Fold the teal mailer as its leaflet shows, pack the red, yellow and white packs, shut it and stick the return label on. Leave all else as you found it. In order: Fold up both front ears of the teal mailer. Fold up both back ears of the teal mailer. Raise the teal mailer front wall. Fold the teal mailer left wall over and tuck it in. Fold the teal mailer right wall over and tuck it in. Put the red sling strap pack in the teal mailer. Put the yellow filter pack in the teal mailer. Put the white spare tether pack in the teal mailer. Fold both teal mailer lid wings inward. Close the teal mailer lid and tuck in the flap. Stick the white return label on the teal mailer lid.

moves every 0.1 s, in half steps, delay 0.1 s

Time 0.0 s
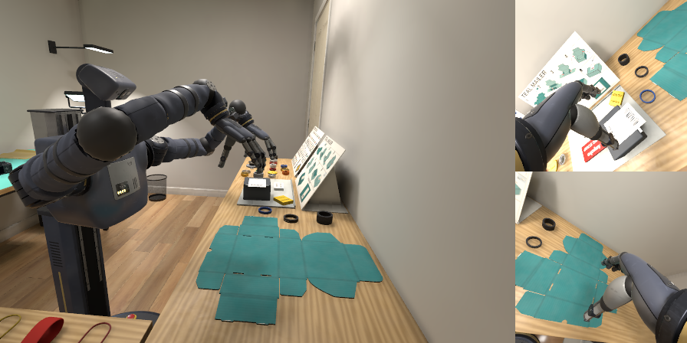C514 R491546442500600500597500477096t515488623i521606624m504606625r487607622l472604602e434517375 L505560542500600500403500523096t515512623i521394624m504394625r488393622l472396602e439561594

hold
R500496500 L500496500
R500486500e500486500 L500486500e500486500
R500472500e500470500 L500472500e498470502
R498460500e500460500 L498460500e500460500
R498450500e500456502 L498450500e506460497
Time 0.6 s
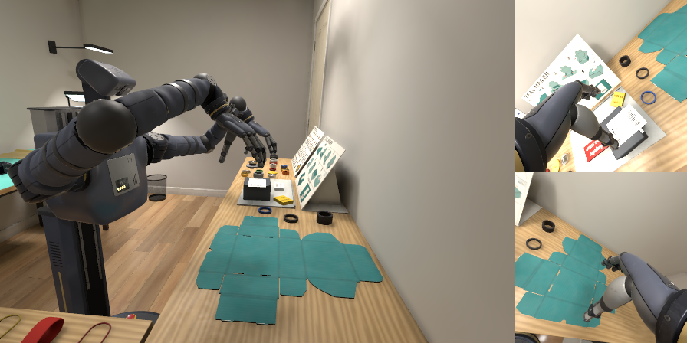C514 R491542442500600500597500477096t515488623i521606624m504606625r487607622l472604602e434514375 L505556542500600500403500523096t515512623i521394624m504394625r488393622l472396602e439558594

R500448500e500454502 L500448498e509458495
R500452500e500456500 L500452498e504456498
R500458498e500458500 L500458500e500456500
R500460498e500460500 L498460500e498458502
R498460500e500460500 L500460500e500460500
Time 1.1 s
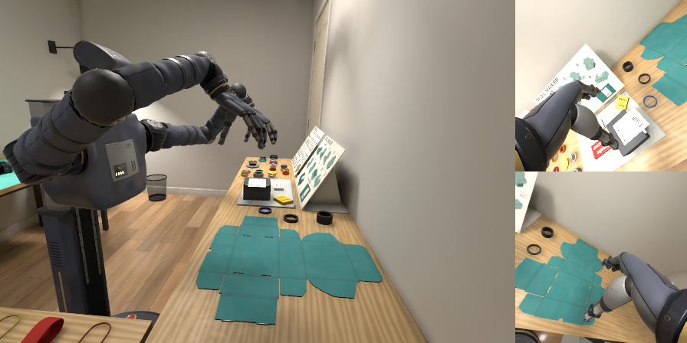C514 R491529442500600500597500477096t515488623i521606624m504606625r487607622l472604602e434502376 L505543542500600500403500523096t515512623i521394624m504394625r488393622l472396602e440547594

R498462500e500460500 L500460500e498460500
R500462500e500460500 L500460500e498460502
R500462500e500460500 L500462500e498460502
R500460500e500460500 L500460500e500460500
R500460500e500460500 L498462500e498460500
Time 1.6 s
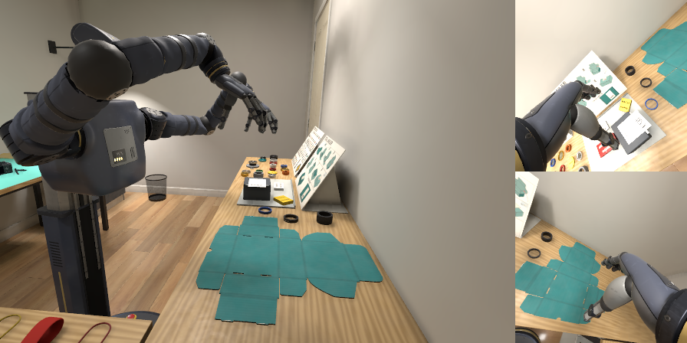C514 R491518442500600500597500477096t515488623i521606624m504606625r487607622l472604602e434490376 L505531542500600500403500523096t515512623i521394624m504394625r488393622l472396602e440535594

R500468500e502464498 L500470500e494460503
R500482500e502476496 L500482500e491472505
hold
hold
R500500500
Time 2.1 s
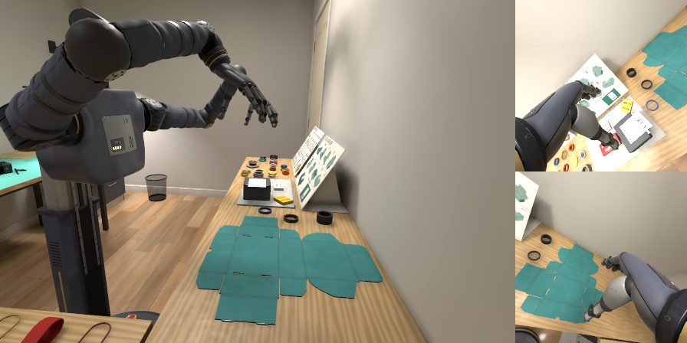C514 R491512442500600500597500477096t515488623i521606624m504606625r487607622l472604602e435483375 L505526542500600500403500523096t515512623i521394624m504394625r488393622l472396602e438527594

hold
hold
B500500502
B500500507
B500500516
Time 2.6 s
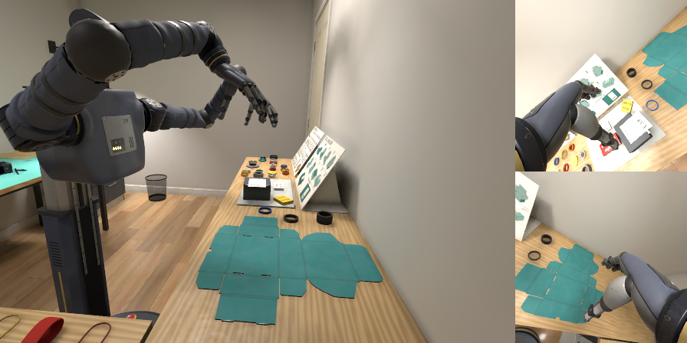C514 R491512442500600500597500477096t515488623i521606624m504606625r487607622l472604602e435483375 L505526543500600500403500523096t515512623i521394624m504394625r488393622l472396602e438527594

B500500525
L498500504 B500500534
B500500542
B500500549
R500500502 B500500555
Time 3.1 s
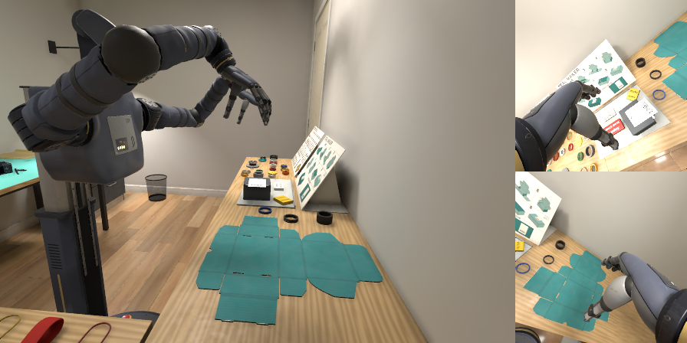C514 R494512458500600500599500489096t515488623i521606624m504606625r487607622l472604602e445483383 L495526559500600500401500511096t515512623i521394624m504394625r488393622l472396602e425527601

L500498502 B500500562
B500500567
R499498502 B500500572
L497500501 B500500575
R497498501 B500500578
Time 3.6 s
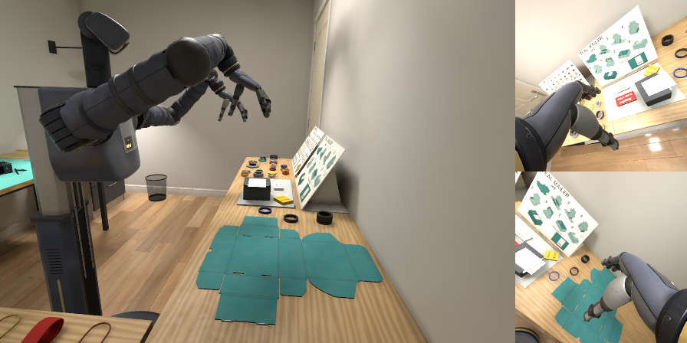C514 R493512490500600500599500515096t515488623i521606624m504606625r487607622l472604602e464483405 L469526589500600500401500485096t515512623i521394624m504394625r488393622l472396602e392527612

B500500579
B500500580
B500500580
B500500580
B500500577
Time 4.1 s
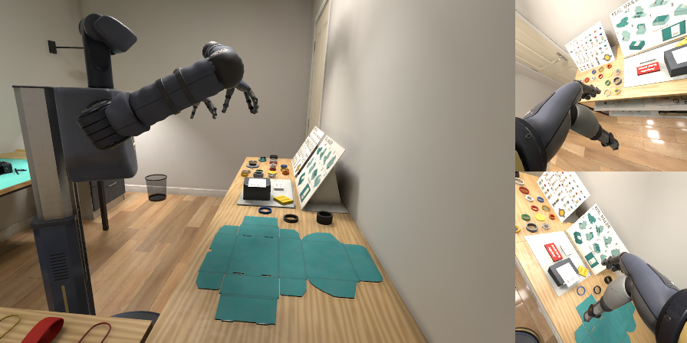C514 R482512528500600500590500544096t515488623i521606624m504606625r487607622l472604602e480483437 L429526614500600500410500456096t515512623i521394624m504394625r487393622l472396602e348527613

B500500574
B500500570
B500500565
B500500559
B500500552
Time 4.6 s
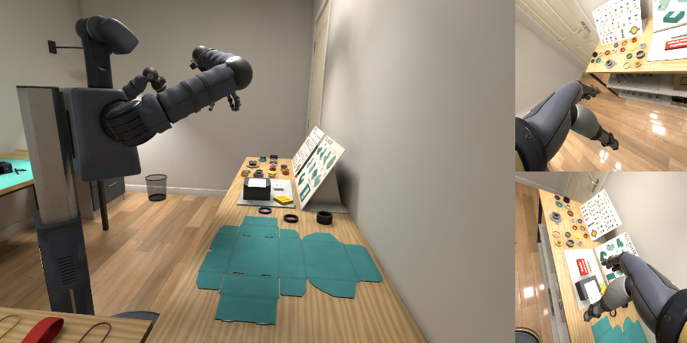C514 R463512557500600500575500566096t515488623i521606624m504606625r487607622l472604602e485483470 L388526626500600500425500434096t515512623i521394624m504394625r488393622l472396602e310527602

B500500545
R503500496 L504500498 B500500538
B500500530
B500500521
B500500512
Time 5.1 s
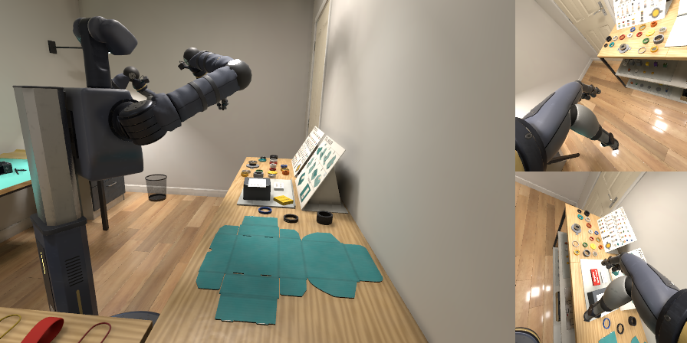C514 R449512570500600500564500577096t515488623i521606624m504606625r487607622l472604602e484483489 L365526627500600500436500423096t515512623i521394624m504394625r487393622l472396602e290527591

R504500499 L504498499 B498500504
B488500500
B472500499
B459500499
B455500500
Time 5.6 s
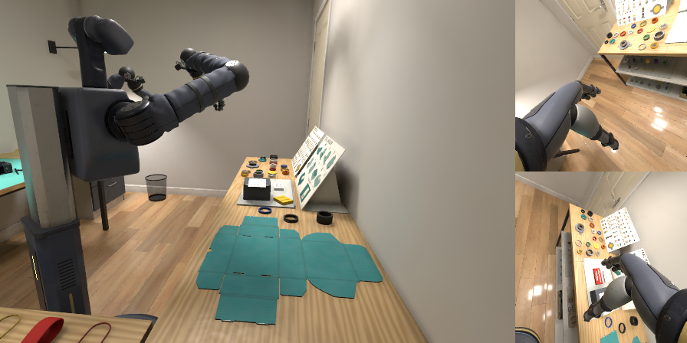C514 R445513566499600499563501578096t515488623i521606624m504606625r487607622l472604602e480483487 L360527622499600499437499422096t515512623i521394624m504394625r488393622l472396602e284527585

B460500500
B472500500
B489500499
B499500494
B501500485
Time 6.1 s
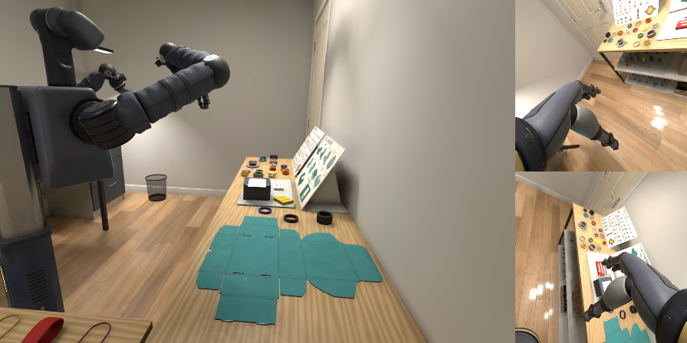C514 R433512552500600500563499578096t515488623i521606624m504606625r487607622l472604602e469483473 L349525608500600500437501422096t515512623i521394624m504394625r488393622l472396602e273527571

B501500474
R495494487 B500500464
L501496491 B500500456
L506500499 B500500448
B500500441
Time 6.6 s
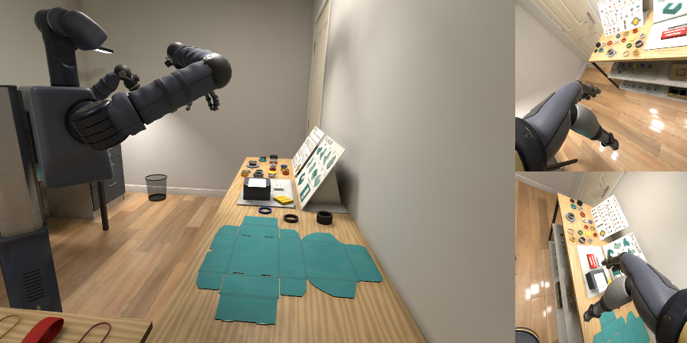C514 R445512541500600500572500569096t515488623i521606624m504606625r487607622l472604602e471483461 L369526607500600500428500431096t515512623i521394624m504394625r487393622l472396602e287527580

R504502503 B500500434
R500498496 B500500429
B500500425
L502498496 B500500423
L502500499 B500500422
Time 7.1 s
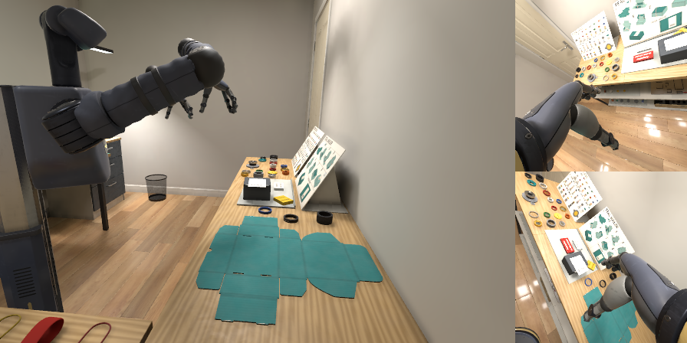C514 R465512513500600500588500547096t515488623i521606624m504606625r487607622l472604602e469483430 L410526598500600500412500453096t515512623i521394624m504394625r488393622l472396602e322527592

B500500422
B500500422
B500500425
B500500429
B500500434
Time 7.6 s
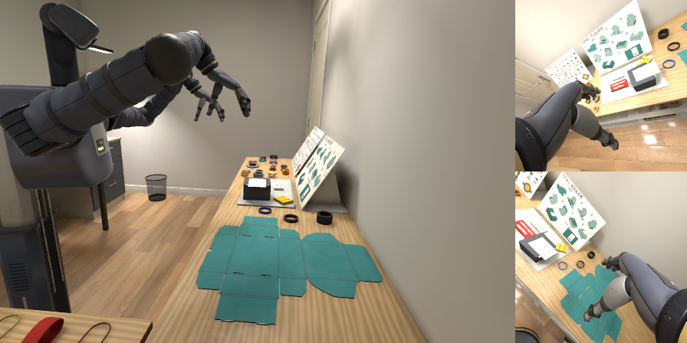C514 R478512478500600500598500519096t515488623i521606624m504606625r487607622l472604602e456483397 L449526575500600500402500481096t515512623i521394624m504394625r488393622l472396602e364528595

B500500440
R499500502 B500500448
B500500456
B500500465
R499500502 L497500503 B500500474
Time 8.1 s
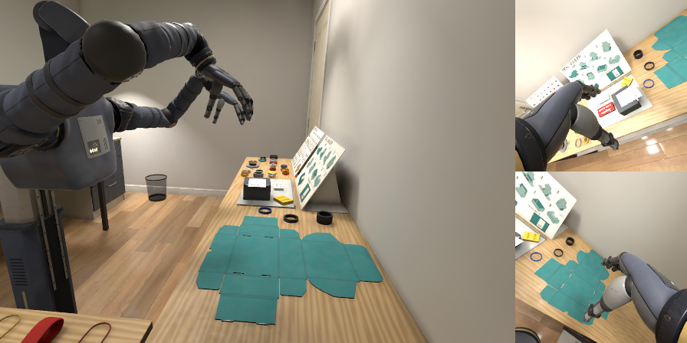C514 R480512452500600500600500499096t515488623i521606624m504606625r487607622l472604602e441483376 L472526553500600500400500501096t515512623i521394624m504394625r488393622l472396602e394528590

B500500484
R499500504 L497500503
hold
L499500502
hold
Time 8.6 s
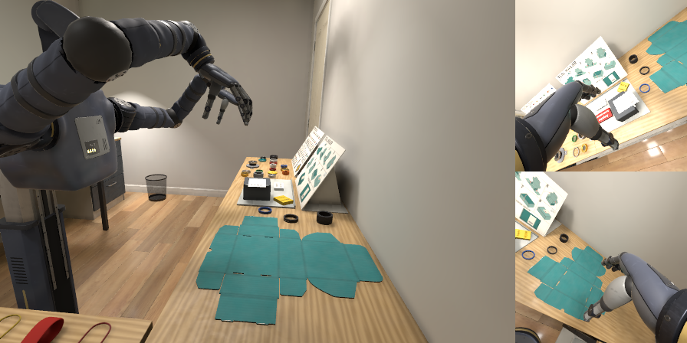C514 R480512447500600500600500495096t515488623i521606624m504606625r487607622l472604602e437483371 L475526548500600500400500505096t515512623i521394624m504394625r488393622l472396602e401527587

hold
hold
E492502
E469508
E443515
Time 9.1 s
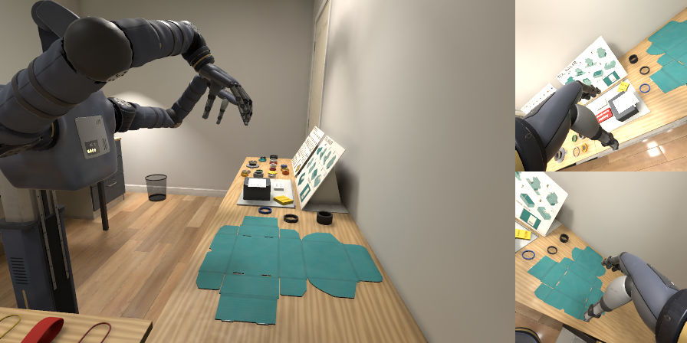C514 R480512447500600500600500495096t515488623i521606624m504606625r487607622l472604602e437483371 L475526548500600500400500505096t515512623i521394624m504394625r488393622l472396602e401527588

E428518
E436516
hold
hold
hold
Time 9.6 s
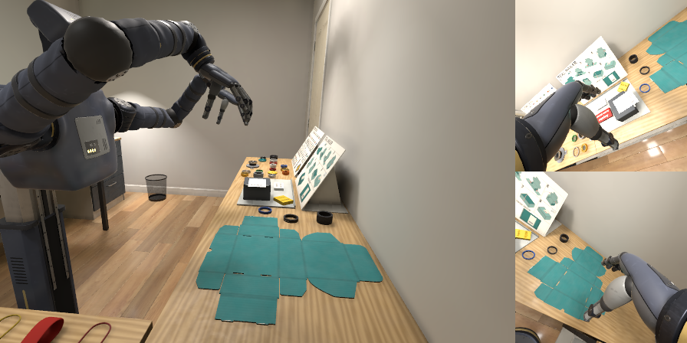C514 R480512447500600500600500495096t515488623i521606624m504606625r487607622l472604602e437483371 L475526548500600500400500505096t515512623i521394624m504394625r488393622l472396602e400527588

hold
hold
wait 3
R498504504504500502500
R492510510510498506500
R489518519517498511500e504512492
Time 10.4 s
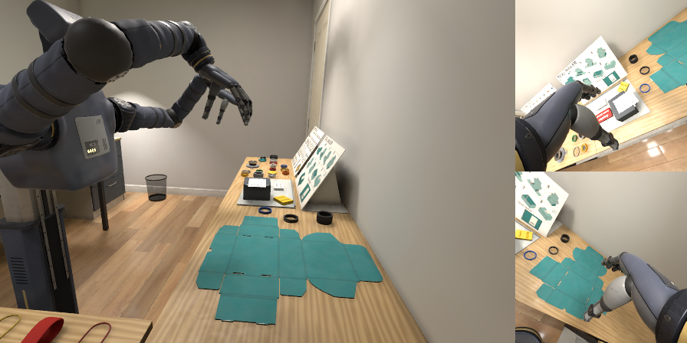C514 R479513448499600502600501495096t515488623i521606624m504606625r487607622l472604602e437483371 L475526548500600500400500505096t515512623i521394624m504394625r488393622l472396602e401527588

R483522527525498517500e504516490
R474526535533498524500e505526486
R466526544542498530500e507534482
R460522550548500536500e507538478
R454512552554504543500e507544476
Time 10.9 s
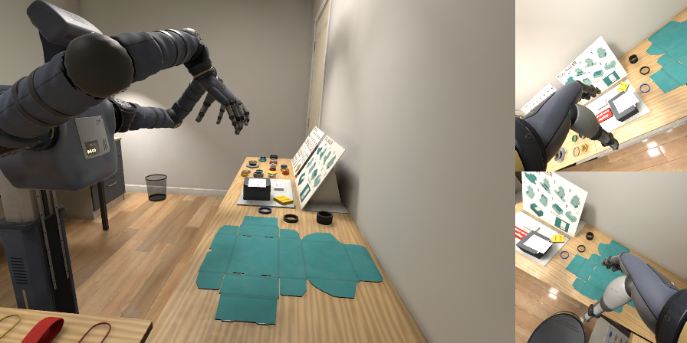C514 R472519459477592532597524501096t515488623i521606624m504606625r487607622l472604602e438489368 L475526548500600500400500505096t515512623i521394624m504394625r488393622l472396602e401527587

R451500552561508551500e505550472
R449484553567512559500e500554466
R452468546569518567500e498560466
R464450534572522577500e496566466
R479434519572526585500e490568460
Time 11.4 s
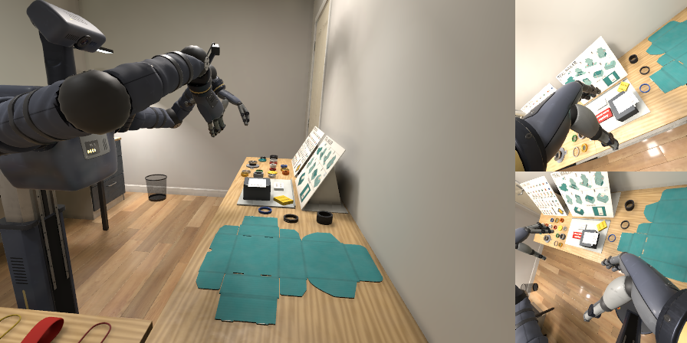C514 R457513475448535578573566519096t515488623i521606624m504606625r487607622l472604602e439503360 L475526548500600500400500505096t515512623i521394624m504394625r488393622l472396602e401527588

R502424502573530593500e486570463
R527424483573532601500e480572463
R556432461571534607500e476570463
R581448440567534611500e472570465
R598474421566534615500e466568464
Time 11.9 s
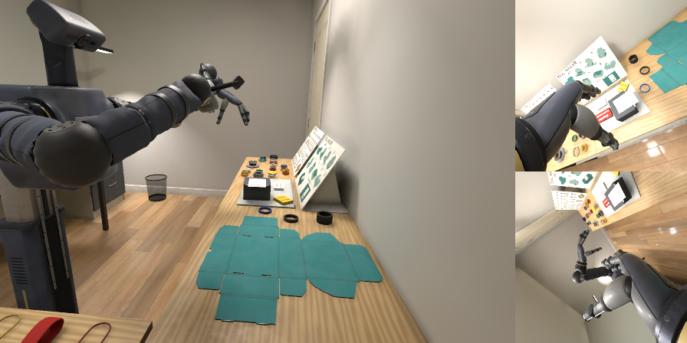C514 R466490471489441580510580560096t515488623i521606624m504606625r487607622l472604602e435521350 L475526548500600500400500505096t515512623i521394624m504394625r488393622l472396602e400527588

R612508406564536617500e462562464
R613544396562536619500
R607580391558536619500
R591612389556536615500
R569636393551538612500
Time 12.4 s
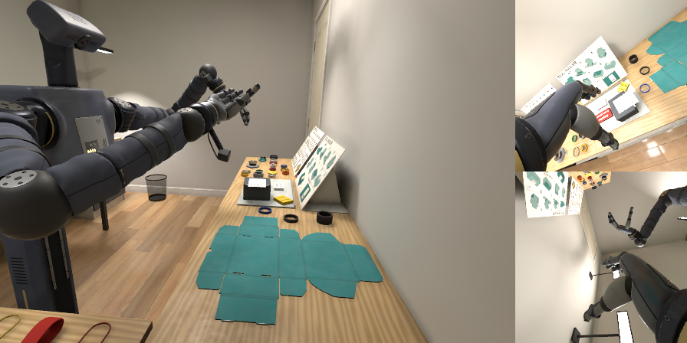C514 R499501442582451529477518596096t515488623i521606624m504606625r487607622l472604602e424537341 L475526548500600500400500505096t515512623i521394624m504394625r488393622l472396602e401527588

R543654400547538608500e453540474
R515662407541538602500e453538478
R490648414536538590500
R472620421532538577500
R463598430525536569500e461514480
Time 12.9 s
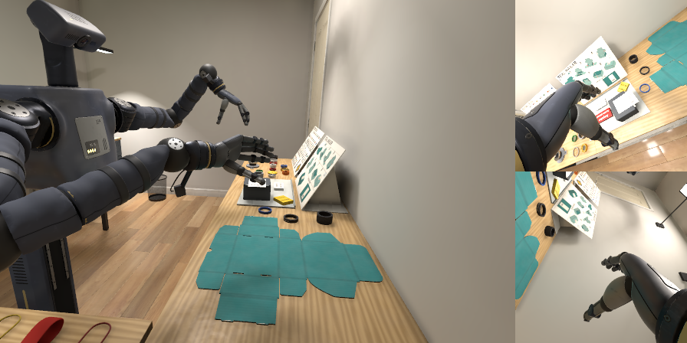C514 R505545414592538491520473594096t515488623i521606624m504606625r487607622l472604602e411547333 L475526548500600500400500505096t515512623i521394624m504394625r488393622l472396602e401527588

R455586440521532561500e465514486
R450576450519530553500e467508486
R450562456514526547500e473504487
R452550464510522540500e478504491
R459540474508518532500e482502493
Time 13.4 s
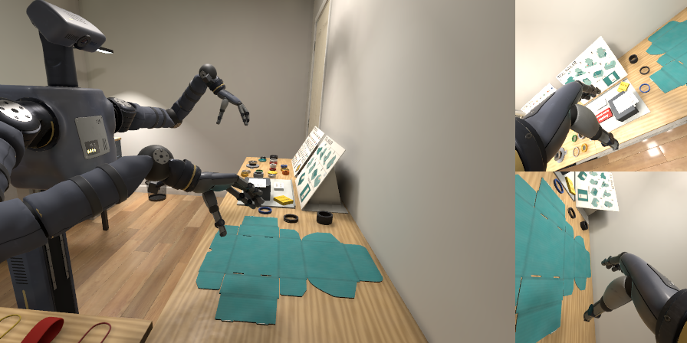C514 R491568399556581481559478578096t515488623i521606624m504606625r487607622l472604602e401550329 L475526548500600500400500505096t515512623i521394624m504394625r488393622l472396602e401527588

R467530482505514524500e488500495
R475520487503510518500e492500494
R486510493500504510500e496500498
R496504496500502504500
hold
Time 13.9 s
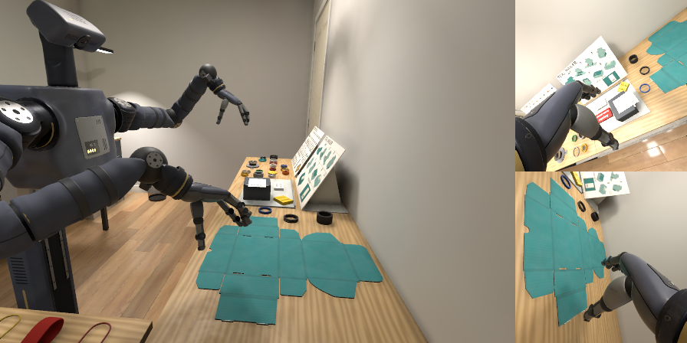C514 R483575395539590480569486571096t515488623i521606624m504606625r487607622l472604602e398550327 L475526548500600500400500505096t515512623i521394624m504394625r488393622l472396602e401527588

R500500500
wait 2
Li499500500m500507500r500502500
Li497500500m500533494r500520501l501508504
Li495500500m501555473r501552487l503537506
Lm502549457r502561457l507561486
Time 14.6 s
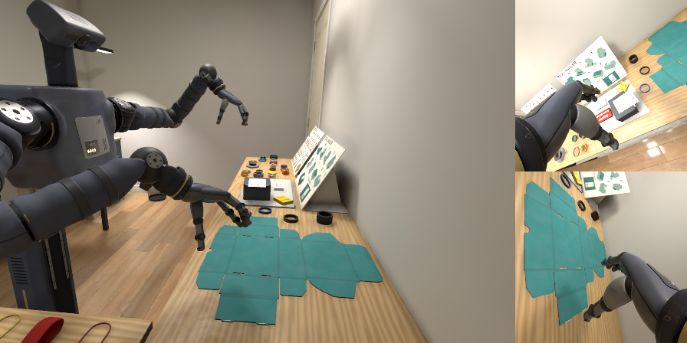C514 R483575395539590479570486571096t515488623i521606624m504606625r487607622l472604602e398550327 L475526548500600500400500505091t515512623i519394624m504419622r488408623l473402605e400527588

Li497500500m502525462r502539448l506551460
Lm501507480r502512463l504524457
Lm500502493r501501489l500503476
Lm500501495r500500498l500500492
Lm500500496r500500498
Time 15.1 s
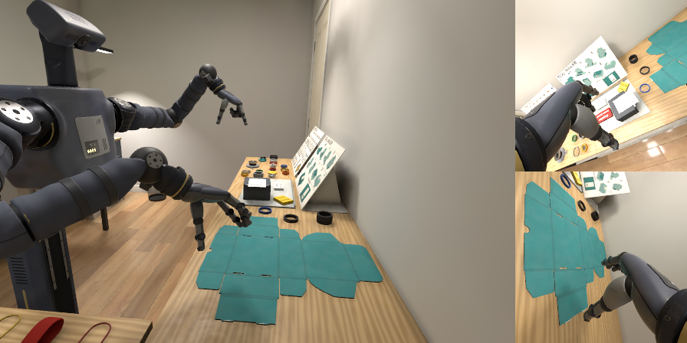C514 R483575395539590479570486571096t515488623i521606624m504606625r487607622l472604602e398550327 L475526548500600500400500505072t515512623i515395624m506457578r490460569l479461564e400527588

Ri499500500m500493500r500499500 Lr500499497l500500496
Ri497500500m500467494r500480501l501492504 Lr500500498l500499497
Ri495500500m501445473r501448487l503463506 Lr500500499l501500498
Rm502451457r502438457l507439486 Ll500500499
Ri497500500m502475462r502461448l506449460
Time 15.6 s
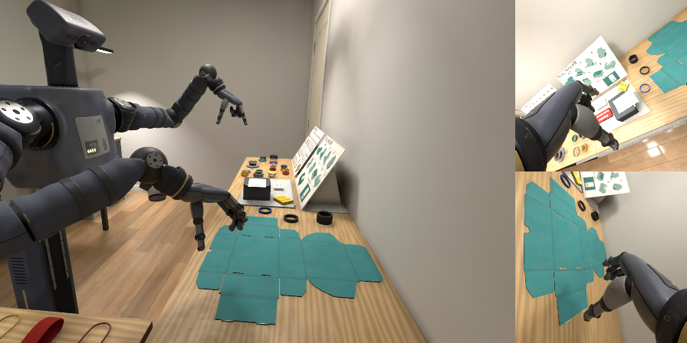C514 R483575395539590479570486571079t515488623i517605624m505558607r488565615l474577609e398550327 L475526548500600500400500505072t515512623i515395624m506456574r490460567l479461560e400527588

Rm501493480r501488463l504476457
Rm500498493r501499489l500497472
Rm500499495r500500498l500500492
R500504500t500504501i500492501m500500496r500501497l500501496 L500502496t500496501i500508501
R500522500t500512501i500484500 L503516478504508498500t500488501i500516500
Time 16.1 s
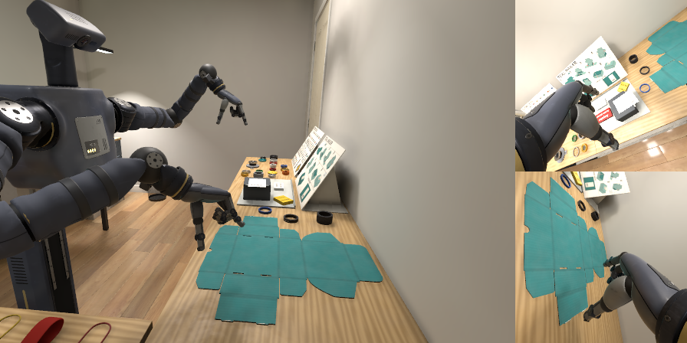C514 R483575395539590479570486571071t515488623i515605624m506543576r490540569l479538562e398550327 L475526548500600500400500505071t515512623i515395624m506456574r490460566l478461560e400527588

R498546500t500513501i500485496 L508534456506516494500t500488501i500515496
R500566500500498500500t500511498i500486487r500500499 L513550437508522492500t500489499i500514488
R500574500t500510493i501488484 L514558427510524490500t500490493i501512484
R500576500t500512485i500494490 L514560421510526490500t500488486i501507490
R500574500t500510485i500497495 L512562421510528490500t501489485i501503495
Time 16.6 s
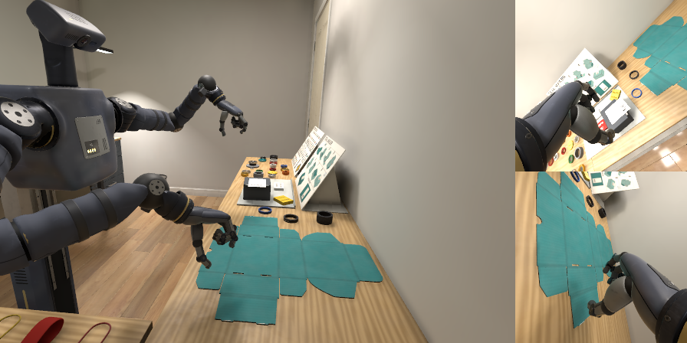C514 R483590395539590480569486571038t516508620i516578610m506544574r490540566l478539560e394555328 L478538533507600506403506523038t516493620i516422610m506456574r490460566l478461560e403532586

R500564500t500506496i500498499 L512562421509528488500t500493494i500501499
R498550500t500510501i502488496m500500498r500500498l501500498 L512562421509526488500t500490501i502511496m500500498r500500498l501499498
R498526500t500502498i500499499m501500500r500499500l501500500 L512562421510526490500t500499498i500501499m501500500r500500499l501500500
R500508500t500508495i501493498m500500499r500500499l500500499 L514562423511528489500t500492496i501507497m500500499r500500498l500500499
Rt500497496i499506502m500500501r500500501l500500501 L514562423509528488500t500503495i499495501m500500501r500500501l500500501
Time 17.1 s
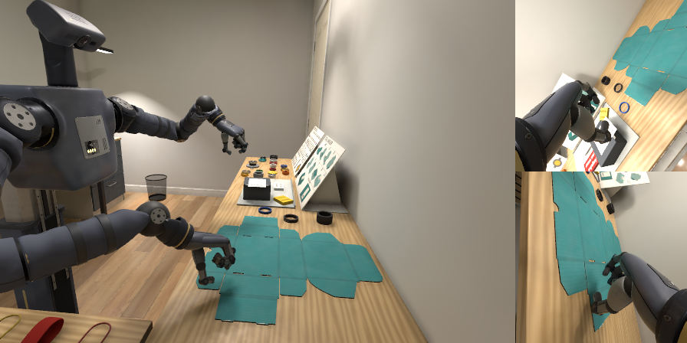C514 R483603395539590480569486571023t516520609i517572606m507544574r490540565l479539559e392561330 L482555512520597513413512548024t516481610i517428607m506457573r490460565l479461559e411543580

Ri499505501 L512562423510526490500t500503498
L512562423510526490500
L514562423509528488500
L512564425510526490500
L511564429510524490500
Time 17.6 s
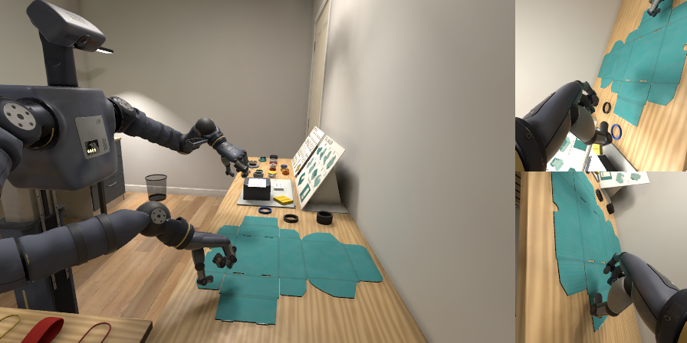C514 R483603395539590480569486571028t516517607i516577607m506544574r490540566l479539560e392561330 L487572490534593515430514570027t516482607i516424607m506456574r490460566l479461560e418555569

L509570441508522492500
L508578458506516494500
L505582476502508496500
L500582490500504498500
L500572498500502498500
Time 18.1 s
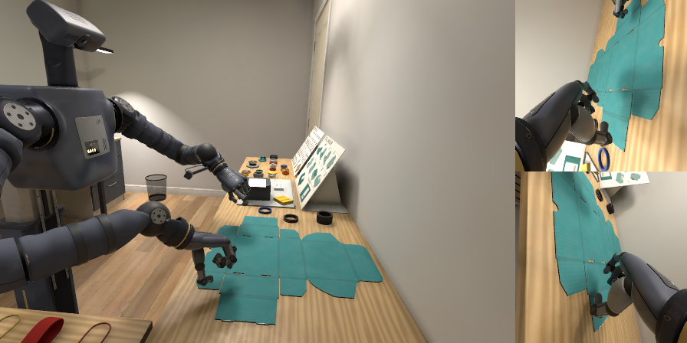C514 R483603395539590480569486571028t516517607i516577607m506544574r490540566l479539560e392561330 L489593478541590515442513580027t516483607i516424607m506456574r490460566l479461560e419566560

L500558500
L500532500
hold
hold
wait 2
R502520496 L500520496
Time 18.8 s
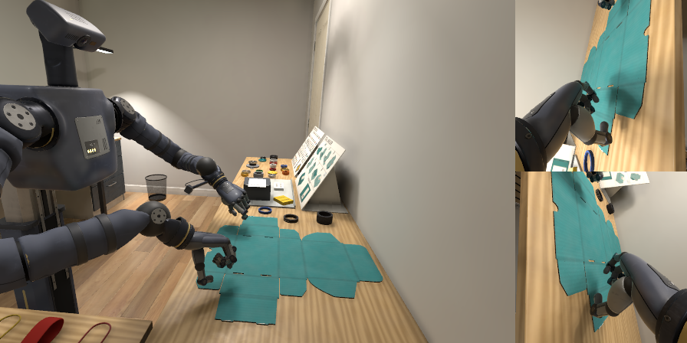C514 R483603395539590480569486571028t516517607i516577607m506544574r490540566l479539560e392561330 L489604478542590514443514581027t516483607i516424607m506456574r490460566l479461560e415570559

R502538492 L500538492e496510492
R502536494 L500536492
R500526496 L502524498
R500520498 L500520500
R500516500 L498516500
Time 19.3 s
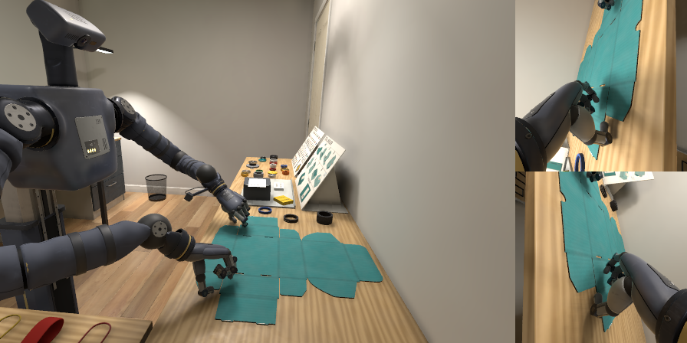C514 R483610393539590480569486571028t516517607i516577607m506544574r490540566l479539560e390563331 L490611477542590515443514581027t516483607i516424607m506456574r490460566l479461560e414572558

L498510500
R500508500t501500500
Lt502501500
hold
Rt502499500 L502508500t503502500
R502506506498500502500t503499500 L502508494500500502500
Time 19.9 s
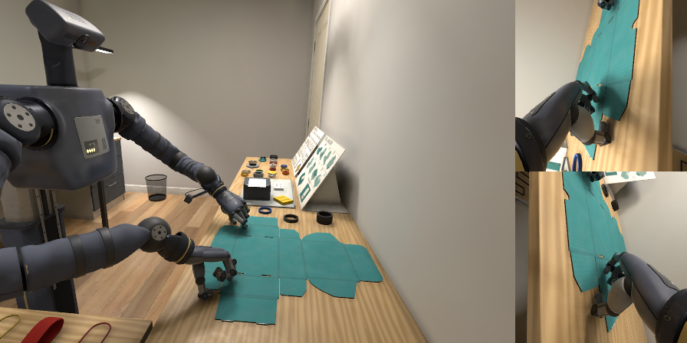C514 R483612394539590479569486571028t515518606i516577607m506544574r490540566l479539560e390563332 L489612477542590515443514581026t514482606i516424607m506456574r490460566l479461560e414573558

R502506510 L499508488502500502500t504502500
R503506514498500502500 L499508486504500504500t504501500
R501506514496500504500 L499508486
R501506514496500504500t503500500 L499506484502500502500t504501500
R503504514498500504500t504500500 L499506486502500504500t504501500
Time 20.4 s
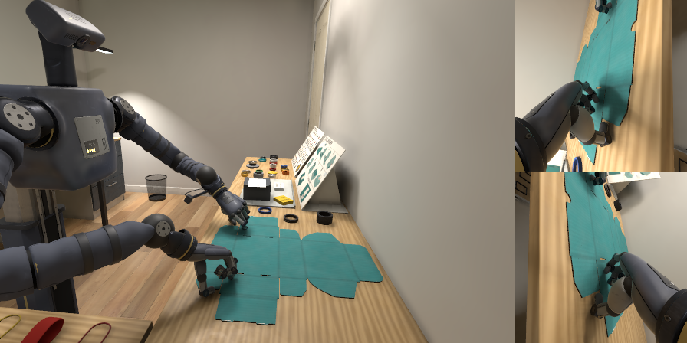C514 R483612396537590477569490572028t515517606i516577607m506544574r490540566l479539560e393565333 L489612474540590517442510581028t515483606i516424607m506456574r490460566l479461560e416574555

R500504510t504500500 L500506490502498502500
R500504508 L498506492500500502500
R500504508506500506500 L498506494494500506500t505499499
R500504506510500510500t505501499 L500506496490500510500t506499499
R500504506513500511500 L500506494489502513500
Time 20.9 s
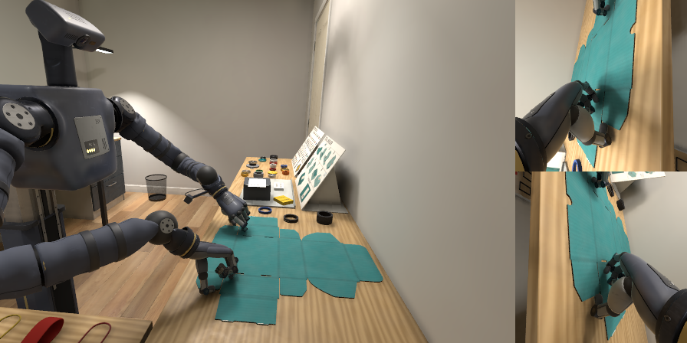C514 R483612397534591477569492572029t515516607i516577607m506544574r490540566l479539560e394565334 L489612473537591518442507581029t514484607i516424607m506456574r490460566l479461560e418573553

R500504506513500511500t505502499 L498506494489502513500t507499499
R500504508513498511500t506502499 L498506494489500515500t507498499
R500502508513498513500 L498504492489500515500
R498502508513500513500 L498504492489500515500i500499500
R498502510513500511500 L498504492489500515500t507498499
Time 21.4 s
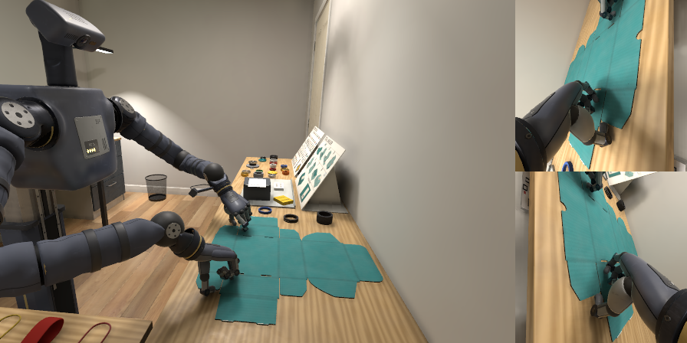C514 R483612397524596486569493572029t515516607i516577607m506544574r490540566l479539560e396562333 L489612473526596510442507581028t515483607i516424607m506456574r490460566l479461560e419571555

R498502510513500511500t506502498 L496504490489502515500t507498499
R498500510515500511500t507503498 L496502490489502513500
R498500510515500511500 L496502490489500513500i500500501
R498500510513500511500 L496502490489500515500t508498499
R499500512513498513500 L496502490489500515500t508498498
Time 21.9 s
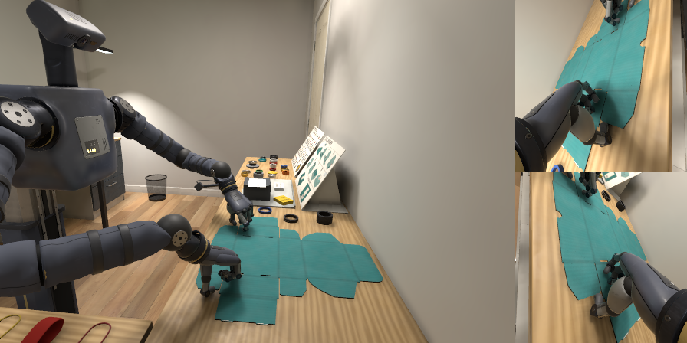C514 R483612397514599497569492572028t515517607i516577607m506544574r490540566l479539560e398560332 L489612473514599501442507581028t515483607i516423607m506456574r490460566l479461560e420569556

R499500512513498513500 L496502490489500515500
R499500512513500511500 L495502488489500515500
R499498512513500511500 L495502488491500512500
R499498512515500511500 L495502488491500512500
R501498514515500513500t507503497e510500504 L495500488489500515500t508498498
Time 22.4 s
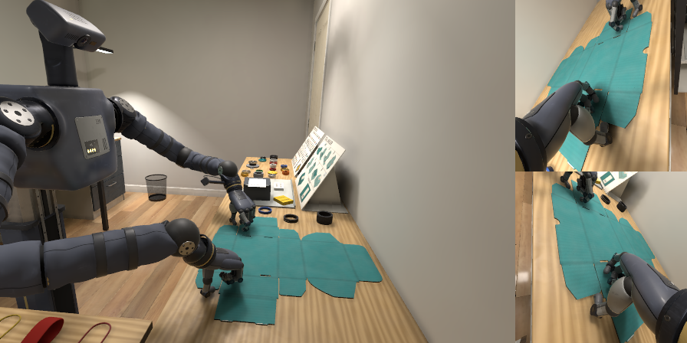C514 R483612397502600507569493572028t516517607i516577607m506544574r490540566l479539560e399559333 L489612473501600493442507582028t516483607i516424608m506456574r490460566l479461560e422568556

R499500514513500513500 L495500488489500515500
R501500512513500511500 L497500488489500515500t506498498
R501498512513500511500 L495500488489500515500
R499498514513500513500t504501498 L495500488489500515500t505498498
R499498514513500511500 L495500488489500513500t504498498
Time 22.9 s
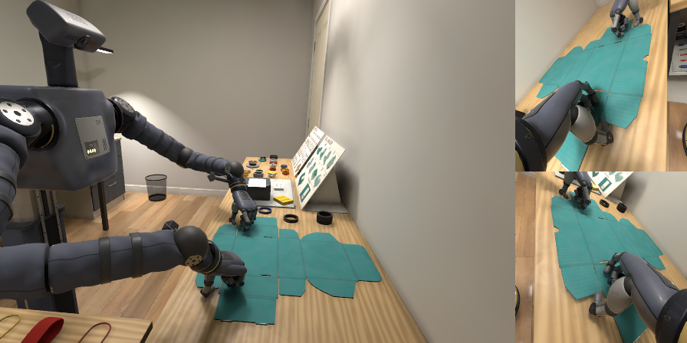C514 R482612397491598518569493572027t518519606i516577607m506544574r490540566l479539560e401560334 L488612473488598484442507581028t518482606i516424608m506456574r490460566l479461560e423568555

R499498512511500511500 L497498488491500512500i500500499
R499496512504500510500t503500498 L497498488498500510500t503499498
R501496512496500508500t503500499 L497496486504498508500
R501496512494502508500t502500499 L497496488506498508500t502499499
R501496512494502506500t502499499 L497496488506500506500t502499499i500500501
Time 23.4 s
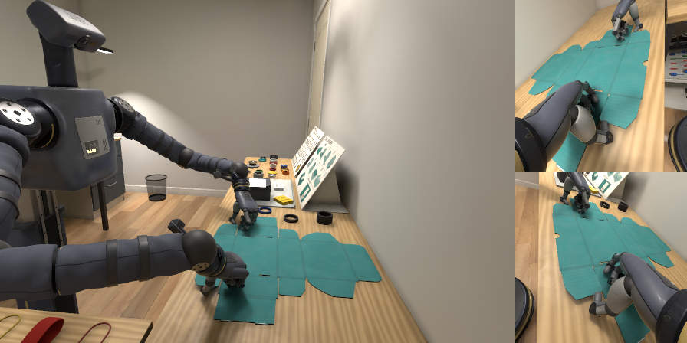C514 R482612398482596522569496572027t518518606i516577607m506544574r490540566l479539560e404560336 L488612473479596481442503581027t518482606i516424607m506456574r490460566l479461560e424568553

R499498512492500508500 L497496488508500506500
R499496512490500510500t502500499 L497494488510500508500t502500499
R501496512490500510500 L497494488510498510500t502500499
R500494510492500506500 L498494490510498506500e517486489
R499490512494500496500 L497490488506500496500e508488500
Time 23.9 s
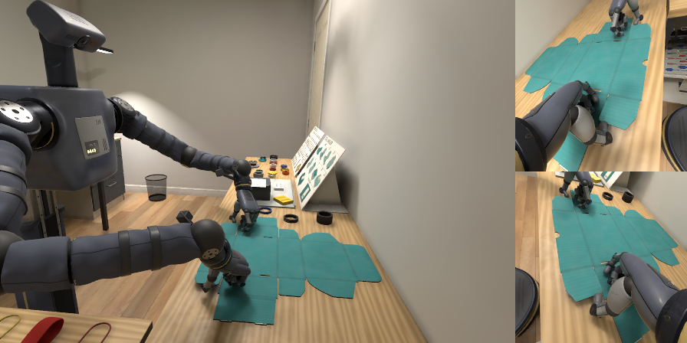C514 R482611398474595515569508572028t516517606i516577607m506544574r490540566l479539560e408559337 L487611473472595489442493581027t516482606i516424608m506456574r490460566l479461560e428566550

R499484514497500486500t502500499 L497484488499502486500
R499480514499500476500 L495478486497502476500t502499499
R499478516499500472500 L495476484497500472500
R499476518501500470500 L497476482497498470500
R499476518501502470500 L497478480497498470500
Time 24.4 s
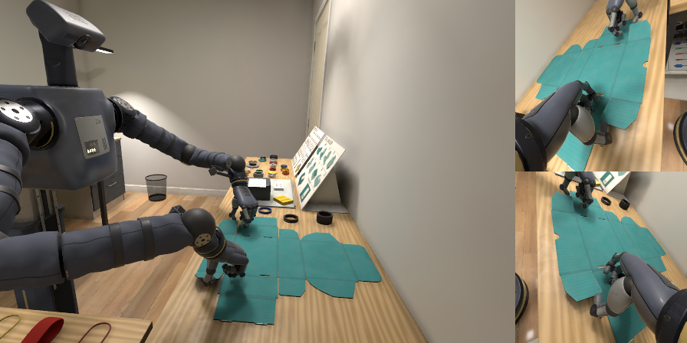C514 R482607399489599511570500572029t516517607i516577607m506544574r490540566l479539560e405557334 L487607471487599490442500581028t515483606i516424608m506456574r490460566l479461560e427564554

R499480520497502472500t502502498 L497478478499498472500
R501482522493502476500 L497480476503498476500t503499499
R501486522491502480500 L497486478505498480500
R501492518491502486500t502500499 L499492484507498484500
R502496496494502490500 L500498504506498490500
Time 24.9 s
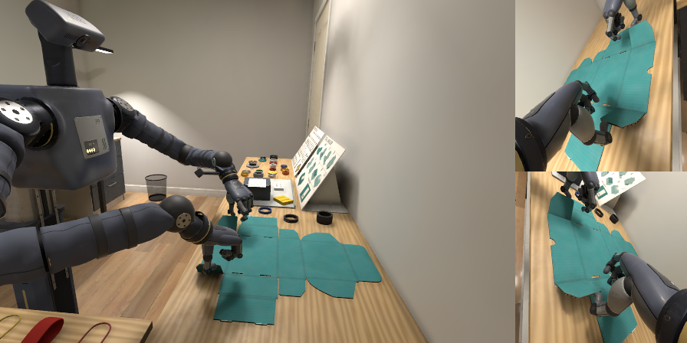C514 R483600403513599506569487572026t517519606i516577607m506544574r490540566l479539560e400556331 L488600467512599492443513581027t516482606i516424608m506456574r490460566l479461560e424565556

R501502474496502490500 L503502526504498492500t502501500
R500516464497502488500t500498500 L506516536501498488500t501501500
R498530466497502484500 L504530534499498484500t500501500
R499536476495504480500t498498500 L503536526503496480500t499501500
R499534486493506478500t498499500 L503534514505494478500t498501500
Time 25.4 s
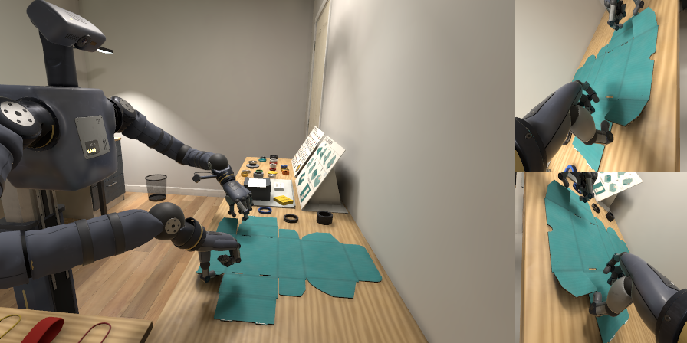C514 R484603397524597501568482571027t518518606i516577607m506544574r490540566l479539560e395556329 L489604473523597495443518580027t518482606i516424608m506456574r490460566l479461560e419566560

R500528492493504480500 L500530506505496480500
R500522496493504484500e484514503 L498522504503498484500
Re492508502 L498510502502498490500
hold
R500500500
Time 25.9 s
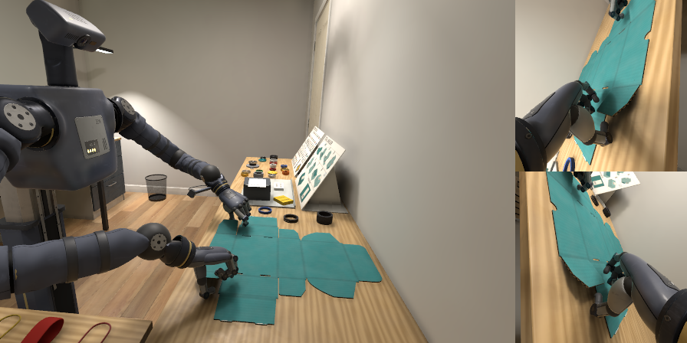C514 R484610394538592495568476569028t516517606i516577607m506544574r490540566l479539560e389560329 L490610476538592499444524579028t516483606i516424608m506456574r490460566l479461560e412571561

hold
R500500502 L500500498
R498500510 L497500488
R497498520 L495500478
R497500524 L495500474
R497498524 L495498474
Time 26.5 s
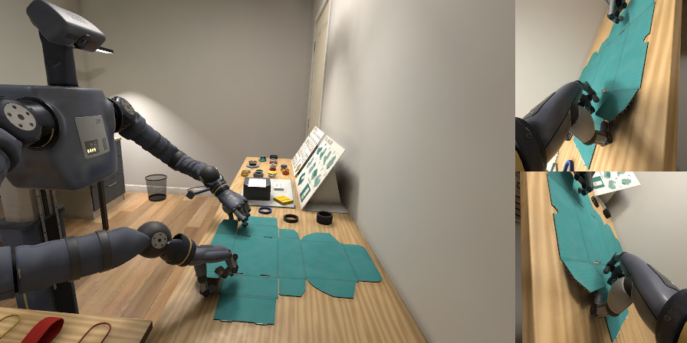C514 R484610397538592495568476569028t516517606i516577607m506544574r490540566l479539560e390561330 L489610473539592499444524579028t516483606i516424608m506456574r490460566l479461560e413573559

R499488522502498502500 L495488476498500502500
R501478520504498504500 L497476480496502504500
R501472520506498506500 L499470482494504508500
R501470520508496508500 L499470482494504510500
R501470522508496510500 L499472478494502510500
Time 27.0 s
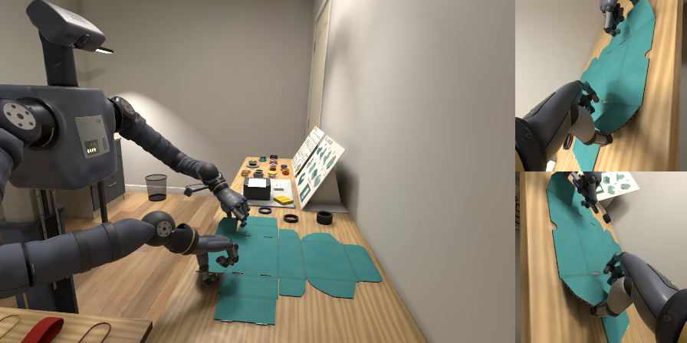C514 R484606403536593498568476570028t516517606i516577607m506544574r490540566l479539560e393562332 L488606467535594496444524579028t516483606i516424608m506456574r490460566l479461560e416573556

R501476524508498510500 L497474474492502510500
R501482528510498510500 L497482470490504510500
R499488530510496510500 L497488470490504510500
R497496528508496510500t501500500 L493496472492502510500
R495502526506498508500 L489504477494502508500
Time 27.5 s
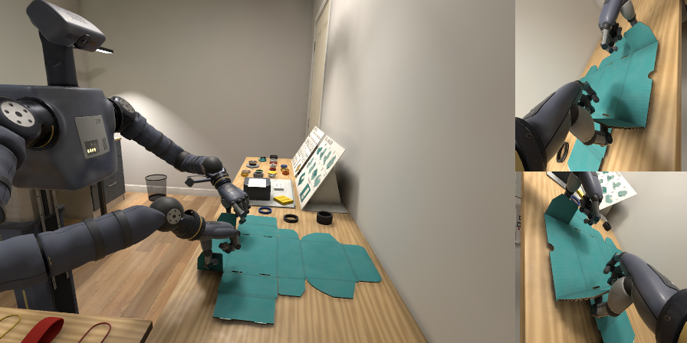C514 R483600410527596508567475570028t516517606i516577607m506544574r490540566l479539560e398561333 L487600460526596489444524579028t516483606i516424608m506456574r490460566l479461560e421572552

R493508524504498506500 L491508478496502506500
R495512520504498506500 L493512478496502506500
R499516518506498506500 L497516482494502506500
R503520518508498506500 L499520484492502506500t500499500
R503522516510498504500 L499522484490502506500
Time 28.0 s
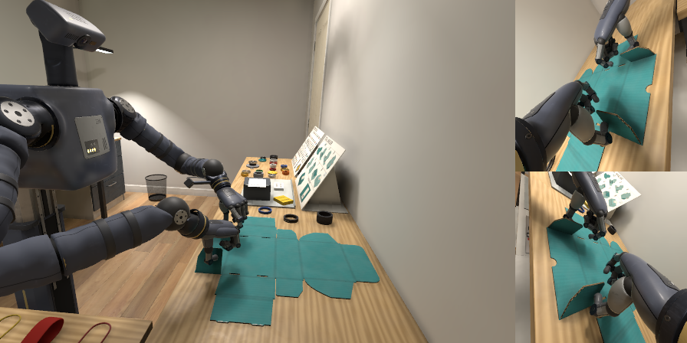C514 R482603417521597513567476570028t516517606i516577607m506544574r490540566l479539560e401563336 L485603453519597484444524579028t516483606i516424608m506456574r490460566l479461560e422573548

R501522514512498503500 L499524486490502504500
R501524512510498502500 L499524488490502502500
R501524512510498502500 L499522486490502502500t500501500
R501520516510498502500 L499520484490502502500
R501518518508498502500 L497518484492502502500
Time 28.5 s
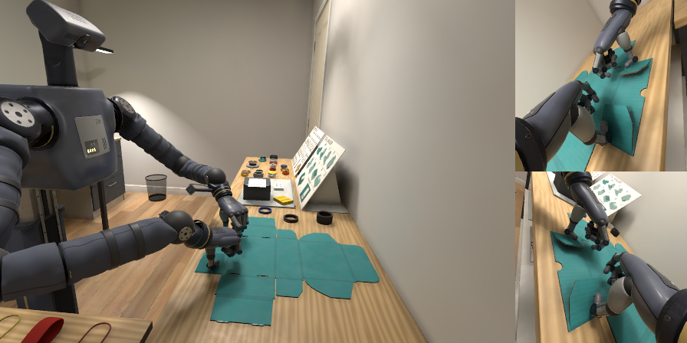C514 R483609421518596523567471569028t516517606i516577607m506544574r490540566l479539560e401566338 L485609449514596475444529578027t516482606i516424608m506456574r490460566l479461560e421576547

R501516512 L498516490
L500518492t503501501
Lt505501501
Rt504499500 Lt506502501
R502516506
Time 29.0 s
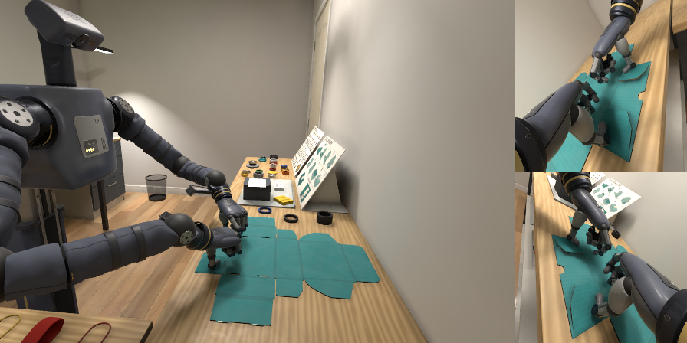C514 R482609423517595526566470569027t514518606i516577607m506544574r490540566l479539560e401567339 L484609447513595472445531578027t513482606i516424608m506456574r490460566l479461560e421576546

R494516506t505499500 L492518494
R482516509t505499501 L482518497t506502501
R467516512t506498501 L464518502498500502500
R449516513t507497501 L448516507t508503501
R441514513t508495501 L442516509t508506501
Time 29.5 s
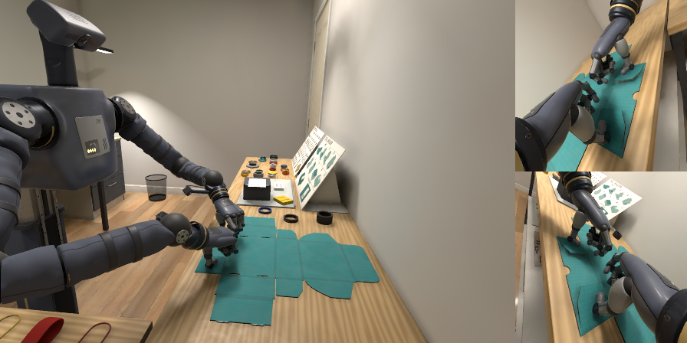C514 R478609424517595526566469569025t514521606i516577607m506544574r490540566l479539560e399567338 L480609448513595472445531578024t514479606i516424608m506456574r490460566l479461560e419577547

R447516513t507494501 L446516509e467510524
R460516510 L458518504t506506501e473508519
R472512505t506495501 L472514503e479508511
R482492497t507494501 L484492509t505506501
R489466487 L495466516t504506500
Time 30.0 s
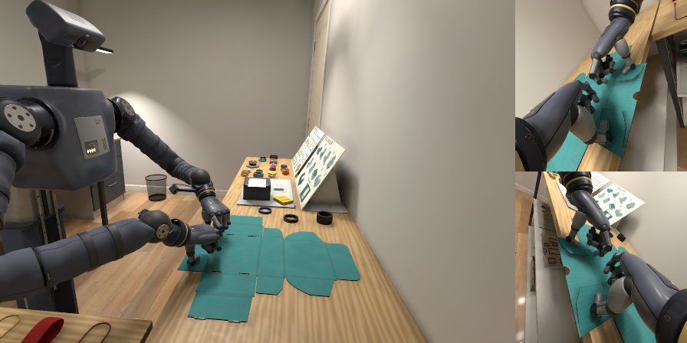C514 R468609426516595526566470569028t518518607i516577607m506544574r490540566l479539560e393568336 L469609450512595472445530578027t519482607i516424608m506456574r490460566l479461560e413578552

R499438480t502497500 L503438520
R503428476500502498500t500499500 L505428522t498501499
R521434469494502496500t495502499 L523434529506498496500t496498499
R542446462488502495500t494503499 L546446534512498491500t496497499
R566464455482504491500 L572464535517496487500t497498499
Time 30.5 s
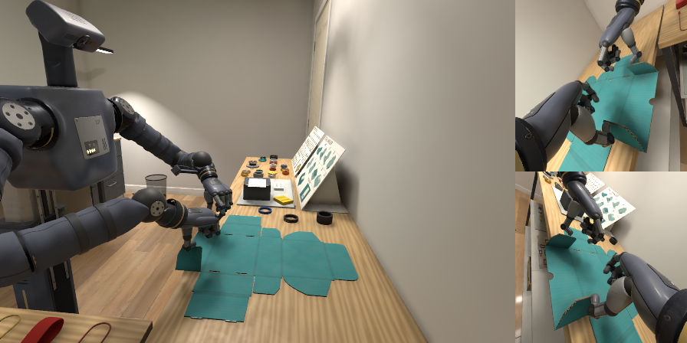C514 R470593419519595523566470569030t519515607i516577607m506544574r490540566l479539560e393561331 L473593456515596474445530578029t518484607i516424608m506456574r490460566l479461560e416572557

R580480452477506489500 L588480534521494485500
R586488452475506487500t500501500 L592488534523494485500
R586488454473506487500 L592488534523494485500
R586488454473506487500 L592488534523494483500
R586488454475506485500 L592490534523494483500
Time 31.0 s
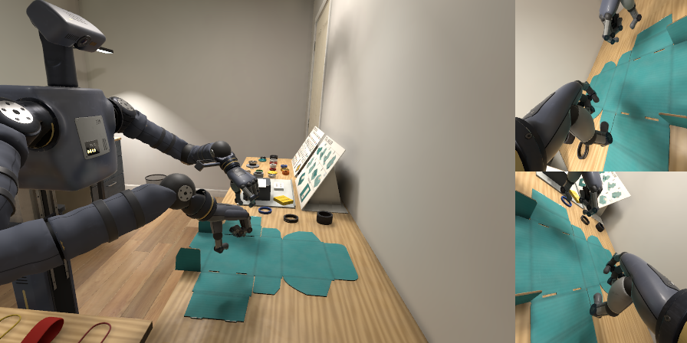C514 R493587405529596501567479571028t516517607i516577607m506544574r490540566l479539560e403557333 L498587467529596495444521580028t516483606i516424608m506456574r490460566l479461560e427564554

R584496452475506485500e539488520 L590498534521494483500
R578510456477506487500 L584508532521494483500
R557538469484506491500 L561538523515496487500
R531566482490504494500 L533566512508498494500
R512572493 L512572505504498496500
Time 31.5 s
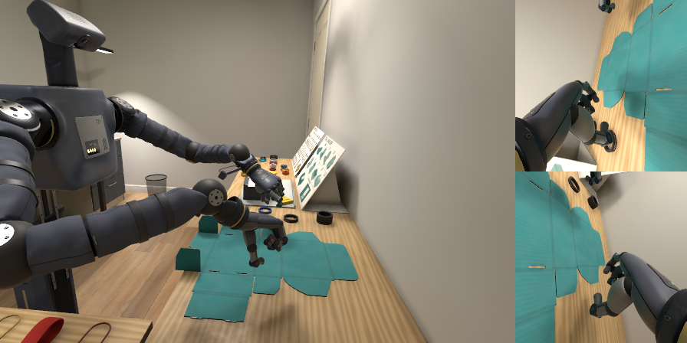C514 R513592393538590481569486571028t516517607i516577607m506544574r490540566l479539560e413556339 L519592475541590513443514581028t516483606i516424608m506456574r490460566l479461560e434560548

R502560500 L502560502
R498536500 L498534500
hold
hold
L498502500
R498502500 L500504500
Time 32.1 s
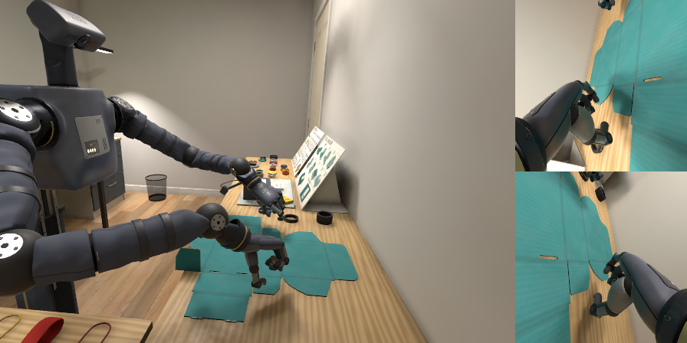C514 R514602393539590480569486571028t516517607i516577607m506544574r490540566l479539560e412561342 L520602476542590515442514581028t516483606i516424608m506456574r490460566l479461560e432565546

R500516496 L502516496
R500530492 L502530490
R500532492 L502532492500502500500
R500526494 L502524496
R500518498 L500518498
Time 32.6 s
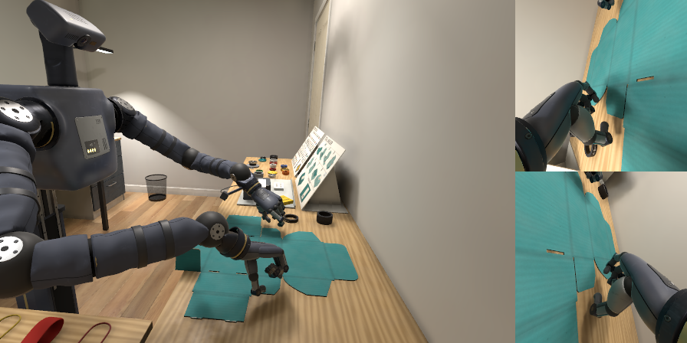C514 R514607391539590480569486571028t516517607i516577607m506544574r490540566l479539560e411562342 L520608474542590514443514581028t516483606i516424608m506456574r490460566l479461560e431567544

R500514500 L498514500
R500512500 L500512500
R500510500 L500510498
R500506504 L500506494
R500504510 L500506490
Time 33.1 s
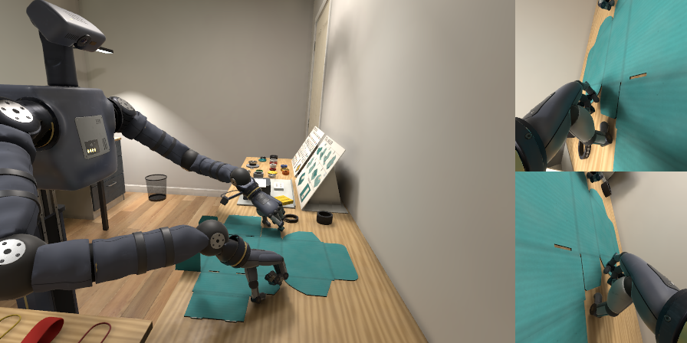C514 R514611391539590480569486571028t516517607i516577607m506544574r490540566l479539560e411564343 L520611474542590514443514581028t516483606i516424608m506456574r490460566l479461560e431568543

R501504514 L499504486t501500500
R501504514 L499504486
R501502514 L499504486
R501502514 L499504486t502500500
hold
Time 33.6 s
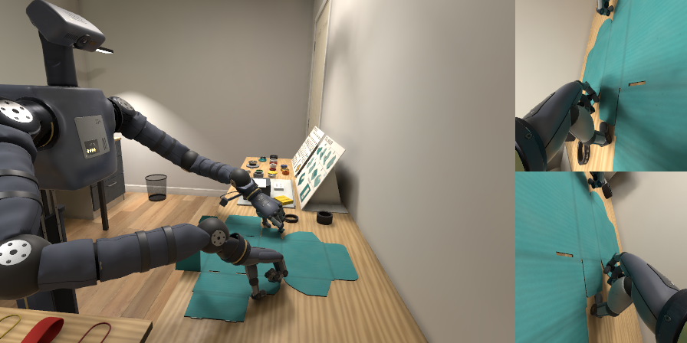C514 R514612394539590479569486571028t515517607i516577607m506544574r490540566l479539560e412565345 L520612471542590515443513581028t515483606i516424608m506456574r490460566l479461560e431569541

R502502508
R502502506506500504500t503501499 L500504492494500506500t504499500
R502502506510498510500t504501498 L500504494491502512500
R502502506513498511500 L500504494489502513500t506498499
R502502506513498511500t505502498 L500504494491502512500
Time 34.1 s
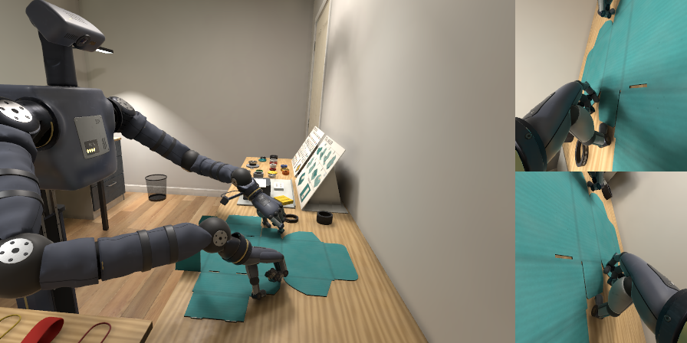C514 R514612395536592482569486571029t513516607i516577607m506544574r490540566l479539560e413564345 L520612471538592512443513581029t513484607i516424608m506456574r490460566l479461560e432568541

R500500508513498511500 L498504494491502512500t506498499
R500500508513498511500t506502499 L498502492489502515500t507498499
R500500508513498511500 L498502490489502515500e510488500
R500500510513498511500 L498502490489502513500
R500500510513498511500t506501498 L498502490489502513500
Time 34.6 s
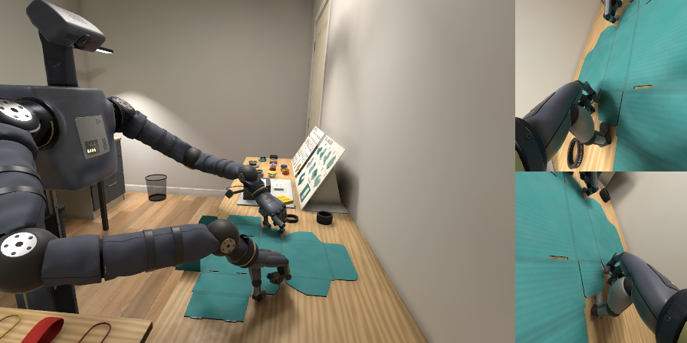C514 R513612394526596493569487571028t515517607i516577607m506544574r490540566l479539560e415561345 L520612471527596504443513581028t514483607i516424608m506456574r490460566l479461560e435565541

R500498510513498511500e512492505 L498502490489502515500t507498499
R501498512513498511500 L495502488489502515500
R501498512513498511500t506502498 L495500488489502513500t507498498
R501498512513500511500 L495500488489502513500
R501498514515498511500 L497500488489500515500t508498498
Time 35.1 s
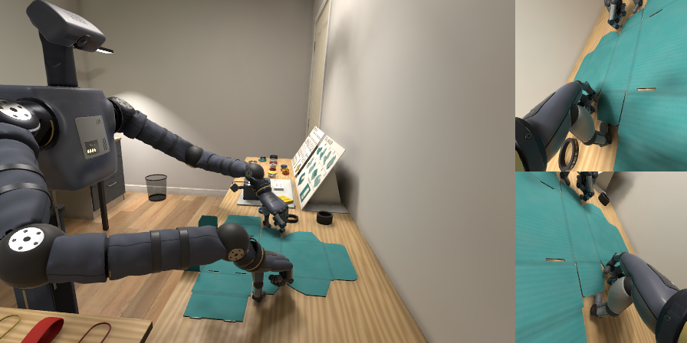C514 R513612394515599503569487571028t516517607i516577607m506544574r490540566l479539560e417560346 L520612471515599494444513581028t515483607i516424608m506456574r490460566l479461560e436563540

R501498514515498511500 L497500486489500515500t507498498
R501498514513498511500 L497500486489502513500
R501498514513498511500t506502498 L497500486489502513500t507498498
R501496514513500511500 L495500486489502515500
R501498514513500511500 L497500484489502515500t507498498
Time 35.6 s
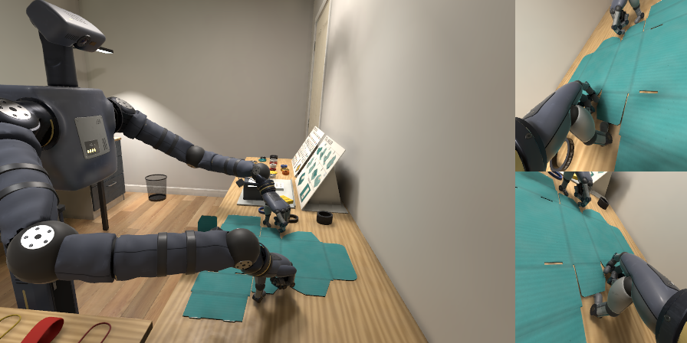C514 R513612394504599514569487571028t516517607i516577607m506544574r490540566l479539560e420560349 L519612471502599486443513581028t516483606i516424608m506456574r490460566l479461560e438563537

R501498516512498509500 L497498484489500513500
R501496516513498511500 L495498484489500513500
R503496516515498511500 L497498484489502513500
R503498516515498511500 L497498484489502515500
R501498516511500511500 L497498482491500512500
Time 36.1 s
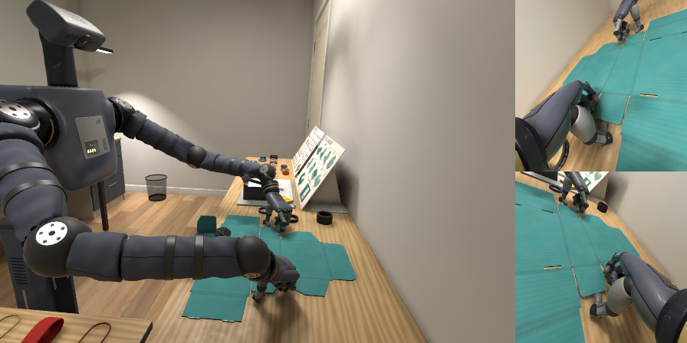C514 R512612394494597525569486571028t516517607i516577607m506544574r490540566l479539560e423560353 L519612471490597477443513581028t517483606i516424608m506456574r490460566l479461560e440562533

R501492518506500508500 L497494482494500508500
R501488518502500504500 L497490482498500504500t505498498
R501486520498500502500 L497486480502500504500
R501486520496502502500t505502498 L497486480504500502500
R501486522494502494500 L497484478506498494500
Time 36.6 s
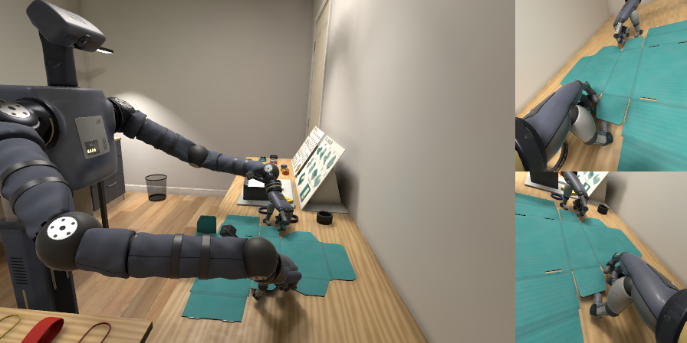C514 R512610395487595528569489571028t516517607i516577607m506544574r490540566l479539560e426558354 L519610471483595475443511582028t517483606i516424608m506456574r490460566l479461560e442560530

R501484522489502487500 L497480476509496486500t504498498
R501478526487504481500 L495478474509496478500
R501478528487504477500t504502498e479494471 L495478470509496474500
R502480532485504477500 L496480468511496475500t503499499
R502484534483504479500 L496484466513496477500e499492516
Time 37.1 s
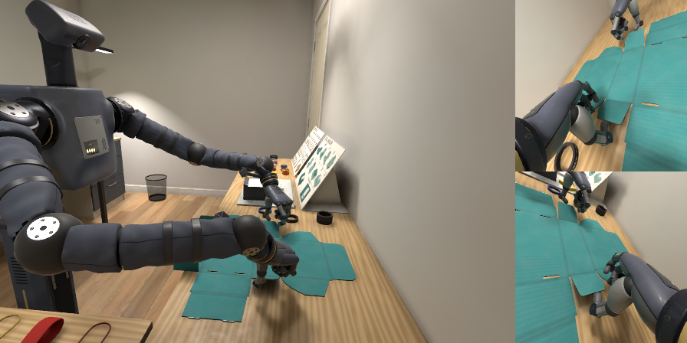C514 R513603397501599517569487571027t517518606i516577607m506544574r490540566l479539560e422557348 L519604469498599483443513581027t517482606i516424608m506456574r490460566l479461560e440560537

R504492532485504481500 L498490468513496479500t502500499
R505498522487504485500t502499499 L499496476511496481500
R502504500491502488500t501498500 L502504498507496488500
R503512476494502490500 L505512524504498492500t501501500
R502524464495504488500t500497500 L508524534501498488500
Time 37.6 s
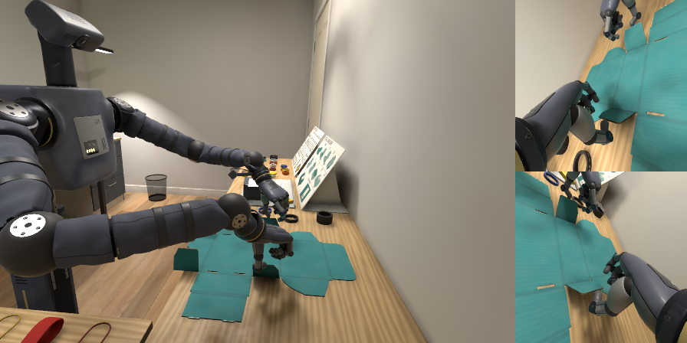C514 R513599400517598504569486571025t519520605i516577607m506544574r490540566l479539560e420555344 L519599465516599494443514581026t518481606i516424608m506456574r490460566l479461560e440558540

R500532466497504484500t498498500 L506532534499496482500t499502500
R499534474495504480500t497498500 L501536526501496480500t498501501
R497532486493504478500t498499500 L501534516505496478500t498501501
R500528492493504480500 L502528506505496480500t498501500
R500524494493504484500 L500522504503496484500
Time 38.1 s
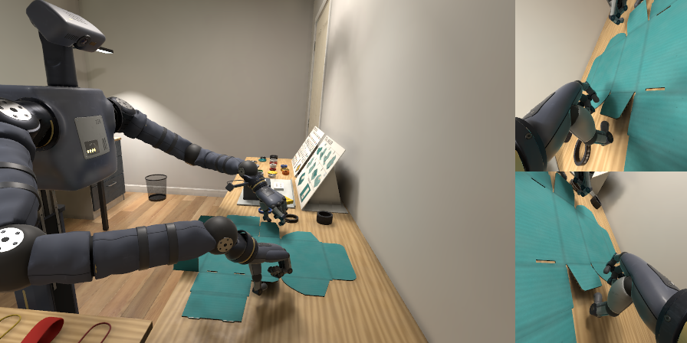C514 R514607393532595498569478569028t517518606i516577607m506544574r490540566l479539560e413559341 L521607472531595497444521580027t517482607i516424608m506456574r490460566l479461560e433563546

hold
hold
R500500500
hold
hold
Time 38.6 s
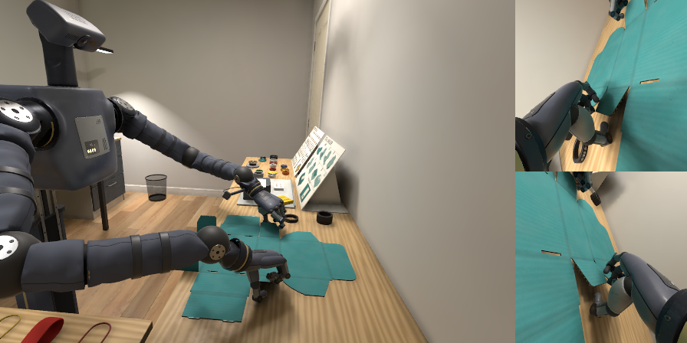C514 R514610392538592495568476569028t517518606i516577607m506544574r490540566l479539560e410561341 L521610473538592499444524579028t516483606i516424608m506456574r490460566l479461560e431566546

hold
R498500510 L498500492
R497498522 L495500484
R495500526 L495500482
R497498524 L495500482
R499488522502498502500 L493500482
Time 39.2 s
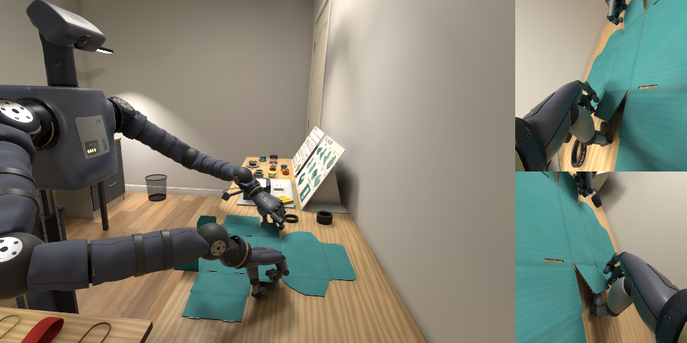C514 R514610396538592494568476569028t517518606i516577607m506544574r490540566l479539560e411562342 L520610470538592499444524579028t516483606i516424608m506456574r490460566l479461560e431566545

R499476520504498504500 L495498482
R501470518506498506500 L497488482
R501470520508496508500 L497478482496502504500
R501472522508496510500t499500500 L497470480494504508500
R501476526508498510500 L497470480494504510500
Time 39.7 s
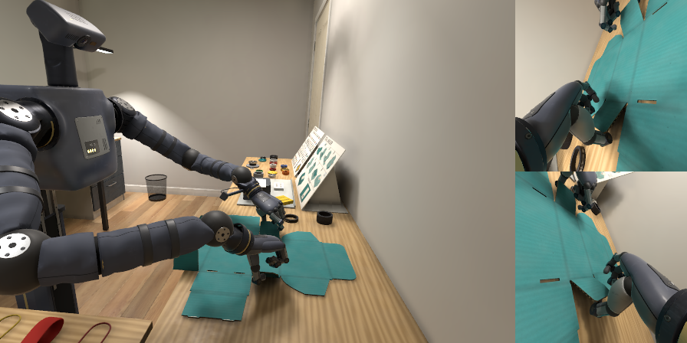C514 R514604401534594500568476569028t517518606i516577607m506544574r490540566l479539560e414561343 L519608465537593498444524579028t516483607i516424608m506456574r490460566l479461560e432567543

R503480530510498510500 L499472478492502510500
R499488530510496510500 L499476476492502510500
R495496528508496508500 L497482472492504510500t500499500
R493502524506498508500t501500500 L495488470492504510500
R495508522504498506500 L491496472492502508500
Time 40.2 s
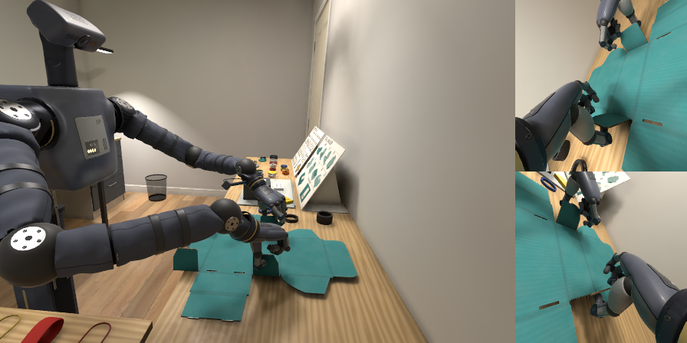C514 R513600409526596509568475569028t515517606i516577607m506544574r490540566l479539560e418560346 L518601459527596490444524580028t516483607i516424608m506456574r490460566l479461560e436563539

R499512522504498506500 L489502475494502508500t501500500
R499516520506498506500e509502512 L491508478494502508500
R501518518508498506500 L495512480494502506500
R503522514510498504500t501500500 L497516480494502506500
R501524514512498503500 L497520482494502506500t502499499
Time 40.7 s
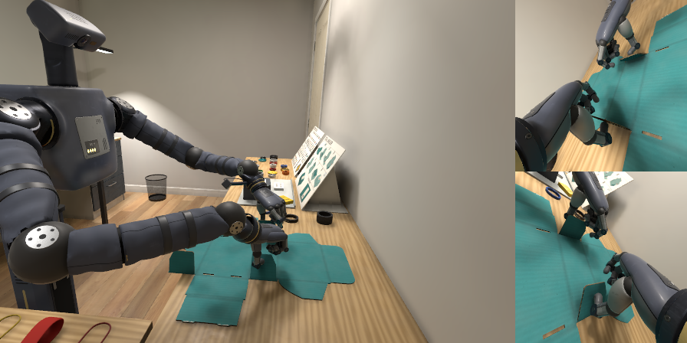C514 R513603415520597515568475569028t516517606i516577607m506544574r490540566l479539560e420561350 L516602452520597484444524579028t515483607i516424608m506456574r490460566l479461560e438564535

R501522512512498501500t501500500 L499524486492502506500
R503522514510498502500 L501522486490502504500
R501522516508498502500 L499522486488502503500
R499522518506498502500 L497528486490502502500
R501524514 L497536480492502506500m500500503
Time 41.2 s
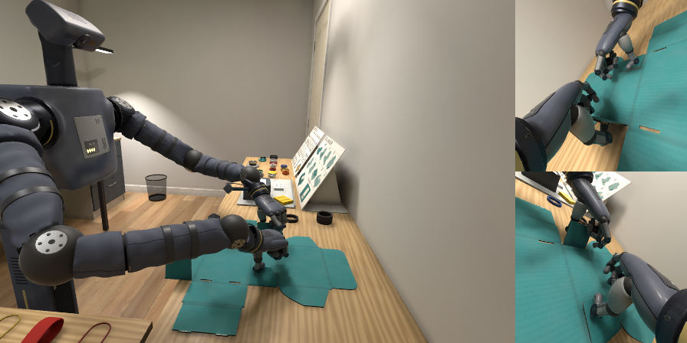C514 R513608419518595525567470568028t515518606i516577607m506544574r490540566l479539560e420565353 L515606448516596476445529578028t516483606i516424608m506456571r490460566l479461560e437566532

L495542474492502506500m500500504
Rt505499500 L495540476m500500505
L493538482
R502524506504500502500t506499500 L493538482t505497499m499502508
Lm499502509
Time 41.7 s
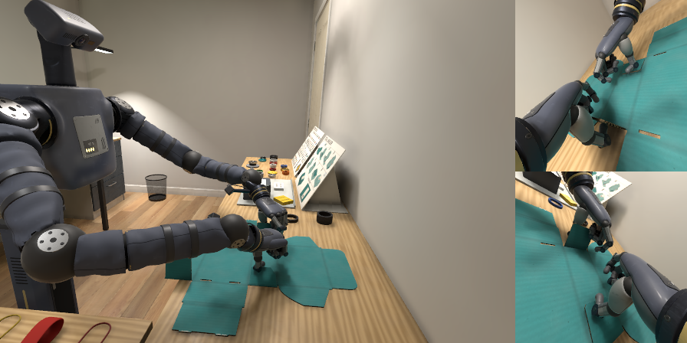C514 R513608420518595525567470568027t514518606i516577607m506544574r490540566l479539560e421565354 L516607446514595472446531578031t513484607i516424608m507454567r490459565l479461560e437567529

Rt506498501 Lm499502510r500502502
Rt507498501 Lt506496498m499502511
Lt507496498m499502512
R508524508 L497538484m499501513
R515524511 L505538486t508495497m499501514r501502502
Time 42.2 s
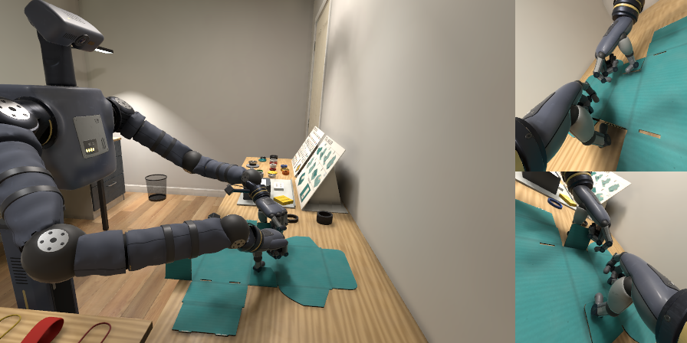C514 R513608420517595525567470568027t515518606i516577607m506544574r490540566l479539560e421565354 L516607446514595472446531578030t514484607i516424608m506455567r490460565l479461560e438567529

R521526513t506498500 L513538487m499500515
R525526513502498500500 L522522493m500500509
R523526511t502500500 L522520497m500502507
R518520507t499501499 L520514497t502497498m500503505r500500501
R510496496t498502499 L516492503t501498498m500504504r500499499e508488508
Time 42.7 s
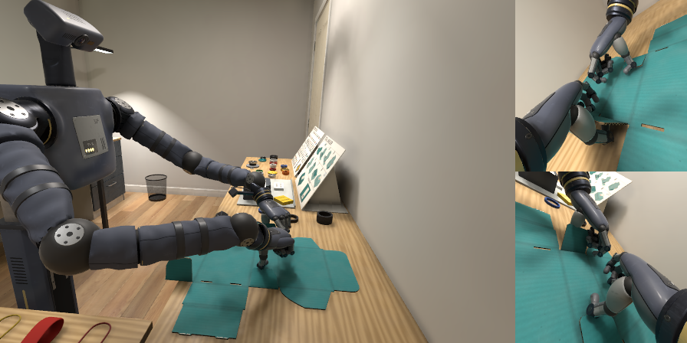C514 R517608422516595525567471569031t522515607i516577607m506544574r490540566l479539560e424564359 L519609446513595471446531578028t519481606i516424608m506454580r491461567l479461560e438567526

R503468486t497502499 L513464511m499505503
R501436478t496501500 L507436520t498502501m500502497
R491426474e496468464 L497426528t497503501m500501493r499499499
R480432463496502496500 L488434543506498496500t496504501m501500494
R471448445488504493500 L481448559512496493500m500499496
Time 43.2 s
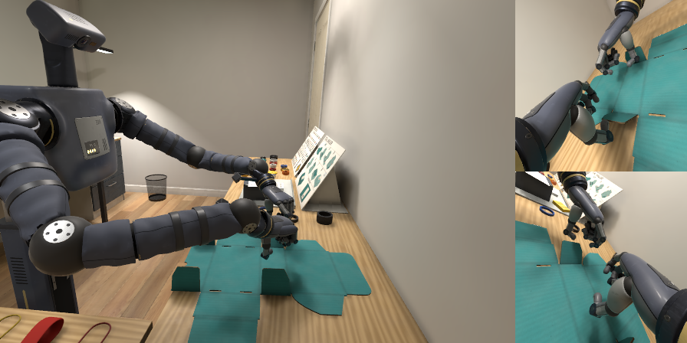C514 R517595417517595526566469568028t517517607i516577607m506544574r490540566l479539560e424560353 L520596451513595471445531578025t518481606i516424608m506458579r490460566l479461560e441562532

R461466430482504491500 L472468573517496489500t499501501m500498497
R448480420477504489500 L460484584521496487500
R442488419475506487500 L454492588523494487500
R442488419473506487500 L456490588523494485500
R444490419473506489500 L456492588525496485500
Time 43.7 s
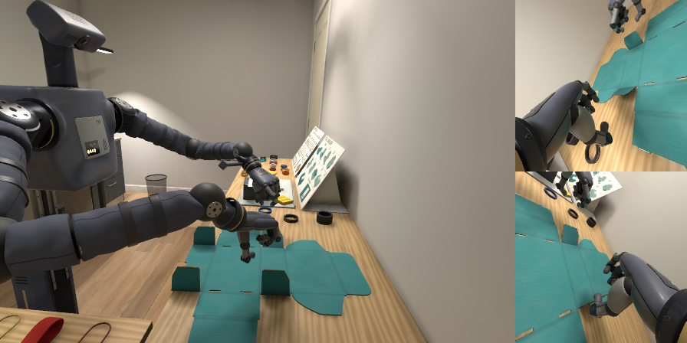C514 R505588396528596505567476570028t517517607i516577607m506544574r490540566l479539560e411553335 L511589474526596491444523580028t516483607i516424608m506456575r490460566l479461560e433557553

R446492419475506489500 L458496588525496487500
R446500421475506487500 L458504586523496487500
R450514428477506489500 L462516578521496487500
R466542450484504493500 L473544553514496491500
R483568471492502496500 L485568529508498496500e473510513
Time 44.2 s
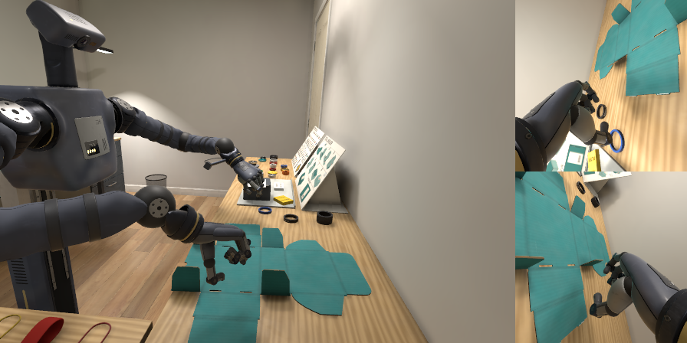C514 R491588374539590482569485571028t517517607i516577607m506544574r490540566l479539560e391544322 L501590497539591512443513581028t516483607i516424608m506456575r490460566l479461560e418553571

R495572488496500500500 L495574512
R500560498 L500560502
R500534500 L500532500
L498508500
hold
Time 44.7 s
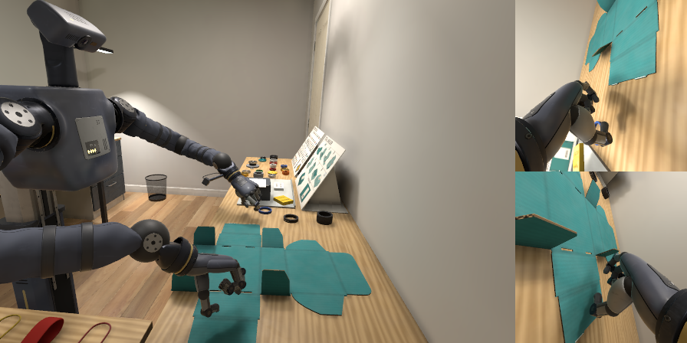C514 R489603371539590479569486571028t517517607i516577607m506544574r490540566l479539560e388547323 L499604500540591514443512581028t516483607i516424608m506456575r490460566l479461560e414557572

hold
R500472502 L511500477498500500500
R500442502 L524498455496498500500
R502426508504500502500 L531498440494498500500
R505426522510496506500 L533496434492498500500
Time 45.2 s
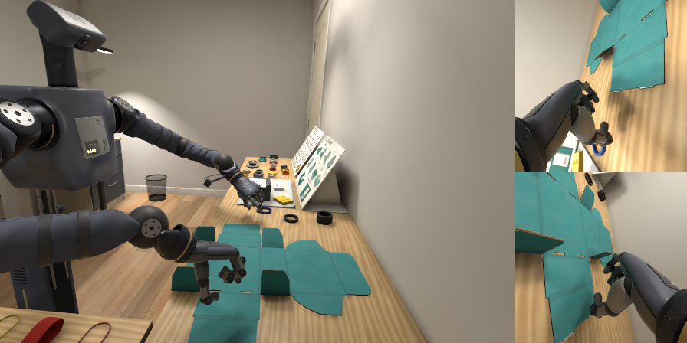C514 R489594372539590480569486571028t517517607i516577607m506544574r490540566l479539560e388545322 L503604493540591512443514581028t516483607i516424608m506456575r490460566l479461560e417559568

R512452543519492511500 L535496432492498500500
R517482563525490515500e541510516 L537496432492498500500
R519496569529490515500 L535498432492498500500
R519498569529490515500 L535498432492498500500
R517500569529490515500 L535496432492498500500
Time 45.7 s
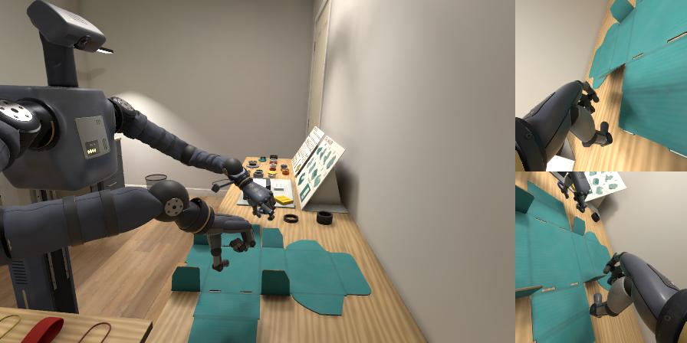C514 R493586387529596502565479573028t516517607i516577607m506544574r490540566l479539560e396545324 L512603474538592506441519578028t516483607i516424608m506456575r490460566l479461560e427565553

R517504567529490515500 L533496434492498498500
R515524561527492515500 L529498443494498498500
R513548551523492511500 L524498455496498500500
R508568532512496507500 L513498473
R503576512504498502500 L504498492498500498500
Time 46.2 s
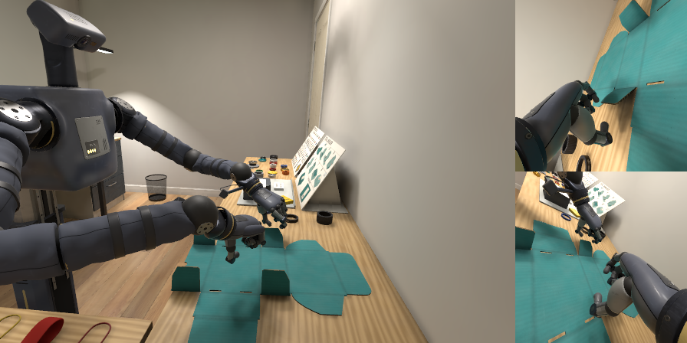C514 R497593405516595527563470572028t516517607i516577607m506544574r490540566l479539560e406554333 L520603459538593502440523576028t516483607i516424608m506456575r490460566l479461560e435567537

R500566502
R498552500
R500536500 L498500500
R500526498
R500520498
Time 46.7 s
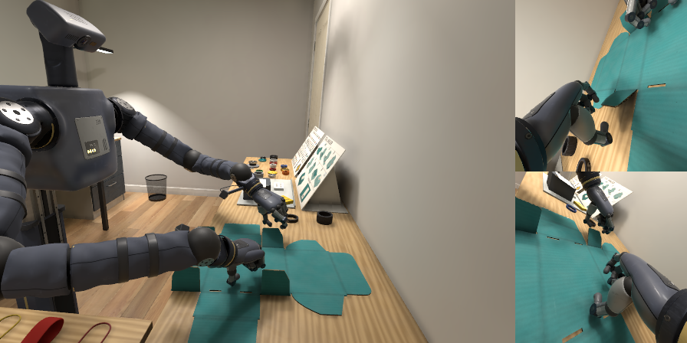C514 R497608405515595528562469572028t516517607i516577607m506544574r490540566l479539560e406562338 L520603458539592501440524576028t516483607i516424608m506456575r490460566l479461560e435567536

R500518500
R500510502
hold
hold
hold
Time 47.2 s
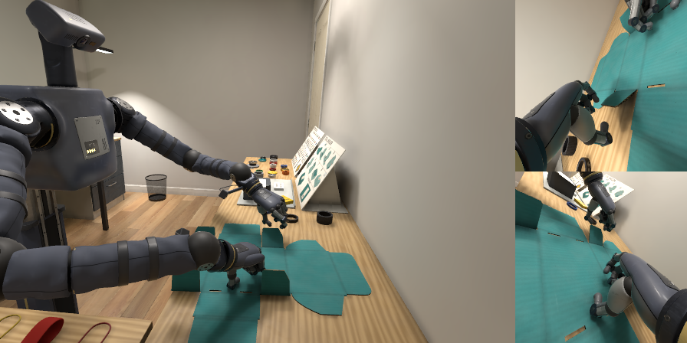C514 R497610405515595527562470572028t516517607i516577607m506544574r490540566l479539560e406563339 L520602458539592501440524576028t516483607i516424608m506456575r490460566l479461560e435567536

hold
R500510500502500500500 L502502500
Rt499500499 L504502500
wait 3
R500512502t499499500
R500516502
R500522502
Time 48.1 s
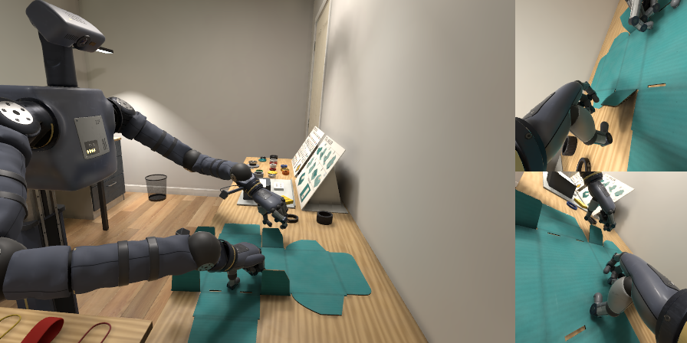C514 R497610405515595527563470572028t516518606i516577607m506544574r490540566l479539560e406563339 L521603458539592501440524576028t516483607i516424608m506456575r490460566l479461560e435567536

R500524500
R500526500
hold
R500528500
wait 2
L504518496
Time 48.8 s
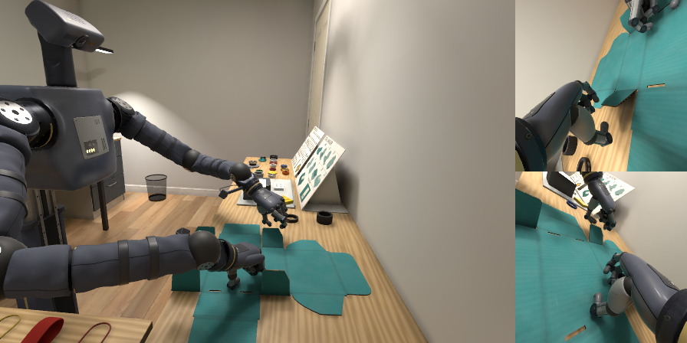C514 R497610405515595526563470572028t516518606i516577607m506544574r490540566l479539560e406563339 L520602459539592501440524576028t516483607i516424608m506456575r490460566l479461560e435567536

L504532492
L504538490
L505536488
L501526480500500502500t500500499
Rt499498500 L499514470i500501499
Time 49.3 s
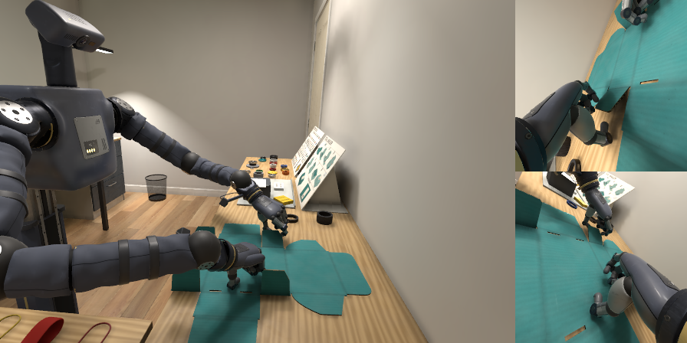C514 R497610405515595526563471572028t516518606i516577607m506544574r490540566l479539560e407563339 L521609457539592501439525575028t516483607i516423608m506456575r490460566l479461560e434569534

Rt499498501 L496508464
L503500472
L505490476498500502500
R498528502 L505480480496502504500
L503474480494502508500
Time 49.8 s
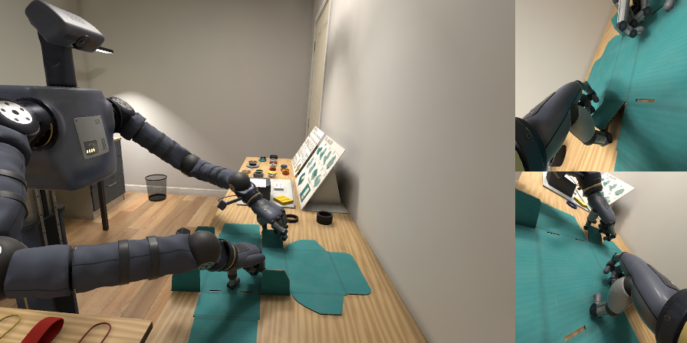C514 R497610405515595526563470572028t517518606i516577607m506544574r490540566l479539560e407563339 L520608450538593500439525576028t516483606i516424607m506456575r490460566l479461560e436570528

L503474480494502510500e518478495
L505476478492504510500
L505480476492504510500
Rt498498500 L505484470492502510500
L502490468491502510500
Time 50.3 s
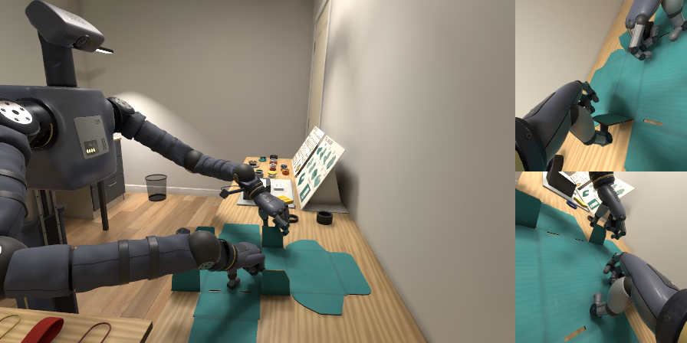C514 R497610405515595526563470572028t516517606i516577607m506544574r490540566l479539560e406563339 L519601443529595493439524576028t516483606i516424607m506456575r490460566l479461560e440565526

L499498470492504510500
L495508476494504508500
Rt499498501 L497514476494502508500
L501518478494500506500
R500530500 L503520478494502506500
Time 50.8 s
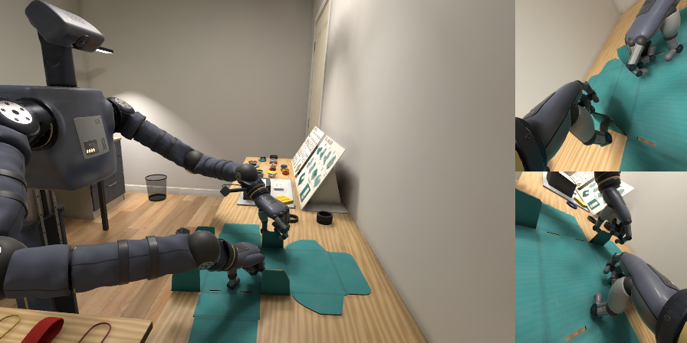C514 R497610405515595526563470572028t516518606i516577607m506544574r490540566l479539560e406563339 L518601436521597486439524576028t516483606i516424607m506456575r490460566l479461560e441565521

L503524482492502506500
L505526484490502506500
Rt499497501 L505528486490504506500t500501500
L505526484490504504500
L505526484490502502500
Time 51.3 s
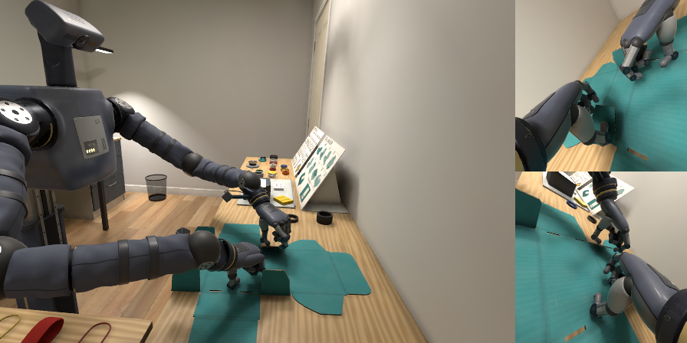C514 R497610405515595526563470572028t516517606i516577607m506544574r490540566l479539560e407563339 L517607431516596478440527575028t516482606i516424607m506456575r490460566l479461560e441566517

L505526484492500502500
L503522484494500502500t501500500
L503520488
hold
L504520490
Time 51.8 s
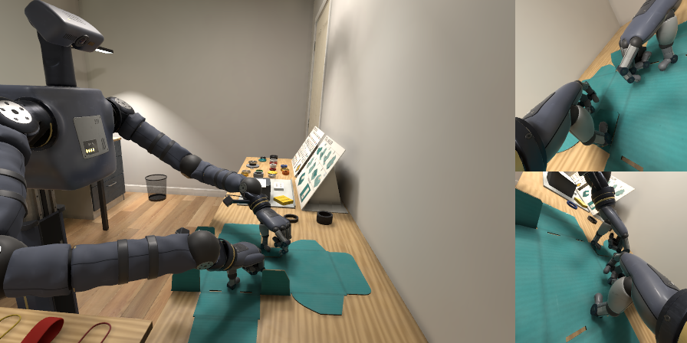C514 R497610405516595526563470572028t515517607i516577607m506544574r490540566l479539560e407563339 L517609429514595473440530574028t514483606i516424607m506456575r490460566l479461560e440568514

R500532498 L504520492498502500500t503501500
hold
Lt504501500
R500532500
R500532506504500500500 L502520500t504501501
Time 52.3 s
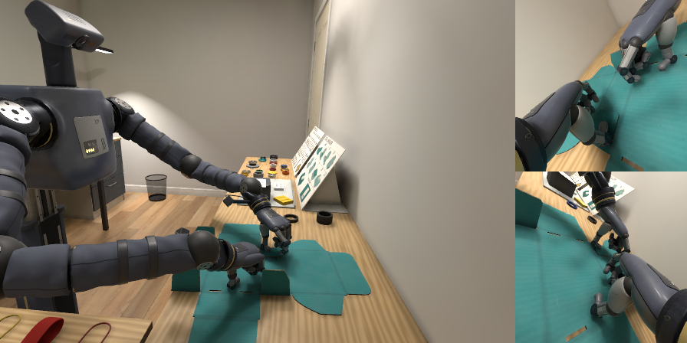C514 R497610405516595526563470572028t515518607i516577607m506544574r490540566l479539560e406563339 L517609428514595472441531575028t515482606i516424607m506456575r490460566l479461560e440568514

R499532516t501497500 L500520508
R496532532504500502500 L499520524500502502500t504502501
R493534550504502502500 L498520540500504502500t504503501
R489534565504504500500t504498500 L499518552498504502500t502505501
R486532573t507497501 L499516560498504500500t500506501
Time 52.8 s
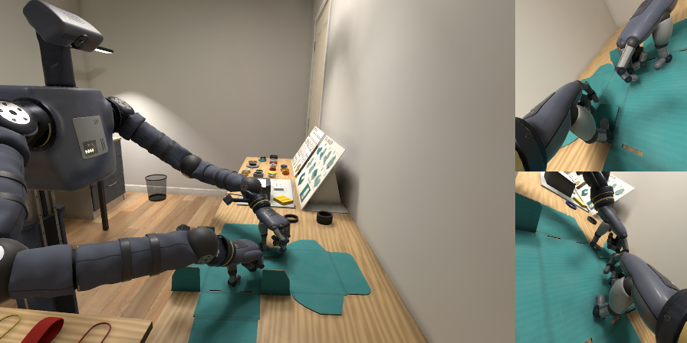C514 R496610410517595525565470570028t510517606i516577607m506544574r490540566l479539560e407563340 L516609433513595472443530576024t520479606i516424607m506456575r490460566l479461560e439568518

R484532571506502502500t509497501 L501514558500504500500t499507500
R487532557506504502500t510497501 L498512548500504502500t498506500
R488534541t509497500 L497510530
R487530529504502502500t508498500 L497504522500502500500t499504500i500500501
R491506518 L501482522e501488526
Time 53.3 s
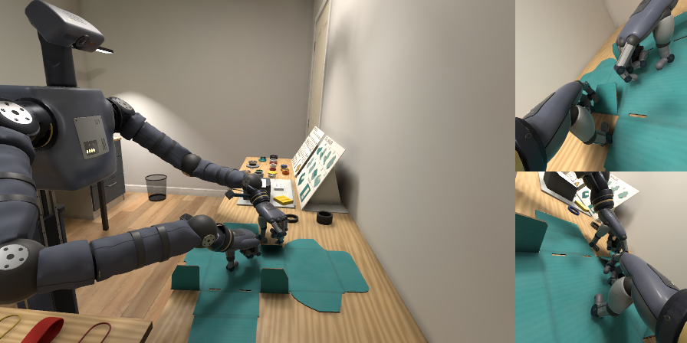C514 R495610423517595525566470569028t515517606i516577607m506544574r490540566l479539560e410566344 L515610445512595471445531577029t517483607i516424607m506456575r490460566l479461560e437569527

R495478512t507497500 L503456522i500501500
R498446508 L503436522t500498499i500500499
R498424496t497500500 L497430524t500497499
R495424476496502496500t495502499 L490434539506500496500i500499500
R492436458490502494500 L483444555512498491500
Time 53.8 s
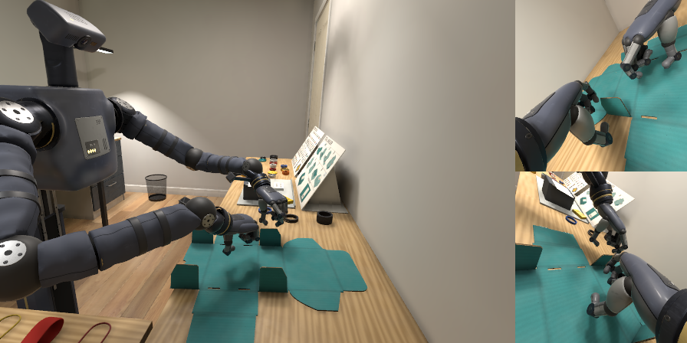C514 R493598425517595526567470568030t520516607i516577607m506544574r490540566l479539560e411564343 L515596452513595472445531578028t516483607i516424607m506456575r490460566l479461560e437565535

R487458435484504491500t497501500e476458455 L469464574518496489500
R482478413477506489500 L460480586521494487500
R479488403473506489500t499500500 L456488590523494485500
R479490405473504489500 L456490592523494483500
R481492405473504489500 L458490592523494485500
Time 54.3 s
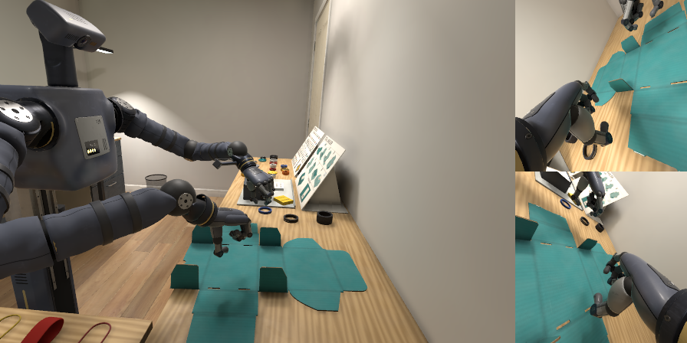C514 R490589402527596506568477570028t516517607i516577607m506544574r490540566l479539560e403553331 L506588474527596490445523580028t516483606i516423607m506456575r490460566l479461560e430560555

R481492403473506489500 L458492590523494485500
R481498405473506489500 L458498588523494485500
R482510411475506489500 L460510582521494487500
R487540435482504491500 L473540557515496489500
R492568462490502494500 L486568533508498494500
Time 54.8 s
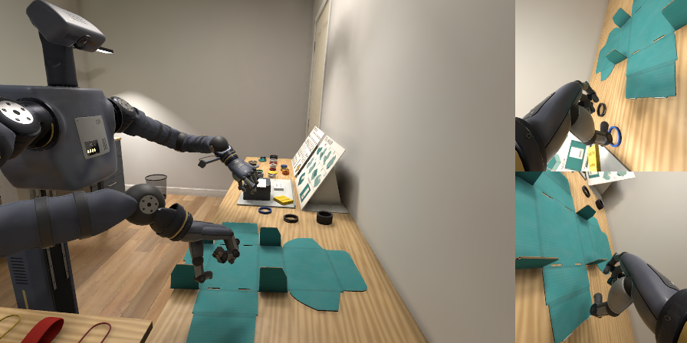C514 R485589376537591481569486571028t516517606i516577607m506544574r490540566l479539560e388543321 L496588499540591512443515581028t516483606i516423607m506456575r490460566l479461560e414554573

R497574482 L495574514
R500562496498500500500 L500562504502500500500
R500536500 L500536500
R498512500
hold
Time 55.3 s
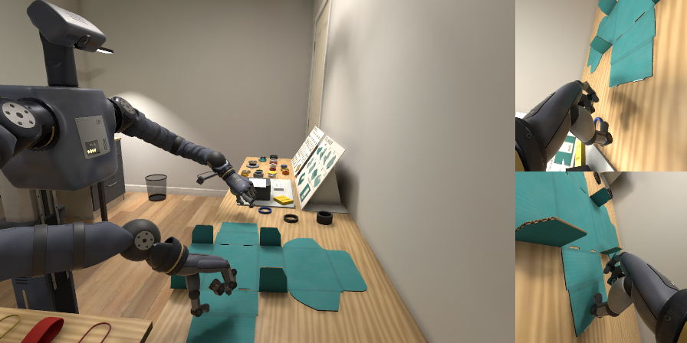C514 R484604372538590478569488571028t516517606i516577607m506544574r490540566l479539560e385546322 L495603502542590514443514581028t516483606i516423607m506456575r490460566l479461560e408558574

hold
R511500475500498500500 L497502472500496500500
R520500449502494500500 L493504444500494500500
R525500431502492500500 L491506428500492500500e528538455
R526502427502492498500 L490506424500492500500
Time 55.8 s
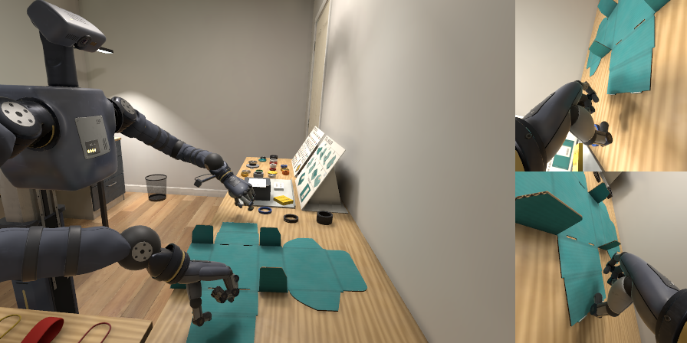C514 R487604365538590480567488573028t516517606i516577607m506544574r490540566l479539560e385544321 L494603494541590515440514579028t516483606i516423607m506456575r490460566l479461560e410562570

R519516447 L493520442
R511530471 L494534468500498500500
R504528492500498500500 L497532488500498500500
R500520500 L498522496
R498516502 L498516500
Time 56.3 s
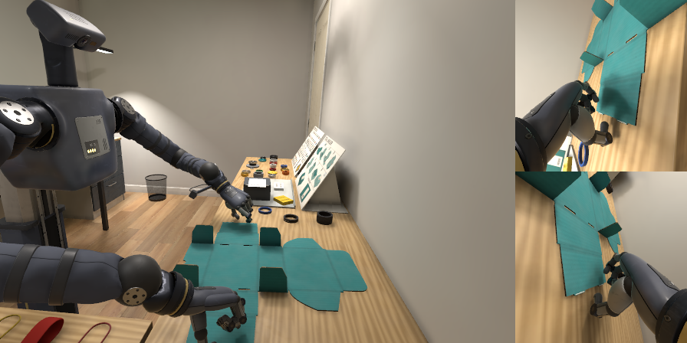C514 R491609355540590482565486575028t516517606i516577607m506544574r490540566l479539560e386543321 L492610483541590517437514577028t516483606i516423607m506456575r490460566l479461560e414570561

R500514502 L500514500
R500508504 L502508494
R500504508 L500504490
R501502512 L500504490
R501502512 L501504488
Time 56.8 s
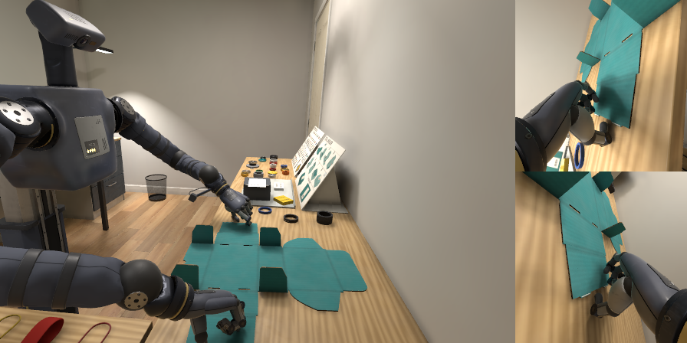C514 R490612357540590482565486575028t515518606i516577607m506544574r490540566l479539560e387544321 L492612482541590517437514577028t515483606i516423607m506456575r490460566l479461560e413572559

R501502512t501500500 L501504488
R501502512 L500504490
R499502514 L500504500t502500500
R497500520502502500500t502500500 L502502510t503500500
R493502530502504500500t504500500 L505502524500502500500
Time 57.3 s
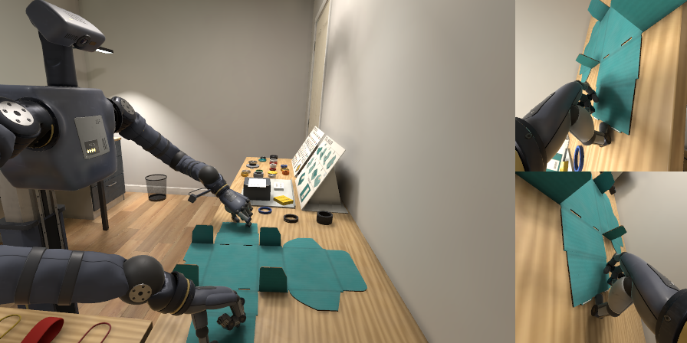C514 R490612359540590482565487575029t514517607i516577607m506544574r490540566l479539560e387545322 L492612481541590517437513577028t514483606i516423607m506456575r490460566l479461560e414573558

R492502542500504500500 L506502534498504500500t504500500
R488502551500504500500t505501499 L508502542498506500500
R487502553502506500500 L508504546498506500500
R488502551502506500500t505502499 L508504544500504500500
R490502547t505502499 L506504538500504500500
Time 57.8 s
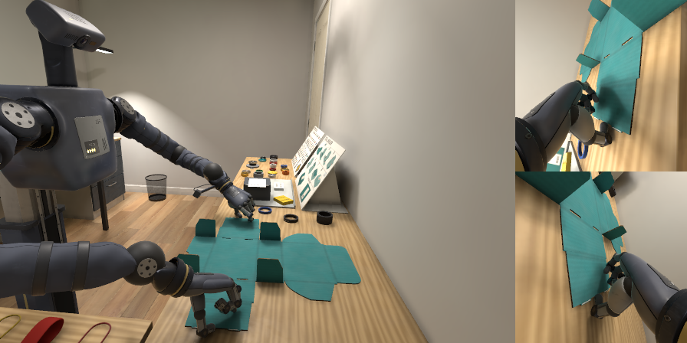C514 R487612370539590480568487572029t515517607i516577607m506544574r490540566l479539560e387549323 L494611491541590516441513579028t515483607i516423607m506456575r490460566l479461560e412567565

R492502536500504500500e502516508 L505504526498504500500
R495502526t505501499 L503504516t504499499
R499502516502502498500 L500504508
L500504500
Rt505502499
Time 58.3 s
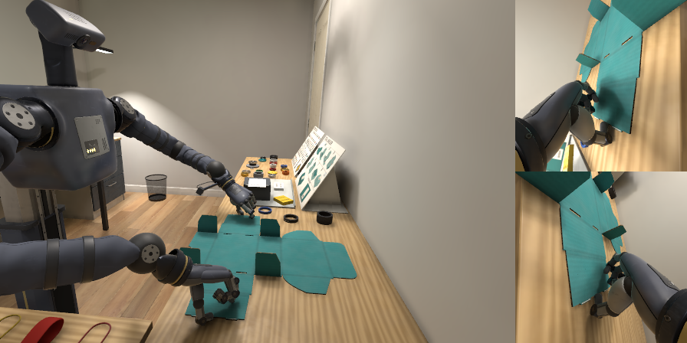C514 R486611375539590479569487571028t515517607i516577607m506544574r490540566l479539560e387552325 L495611497542590515442513581028t516483606i516423607m506456575r490460566l479461560e410563570

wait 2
L498504492
R500504506 L498506490
Rt506502498 L497506488
R500504508502500502500 L498506490
R502504508506498506500 L498506492494500506500
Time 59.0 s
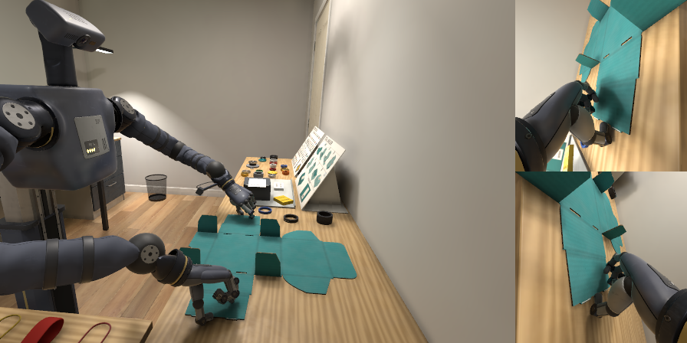C514 R486612375539590479569487571028t516518607i516577607m506544574r490540566l479539560e387552325 L495612497542590515442513581028t515483607i516423607m506456575r490460566l479461560e410563569

R502504508510498510500 L498504492491502512500
R500504508513498511500t505501499 L500504492489502513500t506499499
R500502508515498511500 L498504492489502513500
R500502508515500511500 L498504492489502515500
R500502508513500511500t505500499 L498504492487500515500t507499499
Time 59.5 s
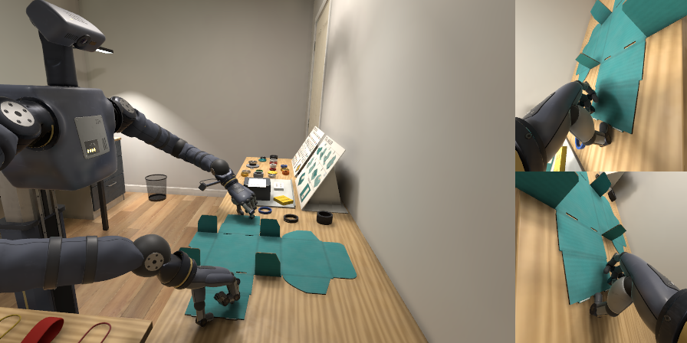C514 R486612375531594488569487571028t516518606i516577607m506544574r490540566l479539560e389549324 L495612497532594508443513581028t514483607i516423607m506456575r490460566l479461560e412560570

R500502508513498511500 L498502492487500513500
R500500508513498511500 L496502492489502513500
R500500508513498511500 L496502490489502513500t507498499
R500500508513500511500 L498502490489502515500
R500500508513500511500 L498502490489502515500
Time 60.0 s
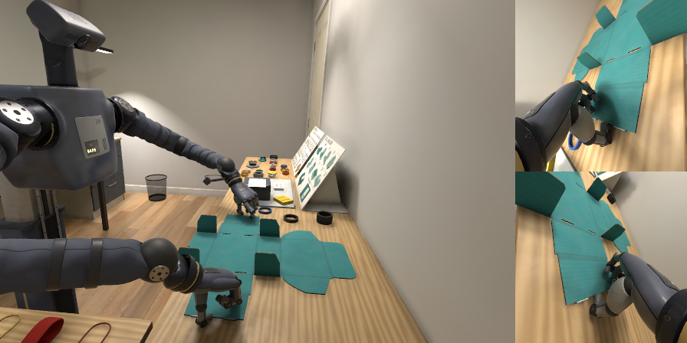C514 R485612375520598498569487571028t517517607i516577607m506544574r490540566l479539560e391548324 L494612497521598499442513581028t516483607i516423607m506456575r490460566l479461560e414558571

R500500510513498511500t504501498 L498502490489500513500
R500500508513498511500 L498502490489500513500
R500498510513498511500t503501498 L497500488487502513500
R500498510513500511500 L497500488489502515500e510498496
R502498510513500511500e512502505 L497500488489502515500e510498496
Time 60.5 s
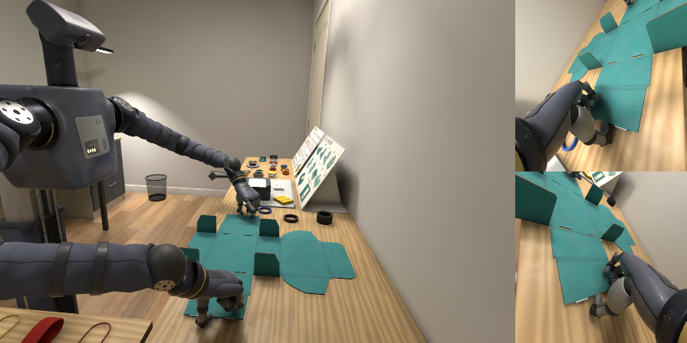C514 R485612376509599509569487571028t516517606i516577607m506544574r490540566l479539560e393549325 L494612496508599490442513581028t516483607i516423607m506456575r490460566l479461560e416557570

R502500510513498511500e514504507 L498500490489500513500
R500498510513498511500e512506507 L498500490489500513500
R500498510513500511500 L498500490489502515500t506498498
R502498510513500511500 L497500488489502515500
R500498510513498511500 L497500488489502513500
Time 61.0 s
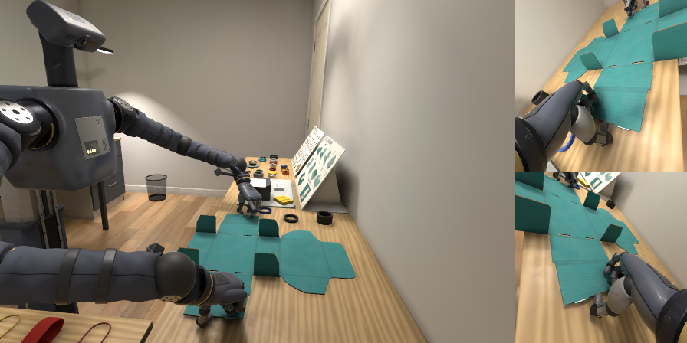C514 R485612376499598519569487571028t516517606i516577607m506544574r490540566l479539560e396550327 L494612496496598481442513581028t517483607i516423607m506456575r490460566l479461560e418557569

R500498510513498511500 L497500488489500513500
R501500512513498511500 L497500488489500515500
R501498512513498511500 L497498488489502513500
R501494512 L497494488494500508500t504498498
R501492512500500504500 L497490488
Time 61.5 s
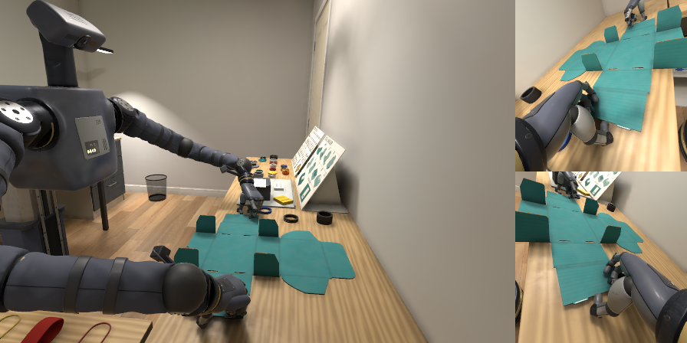C514 R484611376488595529569487571028t516517606i516577607m506544574r490540566l479539560e400553329 L493612496484595473442513581028t518483606i516423607m506456575r490460566l479461560e420559566

R501488512498500504500 L497486486502500502500
R501486514496502502500 L497486484504500502500t503499498
R501482516492502494500 L497480482506498496500
R501478518489502487500 L497476480509496486500
R499474522487504481500 L497472478511496479500t503499498
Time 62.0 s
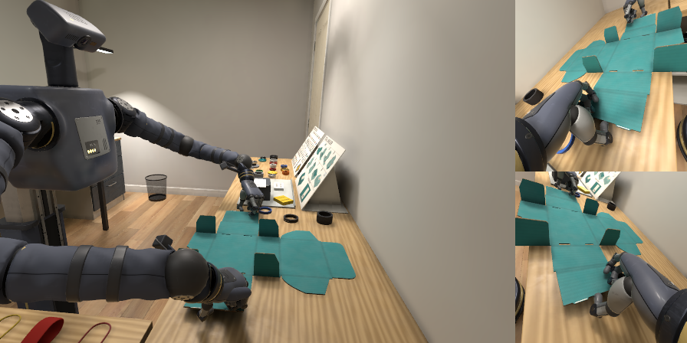C514 R485607377490597524569490572028t516517606i516577607m506544574r490540566l479539560e400550328 L493608496486597478442510581028t517482606i516423607m506456575r490460566l479461560e421557566

R499472524487504479500 L497470474511496475500
R501474526485504479500 L497474472511496475500t502499499
R501478528485504479500 L497478470511496477500
R501480530485504481500 L496480468513496477500
R504484532483504481500 L496482464515496477500t502499499
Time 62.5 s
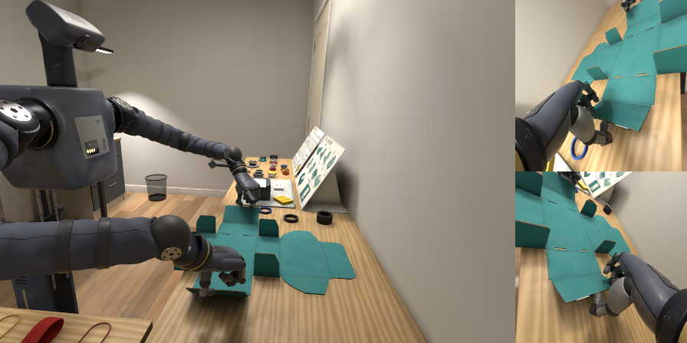C514 R485600381510599509569487571027t517518606i516577607m506544574r490540566l479539560e395545324 L493600492508599490442513580027t517482606i516423607m506456575r490460566l479461560e419553570

R503488530485504483500t502499499 L498486464513496481500e510498494
R503488528487504485500t501498500 L498490466509496486500t502500499
R503484526489502489500t499498500 L499484472507498488500t499501500
R501484528494502492500t497498500 L497484474506498490500t498502500
R501488530494502492500t497499500 L497488472506498492500
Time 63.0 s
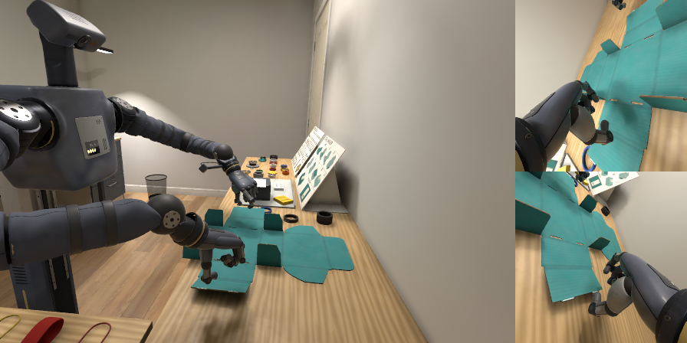C514 R486596388523597497569486571027t519518606i516577607m506544574r490540566l479539560e396545324 L493596483523597500442514580027t518481606i516423607m506456575r490460566l479461560e421553568

R501492526494502494500 L499492474504500494500t499501500
R500496498 L502496500502500496500t499501500
R499498470 L501498530
R496498458 L500498542
R494496458e479472483 L500496542
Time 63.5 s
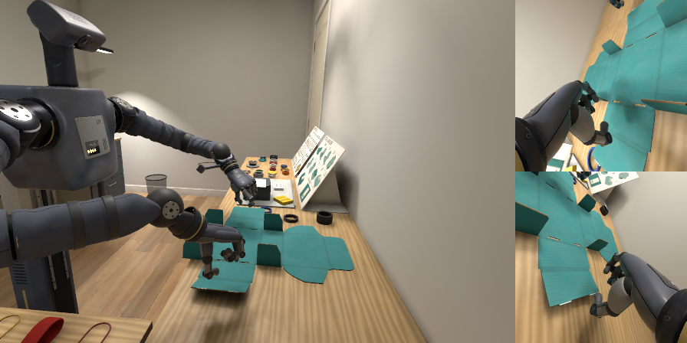C514 R487594387526596493570487571028t516518606i516577607m506544574r490540566l479539560e396545325 L494594484527596503442514580028t516483606i516423607m506456575r490460566l479461560e422553567

R494484462e479470483 L502482538
R494468468 L500468532
R493460480 L495460520
R494458490 L495460512
R496472496 L496474506
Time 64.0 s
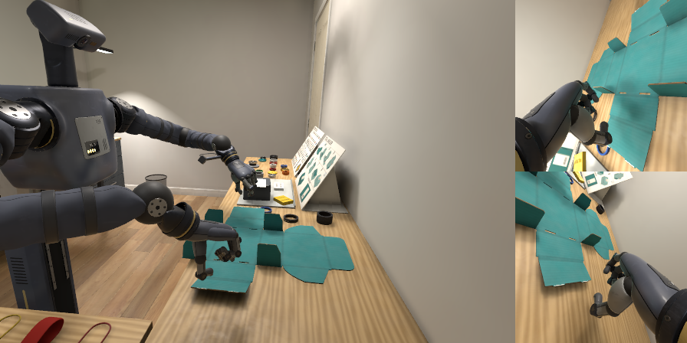C514 R485587379526596493569486571028t516518606i516577607m506544574r490540566l479539560e391538321 L493587492527596503442514580028t516483606i516423607m506456575r490460566l479461560e418548573

hold
hold
hold
R500510504504498508500 L501502472500502506500
R500522506511498515500 L501504440501506514500
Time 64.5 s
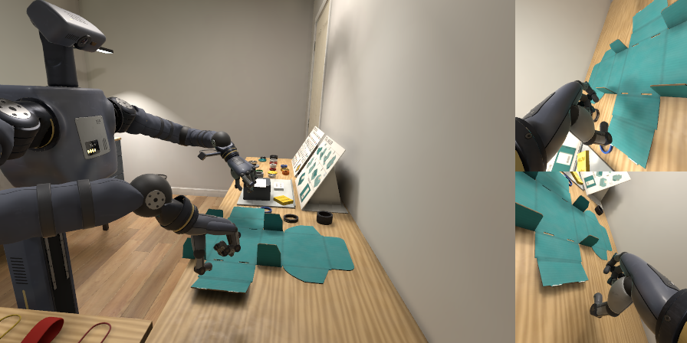C514 R484585379525597494569487571028t516518606i516577607m506544574r490540566l479539560e390537320 L493585492526596503442514580028t516483606i516423607m506456575r490460566l479461560e418546574

R504534508515500521500 L502506418501510518500
R504540508517500527500 L504508408499510520500
R503540512517500529500 L501508404499510520500
R503538514517500529500 L499512406499510520500e556506425
R503538514517500527500 L500528418499508516500
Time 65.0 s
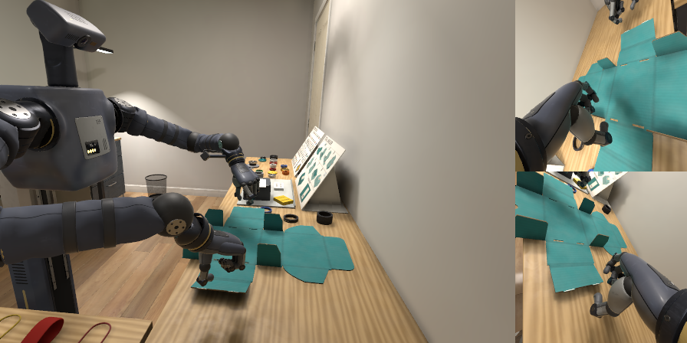C514 R484595383502600509572493570028t516518606i516577607m506544574r490540566l479539560e397541324 L492587468509600501448504585028t516483606i516423607m506456575r490460566l479461560e433551558

R503538512517500527500 L499548434499506514500
R502532510513500523500 L498568460498504508500
R500524508511500517500 L499578486500502502500
R500512506 L500572500
L498558502
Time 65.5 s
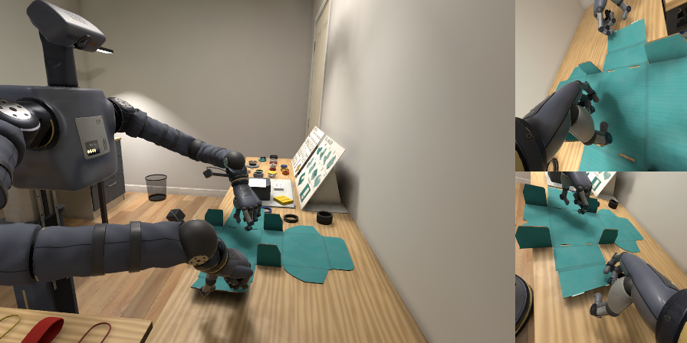C514 R484603386480596522572499569028t516518606i516577607m506544574r490540566l479539560e404548329 L492604456499600501452499588028t516483606i516423607m506456575r490460566l479461560e438557544

R500500500500500500500 L498542500
L500528500
L500514500
R500498500
hold
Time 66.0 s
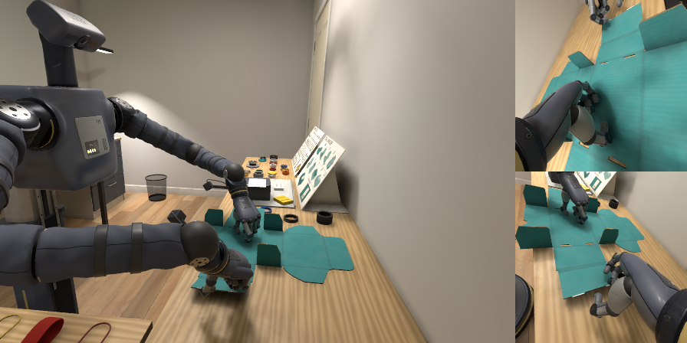C514 R484603386480595522572499569028t516518606i516577607m506544574r490540566l479539560e404548330 L492612456500600500452500588028t516483606i516424607m506456575r490460566l479461560e436561543

hold
L500500500
Li500500501
L500504500
L500508500
L500514502
L500520502
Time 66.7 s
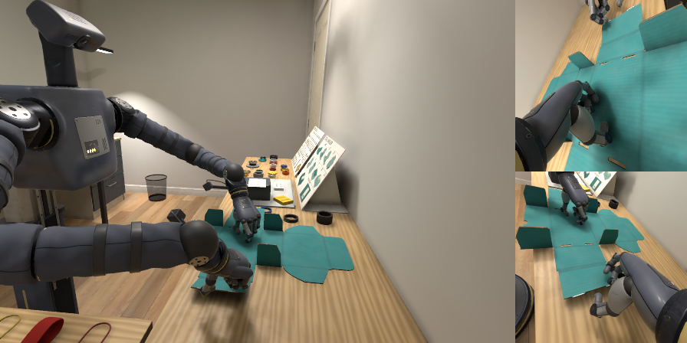C514 R484603386480596522572499569028t516518606i516577607m506544574r490540566l479539560e404548330 L492612456500600500452500588027t516483606i516424607m506456575r490460566l479461560e436561543

L500524502
L500526502
Li499499501
L500528502
Li499499502
Lt501501501
hold
R504508502498500496500 Li499498502
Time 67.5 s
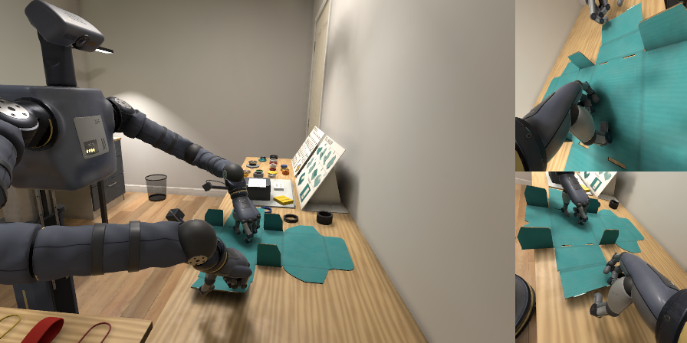C514 R483603386481596522572499569028t516518606i516577607m506544574r490540566l479539560e404548330 L492612456501600500452501587027t516482606i516424607m506456575r490460566l479461560e436562543

R504520504497500488500 L500530502
R504526506495502482500
R504524508495502482500
R505518512497500488500
R505512516
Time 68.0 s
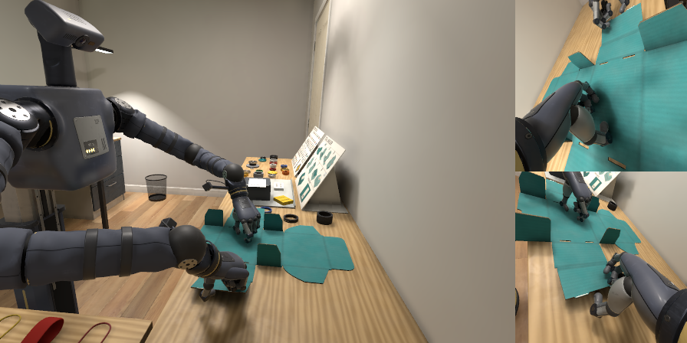C514 R484607388493598519572492569028t516518606i516577607m506544574r490540566l479539560e401550329 L492612456501600500452501587027t516483607i516424607m506456575r490460566l479461560e436562542

R507498516500500496500 Li499497502
R507484512502500492500 Lt501501500
R507478512502502490500
R505478514495502488500
R507480518487502485500
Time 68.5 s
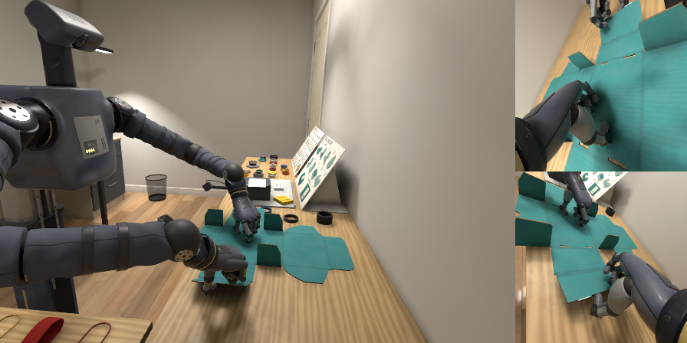C514 R484604391501598518572487568028t515517606i516577607m506544574r490540566l479539560e400549328 L492612456501600500452501588027t516483606i516424607m506456575r490460566l479461560e436562543

R507480520483504483500t501501500 Li499496503
R507480522483504483500
R507484524481504485500t502501500
R507486526483504485500e512496505
R507488526485502487500
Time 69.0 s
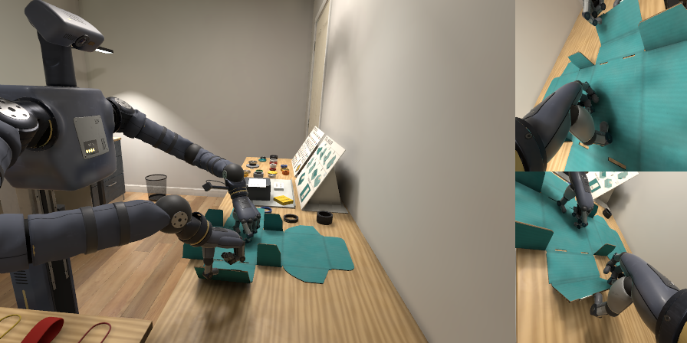C514 R486598396517599502572486568028t516517607i516577607m506544574r490540566l479539560e400547327 L492612456501600500452501588027t516483606i516424607m506456575r490460566l479461560e436562543

R507490528490502490500t501500500
R507492528492502492500 Li499495503
R509492528494502494500
R509496530496502496500
R507498514496502496500
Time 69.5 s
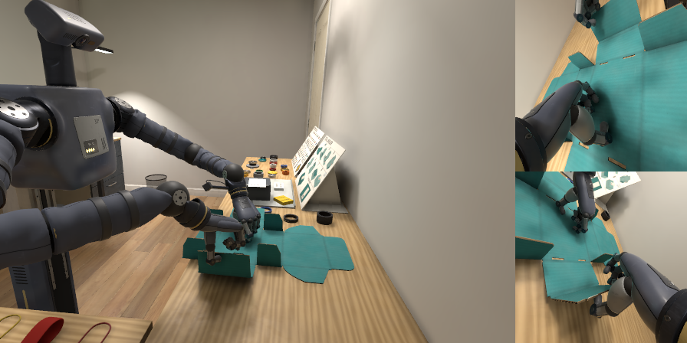C514 R487595403525597493572486568028t516517607i516577607m506544574r490540566l479539560e404549330 L492612456501600500452501588027t516483606i516424607m506456575r490460566l479461560e436561543

R503502484
R500504462
R500502454t500500499 Li498494503
R500492458
R498478466 Lt502501501
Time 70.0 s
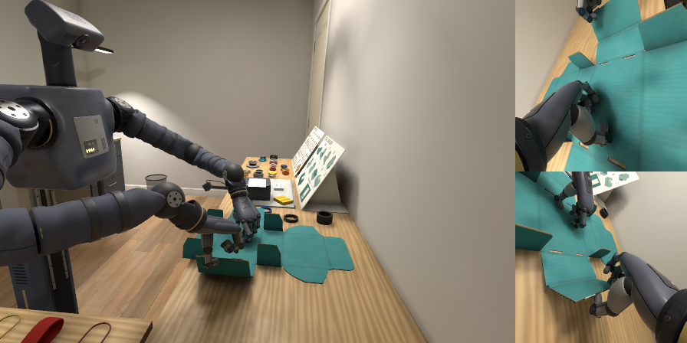C514 R486594396527596492572486568028t517517606i516577607m506544574r490540566l479539560e401547328 L492612456501600500452501588027t516483606i516424607m506456575r490460566l479461560e436561543

R499466476
R497460484t499500500
R500470490 Lt502502501
R504488496
hold
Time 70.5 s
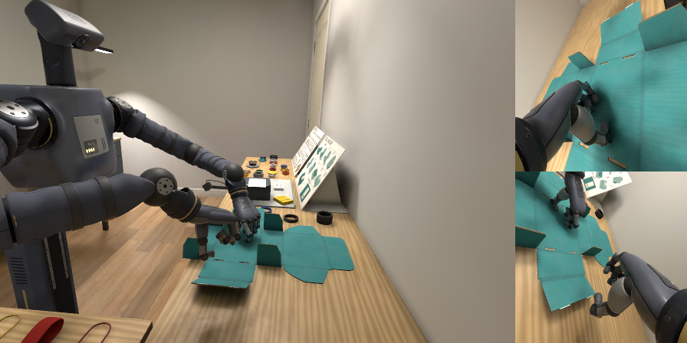C514 R484585392527596492572486568028t516518606i516577607m506544574r490540566l479539560e397541324 L492612456501600500452501588027t516482607i516424607m506456575r490460566l479461560e436561543

Li498494503
hold
Li498493503
hold
R508506498
R510506498
hold
Lt501502500
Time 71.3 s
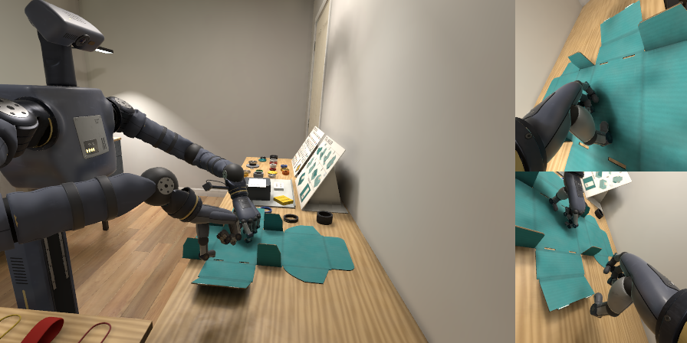C514 R485585391527596492572486568028t516518606i516577607m506544574r490540566l479539560e397541324 L492612456501600500452501588027t516482607i516424607m506456575r490460566l479461560e436561543

hold
hold
L500502502
R506504504500498502500 L500474502i498492504
R511504527500498506500 L502442500
R513504555502496510500 L502418500t499499500i500503499
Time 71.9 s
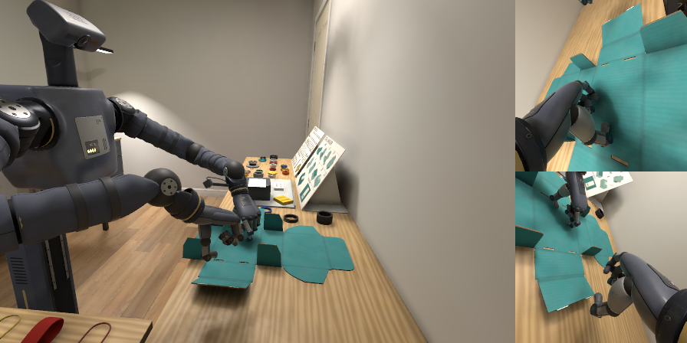C514 R486586392525596492572487569028t516518606i516577607m506544574r490540566l479539560e398542324 L492608456500600500452500588032t517484607i515417611m506456575r490460566l479461560e437561543

R516504577503494512500 L502414508i501507497
R523504591503494514500e575520552 L505420522498500502500i501506497
R525506595505494516500e577516560 L511444552496498506500
R525506595505494516500e573514564 L514468579494496506500
R521506595503494516500 L515486595492496506500
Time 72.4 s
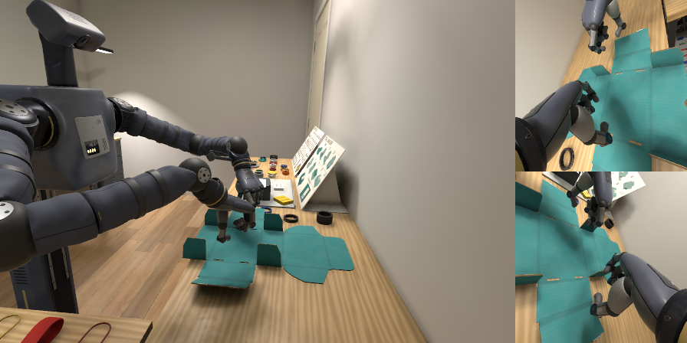C514 R491587415512599497569494572028t516518606i516577607m506544574r490540566l479539560e416547337 L494589464498600499451500587028t516483607i516423608m506456575r490460566l479461560e438552548

R521508593503494514500 L515498601492496508500
R518526583503494512500 L517502601494496508500
R517548565505496512500 L517502599494496508500e468486544
R510568538 L517500599494496508500e470484540
R503578514 L515504597494496508500
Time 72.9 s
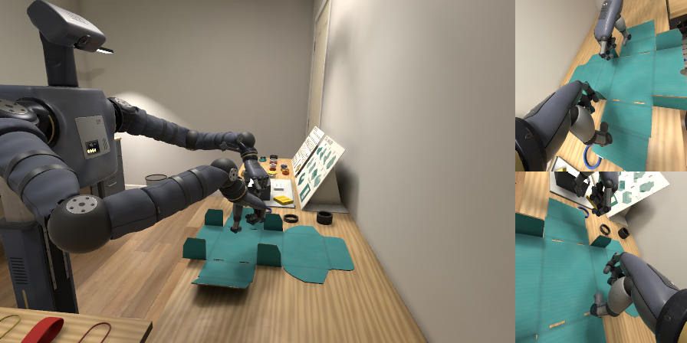C514 R496595437499600500566501575028t516518606i516577607m506544574r490540566l479539560e431552356 L498588492491599492447502585028t516483607i516423608m506456575r490460566l479461560e429549563

R498572502 L510520588494496508500
R498560498 L510538572494498506500
R500544500500500500500 L506558544
R500530500 L503570520500498502500
R500514500 L500568504
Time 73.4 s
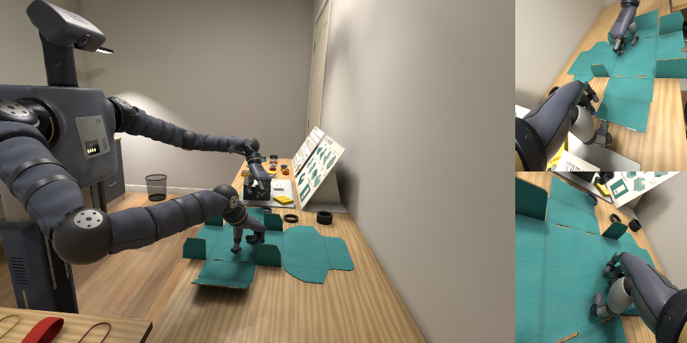C514 R496611438499600500566501575028t516518606i516577607m506544574r490540566l479539560e429559359 L500598510486598487445503584028t516483607i516423608m506456575r490460566l479461560e423550568

L498556500
L498532498
Ri500500501
L500500500
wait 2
R500504498
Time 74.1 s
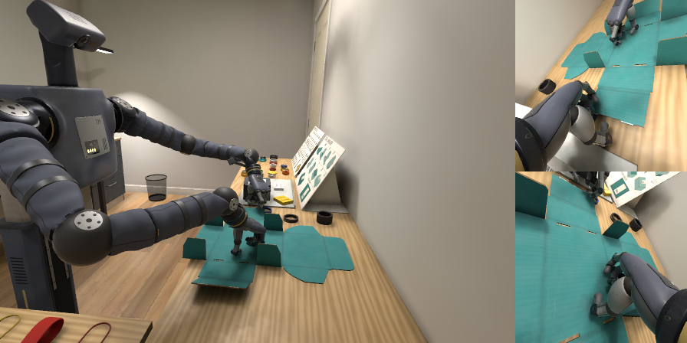C514 R496612438500600500566500575028t516518606i516576607m506544574r490540566l479539560e429560360 L500607511486598487444503583028t516483607i516423608m506456575r490460566l479461560e423555566

R500506498
R500512498
R500518498
R498522498
R498524498t500499500
R500526498
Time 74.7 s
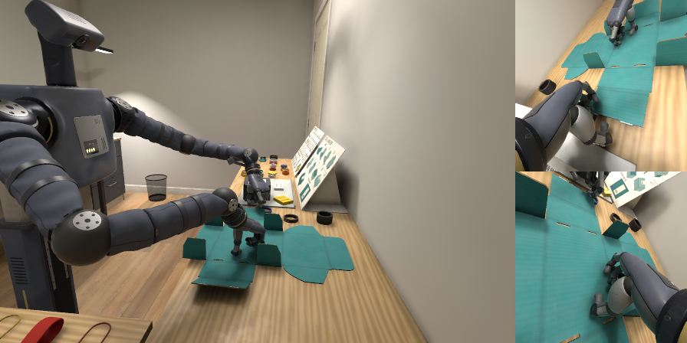C514 R496612438501600500566499575027t516518606i516576607m506544574r490540566l479539560e428560360 L500607511486598487444503583028t516483607i516423608m506456575r490460566l479461560e423555566

R500528498t501499501i500500502
hold
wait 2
Ri499501502 L506510498490502496500
R498530498t500499501 L506516494480502495500
L506518492478500495500
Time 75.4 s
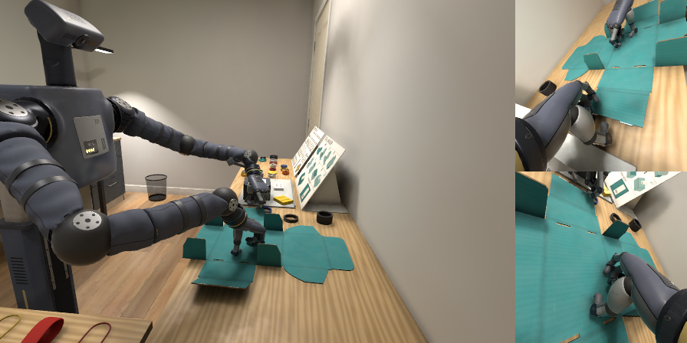C514 R496612438501600500566499575027t516518606i516576607m506544574r490540566l479539560e429560360 L500608510488598482445508583028t516483607i516423608m506456575r490460566l479461560e422556566

L506516490482500495500
L503510486490502496500
L503504484498500500500e504498500
Rt501498500 L503498488506500506500
Ri499502502 L504494492512500509500
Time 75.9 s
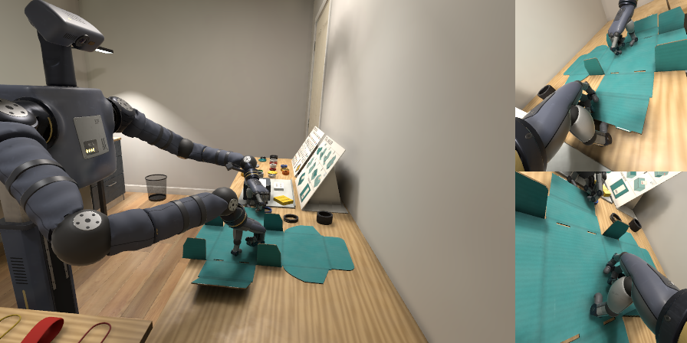C514 R496612439501600500566499575027t516518607i516576607m506544574r490540566l479539560e429560360 L500610506490596473446518582029t515483607i516423608m506456575r490460566l479461560e420560565

L503486488512500503500
L503480486510498494500
L501478486509498486500t502499499
Ri499503502 L501478484509498482500
L501478482509496480500t502499499
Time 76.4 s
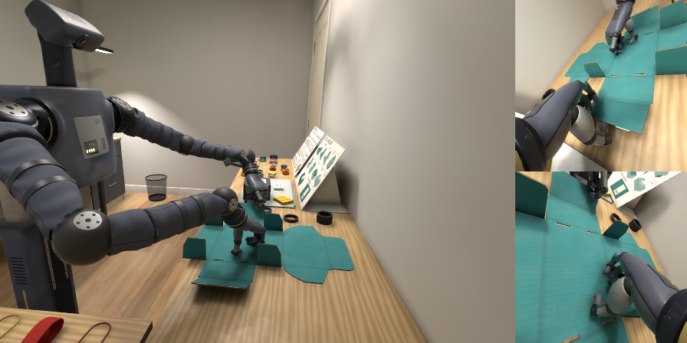C514 R496612439501600500566499575028t516517606i516576607m506544574r490540566l479539560e429560360 L500604504495598482446512583028t515483607i516423608m506456575r490460566l479461560e421556567

L501478480511496479500
L501480480513496479500
Ri499504502 L503480478513496479500
L501484476513496481500
Rt502499501 L501488474511498483500
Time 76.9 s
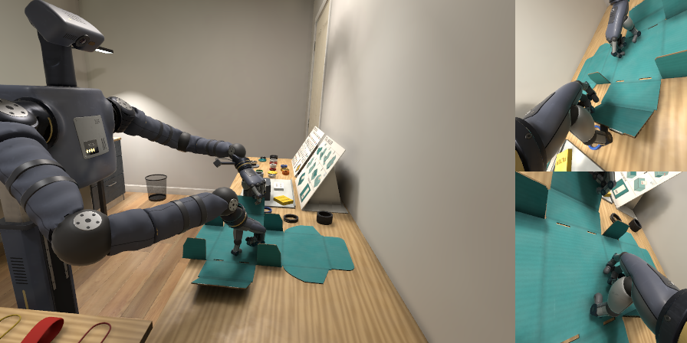C514 R496612439501600500566499575028t516517606i516576607m506544574r490540566l479539560e429560360 L500598499516599494445514583028t517482606i516423608m506456575r490460566l479461560e418553570

L501490472507498488500
L501492472506498492500
L501494470506498492500
Ri499504503 L503498470506498494500t500501500
L501502470504500496500
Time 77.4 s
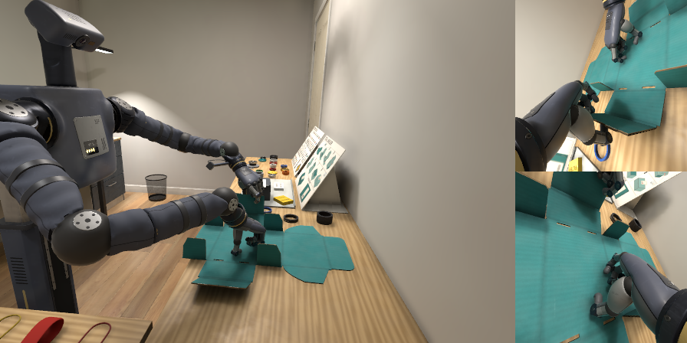C514 R496612438501600500566499575027t516518606i516576607m506544574r490540566l479539560e429560360 L499595492527596501445514583028t516482606i516423608m506456575r490460566l479461560e419553569

L501502474504500496500
L504504502
Rt502498500 L510504532
L510502546500500500500
Ri499505502 L510500548
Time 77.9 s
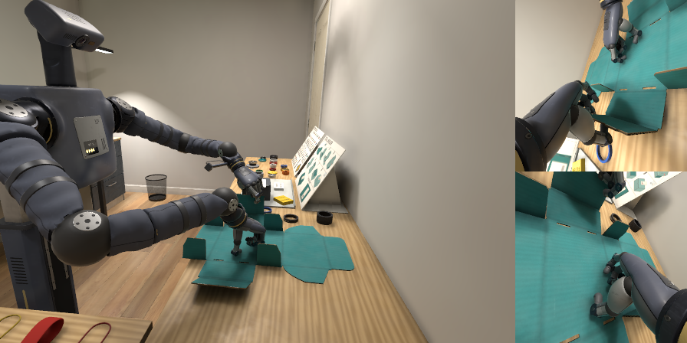C514 R496612438501600501566499575027t516518606i516576607m506544574r490540566l479539560e429560360 L499594493529596503446514583029t516483607i516423608m506456575r490460566l479461560e420554569

L508490544t500499500e485474525
Ri499505503 L506478538
L503466526
L501460514
L500476506
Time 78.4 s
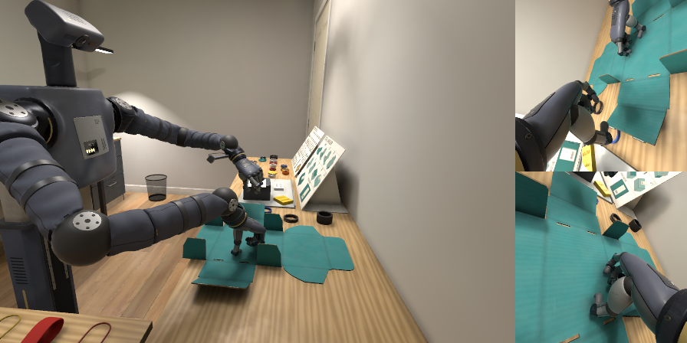C514 R496612438501600501566499575027t516518606i516576607m506544574r490540566l479539560e428560360 L500588503530595503446514583028t516482607i516423608m506456575r490460566l479461560e416548575

Ri498506503 L504494502
hold
hold
Rt502497501
L504504500
L494504490496498500500
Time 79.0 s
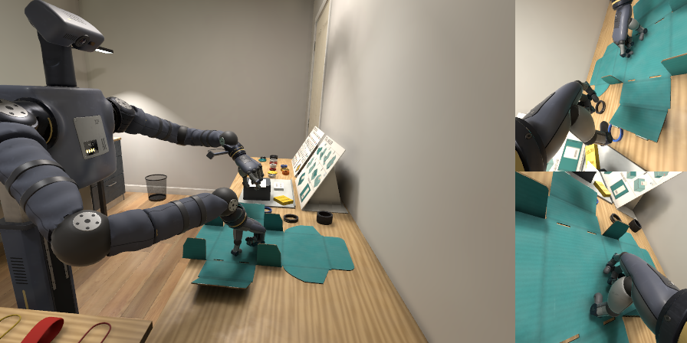C514 R496612438501600501566499575028t516518606i516576607m506544574r490540566l479539560e428560360 L499585503530595503446514583028t516482607i516423608m506456575r490460566l479461560e415546576

L477502471492496500500
L460500452488494499500
L445500437482492499500
L437500431480492499500
Ri498507503 L436500429480492499500
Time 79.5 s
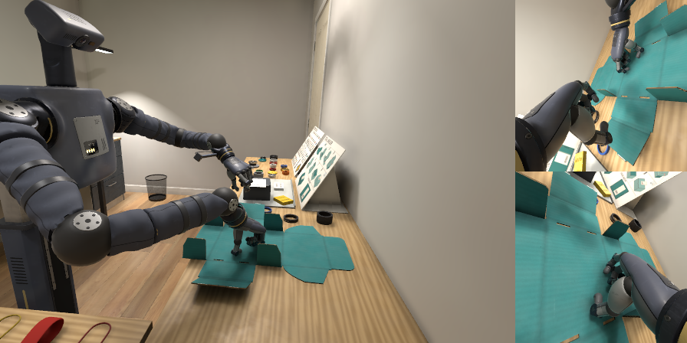C514 R496612439501600500566499575028t516517606i516576607m506544574r490540566l479539560e429560360 L488585491531595494442524578028t516482607i516423608m506456575r490460566l479461560e412549576

L436500429480492499500
L436500429480492501500
Rt503498501 L436500429480492501500
L436500427482492499500
L439506431482492499500
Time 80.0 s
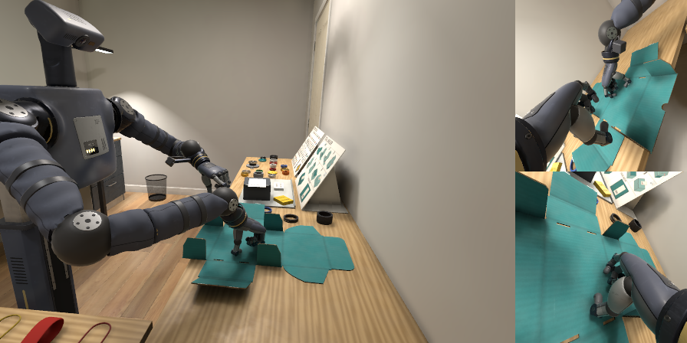C514 R496612439501600501566499575028t516517607i516576607m506544574r490540566l479539560e429560360 L469584471533592479436538567028t516482607i516423608m506456575r490460566l479461560e408562572

L443520435482492499500
L456542450486494499500
L477566471492498500500
Ri499507503 L493576488
L502570496
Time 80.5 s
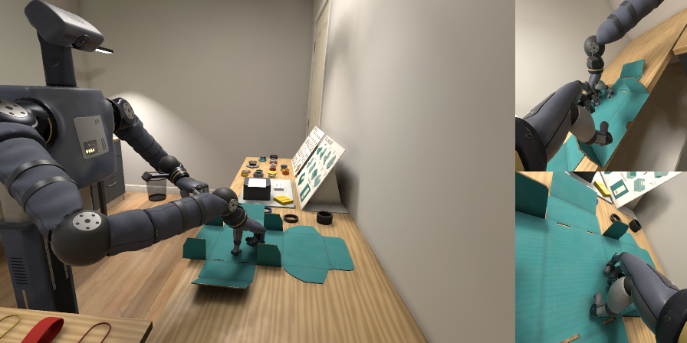C514 R496612438501600501566499575028t516517607i516576607m506544574r490540566l479539560e429560360 L456594457535588469434547558028t516482607i516423608m506456575r490460566l479461560e398579561

Ri498508503 L504550500500500500500
L504524502
Rt502497501
hold
Rt501497501
L504502500
hold
L508504500
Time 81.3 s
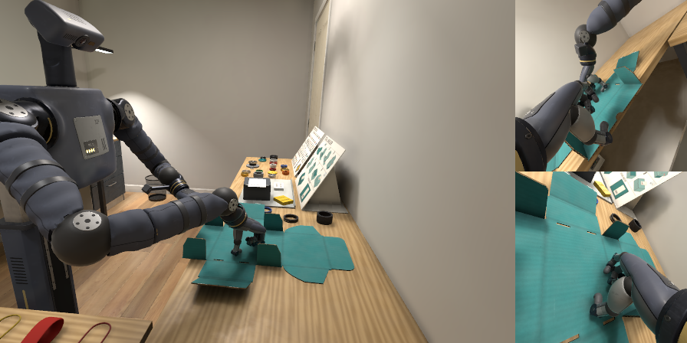C514 R496612439501600501566499575028t516517607i516577608m506544574r490540566l479539560e429560360 L456602457535588469434547558028t516482607i516423608m506456575r490460566l479461560e393582560

L508504500
Rt500497500
hold
Ri499507503
L504506500
L504524500
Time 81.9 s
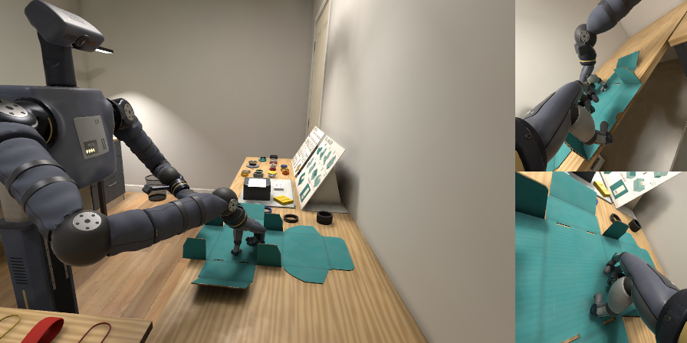C514 R496612439501600501566499575028t516517606i516577608m506544574r490540566l479539560e428560360 L456602457535588469434547558028t516482607i516423608m506456575r490460566l479461560e393582560

L502542502e486504499
Ri498506503 L502550502e484506499
Ri499506503 L506548500
L516532497
L526514499
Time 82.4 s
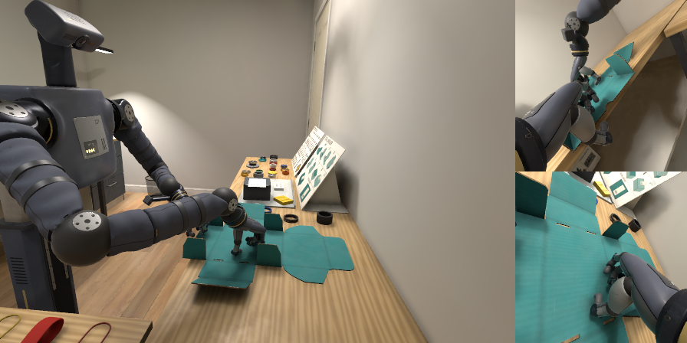C514 R496612439501600501566499575028t516517606i516577608m506544574r490540566l479539560e428560360 L457613457535588469434547558028t516482607i516423608m506456575r490460566l479461560e390584559

L530506499
L528502497
L520490497502500504500
L512478499504500506500
Rt501498501 L512474499508500510500
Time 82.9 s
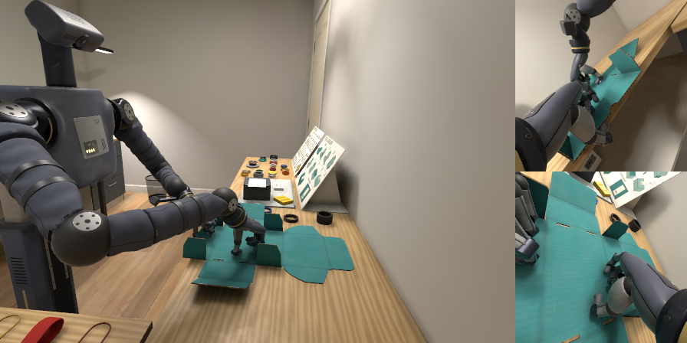C514 R496612439501600501566499575028t516517606i516577608m506544574r490540566l479539560e428560360 L462612456534589470433545559028t516482607i516423608m506456575r490460566l479461560e394584558

L518472497511500513500t499500500
L524468497515500519500t499500499
L528466497521500525500
L532470494523500527500
Ri499505502 L536478492525500529500t498498499
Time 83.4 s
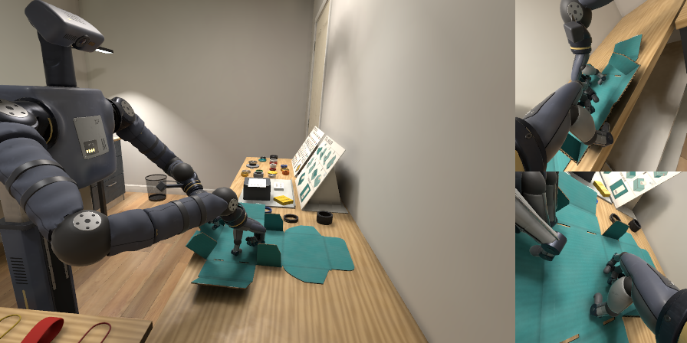C514 R496612439501600501566499575028t516517607i516577608m506544574r490540566l479539560e428560360 L465604456519597484427525564029t517484607i516423608m506456575r490460566l479461560e409579555

L536488494525500529500
L532498496525502529500t497497499
L530504497525502529500t497497498
Rt500497500 L530506497525500529500
L528510497525500529500e552470449
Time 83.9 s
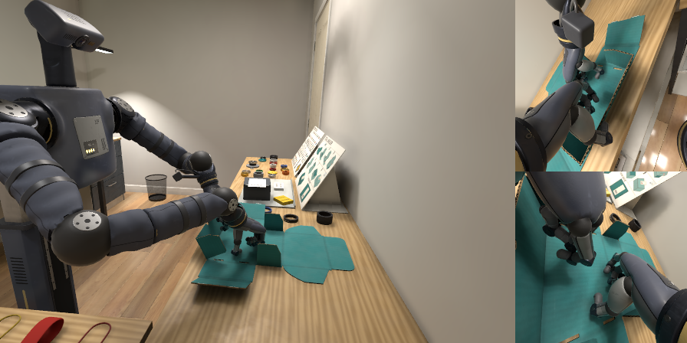C514 R496612438501600501566499575028t516518607i516577608m506544574r490540566l479539560e429560360 L471602456493599507425490566028t517482606i516423608m506456575r490460566l479461560e428572543

Rt500497501 L526512499523500529500
L522512499521500527500
R498532498i499504503 L520514499519500521500
L520518499511500513500
L518522499504500506500
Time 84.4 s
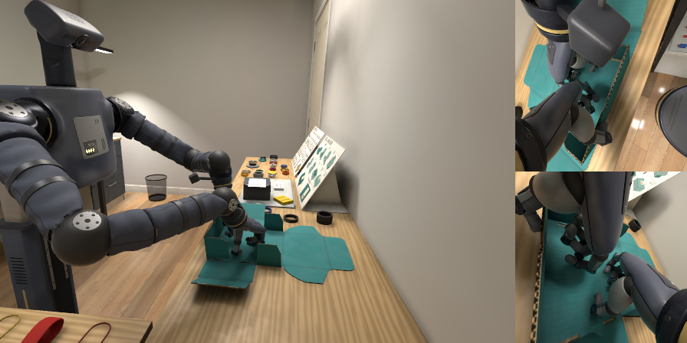C514 R496612439501600501566499575028t516518607i516577608m506544574r490540566l479539560e429560360 L474604456471592526431461561027t516482606i516423608m506456575r490460566l479461560e439565531

L514524501t498500500
Rt499497500i499504502 L510524502
L506518502
R498532496
Rt499497501
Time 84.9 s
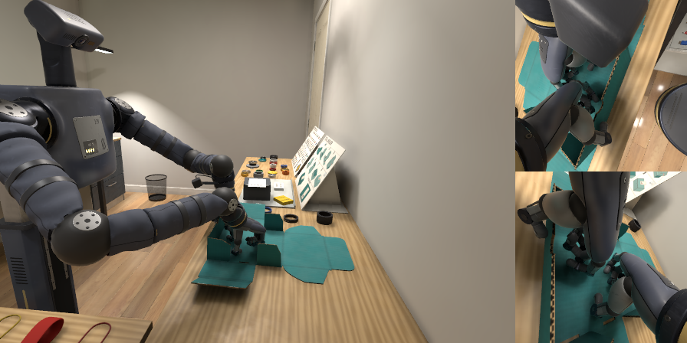C514 R496612439501600501566499575028t516517606i516577608m506544574r490540566l479539560e429560360 L475607456470592527431460561028t515482606i516423608m506456575r490460566l479461560e439566529

hold
Ri499503503 Lt500500499
Rt500497501 L508516502
Ri499503502 L506520502t500501500
L506520502t500501500
Ri499503502 L506520502
L506522502
Rt500496500i499502502
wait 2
R498504498 Lt500499500
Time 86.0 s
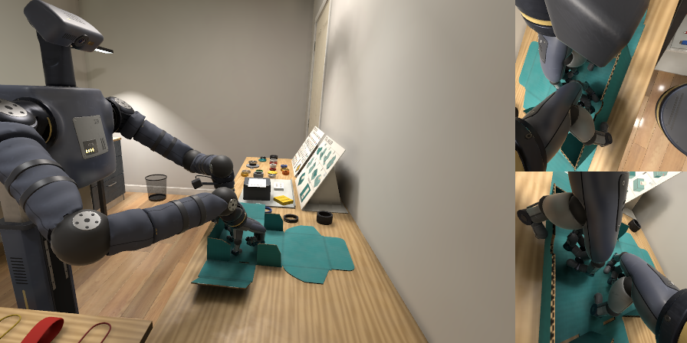C514 R496612439501600501566499575028t516517607i516577608m506544574r490540566l479539560e429560360 L476608456471592527431460561029t516483607i516423608m506456575r490460566l479461560e439566529

R500474498
R504438498t501500500i500500501
R506418494502502502500t501502499i501498498
R509428482506514508500 Lt499499499
R511446469511524514500t500502499i500498498 L502520502
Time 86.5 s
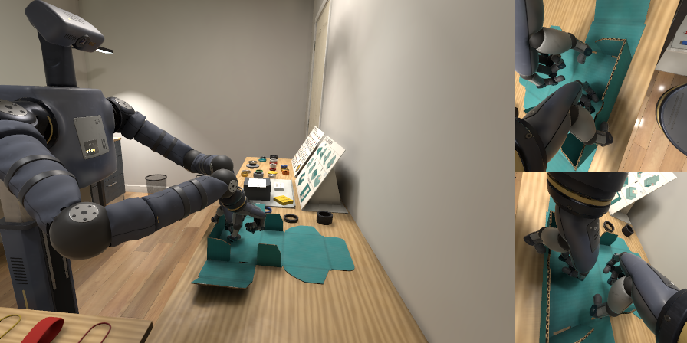C514 R496598437499600501568500574030t516516607i516578608m506544574r490540566l479539560e430556358 L476608456471592527431460561028t517483607i516423608m506456575r490460566l479461560e439566529

R512462461513528515500t500501500
R512472459513528517500 L504520502
R510476461513528517500
R512476459511530515500e491484476
R512476459513530515500
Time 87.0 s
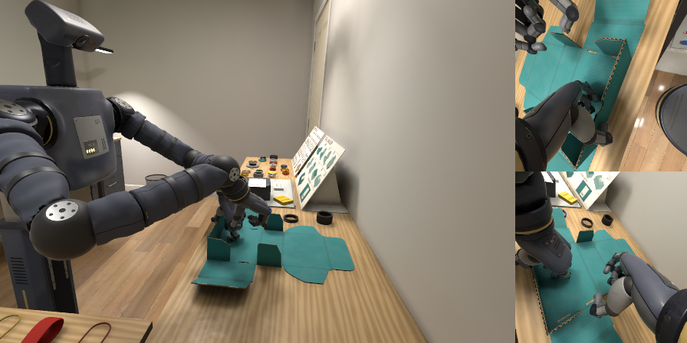C514 R497588428487598515585503553028t516517607i516576607m506544574r490540566l479539560e428552352 L476608456471592527431460561028t517483606i516423608m506456575r490460566l479461560e439566529

R512478461513530515500
R512484467513530515500
R517488473515530513500 Lt498500500
R521498485517530511500
R526506497516530509500
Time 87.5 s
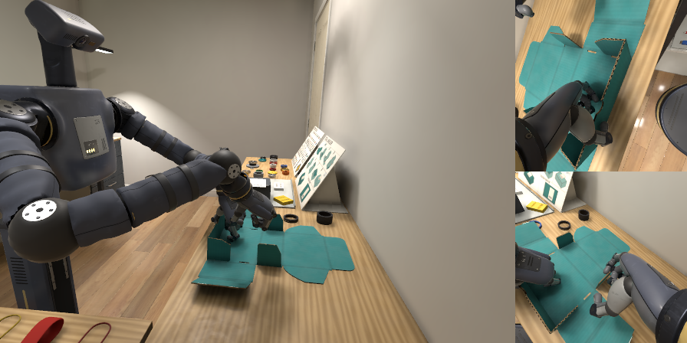C514 R499582419481593533596510527028t516517607i516576607m506544574r490540566l479539560e425550347 L476608456471592527431460561028t516483606i516423608m506456575r490460566l479461560e439566529

R528510505516530509500
R530512505516530509500
R528512505518530507500 Lt499499500
R528512505518530507500
R526512505516530507500
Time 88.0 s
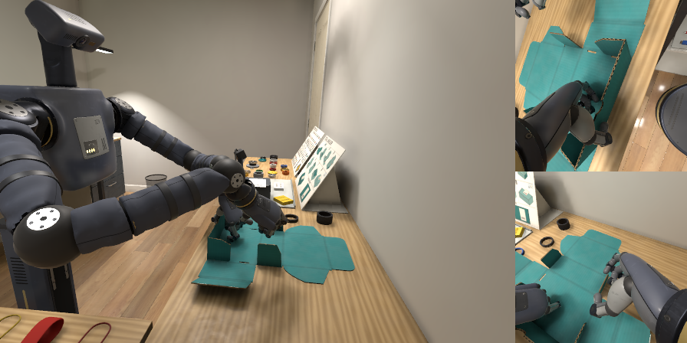C514 R506583421487584553599515501028t516517607i516576607m506544574r490540566l479539560e424554348 L476608456471592527431460561028t516483607i516423608m506456575r490460566l479461560e439566529

R526510505516530507500 Lt499499499
R524510503514526507500
R520510503510518506500
R512506501506510502500
hold
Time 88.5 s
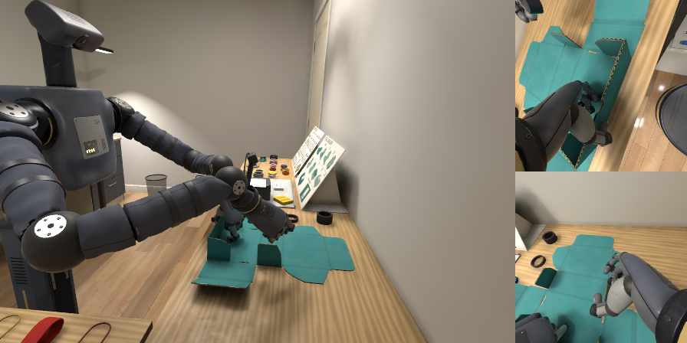C514 R511585423495576565596522481028t516517607i516576607m506544574r490540566l479539560e424557351 L476608456471592527431460561028t516483606i516423608m506456575r490460566l479461560e439566529

hold
Ri500500501
Rt501498504i500503506m500500504r500500501
Rt502491512i500512514m499501520r500498512l501498505
Rt500481516i502522515m498522541r499508537l501500525 Lt499499500
Rt497475511i504523509m498555544r495544552l497524545
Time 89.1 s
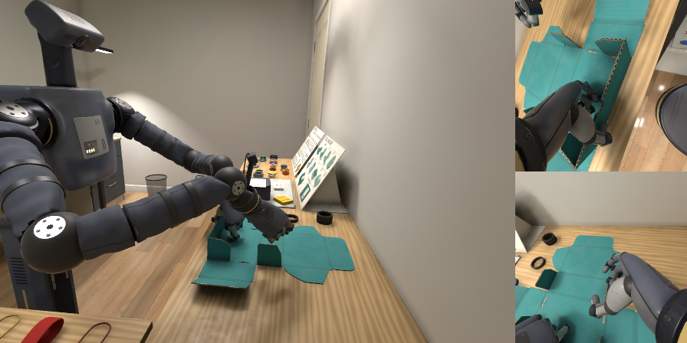C514 R511585423496576565596522480039t518511616i516586619m506543589r490538575l479538564e424558351 L476608456471592527431460561028t516483606i516423608m506456575r490460566l479461560e439566529

Rt498481504i505514503m499552527r498567538l491558537
Rt499491500i503505500m500538507r499547516l493561514
Rt500497499m500516499r501522500l497536497
Rr500510498l501512495
R506508500l500505497 Lt500499499
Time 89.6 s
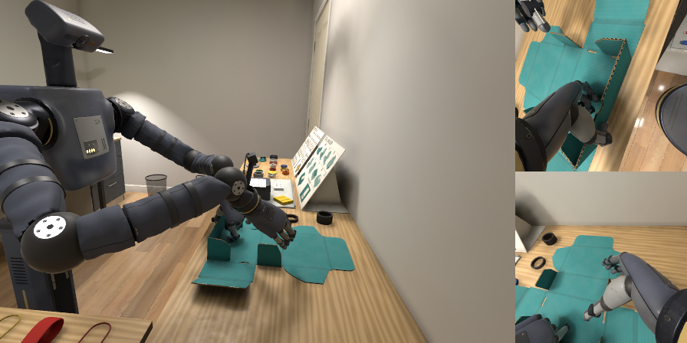C514 R511585423496576565596522481096t515489623i521606624m504605625r487601623l472600605e424558351 L476608456471592527431460561028t516483607i516423608m506456575r490460566l479461560e439566529

R506530500m500501500r500504499l500503498
R506554500502500500500l500501500e490514500
R504562500502502498500
R500558498l500501500
R490538500
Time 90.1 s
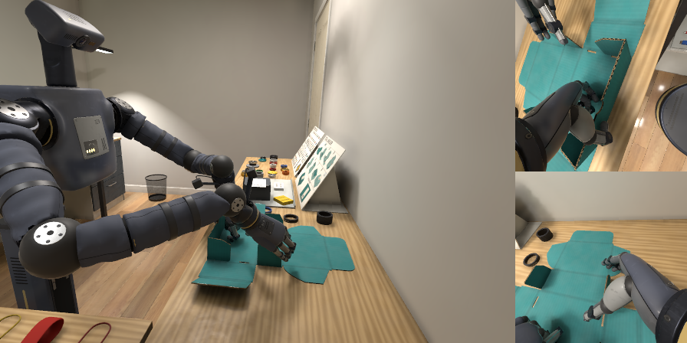C514 R511595423497575566596521480096t515488623i521606624m504606625r487607621l472603603e422560351 L476608456471592527431460561028t517482606i516423608m506456575r490460566l479461560e439566529

R484516501 Lt498500500
R484508501
R486504501500500500500
R486496503
R486488503500500500500
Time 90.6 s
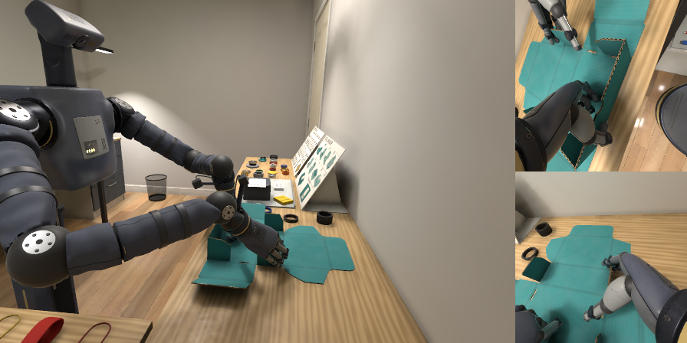C514 R507598423498575566596520480096t515488623i521606624m504609624r487607621l472604603e419563350 L476608456471592527431460561028t516483606i516423608m506456575r490460566l479461560e439566529

R486482503500500498500m499495501
R484482503
R480484503500500498500m499493502
R476486503500500498500m499493502
R474488505500500496500m499492502r503497501
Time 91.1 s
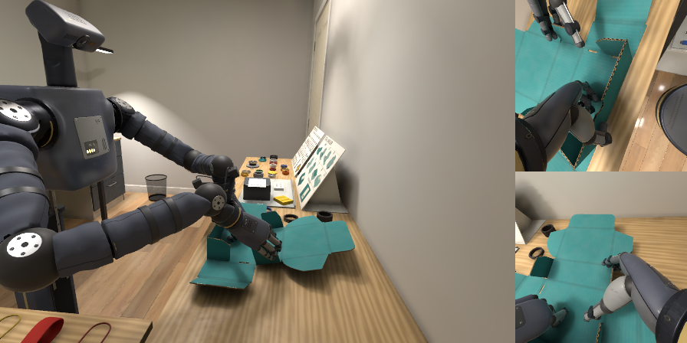C514 R502593423500576565596518479096t515488623i521606624m505610625r486609621l472604603e416562346 L476608456471592527431460561028t516483606i516423608m506456575r490460566l479461560e439566529

R474492507m498493501
R474496507r504495502 Lt500499500
R472498507m497494501r504493502
R472502507r504492503
R470504507502498508500m496494501r504490503
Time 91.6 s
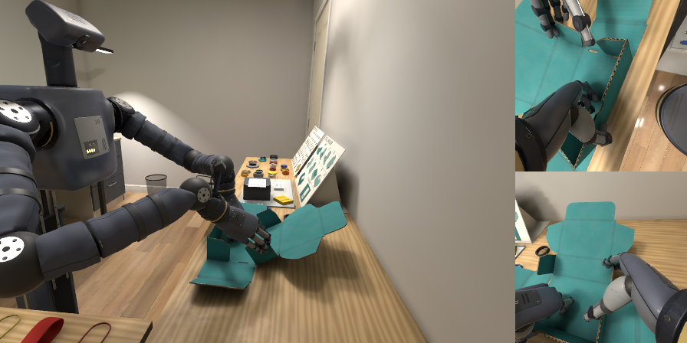C514 R495590424503576565597514479096t515488623i521606624m506607625r486612620l472604603e412562343 L476608456471592527431460561028t516483607i516423608m506456575r490460566l479461560e439566529

R470506507503498512500r504489503
R472510509503500512500m495494501r504488503
R480512509502500510500r505487503
Rr505486504
Rm493497500 L502520502
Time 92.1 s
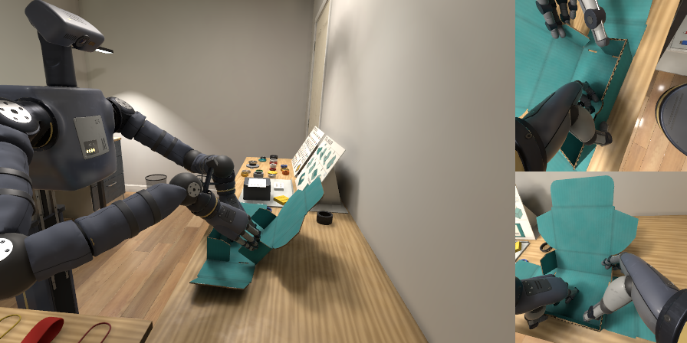C514 R489588425501576565596517479096t515488623i521606624m507603626r486611620l472604603e410562341 L476608456470592527431460561028t516482607i516423608m506456575r490460566l479461560e439566529

R498516504m493499500r505486504
R498516504r505485503
Rm492501500
Rm491502500r505484503 Lt501500499
Rr505484503
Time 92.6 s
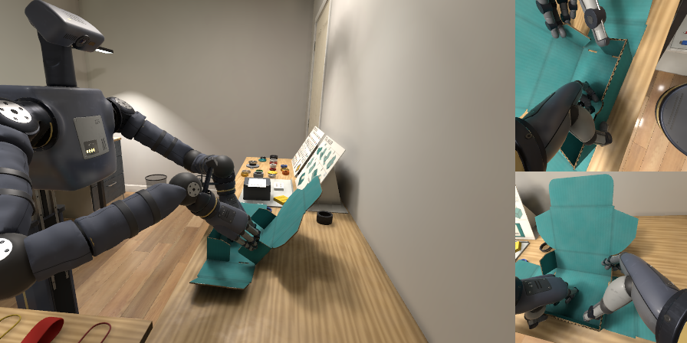C514 R489588425501576565596517479096t515488623i521606624m507602626r486610621l472604603e410562341 L476608456470592527431460561028t516482607i516423608m506456575r490460566l479461560e439566529

Rm490503499r506483503
Rm490503499r506483503
R494520506t500507501i500493501m496497499r503488501l500496502
R488526507m498497499r502491501
R482530507504500510500t500506502i500497501m498501500r502490501 Lt499501500
R480530507502502510500t500501500i500499500m497497500r502491502
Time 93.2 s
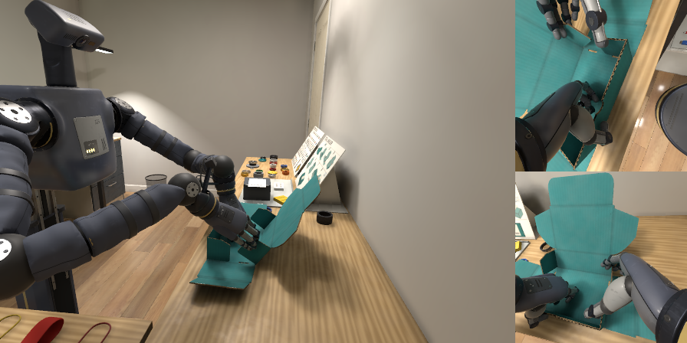C514 R488589425501576565596516479092t515493624i521600625m508602625r486608620l473598605e409563341 L476608456470592527431460561027t517482606i516423608m506456575r490460566l479461560e439566529

R482530505502502510500i500499500m495494501r502491502 L502522502
R482532505m494492501r503490502
R484534505502500508500m493493502r503490502
R486536503500500506500i499502500m491493502r503490501
R488538503500502504500r503491501
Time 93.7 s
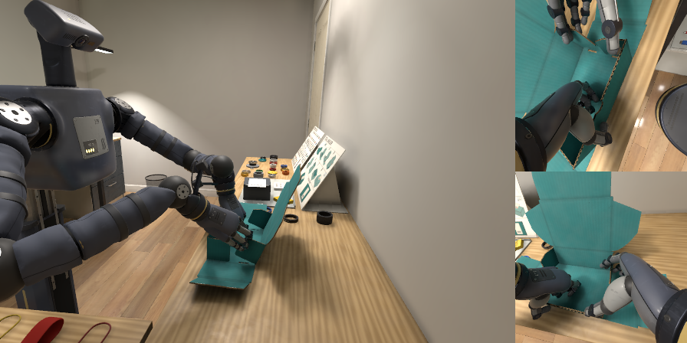C514 R483590426504576565597514478089t516495624i522597626m511600625r486602621l473597606e406564340 L476608456471592527431460561028t516483606i516423608m506456575r490460566l479461560e439566529

R490538500500502502500m490497501r503493501
R492538500500500498500m490500500r503496501 L504524502
R494538498498500492500m489503500r504497500
R496536498495502488500m489505500r504499500 Lt501500500
R500532498496502490500m489507500
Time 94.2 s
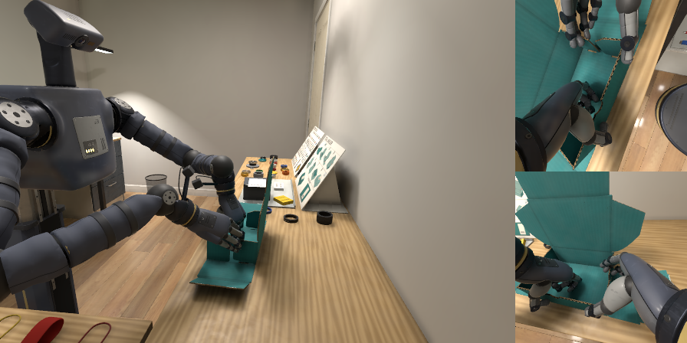C514 R480593427513576563598502478086t515494624i521599626m508592626r486596622l473597606e400568339 L476608456471592527431460561028t515483606i516423608m506456575r490460566l479461560e439566528

R502530498500500494500m489507500r504500500
Rm488507499r505501500
Rm487507499
Rm487507499r505501500
Rm486508498r506501500
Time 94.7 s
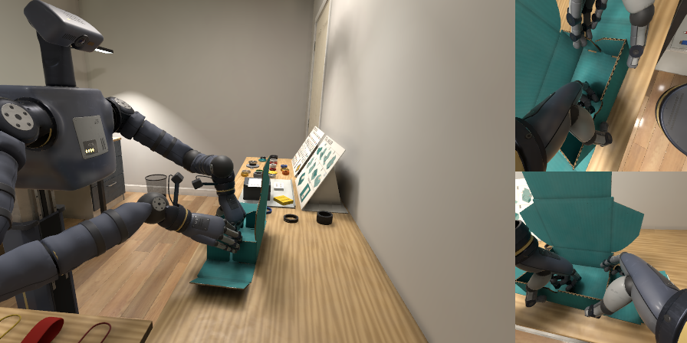C514 R478595427521576561597491478088t515494624i521599626m507596626r486597622l473597606e396570339 L476608456471592527431460561028t516483606i516423608m506456575r490460566l479461560e439566528

Rt500505501i500496500m495500499r503497500l500498501 Lt501500500
R514522495m497498499r502497500
R516520495i500497500
R514522497t500505500i501500500m497500500
R512524497t500512501i500497501m497499501
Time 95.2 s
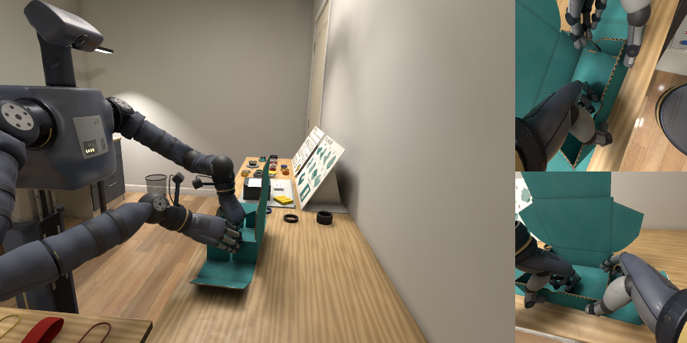C514 R479595427521576561597491478080t516499625i521595626m508592625r487595621l473595607e396570339 L476608456471592527431460561028t516483606i516423608m506456575r490460566l479461560e439566528

R512526495t499500500i500499500m498502501
Rm497503501
Rm496505500
Rm495506500
R510526496m494506500
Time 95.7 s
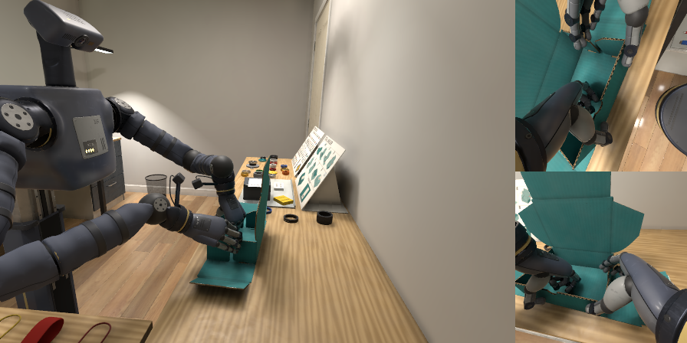C514 R479595427521576562597491478079t515499625i522593626m509591625r488595621l473595607e396571339 L476608456471592527431460561028t516483606i516423608m506456575r490460566l479461560e439566528

Rm493505500
Rt500499500i499498500m492502501r500498500l500499500
R510528496t500510501i499496501m495497501
R508530496t501523500i499490501m496494500 L506524502
R506524500t502534497i500485500m497489499 Lt499500500
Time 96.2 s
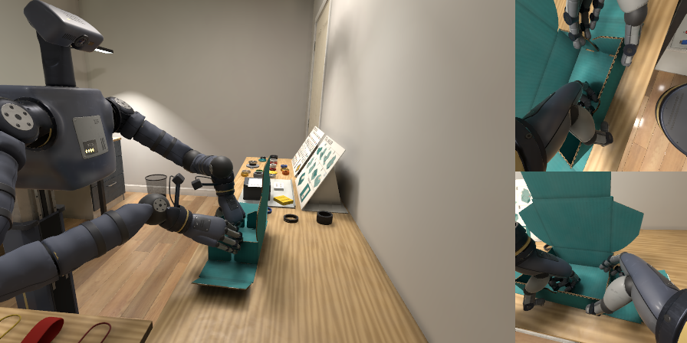C514 R479596427521576561597491478077t515501625i521592626m507593625r487595621l473594607e396571339 L476609456471592527431460561028t517483606i516424607m506456575r490460566l479461560e438566529

R502526500t501526498i500489500m496492500r500495500l500496502 L502518502
R504526498t500518497i500493499m496490500r500490500l500492502 L502520502
R510522498t500512497i500494498m497489500r501482500l500484502 L500522502i500498501
R512522497t499506498i500498498m497491500 L500524502i500497501
R510522498t499504499i500502499m497495500r501498500 L500524504
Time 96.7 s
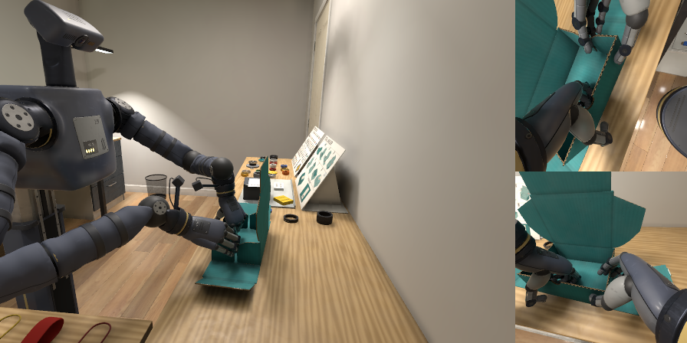C514 R479597427520576562597492478047t517517625i521575625m507582624r487588621l473584609e395571339 L476609456472593525431462561027t516483606i516426607m506456575r490460566l479461560e438567529

Rt499503500i500505501m497498501r501499500 L500524504i499495502
Rt499502500i500504501
Rt499500500i500503501m497499501 Li499494503
R506526498i500502500 L500512504
R506528498t499500500i500502500 L502498504
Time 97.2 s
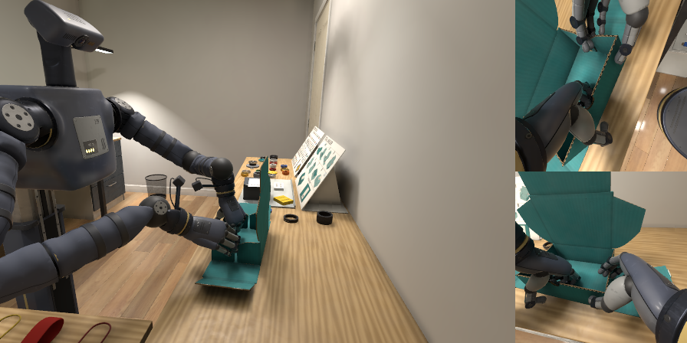C514 R479597427521576562597491478051t516514624i521580626m507580625r487586622l472578609e395571339 L476610456472593525430463562027t516483606i517426606m506456575r490460566l479461560e438567529

Rt499500500 L504472504i499495502
Rt499500500m497500500 L506446504
R504528500 L506430504i500502499
L506424506i501503499
R504528498t499500500i500501500 L509430526498502500500i501503499
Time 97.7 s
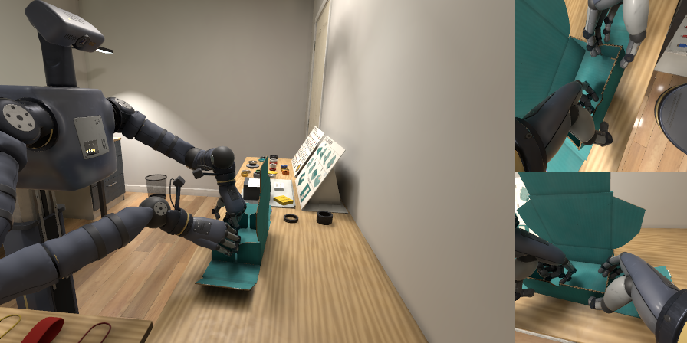C514 R479597427521576562597491478053t516512624i521581626m507578624r487585622l472578609e395571340 L476598457470592526431460561030t516483606i515420609m506456575r490460566l479461560e441563529

R504530498 L514442549496504498500
L516464573494508496500
L518484589492512494500
Rt499501500l500499500 L519494597490512494500
L519494597490512494500
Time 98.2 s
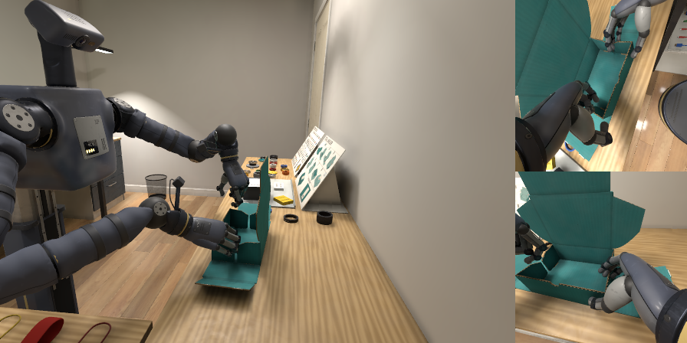C514 R479597427522576562597490478053t516512624i521582626m507578624r487585622l472578609e395572340 L479584472475594524434466567028t516483606i516423608m506456575r490460566l479461560e439557543

L519492597490512494500
Rt500501500 L521492597490512492500
L521494597492512492500
L519494597492510494500e449476563
L519494597490510494500
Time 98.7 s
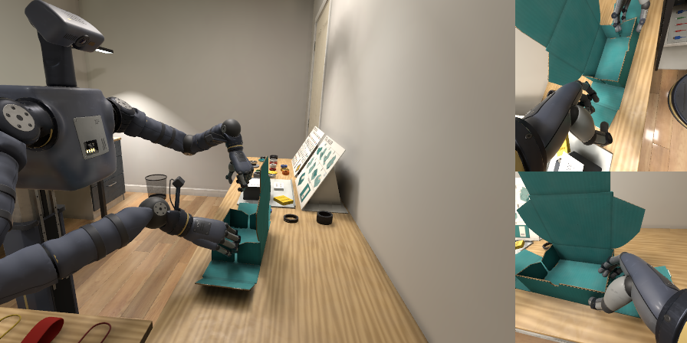C514 R479597427522576562597490478053t515512624i521582626m507578624r487585622l472577609e395572340 L483582499485597516440478577028t516483606i516423608m506456575r490460566l479461560e425554564

L521496597490512492500
L518508591492512492500
L516522581492510494500
L512540549
L509550518
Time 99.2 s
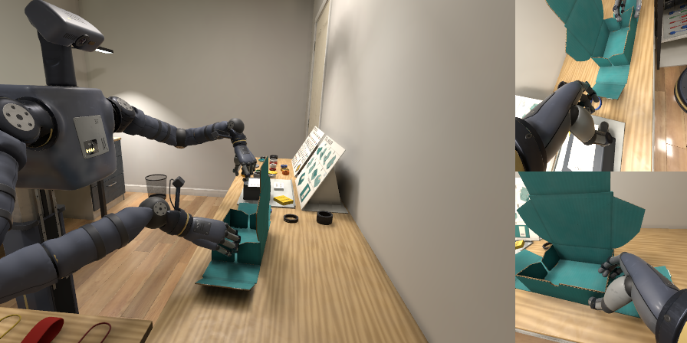C514 R479597427522576562597490478053t515512624i521582626m507578624r487585622l472577609e395571340 L487582525493599508447489584028t516483606i516423608m506456575r490460566l479461560e412550576

L506538500
R504530498 L504516498
L504506498500500500500
hold
hold
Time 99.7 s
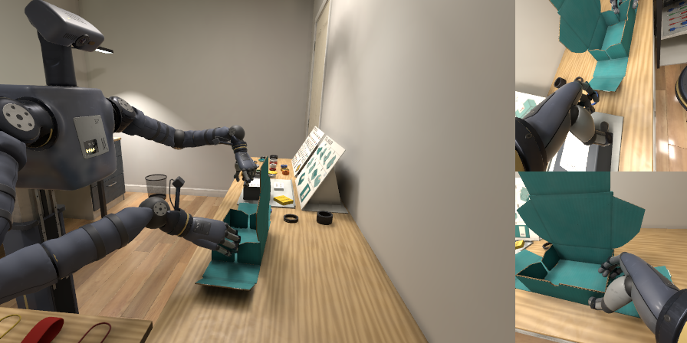C514 R479597427522576562597490478053t515512624i521582626m508578624r487585622l472577609e395571340 L487589527494599508448490585028t516483606i516423608m506456575r490460566l479461560e410551577

Lt501501503i499498504
Lt502508512i498489513
Lt500517516i498479515
Lt499524512i500477509
Lt498520504i501488503
Lt500510500i501494500
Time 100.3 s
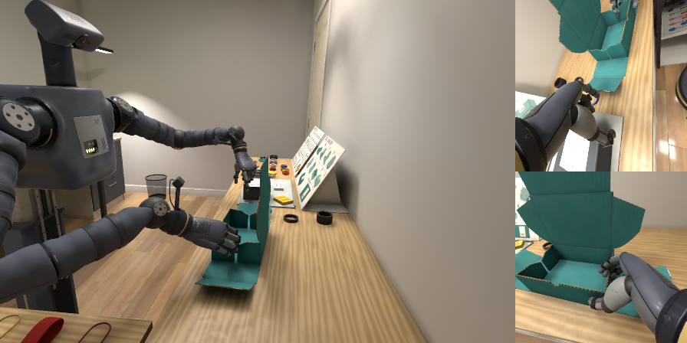C514 R479597427522576562597490478053t515512624i521582626m508578624r487585622l472577609e395571340 L487589527494600508448490585057t517501623i514401624m506456575r490460566l479461560e410551577

Lt499505499
hold
hold
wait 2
L506530498
L506560498500500498500
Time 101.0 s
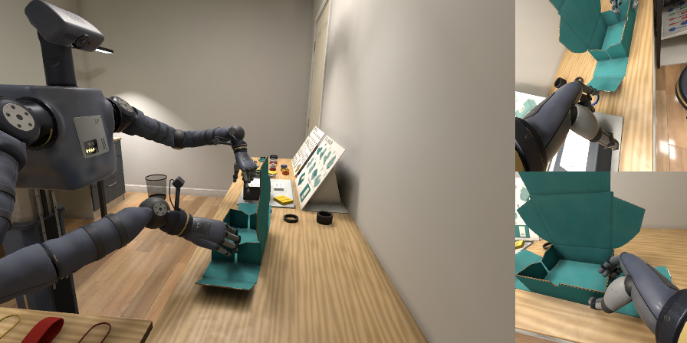C514 R479597427522576562597490478053t515512624i521582626m508578624r487585622l472577609e395571340 L487589527494600508447490585072t515513623i515395624m506456575r490460566l479461560e410551577

L506574496
L504570494500502498500
L503542486
Rt500497500i500505500m496504501r500505500l500502500 L501522480500502502500r500500501
R506530500t500490500i500510500m496513501r500508500l500517498 L503506478498504504500
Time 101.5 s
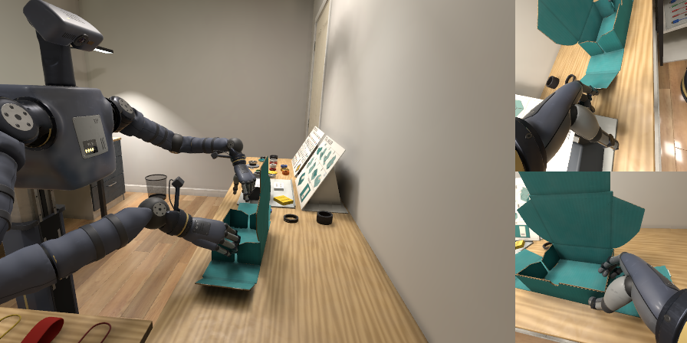C514 R479598427522576562597490478054t515512624i521582626m508579624r487586622l472577609e395571340 L487602524497600508448492585072t515513623i515395624m506456575r490460566l479461558e408556575

Rr500507500 L505482476498508504500
R504528498t500495500i500503500m497507501r501500500l501506500 L506470468500512502500i502496499
R504526496t500496500i500502500m496507501r501500500l500502499 L506468464498514500500
R504528496m495507501l500502499 L505482476i501495498
Rm493507501r500499500 L506496490
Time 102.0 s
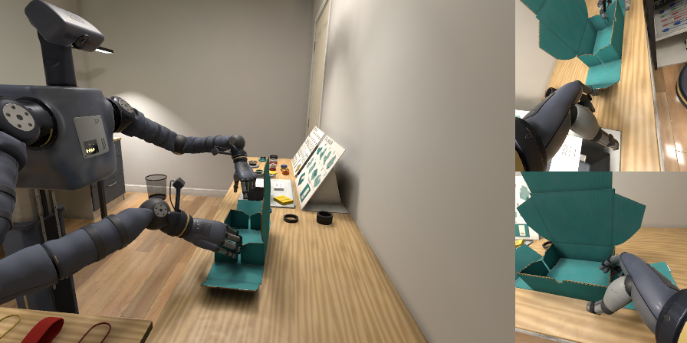C514 R479598427521576562597490478074t515502624i522592626m509590625r488594621l473592608e395572340 L487597517497600506456493589072t515513623i515395624m506456575r490460566l479461559e412557573

R506528496 Li501497499
R506530498m492506500
R506530496m491506500r500497501 Li501495498
L506504500
Rm490505500
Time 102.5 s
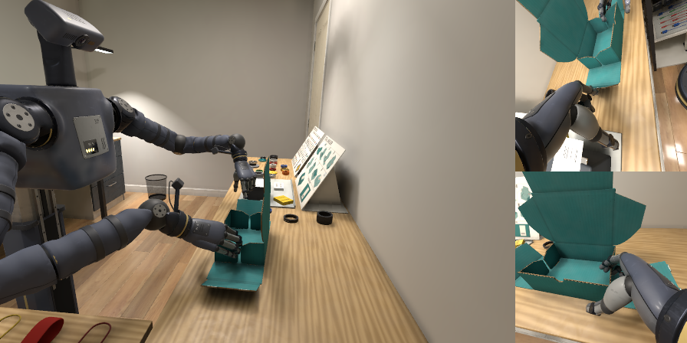C514 R479599427522576562597489478077t515500624i522593626m508592625r487595621l472594607e394572340 L487596517497600506456493589072t515513623i516395624m506456575r490460566l479461559e413557572

R508530496m489505500r501496501
Rm489505500 Li500495498
R508532494r501495500
Rm489505500r502495500
hold
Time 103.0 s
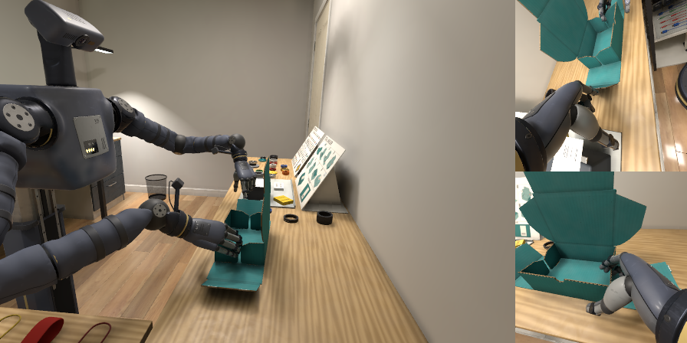C514 R479598428522576561597489478077t515500624i521593626m507592625r486594622l472594607e394572340 L487596517497600506456493589072t515513623i516395624m506456575r490460566l479461559e412557572

Rm488505500
Rr502495500
Rm488505500
Rm488503500l500497501
Rt500509500i500492500m496492500r501498500l500490502
R512532491t500511500i500489500m497490500r501499500
R512532491t500505500i500499500m497498500r501498500l500498501 Li500496498
R512530495t501520498i499492500m496493500r501496501l500499500
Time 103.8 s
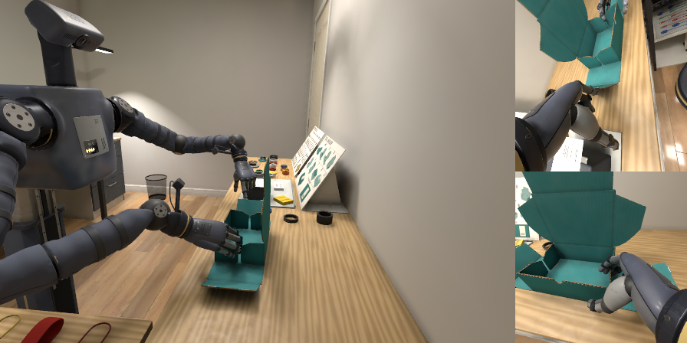C514 R480598427523576561597489478061t515509625i521584626m508586625r487592621l472585609e394572340 L487596517497600506456493589072t515513623i515394624m506456575r490460566l479461559e412557572

R512530495t502537492i499482498m496488499r501494501
R512530495t504545485i499474495m496485498r501493500 Li500496498
R512530495t499490501i500505500m497499502r500491500
R512528493t499485501m496498501r501487500
Rt498483501m495497501r501486500
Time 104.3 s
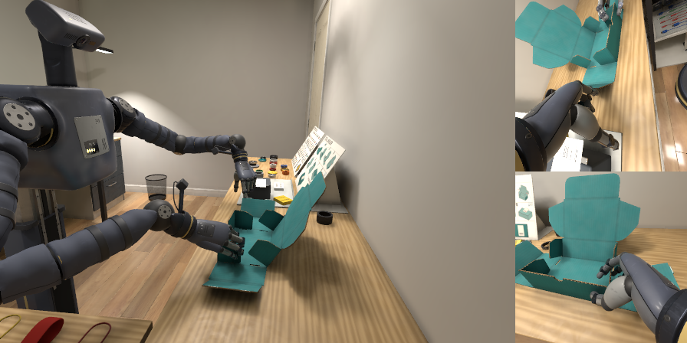C514 R482599427521576561597490479044t516520624i521573625m509584625r487591621l472584609e396572340 L488597517497600507456493589072t515513623i515395624m506456575r490460566l479461559e413557572

R502522498t499491500r501488500
Rm496498500r500493500
Rt500503500i500499500m499499500r500497500l500497500
Rt501516499i500494499m500498499r500498500l500494500
Rt502527497i500488499m501495499
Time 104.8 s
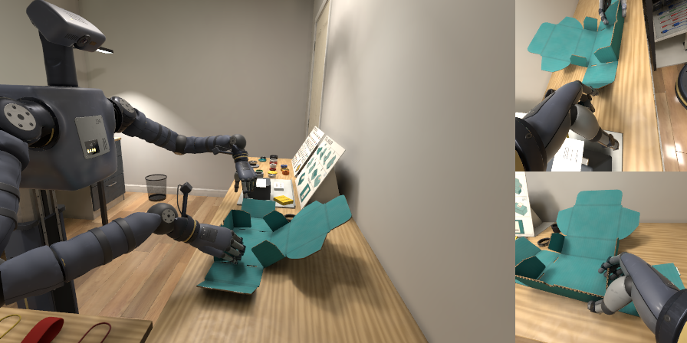C514 R482602426518576562597494478060t514506624i521581625m503581626r487580622l472582609e396572341 L488597517496600507456492589072t515513623i515395624m506456575r490460566l479461559e413557572

Rt503531495i500487498m501493498r500497500
R502504500t502520498i500494500m501493499r500497500
R500508500i500494499m500490499l500494500 Li500498499
R498510500t500503501r501498500l500493500 Li500499500
R500510500t499498501i499497500m500494499
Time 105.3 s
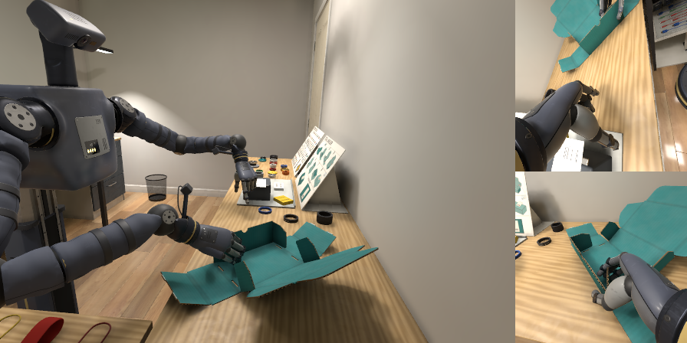C514 R483603426518576562597494478035t516526623i521572625m504578625r487580622l472575609e396572341 L488597517496600507456492589072t515513623i515396624m506456575r490460566l479461559e413557572

R500512500t499497501i499500500m500495499
R498514500t500497501i499500501
R498516500t500497501m499497500
R498516500t500497500i500499500
Rt500498500i500499500m499498500
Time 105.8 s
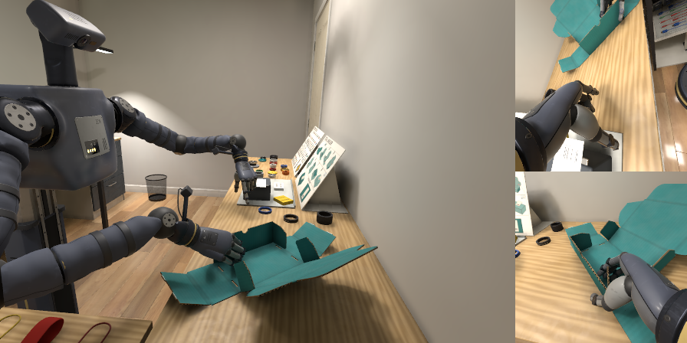C514 R483604426519576562597494478041t515519624i521574626m505577625r488579622l472572609e396572341 L488597517496600507456492589072t515513623i515394624m506456575r490460566l479461559e413557572

R496510500t500498500m499499500
Rm499498500l500501500
Rt501499500
Ri500499500
Rm500499500l500499500
Rm500498499
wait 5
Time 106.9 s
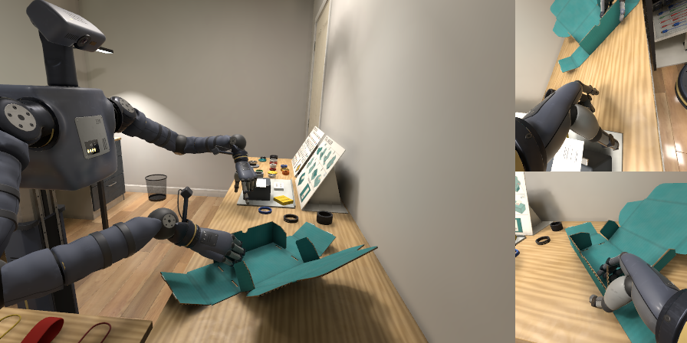C514 R483605426519576562597494478044t515517624i521574626m505577625r488579621l473572609e396573341 L488597517496600507456492589072t515513623i515394624m506456575r490460566l479461559e413557572

R496504500t500502500 L500470500t500489502i500506502
R496500502t500507499i500496499m499496499 L500440500t500484501i500512502
R496500502500494502500 L500420496t500485497
R494500502500486502500i500496500m499495500r500498500l500499500 L497418484502498502500t500489492i500511496
R494500502500482502500t500501500i500498500r500499500l500498500 L492442452506490506500t500488485i500510491
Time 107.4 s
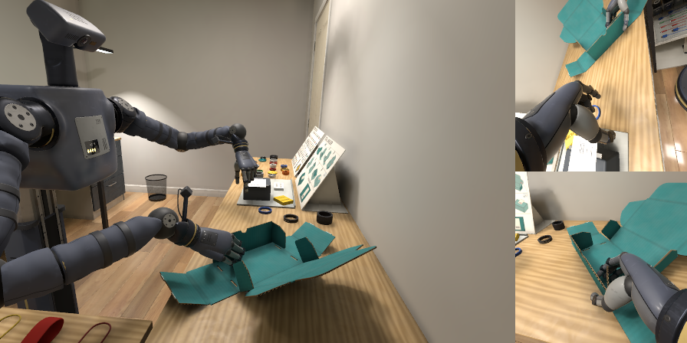C514 R482605426516577562598494481038t515521623i521572625m505576625r488579621l473571609e396572341 L488583516496600507456492589049t515495622i515406626m506456575r490460566l479461559e414553573

R494500504500480502500t500499500i500499500m500496499 L486474419508486508500t501489486i501513483
R494500502500476502500t500499501m500497499 L485498401510482510500t500495491i501510486
R492502504502472502500t500499501i500501500 L485512395512480509500t500496496i500502497m500500499
R490502504502472502500 L483516393514482509500t500494498i500502500m500500498r500500498l500500499
R490500504500470502500t500501500 L481518395512482509500t500499500i500501498m501500500r500500499l501500500
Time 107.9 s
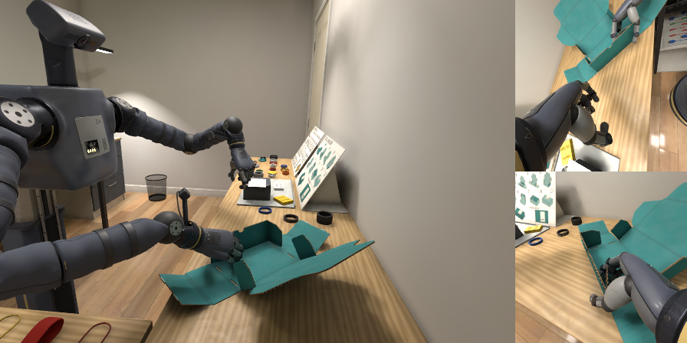C514 R480605428502576564600495503042t515518624i521573625m505575626r488578621l473570609e400564336 L484579493487598515444480580029t516483607i516421611m506456574r490460566l479461559e427554563

R488500505500468502500 L483518397512482509500t500498500i501505496m500500499r500500499l500500499
R488500505502468502500t499501500e534450490 L483518397512480509500t500496499i501506496m500500497r500500497l500500497
R490500502500468502500 L483516395512480509500t500502500i500499500m500500501r500500501l500500501
R490500502500470500500 L483516399512482509500
R488500505502470502500m499498500 L486514415510486508500l500500502
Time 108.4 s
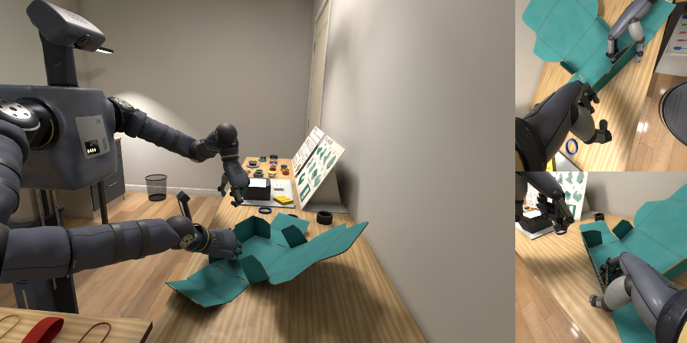C514 R476605428483577562595495532043t515517624i521574625m505575626r488578621l473570609e407553333 L478584464474593524433465565024t516480606i517426607m506456573r490460565l479461558e441557539

R486500505500470502500 L489512434506488506500
R486500507500472502500t499501500 L492506464
R488500505502476502500
R490500504500480502500 Ll501500500
R494500502500484500500 L500502502500500500500
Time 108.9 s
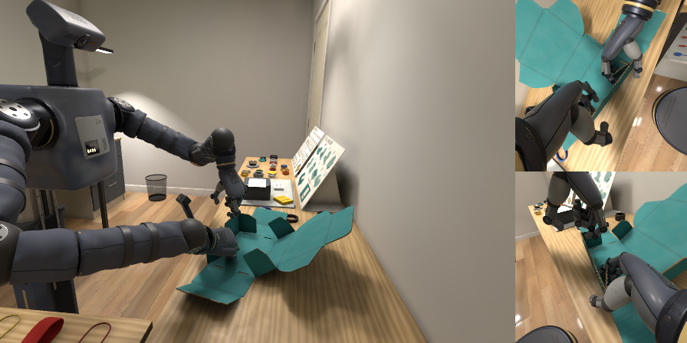C514 R473605429469576557584495553044t515516624i521574625m504576626r487578621l473570609e409554336 L476586452469591526430459559028t516483607i516423608m506456575r490460566l478461559e445557524

R498500500500490500500
L500500500
hold
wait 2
R498500502
R496500502 L498500500
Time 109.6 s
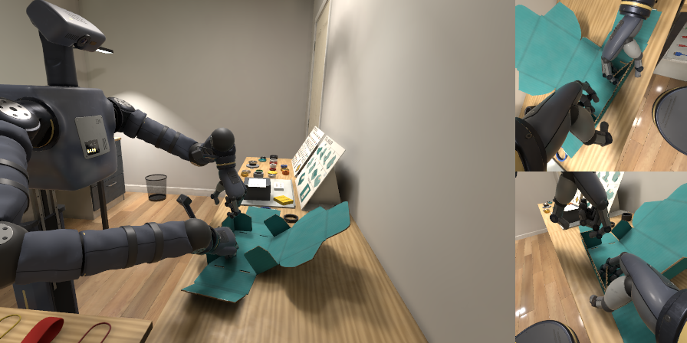C514 R472604429466576555581494558043t515516624i521573625m504576626r487578621l473570609e410555337 L476586453469591526430459559028t516483607i516423608m506456575r490460566l479461559e445557525

R494498502 L496498502
R494498502
hold
hold
R500502500500492502500
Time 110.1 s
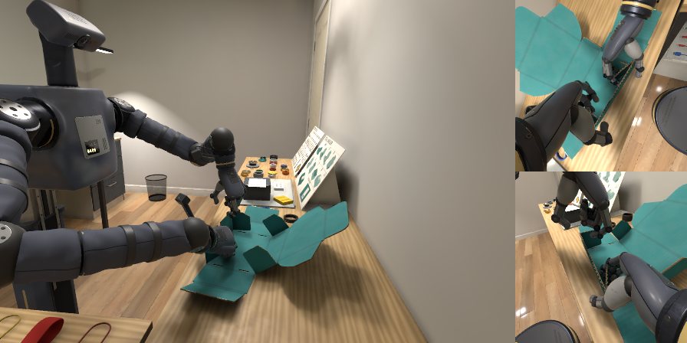C514 R471604429466576555581494558043t515516624i521573625m504576626r487578621l473570609e410555336 L476586453469591526430459559028t516483607i516423608m506456575r490460566l479461559e445557525

R500502500500486502500
R500500502500482502500
R502498500500480500500
R502500500500482500500
R500500500498484500500e519496513
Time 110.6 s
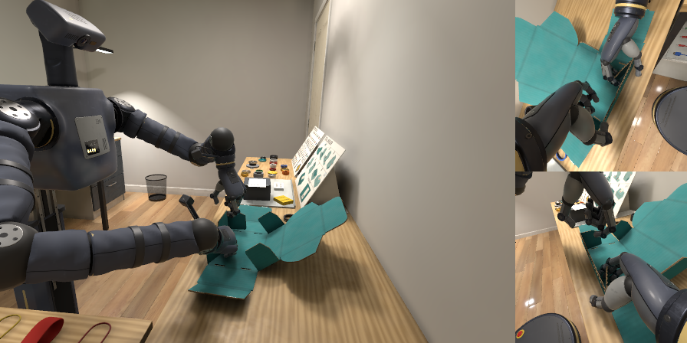C514 R471604429459576551573494568044t515516624i521573625m504576626r487578621l473570609e412556339 L476586453469591526430459559028t516483607i516423608m506456575r490460566l479461559e445557525

hold
R500500500500496502500
hold
hold
L496516502494500492500
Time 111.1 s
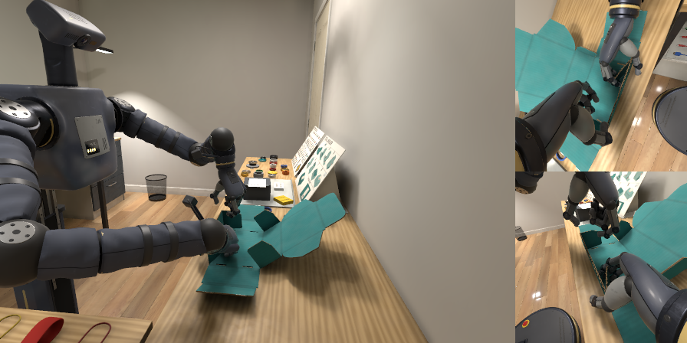C514 R471604429455576547568495573044t515516624i521573625m504576626r487578621l473570609e415556341 L476586453469591526430459559028t516483607i516423608m506456575r490460566l479461559e445557525

L494534502489498485500
L492544504485498481500
L492550504483498481500
L496552504487498487500
L502550502494500492500
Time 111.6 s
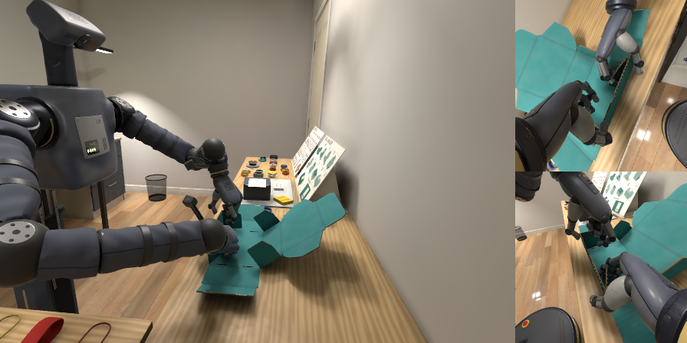C514 R471604429455576547568495573044t515516624i521573625m504576626r487578621l473570609e415556341 L475595453481597516425475561028t516483607i516423608m506456575r490460566l479461559e438565533

L506546500498500494500
L506542500498500496500
L506534500
L506524500
L504520500
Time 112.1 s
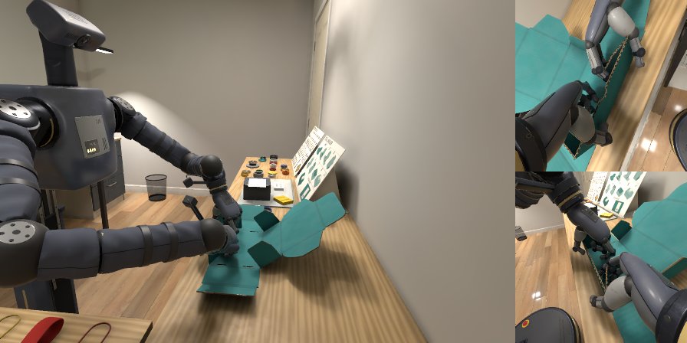C514 R471604429455576547568495573044t515516624i521573625m504576626r487578621l473570609e415556341 L476607453485598512424481562028t516483607i516423608m506456575r490460566l479461559e433570535

L504520500
L504514500
hold
hold
hold
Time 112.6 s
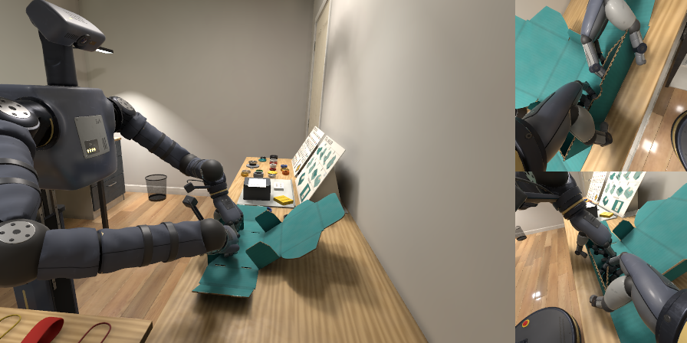C514 R471604429455576547568495573044t515516624i521574625m504576626r487578621l473570609e415556341 L477610453486598512424482562028t516483607i516423608m506456575r490460566l479461559e432571535

L500510502
L500514502
L502516502
L502516502
Rt501501500
L500516504
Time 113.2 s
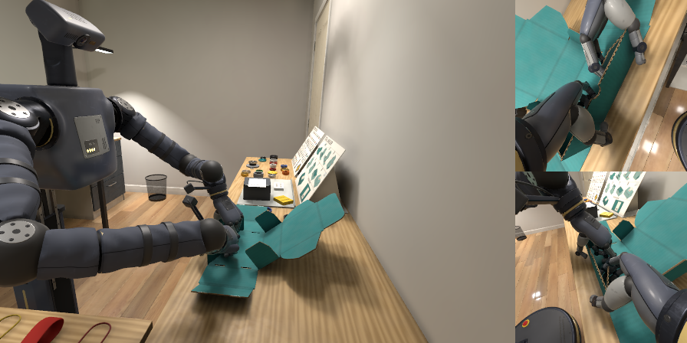C514 R471604429455576547568495573044t515517624i521575625m504576626r487578621l473570609e415556341 L477611453487598512424482562028t516483607i516424607m506456575r490460566l479461559e432571535

hold
Rt500501500 Lt500499500
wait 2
Ri500499500m500499499 L500516504
Rt500499500i500500501m500499500 L500518504
Rt500498500i500502500m500502500r500502500l500502500 Li499499502
Rt500497500i500503500m500503500r500503500l500503500 L500520504t499501499
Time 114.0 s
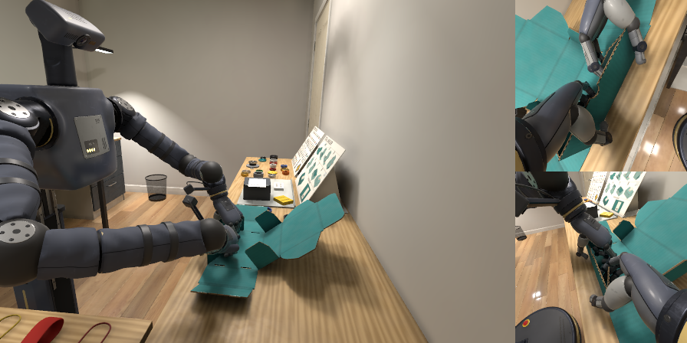C514 R471604429455576547568495573044t515517624i520575626m504576626r487578622l473570609e415556341 L477611452488599511424483562027t516482607i516424606m506456575r490460566l479461559e432572535

Rt500496500i500504500m500504500r500505500l500505500 Li499498502
Rt500492500i501508500m500509499r500509500l500512500 Lt500501500
Rt500485500i501518499m500515499r500517500l500520499 Li499497503
Rt500479499i501525498m500520499r501517500l500522496 L498522504
Rt500481498i500518499m500519499r500516500l500517494 Li499496503
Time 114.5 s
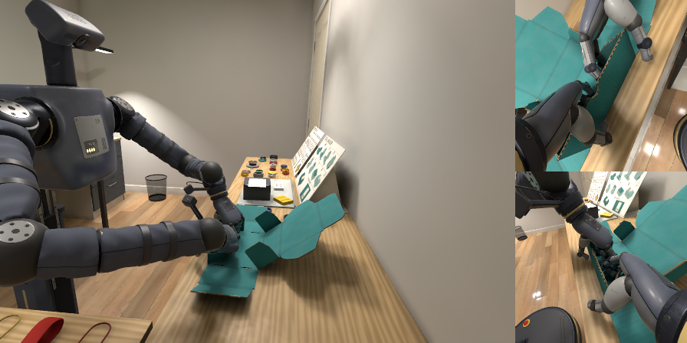C514 R471604429455576547568495573073t515503625i521591625m504591626r487594622l472590609e415556341 L477611452488599510424484563027t516483606i516425606m506456575r490460566l479461559e431572535

Ri500507500m500512500r500510500l500510495
Rt500495499i500502500l499507496 Li499495504
Li499494504
hold
hold
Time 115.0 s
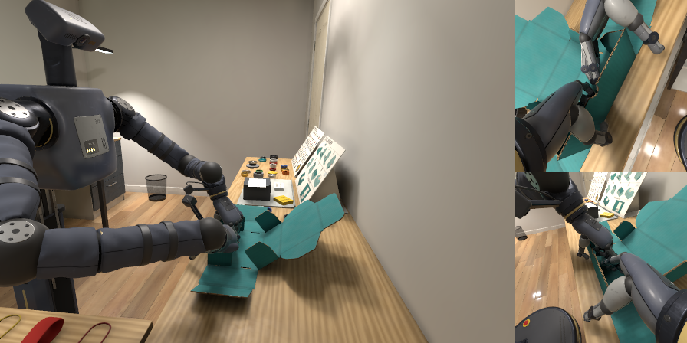C514 R470604429455576547568495573096t515488623i521605624m504606626r487607622l473602604e415556341 L477611452488599510423485563027t516483606i516426607m506456575r490460566l479461559e431572535

Li498493504
hold
Li498492504
hold
R504500500 Li498492504
R504498500 Li498491504
R508490496
R513480489
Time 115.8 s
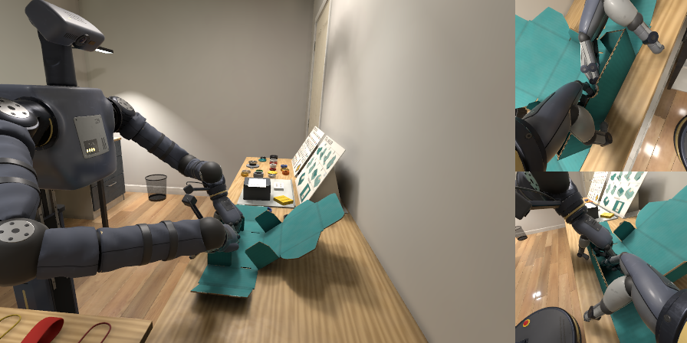C514 R471603429455576547568495573096t515488623i521605624m504606626r487607622l473602604e415556341 L477611452488599510423485563027t516483606i516425607m506456575r490460566l479461559e431572535

R517474483
R519472483 Li498490505
R521464483
R521456481
R525446481500502500500
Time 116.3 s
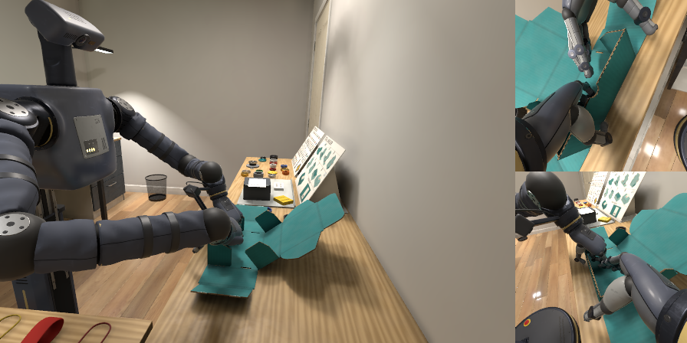C514 R474595425455576547568495573096t515488623i521605624m504606626r487607622l473602604e416553340 L477611452488599510423485563027t516483606i516425607m506456575r490460566l479461559e431572535

R527438479500506502500 Li498490505
R529442481498514504500e505468488 Li498489505
R531464488498524506500e499472486
R532480492498530508500e495476486
R532488494498534510500
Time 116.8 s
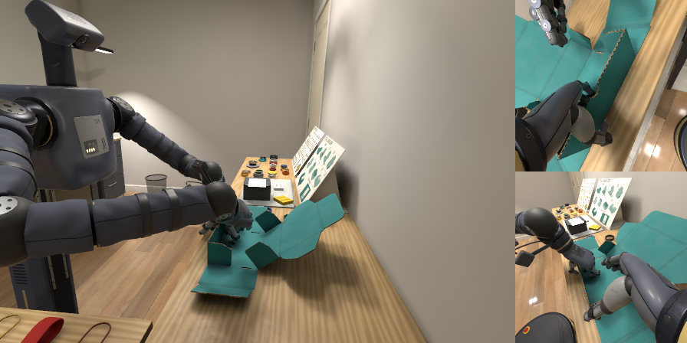C514 R481581420459575551576497565096t515488623i521605624m504606626r487607622l472602603e417545337 L477611452489599510423485563027t516483606i516425607m506456575r490460566l479461559e431572535

R532490494496534510500 Li498488505
R530490495496534508500
R532488494496534508500 Li498488504
R530488497498534508500
R530488497498534508500
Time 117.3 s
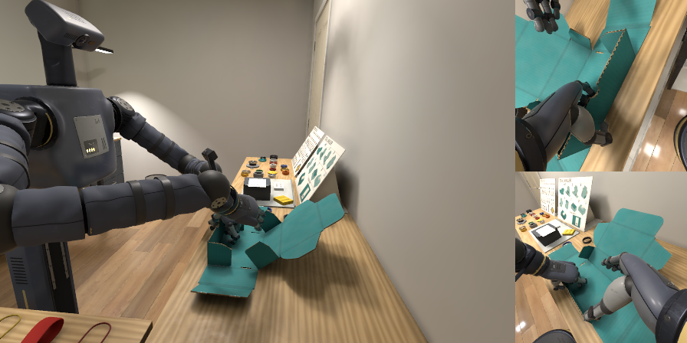C514 R489577419471574561592506538096t515488623i521605624m504606626r487607622l472602603e416540334 L477611452489599510423485563028t516483606i516424607m506456575r490460566l479461559e431572535

R530490495496534508500 Li498487504
R532490494496534510500
R530490497496534510500
R530490497496534510500e512474503
R530490497496534508500
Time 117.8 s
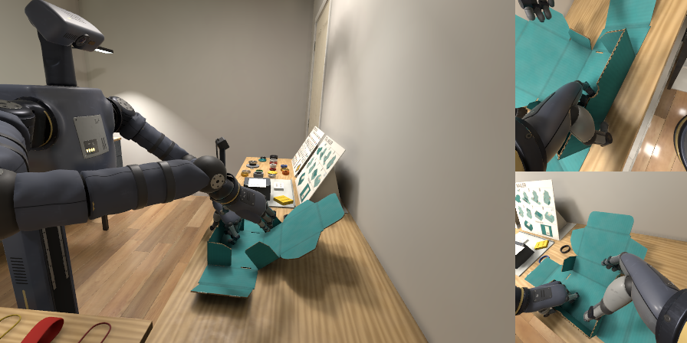C514 R496573418486574566599514506096t515488623i521605624m504606626r487607622l472603603e417534334 L477611452488599510423485563028t516483606i516424607m506456575r490460566l479461559e431572535

R530490497498530508500
R526492497498524506500
R518496497498518504500 Li498487505
R510502500
hold
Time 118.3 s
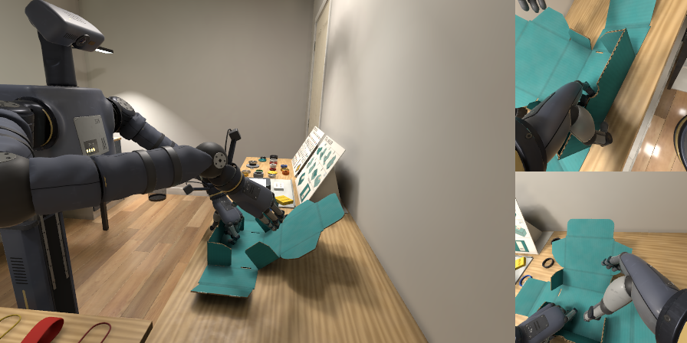C514 R502570418498575566596520480096t515488623i521605624m504606626r487607622l472603603e421530336 L477611452488599510423485563028t516483606i516424607m506456575r490460566l479461559e431572535

hold
hold
Li498486505
R506504498
R510506498
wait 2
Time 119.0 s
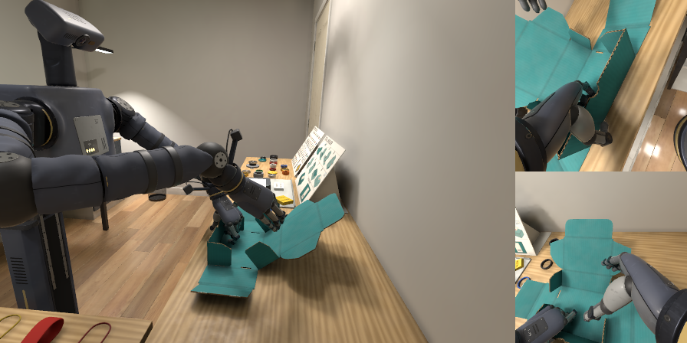C514 R503570418498575566596520480096t515488623i521605624m504606626r487607622l472603603e421531336 L477611452489599510423485563028t516483606i516424607m506456575r490460566l479461559e431572535

hold
hold
L500522504
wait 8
R506508498
R506530498500500502500
R504554498 Li498486504
R504566500
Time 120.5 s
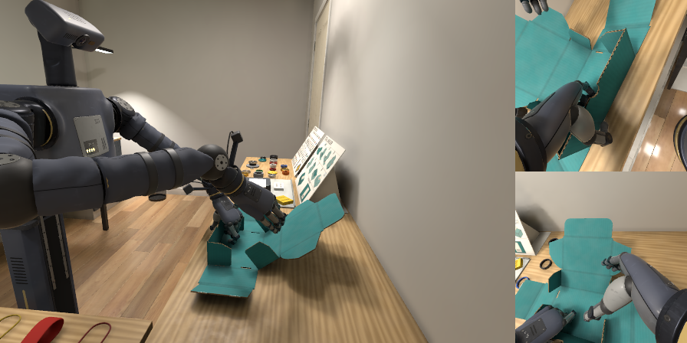C514 R503572417498575566596520480096t515488623i521605624m504606626r487607622l472603603e421532336 L477611452488599510424485563028t516483606i516423607m506456575r490460566l479461559e431572535

R504566500
R498554500500500502500
R492540500
R490526500
R492518500e494500494
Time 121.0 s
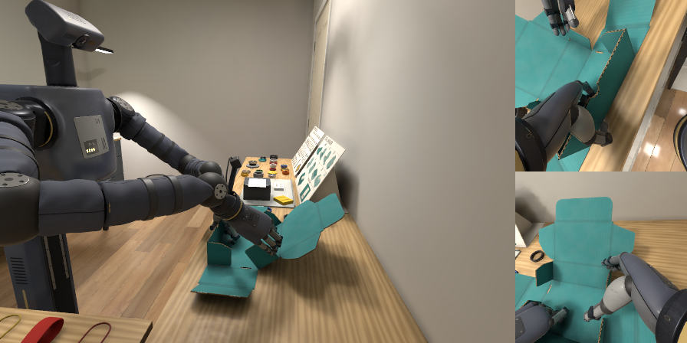C514 R502587418497575566596521480096t515488623i521605624m504606626r487607622l472603603e420538337 L477611453488599510424485563028t516483606i516423607m506456575r490460566l479461559e431572535

R492514500e496500496
R492514500e492504494
R488512501500500498500m500499500e490502492
R482510501500500496500m499498500 Lt499499500
R478510503500500496500r501498500
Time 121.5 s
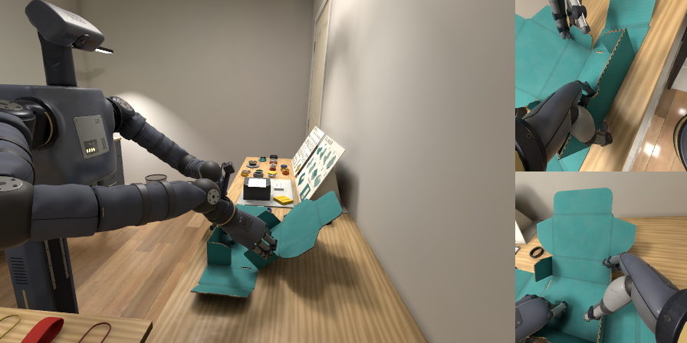C514 R499589418499575566596519480096t515488623i521605624m505608625r487608622l472603603e418538335 L477611453488599510424485563028t516483606i516423607m506456575r490460566l479461559e431572535

R480508503m497497500 Li498487505
R480508503
R480508503500500508500m496497501r501497501
R480508505500500510500m496497501r501496501 Lt500501500
R482510505502500510500
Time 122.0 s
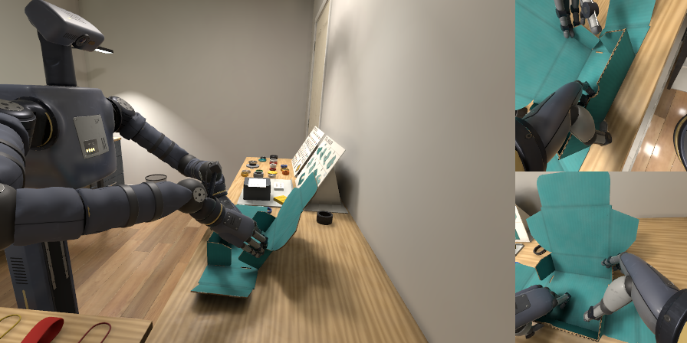C514 R492589419501576566597516480096t515488623i521605624m506607625r487609621l472603603e415539333 L477611453488599510424485563027t515482606i516423607m506456575r490460566l479461559e431572535

R488512503502500510500m495497501r501494502
hold
R502512500m494499501
Rr502494502
Rm494501500 Lt501500500i498488505
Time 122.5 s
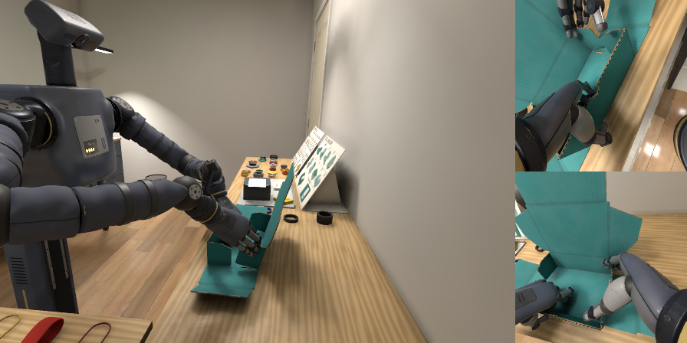C514 R489588419499575566596519480096t515488623i521605624m506604626r486608621l472603603e414539332 L477611453488599510423485563028t516483606i516423607m506456575r490460566l479461559e431572535

Rr503494502
Rm494502499r503493501
Rm493503499 Lt499500500
hold
Rm493504499
Rm493504499r504492502
hold
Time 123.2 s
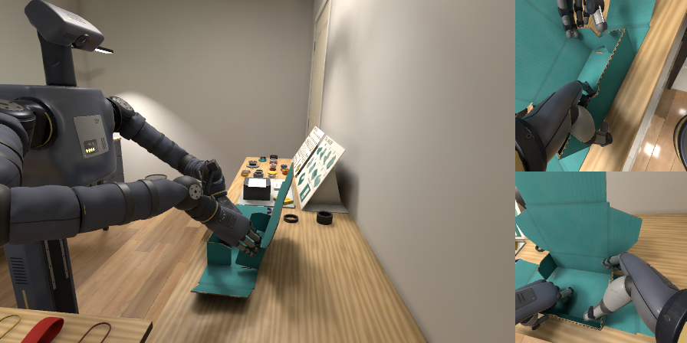C514 R489588419499575566596519480096t515488623i521605624m505604625r486608621l472603603e414539332 L477611453488599510423485563028t516483607i516423608m506456575r490460566l479461559e431572535

Rm492504499
Rm492505499r505491503 Lt499499500
hold
Rr505490503
R502516500
R496520502m491505499r505489503 Li498489505
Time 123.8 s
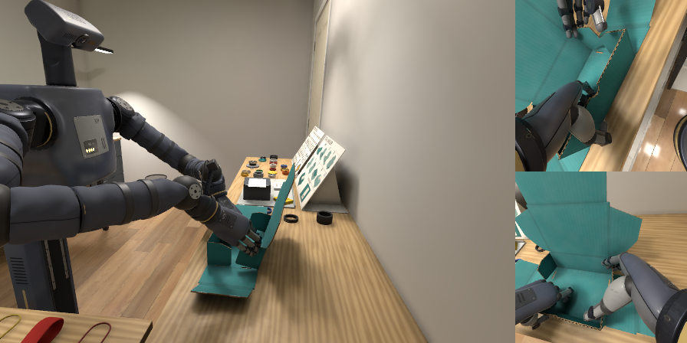C514 R490588419499575566596519480096t515488623i521605624m505605625r486609621l472603603e414539332 L477611453488599510423485563028t515482607i516423608m506456575r490460566l479461559e431572535

R488526503r506489503
R484528505r506488503
R484530505502500508500r506487503
R486532505502500506500r505486503 Lt500501499i498489504
R486534505502500504500m490505498r505485503
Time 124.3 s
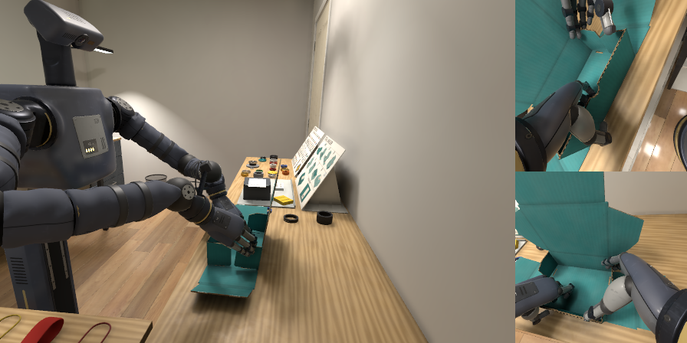C514 R486589420501576565597516479096t515488623i521605624m505605626r487610621l472603603e412540331 L477611453489599510423485562028t515482607i516423608m506456575r490460566l479461559e431572535

R486534503500500502500 Lt501501499
R488536503500500500500m489507498r505484503 Li498490504
R492536502500498492500 Lt500501500
R492536502499498488500m488509498r505483503
R494534504499500488500
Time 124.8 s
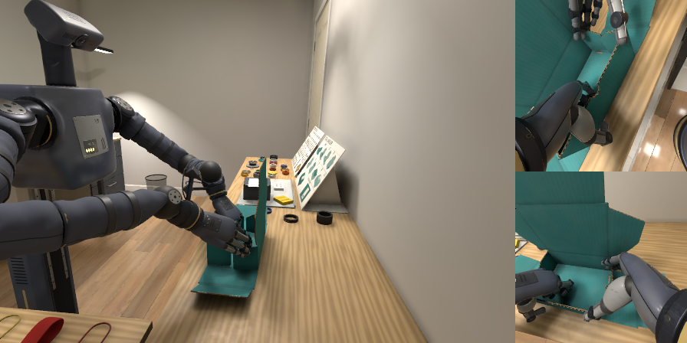C514 R483592420512577563598502479096t515487623i521605624m505605626r487610621l472603603e408544330 L477611453488599510423485562028t517483606i516423608m506456575r490460566l479461559e431572535

R496532504500500490500r506482503
Rr506481503
R500522502
Rm488505498r507480504
Rm487505498r507479504 Li498490504
Rt500502501m487504498r507478504
R502524502t500502500 Lt499500500
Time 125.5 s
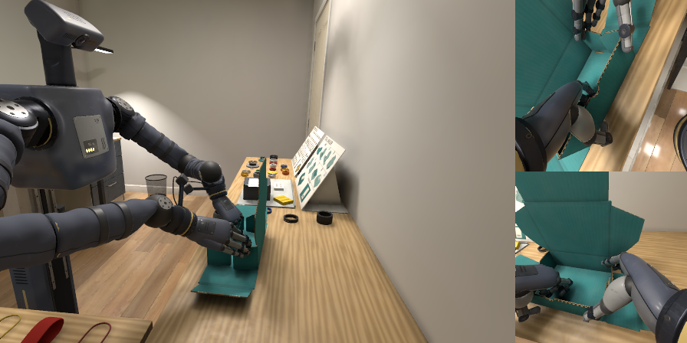C514 R483594420520577561597491479096t515487623i521605624m505608625r486610620l472603603e404549330 L477611453488599510423485563028t517483606i516423608m506456575r490460566l479461559e431572535

R502526502r507477504 Li499491504
Rr507476504
R502528502t499502500m486504498 L504514502
Rm486504498r507475504 L504500502
Rt499503501m486504498 L506476504
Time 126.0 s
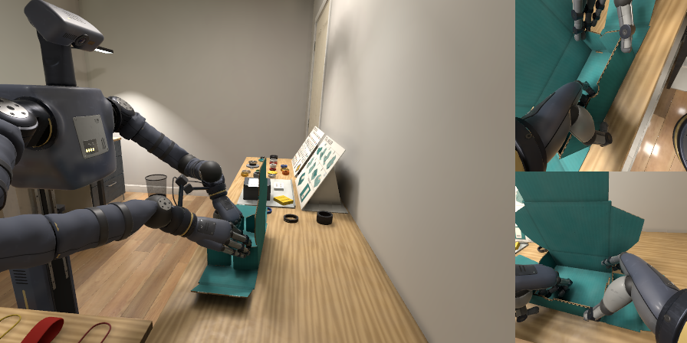C514 R483594420521577561597490479096t516489622i521605624m505607625r487609621l472603603e404549330 L477611453488599511424484562029t516483606i516422608m506456575r490460566l479461559e431572535

Rt499504501r507475504 L506448504t501497500i500501500m500500499r500500499
Rt499504501r507474504 L506424504t501492499i502514495m500500497r500500497l500500498
Rm485505498 L504416506t501486497i503520492l500500497
Rr508474504 L507424524500502502500t501486496i502516493m500500497r500500497
L509442556500508500500t500508501i499494501m500500502r500500502l500500502
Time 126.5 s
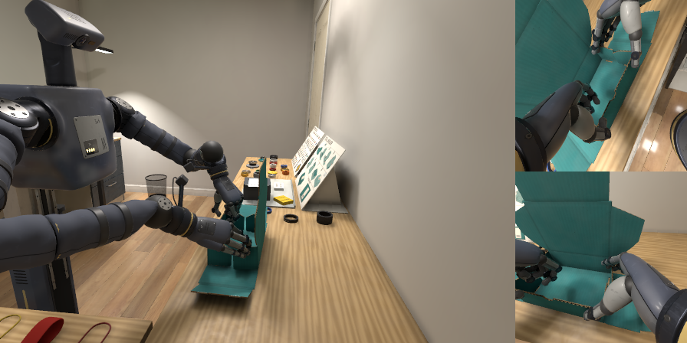C514 R483594420521577561597490479096t515489623i521605624m505606625r487609621l472603603e404549330 L477593454486598512424482562012t517472605i518433605m506456572r490460564l479461557e436566535

Rm484505498r508473504 L512462584498512500500i498488504m500500502r500500502l500500502
L513478597496512500500m500500503r500500502
L513486603496512498500r500500501l501500501
L513488603498514498500
Rr508472503 L513490603498514500500
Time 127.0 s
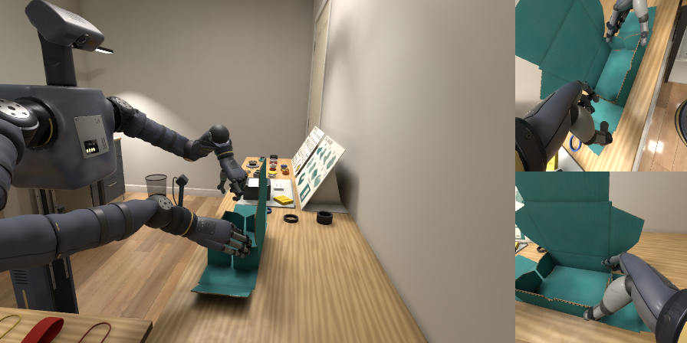C514 R483594420521577561597490479096t515489623i521605624m505605625r487608621l472603603e404549330 L479584479490599511431485571028t516482606i516424607m506456574r490460566l479461559e430560553

R500528502m483506498 L513490603496514500500
Rm483506497 L515490605496514498500
L515490605498514498500
Rm482507497 L513496601498514500500
Rm482507497r509472503 L513508595498512500500
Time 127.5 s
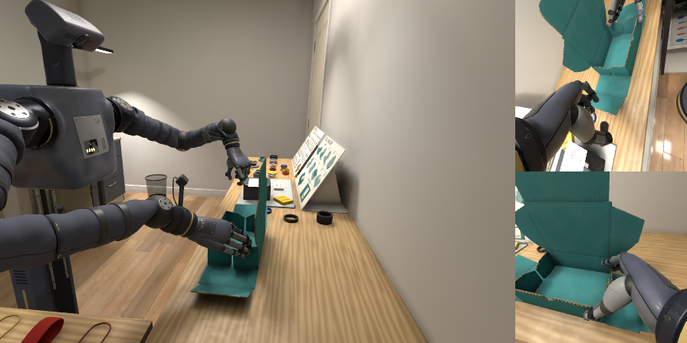C514 R483594420521577561597490479096t515489623i521605624m505605626r487608621l472603603e404549330 L482580508493599509441489580028t516483606i516423607m506456574r490460566l479461560e417552572

Rr509471503 L512526572498508498500
L508548536498504500500
L504548510
Rm481507497 L504526500
Rm481507496r509470503 L504508498502500500500
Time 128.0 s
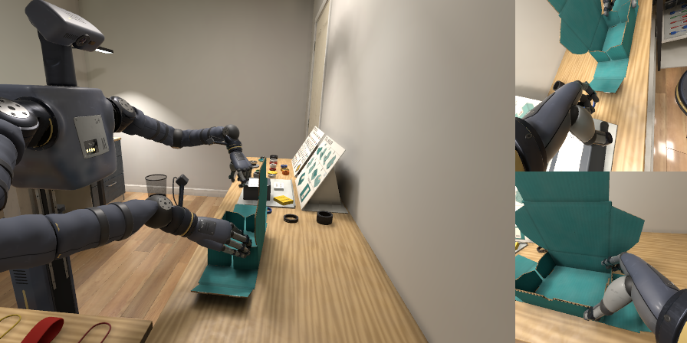C514 R483594420521577561597490479096t515489623i521605624m505605626r487608621l472603603e404549330 L483588521494600507445491583028t516483606i516423607m506456574r490460566l479461560e408551578

Rm480508496
hold
hold
L506502500
Rm479508496r509469503 L508504498
L508506498
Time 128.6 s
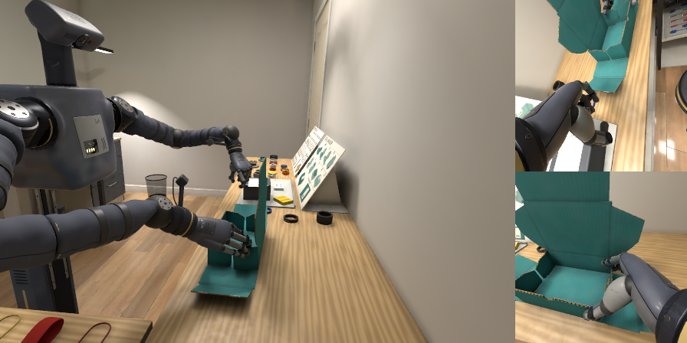C514 R483594420521577561597490479096t515489623i521605624m505605626r487608621l472603603e404549330 L483588521494600508445490583028t516483606i516423607m506456574r490460566l479461560e408551578

Rm479509496
L506502500
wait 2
Rm479509495r510469503
Lt500502504i499497506
Lt503509512i498488514
Lt500519516i499478515
Lt498524511i501477508
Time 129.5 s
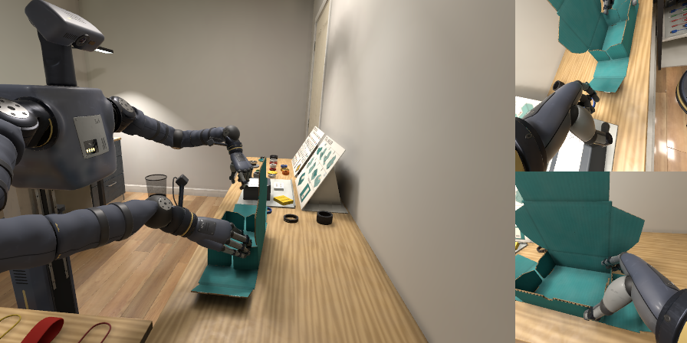C514 R483594420521577561597490479096t515489623i521605624m505605625r487608621l472603603e404549330 L483588521494600508445490583034t517486612i515418616m506456574r490460566l479461560e409551577

Rm479510495 Lt498518504
Lt500510500
Rr510468503 Lt499504500i500499500
Lt499502500
hold
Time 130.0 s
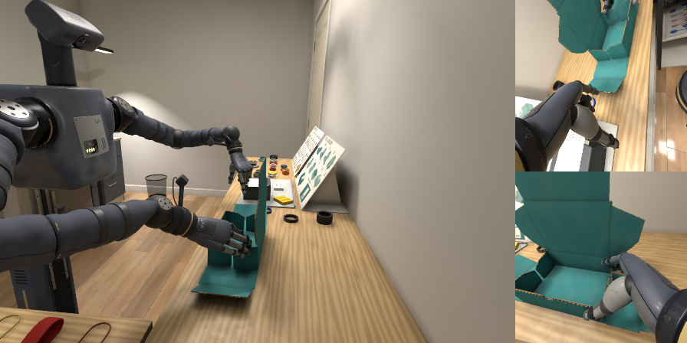C514 R483594420521577561597490479096t515489623i521605624m505606625r487608621l472603603e404549330 L483588521494600508445490583071t516512623i516394624m506456574r490460566l479461560e409551577

hold
hold
Rm479511495
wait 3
L504532500e494502502
L504560500498502500500
Rm478511495 L502574500
L502572498
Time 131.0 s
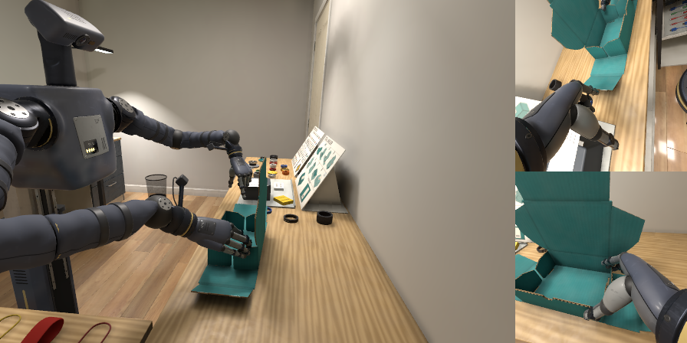C514 R483594420521577561597490479096t515490623i521605624m505606625r487608621l472603603e404549330 L483595521494600508446491583072t515512623i515394624m506456574r490460566l479461560e408552577

L503544488500502498500
L505510478
Rr511467503 L505486474500504500500
L505474474500508500500
L507470472500512500500
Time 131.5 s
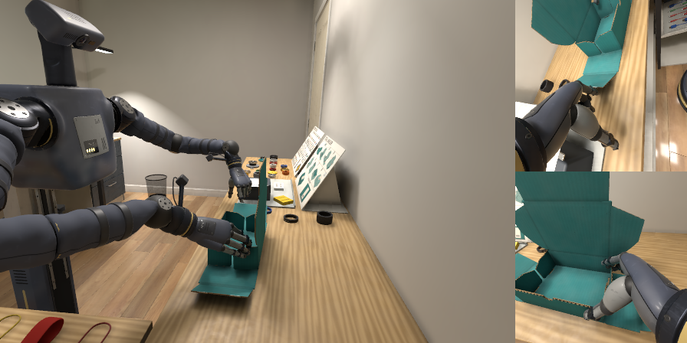C514 R483594420521577561597490479096t515490623i521605624m506606626r487608621l472603603e404549330 L483603517495600507447492585072t515512623i515395624m506456574r490460566l479461560e408556575

L508470468498514500500
L510470465498516500500
L512470465498520500500
L516470467496526500500i500499500
Rr510466502 L520470467496530500500i500498499
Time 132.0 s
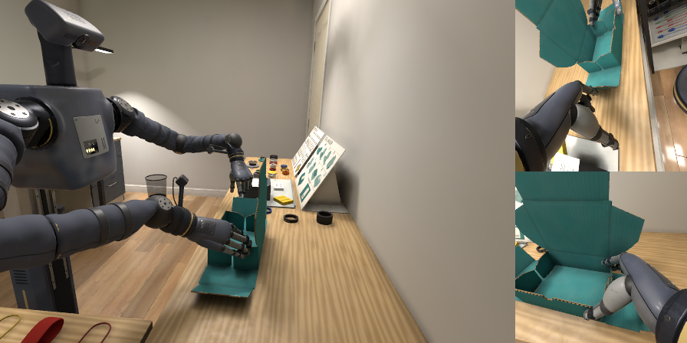C514 R483594420521577561597490479096t515490623i521605624m506606626r488608621l472603603e404549330 L484593509497600506460493591072t515512623i515395624m506456574r490460566l479461560e414556571

L522470465498528500500
Rr509466502 L520472463498526500500
L518474461498524500500i500493498
L516478457498522500500i500492497
R498526504505498512500m478510494 L516482457500520500500i500492497
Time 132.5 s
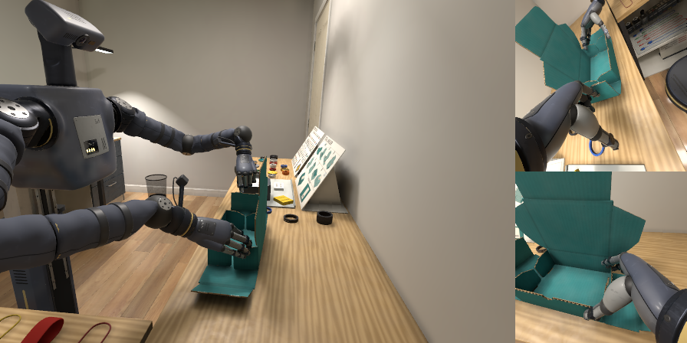C514 R483594420521577561597490479096t516490623i521605624m506606626r488608621l472603603e404549330 L488585499499600504485496599070t515512623i515398625m506456574r490460566l479461560e426555563

L514486463500518500500
Rt498503500 L511494477i500495498
hold
Rr509466502 Li500498499
Rt498503501
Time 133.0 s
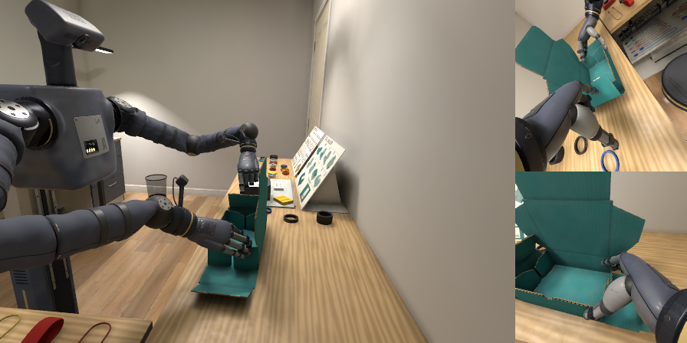C514 R483594420521577560597490479096t515490623i521605624m506606625r488608621l472603603e404549330 L490581491500600504498496600073t515512623i516392623m506456574r490460566l479461560e432554556

Li500499500
Rm478511495 Li499500500
Rt499503501
Li499500500
hold
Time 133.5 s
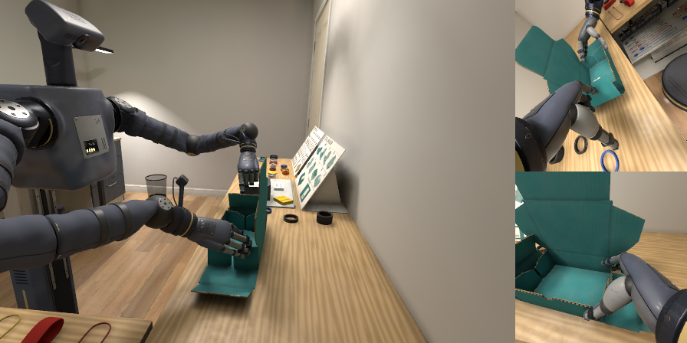C514 R483594420521577560597490479096t515489623i521605624m506606625r488608621l472603603e404549330 L490581491500600504497496600073t515512623i515393623m506456574r490460566l479461560e432554556

Rt499503500 Li500500499
hold
Rm478510496 Li501499499
Li501500500
Rt499503501 L504502498500502502500i501502501
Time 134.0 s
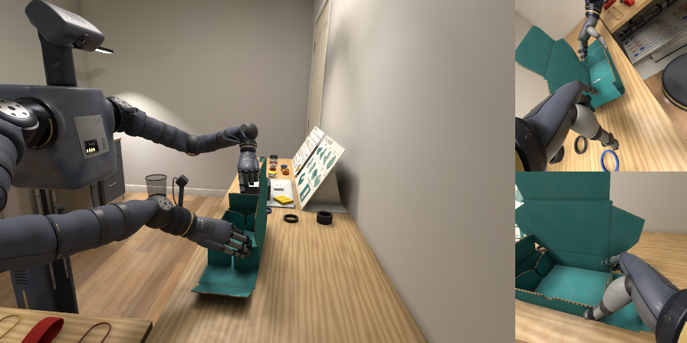C514 R483595420521577560597490479096t515490623i521605624m506606625r488608621l472603603e404549330 L490581492500600504497496600072t515512623i515395623m506456574r490460566l479461560e432554556

Li501504502
L504502498500500500500i501505502
Li500505502
L504504500i500504501
hold
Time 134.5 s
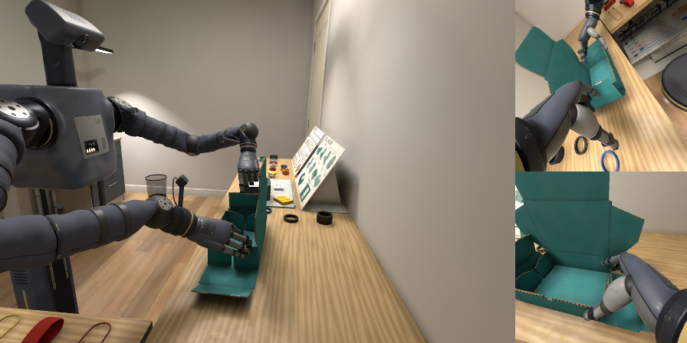C514 R483594420521577560597490479096t515489623i521605624m506606626r488608621l472603603e404549330 L490581491500600504498496600068t515512623i516402626m506456574r490460566l479461560e432554556

hold
Rm478510495r508466502 Li500498500
hold
Li500497499
Li500497499
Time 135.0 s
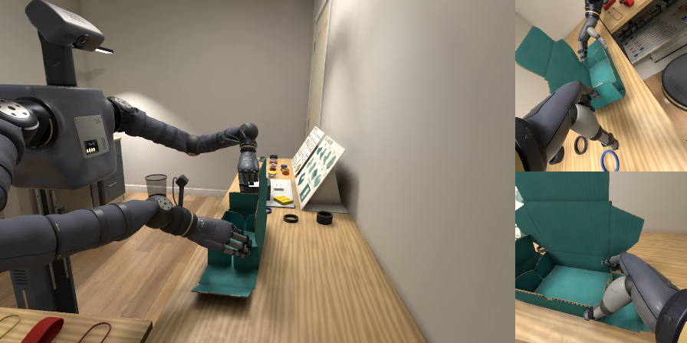C514 R483594420521577560597490479096t515489623i521605624m506606626r488608621l472603603e404549330 L490581491500600504498496600066t515512623i515405627m506456574r490460566l479461560e432554556

Rt500503501 Li500496499
Li500496499
Li500496499
Rt500503500m478510494
hold
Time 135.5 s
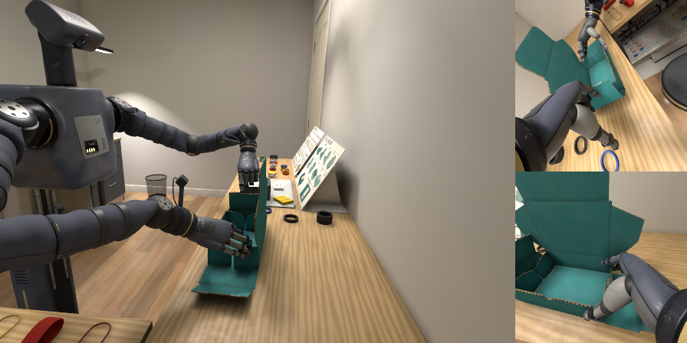C514 R483594420521577561597490479096t515489623i521605624m506606626r488608621l472603603e404549330 L490581491500600504498496600068t515512623i515403626m506456574r490460566l479461560e432554556

hold
Rm478510495
Rt500503501 Li500499500
R500526502 Lt500497501i500500501
L505498482500504500500t500487501i500506500
L508494458498510500500t500485501i500504499
Rt500503501 L509494443496510502500t500490500i500500499
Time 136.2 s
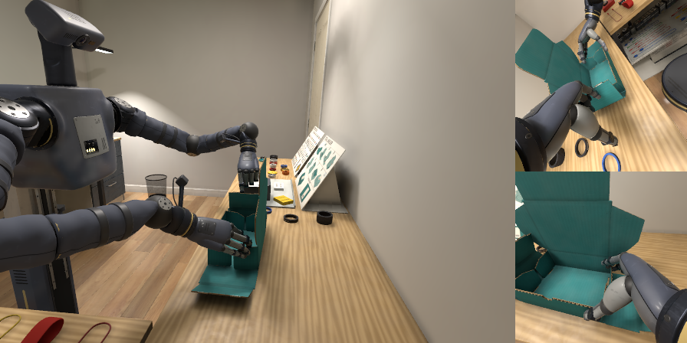C514 R483595420521577560597490479096t515489623i521605624m506606625r488608621l472603603e404549330 L491580489500600503500497600056t515503625i515408626m506456574r490460566l479461560e433554555

L505500444494508502500t500488501i500510500m500500498r500500499l500500499
Rm478511495r508466502 L502506450492506500500t501471498i501530497m500500497r500500497l500500497
L502510452492506500500t502460493i503540492m500500497
L502514452492506500500t499510499i499486499m500500502r500500501l500500501
L500516452492504500500i498466502m500500502l500500502
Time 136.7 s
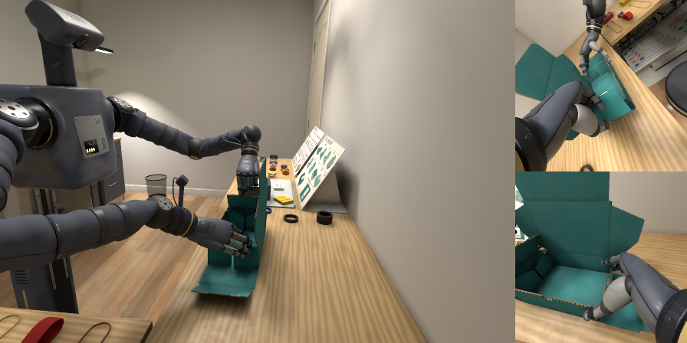C514 R483594420521577560597490479096t515489623i521605624m506606625r488608621l472603603e404549330 L490581474499600497508503600001t516466622i518443621m506456571r490460564l479461557e437556546

L500522460490502500500t499526502i498460501m500500502
L501530472488502501500i499476497l500500501
L503534484488500503500
Rt500503500 L504532492490500502500i500496499
L504532496492500500500i500505501
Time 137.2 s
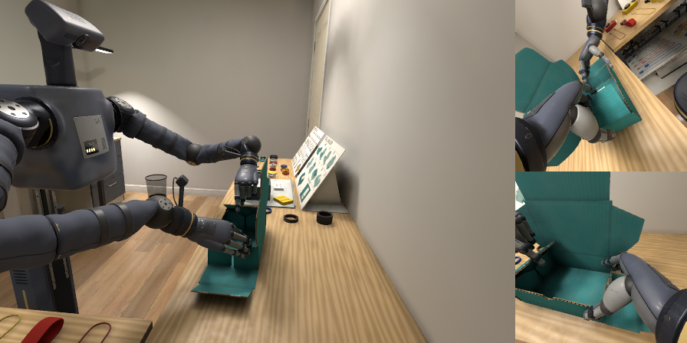C514 R483594420521577561597490479096t515490623i521605624m506606625r488608621l472603603e404549330 L490587466498599487509514599054t515495624i515396623m506457574r490460566l478461559e437561542

L504532498494500500500i500512502
L504530500496500500500i500512502e492508506
L504530504i500509501
L504524506i500508501m499500501
Li501507501
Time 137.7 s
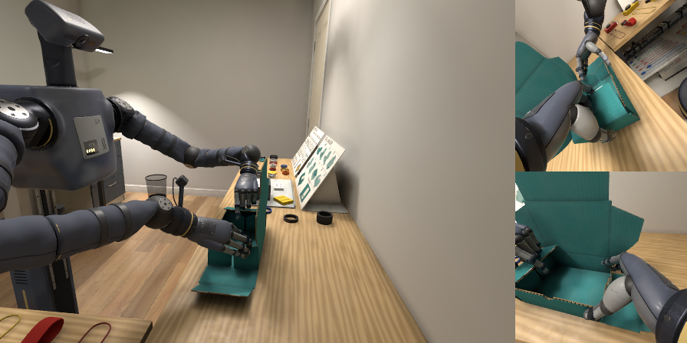C514 R483595420521577560597489479096t515490622i521605624m506606625r488608621l472603603e404550330 L490594465498598482509518598049t515496624i515407625m507457574r490460566l478461559e434565542

Li501506501
hold
hold
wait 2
Rm477511495 Lm501499501
Li500501500
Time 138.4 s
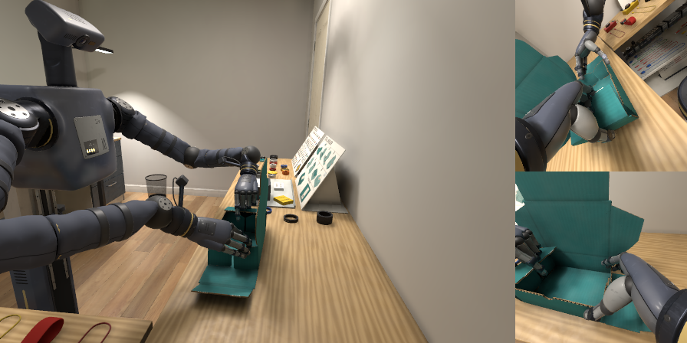C514 R483595420521577560597489479096t515490622i521605624m506606625r488608621l472603603e404550330 L489594466498598482509518598046t515496624i515412626m506457574r490460566l478461559e434565543

Rr508467502
hold
Li500500501
Li500499500
hold
L506496502
L506482506m499500500
L506470510m499500499
L507466516
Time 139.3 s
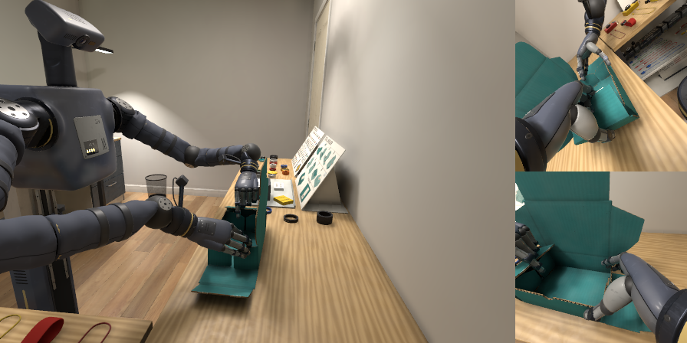C514 R483595420521577560597489479096t515490622i521605624m506606626r488608621l472603603e404550330 L490591467499598482509518598047t515496624i515411625m506456575r490460566l478461559e434564543

L507464522
L507462530
L510460538
L510462542m501500500
L511468552i500499500
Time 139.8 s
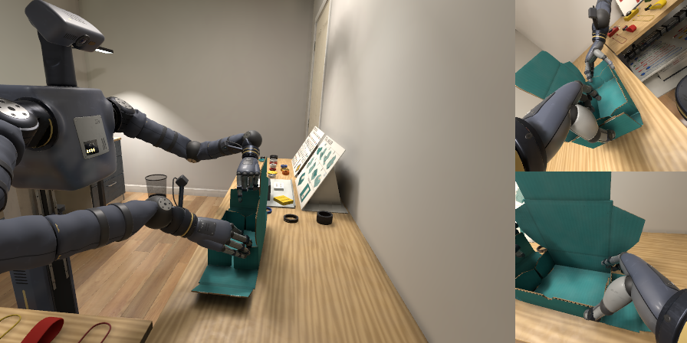C514 R483595420521577561597490479096t515490622i521605624m506606626r488608621l472603603e404550330 L491580475499598482509518598047t515496624i515411625m506456574r490460566l478461559e435559547

Rr507467503 L511478568
L510490580
L510496584
L512498580
L511498568
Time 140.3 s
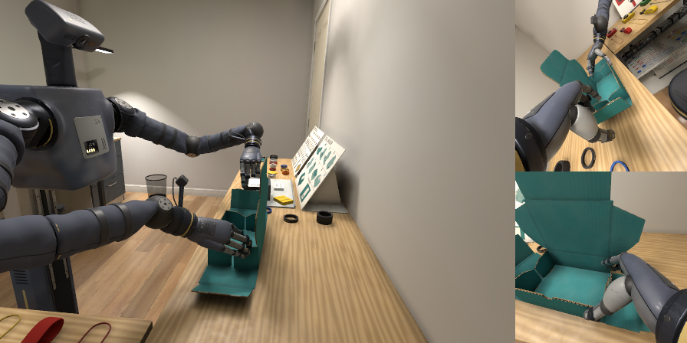C514 R483594420521577560597490479096t515490622i521605624m506607626r488608621l472603603e404550330 L492575495499598482509518598047t515496624i515410625m507456574r490460566l478461559e431555556

L508498546
L507500520
hold
Rm478510494 L504504498
hold
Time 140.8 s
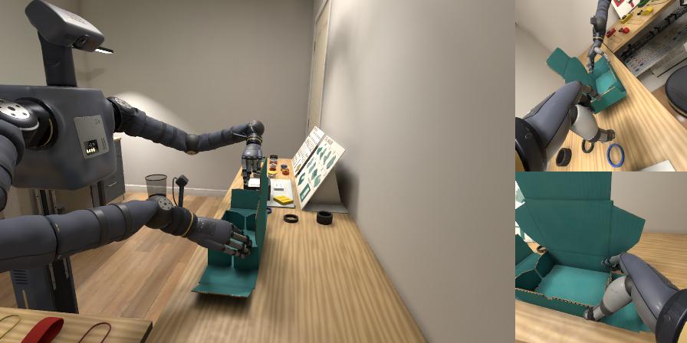C514 R483594420521577561597490479096t515490622i521605624m506607626r488608621l472603603e404550330 L493574504498598482509518598047t515496624i515410625m507456574r490460566l478461559e430553560

hold
hold
hold
Rm478510495
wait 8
Rr507467502
hold
hold
hold
Rm478511496
hold
hold
hold
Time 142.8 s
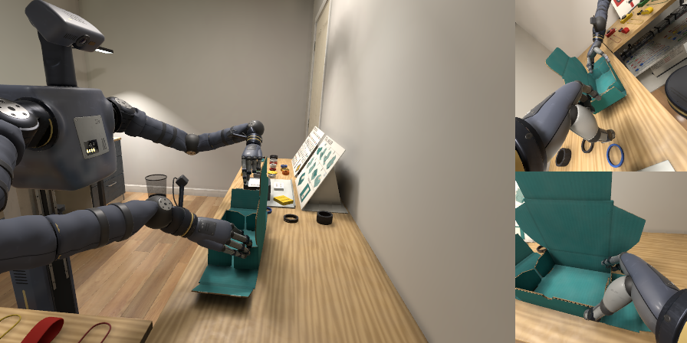C514 R483594420521577561597490479096t515490622i521605624m506607626r488607621l472603603e404550330 L493574504498598482509518598047t515496624i515410625m507456574r490460566l478461559e430553560

Rm478510495
hold
hold
hold
hold
Rr507467503
Rm478509494
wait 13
Rm478510496
hold
hold
hold
hold
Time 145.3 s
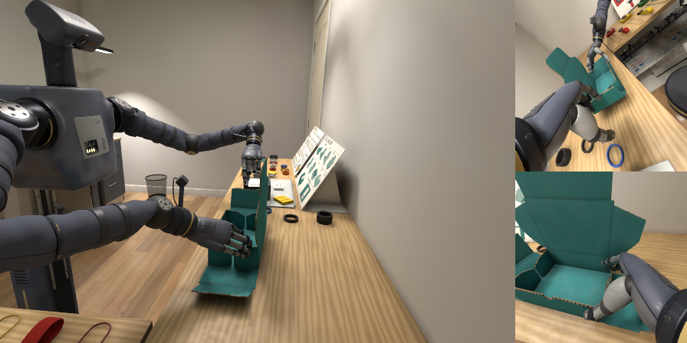C514 R483594420521577561597490479096t515490622i521605624m506607626r488608621l472603603e404550330 L493574504498598483509518598047t515496624i515410625m507456574r490460566l478461559e430553560

Rm478509495
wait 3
L506514496498498502500t500493500i500507500
L506524494t500488500i500512500
L504528492496498500500t500489500i500512500
Rm478509495 L504528492496498500500t500490500i500510500
L504528492496498500500t500496500
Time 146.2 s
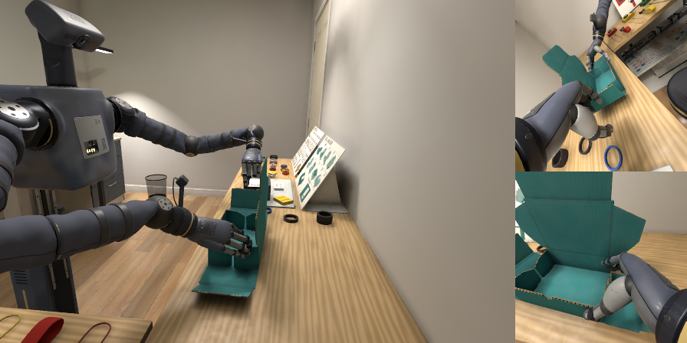C514 R483594420521577561597490479096t515490622i521605624m506606626r488607621l472603603e404550330 L493579502498598480508520598030t515484624i515423626m507456574r490460566l478461559e429555559

L504528492496498500500t501481496i502520495m500500498r500499498l501500498
Rr507467502 L504528490496496500500t500498500i500501500m499500500r500500501l501500500e492508502
L506526490t501489498i501510498m500500499r500500499l500500499
L503524488498498502500t500507502i499492502m500500501r500500501l500500501
L503522482496500502500
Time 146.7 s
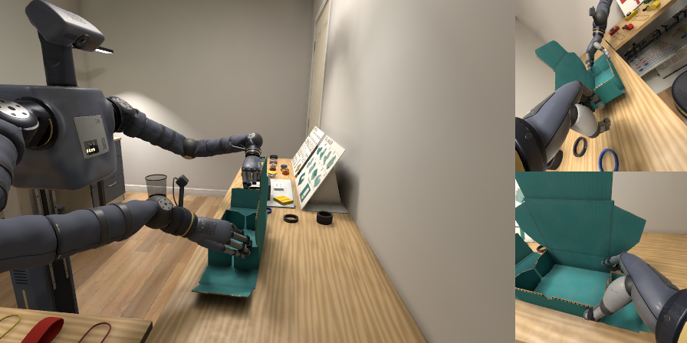C514 R483594420521577561597490479096t515490622i521605624m506606625r488607621l472603603e404549330 L493586500499597477506523597010t516471623i516436624m506456573r490460565l479461559e427558559

L503516478494502500500t499507501i499492501
L503508474
L503506472494502500500
L503504470492502500500
L503500470486502503500
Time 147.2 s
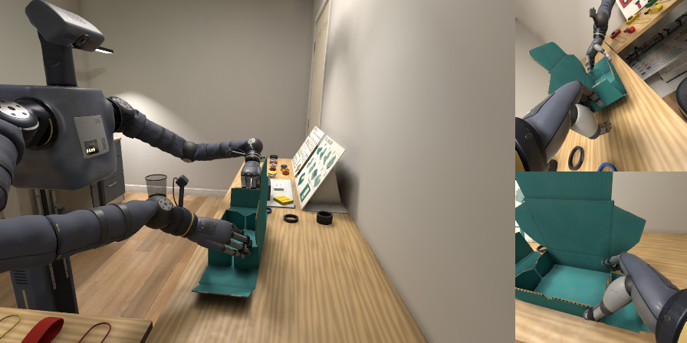C514 R483595420521577561597490479096t515490622i521605624m506606625r488607621l472603603e404549330 L493588493498596472507528596022t515479624i515428625m506456574r490460566l479461559e427561556

L500498468480502503500
L501498470480502501500
L503496474482502501500
L503500484490500502500
hold
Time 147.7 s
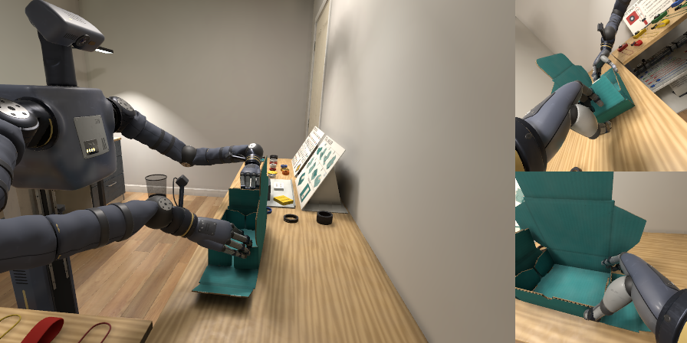C514 R483595420521577561597490479096t515490622i521605624m506606625r488607621l472603603e404549330 L492587485496590457508543590022t515479624i515428625m506456574r490460566l479461559e427566552

Li499499501
L504502500
Rr507467503
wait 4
Li500499499
hold
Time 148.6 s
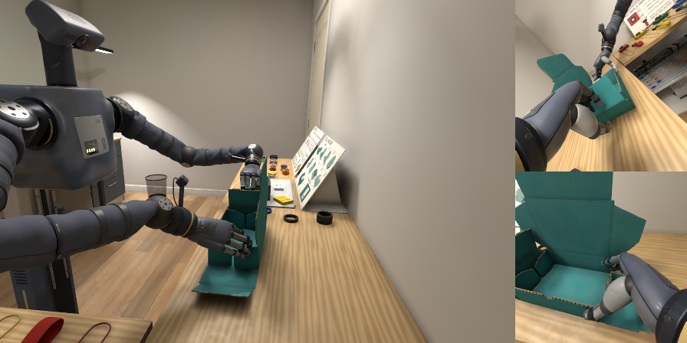C514 R483594420521577561597490479096t515490622i521605624m506606625r488607621l472603603e404549330 L492587484496590457508543590022t515479624i515428626m506456574r490460566l479461559e427566551

hold
Li500499500
Rm478509495
L504502498498500500500
L501504486490500500500
L501506474482500503500
L500508468478500503500
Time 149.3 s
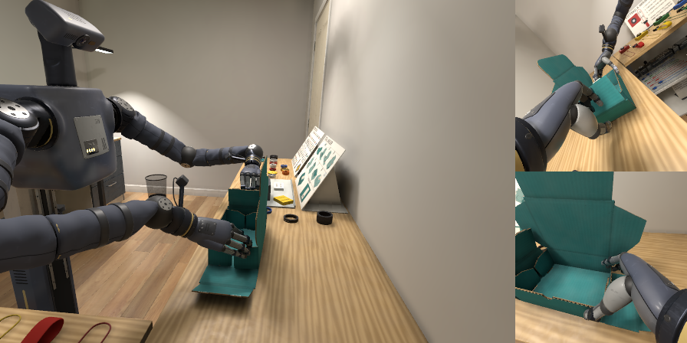C514 R483594420521577561597490479096t515490622i521605624m506606625r488607621l472603603e404549330 L492587483496589454508546588022t515479624i515428625m506456574r490460566l479461559e427567551

L500508466476500503500i500499501
L500510468480500501500
L501512470484500501500
L501512472486500503500
Rt501502501 L501512470488500503500
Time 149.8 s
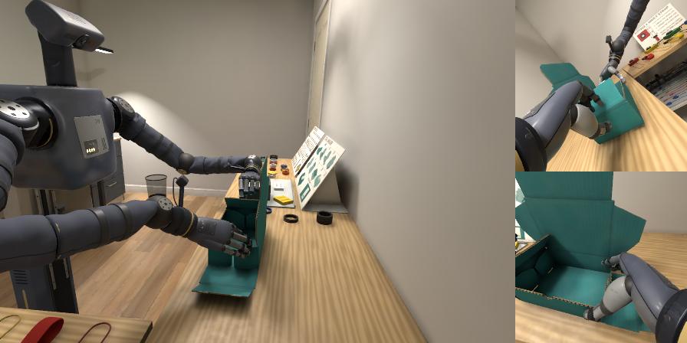C514 R483595420521577561597490479096t515490622i521605624m506606625r488607621l472603603e404549330 L491588474495578438507563578022t515479624i515428626m506456574r490460566l479461559e425573545

L501512472498500500500
L501512474508500500500
Rt500504501m478508495 L503512476516500499500i500499500
Rr506467502 L503510478522500499500
L503512480528500499500e516480509
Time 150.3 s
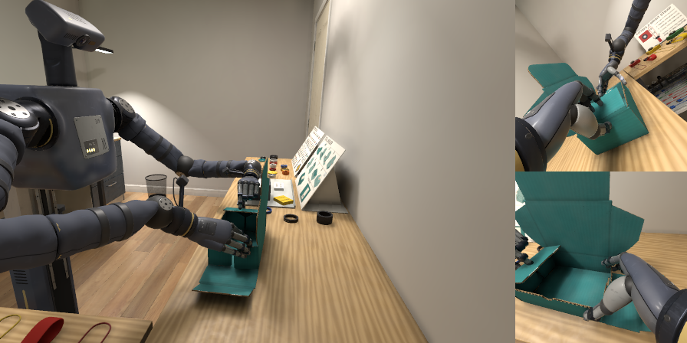C514 R483594420521577561597490480096t516489622i521605624m506606625r487608621l472603603e404549330 L490590468494578438507562578024t515480624i515427626m506456574r490460566l479461559e425575542

Rr507466502 L503512484530500497500t500498500e518476509
L503514484532500496500
R498528500 L503516484536500498500t500497500
L501520486536500498500t500496500i499501500
Rm478508496 L501520488534500498500
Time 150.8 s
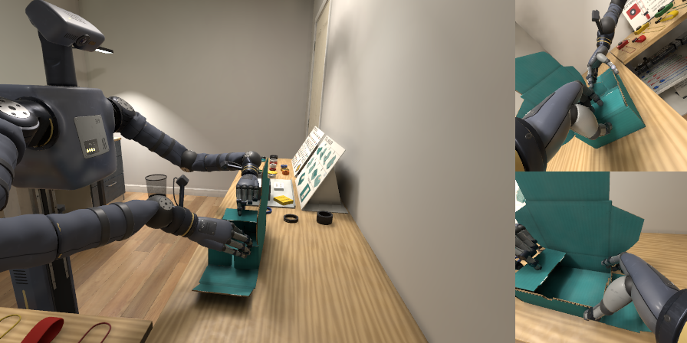C514 R483594420521577560597489480096t516489623i521605624m506606625r487608621l472603603e404549330 L490592465497593463508537593025t515481625i515427626m506456574r490460566l479461559e431568543

L504518490530500499500t501495499i500501499
L504516490524500499500t501494499
hold
L502510494504500500500
Lt501486498i501510499m500500499r500500498l500500499
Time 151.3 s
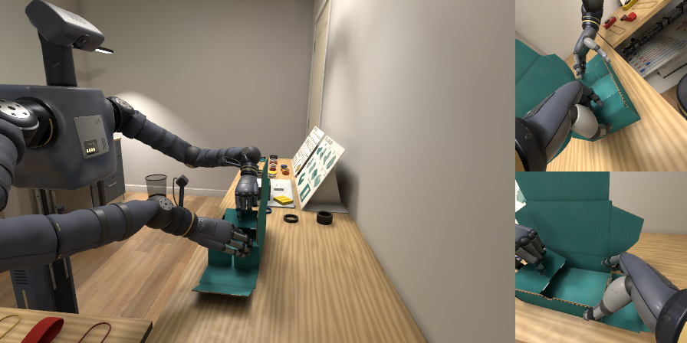C514 R483595420521577561597489480096t516489623i521605624m506607625r487608621l472603603e404550330 L490595464499599486508514599024t515481624i515429625m506456574r490460566l479461559e435564541

L504508496t502476494i503520495m500500497r500500497l500500497
Rt499503501 Lt503468491i504527492r500500497l501500497
Lt502474493i502516495m500500497r500500497
Lt500485497i499498501m500500497r500500497l501499498
Lt500489498i498492502m500500497r500500497l501499498
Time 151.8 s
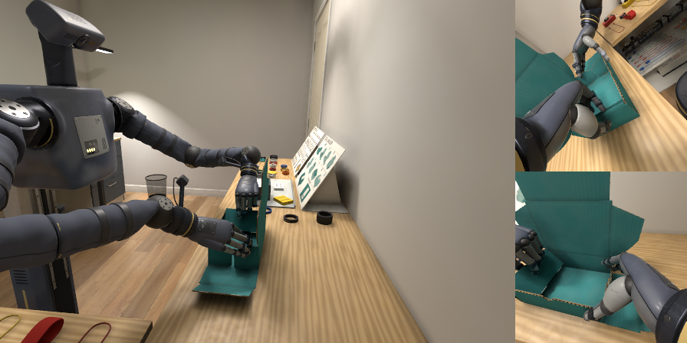C514 R484594421521577560597489480096t514489622i521605624m506607625r487607621l472603603e404549330 L490596465499599487508513599009t516475623i518446621m506456571r490460563l479461556e435564541

Rt501504501 Lt500493499i499490503m500500497r500500497l500500498
Lt500495499i499491502m500500497r500500497l500500498
Lt500497499i499493501m500500497r500499498l500500498
Lt499497500i499495501l500499499
Rm478507496 Lt499498500m500500501r499498500l500499500
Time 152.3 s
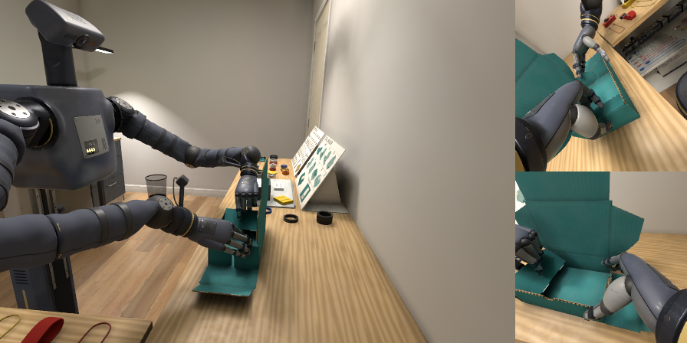C514 R483594420521577561597489480096t515489623i521605624m506607625r487608621l472603603e404549330 L490595465499599487508513599020t516479624i516433624m507456566r490460558l479460553e435564541

L502506496500500502500t500492499i501503500m500500503r499499502l500500502
L502510500504500502500t501476494i503519494r500500502
L502514504508498500500t503461486i505533486m500500501r500500501
L502514504508498500500t505456480i506536481m500499498r500499498l500499498
L502514498508500502500t505460481i503523488m500500497
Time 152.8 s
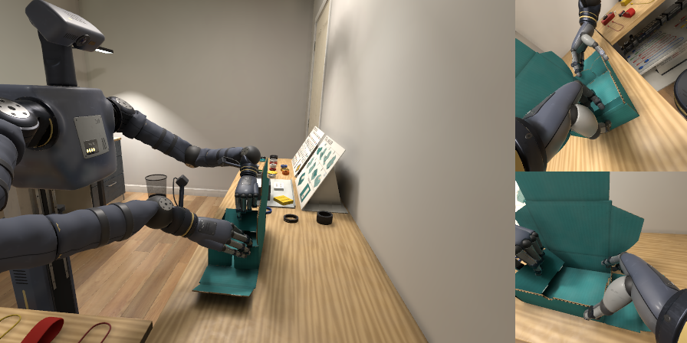C514 R483595420521577561597489480096t515490623i521605624m506607625r487608621l472603603e404549330 L490596466499600490508510599009t515474623i518444621m507456568r490459560l478460554e435563542

L502512496508502502500t506459480i504524487m500500497r500499497
Rm478506497 L502514498506500502500m500500497l500500498
Rt501502500 L504516500506500500500t506461480i504525486m500499498
L504518502508500500500
L504518502508500502500
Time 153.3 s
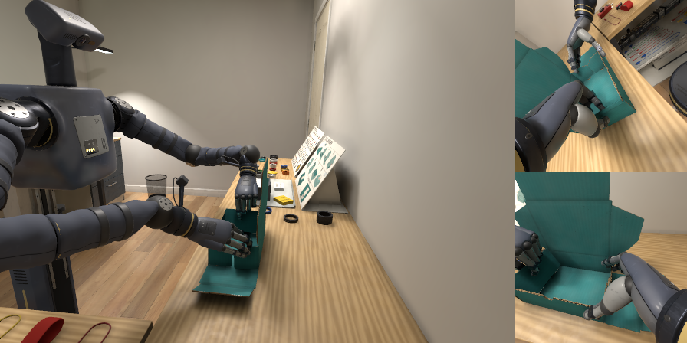C514 R483595420521577561597489480096t515490623i521605624m506608626r487607621l472603603e404549330 L490597467500600496508504600003t515468622i517445622m507455563r490457556l478459551e436562541

Rm478505496 L504520504
L504520506504500502500
Rr507467502 L504522506
R498528500t500503501m479505496 L504522506
R498530500 L504524506
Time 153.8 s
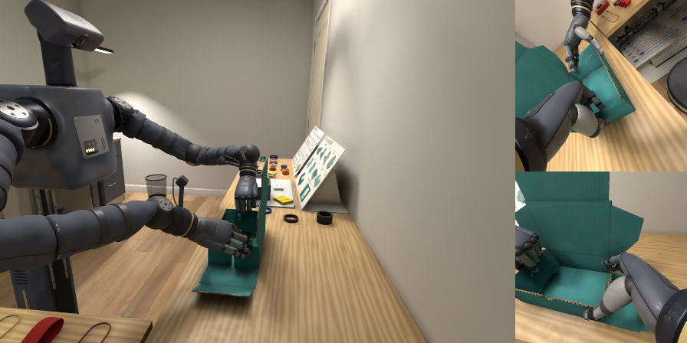C514 R483595420521577561597489480096t516490623i521605624m506607626r487607621l472603603e404550330 L490597467500600499508501600003t515467622i517445622m507455563r490457556l478459551e437562541

Lt507464481i505527485
Lt505464482i505529483
hold
Rm479505497
Rt500503500
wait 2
Rt499502501m479504497
hold
Rr508468503
hold
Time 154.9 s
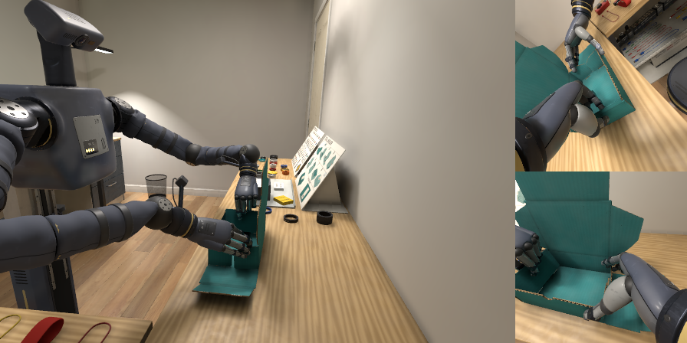C514 R483595420521577561597489480096t516489623i521605624m506607625r487607621l472603603e404550330 L490597467501600499508501600002t515467622i517444622m507455563r490457556l478459551e437562541

hold
Rt499503500
hold
L504528506
L504534506
Rm479503497 L504538506
L504544506
L504546506
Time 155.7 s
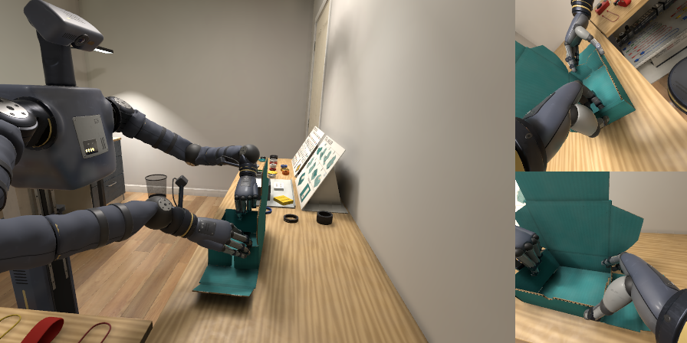C514 R483595420521577561597489480096t515490623i521605624m507607625r487608621l472603603e404550330 L490597467501600499508501600002t515467622i517445622m507455563r490457556l478459551e437562541

L504548506
R502532500r507467502 L504550506
Rm479502498r507466502 L504552506
hold
Rm479501498 L504552506
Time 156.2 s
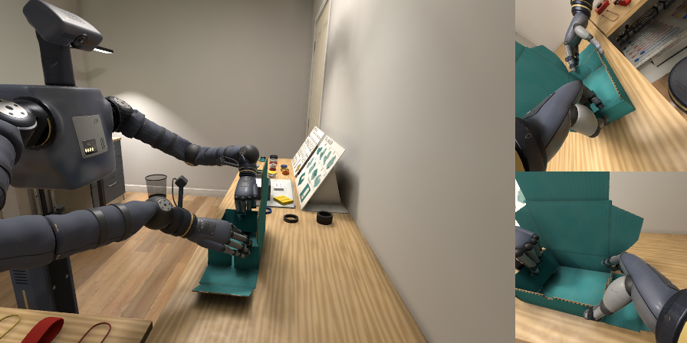C514 R483595420521577561597489480096t515490622i521605624m507607625r487608621l472603603e404550331 L490598467502600499507501600002t515466622i517445621m507455563r490457556l478459551e436562541

Rt500502501 L504554506
hold
hold
R502534502
hold
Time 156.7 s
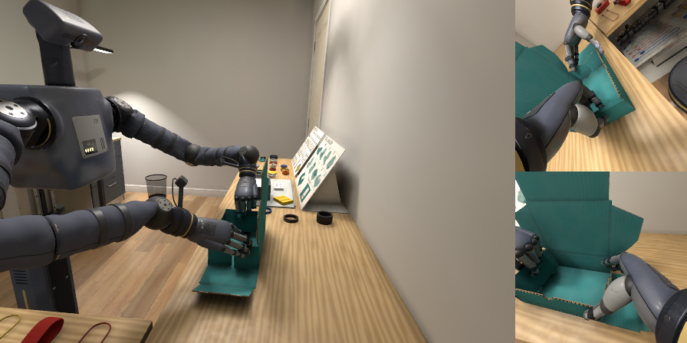C514 R483595420521577561597489480096t516490623i521605624m507607625r487607621l472603603e404550330 L490598467502600499507501600002t515466622i518445621m507455563r490457556l478459551e436562541

hold
hold
hold
Rm480501498
Rr508467502
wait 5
Rt499503500
hold
Rm480500497
Rr508468503
hold
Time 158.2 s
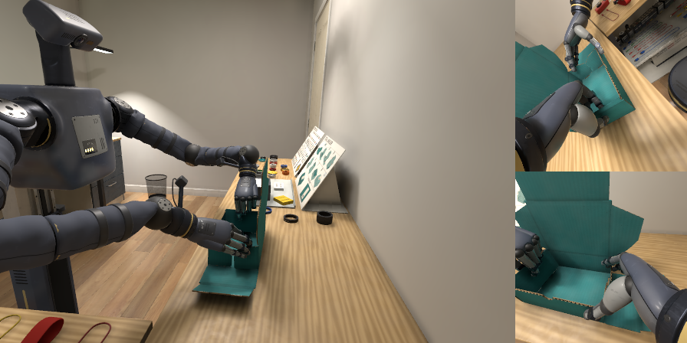C514 R483595420521577561597489480096t515490623i521605624m507606625r488607621l472603603e405550331 L490598467502600499507501600001t515466622i518445621m507455563r490457556l478459551e436562541

Rm480501498
hold
hold
Rm480501499
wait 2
Rm480500498
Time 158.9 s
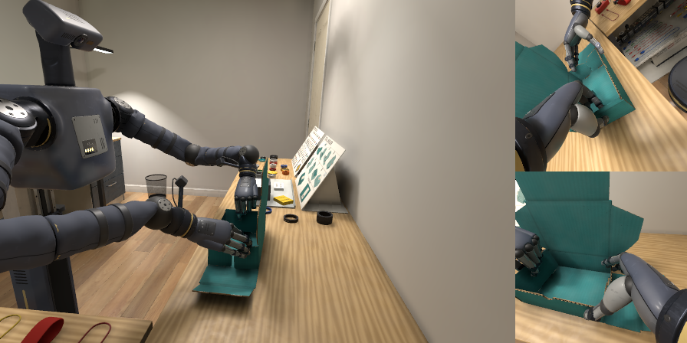C514 R483595420522577561597489480096t515490622i521605624m507607625r488607621l472603603e405550331 L490598467502600499507501600001t515466622i518445621m507455563r490457556l478459551e436562541

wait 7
Rr507467502
Rm480500498
Rt500502501
hold
hold
R500534500t500503501
hold
hold
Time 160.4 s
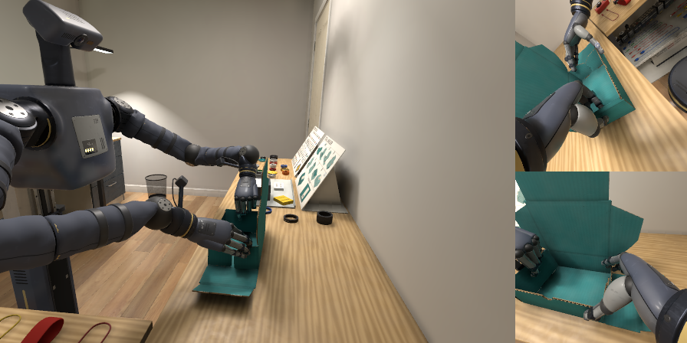C514 R483595420521577561597489480096t516489623i521605624m507606625r487607621l472603603e404550331 L490598467502600499507501600001t515466622i518446621m507455563r490457556l478459551e436562541

Rr508468503
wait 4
Rt499503500
hold
Rm480500499
Rr507467502
hold
L504554506
hold
L502556506
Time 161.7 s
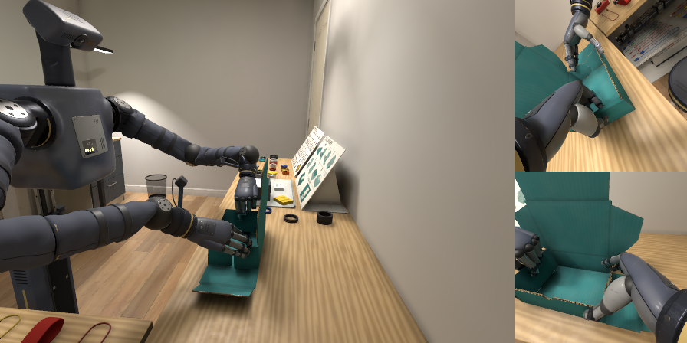C514 R483595420521577561597488480096t515490622i521605624m507607626r488607622l472603603e404550331 L490598467502600499507501600001t515466622i518446621m507455563r490457556l478459551e436562541

hold
hold
Rm480500498 L504556506
hold
L502556506t505465482i504526485
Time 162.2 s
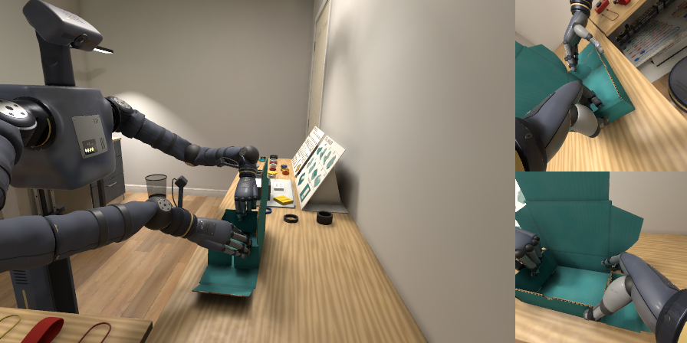C514 R483595420522577561597488480096t515490622i521605624m507607626r488607621l472603603e404550331 L490598467502600499507501600001t515466622i518446620m507455563r490457556l478459551e436562541

R502536500
hold
Rm480500498 L502556506
L502558506
hold
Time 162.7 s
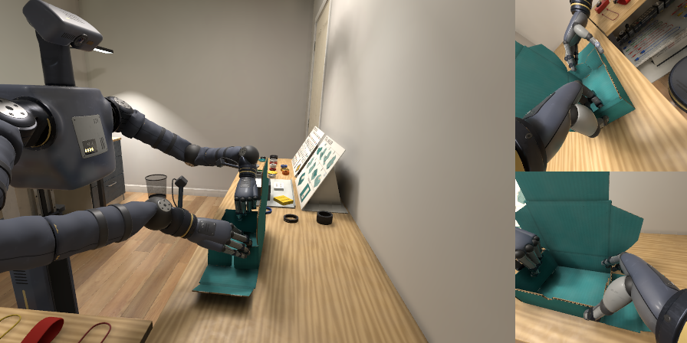C514 R483595420522577561597488480096t516490622i521605624m507606625r488607622l472603603e404550331 L490598467502600499507501600001t515466622i518446620m507455563r490457556l478459551e436562541

hold
Rm480500498
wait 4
Rt498503501
hold
Rr507468503 Lt505468485i504523488
Lt504470487i503521490
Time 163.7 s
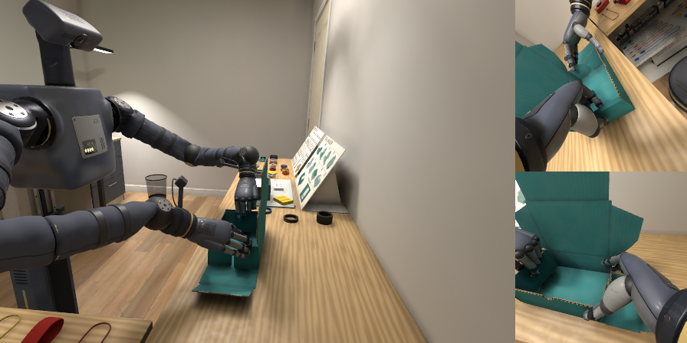C514 R483595420522577561597488480096t515489623i521605624m507606625r488607622l472603603e404550331 L490599467502600499507501600001t515466622i517446620m507455563r490457556l478459551e436562541

Lt504472488i503520491
Lt504473489i503519492
Lt504474489i503518492
Rm480501498 L502558506i503517493
Lt503475490i502517493
Rt499503500
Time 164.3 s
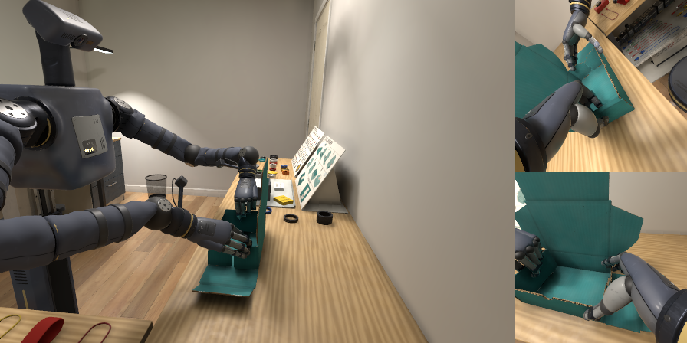C514 R483595420522577561597488480096t515489623i521605624m507606625r488607622l472603603e404550331 L490600467502600499507501600001t514467622i517446620m507455562r490457556l478459551e436563541

L504552506
hold
Rt499503501 L500554506
R502534502 L500556506
Rr507468502 Lt503476491i500516493
L500556506
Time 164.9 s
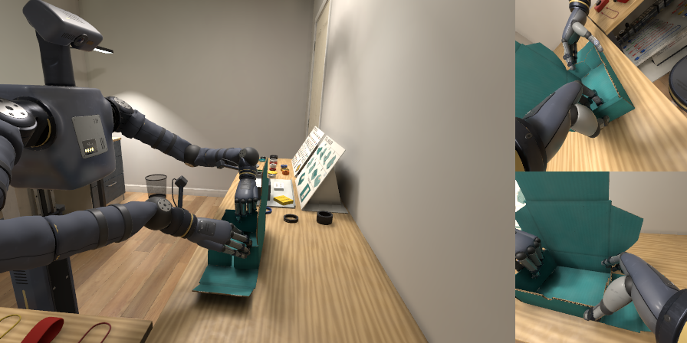C514 R483595420522577560597488480096t515489623i521605624m507606625r488607622l472603603e404550331 L491600467502600499507501600002t516467622i520446621m507454561r490457556l478459551e436563541

hold
Rt500503500
hold
hold
Rt500503501
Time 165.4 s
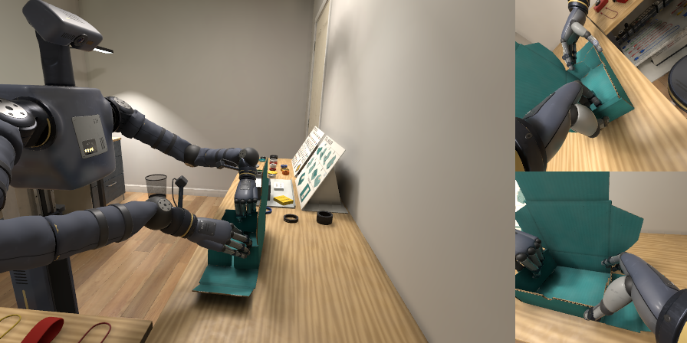C514 R483595420522577561597488480096t515490622i521605624m507606625r488607622l472603603e405550331 L490600467502600499508500600002t515468622i517447620m507454560r490457556l478459551e436563540

hold
hold
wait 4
Lt503476491i502514495
L502556508t503477492i502513496
Lt503478492i502512496
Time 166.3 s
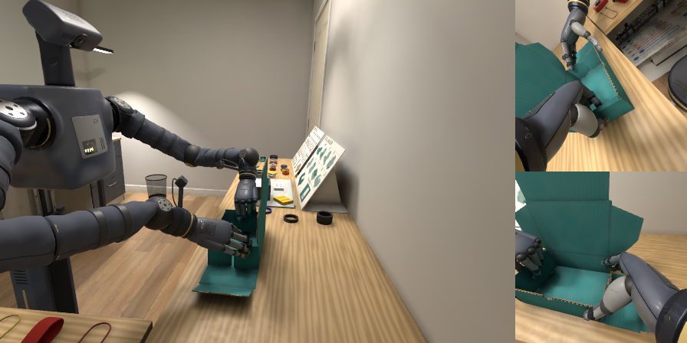C514 R483595420522577561597488480096t515489623i521605624m507606625r488607622l472603603e404550331 L490600467502600500508500600002t515468622i517447620m507454560r490457556l478459551e436563540

hold
Lt503479493i502511496
Rm479502499
Rr507469503 L502556508
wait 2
L502556510
Rm480500498
Rt500503500m480500497 L502558510
hold
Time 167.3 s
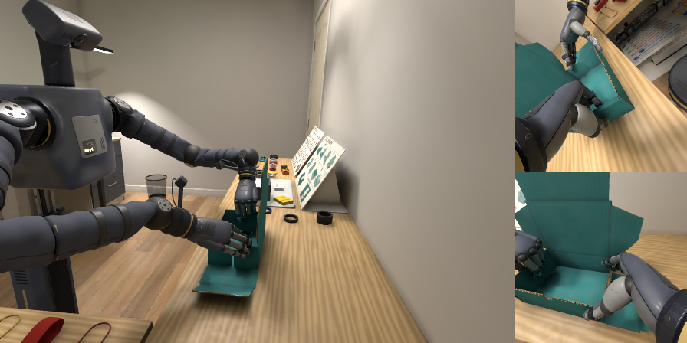C514 R483595420522576561597488480096t515490623i521605624m507607626r488607622l472603603e404550331 L490600467502600500508500600003t515469622i517447620m507454559r490457556l478459551e436563540

Rt500503501
Rr507468502 L502556510
hold
hold
hold
Rt500503500
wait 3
Lt504469486i503519490
L502558510t505463481i504524486
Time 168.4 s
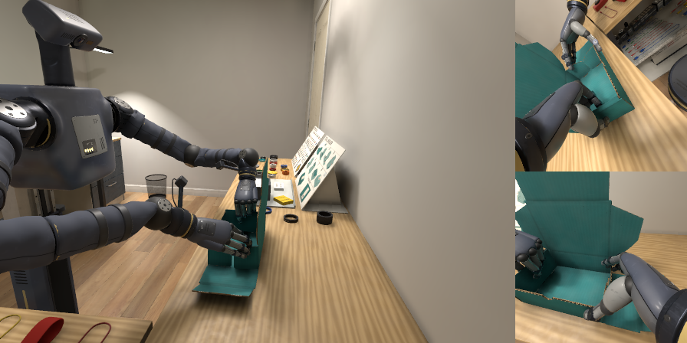C514 R483595420522577561597488480096t515490622i521605624m507606625r488607622l472603603e404550331 L490601467502600500508500600003t515469623i518448620m507454559r490457556l478459551e436563540

Lt506459479i505527484
hold
L502556510
hold
hold
L502558510
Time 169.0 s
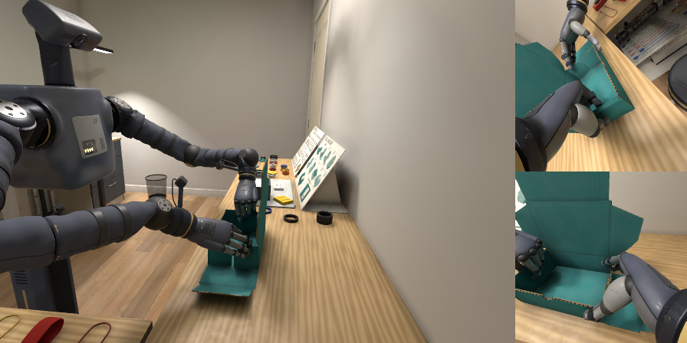C514 R483595420522577561597488480096t515490622i521605624m507606625r488607622l472603603e404550331 L490601467502600500508500600002t515469623i518449620m507454559r490457556l478459551e436563540

hold
hold
L502556510
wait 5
Rm479501499
hold
R502534502503502514500
R502534502494504510500r507469502
R500534504486504507500
R500534504480504501500m480500498r507470502
R502532504476506497500
R502528504474508495500m480499498r507473502
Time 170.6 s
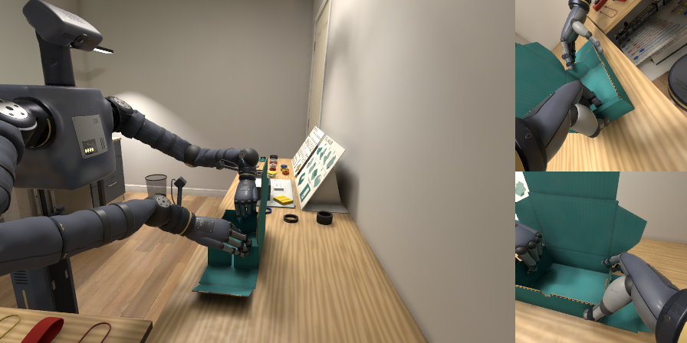C514 R483596421527582551596481480096t516490622i521605624m506608626r488604622l472603603e406552332 L490601467502600500508500600002t515469623i518449620m507454559r490457556l478459551e436563540

R502520504472508497500t498503501m480498498e525512523
R504508504472508503500r508477501e533500522
R510494502474510509500t497504501m482497498r508482501e541492526 L503558512
R512478501477512517500r508486500
R514460501479512525500t496506501m484500497r509489500
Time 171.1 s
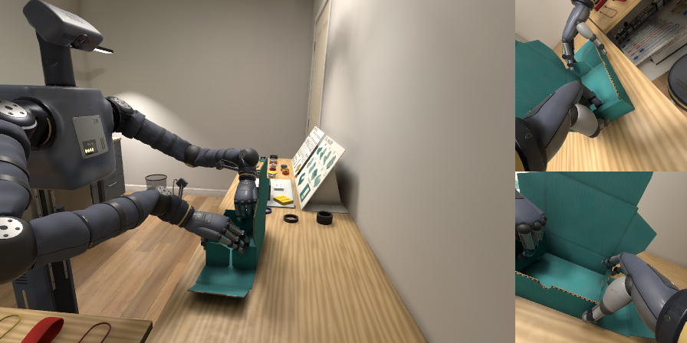C514 R482597421530592526595474483096t517486622i521605624m503606626r487594625l472603603e414553338 L490601467502600500508499600002t515469623i518450620m507454559r490457556l478459551e436563540

R514442499483508531500r509490500
R508434504487502531500m485501497r509492500
R491452514489492525500r510494500 L500554502
R473474529491482518500m485503498r511496499e529472521
R462490542491474514500m486502498r511498499
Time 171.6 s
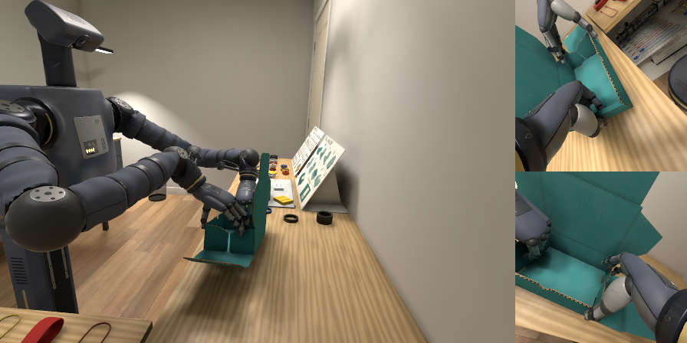C514 R480584425507599510599494487096t515490623i521605624m502605625r487595625l472603603e427545346 L491601468502600499507500600000t514468622i518451619m507455562r490457556l478459551e436563541

R458498550490470510500t500500501r508505498
R455504554490470508500t501497501m497494501r506508498
R458506550490472508500t502496500m506495503r500510498 L501548510
R468506542492476508500m511496503r496512498
R482504531496482506500m511495503r494512498 L500548510
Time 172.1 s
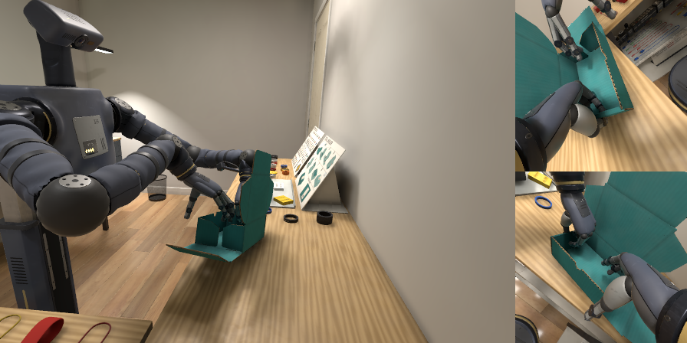C514 R466582437496600501599504514096t514489623i521605624m492611623r496592624l472603603e433542353 L491602467502600499508501600000t512467622i518450620m507454562r490457556l478459551e436564540

R495504516498490504500r496510498
R504504504r498507498
Rm501499500r498504499
Rr498502500
Rr498501500
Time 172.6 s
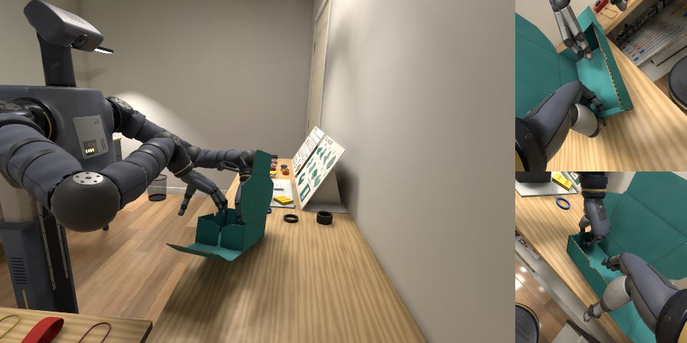C514 R463582441493600498597507523096t515488623i521605624m504606625r490606621l472603603e435542356 L491602467501600499508501600000t512467622i518450620m507454562r490457556l478459551e436564540

hold
R508506502
R510506502
hold
R508504502
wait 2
Rt509505502i500504498m500501500
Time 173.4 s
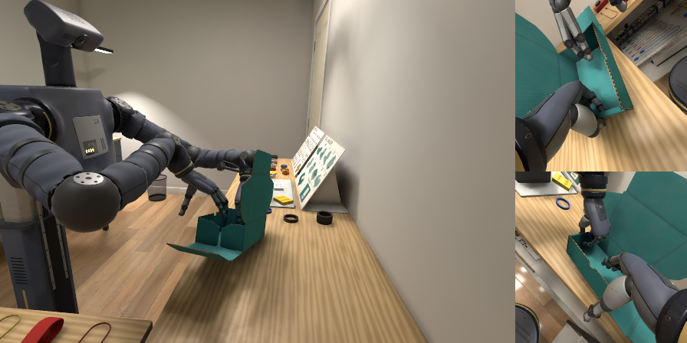C514 R463583441493600498597507523096t515488623i521605624m504606625r488607621l472603603e435542356 L491602467501600498508501600000t512467622i518450620m507454562r490457556l478459551e436564540

Rt539530500i501511495m500511498r499504499l499502499
Rt558560485i504527484m500527493r498514494l497506496
Rt546582465i505535474m500534486r497526486l492513490
Rt504584454i504525480m501527485r496529481l490516486
Rt482556467i502511489m501514489r497517488l492512488
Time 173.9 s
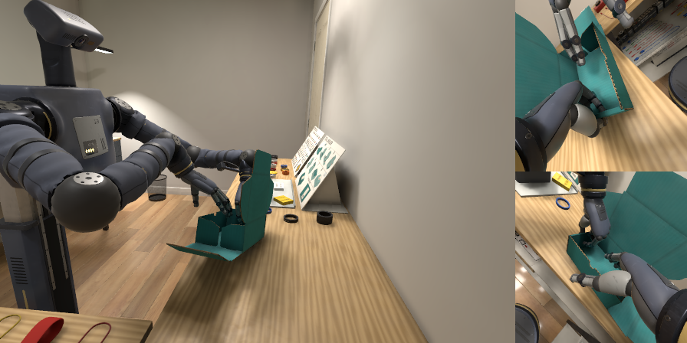C514 R463583441493600498597507523071t577546609i524630611m504634618r486623615l469609599e435542356 L491602467501600498508501600000t512467622i518450620m507454562r490457556l478459551e436564540

Rt485524485i501504495m500509492r498508493l495508491
Rt490507498i501501499m500502498l498502497
Rt495496507i502493506m500472516r501486510l499500500
Rt488489514i502483513m500415512r504435518l504468516
Rt481483515i502481513m501398469r507401485l513429504
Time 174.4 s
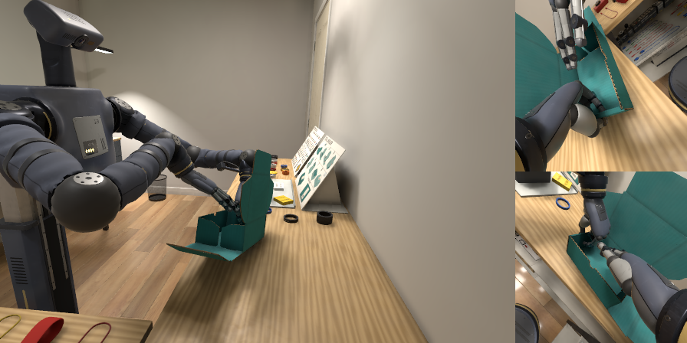C514 R463583441493600498597507523025t560599579i527636605m504641612r483638605l461619590e435542356 L491602467501600498508501600000t512467622i518450620m507454562r490457556l478459551e436564540

Rt476485510i501482509m501430441r506420449l516424469
Rt479493504i501489504m501476450r503467443l508456450
Rt487495500i500492502l506490466
Rt494493495i501501498m500501494l503501487
Ri501504497m500500498r500500497l501501496
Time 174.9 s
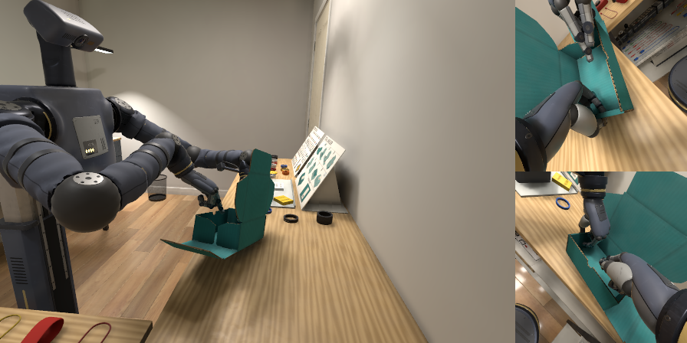C514 R463583441493600498597507523000t533584599i528606624m505540566r490537562l477537559e435542356 L490602467501600498508501600000t511467622i518449620m507454562r490457556l478459551e436564540

Rt499500496i501505497 L500546510506498504500
Rt499499499i501504497
Ri501504497 L500542510510494502500
Ri501504497 L500540508514490501500
Ri500504497 L502538510516488501500
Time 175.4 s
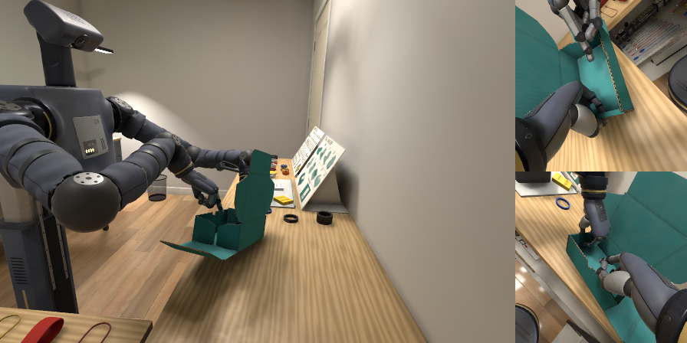C514 R463583441493600498597507523000t533579594i528606624m505540564r490537559l478537555e435542356 L490602467502600501506499600000t511467622i518449620m507454562r490457556l478459551e436564540

Ri500504497 L502538510518486499500
Ri500504497 L503538512520484499500
Ri501504497 L505538514520484499500
Ri501504497 L505538514520484499500
Ri501504497 L505538514518486501500
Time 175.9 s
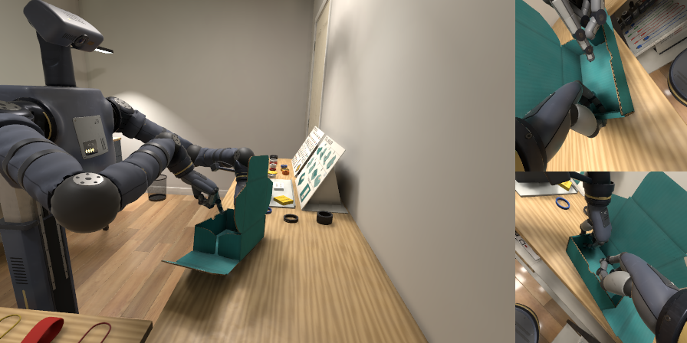C514 R463583441493600498597507523000t533578594i528606624m505540564r490537559l478537555e435542356 L490602466504599514495486599000t510467622i518449620m507454562r490456556l478459551e437562540

Ri501504497 L505538514516488501500
Ri501504497 L505540516514488501500
Ri500504497 L505538516
Ri500504497
Ri500504497 L505538518504496506500
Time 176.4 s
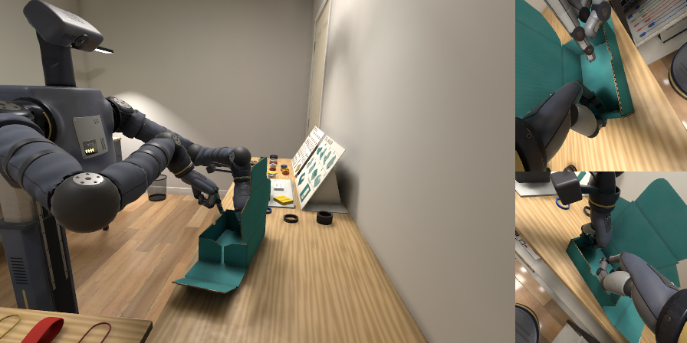C514 R463583441493600498597507523000t533578594i528606624m505540564r490537559l478537555e435542356 L490602466506597524487477596000t510467622i518450620m507454562r490456556l478459551e439561538

Ri501504497
Ri501504497
R511502517i501504497 L505538516
R514500537500502500500 L505536516
R517498553500504500500e529496551 L505534516
R519500559500504498500i500504497 L505532514
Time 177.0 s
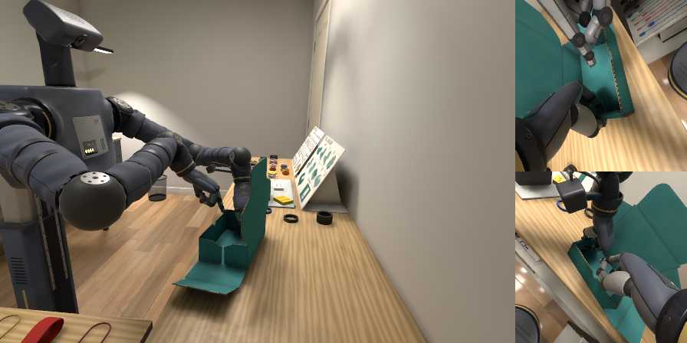C514 R464582444493600499597507522000t533578594i528606624m505540564r490537559l478537555e437543359 L490602466505597525487476596000t510467622i518450620m507454562r490456556l478459551e439561538

R519504559i500504497
R519508555 L503530512
R518510549i501504497
R516510545i501504497
R511508529i501504497
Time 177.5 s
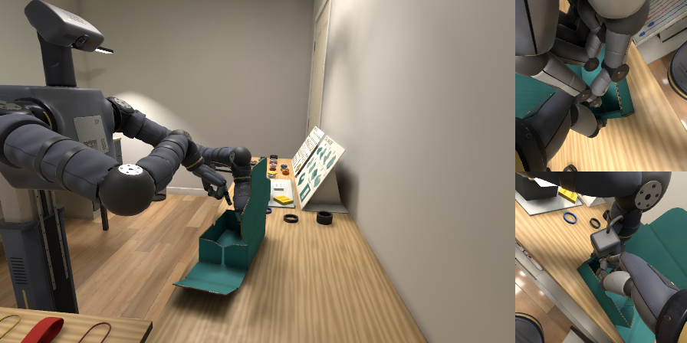C514 R468583460494600498598506521000t533578594i528606624m505540564r490537559l478537555e443543375 L490602466505597525487476596000t510467622i518450620m507454562r490456556l478459551e439561537

R509506512i501504497
R506504502i500504497
Ri500504497
Ri500504497
Ri501504497
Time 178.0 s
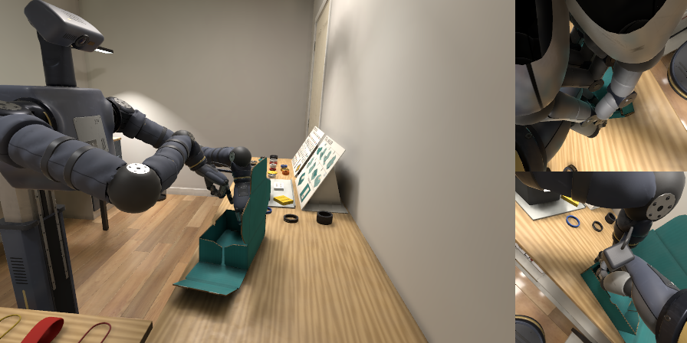C514 R468583463495600499598506521000t533578594i528606624m505540564r490537559l478537555e444544378 L490602466505597525487476596000t510467622i518450620m507454562r490456556l478459551e439561537

Ri501504497
R504502502i501504497
Ri500504497
Ri500504497
Ri500504497
Ri501504497
R506504500i501504497
R506508496502494502500i501504497
R508512494504486502500i500504497
R510512492506484502500i500504497
R510512492506484502500i500504497
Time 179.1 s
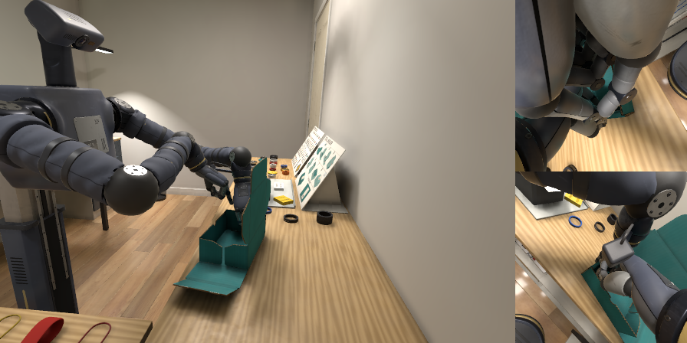C514 R468584463494600500597506526000t533578594i528606624m505540564r490537559l478537555e443544376 L490602466505597525487476596000t510467622i518450620m507454562r490456556l478459551e439561537

R508512494504486502500i501504497e493496474
R508510496502488502500i501504497e495494480
R506510498i501504497
R506512500i501504497
R506514502i500504497
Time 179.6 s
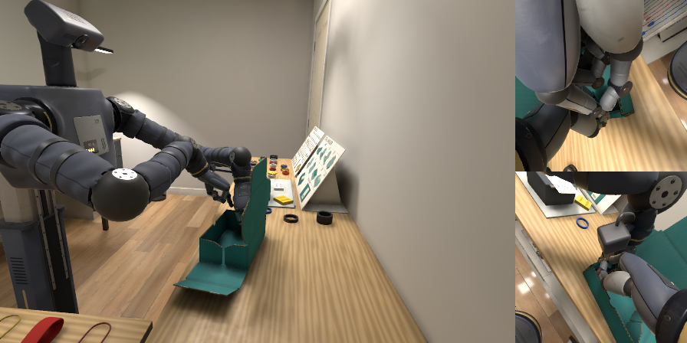C514 R469587461493600502593506537000t533578594i528606624m505540564r490537559l478537555e441544370 L490602466505597525487476596000t510467622i518450620m507454562r490456556l478459551e439561537

R506512502i500504497
R504508502i500504498
hold
hold
hold
R506508500
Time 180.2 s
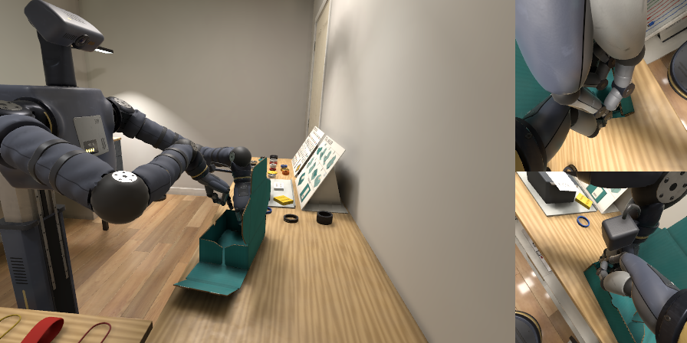C514 R469588461493600502593506537000t533578594i528606624m505540564r490537559l478537555e441545370 L490602466505597525487476596000t510467622i518450620m507454562r490456556l478459551e439561537

R506512500
R504516500i501504497
R504520500500500502500i501504497
R504524498i501503497
R504526498i500503496
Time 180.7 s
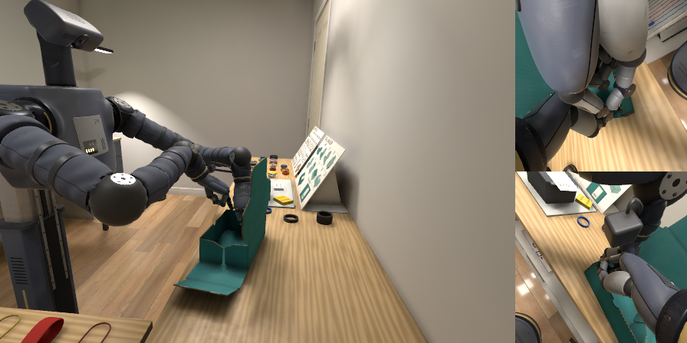C514 R469590461494600504593504537000t533578594i529608623m505540564r490537559l478537555e440546370 L490602466505597525487476596000t510467622i518450620m507454562r490456556l478459551e439561537

R506528498
R506528498
R506528496i498498500
R506528496
R506526494i496495502
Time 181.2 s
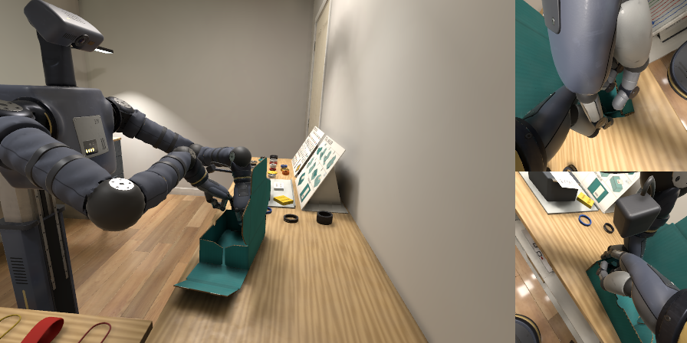C514 R469593461494600504593504538000t533578594i532616617m505540564r490537559l478537555e439549369 L490602466505597525487476596000t510467622i518450620m507454562r490456556l478459551e439561537

R506522494i495494503
R506520494i494493504
Ri494492505
Ri493491505
Ri493490505
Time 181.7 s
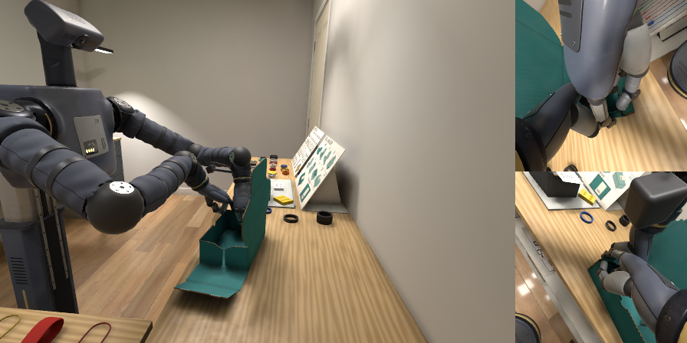C514 R469596461494600504592504538000t533578594i532617617m505540564r490537559l478537555e439550369 L490602466506596526487475596000t510467622i518450620m507454562r490456556l478459551e439561537

Ri493489505
R502506496i493489505
R502500498i493489506
R502490502i493487506
R504480502498506502500i494488506
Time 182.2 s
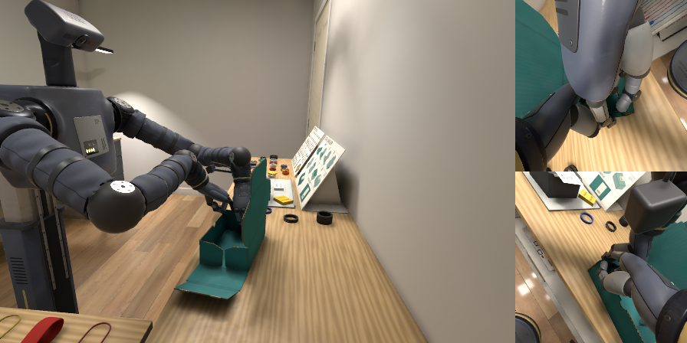C514 R469596462494600503592505538000t533578594i530616618m505540564r490537559l478537555e439550370 L490602465506596526487475596000t510467622i518450620m507454562r490456556l478459551e439561537

R504474504i495485505
R506470504500506500500i496488504
R504472502498508500500
R502480500498512500500i498492502
R500488496498514500500i502502499
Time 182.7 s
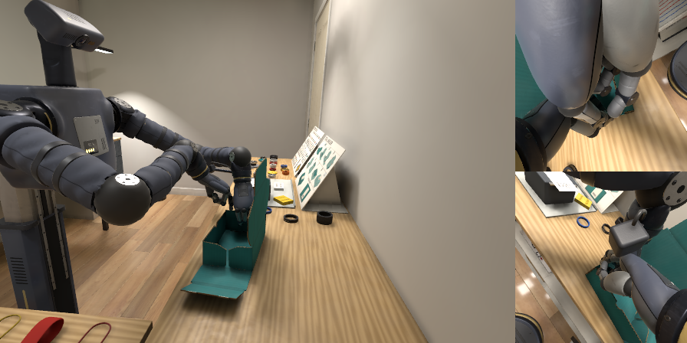C514 R469589462493600502594506534000t533578594i524602624m505540564r490537559l478537555e441547372 L490602466505597526487475596000t511467622i518450620m507454562r490457556l478459551e439561537

R496496492498516500500i504507498
R498504494498512500500i504509497
R502512498i503507498
R504514502
R506516502
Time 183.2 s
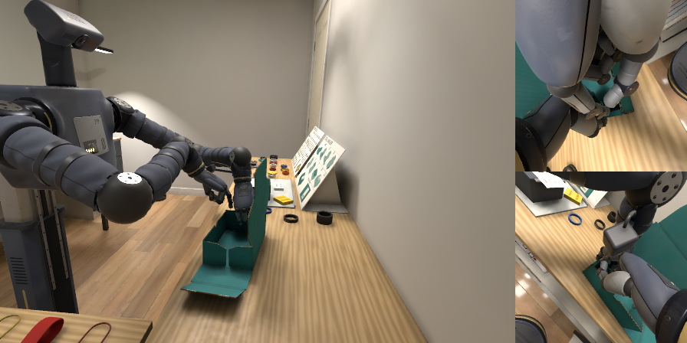C514 R467587461494600502597505524000t533578594i528608622m505540564r490537559l478537555e441547373 L490602466505597525487476596000t511467622i518450620m507454562r490457556l478459551e439561537

Re500498500
hold
R504504502i500501499
Ri500500499
hold
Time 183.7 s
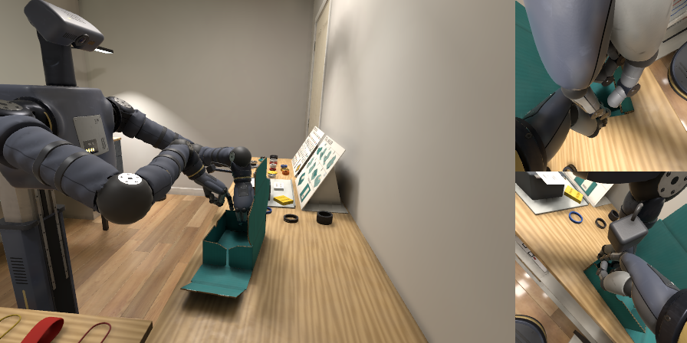C514 R467589461494600502597505524000t533578594i529611621m505540564r490537559l478537555e441547373 L490602466505597525487476596000t511467622i518450620m507454562r490457556l478459551e439561537

R506506500i500499500
R506512500
R504516500i500499501
R504520500
R506520500
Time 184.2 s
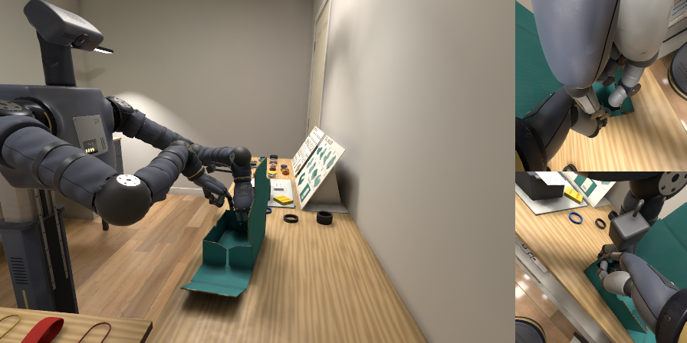C514 R467590461495600503597504524000t533578594i529611621m505540564r490537559l478537555e441548373 L490602466505597525486476596000t511467622i518450620m507454562r490457556l478459551e439561537

R506522500
R506524500
hold
Ri500498501
hold
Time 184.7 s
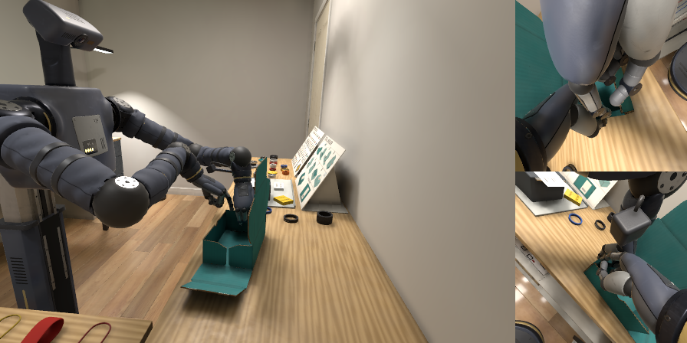C514 R467590461498600504597501524000t533578594i529611621m505540564r490537559l478537555e440549372 L490602466505597525486476596000t511467622i518450620m507454562r490457556l478459551e439561537

hold
R506524500
R506530500
R506536500
R508540498i500497501
R508542498
R508544498i500496501
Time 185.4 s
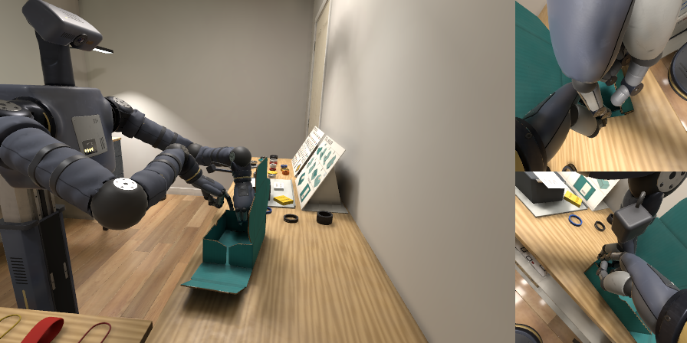C514 R467591461500600505597499524000t533578594i528611621m505540564r490537559l478537555e440549372 L490602466505597525486476596000t511467622i518449621m507454563r490457556l478459551e439561537

R508546498
R508546496i500495502
R510548496
Ri501495502
R510548496i501495503
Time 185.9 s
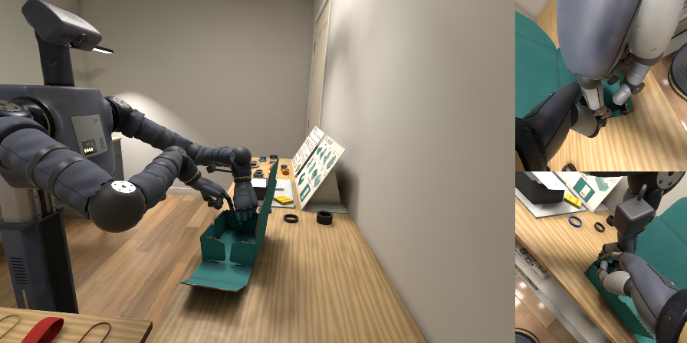C514 R467592462502600506597496524000t533578594i528612620m505540564r490537559l478537555e439551372 L490602466505597524486476596000t510467622i518449621m507454563r490457556l478459551e439561538

Ri501494503 Lt510461480i506527482r500500499l501499500
hold
Ri500491503
Ri500491504
R510548498i500490504
R508550496i499490504
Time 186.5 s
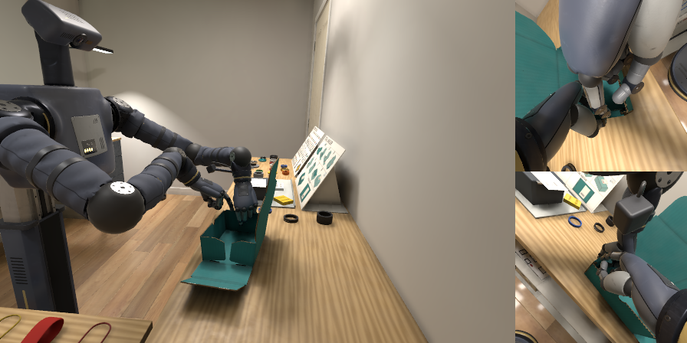C514 R467592461503600507597495524000t533578594i529613620m505540564r490537559l478537555e439551371 L490602466504597524486477596000t510467622i517449621m507454563r490457556l478458551e439561538

R508552494i499489504
R508554494
R506554494i499488504
R506554492i499487504
Ri498485505
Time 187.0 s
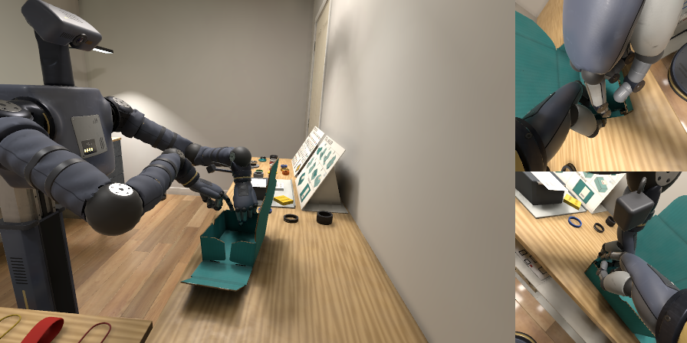C514 R467593461504600508597494524000t533578594i530615619m505540564r490537559l478537555e438552371 L490602466504597524486477596000t509467622i517448621m507454563r490457556l478458551e439561538

R508554494i498485505
R506556494i497484505
hold
R508556494i497481507
Ri497480507
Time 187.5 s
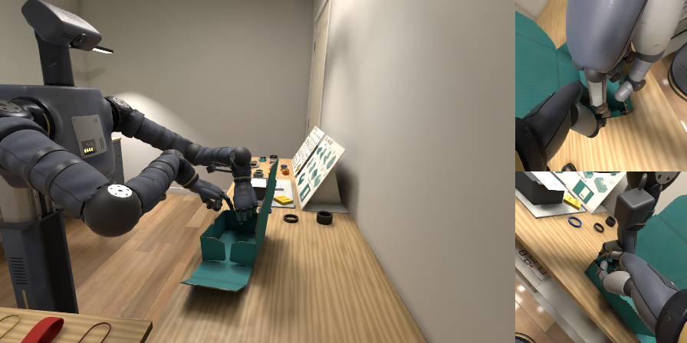C514 R467593461505600508597493524000t533578594i530616618m505540564r490537559l478537555e438552370 L490602466504597524486476596000t509467622i517448621m507454563r490457556l478458551e439561538

R508558494i496479507
Ri496480507
hold
Ri497479507
Ri497478507
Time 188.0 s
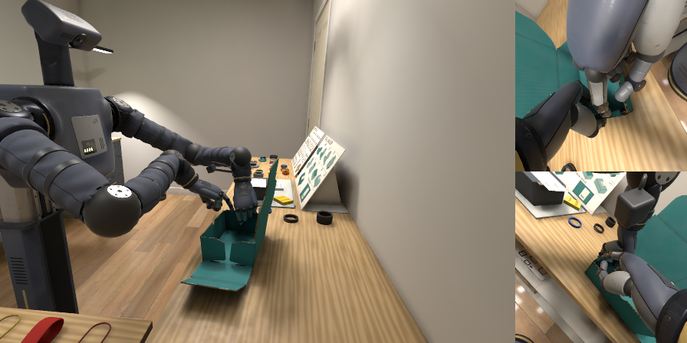C514 R467593461505600508597493524000t533578594i530616619m505540564r490537559l478537555e438552370 L490602466505597524486476596000t509466622i517448621m507454563r490457556l478458551e439561538

R508554494i496477507 L504528506t507474490i504519490
R508548492i496476507 L504526506502500504500t502493498i501505498
R506538492i496475507 L506522504500500506500t500501500i500499500
R504530492i496474507 L506520504t500502500i500497500
R504520492i495473507 L506514504m500500501
R502504492487502523500i494473507 L504510504
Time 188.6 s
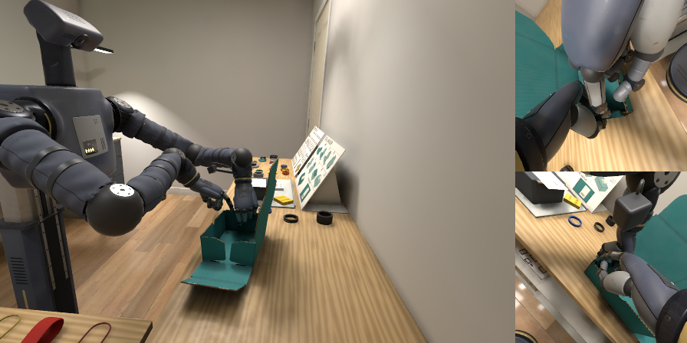C514 R467592461503600507597496524000t533578594i531614619m505540564r490537559l478537555e438551370 L490603466503597524487476596004t509470622i517448621m507455563r490457554l478458550e439561537

R500488492487502521500i494473506 Li500500501r500500502
R498482494489502519500i495477505 L504508506t501498499i500501500
R504474498i501509498 L502506504
R502486498i503518496
Ri503517496 Lt501497499r499501502
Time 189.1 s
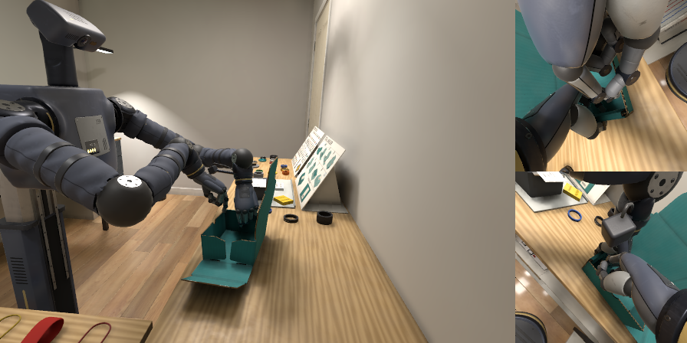C514 R467588459492600500597508523000t533578595i525590626m505540564r490537559l478537555e441547372 L491604466503597525487476596005t509471622i517447621m507454563r490456555l478458551e439561537

Ri502510497
Ri501505499
R500502502 Lt501496499r500501502
Ri500501500 Lt502495499
Lt502494498
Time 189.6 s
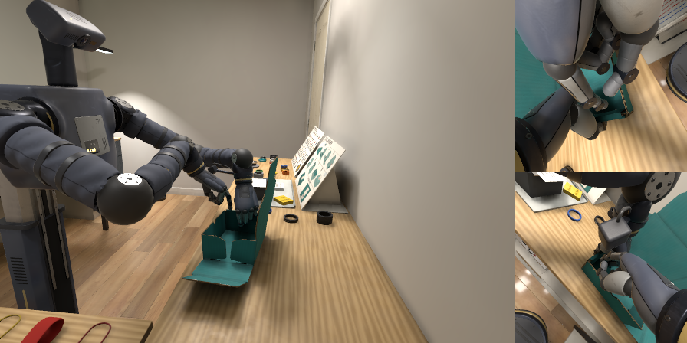C514 R467587459491600500597509523000t533578594i529609622m505540564r490537559l478537555e441547373 L491604466503597525487476596005t509471621i517447621m507454563r490457555l478458551e439561537

Lt502493498
R498502498 Lr500501503
R496500498 Lt506497502i498493503m499502511r500503512l501503509
Lt506491500i500501501m500502508r500502509l501503507
Lt506483497i501510497m500501502r500500504l500501502
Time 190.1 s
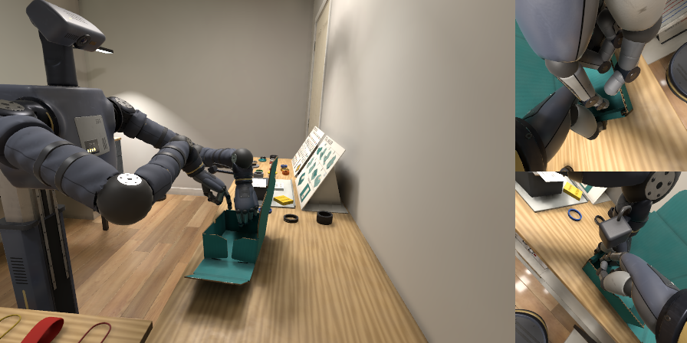C514 R466587459491600500597509523000t533578594i529610622m505540564r490537559l478537555e441547372 L491603466503597525487476596005t510470622i517445622m506456566r490459556l479459553e439561537

Lt504501502i499492502m500500502r500500508l500500502
Lt502505502i498488502r500501508l500500502
Lt502505502i498486503m500500502r499501508l500500502
Lt501503501i499495501m500500502r499501505l500500501
Lt500501500i500501500r500500501
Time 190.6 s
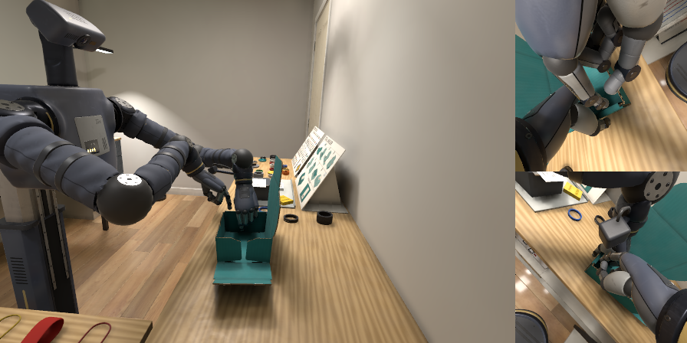C514 R466587459491600500597509523000t533578594i529610622m505540564r490537559l478537555e441547372 L491604466502597525487476596012t515472625i515434625m506457573r490460567l478461559e439561537

R500500498 Lt499494500i500504500r500500499l501500501
R499500478 L500498502t499492499i500506500r500500498
R500498452e486490453 L500496504i501506500r500500498
R501496434 Lt500498499i501507499
R500494424500498500500 Li501506500
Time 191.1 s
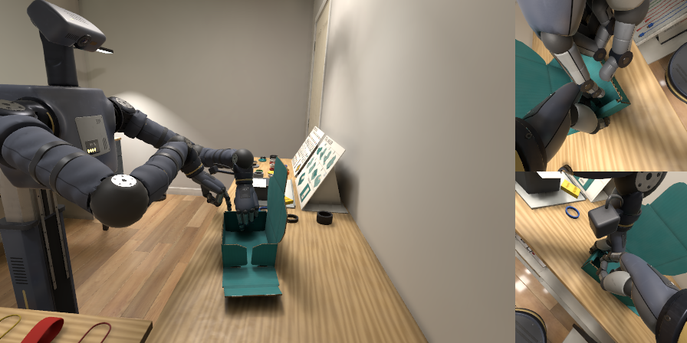C514 R466587454491600500597509523000t533578594i529610622m505540564r490537559l478537555e439546367 L491604467502597525487476596006t515468625i515438626m506457574r490460567l479461560e439561537

R498494416500494500500 Li501505500
R498492410500488500500 Li501505500
R497490404498484500500e437472407 L498500500500504500500t500498499i500503499
R497490400498480502500e430466409 L496500500500506500500t501489497i501509496m500500498r500500498l500500499
R497490400500480500500e420466414 L494500500500508500500t502482494i503516493m500500497r500500497l500500497
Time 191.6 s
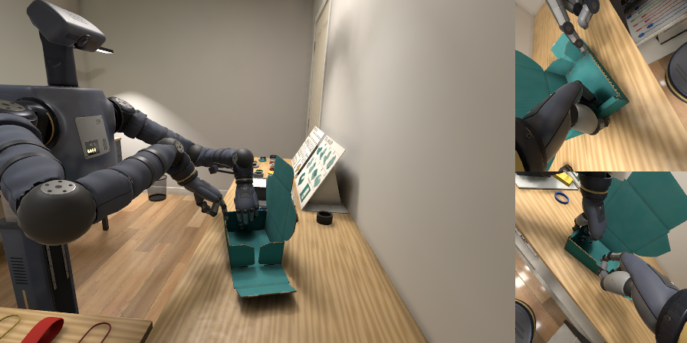C514 R466585430492600499595508531000t533578594i529610622m505540564r490537559l478537555e426541344 L491604467502597525488476596003t515469624i516445626m506457574r490460566l479461560e439561537

R497488400500480500500 L492500500500512500500t502480493i504518492m500500497r500500497
R497488398500478500500 L492500502500514500500m500500497r500500497l501500497
R497488398500478500500 L490500502500516500500m500500497r500500497
R497488400498480500500 L492500502500514500500m500500497r500500497l501499498
R497490400498480500500 L494500502500510500500m500500497r500500497l500500498
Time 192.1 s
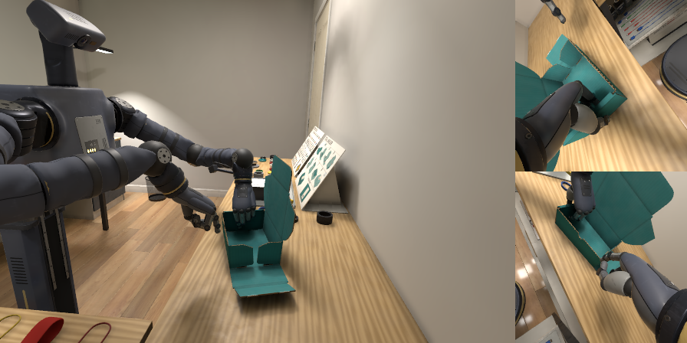C514 R465581402492600497587508549000t533578594i529610622m505540564r490537559l478537555e403532324 L489604467505597524499476597000t517466624i516446625m506456570r490460562l479461556e439561538

R497490400500478500500 L496500502500508500500
R497490398500478500500 L496500500500506500500t499482493m500500497r500499497l500500498
R497500404498480500500
R498514412498480500500
R499534442498486500500 Lm500500497r500499499l500499499
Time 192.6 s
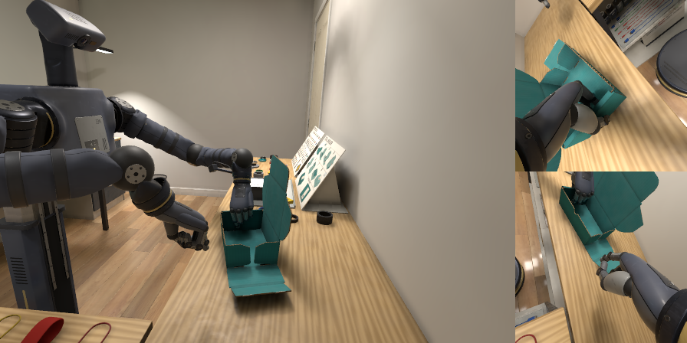C514 R465579374493600495575509565000t533578594i529610622m505540564r490537559l478537555e384526317 L488604467507597523505476597000t517466624i516446625m507456566r490459558l479460553e438561538

R501548476 L500500500
R500538496
R500514502500500500500 Lm500499498r499499499l500499499
R498502502
hold
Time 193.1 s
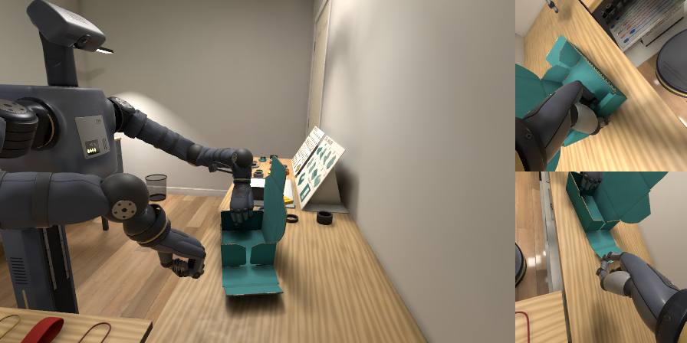C514 R465587366493600494571509570000t533578594i529610622m505540564r490537559l478537555e381526317 L488604467507597524505476597001t517467624i516447625m506455564r490458557l478459551e438561538

hold
hold
hold
R500498500 L496498502
hold
hold
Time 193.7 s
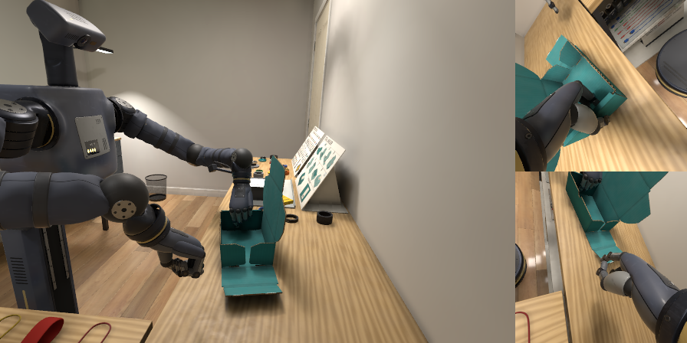C514 R464587366494600494571509570000t533578594i529610622m505540564r490537559l478537555e381526317 L487604467507597524505476597001t517466624i516447625m506454563r489458556l478458551e438561539

R500498500
hold
R502500502 L498498500
R524504503
R554508505502500498500
R578510508504500498500e565520519 Lt498481493r500499500
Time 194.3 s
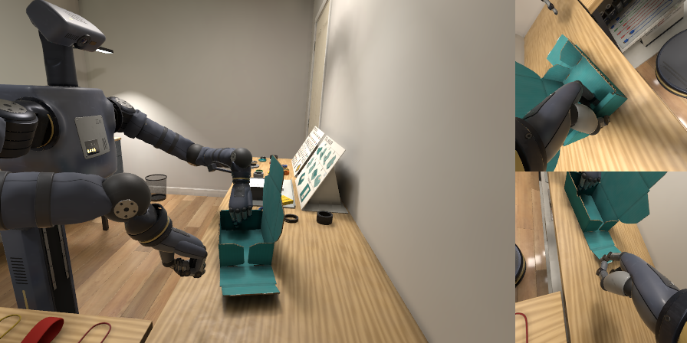C514 R466588366494600494571509570000t533578594i529610622m505540564r490537559l478537555e383527317 L487603467507597524505476597001t516467624i517447625m506454563r489458556l478458551e438561539

R591512510504498496500e577518526
R595514509
R595514509502500496500 L500500500
R595514511504500496500
R595514509504500494500
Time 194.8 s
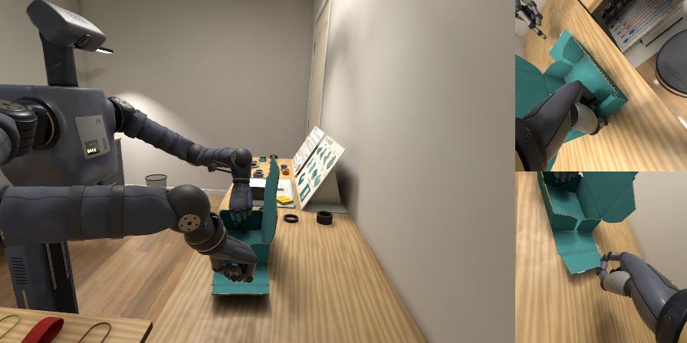C514 R491591369496600497571505570000t533578594i529610622m505540564r490537559l478537555e404534325 L487604468507597524505476597001t515467624i517447625m506454563r490457556l478458551e438561539

R589520510
R577530510502500496500
R551542510
R520550507
R500548504
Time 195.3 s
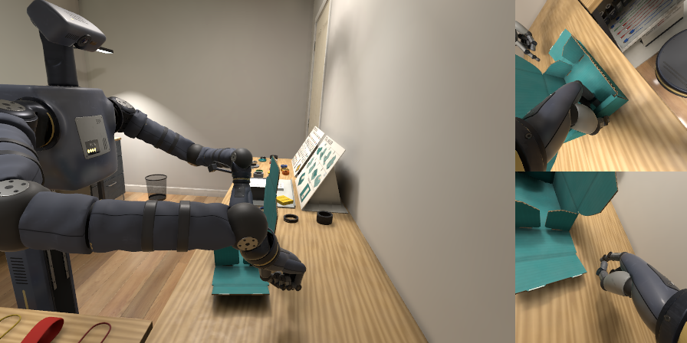C514 R513598372499600500571501571000t533578594i529610622m505540564r490537559l478537555e421541339 L487604468507597524505476597001t515467624i517447625m506454563r490457556l478458551e438561539

R490538502e494510498
R482522503500500498500
R478508499
R470502493
R463500490
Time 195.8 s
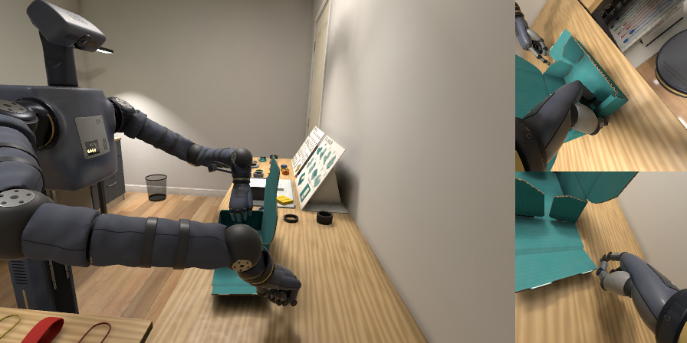C514 R510607372500600500571500571000t533578594i529610622m505540564r490537559l478537555e419543338 L487604468507597524505476597001t515467624i517447625m506454563r490457556l478458551e438561539

R463498488
R465498490
R468500492
R468500494
R470500493
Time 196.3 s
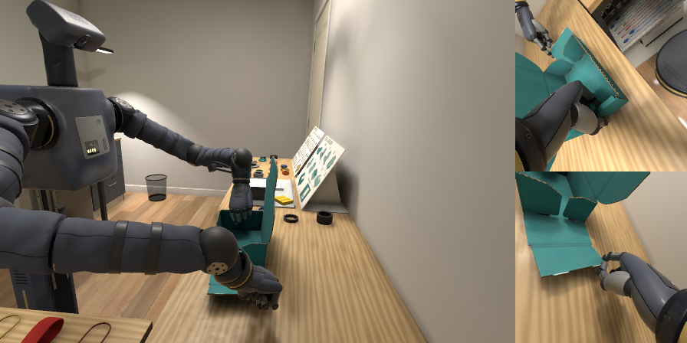C514 R501607370500600500571500571000t533578594i529610622m505540564r490537559l478537555e411542331 L487604467507597524505476597001t515467624i517447625m506454563r490457556l478458551e438561539

R470500493 Lt500481493i503515493
R470500493
R472500495
R482500497
R492500498 L500500500500500500500
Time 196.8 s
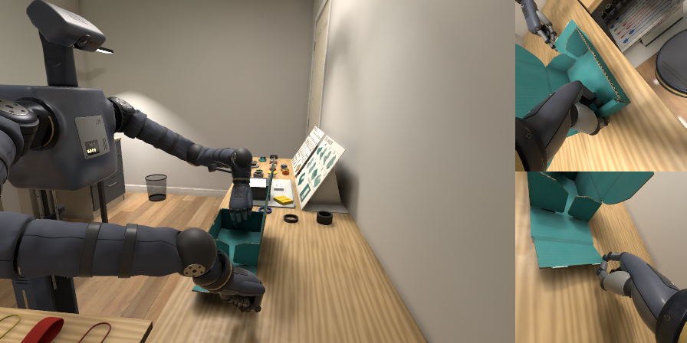C514 R492607368500600500571500571000t533578594i529610622m505540564r490537559l478537555e404541327 L487604467507597524505476597001t515467624i519448625m507454562r490456556l478458551e438561539

L500500500
Lt501480493i500514494
Lt501484495i500512495
Lt500494498i500504498
R500498500 Lt500501500i501500500
R506490492 L500500498t500502500i501498500
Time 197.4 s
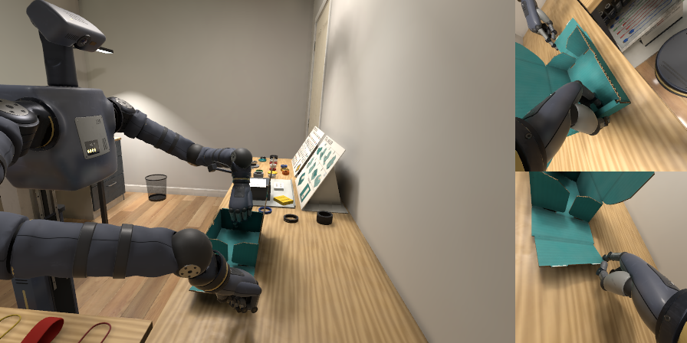C514 R491607368500600500571500571000t533578594i529610622m505540564r490537559l478537555e403541326 L487604467507597524506475597003t515468624i519447625m507454562r490456556l478458551e438561539

R509478480 Lt500502500i501497500
R503464470 L500498496t500503500i500496500
R492452466 L500494496t500505500i498490501m500501505r500501504l500501501
R475450473e471468479 L498480498i497491501m500502507l501502505
R457454484498500502500 L498466500t500501500i497493500m500502507r501503505l501501504
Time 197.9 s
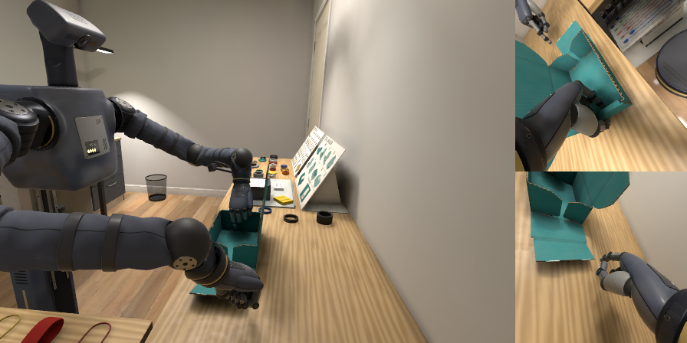C514 R491598361500600500571500571000t533578594i529610622m505540564r490537559l478537555e401538325 L487603467507597524505476597012t515474624i519439625m507455565r490458558l478459552e439561538

R442464499496500504500 L498458502t500498500i498497500m500500506r500502504l501502504
R433474513494498506500 L500456500i498498500m500500505r500501504l501502503
R427480520494498506500 L500452498m500500502
R429482519496498504500 L500446494m500500502r500500502l500500502
R437484517498498504500 L498448492r500500502
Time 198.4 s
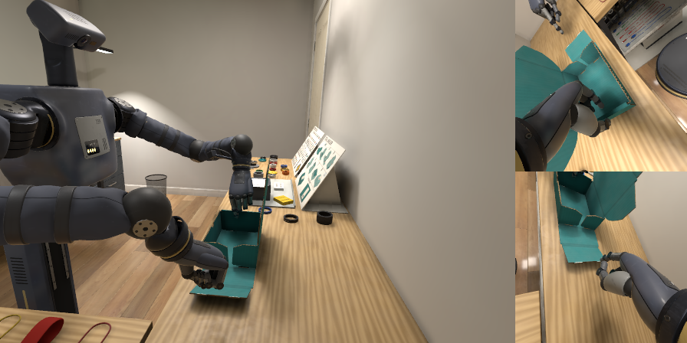C514 R474590363496600495570506571000t533578594i529610622m505540564r490537559l478537555e389530319 L487590466507597524505476597013t515473624i515434625m507457573r490460564l479462558e441557538

R449486515498500504500 L498452492
R470494507498500504500 L500472496l500499501
R490498502 L502490500
hold
hold
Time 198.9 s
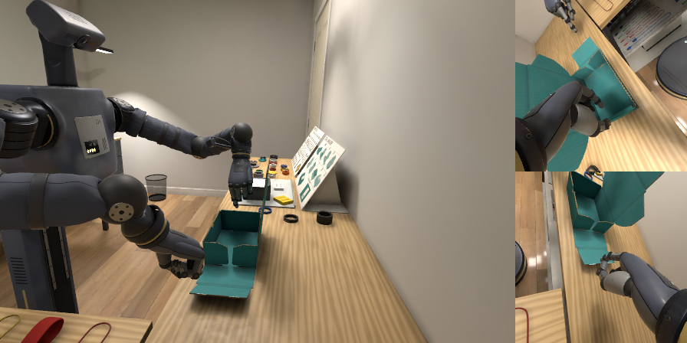C514 R464587365494600494570509571000t533578594i529610622m505540564r490537559l478537555e381526316 L487582465507597524505476597013t515473624i515434625m507456574r490460566l478461559e444553537

hold
Lt512494500i500492501m499501504r500500501
Lt537478493i499465498m498491529r500501513l501501503
Lt548459478i505444487m496450550r497477546l497494527
Lt536446463i507442476m497406530r493427548l488462544
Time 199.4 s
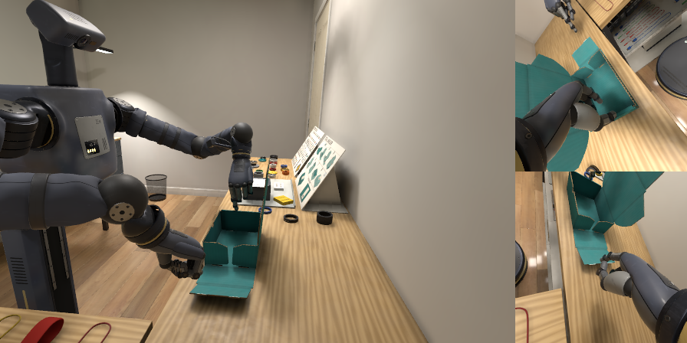C514 R464587365494600494569509571000t533578594i529610622m505540564r490537559l478537555e381527316 L487582465507597524505476597014t543460622i515409626m505453596r490461576l480461563e444552537

Lt503444457i510464479m500408498r493398512l476430527
Lt489463470i507483486m502446480r496428488l485426496
Lt490484488l496457483
Lt496498500i502501501m501503502r500497497l501489492
Lt495507510i502511510m500541519r501517510l501503502
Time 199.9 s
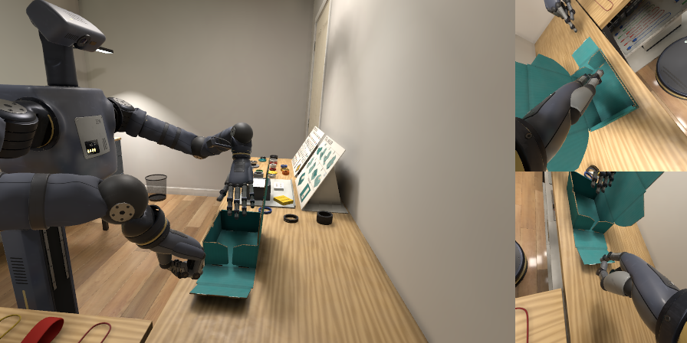C514 R464587365494600494569509571000t533578594i529610622m505540564r490537559l478537555e381527316 L487582465507597524505476597027t560398575i526361601m504352607r483362604l459382589e444553537

Lt489514516i503518514m500592502r505571512l506534515
Lt481519515i502520514m501595456r507596475l515572499
Lt480516509i502514508m502557439r506572443l517571463
Lt486509504i501507504r502526447l504542454
Lt495503499i500507504m500500487l506508471
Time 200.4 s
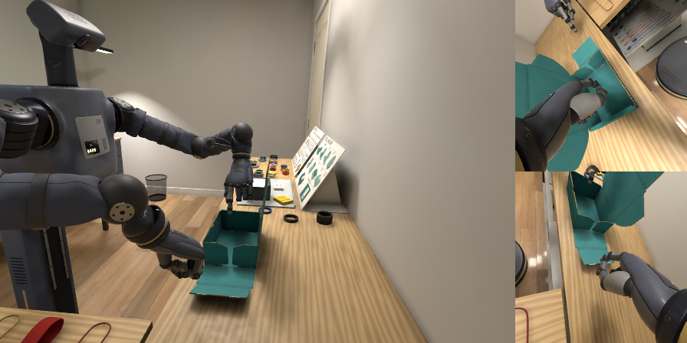C514 R464587365494600494569509571000t533578594i529610622m505540564r490537559l478537555e381527316 L487582465507597524505476597000t536418594i529384618m506460571r490464572l473463574e444552537

Lt498503500i499505503m500499496r500499493
Lt500502500l502499495
Rt500495506i498500500 Ll501498497
Rt497473524i494499501m500501503r500501501 Ll500499497
Rt491444531i490497502m501501505r500500502l500500501
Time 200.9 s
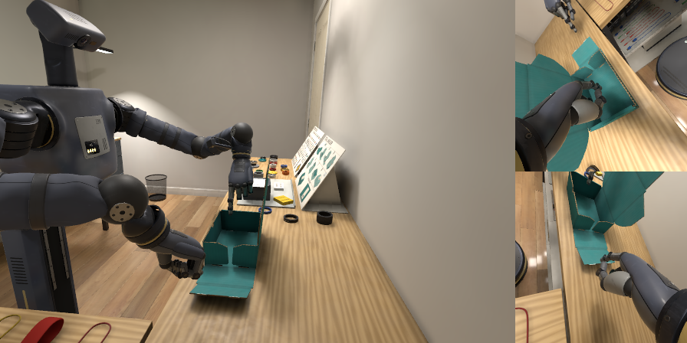C514 R464587365494600494569509571000t533575599i527610622m505540564r490537559l478537555e381527316 L487582465507597524505476597000t533422594i529390621m506459564r490462559l478463555e444553537

Rt488429522i491496502m501502508r500501505l501500502
Rt486437505i493496501m500502507l501501504
Rt490462496m500502505
hold
Rr500501501
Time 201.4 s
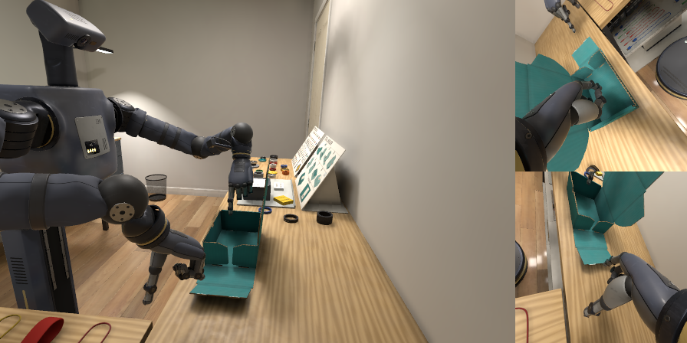C514 R464587365494600494569509571068t516491624i516605624m506543574r490539564l479538559e381527316 L487582465507597524505476597000t533422594i529390621m506459564r490462559l478463554e444553537

Rl500501501
Rt500499500r500501501
Rr500501501
Rr500501501
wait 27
R500502502500502500500t500511502i500487502 L500502496494492500500
R502504504t500517502i500482502 L502506492488484499500
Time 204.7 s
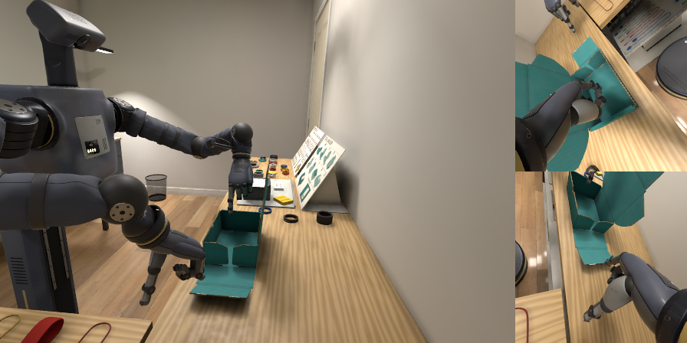C514 R464587365494600494569509571072t515488623i515605624m506543574r490540566l478539560e381527316 L487582465507597524505476597000t533422594i529390621m506459564r490462559l478463554e444553537

R502506506i500485501 L502508492486476499500
R504506506t500510500i500488500 L502508490482472501500
R504506506t500509500i500489500 L501510488480472501500
R504508506t500510500i500488500 L501510488480472499500
R504512506t500509500i500495500 L499510488482470499500
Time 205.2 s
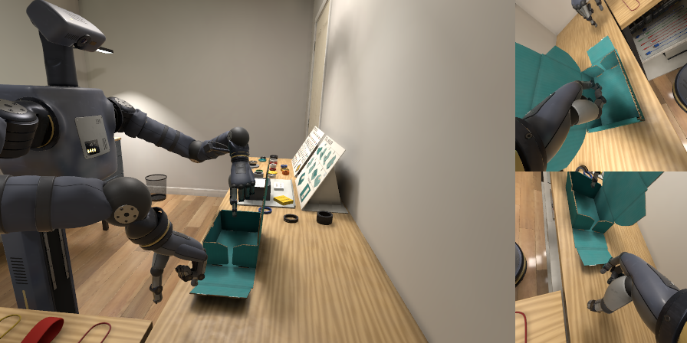C514 R465589366494600494570509571040t515508625i515581626m506543574r490540566l478539560e382527317 L487584462503599510484490598000t533422594i529390621m506459564r490462559l478463554e439558540

R504514504t500509500i500495500 L499512488482470499500
R504516504t500499500i500498500 L502528490482474499500
R504518504t501509498i501485497m500500499r500500499l501500499 L502548492486480499500e471530511
R504518506t500503500i500498500m500501500r500500501l501500500 L500566494492488500500
R504518506t501511498i501491498m500500499r500500499l500500499 L500576498
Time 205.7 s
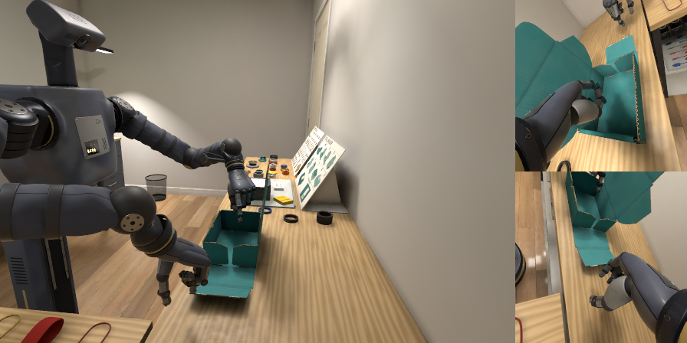C514 R466593367494600494570509571024t515518625i516570625m506543574r490540565l479539560e384529317 L488591458503600495459506591000t533422594i529390621m506459564r490462559l478463554e432566544

R504518504t499500500i499506501m500500501r500500501l500499500 L500570500
R504518504 L498554500
R504516504 L498536500
R504516506 L500524500
R504518506l500501500 L500512500
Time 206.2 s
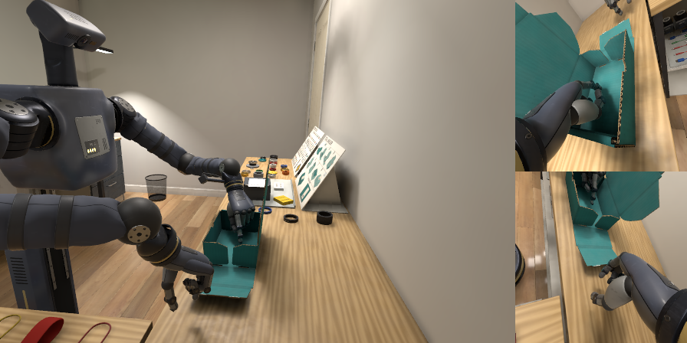C514 R468598369494600494570509571021t515522624i515572625m506544575r490540566l479538560e386531318 L488608458502600493458507590000t533422594i529390621m506459564r490462559l478463554e427572543

R504518504
R504514504
R504510506
R504508506
R504508504
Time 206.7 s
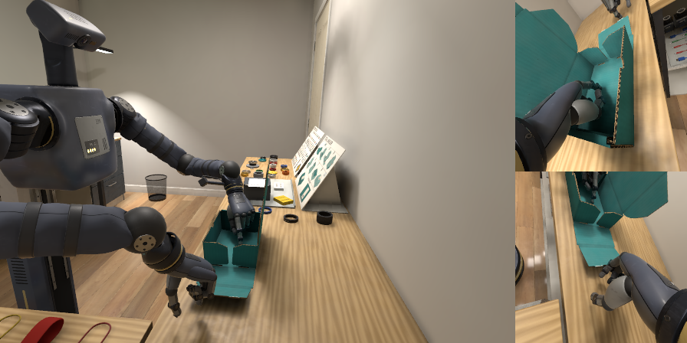C514 R469602370494600494570509571022t515521624i515572625m506544575r490540566l478539560e389533319 L488609458503600493458507590000t533422594i529390621m506459564r490462559l478463554e427573543

R504510504 L500500500
R502510504
hold
hold
hold
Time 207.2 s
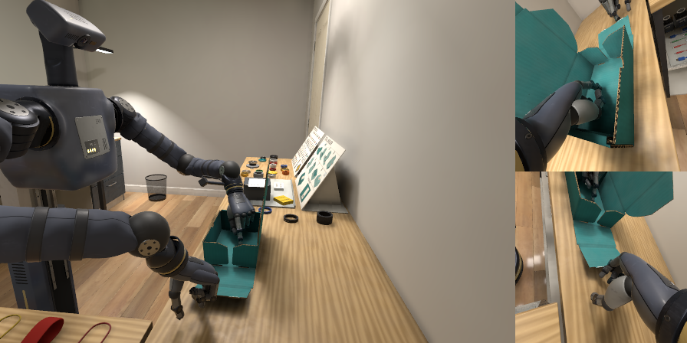C514 R470605371494600494570509571022t515521624i515572625m506544575r490540566l478539560e390534320 L488609458503600494458507590000t533422594i529390621m506459564r490462559l478463554e427573543

L500502500
L500508500
L500514500
L500514500
L498516502
R502500500 L500520502i500501500
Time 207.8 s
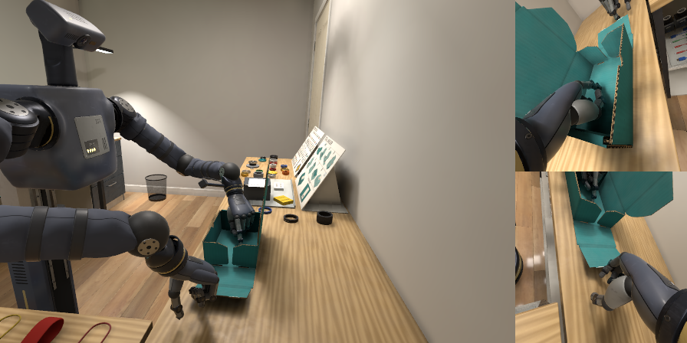C514 R470604371494600494570509571022t515521624i515572625m506544575r490540566l478539560e390534320 L488611458503600492458508590000t533422594i529389621m506459564r490462559l478463554e426573543

L500520500
Li500503501
L500518500
Li500504502
Ll501500501
R502506504502500498500 L500520500
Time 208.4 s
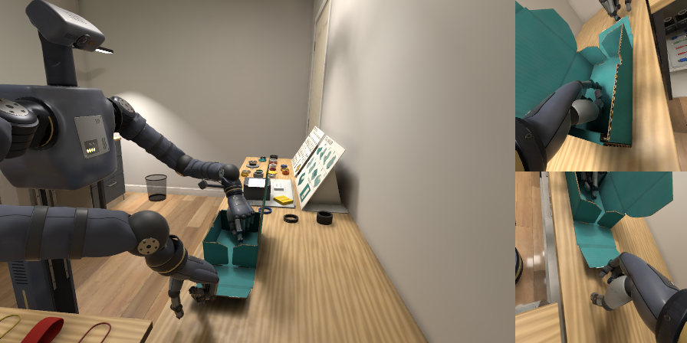C514 R470604371494600494570509571022t515521624i515572625m506544575r490540566l478539560e390534320 L488611458504599490458510590000t533422594i529389621m506459564r490462559l478462554e425574543

R503512514504500496500 L500524500i500504502
R503506520506498496500 L498526500
R503492530508494494500 L498528500i499505502
R508480536510490492500i500506501 L498530500
R508478542512484493500i500510501e508498502
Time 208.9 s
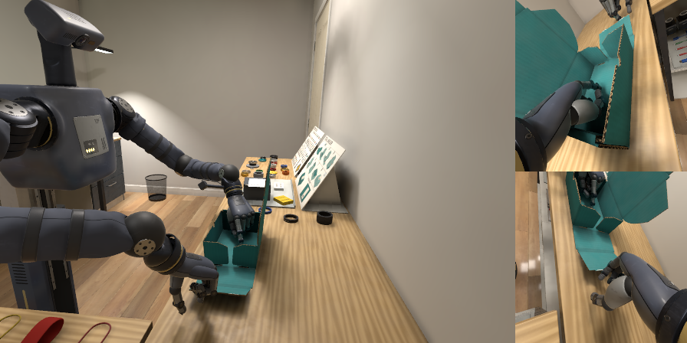C514 R470603374500600498569501572018t515521624i515564624m506543575r490540566l478539560e389535319 L488611457505599489458512590000t533422594i528389621m506459564r490462559l479462555e425574543

R508482546512480493500i500513501e514498503 Li501505502
R510486550512476493500i500515502e514508505 L500532500i502506502
R514488545512474495500i500516502e520514509
R524488537510472496500i500514502 L498532500i502507502
R531476529512470493500 L498532500l499500500
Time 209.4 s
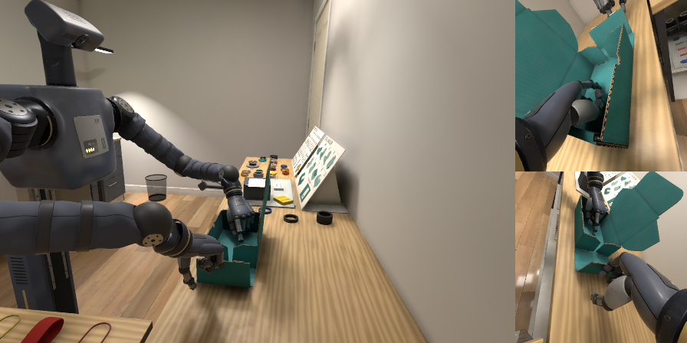C514 R473596386507599511554487583024t515521624i515577626m506544575r490540566l478539560e392535320 L488612458505599488458513590000t533422594i528388620m506459564r490462559l479462555e424575543

R525474525514470495500i500503500 Li502508503
R521478523516470495500i500501500 Ll499501500
R517482525516470493500i500499500 L498534500
R515486527520472495500i499498500 Li502509503
R513488527522474495500 Li502509503
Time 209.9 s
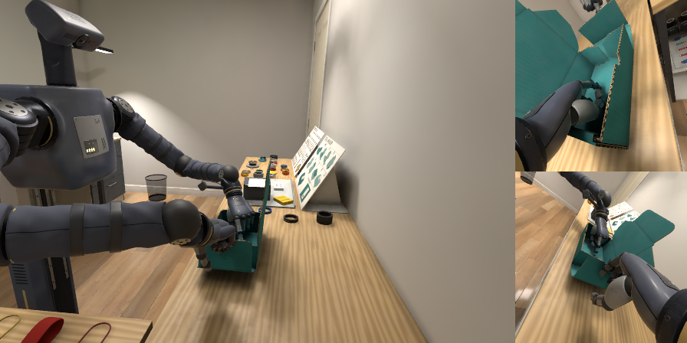C514 R478589394508596527526472592024t515521624i515577626m506544575r490540566l478539560e400540325 L488612457506599488457514589000t533422594i528389620m506459564r490462559l478462555e424575543

R513492527522478495500i500499499
R511496525518484497500i500499499 Li502509504
R509498518514490499500 Li502510504
Li502509504l499501499
Ri500501501 Li502509503
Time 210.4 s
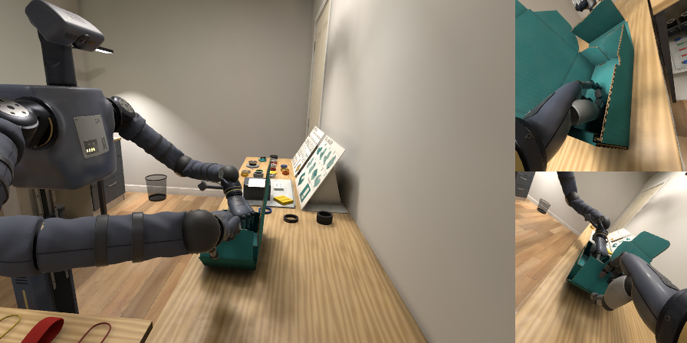C514 R480586401506590544511456589022t515521624i515572625m506544575r490540566l478539560e406546330 L488612457506599487457514589000t533422594i528389621m506459564r490462559l478462555e424575543

hold
hold
R508508506514502499500t500496500i500506500
R510510510530504499500i500507500
R511512517536502496500i500507500
R509512524534500496500
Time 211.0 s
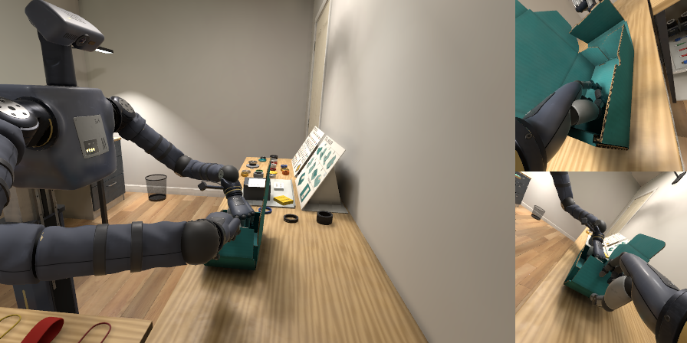C514 R480586402507584553512446584026t515519624i515576625m506544575r490540566l478539560e405550331 L488612457506599487457514589000t533422594i528390621m506459564r490463559l478463554e424575543

R510512532526500497500 Li503509503
R510510534516502499500i499502500e499544526 Ll500500499
R508508534i499501500e501534522
R507506530496500500500e507514514
R507504518i500499500 Ll499500500
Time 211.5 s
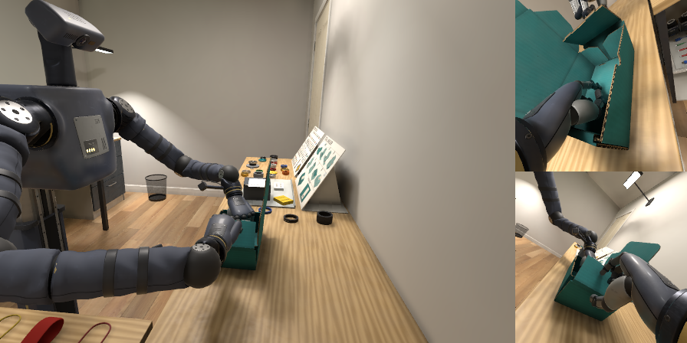C514 R481588411509572569511430571029t515517624i515579625m506544575r490540566l478539560e404561337 L488612457506599487457514589000t533422594i529390621m506459564r490463559l478462554e424575543

Ri500498500 Li502510503
hold
Ri500497500 Ll499501500
hold
Ri501497500
R506504506496500502500i501497500
R509506516490500502500
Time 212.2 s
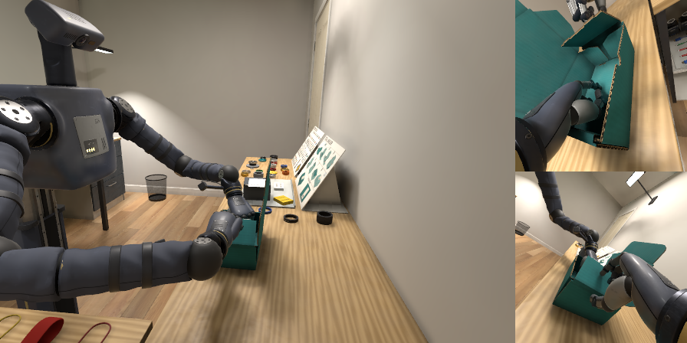C514 R482588414510573568510432572029t515517624i514578625m506544575r490540566l478539560e405562338 L488612457506599487457514589000t533422594i529390621m506459564r490463559l478462554e424575543

R511508521484500503500i501497500 Li502510503
R511510521480500503500 Ll500501500
R509510522476500503500
R507514520470500505500
R507516516468500506500 Li502511503
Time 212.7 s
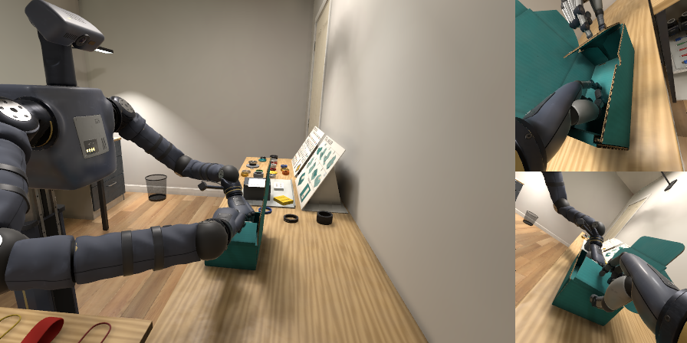C514 R483589419508583555511444582027t515517624i516575625m506544575r490540566l478539560e409558338 L488612457506599488457514589000t533422594i529390621m506459564r490463559l478463554e424575543

R507516514466500506500i499500500
R507518512466500506500i499501500e532464504
R506522510466500506500t501501500 Li501511504
R506520508468500504500i500502501 Li501512504
R506516506474500503500
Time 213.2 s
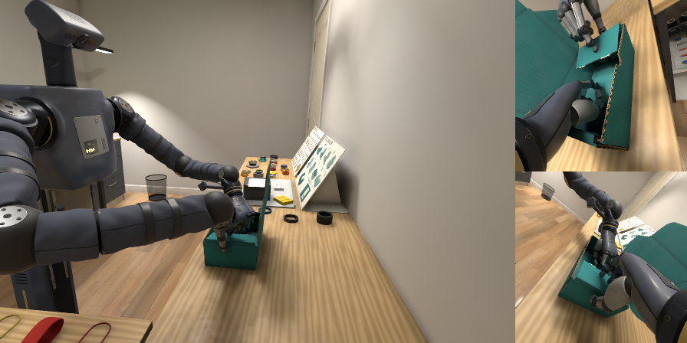C514 R483594421503596526514473595028t514516624i515575625m506544575r490540566l478539560e418549340 L488612457506599488457514589000t533422594i529390621m506459564r490463559l478463554e424575543

R504514502484500503500 Li501511504
R504510500t500502500 Ll500500501
Rt500503501
hold
hold
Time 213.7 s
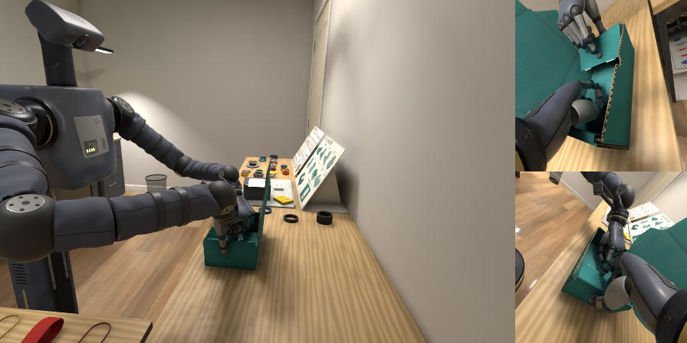C514 R483596421502599514514486598029t515516625i515576626m506544575r490540566l478539560e421547341 L488612457506599487457514589000t533422594i529390621m506459564r490462559l478462555e424575543

R504508498496500502500t501509498i501490498m500500499r500500499l501500499
R504512498492500502500m500500498r500500498 Li501512504
R504514498494500502500i501490498m500500497l500500498
R504512496496500502500t500508499i500493499r500500498 Ll499500500
R504512494496500502500t500509499i500493499m500500498 Li501512503
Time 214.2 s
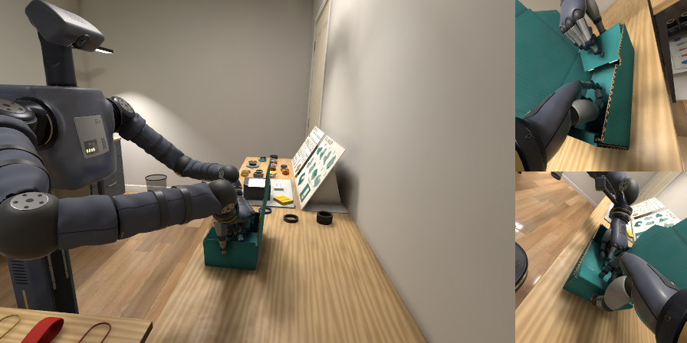C514 R483597421501600509514491599022t515520624i516570625m506544572r490540565l479539558e422546342 L488612457506599487457514589000t533422594i529390621m506459564r490462559l478462555e424575543

R504510494496500500500t501510499i501492499r500501498l500500499 L496536502
R504510494496500500500t501510498i501491498m500500499 Ll500501500
R504508494496500502500t501511498i501490498m500500499l501500499
R504506494496500502500t501511498i501490498r500500499
R504506494496500500500t501511498i501490498m500500499
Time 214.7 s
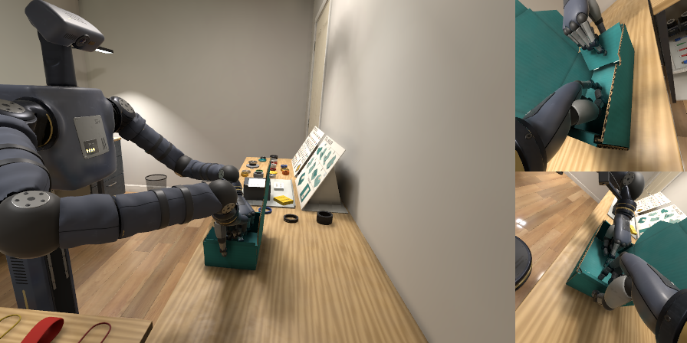C514 R483598419500600504514496599011t515527623i516563624m506543570r490541562l479539557e423545342 L488612457506599487457514589000t533422594i529390621m506459564r490462559l478462555e424575543

R504506494496500500500t501512497i501490497l500501499 Ll501500500
R504508494496500502500t502513497i502488496r500500499
R504508494496500502500t502513497i502486496m500500499
R504510492496500502500t502514496i502485495 Li500513504
Rt502515496i502483495l500500499 Li500513505l500501500
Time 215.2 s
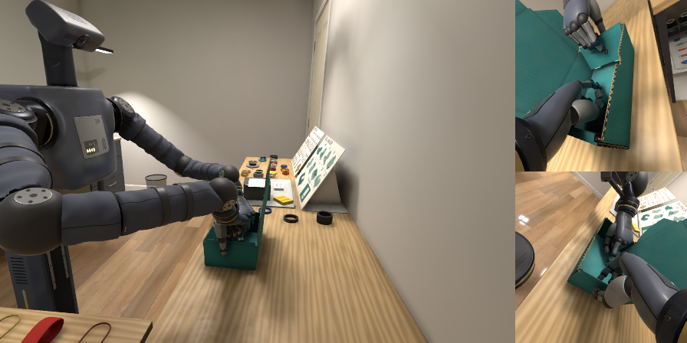C514 R483599418500600500514500599007t515531623i516562624m506544569r490541561l479540555e423545342 L488612457506599487457514589000t533422594i529389621m506459564r490462559l479462554e424575543

R504512494t502516495i503481494m500500499r500501499 Li500514505
R504512494500500500500t502518494i503480493 L496536502
Rt502520494i503479492 L496538502
Rt503521493i504478491m500500499
R504512494
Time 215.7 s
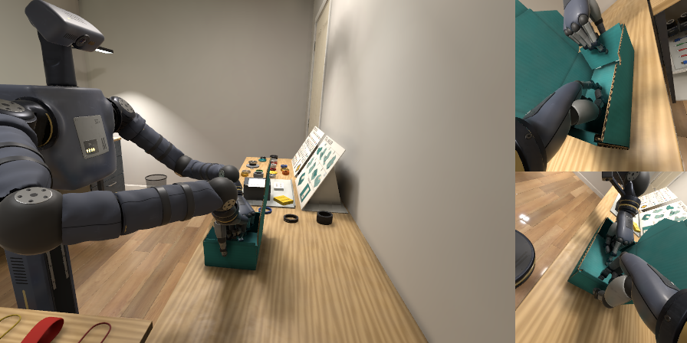C514 R483599418500600500514500599006t515532623i516561625m507544568r490542560l478540555e423544342 L488612457506599487458514589000t533422594i529390621m506459564r490462559l479462555e424575543

Rt503522492i502476490r500500499l500500499
Rt501523491i497475488 Li500513504l499501499
Rt501524490i497474487m500500499
R500516496
R504520496t504525490i502472487r500500499
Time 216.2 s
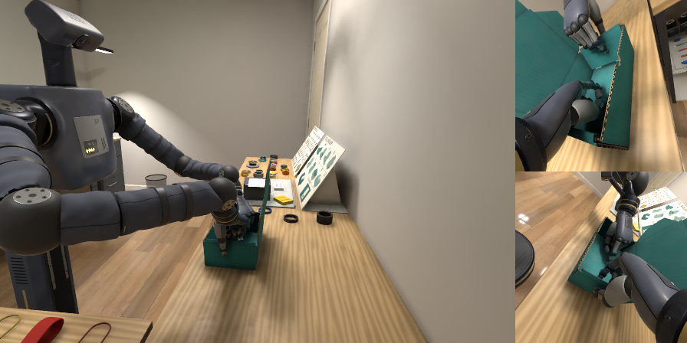C514 R483599418500600500514500599004t515533623i518560625m507544566r490542559l478540554e423545342 L488612457506599487458514589000t533422594i528390621m506459564r490463559l478462554e424575543

R504526496t505526489i503472486
R504530496 Li501514503
R504536494t504528488i505471485l501501499 Ll500501500
R504540494t504529487i505470485r499501499
R504544494
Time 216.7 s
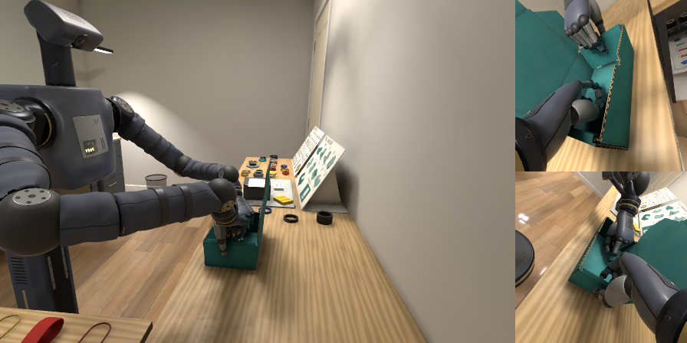C514 R482599418501600500514500599003t515534622i516558624m507545564r490542559l479541553e423545342 L488612457506599487458514589000t533422594i528389621m506459564r490463559l478463554e424575543

R504546494t505531486i506470484m500499500 Li501515504
R504548494t505532485i506470483r500500499 L498540502i501516505
hold
R504548492t505535483i506471482l500500499 Li502516505l501500501
R504548492
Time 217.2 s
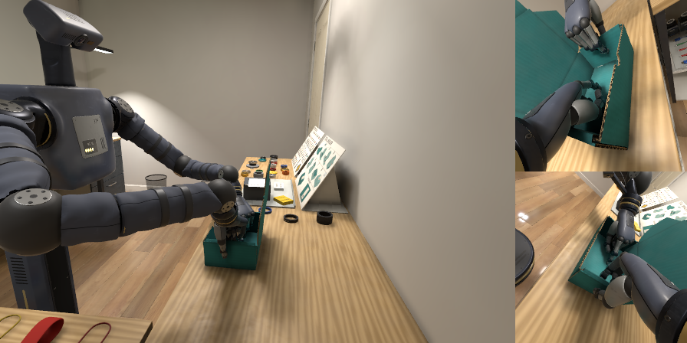C514 R483600418501600499514500599003t515532622i517554623m506546562r490542558l479541552e423545343 L488612457506599487457514589000t533422594i528389621m506459564r490463559l478463554e424575543

R504548492t505537482i506470482m500499502
Li502517505
Rt506539480i507470480m500498501r500501499
Ri506469479 Li502518505
L500542502
Ll500501500
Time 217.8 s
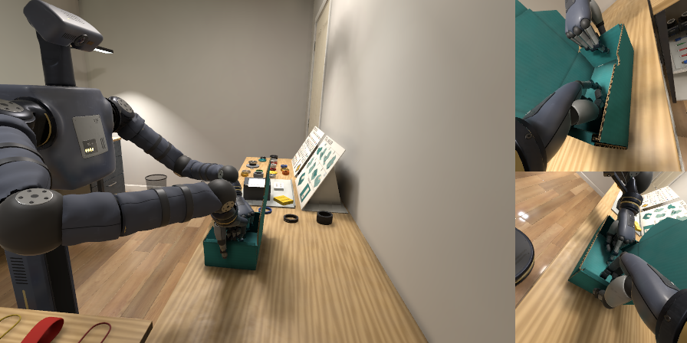C514 R483600418502600499514501599003t515532623i517553622m506546561r490543557l478541552e424545343 L488612457506599487457514589000t533422594i528389621m506459564r490462559l479462555e424575543

Li502519506
R504548490
R504550490 L498542502
R504552490 Li503518505
Li503517505l499501500
R504554490
Li503517504
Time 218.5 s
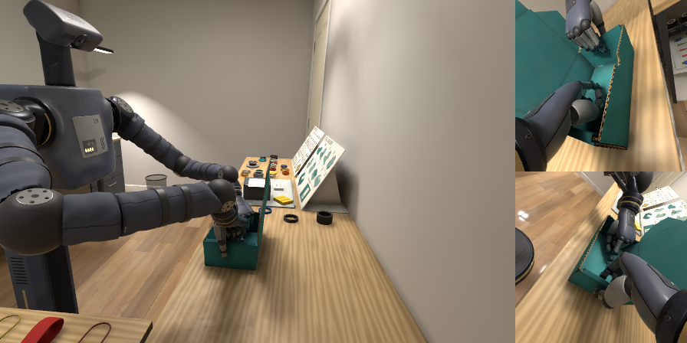C514 R483601419502600498514501599003t515531623i518552622m506546561r490543557l478541552e424546343 L488612457506599487457515589000t533422594i528389622m506459564r490462559l478462555e424575543

hold
hold
R501554488 Li503519504
hold
Rt506541479i506471481m500499502r500500499l500501499
hold
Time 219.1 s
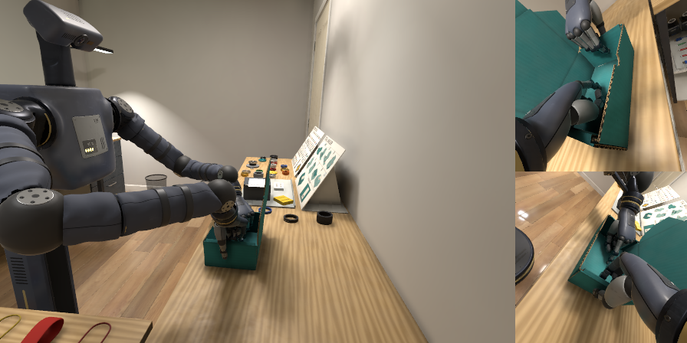C514 R483601419502600498514501599003t515531623i518551622m506546561r490543557l478541552e424546343 L488612457507599487457514589000t533422594i528389621m506459564r490462559l478463555e424575543

hold
Li503520505
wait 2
R503550488
R503542488 Ll500500499
R503534488 Li503521506
R504528490
R504524490
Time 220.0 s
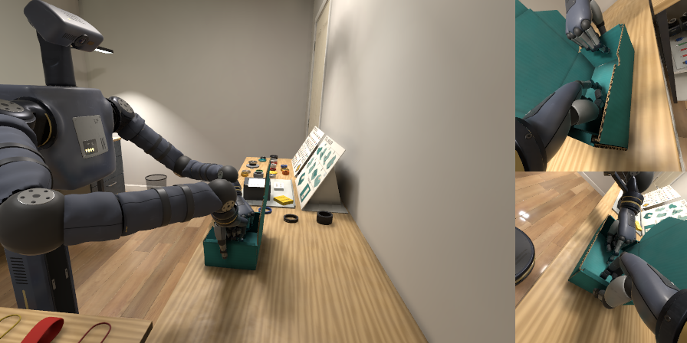C514 R483601419501600498514502599003t515531623i517552622m506546561r490543556l478542551e424545343 L488612457507599487457515589000t533422594i529389621m506459564r490463559l479462554e424575543

R504522490
hold
Ll499501500
Li501520505
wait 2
L496514504
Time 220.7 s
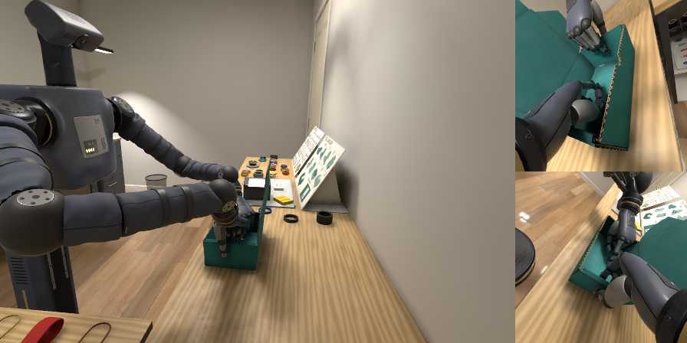C514 R483600418501600499514501599003t514532623i517552622m506547562r490543556l478542551e424546343 L488612457507599487457515589000t533422594i530390622m506459564r490463559l478462554e424575543

L498486502i501519504
R504522490 L502454500
L502432500i500510501
L496422498506492502500i498498500
L482432493506484504500i498488498
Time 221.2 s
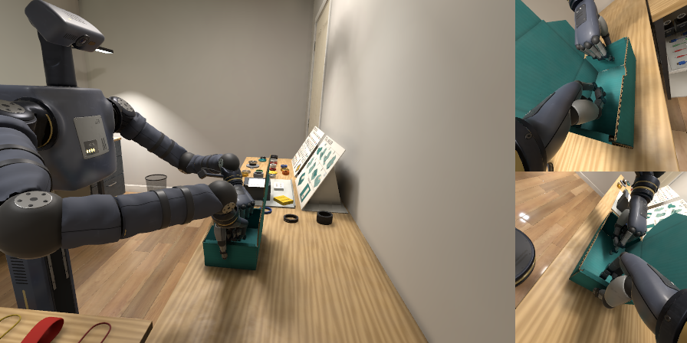C514 R483601417501600499514501599002t515533623i517552622m507546561r490543556l478542551e423546343 L487600457503600493457508590000t533422594i531409625m506459564r490463559l478463554e428571543

L469456488506476506500i498486497l501499500
L461476486506470506500i499489497
L457486486506466506500i500492498
L457486486506466506500
L459486486506466506500i500498499
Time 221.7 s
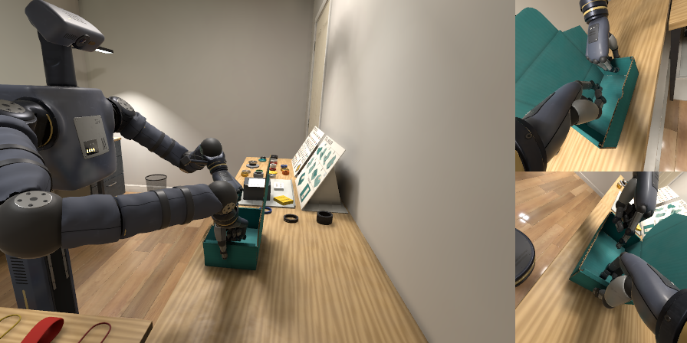C514 R483601418501600499514501599002t515532623i517552622m507546561r490543556l478542551e423546343 L476589455500600499434501575000t533422594i529391622m506459564r490463559l478462554e430570542

L459486484506466508500
L459486484506468508500
L459486480506468506500
L464490458504474504500
L473496431504480504500e524500421
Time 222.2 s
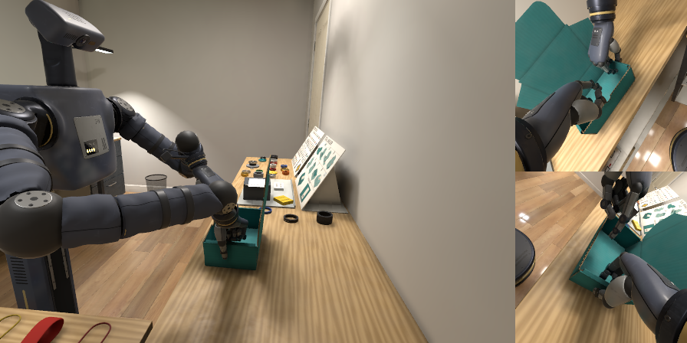C514 R483601418501600499514501599002t515532623i517552622m507546561r490543556l478542551e423546343 L464585450495600503414494551000t533422594i529390621m506459564r490463559l478462554e432573533

L484502415e538474424
L492508412e543458440
L501522436e524474461
L506534466e503498480
L507526488
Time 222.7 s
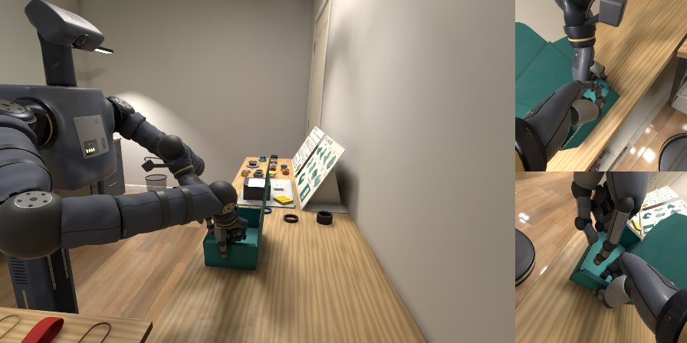C514 R483601417501600499514500599002t515533623i517552622m507546561r490543556l478542551e423545343 L460587430494600505411492545000t533422594i529390621m506459564r490463559l478462554e440567515

hold
L504504500
hold
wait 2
L506504500
L508504500
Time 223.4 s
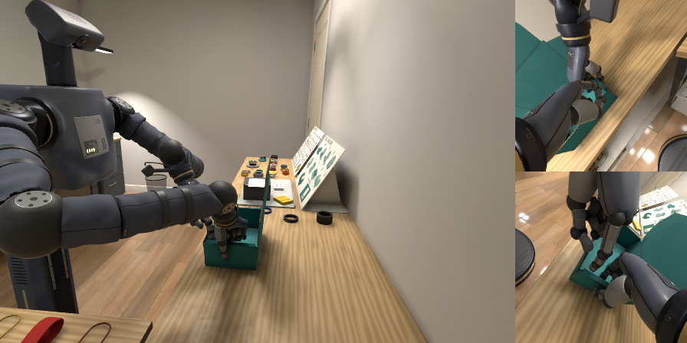C514 R483601417501600499514501599002t515533623i517552622m507546561r490543556l478542551e423546343 L460589429494600504411492545000t533422594i529390621m506459564r490463559l478462554e439568514

L508504500
hold
hold
L504496500
L504490500
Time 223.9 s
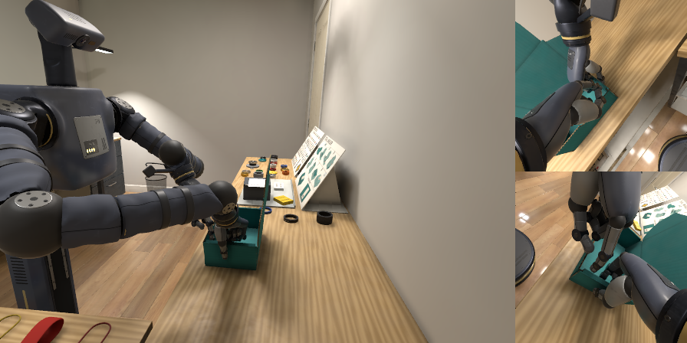C514 R483601417501600499514501599002t515533623i517552622m507546561r490543556l478542551e423546343 L461589429493600504411492545000t533422594i529390621m506459564r490463559l478462554e439568514

R502520500 L506490496498496498500
R502520502 L510496492496494496500
R502520504
R502520504
L504502500
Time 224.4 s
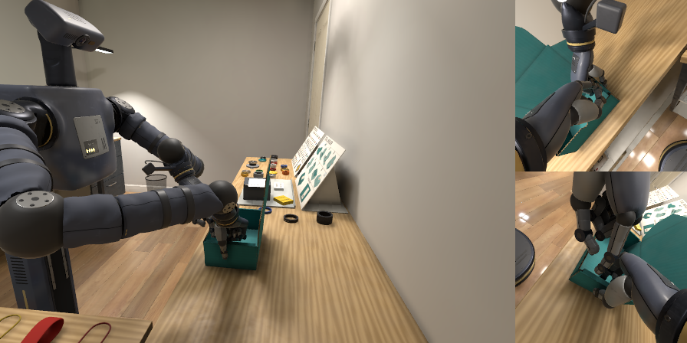C514 R483601418501600499514501599002t515532623i517551622m507546561r490543556l478542551e423546343 L462587428495600502410495543000t533422594i529390621m506459564r490463559l478462554e440568513

hold
R502520502
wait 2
L504508500
L504512498
L504512498
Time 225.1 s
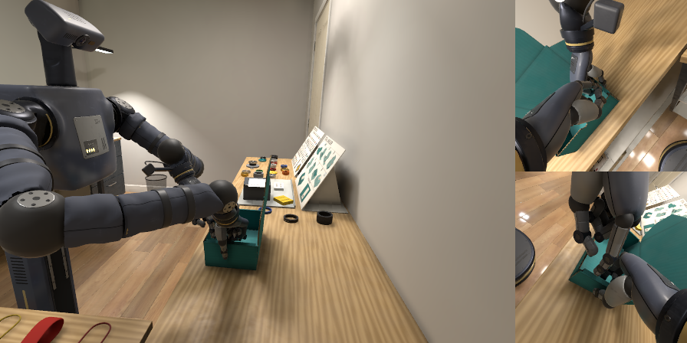C514 R483601418501600499514501599002t515532623i517551622m507546561r490543556l478542551e424545343 L461588428495600502410495543000t533422594i529390621m506459564r490463559l478462554e440568513

L504510500
hold
L504506500
L504506500
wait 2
L504508502
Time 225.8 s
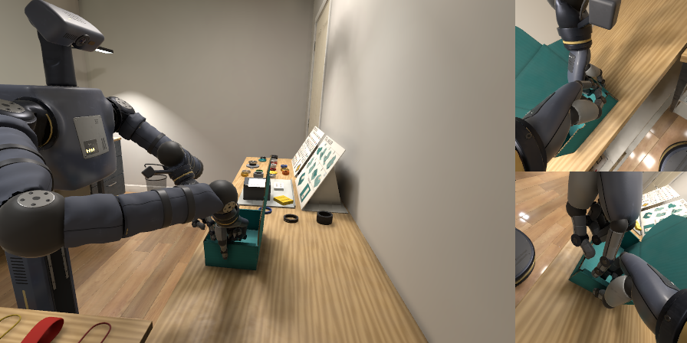C514 R483601418501600499514501599002t515532623i517551622m507546561r490543556l478542551e424546343 L461589427496600502410496543000t533422594i528390621m506459564r490463559l478462554e439569513

L502514502
L502518504i501500501
L502522504i501501501
L504522504
L504524504i501501500
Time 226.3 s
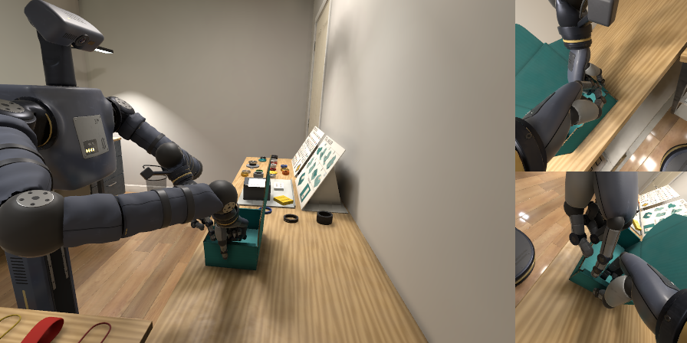C514 R483601418501600499514501599002t515532623i517551622m506546561r490543556l478542551e424546343 L461590428498600500410498544000t533422594i529388621m506459564r490463559l478462554e438569514

L504524504i501502501
L504524504i500503501
L506524502i500505502
L506524502
Li500507502
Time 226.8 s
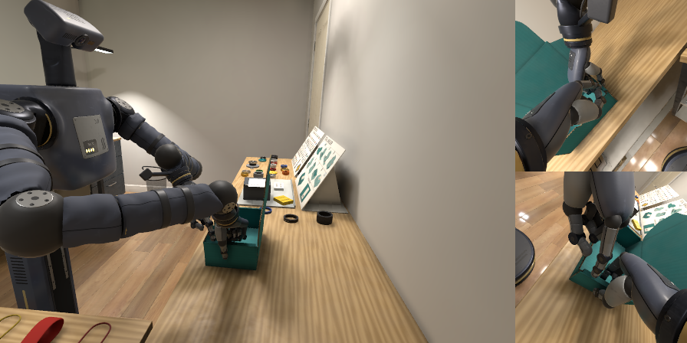C514 R483601418501600499514501599001t514532623i517550622m506546561r490543556l478542551e423546343 L461591428499600499410500544000t533422594i530386620m506459564r490463559l478462554e438570515

Li499507503
Li499509503
L504526504
L504532506i499510503
L504536510
L503540512i499509504
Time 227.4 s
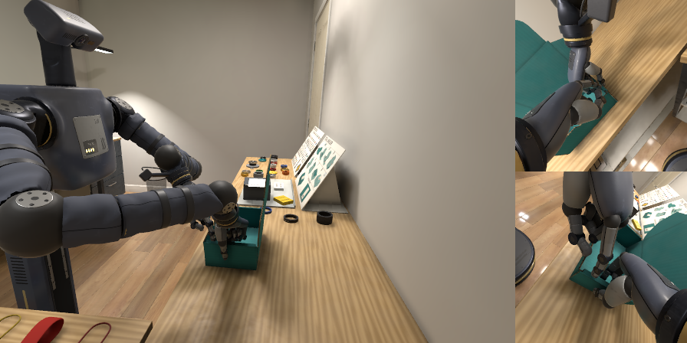C514 R483601418501600499515501599000t514532623i517550622m506546561r490543556l478542551e423546343 L461591428500600498410501544000t533422594i530386619m506459564r490463559l478462554e437571516

L503542512i498509504
L505544512511498513500i497511505
L506544510i496513505
L508544510i496514506
L508546508i495517506
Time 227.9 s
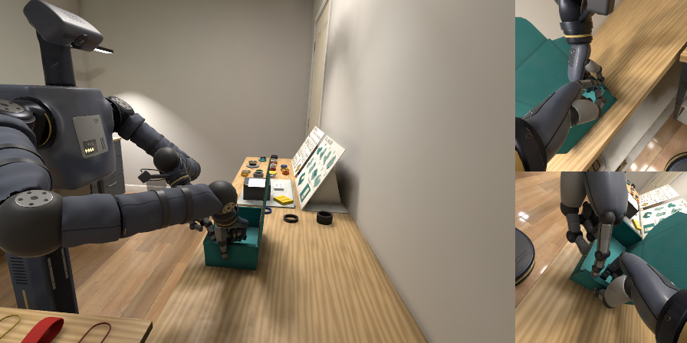C514 R483601417501600499515501599000t514533623i517550622m506546561r490543556l478542551e423546343 L460592429502600496410504544000t533422594i532382617m506459564r490463559l478462554e436572518

L508548508i494517507
Li494519507
Li494521508
Li493522508
Li493523508
Li493525508
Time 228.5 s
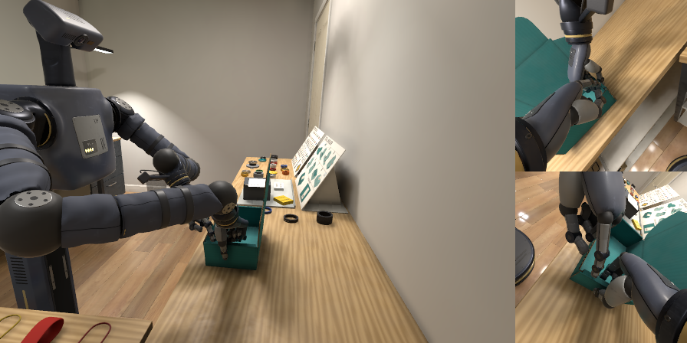C514 R483601417501600499515501599000t514533623i517550622m506546561r490543556l478542551e423546343 L460593429504600495411506544000t533422594i531381617m506459564r490463559l478462554e435573519

Rt506533484i505478486 Li493526509
Rt504527489i503484491 L509548512i493527509
Rt504523491i503487493 Li493528509
Rt504521493i502489495 L507550514i493530508
Rt504518494i502491495 L507550514i494532508
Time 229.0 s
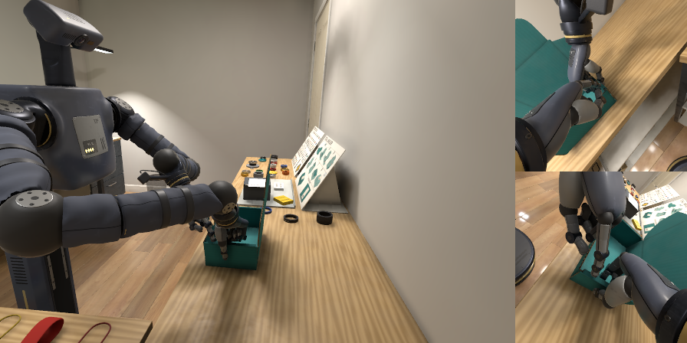C514 R483601418501600499514501599002t514532623i517551622m506546562r490543556l478542551e424546343 L460593429504600494411506544000t533422594i530383618m506459564r490463559l478462554e435573519

Rt504516495i502491495 Li495533508
Rt503515496i501492496 L505550512
Rt503515496i501493497 Li495533508
Rt503514496i501494497 Li494534508
hold
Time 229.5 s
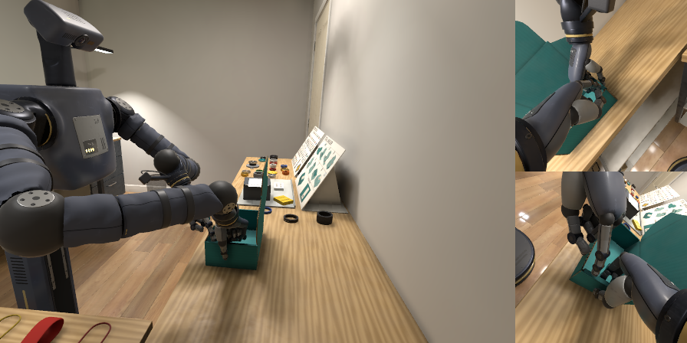C514 R483601418501600499514501599002t514532623i517551622m506546562r490543556l478542551e424546343 L461593429504600494410506544000t533422594i529384619m506459564r490463559l478462554e435573520

Ri501495497 Li494535507
Rt503514496i501495498
hold
R508506500500500502500 L502550510i494535507
Li494536507
Rt503513496
hold
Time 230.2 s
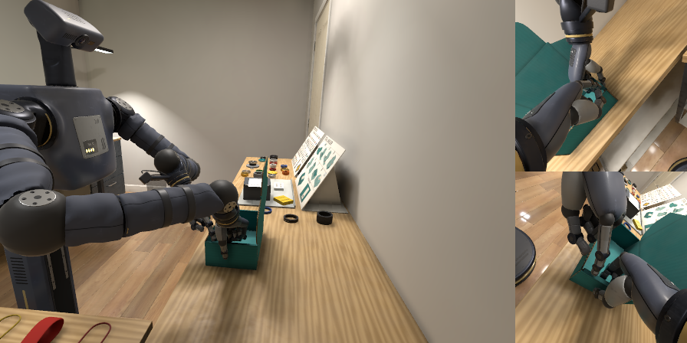C514 R483601418500600498514502599002t514532623i517552622m506546562r490543556l478542551e424546344 L461593429504600494410507544000t533422594i529386620m506459564r490463559l478462554e435573520

R508504498500500502500t503513497
hold
Rt503515496i502490496 Li495536506
R506506500
R506504498
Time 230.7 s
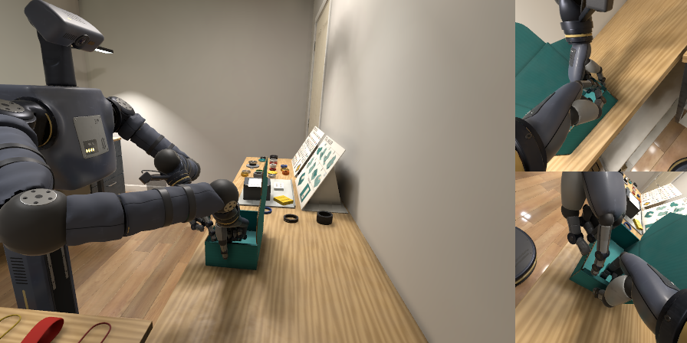C514 R483601418500600497514503599001t515533623i517552623m506546562r490543556l478542551e424545344 L461593429504600494410507544000t533422594i529386620m506459564r490463559l478462554e435573520

R506504498500500502500 Li495535506
Rt502514496
Ri501489495
Rt502511497i501491496 L498548508
Rt501504499i500497499 L498526508
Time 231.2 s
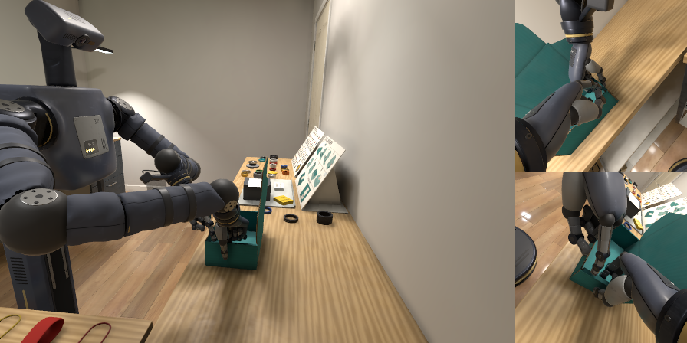C514 R483601418500600497514503599001t515533624i518553623m506546562r490543556l478542551e424545344 L461593429504600494410507543000t533422594i529387620m506459564r490463559l478462554e435573520

R506506500t500499500i500501500 L498498508
R504512500502500500500t500498500i500502500 L498468508e529466475
R498516500504500500500t500497500i500503500 L500438508i499510501e545440486
Rt500497499i500504500 L491428528i501494500e547424518
R496508498502500502500t500489500i499514502m500500505r500499502l500499501 L485438557i504479497e528440547
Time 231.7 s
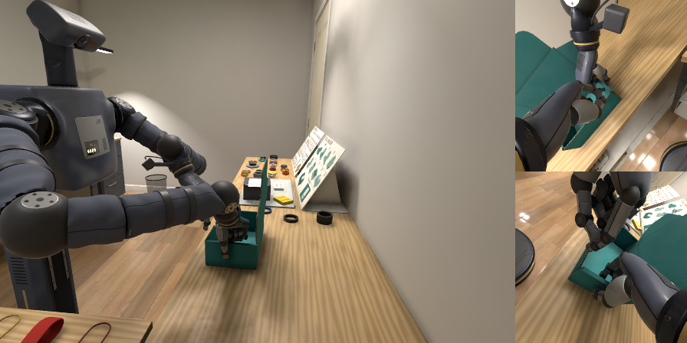C514 R484601418501600499514501599007t515529624i518555623m506546560r490543556l478542551e424546343 L460583432497600501410497543000t533422595i525415626m506459564r490462559l478462554e441566517

R498486498t500489500i498516502m500498511r500498506l501497503 L490452579502504502500t499500500i504479496e505468572
R498460498t500493501i498513502m500498513r500499505l501498506 L500464592500510500500i502486496e486484593
R500436500500502500500m500500509r500499503l500499504 L519476597498518498500i501493498e471484612
R498426498500504500500i499503500m500500504r500500502l500500502 L537486598496524496500e456484620
R491436488502514500500m500500501r500500502l500500502 L547490598496528496500e443490613
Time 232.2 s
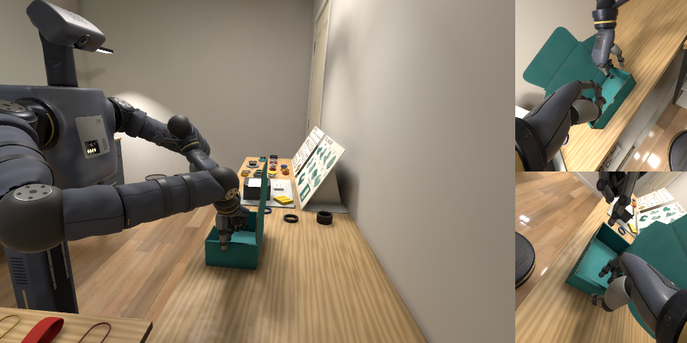C514 R483591418500600500515500599025t515519624i516573626m506544574r490541561l478540556e424542342 L462572455498600501415498552000t532422595i529391622m506459564r490462559l478462554e441556539

R483450479502526500500r500500502 L551492596496528496500e437488601
R479462473504532500500r500500502 L551494594496528494500
R479470471504534498500r500500502l501500502 L549492592496528494500
R479476471504536498500r500500502 L542492580496524494500
R479476471504536498500 L533496564498518496500
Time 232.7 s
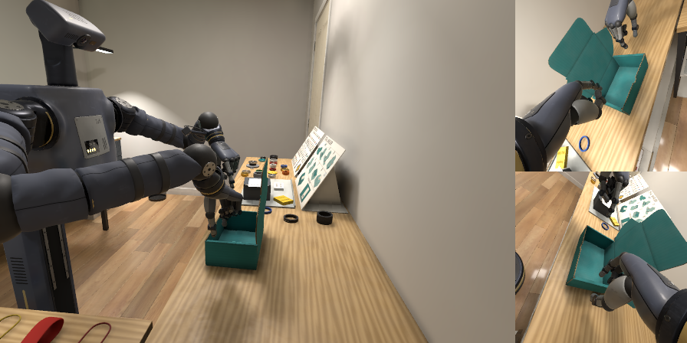C514 R478579412501600502541497591025t515519624i515574625m506544574r490541565l479539559e416536333 L475570481502600497431504573000t532422595i529390622m506459564r490462559l478462554e425551566

R479476471504534500500r500499501 L520498537500510498500
R479474471504534500500
R479476471502534498500
R479476471502534498500 L498502498500500500500
R481478477502528500500
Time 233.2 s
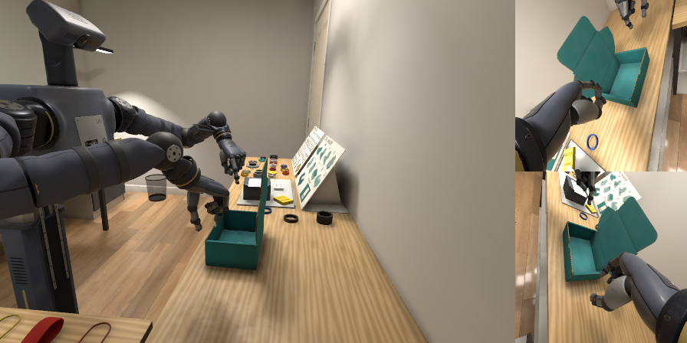C514 R473572404505600504568494573025t515519624i515574625m506544574r490540566l479540559e404531324 L479569487503600496436505577000t532422595i529390622m506459564r490462559l478462554e420548571

R485482483502522500500 L500500502
R494492490502512500500
R498498496500504500500
hold
hold
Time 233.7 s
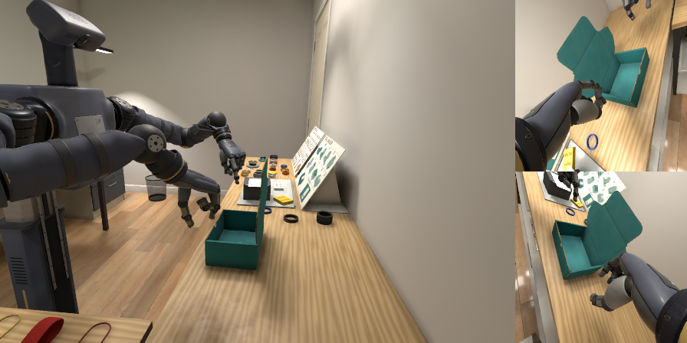C514 R470568401506600505578492562025t515519624i515574625m506544574r490540566l479540559e398529321 L479569487503600495436505577000t532422595i529390622m506459564r490462559l478462554e420548571

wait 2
L498500500
L496500498
L496500500
L498500500
hold
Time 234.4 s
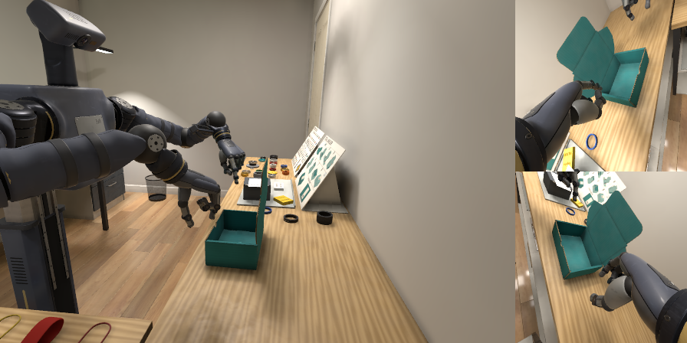C514 R470568401506600505578493562025t515519624i515574625m506544574r490540566l479540559e398529322 L478569487503600496436505577000t532422595i529390622m506459564r490462559l478462554e420548571

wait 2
Lt500508509i499500500m500502505r500500501
Lt497530525i496502502m500498528r500504514l501503506
Lt489567531i494503503m499470554r498488549l501501530
Lt487572519i494504502m498446551r496454560l497476551
Lt486558501m499440528r497427541l491438541
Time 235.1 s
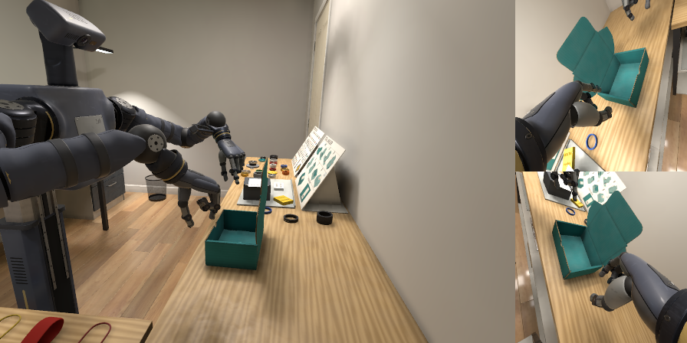C514 R470568401506600505578492563025t515519624i515574625m506544574r490540566l479540559e398529322 L478569487503600495436505577035t526469627i524392623m505446610r490461596l480466576e420548571

Lt492530495m500462507l494439517
Lm500482500l498461496
Ll500485494
Lr500498500l500493496
L502500508500498500500t499491501i500504500m500506500r500506500l500506503
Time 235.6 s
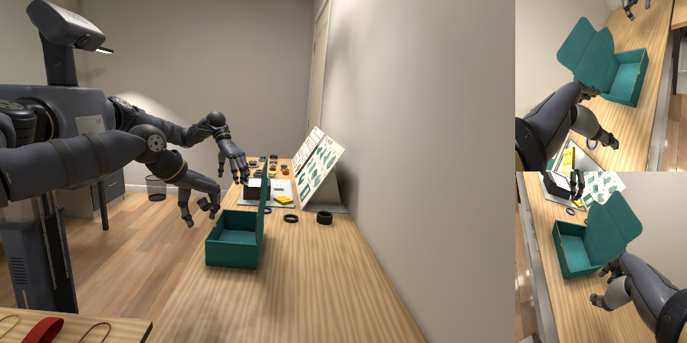C514 R470568401506600505578493563025t515519624i515574625m506544574r490540566l479540559e398529322 L478569487503600495436505577096t516512623i521398625m504394626r487394622l472398604e420548571

L510504534500492500500t499489501i500510500m500512500r500512500l500510505
L519508561500486500500t500486501m500511500r500511500l500510504
R500500502 L526510583500482502500t500495500i500506498m500511500r500511500l500504502
L529512595500480502500t500495500i500501499m500505500r500505500l500502501
L531512597502478500500t500497500i500503500m500505500r500504500
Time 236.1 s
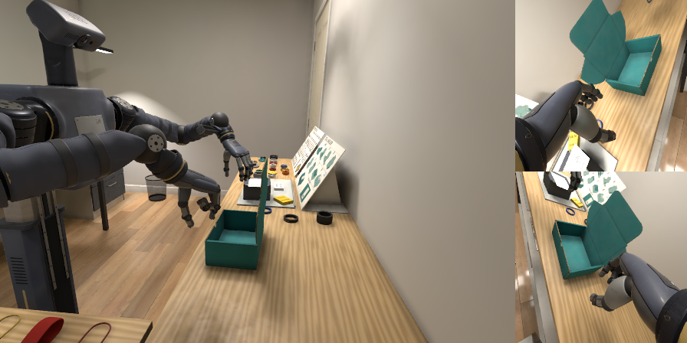C514 R470568401506600505578492563025t515519624i515574625m506544574r490540566l479540559e398529322 L483571502503600496428505569074t515498625i521410625m504409626r487409622l472409608e414546577

L531512597502476502500t500492500i500504500m500501499
L531512597502478502500t500499500i500501500m500501500r500501500
L531514597502478500500
L533512599500478500500t500502500i500499500m500501500
L533512599500478502500
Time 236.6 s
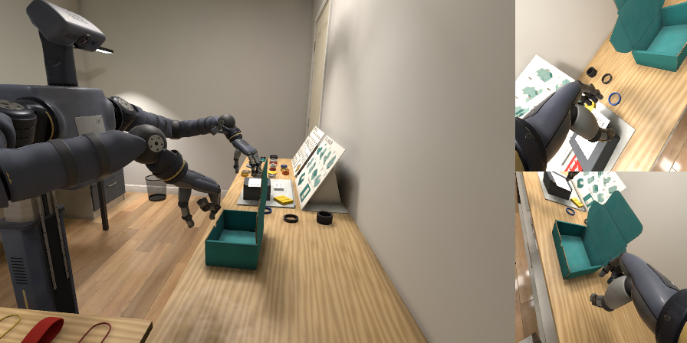C514 R470568401506600505578492563025t515519624i515574625m506544574r490540566l479540559e398529322 L492574529502600498415503552068t515494625i521411625m504411625r488411622l472409609e404541584

L531512597502478502500
L531512597502476500500
L531512597502476500500
L531512597502478502500
L533512597502478502500
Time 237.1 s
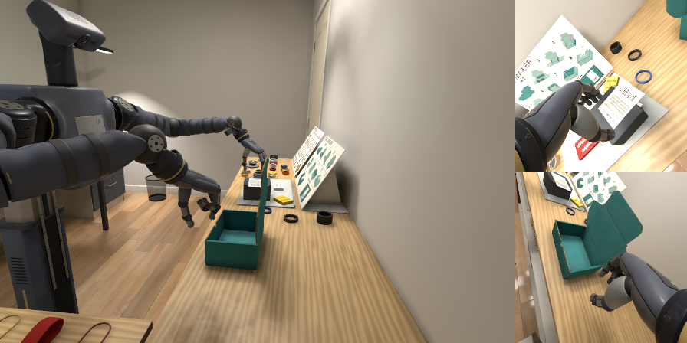C514 R470568401506600505578492562025t515519624i515574625m506544574r490540566l479540559e398529322 L500578557501600498405502532068t515494625i521411625m504412625r488411622l472410609e401539585

L533514597502478500500e514498495
L531512597502478500500
L528510591502478500500
L524510575502482500500
L519506555502488500500
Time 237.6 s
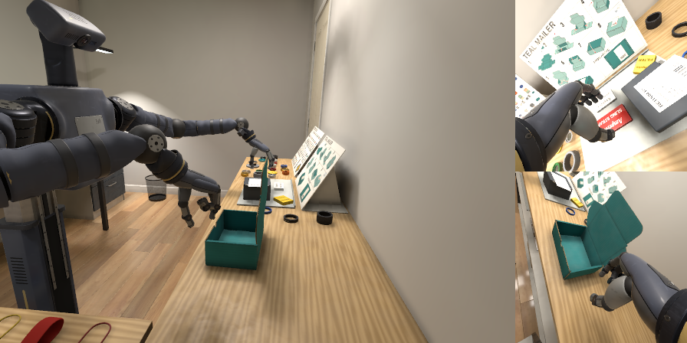C514 R470568401506600505578492562025t515519624i515574625m506544574r490540566l479540559e398529322 L509581583500600499401500512068t515494625i521411625m504412625r488411622l472410609e405539583

L509502528502494500500
hold
hold
hold
L502526496
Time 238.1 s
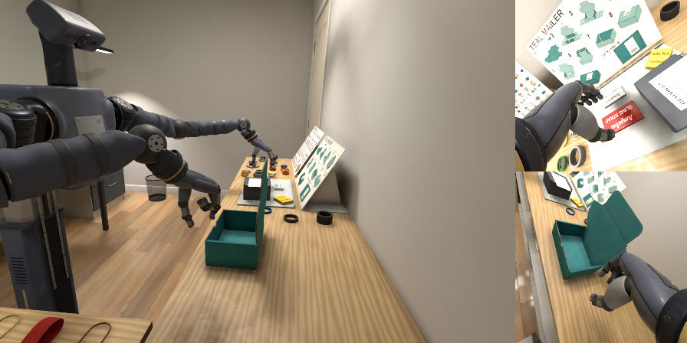C514 R470568401506600505578492562025t515519624i515574625m506544574r490540566l479540559e398529322 L511582588500600500400500508068t515494625i521411625m504412625r488411622l472410609e408540582

L502554494500502500500
L502574494500504500500
L500578496
L500570496
L500554500
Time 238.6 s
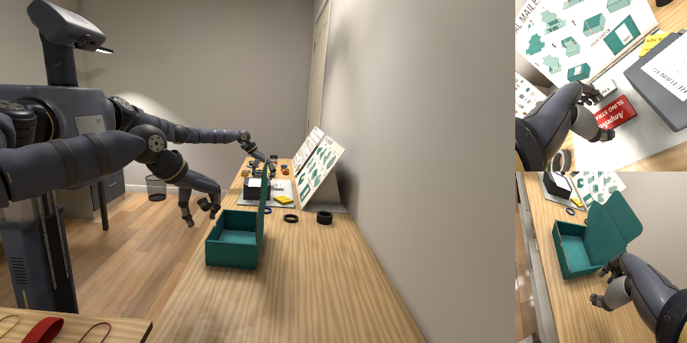C514 R470568401506600505578493563025t515519624i515574625m506544574r490540566l479540559e398529322 L511598587500600500400500510068t515494625i521411625m504412625r488411622l472410609e409545580

L500538500
L500526498
L500514500
hold
hold
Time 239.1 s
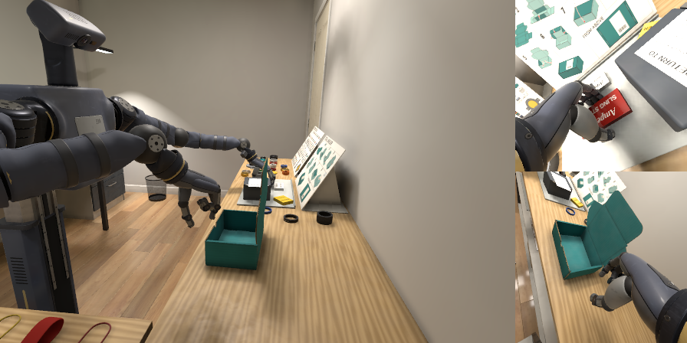C514 R470568401506600505578492563025t515519624i515574625m506544574r490540566l479540559e398529322 L511606587500600500400500510068t515494625i521411625m504412625r488411622l472410609e409549578

Lt500497500i500504500m500504500r500504500l500504500
Lt500489500i500512500m500512500r500512500l500512500
Lt500489500i500512500r500512500l500512500
Lt500489500i500501500m500506500r500505500l500504500
Lt500497500i500501500m499500500r500504500l500502500
Lt501486498i500507499m500503499r500502500
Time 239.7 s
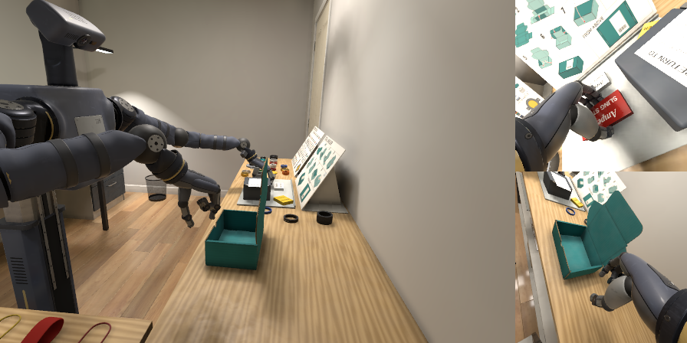C514 R470568401506600505578492563025t515519624i515574625m506544574r490540566l479540559e398529322 L511606587500600500400500510053t515489625i521421625m504421625r487421622l472422609e409549578

Lt501475496i500514498m500506499r500503499
Lt501472494i500515497m500508498r500504499
Lt501471493i499518497m500510498l500501500
Lm500510498l500504500
L500496500t501471494
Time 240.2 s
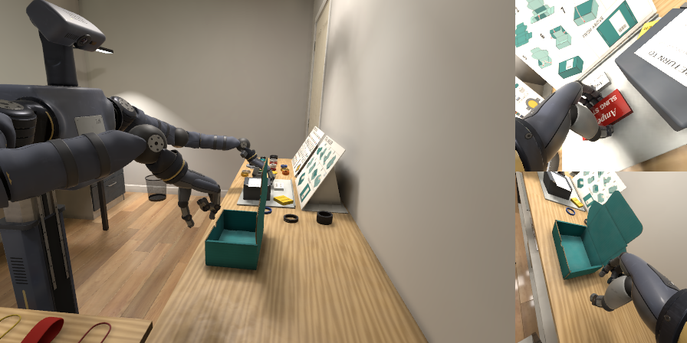C514 R470568401506600505578492563025t515519624i515574625m506544574r490540566l479540559e398529322 L511606587500600500400500510050t516486624i521421625m504422625r487422621l472423609e409549578

L500470500
L500440500
L500418500
L498412498500502500500
L495416482500508500500e497466514
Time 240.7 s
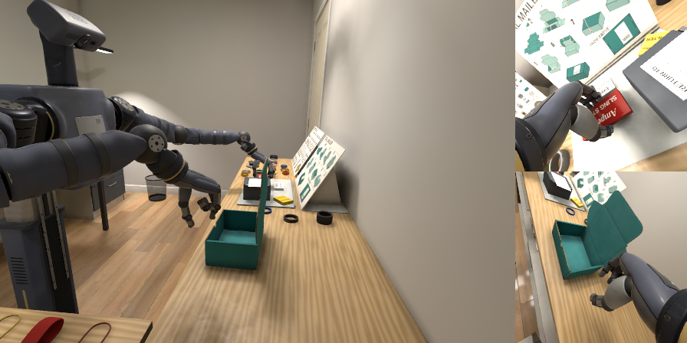C514 R470568401506600505578493563025t515519624i515574625m506544574r490540566l479540559e398529322 L511595587500600500400500510050t516487624i520422625m503422625r487422621l472427609e408545580

L492428462500514502500
L485456435500524502500
L478484411500532500500t500470493i500517497m501509498
L475498403500536500500
L477500403498538500500
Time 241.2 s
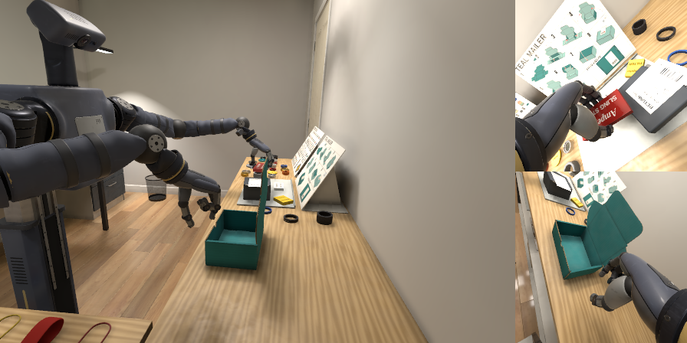C514 R470568401506600505578493563025t515519624i515574625m506544574r490540566l479540559e398529322 L508580573500600501404500527050t516487624i520422625m504422625r487422621l472427609e406540583

L477500401498538500500
L475500401498538500500
L475500401498536500500
L477500403500536502500e519506489
L477500401500538502500t499471493e523510485
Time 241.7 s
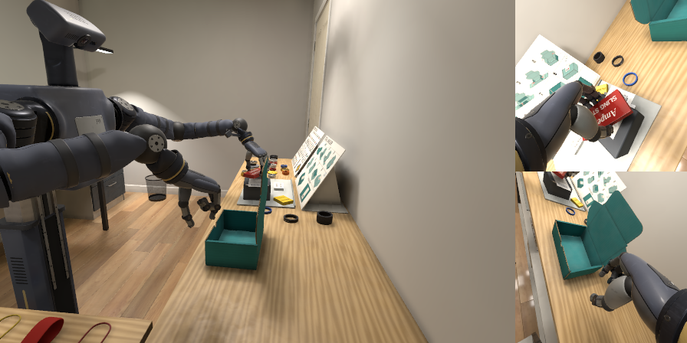C514 R470568401506600505578493563025t515519624i515574625m506544574r490540566l479540559e398529322 L501580546501600500420500559050t515486624i521422625m504422625r487422621l472427609e407543582

L477498403498538500500
L477498401498536500500
L477498401500536500500
L475498403500536500500
L475498403500536500500
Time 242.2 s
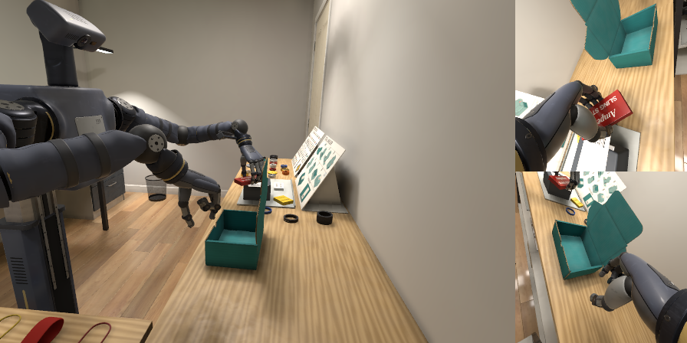C514 R470568401506600505578493563025t515519624i515574625m506544574r490540566l479540559e398529322 L494580518500600500445500584050t514487624i521422625m504422625r487422621l472427609e415547576

L477500401500538500500t501471494
L477500401498538500500
L477498403498536500500
L477498403500536500500
L477498403500536500500e549504442
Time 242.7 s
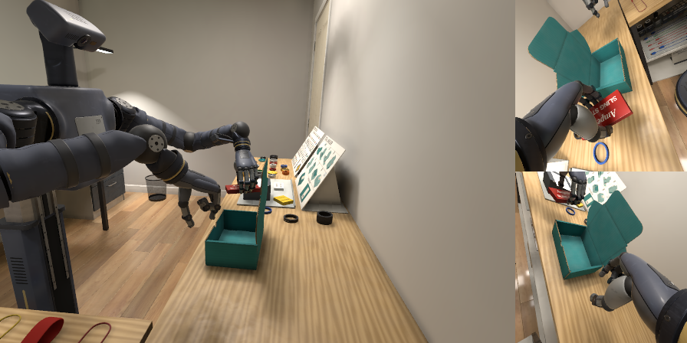C514 R470568401506600505578493562025t515519624i515574625m506544574r490540566l479540559e398529322 L488580491500600500478500598050t514487624i521422625m504422625r487422621l472427609e427552563

L477500401500536502500
L485502399500530500500
L497504396498524500500
L509508395498514500500
L521510401
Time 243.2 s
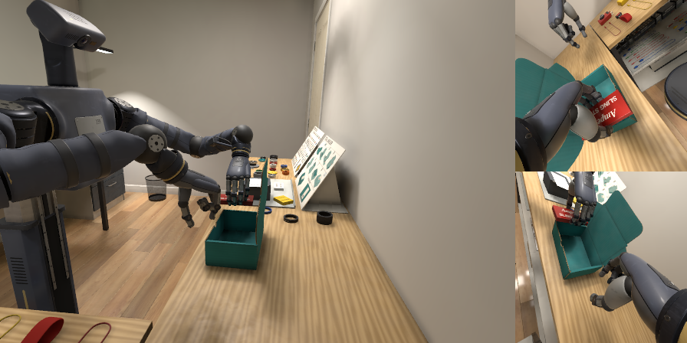C514 R470568401506600505578493562025t515519624i515574625m506544574r490540566l479540559e398529322 L484580463500600500509500600050t514487624i521422625m504422625r487422621l472427609e440554544

L522510417t502470494i500516497
L517508437
L510504465
hold
hold
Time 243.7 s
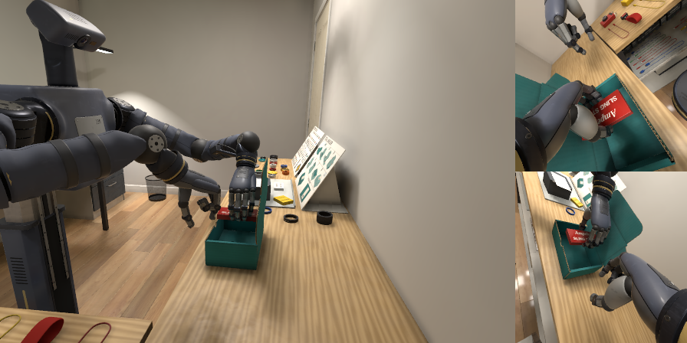C514 R470568401506600505578493562025t515519624i515574625m506544574r490540566l479540559e398529322 L488583443500600500511500599050t515487624i521422625m504422625r487422621l472427609e446553526

hold
L500500500
hold
L500514500
L500540502
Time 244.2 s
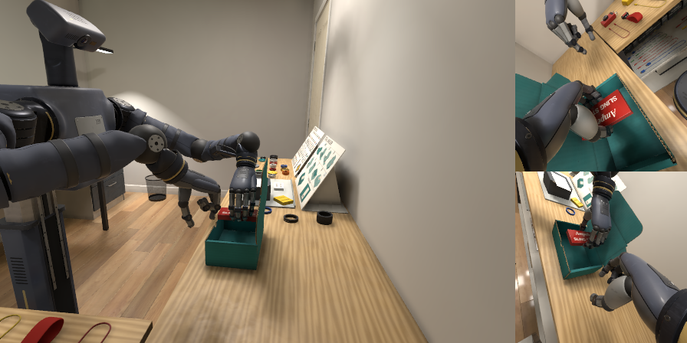C514 R470568401506600505578492563025t515519624i515574625m506544574r490540566l479540559e398529322 L488583443500600500511500599050t515487624i521422625m504422625r487422621l472427609e446554526

L500566502
L500582500
L498576500
L498556500
L500538500e496508498
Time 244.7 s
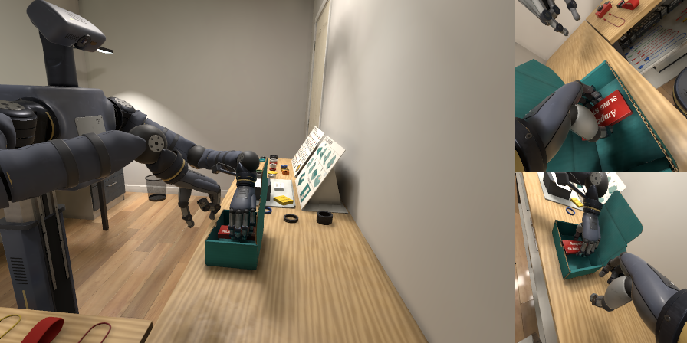C514 R470568401506600505578493562025t515519624i515574625m506544574r490540566l479540559e398529322 L488600443500600500511500599050t515487624i521422625m504422625r487422621l472427609e443561525

L500528500
L500516500
hold
L500500500
hold
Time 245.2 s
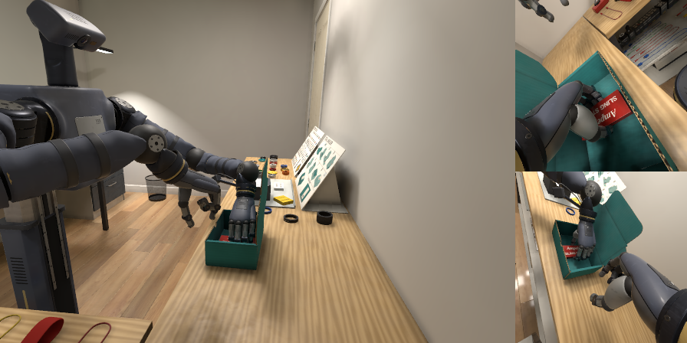C514 R470568401506600505578493562025t515519624i515574625m506544574r490540566l479540559e398529322 L488607443500600500511500599050t515487624i521422625m504422625r487422621l472427609e442563525

hold
hold
Lt503470494
L500498502
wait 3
Lt500485498i500508499m500505499r500502500
Lt499500500i500501500m500501500r500500501
Lt500501500i500498500m500498500r500498500l500498500
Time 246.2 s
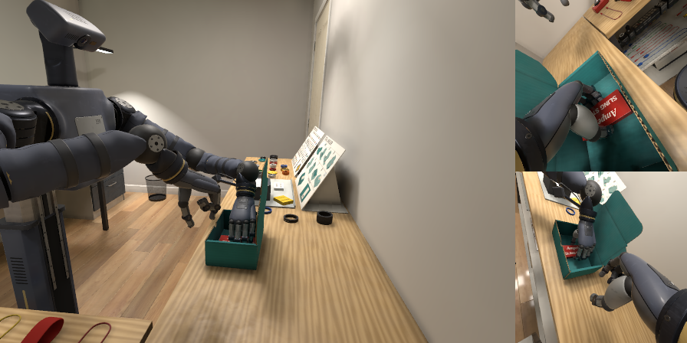C514 R470568401506600505578493563025t515519624i515574625m506544574r490540566l479540559e398529322 L488607443500600500511500599051t516487624i521422625m504422625r487422622l472427609e442563525

Lt500502500i500497500m500497500r500497500l500497500
Lt500502500i500496500m500496500r500496499l500495500
Lt500506500i500493500m500493500r500493500l500489500
Lt500504500i500495500m500495500l501490500
Lt500502500l501494500
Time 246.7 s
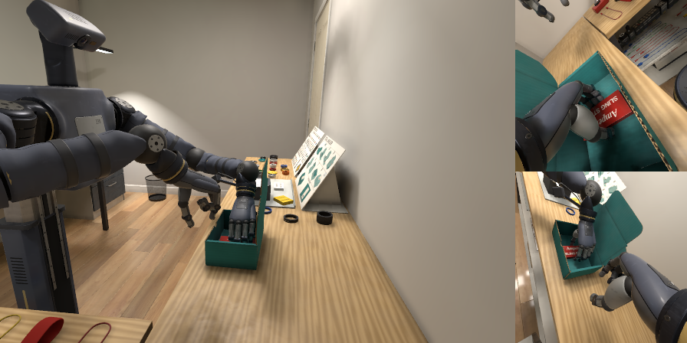C514 R470568401506600505578493563025t515519624i515574625m506544574r490540566l479540559e398529322 L488607443500600500511500599063t516493625i521415625m504415625r487415622l472417609e442563525

Lt500499500
Ll500498500
L500484500
L500456500
L500428500
L498412500
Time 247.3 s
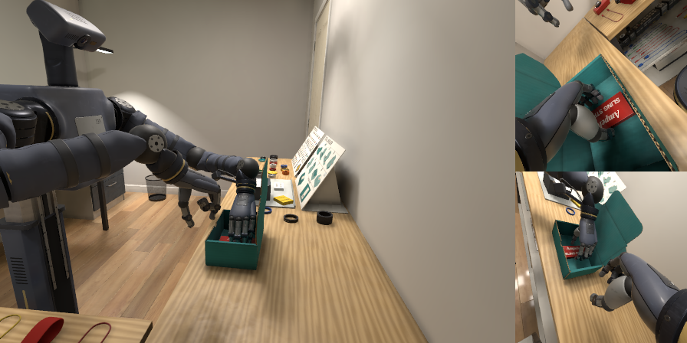C514 R470568401506600505578493563025t515519624i515574625m506544574r490540566l479540559e398529322 L489602443500600500511500599064t516493624i521414625m504414625r487414622l472411609e442561526

L496408510502496500500
L491416528502488500500
L484440549500478502500
L477472565500470502500
L476494575500466500500
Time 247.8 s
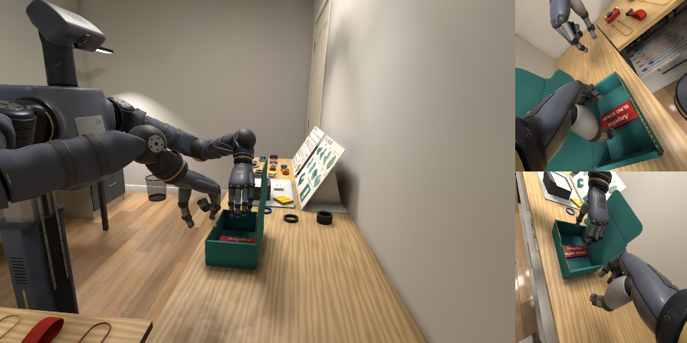C514 R470569401506600505578492563025t515519624i515574625m506544574r490540566l479540559e398529322 L487580449500600500501500600064t516493624i521414625m504414625r487414622l472411609e444554533

L474500577500464500500e456502586
L474500575500464502500
L474500575500464502500
L476500575500464500500
L478500575500466500500
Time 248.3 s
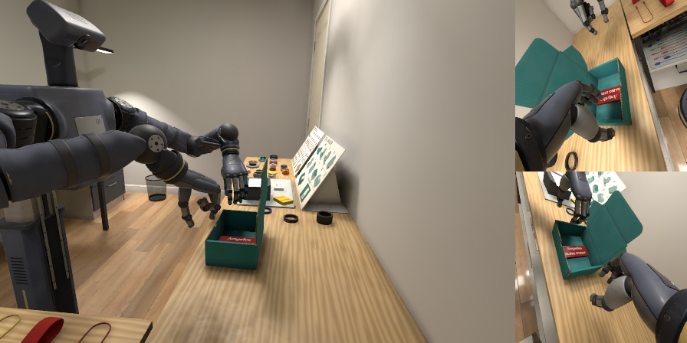C514 R470568401506600505578492563025t515519624i515574625m506544574r490540566l479540559e398529322 L479579470500600500467500595064t516493624i521414625m504414625r487414622l472411609e432555556

L487502569500466500500
L507502560500464500500
L525502551500464502500
L538502544500464502500
L546502542502464500500
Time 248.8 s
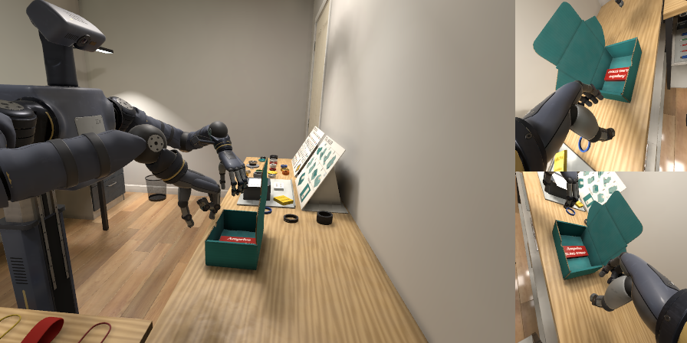C514 R470568401506600505578492562025t515519624i515574625m506544574r490540566l479540559e398529322 L479580488500600499437501578064t516493624i521414625m504414625r487414622l472411609e420552570

L546502542502466500500
L546500542500466500500
L546500542500464500500
L546502542500464500500
L546502542500464500500
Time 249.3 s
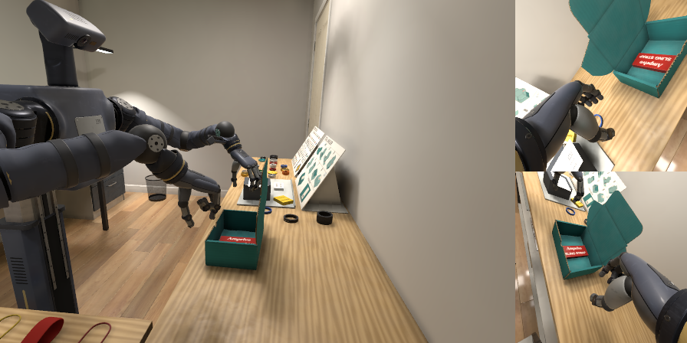C514 R470568401506600505578492562025t515519624i515574625m506544574r490540566l479540559e398529322 L492580500500600500415500552064t516493624i521414625m504414625r487414622l472411609e419552570

L546502542502464498500
L546500542502464498500
L546500542500464500500
L546502540500464500500
L546502542502466500500
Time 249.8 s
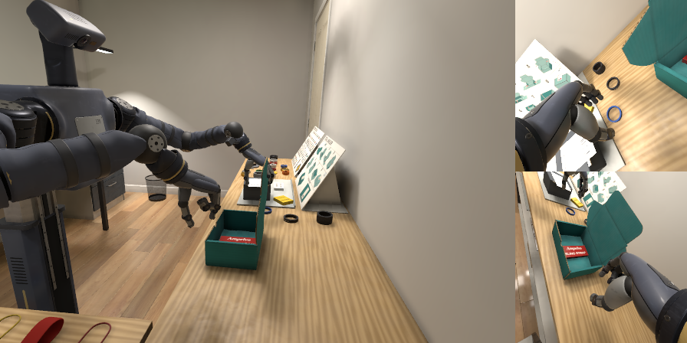C514 R470568401506600505578492563025t515519624i515574625m506544574r490540566l479540559e398529322 L505580511500600499402500520064t516493624i521414625m504414625r487414622l472411609e422552568

L546502542502466498500
L544502542500464498500
L544502540500464500500
L546500542502464500500
L546502542502464500500
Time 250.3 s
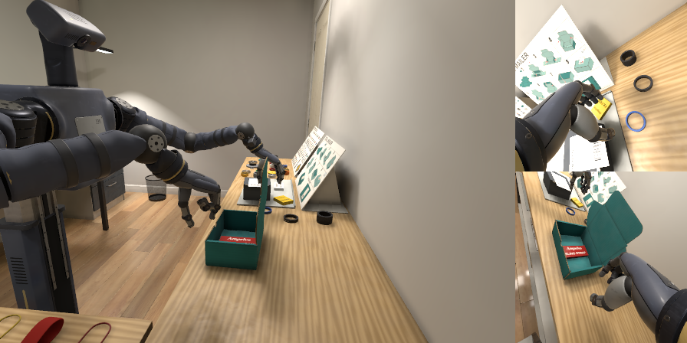C514 R470568401506600505578492563025t515519624i515574625m506544574r490540566l479540559e398529322 L518581523500600499401500486064t516493624i521414625m504414625r487414622l472411609e427552563

L546502540500464500500
L544502540500464498500
L540500538502468498500e527484475
L534500530502474500500
L523500519502482500500
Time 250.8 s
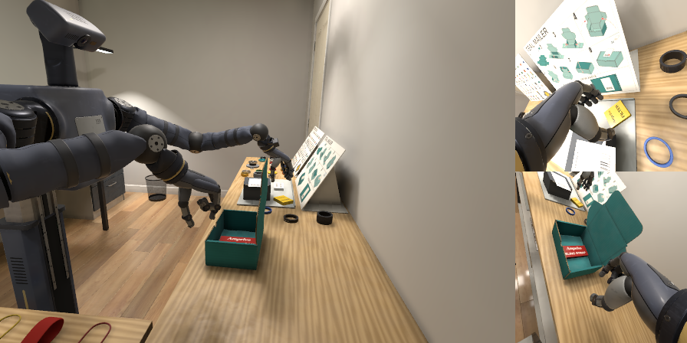C514 R470568401506600505578492562025t515519624i515574625m506544574r490540566l479540559e398529322 L530582534500600500411499454064t516493624i521414625m504414625r487414622l472411609e435550555

L508502508
hold
hold
hold
L502526496t499505500i500495500m500494500r500494500l500495498
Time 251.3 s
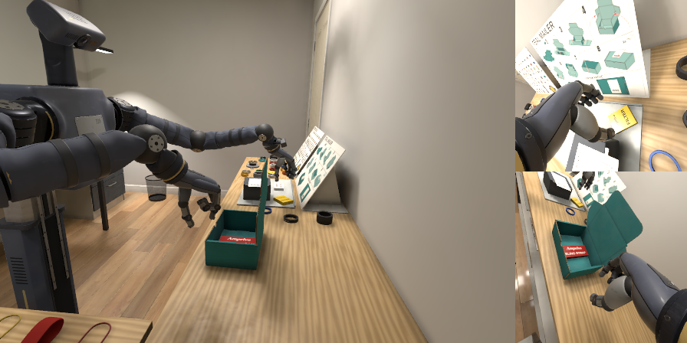C514 R470568401506600505578493563025t515519624i515574625m506544574r490540566l479540559e398529322 L533582537500600500415500447064t516493624i521414625m504414625r487414622l472411609e438548552

L502552494
L502572494i500496500l500497499
L502578498t500502500l500499500
L500570498
L500554500
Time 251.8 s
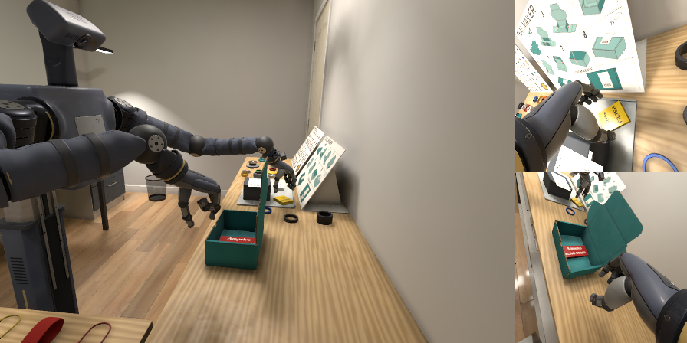C514 R470568401506600505578493562025t515519624i515574625m506544574r490540566l479540559e398529322 L533596536499600500415500447075t515498625i521409625m504408625r487408622l472407608e436554550

L500538500
L498528500
L498514500
hold
L500512502
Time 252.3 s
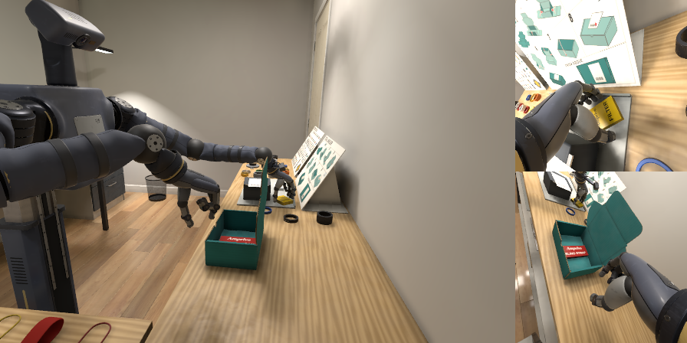C514 R470568401506600505578492563025t515519624i515574625m506544574r490540566l479540559e398529322 L533605535501600501415501447076t515499625i521408625m504408625r487408622l472407608e435557548

hold
Lt500496500i500505500m500504500r500504500l500504501
L496512500t500489500i500513500m500512500r500512500l500511501
L496512498t500489500m500512500l500512501
L496512500498500504500t500489500i500514501m500512500r500512500l500511500
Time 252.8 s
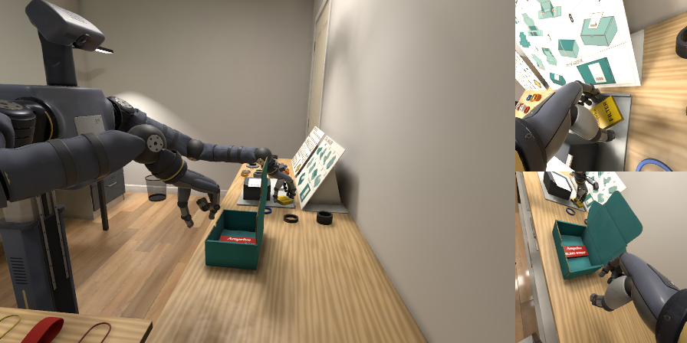C514 R470568401506600505578492562025t515519624i515574625m506544574r490540566l479540559e398529322 L534605536502600501415502447068t515494625i521409625m504413625r487413622l473413609e435558549

L502500502t500491500i500505500m500499500r500505500l500505500
Lt501497500i500502500m500501500r500505500l500503500
Lt501486498i500507499m500503499r501502499
Lt501475496i500513498m500507499r501504499
L502494500t501472494i500515497m500507498
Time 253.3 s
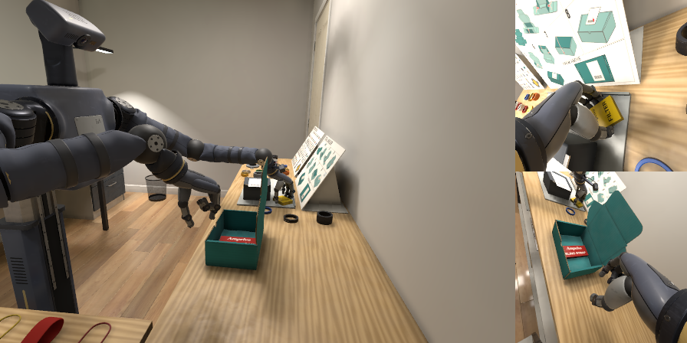C514 R470568401506600505578492562025t515519624i515574625m506544574r490540566l479540559e398529322 L533606536500600500415500447053t516488625i521421625m504421625r487422622l472423609e435558548

L500470500t501470494i499518497m500510498l500501500
L500442500t500471494l500503500e505476516
L500422500
L498414500500502500500i500517497
L492416492500508500500
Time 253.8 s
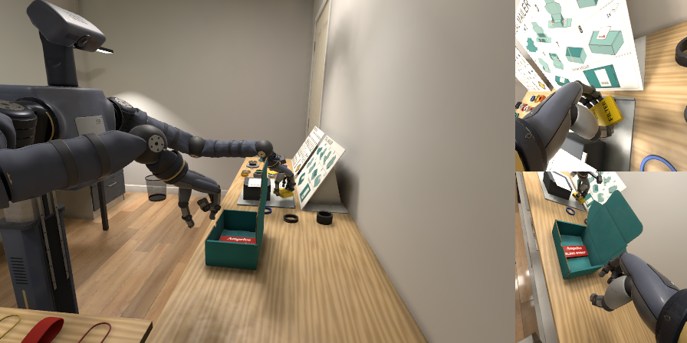C514 R470569401506600505578493562025t515519624i515574625m506544574r490540566l479540559e398529322 L533595536500600500415500447050t516487625i521422625m504422625r488422622l472426609e436554551

L481426485500514500500
L469454473500524500500
L458484464500532502500
L452500460500534502500
L452500460498536500500
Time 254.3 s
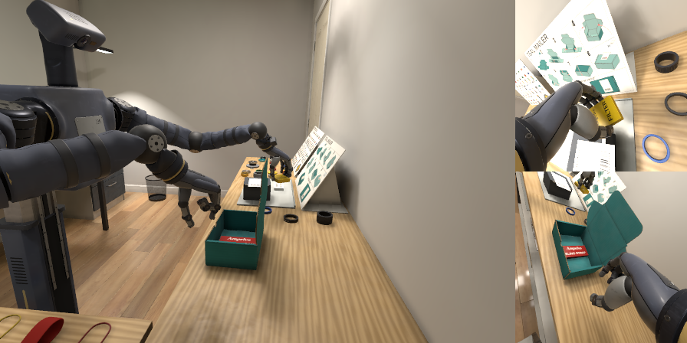C514 R470568401506600505578492563025t515519624i515574625m506544574r490540566l479540559e398529322 L527580530500600501407500463050t515487625i521422625m504422625r488422622l472426609e433550557

L452500458498536500500e471500531
L452498458500536500500
L452498458500536502500
L452500458498536502500
L452500460498536502500t499470493
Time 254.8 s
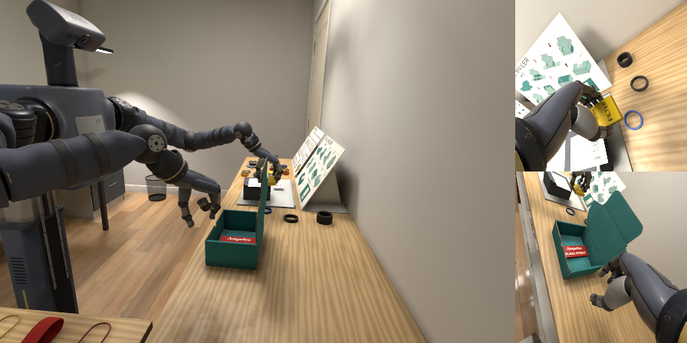C514 R470568401506600505578492563025t515519624i515574625m506544574r490540566l479540559e398529322 L513580518500600501400500497050t515487625i521422625m504422625r488422622l472426609e426551565

L454498460498536500500
L452500460500536500500
L452500458500536500500
L452500460500536502500
L454498460498536502500
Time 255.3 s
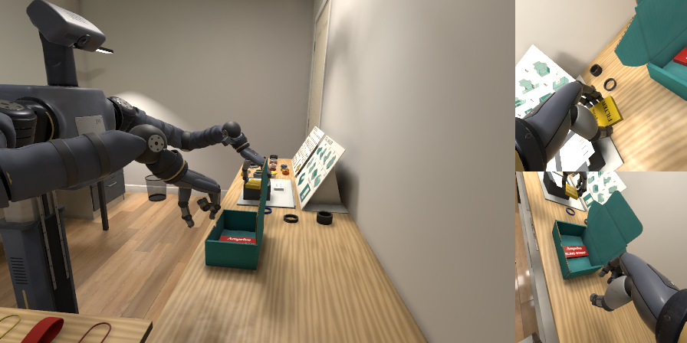C514 R470568401506600505578493563025t515519624i515574625m506544574r490540566l479540559e398529322 L500580507500600501405500531050t514487624i521422625m504422625r488421622l472426609e421552569

L454498458498536500500
L452498458500536500500
L452500460500536500500
L452500460500536502500
L452500458500536502500
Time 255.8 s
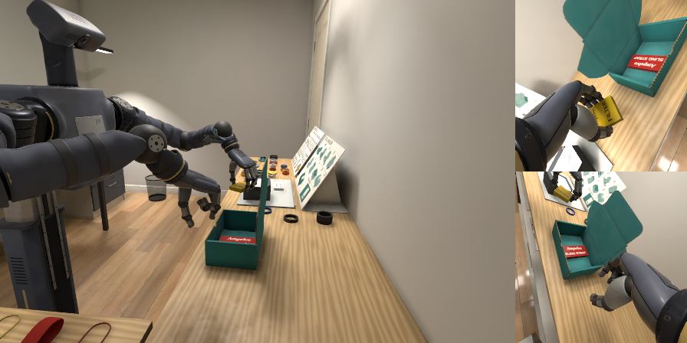C514 R470568401506600505578493563025t515519624i515574625m506544574r490540566l479540559e398529322 L487580496501600500421500562050t514487624i521422625m504422625r488421622l472426609e419552571

L454498456498536500500
L462500454498536500500
L471502449500536502500
L493502440500536502500
L513504429500536500500
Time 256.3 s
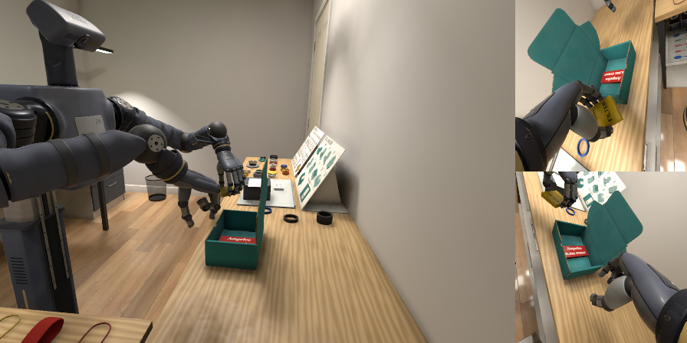C514 R470568401506600505578493563025t515519624i515574625m506544574r490540566l479540559e398529322 L475580483500600500447500585050t514487624i521422625m504422625r488421622l472426609e421554567

L520506423500536500500t501470494m501510498
L522506423500536500500
L524504425498536500500
L524504423498536500500
L522506423500536500500
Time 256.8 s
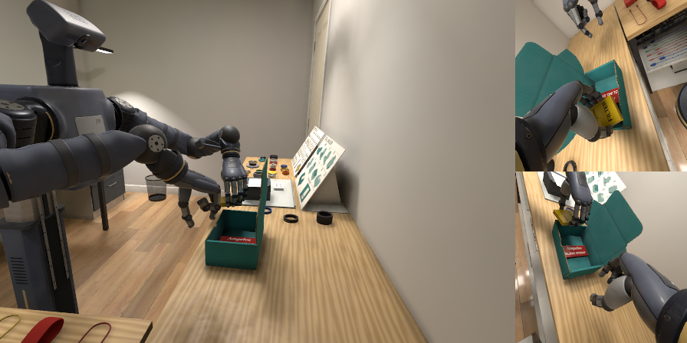C514 R470568401506600505578493562025t515519624i515574625m506544574r490540566l479540559e398529322 L481581463500600500480500598050t514487624i521422625m504422625r488421622l472426609e436556549

L522506425500534498500
L519504437500528498500
L514502453500522500500
L507500476
L502500494498504498500
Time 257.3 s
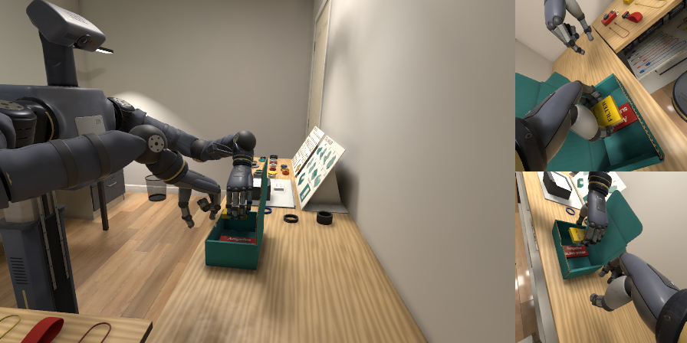C514 R470568401506600505578493562025t515519624i515574625m506544574r490540566l479540559e398529322 L486583444499600500509500600050t514487624i521422625m504422625r488421622l472426609e446554528

hold
Lt502470494r500504500
L500504500
L500524500
L500546500
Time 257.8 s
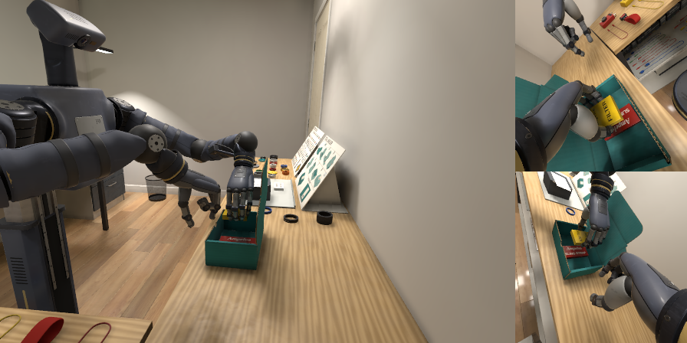C514 R470568401506600505578492563025t515519624i515574625m506544574r490540566l479540559e398529322 L487583443500600500511500599050t515487624i521422625m504422625r487421622l472426609e446554527

L498562500e490520502
L500568502
L500556502
L500538500
L500526500
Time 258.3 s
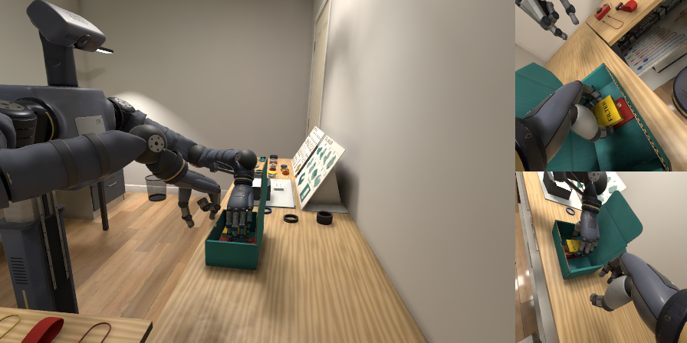C514 R470568401506600505578493562025t515519624i515574625m506544574r490540566l479540559e398529322 L487598443500600500511500599050t515487624i521422625m504422625r487422622l472426609e443560528

L500518500
L500510500
hold
hold
hold
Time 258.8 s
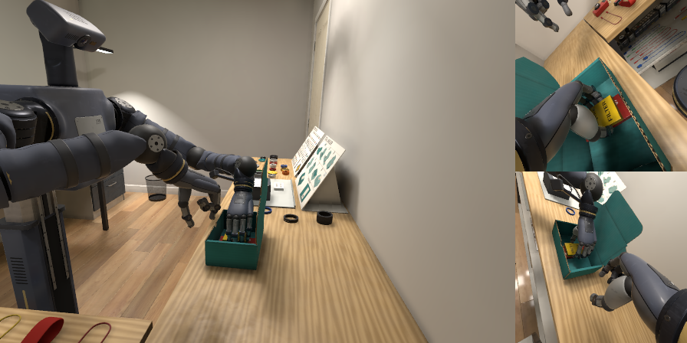C514 R470568401506600505578492562025t515519624i515574625m506544574r490540566l479540559e398529322 L487603443500600500511500599050t515487624i521422625m504422625r487421622l472426609e442562527

Lt501485498i500509499m500505499r500502500
Lt500501500i500501500m500501500r500501500
Lt500501500i500498500m500498500r500498500l500498500
Lt500502500i500497500m500497500r500497500l500497500
Lt500502500i500496500m500496500r500495500l500495500
Lt500505500i500494500m500494500r500493500l500489500
Lt500503500r500495500l501491500
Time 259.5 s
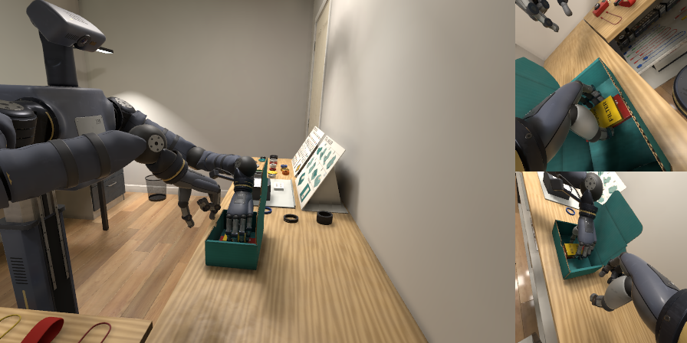C514 R470568401506600505578493563025t515519624i515574625m506544574r490540566l479540559e398529322 L487603443500600500511500599058t515491624i521418625m504418625r487417622l472422609e442562527

Lt500501500
L498484500t500499500l500498500
L498456500l500498500
L500430500
L500412502502498500500l500499500
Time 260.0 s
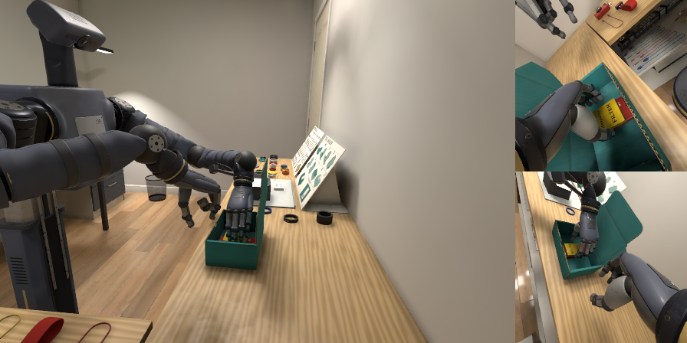C514 R470568401506600505578493563025t515519624i515574625m506544574r490540566l479540559e398529322 L486596443500600499511500599064t515493624i521414625m504414625r487414622l473412609e443560528

L497418522502494500500
L493436554502486500500
L490460581502476498500
L489484597502472498500
L487498603502472498500
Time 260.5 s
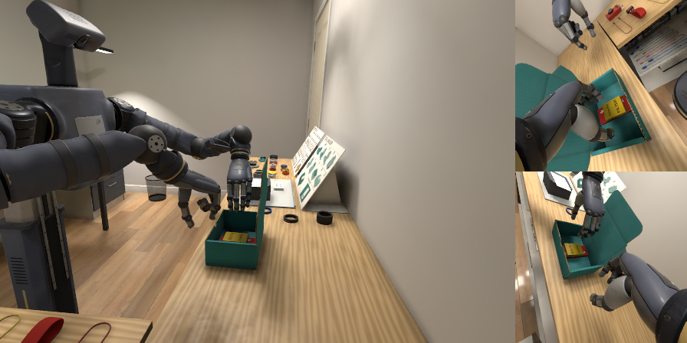C514 R470568401506600505578492563025t515519624i515574625m506544574r490540566l479540559e398529322 L485579457502600501497499600064t515493624i521414625m504414625r487414622l473412609e443554538

L487500601502472498500e448492591
L487500599504470498500
L489500601504470498500
L497502602504470498500
L511502600504470498500
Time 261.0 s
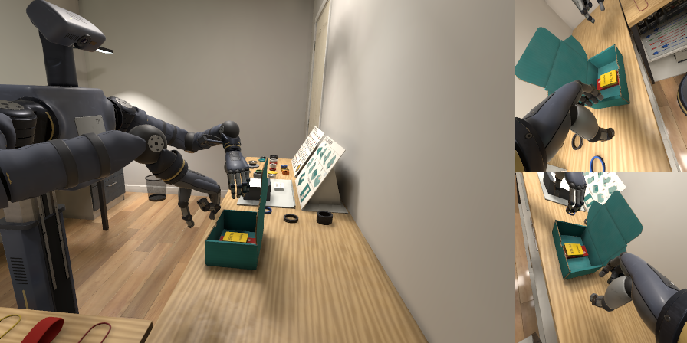C514 R470568401506600505578492563025t515519624i515574625m506544574r490540566l479540559e398529322 L482579485504600505469497595064t515493624i521414625m504414625r487414622l473412609e428552563

L527502597504470498500
L541502592504468496500
L548502590504468496500
L548502590504470496500
L548502590504470496500
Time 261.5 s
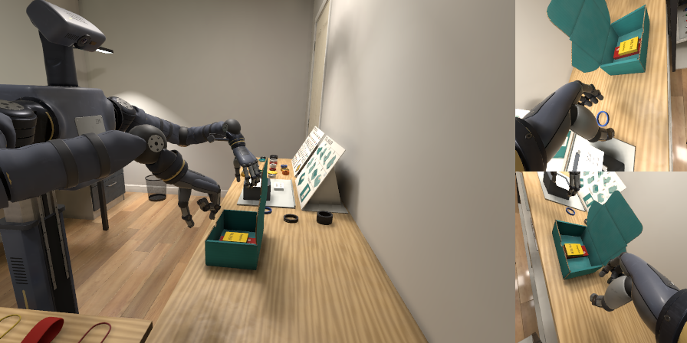C514 R470568401506600505578492562025t515519624i515574625m506544574r490540566l479540559e398529322 L491580512505599509442496582064t515493624i521414625m504414625r487414622l473412609e416547575

L548502590504468496500
L548502590502468496500
L548502590504468496500
L548502588504468496500
L550502588504468496500
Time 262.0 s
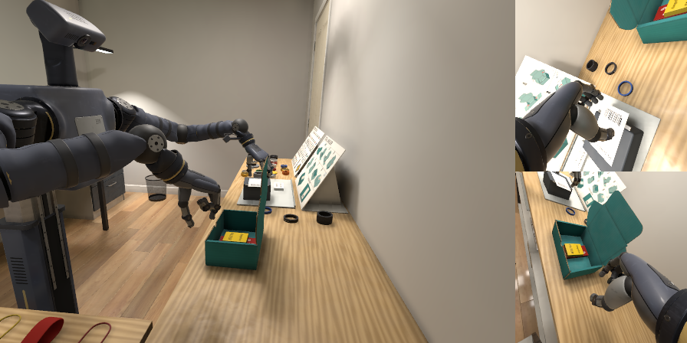C514 R470568401506600505578492562025t515519624i515574625m506544574r490540566l479540559e398529322 L505581537505599513420496560064t515493624i521414625m504414625r487414622l473412609e413545578

L548502590504468496500e510490498
L548502590504470496500
L548502590504470496500
L548502588504468496500
L550502588506468496500
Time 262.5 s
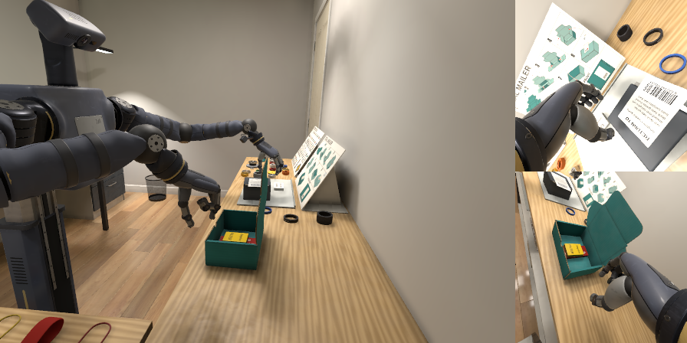C514 R470568401506600505578492562025t515519624i515574625m506544574r490540566l479540559e398529322 L518581562503599517406497533064t515493624i521414625m504414625r487414622l473412609e417543576

L550500588506468496500
L544500578504472496500
L537500564504478496500
L524500543504486496500
L511500515502494498500
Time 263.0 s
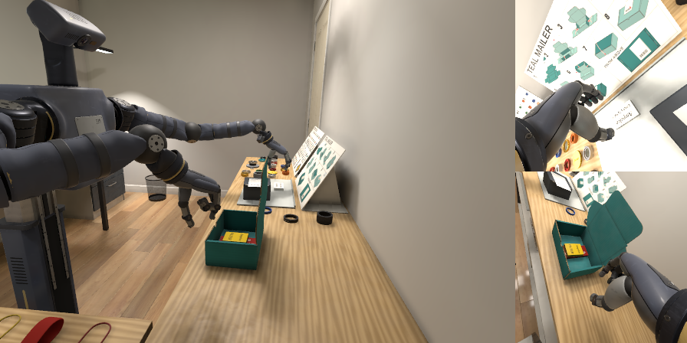C514 R470568401506600505578493562025t515519624i515574625m506544574r490540566l479540559e398529322 L530582584501598520400499508064t515493624i521414625m504414625r487414622l473412609e427541569

hold
hold
L500500500
hold
hold
L502526496t500502500i500498500m500498500r500498500l500498500
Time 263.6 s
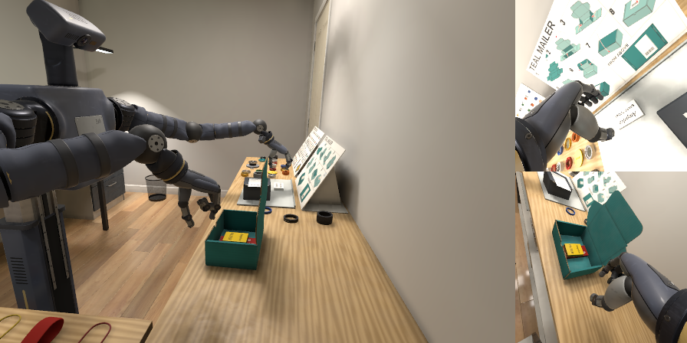C514 R470568401506600505578493563025t515519624i515574625m506544574r490540566l479540559e398529322 L531582585501598521400500507064t515493624i521414625m504414625r487414622l473412609e428541568

L504554494
L504572494
L502578496
L500570498
L500556500
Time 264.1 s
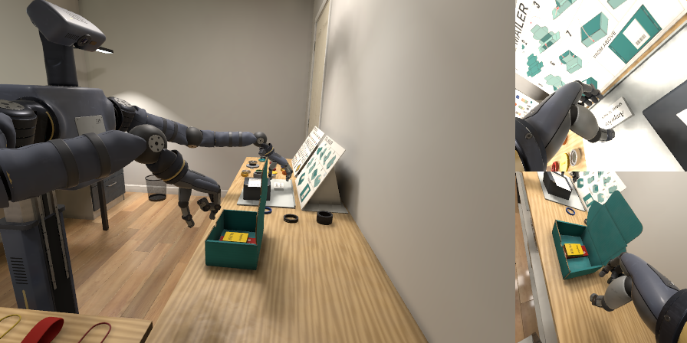C514 R470568401506600505578493563025t515519624i515574625m506544574r490540566l479540559e398529322 L532598583501598521400500507067t515494624i521412625m504412625r487412622l473411609e429546565

L500538500
L500528498
hold
L500504500
Li500499500
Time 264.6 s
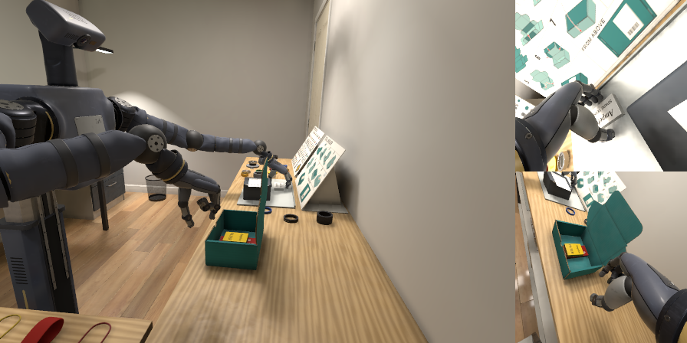C514 R470568401506600505578492563025t515519624i515574625m506544574r490540566l479540559e398529322 L532606583502598521400500507067t515494624i521412625m504412625r487412622l473411609e430550562

hold
Lt500496500i500504500m500504500r500503500l500502500
L498504502500498502500t500488500i500512500m500512500r500511500l500510500
L498506502i500512500m500512500r500511500
Lt500489500i500512500m500512500r500512499l499506499
Lt500492500i500512500m500505500r500506499l499506499
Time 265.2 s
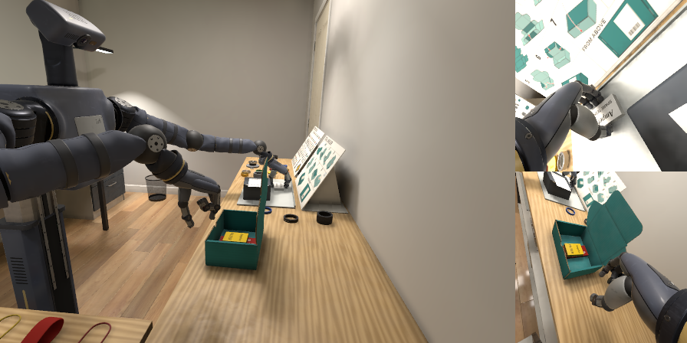C514 R470568401506600505578492562025t515519624i515574625m506544574r490540566l479540559e398529322 L532606583502598520400501506049t515484625i521417626m504423625r487422622l473422610e430550562

Lt500503500i500512500m500499500r500505500l500503500
L496502502t500492498i500502499m500504498r500501500
L496478502t501480496i500505499m500508498
L498446502t502470492i500508498m500510497r500499500e493476520
L500418502t501474493i500510498
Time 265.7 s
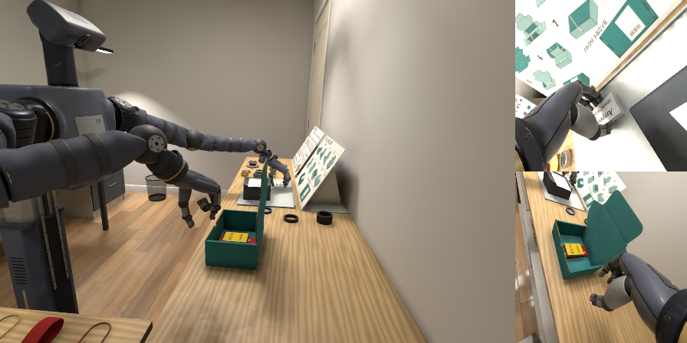C514 R470569401505600505578493563025t515519624i515574625m506544574r490540566l479540559e398529322 L532603584501598521400500506043t516481624i521423625m504424626r487427621l473425610e429549563

L496410496t501473493i500514498m500515497r500503500l500503500
L491414482500504500500m501516496r500504500
L484428465500508500500
L469458437500514502500r501504499
L456486414500520502500
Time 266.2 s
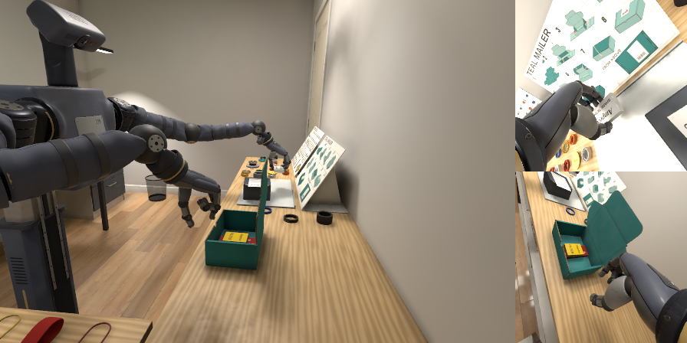C514 R470568401506600505578493563025t515519624i515574625m506544574r490540566l479540559e398529322 L529581578502598521401500510042t516480624i521423625m504424626r487429622l473428610e426542569

L451498404500522500500
L451498402498524500500e465502524
L451500402498524502500
L451500402498522502500t499473492m500514496
L451502402498522502500
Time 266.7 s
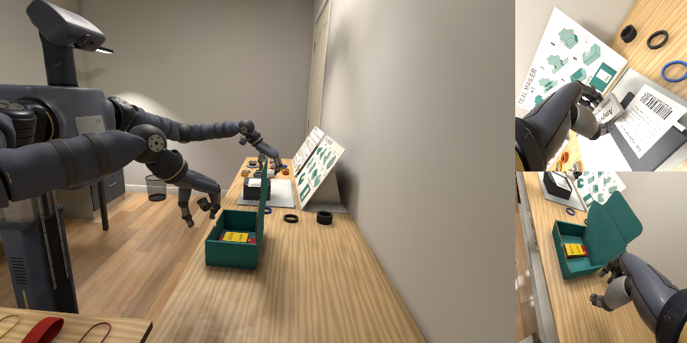C514 R470568401506600505578493563025t515519624i515574625m506544574r490540566l479540559e398529322 L516580552506598521405500531042t517480624i521423625m504424626r488429622l473428610e416544576

L451500402498524500500
L451500402498524500500
L451498402498522502500
L451500402500522502500
L453500404500524500500
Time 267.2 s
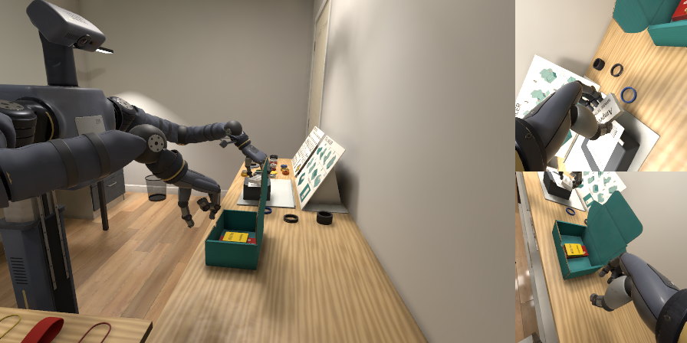C514 R470568401506600505578493563025t515519624i515574625m506544574r490540566l479540559e398529322 L502580524510598518414500551042t516480624i521423625m504424626r488429622l473428610e414546577

L453500404498524500500t498476494i500511498m501513496r500503499e517508485
L451498404498522502500t497481496i500508499m501512497r500502500
L451498404500522502500t498480496i500509499
L451500402500522500500t499481496i500508499
L453500402498524500500t500480496i500507499m500511497
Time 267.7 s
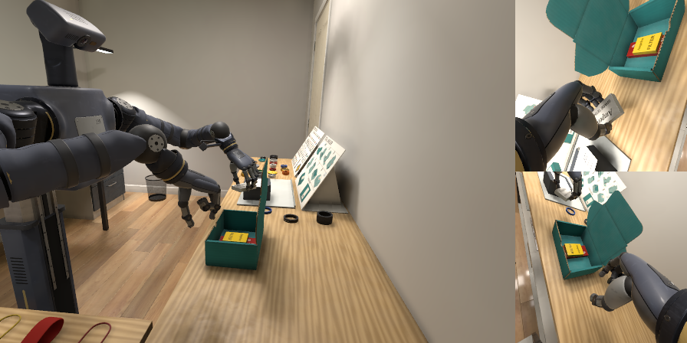C514 R470568401506600505578493563025t515519624i515574625m506544574r490540566l479540559e398529322 L489580498514598516427499569042t514482624i521424625m504424626r488429622l473428610e419550572

L453498404498524500500
L455498404500522500500
L461500402500522500500
L487504399500522502500
L515508399500520502500
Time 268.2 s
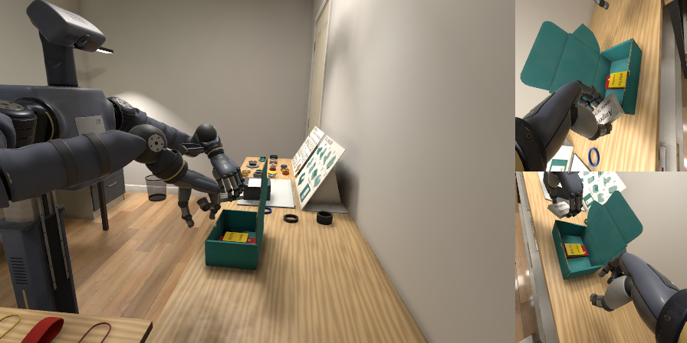C514 R470568401506600505578493563025t515519624i515574625m506544574r490540566l479540559e398529322 L477580470517598512444500583043t515482624i521424625m504425626r488429622l473428610e429556559

L533510400498518500500t500478495r500503499
L539512406498516500500t501475494i500509499m500512497
L536510422500514500500t501472493i500511498m500513496
L529506441498512498500t501471492
L514502467498506498500
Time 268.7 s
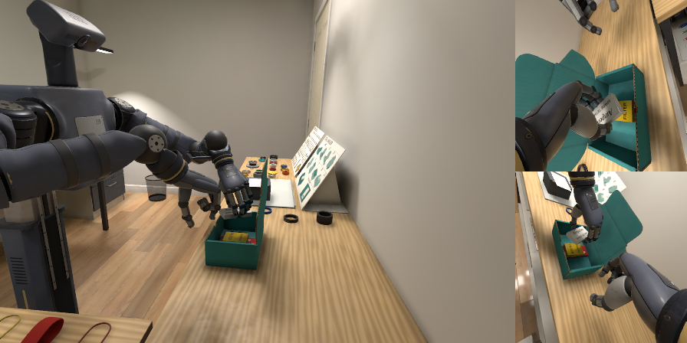C514 R470568401506600505578493562025t515519624i515574625m506544574r490540566l479540559e398529322 L486583445518598510458499591042t515481624i521424625m504425626r488429622l473428610e441558536

L504500492
Lt501475494i500510498
L500500502t500480496i500507499m501511497r500502499
hold
L498498500500500498500
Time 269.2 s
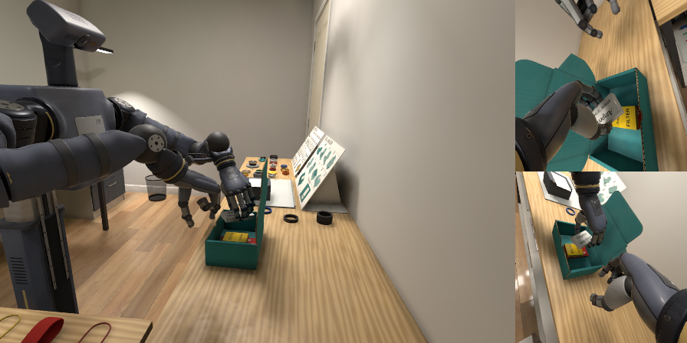C514 R470568401506600505578493563025t515519624i515574625m506544574r490540566l479540559e398529322 L487583443518598508459500591042t515481624i521424625m504425626r487429621l473428610e443558532

L496504502r500501500
L496538502
L498568500
L500566500
L500548500e488514505
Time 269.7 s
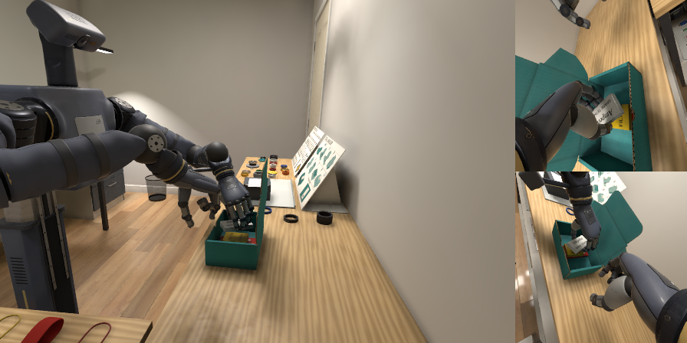C514 R470568401506600505578493562025t515519624i515574625m506544574r490540566l479540559e398529322 L487593443519598509459500591042t515481624i521424625m504424626r487429621l473428610e440561533

L500532500
L498522500
L498512500
hold
Lt500477495i500509499m500512497r500502500
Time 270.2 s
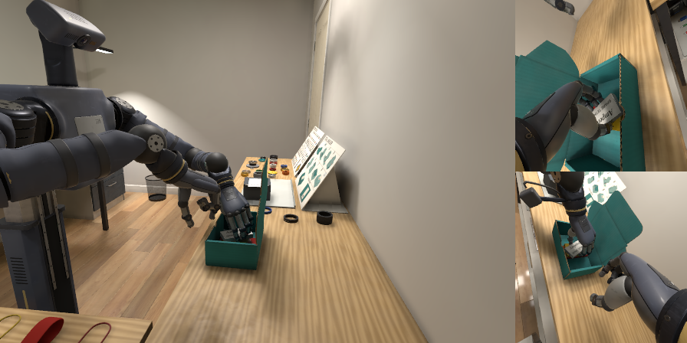C514 R470568401506600505578492562025t515519624i515574625m506544574r490540566l479540559e398529322 L487599443520598508459500591042t515482624i521424625m504425626r487429621l473428610e438564533

Lt501474493i500510498m500513496
Lt500479495i500508498m500510497
L500502502t500493499i500503499m500503499r500501500
Lt500501500i500499500m500499500r500499500l500499500
Lt500502500i500498500m500498500r500497500l500497500
Lt500503500i500497500m501497500r500496500l500496500
Lt500504500i500496500m501496500r500495500l500495500
Lt500506500i500495501m500495500r500489500l500491500
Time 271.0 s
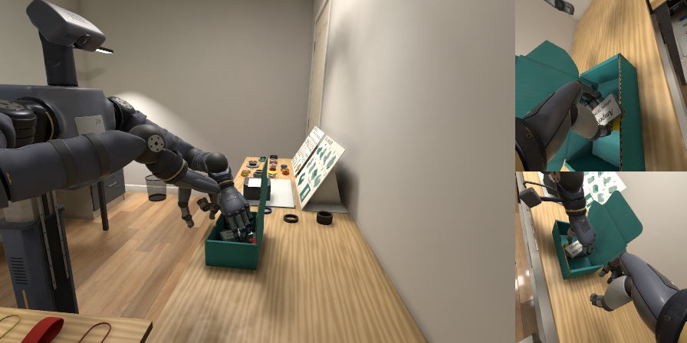C514 R470568401506600505578492562025t515519624i515574625m506544574r490540566l479540559e398529322 L487599443519598508459500591048t515484624i521421625m504422626r487427621l472425610e438564534

Lt500504500i500498501
Lr500495500l500495499
Li500501500
L500494500i500500499m500500499
L500472500t500499500
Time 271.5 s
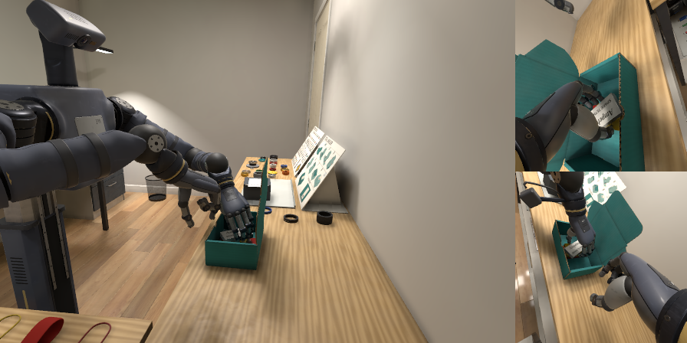C514 R470568401506600505578492563025t515519624i515574625m506544574r490540566l479540559e398529322 L487600443519598509459500591057t515489624i521418626m504417626r487417621l472416609e438564534

L500444500
L500422502
L496412508498496500500
L493424530494486498500
L491446557488478499500
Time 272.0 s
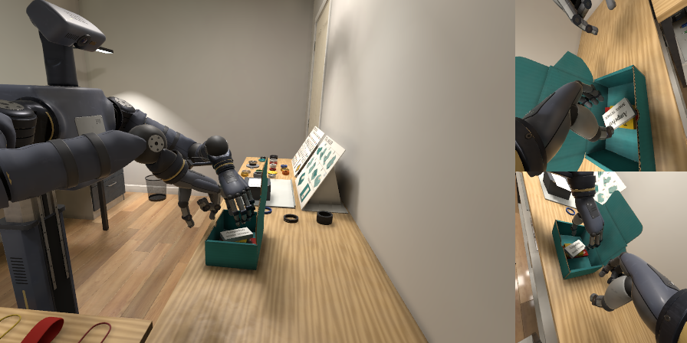C514 R470568401506600505578492563025t515519624i515574625m506544574r490540566l479540559e398529322 L487583443519598508458501591056t515489625i521418625m504417625r487417621l472415609e442558534

L487466571486472499500
L486478575484470501500
L486482573484468501500
L485484571486468499500
L488484573486470499500
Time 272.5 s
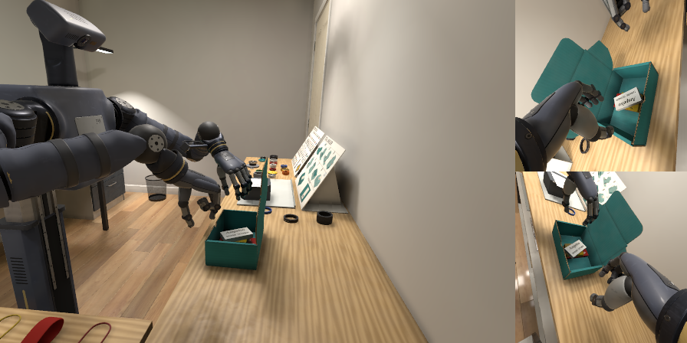C514 R470568401506600505578492563025t515519624i515574625m506544574r490540566l479540559e398529322 L483573461519598499436513576056t515489625i521418625m504417625r487417621l472415609e433559550

L488482573484470499500
L486482573484470499500e449490561
L485484569486470499500e451484556
L489486559488474501500e456486544
L492490544492482500500
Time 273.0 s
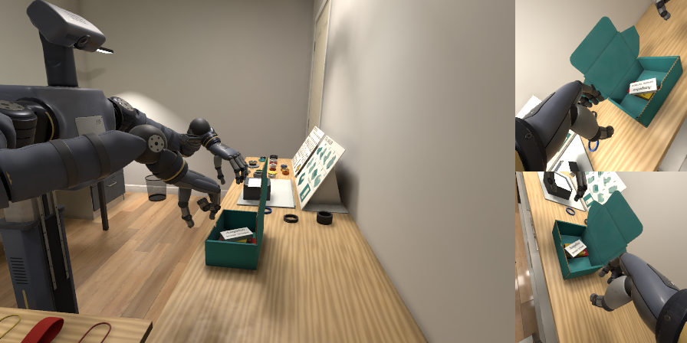C514 R470568401505600505578493563025t515519624i515574625m506544574r490540566l479540559e398529322 L480569481523597491418524551056t515489625i521418625m504417625r487417621l472415609e419557567

L495494524496490500500
hold
hold
hold
hold
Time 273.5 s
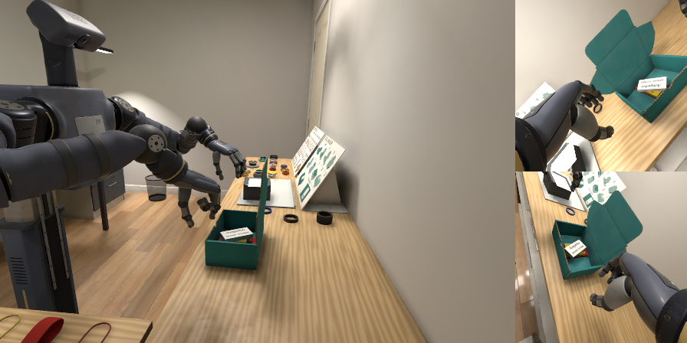C514 R470568401506600505578493562025t515519624i515574625m506544574r490540566l479540559e398529322 L478567487523597488413526542056t515489625i521418625m504417625r487417621l472415609e414556572

hold
Rt500497501i500505501m500500504r500500501
Rt500487501i501515501m499505522r500498512l501498506
Rt500477500i504521500m498528543r498512541l501500525
Rt500474498i505525498m496551542r497546553l497523545 L500500500
Ri504517498m498553525r497564538l490557538
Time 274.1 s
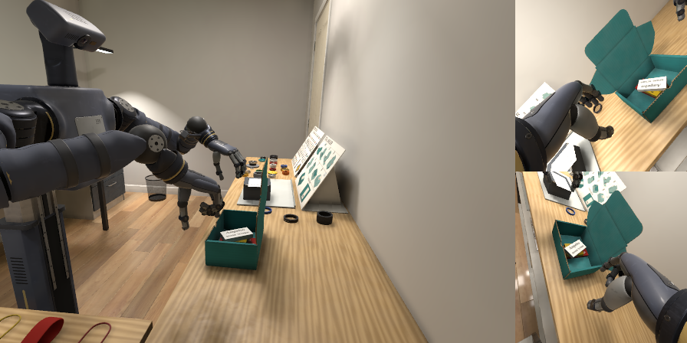C514 R470568401506600505578493563060t515501626i518593626m503559611r489543598l480537578e398529322 L479567487523597489413526543056t515489625i521418625m504417625r487417621l472415609e414556572

Rt500491498m501530506r499551512l492561514
Rm501515500l496537496
Rr501509498l501515494
R500498500502502500500t500504501i500493501m500495500r500498499l501490504 L502498500498500500500t500496500i500504500m500504500r500504501l500506500
R506494502506508504500t500512501i500484501m500488500r500489500l501492504 L510494498492496506500t500495500i500505500m500505500r500505501
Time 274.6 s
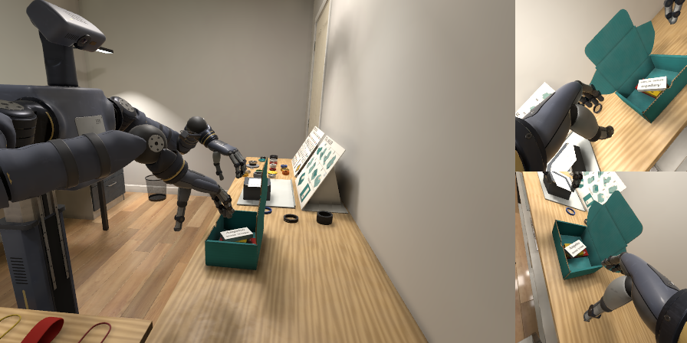C514 R470568401506600505578492562096t515488623i521605624m504605625r488605622l472602604e398529322 L479567487523597488413526542056t515489625i521418625m504417625r487417621l472416609e414556572

R514490503512514505500t500514501m500488500r500489500l500490504 L520488493485492513500i500505500r500505500
R522486505516520507500t500512500i500489500m500488500r500489500l500488501 L527480489479490517500t500496499i500502500m500501500r500503500
R524484505520526509500t500512500i500488500m500488500r500489500 L533476488475488519500t501483497i500509499m500504499
R524482505520528509500t500512500i500488500m500488500r500489500l500497499 L535476486473488521500t500496500i500502500m500501500
R524482505520526509500t500512500i500495500m500495500r500488500l500498499e508498504 L533476486473486521500t499504501i500499501m500501501
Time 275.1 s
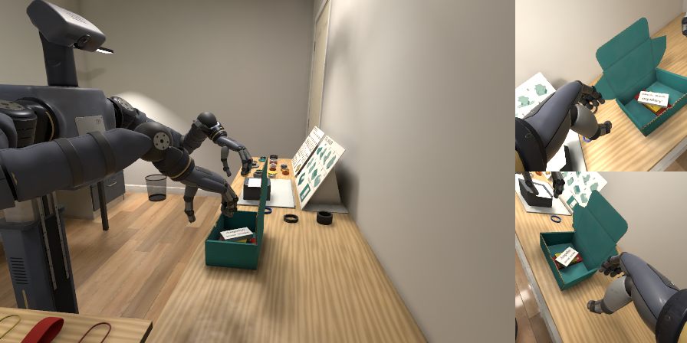C514 R475565402501598519588490546060t515508624i521582625m504584626r487587622l472580610e399530322 L485563484511596472407520530035t516475623i521427625m504424624r487423622l472421609e419556568

R524482505522526509500t500504500i500496500m500495500r500495500e508494504 L533478488473486521500i500496501m500500501
R524482505522528509500t500503500m500496500r500496500l500498500 L535478488473488519500
R524482505520528509500t500503500i500497500m500498500 L535478486473488519500
R524482505520526509500t501517498i500491499m500495499 L537478486475486519500
R524484507522526509500t500503500i500498500m500498500 L551488483481490517500
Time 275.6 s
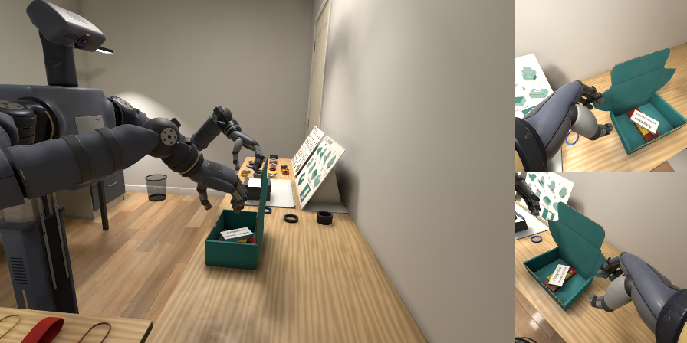C514 R482560405500592539598492519044t515518624i520575625m504577625r487578622l472579609e402529323 L494556479497586449401506515044t515482625i521424626m504424625r487423622l472421609e425558561

R524484505522526509500t500496500i501503500m500501500 L567496481487494511500
R524484505520526509500m500502500 L569502481492496504500
R528484507520526509500 L559506485
R546490506516522507500 L532506492
R562498505510514506500 L508502498
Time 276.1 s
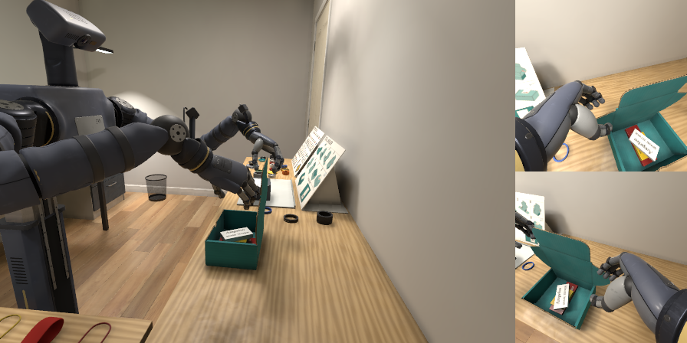C514 R490555407504583556600499494044t515517624i521576625m504576625r487577622l472579609e405531325 L510555474493581441401499511044t515483625i521424626m504424625r487423622l472421609e434557551

R566504505504506502500
R558506503502502500500 L500500502
R532506502
R508502500
hold
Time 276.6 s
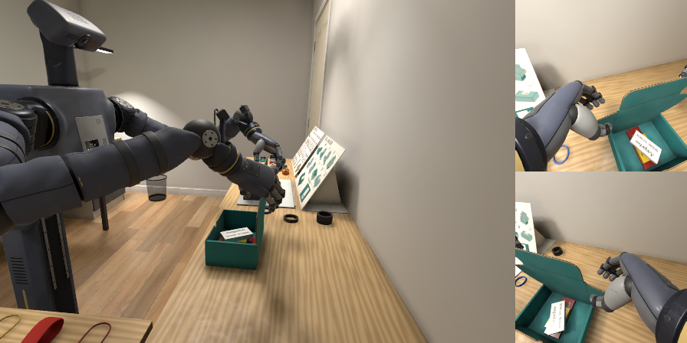C514 R504556408505581559599502490045t515517624i521577625m504576625r487577622l472579609e415533332 L511556474494581442401500511044t515483625i521424626m504424625r487423622l472421609e435557550

hold
hold
hold
R502518504t500505500i500495500m500495500r500495500l500494500 L500518496500500502500t500494500i500506500m500505500r500505500l500506500
R500536508 L500536490
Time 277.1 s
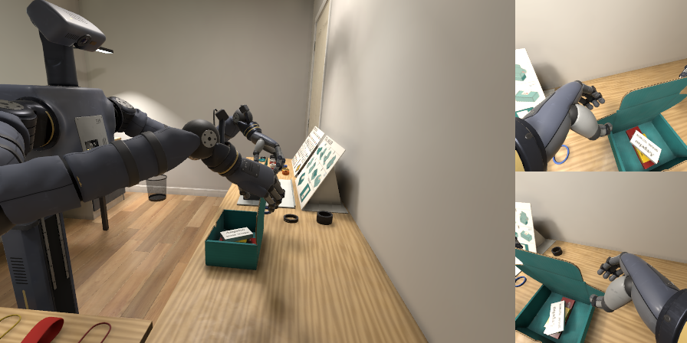C514 R504556408505581559599501489044t515517624i521576625m504576625r487577622l472579609e415533331 L511556474494581442401500511043t515482625i521424626m504424625r487423622l472422609e435557550

R500542510500502502500t500505500i500495500m500495500r500494500l500494500e502510504 L501544488500500502500t500494500i500506500m500505500r500506500l500506500
R502540508t500504500i500495500m500495500r500494500l500494500e502508504 L502540492t500495500i500506500m500505500r500506500l500506500
R502532506t500503500i500495500m500495500r500494500l500495500 L500534494t500496500i500506500m500505500r500506500l500505500
R498526506t500504500i500495500m500495500r500494500l500495500 L498526496t500495500i500506500m500505500r500506500l500505500
R498514504500504500500t500504500i500495500m500495500r500494500l500495500 L498514498500496500500t500495500i500506500m500505500r500506500l500505500
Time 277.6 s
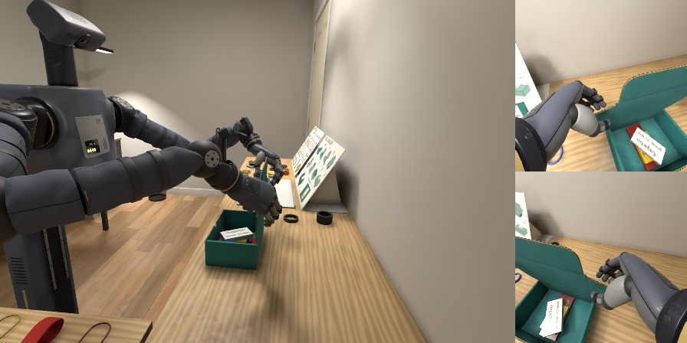C514 R504567410505581559599502489028t515524624i521567625m504567625r488567622l472568609e415537333 L511567472492581442401498511025t515474625i521435626m504433625r487433622l472432609e433561549

R498504500502508500500t500504500i500495500m500495500r500494500l500495500 L498502498498492500500t500495500i500506500m500505500r500506500l501505500
R498498500502514500500t500504500i500495500m500495500r500494500l501495500 L498498500496486500500t500495500i500507500m500505500r500506500l501505500
R496500500504520500500t500504500i500495500m500495500r500494500l501495500 L496500502496478500500t500495500i500507500m500506500r500506500l500504500
R494500500504526500500t500504500i500495500m500495500r500494500l500495500 L494502500496474500500t500495500i500507500m500506500r500506500l500504500
R492500500504532498500t500504500i500495500m500495500r500494500l500495500 L492500500496470500500t500495500i500506500m500506500r500506500l500504500
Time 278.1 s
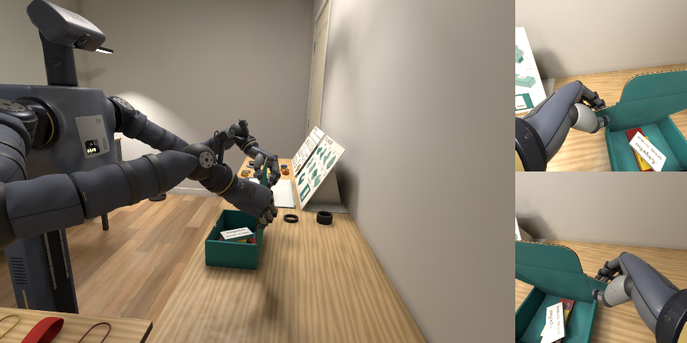C514 R504568410513579560597503476014t515530624i521560625m504559625r487557622l473560609e414538333 L510568472500579439400498497008t515466625i521445626m504441626r487443622l472439609e431564549

R490500502506534498500t500505500i500495500m500495500r500494499l500495500 L490500500494466498500t500495500m500506500r500506499l500504500
R488502503506536498500t499505500i500495500m500495500r500499499l500495500 L488500499494464498500t500498500i500504499m500503500r501502499l500505500
R488500505506536496500t499500500i500495500m500495500l501500500 L488502499494464498500t502481493i499510496m500503498r501505498l500508500
R488500507506536496500t501517494i499492497m500497498r501497499l501499500e513516515 L488502497494462498500t505465482i498518491m500507495r501506497l501505500
R488502509506538496500t504533484i498485491m501494495r501496498l501497499e519514519 L488502495494462498500t508454471i497524487m501510493r501508497l502503499
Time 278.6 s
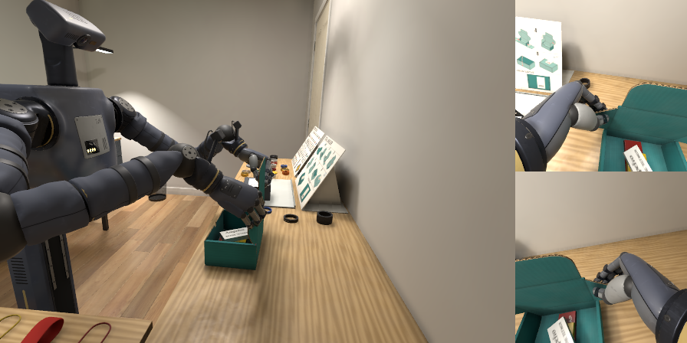C514 R502568410535576556584502445004t515533625i521552626m504552625r487554622l472556610e414543334 L508568472522576438406499465000t514463625i521451625m504448625r487446622l471447610e427570547

R490502508506538496500t507543474i498481488m501491493r501494497e523522529 L488502495494462496500t507456472i497524486l504503499
R490502508506538496500t507540476m501490494r501494497l501496499e524526533 L488502495494462496500t507457473i497527485m501511494l504502499
R490502506504538496500i500480489m500489495e528524537 L490502492494462496500
R490502508504538496500r500496498e532522542 L490502492494462494500m499510495
R492502510504538494500t506539477m501490495 L492500492494462494500l503500500
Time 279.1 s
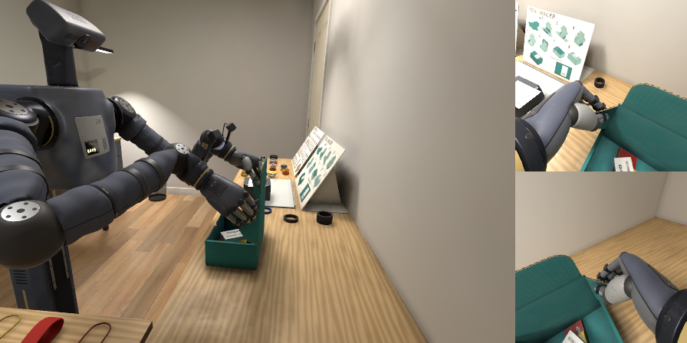C514 R499568412556571542559501420000t515538623i521550624m502551624r488552620l473553609e420549341 L506568471546572447425500434000t515462624i521451625m507449624r487448621l472448609e426576538

R492502510504538494500l500499500 L492500492494462494500e506512456
R492502510504534496500 L492502492494466494500
R496500506502522498500 L496500494496478496500
hold
Rr501497499l499498499
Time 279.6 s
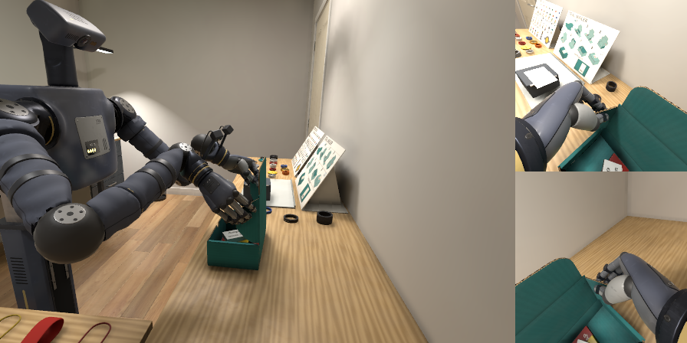C514 R498568413568568526535501406000t515538623i521549624m502551624r487552620l472553609e427554353 L505568470562568460445500416000t515462624i521451625m505449624r487448621l473447609e427579527

Lm499508496r501504498
Rt504530485i498485492m502492496l500499500 Lt504466483i497520490m499506497r501503499
R500500498500494500500t501511496i499495498m501497499r500499500 L500498504500506500500t501487496i499507497m500502499r500501500l500501500
R502500496500488502500t500499500i499501500m500501500r500501500l500501500 L502498504500514502500t500501500i500499500m501500500r500499500l500499500
R504500494500478502500t500498500i500502500m499502500r499502500l500502500 L504500506500524502500t500502500i500498500m501498500r500498500l500498500
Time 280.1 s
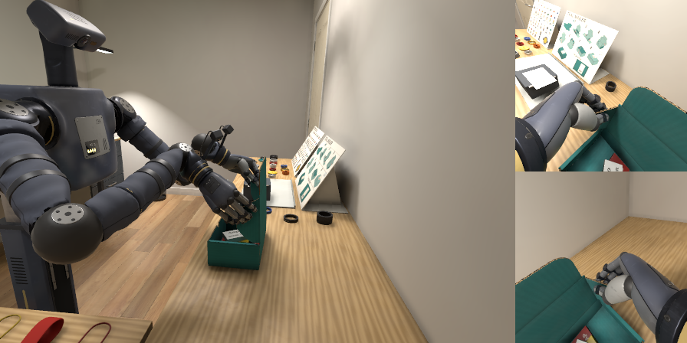C514 R499568413567568528538501408000t515537623i521550624m503551624r488552621l472552609e427554352 L505568470560568458442500418000t515463625i521451625m504449624r488448622l473447610e427579527

R506500492500468504500t500498500i500503500m499504500r500504500l500503500 L506500508500532502500t500502499i500497500m501497500r500497500l501497500
R506498492500464504500t500497500i500504500m499504500r500505500l500504500e468474450 L506498506502534504500t500503500i500496500m501496500r500496500l501497500
R506498492500464504500t500488500i500514501m499510500r499513501l500517500 L508498506502536504500t501510500i500485500m500487501r500488500l501484500
R506498490498464504500t500481501i500522502m500516501r499516501l500525499 L508500508502536504500t500517500i500479500m499485500r500485500l501477499e496480550
R506498490496464502500t500482500i500522501m501521501r500519501l501522499 L506500510502534502500t500519500i500476500m499482501r500482500l501478499
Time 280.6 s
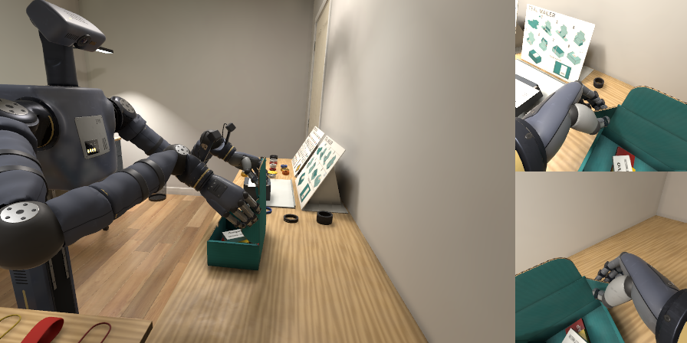C514 R500568412553571547564502424018t515528624i521561624m501560624r487563621l472566610e420549341 L506568471542571443420499440018t515471625i521439625m506438625r488438622l473434610e425577538

R504498490494470500500t500489500i500514500r500512500 L504498510506528500500t500512500m499484501r500488500l500486499
R502498490492478500500m502509500r501508500l500504500 L502498510510522500500r500490500l499495500
R499498488490482500500m502504500r501504500 L502498510510520498500
R499500488488482501500i500501500 L503498512512518497500
R497498486484480497500 L501496516516520495500
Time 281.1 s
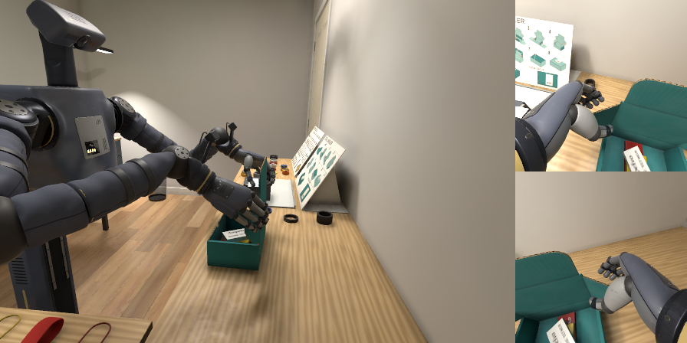C514 R500568409540575552581498441052t515513624i521579625m504580625r487580622l473583609e414544334 L507568473528575440408503461052t515487625i521419625m504420626r488420622l473417609e425572547

R493494484478476495500 L497496518520524491500
R489492483476474493500 L495494520521526487500
R489492481478476491500 L495492522521526485500
R491494476478476491500 L497492524519524485500
R495494476477476489500e477476481 L499494524519522485500
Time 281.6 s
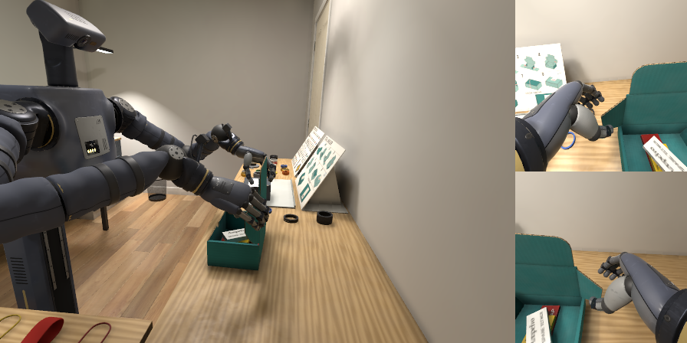C514 R498567404534583544591482463052t515513624i521580625m504580625r488581622l472583609e409539329 L506566479524583450403519484052t515487625i521419625m504420626r488419622l473417609e424566556

R503494478479480487500e481478485 L505494522519520485500
R509494480479482487500 L513494517517518483500
R513492483481482487500 L517494511515518481500
R517494489481484485500 L518494507515516481500
R518494495481486483500 L518494503513514481500
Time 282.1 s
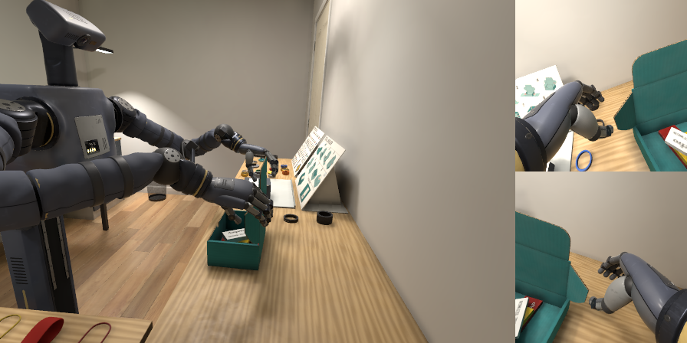C514 R500565398537587534593466486052t515513624i521580625m504580625r488581622l472583609e404535325 L509565484529587459407535507052t515487625i521419625m504420626r488419622l473417609e422561562

R516498499483488483500 L516498497513512479500
R514514503485490485500 L514514495511510481500
R512528503489490487500 L512526493509510486500
R508522502494492492500 L508520496504506492500
R502508500498498498500 L502508498500502496500
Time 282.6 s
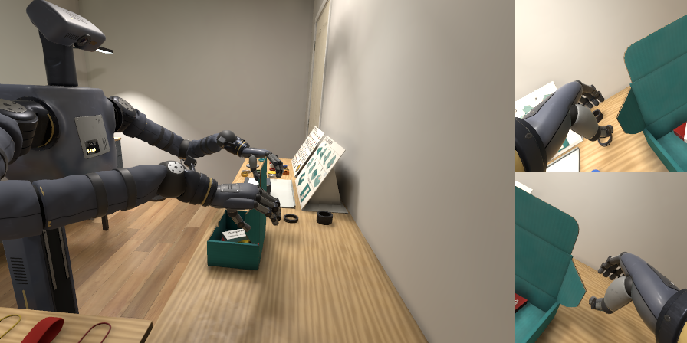C514 R504568398546585526588452502052t515513624i521580625m504580625r488581622l472583609e405537326 L514568484539585465415548521052t515487625i521419625m504420626r488419622l473417609e421561563

hold
hold
hold
hold
R497500512500500494500 L496500490500500494500
R491500522499502488500 L491500478500502490500
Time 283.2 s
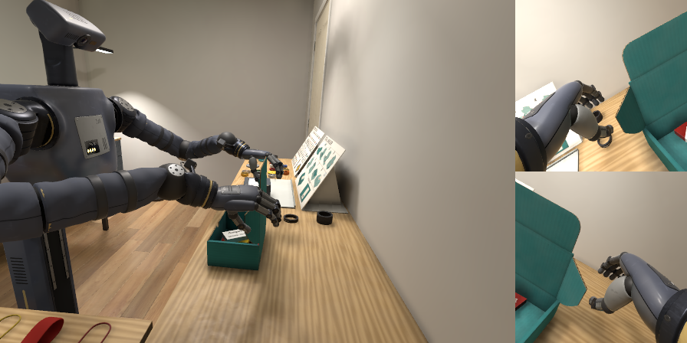C514 R504569398546585526588452502052t515513624i521580625m504580625r488581622l472583609e405537326 L514568484540585465415549521052t515487625i521419625m504420626r488419622l473417609e421561563

R485500523 L485500477498502492500
R485500521502500498500 L481500481
R485500521502498502500 L481500485498502502500
R485500521502496504500 L481500483498502504500
R489502523504494504500 L483502481498504506500
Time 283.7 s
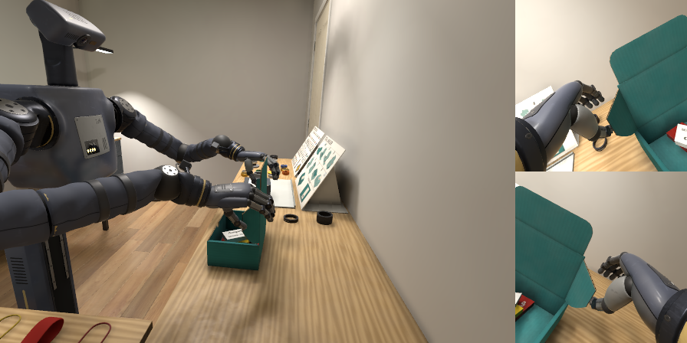C514 R501568403550583526585448502052t514513624i521580625m504580625r488581622l472583609e405541327 L510568478543582463418553522052t514487625i521419625m504420626r488419622l473417609e419565561

R493502526506494506500t502501501 L487504477496506508500e510492500
R495504528508492510500t503501501 L489504475494508510500t502500500e514490497
R497504526509490512500 L493502474495510514500
R499502524509488516500 L495500474495512516500t503500500
R503500524509486518500t503501500 L497500476493514518500
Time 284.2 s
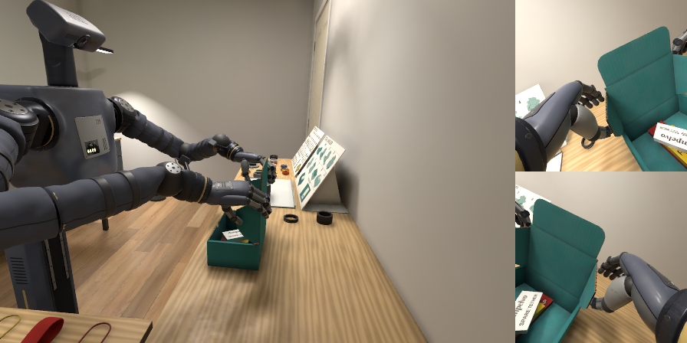C514 R499569411542584534589454505052t514513625i521580625m504580625r488581622l472583609e407541328 L506569472533584458415546525053t513487624i521419625m504420626r488419622l473417609e422563560

R507500524509480518500e524466507 L501500476495520520500
R511500523507476518500t504501500 L505502476497526520500t503498500i500501500
R511500517503478514500t504502500 L507500480499524514500
R509500514502482510500t503503500 L505500484500518510500t503497500
R502500508502490506500 L500500490
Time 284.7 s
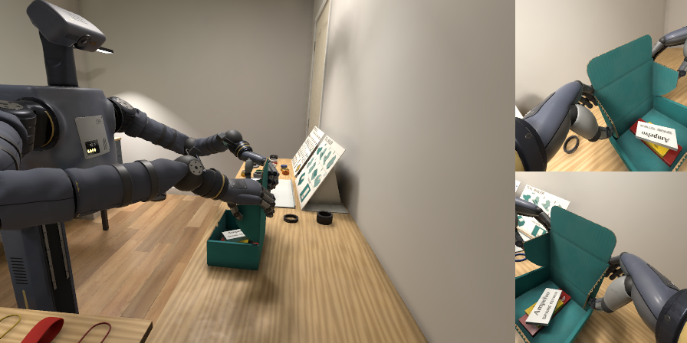C514 R500570417520587545593468520054t515511625i521580625m504580625r488581622l472583609e413532330 L506570466509587451415532541054t515489624i521419625m504420626r488419622l473417609e429557558

Rt502504500 Lt503496500
R498498502i500500501 L498498498500500500500
Lt503495500
R500500502t502504499 Lt502496499
Rt501505499 Lt502496499
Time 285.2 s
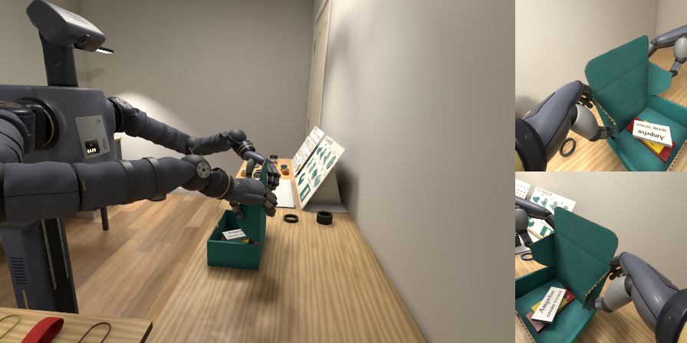C514 R500570418516587547592470524054t516512625i521581626m504580625r488581622l472583609e415530331 L506570465505587451416530544053t515488625i521420625m504420626r488419622l473417609e431556557

hold
R500502502500496500500i501499499 L500502498500504500500t502496500
R504508502504488500500 L504508498496512500500
R508516502510482500500t501503500 L508514496492518502500t501497500
R512522499512480501500e504516506 L512520495488522503500
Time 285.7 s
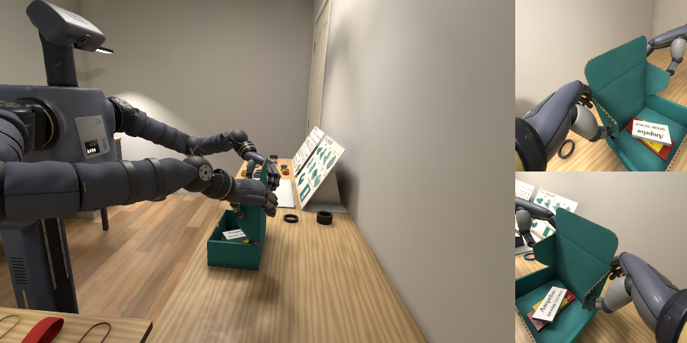C514 R501570418514586549591470527051t516514624i521580625m504580625r488581622l472583609e415530331 L506570464503586449418531548051t516486624i521420625m504420626r488419622l473417609e431556556

R516522497512478499500e505542512 L516522497486524503500
R516522497514474499500i499501500e505560518 L516524497486526503500
R514522499516474497500t500501500e505566524 L514524495486526503500t500499501
R508526502514478497500t500500501e507558526 L510526496488522501500
R504530502508482498500 L506530496492516498500t499499501
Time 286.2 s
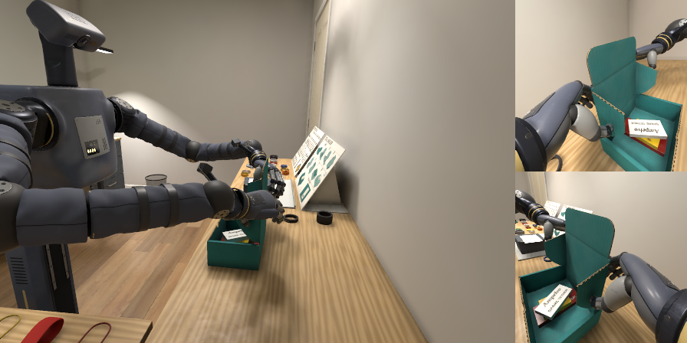C514 R504576418502579561583465543050t516515624i521580625m504580625r488581622l472583609e417541335 L509575463487579440429535562051t516485624i521420625m504420626r488419622l473417609e433560549

R502534504504486496500 L502536498496512498500t499499500
R500536504504490496500 L498536498498510498500
R498532504502494498500t500501500 L498532498498506498500
R498528502500496498500 L500528498500504498500
R500522502 L500524498t501499500
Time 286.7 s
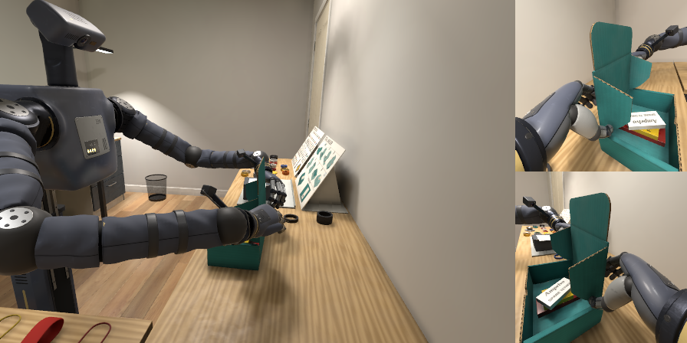C514 R504584419496576565577461551052t515514625i521580625m504580625r488581622l472583609e418551340 L509584462481576438438539568052t515486625i521420625m504420626r488419622l473417609e434564543

R500516502t500500499 L500518498500500500500
R500512502 L498514498t499500500
Rt499499500 Lt499501500
Lt499502500
Lt498503500
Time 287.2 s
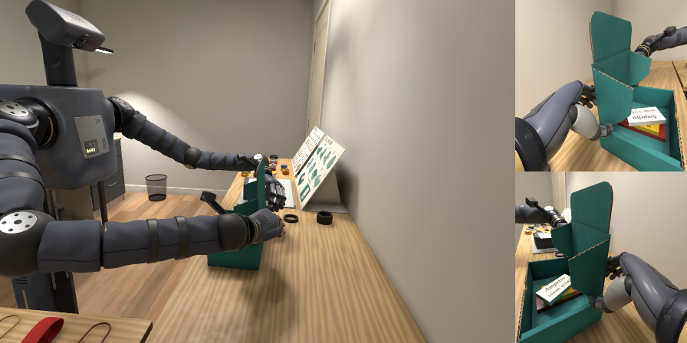C514 R504587419496576565576460552051t516515624i521580625m504580625r488581622l472583609e418553342 L509586463481576439439539568049t516484624i521420625m504420626r488419622l473417609e434565541

R500510502500496500500t498498500 L500512494500502500500t498504500
R498510506500486496500t498498500 L498512494498514496500
R498508508500478492500t497497501 L496512492498524492500t498504501
R496508508495476486500t497496501 L494510490503524486500t498505501
R494508510489478483500 L491510488507520480500t497506501
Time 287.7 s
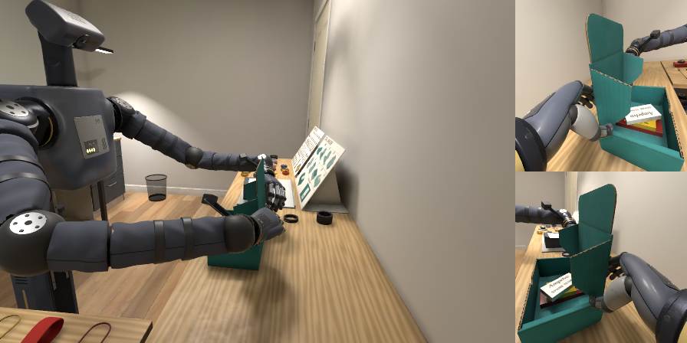C514 R503586419491577564568457560050t516515624i521580625m504580625r488581622l472583609e420554344 L508586462477577441449542575050t516484624i521420625m504420626r488419622l473417609e436564538

R492508510485480481500 L492510490509520478500
R492510510485480481500t496495500 L490512490509520478500t496506500
R494510510487480483500e512490507 L490512490509520480500
R492510510487478485500t495494500i502500500 L490512490509522484500t494506500i501499500
R492512510485476489500t494494500i502500501 L490514490511524487500t494506500
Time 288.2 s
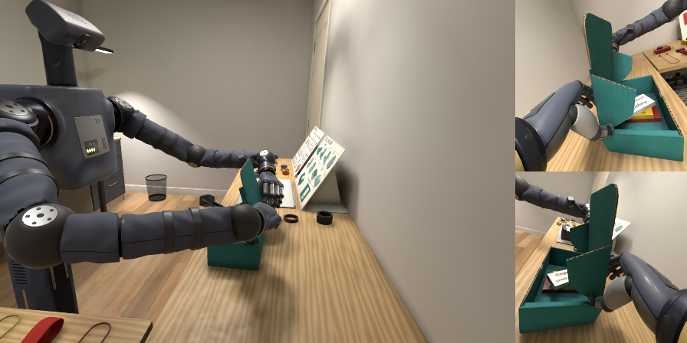C514 R502586421494585552547456576051t518515624i520580625m504580625r488581622l472583609e423552346 L507586461483585451472544586051t517486624i520421625m504420626r488419622l473417609e439562536

R492512510486476493500t493494500 L490516490512524491500i502499500
R494514508486476495500 L492516492514524491500t494505500
R494514508486478497500t493495500i503499500 L494516492514522493500t494505500
R496514504490486498500t492495500i503499500 L496516496508514496500i502500500
Lt494504500i502500501
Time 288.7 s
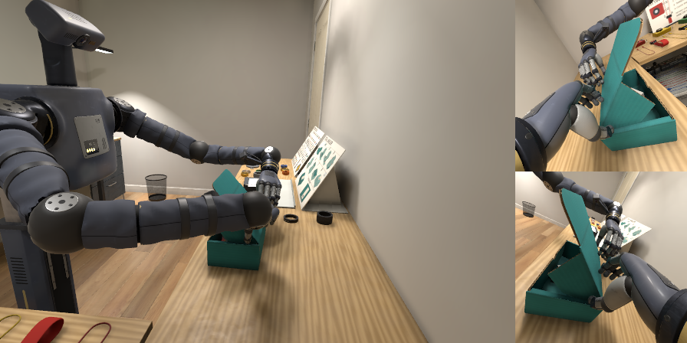C514 R500586422491591541529463588053t516513625i520581625m504580625r488581622l472583609e428549351 L505586460481591464493535593054t516488624i520419625m504420626r488419622l473417609e444556531

Lt494503500i502500501
Lt494503500
Rt492496499 Lt494503500
Lt494502500i502501500
R502502494i502498500
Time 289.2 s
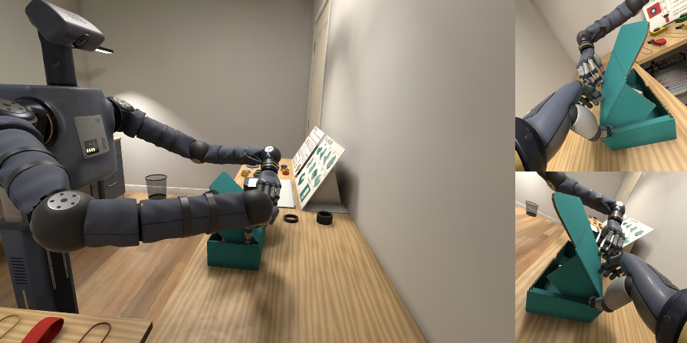C514 R500586422490591540528464589053t516513625i521581626m504580625r488581622l472583609e429548351 L505586460482592464494535593054t515488625i521419626m504420626r488419622l473417609e444556530

R505484486
R505468484498508500500t497498500
R501460488496522502500t505502500i499500500
R498464492494530504500t506504500i498501500 Lt493502499i501502499
R498466494492534504500t505503500e476464457
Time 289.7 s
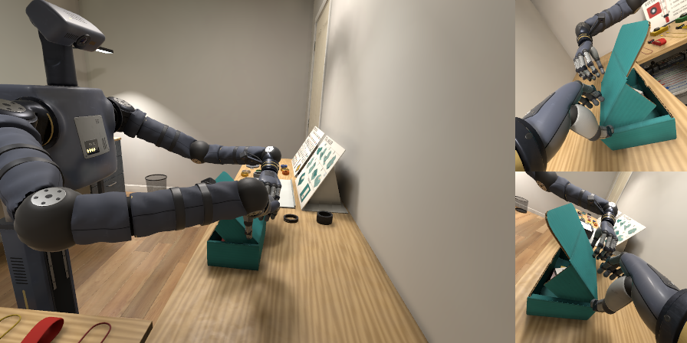C514 R500579420493592539538467586054t511511624i522579626m504580625r488581622l472583609e427545347 L505586460482592464494535593054t516488625i522419626m504420626r488419622l473417609e444556531

R498466496492536504500e478458461 Lt493501499i500503499e500500504
R498466498494536504500e480458467 Li500503500
R498468498494536504500
R498468496492536504500
R498468498492536504500 Lt494500500i500504500
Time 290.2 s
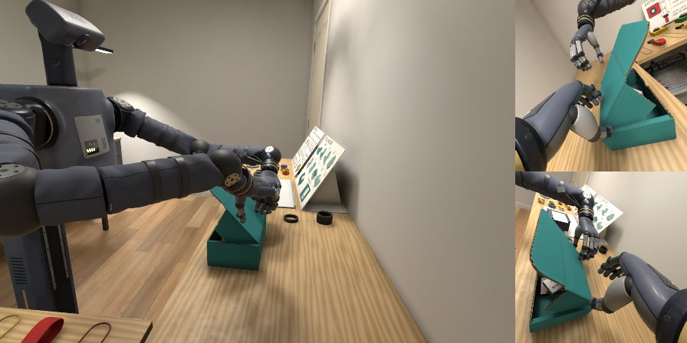C514 R499570418502594533566474570053t515513624i521580626m504580625r488581622l472583609e421535337 L504586460482592464494535593054t514488624i521418625m504420626r488419622l473417609e444555531

R498466498494536504500 Lt495500500
R498466498494536504500
R498468500492536506500 Lt496500500i500505500
R497472512492536506500 Lt497500500
R495474530490534506500
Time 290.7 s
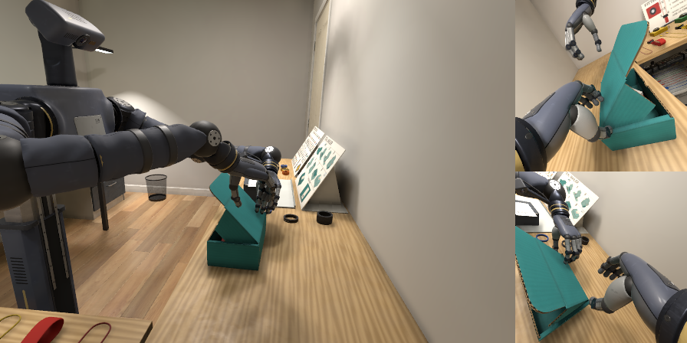C514 R498561418508597524587481545053t515513624i521580626m504580625r488581622l472583609e420524334 L504586460482592464494535593054t513488624i521418625m504420626r488419622l473417609e444555531

R494478550488534507500 Li500505500
R493480566486534507500 Lt498499501
R494480574484534507500e566466577 Li500506501
R494480574484532507500e562460585
R487490559488526505500 Lt498499500i501505500
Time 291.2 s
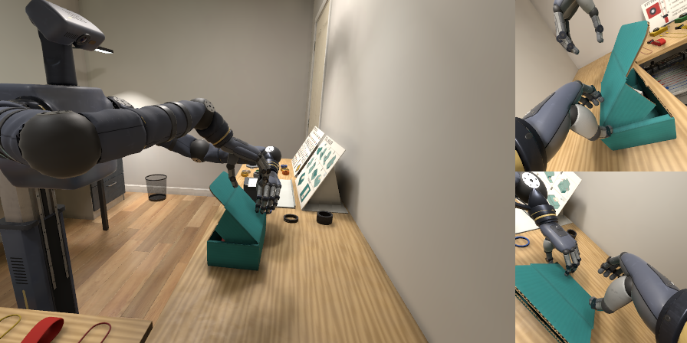C514 R496554433508599510598490516053t515513624i521580626m504580625r488581622l472583609e433517348 L505586460482592464494535593052t514487625i521420626m504420626r488419622l473417609e444555531

R480506539492516504500
R475514519496508502500 Lt499500499
R472520507
R472522503 Li500505499
R474524503
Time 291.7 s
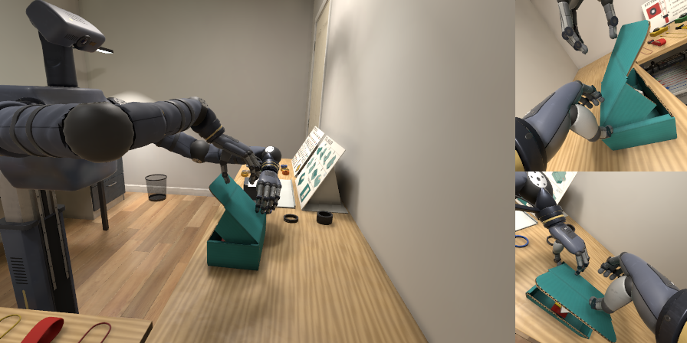C514 R489556441507600504600493505053t515513624i521580626m504580625r488581622l472583609e440514359 L505586460482591464494536593053t514487624i521420626m504420626r488419622l473417609e444556531

R482518501 L498514498
R492508500
hold
Lt499499501i500502500
Lt500499501
Rt501498501
Li500501500
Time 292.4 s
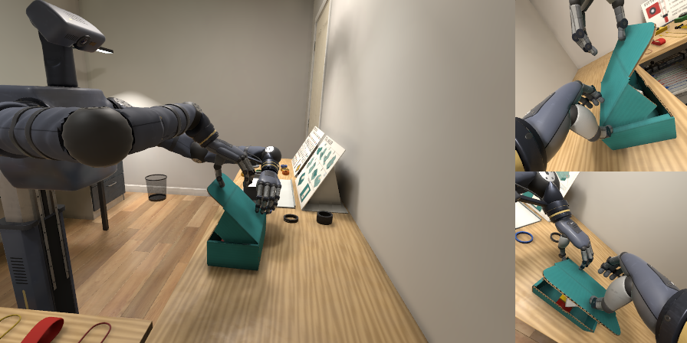C514 R486559442507600504600493506051t515514624i521580626m504580625r488581622l472583609e440516359 L505586460482592465495535594051t514487624i521422625m504420626r488419622l473417609e444555531

R504502498
hold
R502504500t501498500 Li501500500
Lt501500500
Li500499500
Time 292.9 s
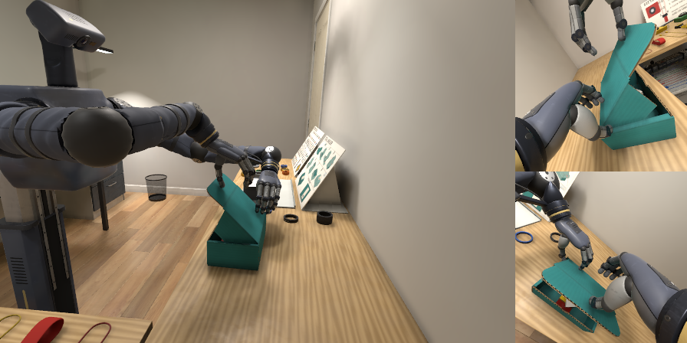C514 R486559442507600504600493506052t515514625i521580626m504580625r488581622l472583609e440516359 L505586460482592465495535594051t514486625i521422625m504420626r488419622l473417609e444555531

R500504500t501493500i500505500m500505501r500505500l500505500 L498510498t501505500i500494500m500496500r500496500l500496500
R488516501500500502500t501482499i500514500m500514500r500514500l501509499 L500494502t501515500i500485500m500488500r500488500l500490499
R478530503t501473498i500517500m500519500r500519500l500513497 L502478506502496500500t501517500i500487500
R476534503500500502500t500475496i500514499e500510498 L502474506510490496500t500511500i500493500l500495499e499494512
R476534503500500502500t500484496l499507497 L500482502520484493500t500501500l500498499e497486526
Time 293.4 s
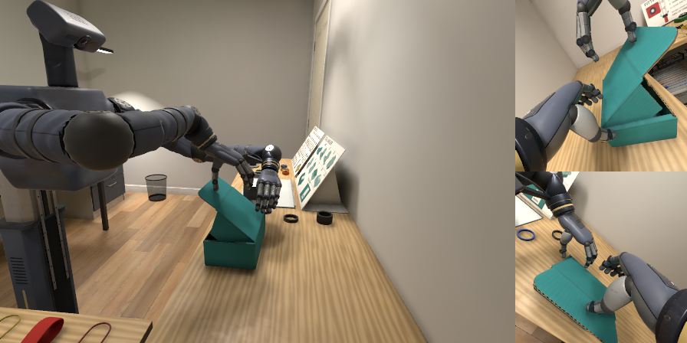C514 R484563442506600504600494506082t516497625i521594626m504594626r488594622l473593607e440518358 L505584460482592466494534594075t515499625i521408625m504410626r487409622l472408608e444555532

R478536503500500502500t499493498i500502500 L498490498526482493500t500497500i500501500
R480540503t498499500 L498494496528480491500
R486538503500500502500t498504501 L500494494528480491500
R488538503500500504500t498507502 L498492496528480491500
R488536503t498508503 L498492496528480491500
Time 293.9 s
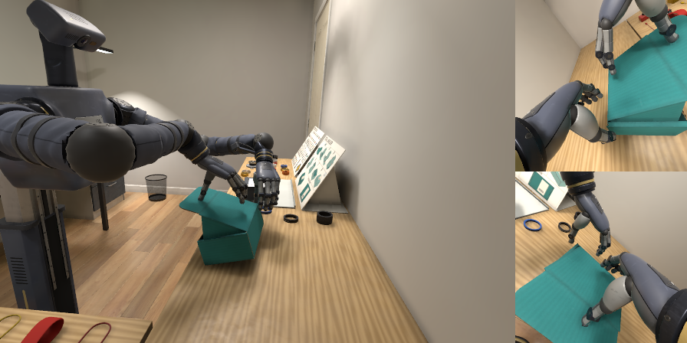C514 R478572443503600504600497505096t516482621i521600625m504600625r488601622l472600605e440523359 L505582461493599486479512597076t515499625i521408625m504408626r488407622l473409609e444550538

R490534500498500502500t498508503 L498494496526482491500
R494534500t499507502e500512500 L500494496522486491500
R498532502500500502500t499506501e500510500 L500496498518488493500
R498530502 L500498498
R498528502500500502500
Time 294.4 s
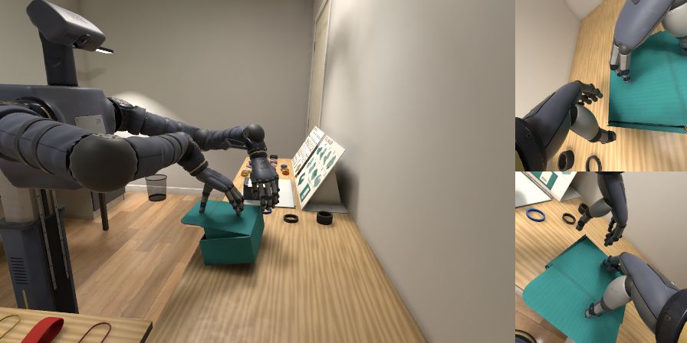C514 R476582443500600504600500505092t514494624i521600625m504600625r488601622l472600605e440527360 L505580461502600508464493593076t515499625i521408625m504408626r488407622l473409609e446544538

R498522502500500502500t501500500
R496520500500500502500t502499500
R494518500500500502500t502498500m500499500
R494514500500500502500 L500504500
R496510500500500502500t501498500 L500518500
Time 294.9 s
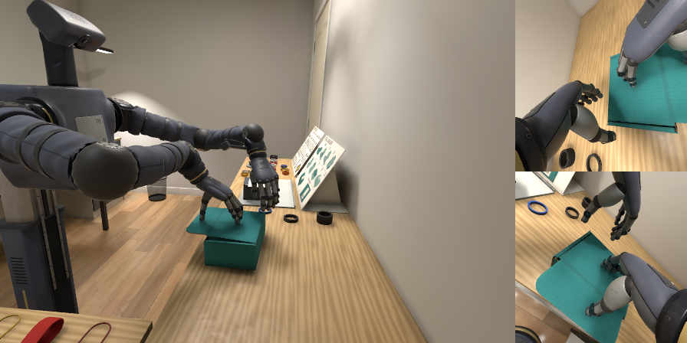C514 R475588444498600504600502506090t514496625i521600625m504601625r488601622l472600605e440530360 L505580461502600509464493593076t515499625i521408625m504408626r488407622l473409609e447544538

R496508500500500504500t501498499 L498530500
Rt500499500 L500534500
L502530500
Rm500497501 L500522500
L498514500
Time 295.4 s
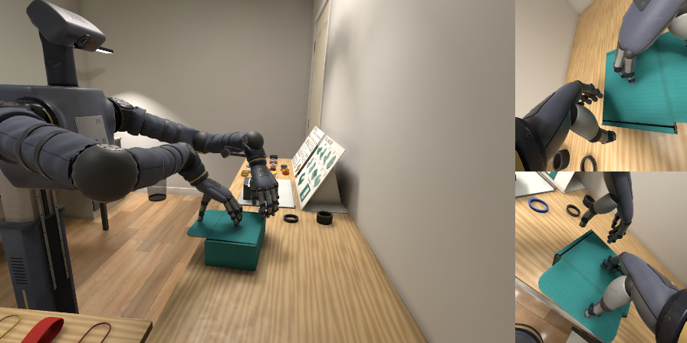C514 R474589444497600504600503506094t515493624i521600625m504602625r488601622l472600605e440531360 L505587461502600509464493593076t515499625i521408625m504408626r488407622l473409609e445548538

L500508500
Rm500496501
hold
Li499499500
Rm501495501 L500504502
L500508502
Rm501495501 L500514500
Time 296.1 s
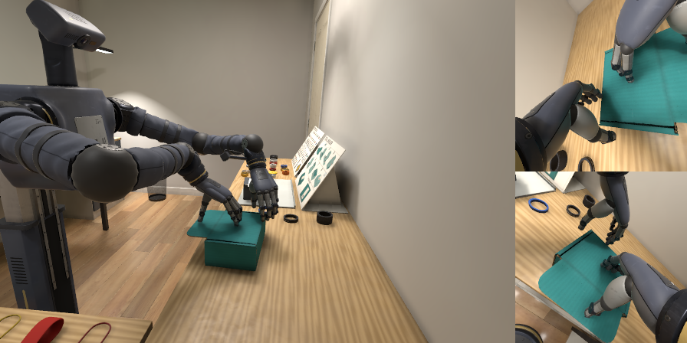C514 R474589444497600504600503506093t515493625i521600625m504602625r488601622l472600605e440531360 L505589461502600508464493593076t515499625i521408625m504408626r488407622l473409609e445549538

Rm500495501 L500520500
L500522502i500498500
Rm500496500 L502524502
L502524502
Li500497500
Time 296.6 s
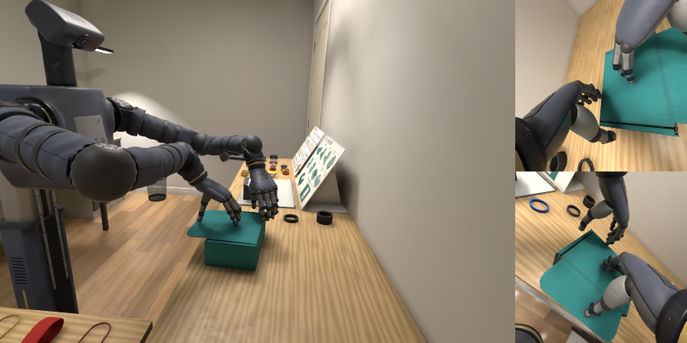C514 R474589444497600503600503506092t515493625i521600625m504599626r488601622l472600605e440531360 L505589460504600506464496593075t515499625i521409625m504408626r488407622l473409609e444550538

Rm500498500
L500524502i500496500
Rm500499500
R502504500500500500500
R498500500500500492500 L502526502i501495500
R494494498501502482500 L502528502
R494488498503502474500m500501500
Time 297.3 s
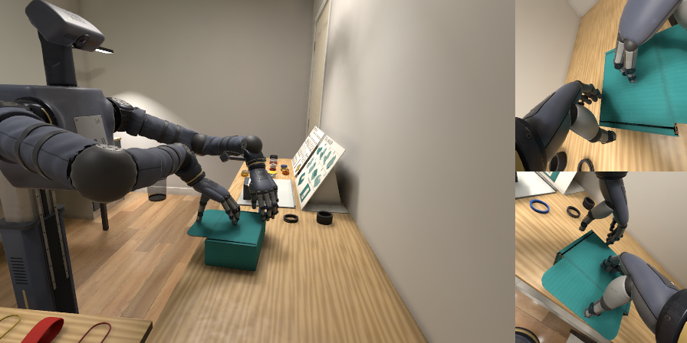C514 R473588444502600503600498506091t515493625i521600625m504598625r488601622l472600605e440531360 L505589461504600505464497593076t515499625i520409626m504408626r488407622l473409609e444550539

R490490498503502470500m500502500e500502502
R490494498500502468500e502506506
R492500498500502466500 Li501495500
R492512498502502468500
R494522498502500468500 L500530500i501494499
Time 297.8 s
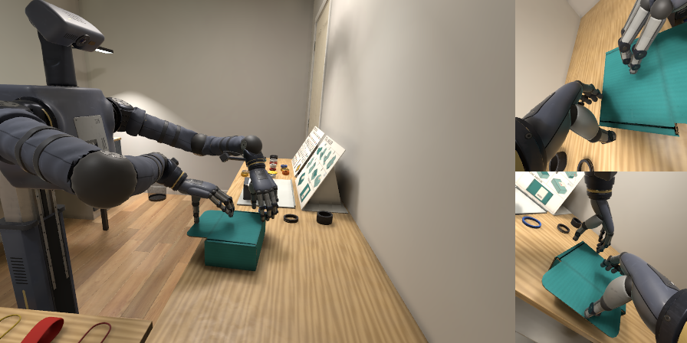C514 R470586444532595505595468503092t515493624i521600625m504600625r488601622l472600605e440534361 L505589461504600505464497593075t515499625i521409626m504408626r488407622l473409609e444550539

R498526498500500466500
R500528498500500468500e499532516 Li501493499
R502530496501500470500e499530516
R504530496501500472500t501500499e497532516
R504530496501500480500t502499499e497526514
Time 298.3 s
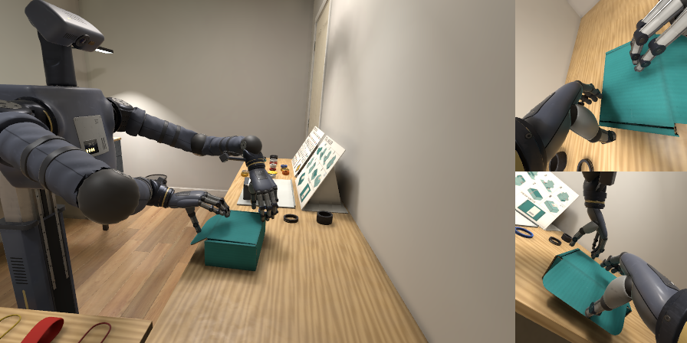C514 R469591444559581506581441503090t514495625i521600625m504600625r488601622l472600605e439543364 L505589461504600505464497593076t515499625i521409625m504408626r488407622l473409609e444550539

R506528498501500488500e494524510
R508528498500500494500e496518506 Li502493500
R512524497t502496500
R518514497
R524504495498500504500t502494499 L502530500i502492499
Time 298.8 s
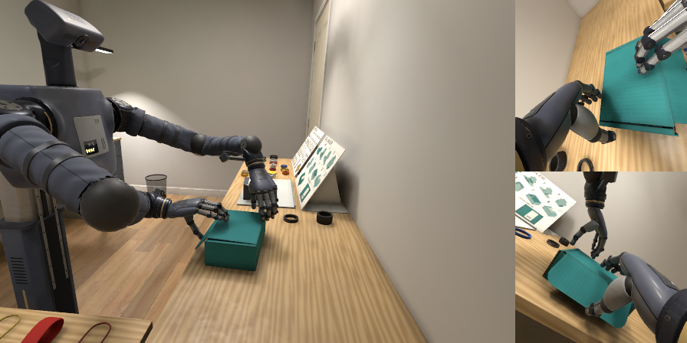C514 R470594444565575506575434503089t514496625i521600625m504600625r488601622l472600605e438548366 L505589461504600505464497593076t515499625i521408626m504408626r488407622l473409609e444550539

R528498493498500508500
R530492495500502510500
R530486495501502512500
R530480495499500512500t500505502
R530474495499500514500t499507502e506462490
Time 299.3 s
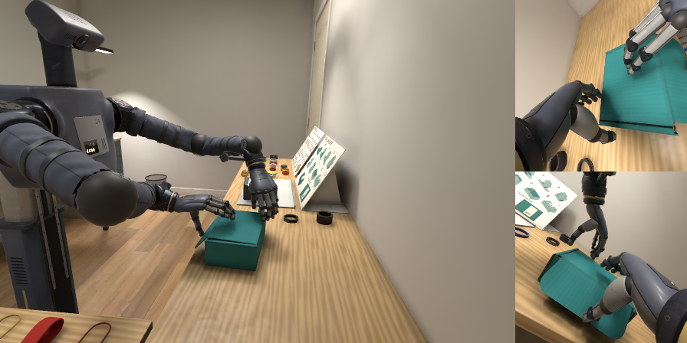C514 R474591443558581506581442503096t517486622i521600625m504600625r488601622l472600605e439544363 L505589461504600505463497593076t515499625i521408625m504408626r488407622l473409609e444550539

R530474495499500518500t498509503
R530474495499500518500t498510502
R530476495499500518500t498509502
R530482495499500516500t498507501
R530490495499500514500t499501500
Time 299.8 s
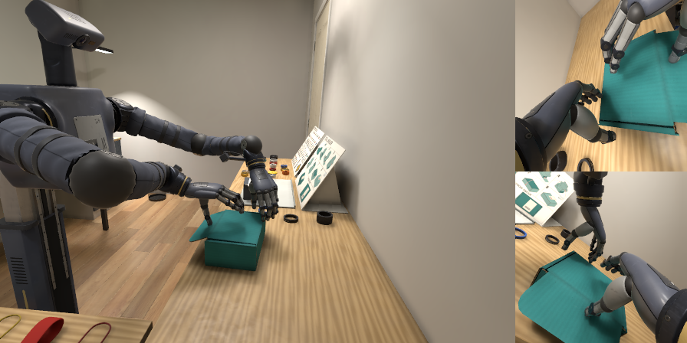C514 R480584443544590505590456503089t515496625i521600625m504600625r488601622l472600605e439534360 L505589461504600505463497593076t515499625i521407625m504408626r488407622l473409609e444550539

R528496495500500508500t500497500
R524500497500500504500
R516502497
hold
hold
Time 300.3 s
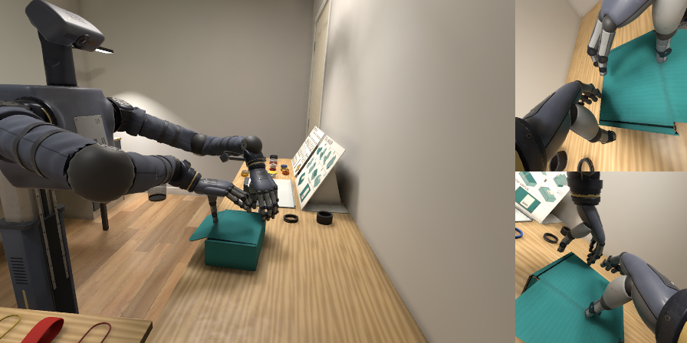C514 R484583442539592505592460504091t515494625i521600625m504600625r488601622l472600605e440531359 L505589461504600505463497593076t515499625i521407625m504408626r488407622l473409609e444550539

Li501494499
hold
R506506496
R508506496e500496498
Re502492500
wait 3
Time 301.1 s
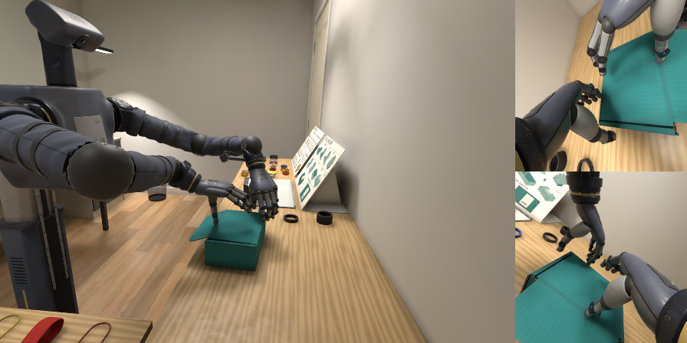C514 R485583442539592505592460503092t515493625i521600625m504600625r488601622l472600605e440530359 L505589461504600505464497593076t515499625i521407625m504408626r488407622l473409609e444550539

R490504498502500498500 Li502494500
R476506501502500494500
R470506501500500490500
R470506501500500490500
R474512501502500492500
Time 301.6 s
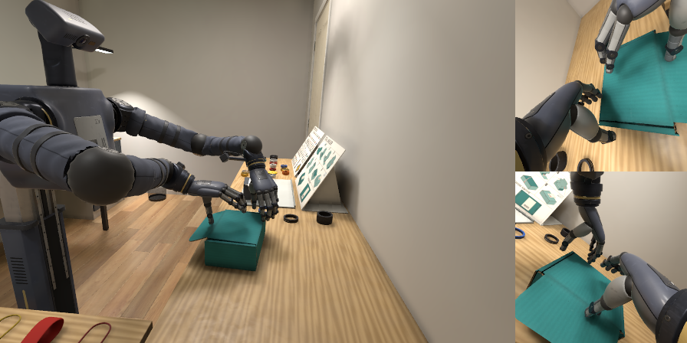C514 R480583442544590505590456503091t515494625i521600625m504600625r488601622l472600605e439533360 L505589461504600505464497593076t515499625i521408625m504408626r488407622l473409609e444550539

R478514501502500494500e500516510
R478518501500500494500e503514514
R480518503500500494500e503516514
R486520501500500494500
R492524498500500490500
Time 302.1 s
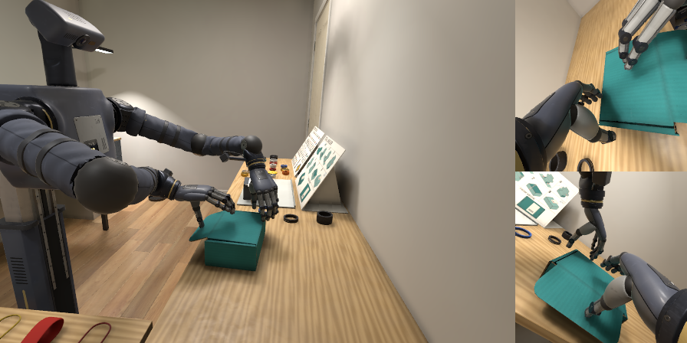C514 R472586443550586506586449503091t515494625i521600625m504600625r488601622l472600605e440537362 L505589461504600505463497593076t515499625i521408625m504408626r488407622l473409609e444550539

R498528498501500486500
R504530498501500484500t500499499
R508530496501502482500t501498499
R508528496501500484500t501497499
R506526496499500486500t501497499 Li501494499
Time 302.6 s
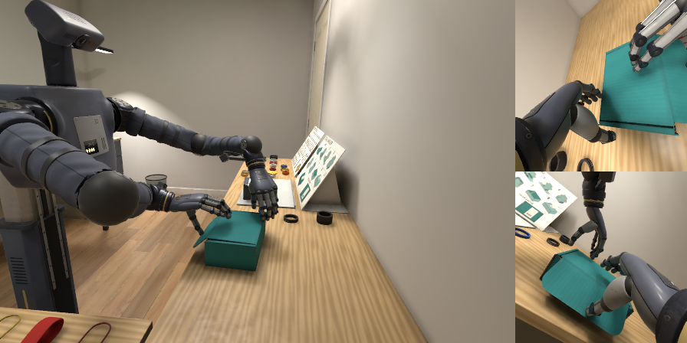C514 R471592443562578506578438502090t514495625i521600625m504600625r488601622l472600605e439545365 L505589461504600505464497593076t515499625i521408626m504408626r488407622l473409609e444550539

R504526496500500490500t501497499
R504528498500500494500e488530501
R504528498500500496500t501494499e486532499 L502532498
Rt500495499e490520498
Rt499500500
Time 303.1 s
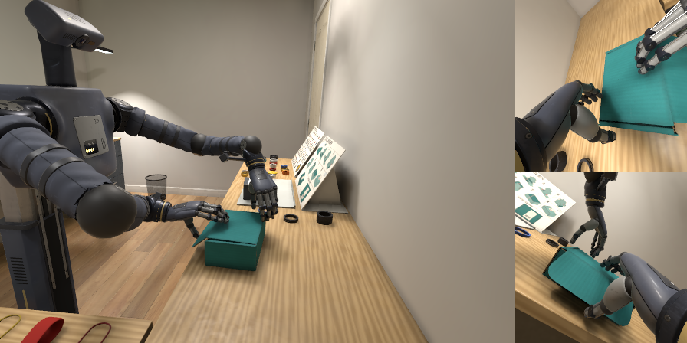C514 R470597443568573506573432503093t516492624i521600625m504600625r488601622l472600605e436551365 L505589461504600505463497593076t515499625i521408625m504408626r488407622l473409609e444550539

Rt499502501
hold
hold
Li502494500
R502500498t500501500
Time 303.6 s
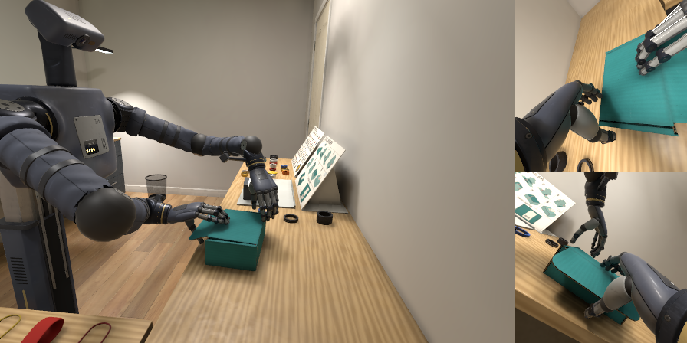C514 R470597443569573506573431503093t515492624i521600625m504600625r488601622l472600605e436552365 L505589461504600505463497593076t515499625i521408625m504408626r488407622l473409609e444550539

R492490500
R488482501500500502500 Li502494500
R490480500500500504500
R500482498500500506500
R514486497500500508500
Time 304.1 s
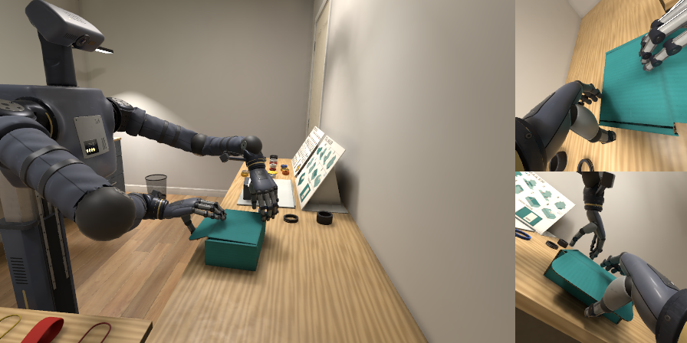C514 R467593444568573506573432503092t515493624i521600625m504600625r488601622l472600605e436551365 L505589461504600504463497593076t515499625i521408625m504408626r488407622l473409609e444550539

R524490497500500508500e506480494
R530494495500500508500e506476492
R532494494500500510500
R534492494501500512500t500503501
R536490494499500514500t500504501
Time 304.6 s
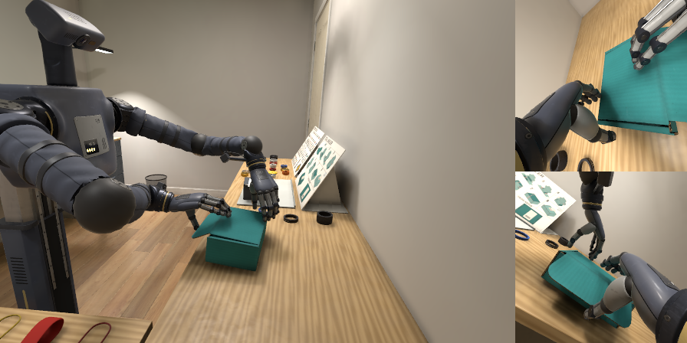C514 R471590443562579506579438503095t515490623i521600625m504600625r488601622l472600605e437546363 L506589461505600505463497593078t515499625i518405625m504408626r488407622l473409609e444550539

R538486492499500516500t500506502 Li505500501
R538482492499500518500t500508502 Li508503501
R536478494499500520500t500510503e506464492 L490528496i509506502
R536478494499502518500t500511503e508462494 Li510508502
R536482494501502514500t500511503 Li510510502
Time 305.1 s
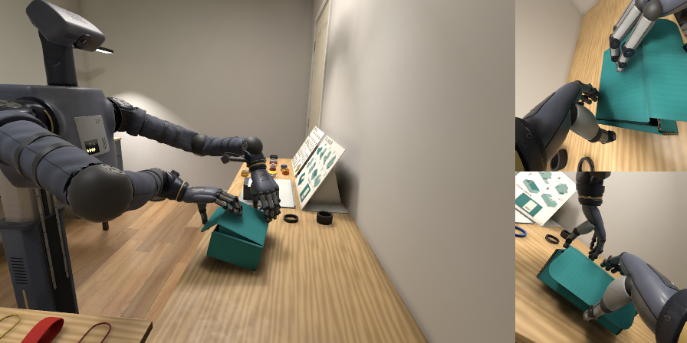C514 R479586442547588505588452504096t515489623i521600625m504600625r488601622l472600605e438539359 L507590461505600505461497592081t515499625i516399624m504407626r488407622l473409608e444550539

R534488496501500512500 L490530496i510511502
R530494495500500508500t501509502 Li508512502
R526498497 L490534498i508512502
Rt501506501 Li505510501
Rt501504500
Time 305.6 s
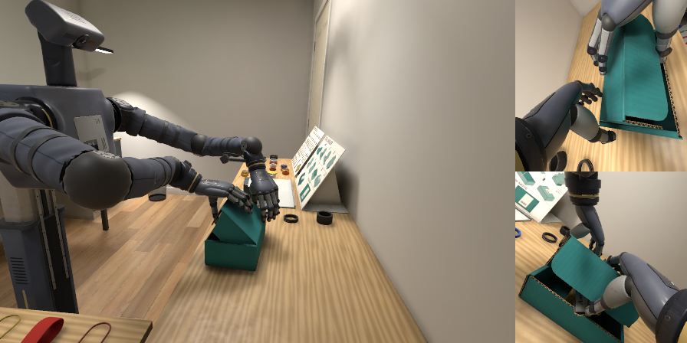C514 R485583441539592505592461503089t514496625i521600625m504600625r488601622l472600605e439534358 L506590460505600504462498593077t515499625i523406625m504407626r488407622l473409608e444551539

R506504500t502503500 Li503508501
Rt502502500
R504504500500500502500t500498500i500493500m500492500r500493500l500494503 Li502508502
R504506500500500504500t500497500i500488500m500488500r500488500l500490504 Li501509502
R504506498500502504500i500489500m500488500r500488500l500489504
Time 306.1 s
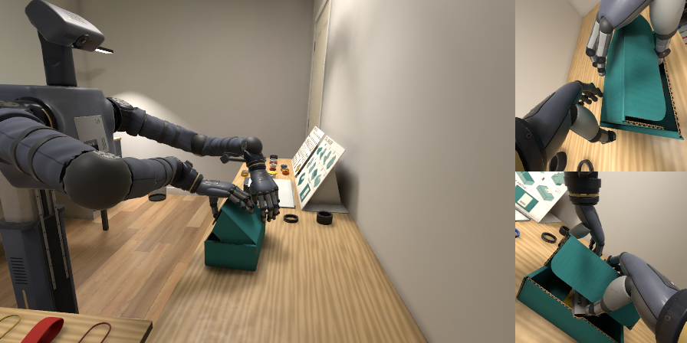C514 R486583441539592505592461503087t515496625i521598626m504598625r488599622l472598606e438534358 L506590460505600504463498593077t515499625i524407625m504407626r488407622l473409608e444550539

R502508498500502504500t500502500i500502500m500501500r500496500l500497501 Li500509501
R500510500498500506500t500511502i500502501m500504500
R498510500498500506500m500503500
R500508500500500506500t499507501i500495500m500497500r500499500 Li500509501
R502510500500500506500t499505500r500499500
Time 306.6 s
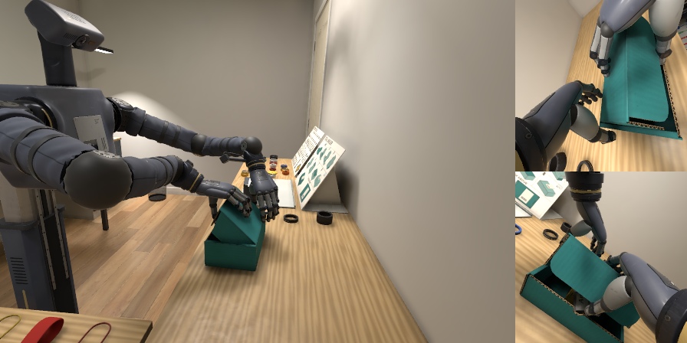C514 R485584441535594504594465503082t515497625i521595626m504594625r488590622l472590609e439534358 L506590460505600504463498593076t515499625i522408626m504407626r488407622l473409608e444551539

R500512500500500506500r500499500
R496514500500500508500
R496514498t499506501i500493501
R496514498498498508500e502492502 Li501508501
R494514500498500510500t499509501i499490501m500494500 Li500508500
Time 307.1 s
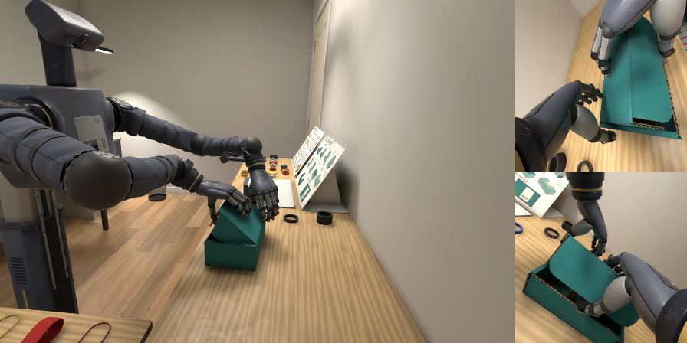C514 R484585441533594505594467502084t516497625i521596625m504595625r488591621l472591609e439534358 L505590460505600504463498593076t515499625i521408626m504407626r488407622l473409608e444551538

R494512500501500512500t498510501m500493500
hold
hold
Li501509501
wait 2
R504510500 Li501509502
R512508501t497510501i500488502r500497500
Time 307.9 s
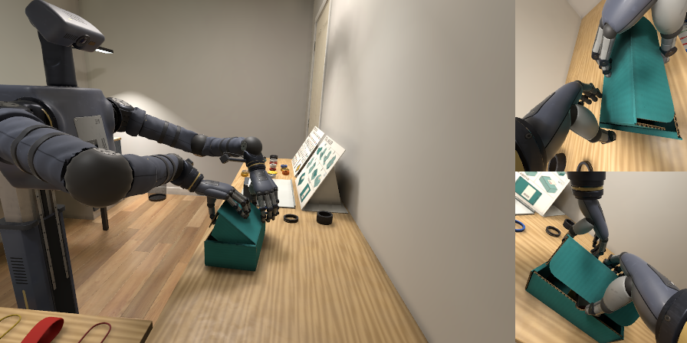C514 R483585441531595504595469502085t516498625i521598625m504596625r487593621l472591609e439532358 L505590460504600504464498593076t515499625i521408625m504407626r488407622l473408608e444551538

R514508501500500510500
R516512499501500512500t498511501i500488501m500492500r501497500
R516516499499498514500t499512501i500488501r501496500 Li501509501
R516520497499498516500t499513501m501494501r500496500
R514522497499500518500t499514501i500489501r500496500
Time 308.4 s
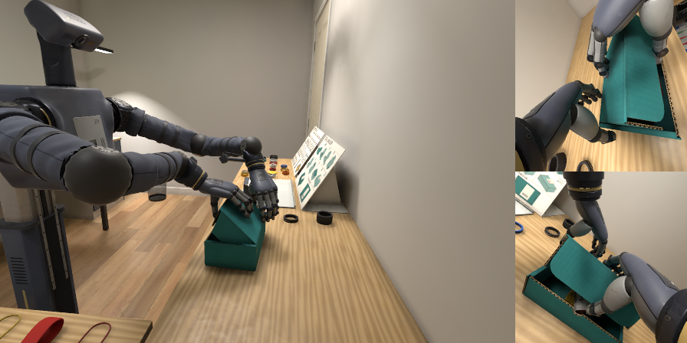C514 R486584441528596505596472503079t514498625i521593625m504591624r488589621l472591609e439532359 L505590460505600504463498593076t515499625i521407625m504407626r488407622l473408608e444551538

R512522499499500518500t499515501i500488501r500498500
Rt500515501i500487501m500494501r500499501
Li502510501
Rr499502500
R506514498498500508500t500507499i500492500m500495500r500498500l500495501
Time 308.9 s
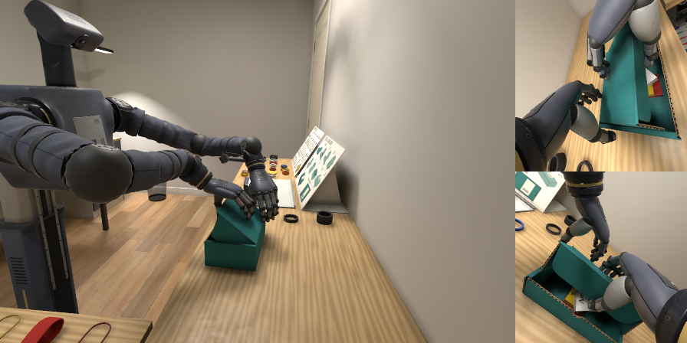C514 R487585441522597505597478503064t514508626i521587626m505587625r488587622l472591609e439531359 L505590460505600504463498593076t515499625i521408625m504407626r488407622l473408608e444551538

Rt500501499i500498500m500498500r500499500
Rt500497499i500501500m500499500
Ri500501500r500499500
hold
hold
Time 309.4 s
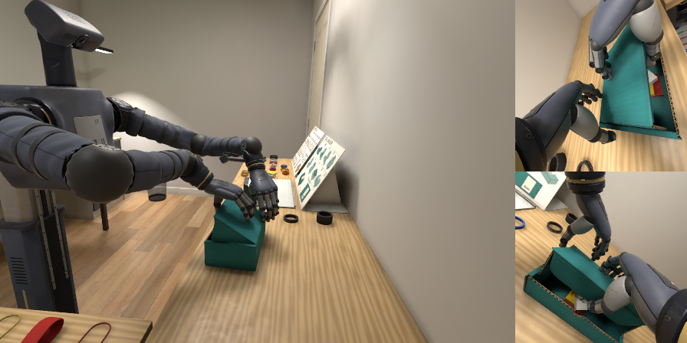C514 R487586441521598505598479503067t515504625i521586626m505586625r488586622l472586610e439531359 L505590460505600504463498593076t515499625i521408625m504407626r488407622l473408608e444551538

hold
R500508496500500506500
R496506492500500508500
R488508495t498503500i500498500m499498500r500499500
R482508497
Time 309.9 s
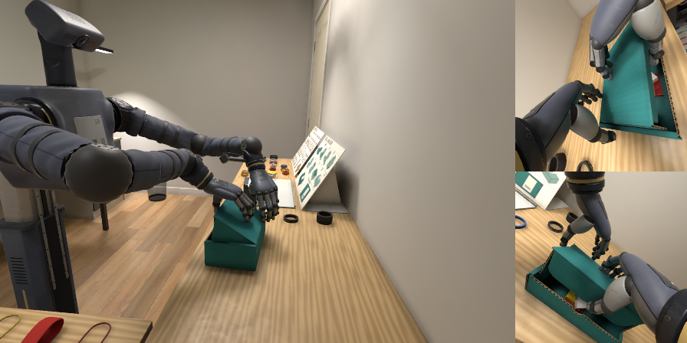C514 R486586441519598505598481503070t516503625i521589626m505588625r488585622l472586610e439531358 L505590460505600504463498593076t515499625i521408625m504407626r488407622l473408608e444551538

R476508499498500504500
R474506501498500508500e502492502
R478508503499500512500r500499500
R484506505499500514500t502506500i500496500r500502500l500503500 L498532508
R490508504499500520500t502507500i500495500l500504499 Li500508501
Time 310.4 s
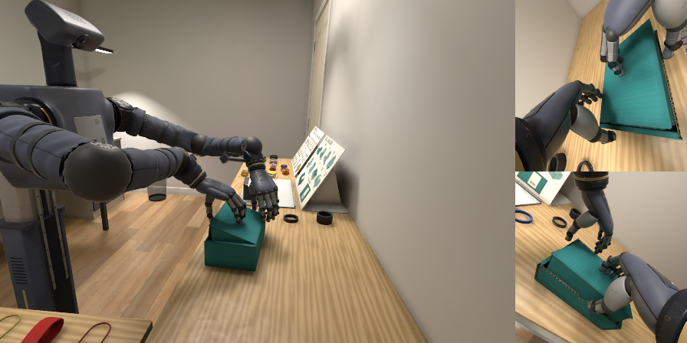C514 R480586441514599504599485503067t514506625i521587626m504588625r488584622l472586610e439530358 L505590460504600504463498593076t515499625i522408625m504407626r488407622l473408608e444551538

R498506502501500518500t501499500i500501500m500499500r500504500
R502504502500500510500i500503500r500502500
Ri500504500m501499500
Ri500501500 L498532508
R504504502500500504500
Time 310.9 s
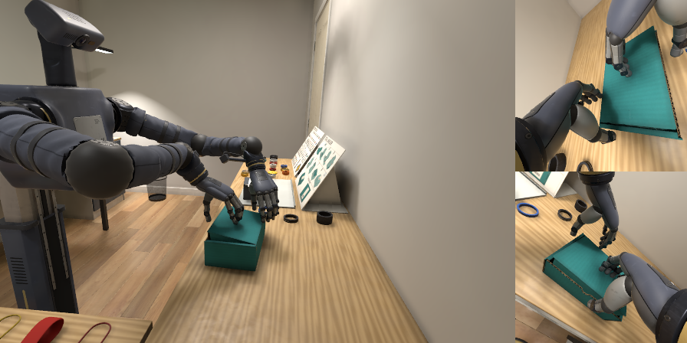C514 R477587441504600504600496503066t515507625i521587626m503589625r488588622l473586610e440529359 L505590460504600504464498593076t515499625i521408625m504407626r488407622l473408608e444551538

R504506502500500510500
R504508504499498518500m501497501
R504510504499498520500
R504510502499500518500
R502512500499500514500m500498500
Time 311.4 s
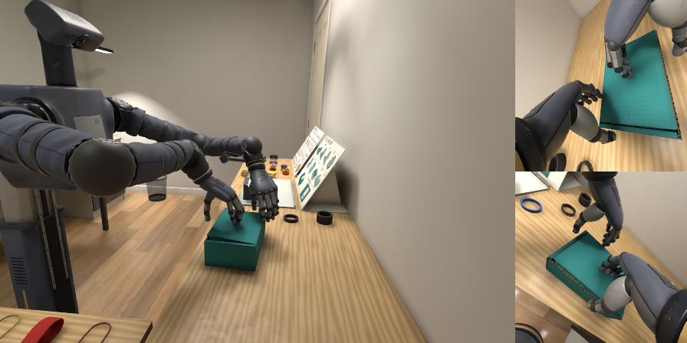C514 R477587442494600503600506503066t515506625i521587626m504588626r488588622l473586610e440528360 L505590460504600504464498593076t515499625i521408625m504407626r488407622l473408608e444551538

R502512500500500510500
R504510500
R504510500500500504500
hold
hold
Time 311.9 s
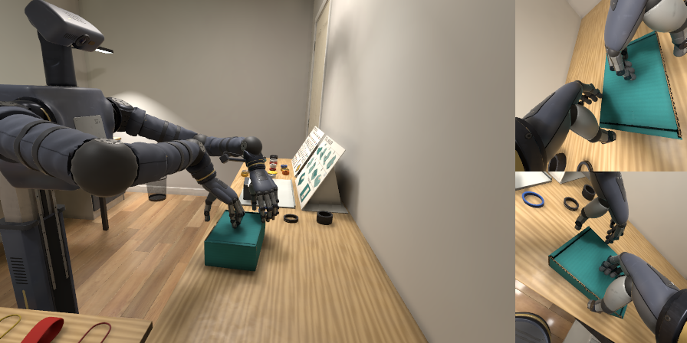C514 R477588442486599503599513503066t515506625i521587626m504587625r488588622l473586610e441529361 L505590460504600504464498593076t515499625i521408625m504407626r488407622l473408608e444551538

R504480500m499499500 L498506508
R504456496 L498480508512498505500i501508501
R501444478500498502500m500501500e491464476 L497458512508490504500i501507500
R492448456498494504500e480462459 L489444517504482504500i500498500
R487468431496490506500 L481460525504476504500i499493499
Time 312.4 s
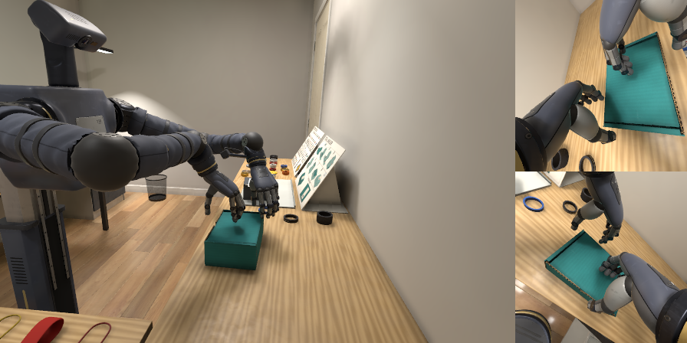C514 R477581440485599503599515504065t515506625i521587626m504586625r488588622l473586610e440524358 L505585462502600508461493592072t515499625i522416626m504407626r488407622l473408608e445548539

R486492413496486510500 L479482527504470504500
R487504406497484512500 L481494531504466506500
R490504408496486510500 L484496533502466506500i500498500
R488502424496488508500 L482496533502468506500
R489502444496490506500e464492466 L478494533502468506500e495498512
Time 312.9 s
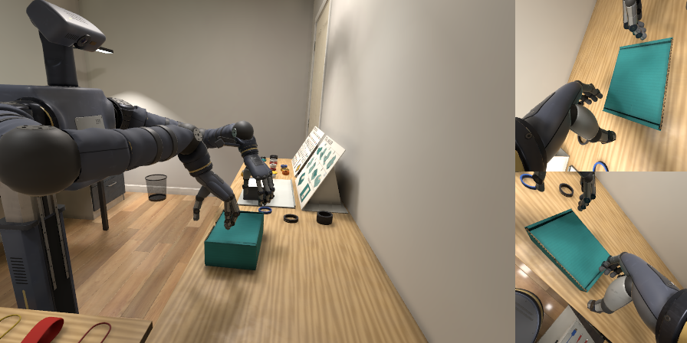C514 R473577417477597497596523515066t515506625i521587626m504587625r488588622l473586610e427521340 L500579470495599510437489577076t515499625i521408625m504407626r488407622l473408608e442545547

R495502472 L478494533502468506500e487492527
R500502492 L482494535502468504500
L482494535502466504500
L481496531502468506500
L483496525502474506500
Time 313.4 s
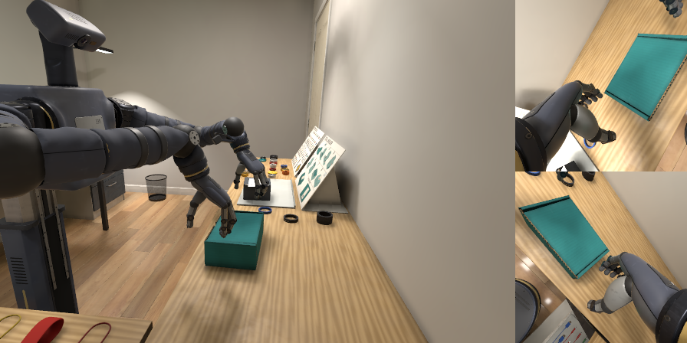C514 R472578409474597495595526519066t515506625i521587626m504587625r488588622l473586610e422520336 L494577479487599509416484553076t515499625i521408625m504407626r488407622l473408608e439544554

L487496521502480504500
L492498510502490502500
R500500500
hold
L500500500
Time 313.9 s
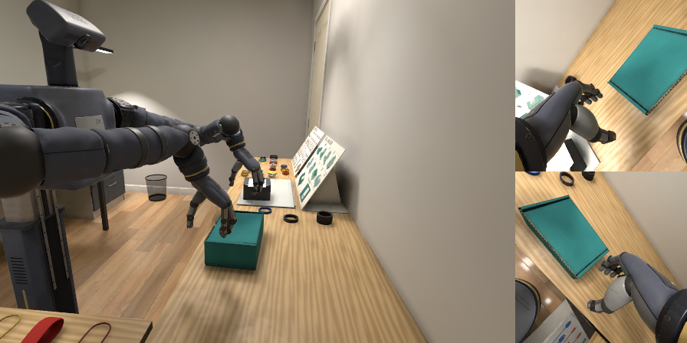C514 R472578409474597495595526519066t515506625i521587626m504587625r488588622l473586610e422520336 L491576483483598508410481539076t515499625i521408626m504407626r488407622l473408608e437543556

L500500500500500500500
hold
R498498500
R496496502 L500500500
hold
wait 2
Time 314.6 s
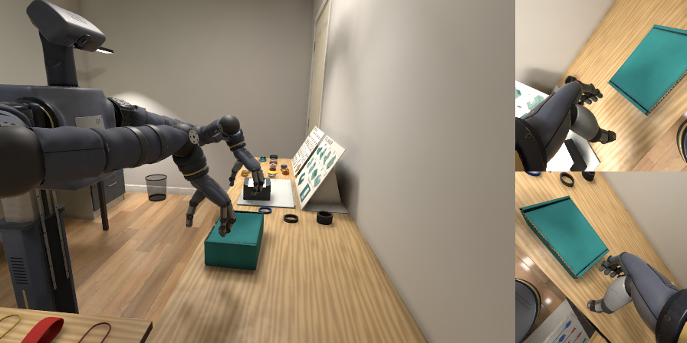C514 R471577410474597495595526519066t515506625i521587626m504587625r488588622l473586610e422520336 L491576483483598508410481539076t515499625i521408626m504407626r488407622l473408608e437543556

R500498500 L500498500
R500490500e500490500 L500488500e500488500
R500476500e500476500 L500476500e500474500
R500464500e500462500 L498464500e500464500
R498454500e500458500 L498456500e500458500
R498446500e500454500 L500446500e502452500
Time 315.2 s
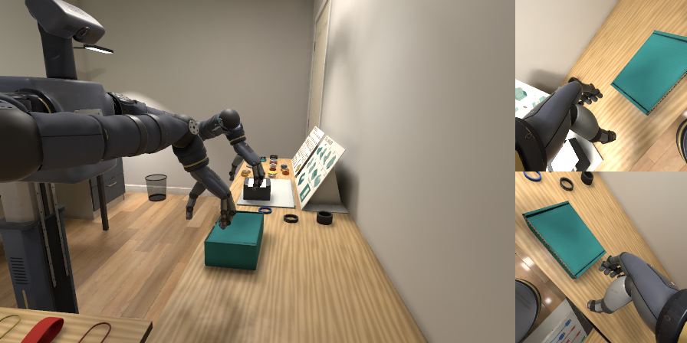C514 R471571410474597495595526519066t515506625i521587626m504587625r488588622l473586610e422515336 L491570483483598508410481539076t515499625i521408625m504407626r488407622l473408608e437538556

R500452500e500456500 L500450500e502456500
R502462500e500462500 L500462500e500462500
R500462500e500462500 L500462500e500462500
R500460500e500460500 L500462500e500462500
R500462500e500462500 L500460500e500462500
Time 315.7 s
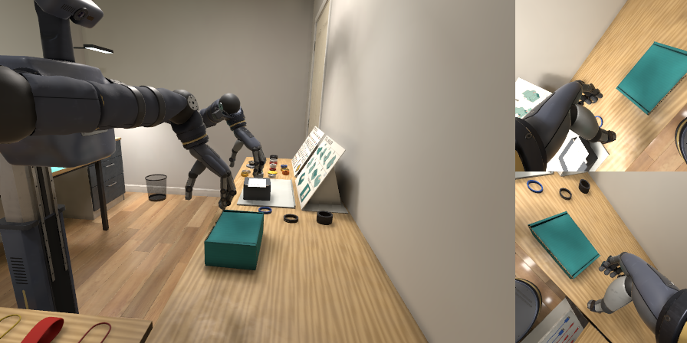C514 R471558410474597495595526519066t515506625i521587626m504587625r488588622l473586610e422504336 L491557483483598508410481539076t515499625i521408625m504407626r488407622l473408608e437526556

R498462500e500462500 L500460500e500462500
R500462500e500462500 L500462500e500462500
R500462500e500462500 L500464500e500462500
R500464500e500462500 L500464500e500462500
R500464500e500464500 L500464500e498464500
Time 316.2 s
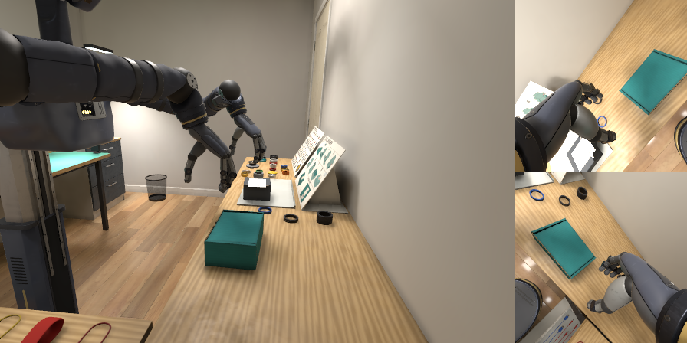C514 R471548410474597495595526519066t515506625i521587626m504587625r488588622l473586610e422493336 L491547483483598508410481539076t515499625i521408625m504407626r488407622l473408608e438516556

R500462500e500462500 L498462500e498462500
R498466500e500460500 L498466500e498460502
R498478500e500470500 L500478500e498470502
R500490500 L500490500
hold
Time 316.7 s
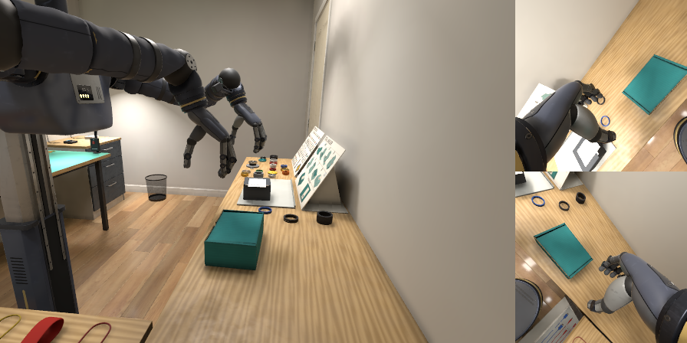C514 R471540410475597495595526519066t515506625i521587626m504587625r488588622l473586610e422483336 L491539483483598508410481539076t515499625i521408625m504407626r488407622l473408608e437506556

L500500500
hold
hold
E501500
E516499
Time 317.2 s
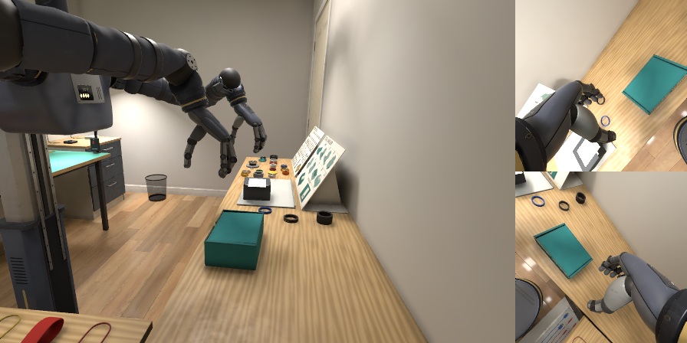C514 R471540410474597495595526519066t515506625i521587626m504587625r488588622l473586610e422483336 L491539483483598508410481539076t515499625i521408625m504407626r488407622l473408608e437506556

E545496
E576492
E596489
E597489
E577492
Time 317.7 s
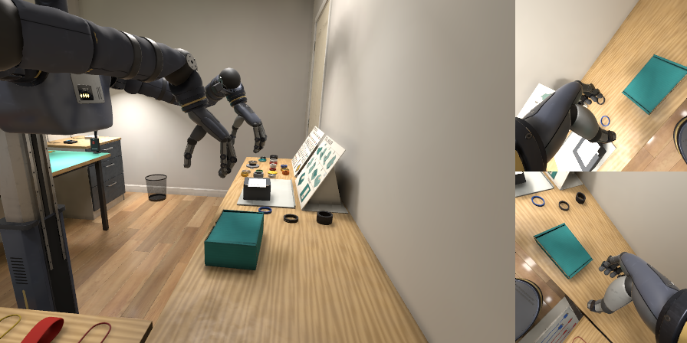C514 R471540410474597495595526519066t515506625i521587626m504587625r488588622l473586610e422483336 L491539483483598508410481539076t515499625i521408625m504407626r488407622l473408608e437505556

hold
hold
hold
hold
hold
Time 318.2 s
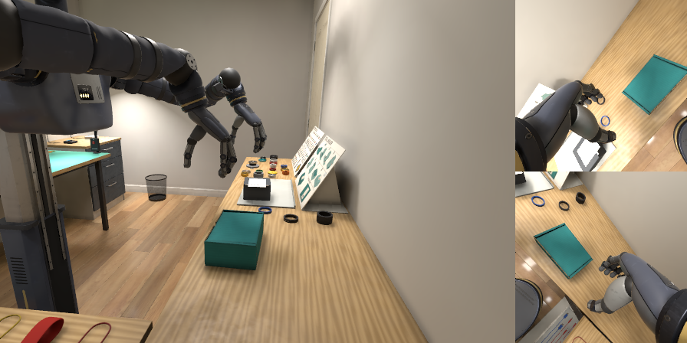C514 R471539410474597495595526519066t515506625i521587626m504587625r488588622l473586610e422483336 L491539483483598508410481539076t515499625i521408626m504407626r488407622l473408608e437505556

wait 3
Lt500503500i499497500m500509499r500504500
Lt500507500i497492500m500529487r500524494l501512503
Lt500511499i495489499m501544465r501546474l505541494
Lt500510498i496491498m502534458r502543455l506552470
Lm502516466r499523457l503533452
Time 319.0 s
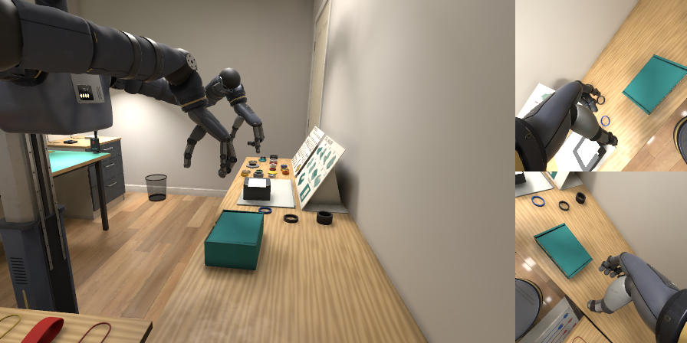C514 R471539410474597495595526519066t515506625i521587626m504587625r488588622l473586610e422483336 L491539483483598508410481539071t515508624i517397625m505448600r490447604l477441608e437505556

Lr501506473l500509461
Lt500501500i499500500m500502493
Lm500501498r501501496l501500497
Lt500496501i500502500m500500499l501499497
L502508508504506502500t500488502i500510502
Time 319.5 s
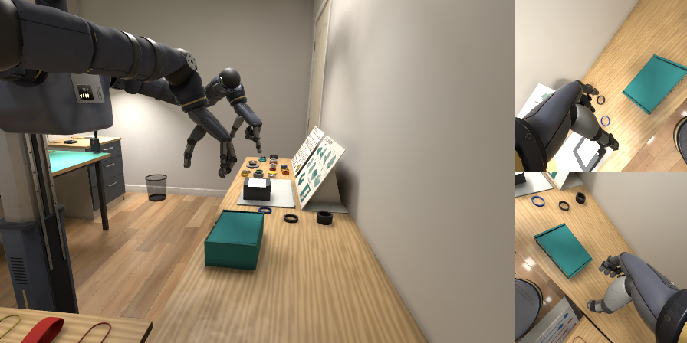C514 R471539410474597495595526519066t515506625i521587626m504587625r488588622l473586610e422483336 L491539483483598508410481539072t515512623i515395624m506457575r490460567l479462562e437505556

L506518519508516506500t500487501i500513501
L512528529511524508500t500487500i500515501
L515534535513528509500t500490500i500512500
L513536539515530510500t500488500i500512500
L513536539515532510500t500486500i500512500
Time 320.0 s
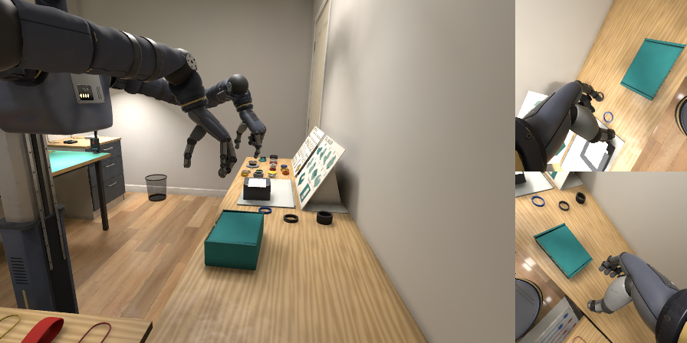C514 R471539410474597495595526519066t515506625i521587626m504587625r488588622l473586610e422483336 L494545491479595521421471553043t515493625i515415625m506456574r490460566l479461559e437505557

L514538537518532509500t500488500i500512500
L513538536518532509500t500491500i500505500
L512538538515532510500t500498500i500505500
L513536539515530510500t500498500
L513538539515530510500t500495499i500507499r500499499
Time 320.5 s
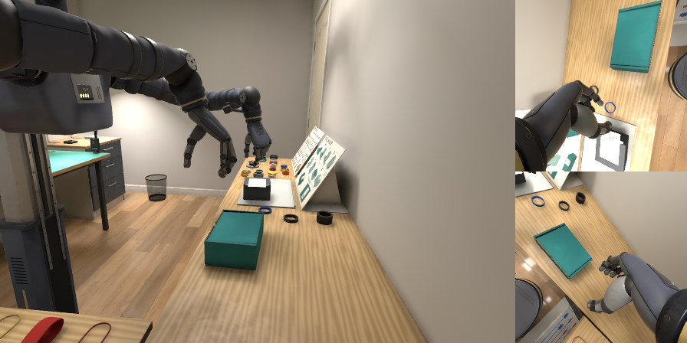C514 R471539410474597495595526519066t515506625i521587626m504587625r488588622l473586610e422483336 L497556502480588542443454569022t515479625i515428626m506456574r490460566l479461559e438506555

L512538538515532510500t500499500i500501500
L512538538518532509500t500499500
L512536538518532509500
L512536538515532510500r500500501
L511538540515532510500
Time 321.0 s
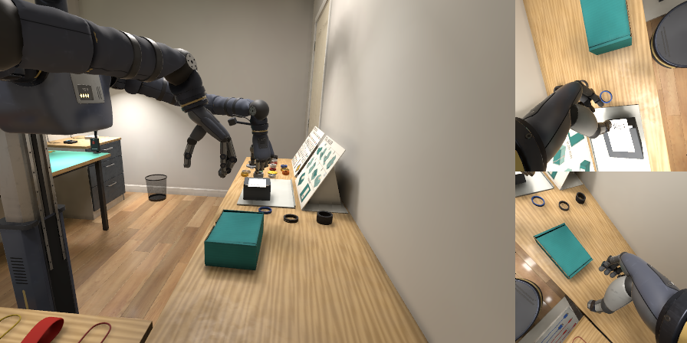C514 R471539410474597495595526519066t515506625i521587626m504587625r488588622l473586610e422483336 L501566513487579560471439573019t515477624i515430625m506456574r490459566l479460559e441507551

L511538540516532508500
L512538538516532508500
L509534534513528509500
L507526526511522508500
L505516516507514504500
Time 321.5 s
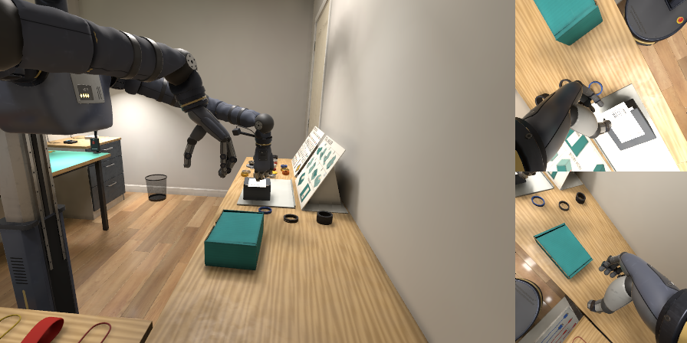C514 R471539410474597495595526519066t515506625i521587626m504587625r488588622l473586610e422483336 L504576524499569573498427569019t515477624i515430625m506456574r490460566l479460559e442509546

hold
hold
hold
hold
L493520505506500501500t500498500i500502500
L488542510512500499500t500493499i500506499m500500499r500500499l500500499e498512492
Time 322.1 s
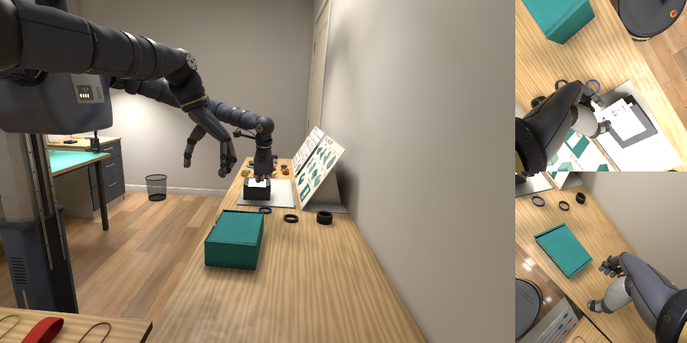C514 R471539410474597495595526519066t515506625i521587626m504587625r488588622l473586610e422483336 L505577526501567574501426567019t515477624i515430626m506456574r490460566l479460559e443509545

L491552509514500499500t500499500i500501500m499500500l500501500e503514481
L495546504513500500500m499500500
L497534510509500500500m500500501l500500501
L499520515505500498500r500500501
L500510521503500499500
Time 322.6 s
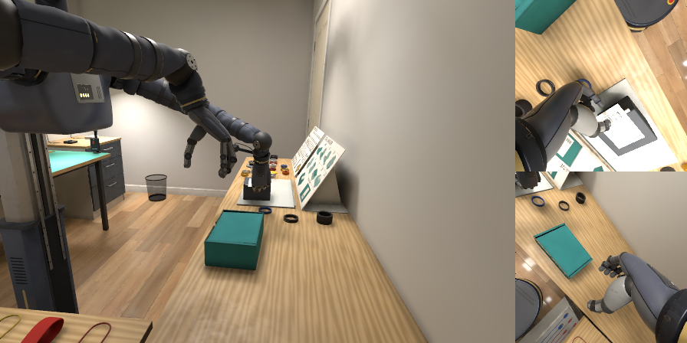C514 R471540409474597495595526519066t515506625i521587626m504587625r488588622l473586610e422482336 L503589529501558581501419558016t515475624i516431625m506456574r490460566l478461560e443513541

L500504521
hold
hold
hold
hold
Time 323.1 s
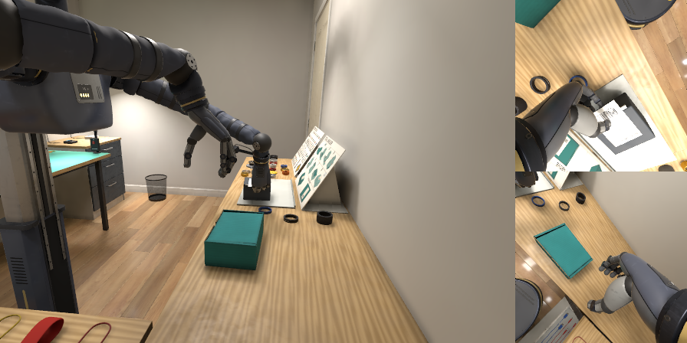C514 R471539410474597495595526519066t515506625i521587626m504587625r488588622l473586610e422482336 L503590532501558582501418558017t515475624i516431626m506456575r490460566l478461560e442514542

hold
hold
Lt500495500i500505500
hold
Lt500495500i500505500
Lt500496500i500505500
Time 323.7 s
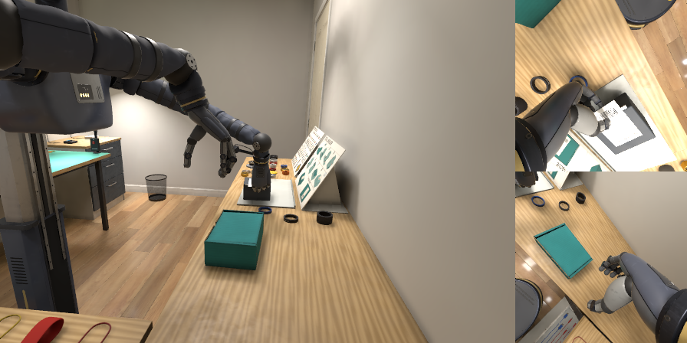C514 R471539410474597495595526519066t515506625i521587626m504587625r488588622l473586610e422482336 L503590532501558582501418558011t515472624i516435626m506456575r490460566l478461560e442514542

Lt500496500i500505500
Lt500496500i500506500
Lt500496500i501506500
Lt500496500i501506500
Lt500495500i501506500
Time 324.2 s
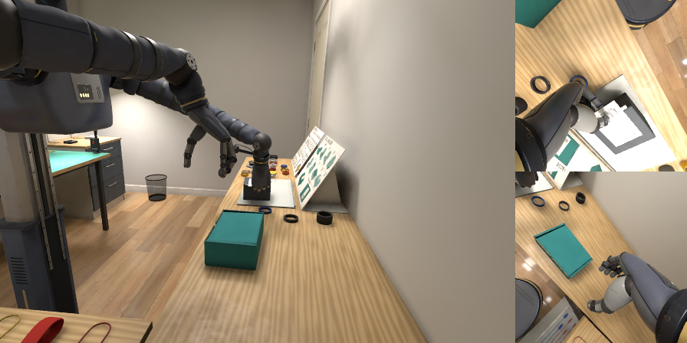C514 R471539410474597495595526519066t515506625i521587626m504587625r488588622l473586610e422482336 L503590532501558582501418558001t515466624i516443626m506456575r490460566l478461560e442514542

Lt499495500i500505499
Lt499495500
Lt500497499i500505499m500500499r500500499
Lt501493497i502508497m500500497r500500498l501500498
Lt501489495i502513495r500500497l501500497
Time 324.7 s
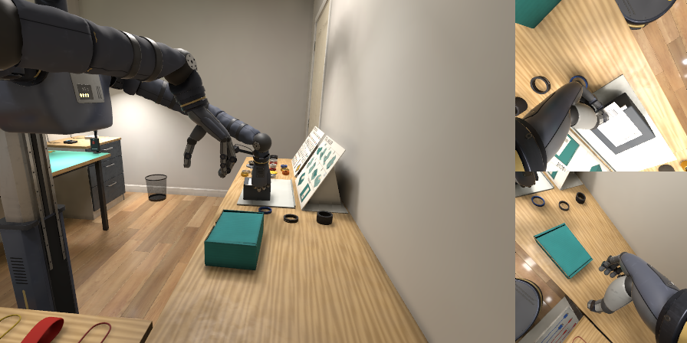C514 R471539410474597495595526519066t515506625i521587626m504587625r488588622l473586610e422482336 L503590532501557582501418557000t515462625i516448626m506456575r490460566l478461560e442514542

Li502511496m500500497r500500497
Lt501488496i502509497m500500497r500500497l501500497
L499494502m500500497r500500497
L500482504m500500497r500500497l500500498
L499472506m500500497r500500497l500500498
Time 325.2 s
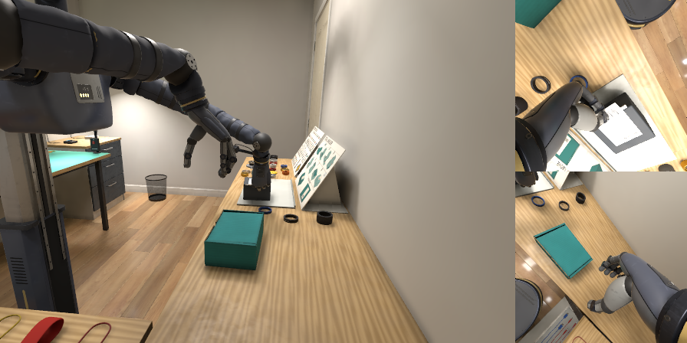C514 R471539410474597495595526519066t515506625i521587626m504587625r488588622l473586610e422482336 L503589532501557582501418557000t516462624i518451625m506456569r490460562l479461556e442513542

L499468506
L499464511498500499500m500500497r500499497l500499498
L499454511496500500500
L500440513488500501500i500509496m500500497l500499498
L501434516483500502500m500499498r499499499
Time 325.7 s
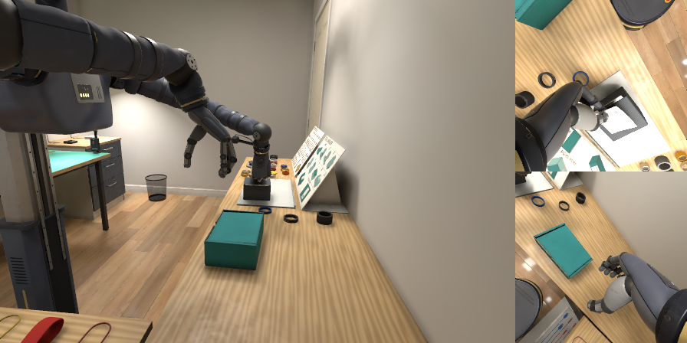C514 R471539410474597495595526519066t515506625i521587626m504587625r488588622l473586610e422482336 L503579534502559581501419559000t515461624i518450625m506456565r490459557l479460553e441509548

L501434516481500501500
L500438513484500501500
L499456511488498501500t503490496r500498499l500499499
L500480504
hold
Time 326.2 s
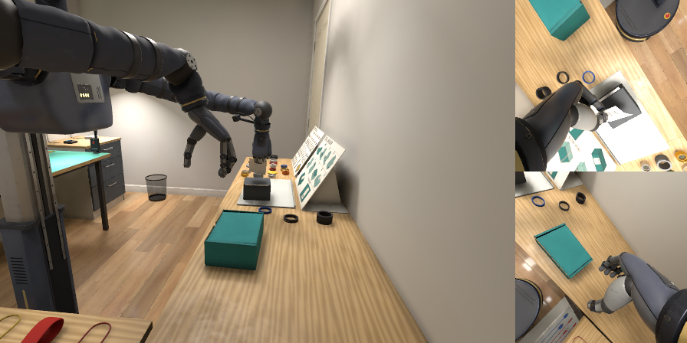C514 R471539410474597495595526519066t515506625i521587626m504587625r488588622l473586610e422482336 L503563537502571571501429571000t515460624i517450625m506455563r490458556l478459551e438502557

hold
hold
hold
E492502
L500500500 E468508
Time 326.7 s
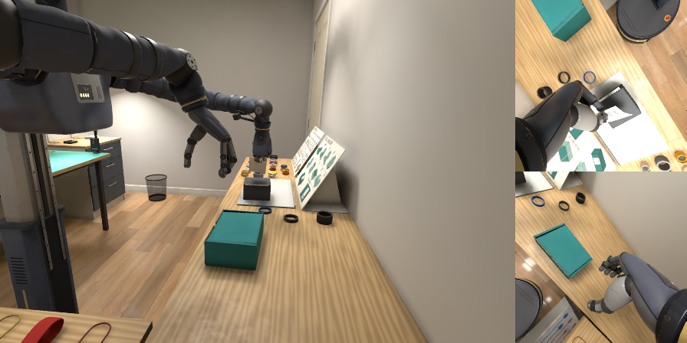C514 R471539410474597495595526519066t515506625i521587626m504587625r488588622l473586610e422482336 L503563537501571571501429571000t515461624i517450625m506455563r490457556l478458550e438502557

E436515
E409522
E397525
E407523
E435516
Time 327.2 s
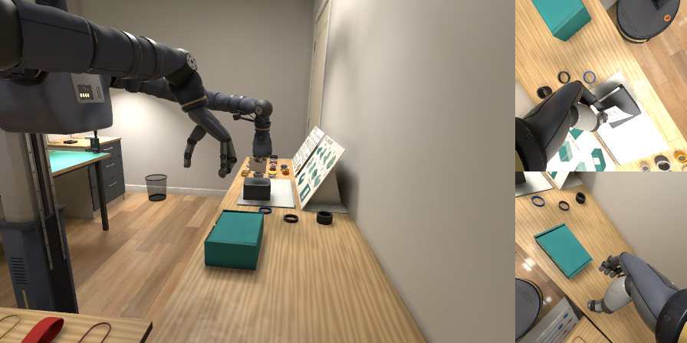C514 R471539410474597495595526519066t515506625i521587626m504587625r488588622l473586610e422482336 L503563537501571571501429571000t515461624i517450625m506455563r490457556l478458550e438502557

hold
Lt503491496i502508496
Lt503492496i502507496
Lt503491497i502508497
Lt502493497i501507498
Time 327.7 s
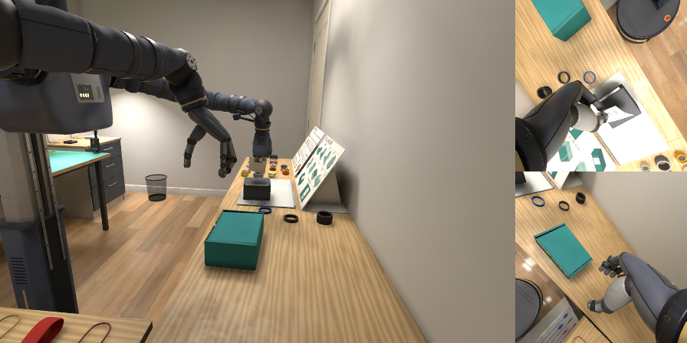C514 R471539410474597495595526519066t515506625i521587626m504587625r488588622l473586610e422482336 L503563537501571571501429571000t515461623i518450624m506455563r490457556l478458550e438502557

Li501508497
Ri500499500m500498500r500499500 L500500500500502500500t502492498
R506508504500508502500t500509500i500491500m500490500r500490500l499495499 L495502486502508498500t502491497
R517518507500518502500t500510500i500489500m500488500r500488500l499493499 L489502465504516496500t502490497
R525528510502526504500t500510500i500489500m500488500r500488500l500493499 L486504445504524496500i500508497e504498496
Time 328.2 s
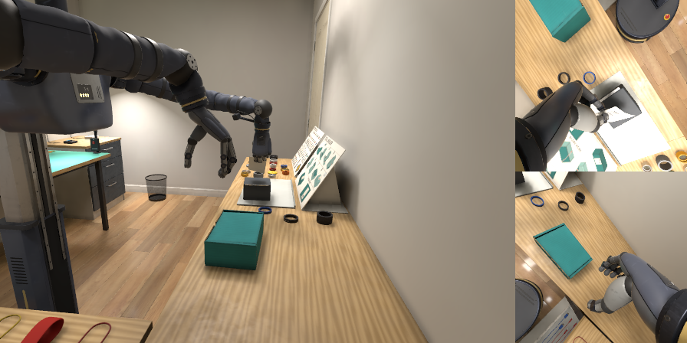C514 R472540410474596495595527517061t515508625i521584626m504583625r488584622l473585610e423483336 L503563536503570571502429570000t516461623i519451625m506455563r490457556l478458550e438502557

R529534514502532504500t500510500i500488500m500488500r500488500l500491499 L483506433504532496500t502491497
R531536516500536504500t500510500i500487500m500488500r500488500l500488500 L482506427506534494500
R531536516500536504500t500510500i500488500m500495500r500494500l500488500 L480506427506534494500
R531538516502536502500t500510500i500494500m500495500r500494500l500495500 L480506427506536494500t503490497i501509496
R531538516502536502500t500503499i500497499l500496500 L480506429506536494500
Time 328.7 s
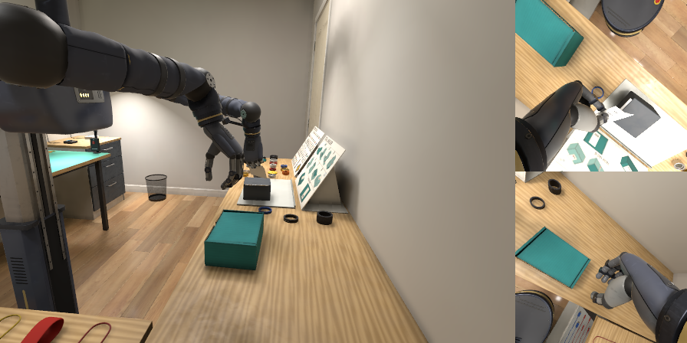C514 R480549414470595505594531488025t515525625i521564626m504565625r488565622l472568609e430487344 L499565518528566570518425564000t516461623i518450625m506455563r490457556l478458550e439503554

R531536514500536504500t500501500i500499500m500499500r500498500l500499500 L480506429506534494500
R531536514500536504500t500503499i500498499m500499499r500499500l500498500 L480506429506534494500
R533536515500536504500t501508498i500497499m500499499e525516542 L480506427506534496500
R531536516500536504500t500501500i499500500m499500500e523516542 L482506429506534496500
R531536516500534502500t500502500i500499500m500499500e519520541 L482506431506534494500
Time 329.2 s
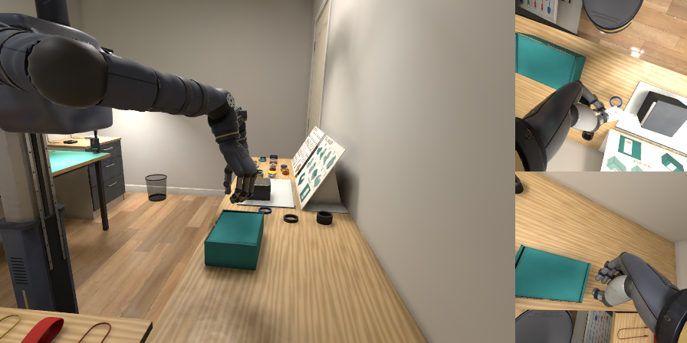C514 R489560418470594517583535457013t515533624i521560625m504562625r488562622l473564609e437493354 L495566498553560559533420551000t516461623i518450625m506455563r490457556l478458550e443506547

R529536514502534502500t500505499i500497500m500498500e517520539 L480506431505534492500
R525532512502532504500t500499500i500501500m500499500 L480506429506536494500
R521526510500526502500 L482506429506536494500
R515516507500516500500 L482506431506534494500e515498461
L482506431506534494500
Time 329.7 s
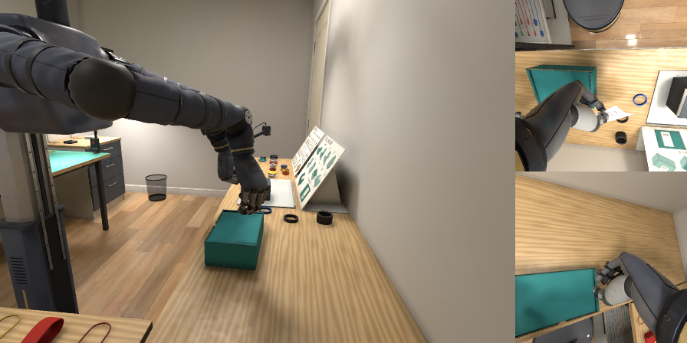C514 R496569423474593527565538434012t515534624i521560625m504561625r488562622l473564609e441499365 L491568478574553541542415533000t516461623i518450625m506455563r490457556l478458550e446508537

L482504431506536494500
L480506431506536494500
L482506431506534494500
L484506431506534494500
L485506433506536494500
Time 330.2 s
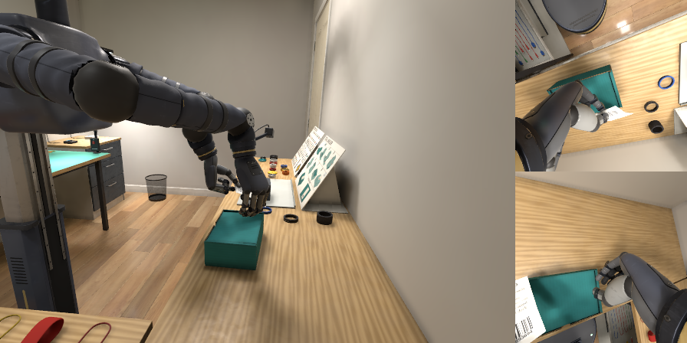C514 R497569423474593528564538433014t515532624i521561625m504561625r488562622l473564609e442499366 L486569458587546516544411514000t516461623i518450625m506455563r490457556l478458550e450508525

L485506433506536494500
L487504441504530496500
L488504453504524496500
L492502473502514498500
L497500490500506500500
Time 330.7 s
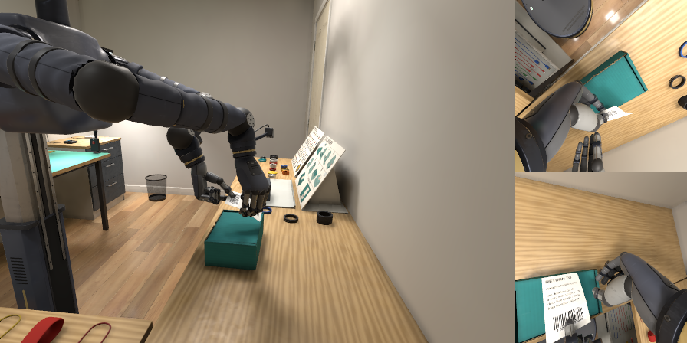C514 R497569423474593527564538433014t515532624i521561625m504561625r488562622l473564609e442499366 L483570440591541492541409496000t516461623i518450625m506455563r490457556l478458550e451509515

Lt504490497
hold
hold
L498512502
L498530504
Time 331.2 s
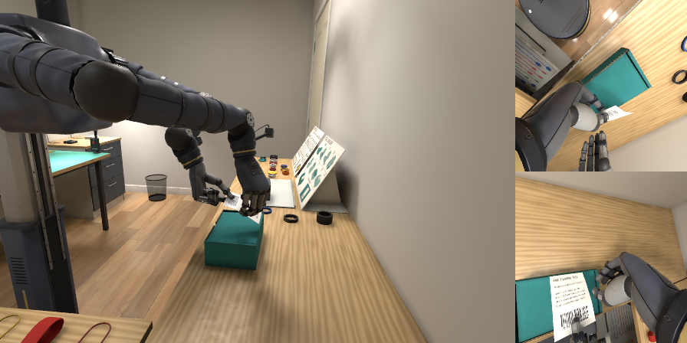C514 R497569423474593527564538433014t515532624i521561625m504561625r488562622l473564609e442499366 L482570438591541489540409495000t516461624i518450625m506455563r490457556l478458550e451509514

L494538504
R500500502 L486536503
R502506520 L484530501
R502516546 L484528501
R503522562 L486526503
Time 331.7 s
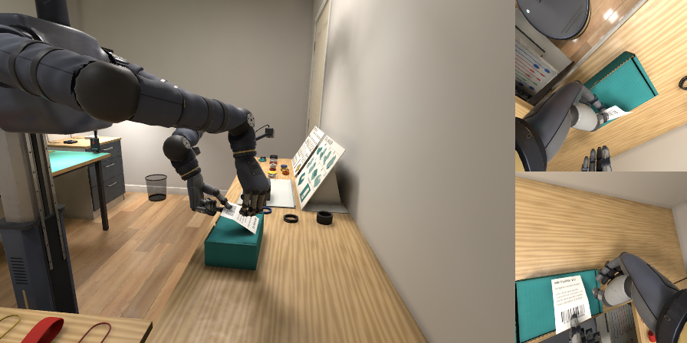C514 R497570424474593528564538433014t515532624i521561625m504561625r488562622l473564609e442499367 L480579439591541489540409495000t516461624i518450625m506455563r490457556l478458550e449514514

R505526568 L488524505
R505534558 L490524503
R501540540 L492524501
R499542518 L494516498
R500542504 L496506498
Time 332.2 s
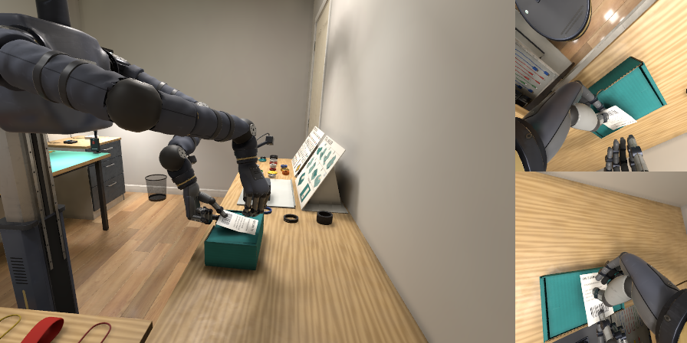C514 R498578440474593527564538433014t515532624i521561625m504561625r488562622l473564609e445505382 L477586440591541489540409495000t516461624i518450625m506455563r490457556l478458550e447518513

R500534500e499512510
R500524502e501506510
R500518500
R498518500
R498512498
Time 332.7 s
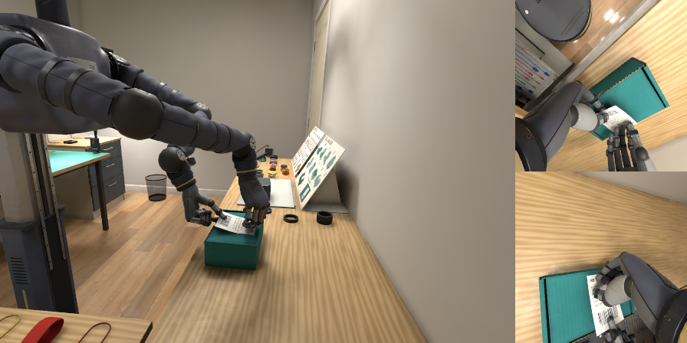C514 R498587441474593527564538433014t515532624i521561625m504561625r488562622l473564609e444509385 L477587440591541489540409495000t516461624i518450625m506455563r490457556l478458550e447518513

R500504500
hold
Ri501502501
hold
R500502500i501503501
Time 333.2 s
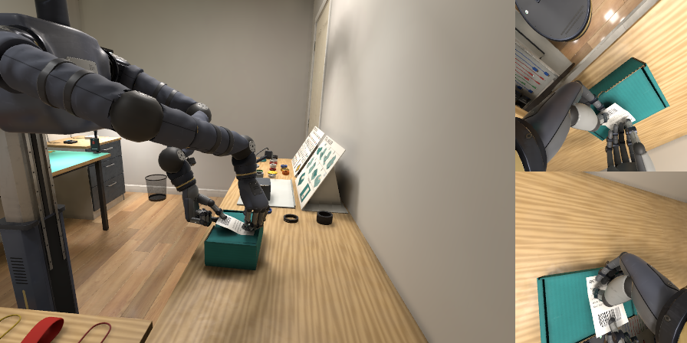C514 R498589441474593527564537433013t515532624i521560625m504561625r488562622l473564609e444510385 L477587440591541489541409495000t517461624i518450625m506455563r490457556l478458550e447518513

R500504500i500503501
hold
Ri500504502
R498504500i500505502
hold
Ri500506501
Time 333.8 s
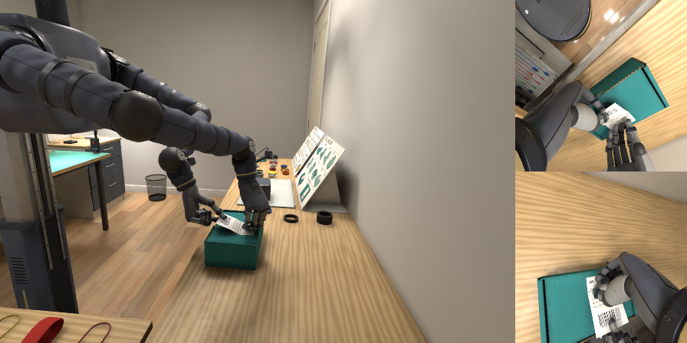C514 R498588441475593528564537433013t515532624i521559625m504561625r488562622l473564609e444510385 L477587440591541489540409495000t517461624i518450625m506455563r490457556l478458550e447518513

hold
Ri500507501
R490500501
R478492502
R462494501
R448502504i500501500
R458510505i500497499
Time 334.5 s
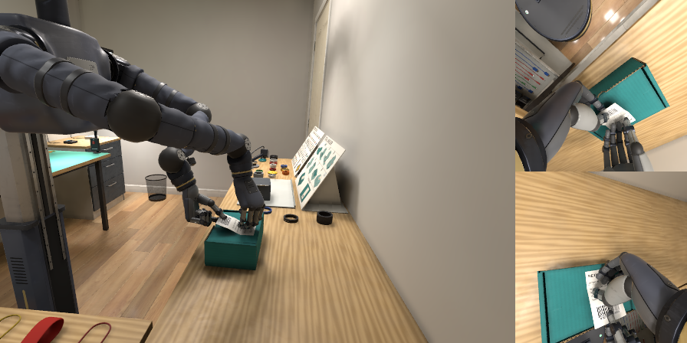C514 R494588441475593527564537433016t515532624i521566626m504561625r488562622l473564609e443510382 L477587440591541489541409495000t517461624i518450625m506455563r490457556l478458550e447518513

R480514502i500496499
R494514500i500497500m500501501
Ri500498500
Rr499502500
Ri500501501m500504502
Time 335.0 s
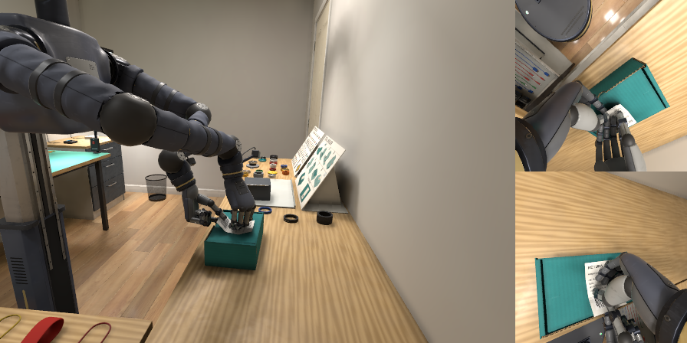C514 R489589441475593527564537433013t515532624i521560625m504559624r488561622l473564609e442511380 L476587440591541489541409495000t517461624i518450625m506455563r490457556l478458550e447518513

hold
R496510502m500505502
R496512502i500502501r500501500
Ri500503501m500506502 Lt502490497i501511496
hold
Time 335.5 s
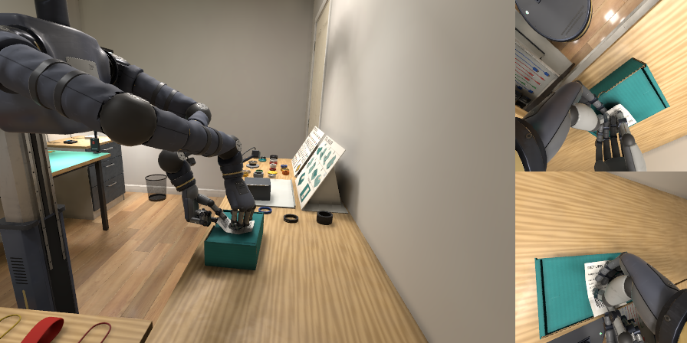C514 R489589441475593527564537433012t515532624i521559625m504559624r487562621l473564609e442511380 L476587440591541489541409495000t517461624i518449625m506455563r490457556l478458550e447518513

Ri501504501
Ri501505501m500507502
Rm500507503r501500500
hold
Ri500505502 Lt502491497i502510496
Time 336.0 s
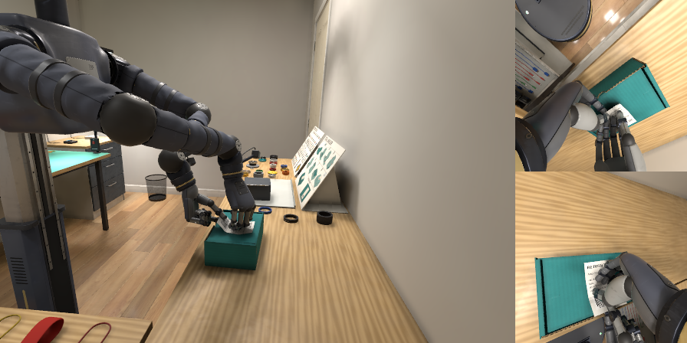C514 R489589441475593527564537433013t515532624i521559625m504560624r487562621l473564609e442511380 L476587440591541489541409495000t517461624i517449625m506455563r490457556l478458550e447518513

Ri500506502m500507504r500499500 Lt501496499i501505499
L502498500t500501500i499500500
Rm500507503 Lt500502500i499499500
Ri501506502m500507503 L500498500t500503500i500499499
Lt500504500i500498499
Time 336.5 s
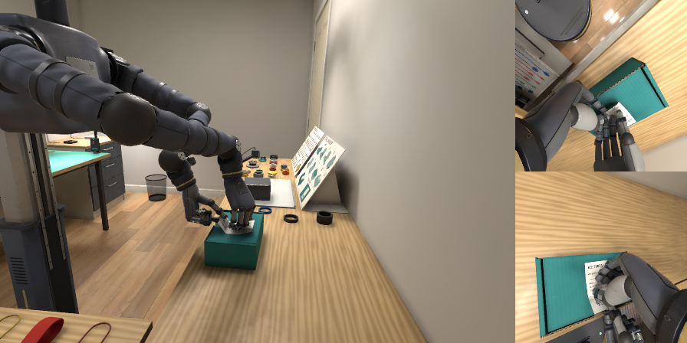C514 R489589442475593527564537433014t515532624i521560625m504561626r488562621l473564609e442511380 L477587440591541489540409495000t517463624i516446626m506455563r490457556l478458550e447518513

Ri501507501 Lt499509500i499491499m500500502r500501502l500501501
Rm499507502 Lt499508500i499488498m500500504r500502506l501502505
Li499488498m500503506r500501504l500501504
Lt499502500i499491499m500501507r500503504l500500504
Lt499501500m500499504r500502504l500501504
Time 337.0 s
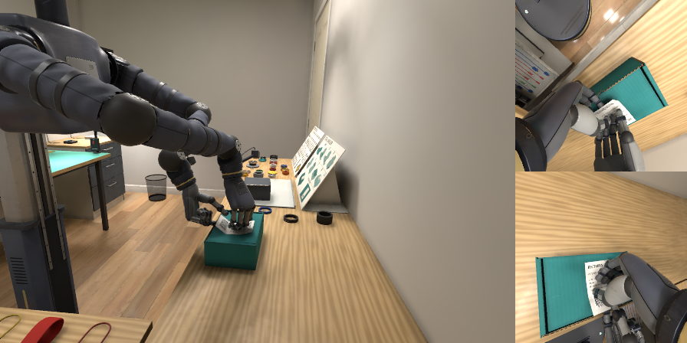C514 R489589442475593527564537433015t515532624i521561625m504562626r488562621l473564609e442511380 L477586440591540489540409495012t516472624i516435624m506456567r490458560l478460554e447518513

Ri500506502 Li498493500m500499504l501501504
Rm500506502 L496504500i498493501r500500502
L498502500r500500502
L498502498m500500501l500500501
L498500498500498500500i498494502r500499501
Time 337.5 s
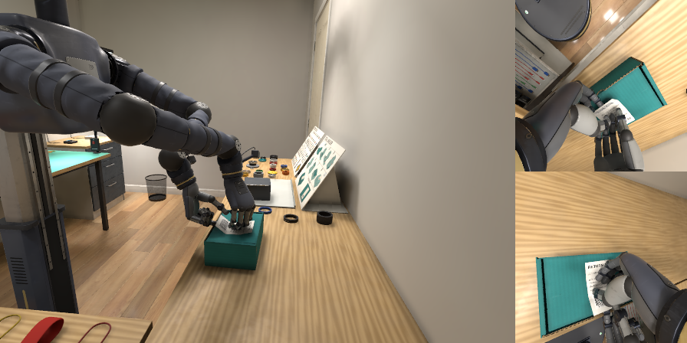C514 R489589442475593527564537433015t515532624i521561625m504562626r488562621l473564609e442511380 L477586440591541489540409495013t515473624i515433624m506457573r490461565l479461559e447517513

Rm500505502 L498500498
L498500498i499497501
Ri501507502 L498500498
Rm500504501 L496500500i499500500
L492498501i499502500
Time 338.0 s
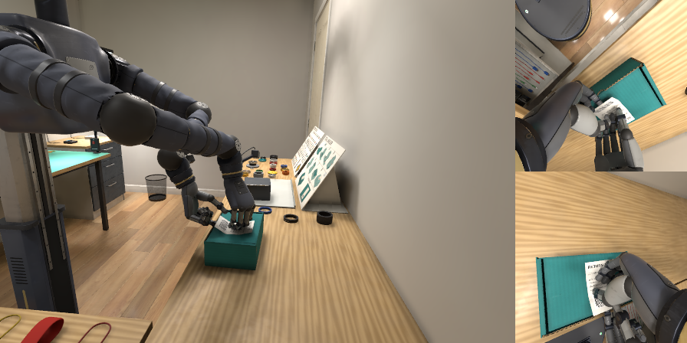C514 R489589442475593527564537433015t515532624i521561625m504562626r488562621l473564609e442511380 L476585440591540490540408495016t515473624i514428626m506457574r490460566l478461560e447517513

Ri500507502 L490496503i501504500
L490496503i501505500
L490496503
Ri500508502m499503502 L488496501
L492496501
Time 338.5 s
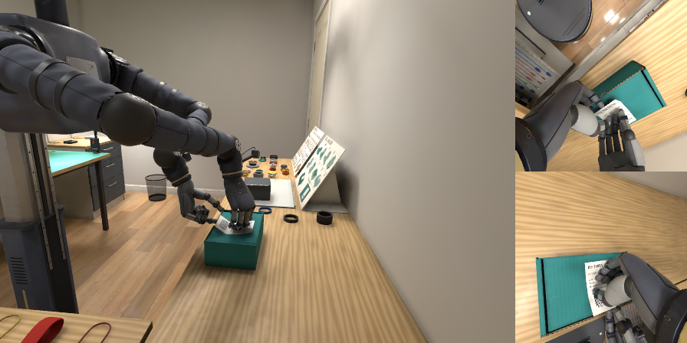C514 R489589442475593527564537433015t515532624i521561625m504563625r488562621l473564609e442511380 L473584440591540490540409495014t515473624i515433626m506457574r490460566l478461560e447517514

L498500500
Rm500502501
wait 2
Ri501509502m500502501
hold
L504502498
Rm500501501
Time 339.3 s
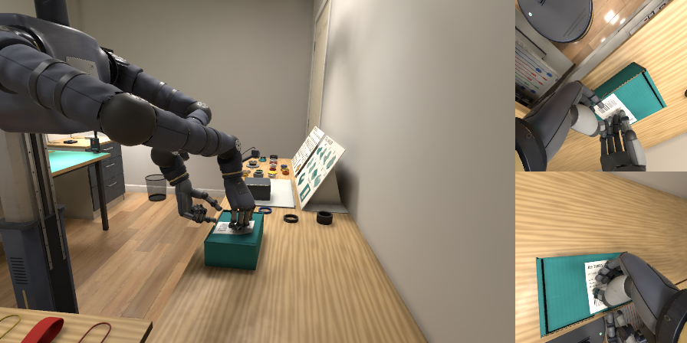C514 R489589442475593527564537433015t515532624i521561626m504562626r488562621l473564609e442511380 L472583440591540490540409495013t515473624i515433626m506457574r490460566l478461560e447517514

L502502500
Ri501509501
Ri501510501
R500508498m500501500 L498496502
R507494493 L482480503
R523486484 L471468512
R542492471i500506502m500499500 L471462536
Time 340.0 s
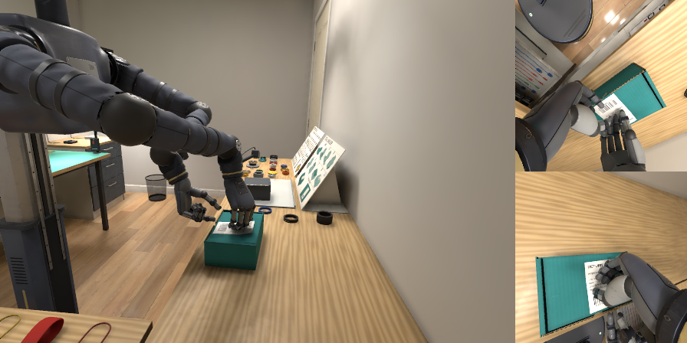C514 R489588441475593527564537433017t515532624i522565625m504562626r488562621l473564609e442511380 L470582440591541490540409495013t515473624i515433626m506457574r490460566l478461560e447517514

R548502468i499496500 L479462560
R529514482500500502500i499493499 L488468579e502466574
R510518497i500494499 L495474589e495466585
R498514504i500498500 L497474591
R496506506 L497476585
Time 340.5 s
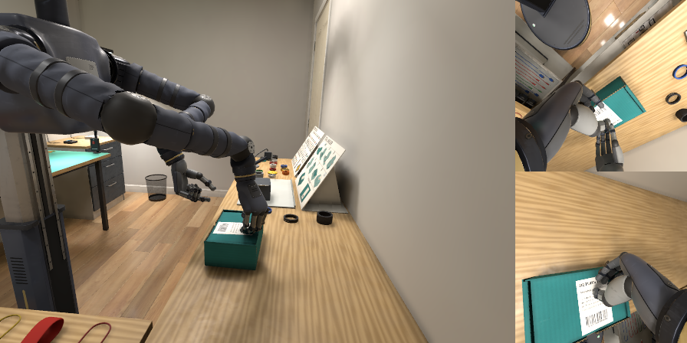C514 R498589435474592528564538433013t515532624i521559625m504561625r488562621l473564609e443511381 L465572457591541490540409495013t515473624i515433626m506457574r490460566l478461560e448510531

R497494514i500503501 L497480568
R500486528 L500486548
R506490548m500501500 L500492524
R506504554
R503516534
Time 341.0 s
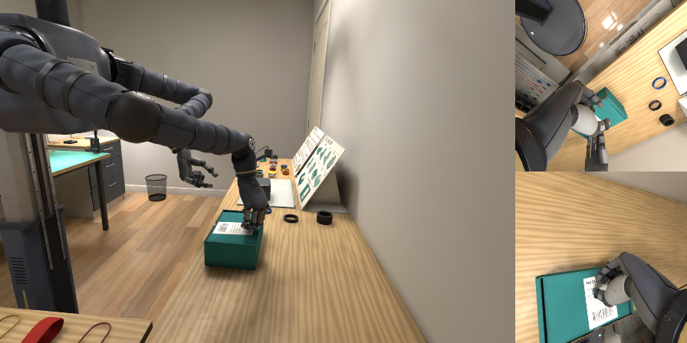C514 R498587441474592528564538433014t515532624i521561626m504561626r488562621l473564609e444510385 L464567474591541490540409495013t515473624i515433626m506457574r490460566l478461560e443504548

R501518508e499502512
R498512498
R494506500
R486494501i500504501
R472486502i500505501
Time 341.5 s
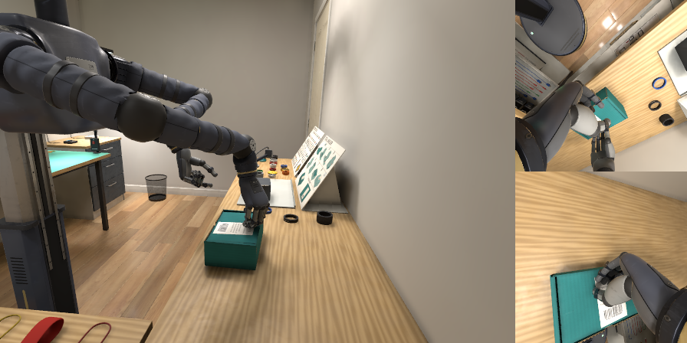C514 R498589446474593528564538433013t515532624i521558625m504560625r488562621l473564609e444511390 L464567473591540490540409495013t515473624i515433626m506457574r490460566l478461560e443504548

R454492504 L500500500
R446504504i501500500
R464516503i500499500
R488518501
R500512500
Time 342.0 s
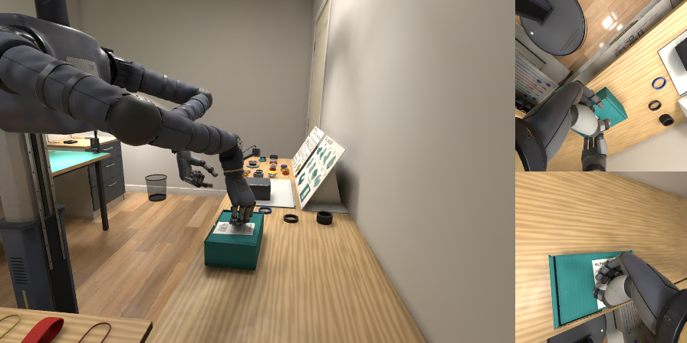C514 R488589447474593528564538433015t515532624i521561625m504562625r488562621l473564609e443512385 L464567473591540490540409495013t515473624i515433626m506457574r490460566l478461560e443504548

R496506500
R486494503
R472486504i500504501
R452492506i500502500e498494480
R444504506i501500500
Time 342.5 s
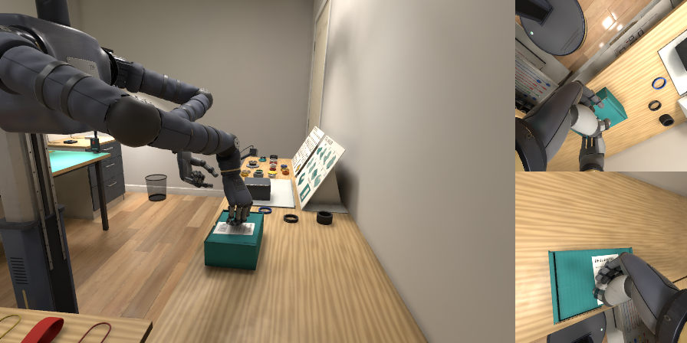C514 R485588447474593527564538433015t515532624i521562625m504562625r488562621l473564609e443512383 L465567474591541490540409495013t515473624i515433626m506457574r490460566l478461560e443504548

R464516503i500499500
R488518501
R500512500
R500506498
R497492490i500504501
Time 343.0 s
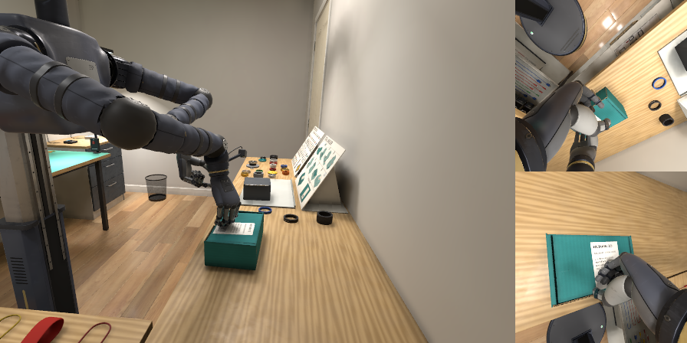C514 R478590448474593528564538433013t515532624i521558624m504560625r488562621l473564609e442513381 L464567473591540490540409495013t515473624i515433626m506457574r490460566l478461560e443504548

R496484474
R496490454
R494504446i500499500
R495514466i500499500
R499516490
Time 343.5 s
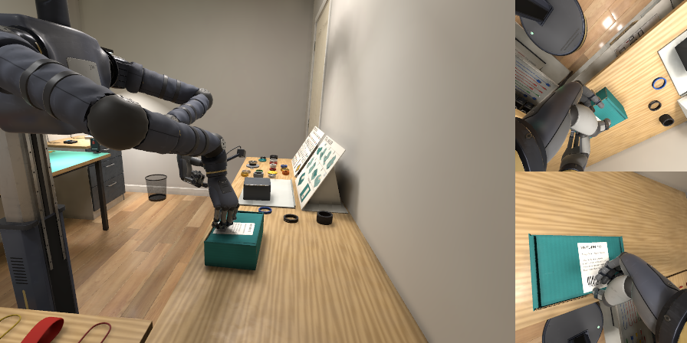C514 R477588439474592528564538433015t515532624i521562625m504562625r488562621l473564609e440512372 L464567474591541490540409495013t515473624i515433626m506457574r490460566l478461560e443504548

R500512502
R502504504i500503501
R510492501e506488504
R526484500i501504502
R550490496i500502500
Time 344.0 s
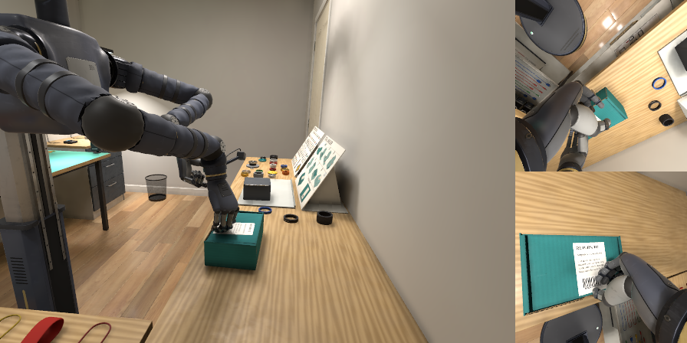C514 R478589438474592527564538433014t515532624i521560625m504561625r488562621l473564609e440512372 L464567474591540490540409495013t515473624i515433626m506457574r490460566l478461560e443504548

R556502494
R532512497i500499499
R508516499
hold
hold
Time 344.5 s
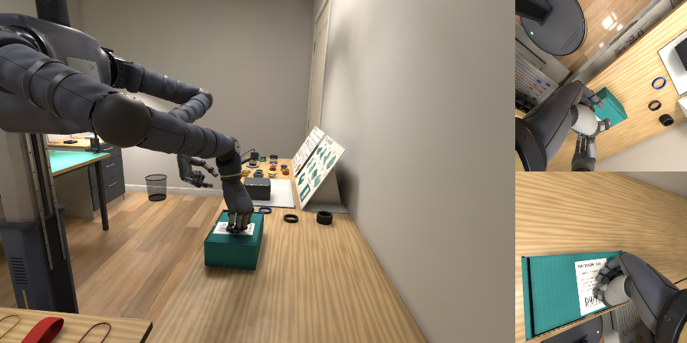C514 R487589437474592527564538433013t515532624i521559624m504560625r488562621l473564609e441511376 L464567474591541490540409495013t515473624i515433626m506457574r490460566l478461560e443504548

R498508502i500503502
Ri500504502
R496508502i500505502m500503501
Ri500506502
R496502502t500494500i501514501m500510501r500507500l500506500
R496480502t500485501i501525501m500520501r500511500l499515500
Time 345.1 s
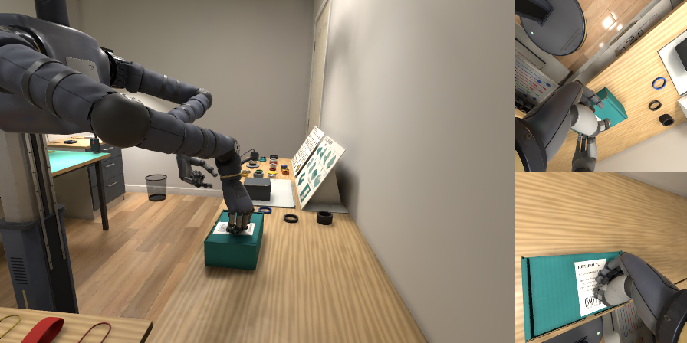C514 R487589437474593528564538433013t515532624i521558625m504561625r488562621l473564609e441511376 L464567473591540490540409495013t515473624i515433626m506457574r490460566l478461560e443504547

R498458494500498500500t500484500i500530499m500520500r500517500l500515500
R494448478500488496500i500516499l500511500e501466466
R489452461498480494500t500495500i499500500m500502500e494464450
R484466451498472494500i500493501e485470441
R482476445498468494500m500498500
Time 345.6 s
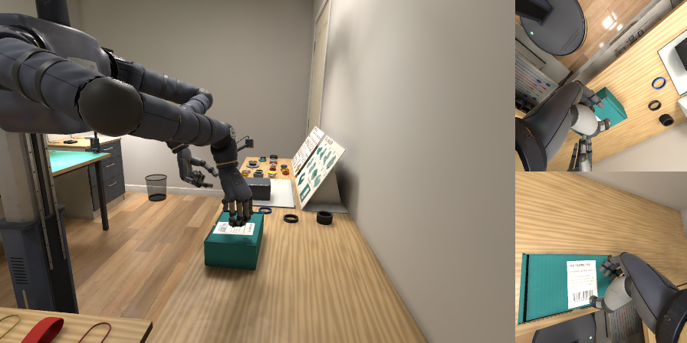C514 R486578431474594524572535440053t515515624i521584625m504581625r488580621l472582609e441505368 L464567474591541490540409495013t515473624i515433626m506457574r490460566l478461560e443504548

R483480443497468492500
R483480443495468492500i500499500
R484480445495468492500
R482480445497468492500
R481480443498468494500e461472443
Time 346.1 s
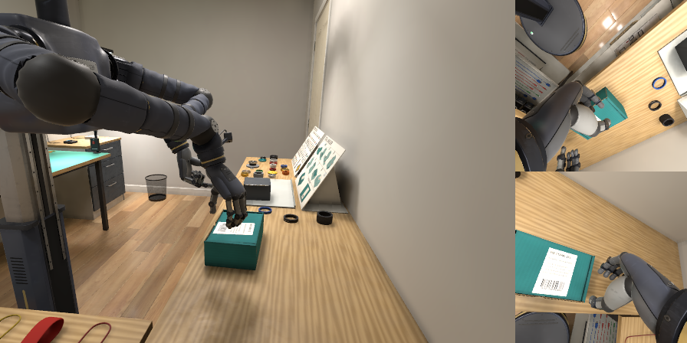C514 R481573415476596512589527464051t515514625i521580626m504580625r488580621l472582609e433499351 L464567474591541490540409495013t515473624i515433626m506457574r490460566l478461560e443504548

R481480443495468492500
R482480445495468492500
R484482447498470494500
R487484457498476494500
R489488469498482496500
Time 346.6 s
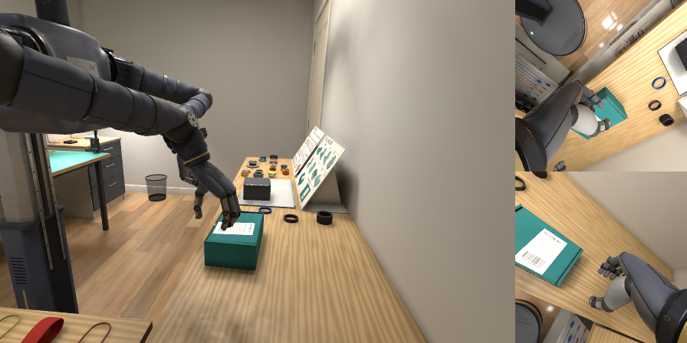C514 R476567399480598502598520492050t515514625i521580626m504580625r488580621l472582609e421493336 L464567473591541490540409495013t515473624i515433626m506457574r490460566l478461560e443504548

R495494484
R500500498500498500500
hold
R500500500
L498494504t500505500i500495500
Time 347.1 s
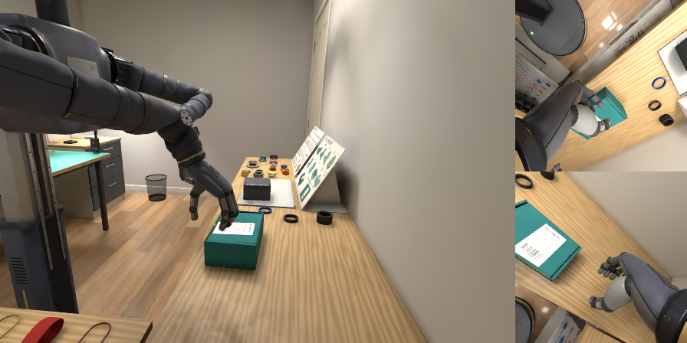C514 R476566397481598500598519498050t515514625i521580626m504580625r488580621l472582609e417491332 L464567474591541490540409495013t515473624i515433626m506457574r490460566l478461560e443504548

L495478516t500513500i500488500
L494464531
L493458537t500507500
L491456539
L493458537
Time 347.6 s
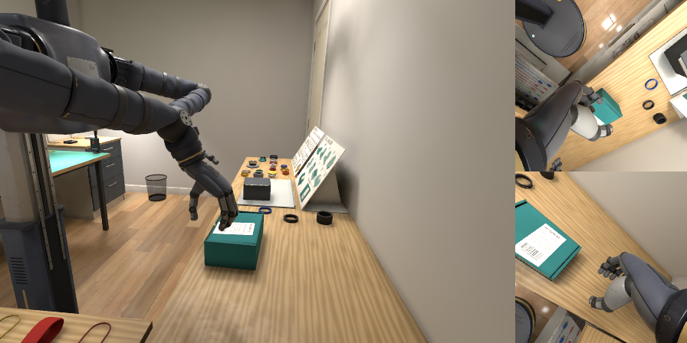C514 R475566396481598500598519497050t515514625i521580626m504580625r488580621l472582609e416491332 L463559480591540490540409495031t515485624i515421626m506457574r490460566l478461560e441499554

R500500500 L494466529
L497482512
hold
hold
hold
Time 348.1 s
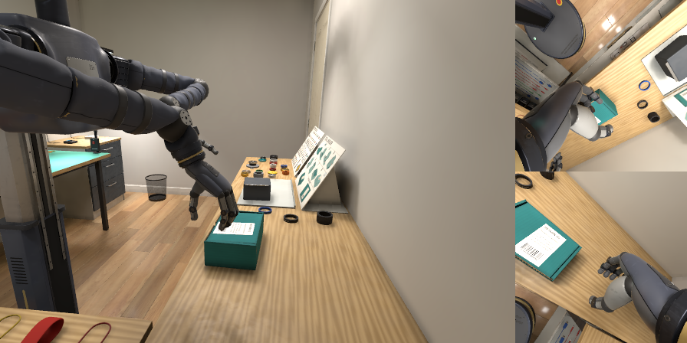C514 R475566396481598500598519497050t515514625i521580626m504580625r488580621l472582609e416491332 L462553485591541490540409495032t515486625i515421626m506457574r490460566l478461560e437494561

hold
hold
hold
hold
hold
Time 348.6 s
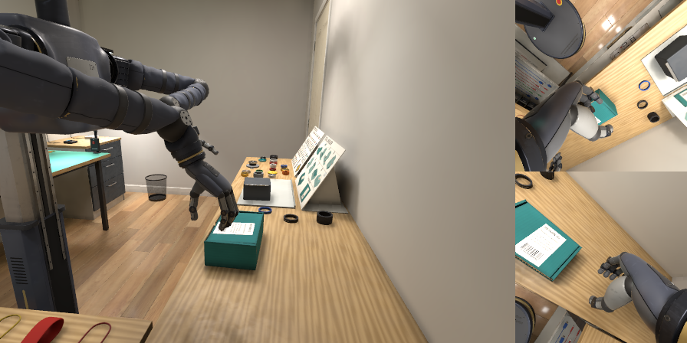C514 R475566397481598500598519497050t515514625i521580626m504580625r488580621l472582609e417491332 L462553485591541490540409495032t515486625i515421626m506457574r490460566l478461560e437495560

hold
hold
hold
hold
hold
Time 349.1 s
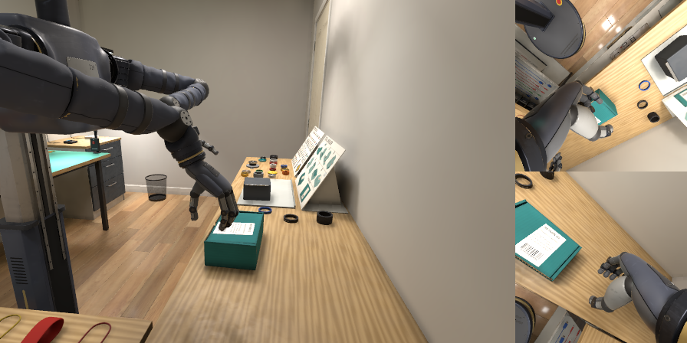C514 R475566396481598500598519497050t515514625i521580626m504580625r488580621l472582609e417491332 L462554485591541490540409495032t515486625i515421626m506457574r490460566l478461560e437495560

done
